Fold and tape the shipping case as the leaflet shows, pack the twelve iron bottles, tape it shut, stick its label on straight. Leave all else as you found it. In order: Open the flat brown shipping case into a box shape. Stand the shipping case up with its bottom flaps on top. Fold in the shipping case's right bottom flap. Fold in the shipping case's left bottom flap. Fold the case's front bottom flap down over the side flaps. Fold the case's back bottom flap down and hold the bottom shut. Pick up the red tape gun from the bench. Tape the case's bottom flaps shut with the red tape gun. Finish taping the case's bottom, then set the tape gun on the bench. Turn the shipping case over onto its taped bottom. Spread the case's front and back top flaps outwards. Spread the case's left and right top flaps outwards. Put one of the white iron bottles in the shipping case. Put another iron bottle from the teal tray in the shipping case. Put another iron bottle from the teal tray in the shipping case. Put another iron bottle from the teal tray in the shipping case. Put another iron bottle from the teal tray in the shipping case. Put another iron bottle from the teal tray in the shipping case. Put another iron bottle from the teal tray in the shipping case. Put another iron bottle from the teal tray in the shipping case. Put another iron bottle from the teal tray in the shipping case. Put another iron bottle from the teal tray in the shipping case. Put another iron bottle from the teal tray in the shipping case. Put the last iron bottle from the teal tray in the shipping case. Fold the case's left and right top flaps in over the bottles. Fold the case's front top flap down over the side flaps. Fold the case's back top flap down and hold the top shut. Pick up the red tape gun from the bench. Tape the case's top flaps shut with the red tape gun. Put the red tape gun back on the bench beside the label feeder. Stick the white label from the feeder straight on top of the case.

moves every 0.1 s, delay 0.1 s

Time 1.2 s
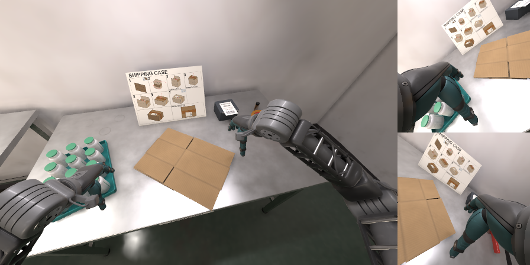C550 R534605328500600500479500598096t515488623i521606624m504606625r487607622e614601272 L426618289500600500522500402096t515512623i521394624m504394625r487393622e382618205 E489549

hold
R500497500 L500497500
R500490500e500491500 L500490500e500491501
R500481500e500482500 L500481500e500482501
R500476501e500477501 L500476501e500477501
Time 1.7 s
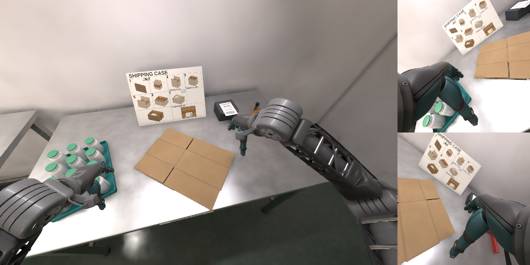C550 R534604328500600500479500598096t515488623i521606624m504606625r487607622e614600273 L426617288500600500522500402096t515512623i521394624m504394625r487393622e382618205 E489549

R500477500e499478501 L500477500e500478501
R500480500e500480500 L500481500e500480499
R500488500e501484498 L500488500e500484496
hold
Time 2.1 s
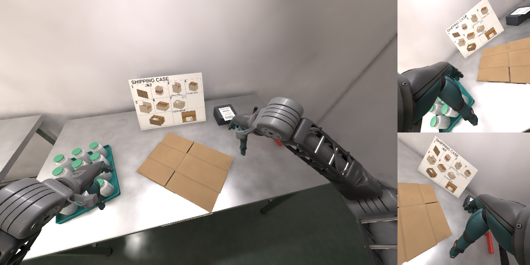C550 R534605328500600500479500598096t515488623i521606624m504606625r487607622e614601272 L426618289500600500522500402096t515512623i521394624m504394625r487393622e382618205 E489549

hold
hold
hold
hold
B504500504
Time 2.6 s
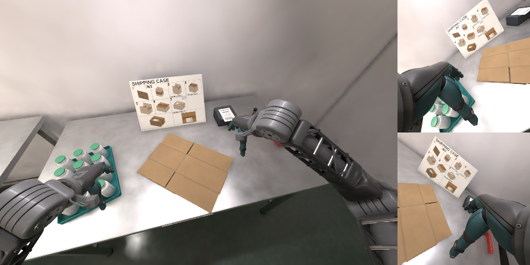C550 R534606328500600500479500598096t515488623i521606624m504606625r487607622e614601272 L426618289500600500522500402096t515512623i521394624m504394625r487393622e382618205 E489549

B516500513
R499499501 B529500524
B533500527
B524500520
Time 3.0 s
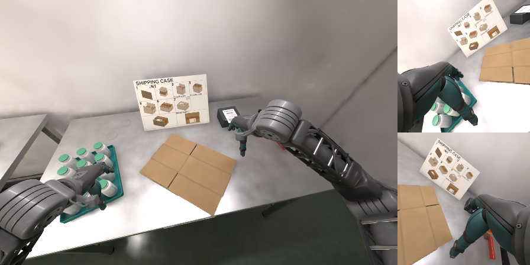C550 R534606328500600500479500598096t515488623i521606624m504606625r487607622e613601275 L426618288500600500522500402096t515512623i521394624m504394625r487393622e381618205 E489549

hold
hold
hold
hold
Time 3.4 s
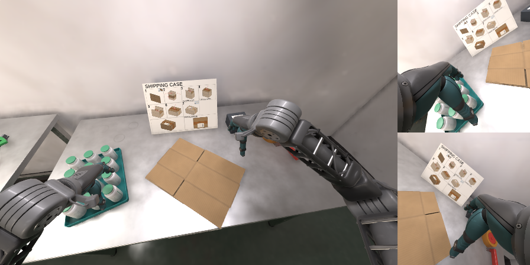C551 R534606328500600500479500598096t515488623i521606624m504606625r487607622e614601273 L426618288500600500521500402096t515512623i521394624m504394625r487393622e382618205 E489549

hold
hold
hold
E502506
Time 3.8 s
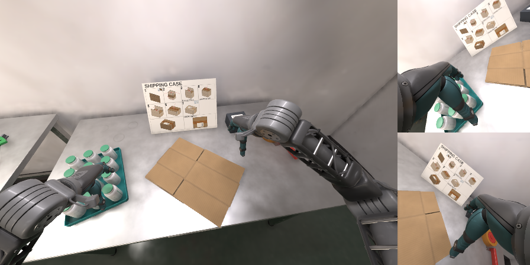C550 R534605328500600500479500598096t515488623i521606624m504606625r487607622e614601272 L426618289500600500522500402096t515512623i521394624m504394625r487393622e382618205 E489549

E507524
E513544
E515552
E512541
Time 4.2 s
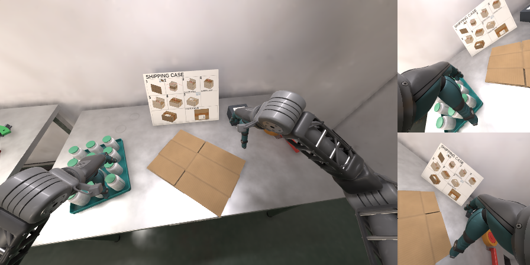C557 R538603328500600500482500598096t515488623i521606624m504606625r487607622e616598270 L428616293500600500518500402096t515512623i521394624m504394625r487393622e381615210 E490556

hold
hold
hold
hold
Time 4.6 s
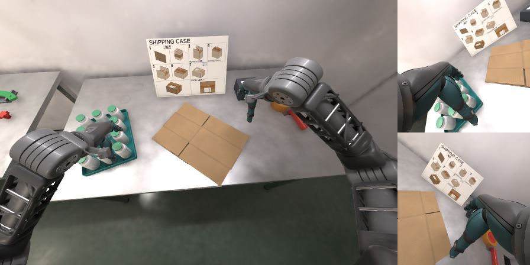C563 R541601329500600500485500599096t515488623i521606624m504606625r487607622e617596268 L430613297500600500515500401096t515512623i521394624m504394625r487393622e381613216 E492562

hold
hold
R503518490500508500500t500504501i500496501m500495500r500495500 L506511516500505500500t500496501i500504501m500505500r500505500
R505537480500515499500t500512501i500488501m500488500r500488500 L513522532500509500500t500489501i500512501m500512500r500512500
R507546476500518499500i500486501m500488500r500488500 L517527538500511501500t500488501i500514501m500512500r500512500
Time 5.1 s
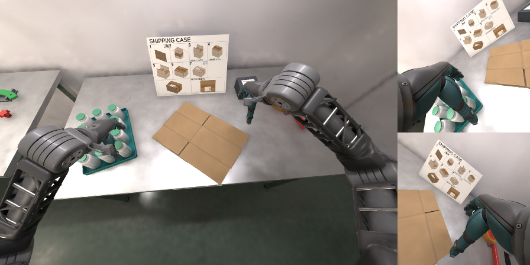C563 R542608325500600500496500600091t515493624i521599626m504601625r488601622e619599265 L432618303500600500509500400092t515507624i521401626m504400625r488399622e383615219 E492562

R507545476500518499500t500511500i500490500m500489500r500489500 L516527539501512501500t500489500i500510500m500511500r500511500
R507545476499518499500t500511501m500497500r500494500 L515527540501512501500t500489501m500503500r500506500
R506545476499518499500t500504500m500496500 L515527539501511500500t500497500m500503500
R507544476500519499500t500513500i500493500m500496500 L516527539501511500500t500487500i500507500m500504500
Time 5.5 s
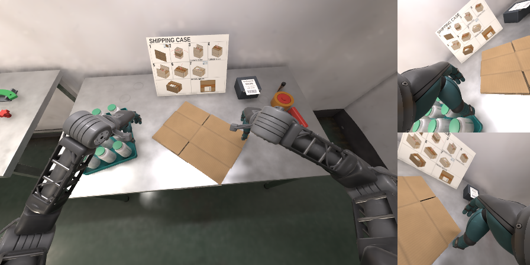C563 R545630314501600500526500597068t515507625i521589626m504590625r488590622e621606258 L439631322499600500490500401069t515494625i521411626m504409625r488410622e390618227 E492562

R507545476500519498500t500499500i500501500m500499500e499516487 L516527539501512500500t500502500i500499500m500501500
R507545476499518498500t500496500i500501500m499500500e498516488 L516527539501512501500i500499500m500501500
R506544477499518499500m500501500e496518487 L516526539501512501500
R506544477500518499500e495519485 L516526539501511501500
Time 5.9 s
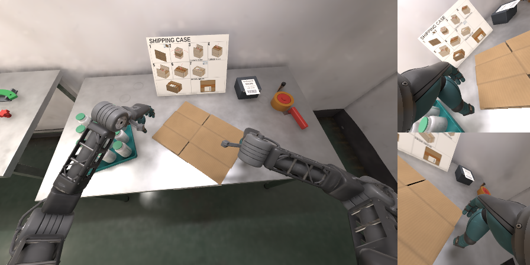C563 R548648304502600499551500586069t515505625i521589626m504589625r488590622e620613252 L446642338498600500473500404069t515495625i521411626m504411625r488410622e399619237 E492562

R506542478500517499500e495518485 L515526539501511500500t500501499
R504527485500511499500 L515527539501512500500
L516527539501512501500
L516526540501511501500
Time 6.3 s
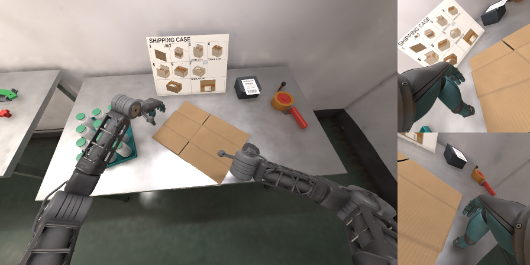C563 R550658299503600498562499579069t515505625i521589626m504590625r488590622e618619248 L451652352497600501459500409070t515496624i521411626m504411625r488410622e410617248 E492562

L515525537501510500500
R500500500 L509516523501507500500
L503506508
hold
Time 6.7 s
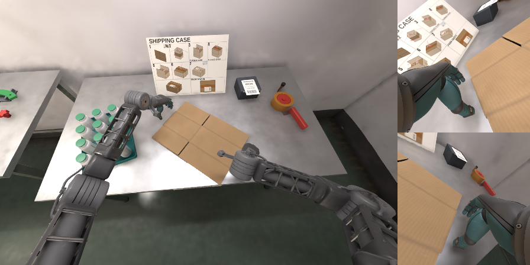C563 R550658299503600498562499579069t515505625i521589626m504590625r488590622e618619248 L455659363497600502450500414070t515496624i521411626m504411625r488410622e419613256 E492562

hold
R501515498 L500513501
R502527497 L499524501
R501522496 L499520498
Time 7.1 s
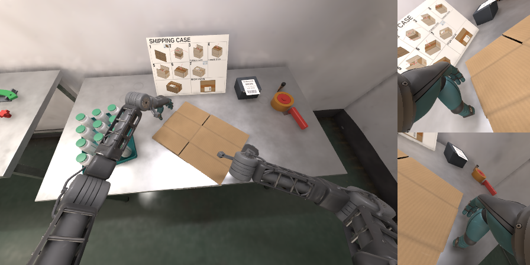C563 R550663298503600498562500579069t515505625i521589626m504590625r488590622e619620246 L455664363497600502450500413070t515496624i521411626m504411625r488410622e420614255 E492562

R500508498 L499507499
hold
hold
hold
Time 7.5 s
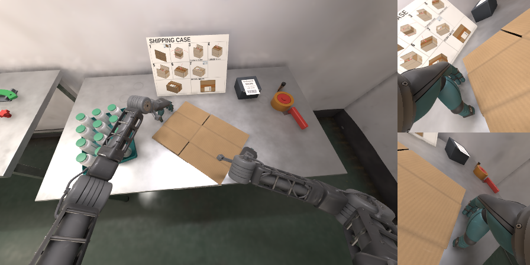C563 R550665298503600498562500579069t515505625i521589626m504590625r488590622e619620245 L455665363497600502450500413070t515496624i521411626m504411625r488410622e421614255 E492562

hold
L500501499
hold
hold
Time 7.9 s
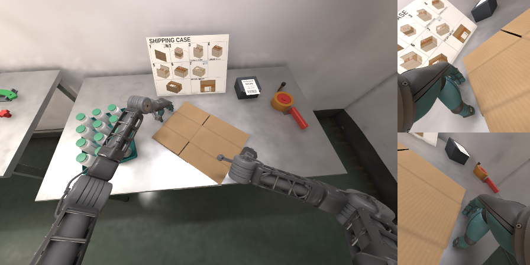C563 R550665298503600498562500579069t515505625i521589626m504590625r488590622e619620246 L455666363497600502450500413070t515496624i521411626m504411625r488410622e421615255 E492562

hold
L501501500
L500503500
L500505500
L500506500
L500500499i500499500
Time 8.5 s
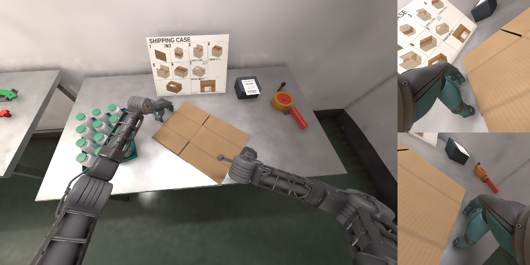C563 R550665298503600498562500579069t515505625i521589626m504590625r488590622e619620245 L455666363497600503450501414070t515496624i521412626m504411625r488410622e421615255 E492562

hold
Li500498500
Li500499500
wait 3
R500502500
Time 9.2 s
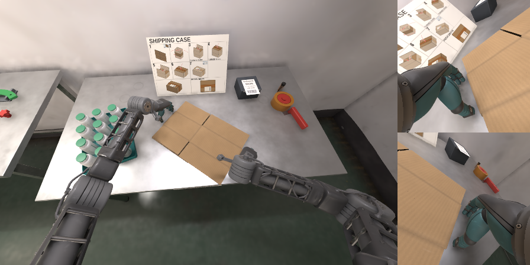C563 R550665298503600498562500579069t515505625i521589626m504590625r488590622e619620245 L455666362497600502450500413071t515496624i521410626m504411625r488410622e421615255 E492562

R500505500
R500506500 Li500500499
R500500499
Ri500501500
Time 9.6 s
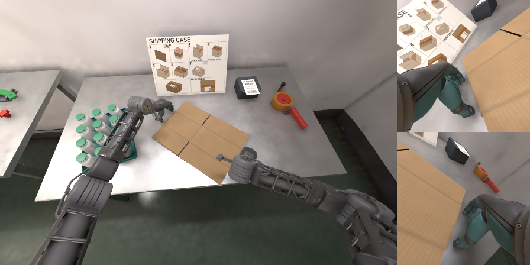C563 R550666298503600498562500579070t515504625i521589626m504590625r488590622e619620245 L455666363497600502450500413070t515496624i521411625m504411625r488410622e421615255 E492562

Lm500499500
Li500500501
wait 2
Rt500501500i500499500m500499500
R499498501t500507500i500496500m500498500 L500500500
R498497502t501512500i500493500m500496500 L501499500
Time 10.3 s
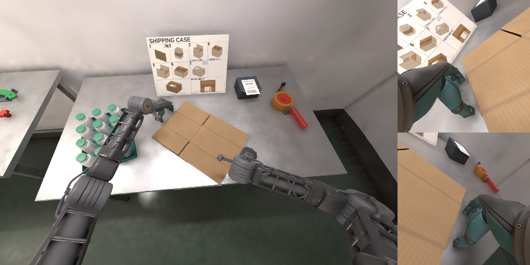C563 R550666298503600498562500579067t515506625i521588626m504589625r488590622e618620245 L455666362497600502450500413071t515496624i521410626m504410625r488410622e421615255 E492562

R497498503t500498500i500502500m500501500 L503499499
R496499504m500502500 L505500498
R495500504 L505501496
R495500504 L505500496
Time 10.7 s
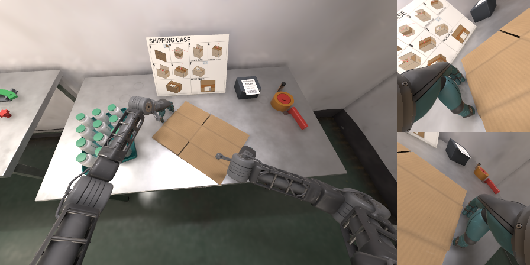C563 R548665299503600498562499579069t515505625i521589626m504589625r488590622e617621247 L456666362497600502450500413071t515496624i521411626m504410625r488410622e421615254 E492562

R495500503 L504500497
R495500503 L505500497
R494500504t501503500i500498500m500499500 L506500496
R494500504t502509500i501495500m500497500 L507500495
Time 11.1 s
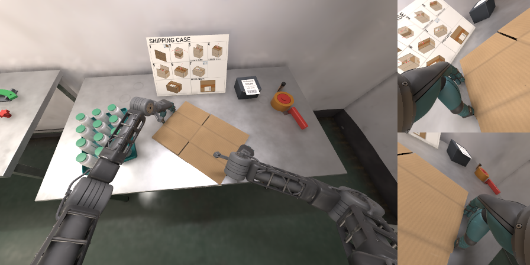C563 R547665300504600498562499579069t512505624i519589625m504589625r488590622e615622248 L458666361497600502450501413071t513496624i519410626m504410625r488410622e420616254 E492562

R500500500500500500500t504513500i502493500m500496500 L499500500500500500500t503500501
Ri502493500 L499502501t504500501
Lt504500501i503501500
Lt504499500
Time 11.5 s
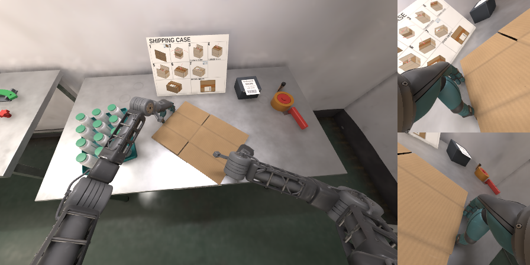C563 R547665300504600498562499578053t514516624i520584625m504585625r488590622e615622248 L457665361497600503450501413071t514496625i521411626m504410625r488410622e420616254 E492562

L501502499
hold
R499500499500500501500t502498500i501500500m500501500 L502502499499501499500
Rt502496500i501501500m500502500 L502503499
R499500500500499501500t501494500i501502500 L503504498499501499500t504499501
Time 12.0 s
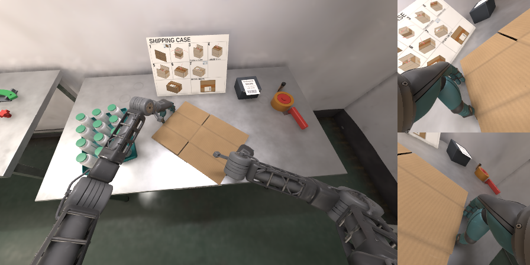C563 R547665300503600498562500578056t514514624i520585625m504587625r488590622e615622247 L457666361497600502450500414071t514496624i521411625m504410625r488410622e421616254 E492562

R506499501500497501500t501494500i501502500m500502500 L506503492499499499500
R516499501500494501500t502494500i501502500 L509503484499496500500
R529499502500491501500t502495500i501503500 L515504473500492500500t503500500
R537500504500488500500m500501500 L519504464500489499500t501494500i500505500m500502500
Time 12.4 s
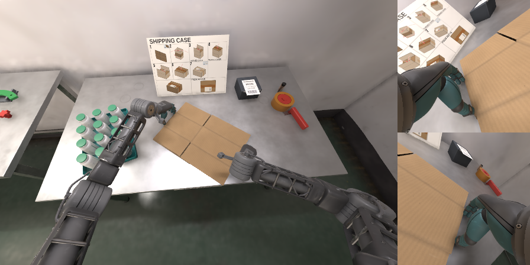C563 R555665301502600498554500584063t514509624i520587625m504588625r488590622e623617244 L461665354497600502457501410070t514495625i521410625m504410625r488410622e418620250 E492562

R539499506500487500500t501497500 L520504460499487499500t501487500i500509500m500504500
R538499508500487500500 L520503460499487500500t502483499i500511500m500506499
R536499509500486501500 L520503461499487500500t503490500i501507501m500503500
R534499509500486501500t501498500 L520503461499487499500t502499500i501501500m500499500
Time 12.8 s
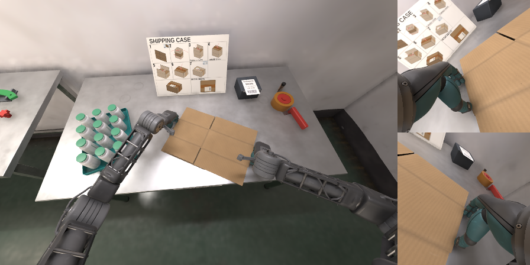C563 R571665305502600498537501593066t514507624i520588625m504589625r488590622e637601237 L468665339497600502475501403051t513482624i520416626m504415625r488410622e416628239 E492562

R531499510500487500500 L520503461499487499500t502506500i501499500
R529499511501487500500 L520503461499487500500t502508500i501498500m500497500
R526500512500487500500 L520503461499487500500t502508500i501497500
R525500512500487500500 L520503462499487500500t502507500
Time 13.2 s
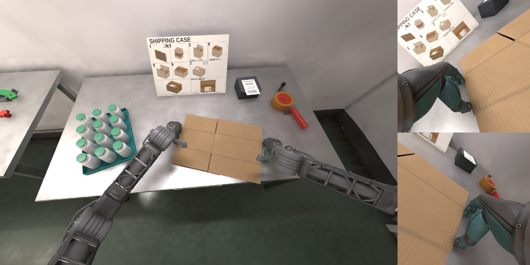C563 R581665309503600499521501598067t514506624i520588625m504589625r488590622e643586232 L475666325497600501492501400059t513487624i520414625m504412625r488410622e418635230 E492562

R521499514500487500500 L519503463499487500500t502506500i501498500
R518499514500487501500 L518502465499488500500m500499500
R512499513500489501500 L514502471499490500500t503505500e509508489
R506500510501492501500 L510502479499492500500i501499500
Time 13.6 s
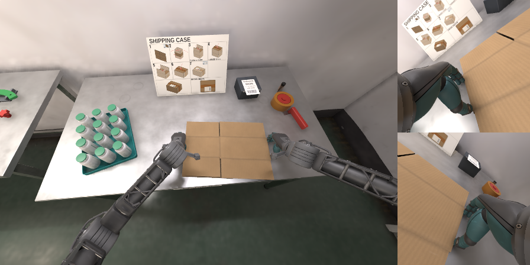C563 R590665316503600499502501600067t514506624i519588625m504589625r488590622e645579230 L482666311497600501510501401064t513491624i520412625m504411625r488410622e422640224 E492562

R498498506501495503500 L504502488499495496500
R493496501500498506500 L500502495500498492500
R490495498499500508500 L498502498500500490500
R488496498499500509500 L498502498500501489500
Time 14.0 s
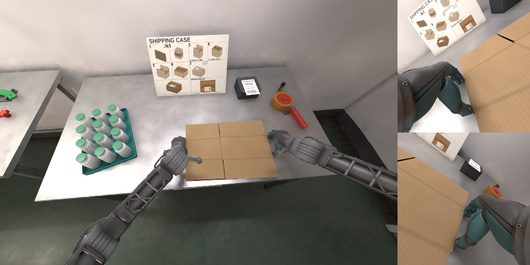C563 R588663317496600499500501600067t512506624i518589625m504589625r488590622e645577230 L482666309506600501514500401065t512492624i519412625m504411625r488410622e421641220 E492562

R490493498499499510500 L499501499500501491500
R492490498499499510500 L502501499500500494500
R494488498500499509500 L504501499500500495500
R494488499500499509500 L504501499500501495500t504502501
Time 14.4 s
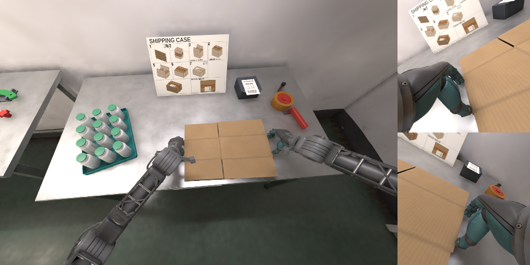C563 R587659317483599499500501600067t511507624i517589625m504589625r488590622e646572228 L480666309516599502514499401065t510492624i518413625m504412625r488410622e419641217 E492562

R494492498499499507500
hold
hold
hold
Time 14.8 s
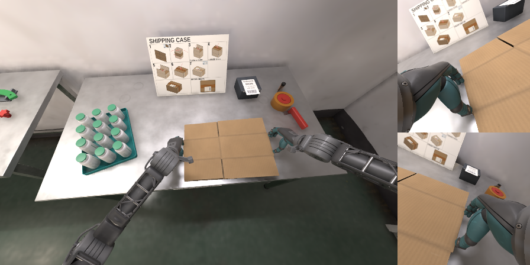C563 R587657317479598498500502600067t511507624i517589625m504589625r488590622e647570227 L480666309517599502514499401065t510493624i518413625m504412625r488410622e418641216 E492562

R491501498 L504502499500501493500
R488501498 L503502498501501488500
R488501498500499501500 L503502498500501490500
R490502497
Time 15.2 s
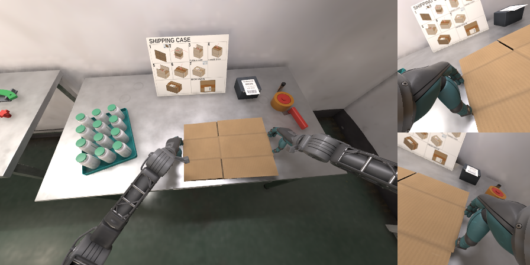C563 R586657317480598499500501600067t510507624i516590625m504589625r488590622e647571228 L480665309526597503514499401065t509492624i516413625m504412625r489410621e417642213 E492562

hold
hold
R496488497500499495500 L507503498499501503500
R497475497500499488500 L508502498499501508500
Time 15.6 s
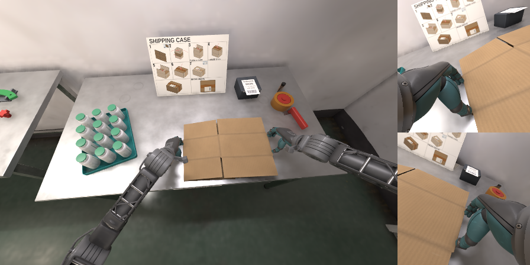C563 R586654317485599500501501600067t511507624i517589625m504589625r488590622e647570228 L480665309522597502514499401066t510493624i518412625m504411625r488410621e417642214 E492562

R495470499500499483500 L507502499499501507500
R491472499500499482500
R485473498500499483500 L504501499
R482474497500499485500 L505500499
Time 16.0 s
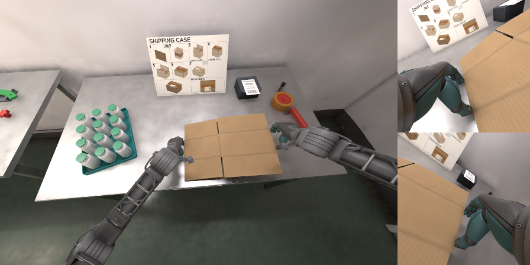C563 R584643317507600500500500600067t512506624i518589625m504589625r488590622e646574230 L481666309517598501514499401066t511493624i518412625m504411625r488410622e419642216 E492562

R478474497500499489500 L505499499500501496500
R473475496500499492500e489528521 L504497499501501492500
R470478496500499495500e487527523 L503497499501501488500
R470479497500500497500e485525525 L501496500501501485500
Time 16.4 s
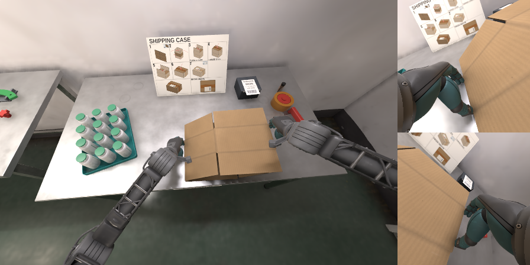C563 R576632316520598501500499600068t513506624i519589625m504589625r488590622e642584238 L481665309526597502514498401067t513494625i519412625m504411625r488410622e418642214 E492562

R469480497 L499495500502501482500t502501500
R466481497 L498495500502501480500
R464483497 L497495500502500480500e488499483
R461486497499500502500 L497496500502500480500
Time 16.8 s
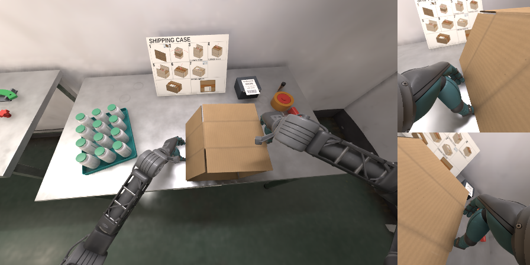C563 R561623315521598502500499600068t514506624i519589625m504589625r488590622e634594249 L481662309554584504512497401068t514494625i519412625m504411625r488410622e413642207 E492562

R459490497499500505500 L496497500502500481500
R458495496499500509500 L495497500501500481500
R457502496499500513500 L492498499501500481500
R457509496498500517500 L489499499501500481500t501493500i501508500m500508500r500515500
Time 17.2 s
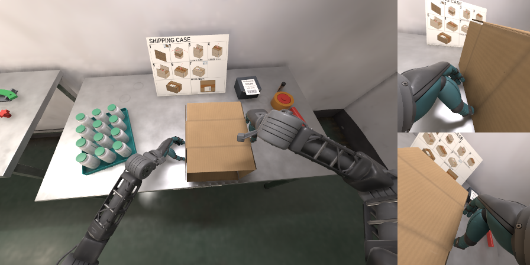C563 R545621314509600501500499600068t514506624i520589625m504589625r488590622e623603258 L480661309572569505511495401068t514495625i520411625m504411625r488410622e409641201 E492562

R458516496498500519500e487519500 L487499498501500481500
R460520496499500519500e490518496 L486499499501500481500
R467523497499500519500t501499500i501500500 L486499500501499482500
R475525498499500519500i502500500 L486498500501499485500
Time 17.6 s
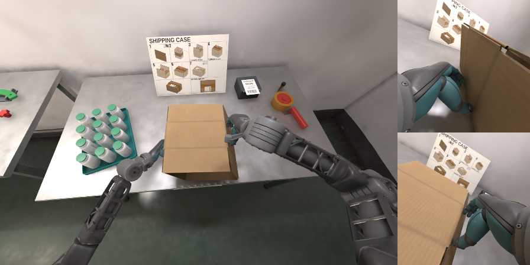C563 R528629312482598499499501600068t515506624i520589625m504589625r488590622e619610257 L475659308588547506510495401055t513489624i521419625m504419625r488425622e404639196 E492562

R485520499499500515500 L489499498501500489500t502499500
Rt500499500
R499502501500500502500i501500501 Lt501507500i500492500m500492500r500485500
Ri500500501 L501499501t501500500i500501500m500501500r499500500
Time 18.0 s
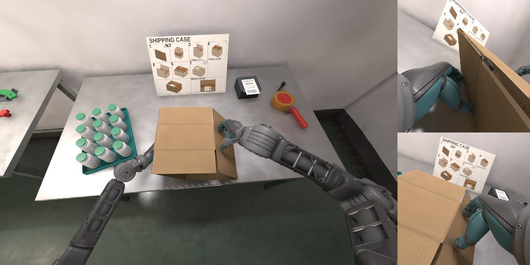C563 R523634312469595498499502600069t515505624i521590625m504589625r488590622e620613252 L472659308592538507509495401057t514489624i521418625m504417625r488421622e403638194 E492562

R500500500 Lt501506500i500493500m500494500r500489500
hold
R500502500500500502500i500499500 L500500500i501495500
R499505501500500506500
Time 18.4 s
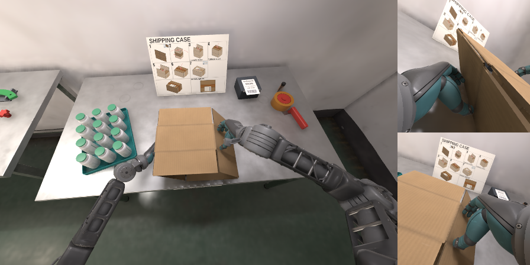C563 R523634312468595498499502600070t515505624i521590626m504589625r488590622e620613252 L472659308592538506509495401067t514494625i520412625m504412625r487411622e403638194 E492562

R498510500499500510500 L499499500500500499500
R498512499499500512500 L494498499500500496500
R502511499500500513500 L492498500499500496500
R516507500502500514500i500499499 L500499501499500500500
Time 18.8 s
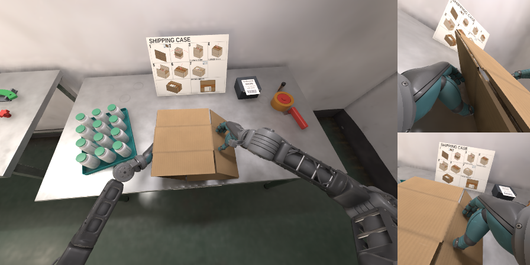C563 R522637312453588497499502600069t515505624i521590626m504589625r488590622e625614245 L470658308594535506509494401068t514495624i521412625m504411625r488410622e402638194 E492562

R530502502504500514500 L510498501500500504500
R541499502507499512500 L515499500500500507500
R544500502509499510500i500501500 L514498500499500510500e496497508
R541505501512499507500 L509496501499500514500t500501500i500499500
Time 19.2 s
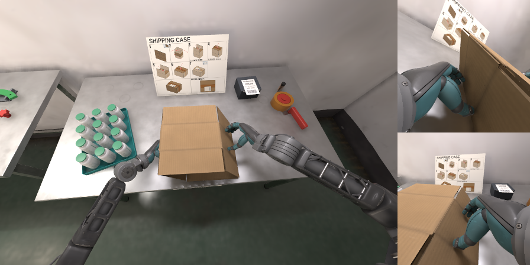C563 R539638313437577506499492600069t515504624i521589625m504589625r488590622e640598231 L475658308589546506510494401069t515495624i521411625m504411625r488410622e402637196 E492562

R534509501512499504500e518459481 L504493501499500517500
R523509500510499502500e509476488 L500490501499500515500
R515508500507500501500 L499489500499500513500
R511507500506500501500 L498488500500500512500
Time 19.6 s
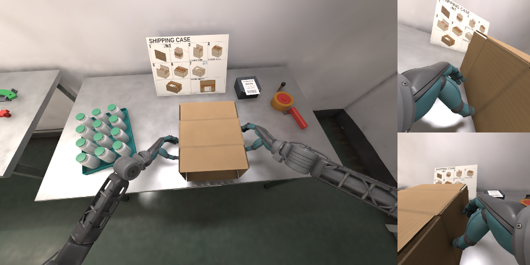C563 R548641314435574515498479598070t515504624i521589625m504589625r488590622e645587224 L475655308578562505511494401070t515496624i521411625m504411625r488410622e401637200 E492562

R510507499506500501500 L497488500500500512500
R509506499506500500500 L498486500499500512500
R507506500506500500500 L499484500499500511500
R505505501506500501500 L499483500499500510500
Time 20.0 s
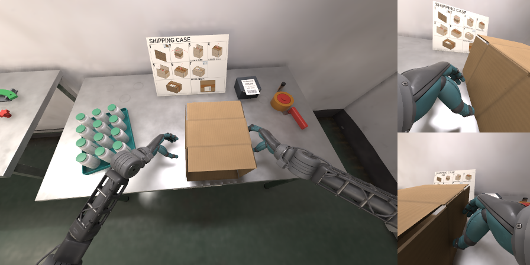C563 R552644314434572522498469595070t515504624i521589625m504589625r488590622e645591218 L474649308565575505513496401070t515496624i521411625m504411625r488410622e401636205 E492562

R503505500504500501500 L500485500499501510500
R498504499502500500500 L503491500500501507500
R495502500 L506497501500500503500
L504500500500500501500
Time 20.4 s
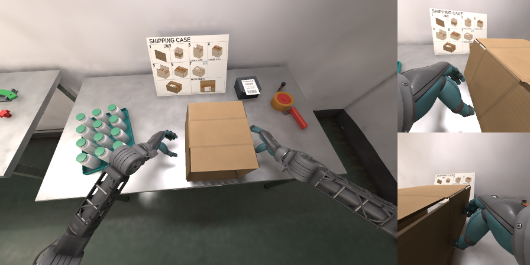C563 R552645314434571524498467594070t515504624i521589625m504589625r488590622e643596215 L474646308559581504513496401070t515496624i521411625m504411625r488410622e401635209 E492562

hold
hold
hold
Ri500500501
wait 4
Ri500499499e498505498
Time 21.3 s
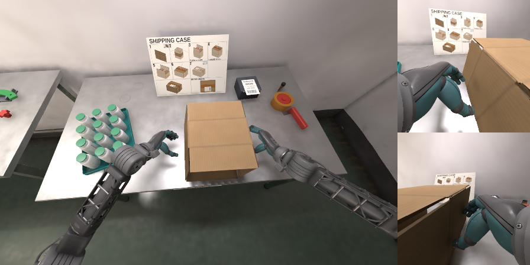C563 R552645314434571524498467594070t515504624i521590626m504589625r488590622e643596215 L475646308559581504513496401070t515496624i521411625m504411625r488410622e401635210 E492562

Re496511493
Re495514491
Ri500501500e494514491
Re493515491
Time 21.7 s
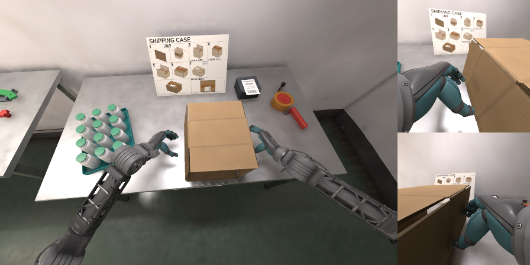C563 R552645314434571524498467594069t515504624i521589625m504589625r488590622e641601212 L475646308559581504513496401070t515496624i521411625m504411625r488410622e401635210 E492562

Re492516490
R500501500e491518489
Re489519489
Re487521488
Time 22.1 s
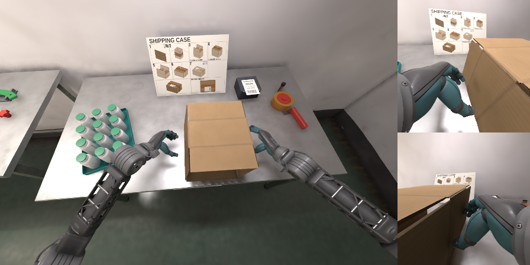C563 R552645314434571524498467594070t515504624i521590625m504589625r488590622e638608207 L475646308559581504513496401070t515496624i521411625m504411625r488410622e401635210 E492562

Re484523487
Re481526486
Re477528485
Re472531484
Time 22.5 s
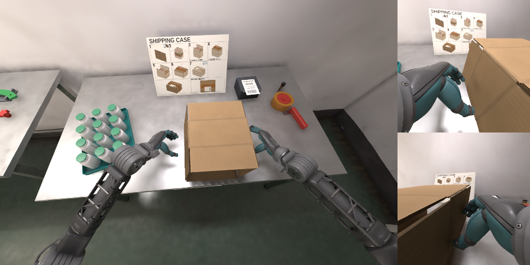C563 R552645314434571524498467594070t515504624i521590625m504589625r488590622e630619201 L475646308559581504513496401070t515496624i521411625m504411625r488410622e401635210 E492562

Re466533484
Re461533485 L500500500
Re457532487
R500501500e452531490
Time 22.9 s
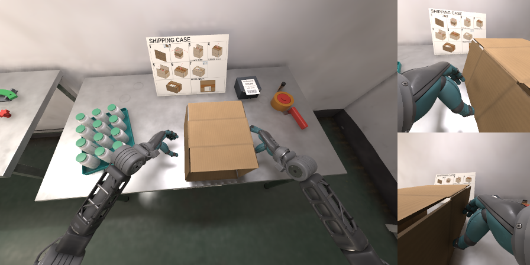C563 R552645314434571524498466594070t515504624i521590625m504589625r488590622e614633195 L475646308559581504513496401070t515496624i521411625m504411625r488410622e401635210 E492562

Re454527493
hold
Re490505499
R501499500i501499500
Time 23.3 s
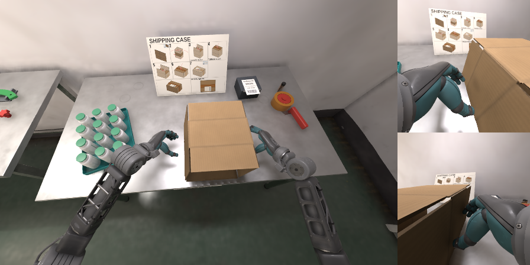C563 R552645314434571524498466594070t515504624i521590625m504589625r488590622e602640193 L475646308559581504513496401070t515496624i521411625m504411625r488410622e402635210 E492562

Ri500499500
hold
hold
R500501500 L500501500
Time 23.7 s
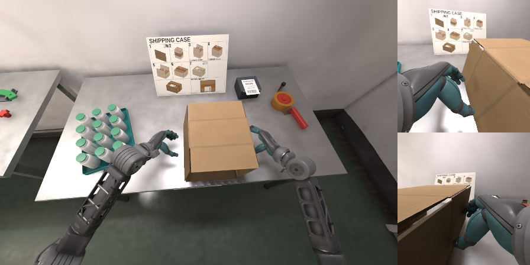C563 R552645314434571524498466594069t515504624i521589625m504589625r488590622e601640193 L475646308559581504513496401070t515496624i521411625m504411625r488410622e401635210 E492562

Re500496499 Le499496499
Re499493498 Le500493498
Re499490498 Le501491497
Re499489498 L501501500e501491496
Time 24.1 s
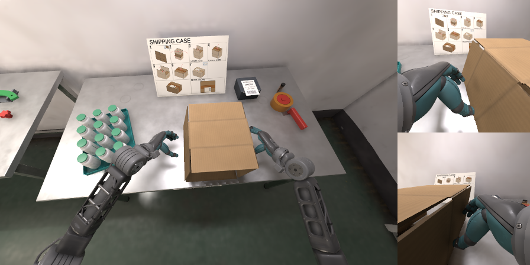C563 R552648314434571524498466594069t515504624i521589625m504589625r488590622e601640193 L475648308559581504512496401070t515496624i521411625m504411625r488410622e401635209 E492562

R500501500i501501500e499487498 Le501489496
Re499485497 Le502487495
Re499483497 Le502486494
Re499481497 Le502484494
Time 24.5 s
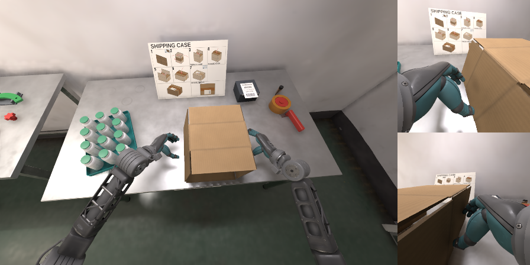C563 R552655314434571524498466594070t515504624i521590625m504589625r488590622e601641192 L475655309559581504513496401070t515496624i521411625m504411625r488410622e402637207 E492562

R500501499e499480498 Le502483494
Re499479498 Le503482494
Ri500499500e499479499 Le503482495
Re499479500 Le503481495
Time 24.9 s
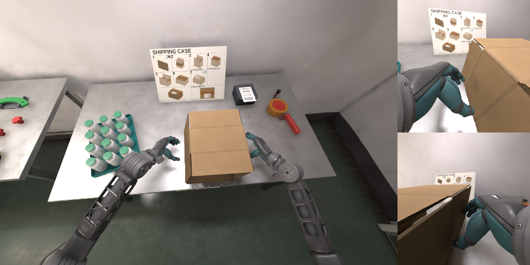C563 R551663314434571524498466594070t515504624i521590625m504589625r488590622e600640191 L475663308559581504512496401070t515496624i521411625m504411625r488410622e403637205 E492562

Re499479501 Le503481495
Re499479501 Le503481496
Re499480502 Le504481496
Re499480502 Le504481497
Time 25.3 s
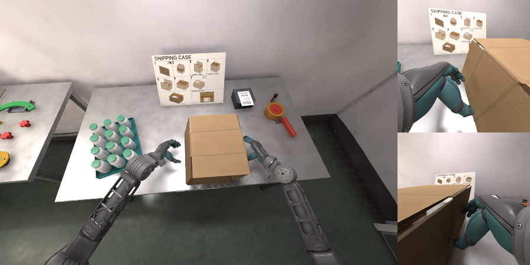C563 R551672314434571524498466594069t515504624i521589625m504589625r488590622e600640191 L475672309559581504512496401070t515496624i521411625m504411625r488410622e404638203 E492562

R501500500e499480502 Le504481497
Re498480502 Le504481498
Re497481503 Le504481498
Re496481503 Le504481499
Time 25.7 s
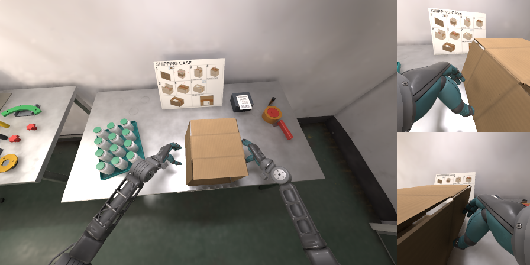C563 R552681314434571524498466594069t515504624i521589625m504589625r488590622e599641192 L475681309559581504512496401070t515496624i521411625m504411625r488410622e406639202 E492562

Re495483503 Le504483499
R500499500e495486502 Le504485499
Re496489502 Le503488500
Re496491502 L500499500e502490500
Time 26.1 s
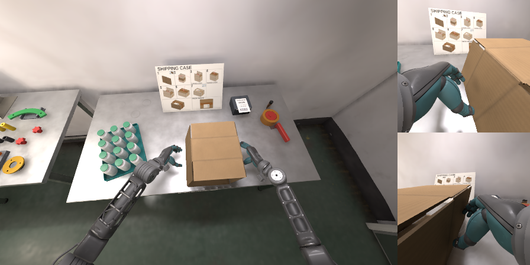C563 R552689314434571524498466594069t515504624i521589625m504589625r488590622e597642194 L475690308559581504512496401070t515496624i521411625m504411625r488410622e408641202 E492562

Re497493501 Le502492500
hold
Re499496501 L500499499e501496500
hold
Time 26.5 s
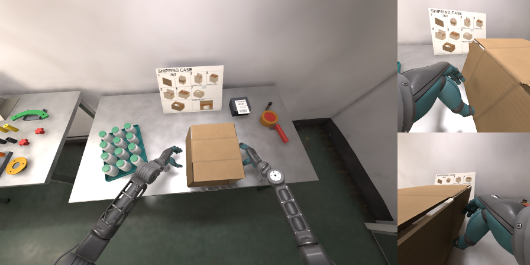C563 R552691314434571524498466594069t515504624i521589625m504589625r488590622e596642194 L475691308559581504512496401070t515496624i521411625m504411625r488410622e408641202 E492562

L500499500
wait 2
Ri500501500
R501499498 L501500499 B501500501
R502499496 L502500498 B502500502
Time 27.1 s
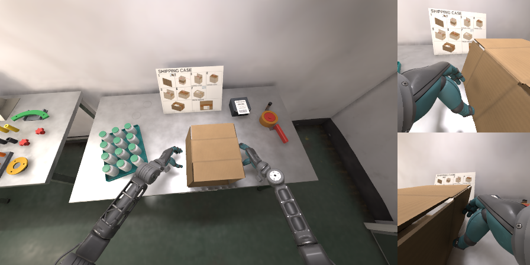C563 R552691314434571524498466594069t515504624i521589625m504589625r488590622e596642194 L475692308559581504512496401070t515496624i521411625m504411625r488410622e408641202 E492562

R503500495500501500500 L503500496 B504500503
R504500493 L503499495500501500500 B506500504
R504500490500501500500 L504500494 B508499505
R505500488500501500500 L505500492500502500500 B510499506
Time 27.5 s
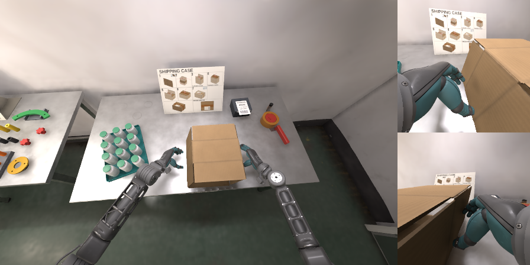C563 R553691311434571525499467594070t515504624i521590625m504589625r488590622e596642191 L476692307559581504512496401070t515496624i521411625m504411625r488410622e409641201 E492562

R507500486500502500500i500499500 L508500490 B511500507
R507500485 L507499490500502500500 B512499508
R507500483500502500500 L507500489500502500500 B514498509
R510499482500502500500 L510500487500502500500 B515499509
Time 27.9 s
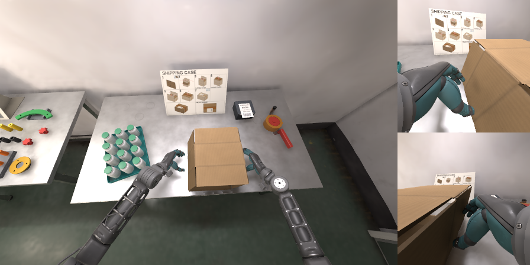C563 R557691304435571527502466594069t515504624i521589625m504589625r488590622e596639184 L479692302559581502509496400070t515496624i521411625m504411625r488410622e409641198 E492562

R508499481500502500500 L509500487500502500500 B515499510
R507500480500502500500 L507500486500502500500 B516499511
R509500479500502500500 L509500485500502500500 B516498511
R508500479500502500500 L508499486500502500500 B517498511
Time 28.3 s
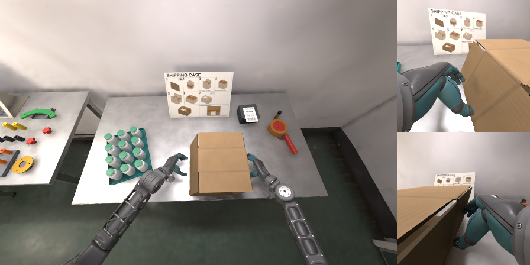C563 R560691296436571529505467594069t515504624i521589625m504589625r488590622e595636175 L483692296559581501506496400070t515496624i521411625m504411625r488410622e409641194 E492562

R508500479500502500500 L509500485500503500500 B517498511
R506500479500502501500 L507500485 B516498511
R507500480500502500500 L507500486500502500500 B515498510
R507500480500502500500i500501500 L507500486499502500500 B515498510
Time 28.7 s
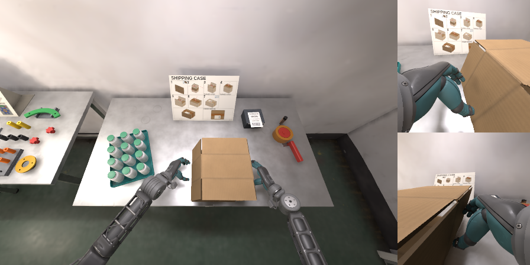C563 R563691288436571531508466594069t515504624i521589625m504589625r488590622e592633168 L486692290559581499503496400070t515496624i521411625m504411625r488410622e409641191 E492562

R505500481 L506500487500502500500 B515498510
R504500483500501500500 L506500489500502500500 B514498509
R504500484500502500500 L505500489500502500500 B512498508
R504500486 L504500490500502500500 B510498507
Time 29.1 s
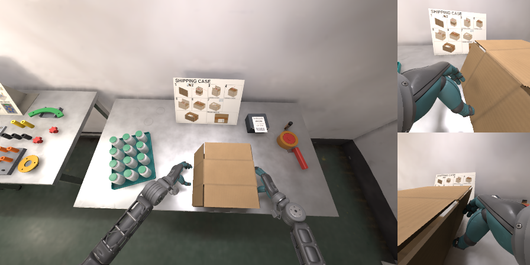C563 R566691281437571532510466594070t515504624i521590625m504589625r488590622e588630162 L489692285559581497500496400070t515496624i521411625m504411625r488410622e409641188 E492562

R503500488500501500500 L503500491 B509498506
R503500491500501500500 L503500493500501500500 B507499505
R502500493 L502500495 B506499504
R500500494 L500500496 B504499503
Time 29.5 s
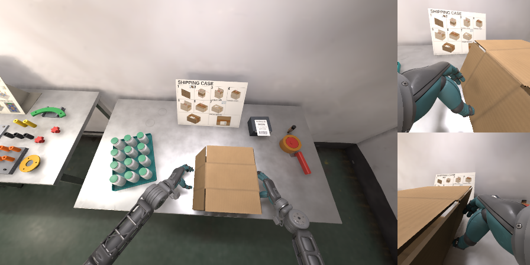C563 R567691276438571533512466593070t515504624i521590625m504589625r488590622e586628158 L490692282559581496498496400070t515496624i521411625m504411625r488410622e408641186 E492562

Ri500499500 L501500498
hold
hold
R490500501e505498500 L502500500
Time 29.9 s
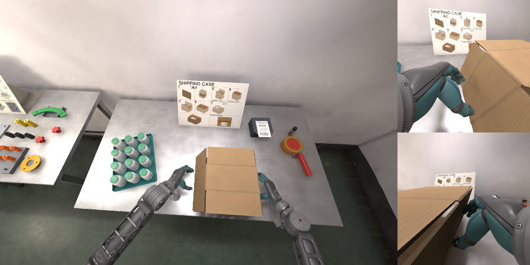C563 R567691275438571533512467593070t515504624i521589625m504589625r488590622e585627157 L490692281558581496498496400070t515496624i521411625m504411625r488410622e408641186 E492562

R480500502e511496500 L504500500
R478500501e515496501 L505500500
R481500501e515496502 L505500499
R486500501i501500501e513497502
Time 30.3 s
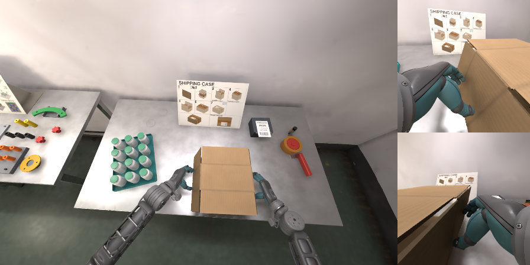C563 R561691276438571534513467593070t515504624i520590625m504589625r488590622e590626157 L492692281558581496499496400070t515496624i520411625m504411625r488410622e410641185 E492562

R488500501e509499503
hold
R493500500i503498500 Lt501500500i503501501
Rt503499500i504497500 Li503502501
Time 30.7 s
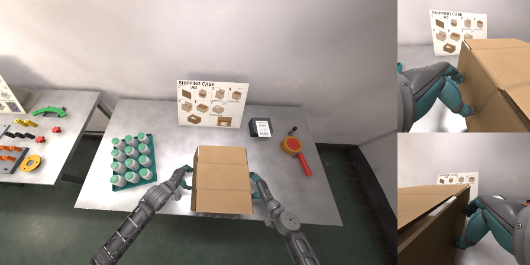C563 R558691276439571534513467593070t513505624i518591625m504589625r488590622e592625158 L491691281558581498500497400070t514496624i518410625m504411625r488410622e410642185 E492562

Lt502500500
R495499501499498500500t504500501 L507501497498501499500i504502500
R496493505497496500500i505496501 L507496496496499500500t503500500
R498487508495494500500t505500501 L508489495494498500500i505503501
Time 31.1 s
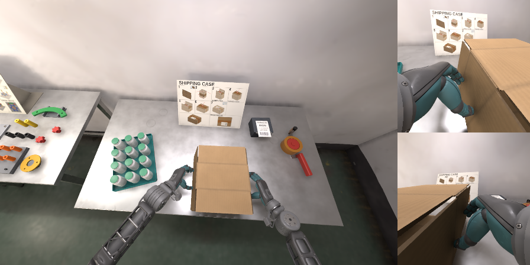C563 R558690276438572532512468594070t512504624i518590625m504589625r488590622e597624159 L491691281557582497502495400070t513495624i518409625m504411625r488410622e411642184 E492562

R500484511493493499500t506500500i505497501e572478535 L510484495493497500500t504501500
R498484511493493499500t506501500i505497501 L510484495493496500500t504501500
R496484511494493500500t506502500i506498501e537486528 L509484495493496500500t505501500i506505501
R495485510493493500500t507502500e509501513 L508484494493496499500
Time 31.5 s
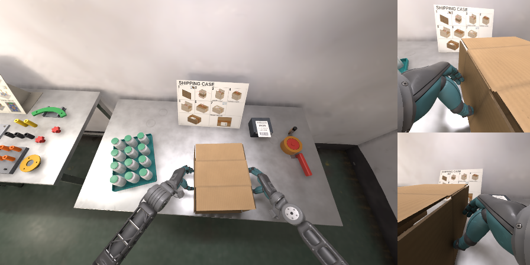C563 R560683281438576519503478598071t513503624i520589626m504589625r488590622e620616171 L492684279556582493511484402070t513495624i519409625m504411625r488410622e414643183 E492562

R495485513491492499500e498511511 L510484493490495499500i506506500
R497484518488490497500t507503500i505498500e503513521 L513483492488493499500t506501500i506506500
R498483521487488496500t508503501e512509534 L515482492487491498500i507507500
R497484521487488496500 L516483492486491498500t507501501i507507501
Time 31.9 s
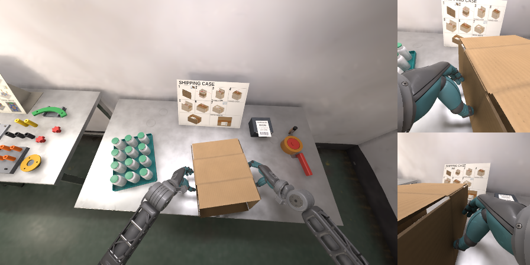C563 R561678286440580501491492599071t513503624i521589626m504589625r488590622e623619180 L493679276557581488522471407071t513496624i519409625m504411625r488410622e421646184 E492562

R495485519487488496500t509504501i504498500 L515485491486492497500i507507501
R495486519487488495500 L516485492487492496500t507501501i507508501
R494487518487488494500 L517486492487492496500
R493488518488488494500t510505501 L517487493487492495500i507508501e516504513
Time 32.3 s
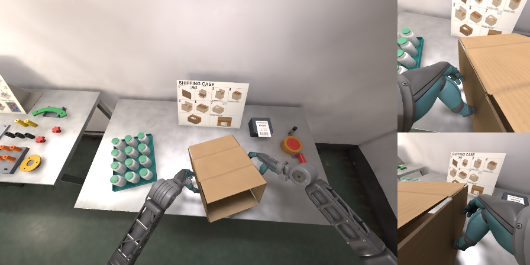C563 R561671295451583474473514595071t512503624i521589625m504589625r488590622e630618200 L497673272562576481537451421071t515496625i520409625m504411625r488410622e429648186 E492562

R492490517488488494500t511505500 L517488493487492494500e507503516
R491491516488488494500t512506500 L516488493487492494500i507508501e503501517
R491492515488488493500i504499500 L517489494487492493500i506509501e503500516
R491493515489488492500t513506501 L518490495488492492500t506500499i506509501e503500514
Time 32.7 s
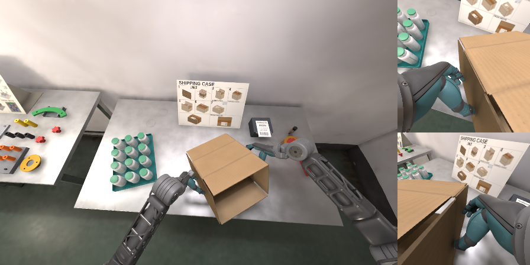C563 R561668302467582453460533586071t513503624i521590625m504589625r488590622e631617222 L501669269569568477544435438071t516496625i521410625m504411625r488410622e431648192 E492562

R489494515489488492500 L518492495489492492500t505500499e502501512
R488495514489487492500 L518493495489492491500e501500510
R488496513490487492500t513506500i504497500 L518494496489492490500i506510500e501500509
R487498512490487491500e477500541 L518494496490492490500t504500500e500500507
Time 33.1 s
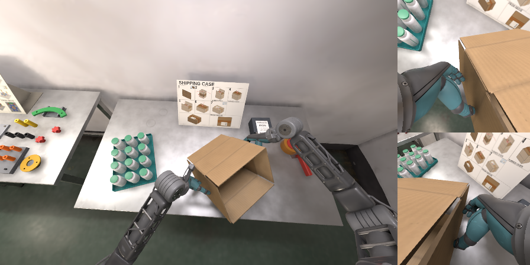C563 R560665309488577438452550572070t514504624i521590625m504589625r488590622e623619240 L507667267578558476545421457071t516496624i521409625m504411625r488410622e431648196 E492562

R487500511490487491500t513506500i503496501e475498540 L518495496490491490500i506511500e499500505
R487500510491487491500 L518496498491491489500e498499503
R486502510491486490500 L518498499492491488500t503499501e498499501
R485503509491486489500t514505500 L518499499492491488500i505510501e503501496
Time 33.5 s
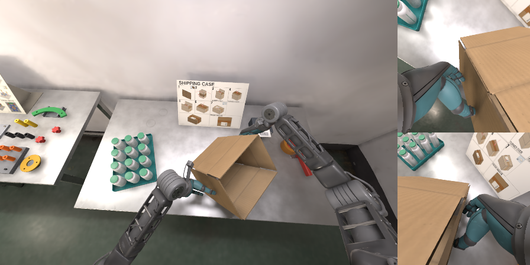C563 R558665314509570429449564558070t514504624i521591625m504589625r488590622e612618256 L511667264586546479540412474072t517497624i521410625m504411625r488410622e429648196 E492562

R485504508492486489500 L519500499493491488500t502498501e503501494
R486505507492486489500i504495500 L519501500494491487500e500500494
R486507506492486489500 L519502501494491487500t502498500i506510500e503500491
R485508506493486488500i504494501e468487526 L518503502494490487500t502498500e508501487
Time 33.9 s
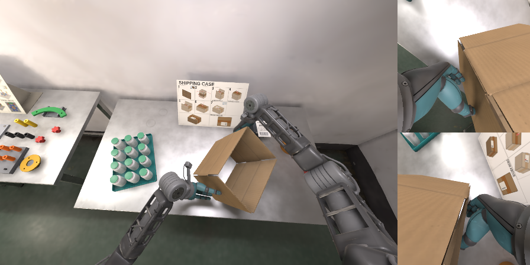C563 R555666319534559427452578541070t515504624i521590625m504589625r488590622e598615269 L518668263594530486529405491071t516497625i521410626m504411625r488410622e430648193 E492562

R486509505494486488500e469484526 L519504503495490487500e505501488
R487510505494486488500e465488521 L520505503497490486500t502497500e500500490
R486516504494486487500e459494516 L518510504497489486500i506511500e502500489
R485521502495486487500i503495500 L518515504498489487500e503500489
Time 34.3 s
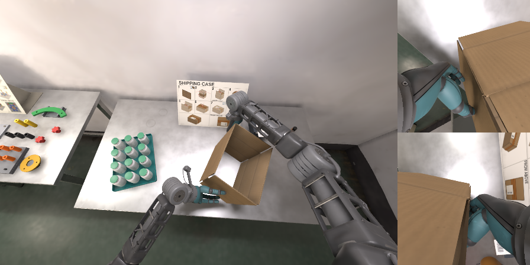C563 R552670323557546432461588526070t515504624i521589626m504589625r488590622e583609278 L525672262599513497513401505070t515496624i521410625m504411625r488410622e431648188 E492562

R488520500496488490500t513506501 L516515505499491488500e499500495
R491516499497491492500 L512511507501493491500e500500498
R495510498498495495500 L507505508502495495500e502500499
Rt512507500 L504499508503497497500t504498500
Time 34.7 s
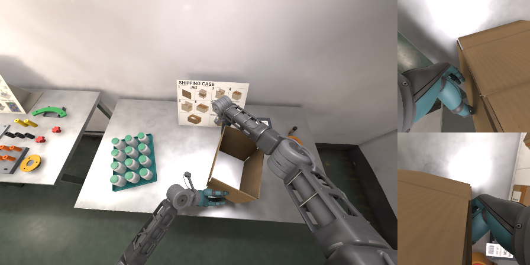C563 R549675326571535439469593518070t517503625i521587625m504589625r488590622e569608281 L529677261600502505501400510069t514496624i521411625m504411625r488410622e431648185 E492562

R498503495 Li506510501
R498503495t511508500i504499501
Lt505499501
Rt510509500i504500500
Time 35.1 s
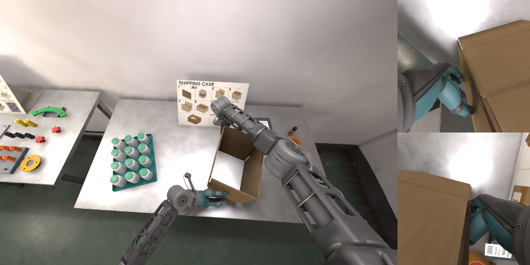C563 R549675326571536440469593518070t517502625i521586626m504589625r488590622e569608281 L529677261600501506501400510069t514495624i521411626m504411625r488410622e431648185 E492562

R500503501i504501500 L501496506
R503503510t509510500i504502500 L500496504
R503502511 L500496503t503500500
R501501506t506511500i501502500 Lt498501500i504504500
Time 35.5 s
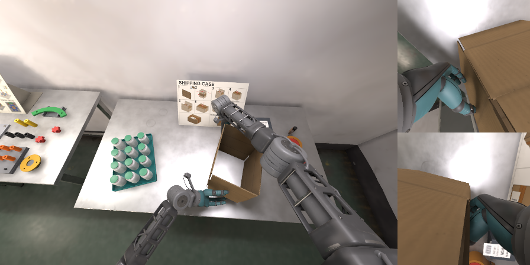C563 R551675329571535439469594517071t520503625i525588626m504589625r488590622e562606282 L529677262600501507500400508065t519494625i525418626m504411625r488410622e431648185 E492562

Rt504511500i497501500 Lt497501499i503501499
Rt502510500i496501500 Li502498499
Rt500508500i497499500m500498500r500498500 Lt498501500i501497500
R501497501502499506500t496503500i499490500m500488500r500488500 Li500496500
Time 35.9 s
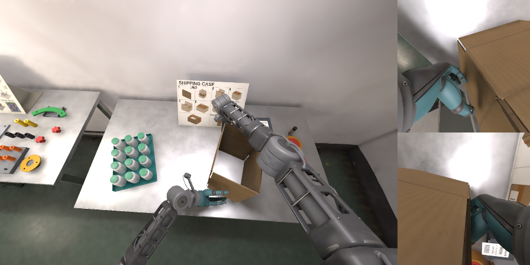C563 R551675330571535439468593517069t520504624i521588626m504587625r488588622e562605282 L529676262600500507500400507067t515496624i526417626m504411625r488410622e431648185 E492562

R504488504505499512500t495501500m500488500r500488500 Li500495500
R509480506507499516500i500490500m500488500r500488500 Li496495500
R510478505508498517500i500488500m500488500r500488500 L501500500i498497500
R509480504507498517500i500487500m500488500r500488500 Li496498500
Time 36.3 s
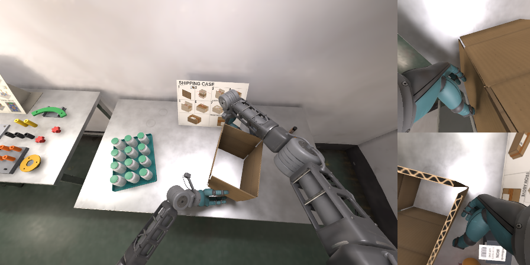C563 R553670332564554445450583523054t515504624i521575626m504573626r488574622e581607280 L529676262600500507499400507070t515496625i523412626m504411625r488410622e431648185 E492562

R508480503507498517500i500486500m500488500r500488500
R508481503507498517500t500509500i500496499m500499499r500495500
R508481501507498517500t500502500i500499500m500499500
R507482499506498517500t500512500i500497500m500497500r500497500
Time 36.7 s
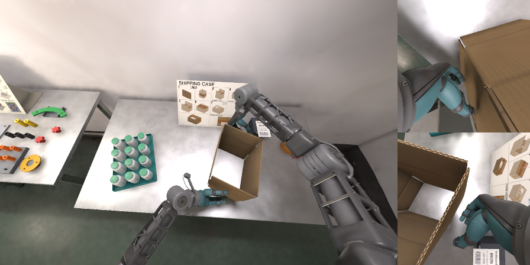C563 R556662333550573453430566529041t515509625i521565625m504565625r488564622e597607275 L529676262600500507499400507070t515496625i521411625m504411625r488410622e431648185 E492562

R507483498506498517500t500515500r500497500
R507483497507498517500t500515500
R507483496507499516500t500515500
R507484495507498516500t500507499i500496499m500498500
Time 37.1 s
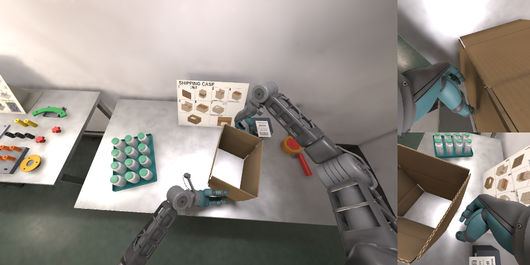C563 R558654332528589464415541533018t515527625i521561626m504560625r488561622e609607267 L529676262600500507499400507070t515496625i521411625m504411625r488410622e431648185 E492562

R506485494507498517500t502521493i499488495m500494497
R506486493506498517500t500504500i500499500m500500499
R506486492506498517500t501511497i500496499m500498499e523498478
R506486491507498517500t501517494i500492497m500496499
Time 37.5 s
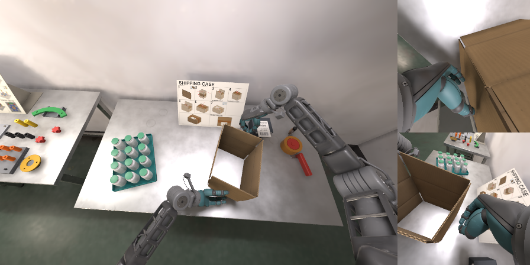C563 R560649330509596472407518532004t516537623i521555624m504558624r488561622e619607259 L529676262600500507499400507070t515496625i521411625m504411625r488410622e431648185 E492562

R506487490507498517500t499496502i500505501m500502501
R502491488504499512500
R497496486502499505500m500505502
R493499482
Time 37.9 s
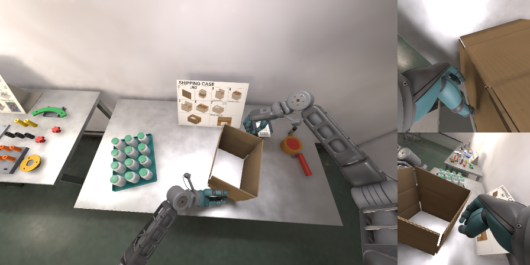C563 R560645324493598479405500531010t515534624i521560625m504560625r488561622e626607250 L529676262600500507499400507070t515496625i521411625m504411625r488410622e431648185 E492562

R493499479
R493501477500500500500
R493504478501500499500
R492508477502500499500
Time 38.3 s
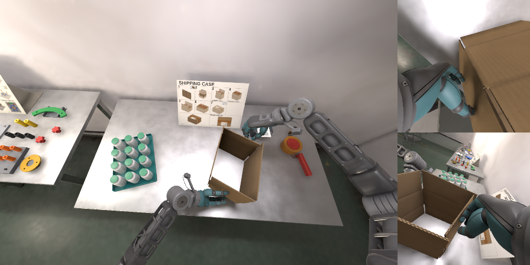C563 R557645316493598481405500531011t515534624i520559625m504560625r488561622e631605245 L529676262600500507499400507070t513496625i520411625m504411625r488410622e431648184 E492562

R492511477502500499500 Lt503499499
R493515477502500499500i501502501 Li502500500
R493519479502499499500i501503501 Lt504499500
R494522481503499499500 Lt505499500
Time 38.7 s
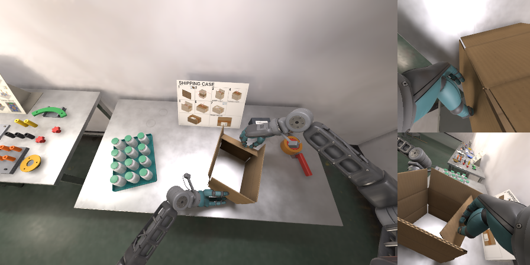C563 R555650308495599485405500532010t515534624i520557624m504560625r488561622e635603239 L529676262600500507499400507070t512496624i520411625m504411625r488410622e431648184 E492562

R494524483503499499500i502506502 Lt505499501i503500500
R495522486502499499500i502508503
R496519490501500499500i502509503 Lt504498501i503499500
R497515494501500499500i501511504
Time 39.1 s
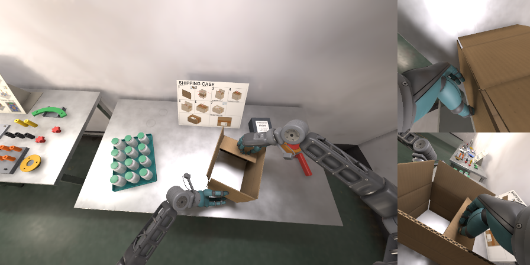C563 R553657304496599490405499531010t513533624i521556624m504560625r488561622e636603235 L529677262600500507500400507070t515496624i521411625m504411625r488410622e430648184 E492562

R498513495i501511503
R499509497t502500500
hold
Ri500505501
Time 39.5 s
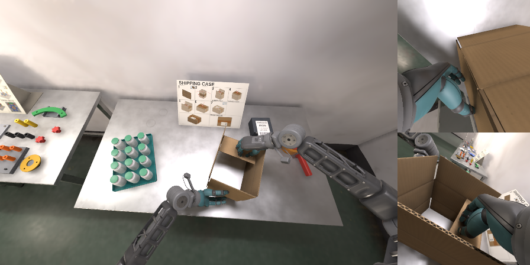C563 R553660303496599490405499531013t516533624i522563626m504560625r488561622e636604234 L529676262600500507499400507069t516495625i522411625m504411625r488410622e431648184 E492562

Ri500503501
Lt501502499i500497500m500497500r500498500
Rt499500500i500502500 L499500496t501515499i500485499m500485500r500488500
Ri500501500 L496500488t501520497i500482498m500483500r500484500
L493492484502506501500t499516497i499490499
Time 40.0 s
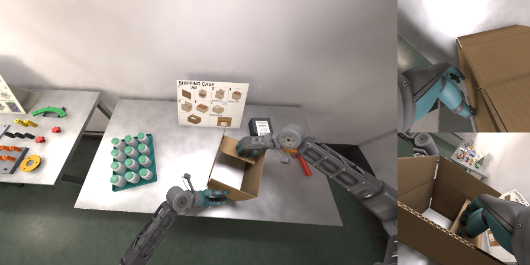C563 R553660303496599490405499531013t515533624i522564626m504560625r488561622e636604234 L529676260600500507499400507096t517508624i522397624m504398625r487399622e430648182 E492562

Ri499499500 L492479485504513503500t498505499i499497500r500494499
L492472489506517504500t498499500
Ri499498500 L493470489506518504500t499498501
Ri500498499m500501501 L494471489506519504500
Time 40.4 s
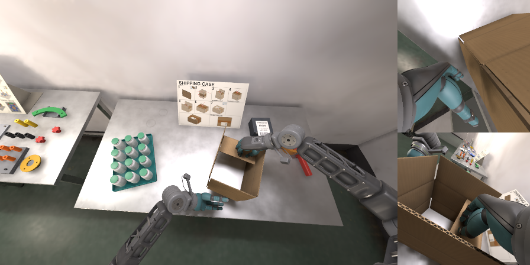C563 R553660303496599490405499531013t515533624i521563626m504560625r488561622e636604234 L525666253599505486505400499096t515513623i521395625m504394625r487393621e424647188 E492562

L494471489507519503500
Ri500498499m500502501 L494472491507519503500
L495473491506519504500
L496473492506519504500
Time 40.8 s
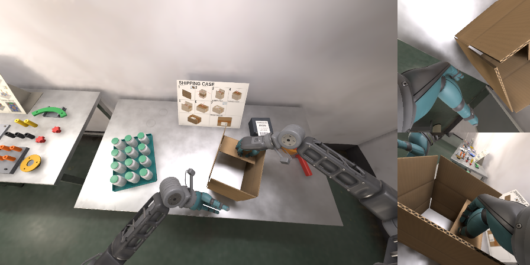C563 R553660303496599490405499531012t515533624i521560625m504560625r488561622e636604234 L523655248591513460509401487096t515513623i521396625m504394625r487393621e421646199 E492562

L496474493506519504500
L497476494506519504500
L498477496506519503500e503492537
Rm500503501 L499477497506519503500e497485545
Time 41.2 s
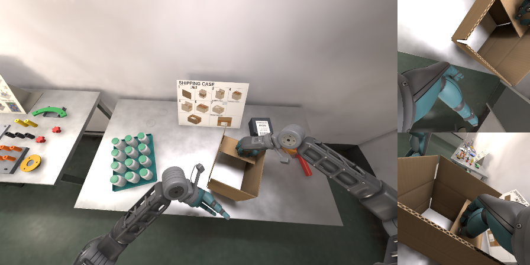C563 R553660303496599490405499531012t515533624i521560625m504560625r488561622e636604234 L521643244574524437509404475096t515513623i521396625m504394625r487393621e422643214 E492562

L498478499507518504500e493478551
L498480501507518504500e493473552
L499482501506519504500e496470551
L501482503506519504500e500467549
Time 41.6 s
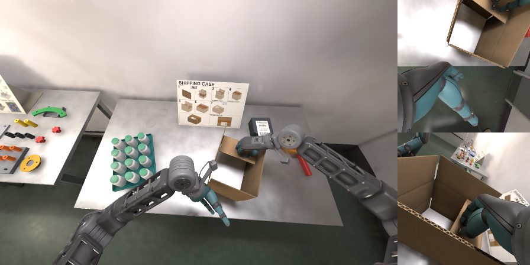C563 R553660303496599490405499531012t515533624i521560625m504560625r488561622e636604234 L520636244555534424507407464096t515513623i521396625m504394625r487393621e419633235 E492562

Rm499503502 L502483504506518504500e503464546
L502485505506518504500e504461543
L502486507506518504500e507459539
L502486508506518503500e509457536
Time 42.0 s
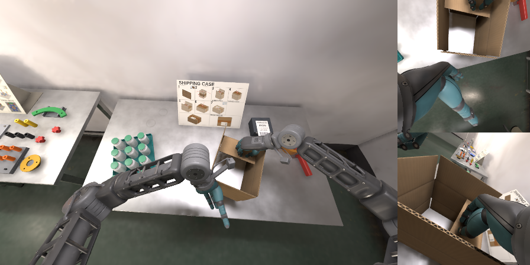C563 R553660303496599490405499531012t515533624i521560625m504560625r488561622e636604234 L519629246528545415501411454096t515513623i521396625m504394625r487393621e421616254 E492562

L503487509506519503500e511455533
L503489510506519504500e514455529
L504489511507518504500e516454525
L504490511507518504500e516454521
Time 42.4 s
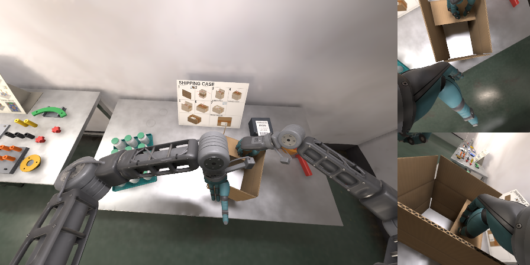C563 R553660303496599490405499531012t515533624i521560625m504560625r488561622e636604234 L520625250505552415493415448096t515513623i521396625m504394625r487393621e427597266 E492562

Rm500503501 L504490512506518504500e519453518
L505491512506518504500e520460513
L505491512507518504500e522461510
Rm500503502 L504494508505513502500e515470506
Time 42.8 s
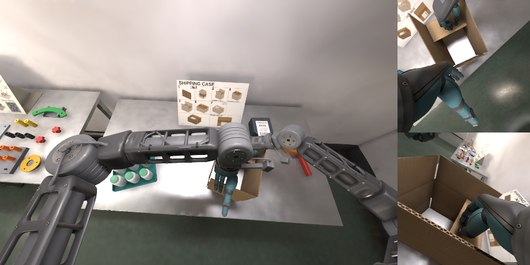C563 R553660303496599490405499531012t515533624i521560625m504560625r488561622e636604234 L521622255479559422483419443096t515513623i521396625m504394625r487393621e436579273 E492562

Le506488502
hold
L499500500500500500500
Rm500503501
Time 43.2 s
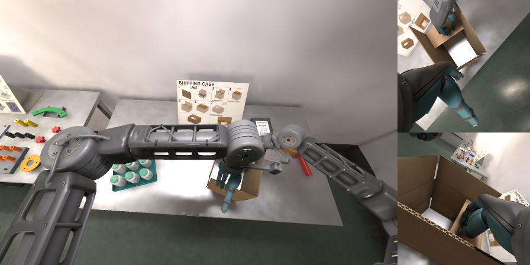C563 R553660303496599490405499531012t515533624i521560625m504560625r488561622e636604234 L521621256475560424481420443096t515513623i521396625m504394625r487393621e437576273 E492562

L500500500
L502502500500501500500
L505504500500503500500
L505510500500503500500
L502515500
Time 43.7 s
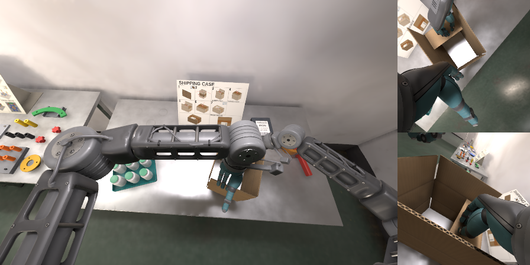C563 R553660303496599490405499531012t515533624i521560625m504561625r488561622e636604234 L522623256473560425479420443096t515513623i521396625m504394625r487393621e439577273 E492562

L500516501
L501513503
L503509509
L506506515
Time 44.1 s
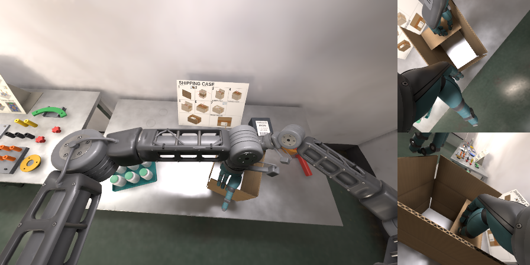C563 R553660303496599490405499531012t515533624i521560625m504560625r488561622e636604234 L523628258473560425479420443096t515513623i521396625m504394625r487393621e440579273 E492562

L507506519502500500500
L507509519504500499500
L506512517507500497500m500495499r500498500
L504515514510500496500m499493499
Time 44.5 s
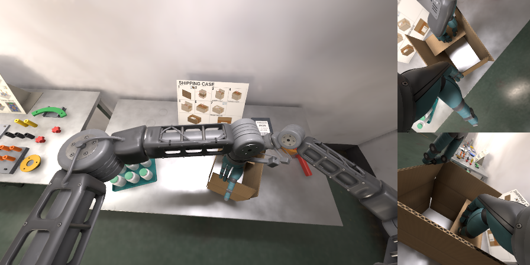C563 R553660303496599490405499531012t515533624i521560625m504561625r488561622e636604234 L526631266474565429478424439096t515513623i521396625m504399626r488396622e442579273 E492562

L503519512512500495500m499492499r500496499
L503521511514500495500m499492499
L502524509515500495500m499493499e494499500
L502526508515499494500m499493499r500501500
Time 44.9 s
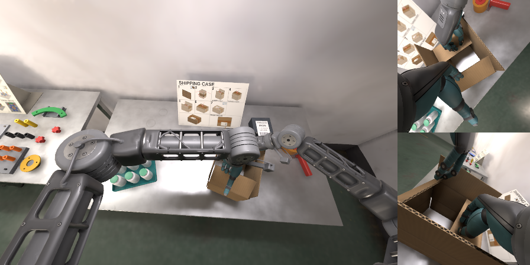C563 R553660303496599490405499531012t515533624i521560625m504561625r488561622e636604234 L528640271479580444472440425096t515513623i521396625m504394625r488392621e440579273 E492562

L501527505515499494500
L500527502515500494500
Rm500501501 L502511511515500495500
L504488524513500495500
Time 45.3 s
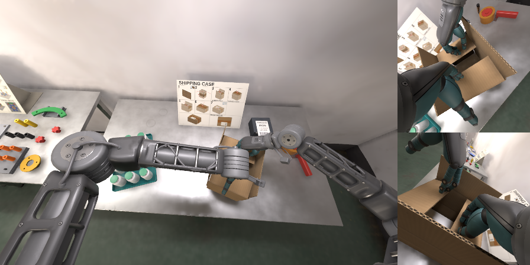C563 R553660303496599490405499531012t515533624i521560625m504561625r488561622e636604234 L529649275486592463469460414096t515513623i521396625m504393625r488393621e437581273 E492562

L506486534512500495500
L506503535512500495500m500502500
Rm500501501 L508519531512500496500m500504500e505504500
L509524527511500496500m500504500
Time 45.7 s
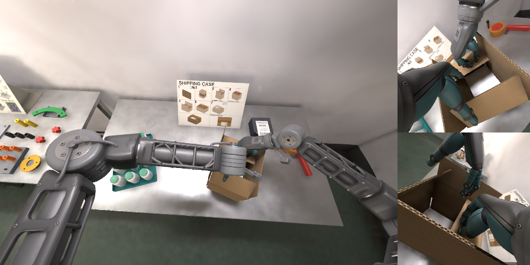C563 R553660303496599490405499531012t515533624i521560625m504561626r488561622e636604234 L532650291493598482466480408096t515513623i521396625m504392625r488393621e437579273 E492562

L508523520510500496500
L504521511510500496500m500501501
L502518504510500496500t500497501
L500516500509500497500
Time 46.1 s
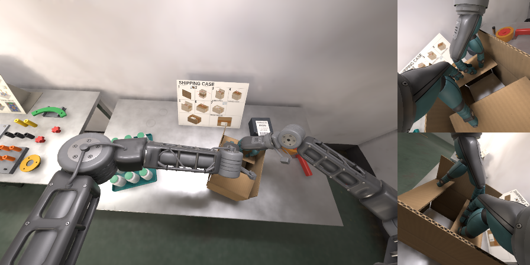C563 R553660303496599490405499531012t515533624i521560625m504561626r488561622e636604234 L534658296498600495466495406096t514514622i521396625m504393625r488393621e438584272 E492562

L499512499506500498500
L499509498503500498500t501497501
L499506498502500499500
hold
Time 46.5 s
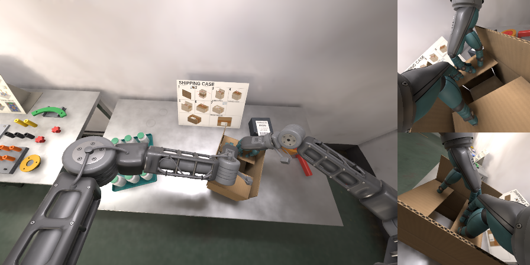C563 R553660303496599490405500531012t515533624i521560625m504561626r488561622e636604234 L534661297500600500466500406096t515512623i521396625m504393625r488393621e438586272 E492562

hold
R501486504m500500499 Lm501501500
R504470507500500499500
R512457504500500494500 L499502499
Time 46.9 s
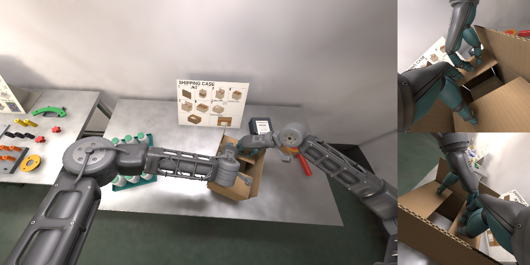C563 R554654304497599490405500531012t515533624i521560625m504561625r488561622e636602235 L534661297500600500466500406096t515512623i521396625m504393625r488393621e438586272 E492562

R519453497499500490500
R523456493499501488500
R524462493499501487500
R524473493498501487500
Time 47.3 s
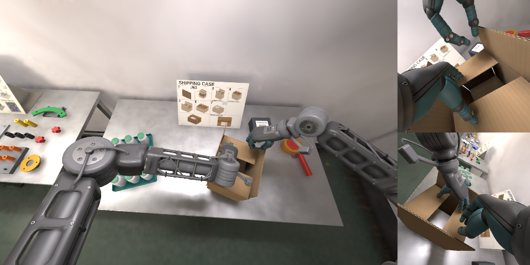C563 R563636303513599490407516532012t515533624i521560625m504561625r488561622e641591236 L534661297500600500466500406096t515512623i521396625m504393625r488393621e438586272 E492562

R523481494498501487500 Lm500502500
R523491493499501487500 Lt500499500
R522498493499501488500
R514508495499500492500
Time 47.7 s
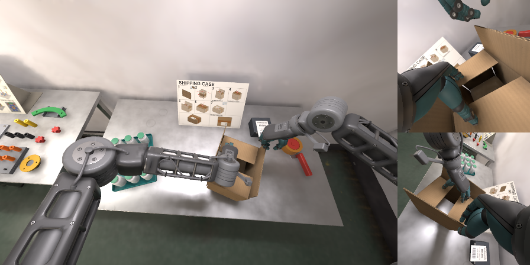C563 R574631300531594488412533533012t515533624i521560625m504561625r488561622e643584236 L534661297500600500466500406096t515512623i521396625m504393625r488393621e438586272 E492562

R505515499
R499516500 Lm500502501
R496513501 Lt500497500
R490509504
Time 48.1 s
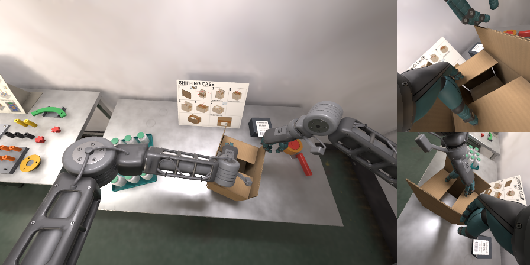C563 R574637300534593487413536533012t515533624i521560625m504560624r488561622e642586236 L534661297500600500466500406096t515512622i521396625m504393625r488393621e438586272 E492562

R485506506 Lt500496501
R482507507501500502500 Lt500496501m500503501
R481509507501500504500m500504503 Lt501494502
R482512506503500508500m499506503 Lt501495502
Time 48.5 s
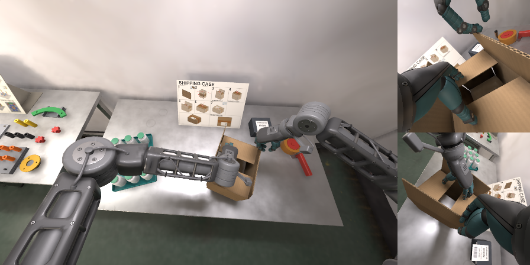C563 R568639303531594489412533533008t515533625i521558624m504555623r488559621e638594240 L534661297500600500466501406096t514511623i521396625m504393625r488393621e438586272 E492562

R482516506504500511500i501503501m499507504r500502500 Lt501497501
R485520505505500514500i501504501m499509504 Lt502497500
R487523504506500517500i501504501m499509504r500502500e506497485
R491526502506500518500i500502501m499509504
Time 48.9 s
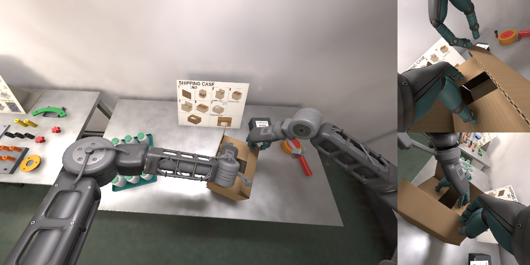C563 R560645306511599496407512535012t515533624i522561625m504560625r488561621e639595236 L534661297500600501465501406096t515509623i521396625m504393625r488393621e438586271 E492562

R495526500506500518500i500499500 Lt501498501m500503501
R499526499507500518500
R502524498507500518500m500504502r500499500
R504522497506500517500m501502501 Lm500503500
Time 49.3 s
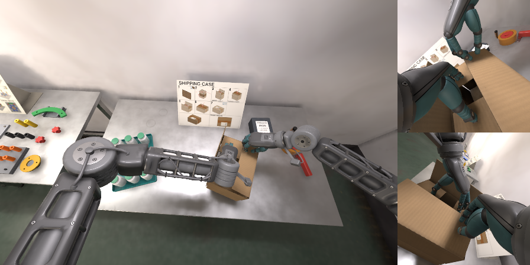C563 R558654306485599506407484534014t515533624i521560625m503564627r488561621e642593228 L534661297500600501465501406096t516508623i521396625m504393626r488393621e438586271 E492562

R505520497505500515500
R504515497504500509500m501498500
R502511498m500496498
R500507499t501496501m500496498
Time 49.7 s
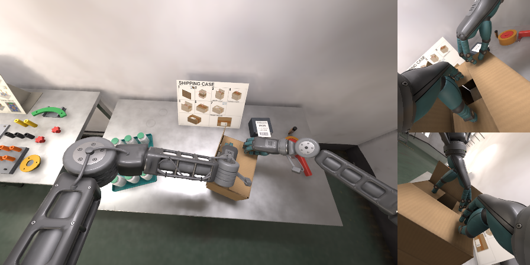C563 R559659306471595511411469533009t515538623i522560625m504563627r488561621e642596223 L534661297500600501466501406096t516508624i521396625m504394625r488393621e438586271 E492562

Rt500494502
Rt500492502
Rt499491502
Rt499490503
Rt499489503 L500497497t499487502i500508500m500510500r500509500
Rt499489503 L502484497t499485501i500512500m500513500r500513500
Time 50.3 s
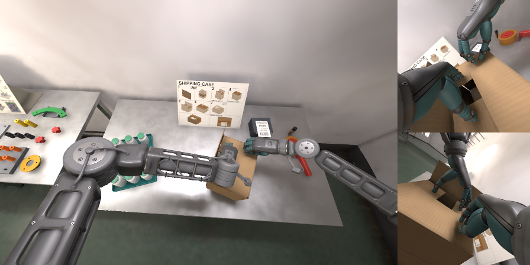C563 R559659306471595511411469533007t516538623i522560625m504561625r488561621e642596223 L534661297500600501466501406093t516505624i521398625m504397625r488396621e438586271 E492562

Rt499488503 L502473497499502501500t499487500i500512500m500512500r500512500e499481504
Rt499487503 L496471497498509503500t500492499i500512500m500512500r500512500e492475504
Rt499486503 L491474496498516504500t500486499i500513500m500512500r500512500
Rt499485503 L487477496497519505500t500484500i500513500m500512500r500512500
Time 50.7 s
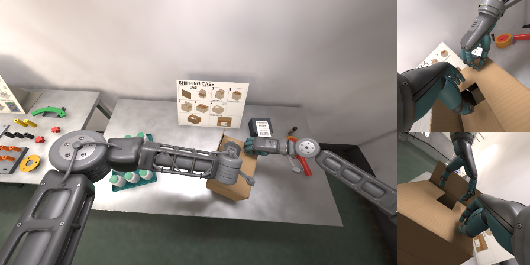C563 R559659306471595511411469533008t516537624i522560625m504561625r488561621e642595223 L533649295497600499454498411058t515488624i521416625m504414625r488413621e434577273 E492562

L487478497497519505500i500512500m500512500r500512500
Rt499485503 L488478497497519505500t500498500i500511500m500512500r500512500
Rt498484502 L488480497498519506500t500499500i500505500m500505500r500505500
L488482496498519506500t500498500i500503500m500505500r500505500
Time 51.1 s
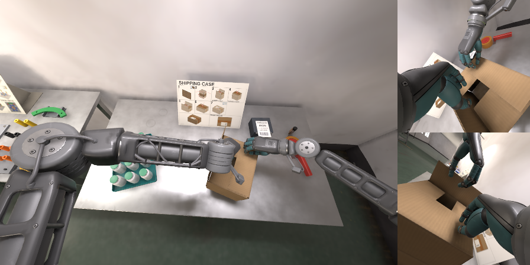C563 R559658306471595511411469533010t516536624i522560625m504561625r488561621e643595223 L528640294488599498432490427035t515478624i521429625m504428625r488427622e428569272 E492562

Rt498484502 L488483496497519505500t501490498i500505499m500502499
L488484496497519505500t500501500i500501500m500501500r500501500e489485497
Rt498485503 L488487497497519505500t500493498i500505499m500503499r500501500e490487497
Rt498485503 L488488497497519505500t499503501i500498501m500500501e491489497
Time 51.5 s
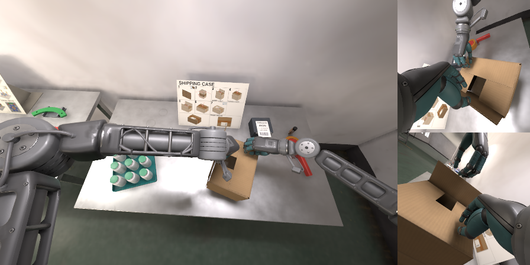C563 R559659306471595511411469533011t516534624i522560625m504561625r488561621e642595223 L522633293480598498414481452025t515472623i521434625m504431625r488429622e423563271 E492562

L487491496497519506500m500500501
Rt498484503 L488492496498519506500t500504501
L488494496498519505500
L488496496497519505500
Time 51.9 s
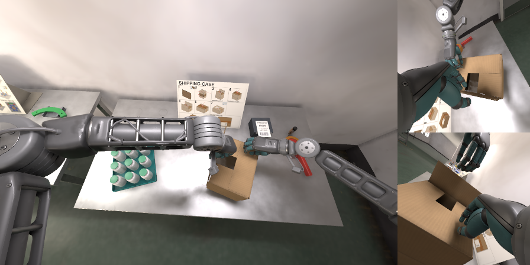C563 R559658306471595511411469533012t516534624i522560625m504561625r488561621e642595224 L517630291473596502407474475030t515475624i521431626m504430626r488430621e420561270 E492562

Rt497484502 L487498496497520506500
L488499496498520506500
L488500495498519505500
L488502495497519505500
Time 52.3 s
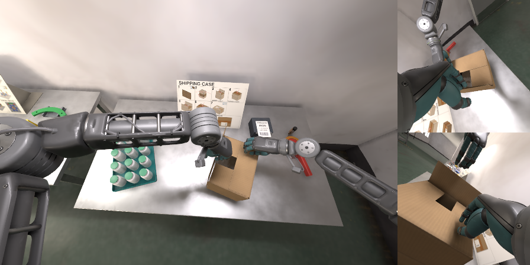C563 R559658306471595511411469533012t515533624i522560625m504561625r488561621e643595224 L511629290466594508406466507030t515476624i521431626m504430626r488430621e419562270 E492562

L487502496497519505500e500499500
L487503496498519506500
L489505496498517505500
L494512497
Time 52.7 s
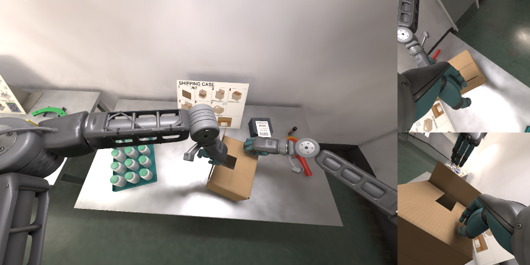C563 R559659306471595511411469533012t515533624i522560625m504561625r488561621e642595224 L506631289463592513413460529030t515476624i521431626m504430626r488430621e419563270 E492562

L499516498499503501500
L502515498
Rt497485502 L506511497
L513508495
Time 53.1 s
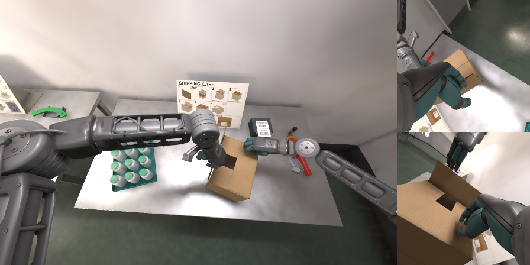C563 R559659306471595511411469533012t515533624i522560625m504561625r488561621e643595224 L507636288462591514414460532030t515476624i521431626m504430626r488430621e421566270 E492562

Rt497486502 L519506492
L521508491500500498500
L520511491498500495500m499495501
Rt497487502 L517514493497499491500m499493502
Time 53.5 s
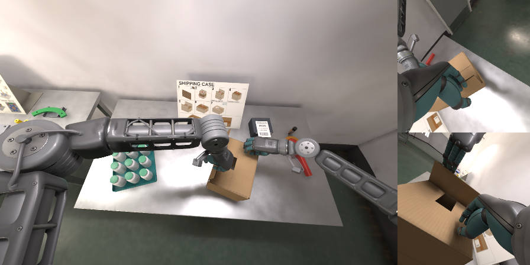C563 R559659306471595511411469533013t515532624i522560625m504561625r488561621e642595224 L515638285466593513413463533026t515476624i521432625m504436623r488431621e426569272 E492562

L516517493496499489500i500498500m499491502e498517499
Rt497488502 L515519494496500490500m499490503
L515521494496500492500m499490503
L514522494496499492500
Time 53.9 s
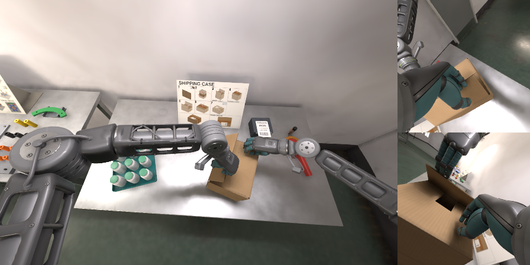C563 R559658306471595511411469533013t515533624i522560625m504561625r488561621e643595224 L523645282480598507409478534030t515476624i521431625m504431625r488430621e426576271 E492562

L512522495497499491500
Rt497489502 L510522496497500491500m500494502
L507521497497500491500
L505520497497500491500
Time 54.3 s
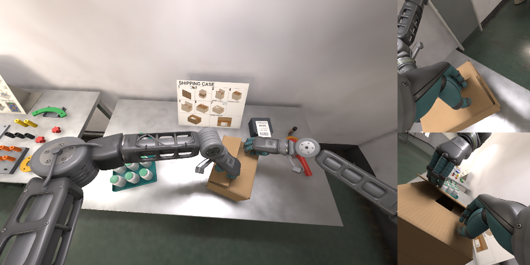C563 R559658306471595511411469533013t515533624i522560625m504561625r488561621e643595224 L528654281494600502406494535030t515476624i521432625m504430626r488430621e425586269 E492562

Rt497490502 L504518496497500492500
L504513492497500493500
L506508489498500495500
Rt496490502 L510505489i500498500
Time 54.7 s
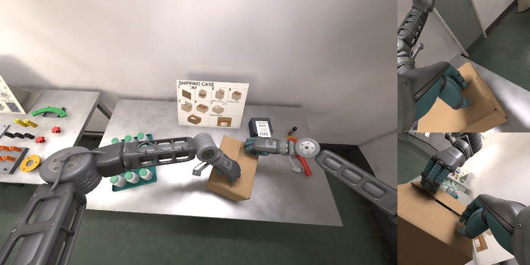C563 R559658306471595511411469533012t515534624i522560625m504561625r488561621e643595224 L530659278503600499406503535031t515476624i521431625m504429626r488430621e423593267 E492562

L513504491i500499500m500497501e511500503
L512504494m500501500e511499503
L509505495i500501500m500504499
Lt500496500m500504499
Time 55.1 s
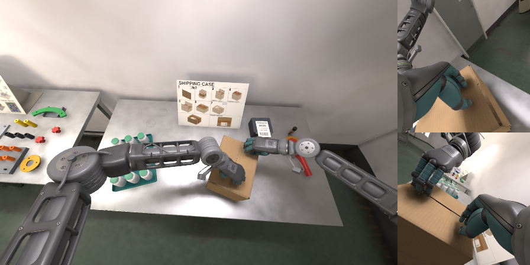C563 R559659306471595511411469533011t515534624i522560625m504561625r488561621e643595224 L535659276503600499406503535035t515479625i521430625m504428626r488430621e427593268 E492562

Lt500495500m500503499
L500502499
Lt501494499
R502506498t497480501i499508500m500508500r500509500
R508498496t497465499i499520500m500515500r500521500 Lt501494499
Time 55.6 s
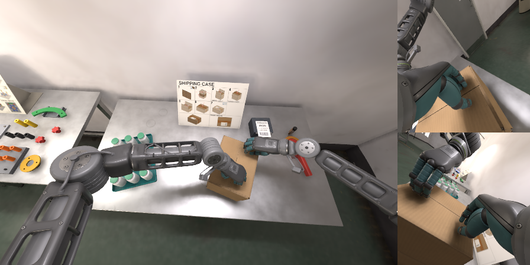C563 R559659306471595511411469533012t515534624i521561625m504561625r488561621e643595223 L535660276502600499406503535031t515477625i521431625m504430626r488430621e427593268 E492562

R514490494t497460498i500520500m500516500e509473497
R517485494t499465497m500513500r500512500e510461501 L500502499t500501501
R519484496500499500500t501486498e508466498 Lt500502501
R525487498499497498500t502510501i500501500e504486491 Lt500502500
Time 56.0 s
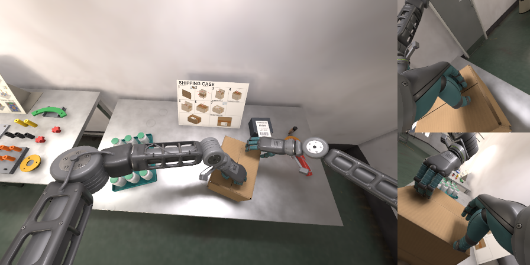C563 R566653304471595511411469533073t513493622i521582625m504581626r488582622e646582223 L535659276503600499406503535025t515472624i521432625m504431625r488430621e427593268 E492562

R533493498499495497500t502517502e501504485 Lt500503500
R541497501500494496500t501515501e500509486 Lt500504500i500498500
R547501502499493495500e500506492 Lt500504501i500498501m500499500
R549502503499492495500e500501499 Lt500504501
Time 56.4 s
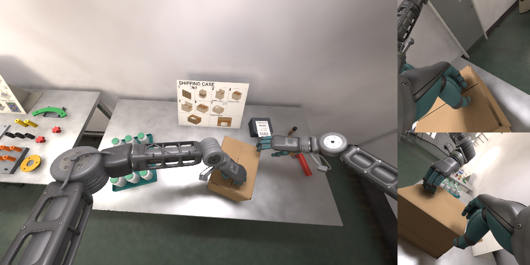C563 R580651304475596509407474527057t515510624i521582625m504581626r488582622e647584218 L535659276503600499406503535026t515473624i521432625m504432625r488430621e427593268 E492562

R549502503499492495500e500497503 Lt500504501
R549503503499492495500e500494507 Lt501504501i500497500
R546503503499493495500e501490510 Lt501504501
R529502502499496496500e501491507 Lt501504501i500496500
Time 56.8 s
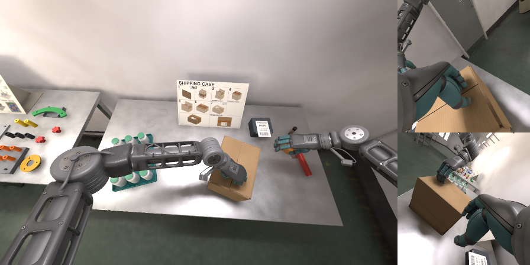C563 R601653305481598505403480516055t515511624i521582625m504581626r488582622e647582220 L535660276503600499406503535028t515475624i521432625m504430625r488430621e427593268 E492562

R510500501e500498504
Re500499501 Li500497501
R499501500500500500500 Lt500503500
hold
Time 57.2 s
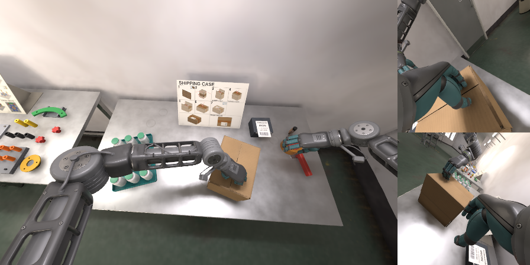C563 R606653306483598504402483514055t515511624i521582625m504581626r488582622e647581221 L535659276503600499406503535030t515476625i521430625m504431625r488430621e427593268 E492562

hold
Lt500503501i501497501
hold
R500500498 L499504498 B501500500
R499500497 L499504497 B502500500
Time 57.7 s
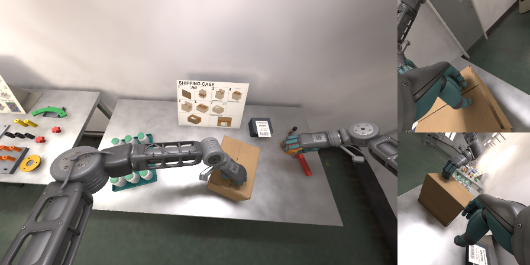C563 R606653306483598504402483513055t515511624i521582625m504581626r488582622e647581220 L535659276503600499406503535031t515476625i521430626m504431625r488430621e427593268 E492562

R499501495 L498504495i500498500 B504499500
R499501493 L498504492t500503500 B507498500
R500500490 L498504489 B509498500
R499500489 L498503488 B511498500
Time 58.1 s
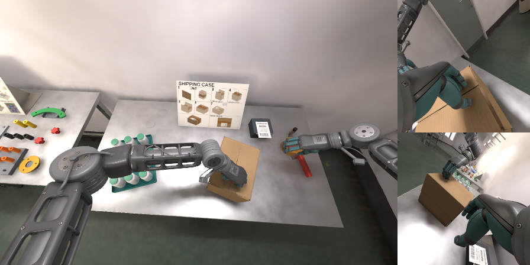C563 R606653303483598504402483513055t515511624i521582625m504581626r488582622e646585217 L535659273503600499406503535031t515477625i521431625m504431625r488430621e427593268 E492562

R499501487 L498503487t500501500 B512498500
R499501486 L498503485t501501500 B514497500
R499500484 L497503484 B515497500
R499500484 L498504484 B515497500
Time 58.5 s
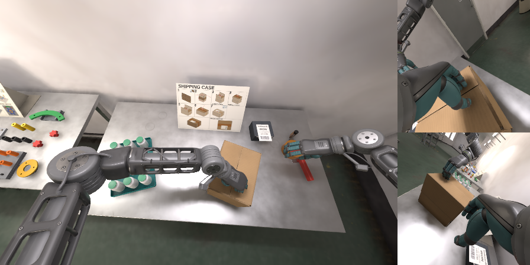C563 R606653296483598504402483514055t515511624i521582625m504581626r488582622e645590209 L535659266503600499406503535031t515476624i521430625m504431625r488430621e425593267 E492562

R498500484e498505483 L498503484e497498500 B515497500
R499500484 L498503483i499499500e497498500 B516497500
R499500485 L498503483t501501501e497498500 B516497500
R499501485 L498503485i500499500 B514497501
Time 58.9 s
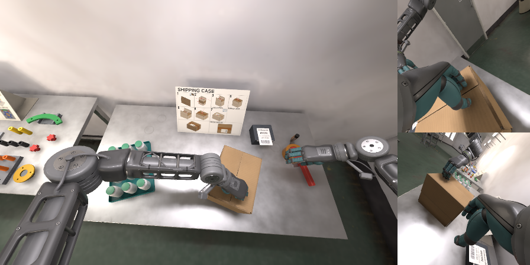C563 R605653291483598504402483514055t515511624i521582625m504581626r488582622e644592202 L534659260503600499406503535031t515476624i521430625m504431625r488430621e425592268 E492562

R499500486 L498503486t501501501 B513497501
R499500487 L498504487i500500501 B512498500
R499500490 L498504489 B510498500
R499501491 L498504491i500501500 B508498500
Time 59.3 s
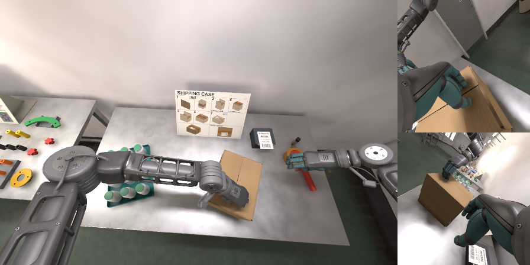C563 R605653285483598504402483514055t515511624i521582625m504581626r488582622e643594197 L534659255503600499406503535031t515476625i521430626m504431625r488430621e424592268 E492562

R500500493 L499503493t501501500 B506499500
R500500496 L498504496
hold
hold
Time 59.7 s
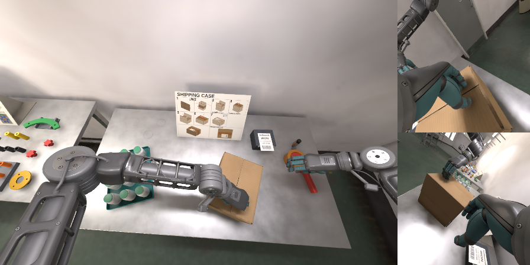C563 R605653284483598504402483514055t515511624i521582625m504581626r488582622e642595195 L534659254503600499406503535031t515477625i521430625m504431625r488430621e424592268 E492562

L499503499
Lt501499500
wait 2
L500500499t501498499
hold
Re500504499 Le499502501
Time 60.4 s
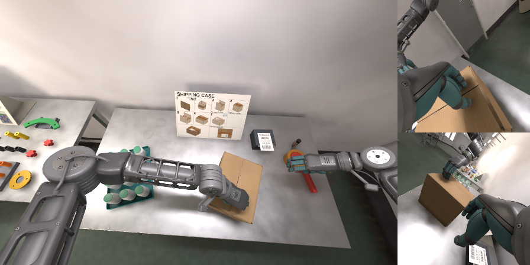C563 R605653284483598504402483514055t515511624i521582625m504581626r488582622e642595195 L534659254503600499406503535031t515477624i521431625m504431625r488430621e424592268 E492562

R500499499e500508499 L499502500e498505501
Re500512498 L499501500e498507501
Re500513498 Lt501498500i500501500e498508501
Re500515499 Le498509502
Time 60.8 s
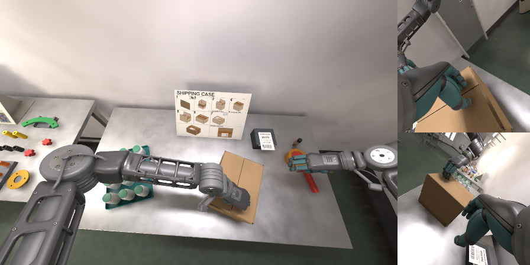C563 R605648283483598504402483514055t515511624i521582625m504581626r488582622e642595194 L534655254503600499406503535031t515476624i521430625m504431625r488430621e424590268 E492562

R500500500e500517499 Lt501497501e498510502
Re500519499 Le498510502
Re500519500 Lt500497500e498511502
Re501519500 Le498511502
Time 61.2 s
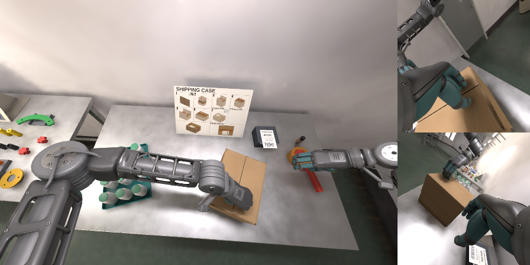C563 R605641284483598504402483514055t515511624i521582625m504581626r488582622e643595194 L534647254503600499406503535031t515476625i521430626m504431625r488430621e423586269 E492562

Re501520501 Le498512502
Re501521501 Li500502500e498512501
Re501520502 Le499511501
Re501517502 L500502499e499510501
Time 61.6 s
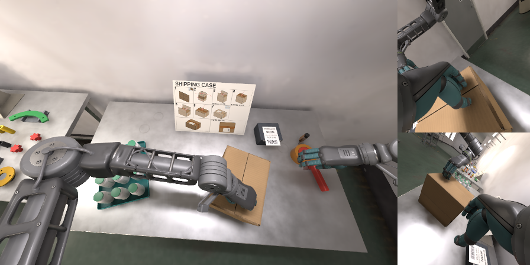C563 R605630284483599504402483514055t515511624i521582625m504581626r488582622e643593194 L534636254503600499406503535030t515475625i521430626m504431625r488430621e422580270 E492562

Re501515502 Le499509501
R499500500e501513502 Le499508501
R499501500e500512502
Re500508501 L499503500
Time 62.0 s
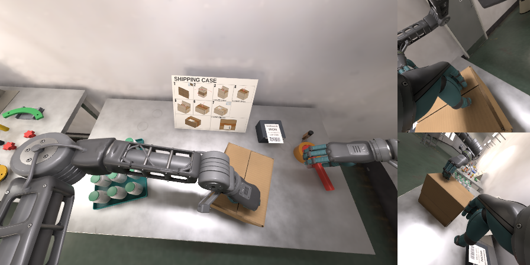C563 R605624283483599504402483514055t515511624i521582625m504581626r488582622e643593195 L534630254503600499406503535030t515476625i521431626m504431625r488430621e422578270 E492562

hold
Li500502499
hold
hold
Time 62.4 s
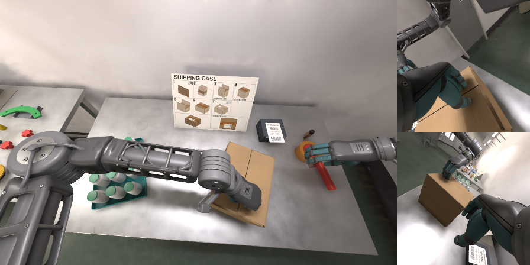C563 R605623284483599504402483514055t515511624i521582625m504581626r488582622e643593195 L534629254503600499406503535030t515475624i521431625m504431625r488430621e422577270 E492562

Lt500499500
E491500
Li499500500 E467500
E434500
E400500
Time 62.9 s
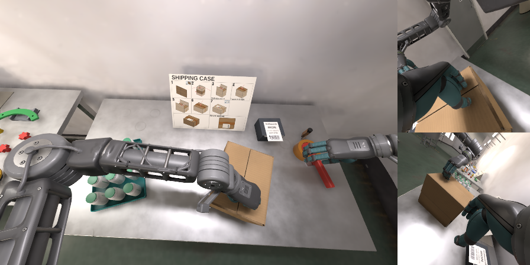C563 R601623291483599503402483507055t515511624i521582625m504581626r488582622e645593205 L533629256503600499404503529029t515475624i521432625m504430625r488430621e420577265 E488562

E376500
Li501499501m500501501 E364500
Lt500500499 E368500
E387500
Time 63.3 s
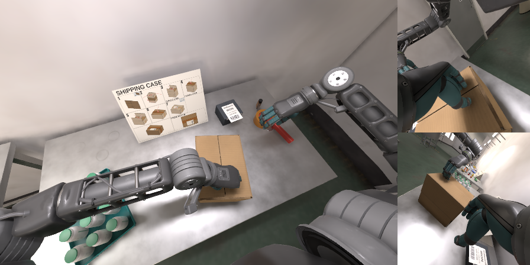C563 R552623336484599493414483452055t515511624i521582625m504581626r488582622e636593288 L514629269503600501404503471029t515475624i521431626m504431626r488430621e414577214 E455562

E420500
Li500499500
hold
Lt500500501
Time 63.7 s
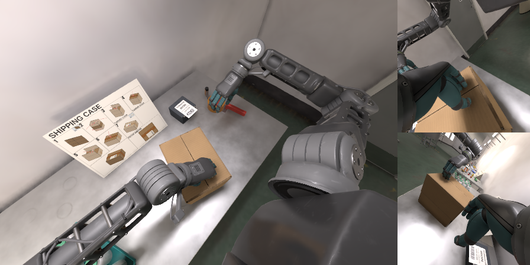C563 R522623345487599489430483431055t515511624i521582625m504581626r488582622e616593322 L503629271503600502415503447030t515476624i521431626m504431626r488430621e422577192 E439562

Lm500500499
hold
hold
hold
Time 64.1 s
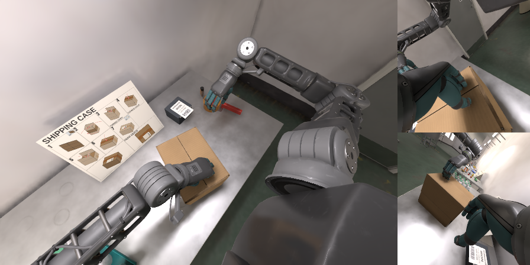C563 R521623346487599489431483430055t515511624i521582625m504581626r488582622e615593323 L503629271503600502416503446030t515475624i521430626m504431625r488430621e422577191 E439562

R511512516501497499500e495509502 L500504499i500501499
R521523532503494497500e492507506 L500505499
R525528538503493497500 L499506499i500501500
R525528538504492497500 L499506499
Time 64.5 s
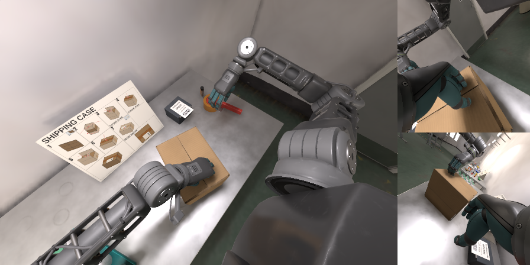C563 R528630356490599491435487425055t515511624i521582625m504581626r488582622e613594324 L503630271503600502416503446030t515475624i521430625m504431625r488430621e422577191 E439562

R525530538504492496500
R524530537504493496500
R522532534503494497500e489487515
R521536531503494497500 Li500502500
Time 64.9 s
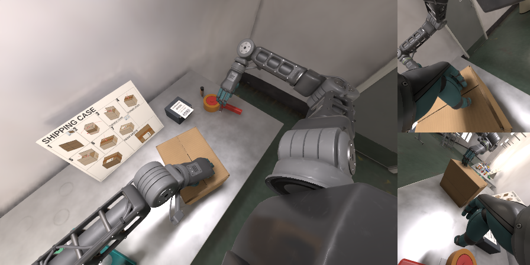C563 R538644372495600495443493418055t515511624i521582625m504581626r488582622e609590330 L503630271502600502416503446030t515475624i521430625m504431625r488430621e422577191 E439562

R519540528503494497500
R516541525503495498500
R513535520503497498500
R510528515502498498500e485489512
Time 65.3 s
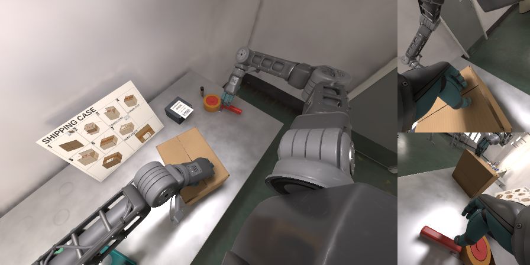C563 R546660383499600498449497414055t515511624i521582625m504581626r488582622e601586337 L503630271502600502416503446030t515475624i521430626m504431625r488430621e422577191 E439562

R508524512502498499500e485489512 Lt500501501
R507521511502498499500e485495511
R505513507 Lt500501500
hold
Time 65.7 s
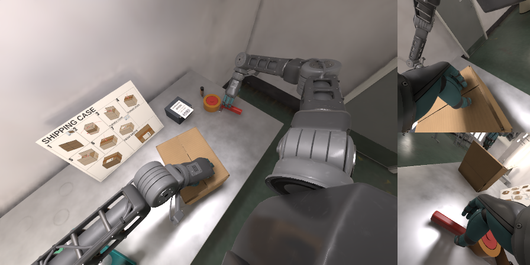C563 R548668387500600500451500413055t515511624i521582625m504581626r488582622e596583341 L503630271502600502416503446030t515475625i521431626m504431625r488430621e422577191 E439562

hold
Li499502499
hold
hold
R501509498 Li500501500
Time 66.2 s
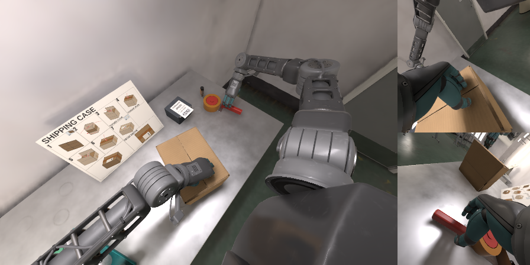C563 R548668387500600500451500413055t515511624i521582625m504581626r488582622e596583341 L503630271502600502416503446029t515476624i520432625m504431625r488430621e422577191 E439562

R503523496
R503530496
R502528497
R501518499 Li500500501
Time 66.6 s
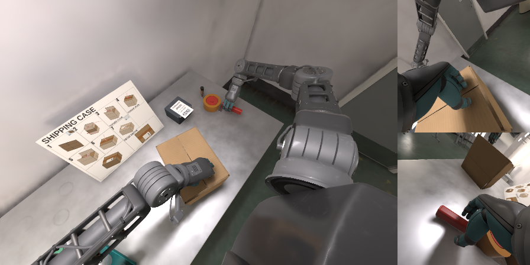C563 R549679386500600500451500413055t515511624i521582625m504581626r488582622e594591340 L503630271502600502416503446029t515476624i521432625m504431625r488430621e422577191 E439562

R500508499
Lt501501501
Li501500500
Li501499500
R501501500
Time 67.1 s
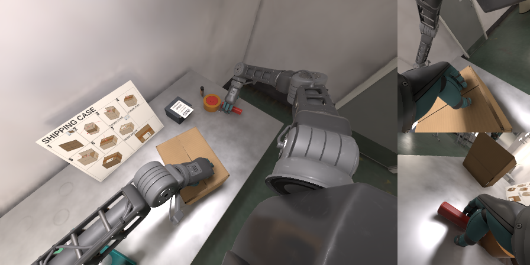C563 R549681386500600500451500413055t515511624i521582625m504581626r488582622e594593339 L503630271502600502416503446029t515475625i521432626m504431625r488430621e422577191 E439562

R501504500
R500506499 Li500499500
R500506499 Lt500502501
R500506500
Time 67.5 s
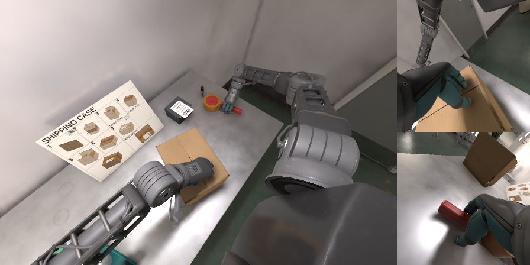C563 R549682386500600500451500413055t515511624i521582625m504581625r488582622e593595339 L503630271502600502416503446029t516475625i521431625m504431625r488430621e422577191 E439562

R501506500 Lt499503500
R501500499 L500500499
Li500498500
hold
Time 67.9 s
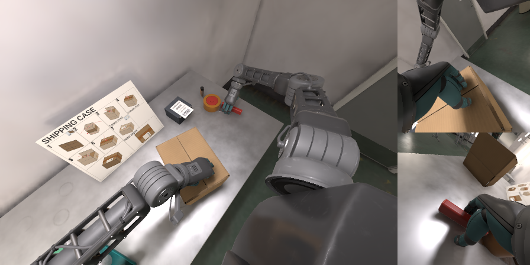C563 R549682386500600500451500413055t515511624i521582625m504582625r488582622e593595339 L503629271502600502416503446030t515476624i521431625m504431625r488430621e422577191 E439562

hold
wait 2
Rt500505500i500495500m500495500r500495500 Li500498501
hold
Ri500495500m500495500r500495500 Li500497501
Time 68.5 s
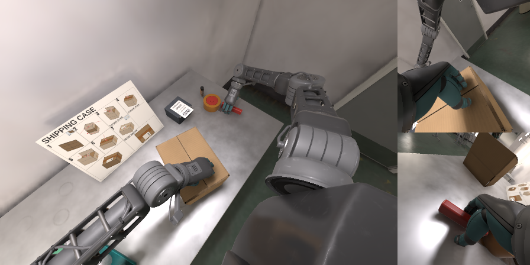C563 R549682386500600500451500413048t515515624i521578625m504578625r488579622e593595339 L503629271503600502416503446030t515476624i521432625m504431625r488430621e422577191 E439562

Rt500504500i500495500m500495500r500495500 L500503500
Rt500504500i500495500m500495500r500495500
Rt500504500i500495500m500495500r500495500
Rt500504500i500495500m500495500r500495500 Lt499501500
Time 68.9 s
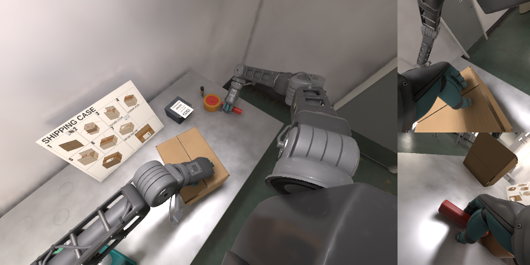C563 R549682386500600500451500413038t515519624i521573626m504572625r488573622e593595339 L503629271503600502416503446030t515476624i521431625m504431625r488430621e422577191 E439562

Rt500504500i500494500m500495500r500495500
Rt500504500i500494500m500495500r500495500
Rt500504500i500494500m500495500r500495500 Li500496500
Rt500504500i500494500m500495500r500495500
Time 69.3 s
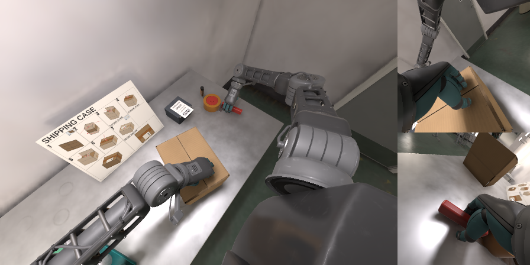C563 R549682386500600500451500413027t515524624i521566626m504566626r488566622e593595339 L503629271503600502416503446030t515476624i521431625m504431625r488430621e422577191 E439562

Rt500504500i500494500m500495500r500495500
Rt500504500i500494500m500494500r500497500
Rt500505500i500493500m500494500r500501500
Rt499500500i500493499m500499499 Li501498501
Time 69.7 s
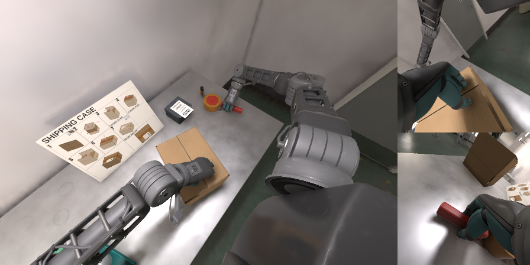C563 R549682386500600500451500413018t515527625i521560626m504560626r488563622e593595339 L503629271502600502416503446031t515476624i521430625m504431625r488430621e422577191 E439562

Rt500505499i500496499m500498499r500499500
Rt502522493i499489495m500493497r500497499 Li501499501
Rt504536485i498481491m500489495r500495498
Rt505541480i498477489m500487494r500494498
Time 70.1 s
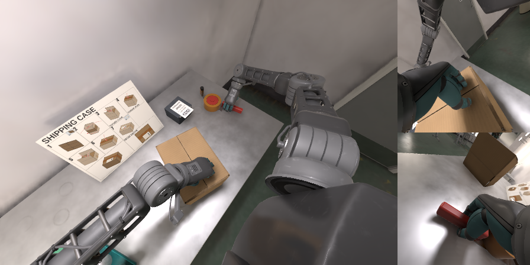C563 R549683386500600500451500413000t516541621i520553623m504554623r488561621e593595339 L503629271503600502416503446031t515476624i522430626m504431625r488430621e422577191 E439562

R500499500t503525487i500481491 Lt499500500i500499500
Rt504521489i500480490
Rt503521489i498479490m501496499r500498500
Rt503523488i499478489m501496499
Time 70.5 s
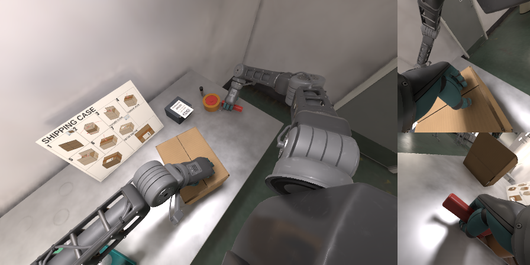C563 R549683386500600500451500413000t516545619i521553624m504548621r488556620e593595339 L503629271503600502416503446031t515476624i521430625m504431625r488430621e422577191 E439562

Rm501496499 Li499500500
R500498500t503524487i498477489m500495498r501498500
R500492500
R500489500499500497500t503525487i498476489
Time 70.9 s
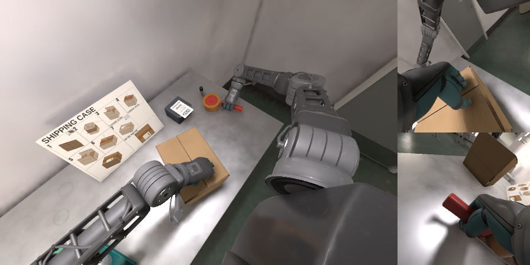C563 R549681386500600500451500413000t516545620i521553624m504547622r488554620e594594339 L503629271503600502416503446031t515476624i521430625m504431625r488430621e422577191 E439562

R503492498495500491500t504526486r500498500
R505496497492500486500i498475488m501495498
R506498496490500484500
R507498496490500484500 Lt500499500i500501500
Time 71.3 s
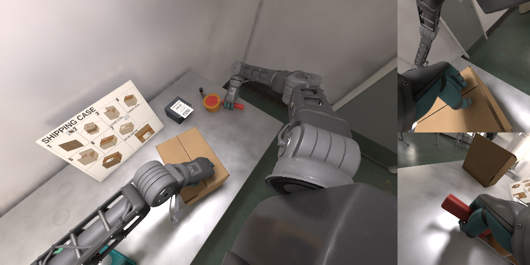C563 R552679385517598491451500413000t516544620i521552625m505546622r488552620e588596341 L503629271503600502416503446031t515476624i521430625m504431625r488430621e422577191 E439562

R507499496490500483500r500498500
R505498497491500485500 Li501501500
Rt504527485m499495497
R501499499r500498499
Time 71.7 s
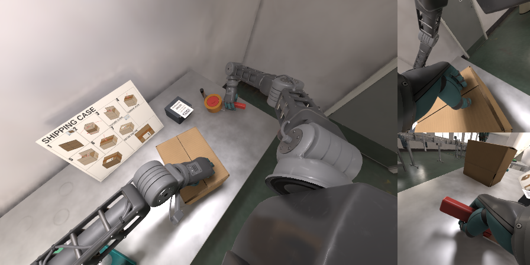C563 R554678383535592480451500413000t516545620i521551625m505546622r488551620e579601342 L503629271503600502416503446031t515476624i521430626m504431625r488430621e422577191 E439562

Li500502500
R500500500499500500500i498476488
hold
Rm501495498 Lt500498501
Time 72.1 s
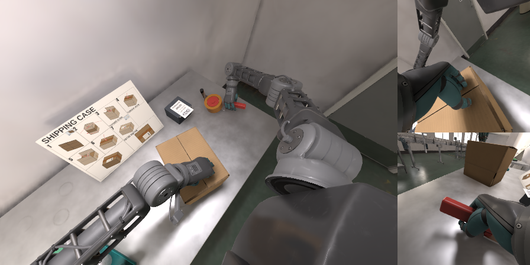C563 R554678383535591480451500413000t515545620i521551625m504545622r488549619e579601342 L503629271503600502416503446031t515476624i521430626m504431625r488430621e422577191 E439562

Rt512489505i500500499m501496495r501491493
Rt515491504m501487490r502486491
Rt516494503i500499499m501486489r502487490
Rt514496501m500488488r502488489 Lt499499499
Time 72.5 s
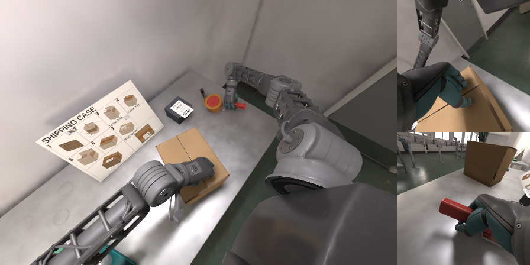C563 R554678383535591480451500413000t529535624i521551624m505535613r490537611e578601342 L503629271503600502416503446030t515476625i521430626m504431625r488430621e422577191 E439562

Rt510497500m500489487r501488488
Rt505497500m500489487r501489488 Li499502500
Rt501500500m500491487r501491487 Li499502499
Rt501503499m500494489r501492487
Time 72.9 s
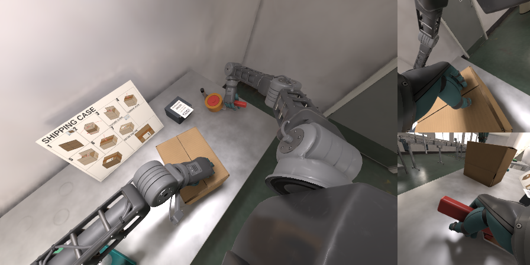C563 R554678383536591480451499413000t537530625i521551624m505522598r491524596e578602342 L503629271503600502416503446030t515476625i521431626m504431625r488430621e422577191 E439562

Lt500498499i500502499
hold
Rt500504499m500499498
Rt499505498m500498496 Li500502500
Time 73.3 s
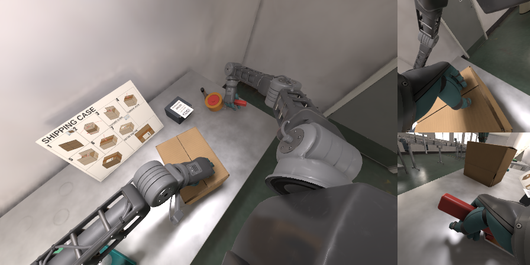C563 R554678383536591480451499413000t538534624i521551624m505519591r492520588e578602342 L503629271503600502416503446030t515476624i521431625m504431625r488430621e422577191 E439562

Rt500506497m500498494
Rt501505497i500497497m500508503r500505501
R500499500501500500500t501502499i500495497m500508505r500504499 Lt500498500
Rt502498502i500493496
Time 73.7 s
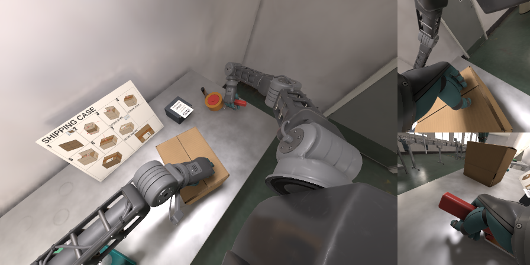C563 R554678383536591480451500413000t539539621i521547622m505524591r492523588e579601342 L503629271503600502416503446030t515476624i521431625m504431625r488430621e422577191 E439562

R500500500t499496502i499492495m500502501 Li501502500
Rt499497502
Ri499496496
Ri500497496 Lt500499500
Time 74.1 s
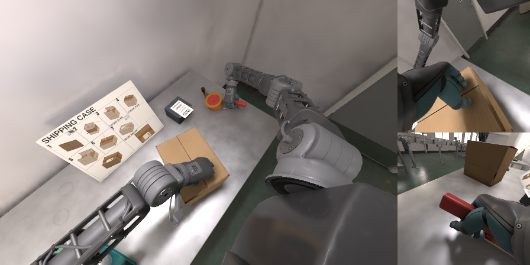C563 R554678383536591480451500413000t538535624i520539616m505526592r492523587e579601342 L503629271503600502416503446029t515475624i521431625m504431625r488430621e422577191 E439562

Rt499500500i500497496
Ri500497496 Li500501500
Ri499497496
Ri499497496 Li499501500
Ri499498496 Lt500499501
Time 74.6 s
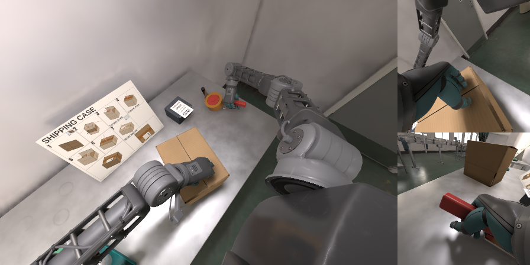C563 R554678383536591480451500413000t538535624i519534609m505526592r492523587e579601342 L503629271503600502416503446029t515475624i521431625m504431625r488430621e422577191 E439562

Ri500498496
Ri501500497m500503497r500502497
Ri500498496m500500495r500500494 Lt501500500
Ri500498495m500500494
Ri499498495m500500494
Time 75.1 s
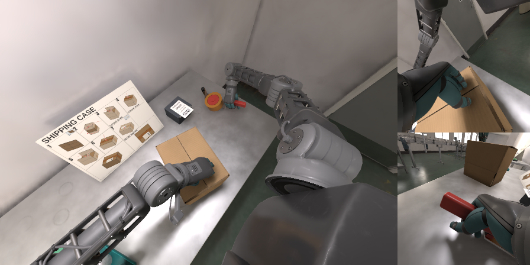C563 R554678383536591480451500413000t538534624i519531602m505527586r492524582e579601342 L503629271503600502416503446029t515475625i521431625m504431625r488430621e422577191 E439562

Ri500498495m500501495
Ri500499495m500501495 Li500501500
Ri500499495m500501495 Li500500501
Ri500499495m501501495r500500498 Li500499500
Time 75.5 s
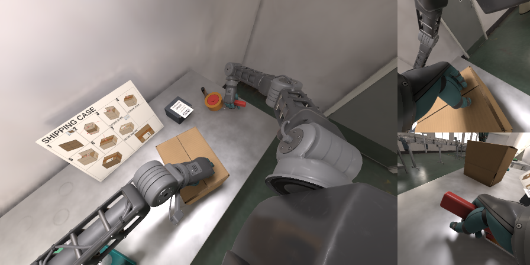C563 R554678383536591480451500413000t538534624i519531597m505528581r492524582e579601342 L503629271503600502416503446029t515475625i521432626m504431625r488430621e422577191 E439562

Ri500498494m501502495 Lt501501500
Ri500499494m501502495r500501498
Ri500499494m500501494
Ri500499494m499501494 Lt501501499
Ri500499494
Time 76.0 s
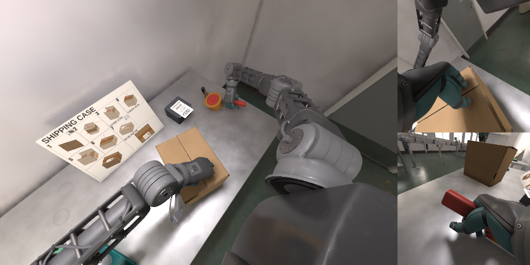C563 R554678383535591480451500413000t538534624i519531593m506530578r492524579e579601342 L503629271503600502416503446029t515475624i521431625m504431625r488430621e422577191 E439562

Rt502483499i500499494m500502494r500502495
Rt500492500i500499494r500501495
Rt498514498i500500494m500501494r500501495 Lt501501501
Rt497536489i500500495r500501495
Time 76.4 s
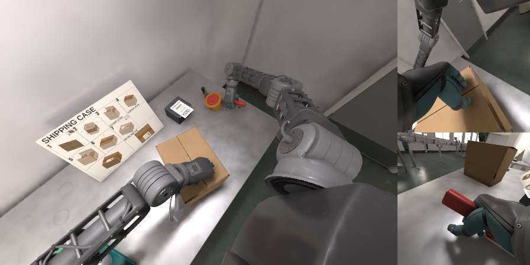C563 R554678383535592480451500413000t539525623i519530586m506530577r492526575e579601342 L503629271503600502416503446030t515476623i521431625m504431625r488430621e422577191 E439562

Rt497537484i499500494r499501494
Rt496533483i500499493r499501494 Lt502501501
Rt495525483i500498492r499502495
Rt495519486i501498492r500502495
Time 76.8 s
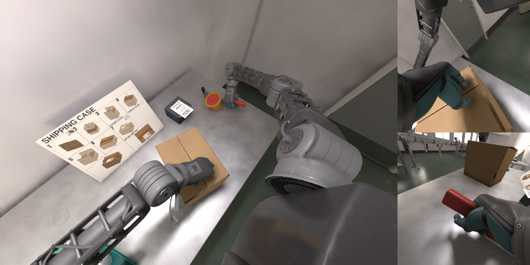C563 R554678383535592480451500413000t540559612i518535584m506530577r491527571e579601342 L503629271503600502416503446029t515475624i521431625m504431625r488430621e422577191 E439562

Ri501498492
Rt496514488i500498492
Lt501502500
hold
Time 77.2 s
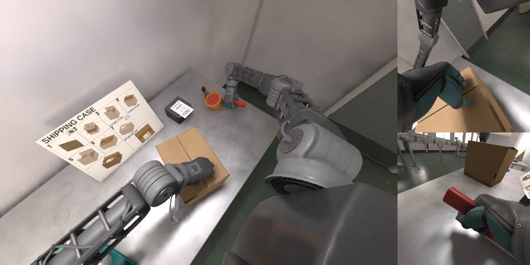C563 R554678383534592481452500412000t536567605i519536580m506530575r491528570e579601342 L503629271503600502416503446029t515475624i521431625m504431625r488430621e422577191 E439562

hold
R501487500 L500505499
R500474500 L499507499
R499468500t499510492
R495466499m500501497 Lt501502501i500498501
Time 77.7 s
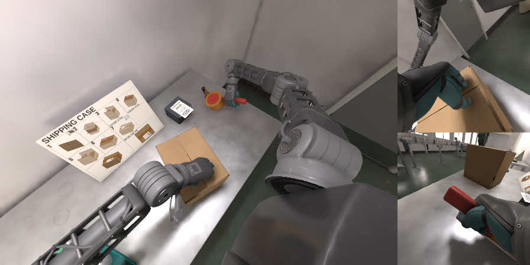C563 R554670383536591480451501413000t536568603i519536580m506530574r491528570e583596343 L503630271503600502416503446029t515475624i521431625m504431625r488430621e422577191 E439562

R488464495t498509493m500501496
R481463491
R474463487t497509493e509474504 Lt501503501
R469464484m500502496e505477504
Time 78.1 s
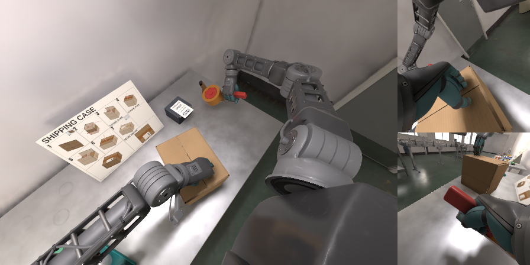C563 R547655379537591480451501413000t536568603i519536579m506531573r491528570e588587344 L503630271502600502416503446029t515475624i521431626m504431625r488430621e422577191 E439562

R467464483e503481503 Li500498500
R467464483
R467464484 Lt501504501
R470466485
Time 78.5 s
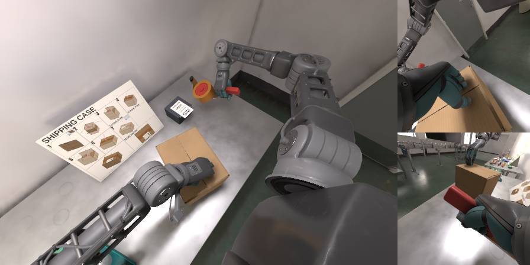C563 R532638371537591480451501413000t536569603i519536579m506531573r491528570e588582345 L503630271502600502416503446029t515475625i521431625m504431625r488430621e422577191 E439562

R481478491 L500505499t501504500
R493492497
R499499500
hold
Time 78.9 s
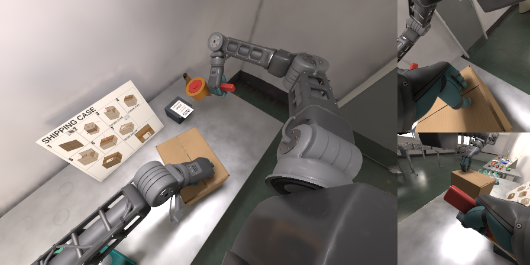C563 R529635369537591480451501413000t536569603i519536579m506531573r491528570e587582345 L503630271502600502416503446030t515476624i521431625m504431625r488430621e422577191 E439562

R500499501500500502500 Lt501504501
hold
R500499501501500502500
L498505500 B499500500
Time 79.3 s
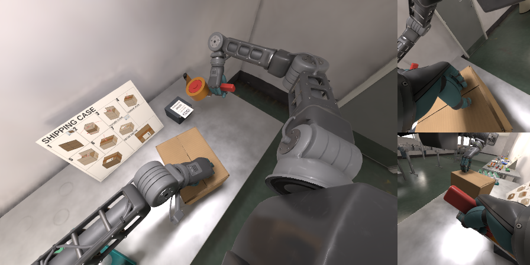C563 R529635369536591480451500413000t536569603i519536579m506531573r491528570e587582345 L503630271502600502416503446029t515475624i521431625m504431625r488430621e422577191 E439562

L497505501 B498500499
L496505501500499500500 B497501498
L495505501i500497500 B496501498
L494505502 B495501498
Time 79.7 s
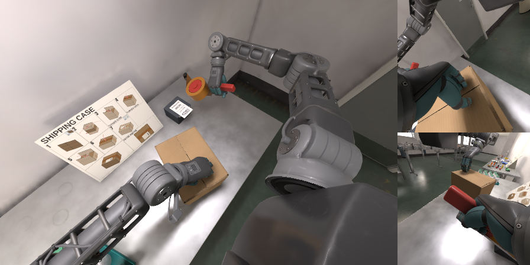C563 R529635369536591480451500413000t536569603i519536579m506531573r491528570e587582345 L501630272502600502416503446030t516475624i521431625m504431625r488430621e422577191 E439562

R499499501501500502500 L494505503500499499500 B494501497
L492505503 B493501496
L491505504500499500500t500504501i500498501 B492502496
R500499501500500502500 L490505504500498500500t499504501 B491502495
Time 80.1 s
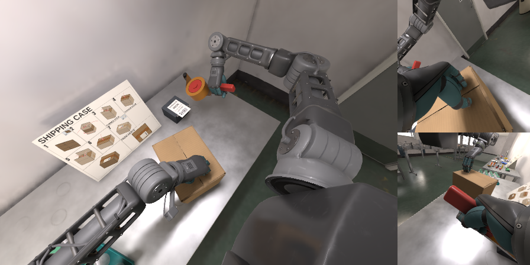C563 R529635369536591480451501413000t536569603i519536579m506531573r491528570e587582345 L499630273503600502417503445031t516476624i521430625m504431625r488430621e422578190 E439562

L489505504 B490502495
L488505505 B489502495
L487505505500499500500 B488502494
L486505506500498500500 B487502493
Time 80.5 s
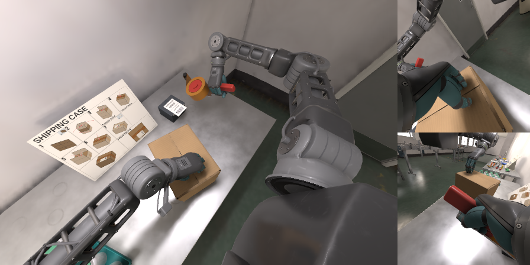C563 R529635369536591480451500413000t536569603i519536579m506531573r491528570e587582345 L494630276503600502418503444030t516476625i521430625m504431625r488430621e422578189 E439562

L485505506t498504501 B487502493
L485505506500498500500e499500497 B487502493
L484505506 B486502493
L482505507500498500500t498503500 B485502493
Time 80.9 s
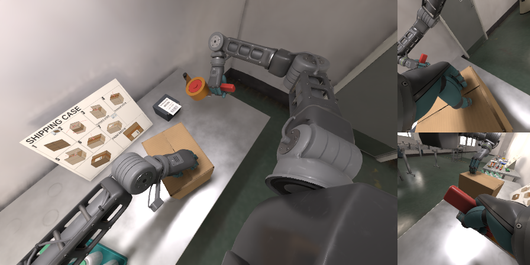C563 R529635369536591480451500413000t536569603i519536579m506531573r491528570e588582345 L488630278503600502419503442031t516476625i521430625m504431625r488430621e421578188 E439562

R500499500 L482505507 B484503493
L481505507501498500500t497503500i499499501 B484503492
L480505506 B483502491
L480505507500498500500t497503500 B483502491
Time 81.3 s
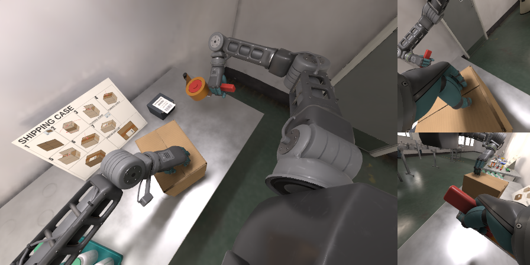C563 R529635369536591480451500413000t536569603i519536579m506531573r491528570e588581345 L481630281503600502420504440030t516476624i521430626m504431625r488430621e421579187 E439562

L479505508500498500500 B483502492
L478505507500498500500i500499499 B483502492
L478505507500498501500e499500497 B483502491
L478505507500498501500e499499497 B482502491
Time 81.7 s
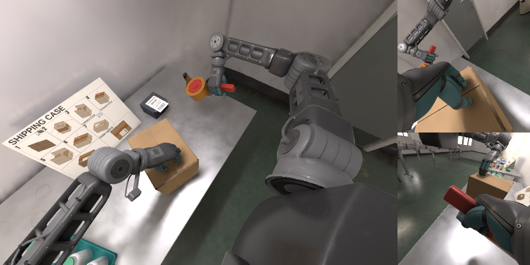C563 R529635369536591480451500413000t536569603i519536579m506531573r491528570e588581345 L473630284503600502422503438031t516476624i521429625m504431625r488430621e421580187 E439562

L478505507501498500500t496503501e499500497 B482502491
L478505506501498500500i500501500e500504498 B482501491
L478505505500498501500t495503500e500504498 B483501491
L479505506500498500500t495503500e500503499 B483502492
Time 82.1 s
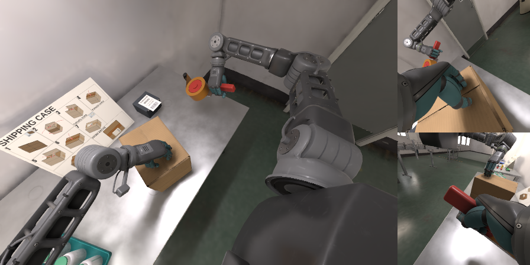C563 R529635369536591480451500413000t536569603i519536579m506531573r491528570e588581345 L464630286503600502424503436031t516477625i521430625m504431625r488430621e421580186 E439562

L478505505500498500500 B483501492
L477505505t495502500 B483501492
L480505506501498500500i500502500 B484501492
L480505504t496501500 B484501492
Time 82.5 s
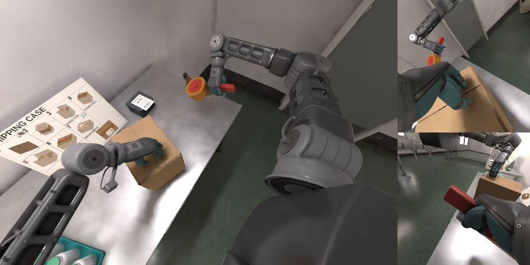C563 R529635369536591480451500413000t536569603i519536579m506531573r491528570e588581345 L456629288503600502425504434032t514477624i521430625m504431625r488430621e421580186 E439562

L480505503500498501500 B484501492
L481505503500498501500t498500500 B485500492
L482505503 B486500493
L483505503500499500500 B487501493
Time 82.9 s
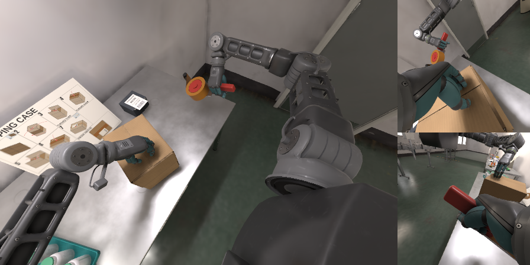C563 R529635369536591480451500413000t536569603i519536579m506531573r491528570e588581345 L449629290502600502427503432032t513477624i521431625m504431625r488430621e421580186 E439562

L483505502500498500500t499499500 B487501494
L484505502i500502500 B488500494
L485505502 B488500494
L486505501500499500500t499499501e500499500 B489500495
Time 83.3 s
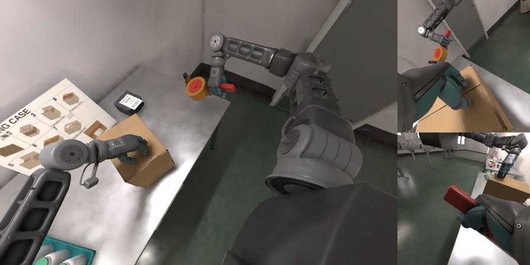C563 R529635369536591480451500413000t536569603i519536579m506531573r491528570e587581346 L442629291503600502428503431031t514477624i521431626m504431625r488430621e421581187 E439562

L487505501 B490500495
L489505501500499500500t500499500 B492500496
L490505501 B493500496
L491506500 B493500497
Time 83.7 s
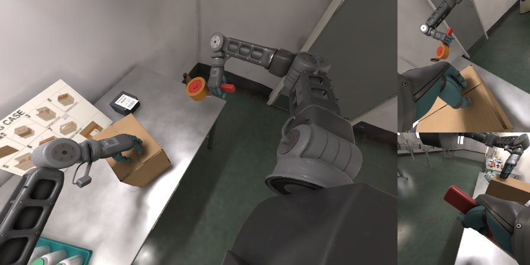C563 R529635369536591480451500413000t536569603i519536579m506531573r491528570e587582346 L438630291503600502429503430030t515476624i521431626m504431625r488430621e421580187 E439562

L492505500501499500500 B494500497
L494505500 B495500497
L495505500 B496500498
L497505500
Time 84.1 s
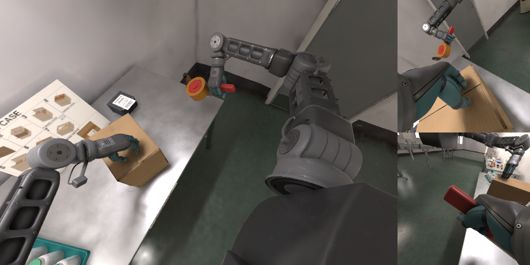C563 R529635369536591480451500413000t536569603i519536579m506531573r491528570e588582345 L435630292502600503429504429030t515476624i521431626m504431625r488430621e421581187 E439562

L498505500
Lt500500501 B500500499
hold
hold
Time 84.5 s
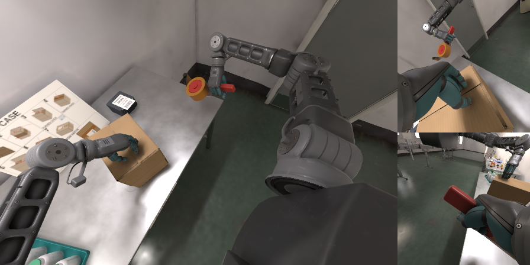C563 R529635369536591480451500413000t536569603i519536579m506531573r491528570e588582345 L435630292502600503429504429029t515476625i521431625m504431625r488430621e421581187 E439562

Lt499500500
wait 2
R500499500 L500500500i499500500 E503499
E521495
Lt499500499 E552488
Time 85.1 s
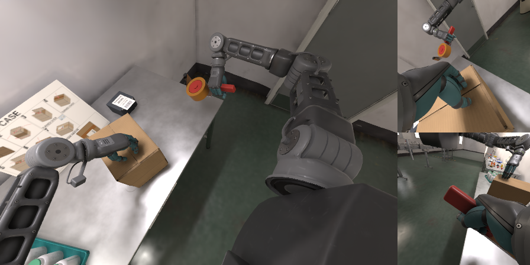C563 R532635368535591479449500414000t536569603i519536579m506531573r491528570e590581344 L436629293503600503428504431030t515476625i521431625m504431625r488430621e421581189 E440562

E587480
Li501499500 E617472
E635468
E639467
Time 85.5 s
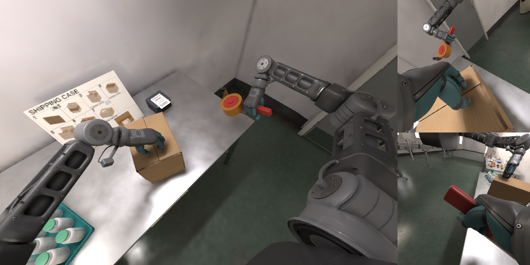C557 R585637342524591467418500442000t536569603i519536579m506531573r491528570e629583296 L468631313504600501406504467030t515476624i521431625m504431625r488430621e410583224 E465556

E627470
E602476
E566485
hold
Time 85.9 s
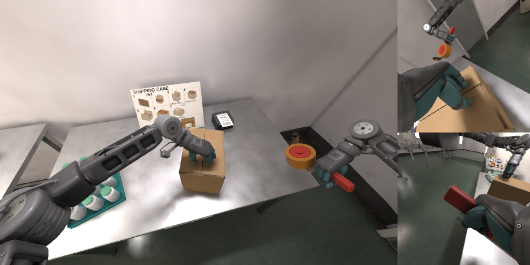C550 R629640287505591459401500488000t536569603i519536579m506531573r491528570e645586226 L511634317504600500401504515030t515476624i521431625m504431625r488430621e419585266 E493549

hold
Li500499500
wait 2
Lt499499501
R500498501
R484492503500505504500 L501504497
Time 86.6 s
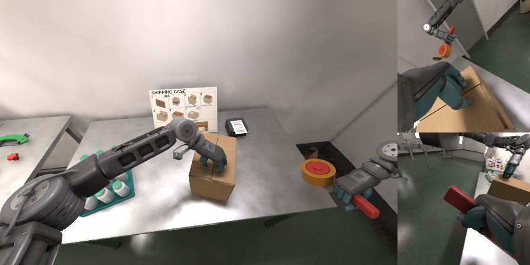C550 R630640283504591459400500490000t536569603i519536579m506531573r491528570e645586222 L514634317504600500402504518030t515476624i521431625m504431625r488430621e420585268 E494549

R464485505498511508500 L501505494
R453480507496514511500 L501506494i500499501
R451478508495515511500 L500505496
R452477511496515511500 Lt502500500
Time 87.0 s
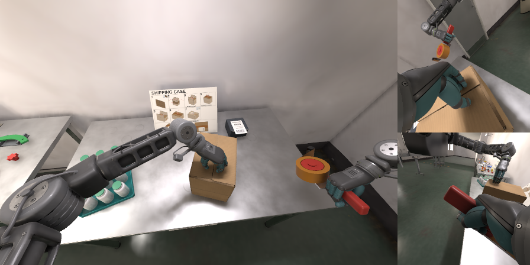C550 R615634285488588454401489506000t536569603i519536579m506531573r491528570e645584221 L514634315504600500402504517030t513476625i521431625m504431625r488430621e419586268 E494549

R453476513496515512500
R453475514496516512500 Lt503500499
R453475515496516512500
R455475517496516511500 Lt503500500
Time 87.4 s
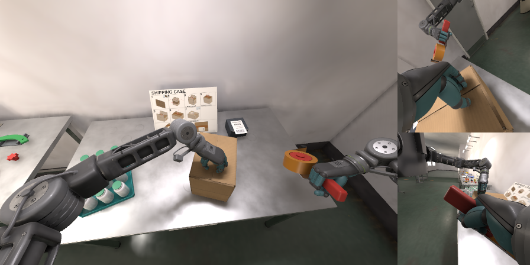C550 R594624289464580452407476529000t536569603i519536579m506531573r491528570e645585221 L514634315504600500402504518030t514476624i521431626m504431625r488430621e419586268 E494549

R456474519496516512500 Li500499500
R457473520496516512500 Lt503500500
R459473521496516512500e494523504
R460473522496516511500e490533505
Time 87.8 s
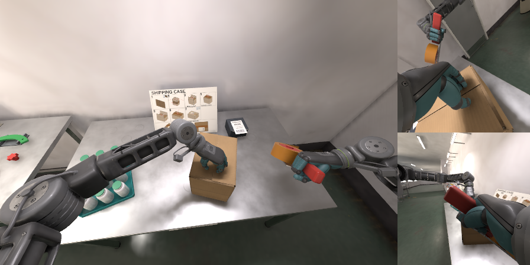C550 R574612297442568456421465551000t536569603i519536579m506531573r491528570e643592222 L514634315504600500402504518030t514476624i521431625m504431625r488430621e419586268 E494549

R461473523496516511500e489530507 Lt503500500
R463473524496516511500t498509493
R465474525496517511500 Lt503500501
R466474525495517511500 Lt502500501
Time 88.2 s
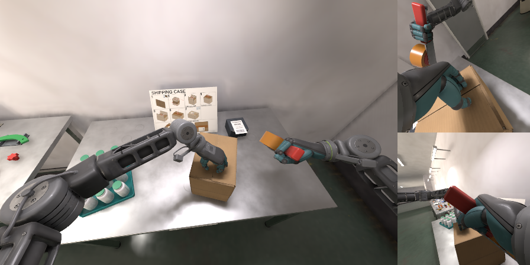C550 R556600308421552468444459572000t536569603i519536579m506531573r491528570e640602225 L514634315504600500402504518030t516476624i521431625m504431625r488430621e419586268 E494549

R467474525495516511500
R469474525496516511500
R471474526496517511500
R472475526496517510500
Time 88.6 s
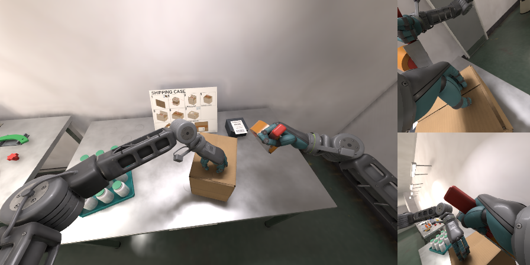C550 R542588319408535483468460586000t536569603i519536579m506531573r491528570e637605231 L514634315504600500402504518029t516475624i521431625m504431625r488430621e419586268 E494549

R474476527496516510500
R477479527496515510500e499481521
R481482528496514509500e501474521 Lt501500500i501499500
R486486526497513507500e500472520 Li501499500
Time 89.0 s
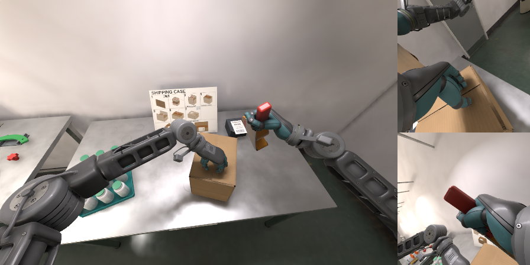C550 R531579331402520500493465593000t536569603i519536579m506531573r491528570e635599239 L514634315504600500402504518029t516475625i521431625m504431625r488430621e419586268 E494549

R491490520498510505500e500476515 Lt501501500
R494494515499507503500e501475512
R496495513499505502500e501473511 Li500499500
R496495512500505502500e500469511
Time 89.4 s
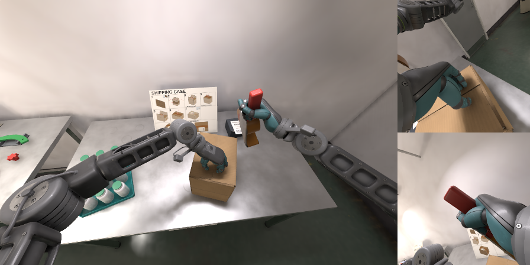C550 R528576338401514509504468595000t536569603i519536579m506531573r491528570e635589245 L514634315504600500402504518030t516476624i521431625m504431625r488430621e419586268 E494549

R497496513500505502500e500467510
R496495513499505503500e498469511
R496493522498507505500e492472517
R493495537496511507500 Lt500501501
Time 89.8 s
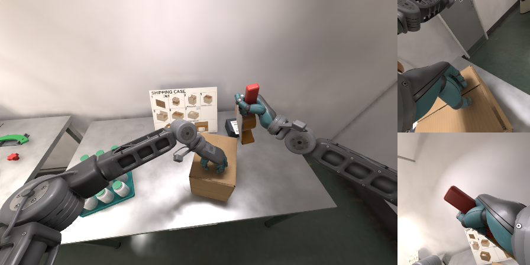C550 R526574344402509516513470595000t536569603i519536579m506531573r491528569e633578251 L514634315504600500402504518030t515476624i521431625m504431625r488430621e419586268 E494549

R491493549496513508500
R490495554495513508500
R489497554495513508500 Lt501501500i500499501
R487498553496513507500
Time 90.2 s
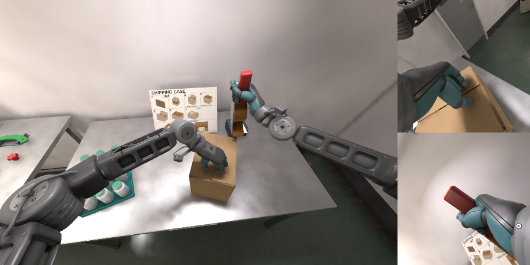C550 R522572365405499533532480593000t536569603i519536579m506531573r491528569e621573265 L514634315504600500402504518030t515476625i521431625m504431625r488430621e419586268 E494549

R484500553496511506500e458491533 Le500502500
R480500552497509505500e454494530
R482500539498506504500e461499523
R489501519e479499511
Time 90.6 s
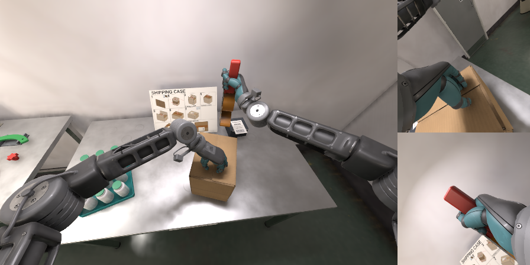C550 R515572387412492546547488588000t536569603i519536579m506531573r491528569e603572277 L514634315504600500402504518030t515476625i521431626m504431625r488430621e419586268 E494549

Re494498503 Lt501501500
Re500499500
R500500500499501499500 Li500498500
hold
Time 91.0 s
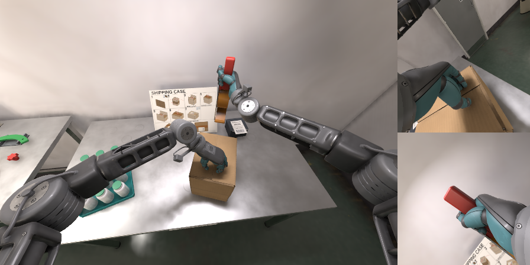C550 R514573389412491547548490587000t536569603i519536579m506531573r491528569e602572278 L514635315504600500402504518030t515476624i521431626m504431625r488430621e419586268 E494549

R500499500499500498500
hold
Lt502501500
hold
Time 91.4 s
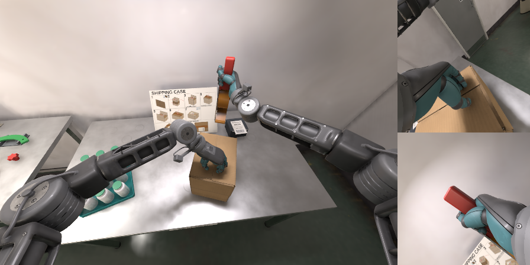C550 R514572389412493548548490587000t536569603i519536579m506531573r491528569e602572278 L514635315504600500402504518030t515476624i521431625m504431625r488430621e419586268 E494549

hold
R498519498500501499500 L500505498
R497537495501502499500 Lt502500500
R496547492 L499506498
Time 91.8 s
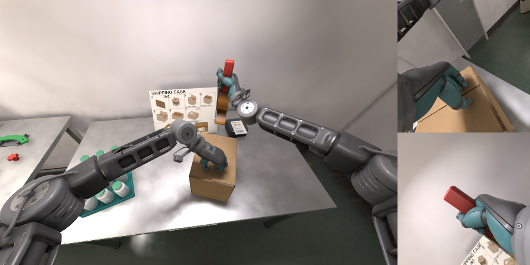C550 R513580389413493549549490586000t536569603i519536579m506531573r491528569e601576278 L514635315504600500402504518030t515476624i521431625m504431625r488430621e419586268 E494549

R496541492501501499500
R497536491 L500505499
R498526490499500500500
R498514488496500501500 Lt502501501
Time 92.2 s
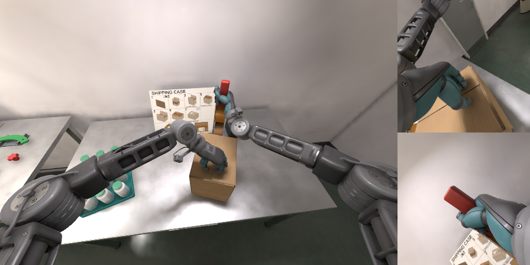C550 R512595385413493550550490586000t536569603i519536579m506531573r491528569e601585277 L514635315504600500402504518030t515476624i521430625m504431625r488430621e419586268 E494549

R497505486494500501500
R497500486493500500500 L500505498
R497501486493500500500
R498501491
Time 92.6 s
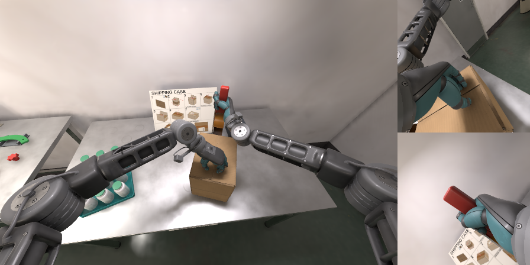C550 R511597380414495550550497586000t536569603i519536579m506531573r491529570e605583275 L514635315504600500402504518030t515476624i521431625m504431625r488430621e419586268 E494549

hold
R499501498497500500500
hold
Li500499501
R499501498
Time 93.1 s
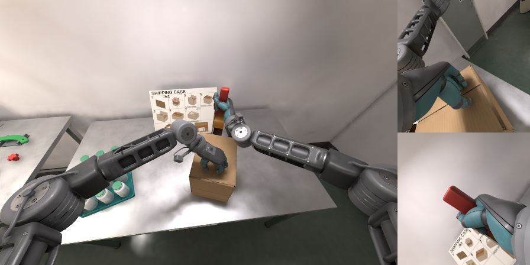C550 R511597379413495550550497587000t536569603i519536579m506531573r491529570e605583275 L514635315504600500402504518030t516476624i521431626m504431625r488430621e419586268 E494549

R499499497497499499500
R498496496496498498500 Lt500500501
R499488496497498499500
R499482496 Li499499500
R499478496498500499500
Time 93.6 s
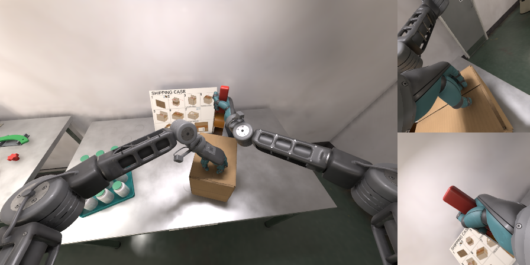C550 R511593378412496547547496588000t536569603i519536579m506531573r491529570e607581274 L514635315504600500402504518030t516475625i521430626m504431625r488430621e419586268 E494549

R499477496498501499500 Lt499501500
R498477495501501499500e502484500 Li500500499
R498479492504501499500e504488498 Lt499501499
R497485486505500498500e504493498
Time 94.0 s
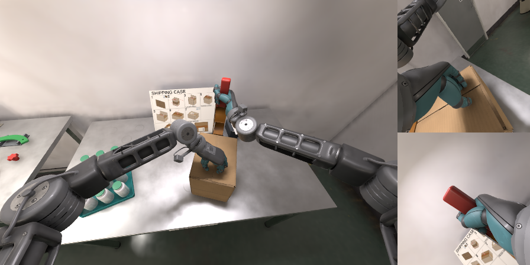C550 R510584376412496547547492588000t536569603i519536579m506531573r491529570e608576274 L514634315504600500402504518030t516476625i521430625m504431625r488430621e419586268 E494549

R496491481505500498500e507496496
R496498480504501499500e506500496
R496503483502501499500e503502498
R498503490e503501498
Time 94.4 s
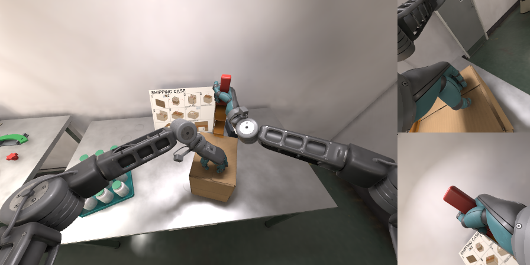C550 R509580369412493547548484586000t536569603i519536579m506531572r491529569e611576272 L514635315504600500402504518030t515476624i521430625m504431625r488430621e419586268 E494549

R499505496499500500500e500501500 Li500500501
hold
hold
L500501499
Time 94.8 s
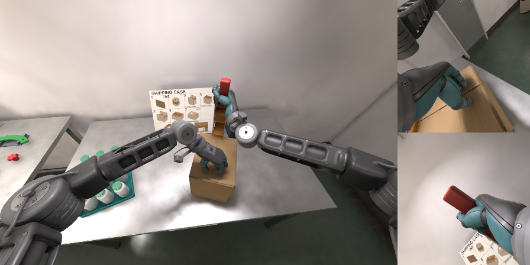C550 R509580367412493547547482586000t536569603i519536579m506531573r491529569e611576272 L514635315504600500402504518030t515476624i521431625m504431625r488430621e419586268 E494549

hold
L500501499
Lt500499500i501499500
L500500499
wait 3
L500501499t500502501i499498500m500498501r500498500
R500504497 L499503499t500514501i499487500m500486501r500487500
R500504494497501501500 L499505499t500521500i500481500m500481500r500485501
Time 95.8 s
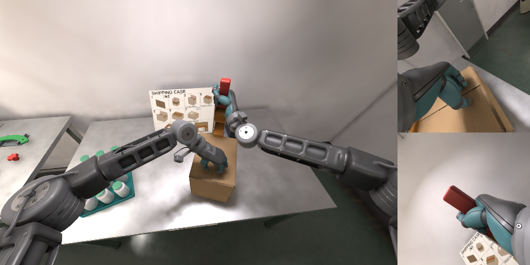C550 R509580367412493547547482586000t536569603i519536579m506531573r491529569e611576272 L514635315504600500402504518032t515476624i521429626m504429625r488429622e419586268 E494549

R500504493496501502500 Lt500523499m500484500r500485500
R499505492496501502500 Lt500521498r500491500
R498505490 Lt499515498
R498505487497501501500 Lt498510499
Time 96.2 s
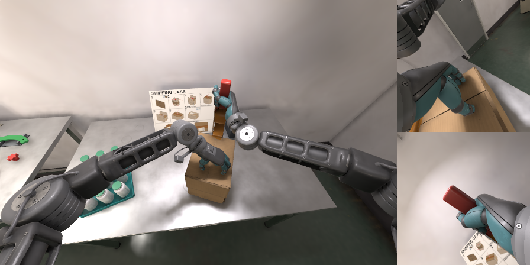C550 R509580365412493548548484586000t536569603i519536579m506531573r491529570e612576271 L515635315503600500402503518072t517498624i521411626m504411626r488411622e419586268 E494549

R497504482498501501500 L498504499t497505500
R497504478500501501500 Lt497503500
R496504478502500501500 L498504500t497501500
R496504480502500500500 L497502501t498499500
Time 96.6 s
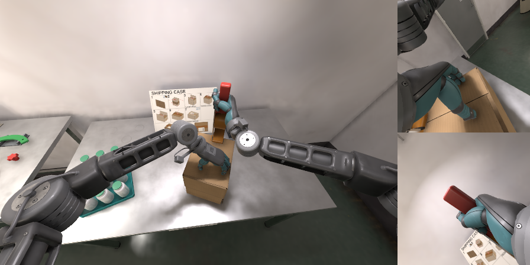C550 R508580357413493548549484586000t536569602i519536579m506531572r491529569e614576270 L514635315503600500402503517077t516502624i521411626m504411626r488410622e419586268 E494549

R497505486 L490490504499500497500t497498500
R498505492 L484478508499500493500t497497500
R498505495 L481481511498500490500t500496501
R498505495 L482494511497501488500t502496501
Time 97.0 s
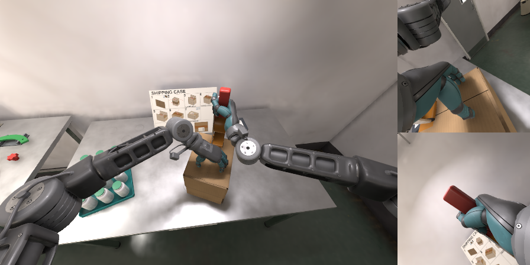C550 R507580352413493548549482585000t536569602i519536579m506531572r491529569e616576269 L510630317509600499402509517074t513500624i521411626m504411626r488410622e415587266 E494549

R499505495501500501500 L484501511497501487500
R499505495 L484502511498500487500t501498500
R499505495 L483502512498500488500
R499505495e498501501 L483503512497500488500
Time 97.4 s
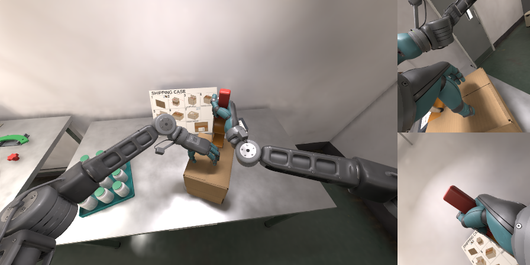C550 R507580350413493548549480585000t536569602i519536579m506531572r491529569e616577269 L503630323530595495406530517070t515496625i521411626m504411626r488410622e412594263 E494549

R499505495e498501501 L485503512497500487500
R498505494500500501500e500502500 L484504512497500487500
R497505485502500501500e501504499 L481508514497500485500
R495506476505500501500e502508498 L479515515497501484500
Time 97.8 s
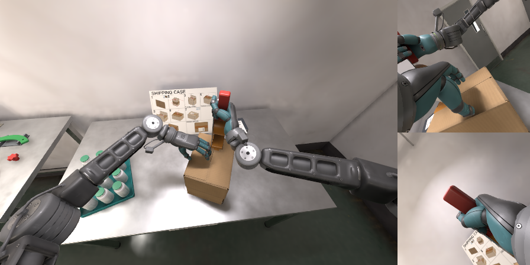C550 R506580347413492548549479585000t536569602i519536579m506531572r491529569e616576268 L496631328548587491414549516070t515496625i521411626m504411626r488410622e413601261 E494549

R495506471506500500500e501509498 L486525510498501489500
R494507468506500500500e502507498 L495530503499500496500
R492509461508499500500e501512498 L500527500
R490510453510499499500e498514499 L500518499
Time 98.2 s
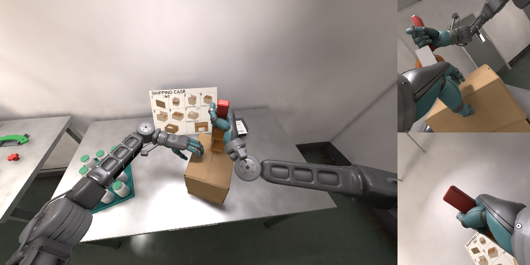C550 R504580335412489547548470582000t536569603i519536579m506531572r491529569e618579267 L493640331557582489420558515070t515496625i521411626m504411626r488410622e417606261 E494549

R489512450511500499500e496515501 L500509499
R489513449510500500500e494517502
R489513450509499500500e492517503 Li499502500m500503500
R490513452509499501500e491517504 Lm500504500
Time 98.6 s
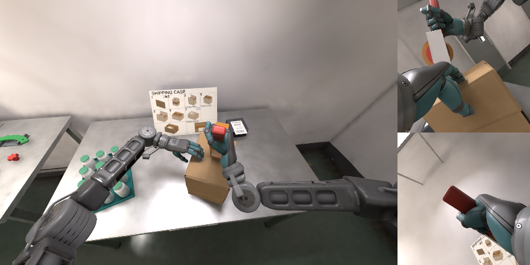C550 R500583315412485545546454576000t536569603i519536579m506531572r491529569e617584267 L493643331557581489420558516073t515496625i521409625m504408625r488410622e418607261 E494549

R491513453508499501500e489518504 Li499503500m500505500
R490513453507499501500e486519505
R490513454507500501500i500498494e485520506 Li500504500m500506500
R490514455507500500500e484520506
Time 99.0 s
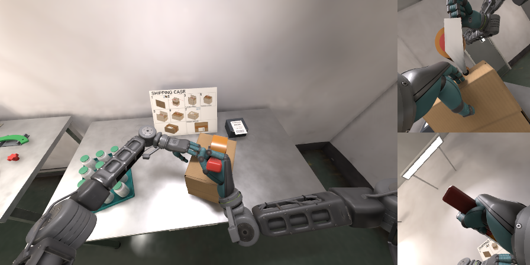C550 R497586295411480541544441568000t536569603i519536579m506531572r491530570e612590269 L493643331557581489420558516072t515496625i521409625m504408625r488410622e418607261 E494549

R490514456506499500500e481521505 Lm500507500
R491513459505499501500e483520505
R494509474502499502500e486515503 Li500504501m500507500
R497505489 Lm500507500
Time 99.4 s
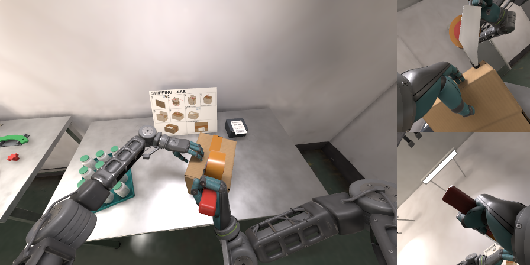C550 R493590278410477538543432560000t536569603i519536579m506531572r491530570e607596271 L493643331557581489420558516071t515496625i521410625m504409625r488410622e418607261 E494549

Lm501508500
R500503499
Li499504500
R500501499 L499505499m500508500e500496500
R500496499e497497500 Le502493500
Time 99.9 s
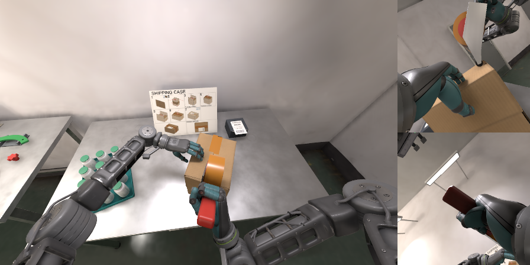C550 R493590277410477538543432559000t536569603i519536579m506531572r491530570e607596271 L493642331558581489421559516070t515496625i521411626m504410625r488410622e418606261 E494549

R500491499e497492500 Le504491500
R499487500e497489500 L499506499e506489500
R499484500e498486500 Li500503500e507488500
R500483500e499484500 L499505499e508488500
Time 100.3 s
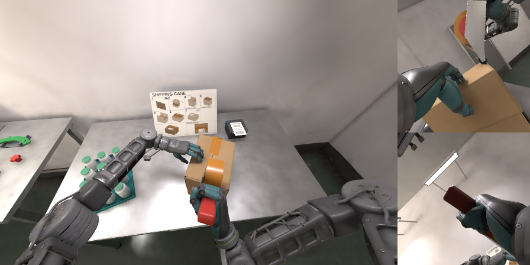C550 R493591277411476538544434561000t536569602i519536579m506531572r491528568e606596271 L493648331558581489421559516070t515496625i521411625m504410625r488410622e421607261 E494549

R500484499e500485500 Lm501508500e507489500
R500488499e500488500 Li500502500e506491500
R499493500t497508494e500493500 L499505499
Re500497500
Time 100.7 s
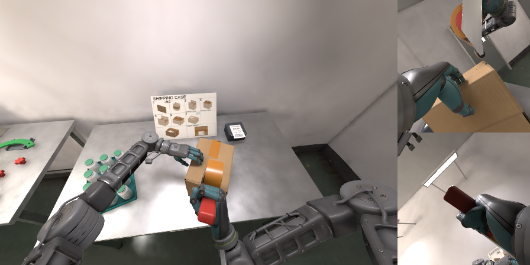C550 R493591277411476539544435562000t536569602i519536579m506531572r491528568e606597271 L493653331558581489421559516070t515496625i521412625m504410625r488410622e423609261 E494549

Lm500508500
hold
R500499499502500499500
Li499501500
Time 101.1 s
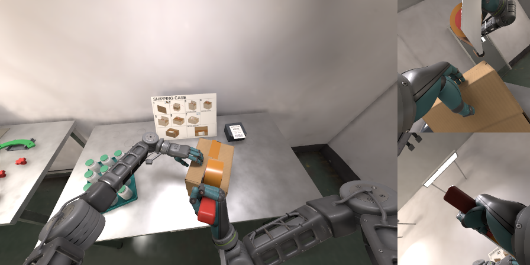C550 R493591277411476539545435561000t536569602i519536579m506531572r491528568e606597271 L493653331558581489421559516070t515496625i521412625m504410625r488410622e423609261 E494549

R501496508500501499500
R502491520498503499500
R503487528497505500500
R503486529496505500500e504489501 Li500501500
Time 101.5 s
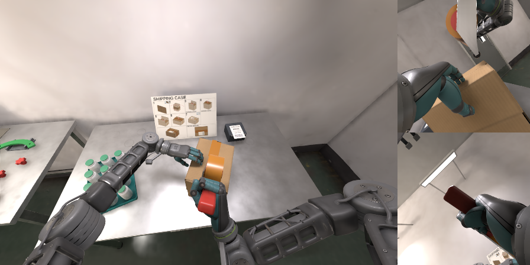C550 R494587286413476544548438562000t536569602i519536579m506531572r491528568e607596271 L493653331558581489421559516070t515496625i520411625m504410625r488410622e423609261 E494549

R504487530495504500500e504487501
R506489532494502500500e507485499
R506491533494501501500e509487498
R507492533494501501500e508489497 Li501501501
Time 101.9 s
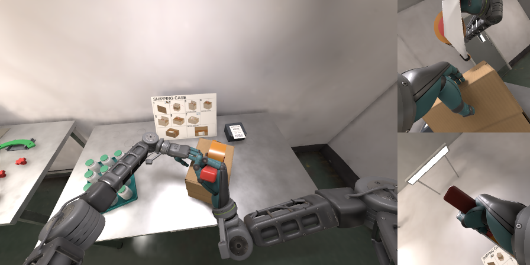C550 R496584298415479547550444565000t536569602i519536579m506531572r491528568e610590271 L493653331558581489421559516070t515496625i521411625m504410625r488410622e423609261 E494549

R507494533494501501500e508490497
R507494534493500501500e507490497
R507495535493500501500e506489498 Li500501500
R507495534493500501500 Lm501509500
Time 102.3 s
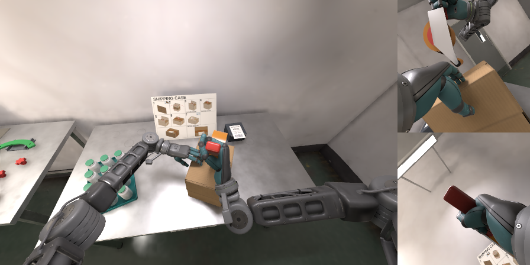C550 R499581314415481550552453571000t536569602i519536579m506531572r491528568e613587270 L493653331558581489421559516070t515496625i521411626m504410625r488410622e423609261 E494549

R508496533494501500500
R508498533494501500500
R508498532494500501500e502494499
R508498532494500501500e501492500
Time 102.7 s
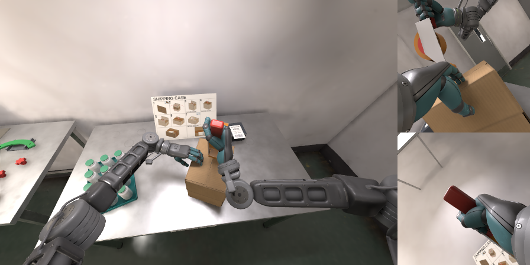C550 R501581327416484551553460575000t536569602i519536579m506531572r491528568e614584269 L493653331558581489421559515070t515496625i521411626m504410626r488410622e423609261 E494549

R508498532495500500500e502492500 Lm500509499
R508499531495500500500e499494501 Li500500499
R508501531495501501500e500496501
R508501531495501501500e499494502
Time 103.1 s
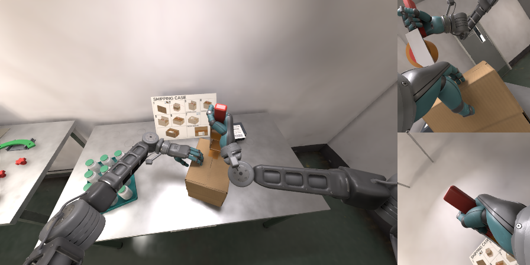C550 R505581342416486553554469578000t536569602i519536579m506531572r491528568e614582270 L493654331558581489421559515070t515496625i521411625m504410625r488410622e423609261 E494549

R508501531494500500500
R508500531494500500500
R509501531495500501500 Li499501501
R508501531495500501500 Lm500509500
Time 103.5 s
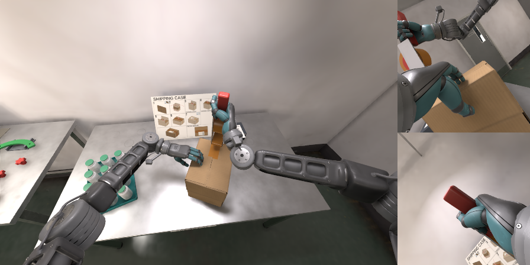C550 R508581354416489553554475580000t536569602i519536579m506531572r491528568e613581271 L493653331558581489421559516070t515496625i521411625m504410625r488410622e423609261 E494549

R508502531495501500500
R508502531495501500500e492494506
R509502531494500501500 Li500501500
R509502531494500501500 Lm501510500
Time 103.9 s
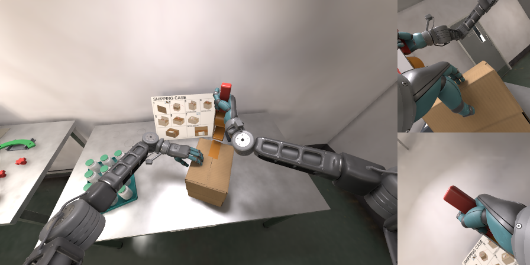C550 R511582368416491554555483582000t536569602i519536579m506531572r491529568e610580273 L493654331558581489421559516070t515496625i520411626m504410625r488410622e423609261 E494549

R509503531495501500500
R508503531495501500500
R508503531494500501500
R508503531494500501500
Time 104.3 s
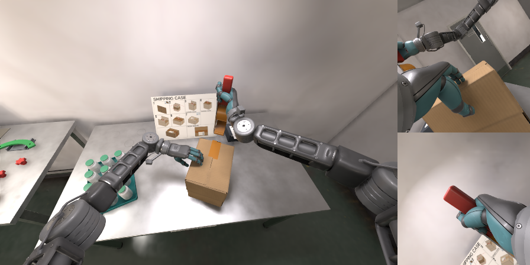C550 R514584381417494555555491583000t536569602i519536579m506531572r491529569e606580275 L493654331558581489421559516070t515496625i521411626m504410625r488410622e423609261 E494549

R506502523496500500500e490494506 Li501501500
R503501511
hold
R500500499499501499500
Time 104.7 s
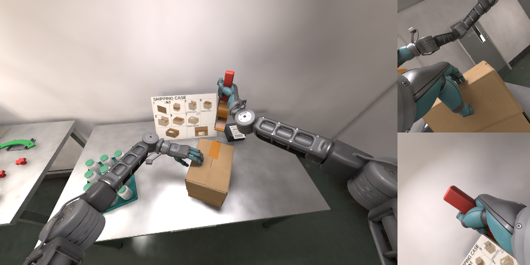C550 R516585388417495555555494583000t536569602i519536579m506531572r491529569e603579277 L493653331558581489421559515070t515496625i521411625m504411625r488410622e423609261 E494549

hold
hold
R499503499 Li500501500
R497517496501499499500
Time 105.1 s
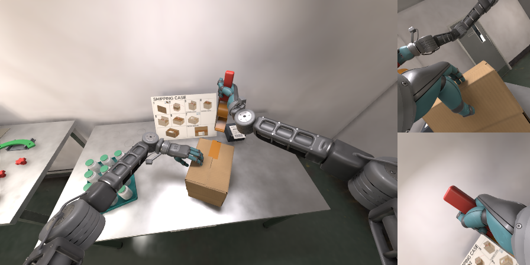C550 R516585387417495556556494583000t536569602i519536579m506531572r491529569e603578277 L493653331558581489421559515070t515496625i521411625m504411625r488410622e423609261 E494549

R495533493502498498500 L499506499i499500500
R494542492503498498500 Lm500510499
R495541492 L499506498
R496535491e496519498 Li500501500
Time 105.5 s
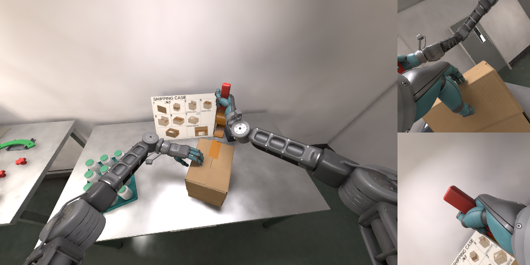C550 R513600384416495553554491584000t536569602i519536579m506531572r491529569e602589276 L493653331558581489421559516070t515496625i521411625m504410625r488410622e423609261 E494549

R497527489499500500500e499511498 Lm500510500
R497515488497500500500e503502498 L499506499
R496506486495500500500e507496498
R496500486494500500500e508493498
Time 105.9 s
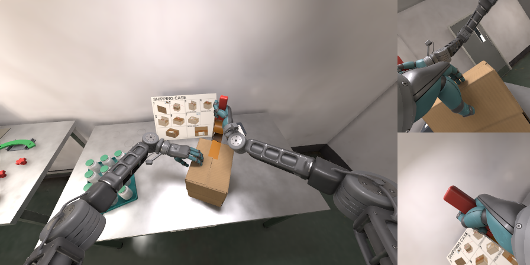C550 R512608379416496554554496584000t536569602i519536579m506531572r491529569e603591275 L493653331558581489421559516070t515496625i521411625m504410625r488410622e423609261 E494549

R496500487494500501500e507494498
R497500491t498508493e504495499
Rt498509493
R498502497497500500500
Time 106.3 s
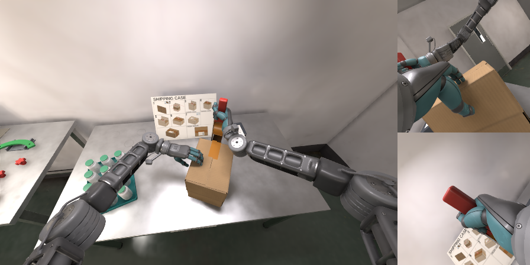C550 R511608376416496553554497584000t536569602i519536579m506531572r491530570e604590274 L493653331558581489421559516070t515496625i521411625m504410625r488410622e423609261 E494549

hold
R499501498
R499499499496501500500r500499496
R499495499495501500500 Lm499511499
R498491499495501499500
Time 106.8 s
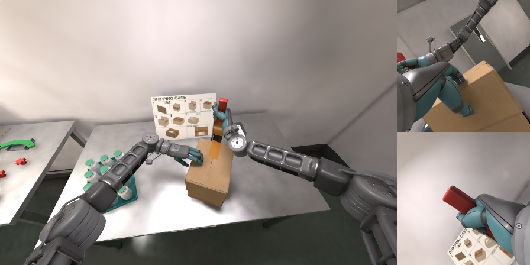C550 R511607376415497553553497584000t536569603i519536579m506531572r491530570e605589274 L493653331558581489421559516070t515496625i521411625m504410625r488410622e423609261 E494549

R498487498
R498484498497501500500
R499481497
R498479497497501500500
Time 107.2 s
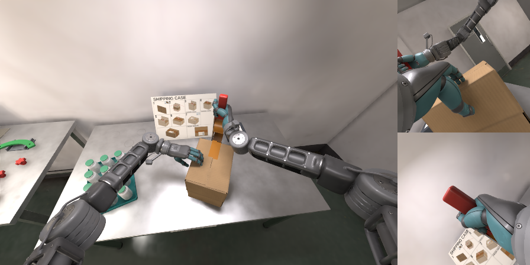C550 R511601376416498553554496584000t536569603i519536579m506531572r491530570e606586274 L493653331558581489421559516070t515496625i521411625m504411625r488410622e423609261 E494549

R498479496498501500500
R497480492502501499500
R496481488506501498500e502492500 Lm500510500
R495489485505501498500
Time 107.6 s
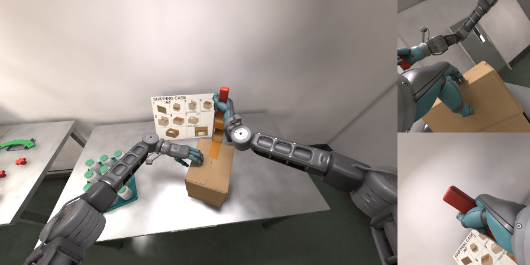C550 R510592374416496554554491584000t536569602i519536579m506531572r491529569e607583274 L493654331558581489421559516070t515496625i521411625m504411625r488410622e423609261 E494549

R495495483503500498500 Li501501500
R496501484502500498500
R497502486502500499500
R498502492
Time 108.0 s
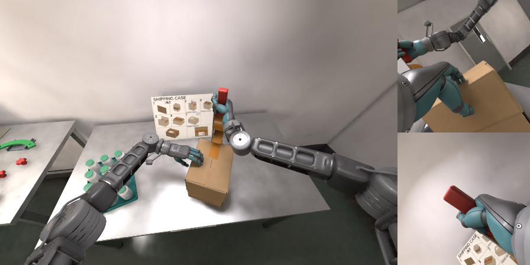C550 R509591367416495554554486583000t536569602i519536579m506531572r491529568e609584273 L493654331558581489421559516070t515496625i521411625m504410625r488410622e423609261 E494549

Lm500511500
Li500501500
hold
R499500500
R499502500
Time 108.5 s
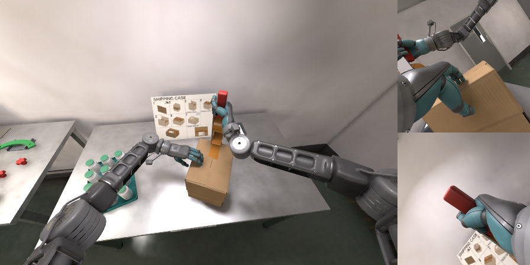C550 R508592366416494554554486583000t536569602i519536579m506531572r491529568e609584273 L493654331558581489421559516070t515496625i522411625m504410625r488410622e423609261 E494549

R500504500 Li499501501
R501507500
R500499499 L500500499500500500500
Li500501500
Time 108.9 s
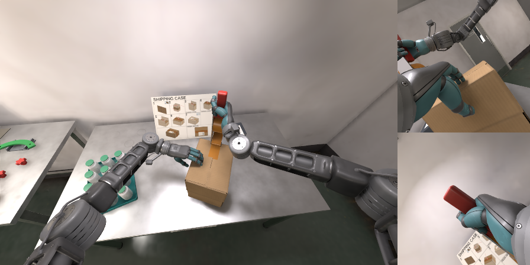C550 R508592366416495554554486583000t536570602i519536579m506531572r491529568e609584273 L493654331559580489421560516069t515496625i521411626m504412626r488410622e423610261 E494549

R500499499 Lm500509499
Li500499499m501507499
Lm501506499
Lm501505499
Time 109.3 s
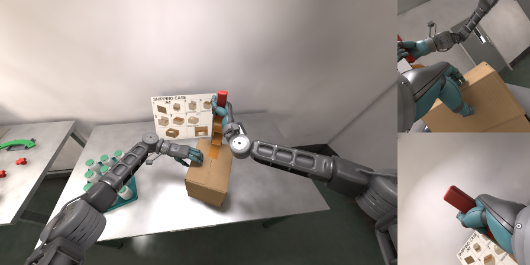C550 R508592366416495554554486583000t536570602i519536579m506531572r491528568e609584273 L494653331559580489422560516068t515496625i521411625m504414625r488410622e423610261 E494549

R500500499501500500500t497508494 L498503500m501504499
R502501496502500501500 L498504500499500502500m501503500
R503502493502501501500t496508494 L498505500499500503500m500503500
R502503492502501501500
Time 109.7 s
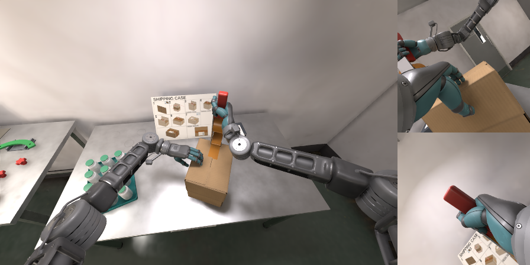C550 R509591364416492554555484582000t536569602i519536579m506531572r491529568e610585272 L493654331558581489421559516070t515496625i521411625m504411625r488410622e424609261 E494549

R499504490502500500500
R498504488502500500500 Lm500505500
R496504484502500500500
R494504481502500500500
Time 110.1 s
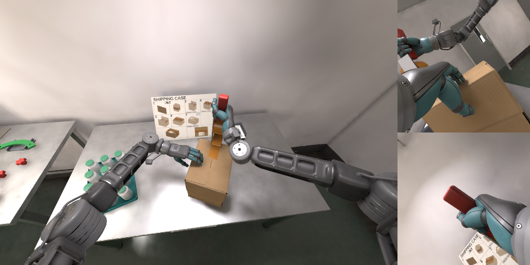C550 R508591359416491554554481582000t536569602i519536579m506531572r491529568e611586271 L493654331558581489421559516070t515496625i521410625m505411625r488410622e424609261 E494549

R493504480502500500500 Lm499505500
R493504479502500500500
R494504482e500504499
R497504489501500501500e500500500
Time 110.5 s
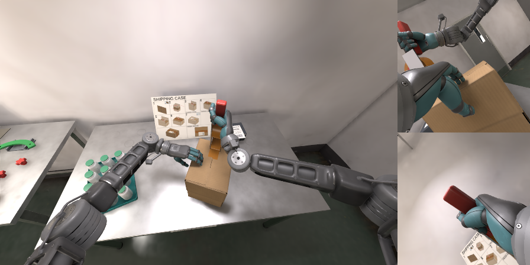C550 R506591352416491554554478581000t536569602i519536579m506531572r491529568e612587270 L493654331558581489421559516070t515496625i521410625m504411625r488410622e424609261 E494549

R499504496
hold
hold
R495505486502500501500
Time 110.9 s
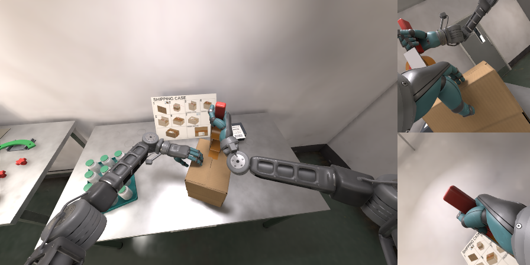C550 R506591351416491554554478581000t536569602i519536579m506531572r491529568e612587270 L493654331558581489421559516070t515496625i521410625m504410625r488410622e424609261 E494549

R491505473505500500500
R489505466506500500500
R490506466506500500500
R490507466506499499500e496508500
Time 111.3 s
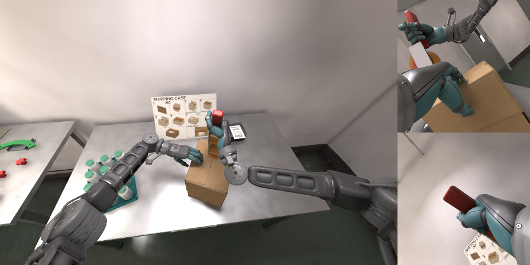C550 R502592339416488553554470579000t536569602i519536579m506531572r491529569e612590269 L493654331558581489421559516070t515496625i521410625m504410625r488410622e424609261 E494549

R489507465507499499500e497508500 Li501501501
R489508464507500499500t498508493e493511501
R489509463507500500500e493513501 Lm499506501
R489509463507499500500e492513501 Li500501500
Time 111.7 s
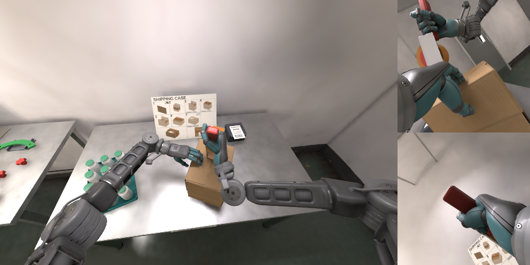C550 R498593325415485551552459575000t536569602i519536579m506531572r491529569e611593270 L493654331558581489421559516070t515496625i521410626m504410625r488410622e424609261 E494549

R490509465506499500500t497508494e492514500
R493507477503500501500e493509501
hold
R499504498 Lm500506500
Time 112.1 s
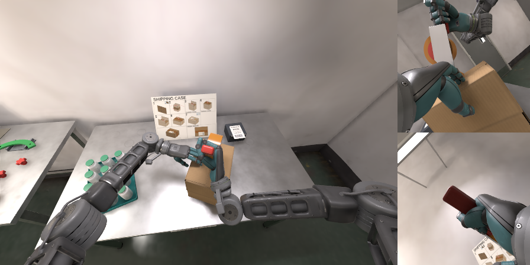C550 R495594315415482550552452571000t536569602i519536579m506531572r491529569e609595270 L493654331558581489421559516070t515496625i521411626m504411626r488410622e424609261 E494549

hold
R499505496499499502500
R496506484501499501500
R492508471504500500500
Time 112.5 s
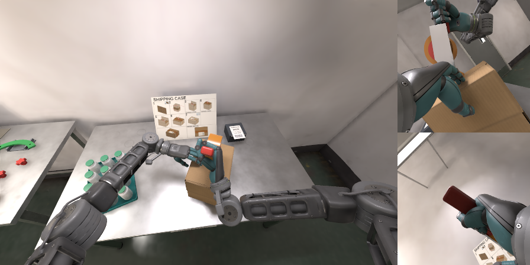C550 R495595313415482549551450570000t536569602i519536579m506531572r491529569e609596270 L493654331558581489421559516070t515496625i521411626m504411626r488410622e424609261 E494549

R490509463506500500500e489514502 Li500501499m499505499
R489510462506500500500e487514503
R489510462506499499500e487514502
R489510463506499499500e487514501 Li499501500m500506500
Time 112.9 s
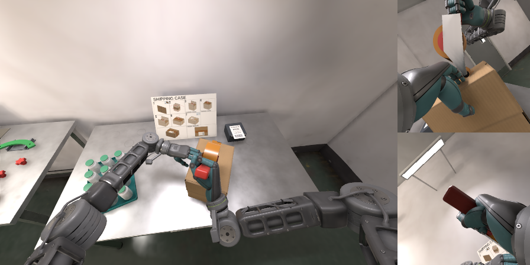C550 R491597298414479546549441564000t536569602i519536579m506531572r491529569e604601271 L493654331558581489421559516070t515496625i521411625m504410625r488410622e424609261 E494549

R490510463506499499500e486515500
R490510463505500500500e484517500
R490510464505500500500e483517500
R490509467505499499500e484515500 Li500501501
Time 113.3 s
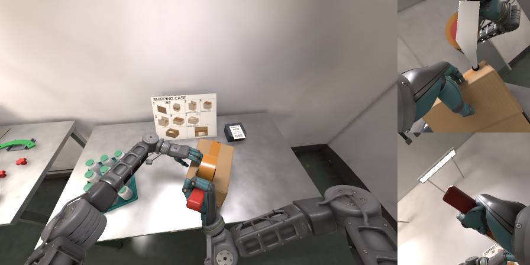C550 R487600283413476544548433557000t536569602i519536579m506531572r491529569e599606271 L493654331558581489421559516070t515496625i521411625m504410625r488410622e424609261 E494549

R494507478503499500500e489511499
Re494506499
hold
hold
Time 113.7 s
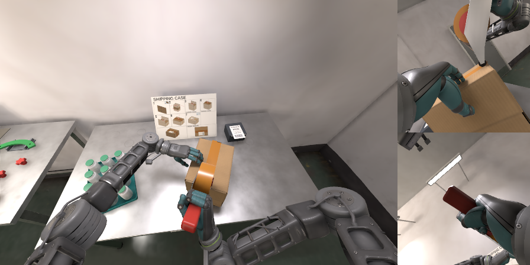C550 R485602277413475542547430554000t536569602i519536579m506531572r491529569e597608271 L493654331558581489421559516070t515496625i521411626m504410625r488410622e424609261 E494549

R495508485504500499500 L499505500
R491514470510500497500 L499507500
R489519463512500497500e480516499 Li501501500m500507501
R490521465513500497500 L500506499500499502500
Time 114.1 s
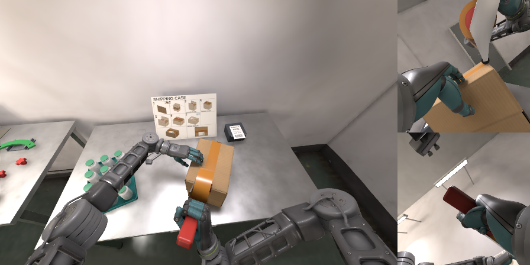C550 R483606268412473539544422545000t536569602i519536579m506531572r491528568e592612271 L493654331559580489421560516072t515496625i521410626m504409625r488410622e424609261 E494549

R492526470514499497500t498508494e488522490
R493528476513499496500e493521487 Li500503500m499509500
R496520486
R499507495 Lm499510500
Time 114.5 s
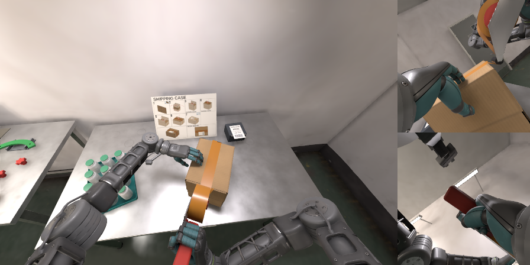C550 R480617257411470535541415533000t536570602i519536579m506531572r491528568e588620267 L493654331559580489421560516071t515496625i521410625m504409625r488410622e424610261 E494549

Rt497507494
R500499500502500499500
hold
Li499503500m499510500
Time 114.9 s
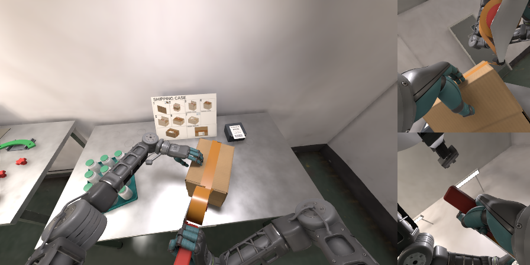C550 R480617257411470535541415532000t536570602i519536579m506531572r491528568e588620267 L493654331559580489421560516071t515496625i521410625m504409625r488410622e424610261 E494549

R500499501
R502500505500500498500 Lm499511499
R503500511500499498500 Li500503500
R504500513500499498500
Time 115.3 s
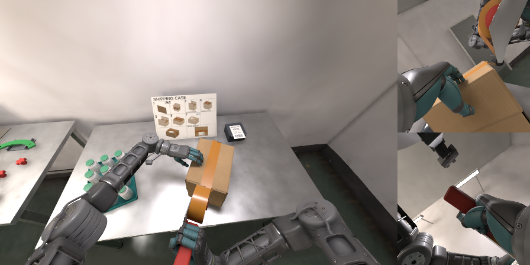C550 R481617260411471534541415533000t536570602i519536579m506531572r491528568e589619267 L493654331559580489422560516070t515496625i521411625m504410625r488410622e424610261 E494549

R503500513
R502502509505500497500 Lm500511500
R501503506510500496500
R501502504509500496500t498507494
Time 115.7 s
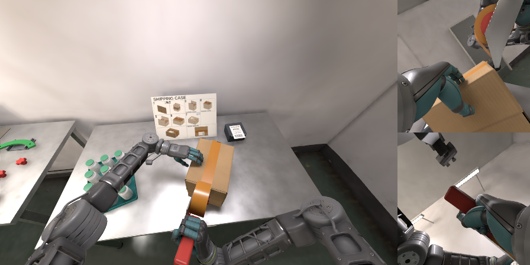C550 R481618263410471533539413529000t536570601i519536579m506531572r491527568e591617268 L493654331559580489421560516070t515496625i521411625m504410625r488410622e424610261 E494549

Li501502501
Rt497508494
Rt496508494
R500500501t496508493
R501505502e498497503
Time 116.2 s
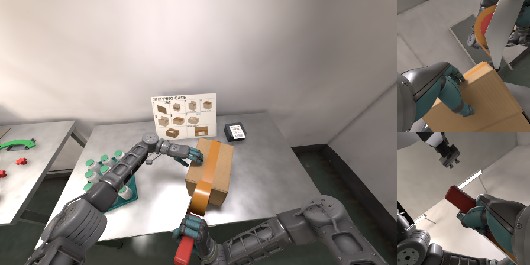C550 R481618263410471532538412528000t536570601i519536579m506531572r491527568e591617268 L493654331559580489421560515070t515496625i521411626m503410625r488410622e424610261 E494549

R502510503504499498500e497498502
R503513503e498499501 Li500502500m501511500
R503512504503499498500
R504504508500499499500
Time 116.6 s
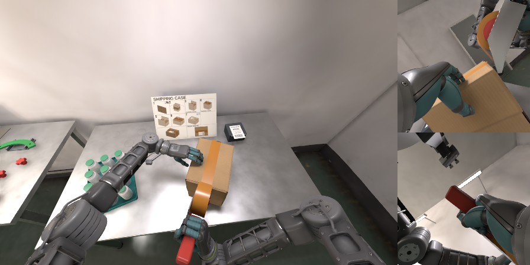C550 R482623264410471532538412528000t536571600i519536579m506531572r492527568e591618268 L493654331559580489421560515070t515496625i521411626m503410625r488410622e424610261 E494549

R505495514496499500500 Lm502512499
R506486520492499501500
R507481524490500502500 Li501502500
R507479527489500502500e512486504
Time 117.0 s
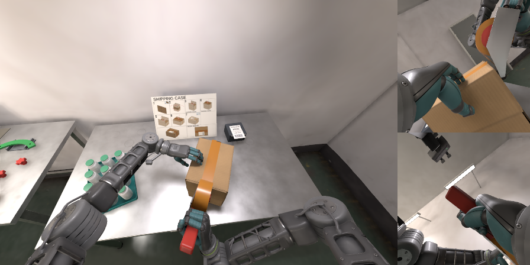C550 R484619271411473536541419542000t536571600i519536579m506531572r492526568e594616267 L493654331559580490421560515070t515496625i521411626m504410625r488410622e424610261 E494549

R507480527490500502500e511485504 Li500501499
R505487518495500501500e508489503
R503494508e504493502
R501498503
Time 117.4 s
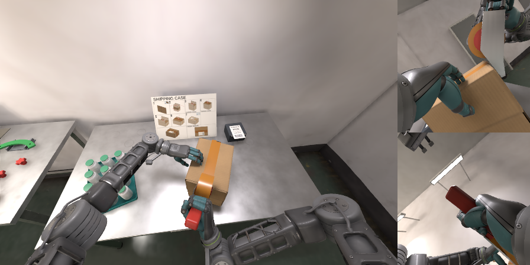C550 R486614278412475539544428553000t536571600i519536579m506530572r492526568e597613268 L493654331559580490421560515070t515496625i521411625m504411625r488410622e424610261 E494549

Li500501501
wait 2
R501488499497497500500 L487499503498499502500t500496500m501506500r500504500
R500476498491495501500 L477492507495498500500i500501500m500502500
R495460502491495496500e512477506 L478492509491494497500t500499500i499500500r500505500
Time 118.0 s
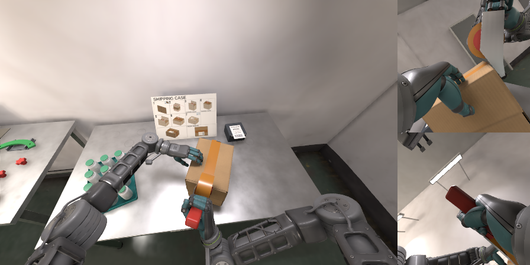C550 R486611278411475539544432558000t536571600i519536579m506531572r491527568e599612268 L490653332559580489421560513067t515494625i521412626m505413625r488413622e423609262 E494549

R491451508494497489500e513467510 L489495507488491495500t500493500i500505500m499502500r500502500
R496453518495497484500e522458507 L495500506486490494500t500491500i500506500
R506466527494497482500e531453499 L496501505486490493500t500495500i500503500m500502500
R519484537494497483500e540455487 L496503505486489492500t500503500
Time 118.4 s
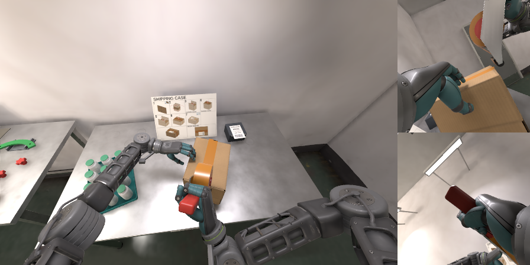C550 R485592284407497536529433569000t536571600i519536579m506531573r491527569e608596270 L485651335568571482427568489055t515486625i521417626m504415625r488415622e423611261 E494549

R528500543494498484500e544460478 L495504505486489492500
R532509545494498484500e541468473 L495504505486490493500e503514492
R533511545494498485500e534472472 L495503506486490493500
R533513545495498485500 L496504505486489492500
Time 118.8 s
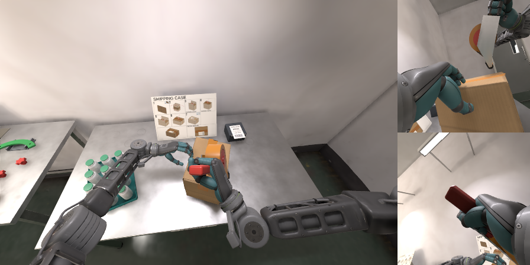C550 R495595300407517532514435575000t536571600i519536579m506531573r491527569e625582260 L484652337577560480437570467059t515490625i521416626m504415625r488415622e423616258 E494549

R533514543495498485500 L495503505486489492500
R535517539494498485500 L495504504485489493500e495519486
R538519534494498484500 L496504504486490493500
R541524524494498484500 L498505504486490492500
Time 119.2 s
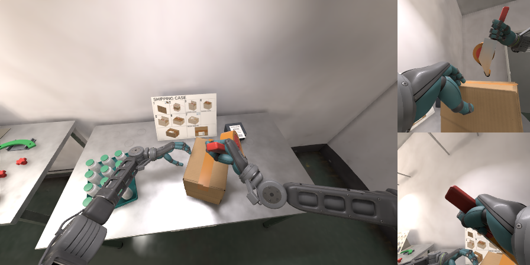C550 R511604319412541525496442581000t536571600i519536579m506531573r491527569e633576251 L482653339587546482453566441060t515490625i521416626m504415625r488415622e421623252 E494549

R543527515494498484500 L497504504486489492500e497517484
R544530506494499485500 L497505503486489492500e496519481
R544531500495499486500 L497506502486489493500e495517482
R544533496495498486500 L496509504488491493500
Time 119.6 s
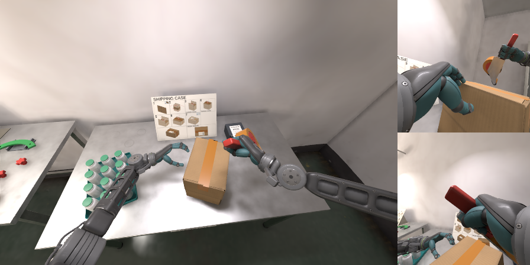C550 R529616322422559519484451586000t536571600i519536579m506531573r491527569e639575240 L481655340594532488471556423060t515490625i521416626m504415625r488415622e420629245 E494549

R543531496495498486500 L495514505490492494500
R537527497496498488500 L498522504494495497500
R532522498497499491500 L500529502
R529521499497499491500 L500532502
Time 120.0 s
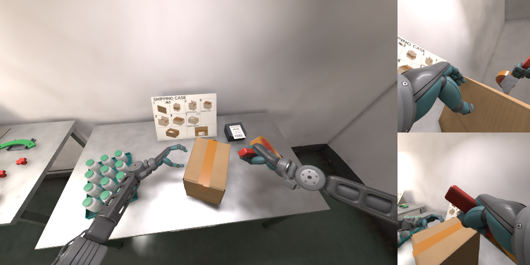C550 R543627320431571513475459588000t536571600i519536579m506531573r491528569e643575231 L480662342596526493480550416060t515490625i521416626m504415625r488415622e425631245 E494549

R534524498497498490500e504504486 L500522501e519489516
R541528497496498488500 L501509500e509492511
R545534494495499487500 Le504496505
R545530495496499488500
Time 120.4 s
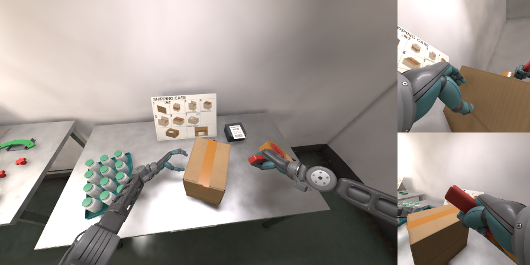C550 R558638319440580507469469590000t536571600i519536579m506531573r491528569e645576226 L480669342596526493480550416060t515490625i521416626m504415625r488415622e430627251 E494549

R547531495496498488500
R546530494495498488500
R546530494495498487500
R545529494496498488500 L500500501
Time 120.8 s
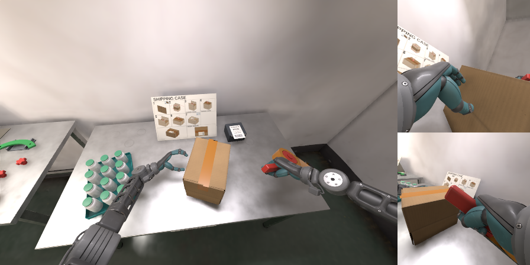C550 R580654316455589499462482591000t536571600i519536579m506531573r491528569e646576222 L480670342596526493480550416060t515490625i521416626m504415625r488415622e430627250 E494549

R533521495498499491500
R515509498499500495500
hold
hold
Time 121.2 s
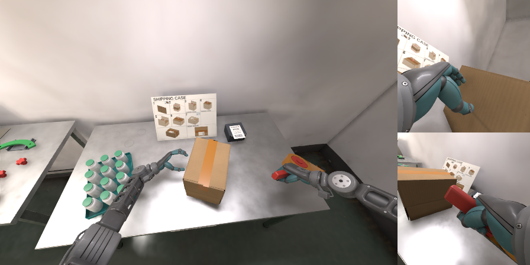C550 R588659314461592495460488591000t536571600i519536579m506531573r491528569e646577221 L480670342596526493480550416060t515490625i521416626m504415625r488415622e431627251 E494549

hold
hold
hold
R502499501 L500500501
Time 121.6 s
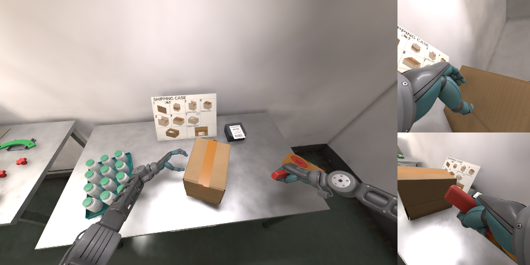C550 R588659314461592495460488591000t536571600i519536579m506531573r491528569e646577221 L480670342596526493480550416060t515490625i521416626m504415625r488415622e431627251 E494549

hold
L501499501
hold
hold
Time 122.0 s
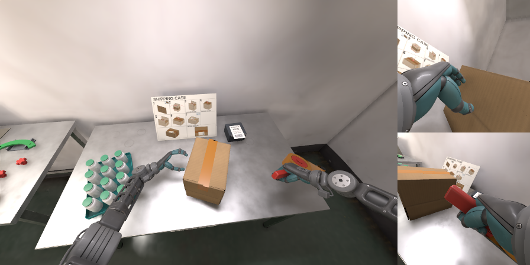C550 R588659315461592496460488591000t536571600i519536579m506531573r491528569e646577221 L480670342596526493480550416060t515490625i521416626m504415625r488415622e431627251 E494549

R491497521
R482497541
R478502551
R481512548502499497500
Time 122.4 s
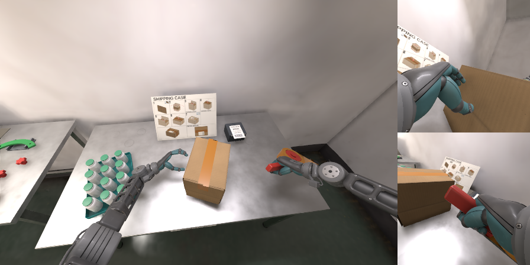C550 R582659328461592495460488591000t536571600i519536579m506531573r491528569e642579234 L480670343596526493480550416060t515490625i521416626m504415625r488415622e431627251 E494549

R484526539
R486537532
R489546522
R493548514501501499500
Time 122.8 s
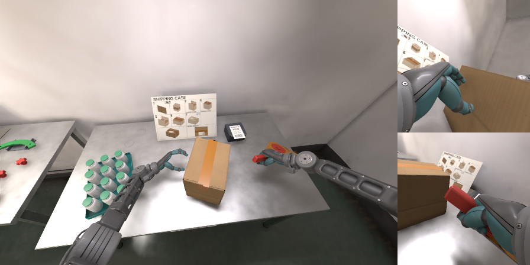C550 R575674341462592495459488590000t536571600i519536579m506531573r491528569e632588249 L480670342596526493480550416060t515490625i521416626m504415625r488415622e431627251 E494549

R498539506
R501527502
R502519501
R502519500
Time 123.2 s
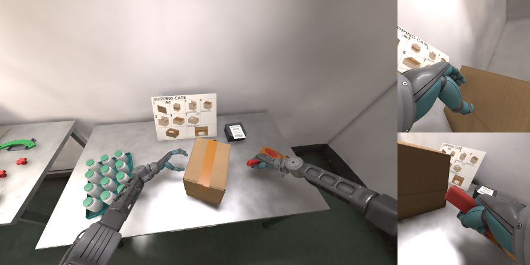C550 R574688343461592495460488591000t536571600i519536579m506531573r491528569e627598252 L480670342596526493480550416060t515490625i521416626m504415625r488415622e431627251 E494549

R501519500e494519499
R501518500e494521497
R501511500e496512500
hold
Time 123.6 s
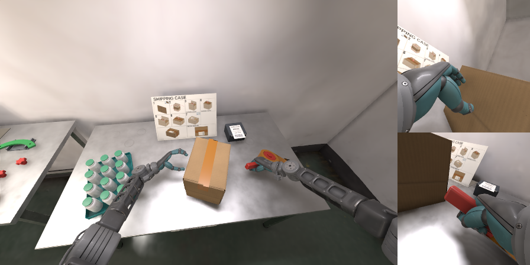C550 R574694343463593496459488590000t536570600i519536579m506531572r491528568e625604251 L480669342596526493480550416060t515490625i521416626m504415625r488415622e431627251 E494549

hold
hold
Rt495492509i500499505m500500507r500500508
Rt489472521i501500506m500503511r500503511
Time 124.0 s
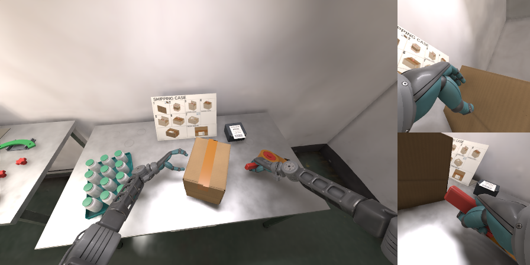C550 R575694343463593496459488591000t536569603i519535580m506531574r491527570e625604251 L480669342596526493480550416060t515490625i521416626m504415625r488415622e431627251 E494549

Rt489470518i501502508m501504512r500503511
Rt489473512i502503509m501505512r499505512
R500500500499500502500t490476506i502505510m500506512r499506511
Rt493481503i502503508m499504509r499507511
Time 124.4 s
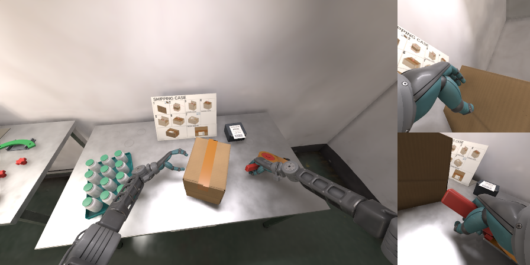C550 R575694343462592496460488591000t525534622i521537591m507536591r490533587e625605251 L480669342596526493480550416060t515490625i521416626m504415625r488415622e431627251 E494549

Ri500500504m499501506r499508511
Rt499494500i499495501m500499505r500502506
Ri498493499m500499505r500499504
Ri497493498m500500505r501497502
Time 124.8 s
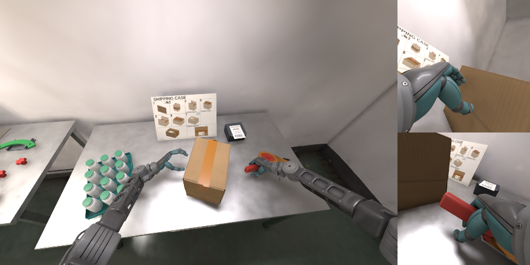C550 R575694343461592495460488591000t522522623i520534595m506537599r490538597e625605251 L480669342596526493480550416060t515490625i521416626m504415625r488415622e431627251 E494549

R500500500i497494498m500501505r500498503
Ri498497501m500501505r500500504
Rt494490501i499499503m499502506r500502505
Rt493500501i502505508m499512510r499512510
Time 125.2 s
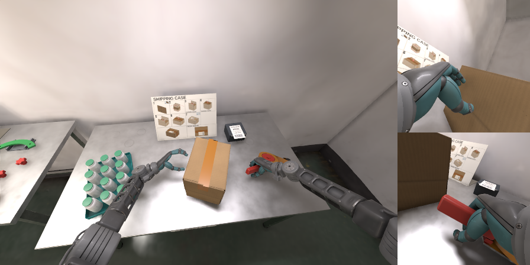C550 R574694343461592495460488591000t521520624i517530596m505539606r490537602e625605251 L480669342596526493480550416060t515490625i521416626m504415625r488415622e431627251 E494549

Rt494501501i503510511m499512510r499512510
Ri502511510m500513509r500513509
Ri501512510m500514508r500514507
Ri500513509m500515508r500515507
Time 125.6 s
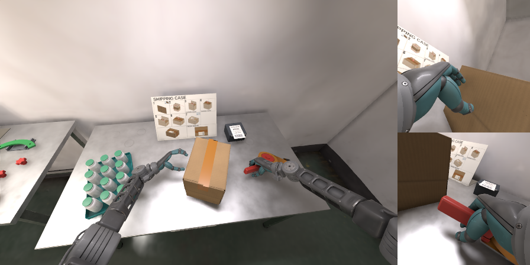C550 R574694343461592495460488591013t515521625i520543610m505555619r489554615e625605251 L480669342596526493480550416060t515490625i521416626m504415625r488415622e431627251 E494549

Ri500514508m499516507r499515506
Ri503514507m499515504r499516504
Rt500502500i505515506m500513502r499516503
Ri506515504m500512500r499515501
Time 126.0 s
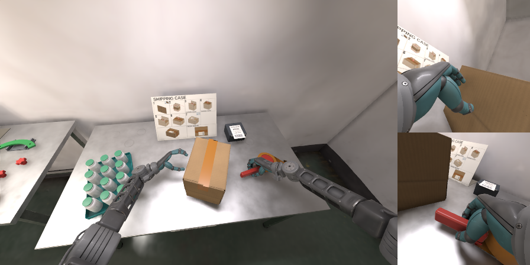C550 R574694343461592495460488591033t515520625i523562621m504575626r488575621e625605251 L480669342596526493480550416060t515490625i521416626m504415625r488415622e431627251 E494549

Ri503516504m500512500r499513500
Rt500501499i500516502
Ri498512502
R500499500i499508501r500501500
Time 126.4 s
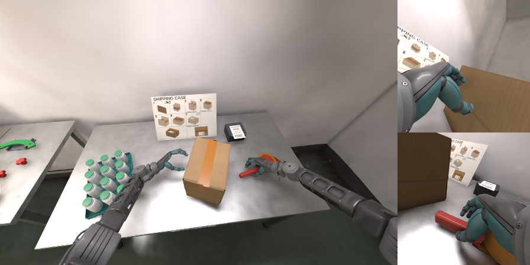C550 R575694343461592495460488591048t515522624i525582625m504587626r487587621e625605251 L480669342596526493480550416060t515490625i521416626m504415625r488415622e431627251 E494549

R501485500
R503466501t500499500i500501500
R506454502t500499501i498501500
R505454501
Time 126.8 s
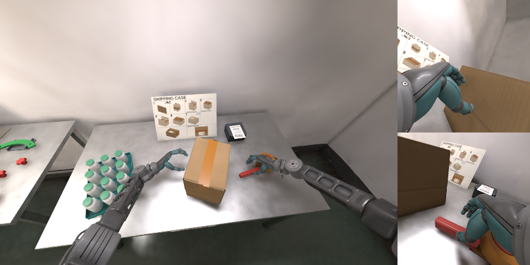C550 R576680343462592496460488591050t515521624i523586625m504587626r487588621e629597250 L480669342596526493480550416060t515490625i521416626m504415625r488415622e431627251 E494549

R502470500i498501500
R500488500
Ri499500500
R500500500
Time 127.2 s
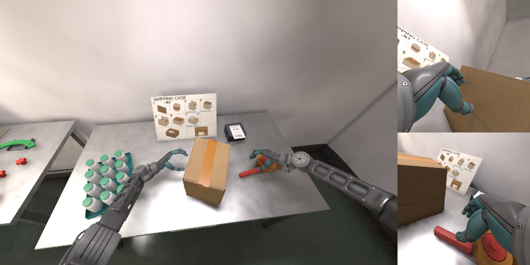C550 R576674343462592495460488591051t515521625i522586625m504587626r487588621e632593248 L480669342596526493480550416060t515490625i521416626m504415625r488415622e431627251 E494549

Rt500496500i499500500
Rt500493500
Rt500490500i500504500m500504500r500503500
Rt500480500i500515500m500515500r500515500
Rt501479500i500518499m500518500r500519500
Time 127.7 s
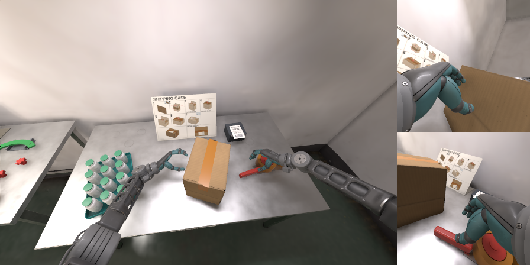C550 R576675343462592495460488591062t515512625i521589626m504590626r487590622e632593248 L480669342596526493480550416060t515490625i521416626m504415625r488415622e431627251 E494549

Rt501484499
Rt500488498i500505499m500506499
hold
hold
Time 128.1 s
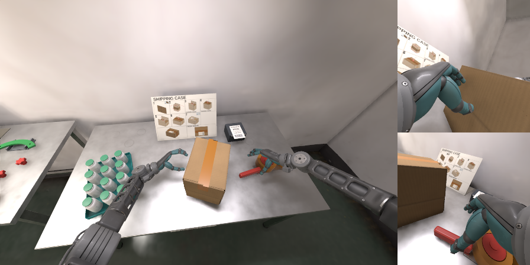C550 R576675343462592495460488591096t515489623i521605625m504606625r487607622e632593248 L480669342596526493480550416060t515490625i521416626m504415625r488415622e431627251 E494549

R493499495503503507500t500505501i500497501m500496500r500496500 L493500500500499500500
R485498490505505514500t500511501i500488501m500488500r500488500 L487500501500498500500
R482499486506506517500t500515501m500487500r500488500 L488501500500498500500
R482497487507506517500t500512500i500491499m500488500r500488500
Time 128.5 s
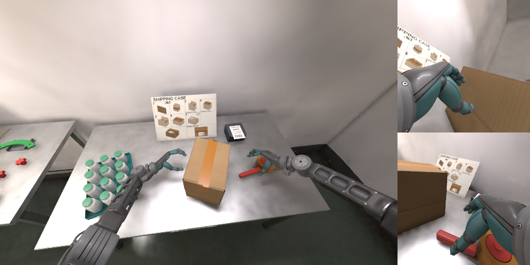C550 R572674340450587501466479592085t515497625i521595626m504598625r487598622e634598242 L476669343596526495482550415060t515490625i521416626m504415625r488415622e429628250 E494549

R484497488507507517500t500510500i500491499m500489500r500489500
R483498488506507517500t500505500i500498500m500497500r500493500
R481499488506506517500t501520499i500490500m500493500r500495500 L500500499
R481499488506506517500t500505500i500496500m500498500r500498500
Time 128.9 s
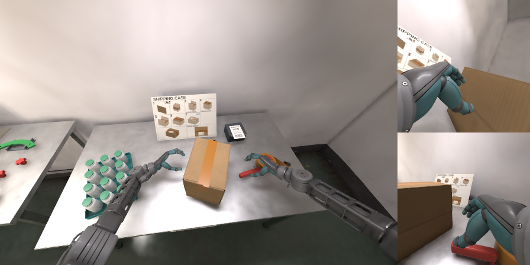C550 R564672336431571514482464592064t515509625i521588626m504587625r487586622e633611231 L476669343596526495482550415060t515490625i521416626m504415625r488415622e428628249 E494549

R482499488507506517500t499497500i500498500m500498500
R483499488507506517500t499491500e470550463
R482499487507506517500e463549463
R481499487506507517500e456546465
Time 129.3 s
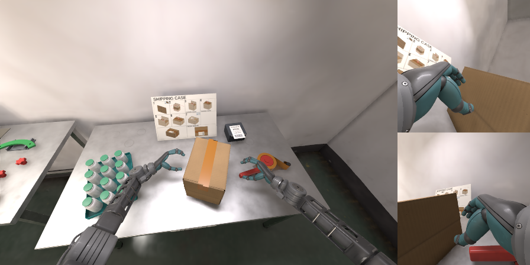C550 R556670331418550526500454589059t515510625i521584626m504585625r487585622e621631216 L476670343596526495482550415060t515490625i521416626m504415625r488415622e428628249 E494549

R481499488506507518500e450542468
R482499489506506517500e447536472
R488500493504504511500
R495500497
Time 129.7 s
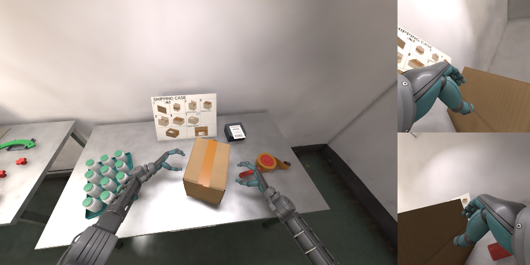C550 R548669326411527538520449584060t515509624i521584626m504585625r487585622e603646205 L476669343596526495482550415060t515490625i521416626m504415625r488415622e428628249 E494549

hold
R501499501500500500500
R499500500
hold
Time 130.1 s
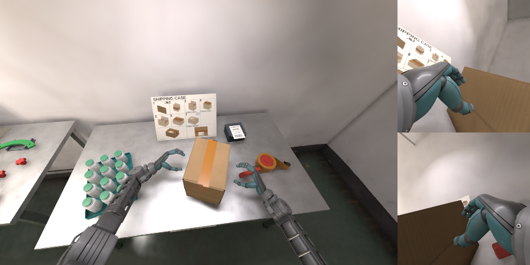C550 R548669326411525538522449583060t515509624i521584626m504585625r487585622e602646204 L476669343596526495482550415060t515490625i521416626m504415625r488415622e428628249 E494549

R499500500
R498500499 L499500500
L499500500
hold
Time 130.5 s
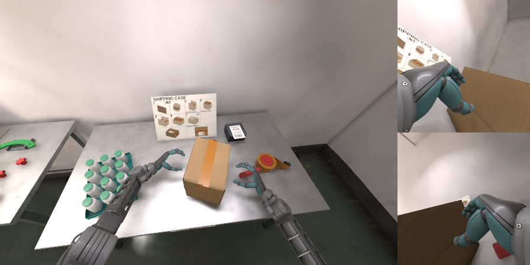C550 R547669326411525538522449583060t515509624i521584626m504585625r487585622e602646204 L476669343596526495482550415060t515490625i521416626m504415625r488415622e428628249 E494549

hold
hold
hold
R499500498 L499500498 B502500500
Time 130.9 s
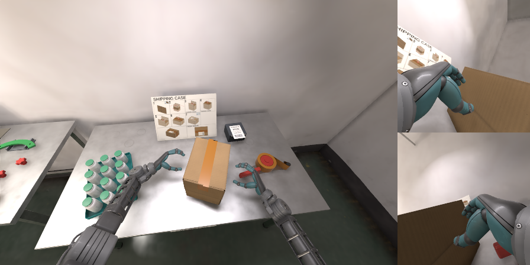C550 R547669326411525538522449583060t515509624i521584626m504585625r487585622e602646204 L476669343596526495482550415060t515490625i521416626m504415625r488415622e428628249 E494549

R499500496 L499500496 B504500499
R499500495 L499500494 B506500499
R500500493 L499500492500499500500 B508500498
R500500491500499500500 L498500489 B510500498
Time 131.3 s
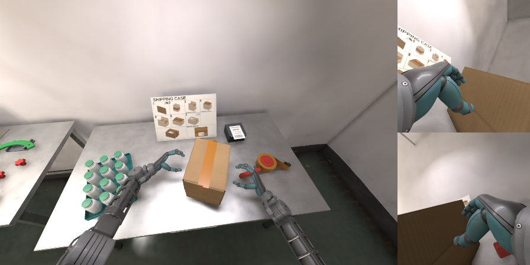C550 R547669324411525538522449583060t515509624i521584626m504585625r487585622e602646202 L476669341596526495482550415060t515490625i521416626m504415625r488415622e425632245 E494549

R499500489 L498500487 B512500497
R499499488 L499500487 B513500497
R499500487 L499500486500499499500 B515501497
R499500486500499500500 L499500484e485509479 B516501497
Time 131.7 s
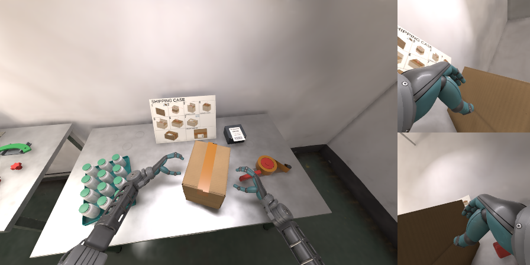C550 R547669319411525538521449583060t515509624i521584626m504585625r487585622e602645198 L475669335596526496483550415060t515490625i521416626m504415625r488415622e420637237 E494549

R498500486 L497500483 B516500497
R499499486 L499500484500500500500 B516500497
R500500485500499500500 L500500483500499500500 B516501497
R499500485 L498500483 B516501497
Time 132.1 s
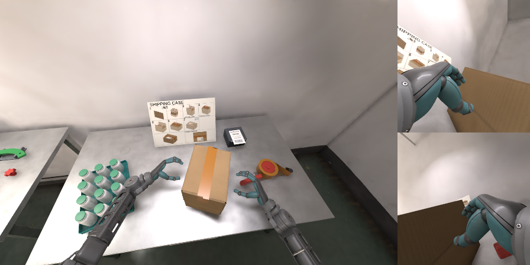C550 R546668313411525537520449584060t515509624i521584626m504585625r487585622e603644193 L475669328597526497484550415060t515490625i521416626m504415625r488415622e414640228 E494549

R499501487e503496490 L497500485 B515500497
R499500488 L500500487 B514500497
R500500489500499500500 L501500487500499500500 B512501497
R499501489 L499500488 B511501498
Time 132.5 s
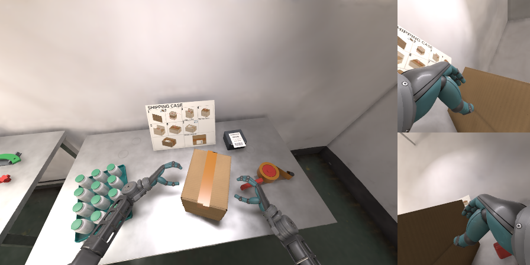C550 R546669307410525536519449584060t515509624i521584626m504585625r487585622e604643188 L475669321597526498485550415060t515490625i521416626m504415625r488415622e411642220 E494549

R499500491 L498500490 B509500498
R500499494 L500500494 B507500499
R501500496 L501500496 B505500499
L499501496
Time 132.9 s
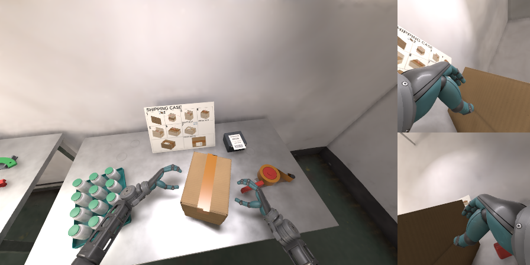C550 R546669304410525536519449584060t515509624i521584626m504585625r487585622e604643185 L474669319597526499485550415060t515490625i521416626m504415625r488415622e409642217 E494549

R500500499
hold
hold
hold
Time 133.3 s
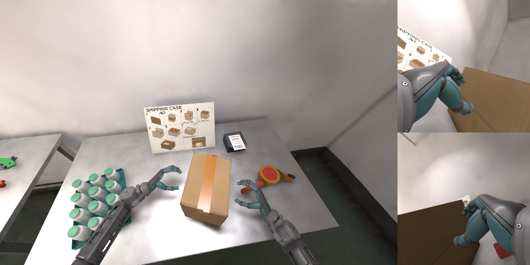C550 R546669304410525536519449584060t515509624i521584626m504585625r487585622e604642185 L474669318596526498485550415060t515490625i521416626m504415625r488415622e409642217 E494549

hold
hold
R500499500e503503499 Le497504499
Re505507498 L500499500e495508498
Re506509498 Le493511497
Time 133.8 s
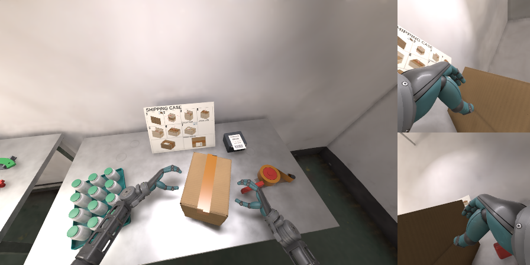C550 R546667304410525536519449584060t515509624i521584626m504585625r487585622e605642185 L474667318597526498485550415060t515490625i521416626m504415625r488415622e408642217 E494549

Re507510498 Le492512497
Re509512498 Le491514497
Re510514498 Le490516497
Re510514499 Le490516497
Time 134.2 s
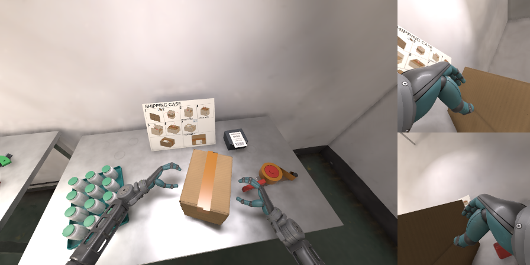C550 R546659304410525536519449584060t515509624i521584626m504585625r487585622e608640184 L474660318596526498485550415060t515490625i521416626m504415625r488415622e405641215 E494549

Re510514499 L499499500e490516498
Re510514500 Le491516499
Re510514500 Le491515499
R500499501e509512501 Le492514500
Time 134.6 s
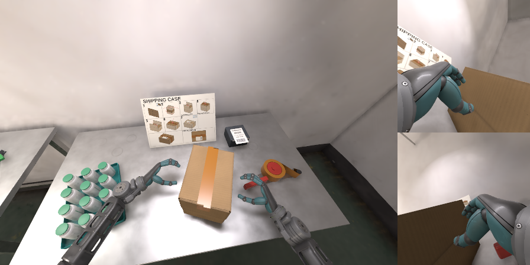C550 R546651304410525536519449584060t515509624i521584626m504585625r487585622e613636184 L474651318596526498485550415060t515490625i521416626m504415625r488415622e401638215 E494549

Re508511501 L500501500e493512500
R499501500e506509501 Le495510500
Re504507500 Le496508500
hold
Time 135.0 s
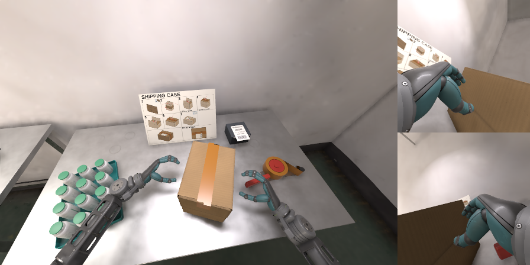C550 R546645304410525536519449584060t515509624i521584626m504585625r487585622e616634184 L474645318596526498485550415060t515490625i521416626m504415625r488415622e398637215 E494549

L500502500
hold
hold
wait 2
Re493507497
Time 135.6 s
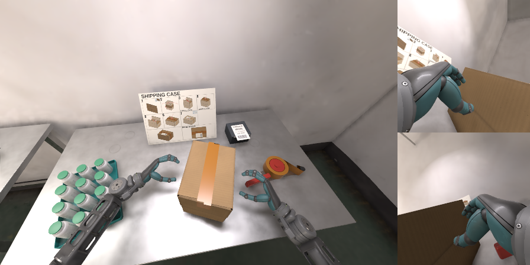C550 R546644304410525536519449584060t515509624i521584626m504585625r487585622e616634184 L474645318596526498485550415060t515490625i521416626m504415625r488415622e398637215 E494549

Re485511494
Re481512492
Re479512493
Re476513493
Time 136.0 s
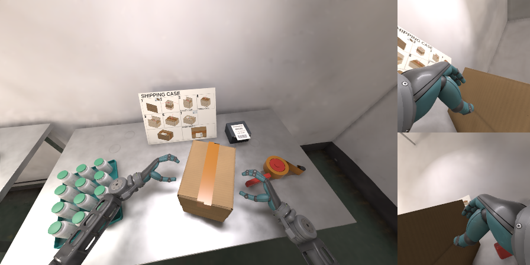C550 R546644304410525536519449584060t515509624i521584626m504585625r487585622e608639181 L474644318596526498485551415060t515490625i521416626m504415625r488415622e398637215 E494549

Re473513493
Re470513494
Re467513495
Re463513496
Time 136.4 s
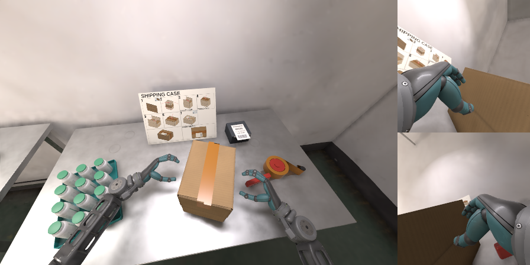C550 R546644304410525536519449584060t515509624i521584626m504585625r487585622e596644178 L474644318596526498485551415060t515490625i521416626m504415625r488415622e398636215 E494549

Re459513498
Re465510500
hold
hold
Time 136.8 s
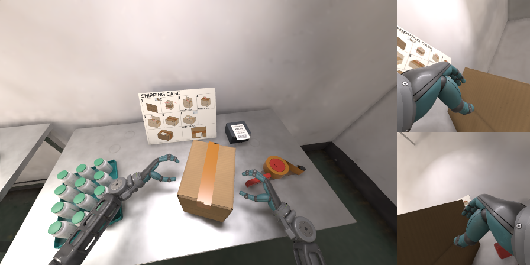C550 R546644304410525536519449584060t515509624i521584626m504585625r487585622e583648178 L474644318596526498485551415060t515490625i521416626m504415625r488415622e398636215 E494549

R499500500 L502502499
R491500502e505500502 L511502497
R483500504e511499504 L520501495500499499500
R482500504499500500500e515498505 L524501495
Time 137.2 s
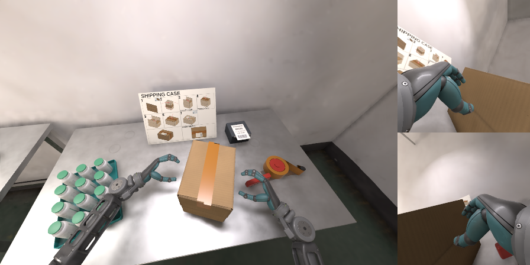C550 R542644305410525536519449584060t515509624i521584626m504585625r487585622e585648179 L478644317597526499486551415060t515490625i521416626m504415625r488415622e399637215 E494549

R485501503e515497505 L521503494
R489501501e510498504 L515503496
R492501501 L508501497
L504500499
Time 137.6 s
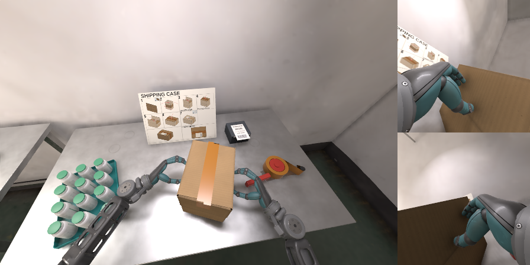C550 R538644306410526536519450584060t515509624i521584626m504585625r487585622e589647181 L484644316597525499486551415060t515491625i521416626m504415625r488415622e401639214 E494549

R497500500
hold
hold
R495489500493499503500 L500489499492500500500i501500500
R493478501486498505500t501500500 L498478499485501500500
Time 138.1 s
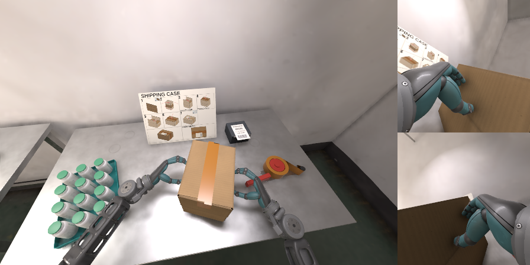C550 R537644306410526535519451585060t514509624i521584626m504585625r487585622e593646181 L484644316597526499486549414060t514490624i520416625m504415625r488415622e399637215 E494549

R493475501485498506500 L497475499484501500500i501499500
R493479501487498506500e546479520 L498480499485501500500t502500500
R492482499487498506500t503501500e513495510 L497483498485501500500i501499500
R491485499485498507500e490507504 L495486497483501500500
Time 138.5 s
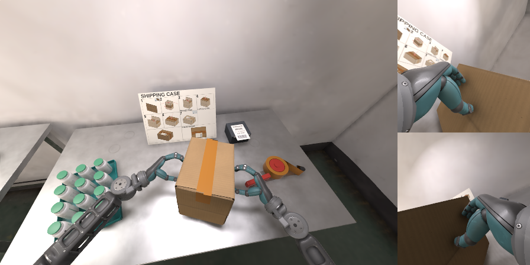C550 R535634306407525526520473594060t514509624i521585625m504585625r487585622e611639188 L481634315597525492485526405060t514491624i521416625m504415625r488415622e387626219 E494549

R491488500482499508500e479514502 L495488498481501500500t503500500
R492490501481500508500i501500499 L496490498480500499500
R493493501481500507500 L497492498480500499500
R492495500481500507500t503501501i501500500 L496495497480500500500
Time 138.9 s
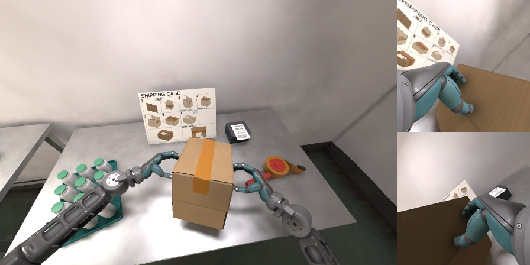C550 R532629305404521520520497598060t514509624i521584625m504585625r487585622e604644189 L479630315597521486485502401060t514491624i521415625m504415625r488415622e379613223 E494549

R492496500481500507500t504501501i500500501 L496497497480499500500t503500500e488470509
R491498499481501508500 L496499497480499500500e490472508
R491501499481502507500 L496501497480498500500
R491504499481502507500 L496503497480498500500i499500500
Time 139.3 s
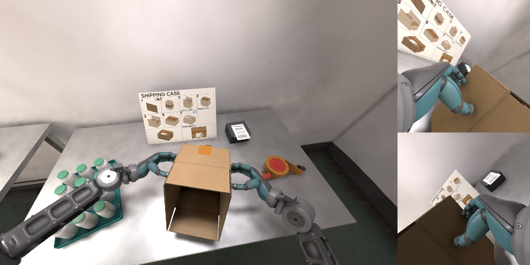C550 R529628305402515514518529594060t514509625i521584626m504585625r487585622e598647193 L476629314597515482487471405061t514491624i522415625m504415625r488415622e375602226 E494549

R491505499481502507500t504501500 L496505497480498500500
R491506499481502507500 L496506497479497500500
R491505499481502506500 L496505497479497500500
R491505499481502506500 L496504497480497500500
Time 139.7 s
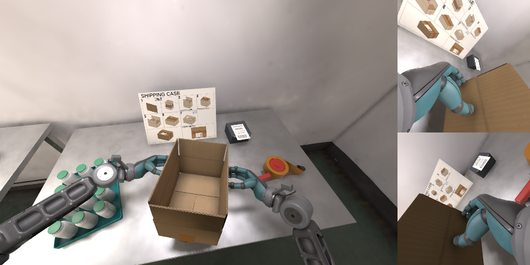C550 R527630304401509513516552584059t516510624i521584626m504585625r487585622e595649197 L473630313598510481489448415061t515491624i521415625m504415625r488415622e374596227 E494549

R492505500480503506500t502500500 L496504497480497501500
R491505500480503506500t501500500 L496505497480497501500t502500501
R491504499481503505500 L496505497480496501500i500501500
R491504498481503505500t500499500 L496505497480496501500e499486505
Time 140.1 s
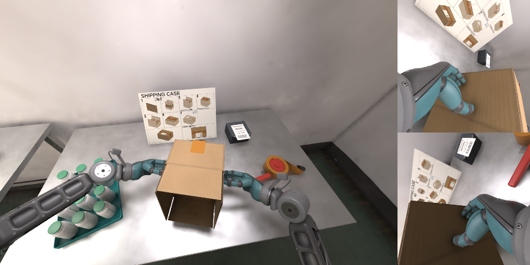C550 R524632304401504514512574566059t517511624i521584626m504585625r487585622e591650201 L470632312598504483492426433060t516490624i521415625m504415625r488415622e373592229 E494549

R491504498480503505500 L496504497480497502500e500487506
R491504499480502504500 L496503497480498503500
R491504500480501503500t499498500 L496504497480499504500t500501500
R491503500480500502500 L496503498481499504500
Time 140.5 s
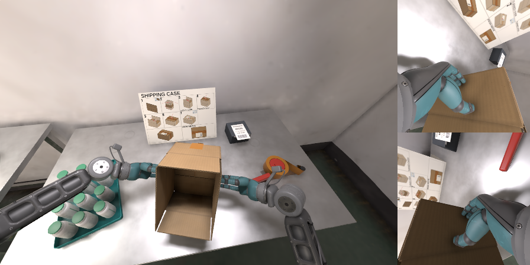C550 R521634303401501516508591540059t516510624i521584626m504585625r487585622e588651207 L467634311599502487496408460060t517490625i521416625m504415625r488415622e374588231 E494549

R491503500480499502500 L496504498481500504500t499501500
R491503499480499502500 L496503498480500504500
R491504499480500502500 L496503498480500504500
R492504500480500502500 L496504497480500503500
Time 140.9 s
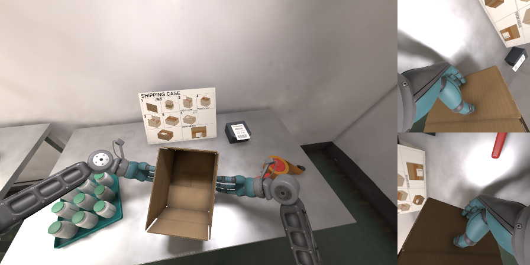C550 R518635303401502514504599516060t516510624i521584626m504585625r487585622e586651214 L464635310599502487500401484060t516491625i521416625m504415625r488415622e376587235 E494549

R492503499480499503500t499498501 L496504497481500503500t499501500
R491503499480499503500 L496503498481500504500e508493513
R491504500481499502500e497497518 L496503499480500504500
R491504500481499502500e498496518 L496503499480500503500
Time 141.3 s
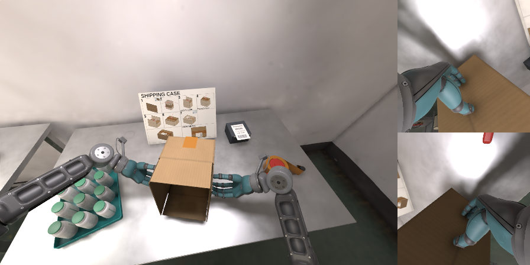C550 R515637303401502513500599484061t515508625i521584626m504585625r487585622e583651221 L461637310599502487504401515060t515491625i521416625m504415625r488415622e379585240 E494549

R492503500480499502500e503494518 L497503498481500503500
R492503499480499502500t500501500e506494518 L497503497481500504500
R491504500480499502500e510493517 L496504498480500503500
R491511500480499502500e509493514 L497510499480500503500
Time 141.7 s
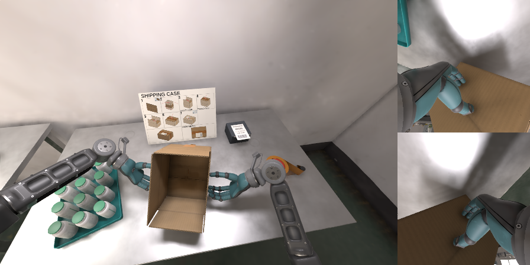C550 R512639303401501511496590457061t515509625i521584626m504585625r487585622e586648228 L458639309599502488507410543060t515491625i521416625m504415625r488415622e383585245 E494549

R492517500480499502500t500501499 L497517498481501503500
R492518499481499502500e497498509 L497518498481501503500e518517513
R491518499480499502500e502496511 L496518497480500503500t500497500e518520511
R492520499480499502500e501496510 L496520497480500503500
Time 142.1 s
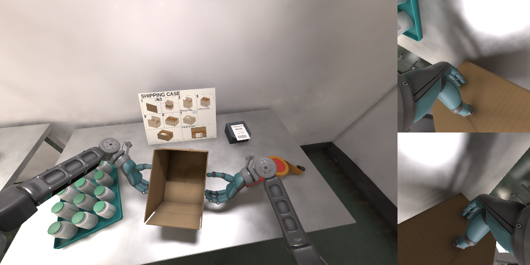C550 R510645302401501510494577437060t515509624i521584626m504585625r487585622e587647231 L456645309599502487509423563062t515493625i521416625m504415625r488415622e389591250 E494549

R493523500480499502500e495498508 L497523498480500503500
R492527500481499502500e497497509 L496527499481500503500t500498500
R492527499482499502500e499497510 L495528499482500502500
R495518499488499501500 L499519499488501501500
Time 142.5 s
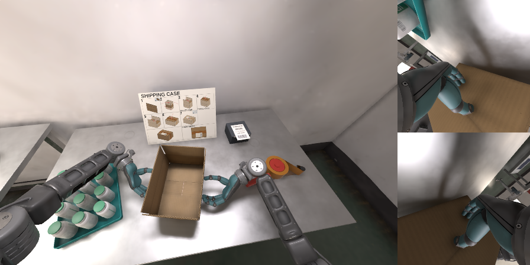C550 R507657302400501509493553416060t515510624i521584626m504585625r487585622e586646234 L453657308599502488511447584059t515490624i521416625m504415625r488415622e401600255 E494549

Rt499500501
Lt501500500
Rt501501501 Lt502500500
R498500500t502501500 Lt503500500
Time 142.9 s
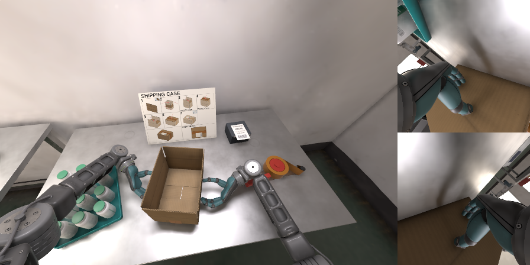C550 R506658302400501509493550414061t513508625i521584626m504585625r487585622e586646235 L453658308599501488511450586061t513491624i521416625m504415625r488415622e403601256 E494549

R499500500 L502500499t503499500
R506498499t502502500 L494498500t504499500
R515495498t503502500e514496499 L485495501
R514495499t501501500e515495500 L486495502t501500500
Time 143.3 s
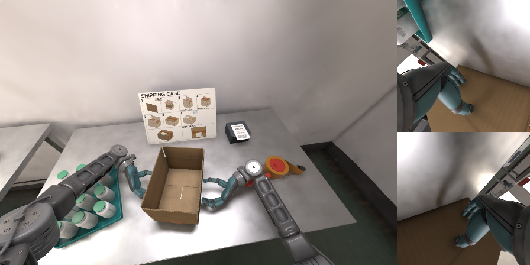C550 R509657302400501509493550414059t515510625i521584626m504585625r487585622e588645235 L450658308599501487512450586060t516490624i521416625m504415625r488415622e403601256 E494549

R507497500t500499500 Lt499500500
Rt499499500
hold
hold
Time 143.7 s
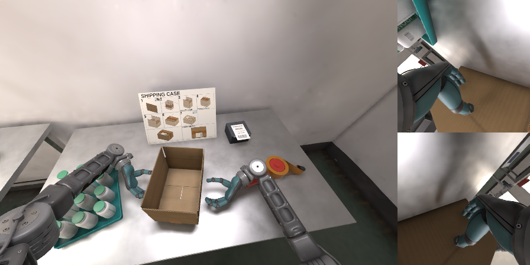C550 R511657302400501508493550414060t515509624i521584626m504585625r487585622e590644235 L448657308599501487512450586060t516490624i521416625m504415625r488415622e403601256 E494549

L500500500
R501500500
R502500500
hold
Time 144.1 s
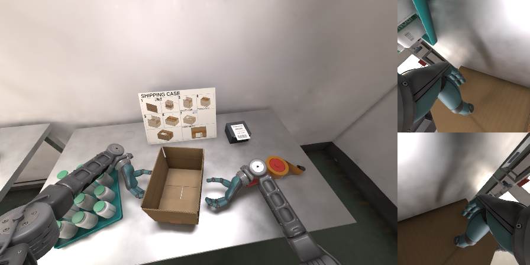C550 R511657302400501508493550414060t515509624i521584626m504585625r487585622e590644235 L448657308599501487512450586060t516490624i521416625m504415625r488415622e403601256 E494549

hold
hold
R501489500510500494500t500503500i500497500m500497500r500496500 L499490500511500503500t499496500i500504500m500504500r500503500
R502479500521499489500t500512500i500489500m500488500r500488500 L497479501523501506500t499487500i500512500m500512500r500512500
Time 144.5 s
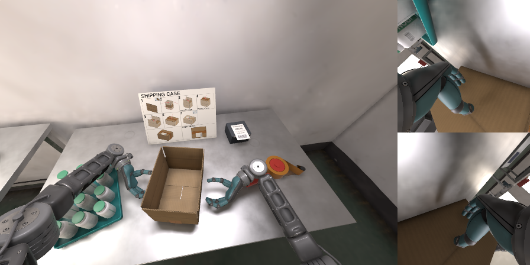C550 R512655302400504508495554416059t515510624i521584626m504584625r487584622e591644235 L449656308599503487513446583058t515490624i521417625m504416625r488416622e399598255 E494549

R502472500527498486500i500489500m500488500r500488500 L495471501530502508500i500512500m500512500
R502470500529496485500t500511500i500487500m500488500r500488500 L496469500532504508500t500489500i500512500m500512500r500512499
R503468500531494484500t500510500i500486500m500488500r500488500 L497468500533505508500t500491500i500512500m500512500r500513499
R503469500531493484500t500510500i500491500m500489500r500489500 L498468500534507508500t500491500i500511500m500511500r500511500e470470471
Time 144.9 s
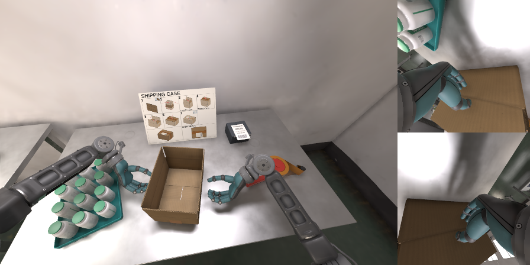C550 R513644302403521509513583447028t515524625i521567626m504568625r487568622e600639237 L447644308597521488524417550028t515475624i521433626m504432625r488432621e382585244 E494549

R502470500530492484500t500509500i500493500m500495500r500494500 L498469500534508509500t500491500i500506500m500505500r500505500e476474474
R502471500530490484500t500505500m500496500r500497500 L498471500533510509500t500497500i500503500m500503500r500503500e480477475
R502472500530489484500t500501499i499497499m500499500 L498472500532511509500t500497500
R502473500529488484500t500506498i499496498m500496499 L499473500532513509500t501495498i500504498m500503499
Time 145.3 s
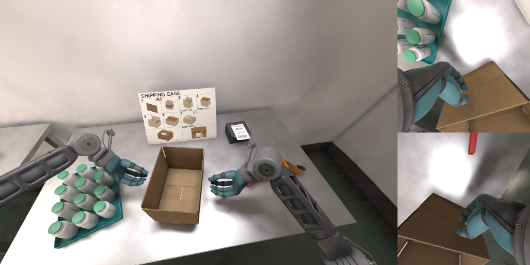C550 R514632301408539509538592491013t515532624i521560626m504561625r487561622e605632244 L446632309591540490540408501014t515468624i521440626m504439625r488439622e373574233 E494549

R501473500528486484500t500501500i500500499m500499500 L499474500531514508500t501500500i500501500m500501500
R501476500527484484500 L499476499530515508500t500500501i500499500
R500478500527483484500i500502501 L500477500530517509500
R500479500526482484500 L500479500529518509500
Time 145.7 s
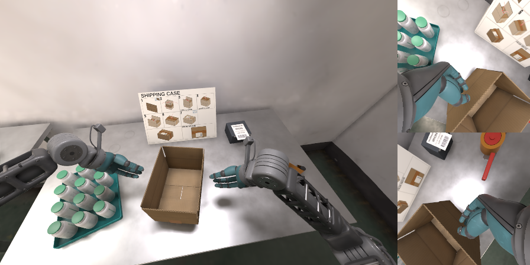C550 R515621301419558510556571543012t515533624i521560625m504560625r487561622e609624251 L445621309581558492546429447012t515467625i521440625m504440625r488439621e368571223 E494549

R500480500525480485500 L500481500528519509500
R500482501524479485500 L500483499527521509500
R499485501523478485500 L501485499526522509500e495497485
R498486500522477485500 L502487500525523509500
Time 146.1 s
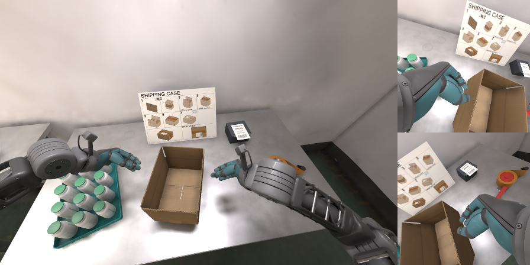C550 R515615302429570509551542575012t515533624i521560625m504560625r487561622e612616255 L445615308571570494534458416012t515467625i521440625m504440625r488439621e365571216 E494549

R498488500521476485500 L502488500525524510500
R498490500520475485500 L502490500523525510500
R497492500519473486500 L502492500522526510500
R497493501518472486500 L503494500521527510500
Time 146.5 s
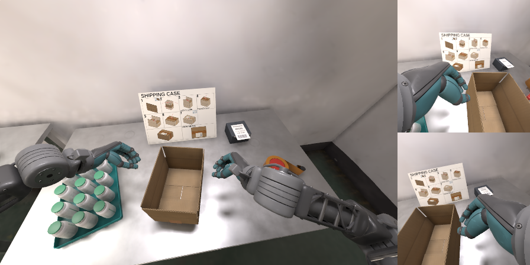C550 R515611301442581508523507597012t515533624i521560625m504560625r487561622e618610255 L445611309558581496503493400012t515467625i521440625m504440625r488439621e364571212 E494549

R497495501516472486500e515483496 L504495500519528510500
R497497501515471486500e513483496 L504496500518529510500
R496498501514470486500 L504499500517530510500
R496500501512469486500 L504500500516531511500
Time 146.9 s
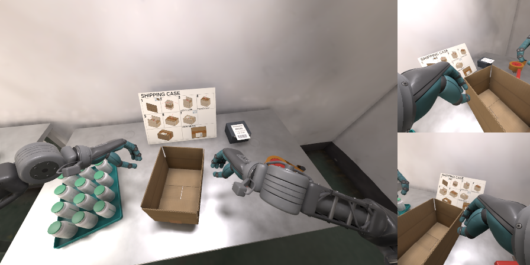C550 R514610302457590507480483597012t515533624i521560625m504560625r487561622e623604254 L446610309544590498461517409012t515467625i521440625m504440625r488439621e365573214 E494549

R495501501511469486500 L505501500514532511500
R495502502510469487500 L505502500513532511500e506501519
R495503501508468487500 L505504499511532512500e508499522
R495504501506467487500 L505505499510533512500
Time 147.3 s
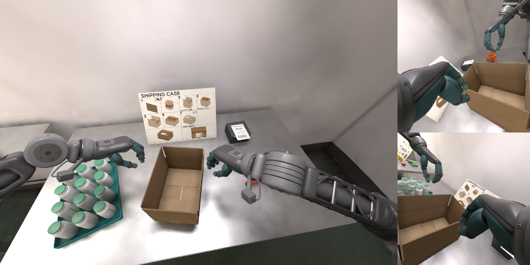C550 R512611302475597504432480570012t515533624i521560625m504560625r487561622e624599256 L448612308525597499418520446012t515467625i521440625m504440625r488439621e367573221 E494549

R494505501505467487500 L506506500508533512500
R494506501504466487500 L506507500507533512500
R494507501502466487500 L506506500505534512500
R494507501500466487500 L506508499503534513500e521495534
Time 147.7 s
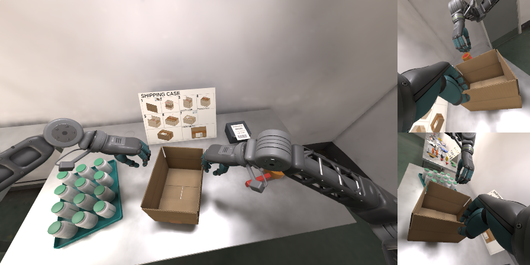C550 R510614302491600501406491534012t515533624i521560625m504560625r487561622e617597263 L449614308509600499401509486012t515467625i521440625m504440625r488439621e373574234 E494549

R495506500500474490500 L505506500502526510500
R498503500500487495500 L502502500501513505500
L500501499
hold
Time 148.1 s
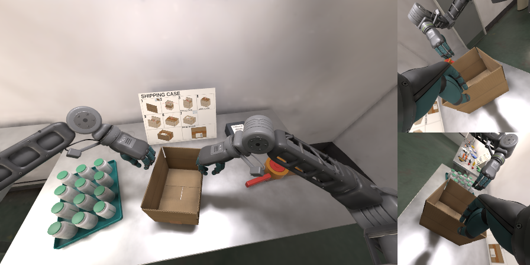C550 R510616302500600500401500510012t515533624i521560625m504560625r487561622e611597268 L450616308500600500401500511012t515467625i521440625m504440625r488439621e378573241 E494549

R500500500500500500500
hold
hold
R482503502 L519503497500499500500
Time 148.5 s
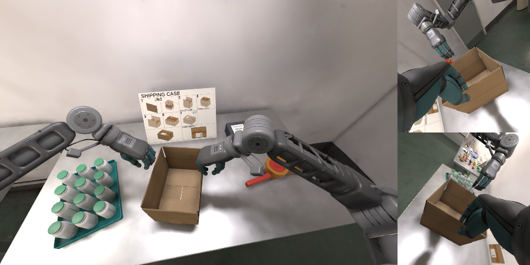C550 R510616302500600500401500510012t515533624i521560625m504560625r487561622e611597268 L450616308500600500401500510012t515467625i521440625m504440625r488439621e378573241 E494549

R464506505500499500500 L537506495
R460510505 L542510494500499500500
R468513505501499500500 L535513495e511501513
R482520502e487506504 L522520496500499500500
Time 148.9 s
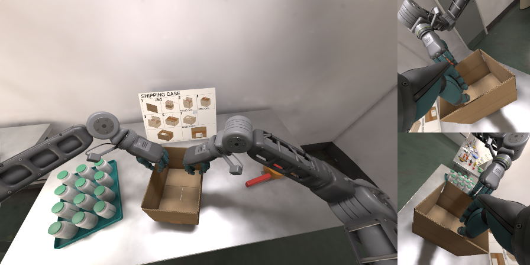C550 R495619304501600500400501509012t515533624i521560625m504560625r487561622e599599274 L466619306500600500400500509012t515467625i521440625m504440625r488439621e383574246 E494549

R493525500 L509524498
R499527500 L502527500
R502527500 L498528500
R510514499 L490515501
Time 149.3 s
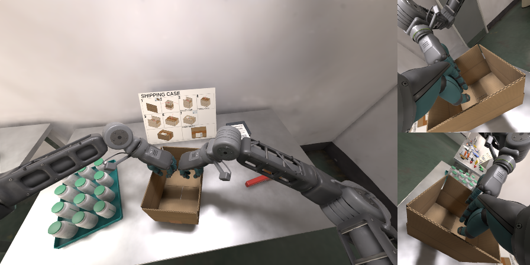C550 R494630304500600500400500509012t515533624i521560625m504560625r487561622e599603272 L468631306500600500400500508012t515467625i521440625m504440625r488439621e384577247 E494549

R518501498 L481502502
R523497498 L476497503
R525500498 L476499503t500501500
R525503497 L475503502t499503500
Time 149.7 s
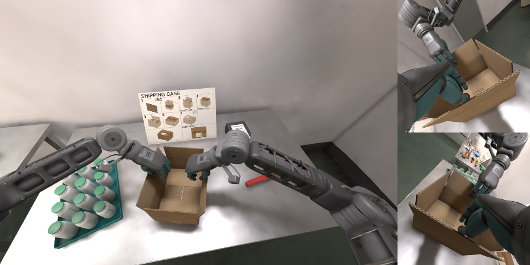C550 R502631303500600501400500509008t516537624i521560625m504560625r487561622e606603268 L459631307500600500400500508008t515463624i521440625m504440625r488439621e380578243 E494549

R524507498t499495501 L476507502t499505500
R523511498 L477511503t499507501
R522514498t499492502 L478514503t499509501
R520518498t498488503 L480518502t499513503
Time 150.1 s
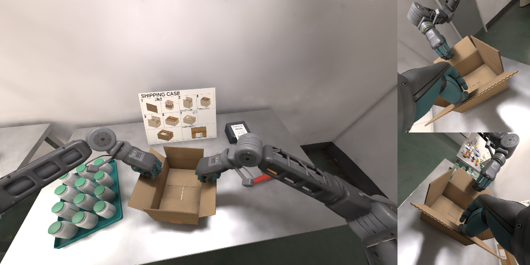C550 R511635302500600501400500509003t516542622i521560625m504560625r487561622e614603263 L450635308500600500400500508003t516458622i521440625m504440625r488439621e378580240 E494549

R517521499t498486503 L483520501t498515503
R514524499t498483504 L486524501t498517504e498506496
R510521499t498482504 L490520500t498519504e499503498
R500497500t498483503 L500495499t499517504e500496501
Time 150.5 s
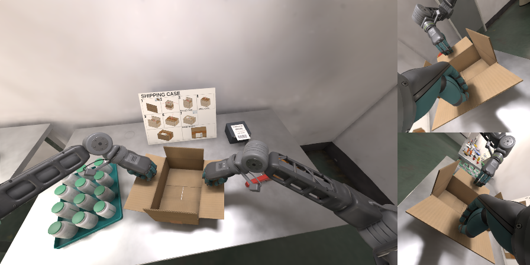C550 R516642302500600500400500509011t515534624i521560625m504560625r487561622e618605258 L445643308500600500400500508011t515466623i521440625m504440625r488439621e377582238 E494549

R490470502 L510467498t499513503e499487501
R481457506499500500500e484487521 L519456493502500500500
R477460511498500500500t500497501 L525461486502500500500t500503501
R470470519496500501500t500501500 L532472475503500499500t501499500
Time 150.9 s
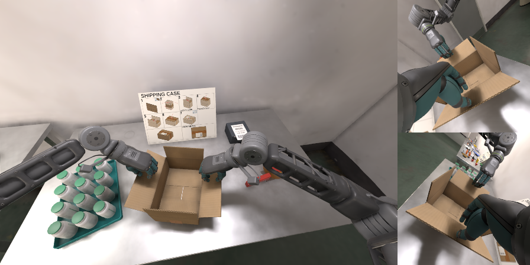C550 R508626305500600498400500509022t514523626i521560625m504560625r487561622e612601266 L454627304500600502400500508023t514478626i521440625m504440625r488439621e376576238 E494549

R464479525494500501500t501508499 L537481467505500499500t501491499
R461483529494500501500t501509499 L539484463506500499500t501490498
R461485530495500501500t501508499 L539485463505500499500
R465490528495500501500 L537489465505500499500t500496499
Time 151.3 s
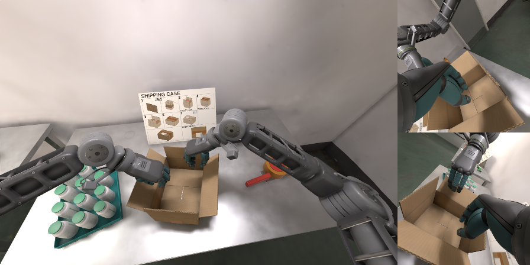C550 R492619317499599489400500509013t515532625i521560625m504560625r487561622e593598277 L470620289501599510400500508013t515468624i521440625m504440625r488439621e375574236 E494549

R471497523496500500500 L533495469505500499500
R483510514498500500500 L522508479e501498503
R493522506 L510521490
R499530501 L503530497
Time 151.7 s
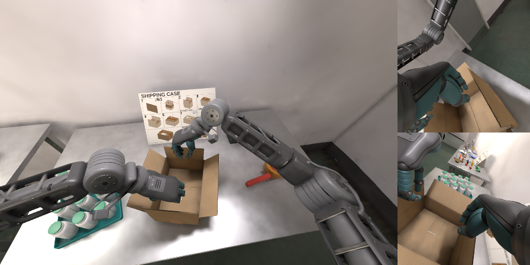C550 R485623322499599486400500509012t515533625i521560625m504560625r487561622e582598280 L478623282501599514400500508012t515467624i521440625m504440625r488439621e376573237 E494549

R500530501 L500532498
R501517509e498503499 L499519491
R502503518e493494504 L498504483
R502497523 L497498478
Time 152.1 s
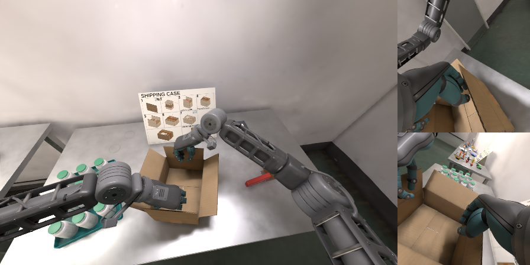C550 R486631326499599486400500509012t515533625i521560625m504560625r487561622e581600280 L478631278501599514400500508012t515467624i521440625m504440625r488439621e375577236 E494549

R502501523 L497500477
R502504523 L498504476
R503507523 L499507477
R503510522 L498511478i501500501
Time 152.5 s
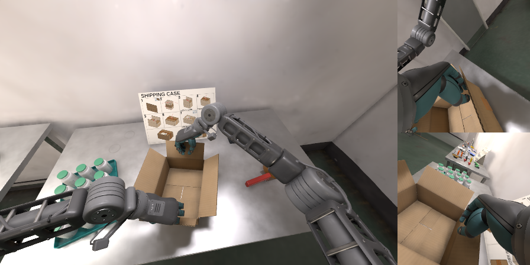C550 R486632335499599486400500508012t515533625i521560625m504560625r488560622e575598281 L477632269501599514400500508012t515467624i520440625m504440625r488439621e372577230 E494549

R503514520 L498515479
R503517517 L498518481e496503492
R503520515 L499520484i501499500
R502522512r499502500 L499522487
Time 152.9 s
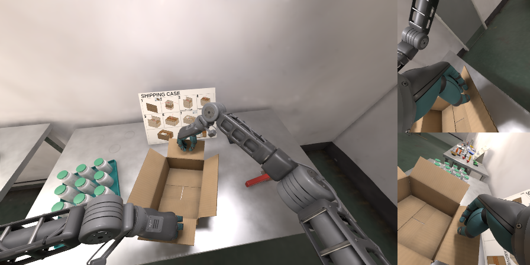C550 R487638342499599486400500508012t515533625i521560625m504560625r488560621e569598282 L477639262501599514400500508012t515467624i521441626m504440625r488439621e370579227 E494549

R502519507 L499519490
R501493500 L500493497i501498500
R500464494 L500464505
R499450491e512482505 L501451511
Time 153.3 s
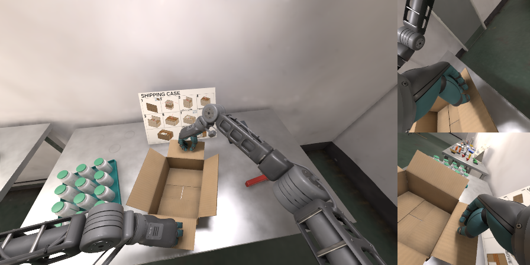C550 R487635343499599487400500509011t515533625i521560625m504560625r487561621e569597282 L476636261501599514400500508012t515467624i522440625m504440625r488439621e369578226 E494549

R499454491r500501501e510483504 L501455511
R499472493499500500500e504489503 L501472507
Rr500499500 Li499501500
L500499500
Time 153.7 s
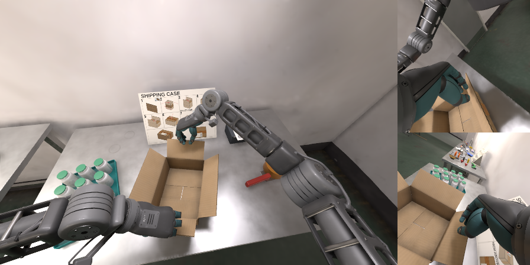C550 R487623340499599486400500509011t515533625i521560625m504560625r487562622e572592283 L477623264501599514400500508012t515467624i521439625m504440625r488439621e370574228 E494549

hold
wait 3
L500501501
hold
hold
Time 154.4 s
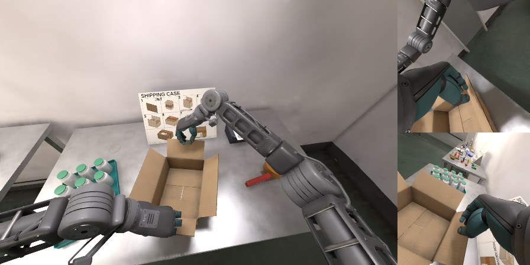C550 R487623340499599486400500509011t515533625i521560625m504560625r487561622e571592283 L477623264501599514400500508012t515467624i521440625m504440625r488439621e370574228 E494549

hold
hold
L501500500e500509500
Le500515500
Le500520499
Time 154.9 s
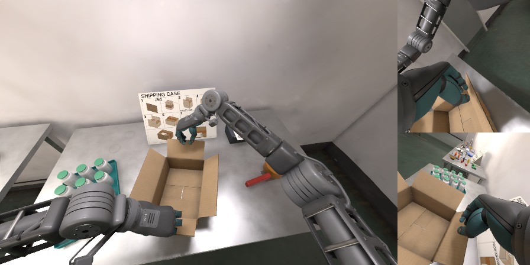C550 R487623340499599486400500509011t515533625i521560625m504560625r487561622e571592283 L477624264501599514400500508012t515467624i521440625m504440625r488439621e370577228 E494549

Le501520499
Le503519500
L500500500e502519499
Le503520499
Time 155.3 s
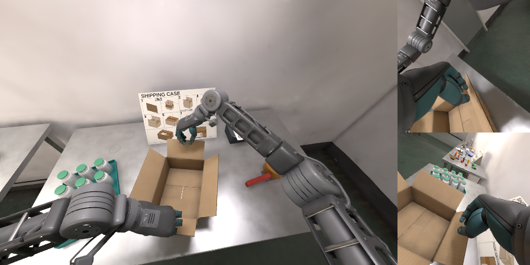C550 R487623340499599486400500509011t515533625i521560625m504560625r487561622e571592283 L477623264501599514400500508012t515467624i521440625m504440625r488439621e371585227 E494549

Le504520499
hold
hold
Le502503501
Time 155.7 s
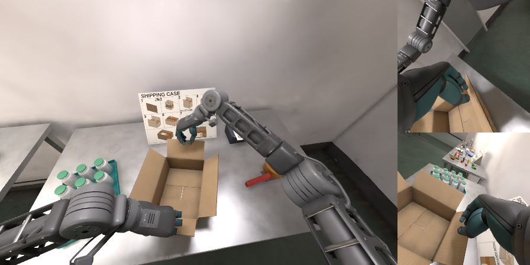C550 R487623340499599486400500509011t515533625i521560625m504560625r487561622e571592283 L477624264501599514400500508012t515467624i521440625m504440625r488439621e372590227 E494549

hold
hold
R500496500 L500496500
R500480500 L500480500
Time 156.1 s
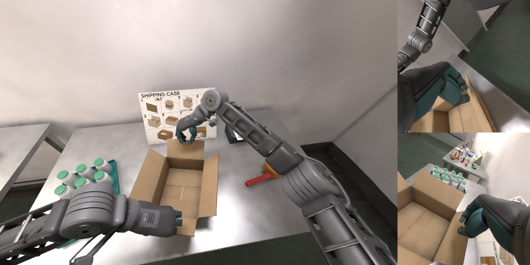C550 R487622340499599486400500509011t515533625i521560625m504560625r487561622e571592283 L477623264501599514400500508012t515467624i521440625m504440625r488439621e372591227 E494549

R500466500 L500466500
R500473500 L500473500
R500490500
L500499499
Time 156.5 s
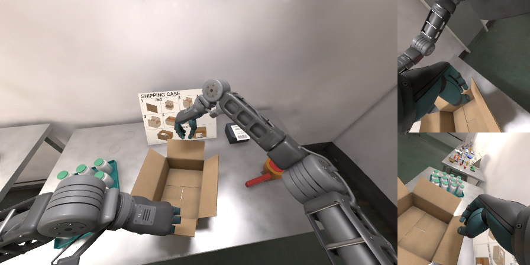C550 R487613340499599486400500509011t515533625i521560625m504560625r487561622e571588284 L477613264501599514400500508012t515467624i521440625m504440625r488439621e373588230 E494549

hold
B500500501
B498500511
R500500500 B494500528
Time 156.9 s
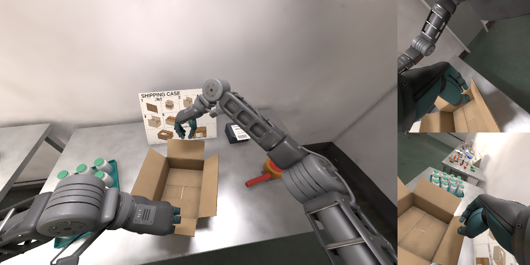C550 R487613340499599486400500509011t515533625i521560625m504560625r487561622e571588284 L477613264501599514400500508012t515467624i521440625m504440625r488439621e373588230 E494549

B490500545
B489500552
B490500547
L501500501 B493500532
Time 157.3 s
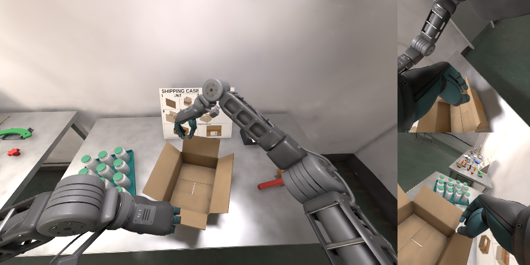C550 R487613340499599486400500509011t515533625i521560625m504560625r487561622e571587284 L477613264501599514400500508012t515467624i521440625m504440625r488439621e373588230 E494549

hold
hold
hold
hold
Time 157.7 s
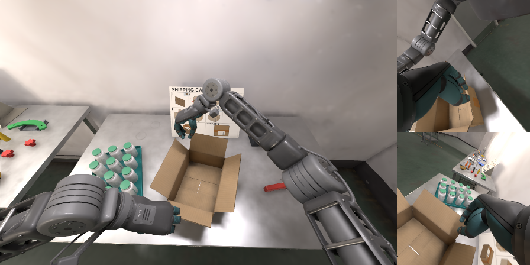C550 R487613340499599486400500509011t515533625i521560625m504560625r487561622e571587284 L477613264501599514400500508012t515467624i521440625m504440625r488439621e373588230 E494549

hold
hold
hold
R522501497501507499500 L487502510499492500500t500502500i500497500m500497500r500497500
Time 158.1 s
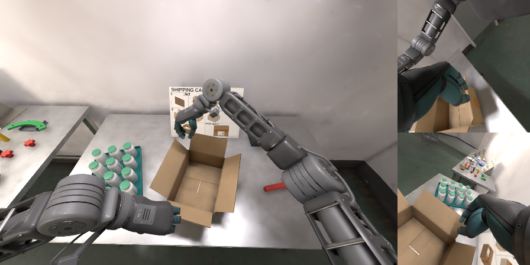C550 R487613340499599486400500509011t515533625i521560625m504560625r487561622e571587284 L477613264501599514400500508012t515467624i521440625m504440625r488439621e373588230 E494549

R543502493502514499500 L474504520498485499500t500514500i500486500m500485500r500489500
R555503490502517499500 L468506524498482498500t500524500i500477500m500479500r500477500
R554503490502516499500 L468505524498481499500t500520500m500481500r500480500
R553503491502516498500 L467505525498481500500
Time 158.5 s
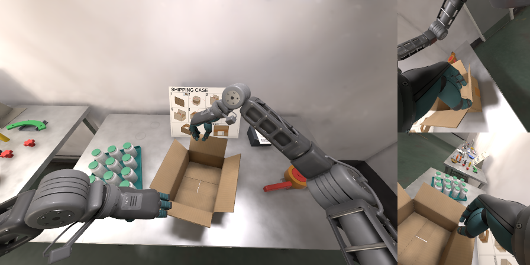C550 R510614337498600490406501533011t515533625i521560625m504560625r487561622e594593278 L463615274499599510402501480056t515489625i521418625m504418626r488417622e367585219 E494549

R552502491501517498500e551500475 L468505525498481499500
R553502491501517499500 L468505524498481499500i500499500
R553503491502516499500 L468505524498482499500
R552503491502516498500 L468505524498482499500
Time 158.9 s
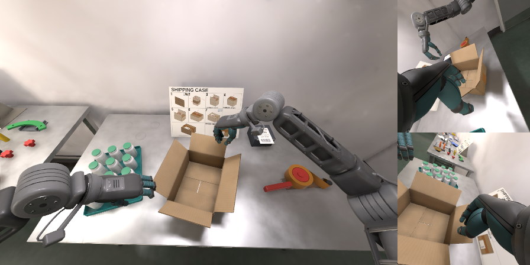C550 R529615334497600493415501553011t515533625i521560625m504560625r487561622e615593267 L451617283499600507410502457060t515491624i521416625m504416626r488415621e364583211 E494549

R552502491502517498500 L468505525498481499500
R553502492502517498500 L468505525498481499500
R553502492502516499500 L468505524498482499500
R552502491501516499500 L468505524498482499500
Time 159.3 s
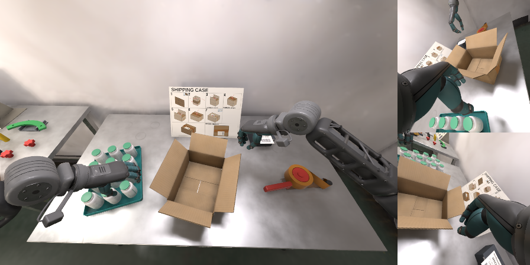C550 R552616330498600497430501572011t515533625i521560625m504560625r487561622e630590252 L437619293499600504425502434060t515491624i521416625m504416626r488415621e363582207 E494549

R552502491501517498500 L468505524498482500500
R553503491502517498500 L468505524498481500500
R549502492502515499500 L470505523498483499500
R531501494501509499500 L481503514498489499500
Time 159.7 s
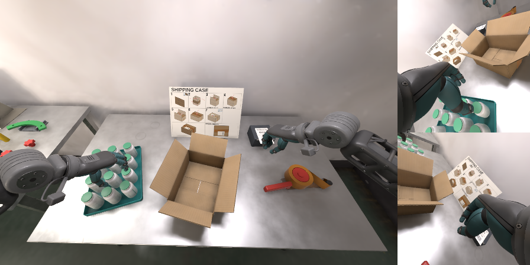C550 R574617327500600500450500586011t515533625i521560625m504560625r487561622e641583235 L424621303500600500444501417060t515491624i521416625m504416626r488415621e363582207 E494549

L493501505
R500500501500501500500
hold
hold
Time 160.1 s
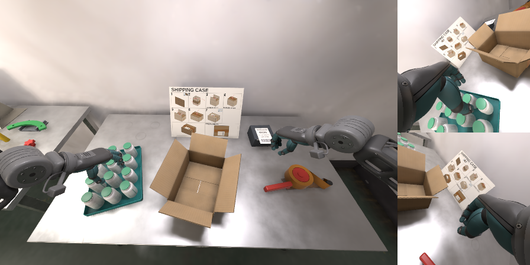C550 R576617327500600500453500588011t515533625i521560625m504560625r487561622e642581233 L422622304500600500448500415060t515491624i521416625m504416626r488415621e363582207 E494549

L501500500
hold
Li500498500
Lt500505501i501493501m500496500r500506499
Lt500513501i502486501m501489501r500527489
Lt500518499i502485500m502483500r502543465
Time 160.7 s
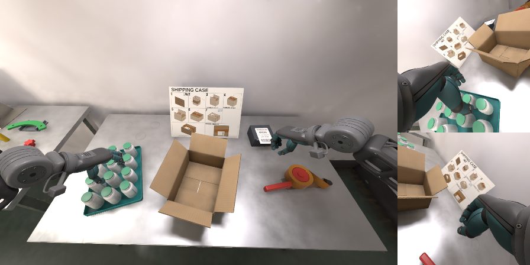C550 R576617327500600500453500588011t515533625i521560625m504560625r487561622e642581233 L422622304500600500447500415067t515494625i521411626m504413626r488420621e363582207 E494549

Lt500515497i502487498m502483499r503534451
Lr502514460
Lr500500483
Lr500500494
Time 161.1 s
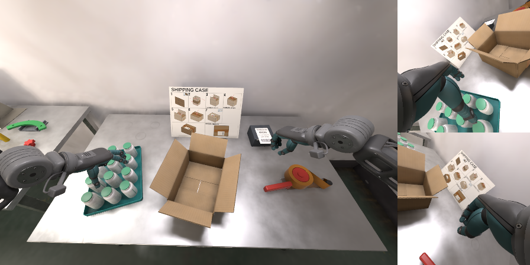C550 R576617327500600500453500588011t515533625i521560625m504560625r487561622e642581233 L422622304500600500447500415096t515511623i524395625m506395625r490460570e363582207 E494549

hold
hold
Lr500500499
hold
hold
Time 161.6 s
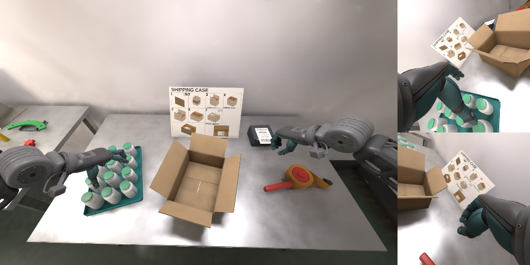C550 R576617327500600500453500588011t515533625i521560625m504560625r487561622e642581233 L422622304500600500447500415096t515512623i524395624m506394625r490460566e364582207 E494549

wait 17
L500516500t500483502i500511501m500511500
L500532500t500482502i500512501m500513500
L500540499t500485501i500512500m500512500e500504498
L500539499t500496500i500510500m500512500
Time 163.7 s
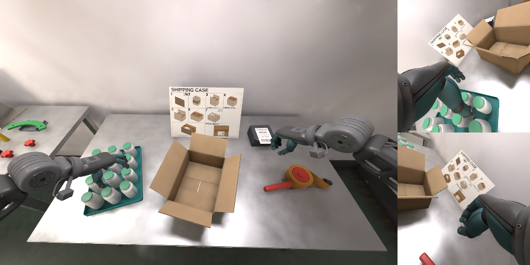C550 R576617327500600500453500588011t515533625i521560625m504560625r487561622e642581233 L422632304501600499447500415073t515495625i524408626m506407625r490460566e364584207 E494549

R500500500 L499538500t500495500i500504500m500505500
L500536500i500504500m500505500
L500523500t500495500i500501500m500501500
Lt501483499i499508500m500508499r500500498
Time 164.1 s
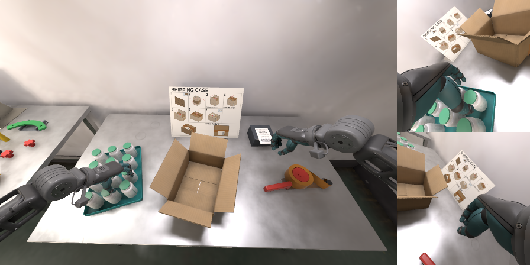C550 R576617327500600500453500588011t515533625i521560625m504560625r487561622e642581233 L422646304501600499447500415062t515491625i524414626m506414625r490460566e364587207 E494549

Lt501494500i500503500m500504500r500500499
Lt500504500i500500499m500500501r500500501
Li501498500m500497501r500500501
hold
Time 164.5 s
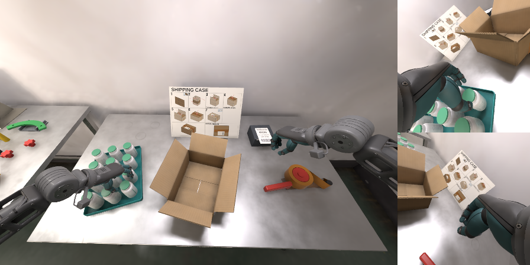C550 R576617327500600500453500588011t515533625i521560625m504560625r487561622e642581233 L422646304500600500447500415057t515488625i524416625m506416626r490460566e364587207 E494549

L500499500
Lt500501500
hold
hold
L500504500t500495500i500504500m500505500
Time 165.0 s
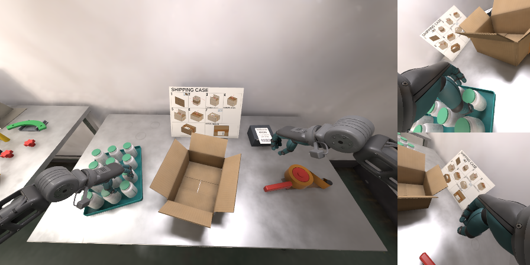C550 R576617327500600500453500588011t515533625i521560625m504560625r487561622e642581233 L422646304500600500447500415059t515490625i524416626m506416626r490460566e364586207 E494549

L499508499
L499514499i500505500m500505500
L499516500t500496500i500505500m500506500
L500512500t500496500i500505500m500506500
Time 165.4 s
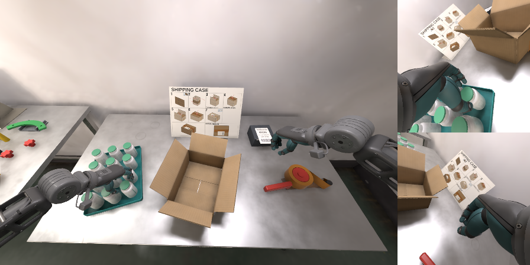C550 R576617327500600500453500588011t515533625i521560625m504560625r487561622e642581233 L421651304500600500447500415048t515485625i524422626m506422626r490460566e364588207 E494549

Lt500496500i500506500m500506500
Lt500496500i500506500m500506500
Lt500496500i500506500m500506500
Lt500495500i500506500m500506500
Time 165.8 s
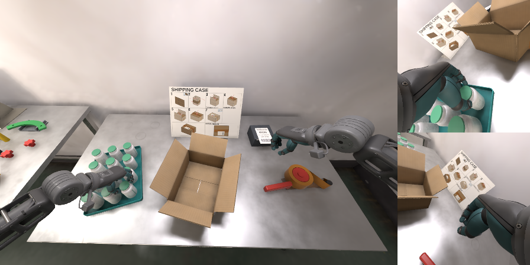C550 R576617327500600500453500588011t515533625i521560625m504560625r487561622e642581233 L421652304500600500447500415037t515481625i524429626m506429626r490460566e364588207 E494549

Lt500500499i500506500m500500499
Lt500498499i499502499m500502499
Lt500491499i499503499m500505499r500500499
Lt501484497i499505498m500507498r500500497
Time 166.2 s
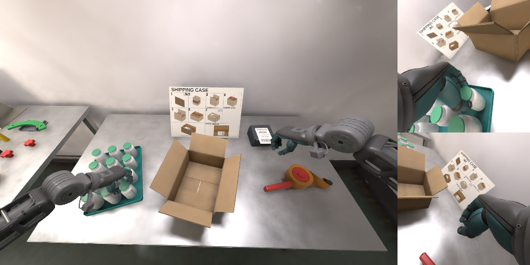C550 R576617327500600500453500588011t515533625i521560625m504560625r487561622e642581233 L422652304500600500447500415034t515481624i524432625m506431626r490460565e364588207 E494549

L500496500t501486498
L500476500r500500497
L500454501r500500497
L499442501t501487498i499506499m500507498
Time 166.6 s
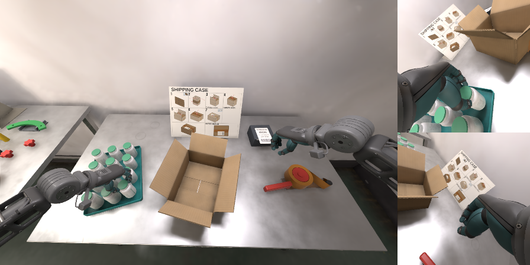C550 R576617327500600500453500588011t515533625i521560625m504560625r487561622e642581233 L421642304500600500447500415034t515480624i524432625m506431625r490460562e364586206 E494549

L500441500t501486498r500500497
L501442500t501484497i499507499m500508498
L503445501t501483496i499508498m500509497r500499497
L508450502
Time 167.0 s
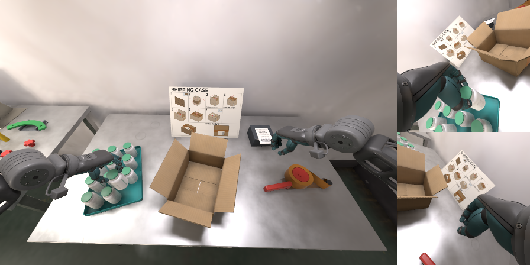C550 R576617327500600500453500588011t515533625i521560625m504560625r487561622e642581233 L422618304500600500447500415033t515480624i524432626m506431626r490460558e363581207 E494549

L514457504500499500500r500499498e504494518
L524466506500495500500r500499499
L532475508500489500500
L542486509499486500500r500499499
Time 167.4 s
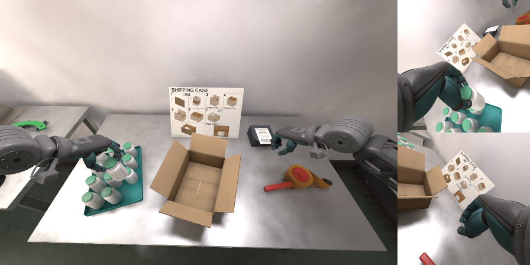C550 R576617327500600500453500588011t515533625i521560625m504560625r487561622e642582233 L431604306500600500454500411033t515480624i524432625m506431626r490458557e366581217 E494549

L549493511499485499500
L554497512499485499500
L556499513500484499500e531502550
L557500513500484500500e536499550
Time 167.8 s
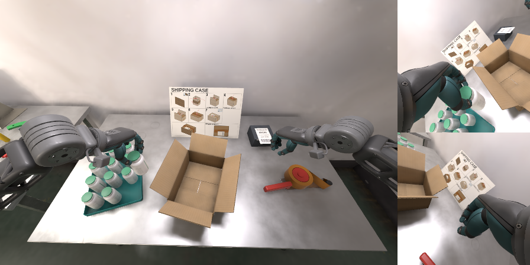C550 R576617327500600500453500588011t515533625i521560625m504560625r487561622e642582233 L453602311502600499475499403033t515480624i524432625m506431626r490458556e376583237 E494549

L557500512500484500500
L557500512499484499500
L556500512499484499500
L556500513500485499500
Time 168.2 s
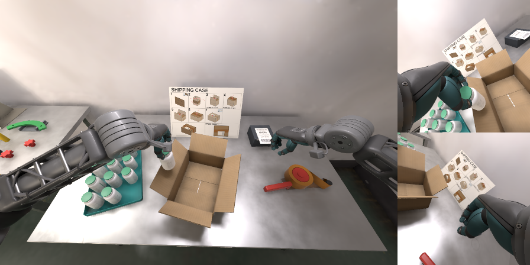C550 R576617327500600500453500588011t515533625i521560625m504560625r487561622e642582233 L477602317503600498499498400033t515480624i524432625m506431626r490458556e396582257 E494549

L556500513500485500500e556492532
L556500512500484500500e561489528
L556500512500484499500e561488522
L554503511500485499500e557479516
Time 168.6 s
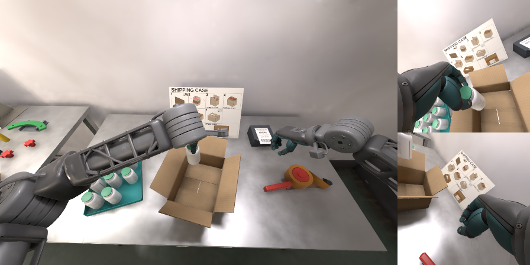C550 R576617327500600500453500588011t515533625i521560625m504560625r487561622e642582233 L503602323504600498524497403033t515480624i524432625m506431626r490458556e421578270 E494549

Re500498500 L549507511500486499500e553473509
L536519509500489500500e540487505
L524531506500494499500e525505502
L512546502e509521500
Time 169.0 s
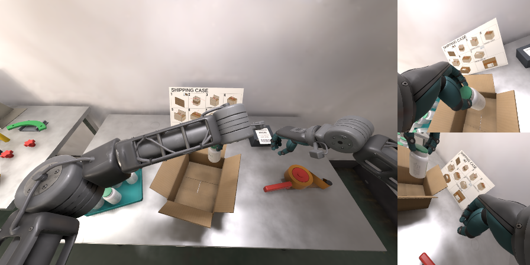C550 R576617327500600500453500588011t515533625i521560625m504560625r487561622e642581233 L517610327505600498537496407033t515480624i524432625m506431626r490458556e439573272 E494549

L504550500e501525499
L500534499501500500500e498517499
Le500506500
L500500501500500500500
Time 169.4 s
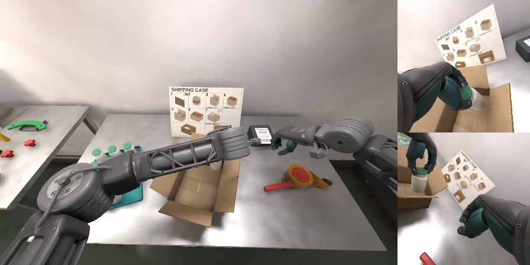C550 R576617327500600500453500588011t515533625i521560625m504560625r487561622e642581233 L518623327505600499537497407033t515480624i524432625m506431626r490458556e439579272 E494549

hold
hold
L500518501
L499536502
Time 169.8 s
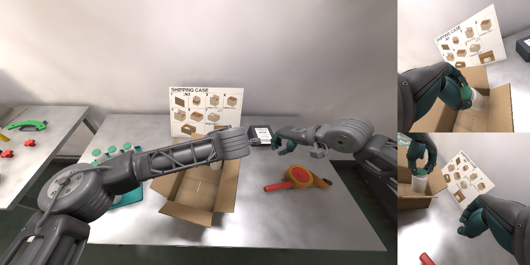C550 R576617327500600500453500588011t515533625i521560625m504560625r487561622e642581233 L518626327505600499537497407033t515480624i524432625m506431626r490458556e439581272 E494549

L499544501t500483496r500499500e500517498
L499542500
L500537501
L500531500
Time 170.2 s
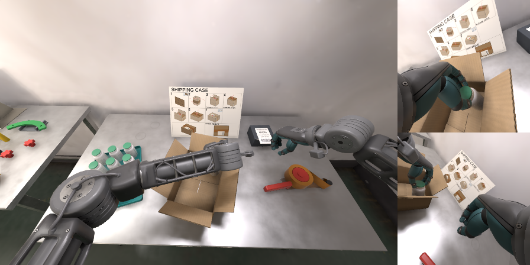C550 R576617327500600500453500588011t515533625i521560625m504560625r487561622e642581233 L518643328505600498537497407033t515480624i524432625m506431626r490457556e440588271 E494549

L500523500
L500517500
L500509500
L500503500
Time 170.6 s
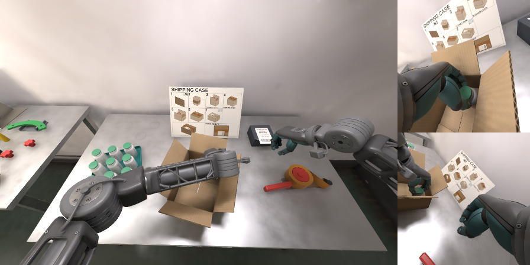C550 R576617327500600500453500588011t515533625i521560625m504560625r487561622e642581233 L518651327505600498537497407033t515480624i524432625m506431626r490457556e441592270 E494549

hold
hold
L500499500t501488498i499505499m500507497
L500498500t500496499i500502499m500503499
L500497500t500501500i500499500m500499500
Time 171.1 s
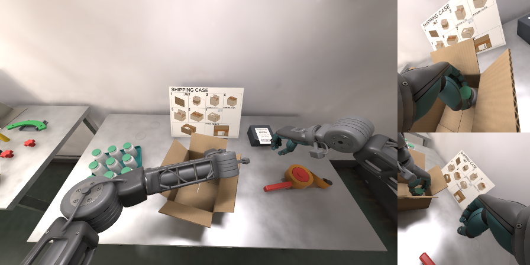C550 R576617327500600500453500588011t515533625i521560625m504560625r487561622e642581233 L518651327505600499537497407035t515481624i524432625m506431625r490457556e440592270 E494549

L500495500t500503500i500497500m500497500
L500484500t500504500i500495500m500495500
L500471501t500513500i500484500m500485500r500502504e498485503
L500458501t500509500i500486500m500487500r500503506e497478504
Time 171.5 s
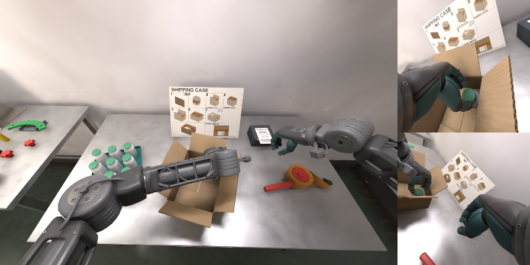C550 R576617327500600500453500588011t515533625i521560625m504560625r487561622e642581233 L518642328505600499537497407055t515490624i524420626m506420626r490458558e440589271 E494549

L498451500t500504500i500491500r500503507e496476504
L491454499500501500500m500498500r500501506e487478502
L481463499500504500500
L466477498500509501500
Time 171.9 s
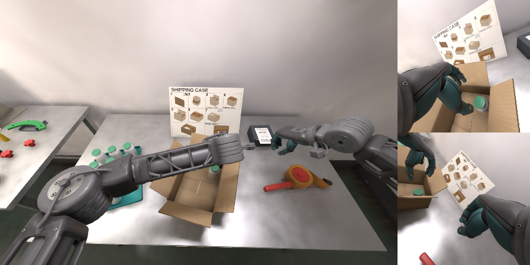C550 R576617327500600500453500588011t515533625i521560625m504560625r487561622e642581233 L514626327505600499535497406061t514491624i524416625m506415626r490460565e434580272 E494549

L454490497500513501500r500500501
L446497497500515501500
L444500497500515500500e438498479
L444500497500515500500
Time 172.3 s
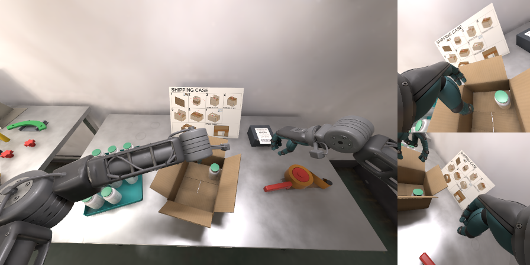C550 R576617327500600500453500588011t515533625i521560625m504560625r487561622e642581233 L493623326504600499515498401061t514491624i524416626m506415626r490460566e411580266 E494549

L444500497500515501500
L444501497500515501500
L444500497501515500500
L443500497501515500500e457497461
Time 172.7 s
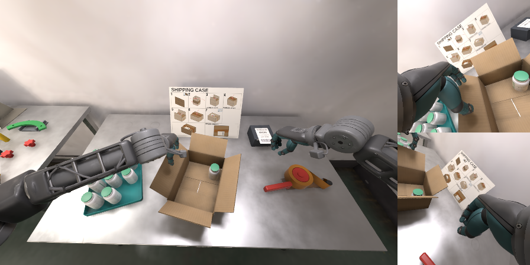C550 R576617327500600500453500588011t515533625i521560625m504560625r487561622e642581233 L469623324503600499493499400061t514491624i524416626m506415626r490460566e388580251 E494549

L443501496500516501500
L444500497500516501500
L444500497500515501500
L444499497501515501500
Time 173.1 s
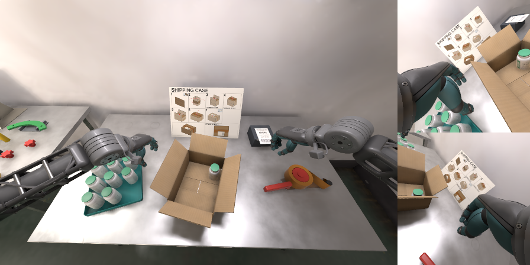C550 R576617327500600500453500588011t515533625i521560625m504560625r487561622e642581233 L445623322501600499471500404061t514491624i524416626m506415626r490460566e374579234 E494549

L444501497501515501500
L448505497500515500500
L455512498500514500500
L468525498500510501500
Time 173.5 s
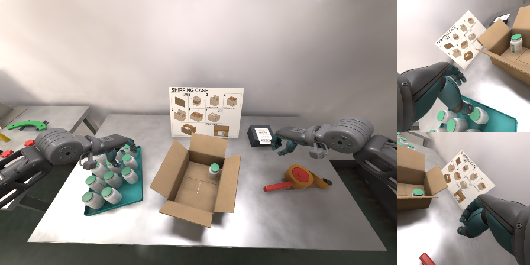C550 R576617327500600500453500588011t515533625i521560625m504560625r487561622e642581233 L423625321501600500451500413061t514491624i524416626m506415626r490460566e368579222 E494549

L480536499e497504492
L491547499
L497549500
R500500500 L500534500
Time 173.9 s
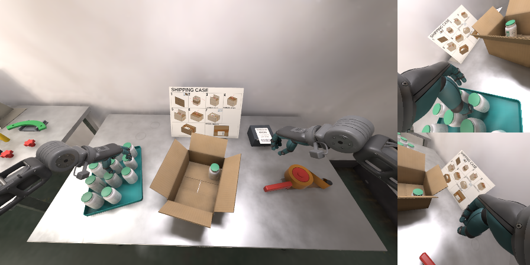C550 R576617327500600500453500588011t515533625i521560625m504560625r487561622e642581233 L418645320500600499448499415061t514491624i524416626m506415626r490460566e367583220 E494549

L501513500501500500500
hold
hold
L499503497t501495500i500505500m500505500
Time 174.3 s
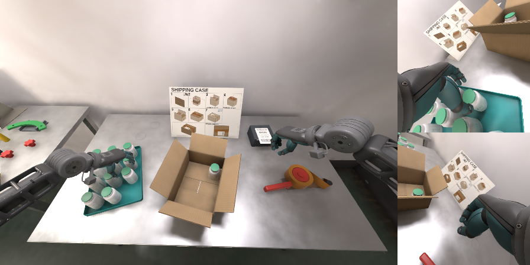C550 R576617327500600500453500588011t515533625i521560625m504560625r487561622e642581233 L418646320500600500448500415061t514491624i524416626m506415626r490460566e368584220 E494549

L499508494
L499514495t500495500i500505500m500505500
L499516498t500496500i500505500m500505500
L500511500t500496500i500505500m500506500
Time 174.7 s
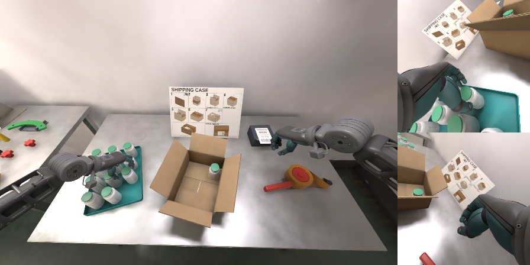C550 R576617327500600500453500588011t515533625i521560625m504560625r487561622e642581233 L417651319500600500448500415049t515485624i524422626m506422626r490460566e367585219 E494549

Lt500496500i500506500m500506500
Lt500496500i500506500m500506500
Lt500496500i500506500m500506500
Lt500496500i500506500m500506500
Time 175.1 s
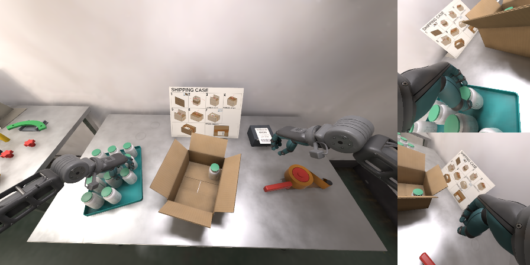C550 R576617327500600500453500588011t515533625i521560625m504560625r487561622e642581233 L417652319500600500448500415036t515481625i524430626m506429626r490460566e367585219 E494549

Lt500501500i500506500m500501499
Li500506500
Li499504500
Lt500491499i499502499m500505499
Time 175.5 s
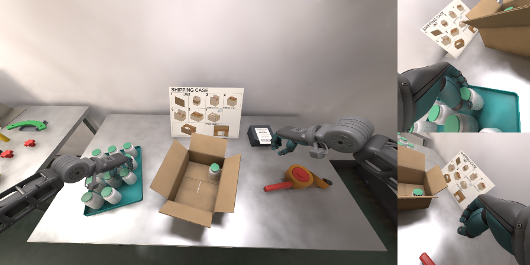C550 R576617327500600500453500588011t515533625i521560625m504560625r487561622e642581233 L418652319500600500448500415035t515483625i524436626m506429625r490460566e367585219 E494549

L500497500t501485497i499503498m500507498r500500497
L500478501
L500457501i499504499m500507498r500500497
L499445501t500488498i499505499m500508498r500500497
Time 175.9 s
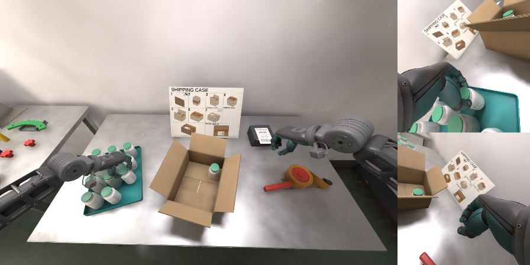C550 R576617327500600500453500588011t515533625i521560625m504560625r487561622e642581233 L418643319500600500448500415032t516479624i524435625m506430625r490460563e367583218 E494549

L500445500t500487498m500509498
L501446500t500485497i499506498m500510497r500500497e498484499
L501447500t500484497r500499497
L505450501
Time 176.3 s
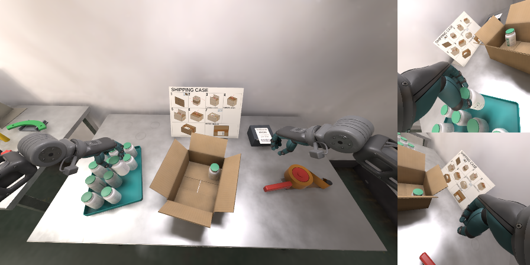C550 R576617327500600500453500588011t515533625i521560625m504560625r487561622e642581233 L418617319500600500448500415031t515479624i523436625m506430625r490459559e366577218 E494549

L511456502r500499498
L519465504499503500500r500499498
L526472505500505500500
L535481507500507501500
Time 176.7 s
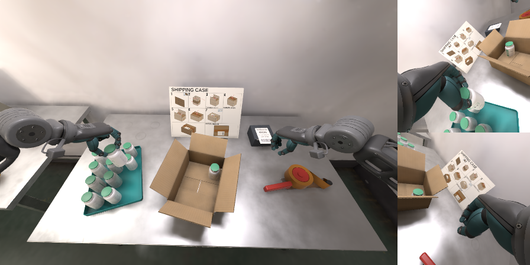C550 R576617327500600500453500588011t515533625i521560625m504560625r487561622e642581233 L425605320500600500445500417031t515479624i523436625m506430625r490458556e368574224 E494549

L543488508500508501500r500499499e514494530
L549495509500509501500e519496532
L552499510500509501500e522498533
L553501510500509501500e525499534
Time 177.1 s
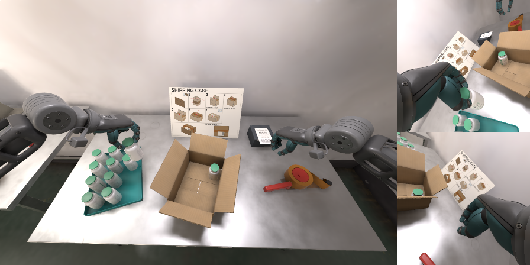C550 R576618327500600500453500588011t515533625i521560625m504560625r487561622e642581233 L444602324498600500435499424031t515479624i523436625m506430625r490457556e376573237 E494549

L554500510501509501500e526497532
L554500509501509501500e529497532
L554499509500509501500e533496532
Re500499500 L553500510500509501500
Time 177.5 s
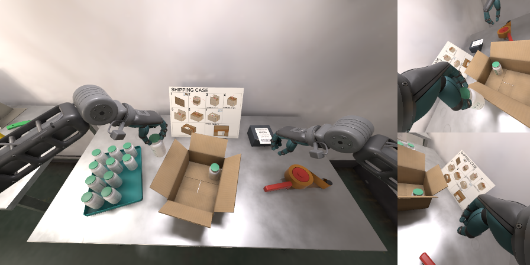C550 R576617327500600500453500588011t515533625i521560625m504560625r487561622e642581233 L467601329496600500425498434031t515479624i523436625m506430625r490457556e388570251 E494549

L553501510500509501500
L550503509501509501500
L545510508500509501500
L532521506501506500500
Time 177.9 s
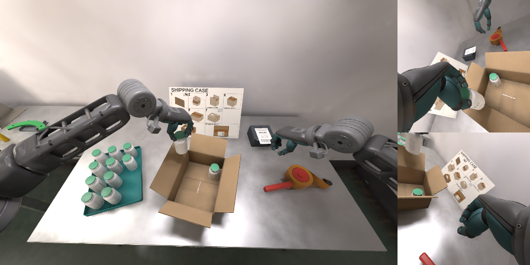C550 R576617327500600500453500588011t515533625i521560625m504560625r487561622e642581233 L488603333495600501417496444031t515479624i523436625m506430625r490457556e404570263 E494549

L520533503501503500500i500505499m500511496
L509545501
L503547500
L500532500500500499500
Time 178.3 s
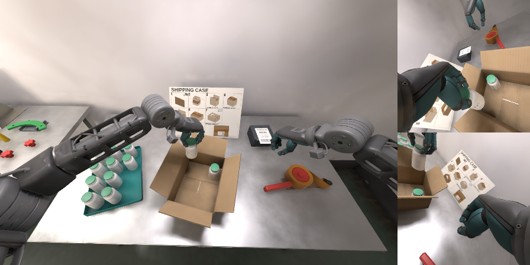C550 R576617327500600500453500588011t515533625i521560625m504560625r487561622e642581233 L494622334495600501416496447031t515479624i524436625m507430625r490457556e407579264 E494549

L500511500
hold
hold
L500518498e500504500
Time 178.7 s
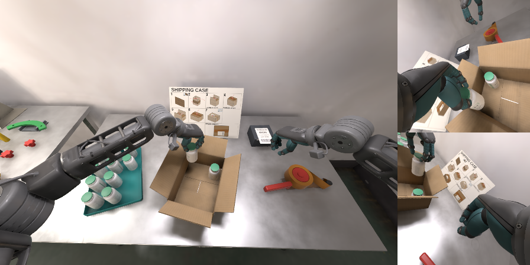C550 R576617327500600500453500588011t515533625i521560625m504560625r487561622e642581233 L494624334495600502415497447031t515479624i524436625m507430625r490457556e407580264 E494549

L500537497
L499546497
L500543499
L500539500
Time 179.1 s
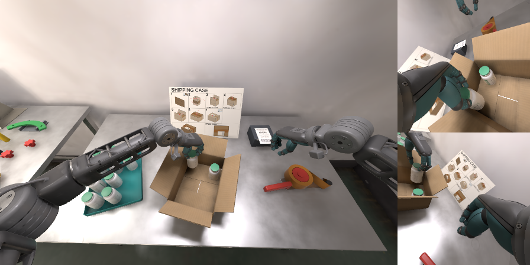C550 R576617327500600500453500588011t515533625i521560625m504560625r487561622e642581233 L494640333495600501416497447031t515479624i524436625m507430625r490457556e407587263 E494549

L500533500
L500525500
L500518500e502505500
L500509500
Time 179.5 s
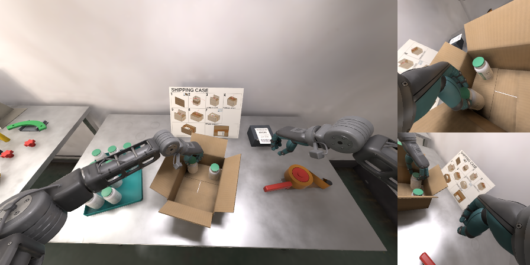C550 R576617327500600500453500588011t515533625i521560625m504560625r487561622e642581233 L494652333495600501415497447031t515479624i524436625m507430625r490457556e408592262 E494549

hold
L499502500
hold
Lt500488498i500503500m499508498
L499501500t500496499i500501500m500503499
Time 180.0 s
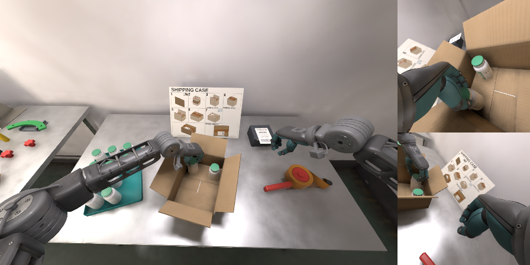C550 R576617327500600500453500588011t515533625i521560625m504560625r487561622e642581233 L494652333495600502415497447031t515479624i524436625m506431625r490457556e408592262 E494549

L499500500t500501500i500499500m500499500
L499499500t500503500i500497500m500497500
L500496500t500504500i500495500m500495500
L500484500t500514500i500481500m500485500r500502504
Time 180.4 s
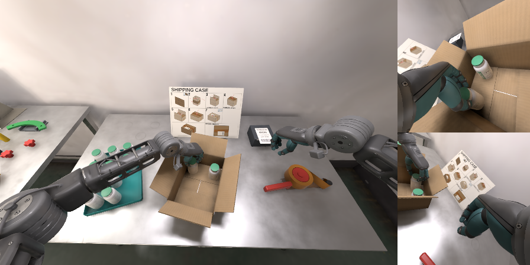C550 R576617327500600500453500588011t515533625i521560625m504560625r487561622e642581233 L494651333495600502416497447038t515483624i524433625m506427625r490457556e408592262 E494549

L500471500t500510500m500488500r500501505
L500458501t500505500i499488500r500500506
L499451500r500501506e497478503
L493452498t500499500e492476500
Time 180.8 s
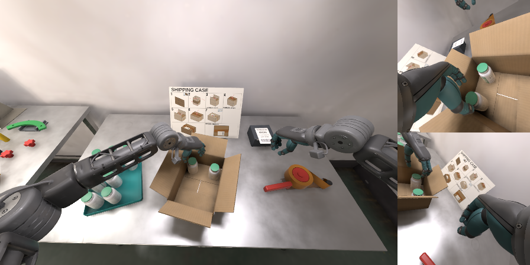C550 R576617327500600500453500588011t515533625i521560625m504560625r487561622e642581233 L494635333495600502415497447061t515492624i524416626m506415625r490459563e406585263 E494549

L485461494499499500500r500501503
L472475489499496500500
L461486485500494500500r500500501
L453496482500493499500
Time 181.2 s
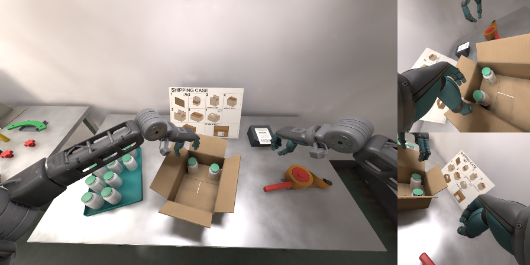C550 R576617327500600500453500588011t515533625i521560625m504560625r487561622e642581233 L483623329495600501418497443061t515491624i524416626m506415625r490460566e396580258 E494549

L450499481500492499500
L449500480499492499500e462498465
L449500480499492499500e463495461
L449501480499493499500
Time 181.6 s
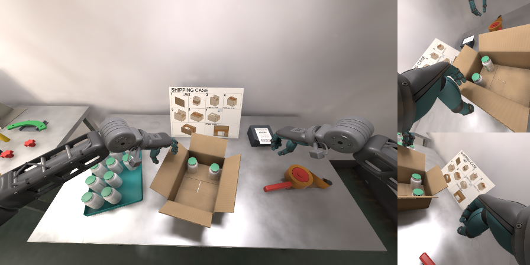C550 R576617327500600500453500588011t515533625i521560625m504560625r487561622e642581233 L462623320497600501425498433061t515491624i524416626m506415625r490460566e380579242 E494549

L449501481499493499500
L449500481500493499500
L449500480500492500500
L448500480499492500500
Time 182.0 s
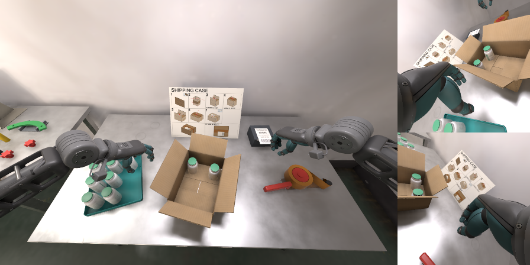C550 R576618327500600500453500588011t515533625i521560625m504560625r487561622e642581233 L440623311498600501433499426061t515491624i524416626m506415625r490460566e368579224 E494549

L449501481499492499500
L449500481500493499500
L450501481500493499500
L454506482499492499500
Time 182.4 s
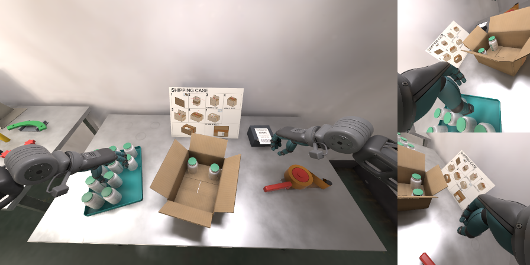C550 R576618327500600500453500588011t515533625i521560625m504560625r487561622e642581233 L416624302500600500443500418061t515491624i524416626m506415625r490460566e363576205 E494549

L460512485500493499500
L472525489500496500500
L483536493
L493547497
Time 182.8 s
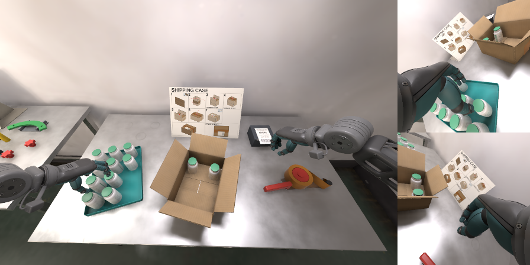C550 R576618327500600500453500588011t515533625i521560625m504560625r487561622e642581233 L406633298500600500447500415061t515491624i524416626m506415625r490460566e362575195 E494549

L498549500
L500532500
L500511500
hold
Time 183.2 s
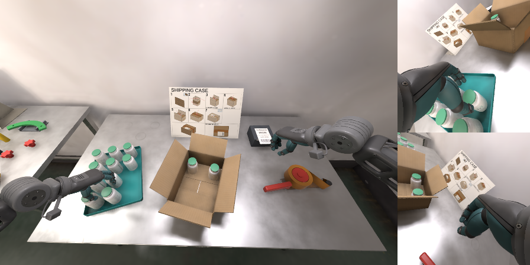C550 R576618327500600500453500588011t515533625i521560625m504560625r487561622e642581233 L405647298500600500447500415061t515491624i524416626m506415625r490460566e362578196 E494549

L500500500
L500501499t500495500i500504500m500505500
L498504496
L497508494t500495500i500505500m500505500
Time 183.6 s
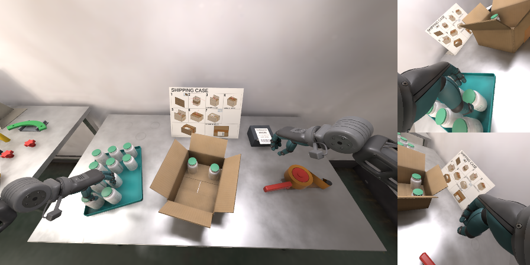C550 R576618327500600500453500588011t515533625i521560625m504560625r487561622e642581233 L405648296500600500447500415053t515487624i524419626m506420625r490460566e362577196 E494549

L497513495t500496500i500505500m500505500
L499516498t500496500i500505500m500505500
L500511500t500496500i500505500m500505500
Lt500496500i500506500m500499500
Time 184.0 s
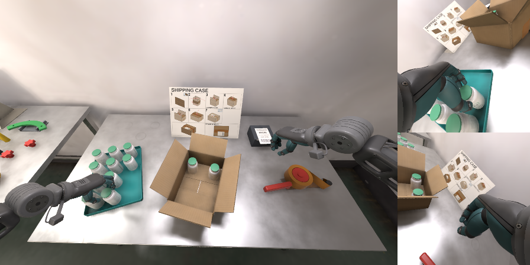C550 R576618327500600500453500588011t515533625i521560625m504560625r487561622e642581233 L405653296500600500447500415043t515483624i524425626m506425625r490460566e362578196 E494549

Lt500496500i500506500
Lt500496500i500506500
Lt500496500i500506500
Lt500498500i500502500m500502500
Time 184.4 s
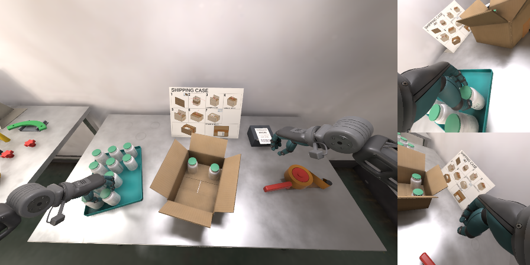C550 R576618327500600500453500588011t515533625i521560625m504560625r487561622e642581233 L405653296500600500447500415039t515480625i524431626m506423625r490460566e362578196 E494549

Lt500491498i499504498m500505499r500500498
Lt501485497i499507498m500507498r500500497
Lt501484497i499508498m500506499r500500497
L500496500t502485497i499511498m500506499r500500497
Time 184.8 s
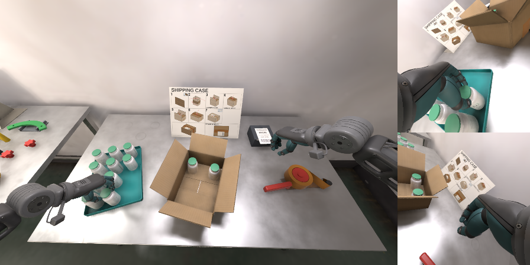C550 R576618327500600500453500588011t515533625i521560625m504560625r487561622e642581233 L405653296500600500447500415034t515477624i524430626m506427624r490460563e362578196 E494549

L500477500i499512498r500500497
L500455500t502488498i499511498m500505499r500500497
L500443501t502489498i498509498m500503499r500499497
L500443501r500499497
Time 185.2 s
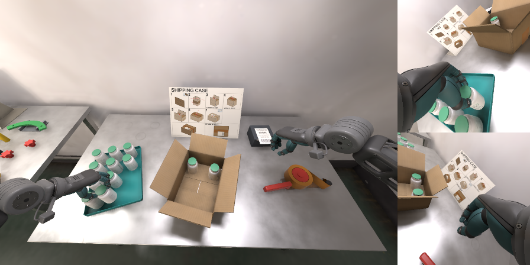C550 R576618327500600500453500588011t515533625i521560625m504560625r487561622e642581233 L405634296500600500447500415034t515478624i524431626m506428625r490459559e361575193 E494549

L500444500t502487497i498510497m500504499
L502445500t502485497r500499498
L507450502t502484496i499511497
L513457505m500504499r500499499
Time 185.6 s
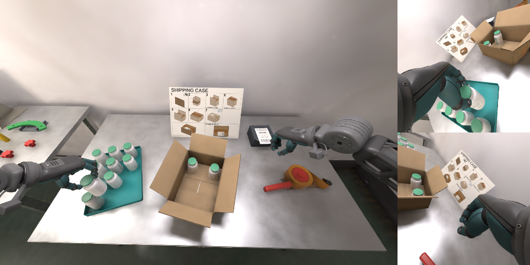C550 R576618327500600500453500588011t515533625i521560625m504560625r487561622e642581233 L406612296500600500447500415033t515478624i524431626m506428625r490458556e361573192 E494549

L522466508500502500500
Re501500500 L529474510500504500500e502499527
L538483513499507500500e505499534
L545490515500508500500e508500539
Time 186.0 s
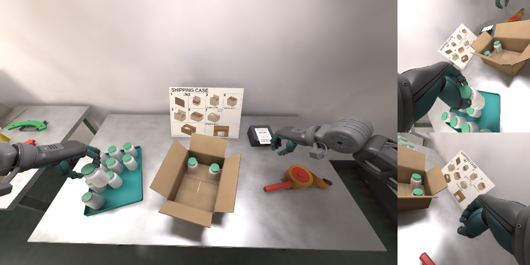C550 R576617327500600500453500588011t515533625i521560625m504560625r487561622e642581233 L417602300500600500442500418033t515478624i524431626m506428625r490457556e362572204 E494549

L551497517500508500500e510502543
L553500517500507499500t502489498i499508498m500502499e513502545
L553500517500508499500e516501545
L554500517500508500500e520500546
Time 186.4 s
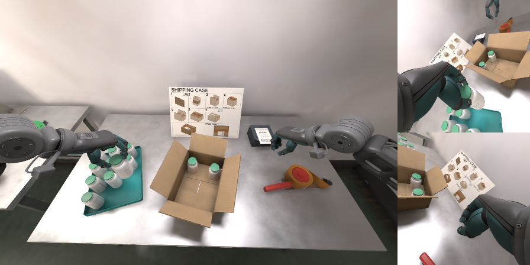C550 R576617327500600500453500588011t515533625i521560625m504560625r487561622e642581233 L442601308500600500432500426034t516478624i524430626m506428624r490457556e368573222 E494549

L554500518500508500500e522500545
L554500517501508500500e526499543
L553500517501507500500e529500542
L553500517500507500500e533500541
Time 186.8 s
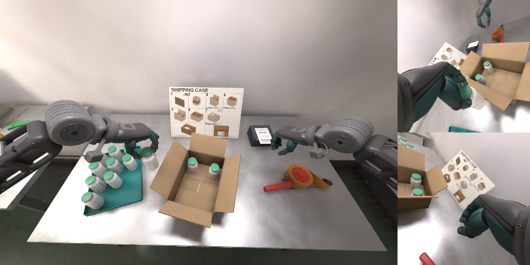C550 R576617327500600500453500588011t515533625i521560625m504560625r487561622e642581233 L462602315500600500425500433034t516478624i524430626m506428624r490457556e379573241 E494549

L554500518500508500500e536499539
Re500499500 L554499518501508499500e538497535
L553500517501508499500i498509498m500503500e541497533
L552501516500507500500t502487497i498510498m500504499e543499530
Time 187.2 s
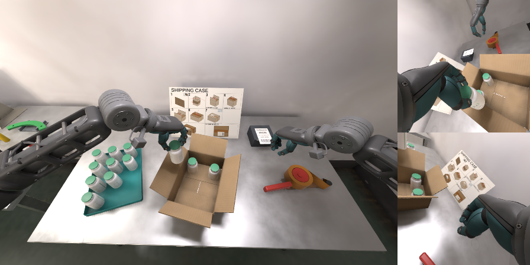C550 R576617327500600500453500588011t515533625i521560625m504560625r487561622e642580233 L485602323500600499418500443034t516478624i524430626m506428625r490457556e395572257 E494549

L550503516501507500500t502485497i498511498m500505499e544500527
L546509515501507500500t502484496e540503521
L534520511501505499500i499511497e529507514
L522533507500503499500
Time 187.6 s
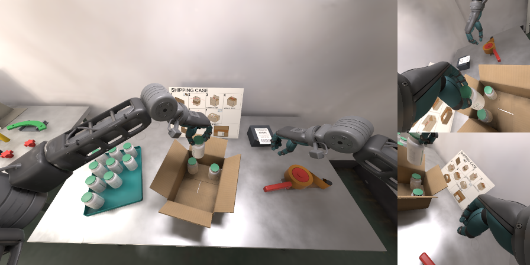C550 R576617327500600500453500588011t515533625i521560625m504560625r487561622e642580233 L503606329500600500413500451033t516477624i524430626m506428625r490457556e411573266 E494549

L509545503500501500500
L503549501t501490498i499509498m500502499
L500533500
L499512500
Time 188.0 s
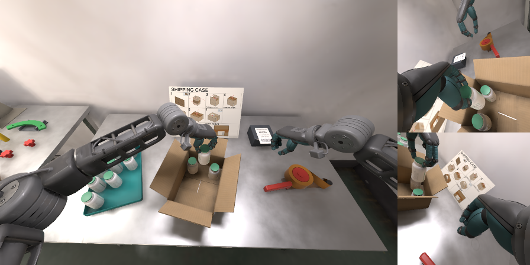C550 R576617327500600500453500588011t515533625i521560625m504560625r487561622e642580233 L506623330500600499412499452034t516478624i524431626m506428625r490457556e413581267 E494549

Lt502488498
hold
L500503500
L499519499i498509498
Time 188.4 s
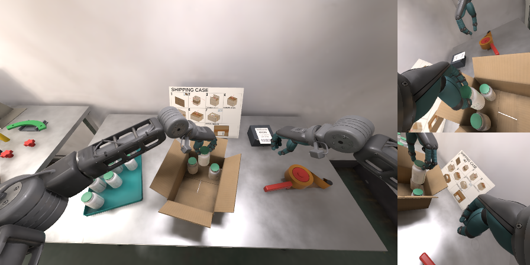C550 R576617327500600500453500588011t515533625i521560625m504560625r487561622e642580233 L506624330500600500413500452034t516478624i524431626m506428624r490457556e413581266 E494549

L498536499e498514497
L499544499e500517497
L500544500e502518497
L500540500e502517497
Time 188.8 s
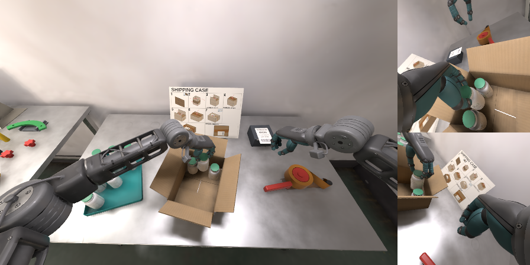C550 R576617327500600500453500588011t515533625i521560625m504560625r487561622e642580233 L505641330500600500413500451034t516478624i524430626m506428624r490457556e413589265 E494549

L500533500
L500525500
L500518500
L500509500
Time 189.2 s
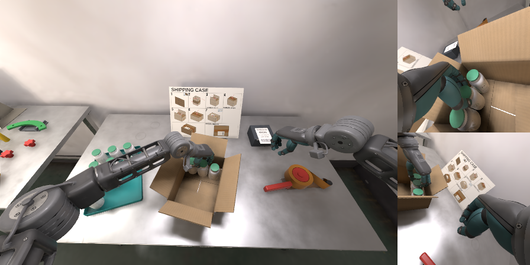C550 R576617327500600500453500588011t515533625i521560625m504560625r487561622e642580233 L505652330500600500413500451034t516478624i524431626m506428624r490457556e414594264 E494549

L500504500
Lt501486497i499510498m500503500
Lt500484496i499511497m500504499
Lt500488497i499508498m500503499
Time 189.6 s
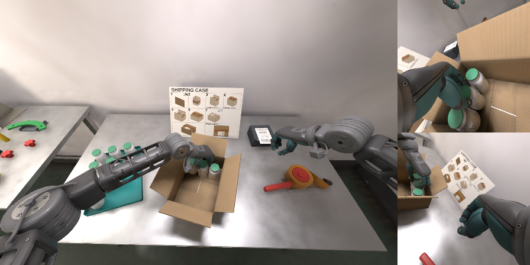C550 R576617327500600500453500588011t515533625i521560625m504560625r487561622e642580233 L506652330500600500413500451033t516478624i524431626m506428624r490457556e414594264 E494549

Lt500496500i499503500m500501500
L500501500t501501500i500498500m500498500
L500500500t501503500i500496500m500496500
L500496500t501504500i500494500m500494500
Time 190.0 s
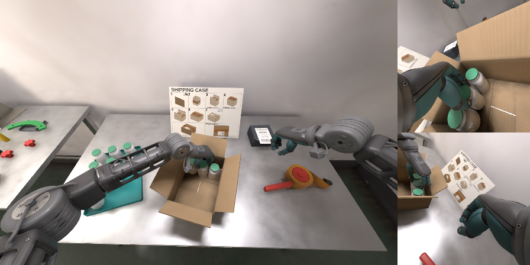C550 R576617327500600500453500588011t515533625i521560625m504560625r487561622e642580233 L505652330500600500413500451039t516481624i524428626m506426624r490457556e414594264 E494549

L500484500t500512500i500485500m500488501r500502504
L500471500t499510500i500488500m500492501r500501505
L500458500t499506500r500501505
L498451500i500499500m500499500r500501506e495477503
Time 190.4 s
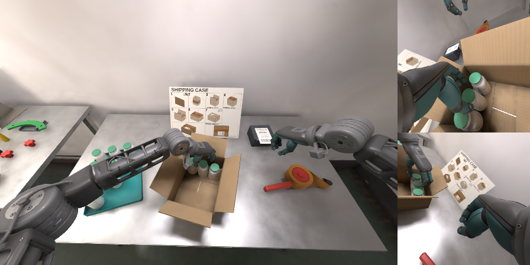C550 R576617327500600500453500588011t515533625i521560625m504560625r487561622e642580233 L506641330500600500413500451060t516491624i524416626m506417625r490459561e413590265 E494549

L493452501e492476501
L485460502500499500500e488480498
L473473503500496500500r500500501
L461485504500493500500r500500501
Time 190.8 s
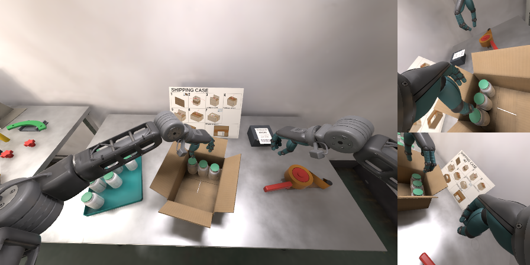C550 R576617327500600500453500588011t515533625i521560625m504560625r487561622e642580233 L497624331500600500415500448060t515491624i524416626m506416625r490460565e408582264 E494549

L452494504499491500500
L448498505499491500500
L446500506500492500500e468497479
L446500506500492500500
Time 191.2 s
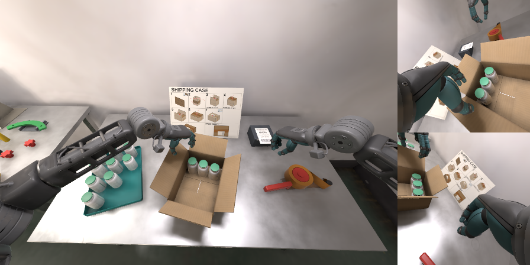C550 R576617327500600500453500588011t515533625i521560625m504560625r487561622e642580233 L478623332500600500421500439060t515491624i524416626m506416625r490460566e394581256 E494549

L445500505500491500500
L446501505500491500500
L446501506500492500500
L446500506500492500500e480497479
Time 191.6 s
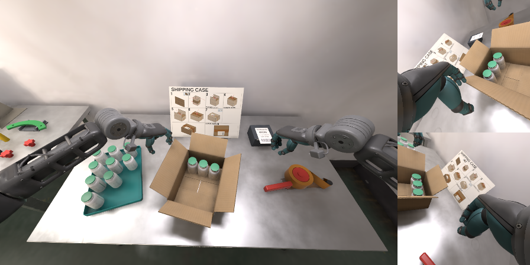C550 R576617327500600500453500588011t515533625i521560625m504560625r487561622e642580233 L455622334501600500429501429060t515491624i524416626m506416625r490460566e384581247 E494549

L446500505500491501500e482496480
L446500505500491501500e484497481
L446501505499492500500e486498482
L446501506500492500500
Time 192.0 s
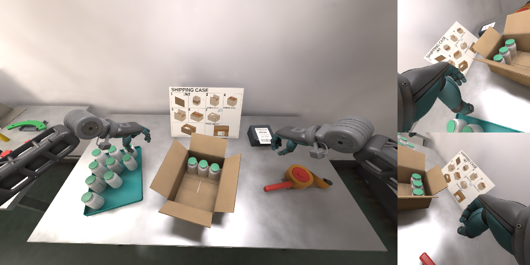C550 R576617327500600500453500588011t515533625i521560625m504560625r487561622e642580233 L429623337500600500440500420060t515491624i524416626m506416625r490460566e377580238 E494549

L451506506500491500500
L459513504500492500500
L472525503500495500500
L483537502
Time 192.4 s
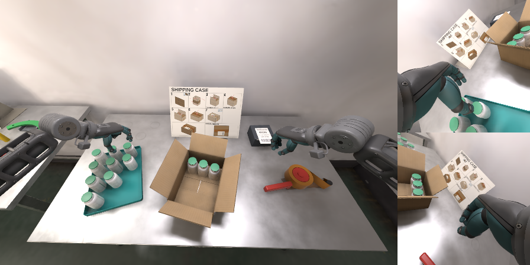C550 R576617327500600500453500588011t515533625i521560625m504560625r487561622e642580233 L414630338501600500448500415060t515491624i524416626m506416625r490460566e374581233 E494549

L493547501
L498548500e503513501
L500532499
hold
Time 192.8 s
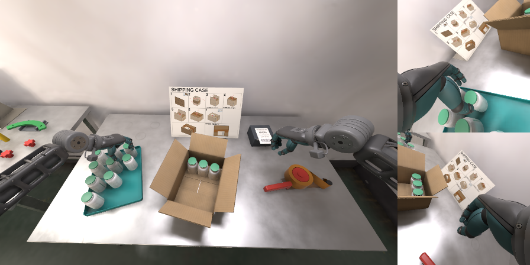C550 R576617327500600500453500588011t515533625i521560625m504560625r487561622e642580233 L412646338500600500447500415060t515491624i524416626m506416625r490460566e375587233 E494549

hold
hold
L499504496t500495500i500504500m500505500
L497509493
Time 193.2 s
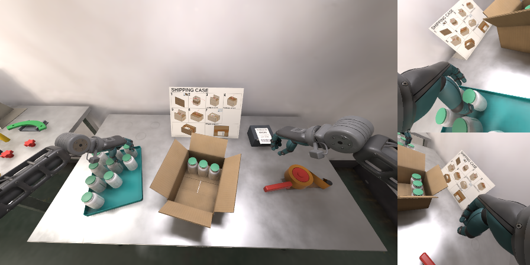C550 R576617327500600500453500588011t515533625i521560625m504560625r487561622e642580233 L412647338500600500447500415058t515490625i524417626m506417625r490460566e374587233 E494549

L497514494t500495500i500504500m500505500
L499515498t500496500i500505500m500505500
L501511500t500496500i500506500m500505500
Lt500496500i500506500m500499500
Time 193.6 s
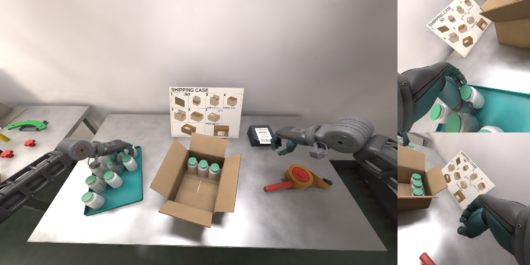C550 R576617327500600500453500588011t515533625i521560625m504560625r487561622e642580233 L412652336500600500447500415044t515483625i524424626m506425625r490460566e374589232 E494549

Lt500496500i500506500
Lt500496500i500507500
Lt499496500i500507500
Lt499496500i500507500
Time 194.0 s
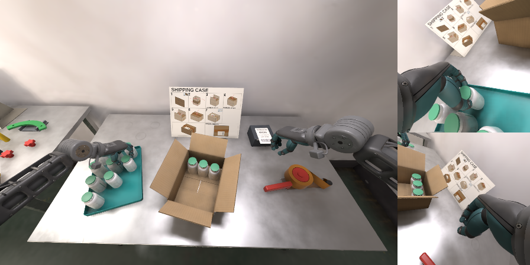C550 R576617327500600500453500588011t515533625i521560625m504560625r487561622e642580233 L412652336500600500447500415039t515480625i524431626m506421625r490460566e374589232 E494549

Lt500497499i500503499m500502500
Lt501492498i499504498m500504499r500500498
Lt502487497i499505498m500506499r500500497
L500496500t501487497i499507498m500507498r500500497
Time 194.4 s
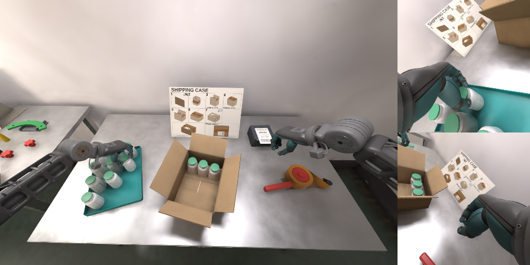C550 R576617327500600500453500588011t515533625i521560625m504560625r487561622e642580233 L412652336500600500447500415028t516473623i523436624m506425625r490460564e374589232 E494549

L500477500t500496500i500503500m500503500r500500497
L500456500t499502501r500500497
L500445501t500502501i500501501m500501501r500500497
L500445500t499502502i500502501m500503501r500500505e497480501
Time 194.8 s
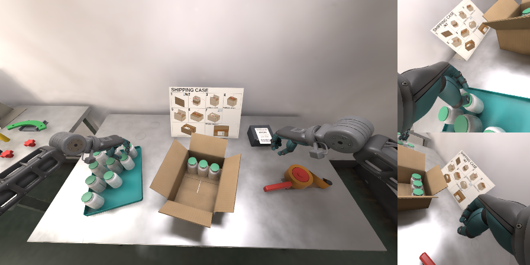C550 R576617327500600500453500588011t515533625i521560625m504560625r487561622e642580233 L412637336500600500448500415021t516469623i523439625m506428625r490460560e373584231 E494549

L500455500t499500502i500502501m500504501
L500477500t500498501i500504500m500504500
Lt500495500i500505500m500505500r500500501
Lt500495500i500505500m500505500
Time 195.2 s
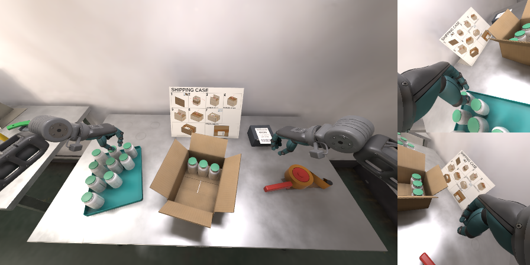C550 R576617327500600500453500588011t515533625i521560625m504560625r487561622e642580233 L412625336500600500448500415014t515468624i523443625m506434625r490460566e372580231 E494549

L500500500t500495500i500505500m500505500
Lt500495500i500505500m500505500
Lt500495500m500505500
Lt500495500m500505500
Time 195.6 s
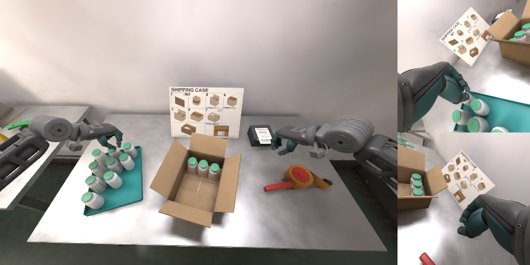C550 R576617327500600500453500588011t515533625i521560625m504560625r487561622e642580233 L412625336500600500447500415002t515461625i524449626m506440625r490460566e372580231 E494549

L499502500t500505500i500493500m500498500
L497510502t500520500i501481500m500485500
L494519505t500530500i501470500m500478500
L494524506i500476500m500479500
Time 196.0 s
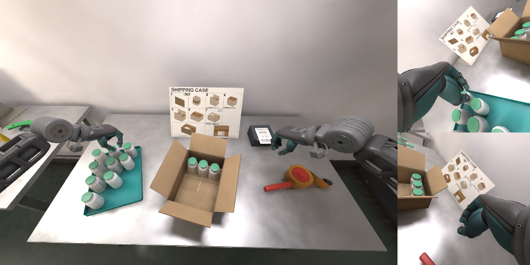C550 R576617327500600500453500588011t515533625i521560625m504560625r487561622e642580233 L410629337500600500448500415034t515478625i524431626m506428626r490460566e373581232 E494549

L494525505i499485499
L496525503
L498526501
L500524500
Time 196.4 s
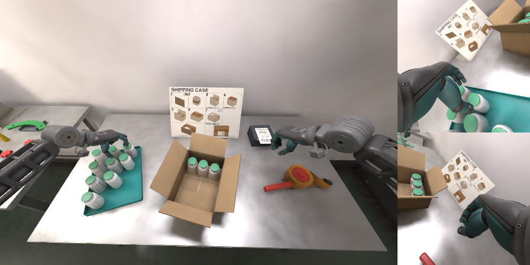C550 R576617327500600500453500588011t515533625i521560625m504560625r487561622e642580233 L409640339500600500447500415060t515491625i523416625m506416625r490460566e374585233 E494549

L500522500
L499515500
L499508500
hold
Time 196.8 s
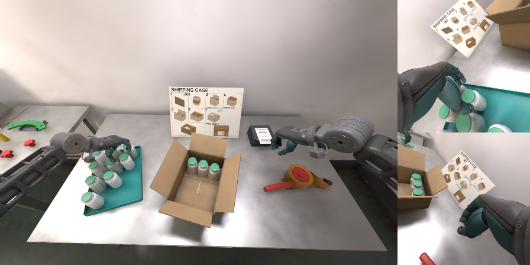C550 R576617327500600500453500588011t515533625i521560625m504560625r487561622e642580233 L408647339500600500447500415060t515491625i523416625m506416625r490460566e374588233 E494549

hold
hold
L499504499t500494500i500505501m500505500
L498508498
L498514498i500505500m500505500
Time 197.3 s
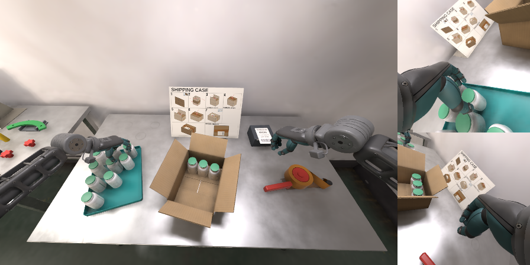C550 R576617327500600500453500588011t515533625i521560625m504560625r487561622e642580233 L408649338500600500447500415051t515486625i523420626m506420626r490460566e374588232 E494549

L499516499t500496500i500505500m500505500e501502501
L500511500t500496500i500505500m500505500
Lt500496500i500505500m500505500
Lt500496500i500506500m500505500
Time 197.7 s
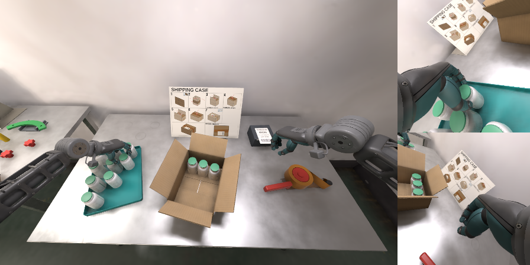C550 R576617327500600500453500588011t515533625i521560625m504560625r487561622e642580233 L408652338500600500447500415042t515482625i523425626m506425626r490460566e375589233 E494549

Lt500495500i500506500m500506500
Lt500495500i500506500m500506500
Lt500500499m500501500
Lt500493499i500503499m500503499r500500499
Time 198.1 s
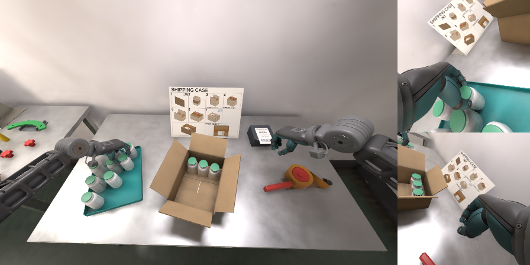C550 R576617327500600500453500588011t515533625i521560625m504560625r487561622e642580233 L408652338500600500447500415036t515481625i524431626m506429626r490460566e375589233 E494549

L500501500t501486497i499505498m500505498r500500497
Lt501481496i499507498m500507497
L501496500r500500497
L501477500i499509498m500508497r500500497
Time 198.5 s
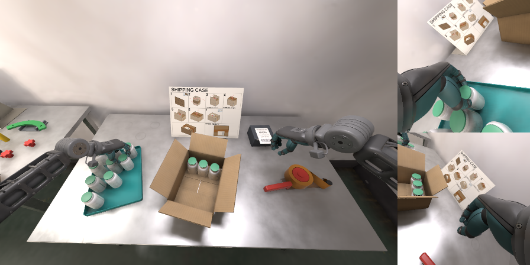C550 R576617327500600500453500588011t515533625i521560625m504560625r487561622e642580233 L408652338500600500447500415033t515478624i524431625m506429625r490460563e375589233 E494549

L500454501r500500497
L499442501r500500497
L499442500
L501443500r500499497e498480501
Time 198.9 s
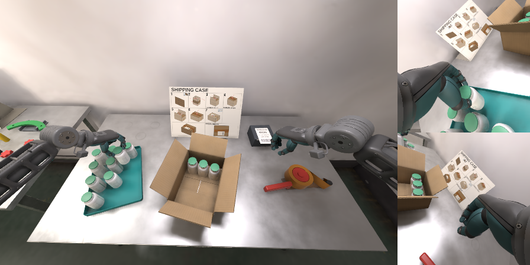C550 R576617327500600500453500588011t515533625i521560625m504560625r487561622e642580233 L408628338500600500447500415033t515479624i524431625m507430625r490460559e373583232 E494549

L502445500e500480504
L507450498e500483502
L514457496500499500500r500499499
L523466494499495500500
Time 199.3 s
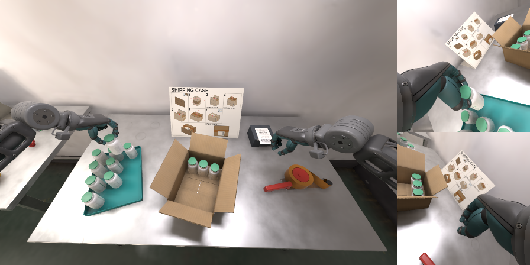C550 R576617327500600500453500588011t515533625i521560625m504560625r487561622e642580233 L411610337500600500448500415033t515479624i524431625m507430625r490459557e373575233 E494549

L530474493499491500500
L540485490499488500500r500499499
L548492488500487499500
L553497487500487499500
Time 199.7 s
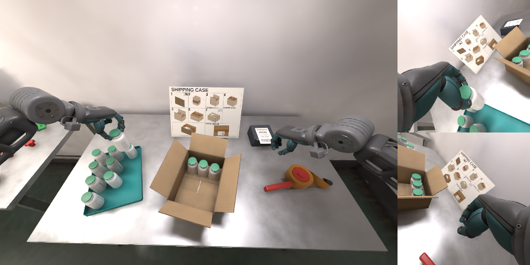C550 R576617327500600500453500588011t515533625i521560625m504560625r487561622e642580233 L427602333501600500462500407033t515479624i524431625m507430625r490457556e374572235 E494549

L554499486499486499500e510491514
L555500486499486499500
L555499486499486499500
L556500486499486499500
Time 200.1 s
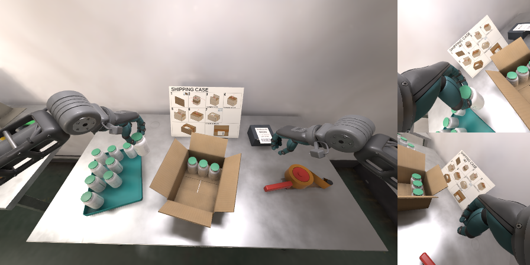C550 R576616327500600500453500588011t515533625i521560625m504560625r487561622e642580233 L450601328502600499482499402033t515479624i524431625m507430625r490457556e380569242 E494549

L556500487499485499500
L556500486499485499500
L555500486500486499500e538491531
L555500486500486500500e542489530
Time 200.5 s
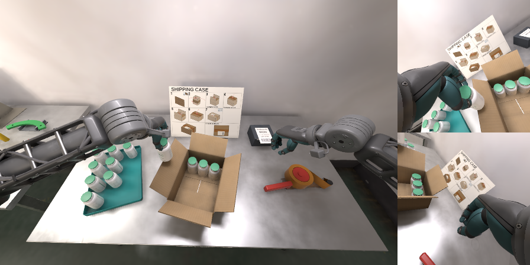C550 R576617327500600500453500588011t515533625i521560625m504560625r487561622e642580233 L474602322503600499503498400033t515479624i524431625m507430625r490457556e393566255 E494549

L555500486499486500500e547490529
L556500486499486499500e552493527
L555500486500486499500e553495523
L552503487500486499500t502483497m499508498e554496519
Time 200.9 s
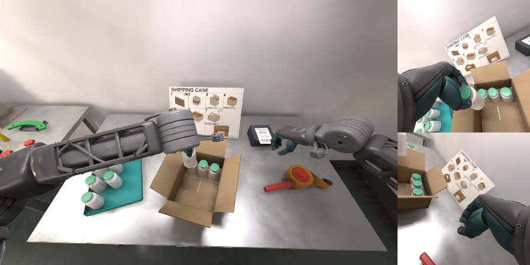C550 R576617327500600500453500588011t515533625i521560625m504560625r487561622e642580233 L500602316504600499526498403033t515479624i524431625m507430625r490457556e414563267 E494549

L547508488499487499500
L536519491499491500500
L524532493500495500500
L511544496
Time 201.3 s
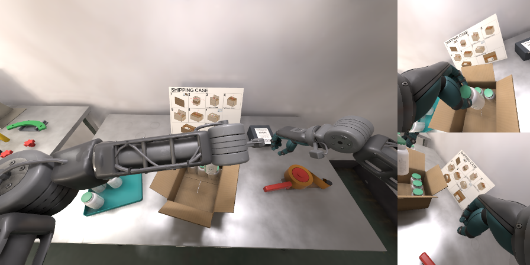C550 R576617327500600500453500588011t515533625i521560625m504560625r487561622e642580233 L514612313505600499537497407033t516478625i524431625m506430625r490457556e431566271 E494549

L503547499e501519501
L500532500e500513501
L499513501e500507501
L500502501e500502499
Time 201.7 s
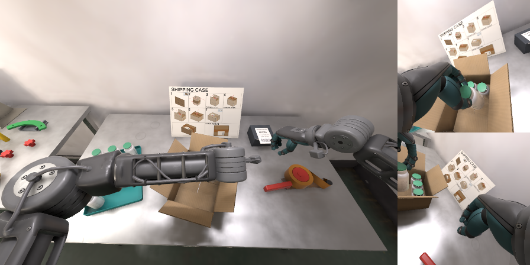C550 R576618327500600500453500588011t515533625i521560625m504560625r487561622e642580233 L514624313505600499537497407033t516478625i524431625m506430625r490457556e431573272 E494549

hold
hold
L500500500500499500500
hold
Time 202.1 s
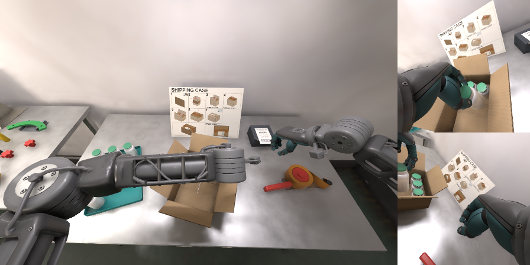C550 R576617327500600500453500588011t515533625i521560625m504560625r487561622e642580233 L514624313505600499537497407033t516478625i524431625m506430625r490457556e431573272 E494549

hold
L500521501
L501542502e503517500
L501552501
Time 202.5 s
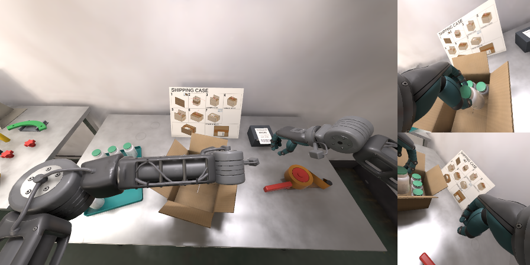C550 R576617327500600500453500588011t515533625i521560625m504560625r487561622e642580233 L514632313505600498538497408033t516478625i524431625m506430625r490457556e432576272 E494549

L500548500
L499539501
L500528503
L503515508
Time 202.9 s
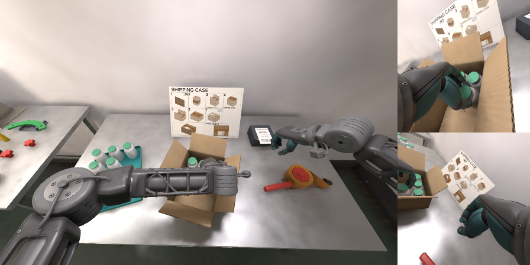C550 R576617327500600500453500588011t515533625i521560625m504560625r487561622e642580233 L514649314505600498538497407033t516478625i524431625m506430625r490457556e434585271 E494549

L504506512
L504501514t500483496e507497501
L504501513
L502502508
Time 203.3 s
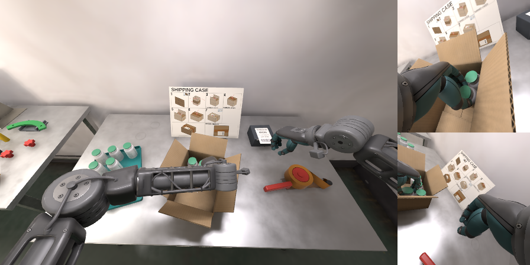C550 R576617327500600500453500588011t515533625i521560625m504560625r487561622e642580233 L516651319505600498538497408033t515478625i524431625m506430625r490457556e437585271 E494549

L501503502
hold
hold
hold
hold
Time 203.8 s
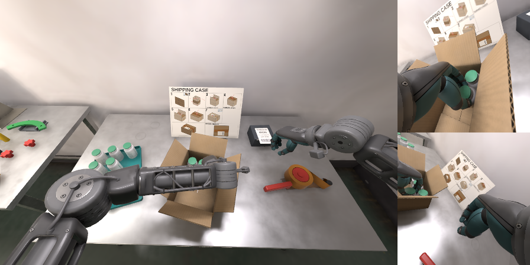C550 R576617327500600500453500588011t515533625i521560625m504560625r487561622e642580233 L516652319505600499538497407033t515478625i524431625m506430625r490457556e437585271 E494549

L500501500
L500501499
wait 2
L499501500
hold
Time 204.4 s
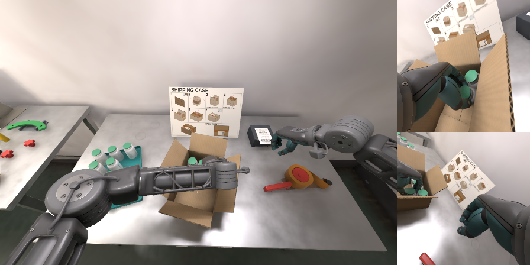C550 R576617327500600500453500588011t515533625i521560625m504560625r487561622e642580233 L516652319505600499538497407033t515478625i524431625m506430625r490457556e437585271 E494549

Lt501487497i499507498m500506498
Lt500496499i500502499m500502499
L500500500t500501500i500499500m500499500
L500499500t500503500i500496500m500496500
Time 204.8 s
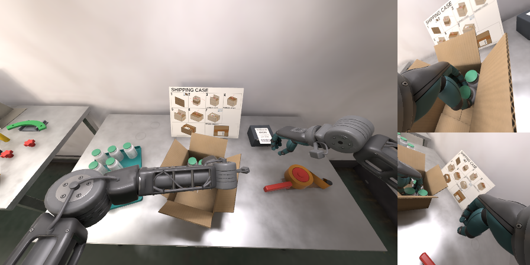C550 R576617327500600500453500588011t515533625i521560625m504560625r487561622e642580233 L516652319505600499538497407035t515480625i524431625m506429625r490457556e437585271 E494549

L500495500t500504500i500495500m500495500
L500484500t500513500i500484500m500486500r500502504
L500471500t500510500i500488500m500489500r500503506
L500459500t500506500r500502508e496479502
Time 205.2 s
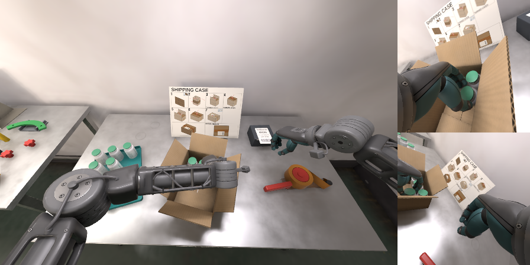C550 R576617327500600500453500588011t515533625i521560625m504560625r487561622e642580233 L516647319505600499538497407055t515489625i524419625m506419625r490459558e436583272 E494549

L499452500e496474502
L493454500500501500500t500499500r500500504
L484462500500503500500
L470476499500506500500
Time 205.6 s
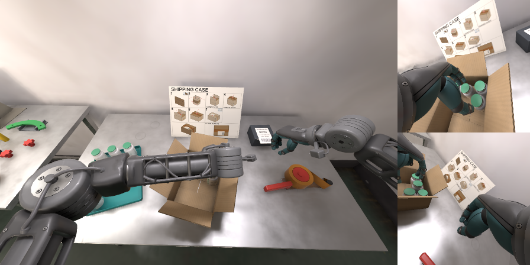C550 R576616327500600500453500588011t515533625i521560625m504560625r487561622e642580233 L513626319505600499536497407061t515491625i524416625m506415625r490460565e431573272 E494549

L459487499500510501500
L451496499500512501500e446496485
L447499499500513501500e442497479
L446501499500513500500e443498474
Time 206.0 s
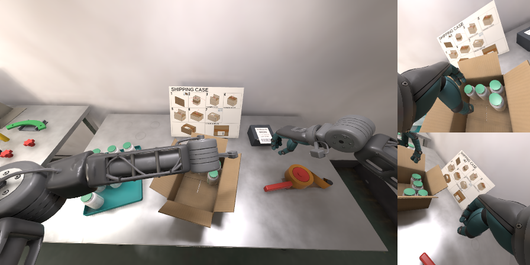C550 R576617327500600500453500588011t515533625i521560625m504560625r487561622e642580233 L496623319504600499523498403060t515491625i524416625m506415625r490460566e410572265 E494549

L446501498500512500500e446500470
L446499498500512501500e450501467
L447499499500513501500e453500463
L447501500500513500500e456500460
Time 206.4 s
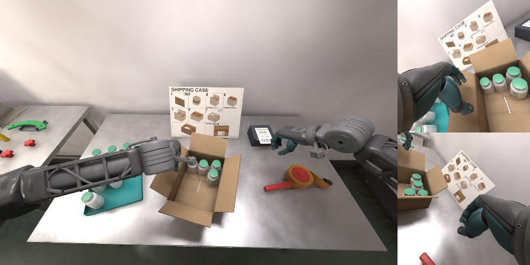C550 R576617327500600500453500588011t515533625i521560625m504560625r487561622e642581233 L473624317503600499504498400060t515491625i524416625m506415625r490460566e388572251 E494549

L446501499500512500500
L446499499501512501500
L447500499501512501500
L446500499500513500500
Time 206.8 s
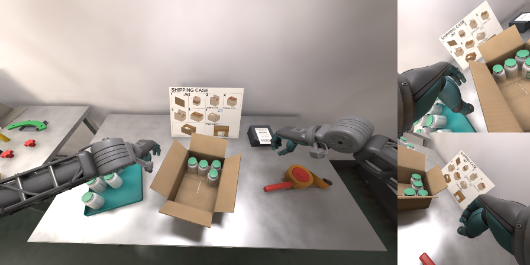C550 R576617327500600500453500588011t515533625i521560625m504560625r487561622e642580233 L451624317502600499486500401060t515491625i524416625m506415625r490460566e373573234 E494549

L446501499500513500500
L446500499500512501500
L447500499501512501500
L446500499501513501500
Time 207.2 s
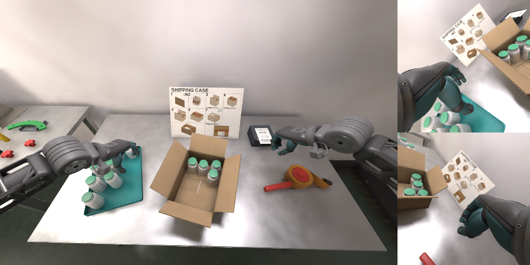C550 R576617327500600500453500588011t515533625i521560625m504560625r487561622e642580233 L428624316501600499468500405060t515491625i524416625m506415625r490460566e366574218 E494549

L447501498500513501500e492498477
L452506499500512501500
L460513500501511501500
L472526499501508501500
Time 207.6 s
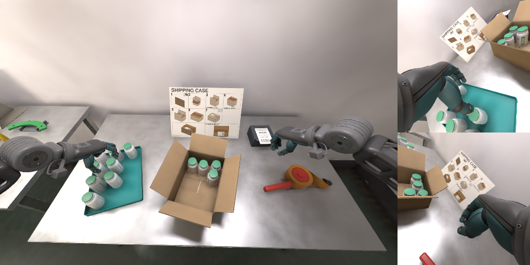C550 R576618327500600500453500588011t515533625i521560625m504560625r487561622e642581233 L407626315500600500452500412060t515491625i524416625m506415625r490460566e364574210 E494549

L483536499
L492545500
L498546500
L500532500
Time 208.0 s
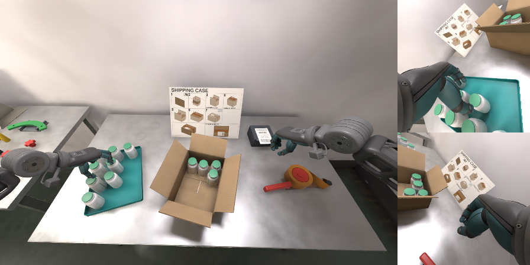C550 R576618327500600500453500588011t515533625i521560625m504560625r487561622e642580233 L400642315500600500447500415060t515491625i524416625m506415625r490460566e364578211 E494549

L500514500
hold
hold
hold
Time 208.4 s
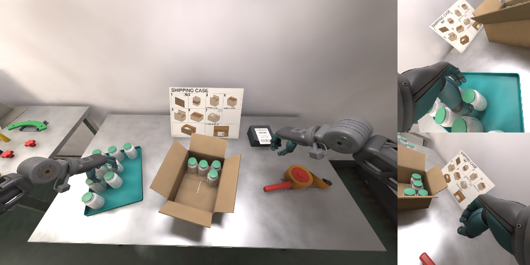C550 R576618327500600500453500588011t515533625i521560625m504560625r487561622e642580233 L400648315500600500447500415060t515491625i524416625m506415625r490460566e364579211 E494549

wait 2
L500504499t500496500i500505500m500505500
L499508499
L499514499t500496500i500505500m501505500
L500516500t500496500i500505500m501505500
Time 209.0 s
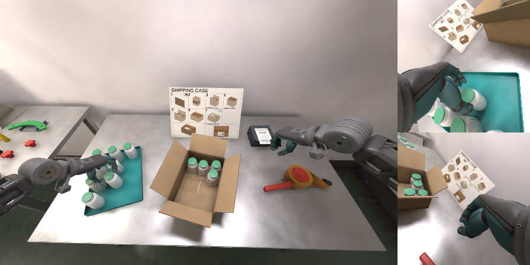C550 R576618327500600500453500588011t515533625i521560625m504560625r487561622e642580233 L400650315500600500447500415053t515487625i524420625m506420625r490460566e364580212 E494549

L501512500t500496500i500505500m500505500
Lt500496500i500505500m500505500e500497502
Lt500496500i500505500m500505500
L499499500t500496500i500505500m500505500
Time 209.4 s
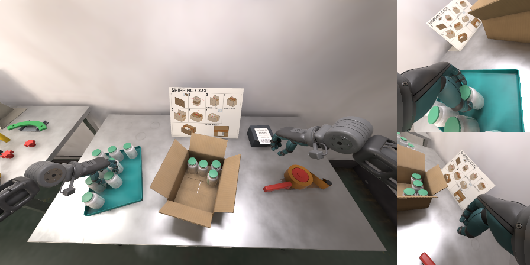C550 R576617327500600500453500588011t515533625i521560625m504560625r487561622e642581233 L400653315500600500447500415042t515483625i524426625m506426625r490460566e364579212 E494549

Lt500495500i500504500m500505500
Lt500495500i500504500m500505500
Lt500500499i500505500m500499500
Lt500495499i500501500m500502499
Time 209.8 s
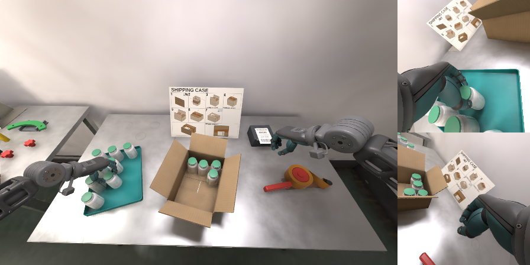C550 R576617327500600500453500588011t515533625i521560625m504560625r487561622e642580233 L400653315500600500447500415036t515481625i524432626m506429626r490460566e364579212 E494549

Lt501489498i499503499m500505498r500499498
L500496500t501486498i499503499m500506498r500500497
L500477500i499505499r500500497
L500456501m500506498r500500497
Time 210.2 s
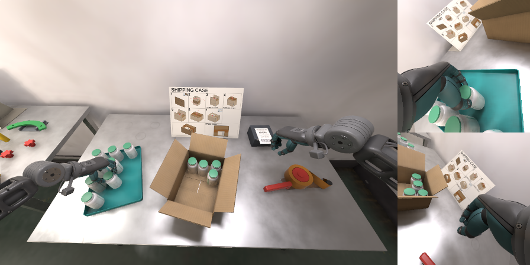C550 R576617327500600500453500588011t515533625i521560625m504560625r487561622e642580233 L400649315500600500447500415034t515479624i524431625m507429625r490460563e364578212 E494549

L500446501t501488498i499506499m500507498r500500497
L500445500t501487497r500500497
L501445500t501485497i499507498m499508498r500499497
L501446500t501484496i499508498m499509497r500499497
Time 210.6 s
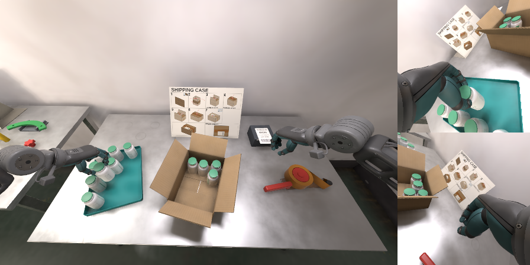C550 R576617327500600500453500588011t515533625i521560625m504560625r487561622e642580233 L400627315500600501447500415034t515479624i524431625m506430625r490459559e363574209 E494549

L505450501
L511456501r500499498
L520465501499502500500m500508498e503490509
L528473501499504500500e504490513
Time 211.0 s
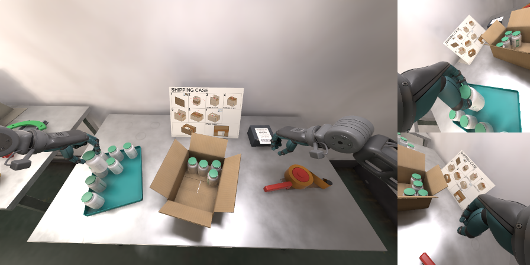C550 R576617327500600500453500588011t515533625i521560625m504560625r487561622e642580233 L404608315500600500447500415033t515479624i524431625m506430625r490458556e364571211 E494549

L537482502500506500500e505492516
L544489502500508501500
L550495502500508501500
L553498503500508501500
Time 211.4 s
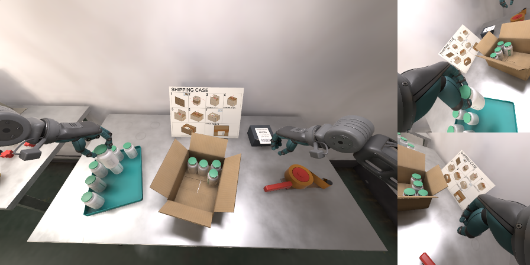C550 R576617327500600500453500588011t515533625i521560625m504560625r487561622e642580233 L422602316498600500438499421033t515479624i524431625m506430625r490458556e367568220 E494549

L554500502500508500500
L555500502500508500500e514495528
L555500502500508501500t500484497r500499500e517492530
L555500502500508501500
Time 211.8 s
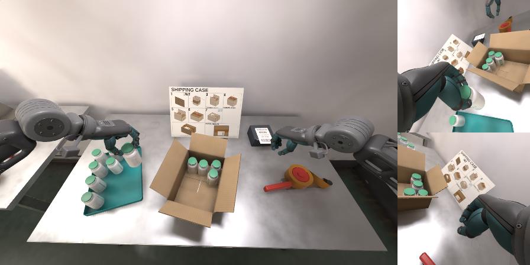C550 R576617327500600500453500588011t515533625i521560625m504560625r487561622e642581233 L448602317497600500428498430033t515479624i524431625m506430625r490457556e373566232 E494549

L555500503500508501500
L554500503500508501500
L554500502501508500500
L554501502501508500500e529494529
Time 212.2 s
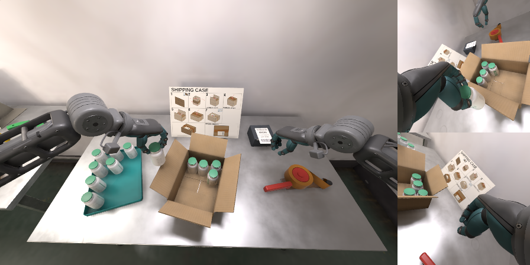C550 R576617327500600500453500588011t515533625i521560625m504560625r487561622e642580233 L468602318496600501422497438033t515479624i524431625m506430625r490457556e383565246 E494549

L551504502500508501500
L546508502500507501500
L534521501500505500500
L521533501
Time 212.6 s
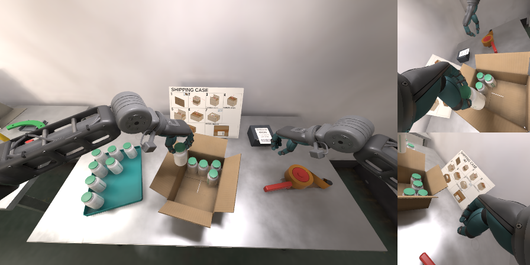C550 R576617327500600500453500588011t515533625i521560625m504560625r487561622e642580233 L487606319495600501416496446033t515479624i524431625m506430626r490457556e395565257 E494549

L509543500e505515505
L503545500e500515501
L500531500
L499513500
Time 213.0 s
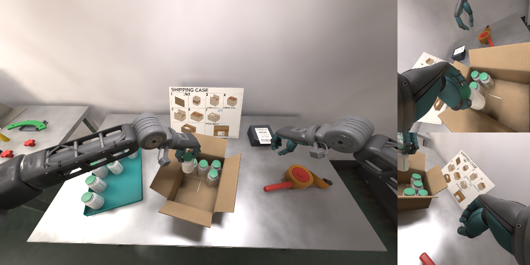C550 R576617327500600500453500588011t515533625i521560625m504560625r487561622e642580233 L490623320495600501416497446033t515479624i524431625m506430626r490457556e396570258 E494549

L500502500
hold
L500500500
hold
hold
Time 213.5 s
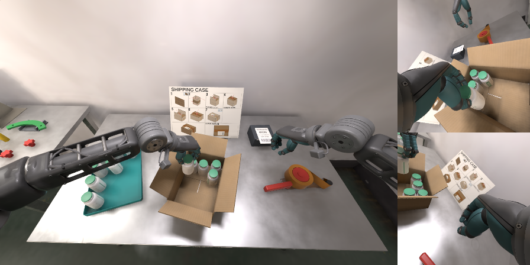C550 R576617327500600500453500588011t515533625i521560625m504560625r487561622e642580233 L490623320495600501416497446033t515479624i524431625m506430626r490457556e396571258 E494549

hold
L500499500
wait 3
L500521500
L500542500500501500500
L500552499
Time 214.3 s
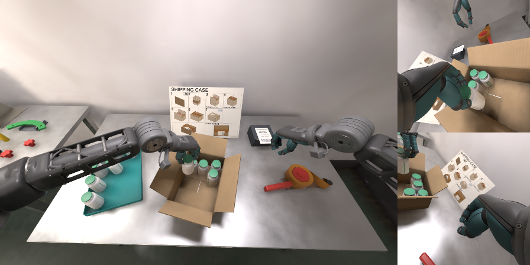C550 R576617327500600500453500588011t515533625i521560625m504560625r487561622e642580233 L490629320495600501416496446033t515479624i524431625m506430626r490457556e397575258 E494549

L501548500e505519502
L500539501
L500528503
L502516507
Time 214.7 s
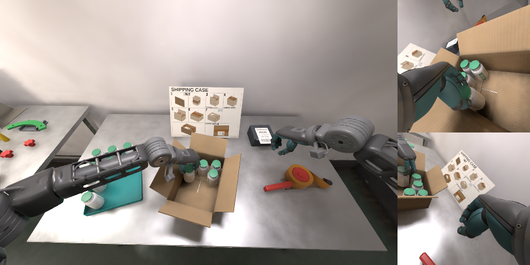C550 R576617327500600500453500588011t515533625i521560625m504560625r487561622e642580233 L490648320495600501415496447033t515479624i524431625m506430626r490457556e398582259 E494549

L504506512
L505500515
L504500514
L502502508
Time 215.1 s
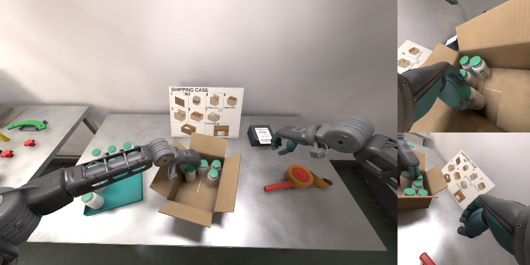C550 R576617327500600500453500588011t515533625i521560625m504560625r487561622e642580233 L491650325495600501415497447033t515479624i524431625m506430626r490457556e402584261 E494549

L500504502
L500503499501500500500
hold
hold
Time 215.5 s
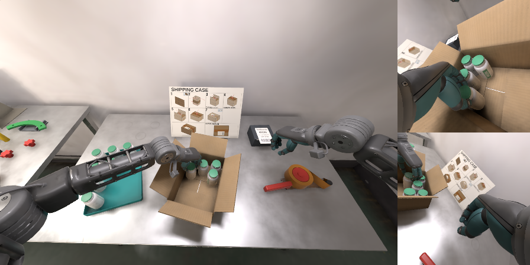C550 R576617327500600500453500588011t515533625i521560625m504560625r487561622e642580233 L492652326495600502415497447033t515479624i524431625m506430626r490457556e403584261 E494549

L500499500t500488498i499506499m500507498
Lt500496499i500502499m500502499
L500497500t500501500i500499500m500499500
L500495500t500503500i500497500m500497500
L500484500t500504500i500495500m500495500
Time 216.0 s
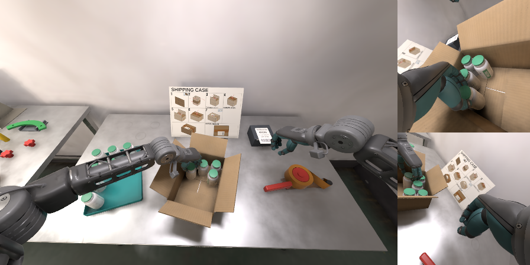C550 R576617327500600500453500588011t515533625i521560625m504560625r487561622e642580233 L492651326495600502415497447036t515481624i524430625m506429626r490457556e402584261 E494549

L500472500t500513500i500485500m500486500r500502504e498485501
L500458501t500509500i500488500m500489500r500503506e496478500
L498450500r500502507e495477499
L492453497499499500500r500501505e491478496
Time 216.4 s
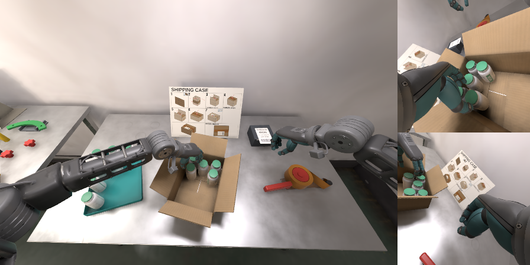C550 R576617327500600500453500588011t515533625i521560625m504560625r487561622e642580233 L492638326495600502415497447059t515491624i524417625m506416626r490460561e401577261 E494549

L483462494499498500500r500500504e485483491
L469477490500496500500e475490483
L458489487500495500500e466497475
Re500498501 L451497485499494499500e463499469
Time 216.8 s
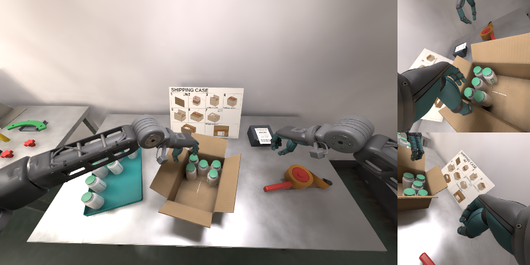C550 R576617327500600500453500588011t515533625i521560625m504560625r487561622e642580233 L482624323495600502418497443061t515491624i524416625m506416626r490460566e391572254 E494549

L448499484499493499500
L447501483500493499500
L447499484500493499500
L447500484499493500500
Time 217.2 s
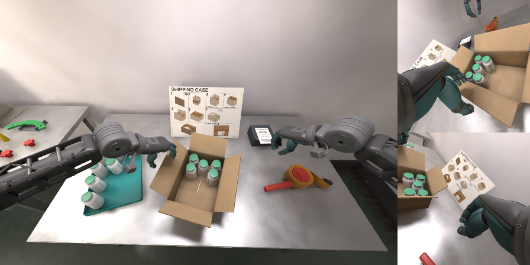C550 R576617327500600500453500588011t515533625i521560625m504560625r487561622e642579233 L460623316497600501423499436061t515491624i524416625m506416626r490460566e376572237 E494549

L447500484499494500500e476499457
Re499503501 L447501484500494499500e477498457
L447500484500493499500
L447500483499493500500
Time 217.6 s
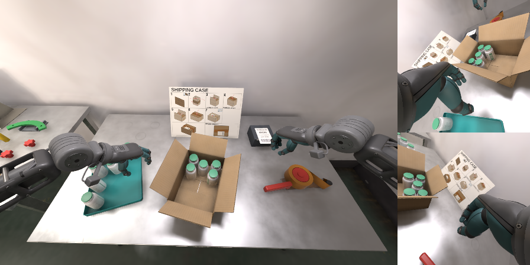C550 R576617327500600500453500588011t515533625i521560625m504560625r487561622e642581233 L438624309498600501430499429061t515491624i524416625m506416626r490460566e366572218 E494549

L447500483499493500500
L447501484500493499500
L447500484500493499500
L447500484500494499500
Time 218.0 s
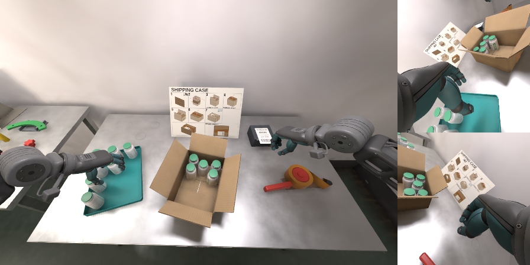C550 R576617327500600500453500588011t515533625i521560625m504560625r487561622e642580233 L413623300499600501439500421061t515491624i524416625m506416626r490460566e362573200 E494549

L448501484499494500500
L452505485499493500500
L459512487500493500500
L470525491
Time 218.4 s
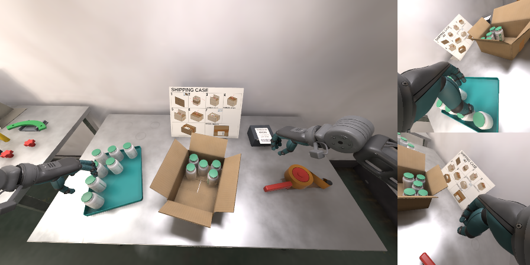C550 R576617327500600500453500588011t515533625i521560625m504560625r487561622e642581233 L393626294500600500447500415061t515491624i524416625m506416626r490460566e362573187 E494549

L482536494
L492545497
L497547499
L500532500500500500500
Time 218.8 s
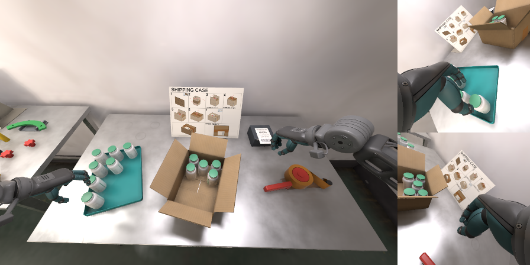C550 R576617327500600500453500588011t515533625i521560625m504560625r487561622e642581233 L388643292500600500447500415061t515491624i524416625m506416626r490460566e361574187 E494549

L500514501
hold
hold
hold
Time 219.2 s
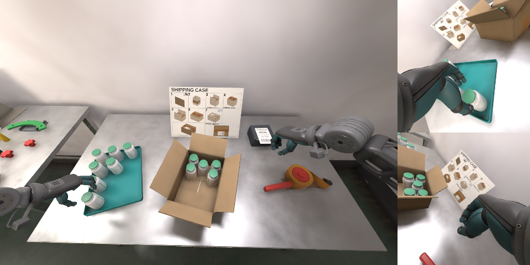C550 R576617327500600500453500588011t515533625i521560625m504560625r487561622e642581233 L388647292500600500447500415061t515491624i524416625m506416626r490460566e361574188 E494549

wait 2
L499504499t500495500i500505500m500505500
L498508498
L499514498t500495500i500505500m500505500
L500516500t500496500i500505500m500506500
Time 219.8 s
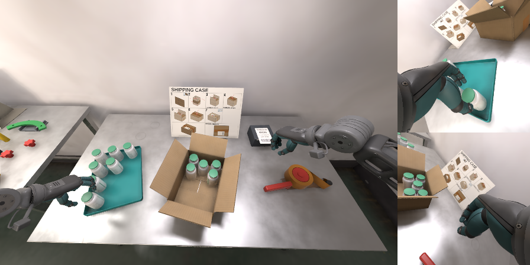C550 R576617327500600500453500588011t515533625i521560625m504560625r487561622e642581233 L387649292500600500447500415052t515487624i524420625m506420626r490460566e361575188 E494549

L500511501t500496500i500505500m500506500
Lt500496500i500505500m500506500
Lt500496500i500505500m500506500
L500500499t500496500i500505500m500506500
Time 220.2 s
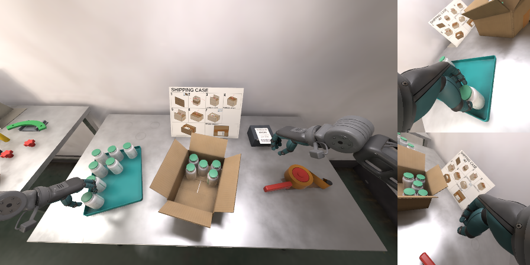C550 R576617327500600500453500588011t515533625i521560625m504560625r487561622e642581233 L387653292500600500447500415041t515483624i524426625m506427626r490460566e361575189 E494549

Lt500496500i500505500m500506500
Lt500501500i500505500m500501499
Lt500499500i500501500m500502499
Lt500492499i500502500m500504499r500500499
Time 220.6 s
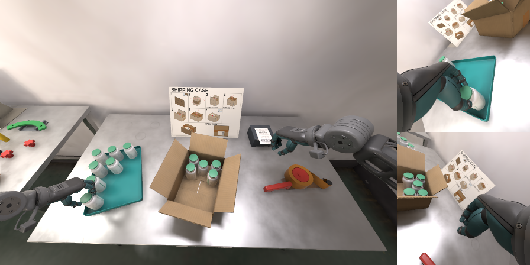C550 R576617327500600500453500588011t515533625i521560625m504560625r487561622e642581233 L387653292500600500447500415037t515483625i524431626m506431625r490460566e361575189 E494549

Lt501485498i499504499m500506499r500500497
L500497500t501487498m500506498
L500477500t501487497i499506498m500508497r500500497
L500456501i499507498r500500497
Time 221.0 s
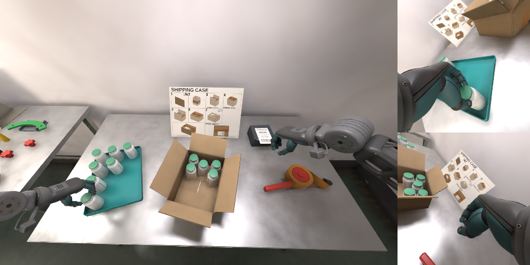C550 R576617327500600500453500588011t515533625i521560625m504560625r487561622e642581233 L388651291500600500447500415034t515480625i524431626m506431626r490460563e361575188 E494549

L499444501t500486497
L500443501t501484497i499507499m500509498r500500497
L501443500t501482496i499508498m500509497
L502445500r500499497
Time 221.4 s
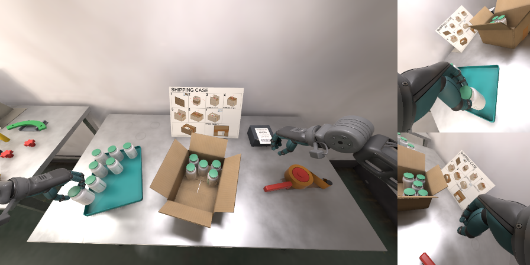C550 R576617327500600500453500588011t515533625i521560625m504560625r487561622e642581233 L388626292500600500447500415033t515480624i523432625m506432626r490460559e362572184 E494549

L506450502
L512457503m500509497r500499498
L522466505500502500500
L530474506500504500500
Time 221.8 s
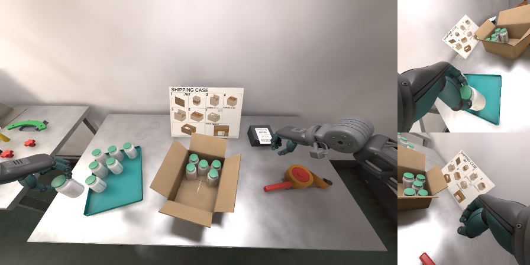C550 R576617327500600500453500588011t515533625i521560625m504560625r487561622e642581233 L391608292500600500447500415033t515480624i523432625m506432626r490458557e362571187 E494549

L538483508499506500500r500499499
L545490509500507499500
Re501500500 L551496511500507499500e502496529
L554500511500507500500e504494533
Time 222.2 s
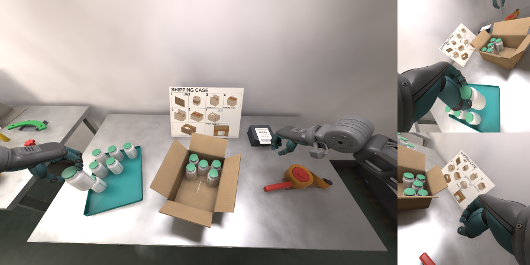C550 R576617327500600500453500588011t515533625i521560625m504560625r487561622e642581233 L408602296500600500440500420033t515480624i523432625m506432626r490458556e362571198 E494549

L555499511500507500500e506493536
L555501511500507500500
L555500511500507500500
L555500511500507499500
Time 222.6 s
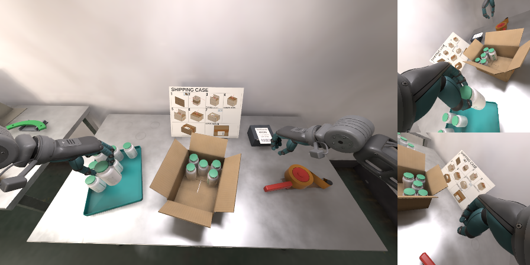C550 R576617327500600500453500588011t515533625i521560625m504560625r487561622e642581233 L431602301500600500432499426033t515480624i523432625m506432626r490457556e365568214 E494549

L555500511500507499500
L554500511501507500500
L554500511501507500500e523494542
L555500511500507500500e526491541
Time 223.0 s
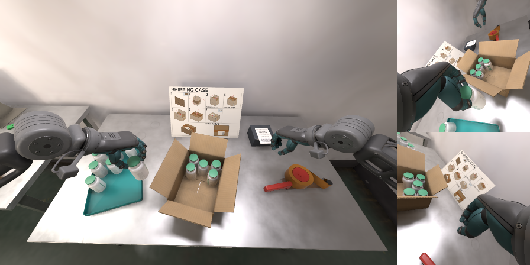C550 R576617327500600500453500588011t515533625i521560625m504560625r487561622e642581233 L457602307500600500424500435033t515480624i523432625m506432626r490457556e373567232 E494549

L555500511500507500500
L555500511500507499500t500483496r500499500
L555500511500507499500
L554501511501507500500e538496535
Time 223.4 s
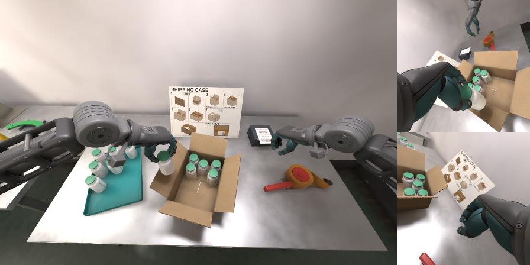C550 R576617327500600500453500588011t515533625i521560625m504560625r487561622e642581233 L478602311500600499418500442033t515480624i523432625m506432626r490457556e386565249 E494549

L551503510501507500500e537496530
L546508509501507500500e534501525
L534521506500505499500e526508518
L522533504
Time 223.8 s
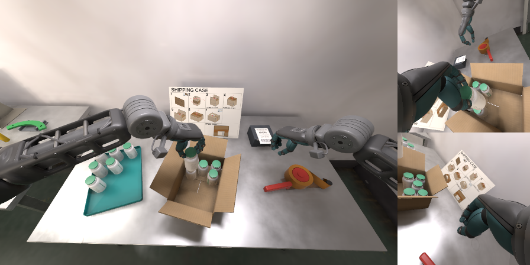C550 R576617327500600500453500588011t515533625i521560625m504560625r487561622e642581233 L498605315500600500413500451033t515480624i523432625m506432626r490457556e401565260 E494549

L509544502
L503545501
L500532500
L500514500
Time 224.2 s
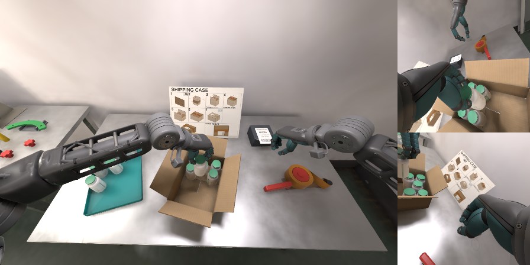C550 R576617327500600500453500588011t515533625i521560625m504560625r487561622e642581233 L502622316500600499413500451033t515480624i523432625m506432626r490457556e402573262 E494549

hold
L499500500
hold
hold
L500520501e502505501
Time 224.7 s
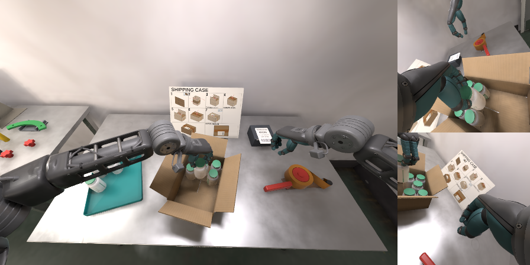C550 R576617327500600500453500588011t515533625i521560625m504560625r487561622e642581233 L502624316501600500413500451033t515480624i523432625m506432626r490457556e402573262 E494549

L500541502
L500552501
L500550500
L500540501
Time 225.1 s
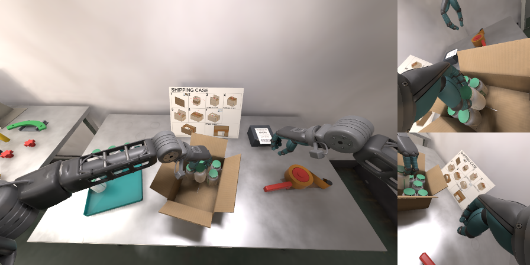C550 R576617327500600500453500588011t515533625i521560625m504560625r487561622e642581233 L502641317500600499413500451033t515480624i523432625m506432626r490457556e403582262 E494549

L500528503e506510502
L502515508
L504505512
L505501514
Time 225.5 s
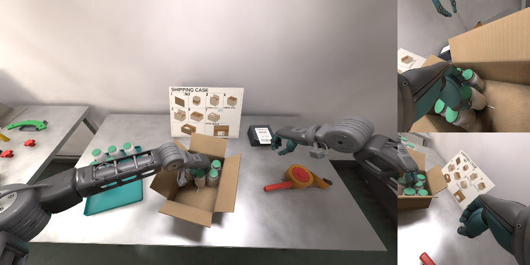C550 R576617327500600500453500588011t515533625i521560625m504560625r487561622e642581233 L502651319500600500413500451033t515480624i523432625m506432626r490457556e406585263 E494549

L504501514
L502503508
L500503502
L499502499501500501500
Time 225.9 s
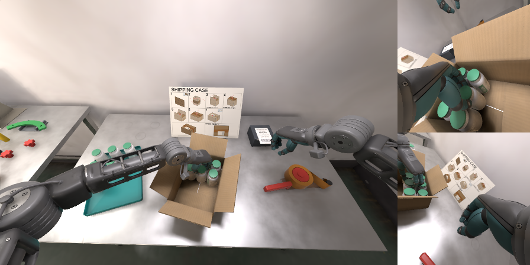C550 R576617327500600500453500588011t515533625i521560625m504560625r487561622e642581233 L504652323501600499413500451033t515480624i523432625m506432626r490457556e409586264 E494549

hold
L500501500500500500500
hold
hold
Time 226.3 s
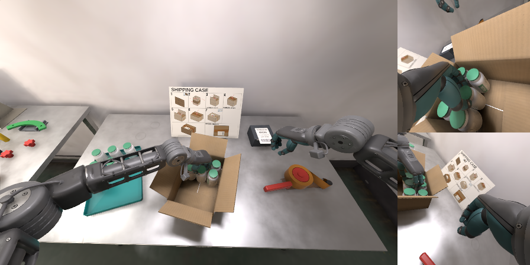C550 R576617327500600500453500588011t515533625i521560625m504560625r487561622e642581233 L504652323500600500413500451033t515480624i524432625m506432626r490457556e409586264 E494549

Lt500487498i500506499m500507498
L500500499t500496500i500502500m500502500
L499498499t500501500i500499500m500499500
L499495500t500503500i499497500m500497500
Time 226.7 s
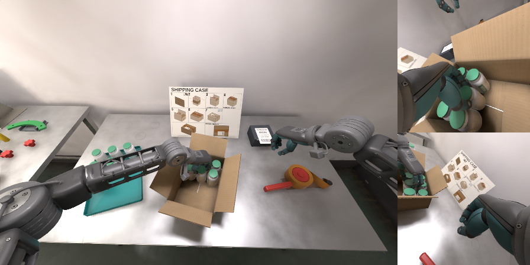C550 R576617327500600500453500588011t515533625i521560625m504560625r487561622e642581233 L504652323500600500413500451036t515482624i524431625m506431626r490457556e409586264 E494549

L500484501t500504500i499495500m500495500
L501471501t500513500i500485500m500484500r500502504
L500457501t500509500m500486500r500503506
L498450500t500504500m500492499r500503507e496475501
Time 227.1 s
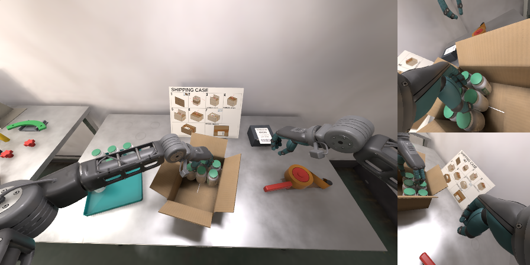C550 R576617327500600500453500588011t515533625i521560625m504560625r487561622e642581233 L504641323500600500413500451059t515492625i524418626m506417626r490459559e407581264 E494549

L491452502500499500500r500501506e492476498
L482461506500498500500r500500504e488481495
L468476511499495500500
L457490515499493500500r500500501
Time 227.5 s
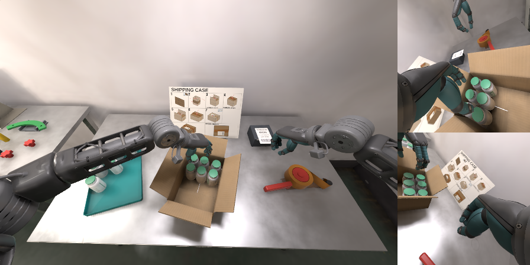C550 R576617327500600500453500588011t515533625i521560625m504560625r487561622e642581233 L496624325500600500414500448061t515491624i524416625m506416625r490460565e402573262 E494549

L449496518500492500500
L447499519500492500500e476499484
L446500519500492500500
L445501520500492500500
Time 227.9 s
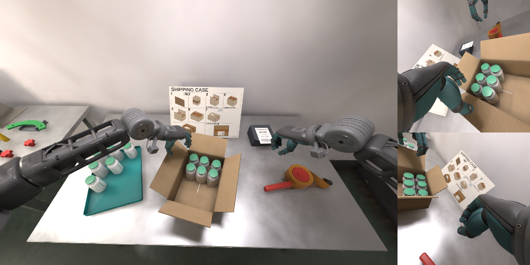C550 R576617327500600500453500588011t515533625i521560625m504560625r487561622e642581233 L474623333500600500421500439061t515491625i524416625m506416625r490460566e392573255 E494549

L445501519500491500500
L446500519500491501500
L446500519500492501500e488498489
L446500519500492500500
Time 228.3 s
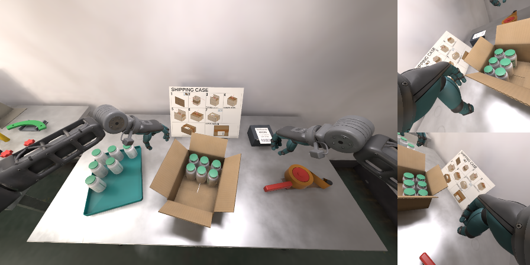C550 R576617327500600500453500588011t515533625i521560625m504560625r487561622e642581233 L451623341500600500429500429061t515491625i524416625m506416625r490460566e386574249 E494549

L446500519500492500500
L446501519500492500500
L446500519500491501500
L446500519500491501500e498498497
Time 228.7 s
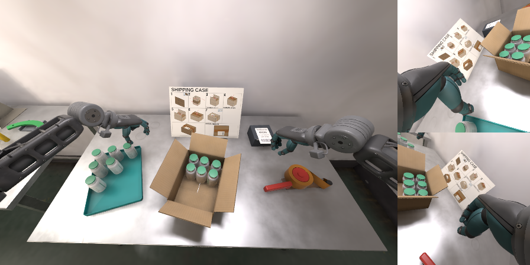C550 R576617327500600500453500588011t515533625i521560625m504560625r487561622e642581233 L428623349500600500438500421061t515491625i524416625m506416625r490460566e383576247 E494549

L450505518500492500500
L456511516501492500500
L469523511
L481536506500498501500
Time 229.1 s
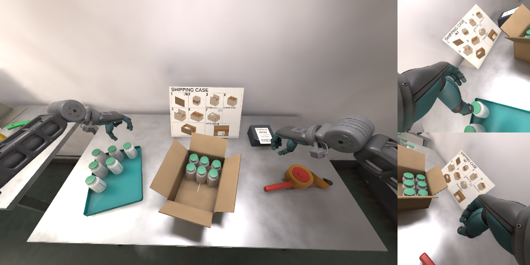C550 R576617327500600500453500588011t515533625i521560625m504560625r487561622e642581233 L409628355501600500447500415061t515491625i524416625m506416625r490460566e384578247 E494549

L491546503
L498548502e507517504
L500533500
L500514500
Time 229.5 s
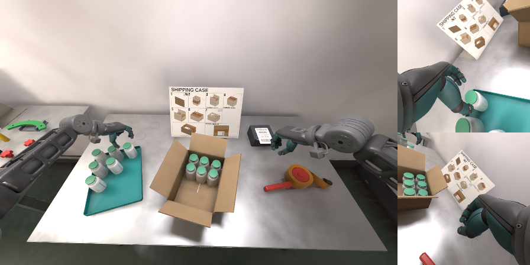C550 R576617327500600500453500588011t515533625i521560625m504560625r487561622e642581233 L407646356500600500447500415061t515491625i524416625m506416625r490460566e386585249 E494549

hold
hold
hold
hold
L500504500t500495500i500505500m500505500
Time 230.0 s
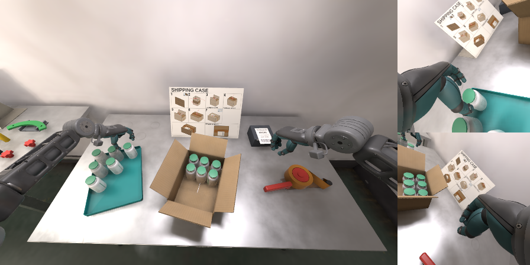C550 R576617327500600500453500588011t515533625i521560625m504560625r487561622e642581233 L407647356500600500447500415061t515491625i524416625m506416625r490460566e387585249 E494549

L499508499
L500514499i500505500m500505500
L500516500t500496500i500505500m500505500
L500512500t500496500i500505500m500505500
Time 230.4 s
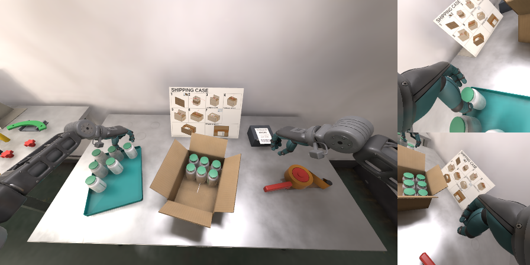C550 R576617327500600500453500588011t515533625i521560625m504560625r487561622e642581233 L407652355500600500447500415049t515486625i524422625m506422625r490460566e387588249 E494549

Lt500496500i500505500m500505500
Lt500496500i500505500m500505500
Lt500496500i500505500m500505500
Lt500496500i500505500m500505500
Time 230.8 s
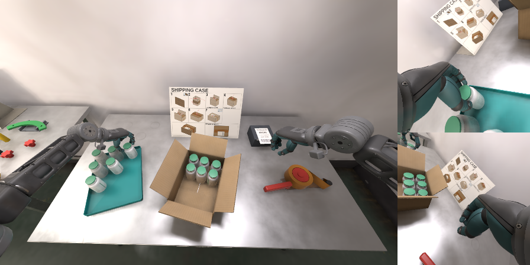C550 R576617327500600500453500588011t515533625i521560625m504560625r487561622e642581233 L407653355500600500447500415039t515482625i524428625m506428625r490460566e388588249 E494549

Lt500499500i500505500m501500500
Li500505500
Lt500494499i500502499m500503499
Lt501487498i499503499m499506499r500500498
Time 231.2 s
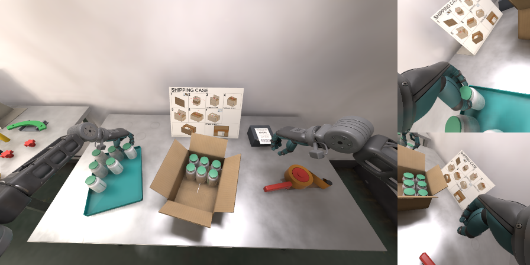C550 R576617327500600500453500588011t515533625i521560625m504560625r487561622e642581233 L407653356500600500447500415037t515482625i524432626m507429625r490460566e388588249 E494549

L500496500t502484497i499505498m499507498r500500497
L500477500i499506499r500500497
L500455501t501485497i499508498m500508497r500500497
L499443501r500500497e492475497
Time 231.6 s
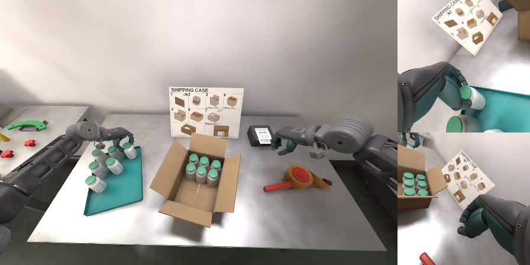C550 R576617327500600500453500588011t515533625i521560625m504560625r487561622e642581233 L407644356500600500447500415034t515479624i524431625m506430625r490460562e386584248 E494549

L500442500t501483496i499509498m500509497r500500497e494474498
L500443499r500499497e496476498
L502445499r500499497e498477500
L506451497
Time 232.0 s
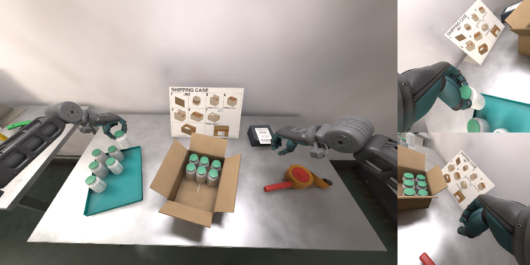C550 R576617327500600500453500588011t515533625i521560625m504560625r487561622e642581233 L407622355500600500447500415033t515479624i524431625m506430625r490459559e384574247 E494549

L511457493500499500500
L519466488500496499500t500483497r500499499
L526474483500492499500
L534484478499489499500
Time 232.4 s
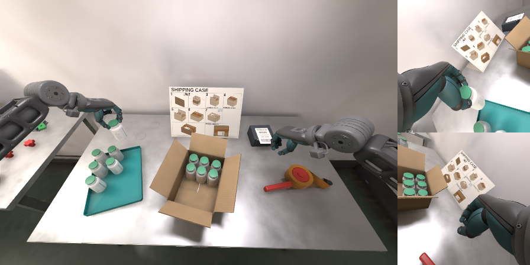C550 R576617327500600500453500588011t515533625i521560625m504560625r487561622e642581233 L413605352500600500451500413033t515479624i524432625m506430625r490458557e381568244 E494549

L540491474499488499500t501483496i499508498r500499499
L544497471499488499500e493489490
L546499470499487499500
L547500470499487499500
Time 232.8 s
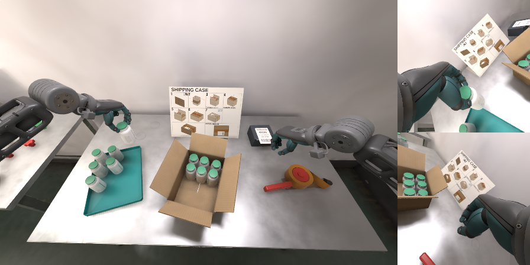C550 R576617327500600500453500588011t515533625i521560625m504560625r487561622e642581233 L432602339501600499469500405033t514479624i524432625m506430625r490457556e378563239 E494549

L548500469499487499500
L548500469499487499500
L548500469499487499500e511489511
L547500470499488499500e515489515
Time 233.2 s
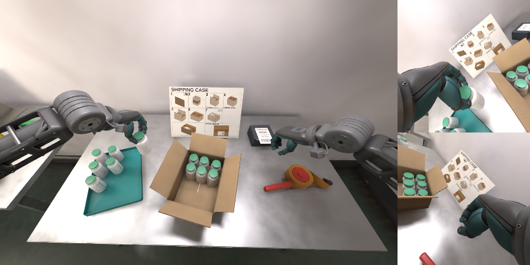C550 R576617327500600500453500588011t515533625i521560625m504560625r487561622e642581233 L450602328502600499485499401033t514479624i524432625m506430625r490457556e380560242 E494549

L547499470499488499500e519488518
L547500469499487499500e524488521
L548500469499487499500
L548500469499487499500
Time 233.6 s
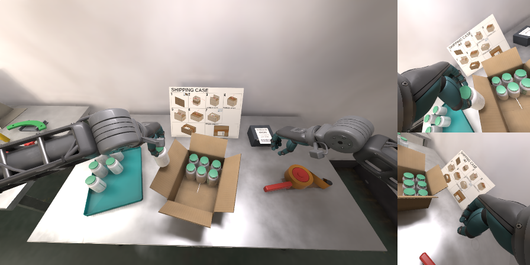C550 R576617327500600500453500588011t515533625i521560625m504560625r487561622e642581233 L473602313503600499506499400033t514479624i524432625m506430625r490457556e390555250 E494549

L548500469499487500500
L547500469499487500500e543487525
L547500470499487499500e546486522
L545503471499487499500
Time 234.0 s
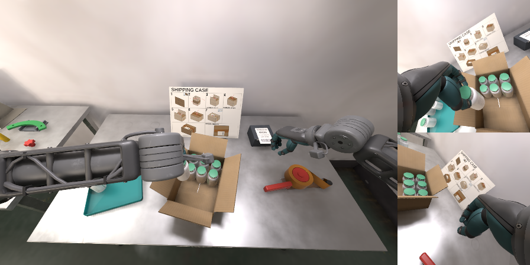C550 R576617327500600500453500588011t515533625i521560625m504560625r487561622e642581233 L491602302504600499522498403033t514479624i524432625m506430625r490457556e407551261 E494549

L540508473499488499500
L531519480499492500500
L520532487499496500500
L509544494500498500500
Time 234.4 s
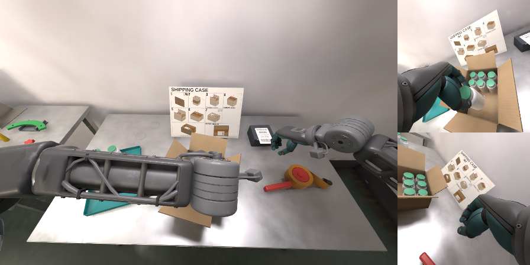C550 R576617327500600500453500588011t515533625i521560625m504560625r487561622e642581233 L507610292505600498537496407033t514479624i524432625m506430625r490457556e423552267 E494549

L503547498e507518506
L500532499
L500513500
L499502501
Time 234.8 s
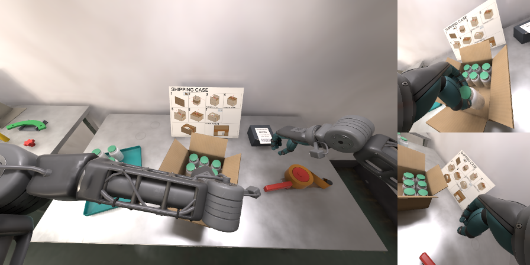C550 R576617327500600500453500588011t515533625i521560625m504560625r487561622e642581233 L508623291505600498537497407033t514479624i524432625m506430625r490457556e425557269 E494549

hold
hold
L500500500
L500503500
L500518501
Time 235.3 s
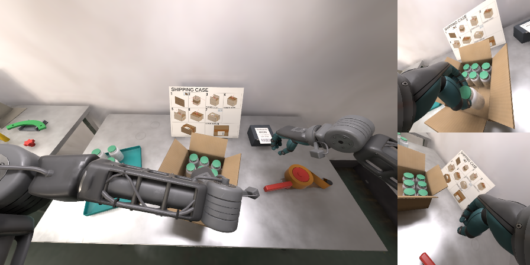C550 R576617327500600500453500588011t515533625i521560625m504560625r487561622e642581233 L507623291505600498537497407033t514479624i524432625m506430625r490457556e425558269 E494549

L500534501
L500543500
L500542500e506518503
Re500498500 L500537500
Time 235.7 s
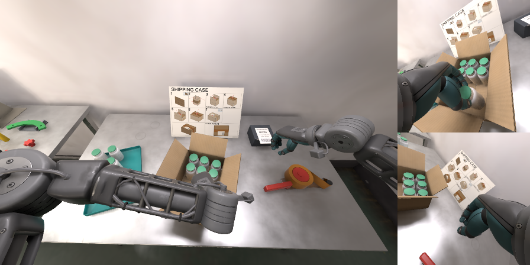C550 R576616327500600500453500588011t515533625i521560625m504560625r487561622e642581233 L507639292505600498537496407033t514479624i524432625m506430625r490457556e427565271 E494549

L500530500
L500523500
L500518500
L500509500
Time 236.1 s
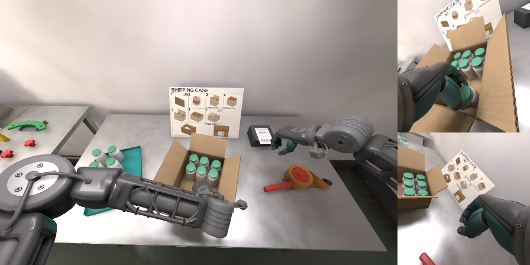C550 R576617327500600500453500588011t515533625i521560625m504560625r487561622e642580233 L507650292505600498537497407033t514479624i524432625m506430625r490457556e429571271 E494549

L500503500
hold
hold
L500499500t502487498i499506499m500506499
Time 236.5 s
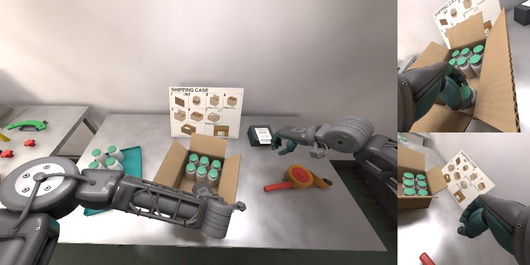C550 R576617327500600500453500588011t515533625i521560625m504560625r487561622e642580233 L507652292505600498537497407033t514479624i524432625m506430625r490457556e429571271 E494549

L500498500t500496500i500502500m500502500
L500497500t500501500i500499500m500499500
L500495500t500503500i500497500m500497500
L500484501t500504500i500495500m500495500
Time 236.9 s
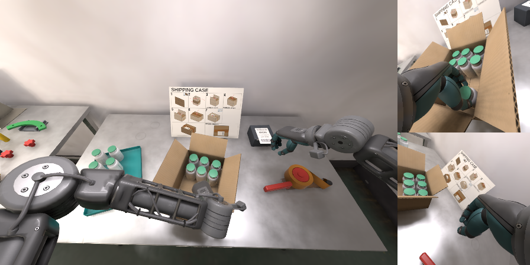C550 R576617327500600500453500588011t515533625i521560625m504560625r487561622e642580233 L507650292505600498537497407039t515482625i524429626m506428626r490457556e429571271 E494549

L500472501t500512500i500485500m500487500r500502504
L499459500t500509500i500487500r500501505
L498451500r500501505e490476496
L492454503500501500500t500501500r500501506e485475494
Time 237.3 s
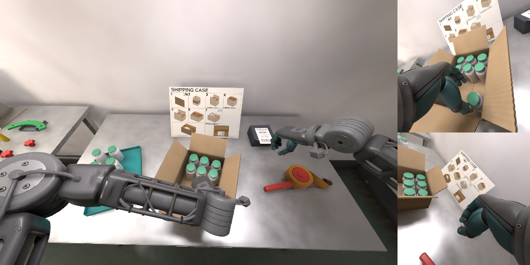C550 R576617327500600500453500588011t515533625i521560625m504560625r487561622e642580233 L507634292505600499537497407060t514491625i524416626m506416626r490458560e426564270 E494549

L484463506500504500500r500501505e477478491
L470477512500507500500
L459489516500510501500r500500502
L451497518500512501500
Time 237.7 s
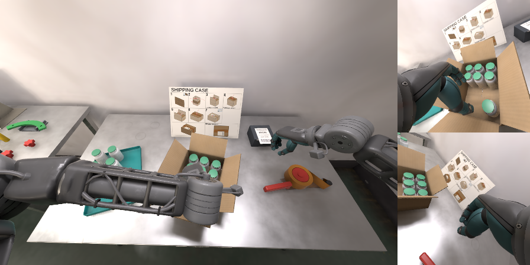C550 R576617327500600500453500588011t515533625i521560625m504560625r487561622e642580233 L496624296505600498528497404061t514491625i524415626m506415626r490459566e411558265 E494549

L449499519501513500500e446500470
L448500519501512500500
L448500519500512501500
L449500519500512501500
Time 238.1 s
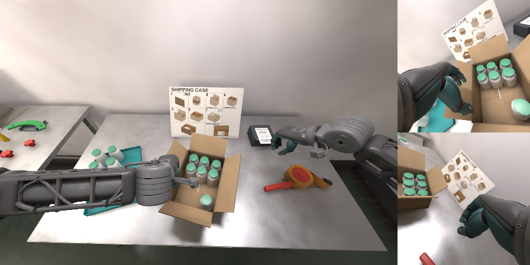C550 R576617327500600500453500588011t515533625i521560625m504560625r487561622e642580233 L471623305503600498508498400061t514491625i524415626m506415626r490459566e389559251 E494549

L449500520501512501500e463506463
L448500520501512500500e467505462
L448500520500513500500
L448500520500513501500
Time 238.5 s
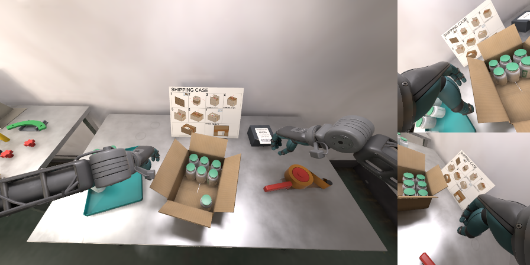C550 R576617327500600500453500588011t515533625i521560625m504560625r487561622e642580233 L449623313503600498490498401061t514491625i524415626m506415626r490459566e375562235 E494549

L449500519501512501500
L449500519501512501500
L449500519501512501500e490504481
L448500520501513501500e493504486
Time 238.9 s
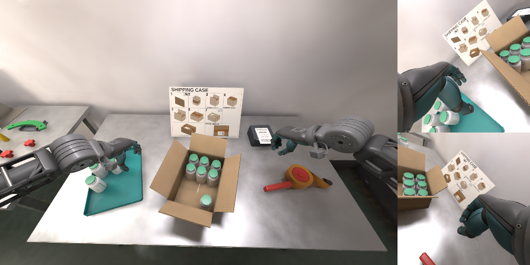C550 R576617327500600500453500588011t515533625i521560625m504560625r487561622e642581233 L427623321501600499473499404061t514491625i524415626m506415626r490459566e369565225 E494549

L448499520501513501500e495505490
L449500520501512501500e498505496
L450501519501512501500e500505501
L454506517501513501500e502506506
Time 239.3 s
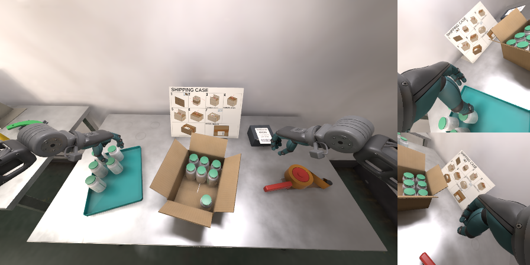C550 R576617327500600500453500588011t515533625i521560625m504560625r487561622e642581233 L406624329501600500456500410061t514491625i524415626m506415626r490459566e368567223 E494549

L460512515500512501500
L472525511500508501500
L483536507
L492546502
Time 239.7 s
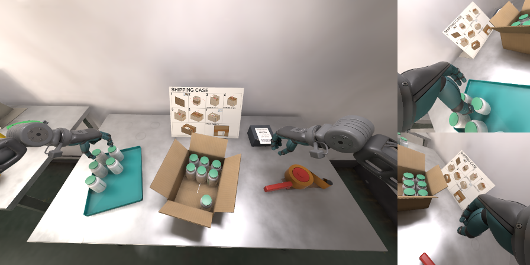C550 R576617327500600500453500588011t515533625i521560625m504560625r487561622e642580233 L395633333500600499447500415061t514491625i524415626m506415626r490459566e369571226 E494549

L498546500
L500532500e502508503
L501514500e501501501
hold
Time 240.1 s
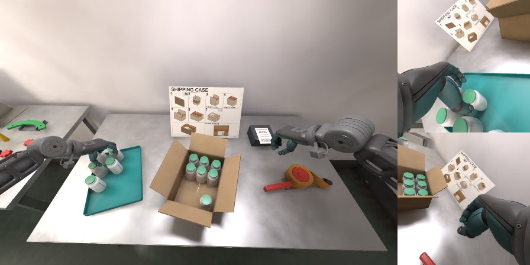C550 R576617327500600500453500588011t515533625i521560625m504560625r487561622e642580233 L395646333500600500447500415061t514491625i524415626m506415626r490459566e370575228 E494549

hold
hold
hold
L499504500t501497500i500504500m500505500
L499508500
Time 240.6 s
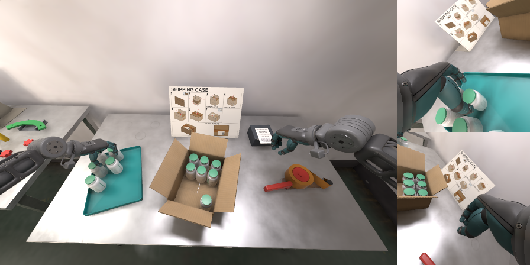C550 R576617327500600500453500588011t515533625i521560625m504560625r487561622e642580233 L395647333500600500447500415060t515491625i524416626m506416626r490459566e370575228 E494549

L499514499t500497500i500505500m500505500
L500516500t500497500i500505500m500505500
L500511500t500496500i500505500m500506500
Li500505500m500506500
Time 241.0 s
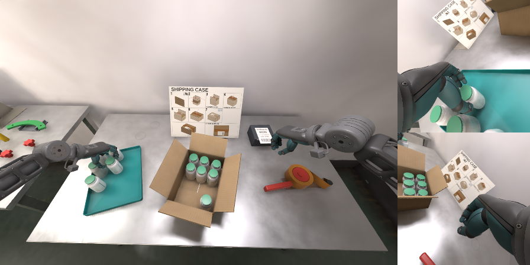C550 R576617327500600500453500588011t515533625i521560625m504560625r487561622e642580233 L394652333500600500448500415048t515487625i524423626m506424626r490459566e371577229 E494549

L500500500t500496500i500506500m500506500
Lt500495500i500506500m500506500
Li500506500m500506500
Lt500494500i500506500m500506500
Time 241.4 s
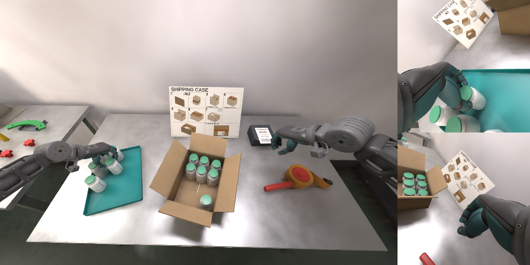C550 R576617327500600500453500588011t515533625i521560625m504560625r487561622e642580233 L394652333500600500448500415037t515482625i524431626m506431626r490459566e371577229 E494549

Lt500499500i500506500m500501500
Lt500496499i499503499m500503499
Lt500489498i499504499m500505498r500500498
L500497500t501483497i499506498m500508497r500500497
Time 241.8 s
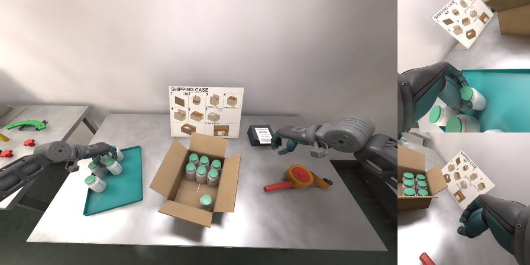C550 R576617327500600500453500588011t515533625i521560625m504560625r487561622e642580233 L394652333500600500447500415035t515482625i524433626m506432626r490459566e371577229 E494549

L500477500t501486498i499506499m500506498r500500497
L500455501r500500497
L499443501i499506498m500507497r500500497e497480492
L499443500t502486497i499507498r500500497e497480493
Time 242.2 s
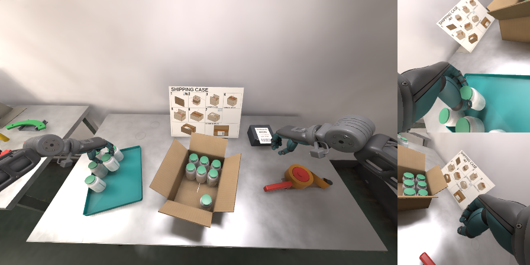C550 R576617327500600500453500588011t515533625i521560625m504560625r487561622e642581233 L394634333500600500448500415034t515481625i524433626m506433625r490459561e369573227 E494549

L501443500t502484497m500508497r500500497e498483494
L502445499t502482496i499508498m500508497r500499497e499485495
L506450498e500485497
L512456496r500499498e500487497
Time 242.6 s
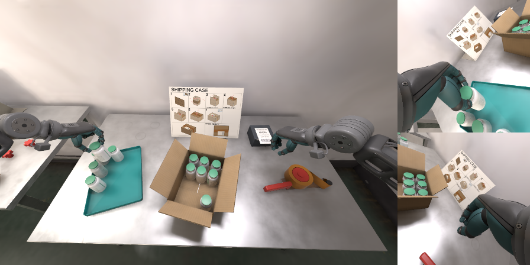C550 R576617327500600500453500588011t515533625i521560625m504560625r487561622e642580233 L395614332500600500448500415033t515481624i524433625m506433625r490459558e369566225 E494549

L521466492500502500500e500489497
L529475489500505500500
L538484485500507500500r499499499
L545490483500508501500
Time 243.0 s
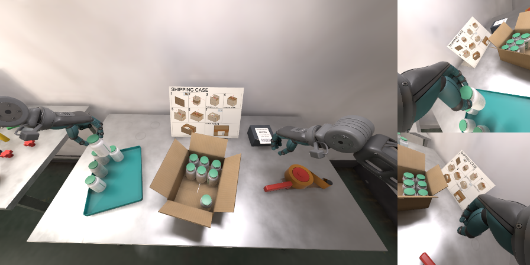C550 R576617327500600500453500588011t515533625i521560625m504560625r487561622e642580233 L407603328499600500443500418033t515481624i524433625m506433625r490458556e369562223 E494549

L549497480499508501500
L552499480500508501500e502495503
L553500479500508500500e503492504
L552500479500508500500
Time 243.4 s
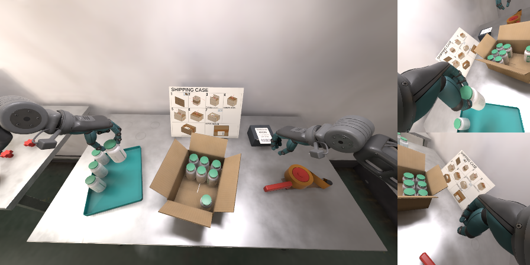C550 R576617327500600500453500588011t515533625i521560625m504560625r487561622e642580233 L429602320498600501433499425033t515481624i524433625m506433625r489457556e370560224 E494549

L552501479499508501500
L553499480500508501500
L553500480500508500500
L552500479500508500500e512491517
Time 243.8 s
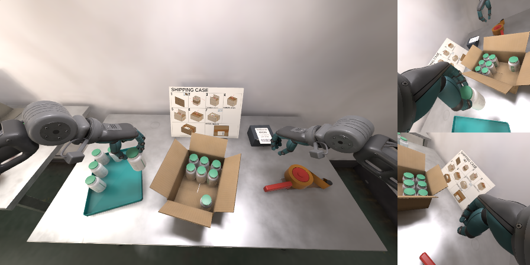C550 R576617327500600500453500588011t515533625i521560625m504560625r487561622e642580233 L451602311496600501425498434033t515481624i524433625m506433625r489457556e373558230 E494549

L552500479500508501500e515489520
L552500479500508501500e518489522
L550503480500508500500e519491522
L545508482500507500500e520493522
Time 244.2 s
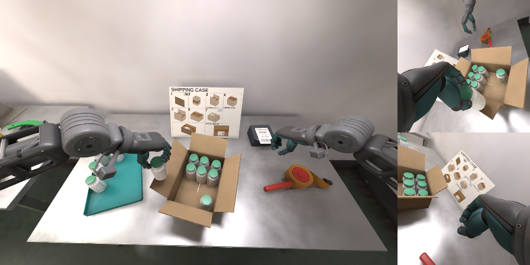C550 R576617327500600500453500588011t515533625i521560625m504560625r487561622e642580233 L473602302495600501418497443033t515481624i524433625m506433625r489457556e380553239 E494549

L534520487500505500500
L522533491500503500500
L510543495
L503546498e503514507
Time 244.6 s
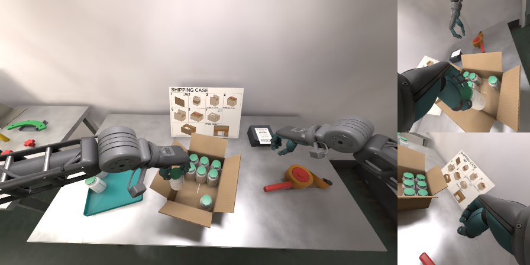C550 R576617327500600500453500588011t515533625i521560625m504560625r487561622e642580233 L483618298495600501415496447033t515481624i524433625m506433625r489457556e385556246 E494549

L500532500e501511504
L500513501e501505502
L499503501
hold
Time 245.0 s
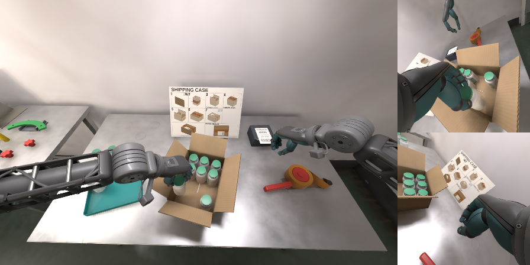C550 R576617327500600500453500588011t515533625i521560625m504560625r487561622e642580233 L483624299495600502415497447033t515481624i524433625m506433625r489457556e385559247 E494549

hold
hold
L501518500
L501536500
L501545499
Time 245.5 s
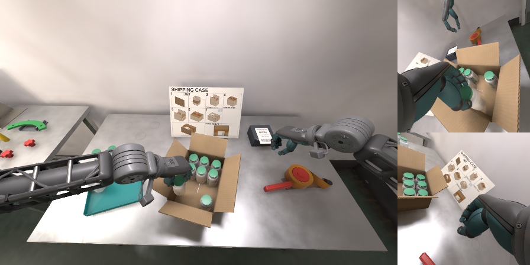C550 R576617327500600500453500588011t515533625i521560625m504560625r487561622e642580233 L483629298495600502415497447033t515481624i524433625m506433625r489457556e386562248 E494549

L500543500e505516507
L500538500
L500532500
L499525500
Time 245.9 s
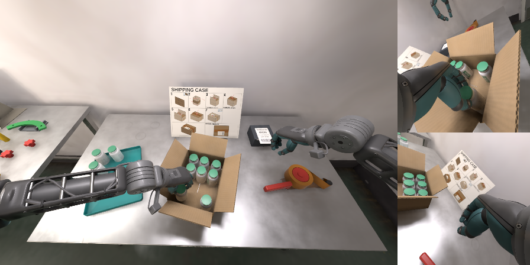C550 R576617327500600500453500588011t515533625i521560625m504560625r487561622e642580233 L484646299495600501415497447033t515481624i524433625m506433625r489457556e387569251 E494549

L500517500
L500509500
L500503500
hold
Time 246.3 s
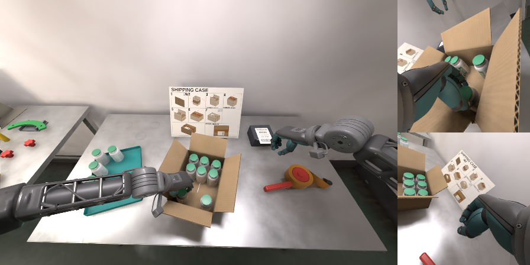C550 R576617327500600500453500588011t515533625i521560625m504560625r487561622e642580233 L484652299495600502415497447033t515481624i524433625m506433625r489457556e388572251 E494549

hold
Lt501491499i499504499m500504499
L500500499t500499500i500500501m500501500
L500499499t500502500i500498500m500498500
L500496499t500504500i500496500m500496500
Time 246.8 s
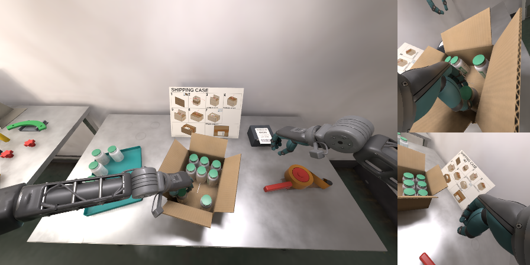C550 R576617327500600500453500588011t515533625i521560625m504560625r487561622e642580233 L483652299495600502415497447036t515483625i524432626m506432626r489457556e388572251 E494549

L500484500t500509499i500486499m500487499r500501502
L500471501t500512500i500484500m500484500r500501505
L500457501t500505500i500489500m500489500r501501505e497478495
L498449500r501501506e495474492
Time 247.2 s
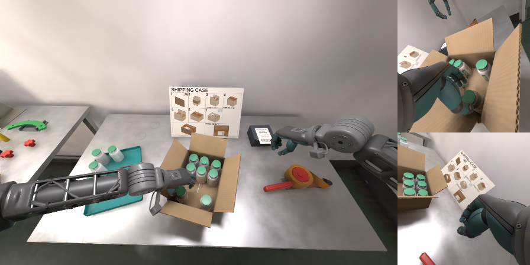C550 R576617327500600500453500588011t515533625i521560625m504560625r487561622e642580233 L483641299495600502415497447062t515493624i524416626m506416625r490458560e386566250 E494549

L491452501500499500500t500498500r500501505e491477487
L481462502499498500500r500501504
L466476504499496500500t500499500
L454488506500494499500
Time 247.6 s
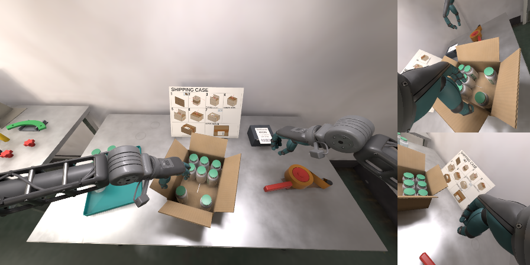C550 R576617327500600500453500588011t515533625i521560625m504560625r487561622e642580233 L476624299495600501417497444061t515491624i524416626m506416625r490460566e380560242 E494549

L447497507500492499500
L444500507500492499500e476506463
L443500507500493500500
L443500507499493500500
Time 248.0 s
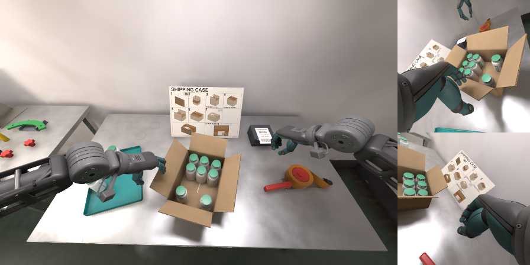C550 R576617327500600500453500588011t515533625i521560625m504560625r487561622e642580233 L449623302496600501424498435060t515491624i524416626m506416625r490460566e370563226 E494549

L443500507499492499500
L443500507500492499500
L443500507500493500500
L443501507500493500500e493504476
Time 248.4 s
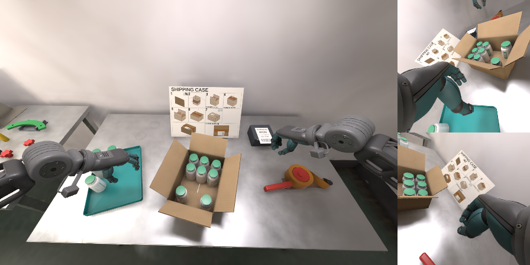C550 R576617327500600500453500588011t515533625i521560625m504560625r487561622e642580233 L428623305498600500431499428060t515491624i524416626m506416625r490460566e364567213 E494549

L443500508500492499500
L443500508500492499500
L444501507500493500500
L445500507500493500500
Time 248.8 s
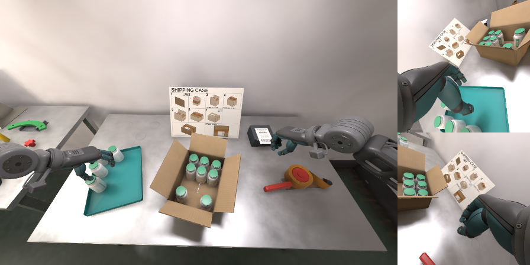C550 R576617327500600500453500588011t515533625i521560625m504560625r487561622e642580233 L404624307499600500439500421060t515491624i524416626m506416625r490460566e363570204 E494549

L448504507500492500500
L453511506500492499500
L466523504
L479536502500498500500
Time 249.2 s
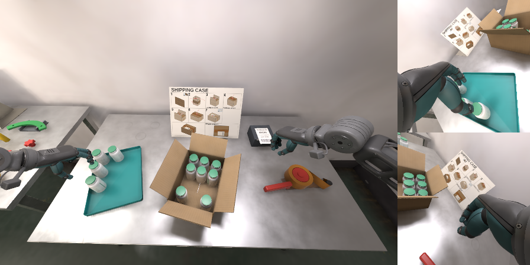C550 R576617327500600500453500588011t515533625i521560625m504560625r487561622e642580233 L385628310501600500447500415060t515491624i524416626m506416625r490460566e362571202 E494549

L491546501
Re500500501 L498548501500500501500e502503509
L501533500
L500513500
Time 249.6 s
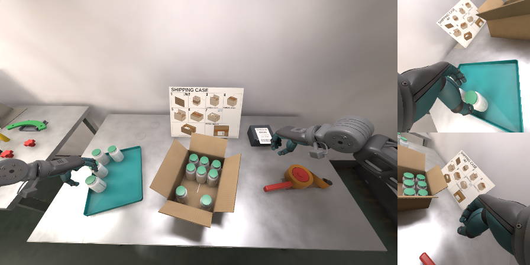C550 R576617327500600500453500588011t515533625i521560625m504560625r487561622e642580233 L383646310500600500447500415060t515491624i524416626m506416625r490460566e363573205 E494549

hold
L500501500
hold
hold
L499503499t500495500i499504500m500505500
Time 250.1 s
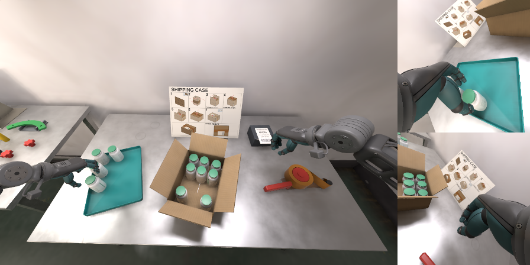C550 R576617327500600500453500588011t515533625i521560625m504560625r487561622e642580233 L383647310500600500448500415060t515491624i524416626m506416625r490460566e363573206 E494549

L498508498
L498514498t500495500i500505500m500505500
L499516499t500496500i500505500m500505500
L500511500t500496500i500505500m500505500
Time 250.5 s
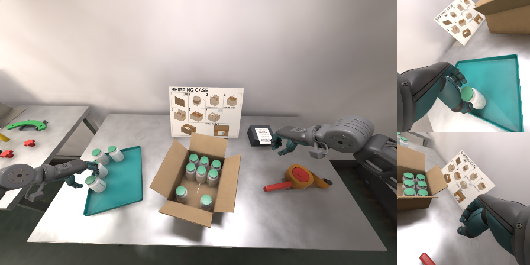C550 R576617327500600500453500588011t515533625i521560625m504560625r487561622e642580233 L382652309500600500448500415049t515485624i524421626m506422625r490460566e363574206 E494549

L500504500t500496500i500506500m500505500
Lt500496500i500506500m500505500
Lt500496500i500506500m500505500
Lt500496500i500506500m500505500
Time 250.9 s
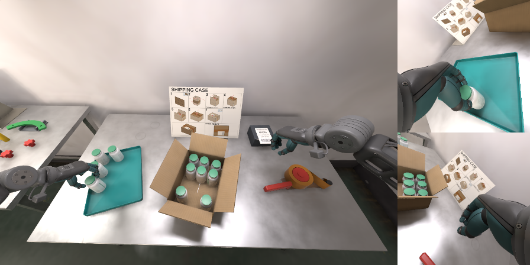C550 R576617327500600500453500588011t515533625i521560625m504560625r487561622e642580233 L382653309500600500448500415037t515481624i524429626m506428625r490460566e363574207 E494549

Lt500501500i500506500m500501500
Lt500497499i500502499m500502499
Lt501489498i499504498m500504498r500500498
Lt501483497i499505498m500506498r500500497
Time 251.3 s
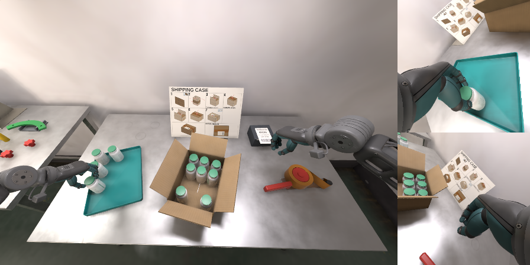C550 R576617327500600500453500588011t515533625i521560625m504560625r487561622e642580233 L382653309500600500448500415035t515481624i524431625m506430625r490460565e363574207 E494549

L500496500t501483497i499507499m500507498r500500497
L500477500i499508499r500500497
L500456500m499508498r500500497
L500445501i499508498r500500497
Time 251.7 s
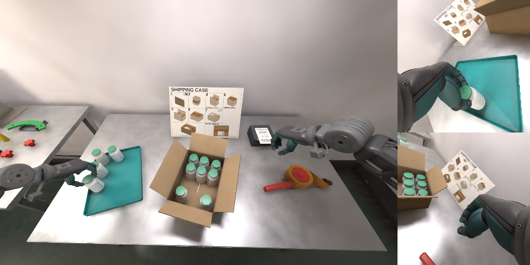C550 R576617327500600500453500588011t515533625i521560625m504560625r487561622e642580233 L382643309500600500448500415034t515479624i524431626m506430625r490460561e362573204 E494549

L500444500t502484497r500499497
L501445500
L501446500r500499498
L505451500
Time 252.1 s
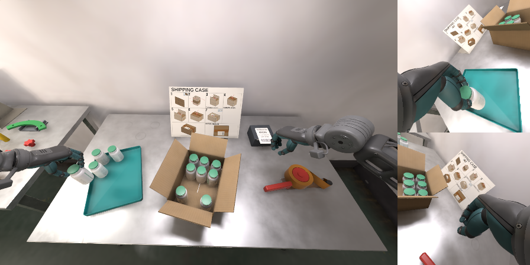C550 R576617327500600500453500588011t515533625i521560625m504560625r487561622e642580233 L382617309500600500448500415034t515479624i524431626m506430625r490458558e362570201 E494549

L512456499r500499498
L521465497500502500500e501492501
L528473496500504500500e501491503
L537482495500506499500
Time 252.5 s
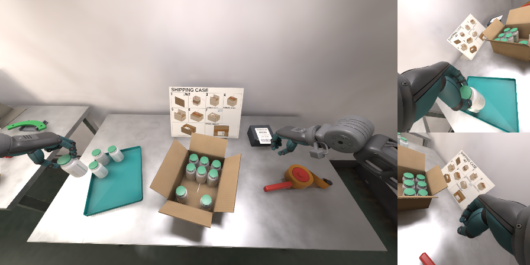C550 R576617327500600500453500588011t515533625i521560625m504560625r487561622e642580233 L390605308499600500445500416034t515479624i524431626m506430625r490458556e362567202 E494549

L545490494499507499500
L550496493500507500500
L553499493500507500500
L555500493500507500500
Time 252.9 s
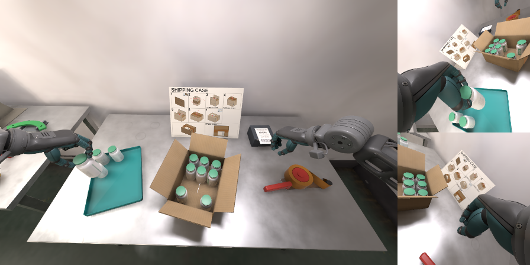C550 R576617327500600500453500588011t515533625i521560625m504560625r487561622e642580233 L413602305499600500436500423034t515479624i524431626m506430625r490458556e363566206 E494549

L555500493500507500500e505490517
L555500493500507499500
L554500492500507499500
L554500492500507500500
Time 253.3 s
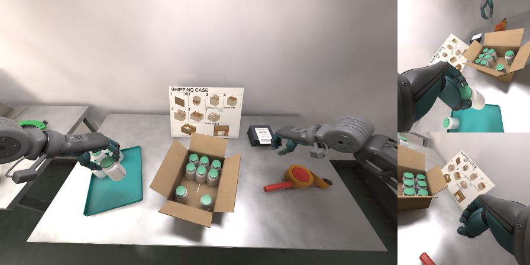C550 R576617327500600500453500588011t515533625i521560625m504560625r487561622e642580233 L434602303500600500430500429034t515479624i524431626m506430625r490458556e365562214 E494549

L555500493500507500500
L555500493500507499500t500484497r500499500e514487529
L554500492500507499500e516485529
L554499492500508500500
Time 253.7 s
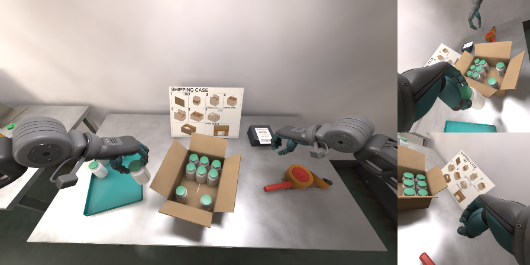C550 R576617327500600500453500588011t515533625i521560625m504560625r487561622e642580233 L457602300500600500423500437034t514479624i524432626m506430625r490457556e371557226 E494549

L555500493500508500500
L555500493500507500500
L554500492500507499500e528487532
L550504493500507499500
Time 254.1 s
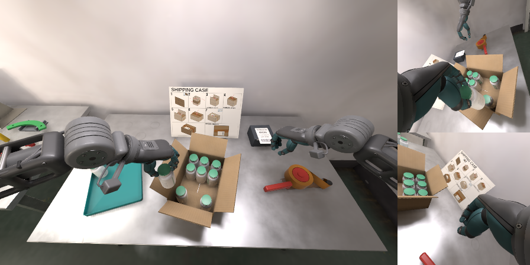C550 R576617327500600500453500588011t515533625i521560625m504560625r487561622e642580233 L480602297500600500416500446034t514479624i524432626m506430625r490457556e381552240 E494549

L544510494500506500500
L534521495500504500500
L522533497500502499500
L510543498500501499500e508512511
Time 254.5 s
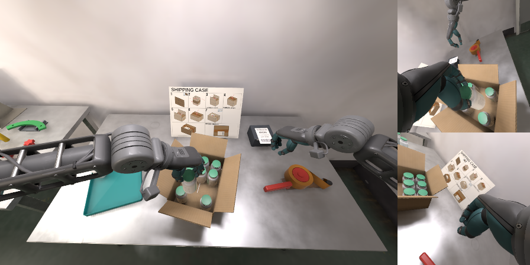C550 R576617327500600500453500588011t515533625i521560625m504560625r487561622e642580233 L495611295500600500413499451034t514479624i524432626m506430625r490457556e391552250 E494549

L502545499
L499531500
L500514500
hold
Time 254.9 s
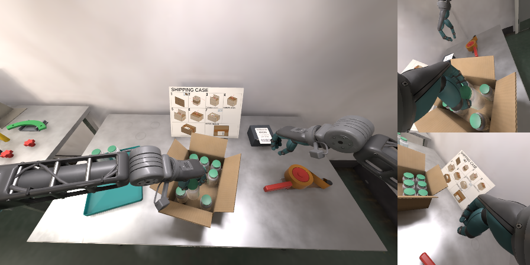C550 R576617327500600500453500588011t515533625i521560625m504560625r487561622e642580233 L496624295500600500413500451034t514479624i524432626m506430625r490457556e392557253 E494549

L500500500
hold
Lt502484497
L500503500
L499518500
L499535500
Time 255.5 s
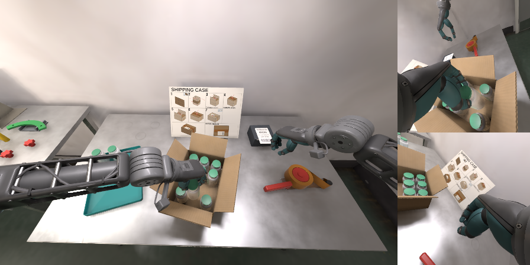C550 R576617327500600500453500588011t515533625i521560625m504560625r487561622e642580233 L496625295500600500413500451034t515479624i524432626m506430625r490457556e392558253 E494549

L499543499e503517506
L500542499e506517507
L500537500e505516506
L500532501
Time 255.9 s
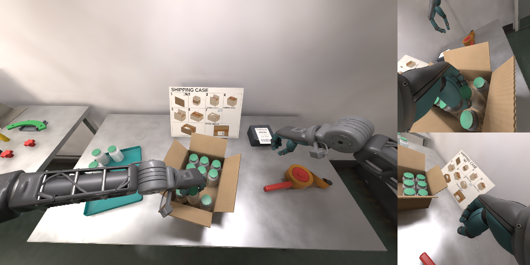C550 R576617327500600500453500588011t515533625i521560625m504560625r487561622e642580233 L495643295500600499413500451034t515479624i524432626m506430625r490457556e394566256 E494549

L500524500
L500517500
L500509500
hold
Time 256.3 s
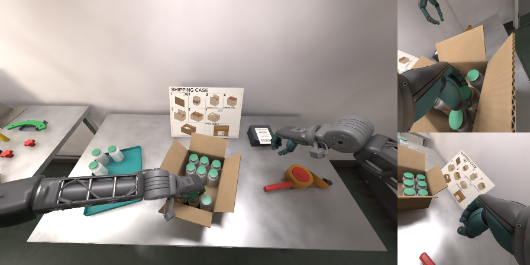C550 R576617327500600500453500588011t515533625i521560625m504560625r487561622e642580233 L496652295500600500413500451034t515480624i524432626m506431625r490457556e395570257 E494549

hold
Lt501488497i499506498m500505498
L499500500t500496499i500502499m500502499
L499498500t500501500i500499500m500499500
L500495500t500503500i500497500m500497500
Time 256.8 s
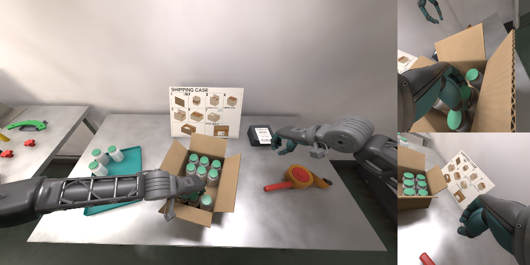C550 R576617327500600500453500588011t515533625i521560625m504560625r487561622e642580233 L495651295500600500413500451037t515481624i524430625m506429625r490457556e395570257 E494549

L500484500t500505500i500495500m500495500
L500471500t500513500i500485500m500486500r500502504
L500458501t500509500i500487500m500488500r500501505e495475494
L499451501t500504500r500501505
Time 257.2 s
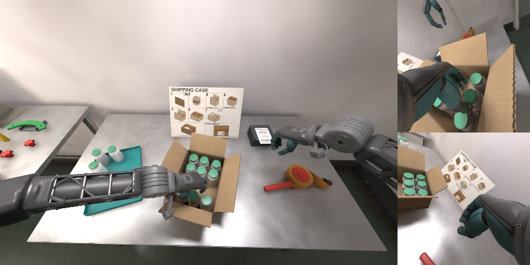C550 R576617327500600500453500588011t515533625i521560625m504560625r487561622e642580233 L496638295500600500413500451060t515492624i524416625m506416625r490458560e393564255 E494549

L493453504i500498500r500501505
L485462508500499500500r500501504
L473475514500496500500r500501503
L463487520500494500500r500501502e479498480
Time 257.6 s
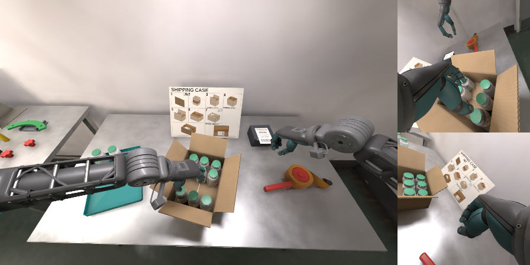C550 R576617327500600500453500588011t515533625i521560625m504560625r487561622e642580233 L489624298500600500414500449061t515491624i524416625m506415625r490459565e388558249 E494549

L455496524500493500500e479502479
L452499526500493500500e481504480
L451500527500493500500
L451500527500493501500
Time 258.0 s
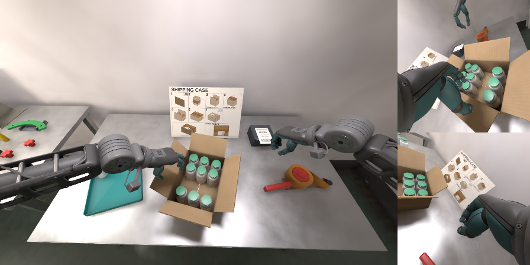C550 R576617327500600500453500588011t515533625i521560625m504560625r487561622e642580233 L470623308501600500419500441061t515491624i524416625m506415625r490460566e380560241 E494549

L451501526500493501500
L452500526500493500500
L452500526500493500500e491505488
L452500526500494500500e495503493
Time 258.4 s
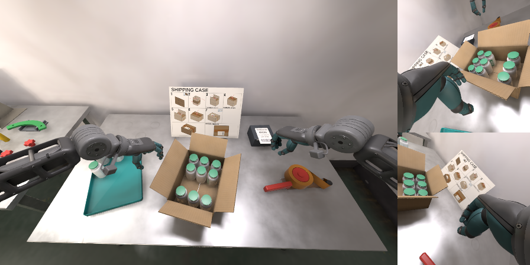C550 R576617327500600500453500588011t515533625i521560625m504560625r487561622e642580233 L449623319500600500426500433061t515491624i524416625m506415625r490460566e375563235 E494549

L452500526500494501500e496502494
L451500526500493501500
L451500526500493500500
L452500526500493500500
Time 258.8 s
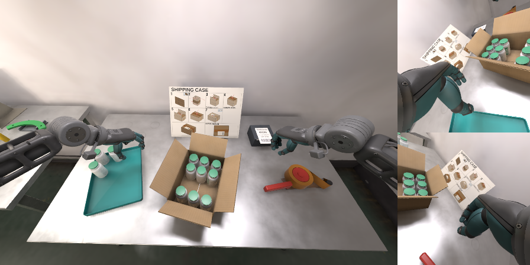C550 R576617327500600500453500588011t515533625i521560625m504560625r487561622e642580233 L428623330500600499433500426061t515491624i524416625m506415625r490460566e374565233 E494549

L452500526501493501500
L452500526501493501500e504501507
L452500526500493500500
L452501526500493500500
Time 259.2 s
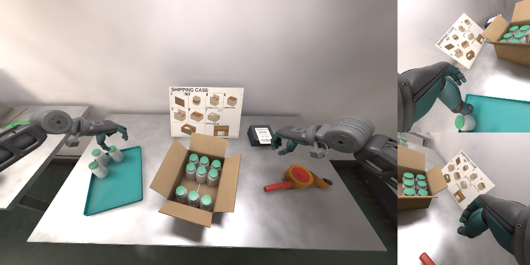C550 R576617327500600500453500588011t515533625i521560625m504560625r487561622e642580233 L407623341500600500440500420061t515491624i524416625m506415625r490460566e375566236 E494549

L457506524500493500500
L463512520501493501500
L474524514
L484536509e508515511
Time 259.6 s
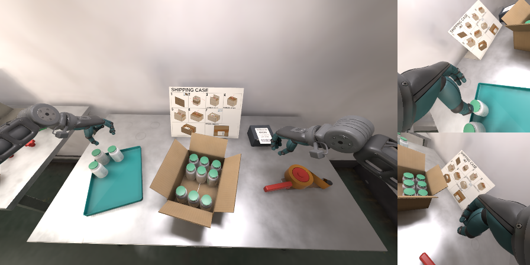C550 R576617327500600500453500588011t515533625i521560625m504560625r487561622e642580233 L391631349500600500447500415061t515491624i524416625m506415625r490460566e379571241 E494549

L493546504500500500500e508517510
L498547501
L500532500
L500514500
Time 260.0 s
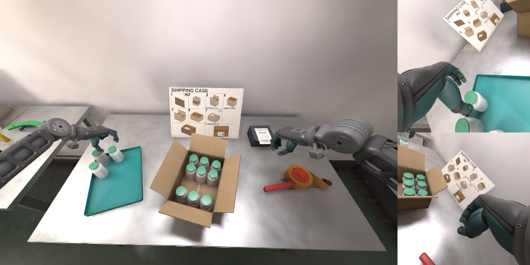C550 R576618327500600500453500588011t515533625i521560625m504560625r487561622e642580233 L390647350500600500447500415061t515491624i524416625m506415625r490460566e382579245 E494549

hold
hold
hold
hold
L498504500t500495500i500505500m500505500
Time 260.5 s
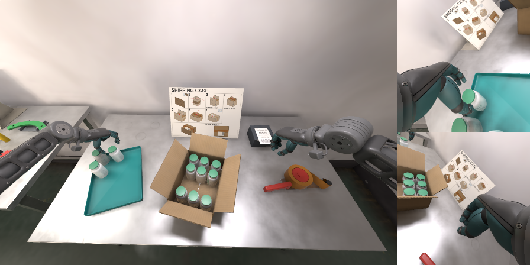C550 R576618327500600500453500588011t515533625i521560625m504560625r487561622e642580233 L390647350500600500447500415061t515491624i524416625m506415625r490460566e382579245 E494549

L497508500
L498514499t500495500i500505500m500505500
L500516500t500496500i500505500m500505500
L500511500t500496500i500505500m500505500
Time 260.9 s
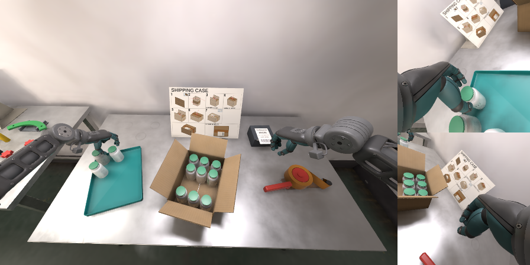C550 R576618327500600500453500588011t515533625i521560625m504560625r487561622e642580233 L389653350500600500448500415047t515485624i524423625m506423625r490460566e383582245 E494549

L500504500t500496500i500505500m501505500
Lt500496500i500505500m501505500
Lt500496500i500505500m500505500
Lt500496500i500505500m500505500
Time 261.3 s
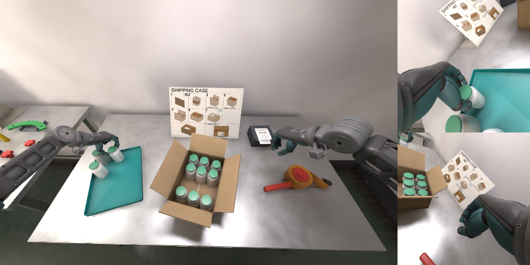C550 R576618327500600500453500588011t515533625i521560625m504560625r487561622e642580233 L389653350500600500447500415037t515480624i524429626m506429625r490460566e383583245 E494549

Lt500496500i500505500m500505500
Lt500497500i500502500m500501500
L500500500t501490498i499503499m500503499r500499498
Lt501484496i499506498m499505497r500500497
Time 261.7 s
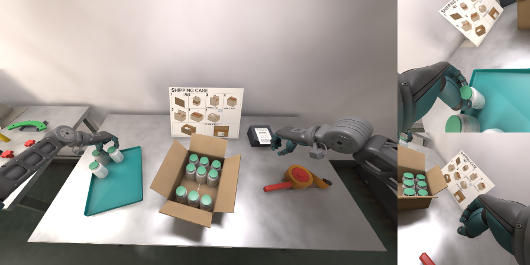C550 R576618327500600500453500588011t515533625i521560625m504560625r487561622e642580233 L389653350500600500447500415035t515480625i524430626m507430626r490460565e383583245 E494549

L500496500t501484496i499507498m499507497r500500497
L500477500t501484497i499510498m500509497r500500497
L500455501r500500497
L499443501r500500497e492472494
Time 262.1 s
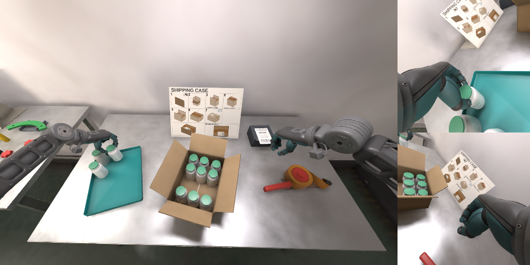C550 R576618327500600500453500588011t515533625i521560625m504560625r487561622e642580233 L389644350500600500447500415033t515479624i524431625m506430625r490460561e381579244 E494549

L499442500i499508498r500499497e495471496
L500443500
L502445499r500499497
L507451498
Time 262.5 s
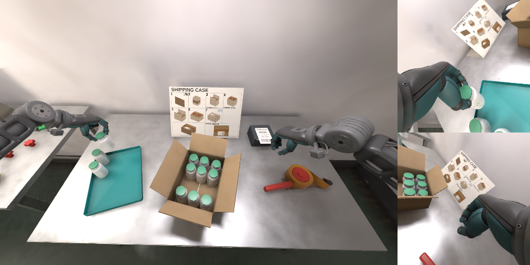C550 R576617327500600500453500588011t515533625i521560625m504560625r487561622e642580233 L389620350500600500447500415033t515479624i524431625m506430625r490459558e379567242 E494549

L512457496500499500500
L521466492500496500500r500499499
L528474489499493500500e494482488
L537484486499491499500e493483485
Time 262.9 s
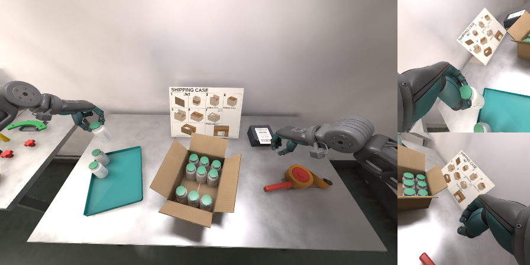C550 R576617327500600500453500588011t515533625i521560625m504560625r487561622e642580233 L397604347500600500452500412033t515479624i524431625m506430625r490458556e378560238 E494549

L544491484499489499500
L549497481499489499500
L552499480499489499500
L553500480500488499500e502486497
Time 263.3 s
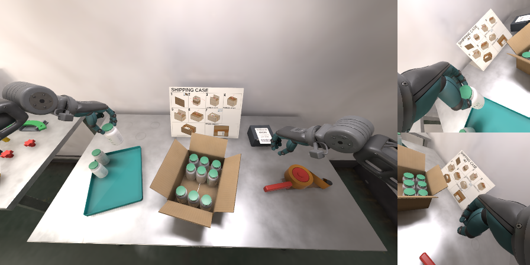C550 R576617327500600500453500588011t515533625i521560625m504560625r487561622e642580233 L417602340501600499467499406033t515479624i524431625m506430625r490457556e376555234 E494549

L553500480500488499500e506484502
L553500480499488499500e509485506
L553500480499488499500e513485511
L553499481499488499500e517483514
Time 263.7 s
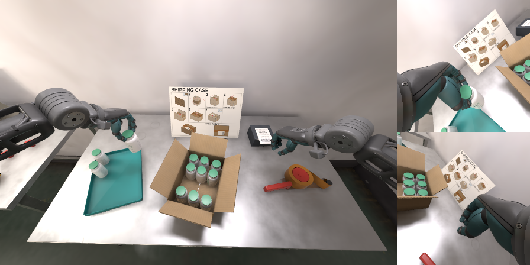C550 R576617327500600500453500588011t515533625i521560625m504560625r487561622e642580233 L443602330502600499486499401033t515479624i524431625m507430625r490457556e379549236 E494549

L552500480499488499500
L552500480499489499500
L553500480499489499500
L553500481499488499500e533482522
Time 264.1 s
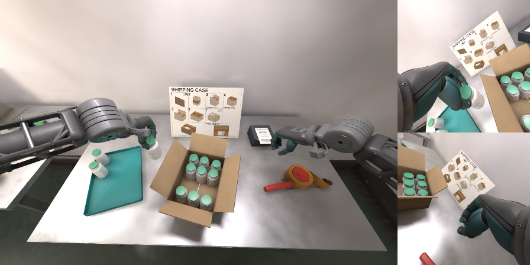C550 R576617327500600500453500588011t515533625i521560625m504560625r487561622e642580233 L465602322503600498502498400033t515479624i524431625m507430625r490457556e389542244 E494549

L553500481500488499500e538481522
L553499480500488499500e541483521
L553500480499488499500e544486521
L553500480499488499500e548488520
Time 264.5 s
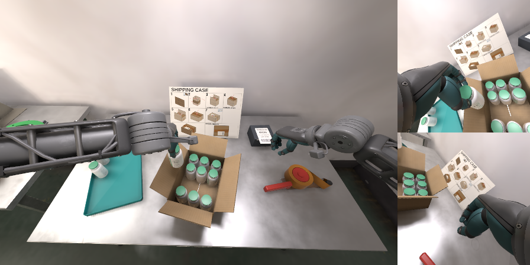C550 R576617327500600500453500588011t515533625i521560625m504560625r487561622e642580233 L485602315504600498518497402033t515479624i524431625m507430625r490457556e406535253 E494549

L552500480500489500500e550490518
L549503481500489500500t502483496m499507498r500499500e550494515
L545508483499489499500e548498513
L534520487499492499500e538505511
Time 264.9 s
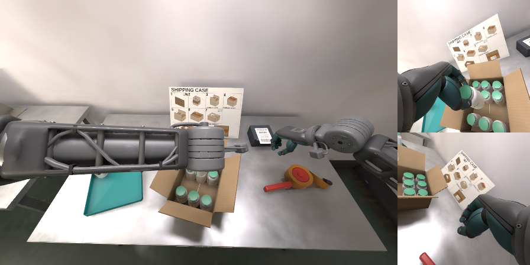C550 R576617327500600500453500588011t515533625i521560625m504560625r487561622e642580233 L508605307505600498535496406033t515478624i524431625m506430625r490457556e427532260 E494549

L522532492500496500500e527511511
L510544496e517517511
L503546498e511519511
L500532500
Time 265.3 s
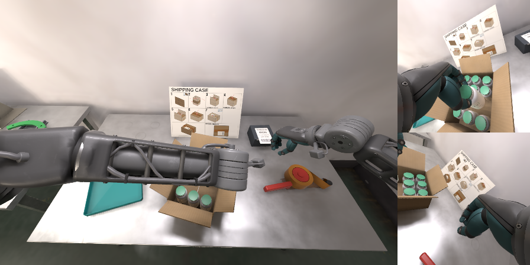C550 R576617327500600500453500588011t515533625i521560625m504560625r487561622e642580233 L512620305505600498537497407033t515478624i524431625m506430625r490457556e436538265 E494549

L500513500
L500503501
hold
hold
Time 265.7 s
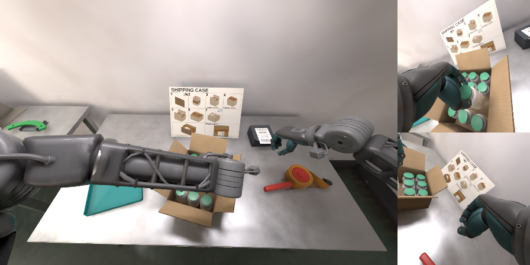C550 R576617327500600500453500588011t515533625i521560625m504560625r487561622e642580233 L512624305505600498537497407033t515478624i524431625m506430625r490457556e436540266 E494549

hold
L500519499
L500539498
L501548498
L501545500e503537511
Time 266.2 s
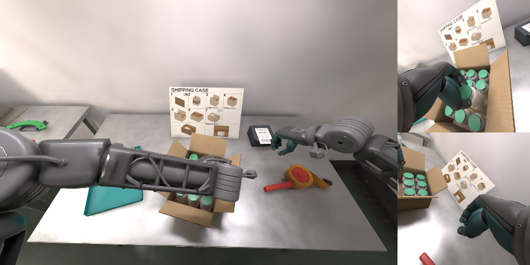C550 R576617327500600500453500588011t515533625i521560625m504560625r487561622e642580233 L512634305505600498537497407033t515478624i524431625m506430625r490457556e438547268 E494549

L500540500e497544511
L499532499e495535507
L498519495
L497509491
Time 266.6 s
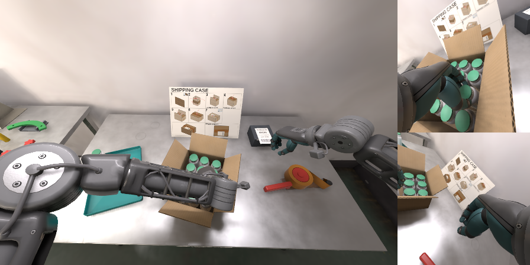C550 R576617327500600500453500588011t515533625i521560625m504560625r487561622e642580233 L512650304505600498537497407033t515478624i524431625m506430625r490456556e438561272 E494549

L496503488
L496502488e493507501
L498503493e493512501
L500504499e496512501
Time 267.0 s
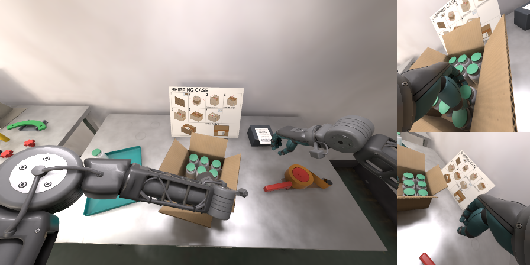C550 R576618327500600500453500588011t515533625i521560625m504560625r487561622e642580233 L510652300505600498537497407033t515478624i524431625m506430625r490456556e435564272 E494549

Le497507500
Lt500484497i499509498
hold
hold
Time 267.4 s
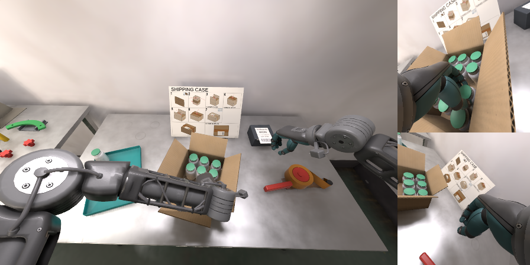C550 R576616327500600500453500588011t515533625i521560625m504560625r487561622e642580233 L510651300505600498537497407033t515479624i524431625m506430625r490456556e435565272 E494549

Lt500488498i499507499m501505499
L500500500t500496500i500502500m500502500
L500499500t500501500i500499500m500499500
L500496500t501503500i500496500m499497500
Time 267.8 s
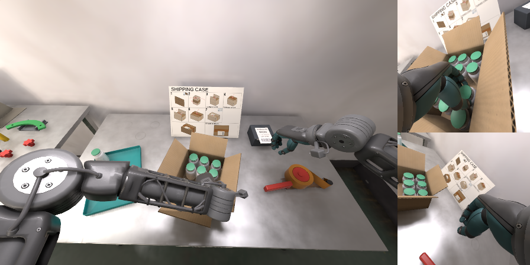C550 R576616327500600500453500588011t515533625i521560625m504560625r487561622e642580233 L510651300505600498537497407035t514480625i524431626m506430625r490456556e435565272 E494549

L500484500t501504500i500495500m500495500
L500471501t500512500i500486500m500487500r500502504
L500458501t500509500r500503506e492476496
L499450500i500492500r500503507e490471494
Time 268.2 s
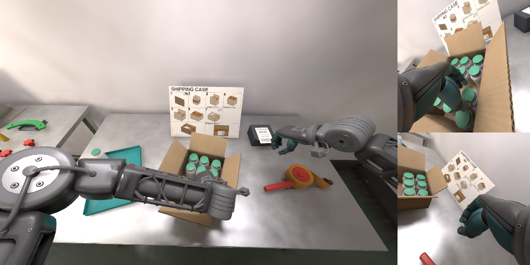C550 R576616327500600500453500588011t515533625i521560625m504560625r487561622e642580233 L510643300505600498537497407053t515488625i524420626m506420625r490458558e433559271 E494549

L492452502500501500500r500501505
L482462504500502500500r500500504
L467476507500506500500m501500500
L456488510500510500500e450491483
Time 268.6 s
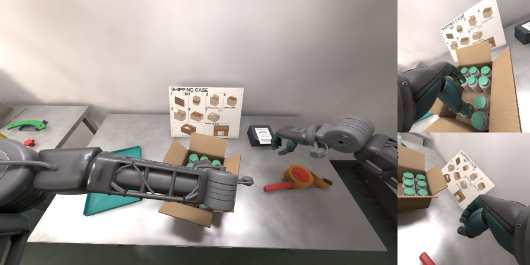C550 R576617327500600500453500588011t515533625i521560625m504560625r487561622e642580233 L505625301505600499535497406061t515491625i524415626m506416625r490460565e422551267 E494549

L448496511500511501500t500499500
L446499512500511501500
L445501512500511501500
L445500512501511500500e447504465
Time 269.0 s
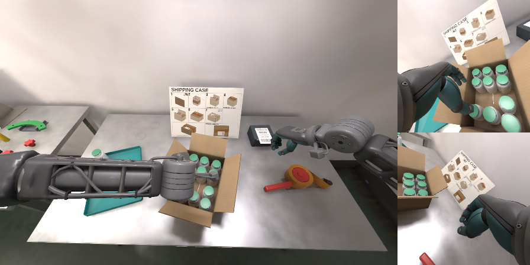C550 R576617327500600500453500588011t515533625i521560625m504560625r487561622e642580233 L483623306504600498519497402060t515491625i524415626m507416625r490460566e398552256 E494549

L444500512501511500500e454504463
L444500512500511501500
L445500512500511501500
L445500513500511501500
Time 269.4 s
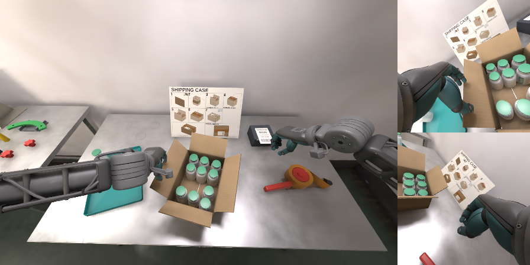C550 R576617327500600500453500588011t515533625i521560625m504560625r487561622e642580233 L457623311503600498501498400060t515491625i524415626m507416625r490460566e380555240 E494549

L445500513501511500500e472510462
L444500512501511500500
L444500512500511501500
L445500512500512501500
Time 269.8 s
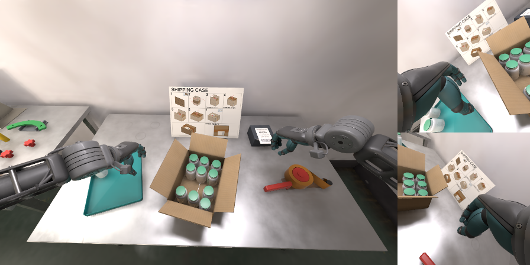C550 R576617327500600500453500588011t515533625i521560625m504560625r487561622e642580233 L433623316502600498485499401060t515491625i524415626m507416625r490460566e370559225 E494549

L445500513501512501500
L444500512501511501500e492507482
L445500512500511501500e495505488
L445499513501512501500e497505493
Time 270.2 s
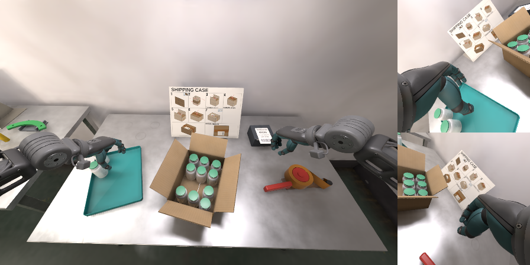C550 R576617327500600500453500588011t515533625i521560625m504560625r487561622e642580233 L413623320502600499471499404060t515491625i524415626m507416625r490460566e366563217 E494549

L445500512501512501500e498506496
L446500512501511501500e500506502
L450505511500511501500e502506507
L456512510500511501500e504506512
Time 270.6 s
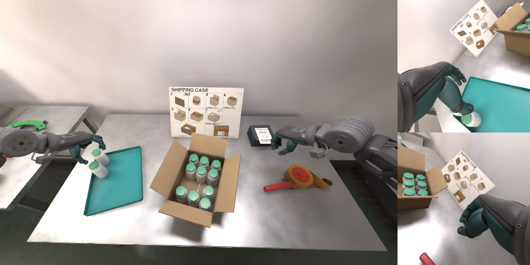C550 R576617327500600500453500588011t515533625i521560625m504560625r487561622e642580233 L390624325501600500456500410060t515491625i524415626m507416625r490460566e366566217 E494549

L468524507501508501500
L480536504
L491546502
L498548501
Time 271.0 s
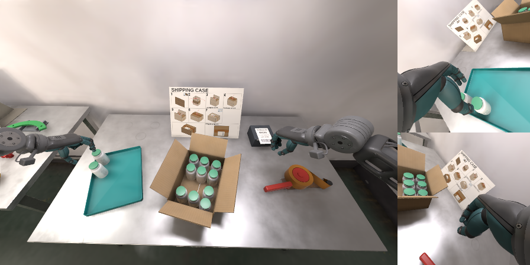C550 R576617327500600500453500588011t515533625i521560625m504560625r487561622e642580233 L377635328500600500448500415060t515491625i524415626m507416625r490460566e367571222 E494549

L500533500
L500514500
hold
L500500500
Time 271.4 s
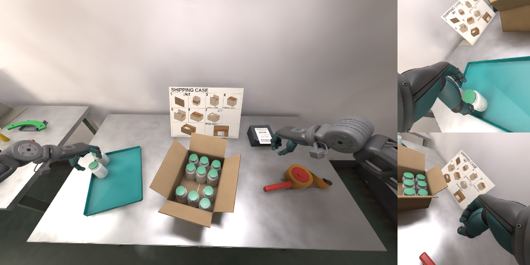C550 R576617327500600500453500588011t515533625i521560625m504560625r487561622e642580233 L377647328500600500448500415060t515491625i524415626m507416625r490460566e368574223 E494549

hold
hold
L499504499t500496500i499504500m500505500
L499508498e500499502
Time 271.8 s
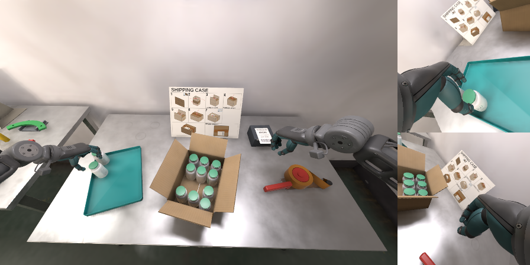C550 R576617327500600500453500588011t515533625i521560625m504560625r487561622e642580233 L377647328500600500448500415060t515491625i524415626m507416625r490460566e368574223 E494549

L499514498t500496500i500504500m500505500
L500515500t500496500i500505500m500505500
L500512500t500496500i500505500m500505500
Lt500496500i500506500m500505500
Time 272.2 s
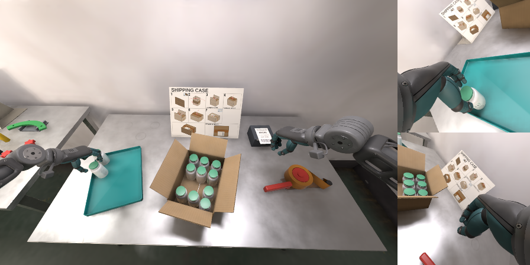C550 R576617327500600500453500588011t515533625i521560625m504560625r487561622e642580233 L377653327500600500448500415048t515485625i524422626m507423625r490460566e368575224 E494549

Lt500496500i500506500m500505500
L500500500t500496500i500507500m500505500
Lt500496500i500507500m500505500
Lt500495500i500507500m500502500
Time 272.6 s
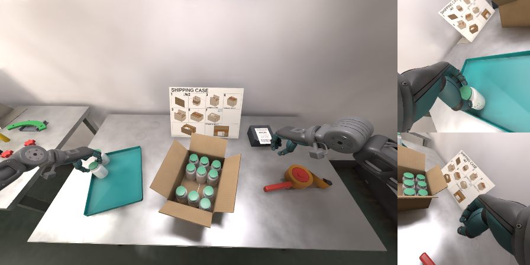C550 R576617327500600500453500588011t515533625i521560625m504560625r487561622e642580233 L377653327500600500448500415036t515481625i524430626m507430626r490460566e368575224 E494549

Lt500498499i500503499
Lt500492499i499504499m500503499r500500499
Lt501486497i499506498m499506498r500500497
L500496500t501482496i499508497m499508497
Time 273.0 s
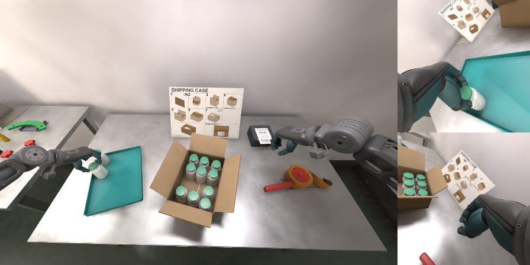C550 R576617327500600500453500588011t515533625i521560625m504560625r487561622e642580233 L377653327500600500448500415034t515480624i524432626m506430625r490460564e368575224 E494549

L500476500r500500497
L500454500i499510498m500509498r500500497
L500442501
L500441500r500500497e498480494
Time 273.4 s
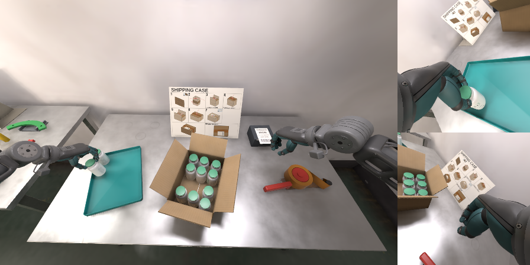C550 R576617327500600500453500588011t515533625i521560625m504560625r487561622e642580233 L377640327500600500448500415033t515479624i524432625m506431625r490460561e367571221 E494549

L501442500
L502444500m500508497r500499497
L507450499
L515457498
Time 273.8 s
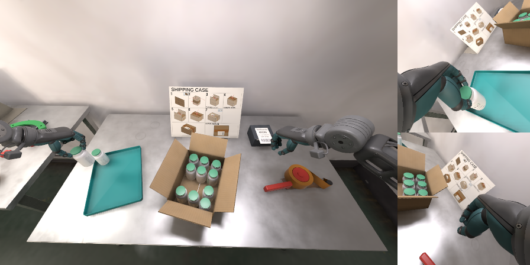C550 R576617327500600500453500588011t515533625i521560625m504560625r487561622e642580233 L378616327500600500448500415033t515480624i524432626m506431626r490459558e367564219 E494549

L525467496499503500500t502483497r500499499
L533475495499505501500
L543485494500506501500e502490502
L550492493500507500500
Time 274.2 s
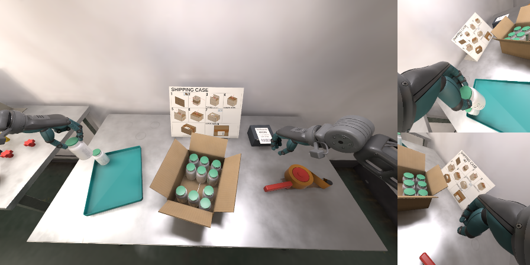C550 R576617327500600500453500588011t515533625i521560625m504560625r487561622e642580233 L389603325499600500444499417033t515480624i524433626m506431625r490458556e367560219 E494549

L555498492500507500500
L557500492500507501500
L558500492500507501500e505494510
L557500492500507500500e507490512
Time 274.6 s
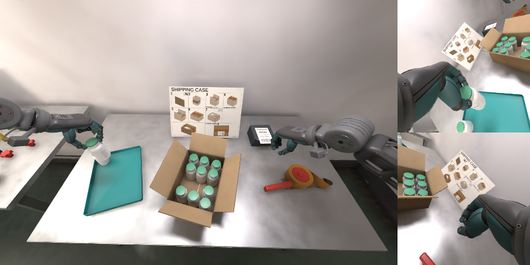C550 R576617327500600500453500588011t515533625i521560625m504560625r487561622e642580233 L412602322497600500436498423033t515480624i524433626m506431625r490458556e369558222 E494549

L557500492500507500500
L557500491500507500500
L557500491500507500500
L557500491500507500500e515488521
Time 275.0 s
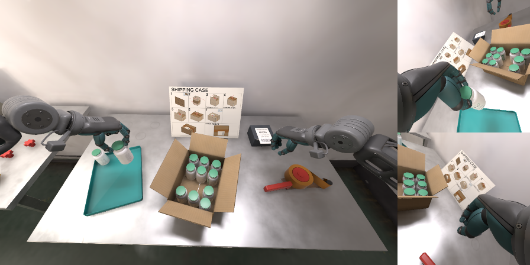C550 R576617327500600500453500588011t515533625i521560625m504560625r487561622e642580233 L440602319497600501427498431033t515480624i524433626m506431625r490458556e373555229 E494549

L558500492500507501500
L557500492500507501500
L557500492500507500500e523490526
L557500491500507500500e526489526
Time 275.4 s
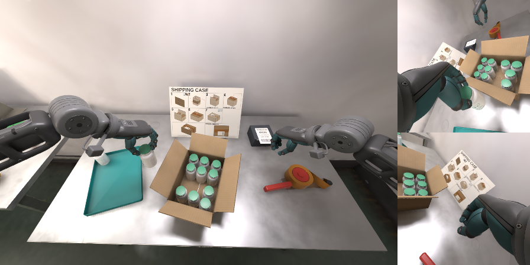C550 R576617327500600500453500588011t515533625i521560625m504560625r487561622e642580233 L464602315496600501421497439033t515480624i524433626m506431625r490458556e382549239 E494549

L555503491500507500500e528489525
L550507493500506500500
L537519495500504500500
L525532496500503500500
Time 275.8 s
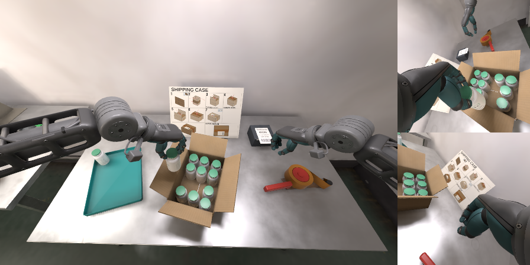C550 R576617327500600500453500588011t515533625i521560625m504560625r487561622e642580233 L483604313495600501416496446033t515480624i524433626m506431625r490458556e392546250 E494549

L512544497e509511512
L504547499
L500533500
L499514500
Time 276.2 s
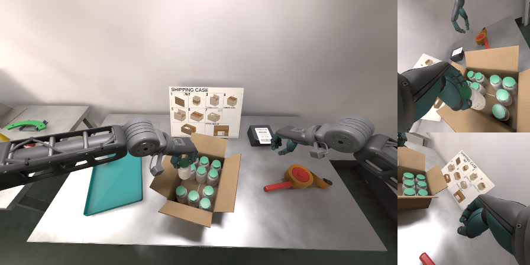C550 R576617327500600500453500588011t515533625i521560625m504560625r487561622e642580233 L488622312495600501415496447033t515480624i524433626m506431625r490458556e395552254 E494549

L499502501
hold
hold
hold
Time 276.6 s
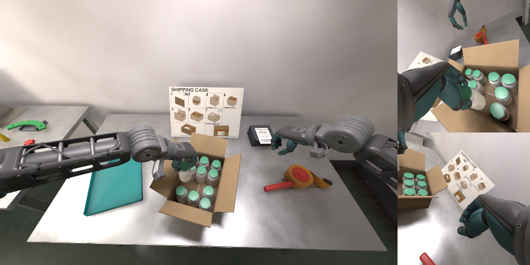C550 R576617327500600500453500588011t515533625i521560625m504560625r487561622e642580233 L488624312495600501415496447033t515480624i524433626m506431625r490458556e395552254 E494549

L500519502
L500539503e506513508
L501550501
L501546500
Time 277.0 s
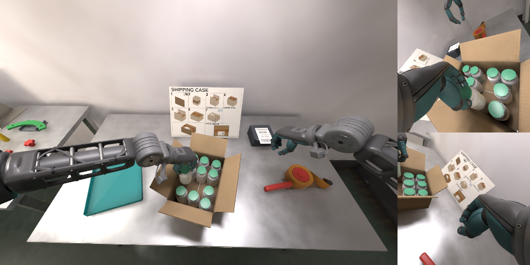C550 R576617327500600500453500588011t515533625i521560625m504560625r487561622e642580233 L488636313495600501415496447033t515480624i524433626m506431625r490458556e397557257 E494549

L500540500
L499531499
L498518494501500500500e502504502
L496507489
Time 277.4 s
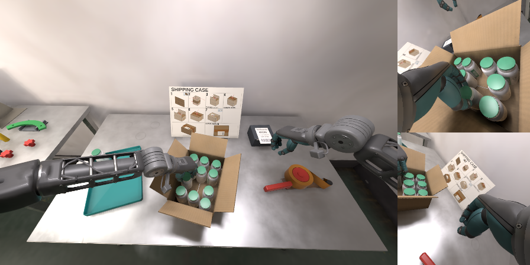C550 R576617327500600500453500588011t515533625i521560625m504560625r487561622e642580233 L487650311495600502415497447033t515480624i524433626m506431625r490458556e398563259 E494549

L496501487
L496502488
L498503493
L500503499
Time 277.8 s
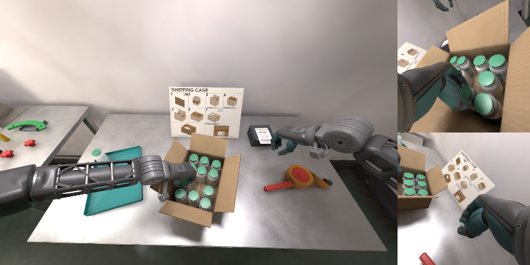C550 R576617327500600500453500588011t515533625i521560625m504560625r487561622e642580233 L486651308495600502415497447033t515480624i524433626m506431625r490458556e396563257 E494549

hold
L500501501
hold
L500500500
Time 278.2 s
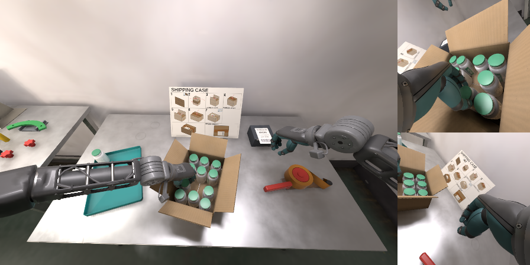C550 R576617327500600500453500588011t515533625i521560625m504560625r487561622e642580233 L486652308495600502415497447033t515480624i524433626m506432625r490458556e396563257 E494549

hold
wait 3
L501501499
hold
hold
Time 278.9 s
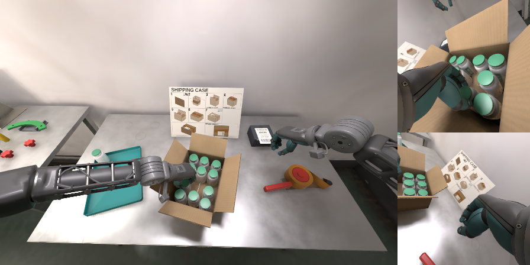C550 R576617327500600500453500588011t515533625i521560625m504560625r487561622e642580233 L486652308495600502415497447033t515480624i524433626m506432625r490458556e396563257 E494549

hold
L500500500t501491499i499505499m500504499
L500499500t500499500i500501500m500501500
L500498500t500502500i500498500m500498500
L500495500t500504500i500496500m500496500
L500484500t500509500i500486500m500488500r500501502
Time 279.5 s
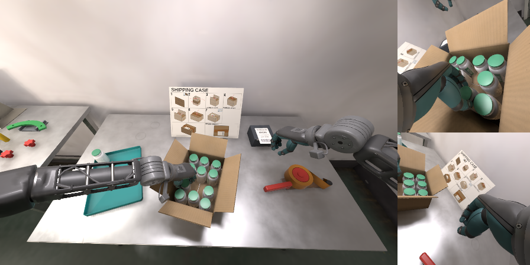C550 R576617327500600500453500588011t515533625i521560625m504560625r487561622e642580233 L486650308495600502415497447041t515484625i524429626m506428625r490458556e396563257 E494549

L500472500t500512500i500484500m500485500r500501505
L500458501t500506500m500490500r500502506e495479492
L498451501i500496499r500501506e495476490
L492453503t500498500r500501505
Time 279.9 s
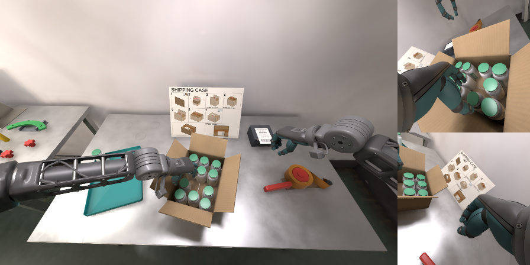C550 R576617327500600500453500588011t515533625i521560625m504560625r487561622e642580233 L486632308495600502415497447061t515492625i524416625m506416626r490460564e394555254 E494549

L483462506499498500500r500500503
L470476510499496500500
L459488514500495499500
L452497516500494499500e477507479
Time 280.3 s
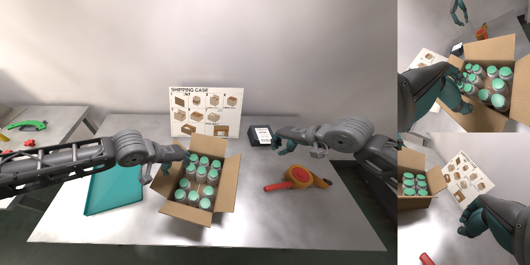C550 R576617327500600500453500588011t515533625i521560625m504560625r487561622e642580233 L475623311495600501418497443060t515491625i524416625m506416626r490460566e386554246 E494549

L449499517500494500500e479506479
L448500518500494500500e481508480
L447501518500494499500e483510481
L447501518500494499500e485509482
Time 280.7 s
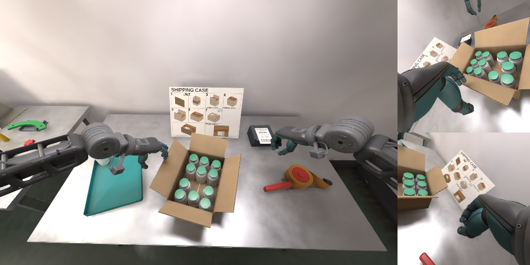C550 R576617327500600500453500588011t515533625i521560625m504560625r487561622e642580233 L453623319497600501423498436060t515491625i524416625m506416626r490460566e378557237 E494549

L448500518500494500500
L448500518500494500500
L448500518500494500500
L448500518500494500500
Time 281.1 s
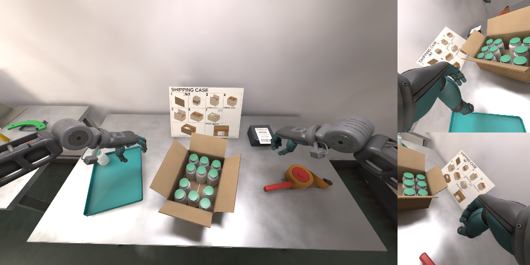C550 R576617327500600500453500588011t515533625i521560625m504560625r487561622e642580233 L430623326497600500429498430060t515491625i524416625m506416626r490460566e373561232 E494549

L448499518500493499500e496504494
L448500518500493499500e498502497
L448499518500494500500
L448500517500494500500
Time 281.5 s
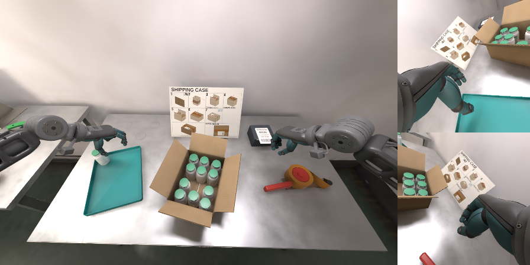C550 R576617327500600500453500588011t515533625i521560625m504560625r487561622e642580233 L408623333498600500436499423060t515491625i524416625m506416626r490460566e372563230 E494549

L448500518500494500500
L448501518500494500500
L449501518500494500500e508503513
L453505516500494500500
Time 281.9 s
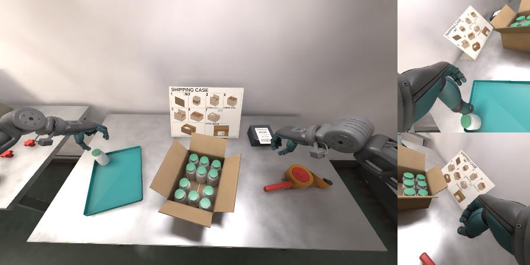C550 R576617327500600500453500588011t515533625i521560625m504560625r487561622e642580233 L386624340499600499443499418060t515491625i524416625m506416626r490460566e374566234 E494549

L460511514501494500500
L472525509
L482537506500498500500
L492546503
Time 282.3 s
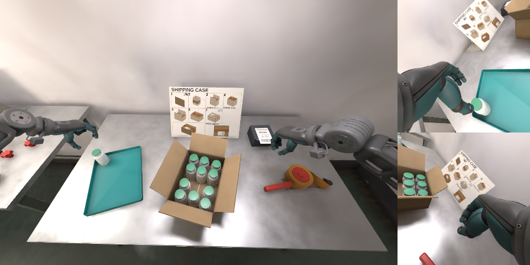C550 R576617327500600500453500588011t515533625i521560625m504560625r487561622e642580233 L373633345500600500447500415060t515491625i524416625m506416626r490460566e378572240 E494549

L498546501e507518509
L500532500e504513503
L500514500e502504501
Le500501500
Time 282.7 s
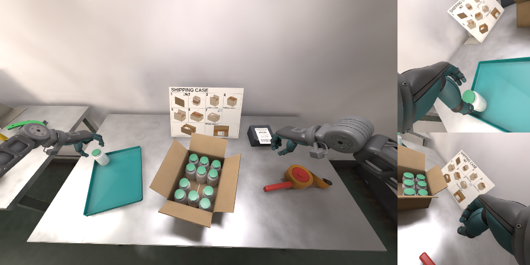C550 R576617327500600500453500588011t515533625i521560625m504560625r487561622e642580233 L372647345500600500448500415060t515491625i524416625m506416626r490460566e380578243 E494549

hold
hold
hold
L499504500t500496500i500506501m500505500
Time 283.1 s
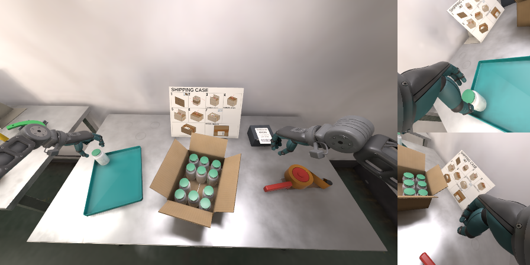C550 R576617327500600500453500588011t515533625i521560625m504560625r487561622e642580233 L372647345500600500448500415060t515491625i524416625m506416626r490460566e380578243 E494549

L497508501
L498514501i500505500m500505500
L500516500t500496500i500506500m500506500
L501511500t500496500i500506500
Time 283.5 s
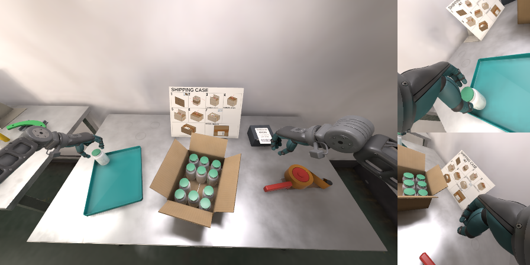C550 R576617327500600500453500588011t515533625i521560625m504560625r487561622e642580233 L372652345500600500448500415049t515486625i524423626m506422626r490460566e381581244 E494549

L500504500t500496500i500506500m500506500
L499500500t500496500i500507500m500506500
Lt500495500i500507500m500506500
Lt500495500i500507500m500506500
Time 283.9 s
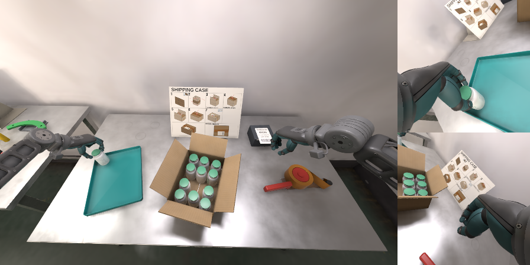C550 R576617327500600500453500588011t515533625i521560625m504560625r487561622e642580233 L372653345500600500448500415036t515482625i524432626m506430626r490460566e381581244 E494549

Lt500498499i499502499m500501499
Lt500492498i499504498m500503498
Lt501485497i499506498m500505498r500500497
Lt501482497i499508498m500507498
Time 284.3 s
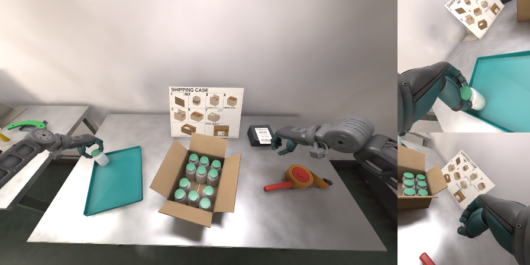C550 R576617327500600500453500588011t515533625i521560625m504560625r487561622e642580233 L372653345500600500448500415034t515480624i524433625m506431625r490460564e381581244 E494549

L500496500m500508498r500500497
L500476501i499509498r500500497
L500454501
L499442501r500500497e491472492
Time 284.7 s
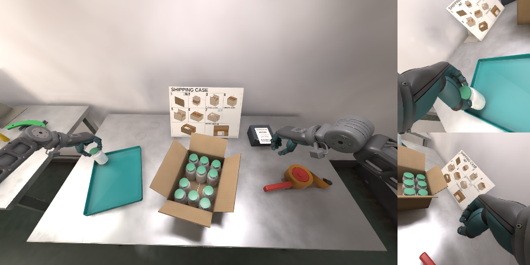C550 R576617327500600500453500588011t515533625i521560625m504560625r487561622e642580233 L372643345500600500448500415033t515480624i524433625m507431625r490460561e380577242 E494549

L499442500e495471494
L501443500r500499497
L502445499
L507450498
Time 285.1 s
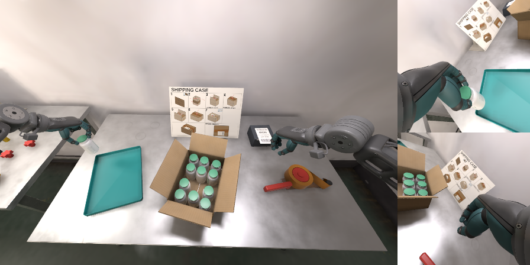C550 R576617327500600500453500588011t515533625i521560625m504560625r487561622e642580233 L372619345500600500448500415033t515480624i524433625m507431625r490459557e378566240 E494549

L514457496500501500500t502484497r500499499
L523466493500503500500
L531475491500504500500e495484490
L539485488500505500500m499508497r500499499
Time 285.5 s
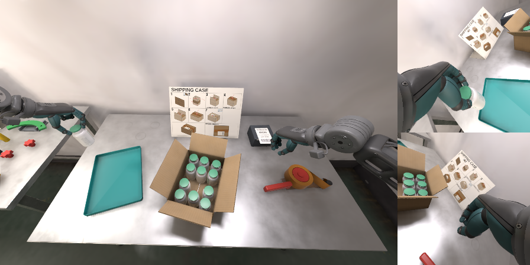C550 R576617327500600500453500588011t515533625i521560625m504560625r487561622e642580233 L383603342499600500444500417033t515480624i524433625m507431625r490458557e376560236 E494549

L547492486500506500500
L552497485500506499500
L555499485500507499500
L554501484499507500500e499494496
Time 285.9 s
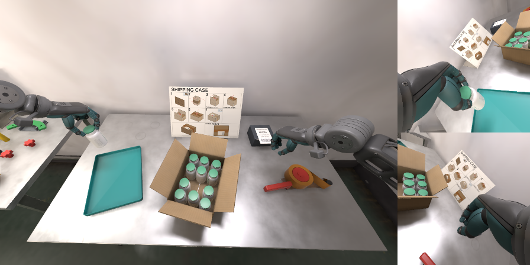C550 R576617327500600500453500588011t515533625i521560625m504560625r487561622e642580233 L405602336500600500437500423033t515480624i524433625m506431625r490457556e373558231 E494549

L555500484499506500500e501492498
L555499484500506499500e502493501
L555500484500507499500e503495503
L555500484500507500500e505495506
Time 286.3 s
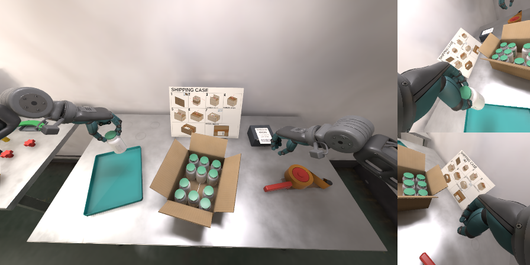C550 R576617327500600500453500588011t515533625i521560625m504560625r487561622e642580233 L425602330500600500431500428033t515480624i524433625m506431625r490457556e374555231 E494549

L554501484500506500500e508493509
L555500484500506499500e510491511
L554500484499506499500
L555499484500507500500
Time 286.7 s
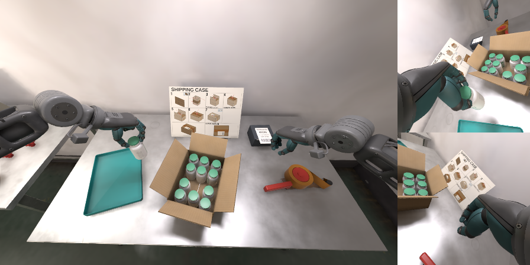C550 R576617327500600500453500588011t515533625i521560625m504560625r487561622e642580233 L449602323500600500424500434033t516480624i524433625m506431625r490457556e378551236 E494549

L555500484500507500500
L555500484500506500500e519489518
L555500484500506499500e521487518
L555499484500506499500e524487519
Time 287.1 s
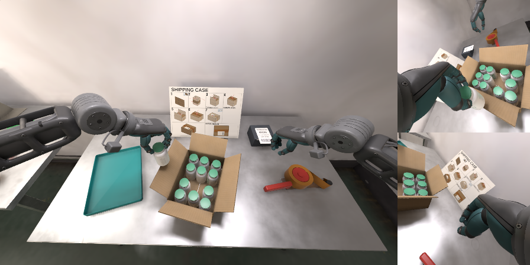C550 R576617327500600500453500588011t515533625i521560625m504560625r487561622e642580233 L472602317500600500419500442033t516480624i524433625m506431625r490457556e386547244 E494549

L554501484500506500500e526490520
L551503485500507500500e527492520
L547508486500506500500e527495519
L535520489500504499500e521501516
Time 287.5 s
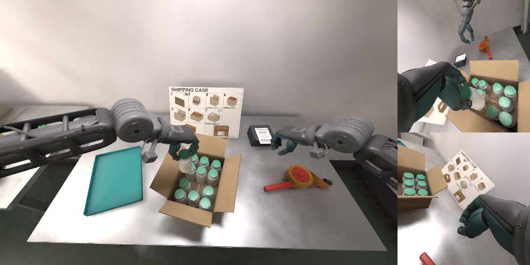C550 R576617327500600500453500588011t515533625i521560625m504560625r487561622e642580233 L496605310499600500413499450033t516480624i524433625m506431625r490457556e397543252 E494549

L523533493e515507513
L510544497500501500500e509512511
L503547499e506515510
L500533499e503511506
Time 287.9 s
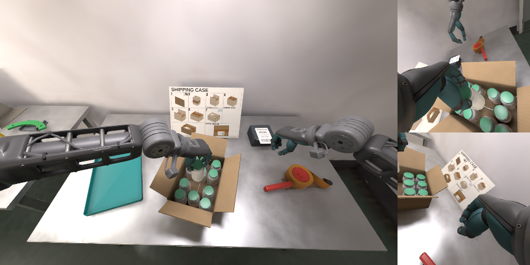C550 R576617327500600500453500588011t515533625i521560625m504560625r487561622e642580233 L500620309499600500413499451033t516480624i524433625m506431625r490457556e402548257 E494549

L500514500e501505502
Le500501500
hold
hold
hold
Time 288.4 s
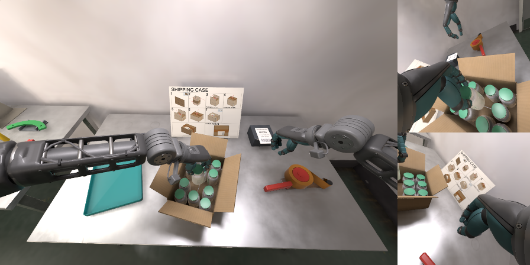C550 R576617327500600500453500588011t515533625i521560625m504560625r487561622e642580233 L500624309500600500413500452033t516480624i524433625m506431625r490457556e403549258 E494549

L500519500
L501539500t500483497i498508498e506514508
L501549499e508517510
L500545500e508517509
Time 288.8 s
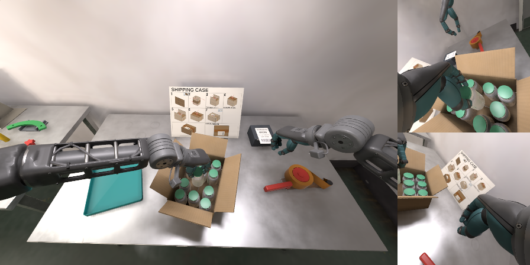C550 R576617327500600500453500588011t515533625i521560625m504560625r487561622e642580233 L500634309500600500413499451033t515480625i524433625m506431625r490457556e405554261 E494549

L499539500e506516507
L499531498e505513505
L499518494e502506502
L498508491e497502499
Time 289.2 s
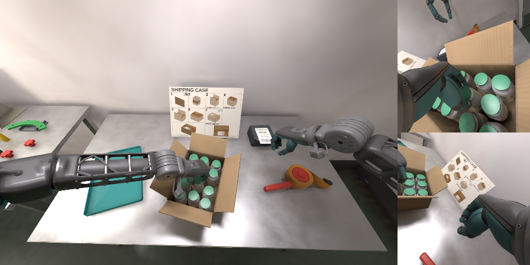C550 R576617327500600500453500588011t515533625i521560625m504560625r487561622e642580233 L500650308500600500413500451033t515480625i524433625m506431625r490457556e407559263 E494549

L496502489e494499497
L496502489e495497497
L498503493
L500503499
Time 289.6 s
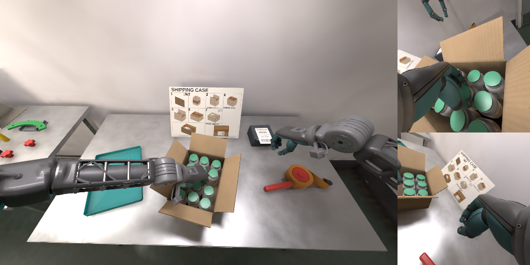C550 R576617327500600500453500588011t515533625i521560625m504560625r487561622e642580233 L499651304500600500413500451033t515480625i524433625m506431625r490457556e405559262 E494549

L500502501
L500501501
hold
hold
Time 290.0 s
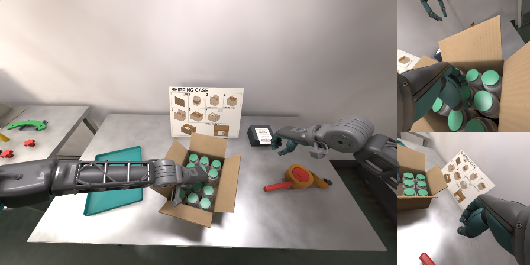C550 R576617327500600500453500588011t515533625i521560625m504560625r487561622e642580233 L499652304500600500413500451033t515480625i524433625m506431625r490457556e406559262 E494549

Lt501487497i499506498m500506498
L500499500t500496500i500502500m500502500
L500498500t500501500i500499500m500499500
L500495500t500503500i500497500m500497500
L500484500t500504500i500495500m500495500
L500471500t500513500i500483500m500485500r500502504
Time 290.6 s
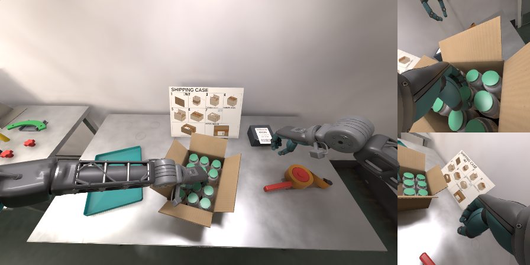C550 R576617327500600500453500588011t515533625i521560625m504560625r487561622e642580233 L499650304500600500413500451038t514483625i524431625m506429625r490457556e405558262 E494549

L500460501t500508500i500486500m500488500r500503506e493479491
L499454500r500502507e492477489
L495454499r500500506e489480487
L489460498500498500500t501499500m501500500r500500504e485484485
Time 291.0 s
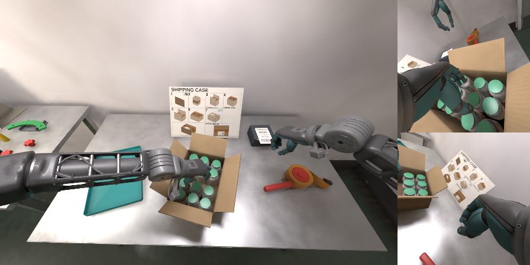C550 R576617327500600500453500588011t515533625i521560625m504560625r487561622e642580233 L499633304500600500413500451061t514491625i524416625m506416626r490460563e401549257 E494549

L484471498500492500500e485484484
L480482498499486500500r500500501e487482483
L477489497499483500500
L473492497500482500500
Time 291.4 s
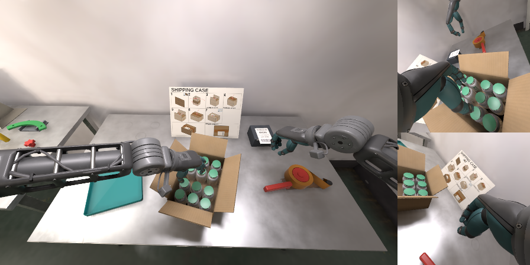C550 R576617327500600500453500588011t515533625i521560625m504560625r487561622e642580233 L491622303500600500420500440060t515491625i524416625m507416626r490460566e395542250 E494549

L471493497500482500500
L470493497500483500500
L470494496500483500500
L470494496500482500500e484496480
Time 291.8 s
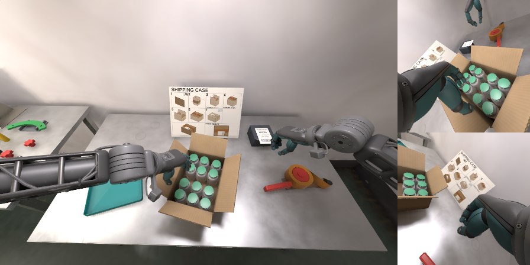C550 R576617327500600500453500588011t515533625i521560625m504560625r487561622e642580233 L479619301500600500438500421060t515491625i524416625m507416626r490460566e387540241 E494549

L470494496500482501500e484500481
L471494496500483501500e481510482
L471494496499483500500e481512482
L473494497500484500500
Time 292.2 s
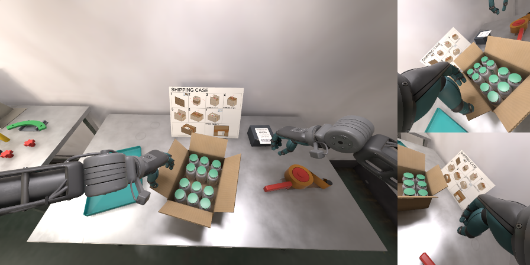C550 R576617327500600500453500588011t515533625i521560625m504560625r487561622e642580233 L465616299500600500464500407060t515491625i524416625m507416626r490460566e380543233 E494549

L482496499500490501500
hold
L500500500500499500500
hold
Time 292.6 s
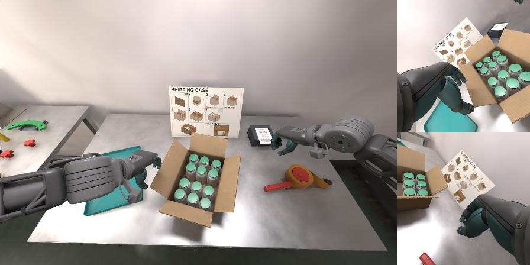C550 R576617327500600500453500588011t515533625i521560625m504560625r487561622e642580233 L461615299500600500472500404060t515491625i524416625m507416626r490460566e377544230 E494549

hold
hold
Lt500502500i500497501m500498500r500500501
Lt500509500i499490501m499493500r500502513
Lt500516499i498487500m498485500r498488541
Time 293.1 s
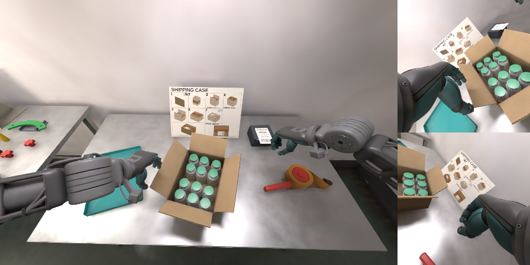C550 R576617327500600500453500588011t515533625i521560625m504560625r487561622e642580233 L461615299500600500473500404063t515492625i524413626m507415626r490460567e378544230 E494549

Lt500518498i497484498m498482500r497456553
Lt500513498i498488497m498486499r497439539
Li499494498r500452513
Lr500474499
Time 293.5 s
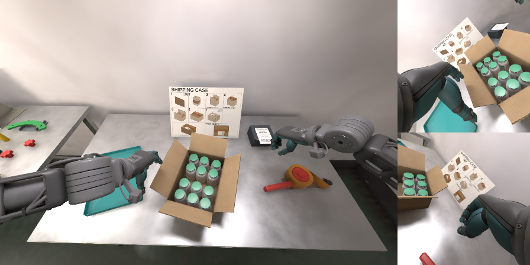C550 R576617327500600500453500588011t515533625i521560625m504560625r487561622e642580233 L461615299500600500473500404096t515511623i521395624m504395625r487411624e378544230 E494549

Li500499500m500499500r500488498
hold
hold
hold
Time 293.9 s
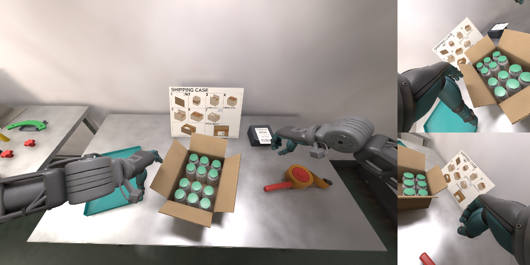C550 R576617327500600500453500588011t515533625i521560625m504560625r487561622e642580233 L461615299500600500473500404096t515512623i521394624m504394625r487393622e378544230 E494549

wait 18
Re499504501
Re498508502
Re498512501
Re498512501
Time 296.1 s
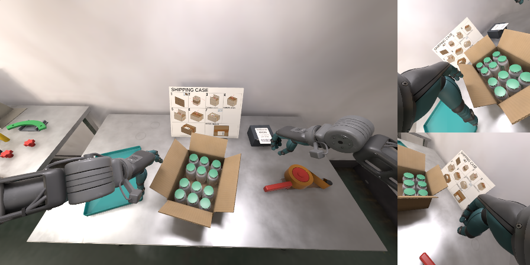C550 R576617327500600500453500588011t515533625i521560625m504560625r487561622e642583234 L461615299500600500473500404096t515512623i521394624m504394625r487393622e378544230 E494549

Re497513502
Re497515501
Re496518501
Re495516503
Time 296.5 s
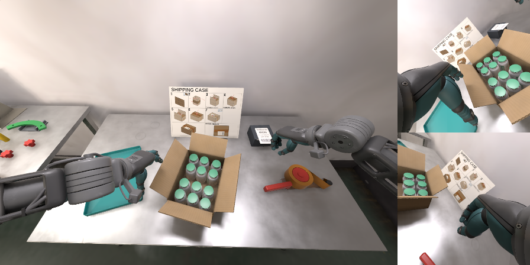C550 R576617327500600500453500588011t515533625i521560625m504560625r487561622e640589234 L461615299500600500473500404096t515512623i521394624m504394625r487393622e378544230 E494549

hold
hold
R500500500
B499500505
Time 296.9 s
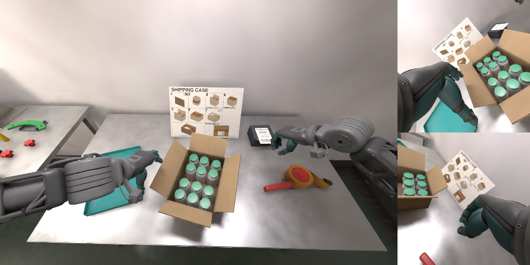C550 R576617327500600500453500588011t515533625i521560625m504560625r487561622e640591234 L461615299500600500473500404096t515512623i521394624m504394625r487393622e378544230 E494549

B498501518
B495501536
B493501552
B491501560
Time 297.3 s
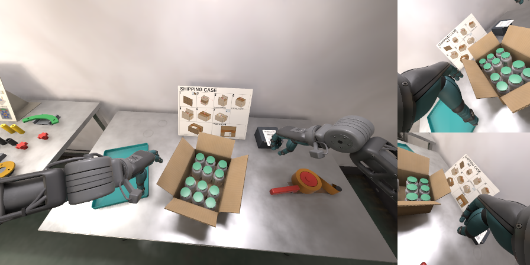C550 R576617327500600500453500588011t515533625i521560625m504560625r487561622e641591232 L461615299500600500473500404096t515512623i521394624m504394625r487393622e379544234 E494549

B492501560
B493502552
B495502536
B498501517
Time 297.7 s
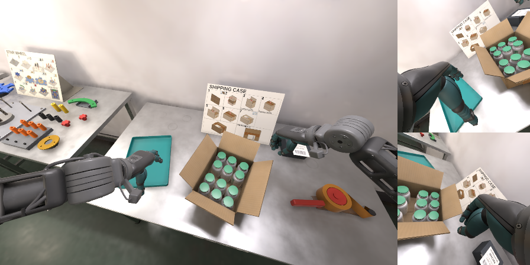C550 R576617327500600500453500588011t515533625i521560625m504560625r487561622e640592234 L461615299500600500473500404096t515512623i521394624m504394625r487393622e378544230 E494549

hold
hold
hold
hold
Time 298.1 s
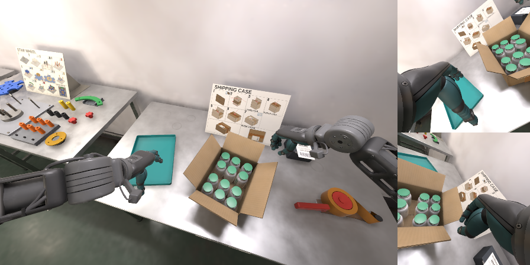C550 R576617327500600500453500588011t515533625i521560625m504560625r487561622e640591234 L461615299500600500473500404096t515512623i521394624m504394625r487393622e378544230 E494549

hold
E493503
E470515
E440530
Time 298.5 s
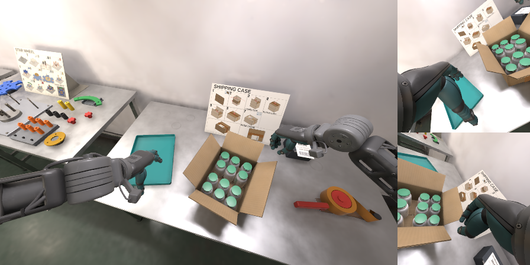C551 R573617329500600500450500587011t515533625i521560625m504560625r487561622e639591239 L458615298500600500476500403096t515512623i521394624m504394625r487393622e378543226 E493550

E415543
E410546
E427537
hold
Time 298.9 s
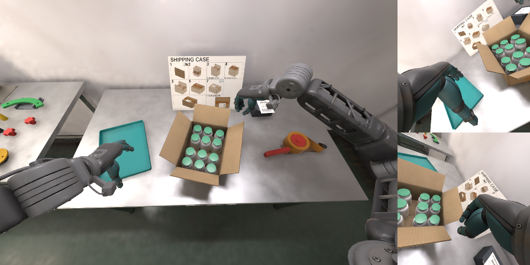C562 R531613351500600500422500563011t515533625i521560625m504560625r487561622e626587291 L436611280500600500512500401096t515512623i521394624m504394625r487393622e386539184 E471561

hold
hold
hold
hold
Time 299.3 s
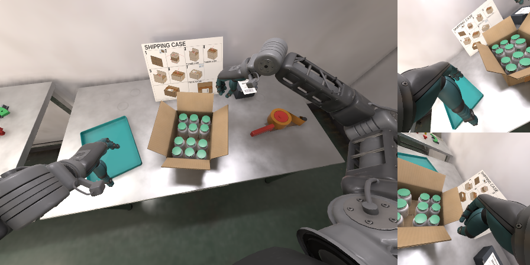C563 R526612353500600500419500559011t515533625i521560625m504560625r487561622e623587296 L434610278500600500517500401096t515512623i521394624m504394625r487393622e388539180 E469562

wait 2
R494502510498494503500 L522503503504504500500
R489504519496489506500 L544506507508507500500
R487504524496486507500 L555509509510509500500e507499535
R487504525496486507500 L555508509511509500500e509500538
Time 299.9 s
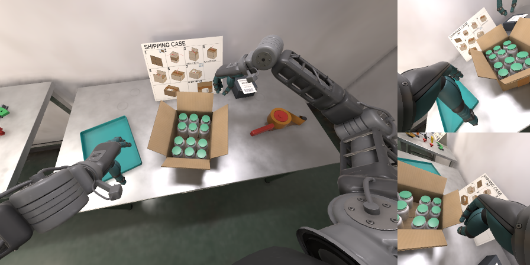C563 R522613359493600495412496548011t515533625i521560625m504560625r487561622e617592300 L448612280500600509508509401096t515512623i521394624m504394625r487393622e390539189 E469562

R486505524496486507500 L554508508511509500500
R486505523496486507500 L554508508511508500500
R486505523496486507500 L554508509511508500500e515512546
R487505524496486507500 L550508508510508500500e518512543
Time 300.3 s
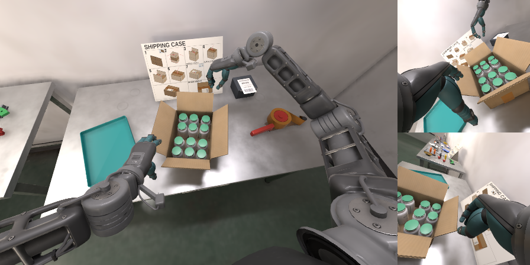C563 R515616370484598485404489527011t515533625i521560625m504560625r487561622e603598306 L474616285502596527495527404096t515512623i521394624m504394625r487393622e395542208 E469562

R486505524496486507500 L531505505506505500500
R486505522496487507500 L511501502502502500500
R490503513498492504500
R497502504
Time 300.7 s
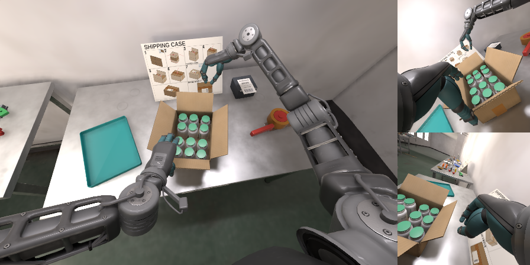C563 R510617376479595478402482513011t515533625i521560625m504560625r487561622e587597312 L479617287502595530492530405096t515512623i521394624m504394625r487393622e399544215 E469562

R502501500500500500500
hold
hold
hold
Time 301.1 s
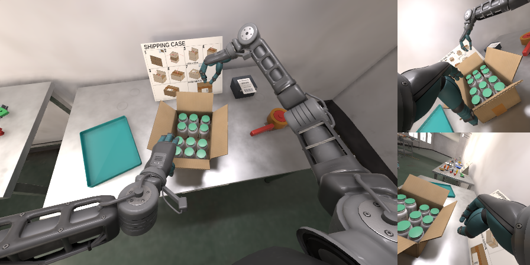C563 R510617376479595478402482513011t515533625i521560625m504560625r487561622e587597312 L479617286502595530492530405096t515512623i521394624m504394625r487393622e398544214 E469562

hold
R501502500 L500502500
R500510499 L499510501
R499520497 L499518502
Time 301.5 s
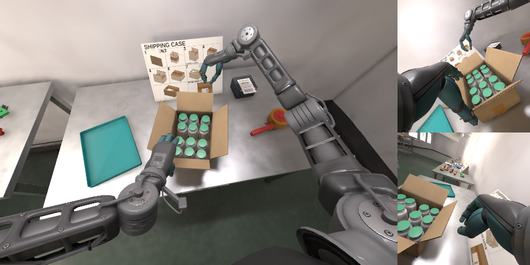C563 R511619376479595478402482513011t515533625i521560625m504560625r487561622e587598311 L479618287502595530492530405096t515512623i521394624m504394625r487393622e398545215 E469562

R499526495 L500522502
R499526495 L500521503
R499526496 L499513502e500507504
R498524495 L500505502e502500503
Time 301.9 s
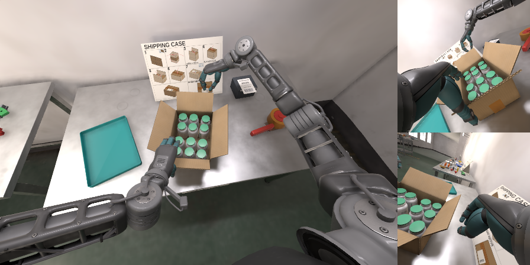C563 R510629374479595478402482513011t515533625i521560625m504560625r487561622e588602309 L479626288503595530492530405096t515512623i521394624m504394625r487393622e398551218 E469562

R498516488 L501500510
R498504480 L502499518
R499490476501500501500 L502492524
R498481474501500502500 L503486525499500500500
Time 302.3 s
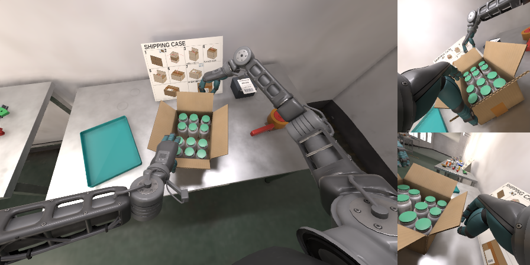C563 R509632367479595479403481513011t515533625i521560625m504560625r487561622e594606306 L480625294503595530492530405096t515513623i521394624m504394625r487393622e400550220 E469562

R497481472501501503500e525498490 L502486525e511486508
R497485471501501503500 L502490524499500500500
R498491472501500503500 L502494524498500500500
R498496473501500503500i501500500 L503497524t500498501
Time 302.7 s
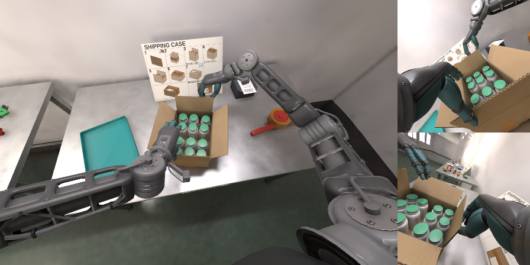C563 R508626354475595481404477513011t515533625i521560625m504560625r487561622e604606301 L480621305502596527492527404096t515514622i521394624m504394625r487393622e405546224 E469562

R498501474501500503500 L502500522499500500500
R498505474501501503500 L502503519499500500500t500496501
R498509475502501503500 L502505517499500500500
R498511477504500502500 L502507517499500500500t501495501e510501510
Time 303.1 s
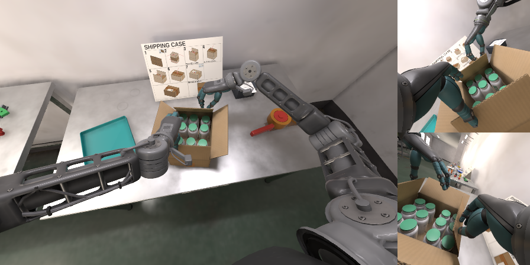C563 R507628344470594484405473514011t512534624i522560625m504560625r487561622e612607296 L481622313503597525492525404096t514514622i521394624m504394625r487393622e408547228 E469562

R498515480504500502500 L501509516499500500500
R498518481504500503500t505500500 L501511515498500501500t501495501
R499521483504500503500 L501514513496500501500t501495501
R500522486504500502500t506499500 L501516513494500500500e509511511
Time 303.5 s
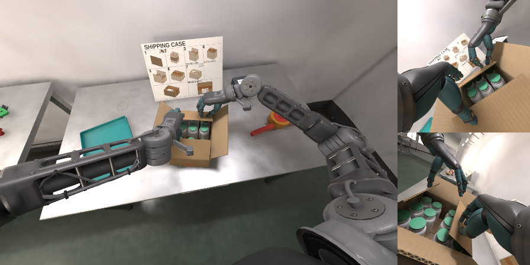C563 R507634337467594490406468512009t513535624i522560625m504560625r487561622e618608290 L482627319502598520491520402096t515511623i521394624m504394625r487393622e413548233 E469562

R500520491503500502500 L501517512492500500500t501496501e508515511
R500516495t504497501 L501518510492500501500t501496501e509514511
R500509498501500501500t503496501 L501519508492500501500t501497500
L501520506493500501500
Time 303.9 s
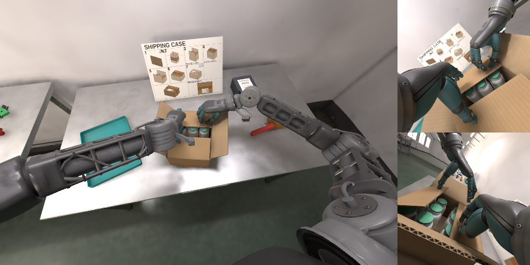C563 R507639335465593493407466511009t517535624i522560625m504560625r487561622e620609287 L482634323501600509491509401096t515510623i521394624m504394625r487393622e417553237 E469562

Rt501495501 L501520505493499501500
R500499500t500495501 L501519503493499501500e508514508
R500481500 L501513502496500500500t502499501e501515503
R501461500t499496501 L501508500e497514500
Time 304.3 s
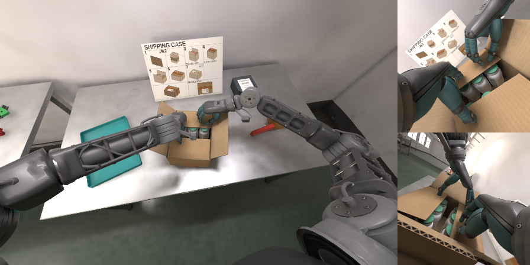C563 R506636335465593493407466511013t517532624i522560625m504560625r487561622e620608288 L482640324500600499491499400096t514510622i521394624m504394625r487393622e420557240 E469562

R504452500t498500500
R507457499t498502500
R506475499
Rt499502500 Lm500498500
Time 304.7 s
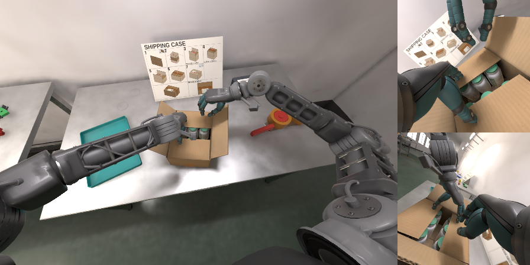C563 R508620334465594493407466511013t515532625i522560625m504560625r487561622e622602290 L482641324500600500491500400096t515510623i521394624m504395625r487393622e419559240 E469562

Lt503498500m501498501
hold
R501500500
R508497498501501503500e513487494 Lt503498501
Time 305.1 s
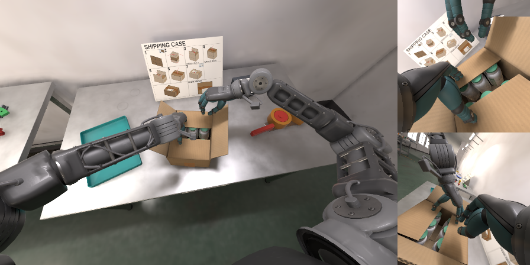C563 R509620334465593493407466511011t515533625i522560625m504560625r487561622e622602290 L482641324500600500491500400096t515509623i521394624m504394626r487393622e419559240 E469562

R517494496502501508500e526477485 Lm500498500
R523492494503500511500e527486476
R524494493504500512500e520506470
R524498493504500511500e514521465
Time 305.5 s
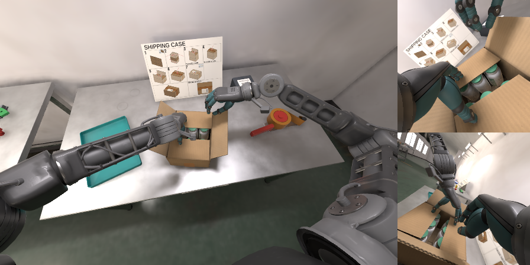C563 R517617332450587498414451510011t515533625i522560625m504560625r487561622e632597281 L482641324500600500491500400096t516509623i521394624m504394626r487393622e419559240 E469562

R526501493503500510500e508529462 Lt502499500
R528501494503500510500e503533461 Lm500499499
R527503494503501511500e499533460
R525504494502501511500 L500502499
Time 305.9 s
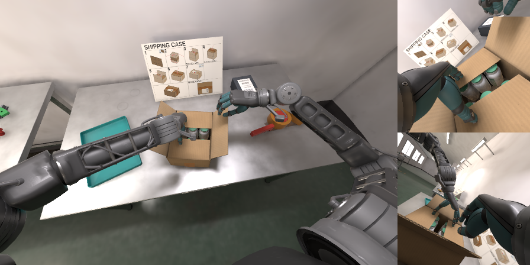C563 R527617330439579502421439509011t515533625i522560625m504560625r487561622e634610265 L482641324500600500491500400096t516509623i521394624m504393625r487393622e419559240 E469562

R524504494502500510500 Lt502498501
R524504495503500510500
R523511494503500509500
R521522494502500507500 Lt501499500
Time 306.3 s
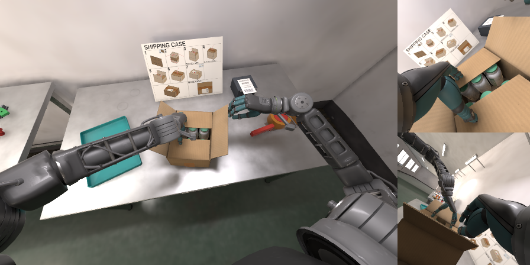C563 R537619328428569505431428506011t515533625i522560625m504560625r487561622e630621251 L482641324500600500491500400096t516509623i521394624m504393625r487393622e419559240 E469562

R516535496501500505500 Lm500499501
R508545498e489513485
R496539500e492508495 Lm500500501
R484520502
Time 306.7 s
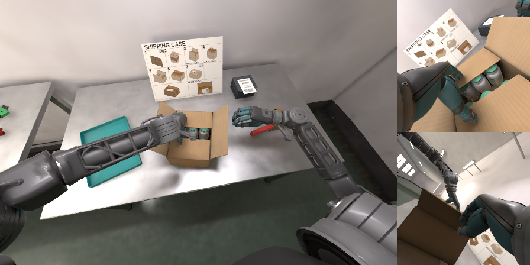C563 R540635327425565506435424506011t515533625i522560625m504560625r487561622e625627244 L482641324500600500491500400096t516509623i521394624m504393625r487393622e419559240 E469562

R476498503500500498500
R474483503500500497500 Lt500499500
R472478502500500496500
R469481503500501495500m500501500
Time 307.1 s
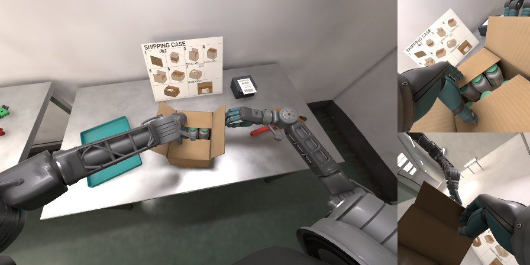C563 R529631328427568506432427506011t515533625i522560625m504559625r487561622e625627251 L482641324500600500491500400096t516509623i521394624m504393626r487393622e419559240 E469562

R467487503499501494500e505486530
R466493503499500492500m500503501
R468499503499500490500m500504501
R471504503499500490500
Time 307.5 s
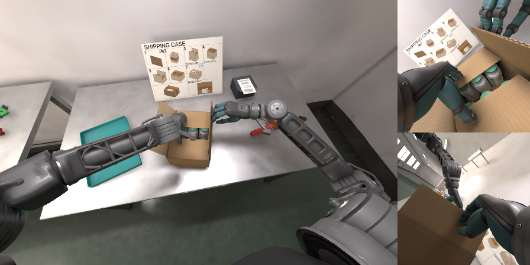C563 R516628330436576505424435507010t515533625i521559625m504559625r487561622e627620265 L482641324500600500491500400096t516509623i521394624m504393626r487393622e419559240 E469562

R475510502499500490500i499501500m499504501 Lm500500499
R478515502500500490500i499503501
R482518502500500490500
R487518502499500490500i500504502
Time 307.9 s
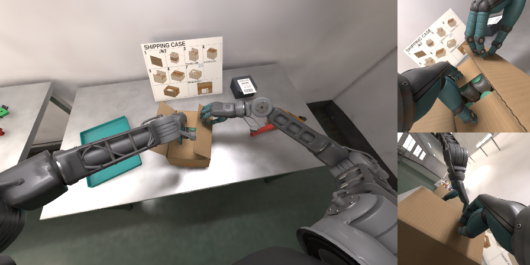C563 R507633330447585504415447507012t515533625i521559625m503561625r487561622e625614276 L482641324500600500491500400096t516509623i521394624m504393624r487393622e419559240 E469562

R491515501499500491500i500503501m500501501
R494513500499500494500i501500500m501498500 Lm501501501
R496510499500500496500
R497508499500500497500i500499499
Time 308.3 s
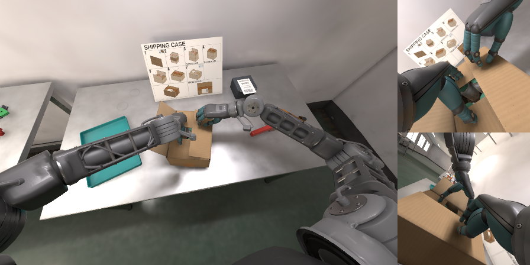C563 R505637331457590504410457507011t516535624i521561626m504561626r487561622e623612281 L482641324500600500491500400096t516510623i521394624m504394625r487393622e419559240 E469562

R498506499t498498500
R499505499
Rt498497500 Lm500500501
Rt498496501
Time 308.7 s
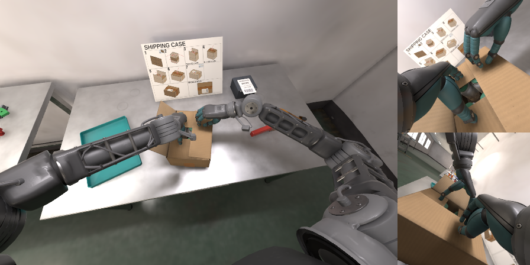C563 R505638331458591504410458508009t515536623i521560625m504561626r487561622e622612282 L482641324500600500491500400096t516510623i521394624m504394625r487393622e419559240 E469562

Rt499495502
Rt499494502 L500497499t499487503i500510501m500507500r500507500
L500477499t499488502i500516501m500512499r500512500
Rt499493502 L499456499i500514501r500511500
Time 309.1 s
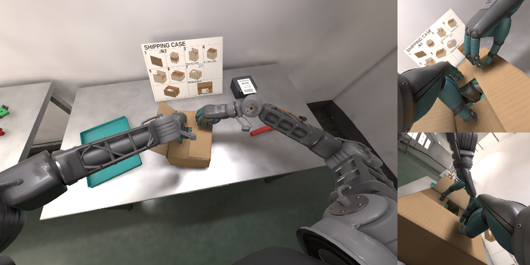C563 R505638331458591504410458508009t515536624i521560625m504561626r487561622e622612282 L482638324500600500491500400083t515500625i521405625m504400625r487400622e419558240 E469562

Rt499492502 L498445498i500505500m500510500r500510500e495470490
L496449497500502500500t500498500i500502500r500504500
Rt499492502 L493463494501508499500i500502500m500501500r500503500
Rt499491502 L489479493502514497500t500491500i500506500m500501500
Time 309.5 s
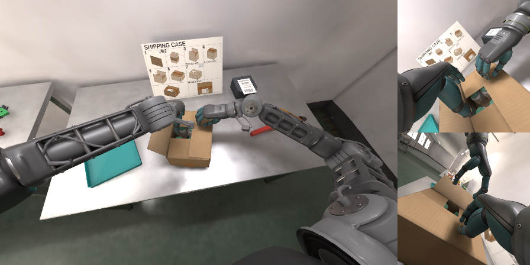C563 R504637331458590504410457508010t515536624i521560625m504561626r487561622e622612282 L480617322501600501484501401071t515496625i521412625m504409625r487409622e415548234 E469562

L490490493502516497500t500498500i500502500m500502500
L493495495502515497500t500493500i500504500m500505500
Rt500491501 L495498496502514498500t500504500i500496500m500501500
Rt500490501 L494499496502514498500
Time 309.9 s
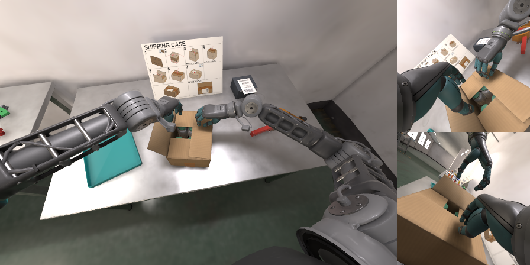C563 R504637331458590504410457508010t515535624i521560625m504561626r487561622e622612282 L477614320505600504462505407065t515493625i521413625m504412625r487410622e408551229 E469562

L493499495501514497500
L493499495501514497500i500499500e489511491
Rt500490502 L493499495502514498500
L493500495502514498500
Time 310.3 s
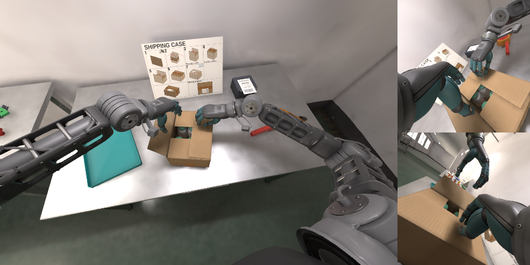C563 R504637331457590504410457508011t515534623i521560625m504561626r487561622e622612282 L475614319509599505447509416070t515496625i521411625m504411625r487410622e403556225 E469562

Rt500490503 L492501495502514497500
Rt500489503 L493501494502514497500
L492501494502514498500
L493501495502514498500
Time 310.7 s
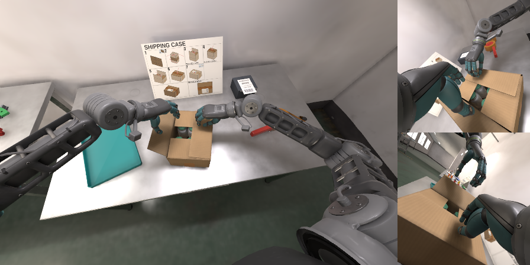C563 R504637331457590504410457508011t515534624i521560625m504561626r487561622e622612282 L471614317514599505431513429070t515496625i521411625m504411625r487410622e400564222 E469562

L493501495501514498500
L492500494501514498500
L492500494502514498500e499512498
Rt500488502 L493501495502513498500e500511499
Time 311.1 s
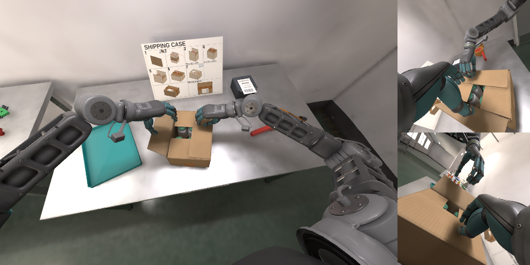C563 R504638331457590504410457508011t515534624i521560625m504561626r487561622e622613282 L468614314518598505418517445070t515496625i521411625m504411625r487410622e399571221 E469562

L493501495502513497500e501510501
L493501495502514497500
Rt499489502 L493499495502514498500
L493501495501514498500
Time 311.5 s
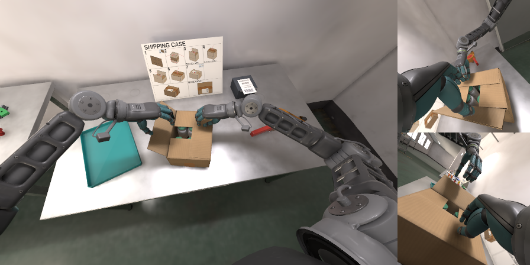C563 R504637331457590504410457508012t515533625i521560625m504561626r487561622e622612282 L465614312522597504410522463070t515496625i521411625m504411625r487410622e399575222 E469562

L493501495501514498500
L493501495502514498500
Rt499489501 L493501495502514498500
L493502495502513498500
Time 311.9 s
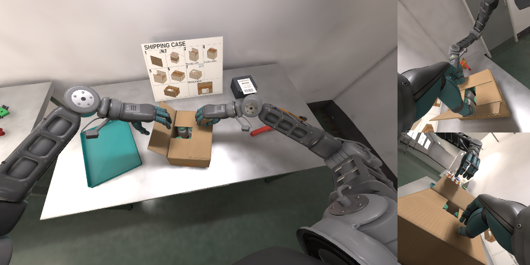C563 R504637331457590504410457508012t515533625i521560625m504561626r487561622e622612282 L462614310526597501405526483070t515496625i521411625m504411625r487410622e402579224 E469562

L494503496501513498500
L495503496501513498500
Rt500490502 L496504497502513498500e508500509
L495509496502512498500
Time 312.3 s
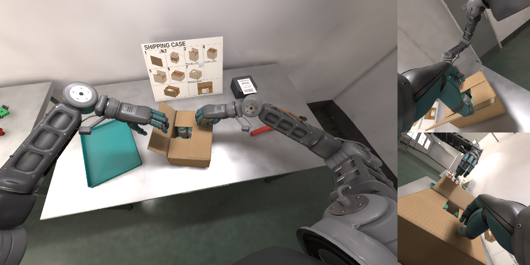C563 R504637331457590504410457508013t515532624i521560625m504561626r487561622e622612282 L460615309529596499404529502070t515496625i521411625m504411625r487410622e405580227 E469562

L495525496501508499500
Rt500491502 L498537496
L510528496
L521509497
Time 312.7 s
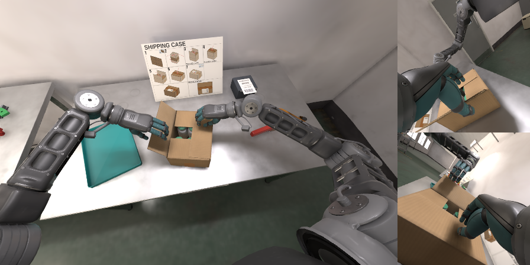C563 R504637331457590504410457508012t515533624i521560625m504561626r487561622e622612282 L461626307530595498405530509070t515496625i521411625m504411625r487410622e407586228 E469562

Rt500491502 L526493497500500501500e501495503
L527487497e501491504
L528487497500500502500
L529492497500500502500
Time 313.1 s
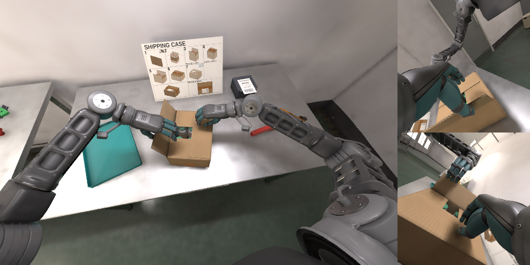C563 R504637331457590504410457508013t515532625i521560625m504561626r487561622e622612282 L471622306528596498404528509072t515498625i521411625m504411625r487410622e408583229 E469562

Rt500492501 L530497496500500502500
L530502496500500502500t500496500
L529508497t500495500
L526514497500500502500t501494500
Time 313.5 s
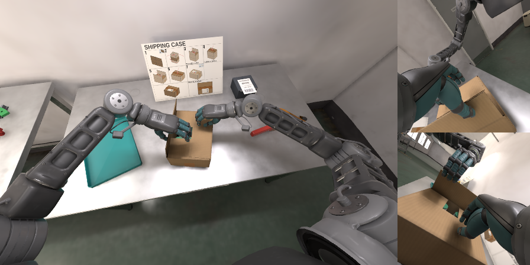C563 R504637331458590504410457508013t515533624i521560625m504561626r487561622e622612282 L484623305525597498404525509072t515498624i521411625m504411625r487410622e410583232 E469562

Rt500493502 L522521497501500505500t500494500e508500507
L518525497501500509500t500495500
L514528498501500512500
L509528498501500512500
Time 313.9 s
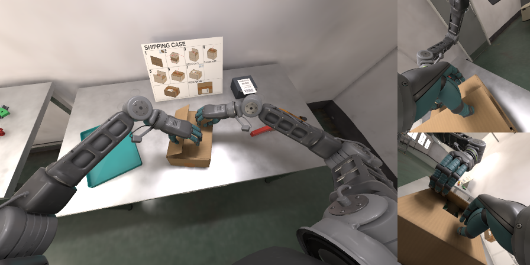C563 R504638331458590504410457508012t515533625i521560625m504561626r487561622e622612282 L490633305510599499401510509068t515493624i521411625m504411625r487410622e414582235 E469562

Rt499493501 L505523498501500510500
L501516499501500507500
L499511499500500504500t501502501
L498509499500499502500t501503501
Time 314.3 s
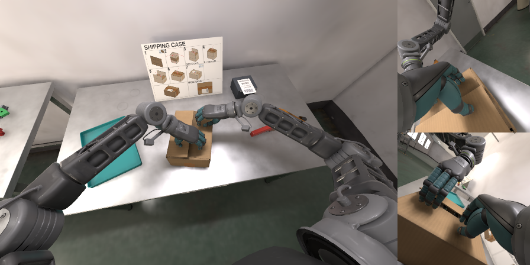C563 R504638331458590504410457508012t515534624i521560625m504561626r487561622e622612282 L491638305501600500400501509065t515491624i521411625m504411625r487410622e417581238 E469562

Lt501504500
L498504499500500500500t501505500
Lt501505500
Lt501505500
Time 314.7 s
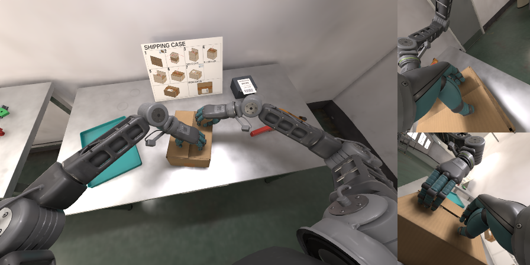C563 R504638331458590504410457508012t515534624i521560625m504561626r487561622e622612282 L491639305500600500400500509069t515494625i521411625m504411625r487410622e417581238 E469562

R503500498t499484501i500507501m500507500r500507500 L497503499
R515487497t500470499i500519500m500515499r501517500 L497504499t500504500
R529475498499502499500t500465499i500520500m500520500 L498505499
R539477500498508497500t500481499r500512500
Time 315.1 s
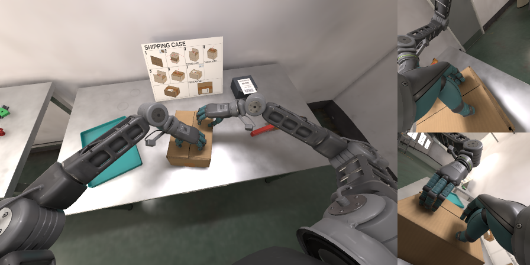C563 R510632331458591504410458509053t515508624i521577625m504575625r488575622e628607280 L491639305500600500400500509071t515497625i521411625m504411625r487410622e417581238 E469562

R540486502496513496500t500501500i500505500r500507500e526481477 L498506500
R534495502496513495500t500509500e517497475
R528499502497512496500t500508500e512501478
R525500503497511496500t500505500 Lt499500499m499498501
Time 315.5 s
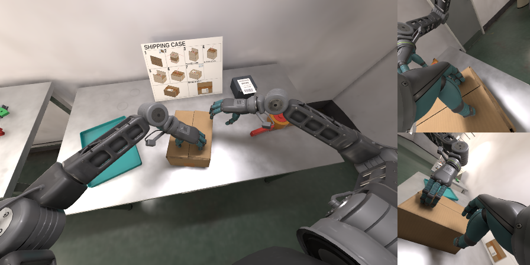C563 R525629332465593507411464527057t515509624i521582625m504582626r488582622e636602271 L491639305501600500400500509071t516497625i521410625m504412625r487410622e417582238 E469562

R525501503497511496500
R525501503497510496500t500501500
R525501503497510496500 Lt499500500
R524501504498511496500 Lt499499500m500498501
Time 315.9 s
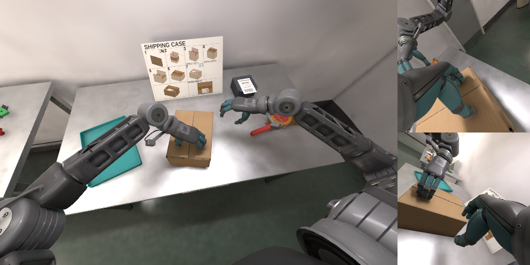C563 R536629334471595507414471542055t515512624i521582625m504582626r488582622e639603263 L491639305501600500400501509071t515497624i521410625m504411625r487410622e417582238 E469562

R524501503498511496500
R524503503497510496500 Lt499499501
R524504503497510496500
R523505503497510496500 Lt499499501
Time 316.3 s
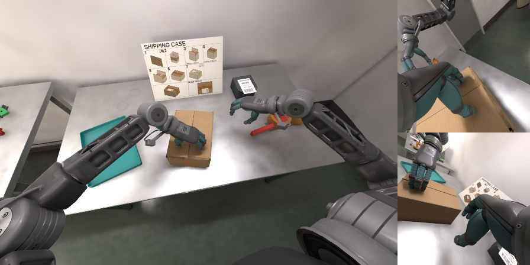C563 R547630335478597508421477556055t515512624i521582625m504582626r488582622e640605257 L491639305500600500400500509071t515496624i521410625m504411625r487410622e417582238 E469562

R525506503497511496500 Lm499498501
R532511504497514495500e503501482
R539517505496516494500
R542523506496517494500
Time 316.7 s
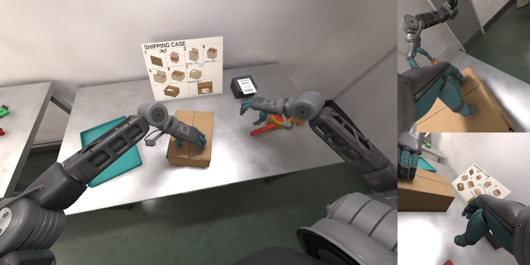C563 R560635337486599506432486572055t515512624i521582625m504582626r488582622e641607249 L491639305500600500400500509071t515496625i521410625m504411625r487410622e417582238 E469562

R541527506496517494500
R539531505496516494500
R538532506496516494500 Lt499499499m500497501
R537531505496515494500
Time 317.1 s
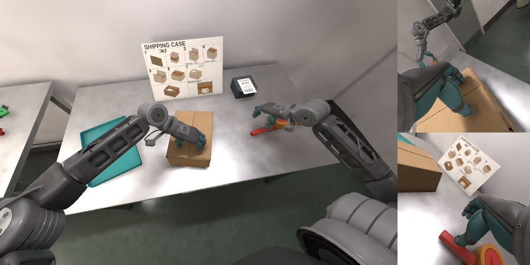C563 R577647340495600503451495587055t515512624i521582625m504582626r488582622e640609242 L491639305500600500400500509071t515496625i521410625m504411626r487410622e417582238 E469562

R532528504497513495500
R520518503498508497500
R507508501 Lt498498500
Lm499497500
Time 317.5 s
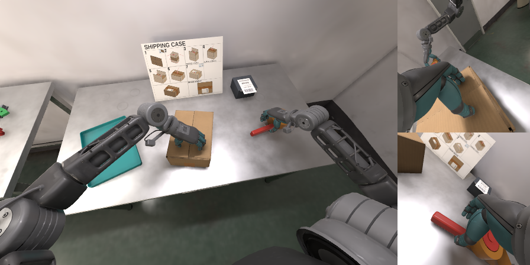C563 R586656341499600499462500592055t515512624i521582625m504582626r488582622e639611240 L491639305500600500400500509071t515496624i521410625m504411626r487410622e417582238 E469562

hold
R500500500
Lt498498501
R500503499
R500516497 Lm500498500
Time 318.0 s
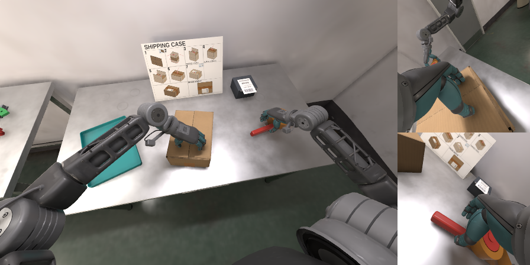C563 R586656341500600500462500592055t515512624i521582625m504582626r488582622e639611240 L491639305500600500400500509070t515496624i521410625m504410625r487410622e417582238 E469562

R499528496500501500500e498503495
R499529497
R500523498
R501513499
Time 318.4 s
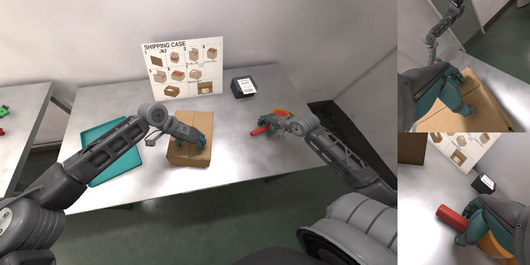C563 R586667340500600500462500593055t515512624i521582625m504582626r488582622e638612238 L491639305500600500400500509070t515496625i521410625m504410625r487410622e417582238 E469562

Lt498499500
Lm500499501
R500500500
hold
R500503500
R501505500
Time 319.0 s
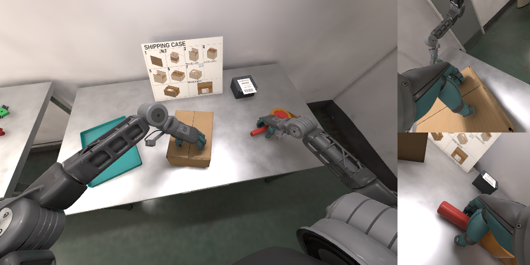C563 R586668340500600500462500593055t515512624i521582625m504582626r488582622e638613238 L491639305500600500400500509070t515496625i521410625m504410625r487410622e417582238 E469562

R501506500
R501506500
R501500499 L500500500
Lt498498499
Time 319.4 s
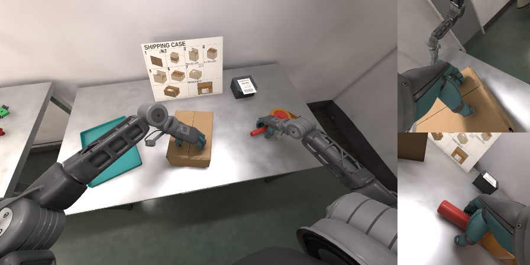C563 R586670340499600500462499593054t515511624i521581625m504581625r488582622e638613238 L491639305501600500400500509071t515496625i521410625m504411625r487410622e417582238 E469562

Rm499501500
hold
hold
hold
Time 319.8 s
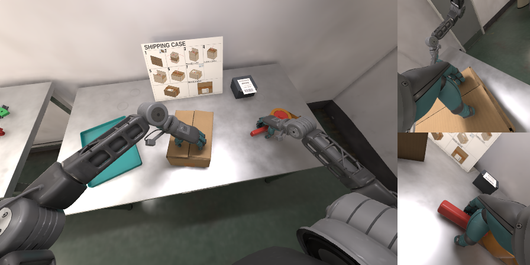C563 R586669340499600500462500593055t515511624i521582625m504582625r488582622e638613238 L491638305500600500400500509072t515497624i521410625m504411625r487410622e417581238 E469562

Rt500505500i500495500m500495500r500495500 Lt498496500
Lt498496501
Rt500505500i500495500m500495500r500495500
Rt500504500i500495500m500495500r500495500
Rt500504500i500495500m500495500r500495500 Lt498496500
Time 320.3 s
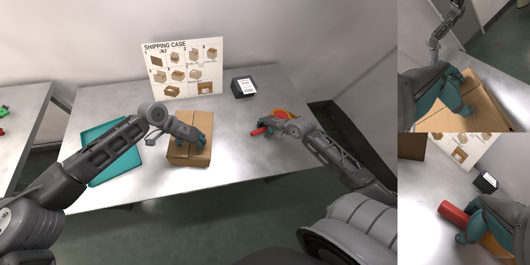C563 R586669340499600500462500593042t515518624i521575626m504575625r488575622e638613238 L491638305500600500400500509071t515497624i521410625m504411625r487410622e417581238 E469562

Rt500504500i500494500m500495500r500495500
Rt500504500i500494500m500495500r500494500 Lm499498500
Rt500504500i500494500m500495500r500494500 Lt498495500
Rt500504500i500494500m500495500r500494500
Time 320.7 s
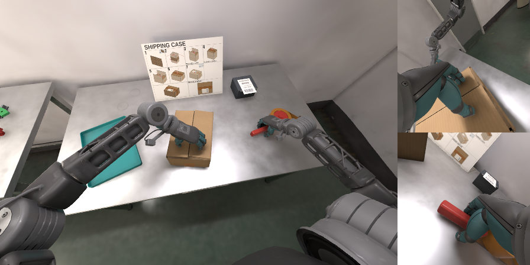C563 R586669340499600500462500593031t515522624i521569626m504568625r488568622e638613238 L491638305500600500400500509071t515496624i521410625m504410625r487410622e417581238 E469562

Rt500504500i500494500m500495500r500494500
Rt500504500i500494500m500495500r500494500
Rt500504500i500494500m500495500r500499500 Lm500499500
Rt500504500i500494500m500495500
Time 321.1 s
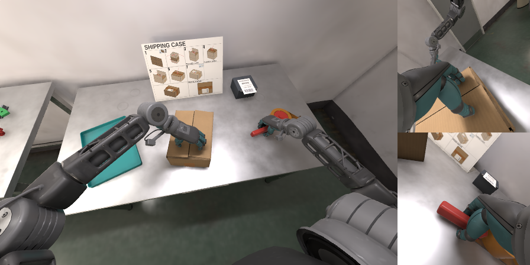C563 R586669340499600500462500593021t515527624i521562626m504563625r488563622e638613238 L491638305500600500400500509071t515496624i521410625m504410625r487410622e417581238 E469562

Rt500505500i500493500m500495500 Lm500500501
Rt499500500i500493499m500499500
Rt500510497i500493497m501497498r500498499
Rt502526491i499486494m501493497r500496499
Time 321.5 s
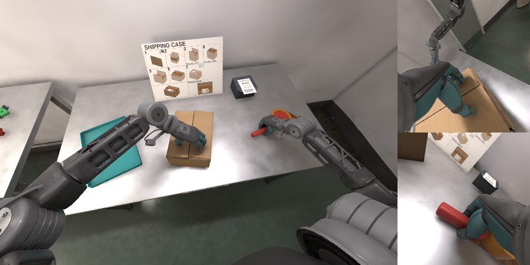C563 R586669340499600500462500593017t515527625i521558626m504560625r488564622e638613238 L491638305500600500400500509071t515496624i521410625m504410625r487410622e417581238 E469562

Rt505540482i499480490m501490495r500494498
Rt505538481i498478489m500489495r500495498 Lt499495501
Rt503522489i497481491m500493497r500496499
Rt502517492
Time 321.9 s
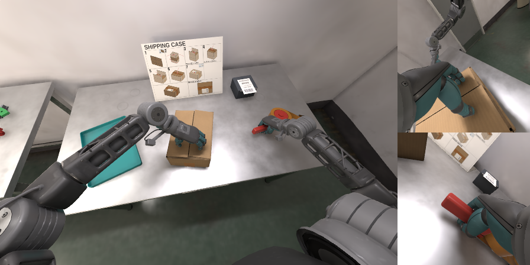C563 R586670340499600500463500593000t515547618i522553624m504550621r488557620e638613238 L491638305500600500400500509070t514496625i521410625m504410625r487410622e417581238 E469562

Ri496479489
Rt505519491i498476488m500496499r500498500
R501499500
R501498500t505520490m500496498r500498500
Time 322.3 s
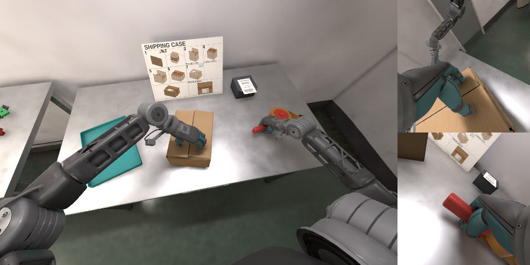C563 R586669340500600500462500593000t515546619i521552624m504548621r488555620e638613238 L491638305500600500400500509070t514495625i521410625m504410625r487410622e417581238 E469562

R501493500t505521489i497476487m501496498r500498500
R500489500499500501500 Lt500496500m499500500
R497491499497499508500i497475487r500498500 Lt500496499
R495495498494499514500
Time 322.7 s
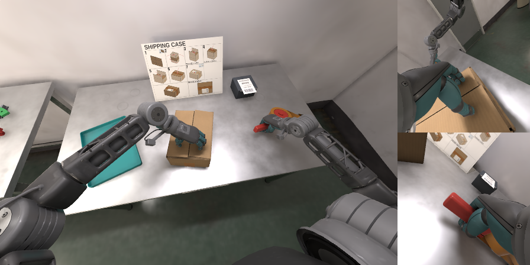C563 R585666339492600497462500593000t515546619i521551624m505548622r488553620e638612238 L491638305500600500400500509070t514496624i521410625m504410625r487410622e417581238 E469562

R495497497493500517500t505522489m500496498r501498499
R494497498493500518500r501498499
R494498497493500518500m500495498
R495499498494500516500t506522489i497476487
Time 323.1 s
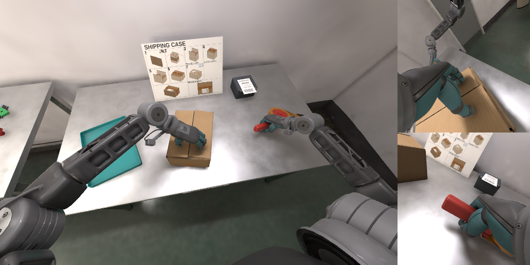C563 R581665338468594486462501592000t514546619i521550624m505548622r489551619e638613238 L491638305500600500400500509070t514495624i521410625m504410625r487410622e417581238 E469562

R497499499497500510500i497475486
R499499499499500504500t506523489m500494497 Lt501496501m500500501
Ri497475486
R501500500t507524488
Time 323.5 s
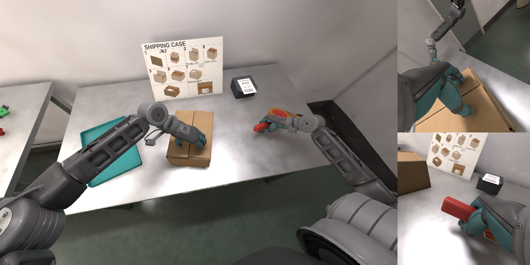C563 R580665337462591484462500592000t514546620i521550624m504547622r489551619e637615238 L491638305500600500400500509070t515495624i521410625m504411625r487410622e417581238 E469562

Rt508502499i499491496m501496496r501491494
Rt514495500i500500499m502487490r501486491
Rt514495499m501486489r501486491
Rt513498499m501487489r501488489 Lt501497500
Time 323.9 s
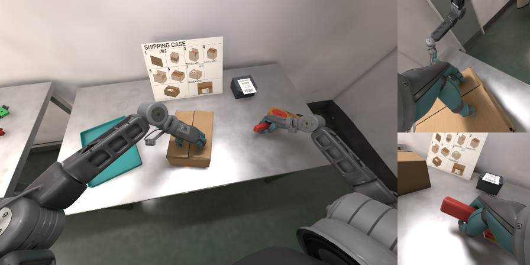C563 R580665338462591484462500592000t524540621i522552625m505536614r490538611e637615238 L491638305500600500400500509070t515495624i521410625m504411626r487410622e417581238 E469562

Rt509503498m500490489r502488489
Rt504507498m500489487r503490488
Rt502510498m499490487r504491488 Lm500500499
R501500500500501500500t501511498m499492487r505492487
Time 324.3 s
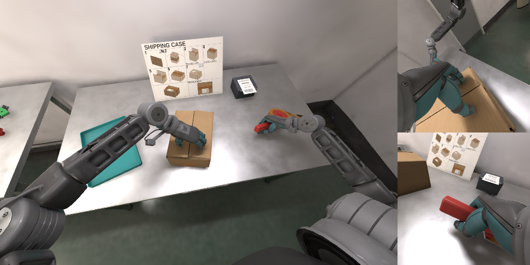C563 R580665338462591484462500592000t532544620i521551624m505522597r493524595e637615238 L491638305500600500400500509070t515495624i521410625m504410625r487410622e417581238 E469562

hold
Lm500500501
Rt503492500r496501497
Rt501488501 Lm500501501
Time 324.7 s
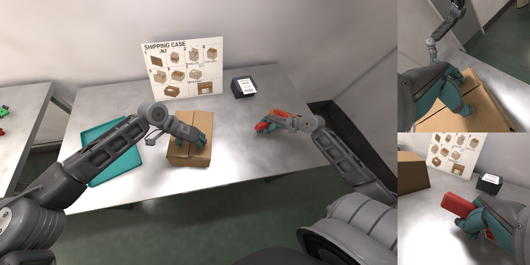C563 R580665338462591485462500593000t533546620i521551624m505519591r494521589e637615238 L491638305500600500400500509070t515495624i521410625m504410625r487410622e417581238 E469562

Rt502486501
Rt503498500r499500499 Lt501497501
Rt502504500m500502501r499502500
Rt501507500i499496497m501507503r501500495 L499504499m500500501
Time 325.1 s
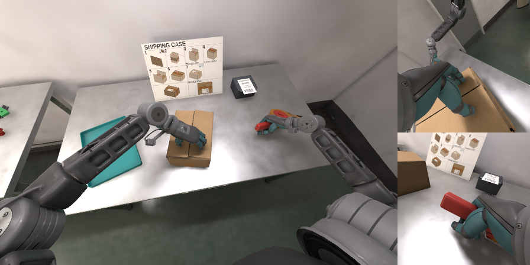C563 R580665338462591485462500593000t536538620i521550624m504519591r491523588e637615238 L491638305501600500400500509070t515496625i521410625m504411625r487410622e417581238 E469562

Ri499493496r501500495
Ri499493496m501505502
Ri500494496
Ri500496496 Lt501498500
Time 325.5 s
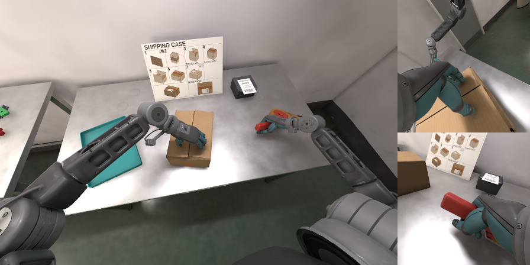C563 R580665338462591484462500593000t536542620i520541619m506526594r492523583e637615238 L491638305501600500400500509070t515495625i521410625m504411625r487410622e417581238 E469562

Ri500497496
Ri499497496
Ri499496496 Lt501498499
Ri498496496
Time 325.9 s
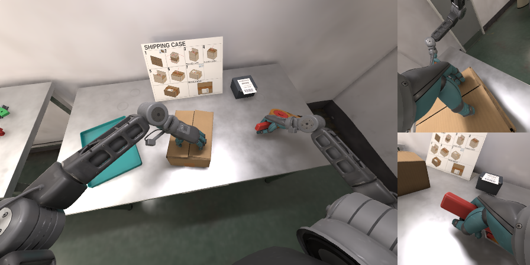C563 R580665338462591485462500593000t537542620i519537613m506527594r492523583e636615238 L491638305501600500400501509070t515496625i521410625m504411625r487410622e417581238 E469562

Ri500497496
Ri500498496 Lt501497500m499500501
Ri501498496
Ri500498496
Ri500499497m500501496r500501495 Lt501497501
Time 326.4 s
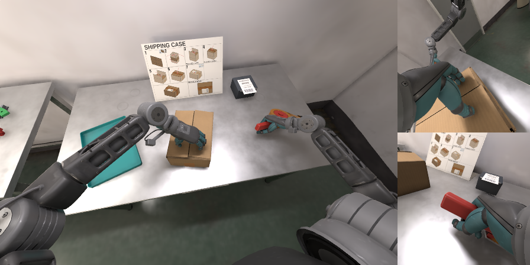C563 R580665338462591484462500593000t537542620i519533607m506527594r492523583e636615238 L491638305501600500400501509070t515496624i521410625m504411626r487410622e417581238 E469562

Ri500498495m500500494 Lm500499500
Rt499500500i500498495m500500494
Ri500497495m500500494r500500498
Ri499497494m500501494
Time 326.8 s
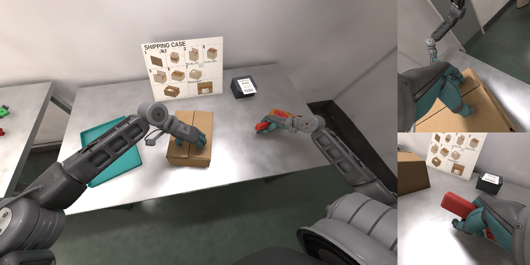C563 R580665338462591484462500593000t538543620i519533604m506527586r492525579e636615238 L491638305500600500400500509070t515496624i521410625m504411625r487410622e417581238 E469562

Rt499501500m500501495
Ri499497494m500501495
Rt499501499i500498494m500502495 Lt502497501
Ri500498494m500502495
Ri500498494m499502495 Lt502497500
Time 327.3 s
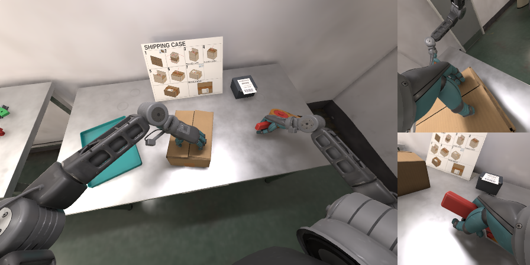C563 R580665338462591485462500593000t538543619i519532598m506529579r491525578e637615238 L491638305500600500400500509070t515495625i521410625m504411625r487410622e417581238 E469562

R500500499t498501500i500498494m499502495r500500498
Ri500498493m499502494r500500497
hold
Ri500498493r500501497 Lt502498500
hold
R501500499
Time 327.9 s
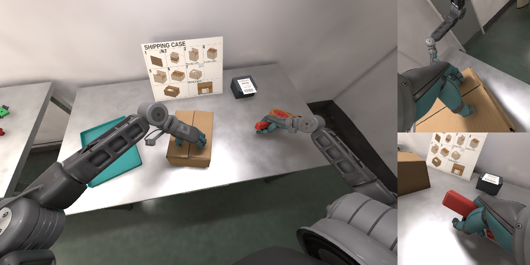C563 R580665338462591485462500593000t538544619i519532594m505530577r491526574e637615238 L491638305500600500400500509070t515496624i521410625m504411625r487410622e417581238 E469562

hold
R501500499
R501500499
hold
Rt494504502i500498494m501503496r500503496
Rt498524489i500498493m501502495r500502495
Rt497530482
Rt497525484i500496492
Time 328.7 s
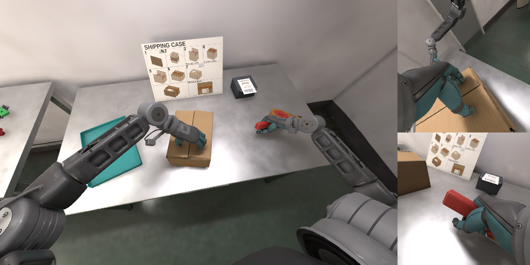C563 R580665337462591485462500593000t539553616i519534593m506531577r491528571e637615238 L491638305500600500400500509070t515496624i521410625m504411625r487410622e417581238 E469562

Rt496518486i499495491m500501495
Rt496515488i499494488 Lt501498501
hold
Rt494515488i500494489 Lm499499501
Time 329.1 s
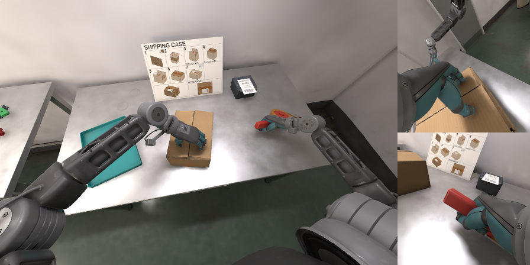C563 R581665338463592485462500592000t537567605i519533587m506532575r491528571e637615238 L491638305500600500400500509070t515496625i521410625m504411625r487410622e417581238 E469562

hold
Rt498511492i500499493
Rt499512490i499498491m500501496
Ri499497492 Lm500498500
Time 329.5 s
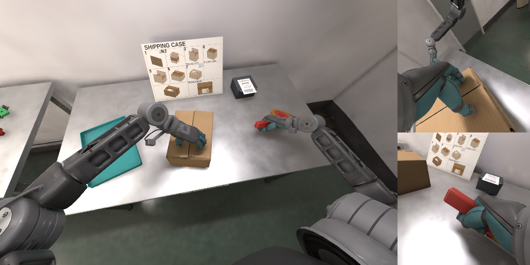C563 R581665338463592485462500592000t536568604i519533585m506532575r491528571e637615238 L491638305500600500400500509070t515496625i521410625m504411626r487410622e417581238 E469562

Rm500502496
R500498499i500497494 L499505499
R500487499 L498508499
R500475499 L497511499t501498499
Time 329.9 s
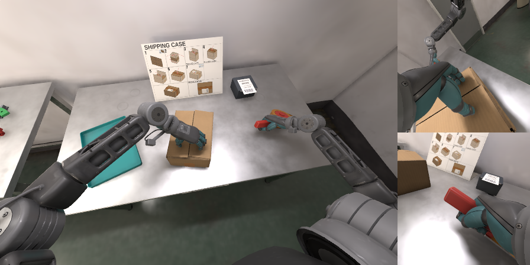C563 R580663337463592484462501592000t537569603i519533584m506532575r491528571e637614238 L491638305500600500400500509070t515495625i521410625m504411625r487410622e417582238 E469562

R500469499e506491500
R498467498
R493462494 Lt502500500
R488459489
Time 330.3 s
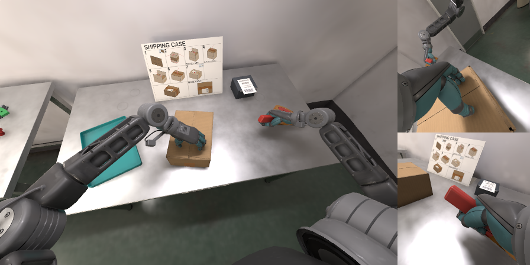C563 R579649336461591484462500593000t537570602i519533583m506532574r491528571e639611237 L491639305501600500400501509069t515495624i521410625m504410625r487410622e417582238 E469562

R483458485t497509493 Lm499499501
R480459482
R478458481t496509493 Lt502500501
R478458481 Lt502501501
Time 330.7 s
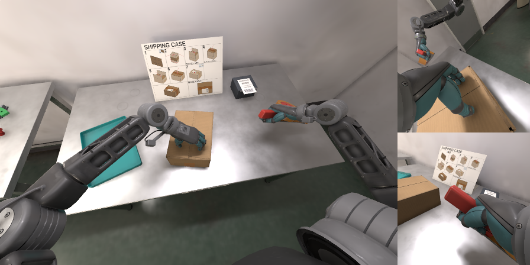C563 R571632329461591484463500593000t537570602i519533583m506532574r491528571e640609236 L491639305501600500400501509069t515495624i521410625m504410625r487410622e417582238 E469562

R478458481e505492507
R479461482e505491510
R487475488
hold
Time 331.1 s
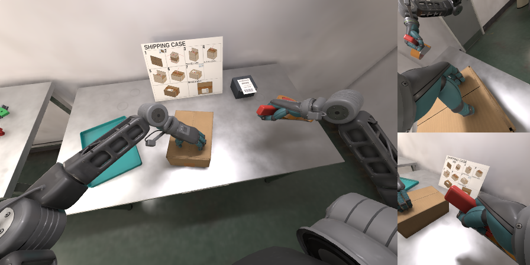C563 R563617322461591484463500593000t536570602i519533583m506532574r491528571e642607239 L491640305501600500400501509069t515495625i521410625m504411625r487410622e417582238 E469562

Lt502502500
hold
Lm500498501
R501499500501500498500
L496506500500499500500t502503500 B499500499
L493506502500498500500 B496501496
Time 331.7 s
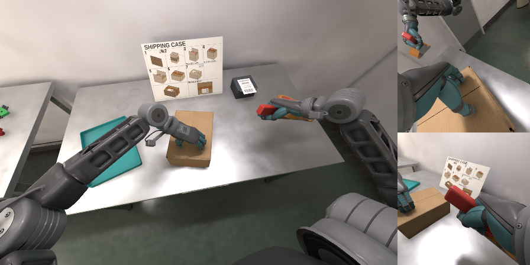C563 R563617322461591484462500593000t536570602i519533583m506532574r491528571e642607239 L491639305501600500400501509069t515495625i521410625m504411625r487410622e417582238 E469562

L489506505 B493503491
R500499499501500498500 L487506506499497500500m499498500 B491504488
L486506506499497500500 B490504488
L488506505t501503499 B492503490
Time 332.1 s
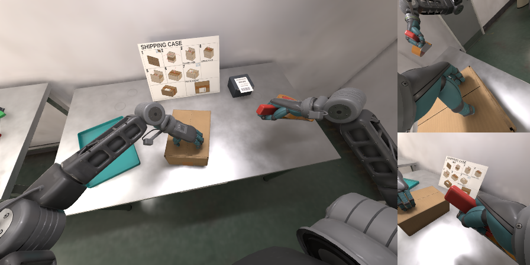C563 R563617322462591484462500593000t536570602i519533583m506532574r491528571e642607239 L488639307501600500400501506069t515495625i521410625m504411625r487410622e417583237 E469562

L491506503500498500500 B495502494
Lt502503500
R500499500 Lt502503500
hold
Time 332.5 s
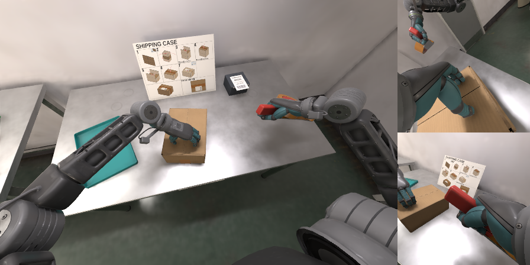C563 R563617322462591484463500593000t536570602i519533583m506532574r491528571e642607240 L486640308501600501400501504070t515495624i521410625m504410625r487410622e416583237 E469562

Lm500499501
hold
hold
R500500500 L500500500500500500500
R500503500e500504500 L500499500e499501500
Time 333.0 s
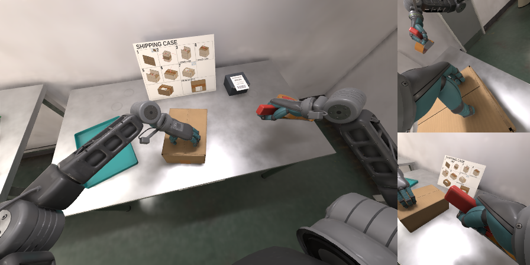C563 R563617322462591484462500593000t536570602i519533583m506532574r491528571e642607239 L486639309501600501400501505072t516497624i521410625m504411626r487410622e416583237 E469562

R500507500e500508500 Le499504500
R501511500e501512501 Lt500501501e498508500
R500514499e501515501 L498503499m500498500e497510499
R500516500e501517501 Le497511499
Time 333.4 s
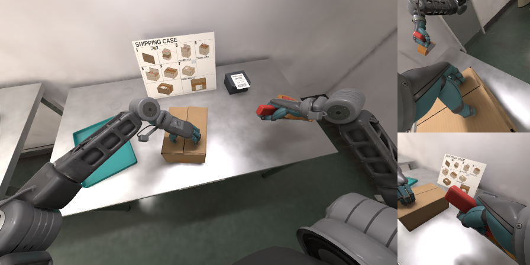C563 R563617321462591484462500593000t536570602i519533583m506532574r491528571e641606239 L486633308501600501400501505072t516497625i521410625m504411625r487410622e415579237 E469562

R500517500e501517501 Le498511500
R501518500e501518501 Lt500501500e498512500
R501517499e501519501 Le499512500
R500515500e501516501 L498504500t500500499e499511500
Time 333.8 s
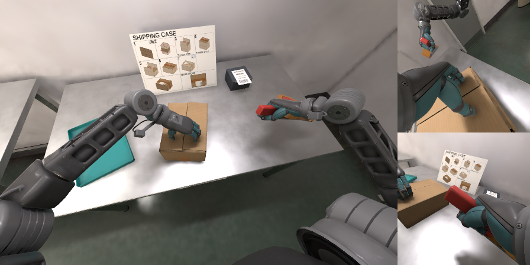C563 R563617321462591484462500593000t536570602i519533583m506532574r491528571e642606239 L486625308501600501400501505072t516497625i521410625m504411625r487410622e415575237 E469562

R500512500e501513501 Le499509500
R501509500e501509501 Le499507500
R501505500 L499504499t499499500
hold
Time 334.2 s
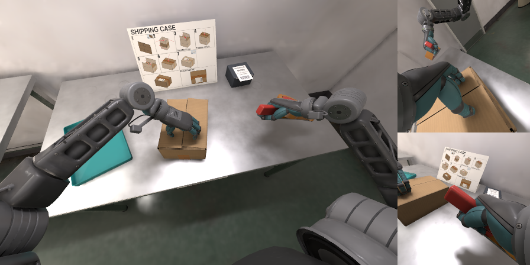C563 R563617321462591484462500593000t536570602i519533583m506532574r491528571e642607240 L486621308501600501400501504072t515497624i521410625m504410625r487410622e415574237 E469562

Lm500499501
hold
Lt499498500
hold
E507493
E525476
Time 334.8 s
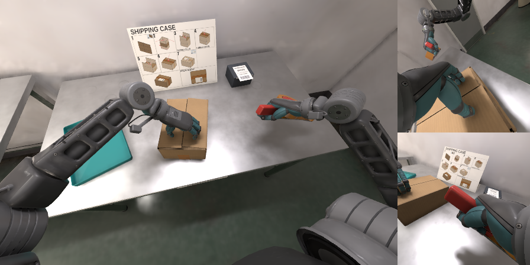C563 R563617322462591484463500593000t536570602i519533583m506532574r491528571e642607239 L486621308501600501400501504072t515497624i521410625m504410625r487410622e415574237 E469562

Lt499497501m501500501 E545457
E552451
E539463
hold
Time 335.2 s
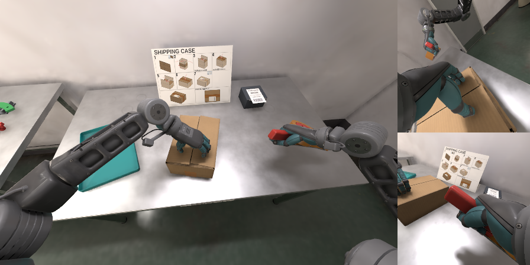C553 R578621306460591491480500598000t536570602i519533583m506532574r491528571e641610211 L500625307501600501403501522071t515497625i521410625m504410626r487410622e417578250 E480552

Lt499497500
Lm501500500
hold
Lt499496500
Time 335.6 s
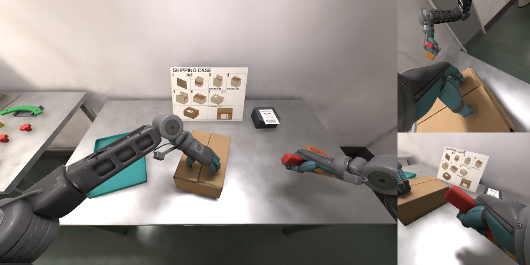C551 R581622304460591493483500599000t536570602i519533583m506532574r491528571e640611207 L503625307501600501403501525071t515496625i521410625m504410625r487410622e418578252 E481550

hold
R499497502501501499500 L499505500m500501500
R489486512503503504500 L498508500499500501500
R478473523505506510500 L497510500
R473467530507509513500 L497509500m500501500
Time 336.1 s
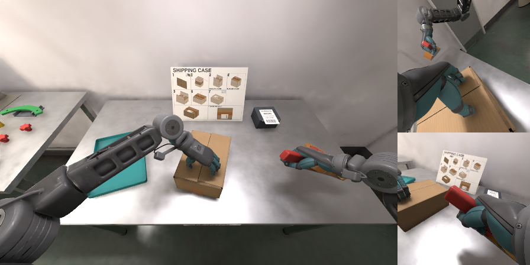C551 R576616309452588497488496599000t536570602i519533583m506532574r491528571e641611212 L502626307501600500403501525071t515496624i521410625m504410625r487410622e418578252 E481550

R474467530508510513500 L497507500
R478469528509511512500 Lt499497500m500502500
R481470527510511512500e502497521
R483471526510512511500e502497520 Lm500503501
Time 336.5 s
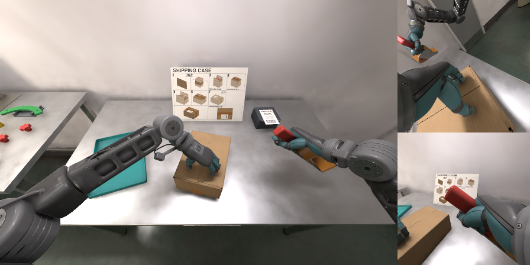C551 R564601323435573518507482598000t536570602i519533583m506532574r491528571e642611223 L502626307500600500403500525071t515495624i521410625m504409625r487410622e418578252 E481550

R484473525510512510500e501499520 Li500501500
R485474524510513510500e499501521 Lt499498500m500504501
R487475524510513510500e498501522
R488475523510513510500e496501524
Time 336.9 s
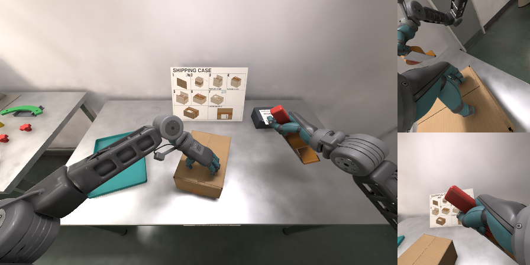C551 R558591333429560537526473593000t536570602i519533583m506532574r491528571e641611232 L502626307501600500403501525070t515495624i521411625m504409625r487410622e418579252 E481550

R489476523509514510500e494501527 Lm500504501
R489476522508514511500e491502530 Lm500504501
R489476523508514511500e489502534
R487477523507513511500e485503537 L497507500499500501500m500505500
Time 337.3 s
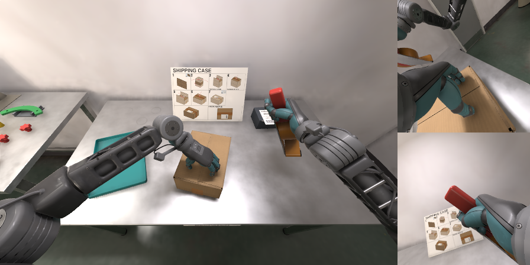C551 R553580343429542557548470582000t536570602i519533583m506532574r491528571e637612244 L502627307501600500403501525070t515496624i521411625m504410625r487410622e418579252 E481550

R485477524506513512500e479506540
R481477525505510514500e469512542
R475477527504507515500e460516543
R469480527502501515500e457516539 Lm500505501
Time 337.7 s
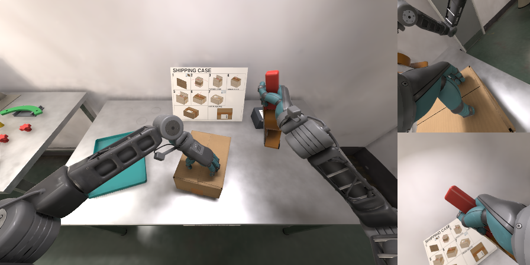C551 R545570355432522569566477572000t536570602i519533583m506532574r491528571e624617261 L502627307501600500403501525071t515496624i521411625m504410625r487410622e418579252 E481550

R464482526501496515500e458512534 Lt500497501
R462488527500492514500e461509528
R460492528500489512500e464505524 Lm500506501
R459497530500488510500e466503521
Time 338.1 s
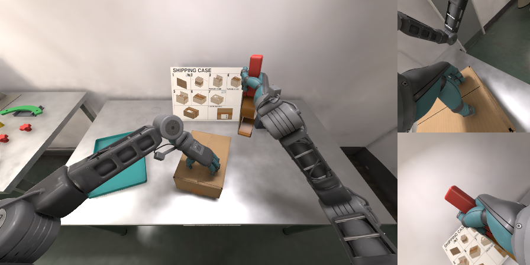C551 R528564366422506562561491578000t536570602i519533583m506532574r491528571e606622274 L502626307501600500403501525070t515496625i521411625m504410625r487410622e418579252 E481550

R459499532501489509500e465501520 Lt500498500
R459501534501492507500e461499519
R461501532501495505500e461497518
R475501520e475497511 Lm500506500
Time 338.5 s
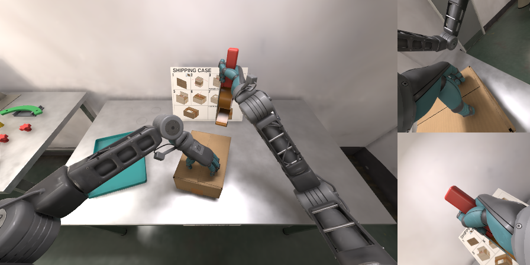C551 R510564379414496552552496585000t536570602i519533583m506532574r491528571e590622282 L502627307501600500403501525070t515496625i521411625m504410626r487410622e418579252 E481550

R491501507e491499504
hold
hold
Lt500498500
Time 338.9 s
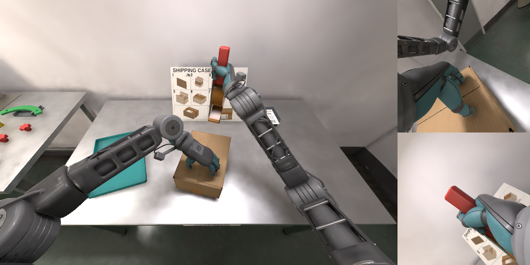C551 R507564381414495551552496586000t536570602i519533583m506532574r491528571e587621283 L502626307501600500403501525070t515496625i521411625m504412625r487410622e418579252 E481550

R500499500500500500500 Lm501504500
R499509498501499500500e503505495
R495527494504497499500e506514487
R493540491506496498500e506521480 Lm500503501
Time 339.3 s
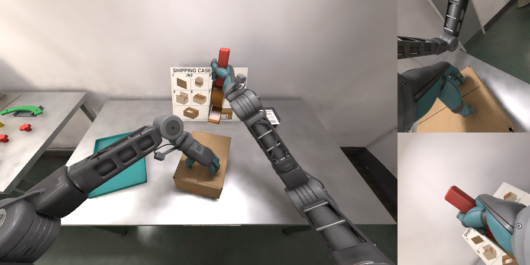C551 R507569380413494550550494586000t536570602i519533583m506532574r491528571e588624280 L502626307501600500403501525069t515495624i521411625m505412625r487410622e418579252 E481550

R493543490506497497500e503523477
R494538490503498498500e500520479 Lt500498500m500502501
R495531489500499500500e499516482
R497520488497499501500
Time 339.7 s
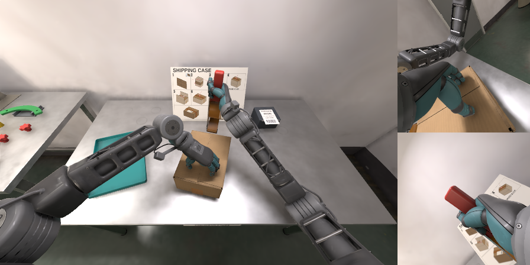C551 R504586375412492546547490588000t536570602i519533583m506532574r491528571e588633271 L502626307501600500403501525069t515495624i521411625m504412625r487410622e418579252 E481550

R497509487495500501500
R496502487494500501500 Lm500501501
R495500486493500501500
R496500489494500500500 Lt500499500
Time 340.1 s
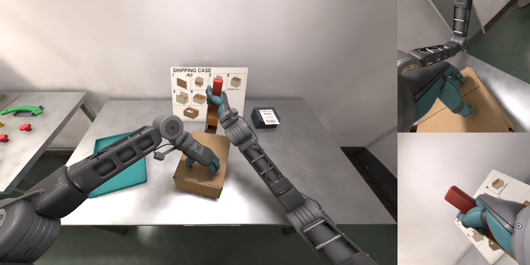C551 R503587370412494547547497588000t536570603i519533583m506533574r491529571e589635268 L502626307501600500403501525069t515495624i521411625m504412625r487410622e418579252 E481550

R498500493t498509493
R499501497i500498495
Ri500498494m500501497 Lm499500500
Ri500498493m501502496 Lt499499500
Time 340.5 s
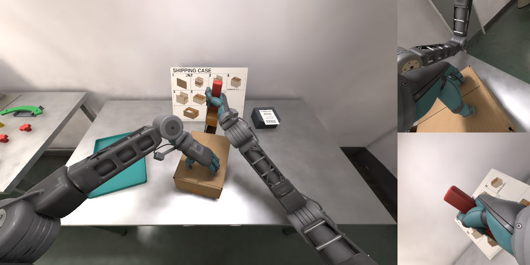C551 R503587369412494546546497588000t536570603i519533582m506533573r491529572e589635268 L502627307501600500403501525069t515495624i521411625m504412625r487410622e418579252 E481550

R499500498
R498497496497501498500
R497493494498501497500r500498496 Lm500500501
R498488494 Lt499500500
R498484495498501499500
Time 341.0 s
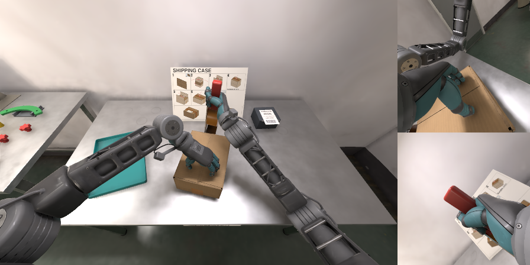C551 R502585368411496546547495588000t536570603i519533582m507533573r491530572e589635269 L502627307501600500403501525069t515495624i521411625m504411625r487410622e418579252 E481550

R499481497e499492511 Lm499499501
R499479497497501499500e499490512 Lt499500501
R499478497498501499500e499490512
R498479494501501499500e499493509
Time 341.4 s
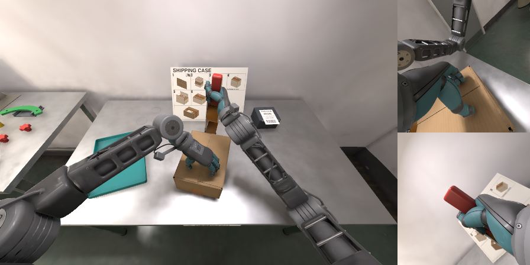C551 R502577367411496546546493588000t536570603i519533582m507533573r491530572e589632272 L502627307501600500403501525069t515495625i521411625m504411625r487410622e418579252 E481550

R497481490505501498500e499497504 Lt499501500
R496486486506501497500e498501499
R495493483504501498500e498504496 Lm500498501
R495499483503501499500e499506494
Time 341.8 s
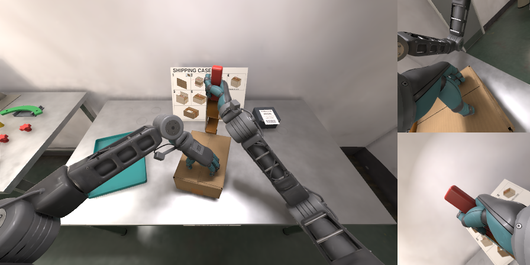C551 R501571362412495547547484587000t536571602i519533581m507533573r491528570e589632272 L502627307500600500403500525069t515495625i521411625m504411625r487410622e418579252 E481550

R495502485e500507493 Lt500502499
R497503489501500499500e500505494
Re501503496
Rt497508494 Lt500502500
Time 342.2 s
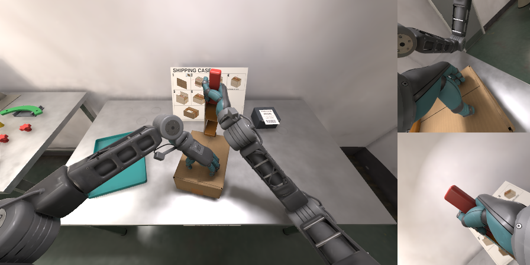C551 R499571357412494547547481586000t537571602i519533581m507533573r491528570e589634270 L502627307501600500403501525069t515495624i521411625m504411625r487410622e418579252 E481550

Lm500498501
hold
R499503497500500500500 Lt500503500m499497501
R499503492501499500500
R498503487 Lt499503500
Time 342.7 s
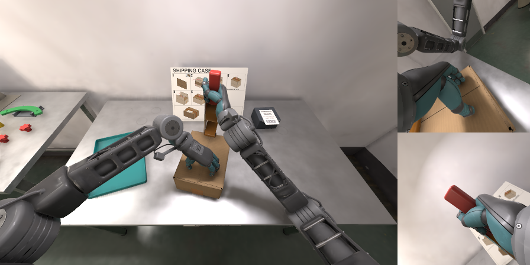C551 R499571355411493546546481586000t537570602i519533581m507533573r491528571e589634269 L502627307501600500403501525069t515495624i521411625m504411625r487410622e418579252 E481550

R498504485501499500500
R496504482502499500500e502507491
R494504479502499500500e501508489
R494504478502500500500e498509488 Lm499496502
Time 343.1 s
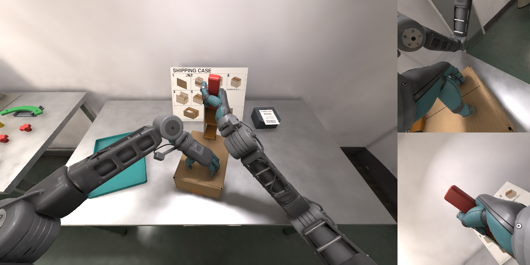C551 R498571348411493545545477586000t537570602i519533581m507533573r491529571e590636266 L502627307501600500403501525069t515495624i521411625m504411625r487410622e418579252 E481550

R494504479502500500500e497509488
R495504484e497508490 L497500500
R497504490500500500500e498506493 L497488500
R498504495e499504495 L494482504499500498500t500499500
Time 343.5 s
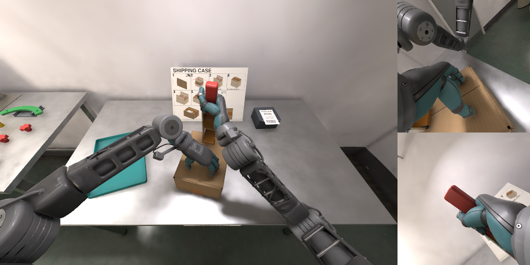C551 R496571341411492545545475586000t537570602i519533581m507533573r491529571e589639263 L501625307501600499403501525073t515498624i521411625m503408627r487410622e418578252 E481550

R499504497500500501500e499504495 L488486510498500492500m501501499
R498504496e499504494 L482496512497500488500m501503498
R498504495e499504495 L481500512496500487500t500499500
R498504496e498504495 L483501512496500487500
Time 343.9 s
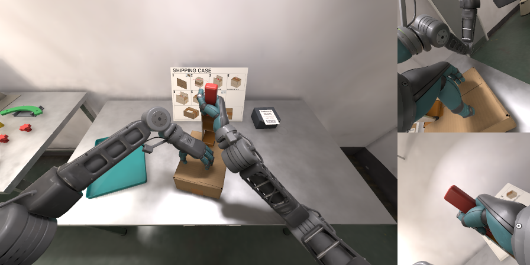C551 R496571339411492544545474585000t536570602i519533581m507533573r491529571e589639262 L496621311515599496405516525071t515497624i521411625m504410625r487410622e416582251 E481550

R499504497500500500500e498504495 L483502514496500487500
R499504497e499504495 L482502514496500487500
R499504496e499504495 L481503514497500486500
R499504496e499504495 L482504513497500486500
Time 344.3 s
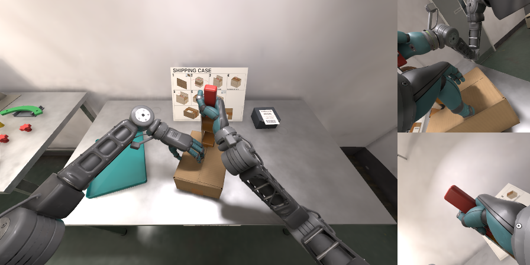C551 R495571337411492544545473585000t537570602i519533581m507533573r491529571e589640261 L488622318537592490411539524071t515496624i521411625m504411625r487410622e416588250 E481550

R498504496e498504495 L483504513496500487500
R498504496500500501500e498504495 L484504513496500488500
R499505496e499504495 L484505513496500488500
R499505496e499504495 L487514509497500491500
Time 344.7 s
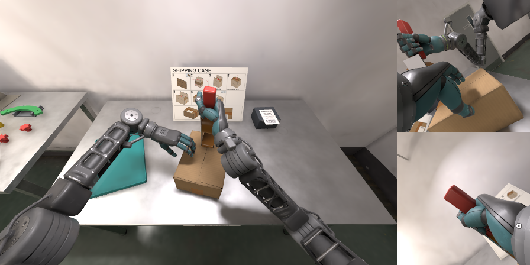C551 R495571336411491544545472585000t537570602i519533581m507533573r491529571e589640261 L482623323552584486418554522071t515496624i521411625m504411625r487410622e422592252 E481550

R499505497e498503495 L493529504499500495500
R499505497e498503495 L498534500
Re498503496 L500526499
L500514500
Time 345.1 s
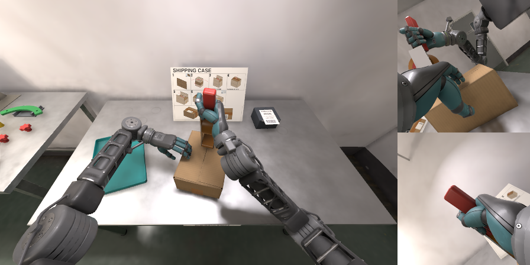C551 R495571335411492544544472585000t537570602i519533581m507533573r491529571e588641260 L481634324556581485421558521072t515496624i521410625m504409625r487410622e429596253 E481550

hold
R500504500499500501500 Lm499504501
Lm499505501
Li500504500m499506501
R497505492501500501500 Li500505500
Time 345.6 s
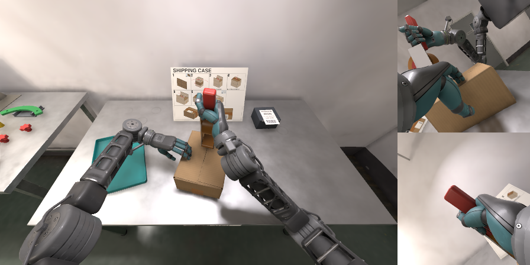C551 R495571335411492544544472585000t536570602i519533581m507533573r491529571e589641260 L480634324557581485422559521074t515496624i521408625m505407625r487410622e430596253 E481550

R494506476504501499500 Lm499507501
R490507464507500499500e495514474 Li500505501m499508501
R489508461508500499500e495515471 L501506498500499503500
R489509462508500499500e495514470 L501506499i499505501m499508501
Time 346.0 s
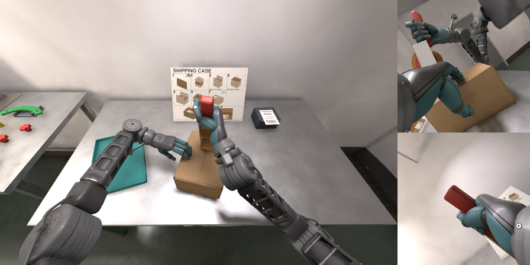C551 R492572322411489543544462581000t536570603i519533581m507533573r491529571e587645252 L480634324557581485422559521073t515496624i521409625m504408625r487410622e430596253 E481550

R489510463507500499500e495514469 Li499505500m499509500
R489510462507499499500e494513467
R489510462507499499500t498508493e495512466 Li500506500m499510500
R491509470505500500500i500498494e495509471 Lm499510500
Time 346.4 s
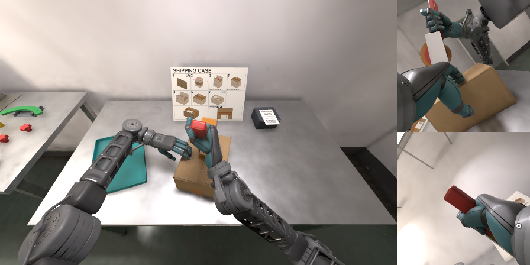C551 R488574307410487542542449575000t536570603i519533581m507533573r491529571e586649241 L481634324557581485422559521072t515496624i521410625m504408625r487410622e430596253 E481550

R495507485501500501500i500498493e496505483 Lm499510500
Rt497508494e497503492 Lm499511500
R499504500 Li499506501
Lm499511500
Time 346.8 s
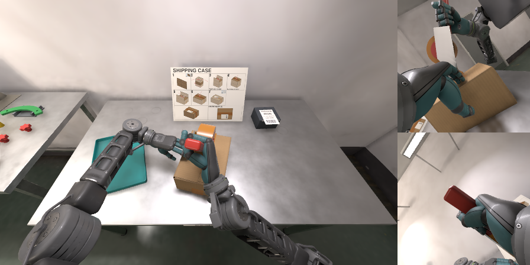C551 R487575303410487542542447573000t536570602i519533581m507533573r491529571e586650237 L481634324557581485422559522072t515496624i521410625m504409625r487410622e429596253 E481550

R497505492499499501500t496508494i500499493 Lm499512500
R493507479502499500500
R491509469504499500500e495506469 Li500506500m499512500
R490510466504499500500e496505467 Lm499512500
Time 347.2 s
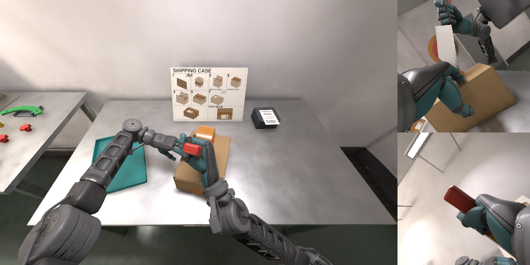C551 R485576296410486540541442571000t536570602i519534580m507533573r491529571e586651231 L481634324557581485422559522071t515496624i521411626m504409625r487410622e430596253 E481550

R490510466505499500500e499503469
R490510466505499500500e501502472 Lm500513500
R490511466505499499500e504500478
R490511465505499499500e507499486
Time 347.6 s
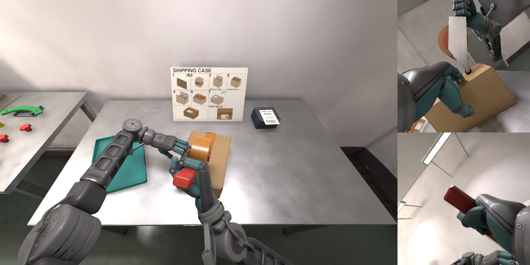C551 R482578284409484539539435565000t536570602i519534580m507533573r491529571e587652221 L481634324557581485422559522071t515496624i521411625m504410625r487410622e430596253 E481550

R490511465505499500500
R489510466505499500500
R492509474504499500500
R496506486 Lm499513499
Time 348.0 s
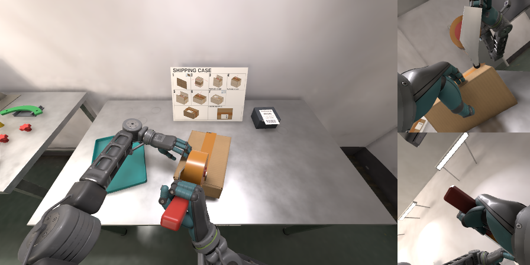C551 R478581270409482537537428558000t536570602i519534580m507533573r491529571e591651220 L481633324557581485422559522071t515496624i521411625m504410625r487410622e429596253 E481550

hold
Li500504500m499514499
hold
R497505492501500500500
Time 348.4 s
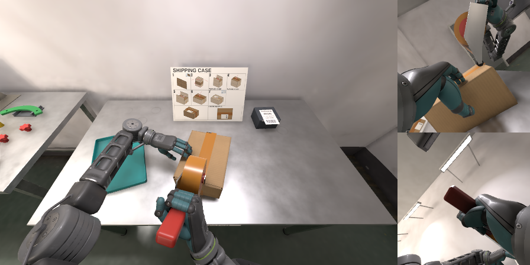C551 R478582268409482536537426557000t536570602i519534580m507533573r491529571e591651221 L481633324557581485422559522071t515496624i521411625m504410625r487410622e429596253 E481550

R493511478507500498500 L499507500m500514499
R491518468511500497500 L499506500
R490521465513500497500
R491525469513500497500t498508494 Li500503500
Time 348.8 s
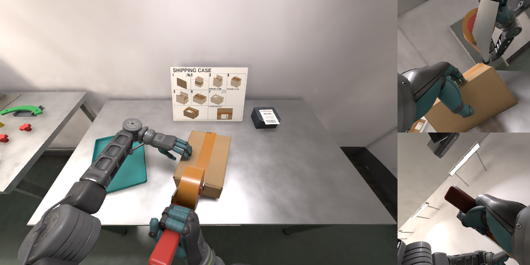C551 R474590255408480534534416543000t536571602i519534580m507533573r491528570e595650226 L481633324557581485422559522070t515496624i521412625m504410625r487410622e429596253 E481550

R493528474514499497500e508495517
R495525482511499497500
R497513491t497507495
Rt496507495
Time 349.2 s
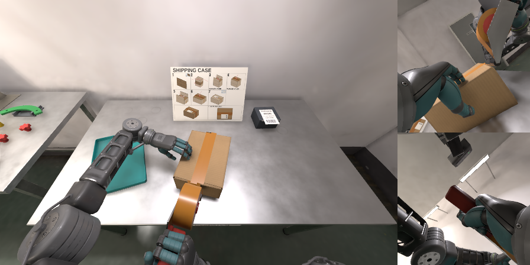C551 R472598249407478531532412534000t536571602i519534580m507533573r491528570e597648231 L481633324557581485422559522070t515496624i521412625m504410625r487410622e429596253 E481550

hold
R500499501502500498500 Li499502500
hold
Li499502501m500514499
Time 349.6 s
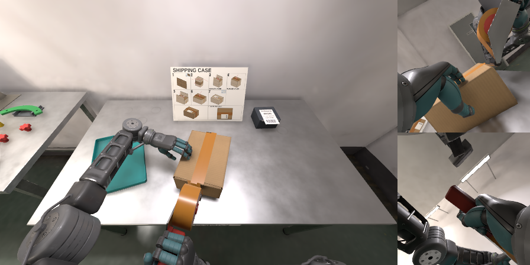C551 R472598249407479531532411533000t536571602i519534580m507533573r491528570e597648231 L481633324557581485422559522071t515496624i521411626m504410625r487410622e429596253 E481550

Li500502501
hold
Lm500515499
R499499500502500499500 Li500502500
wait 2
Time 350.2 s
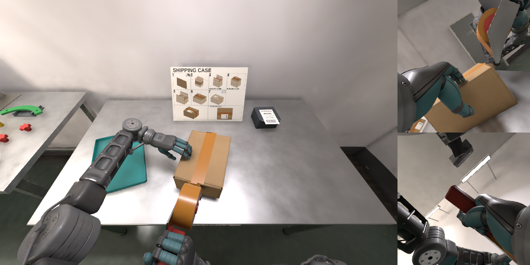C551 R472598249407478531532411532000t536571602i519534580m507533573r491528570e597648232 L481633324557581485422559521071t515496624i521411626m504410625r487410622e429596253 E481550

R500500500
hold
R500501504502500498500
R501502507503500497500
R501502509503499497500 Li500501500
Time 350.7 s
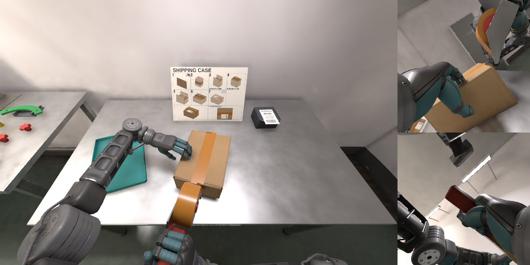C551 R472598250407479530531410531000t536571602i519534580m507533573r491528570e598648233 L481633324557581485422559521071t515496624i521411626m504410625r487410622e429596253 E481550

R501502508503499498500
R501502508504500497500
R501502508505500497500
R501503507508500496500
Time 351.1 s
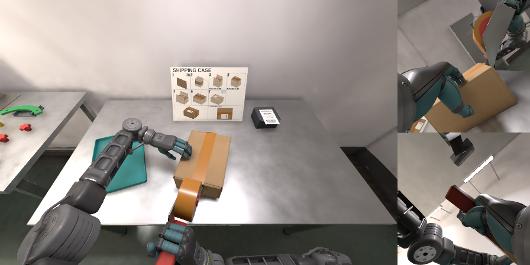C551 R473599254406480529528408528000t536571602i519534580m507532573r491527570e600646237 L481633324557581485422559521071t515496624i521411626m504410625r487410622e429596253 E481550

R501504506511500496500 Lm500516498
R501503505510500497500t498507495
Li500501499
R500499502504499498500t497506496
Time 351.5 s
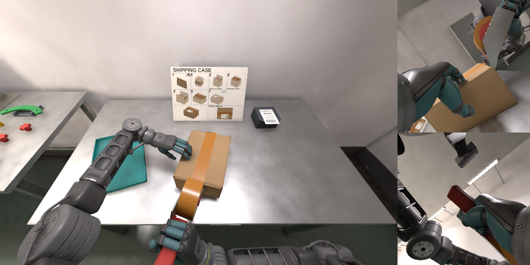C551 R473601255406479528527406521000t537572602i520535580m508532574r492526570e601645241 L481633324557581485422559521071t515496624i521411625m504410625r487410622e429596253 E481550

Rt496506495
R501499502 Li500501500
Rt495506495 Li500501501
R501504503
R501509503 Lm501516499
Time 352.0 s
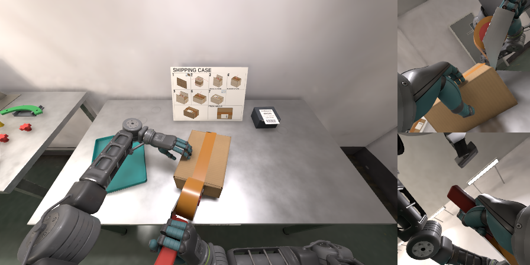C551 R473601255406480528527406521000t536572602i520535580m508532574r492526570e601645241 L481633324557581485422559521071t515496624i521411625m503410625r487410622e429596253 E481550

R501512503503499498500e502494513
R501511504503499499500e502494515
R502505508500499500500e502495511
R503496513497499500500e502496506 Li500501500
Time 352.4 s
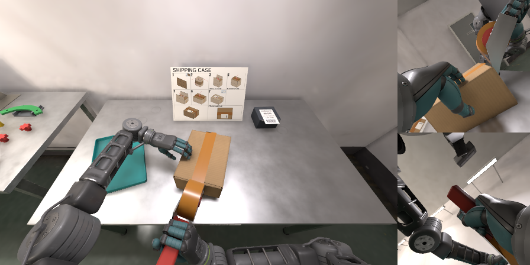C551 R474605256406480528528407524000t536572602i520535580m508532574r492526570e601644243 L481633324557581485422559521071t515496624i521411625m504410625r487410622e429596253 E481550

R504486518492499501500e501498501
R506479523489500502500
R507477526488500503500
R507479526489499503500
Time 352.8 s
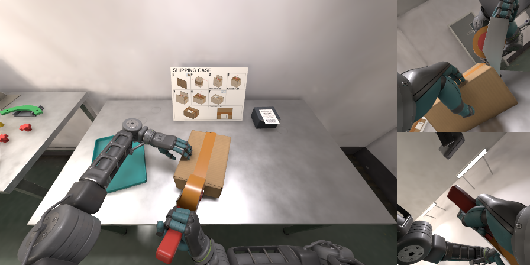C551 R476598266407481533533417545000t536572602i520535580m508532574r492525570e601645240 L481633324557581485422559521071t515496624i521411625m504410625r487410622e429596253 E481550

R504486517494499501500
R502494508
Li501500500
hold
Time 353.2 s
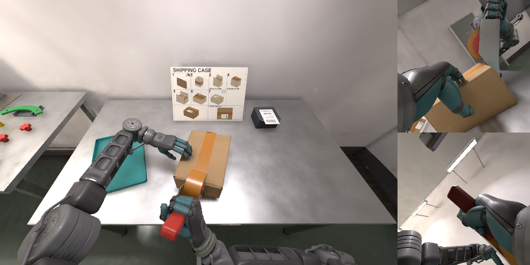C551 R477595269408482534534420550000t536572602i520535580m508532574r492525570e600646238 L481633324557581485422559521071t515496624i522411625m504410625r487410622e429596253 E481550

hold
R496488495501496499500 L487491496t500497500i500502500m500505500r500506500
R492475489497493499500 L474476490t501491500i499505500m500504500
R484465490498494499500 L467467479t501490500i499506500
R480464496501497499500t498506495 L469468468t500490500i499507500m500501500e443497470
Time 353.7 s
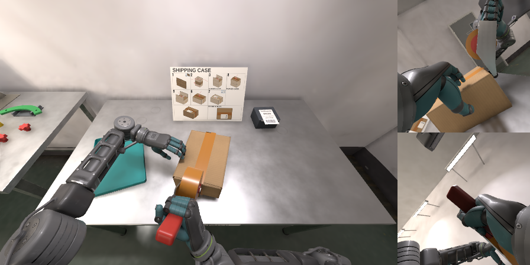C551 R473585265406483528531423556000t536571602i519535580m507532574r491526570e595648235 L471624318555582486420557521057t516487624i521416625m504415625r487415622e417595248 E481550

R484464504504499499500 L473470461t499502500i500501500m500501500e446497466
R490466510504500498500t497506495 L476472463e456496468
R499475518502500498500 L485482478499500499500t500505500e475497480
R506485524498500500500 L495494492
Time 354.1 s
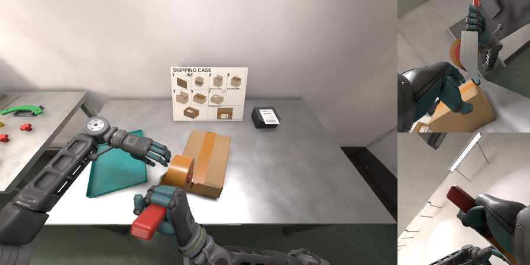C551 R469573270405483527530422554000t536572602i519535580m507532574r491526570e583651236 L462615305555582486420557520059t515490624i521416625m504416625r487415622e398594236 E481550

R510490528496500500500t496506496 L501499500
R510491528495500500500
R510492529495500501500
R510494531495501501500
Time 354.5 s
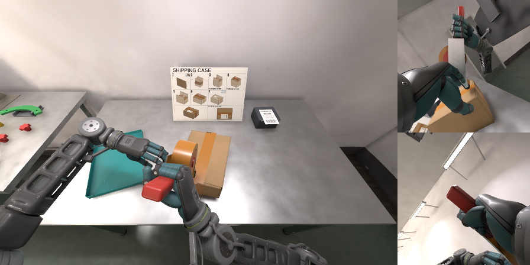C551 R473570281406483528531426560000t536571603i519535580m507532574r491526570e582650240 L463614305555582485421557520060t515490624i521416625m504416625r487415622e398594235 E481550

R512494533495501501500
R513494533494501501500e507493519
R513494532494500501500e509491520
R514494531494500500500e511490520
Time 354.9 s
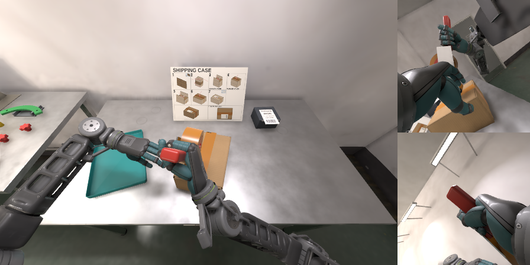C551 R478568295406483530533433567000t536571603i519535580m507532574r491526570e585648247 L463615305555582485421557520060t515490624i521416625m504416625r487415622e398594236 E481550

R515494532494501500500e512490521
R516494532494501501500e512489521
R516494532494501501500e513488519
R517493531494501501500e514487518
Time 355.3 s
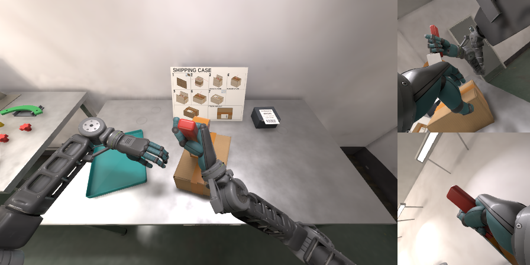C551 R485565310407484532535442574000t536571603i519535580m507532574r491527570e589644254 L463614305555582485421557520060t515490624i521416625m504416625r487415622e398594236 E481550

R518494531493501501500e515486518
R518494531493500501500e516486517
R518494532494500501500e516485516
R518495532494501501500e516484515
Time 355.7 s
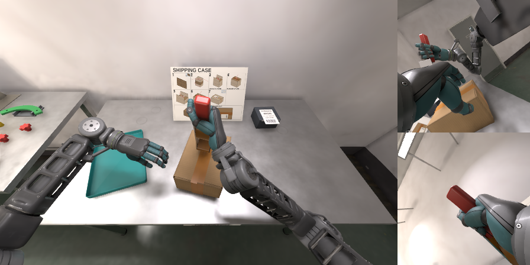C551 R492563321407485533536450579000t536571603i519535580m507532574r491527571e595638261 L463615305555582485421557520060t515490624i521416625m504416625r487415622e398594236 E481550

R518496532493501501500e515484514
R518495531493500501500e515484513
R519495531493500501500e515484513
R519497532493501501500e514483512
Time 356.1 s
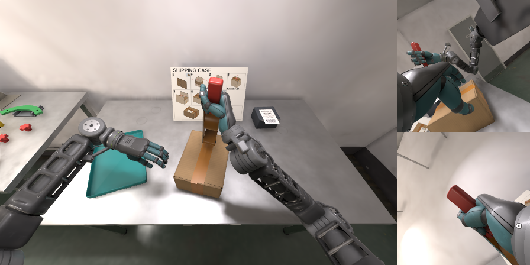C551 R500561336407486535537461584000t536571603i519535580m507532574r491527571e601632266 L463615305555582485421557520060t515490624i521416625m504416625r487415622e398594236 E481550

R518497532493501501500e514483511
R518497528494500500500e517480510
R521497512497498494500e535471505
R522498496500495488500e549461498
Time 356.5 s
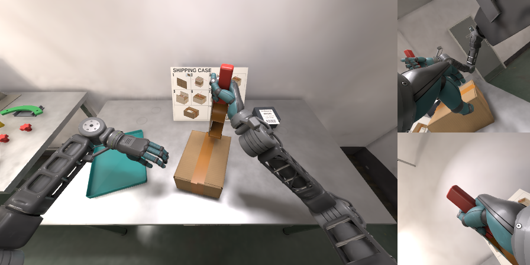C551 R507561345407490535536466587000t536571603i519535580m507532574r491527571e610624270 L463615305555582485421557520060t515490624i521416625m504416625r487415622e398594235 E481550

R515499491501496490500e537469496
Re515486498
hold
R498499501500500499500
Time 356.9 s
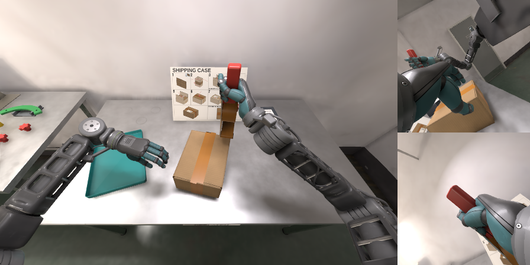C551 R510561343405497531530463588000t536571603i519535580m507532574r491527571e618616269 L463615305555582485421557520060t515490624i521416625m504416625r487415622e398594236 E481550

hold
hold
hold
hold
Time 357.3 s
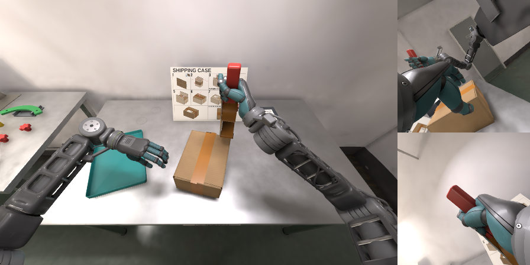C551 R511561343405498531530463588000t536571603i519535580m507532574r491527571e618616269 L463615305555582485421557520060t515490624i521416625m504416625r487415622e398594236 E481550

R500499500500500499500
L500500501
hold
hold
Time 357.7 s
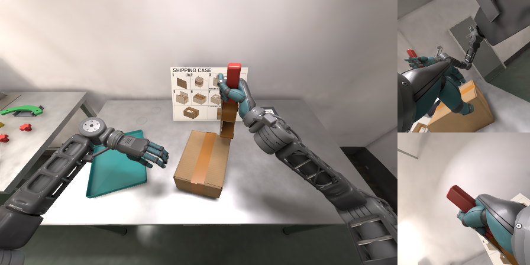C551 R511561343405498531530464588000t536571603i519535580m507532574r491527571e618616269 L463615305555582485421557520060t515490624i521416625m504416625r487415622e398594236 E481550

hold
R499503495501498492500
R498507490502496484500
R498510488502495480500
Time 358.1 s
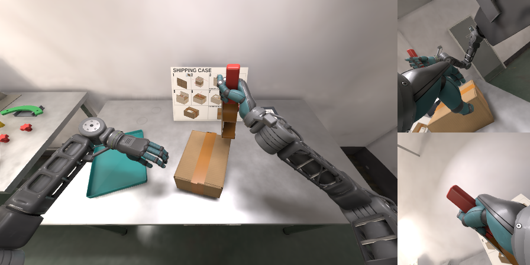C551 R510563341404507529524460588000t536571603i519535580m507532574r491527571e623610269 L463615305555582485421557520060t515490624i521416625m504416625r487415622e398594236 E481550

R497512489502494480500
R495516490503494480500
R495518491504494480500
R497520491505493481500
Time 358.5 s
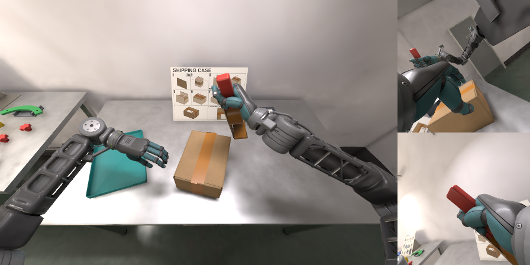C551 R508571336408532522505452588000t536571603i519535580m507532574r491527571e631595269 L463615305555582485421557520060t515490624i521416625m504416625r487415622e398594236 E481550

R499521491506492481500
R501524491506492482500
R503524491507491483500
R507525491507488484500
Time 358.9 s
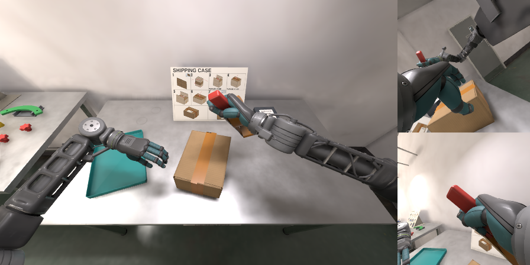C551 R508582332416551515482446582000t536571603i519535580m507532574r491527571e635586267 L463615305555582485421557520060t515490624i521416625m504416625r487415622e398594236 E481550

R510523491507487485500
R511517493506489489500
R509512494505491492500
R508509496504493494500
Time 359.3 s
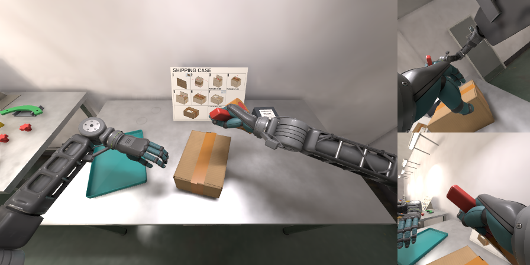C551 R513591328423563506460444573000t536571603i519535580m507533574r491527571e639579264 L463615305555582485421557520060t515490624i521416625m504416625r487415622e398594236 E481550

R508508496503493494500
R510508496503493494500
R511507496503492495500
R512507496503491495500
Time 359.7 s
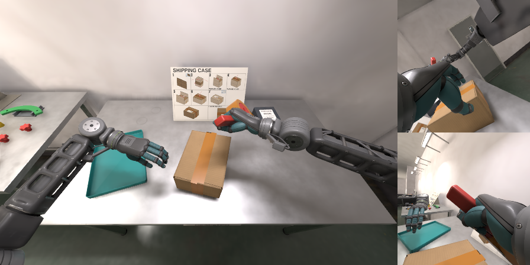C551 R517594327426567501451445568000t536571603i519535580m507533574r491527571e640577261 L463615305555582485421557520060t515490624i521416625m504416625r487415622e398594236 E481550

R512507495503491495500
R514507495503491495500
R521510494502487493500
R528511492502483492500
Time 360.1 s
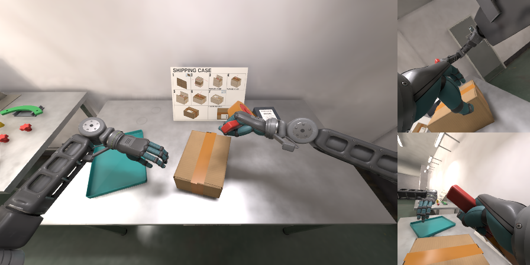C551 R523598324431571492438447558000t536571603i519535580m507533574r491527571e642576259 L463615305555582485421557520060t515490624i521416625m504416625r487415622e398594236 E481550

R532510492502481492500
R534509493502481492500
R535509495501481492500
R536508497500482491500
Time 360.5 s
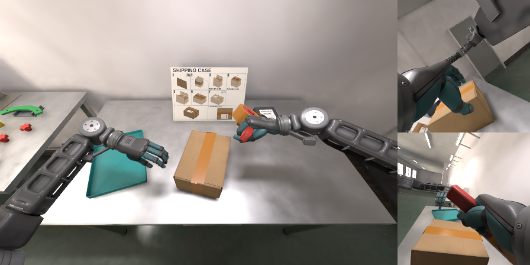C551 R539604320444578473419454536000t536571603i519535580m507533574r491527571e643575257 L463615305555582485421557520060t515490624i521416625m504416625r487415622e398594236 E481550

R537508499500482490500
R537508500500482490500
R537509502500482489500
R538509504501483488500
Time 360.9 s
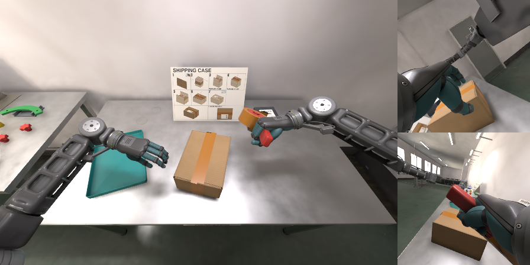C551 R554607320461583461408464517000t536571603i519535580m507533574r491527571e640578261 L463615305555582485421557520060t515490624i521416625m504416625r487415622e398594236 E481550

R538509505502484488500
R537510506503484487500
R537511508503484487500
R537512509504484487500
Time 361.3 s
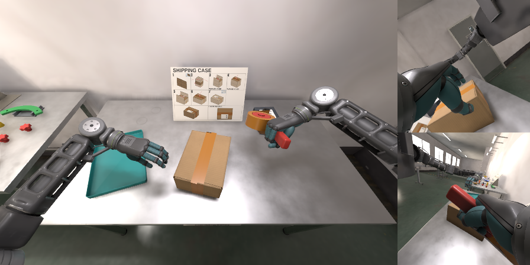C551 R570612322484589457402480494000t536571603i519535580m507533574r491528571e637581266 L463615305555582485421557520060t515490624i521416625m504416625r487415622e398594236 E481550

R538513510506484487500
R535512510506486487500
R521507507504492492500
R507502504
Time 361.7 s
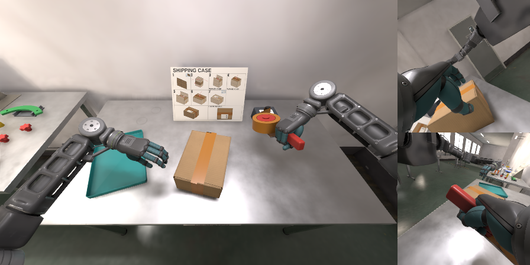C551 R584617325505592460403495476000t536571603i519535580m507533574r491528571e633583271 L463615305555582485421557520060t515490624i521416625m504416625r487415622e398594236 E481550

hold
hold
R500499501503500500500
hold
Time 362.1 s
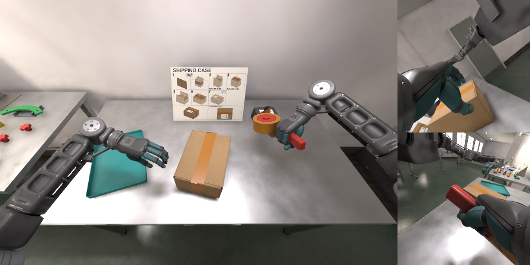C551 R585617326506592461403496475000t536571603i519535580m507533574r491528571e633583271 L463615305555582485421557520060t515490624i521416625m504416625r487415622e398594236 E481550

hold
R500499501502500501500 L501500500
hold
hold
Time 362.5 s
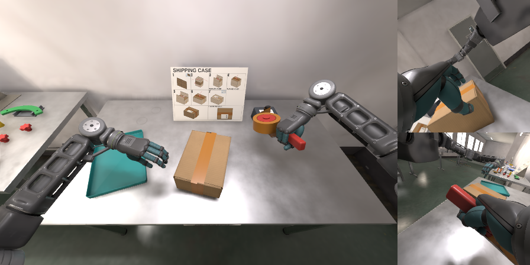C551 R585617326506592462403496475000t536571603i519535580m507533574r491528571e633583270 L463615305555582485421557520060t515490624i521416625m504416625r487415622e398594236 E481550

L501500501
B505498503
B517494510
B532489518
B542485523
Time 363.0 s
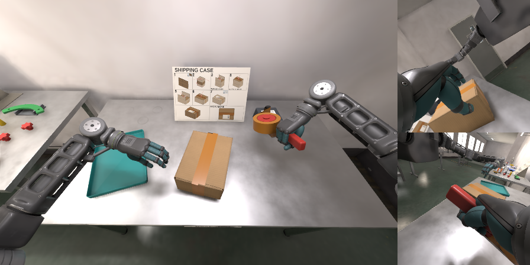C551 R585617326506592461403496475000t536571603i519535580m507533574r491528571e634582267 L463615305555582485421557520060t515490624i521416625m504416625r487415622e399594235 E481550

B542484523
L500499501 B532487518
B516494509
hold
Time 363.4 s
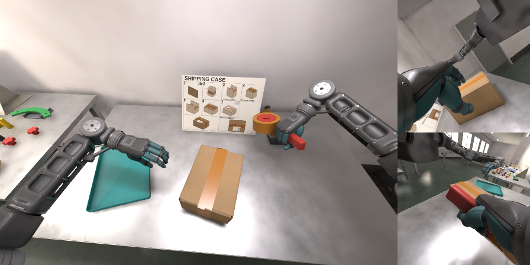C551 R585617326506592462403496475000t536571603i519535580m507533574r491528571e633583270 L463615306555582485421557521060t515490624i521416625m504416625r487415622e399594235 E481550

hold
hold
hold
hold
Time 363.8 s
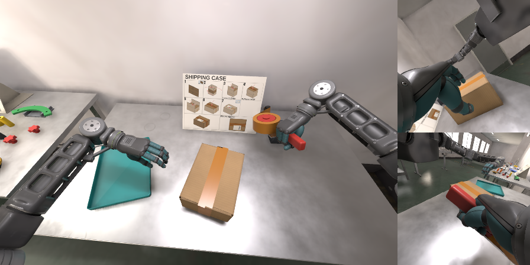C551 R585617326506592462403496475000t536571603i519535580m507533574r491528571e633583270 L463615305555582485421557520060t515490624i521416625m504416625r487415622e398594236 E481550

hold
hold
hold
hold
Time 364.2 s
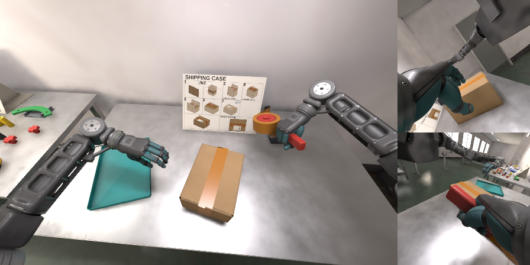C551 R585617326506592462403496475000t536571603i519535580m507533574r491528571e633583271 L463615305555582485421557520060t515490624i521416625m504416625r487415622e398594236 E481550

hold
R522497496
R545495492502501500500
R558494490502502500500
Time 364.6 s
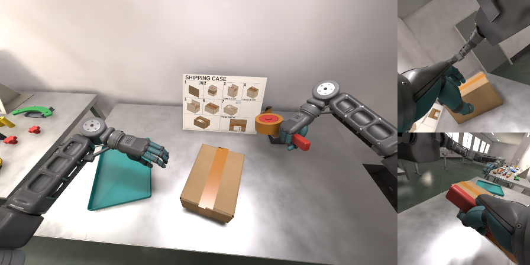C551 R593617324506592462403496476000t536571603i519535580m507533574r491528571e636581267 L463615305555582485421557520060t515490624i521416625m504416625r487415622e399594236 E481550

R557495490503502501500
R554497490503502501500
R554500490503502500500
R554507490503503499500
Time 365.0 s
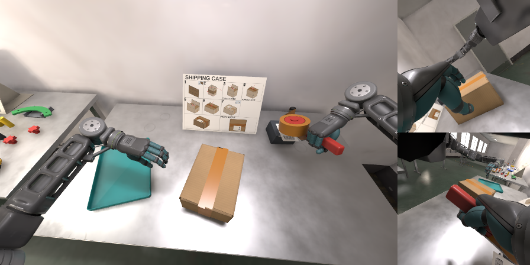C551 R617616320504593463402496479000t536571603i519535580m507533574r491528571e642575259 L463615305555582485421557520060t515490624i521416625m504416625r487415622e399594236 E481550

R553513490503503499500
R550520491503503500500
R547525491503503500500
R546528491503503500500
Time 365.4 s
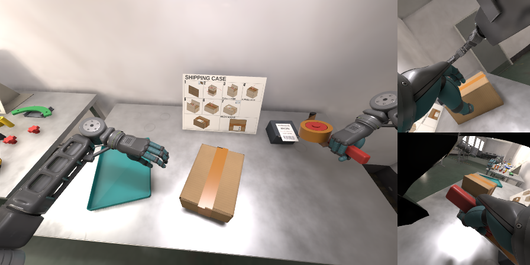C551 R638625316502594465401496484000t536571603i519535580m507533574r491528571e644574255 L463615305555582485421557520060t515490624i521416625m504416625r487415622e399594236 E481550

R546529492503503499500
R545530493504504499500
R542529493504504499500
R527525496
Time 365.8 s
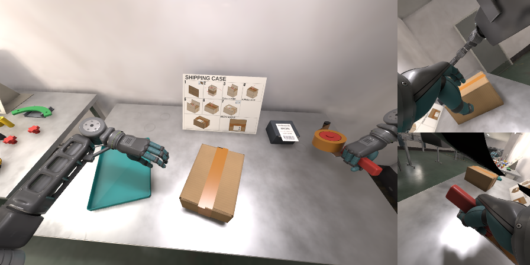C551 R658639312501595468401498490000t536571603i519535580m507533574r491528571e642578258 L463615305555582485421557520060t515490624i521416625m504416625r487415622e398594236 E481550

R510521499
R500518502
R500518502
R501518502
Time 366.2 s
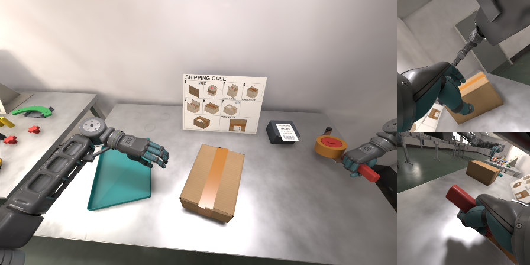C551 R659647312501595468401498490000t536571603i519535580m507533574r491528571e640582261 L463615305555582485421557520060t515490624i521416625m504416625r487415622e399594236 E481550

R501517501
R500510501
hold
hold
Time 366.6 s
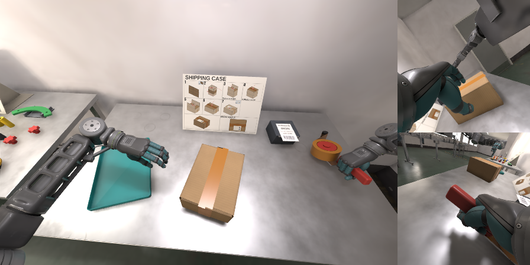C551 R659652312502595468401498489000t536571603i519535580m507533574r491528571e639585262 L463615305555582485421557520060t515490624i521416625m504416625r487415622e399594236 E481550

hold
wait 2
R501498502
hold
hold
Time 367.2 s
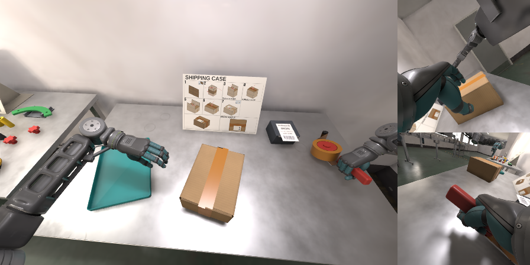C551 R659652312502595468401498490000t536571603i519535580m507533574r491528571e639585262 L463615305555582485421557520060t515490624i521416625m504416625r487415622e399594236 E481550

R501499502
hold
E498500
E482505
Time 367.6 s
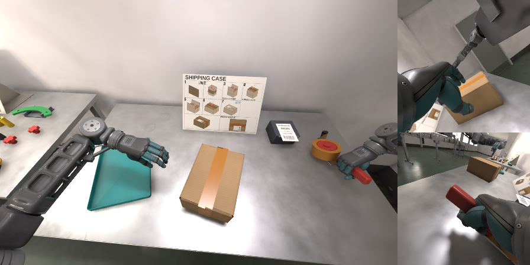C551 R659652313502595468401498489000t536571603i519535580m507533574r491528571e638585263 L463615305555582485420557520060t515490624i521416625m504416625r487415622e399594235 E481550

E453514
E419524
E392532
E382535
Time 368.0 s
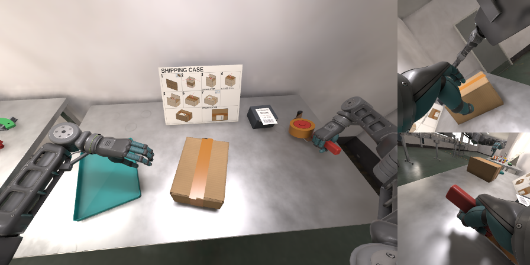C557 R622650361512595470410498457000t536571603i519535580m507533574r491528571e619583307 L439613290557582504418557493060t515490624i521416625m504416625r487415622e402592203 E462556

E392532
E419524
hold
hold
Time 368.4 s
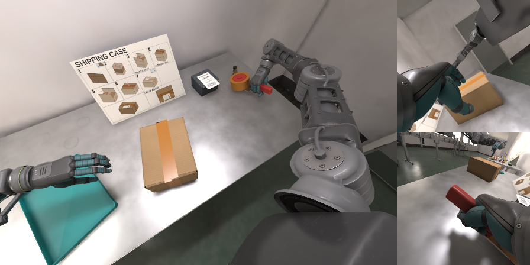C562 R574648394521595475428498431000t536571603i519535580m507533574r491528571e588581342 L423611269553582522425557468060t515490624i521416625m504416625r487415622e415590174 E443561

hold
hold
hold
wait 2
Rt490484515i500500506m500502510r500503511
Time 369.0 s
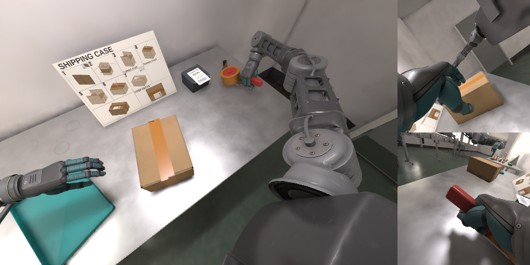C563 R570647396522595476429498429000t536571603i519535580m507533574r491528571e586581344 L423610267552582523425557466060t515490624i521416625m504416625r487415622e416589172 E442562

Rt488466522i501501507m500503511
Rt489465518i502503508m500504511r499504511
Rt489471510i502506510m500506511r499506511
R500501500499500499500t489474505i502507511m499505510r499507511
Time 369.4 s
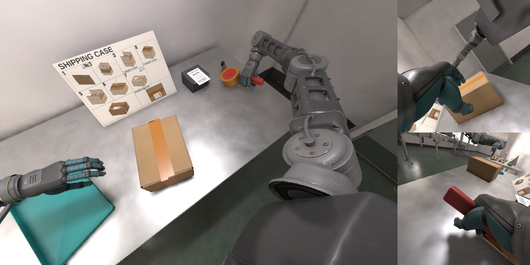C563 R570647397521595477429498429000t532538623i520535588m507537588r490533586e586581344 L423611267552582523426557466060t515490624i521416625m504416625r487415622e416589172 E442562

R500501500t490475502i501506510m499501507r499508511
Ri500501505m499499504r499507510
Ri499495501m500496503r500500505
Ri498493499m500496502r501496502
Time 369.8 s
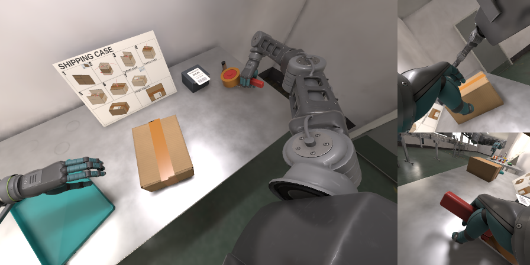C563 R570648396522595476429498429009t522514625i521539598m506538597r489541599e585581344 L423611267552582523426557466060t515490624i521416625m504416625r487415622e416589172 E442562

Ri498493499m500497503r501496502
Ri497493498m500501505r500498503
Ri497495499m500503507r500500504
Rt494492500i499497502m499503507r500504506
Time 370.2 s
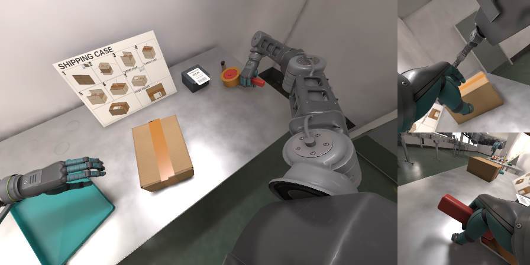C563 R570648396522595476429498429006t522513625i517530598m506538604r490537604e585581344 L423610267552582523426557466060t515490624i521416625m504416625r487415622e416589172 E442562

Rt493506500i502508510m499511511r499512510
Rt494509499i503511510m499512510r500513509
Ri502512510m500513510r499514508
Ri502513509m500514508r499515507
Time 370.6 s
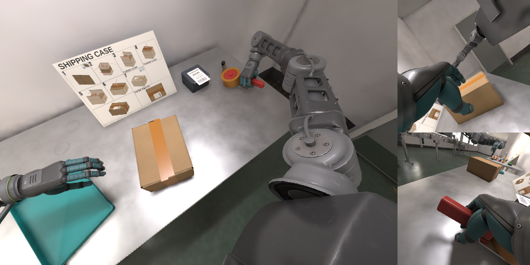C563 R570648396522595476429498429012t515520624i520543611m505552617r489553615e585581344 L423610267552582523426557466060t515490624i521416625m504416625r487415622e416589172 E442562

Ri501514508m500515508r499515506
Ri498515507m499516507r499516505
Ri497515506m499515505r499516504
Rt500502500i498516504m499514502r500515502
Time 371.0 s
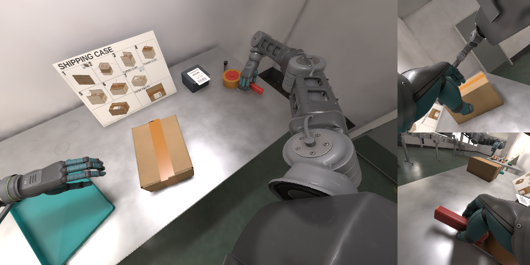C563 R570648397522595476429498429030t515520624i519560620m504570625r488572622e585581344 L423610267552582523426557466060t515490624i521416625m504416625r487415622e416590172 E442562

Ri502516504m500512501r500514500
Ri504517503m500512500r500511499
Ri504514501m500509499
Ri503509500m500505499
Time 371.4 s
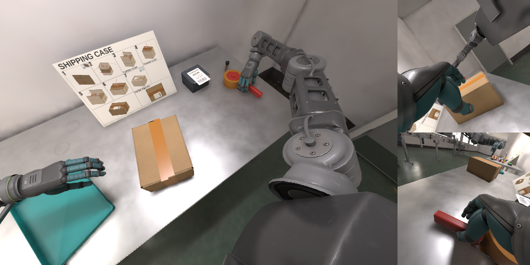C563 R570647397522595476429498429047t515521624i522582624m504585626r488587622e585581344 L423611267552582523426557466060t515490624i521416625m504416625r487415622e416590172 E442562

Ri501504500
hold
hold
R500500499
hold
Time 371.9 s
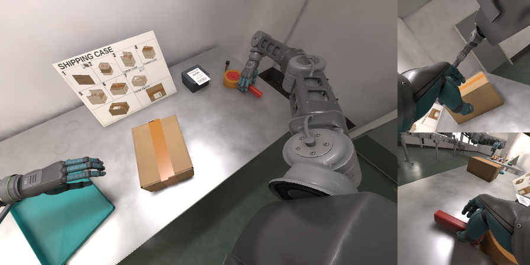C563 R570647396522595476429498429050t515521624i523586624m504587625r488588621e585581344 L423610267552582523425557466060t515490624i521416625m504416625r487415622e416590172 E442562

hold
hold
R499481501
R498464502
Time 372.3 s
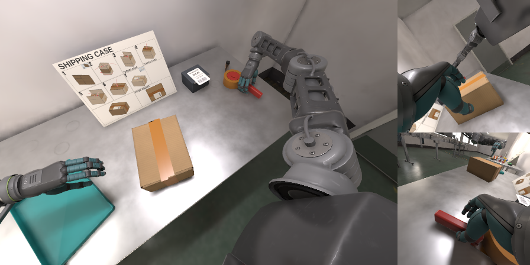C563 R570645396522595476429498429050t515521624i523586624m504587625r488588621e586580344 L422610267552582523425557466060t515490624i521416625m504416625r487415622e416589172 E442562

R499466503t501500500
R499481501
R499489500i499501501
R499489500i498501501
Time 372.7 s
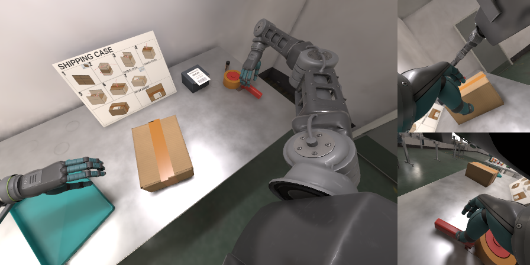C563 R570635397522595476429498429050t515521624i523586625m504587625r488588621e589576344 L423610267552582523426557466060t515490624i521416625m504416625r487415622e416589172 E442562

R499488501
R500488501
R499489500e502493501
R499490500e502490501
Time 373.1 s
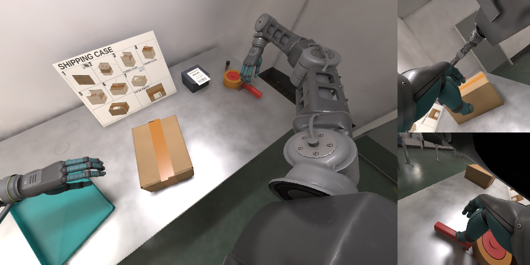C563 R569630397522595476430498429050t515521624i521587625m504587625r488588621e589574344 L423611267552582523426557466060t515490624i521416625m504416625r487415622e416589172 E442562

R500493500e501492500
Re501497500
hold
hold
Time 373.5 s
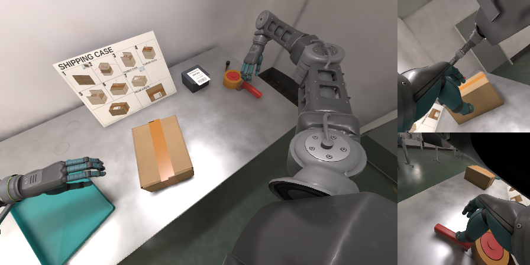C563 R569628397522595476429498429050t515521624i521587625m504587625r488588621e590572344 L423611267552582523426557466060t515490624i521416625m504416625r487415622e416590172 E442562

Rt499494500
Rt500492500
Rt500488500i500505500m500505500r500505500
Rt500480500i500516500m500516500r500513500
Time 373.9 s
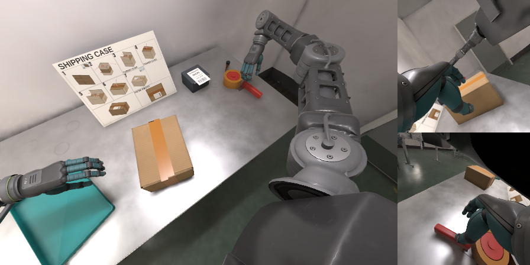C563 R569628397522595476429498429064t515511624i521590626m504590625r488591622e590572344 L423610267552582523425557466060t515490624i521416625m504416625r487415622e416589172 E442562

Rt500476499m500516500r500515500
Rt500482499i500509499m500512500
Rt500490499i500504499m500506500r500506500
Rt500496499r500504500
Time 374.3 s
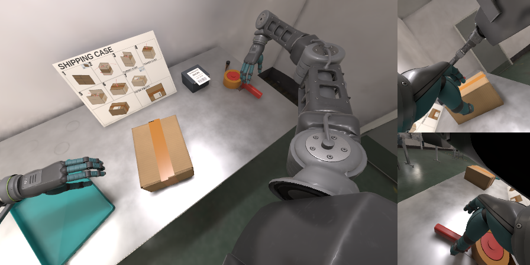C563 R569628397522595476429498429096t515489623i521604625m504606625r488605622e590572344 L423610267552582523426557466060t515490624i521416625m504416625r487415622e416589172 E442562

hold
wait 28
L500497500
L500481500
L500466500
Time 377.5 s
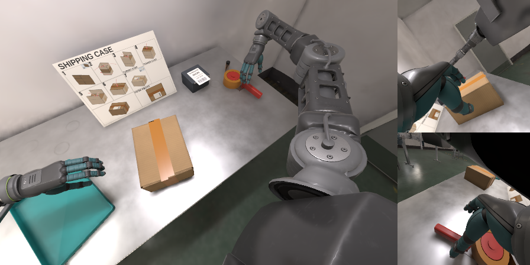C563 R569628397522595476429498429096t515488623i521604625m504606625r488607622e589572344 L423608267552582523426557466060t515490624i521416625m504416625r487416622e416589172 E442562

L500472500
hold
L500499500
hold
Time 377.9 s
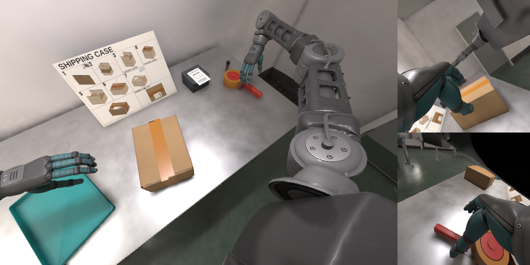C563 R569628397522595476429498429096t515488623i521604625m504606625r488607622e589572344 L423600267552582523425557466060t515490624i521416625m504416625r487416622e416586172 E442562

hold
B498500495
B496502482
B492504465
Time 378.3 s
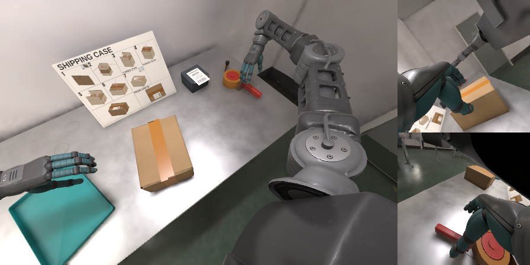C563 R569628397522595476430498429096t515488623i521604625m504606625r488607622e588572345 L422600267552582523425557466060t515490624i521416625m504416625r487416622e416586171 E442562

B488504450
B486505439
B484506432
B483505429
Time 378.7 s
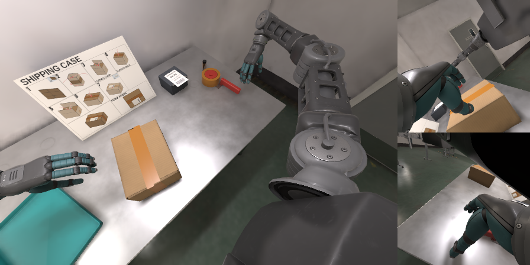C563 R569628397522595476429498429096t515488623i521604625m504606625r488607622e589572343 L423600267552582523426557466060t515490624i521416625m504416625r487416622e416586172 E442562

B483503430
B484502435
B486502445
B489501458
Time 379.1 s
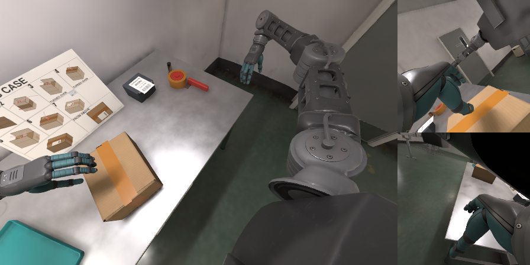C563 R569627397522595476429498429096t515488623i521604625m504606625r488607622e589572343 L423601267552582523426557466060t515490624i521416625m504416625r487416622e415586172 E442562

B494500474
hold
hold
hold
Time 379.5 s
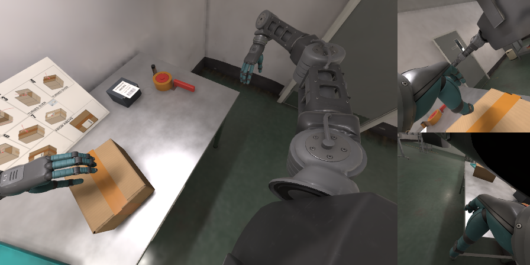C563 R569628397522595476429498429096t515488623i521604625m504606625r488607622e590572343 L422600267552582523425557466060t515490624i521416625m504416625r487416622e416586172 E442562

hold
hold
hold
hold
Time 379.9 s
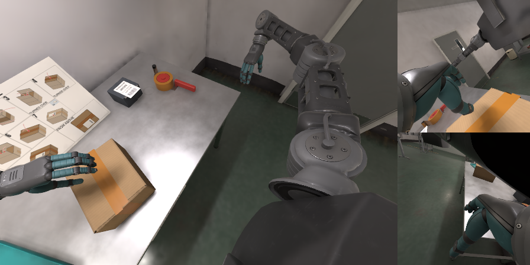C563 R569628397522595476429498429096t515488623i521604625m504606625r488607622e589572344 L422600267552582523426557466060t515490624i521416625m504416625r487416622e416586172 E442562

hold
hold
hold
E502499
E516498
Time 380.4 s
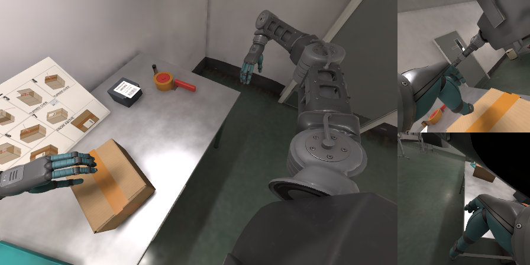C563 R569628397522595476429498429096t515488623i521604625m504606625r488607622e590572343 L423600267552582523425557466060t515490624i521416625m504416625r487416622e416586172 E442562

E543496
E577494
E609492
E633490
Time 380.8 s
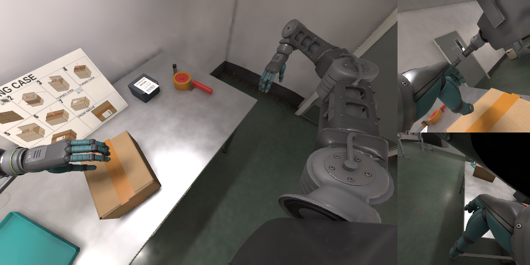C561 R610628374515595471414498450096t515488623i521604625m504606625r488607622e616573317 L434601285556582509419557486060t515490624i521416625m504416625r487416622e403587196 E457561

E647488
E648488
E636489
E611491
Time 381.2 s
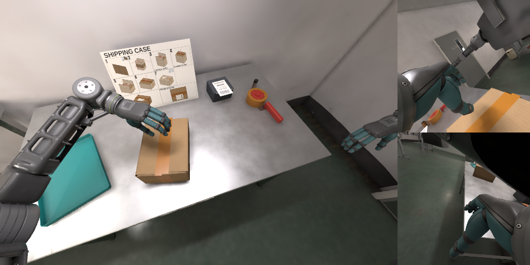C559 R673629285496595468400498509096t515488623i521604625m504606625r488607622e644574234 L478602313551582475426557535060t515490624i521416625m504416625r487416622e401588258 E492558

E578494
hold
hold
hold
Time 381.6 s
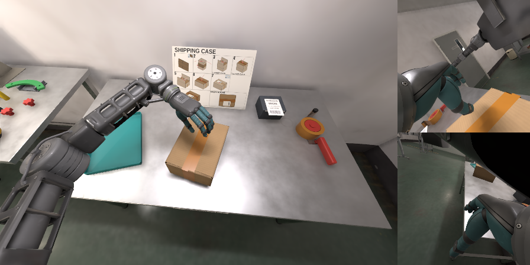C557 R681630237487595470406498535096t515488623i521604625m504606625r488607622e641574196 L501602316543582462438557554060t515490624i521416625m504416625r487416622e412588283 E507557

hold
hold
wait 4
R488501518501510497500t500508502i500496501m500495500r500495500
R475501536503521494500t500517502i500488501m500488500r500488500
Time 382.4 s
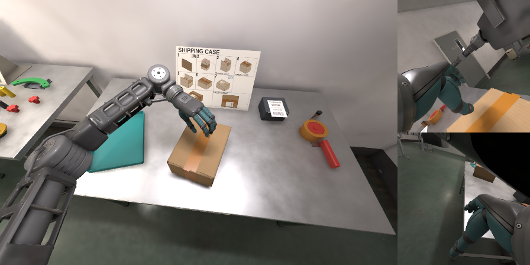C557 R679630239487595471408500540096t515489623i521603625m504605625r488605622e641573193 L502602316543582462438557554060t515490624i521416625m504416625r487416622e413588283 E508557

R468500543504526494500t500515501m500488500r500488500
R467500543504527494500t500510500i500492499m500488500r500488500
R467501544505526494500t500509499i500493499m500488500r500488500
R467501545505526494500t500511500i500490500m500488500r500488500
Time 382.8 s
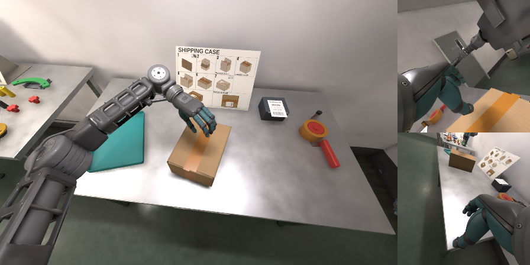C557 R666630257488597481429505571067t515507625i521589626m504588625r488589622e640567181 L502602316543582462438557554060t515490624i521416625m504416625r487416622e413588283 E508557

R468501544505527494500t500512500i500489500m500488500r500488500
R468501544505527494500t500511500i500489500m500488500r500488500
R467501544504526494500t500509500i500488500m500488500r500488500
R467501545504526494500t500509500i500489500m500495500r500495500
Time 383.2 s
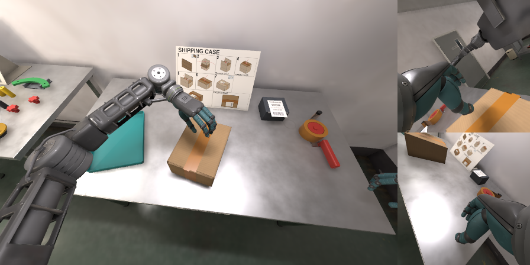C557 R652631276491599490461506592038t515520625i521575626m504573625r488573622e639565177 L502602316543582462438557554060t515490624i521416625m504416625r487416622e413588283 E508557

R468502544504526493500t500503500i500494500m500495500r500495500
R468502543505525493500t500503500i500497500
R467501543508522495500t500506498i500495498m500497499
R467501543511518496500t500502500i500499500m500499500
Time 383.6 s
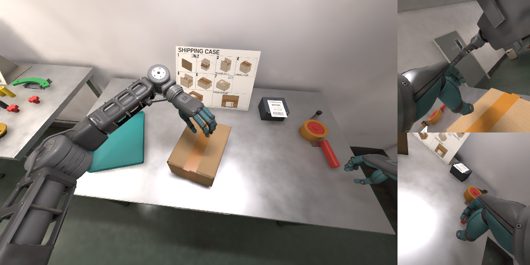C557 R637632296499600501499499600024t515528624i521566625m504568625r488568622e640566182 L502602316543582462438557554060t515490624i521416625m504416625r487416622e413588283 E508557

R468501543518511497500
R469502541523505497500
R473502534523501498500
R477502528520500499500
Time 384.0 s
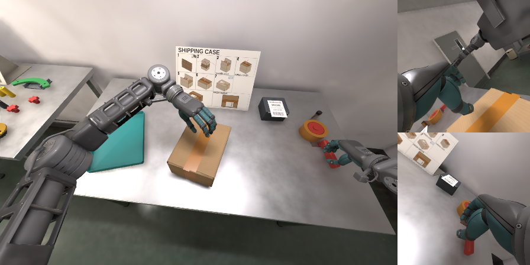C557 R625632312502596528506472596026t515527625i521567626m504568625r488568622e641571188 L502602316543582462438557554060t515490624i521416625m504416625r487416622e413588283 E508557

R480503526518500499500
R480503526517500499500
R481502526517500499500
R481501526517500498500
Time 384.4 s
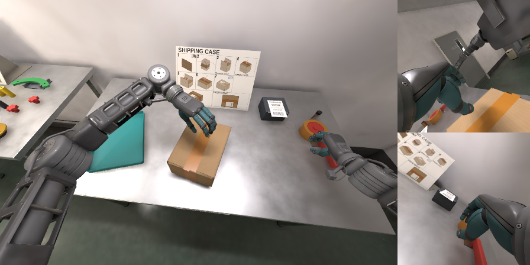C557 R617633323503586550505449586026t515527625i521567626m504568625r488568622e640577195 L502602316543582462438557554060t515490624i521416625m504416625r487416622e413588283 E508557

R478502529519500498500e494534519
R473503534522499498500e487553520
R471505536523499498500e478569519
R474504534523500499500e468575517
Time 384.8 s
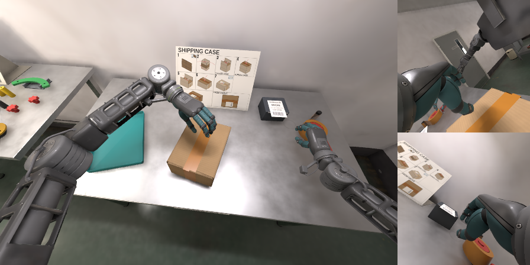C557 R604633340504565576503424564026t515527625i521567626m504568625r488568622e635598203 L502602316543582462438557554060t515490624i521416625m504416625r487416622e413588283 E508557

R477504532522501499500e461570517
R485509528515501498500e464551518
R493515524
R500512516502500499500
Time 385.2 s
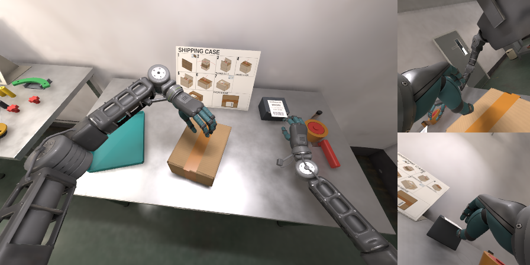C557 R599636350505551586503414550026t515527625i521567626m504568625r488568622e621620210 L501602316543582462438557554060t515490624i521416625m504416625r487416622e413588283 E508557

R501506508
R501502502
hold
hold
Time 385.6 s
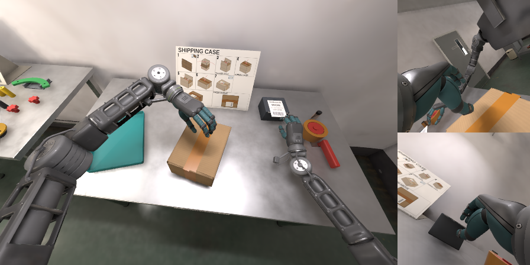C557 R599638352505550586503413550026t515527625i521567626m504568625r488568622e619621212 L502602316543582462438557554060t515490624i521416625m504416625r487416622e413588283 E508557

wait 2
R501500508
R501500516
R501499520
R501499520
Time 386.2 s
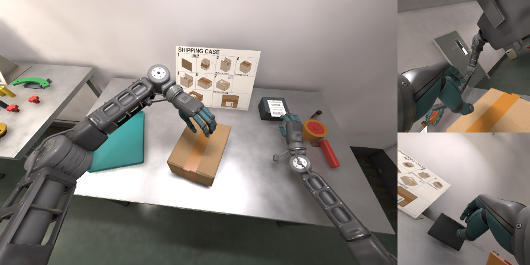C557 R600638357505550586503413550026t515527625i521567626m504568625r488568622e617622217 L502602316543582462438557554060t515490624i521416625m504416625r487416622e413588283 E508557

R502499519
R501500518
R500500511
R500500504
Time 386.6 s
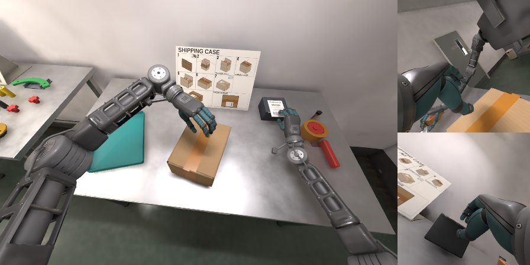C557 R600638365505550586503413550026t515527625i521567626m504568625r488568622e613623223 L502602316543582462438557554060t515490624i521416625m504416625r487416622e413588283 E508557

hold
hold
R500499500t500505500i500494500m500495500r500495500 L485505510500496500500t500506500i500494500m500495500r500494500
L469510521500492500500t500517500i500483500m500483500r500482500
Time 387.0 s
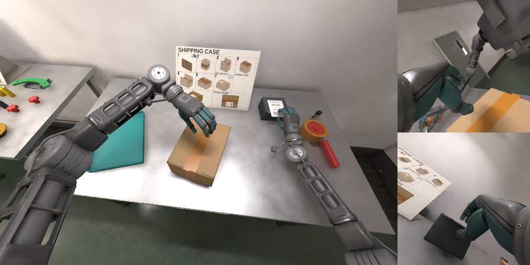C557 R600638365505550586503413550025t515527625i521567626m504567625r488568622e613623223 L501602316543582462438557554060t515491624i521416625m504416625r487415622e411588283 E508557

R499499500t500505500i500493500m500494500r500495500 L461513526500490500500t500521499i500482500m500479500r500479499
R499499500t500505500i500493500m500494500r500495500 L462513525500491500500r500486499e483501493
R501498500t500505500i500493500m500494500r500495500 L463513525500491500500i500494499e484499493
R501497500t500505500i500493500m500494500r500495500 L463512525500491500500e486499493
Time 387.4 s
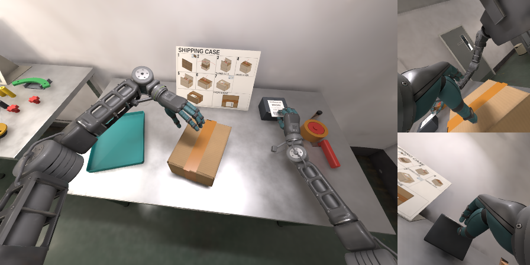C557 R600637365505550586503413550010t515533625i521558626m504559626r488561622e613622223 L486608327548582468431557544096t515512623i521397625m504394625r487394622e404589280 E508557

R500497500t500505500i500493500m500494500r500495500 L463512525500491500500e490500495
R499498500t500505500m500494500r500495500 L463513525501490500500e491500496
Rt500506500r500494500 L463513525501490500500
R500499500t500505498i499495498m500499499r500492500 L465512523500491500500
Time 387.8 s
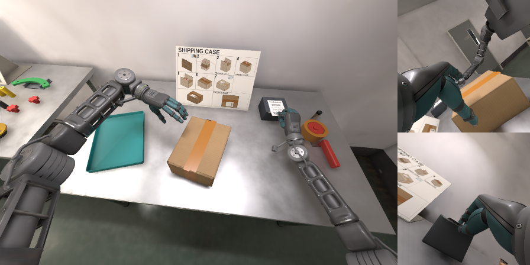C557 R600636365505550587503413550000t515537625i521552626m504553626r488554622e613622223 L470613338552582476426557534096t515512623i521396625m504394625r487394622e400589278 E508557

Rt501509496i499493498m500499498 L479507514
R500499501t502513495i499492497m500497498 L493503505
Rt502514495m500498499r500498499
R500498499t502514495r500497499
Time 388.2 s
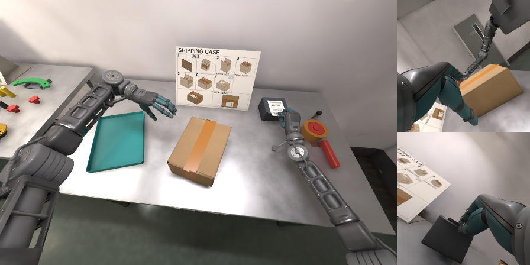C557 R600635365505550587503413550000t515538625i521550626m504551625r487549623e613622223 L462616343554582479424558530096t515512623i521396625m504394625r487394622e401590278 E508557

R500493497i500492497
R500485494m500498499
R500476489t501511497r501497499e516487492
R500468487i498492497m501496498r501498499e522480490
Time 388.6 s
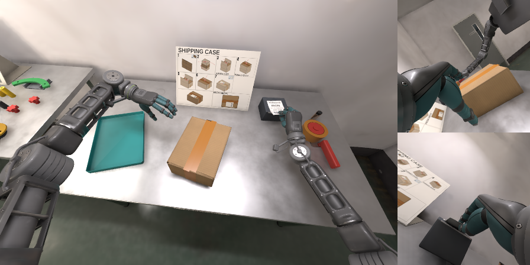C557 R600630363505550586503413550000t515540624i522550626m503552625r487546622e617620221 L462616343554582479424558530096t515512623i521396625m504394625r487394622e401589278 E508557

R499459485e526473489
R498453483e526469488
R494455481e523469488
R487462481e517474490
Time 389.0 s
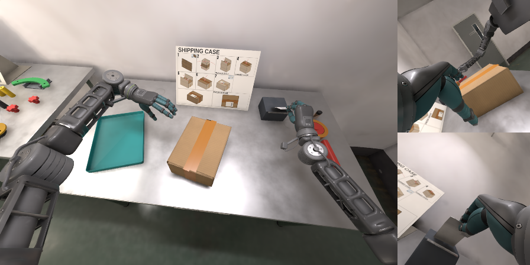C557 R600613356506550586503413550000t515540624i521551626m504552625r488545621e627607216 L462615343554582479424558530096t515512623i521396625m504394625r487394622e401589278 E508557

R474473482500502501500e509485496
R462484483501503500500
R453494484501504500500
R449498484501504500500
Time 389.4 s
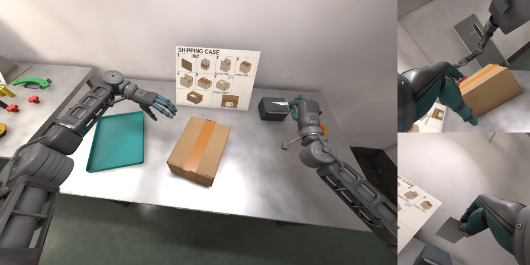C557 R585603348509549587505413549000t515540624i521551626m504552625r488545621e628605216 L462616343554582479424558530096t515512623i521396625m504394625r487394622e401589278 E508557

R448499484501504500500e484518515
R448500484501504500500e481519518
R448499485501504500500e476521520
R448499485501504499500e472524520
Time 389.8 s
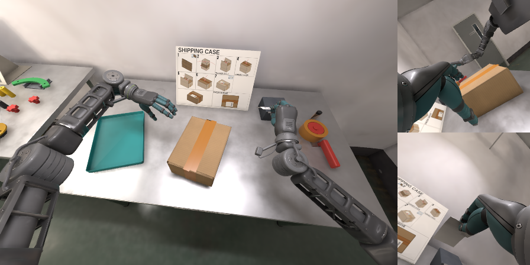C557 R563603340514548586508412548000t515540624i521551626m504552625r488545621e620614223 L463616343554582479424558530096t515512623i521396625m504394625r487394622e401589278 E508557

R448499484501504499500e468523521
R448500484501504500500e465523522
R448499484501504500500e461521522
R447499484501504500500e458520521
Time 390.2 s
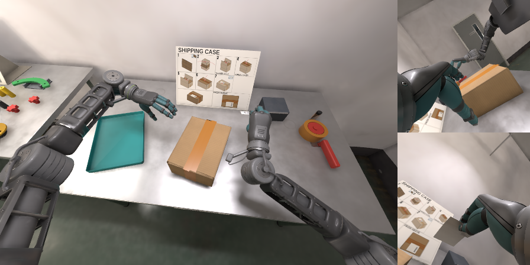C557 R542603333520547586510412546000t515540624i521551626m504552625r488545621e606623232 L462616343554582479424558530096t515512623i521396625m504394625r487394622e401589278 E508557

R447499484501504500500e455517520
R448500485501504499500t502510496i500492497m500495497e453515519
R449500485501504499500e452512517
R448499484501505500500e450509515
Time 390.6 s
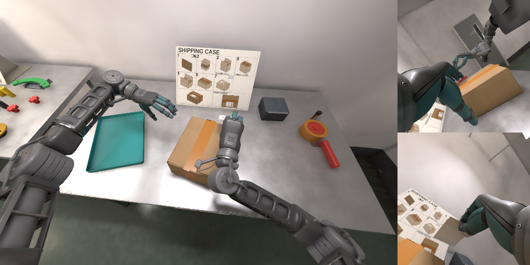C557 R520602326525545585512411544000t515540624i522550626m504552625r488545621e586630240 L462616343554582479424558530096t515512623i521396625m504394625r487394622e401589278 E508557

R448499484501504500500e448506513
R448500484501504500500e449504511
R450500484501504500500e449502509 L500500500
R454499486500504500500e453499506
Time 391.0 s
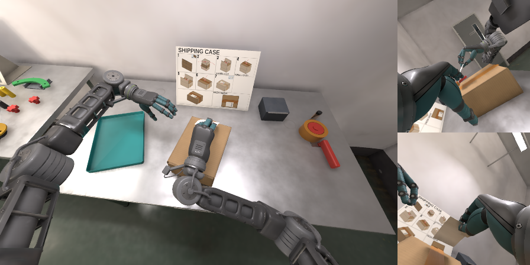C557 R501602320530544584515410542000t515540624i522550626m504552625r488545621e564632244 L462616343554582479424558530096t515512623i521396625m504394625r487394622e401589278 E508557

R470499491500502500500
R487500496
L501500500500499500500
hold
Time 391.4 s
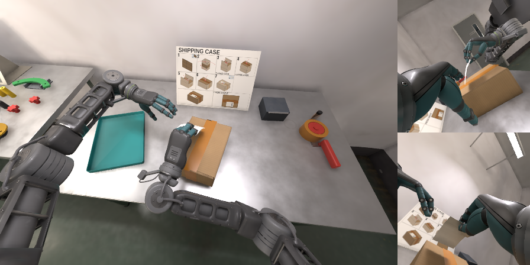C557 R490602317533544584516410541000t515540624i522550626m504552625r488545621e556632245 L462615343554582479424558530096t515512623i521396625m504394625r487394622e400589278 E508557

R500500500500500500500
hold
hold
hold
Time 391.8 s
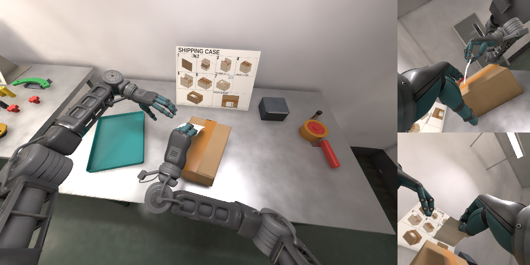C557 R490602317533544584516410541000t515540624i522550626m504552625r488545621e556632245 L462615343554582479424557529096t515512623i521396625m504394625r487394622e400589278 E508557

hold
hold
hold
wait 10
Rt503510497i498494498m500494497
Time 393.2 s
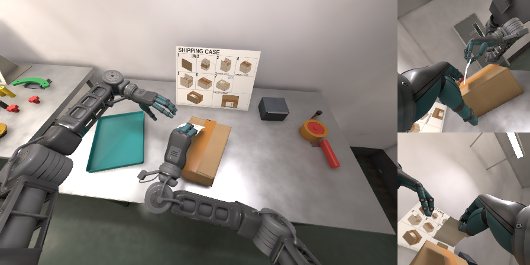C557 R491602317533544584516410541000t515540624i522550626m504552625r488545621e556632245 L462615343554582479424558529096t515512623i521396625m504394625r487394622e400589278 E508557

hold
hold
hold
hold
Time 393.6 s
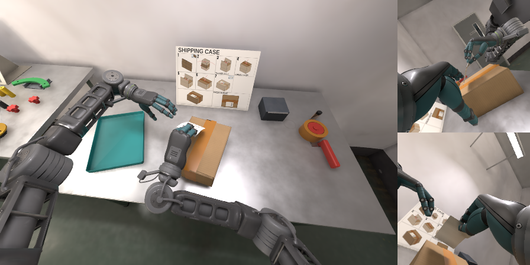C557 R491602317533544584516410541000t516540624i520551626m503550624r488545621e556632245 L462615343554582479424558529096t515512623i521396625m504394625r487394622e400589278 E508557

hold
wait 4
Rt501511496i500493497m501497498
hold
hold
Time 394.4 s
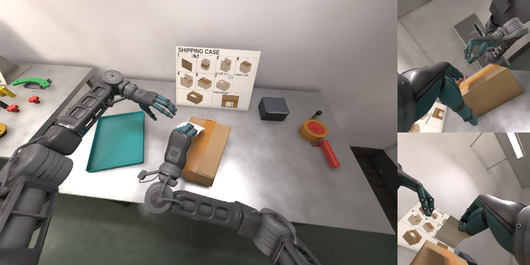C557 R491602317533544584516410541000t516540624i521551626m504551624r488545621e556632245 L462615343554582479424558529096t515512623i521396625m504394625r487394622e400589278 E508557

hold
hold
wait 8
Rt500509497m500495497
hold
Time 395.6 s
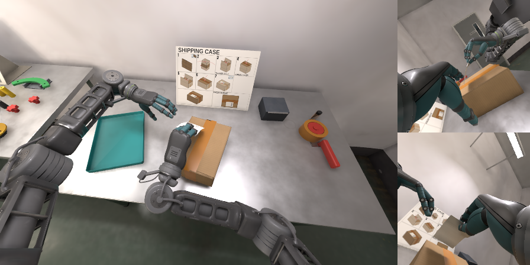C557 R491602317533544584516410541000t516540624i521551626m504551624r488545621e556632245 L462615343554582479424558529096t515512623i521396625m504394625r487394622e400589278 E508557

hold
hold
hold
R500513499499500500500
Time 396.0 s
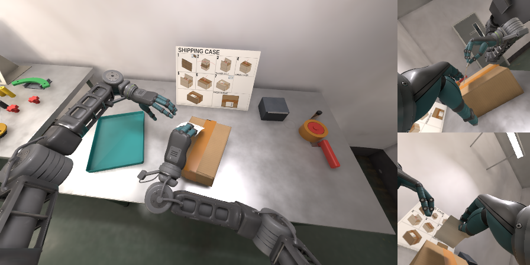C557 R491602317533544584516410541000t516540624i521551626m504551624r488545621e556632245 L462615343554582479424558529096t515512623i521396625m504394625r487394622e400589278 E508557

R500526498497500501500
R500529496497500501500
R499523495497500501500 L503502498
R498519495 L520508491
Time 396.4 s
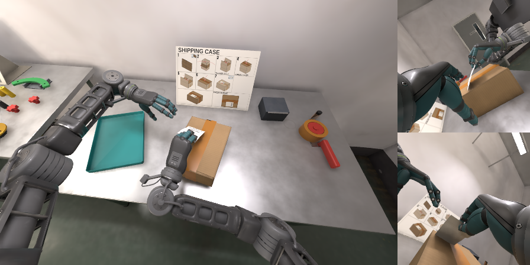C557 R490612315532547582517412544000t516540624i521551626m504551624r488545621e557635241 L463616342554582479424558529096t515512623i521396625m504394625r487394622e400590278 E508557

R498516496498500501500 L538514483e496510495
R499515495 L548517478e499511496
R499514495498500500500 L545517479e502512497
R499508497499500500500 L528510486
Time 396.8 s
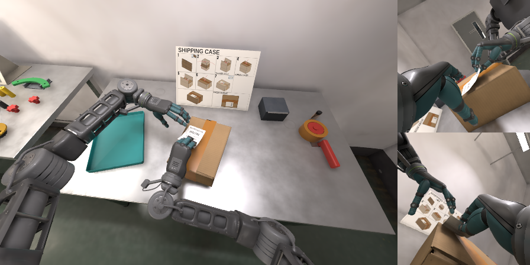C557 R489619313532550581518413546000t516540624i521551626m504551624r488545621e557637238 L480622335553582479424557529096t515512623i521396625m504394625r487394622e400594276 E508557

L510504495
hold
hold
R500500500
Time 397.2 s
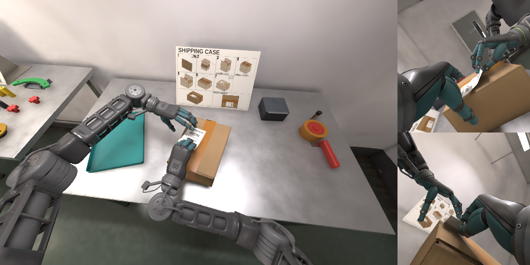C557 R489619313532550581518413547000t515540624i521551626m504551624r488545621e557637238 L483623333554582479424557529096t515512623i521396625m504394625r487394622e400595276 E508557

hold
hold
L499500500
hold
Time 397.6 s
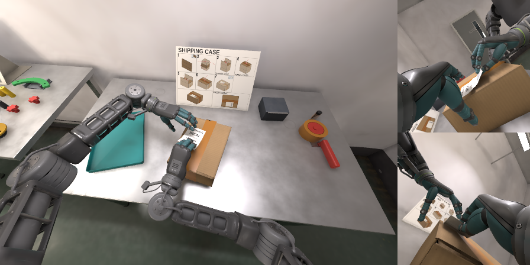C557 R489619313532550581518413547000t515540624i521551626m504551624r488545621e557637238 L483623333554582479424557529096t515512623i521396625m504394625r487394622e400595276 E508557

hold
hold
Rt500507498i499495499m501497499 L500507500
Rt500502500i500498500m500499500 L499515500
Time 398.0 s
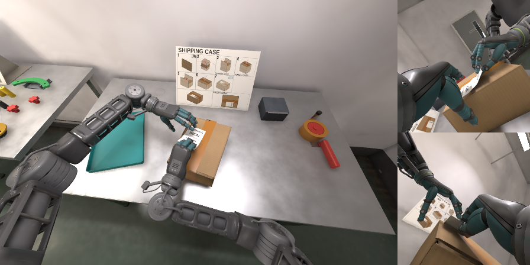C557 R489619313532550581518413547000t515540624i521551626m504551624r488545621e557637238 L483624333554582479424557529096t515512623i521396625m504394625r487394622e400596276 E508557

Rt500499500i500501500m500501500r500501500 L500520500
Rt500497500i500504500m499503500r500504500 L500518500
Rt500495499i500508500m500506499r500507500 L500511500
Rt500492500i500512499m500508501r500511500
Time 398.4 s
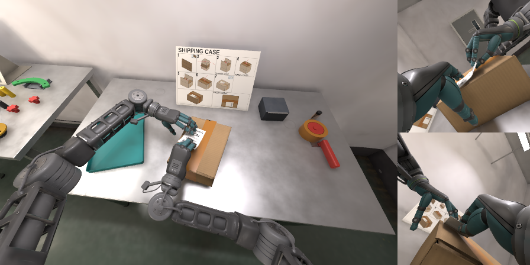C557 R489619313532550581518413547002t515537624i521553626m503554624r488549621e557637238 L483631333554582479424558529096t515512623i521396625m504394625r487394622e401599275 E508557

Rt500492500i500510499
Rt500494500i500505500m500504501r499509501
Rt500496499
Rt500498500i500499500 L500502500
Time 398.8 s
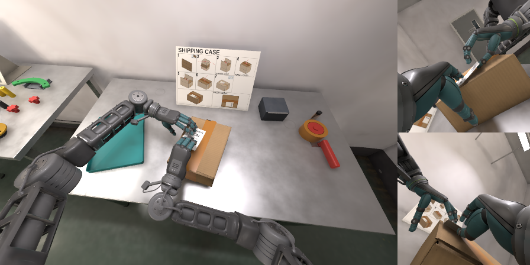C557 R489619313532550581518413547018t515528624i521562626m504561625r487561622e557637238 L483631333554582479424558529096t515512623i521396625m504394625r487394622e401599275 E508557

L500504500
Rt499501500r500501500 L500506500
Rt499502500 L500506500
Rt499502500 L500507500
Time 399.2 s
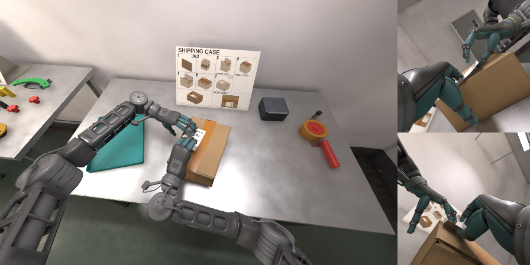C557 R489619313532550581518413547018t515528624i521562625m504561625r487562622e557637238 L483633333554582479424558529096t515512623i521396625m504394625r487394622e402600275 E508557

Rt500502500 L500507500
Rt500502500 L500507500i500499500
Rt500502500 L500509499
Rt500502500 L501510499m500503501
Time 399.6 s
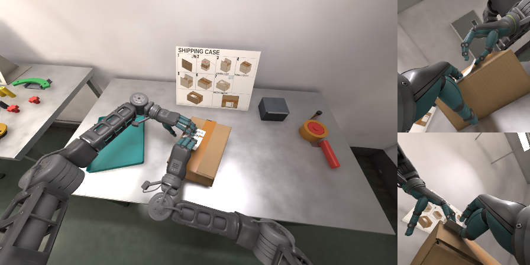C557 R489619313532550581518413547016t514530624i521562625m504561625r487562622e557637238 L482635334555581479424558529096t515513623i521391623m504390624r487393621e403601275 E508557

L501500499500500500500i500504501
L501498499500500501500i500505502m500506501
Rt501501500 Li500505502m499506501
hold
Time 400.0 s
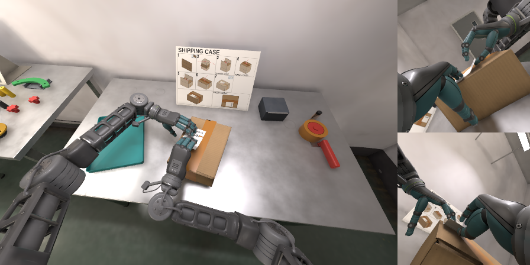C557 R489619313532550581518413547015t515532624i521562625m504561625r487562622e557637238 L483634334555581479425559529096t515513623i521394624m504393625r487393621e403601275 E508557

hold
Lm500504501
L500502499500500502500i499503501
R499500498 L500503499
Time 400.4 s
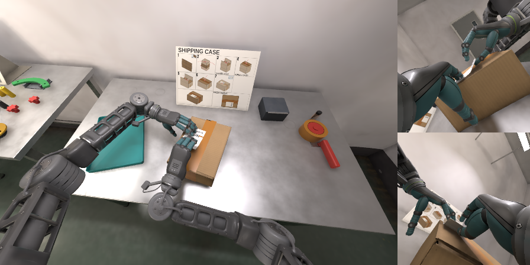C557 R489619313532550581518413547014t515532624i521562625m504561625r487562622e557637238 L483634334554581479424558530096t515512623i521394624m504394625r487393621e403600275 E508557

R498500496 L500504499
R496500491t500499500
R495499487 Li500503501
R493497484 L499504498
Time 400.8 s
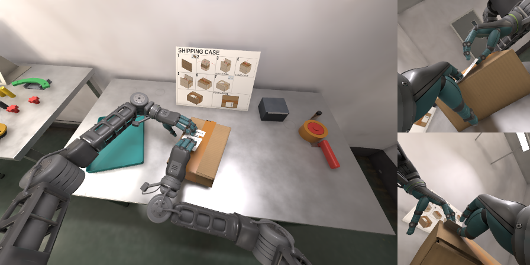C557 R489619311532550581518413546016t515530625i521562625m504561625r487562622e556638237 L483634334554581479424558530096t515512623i521394624m505393625r487393621e403601275 E508557

R493494484 Lm499504501
R493485484t500501500e497492511
R493478484e498484521
R495482489e498487517
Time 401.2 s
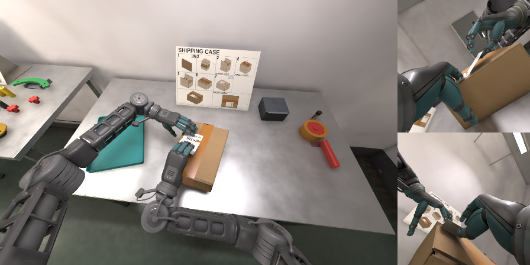C557 R486614305532550581518413546016t515530625i521562625m504561625r487562622e555635241 L483634333555581479425558530096t515512623i521393624m504393625r487393621e403601275 E508557

Rt500502499 L500504500
Li500504501m499505501
hold
hold
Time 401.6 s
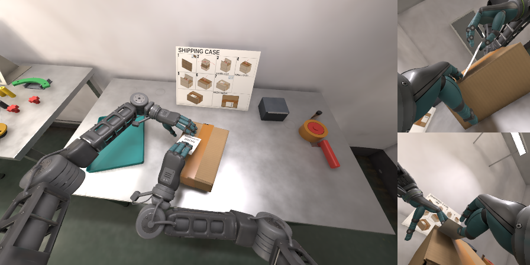C557 R486612304531550581518413547014t515532624i521562625m504561625r487562622e555634243 L483634334555581479425559530096t515512623i521394624m504393625r487393621e403601275 E508557

Rt500504500i500495500m500496500r500494500 L495486502
L487470505m498505501
Ri500494500m500496501r500494500 L474465511501500502500i500500501m499501500
Rt500503500i500494499m500495500r500494500 L464471516i500497499m501497499e493481504
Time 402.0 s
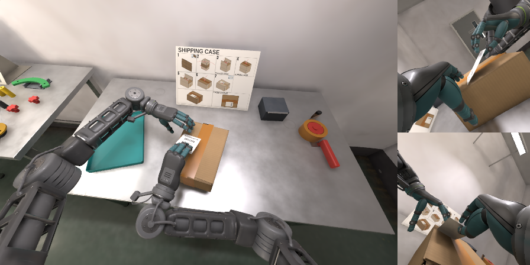C557 R486612304531550581518413547005t515536624i521556626m504557626r487555622e555634243 L475624337553582480423557530096t515512623i521396625m503397626r487393621e400597275 E508557

Rt500503501i500494500m500495500r500495500 L459476518500500501500m501496499e496480505
Rt500503501m500495500 L461479517500500501500
Rt500504500 L475486511
Rt500502499i500498499m500499499r500496500
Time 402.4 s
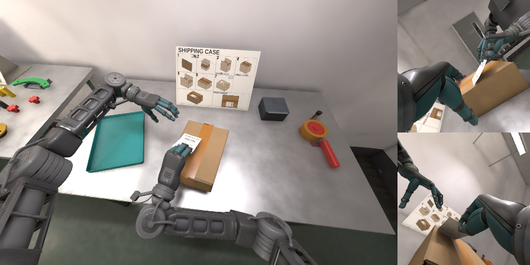C557 R486612304531550581518413547000t515538625i521552626m503552626r487551622e555634243 L462616342552583480423556530096t515513623i521398626m504394625r487393621e399590277 E508557

Rt500506497i500495498m501499498r500496500
R500497500t501511496i499493497m501497498
R501481505t501512496e500488513
R503467512502500500500i499493498e502480522
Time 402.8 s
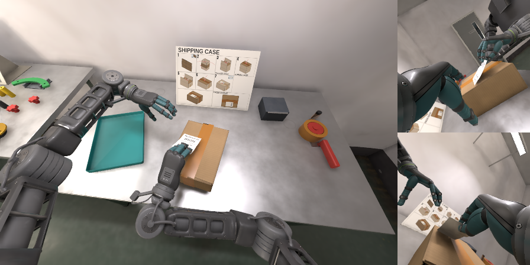C558 R486607305531550581518413546000t515539624i521551625m504552625r487547622e555632245 L462616342552583480423556530096t515513623i521399626m504394625r487393621e400590278 E508557

R509472527504500499500e507485517
R514487537505500498500
R511497528504500498500i499493497
hold
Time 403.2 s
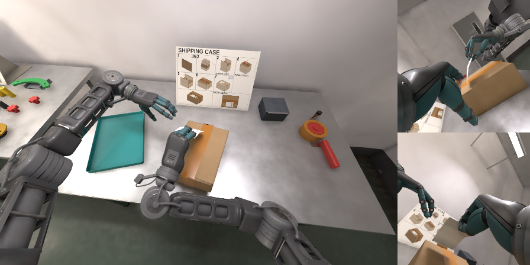C557 R490602317533544584516410541000t515540624i521550626m504552625r487547622e558627250 L462616342552583480423556530096t515513623i521399626m504394625r487393621e399590277 E508557

R500501501
hold
hold
hold
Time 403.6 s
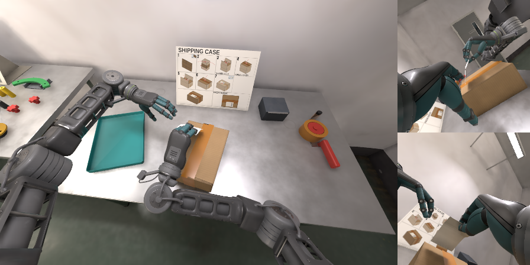C557 R490602317533544584516410541000t515540624i521551625m504552625r487547622e558627250 L462616342552583480423556530096t515513623i521399626m504394625r487393621e400590277 E508557

hold
R495511489499504501500e492501499
R492522479498507501500e486503496 L502501498
R492526481497505501500e488506493 L511505489500499500500
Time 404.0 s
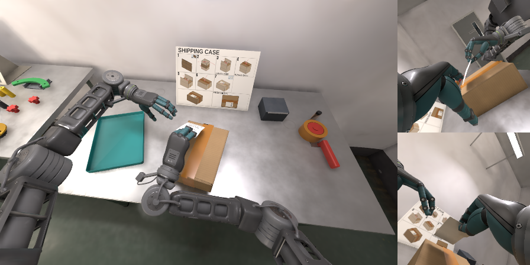C557 R489606312536545582519411541000t515540624i521551625m504552625r487547622e555628249 L462616342552583480423556530096t515513623i521399626m504394625r487393621e399590277 E508557

R495524489497502501500 L521510480
R499521493497501501500 L527512475500499500500
R499518494498500501500 L528512475500498500500
R498516495 L527511476
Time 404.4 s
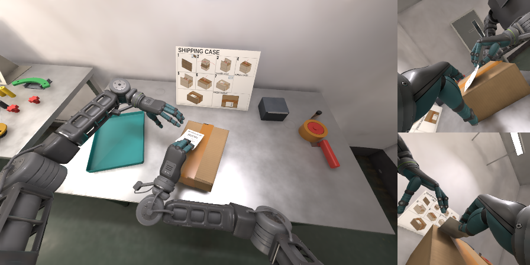C557 R487616308537549579521413544000t515540624i520551625m504552625r487547622e554631246 L474622331552583481422555528096t515513623i521399626m504394625r487393621e394595272 E508557

R498514496499500501500 L525511477
R499509498 L517507485500499499500e495503496
hold
hold
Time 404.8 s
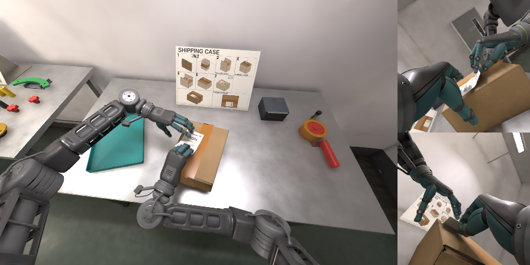C557 R487619307537550579521413545000t515540624i520551625m504552625r487547622e554632244 L480624326553583482422556527096t515513623i521399626m504394625r487393621e391596270 E508557

R500499500
Rt502509497
Rt501505499i500497499m500499500 L500505500
Rt499500500i500501500m500501500 L500512500
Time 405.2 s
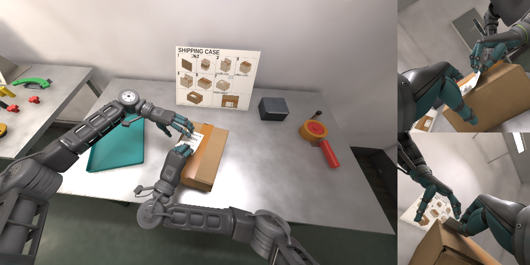C557 R487619307536550579522413545000t515540624i521551626m504552625r487547622e554632244 L480624327553583482422556527096t515513623i521399626m504394625r487393621e391597270 E508557

Rt500498500i500503500m500503500r500503500 L500518500
Rt500495500i500504500m500504500r500505500 L500519500
Rt500491500i500510500m500508500r500514500 L500514500
Rt500491500i500508500 L500507500
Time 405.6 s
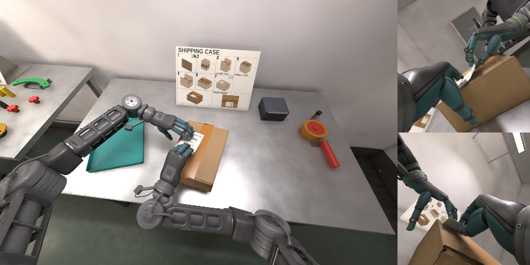C557 R487619307537550579521413545006t515535624i521556626m504557625r487554622e554632244 L480631327553583481422556527096t515513623i521399626m504394625r487393621e393600270 E508557

Rt499492500
hold
hold
L500501500
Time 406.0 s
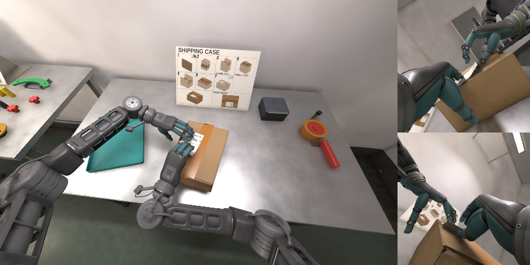C557 R487619307536550579521413545019t515527624i521561625m504561625r487562622e554632244 L480632327553583482422556527096t515513623i521398626m504394625r487393621e393600269 E508557

Rt500501500 L500503500
L500505500
Rt501502500 L500506500i500495498
Rt501502500 L500507499
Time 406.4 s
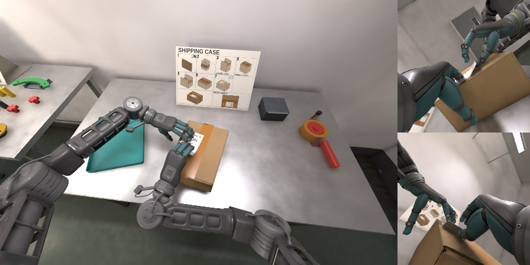C557 R487619307537550579522413545018t514528624i521561625m504561625r487562622e554632244 L480633327553583482422556527096t515513623i521396625m504394625r487393621e393600269 E508557

Rt501502500 L501508499i501496499
Rt501502500 L501509499
Rt501502500 L500500499500500500500
Rt501502500 L500498499500500501500m500503501
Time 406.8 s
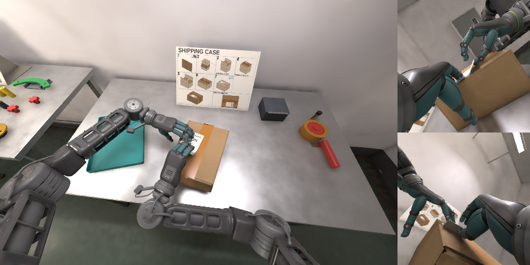C557 R487619307537550579521413545016t515530624i521561625m504561625r487562622e554632244 L480634327554582481423558527096t515513623i521392623m504392624r487393621e393601269 E508557

Rt501502500 Li500501500
Li500501500
hold
L500501499
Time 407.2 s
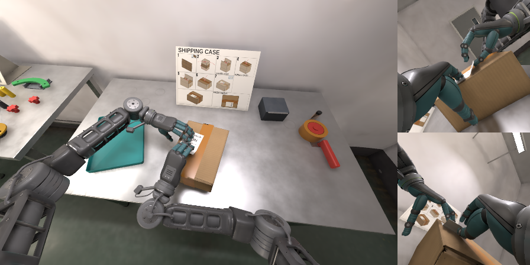C557 R487619307537550579521413545015t515531625i521561625m504561625r487562622e554632244 L480633327554582481422557527096t515513623i521395624m504393625r487393621e393601269 E508557

Li499499500
R500500499 L500502499500500501500
R499500497 L500503500
R497500493 L500503500500500501500m500501501
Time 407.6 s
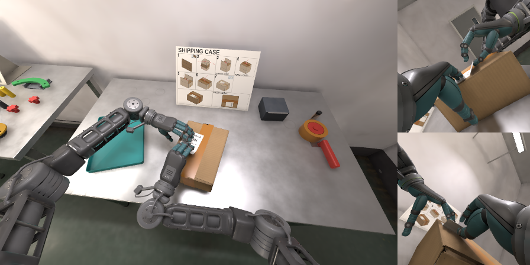C557 R487619307536550579521413545015t515531624i521561625m504561625r487562622e554632244 L480634327553583481422556527096t515512623i521393624m504393625r487393621e393601269 E508557

R496500489t500501500
R496498487
R496496487 Lm500503501
R495490487 L501502499i500502501
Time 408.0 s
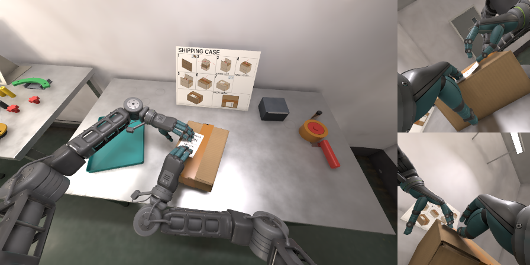C557 R485618302536550579522413545014t516532624i521561625m504561625r487562622e552633243 L480634327553583481422556527096t515512623i521393624m504392625r487393621e393601269 E508557

R495482487 Lm500504501
R496482489
R498490494 Li500502501
hold
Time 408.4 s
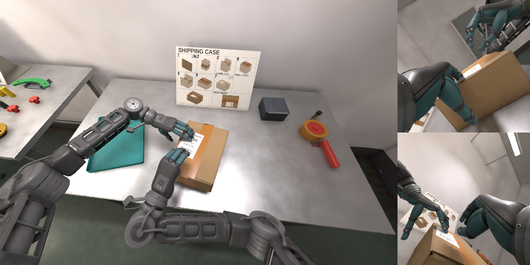C557 R484612298536550579522413545014t516532624i521561625m504561625r487562622e550632243 L480634327553582481422557527096t515513623i521394624m504393625r487393621e393601269 E508557

R501500500
Li500502501m500504501
hold
R502499499 L500502498i500503501
R514494495e512499503 L498502493m500504500
R526489490e522505497 L496503487
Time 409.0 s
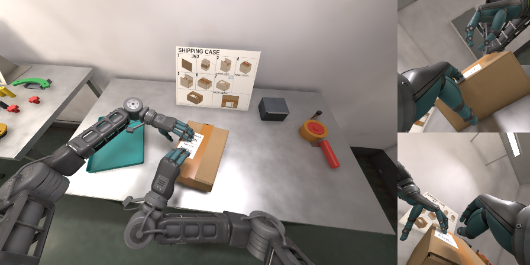C557 R486611297536550579522413545014t516532624i521561625m504561625r487562622e552632244 L480633326553583482422557527096t515513623i520395624m504394625r487393621e392601268 E508557

R533487487e524513485 L495503484
R533487486e521518476 L494503482i501501500
R532486487e519519472 L494503482
R533486488e517518469 L494503483i502500500m501502501
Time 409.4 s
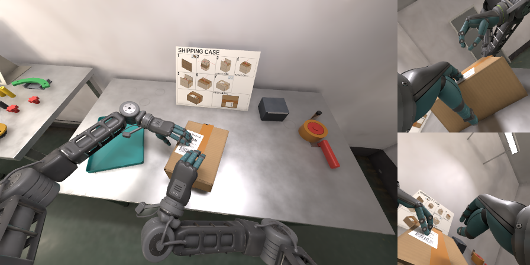C557 R500605292536550578522414545014t516532624i521561625m504561625r487562622e561639235 L478633320554582482422557527096t515512623i520396625m503394625r487393621e387601264 E508557

R533486488e516517467 L494503483
R533486487e515515468 L494503482
R533486487e518509478 L494503482
R531487488 L494503484i501499500
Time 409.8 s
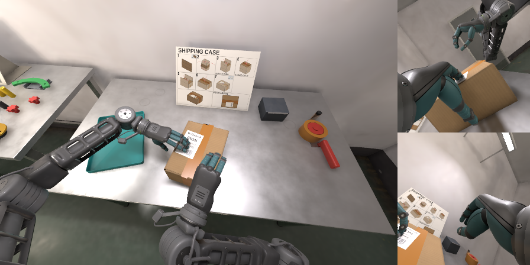C557 R514599287536550578522414545014t516532624i521561625m504561625r487562622e568645223 L475633313553583482422556527096t515512623i521395624m504394625r487393621e382600260 E508557

R519492493 L497503490m501503501
R507497497 L498503495
hold
hold
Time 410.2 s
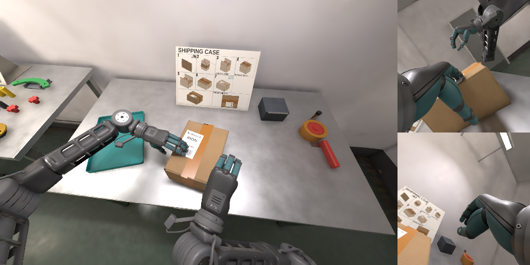C557 R519597285536550579522413545014t516532624i521561625m504561625r487562622e572645222 L474634311553583482422556527096t515512623i522393624m504392625r487393621e380600258 E508557

Rt499494500i500506500m500506500r500506500 L497483500
Rt499482500i500518500m500516500r501513500 L491465502
Rt500472500i500528500m500528500r500527500 L477462508m500501500e491482499
Rt500465499i500534499m500533500r500528501 L463472513i499500500m500498499e490483497
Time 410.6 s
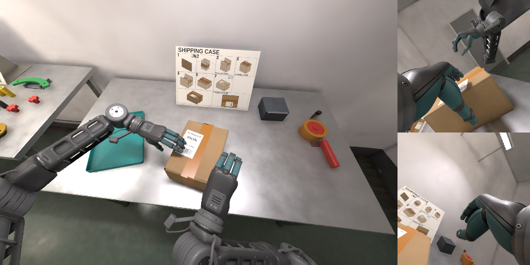C557 R519597285537550579522413545048t515516625i521579626m504578626r488577622e572645222 L470623312553583482422556527096t515512623i522394624m505396626r487393621e377595258 E508557

Rt500472498i500524499m500528499r500524500 L456479517e491486496
Rm500517499r500515499 L454481517m499498499
Ri500506499r500511499 L454481517
Rm500502500r500507499 L457482515
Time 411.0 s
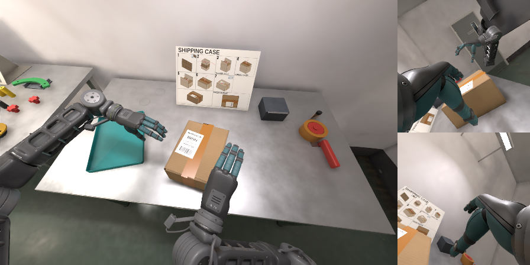C557 R519597285537550578522413545096t515488623i521604625m504606625r487603622e572645222 L451614319553583482422556527096t515512623i521394624m504394625r487393621e374590256 E508557

L473489510
L490496503
hold
hold
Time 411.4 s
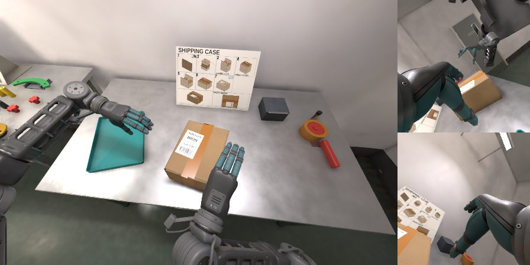C557 R519597285537550578522413545096t515488623i521605625m504606625r487607622e572645222 L443611321553583482422556527096t515513623i521394624m504394625r487393621e374589257 E508557

hold
hold
hold
hold
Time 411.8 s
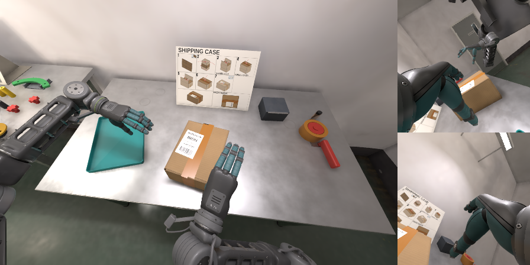C557 R519597285537550578522413545096t515488623i521605625m504606625r487607622e572645222 L443612321553583482422556527096t515513623i521394624m504394625r487393621e374589256 E508557

hold
hold
hold
hold
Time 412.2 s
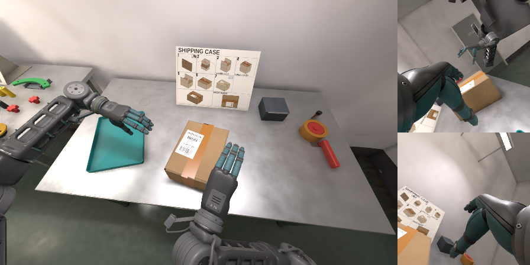C557 R519597285537550578522413545096t515488623i521605625m504606625r487607622e572645222 L444612321553583481422556527096t515513623i521394624m504394625r487393621e374589257 E508557

hold
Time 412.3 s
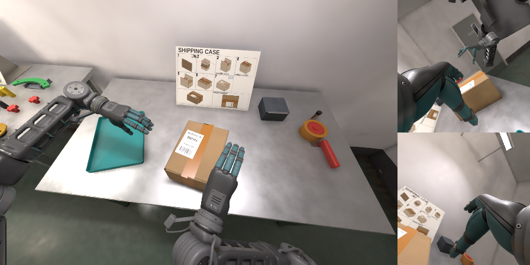C557 R519597285537550578522413545096t515488623i521605625m504606625r487607622e572645222 L444612321553583481422556527096t515513623i521394624m504394625r487393621e374589257 E508557

hold
hold
hold
hold
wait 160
done
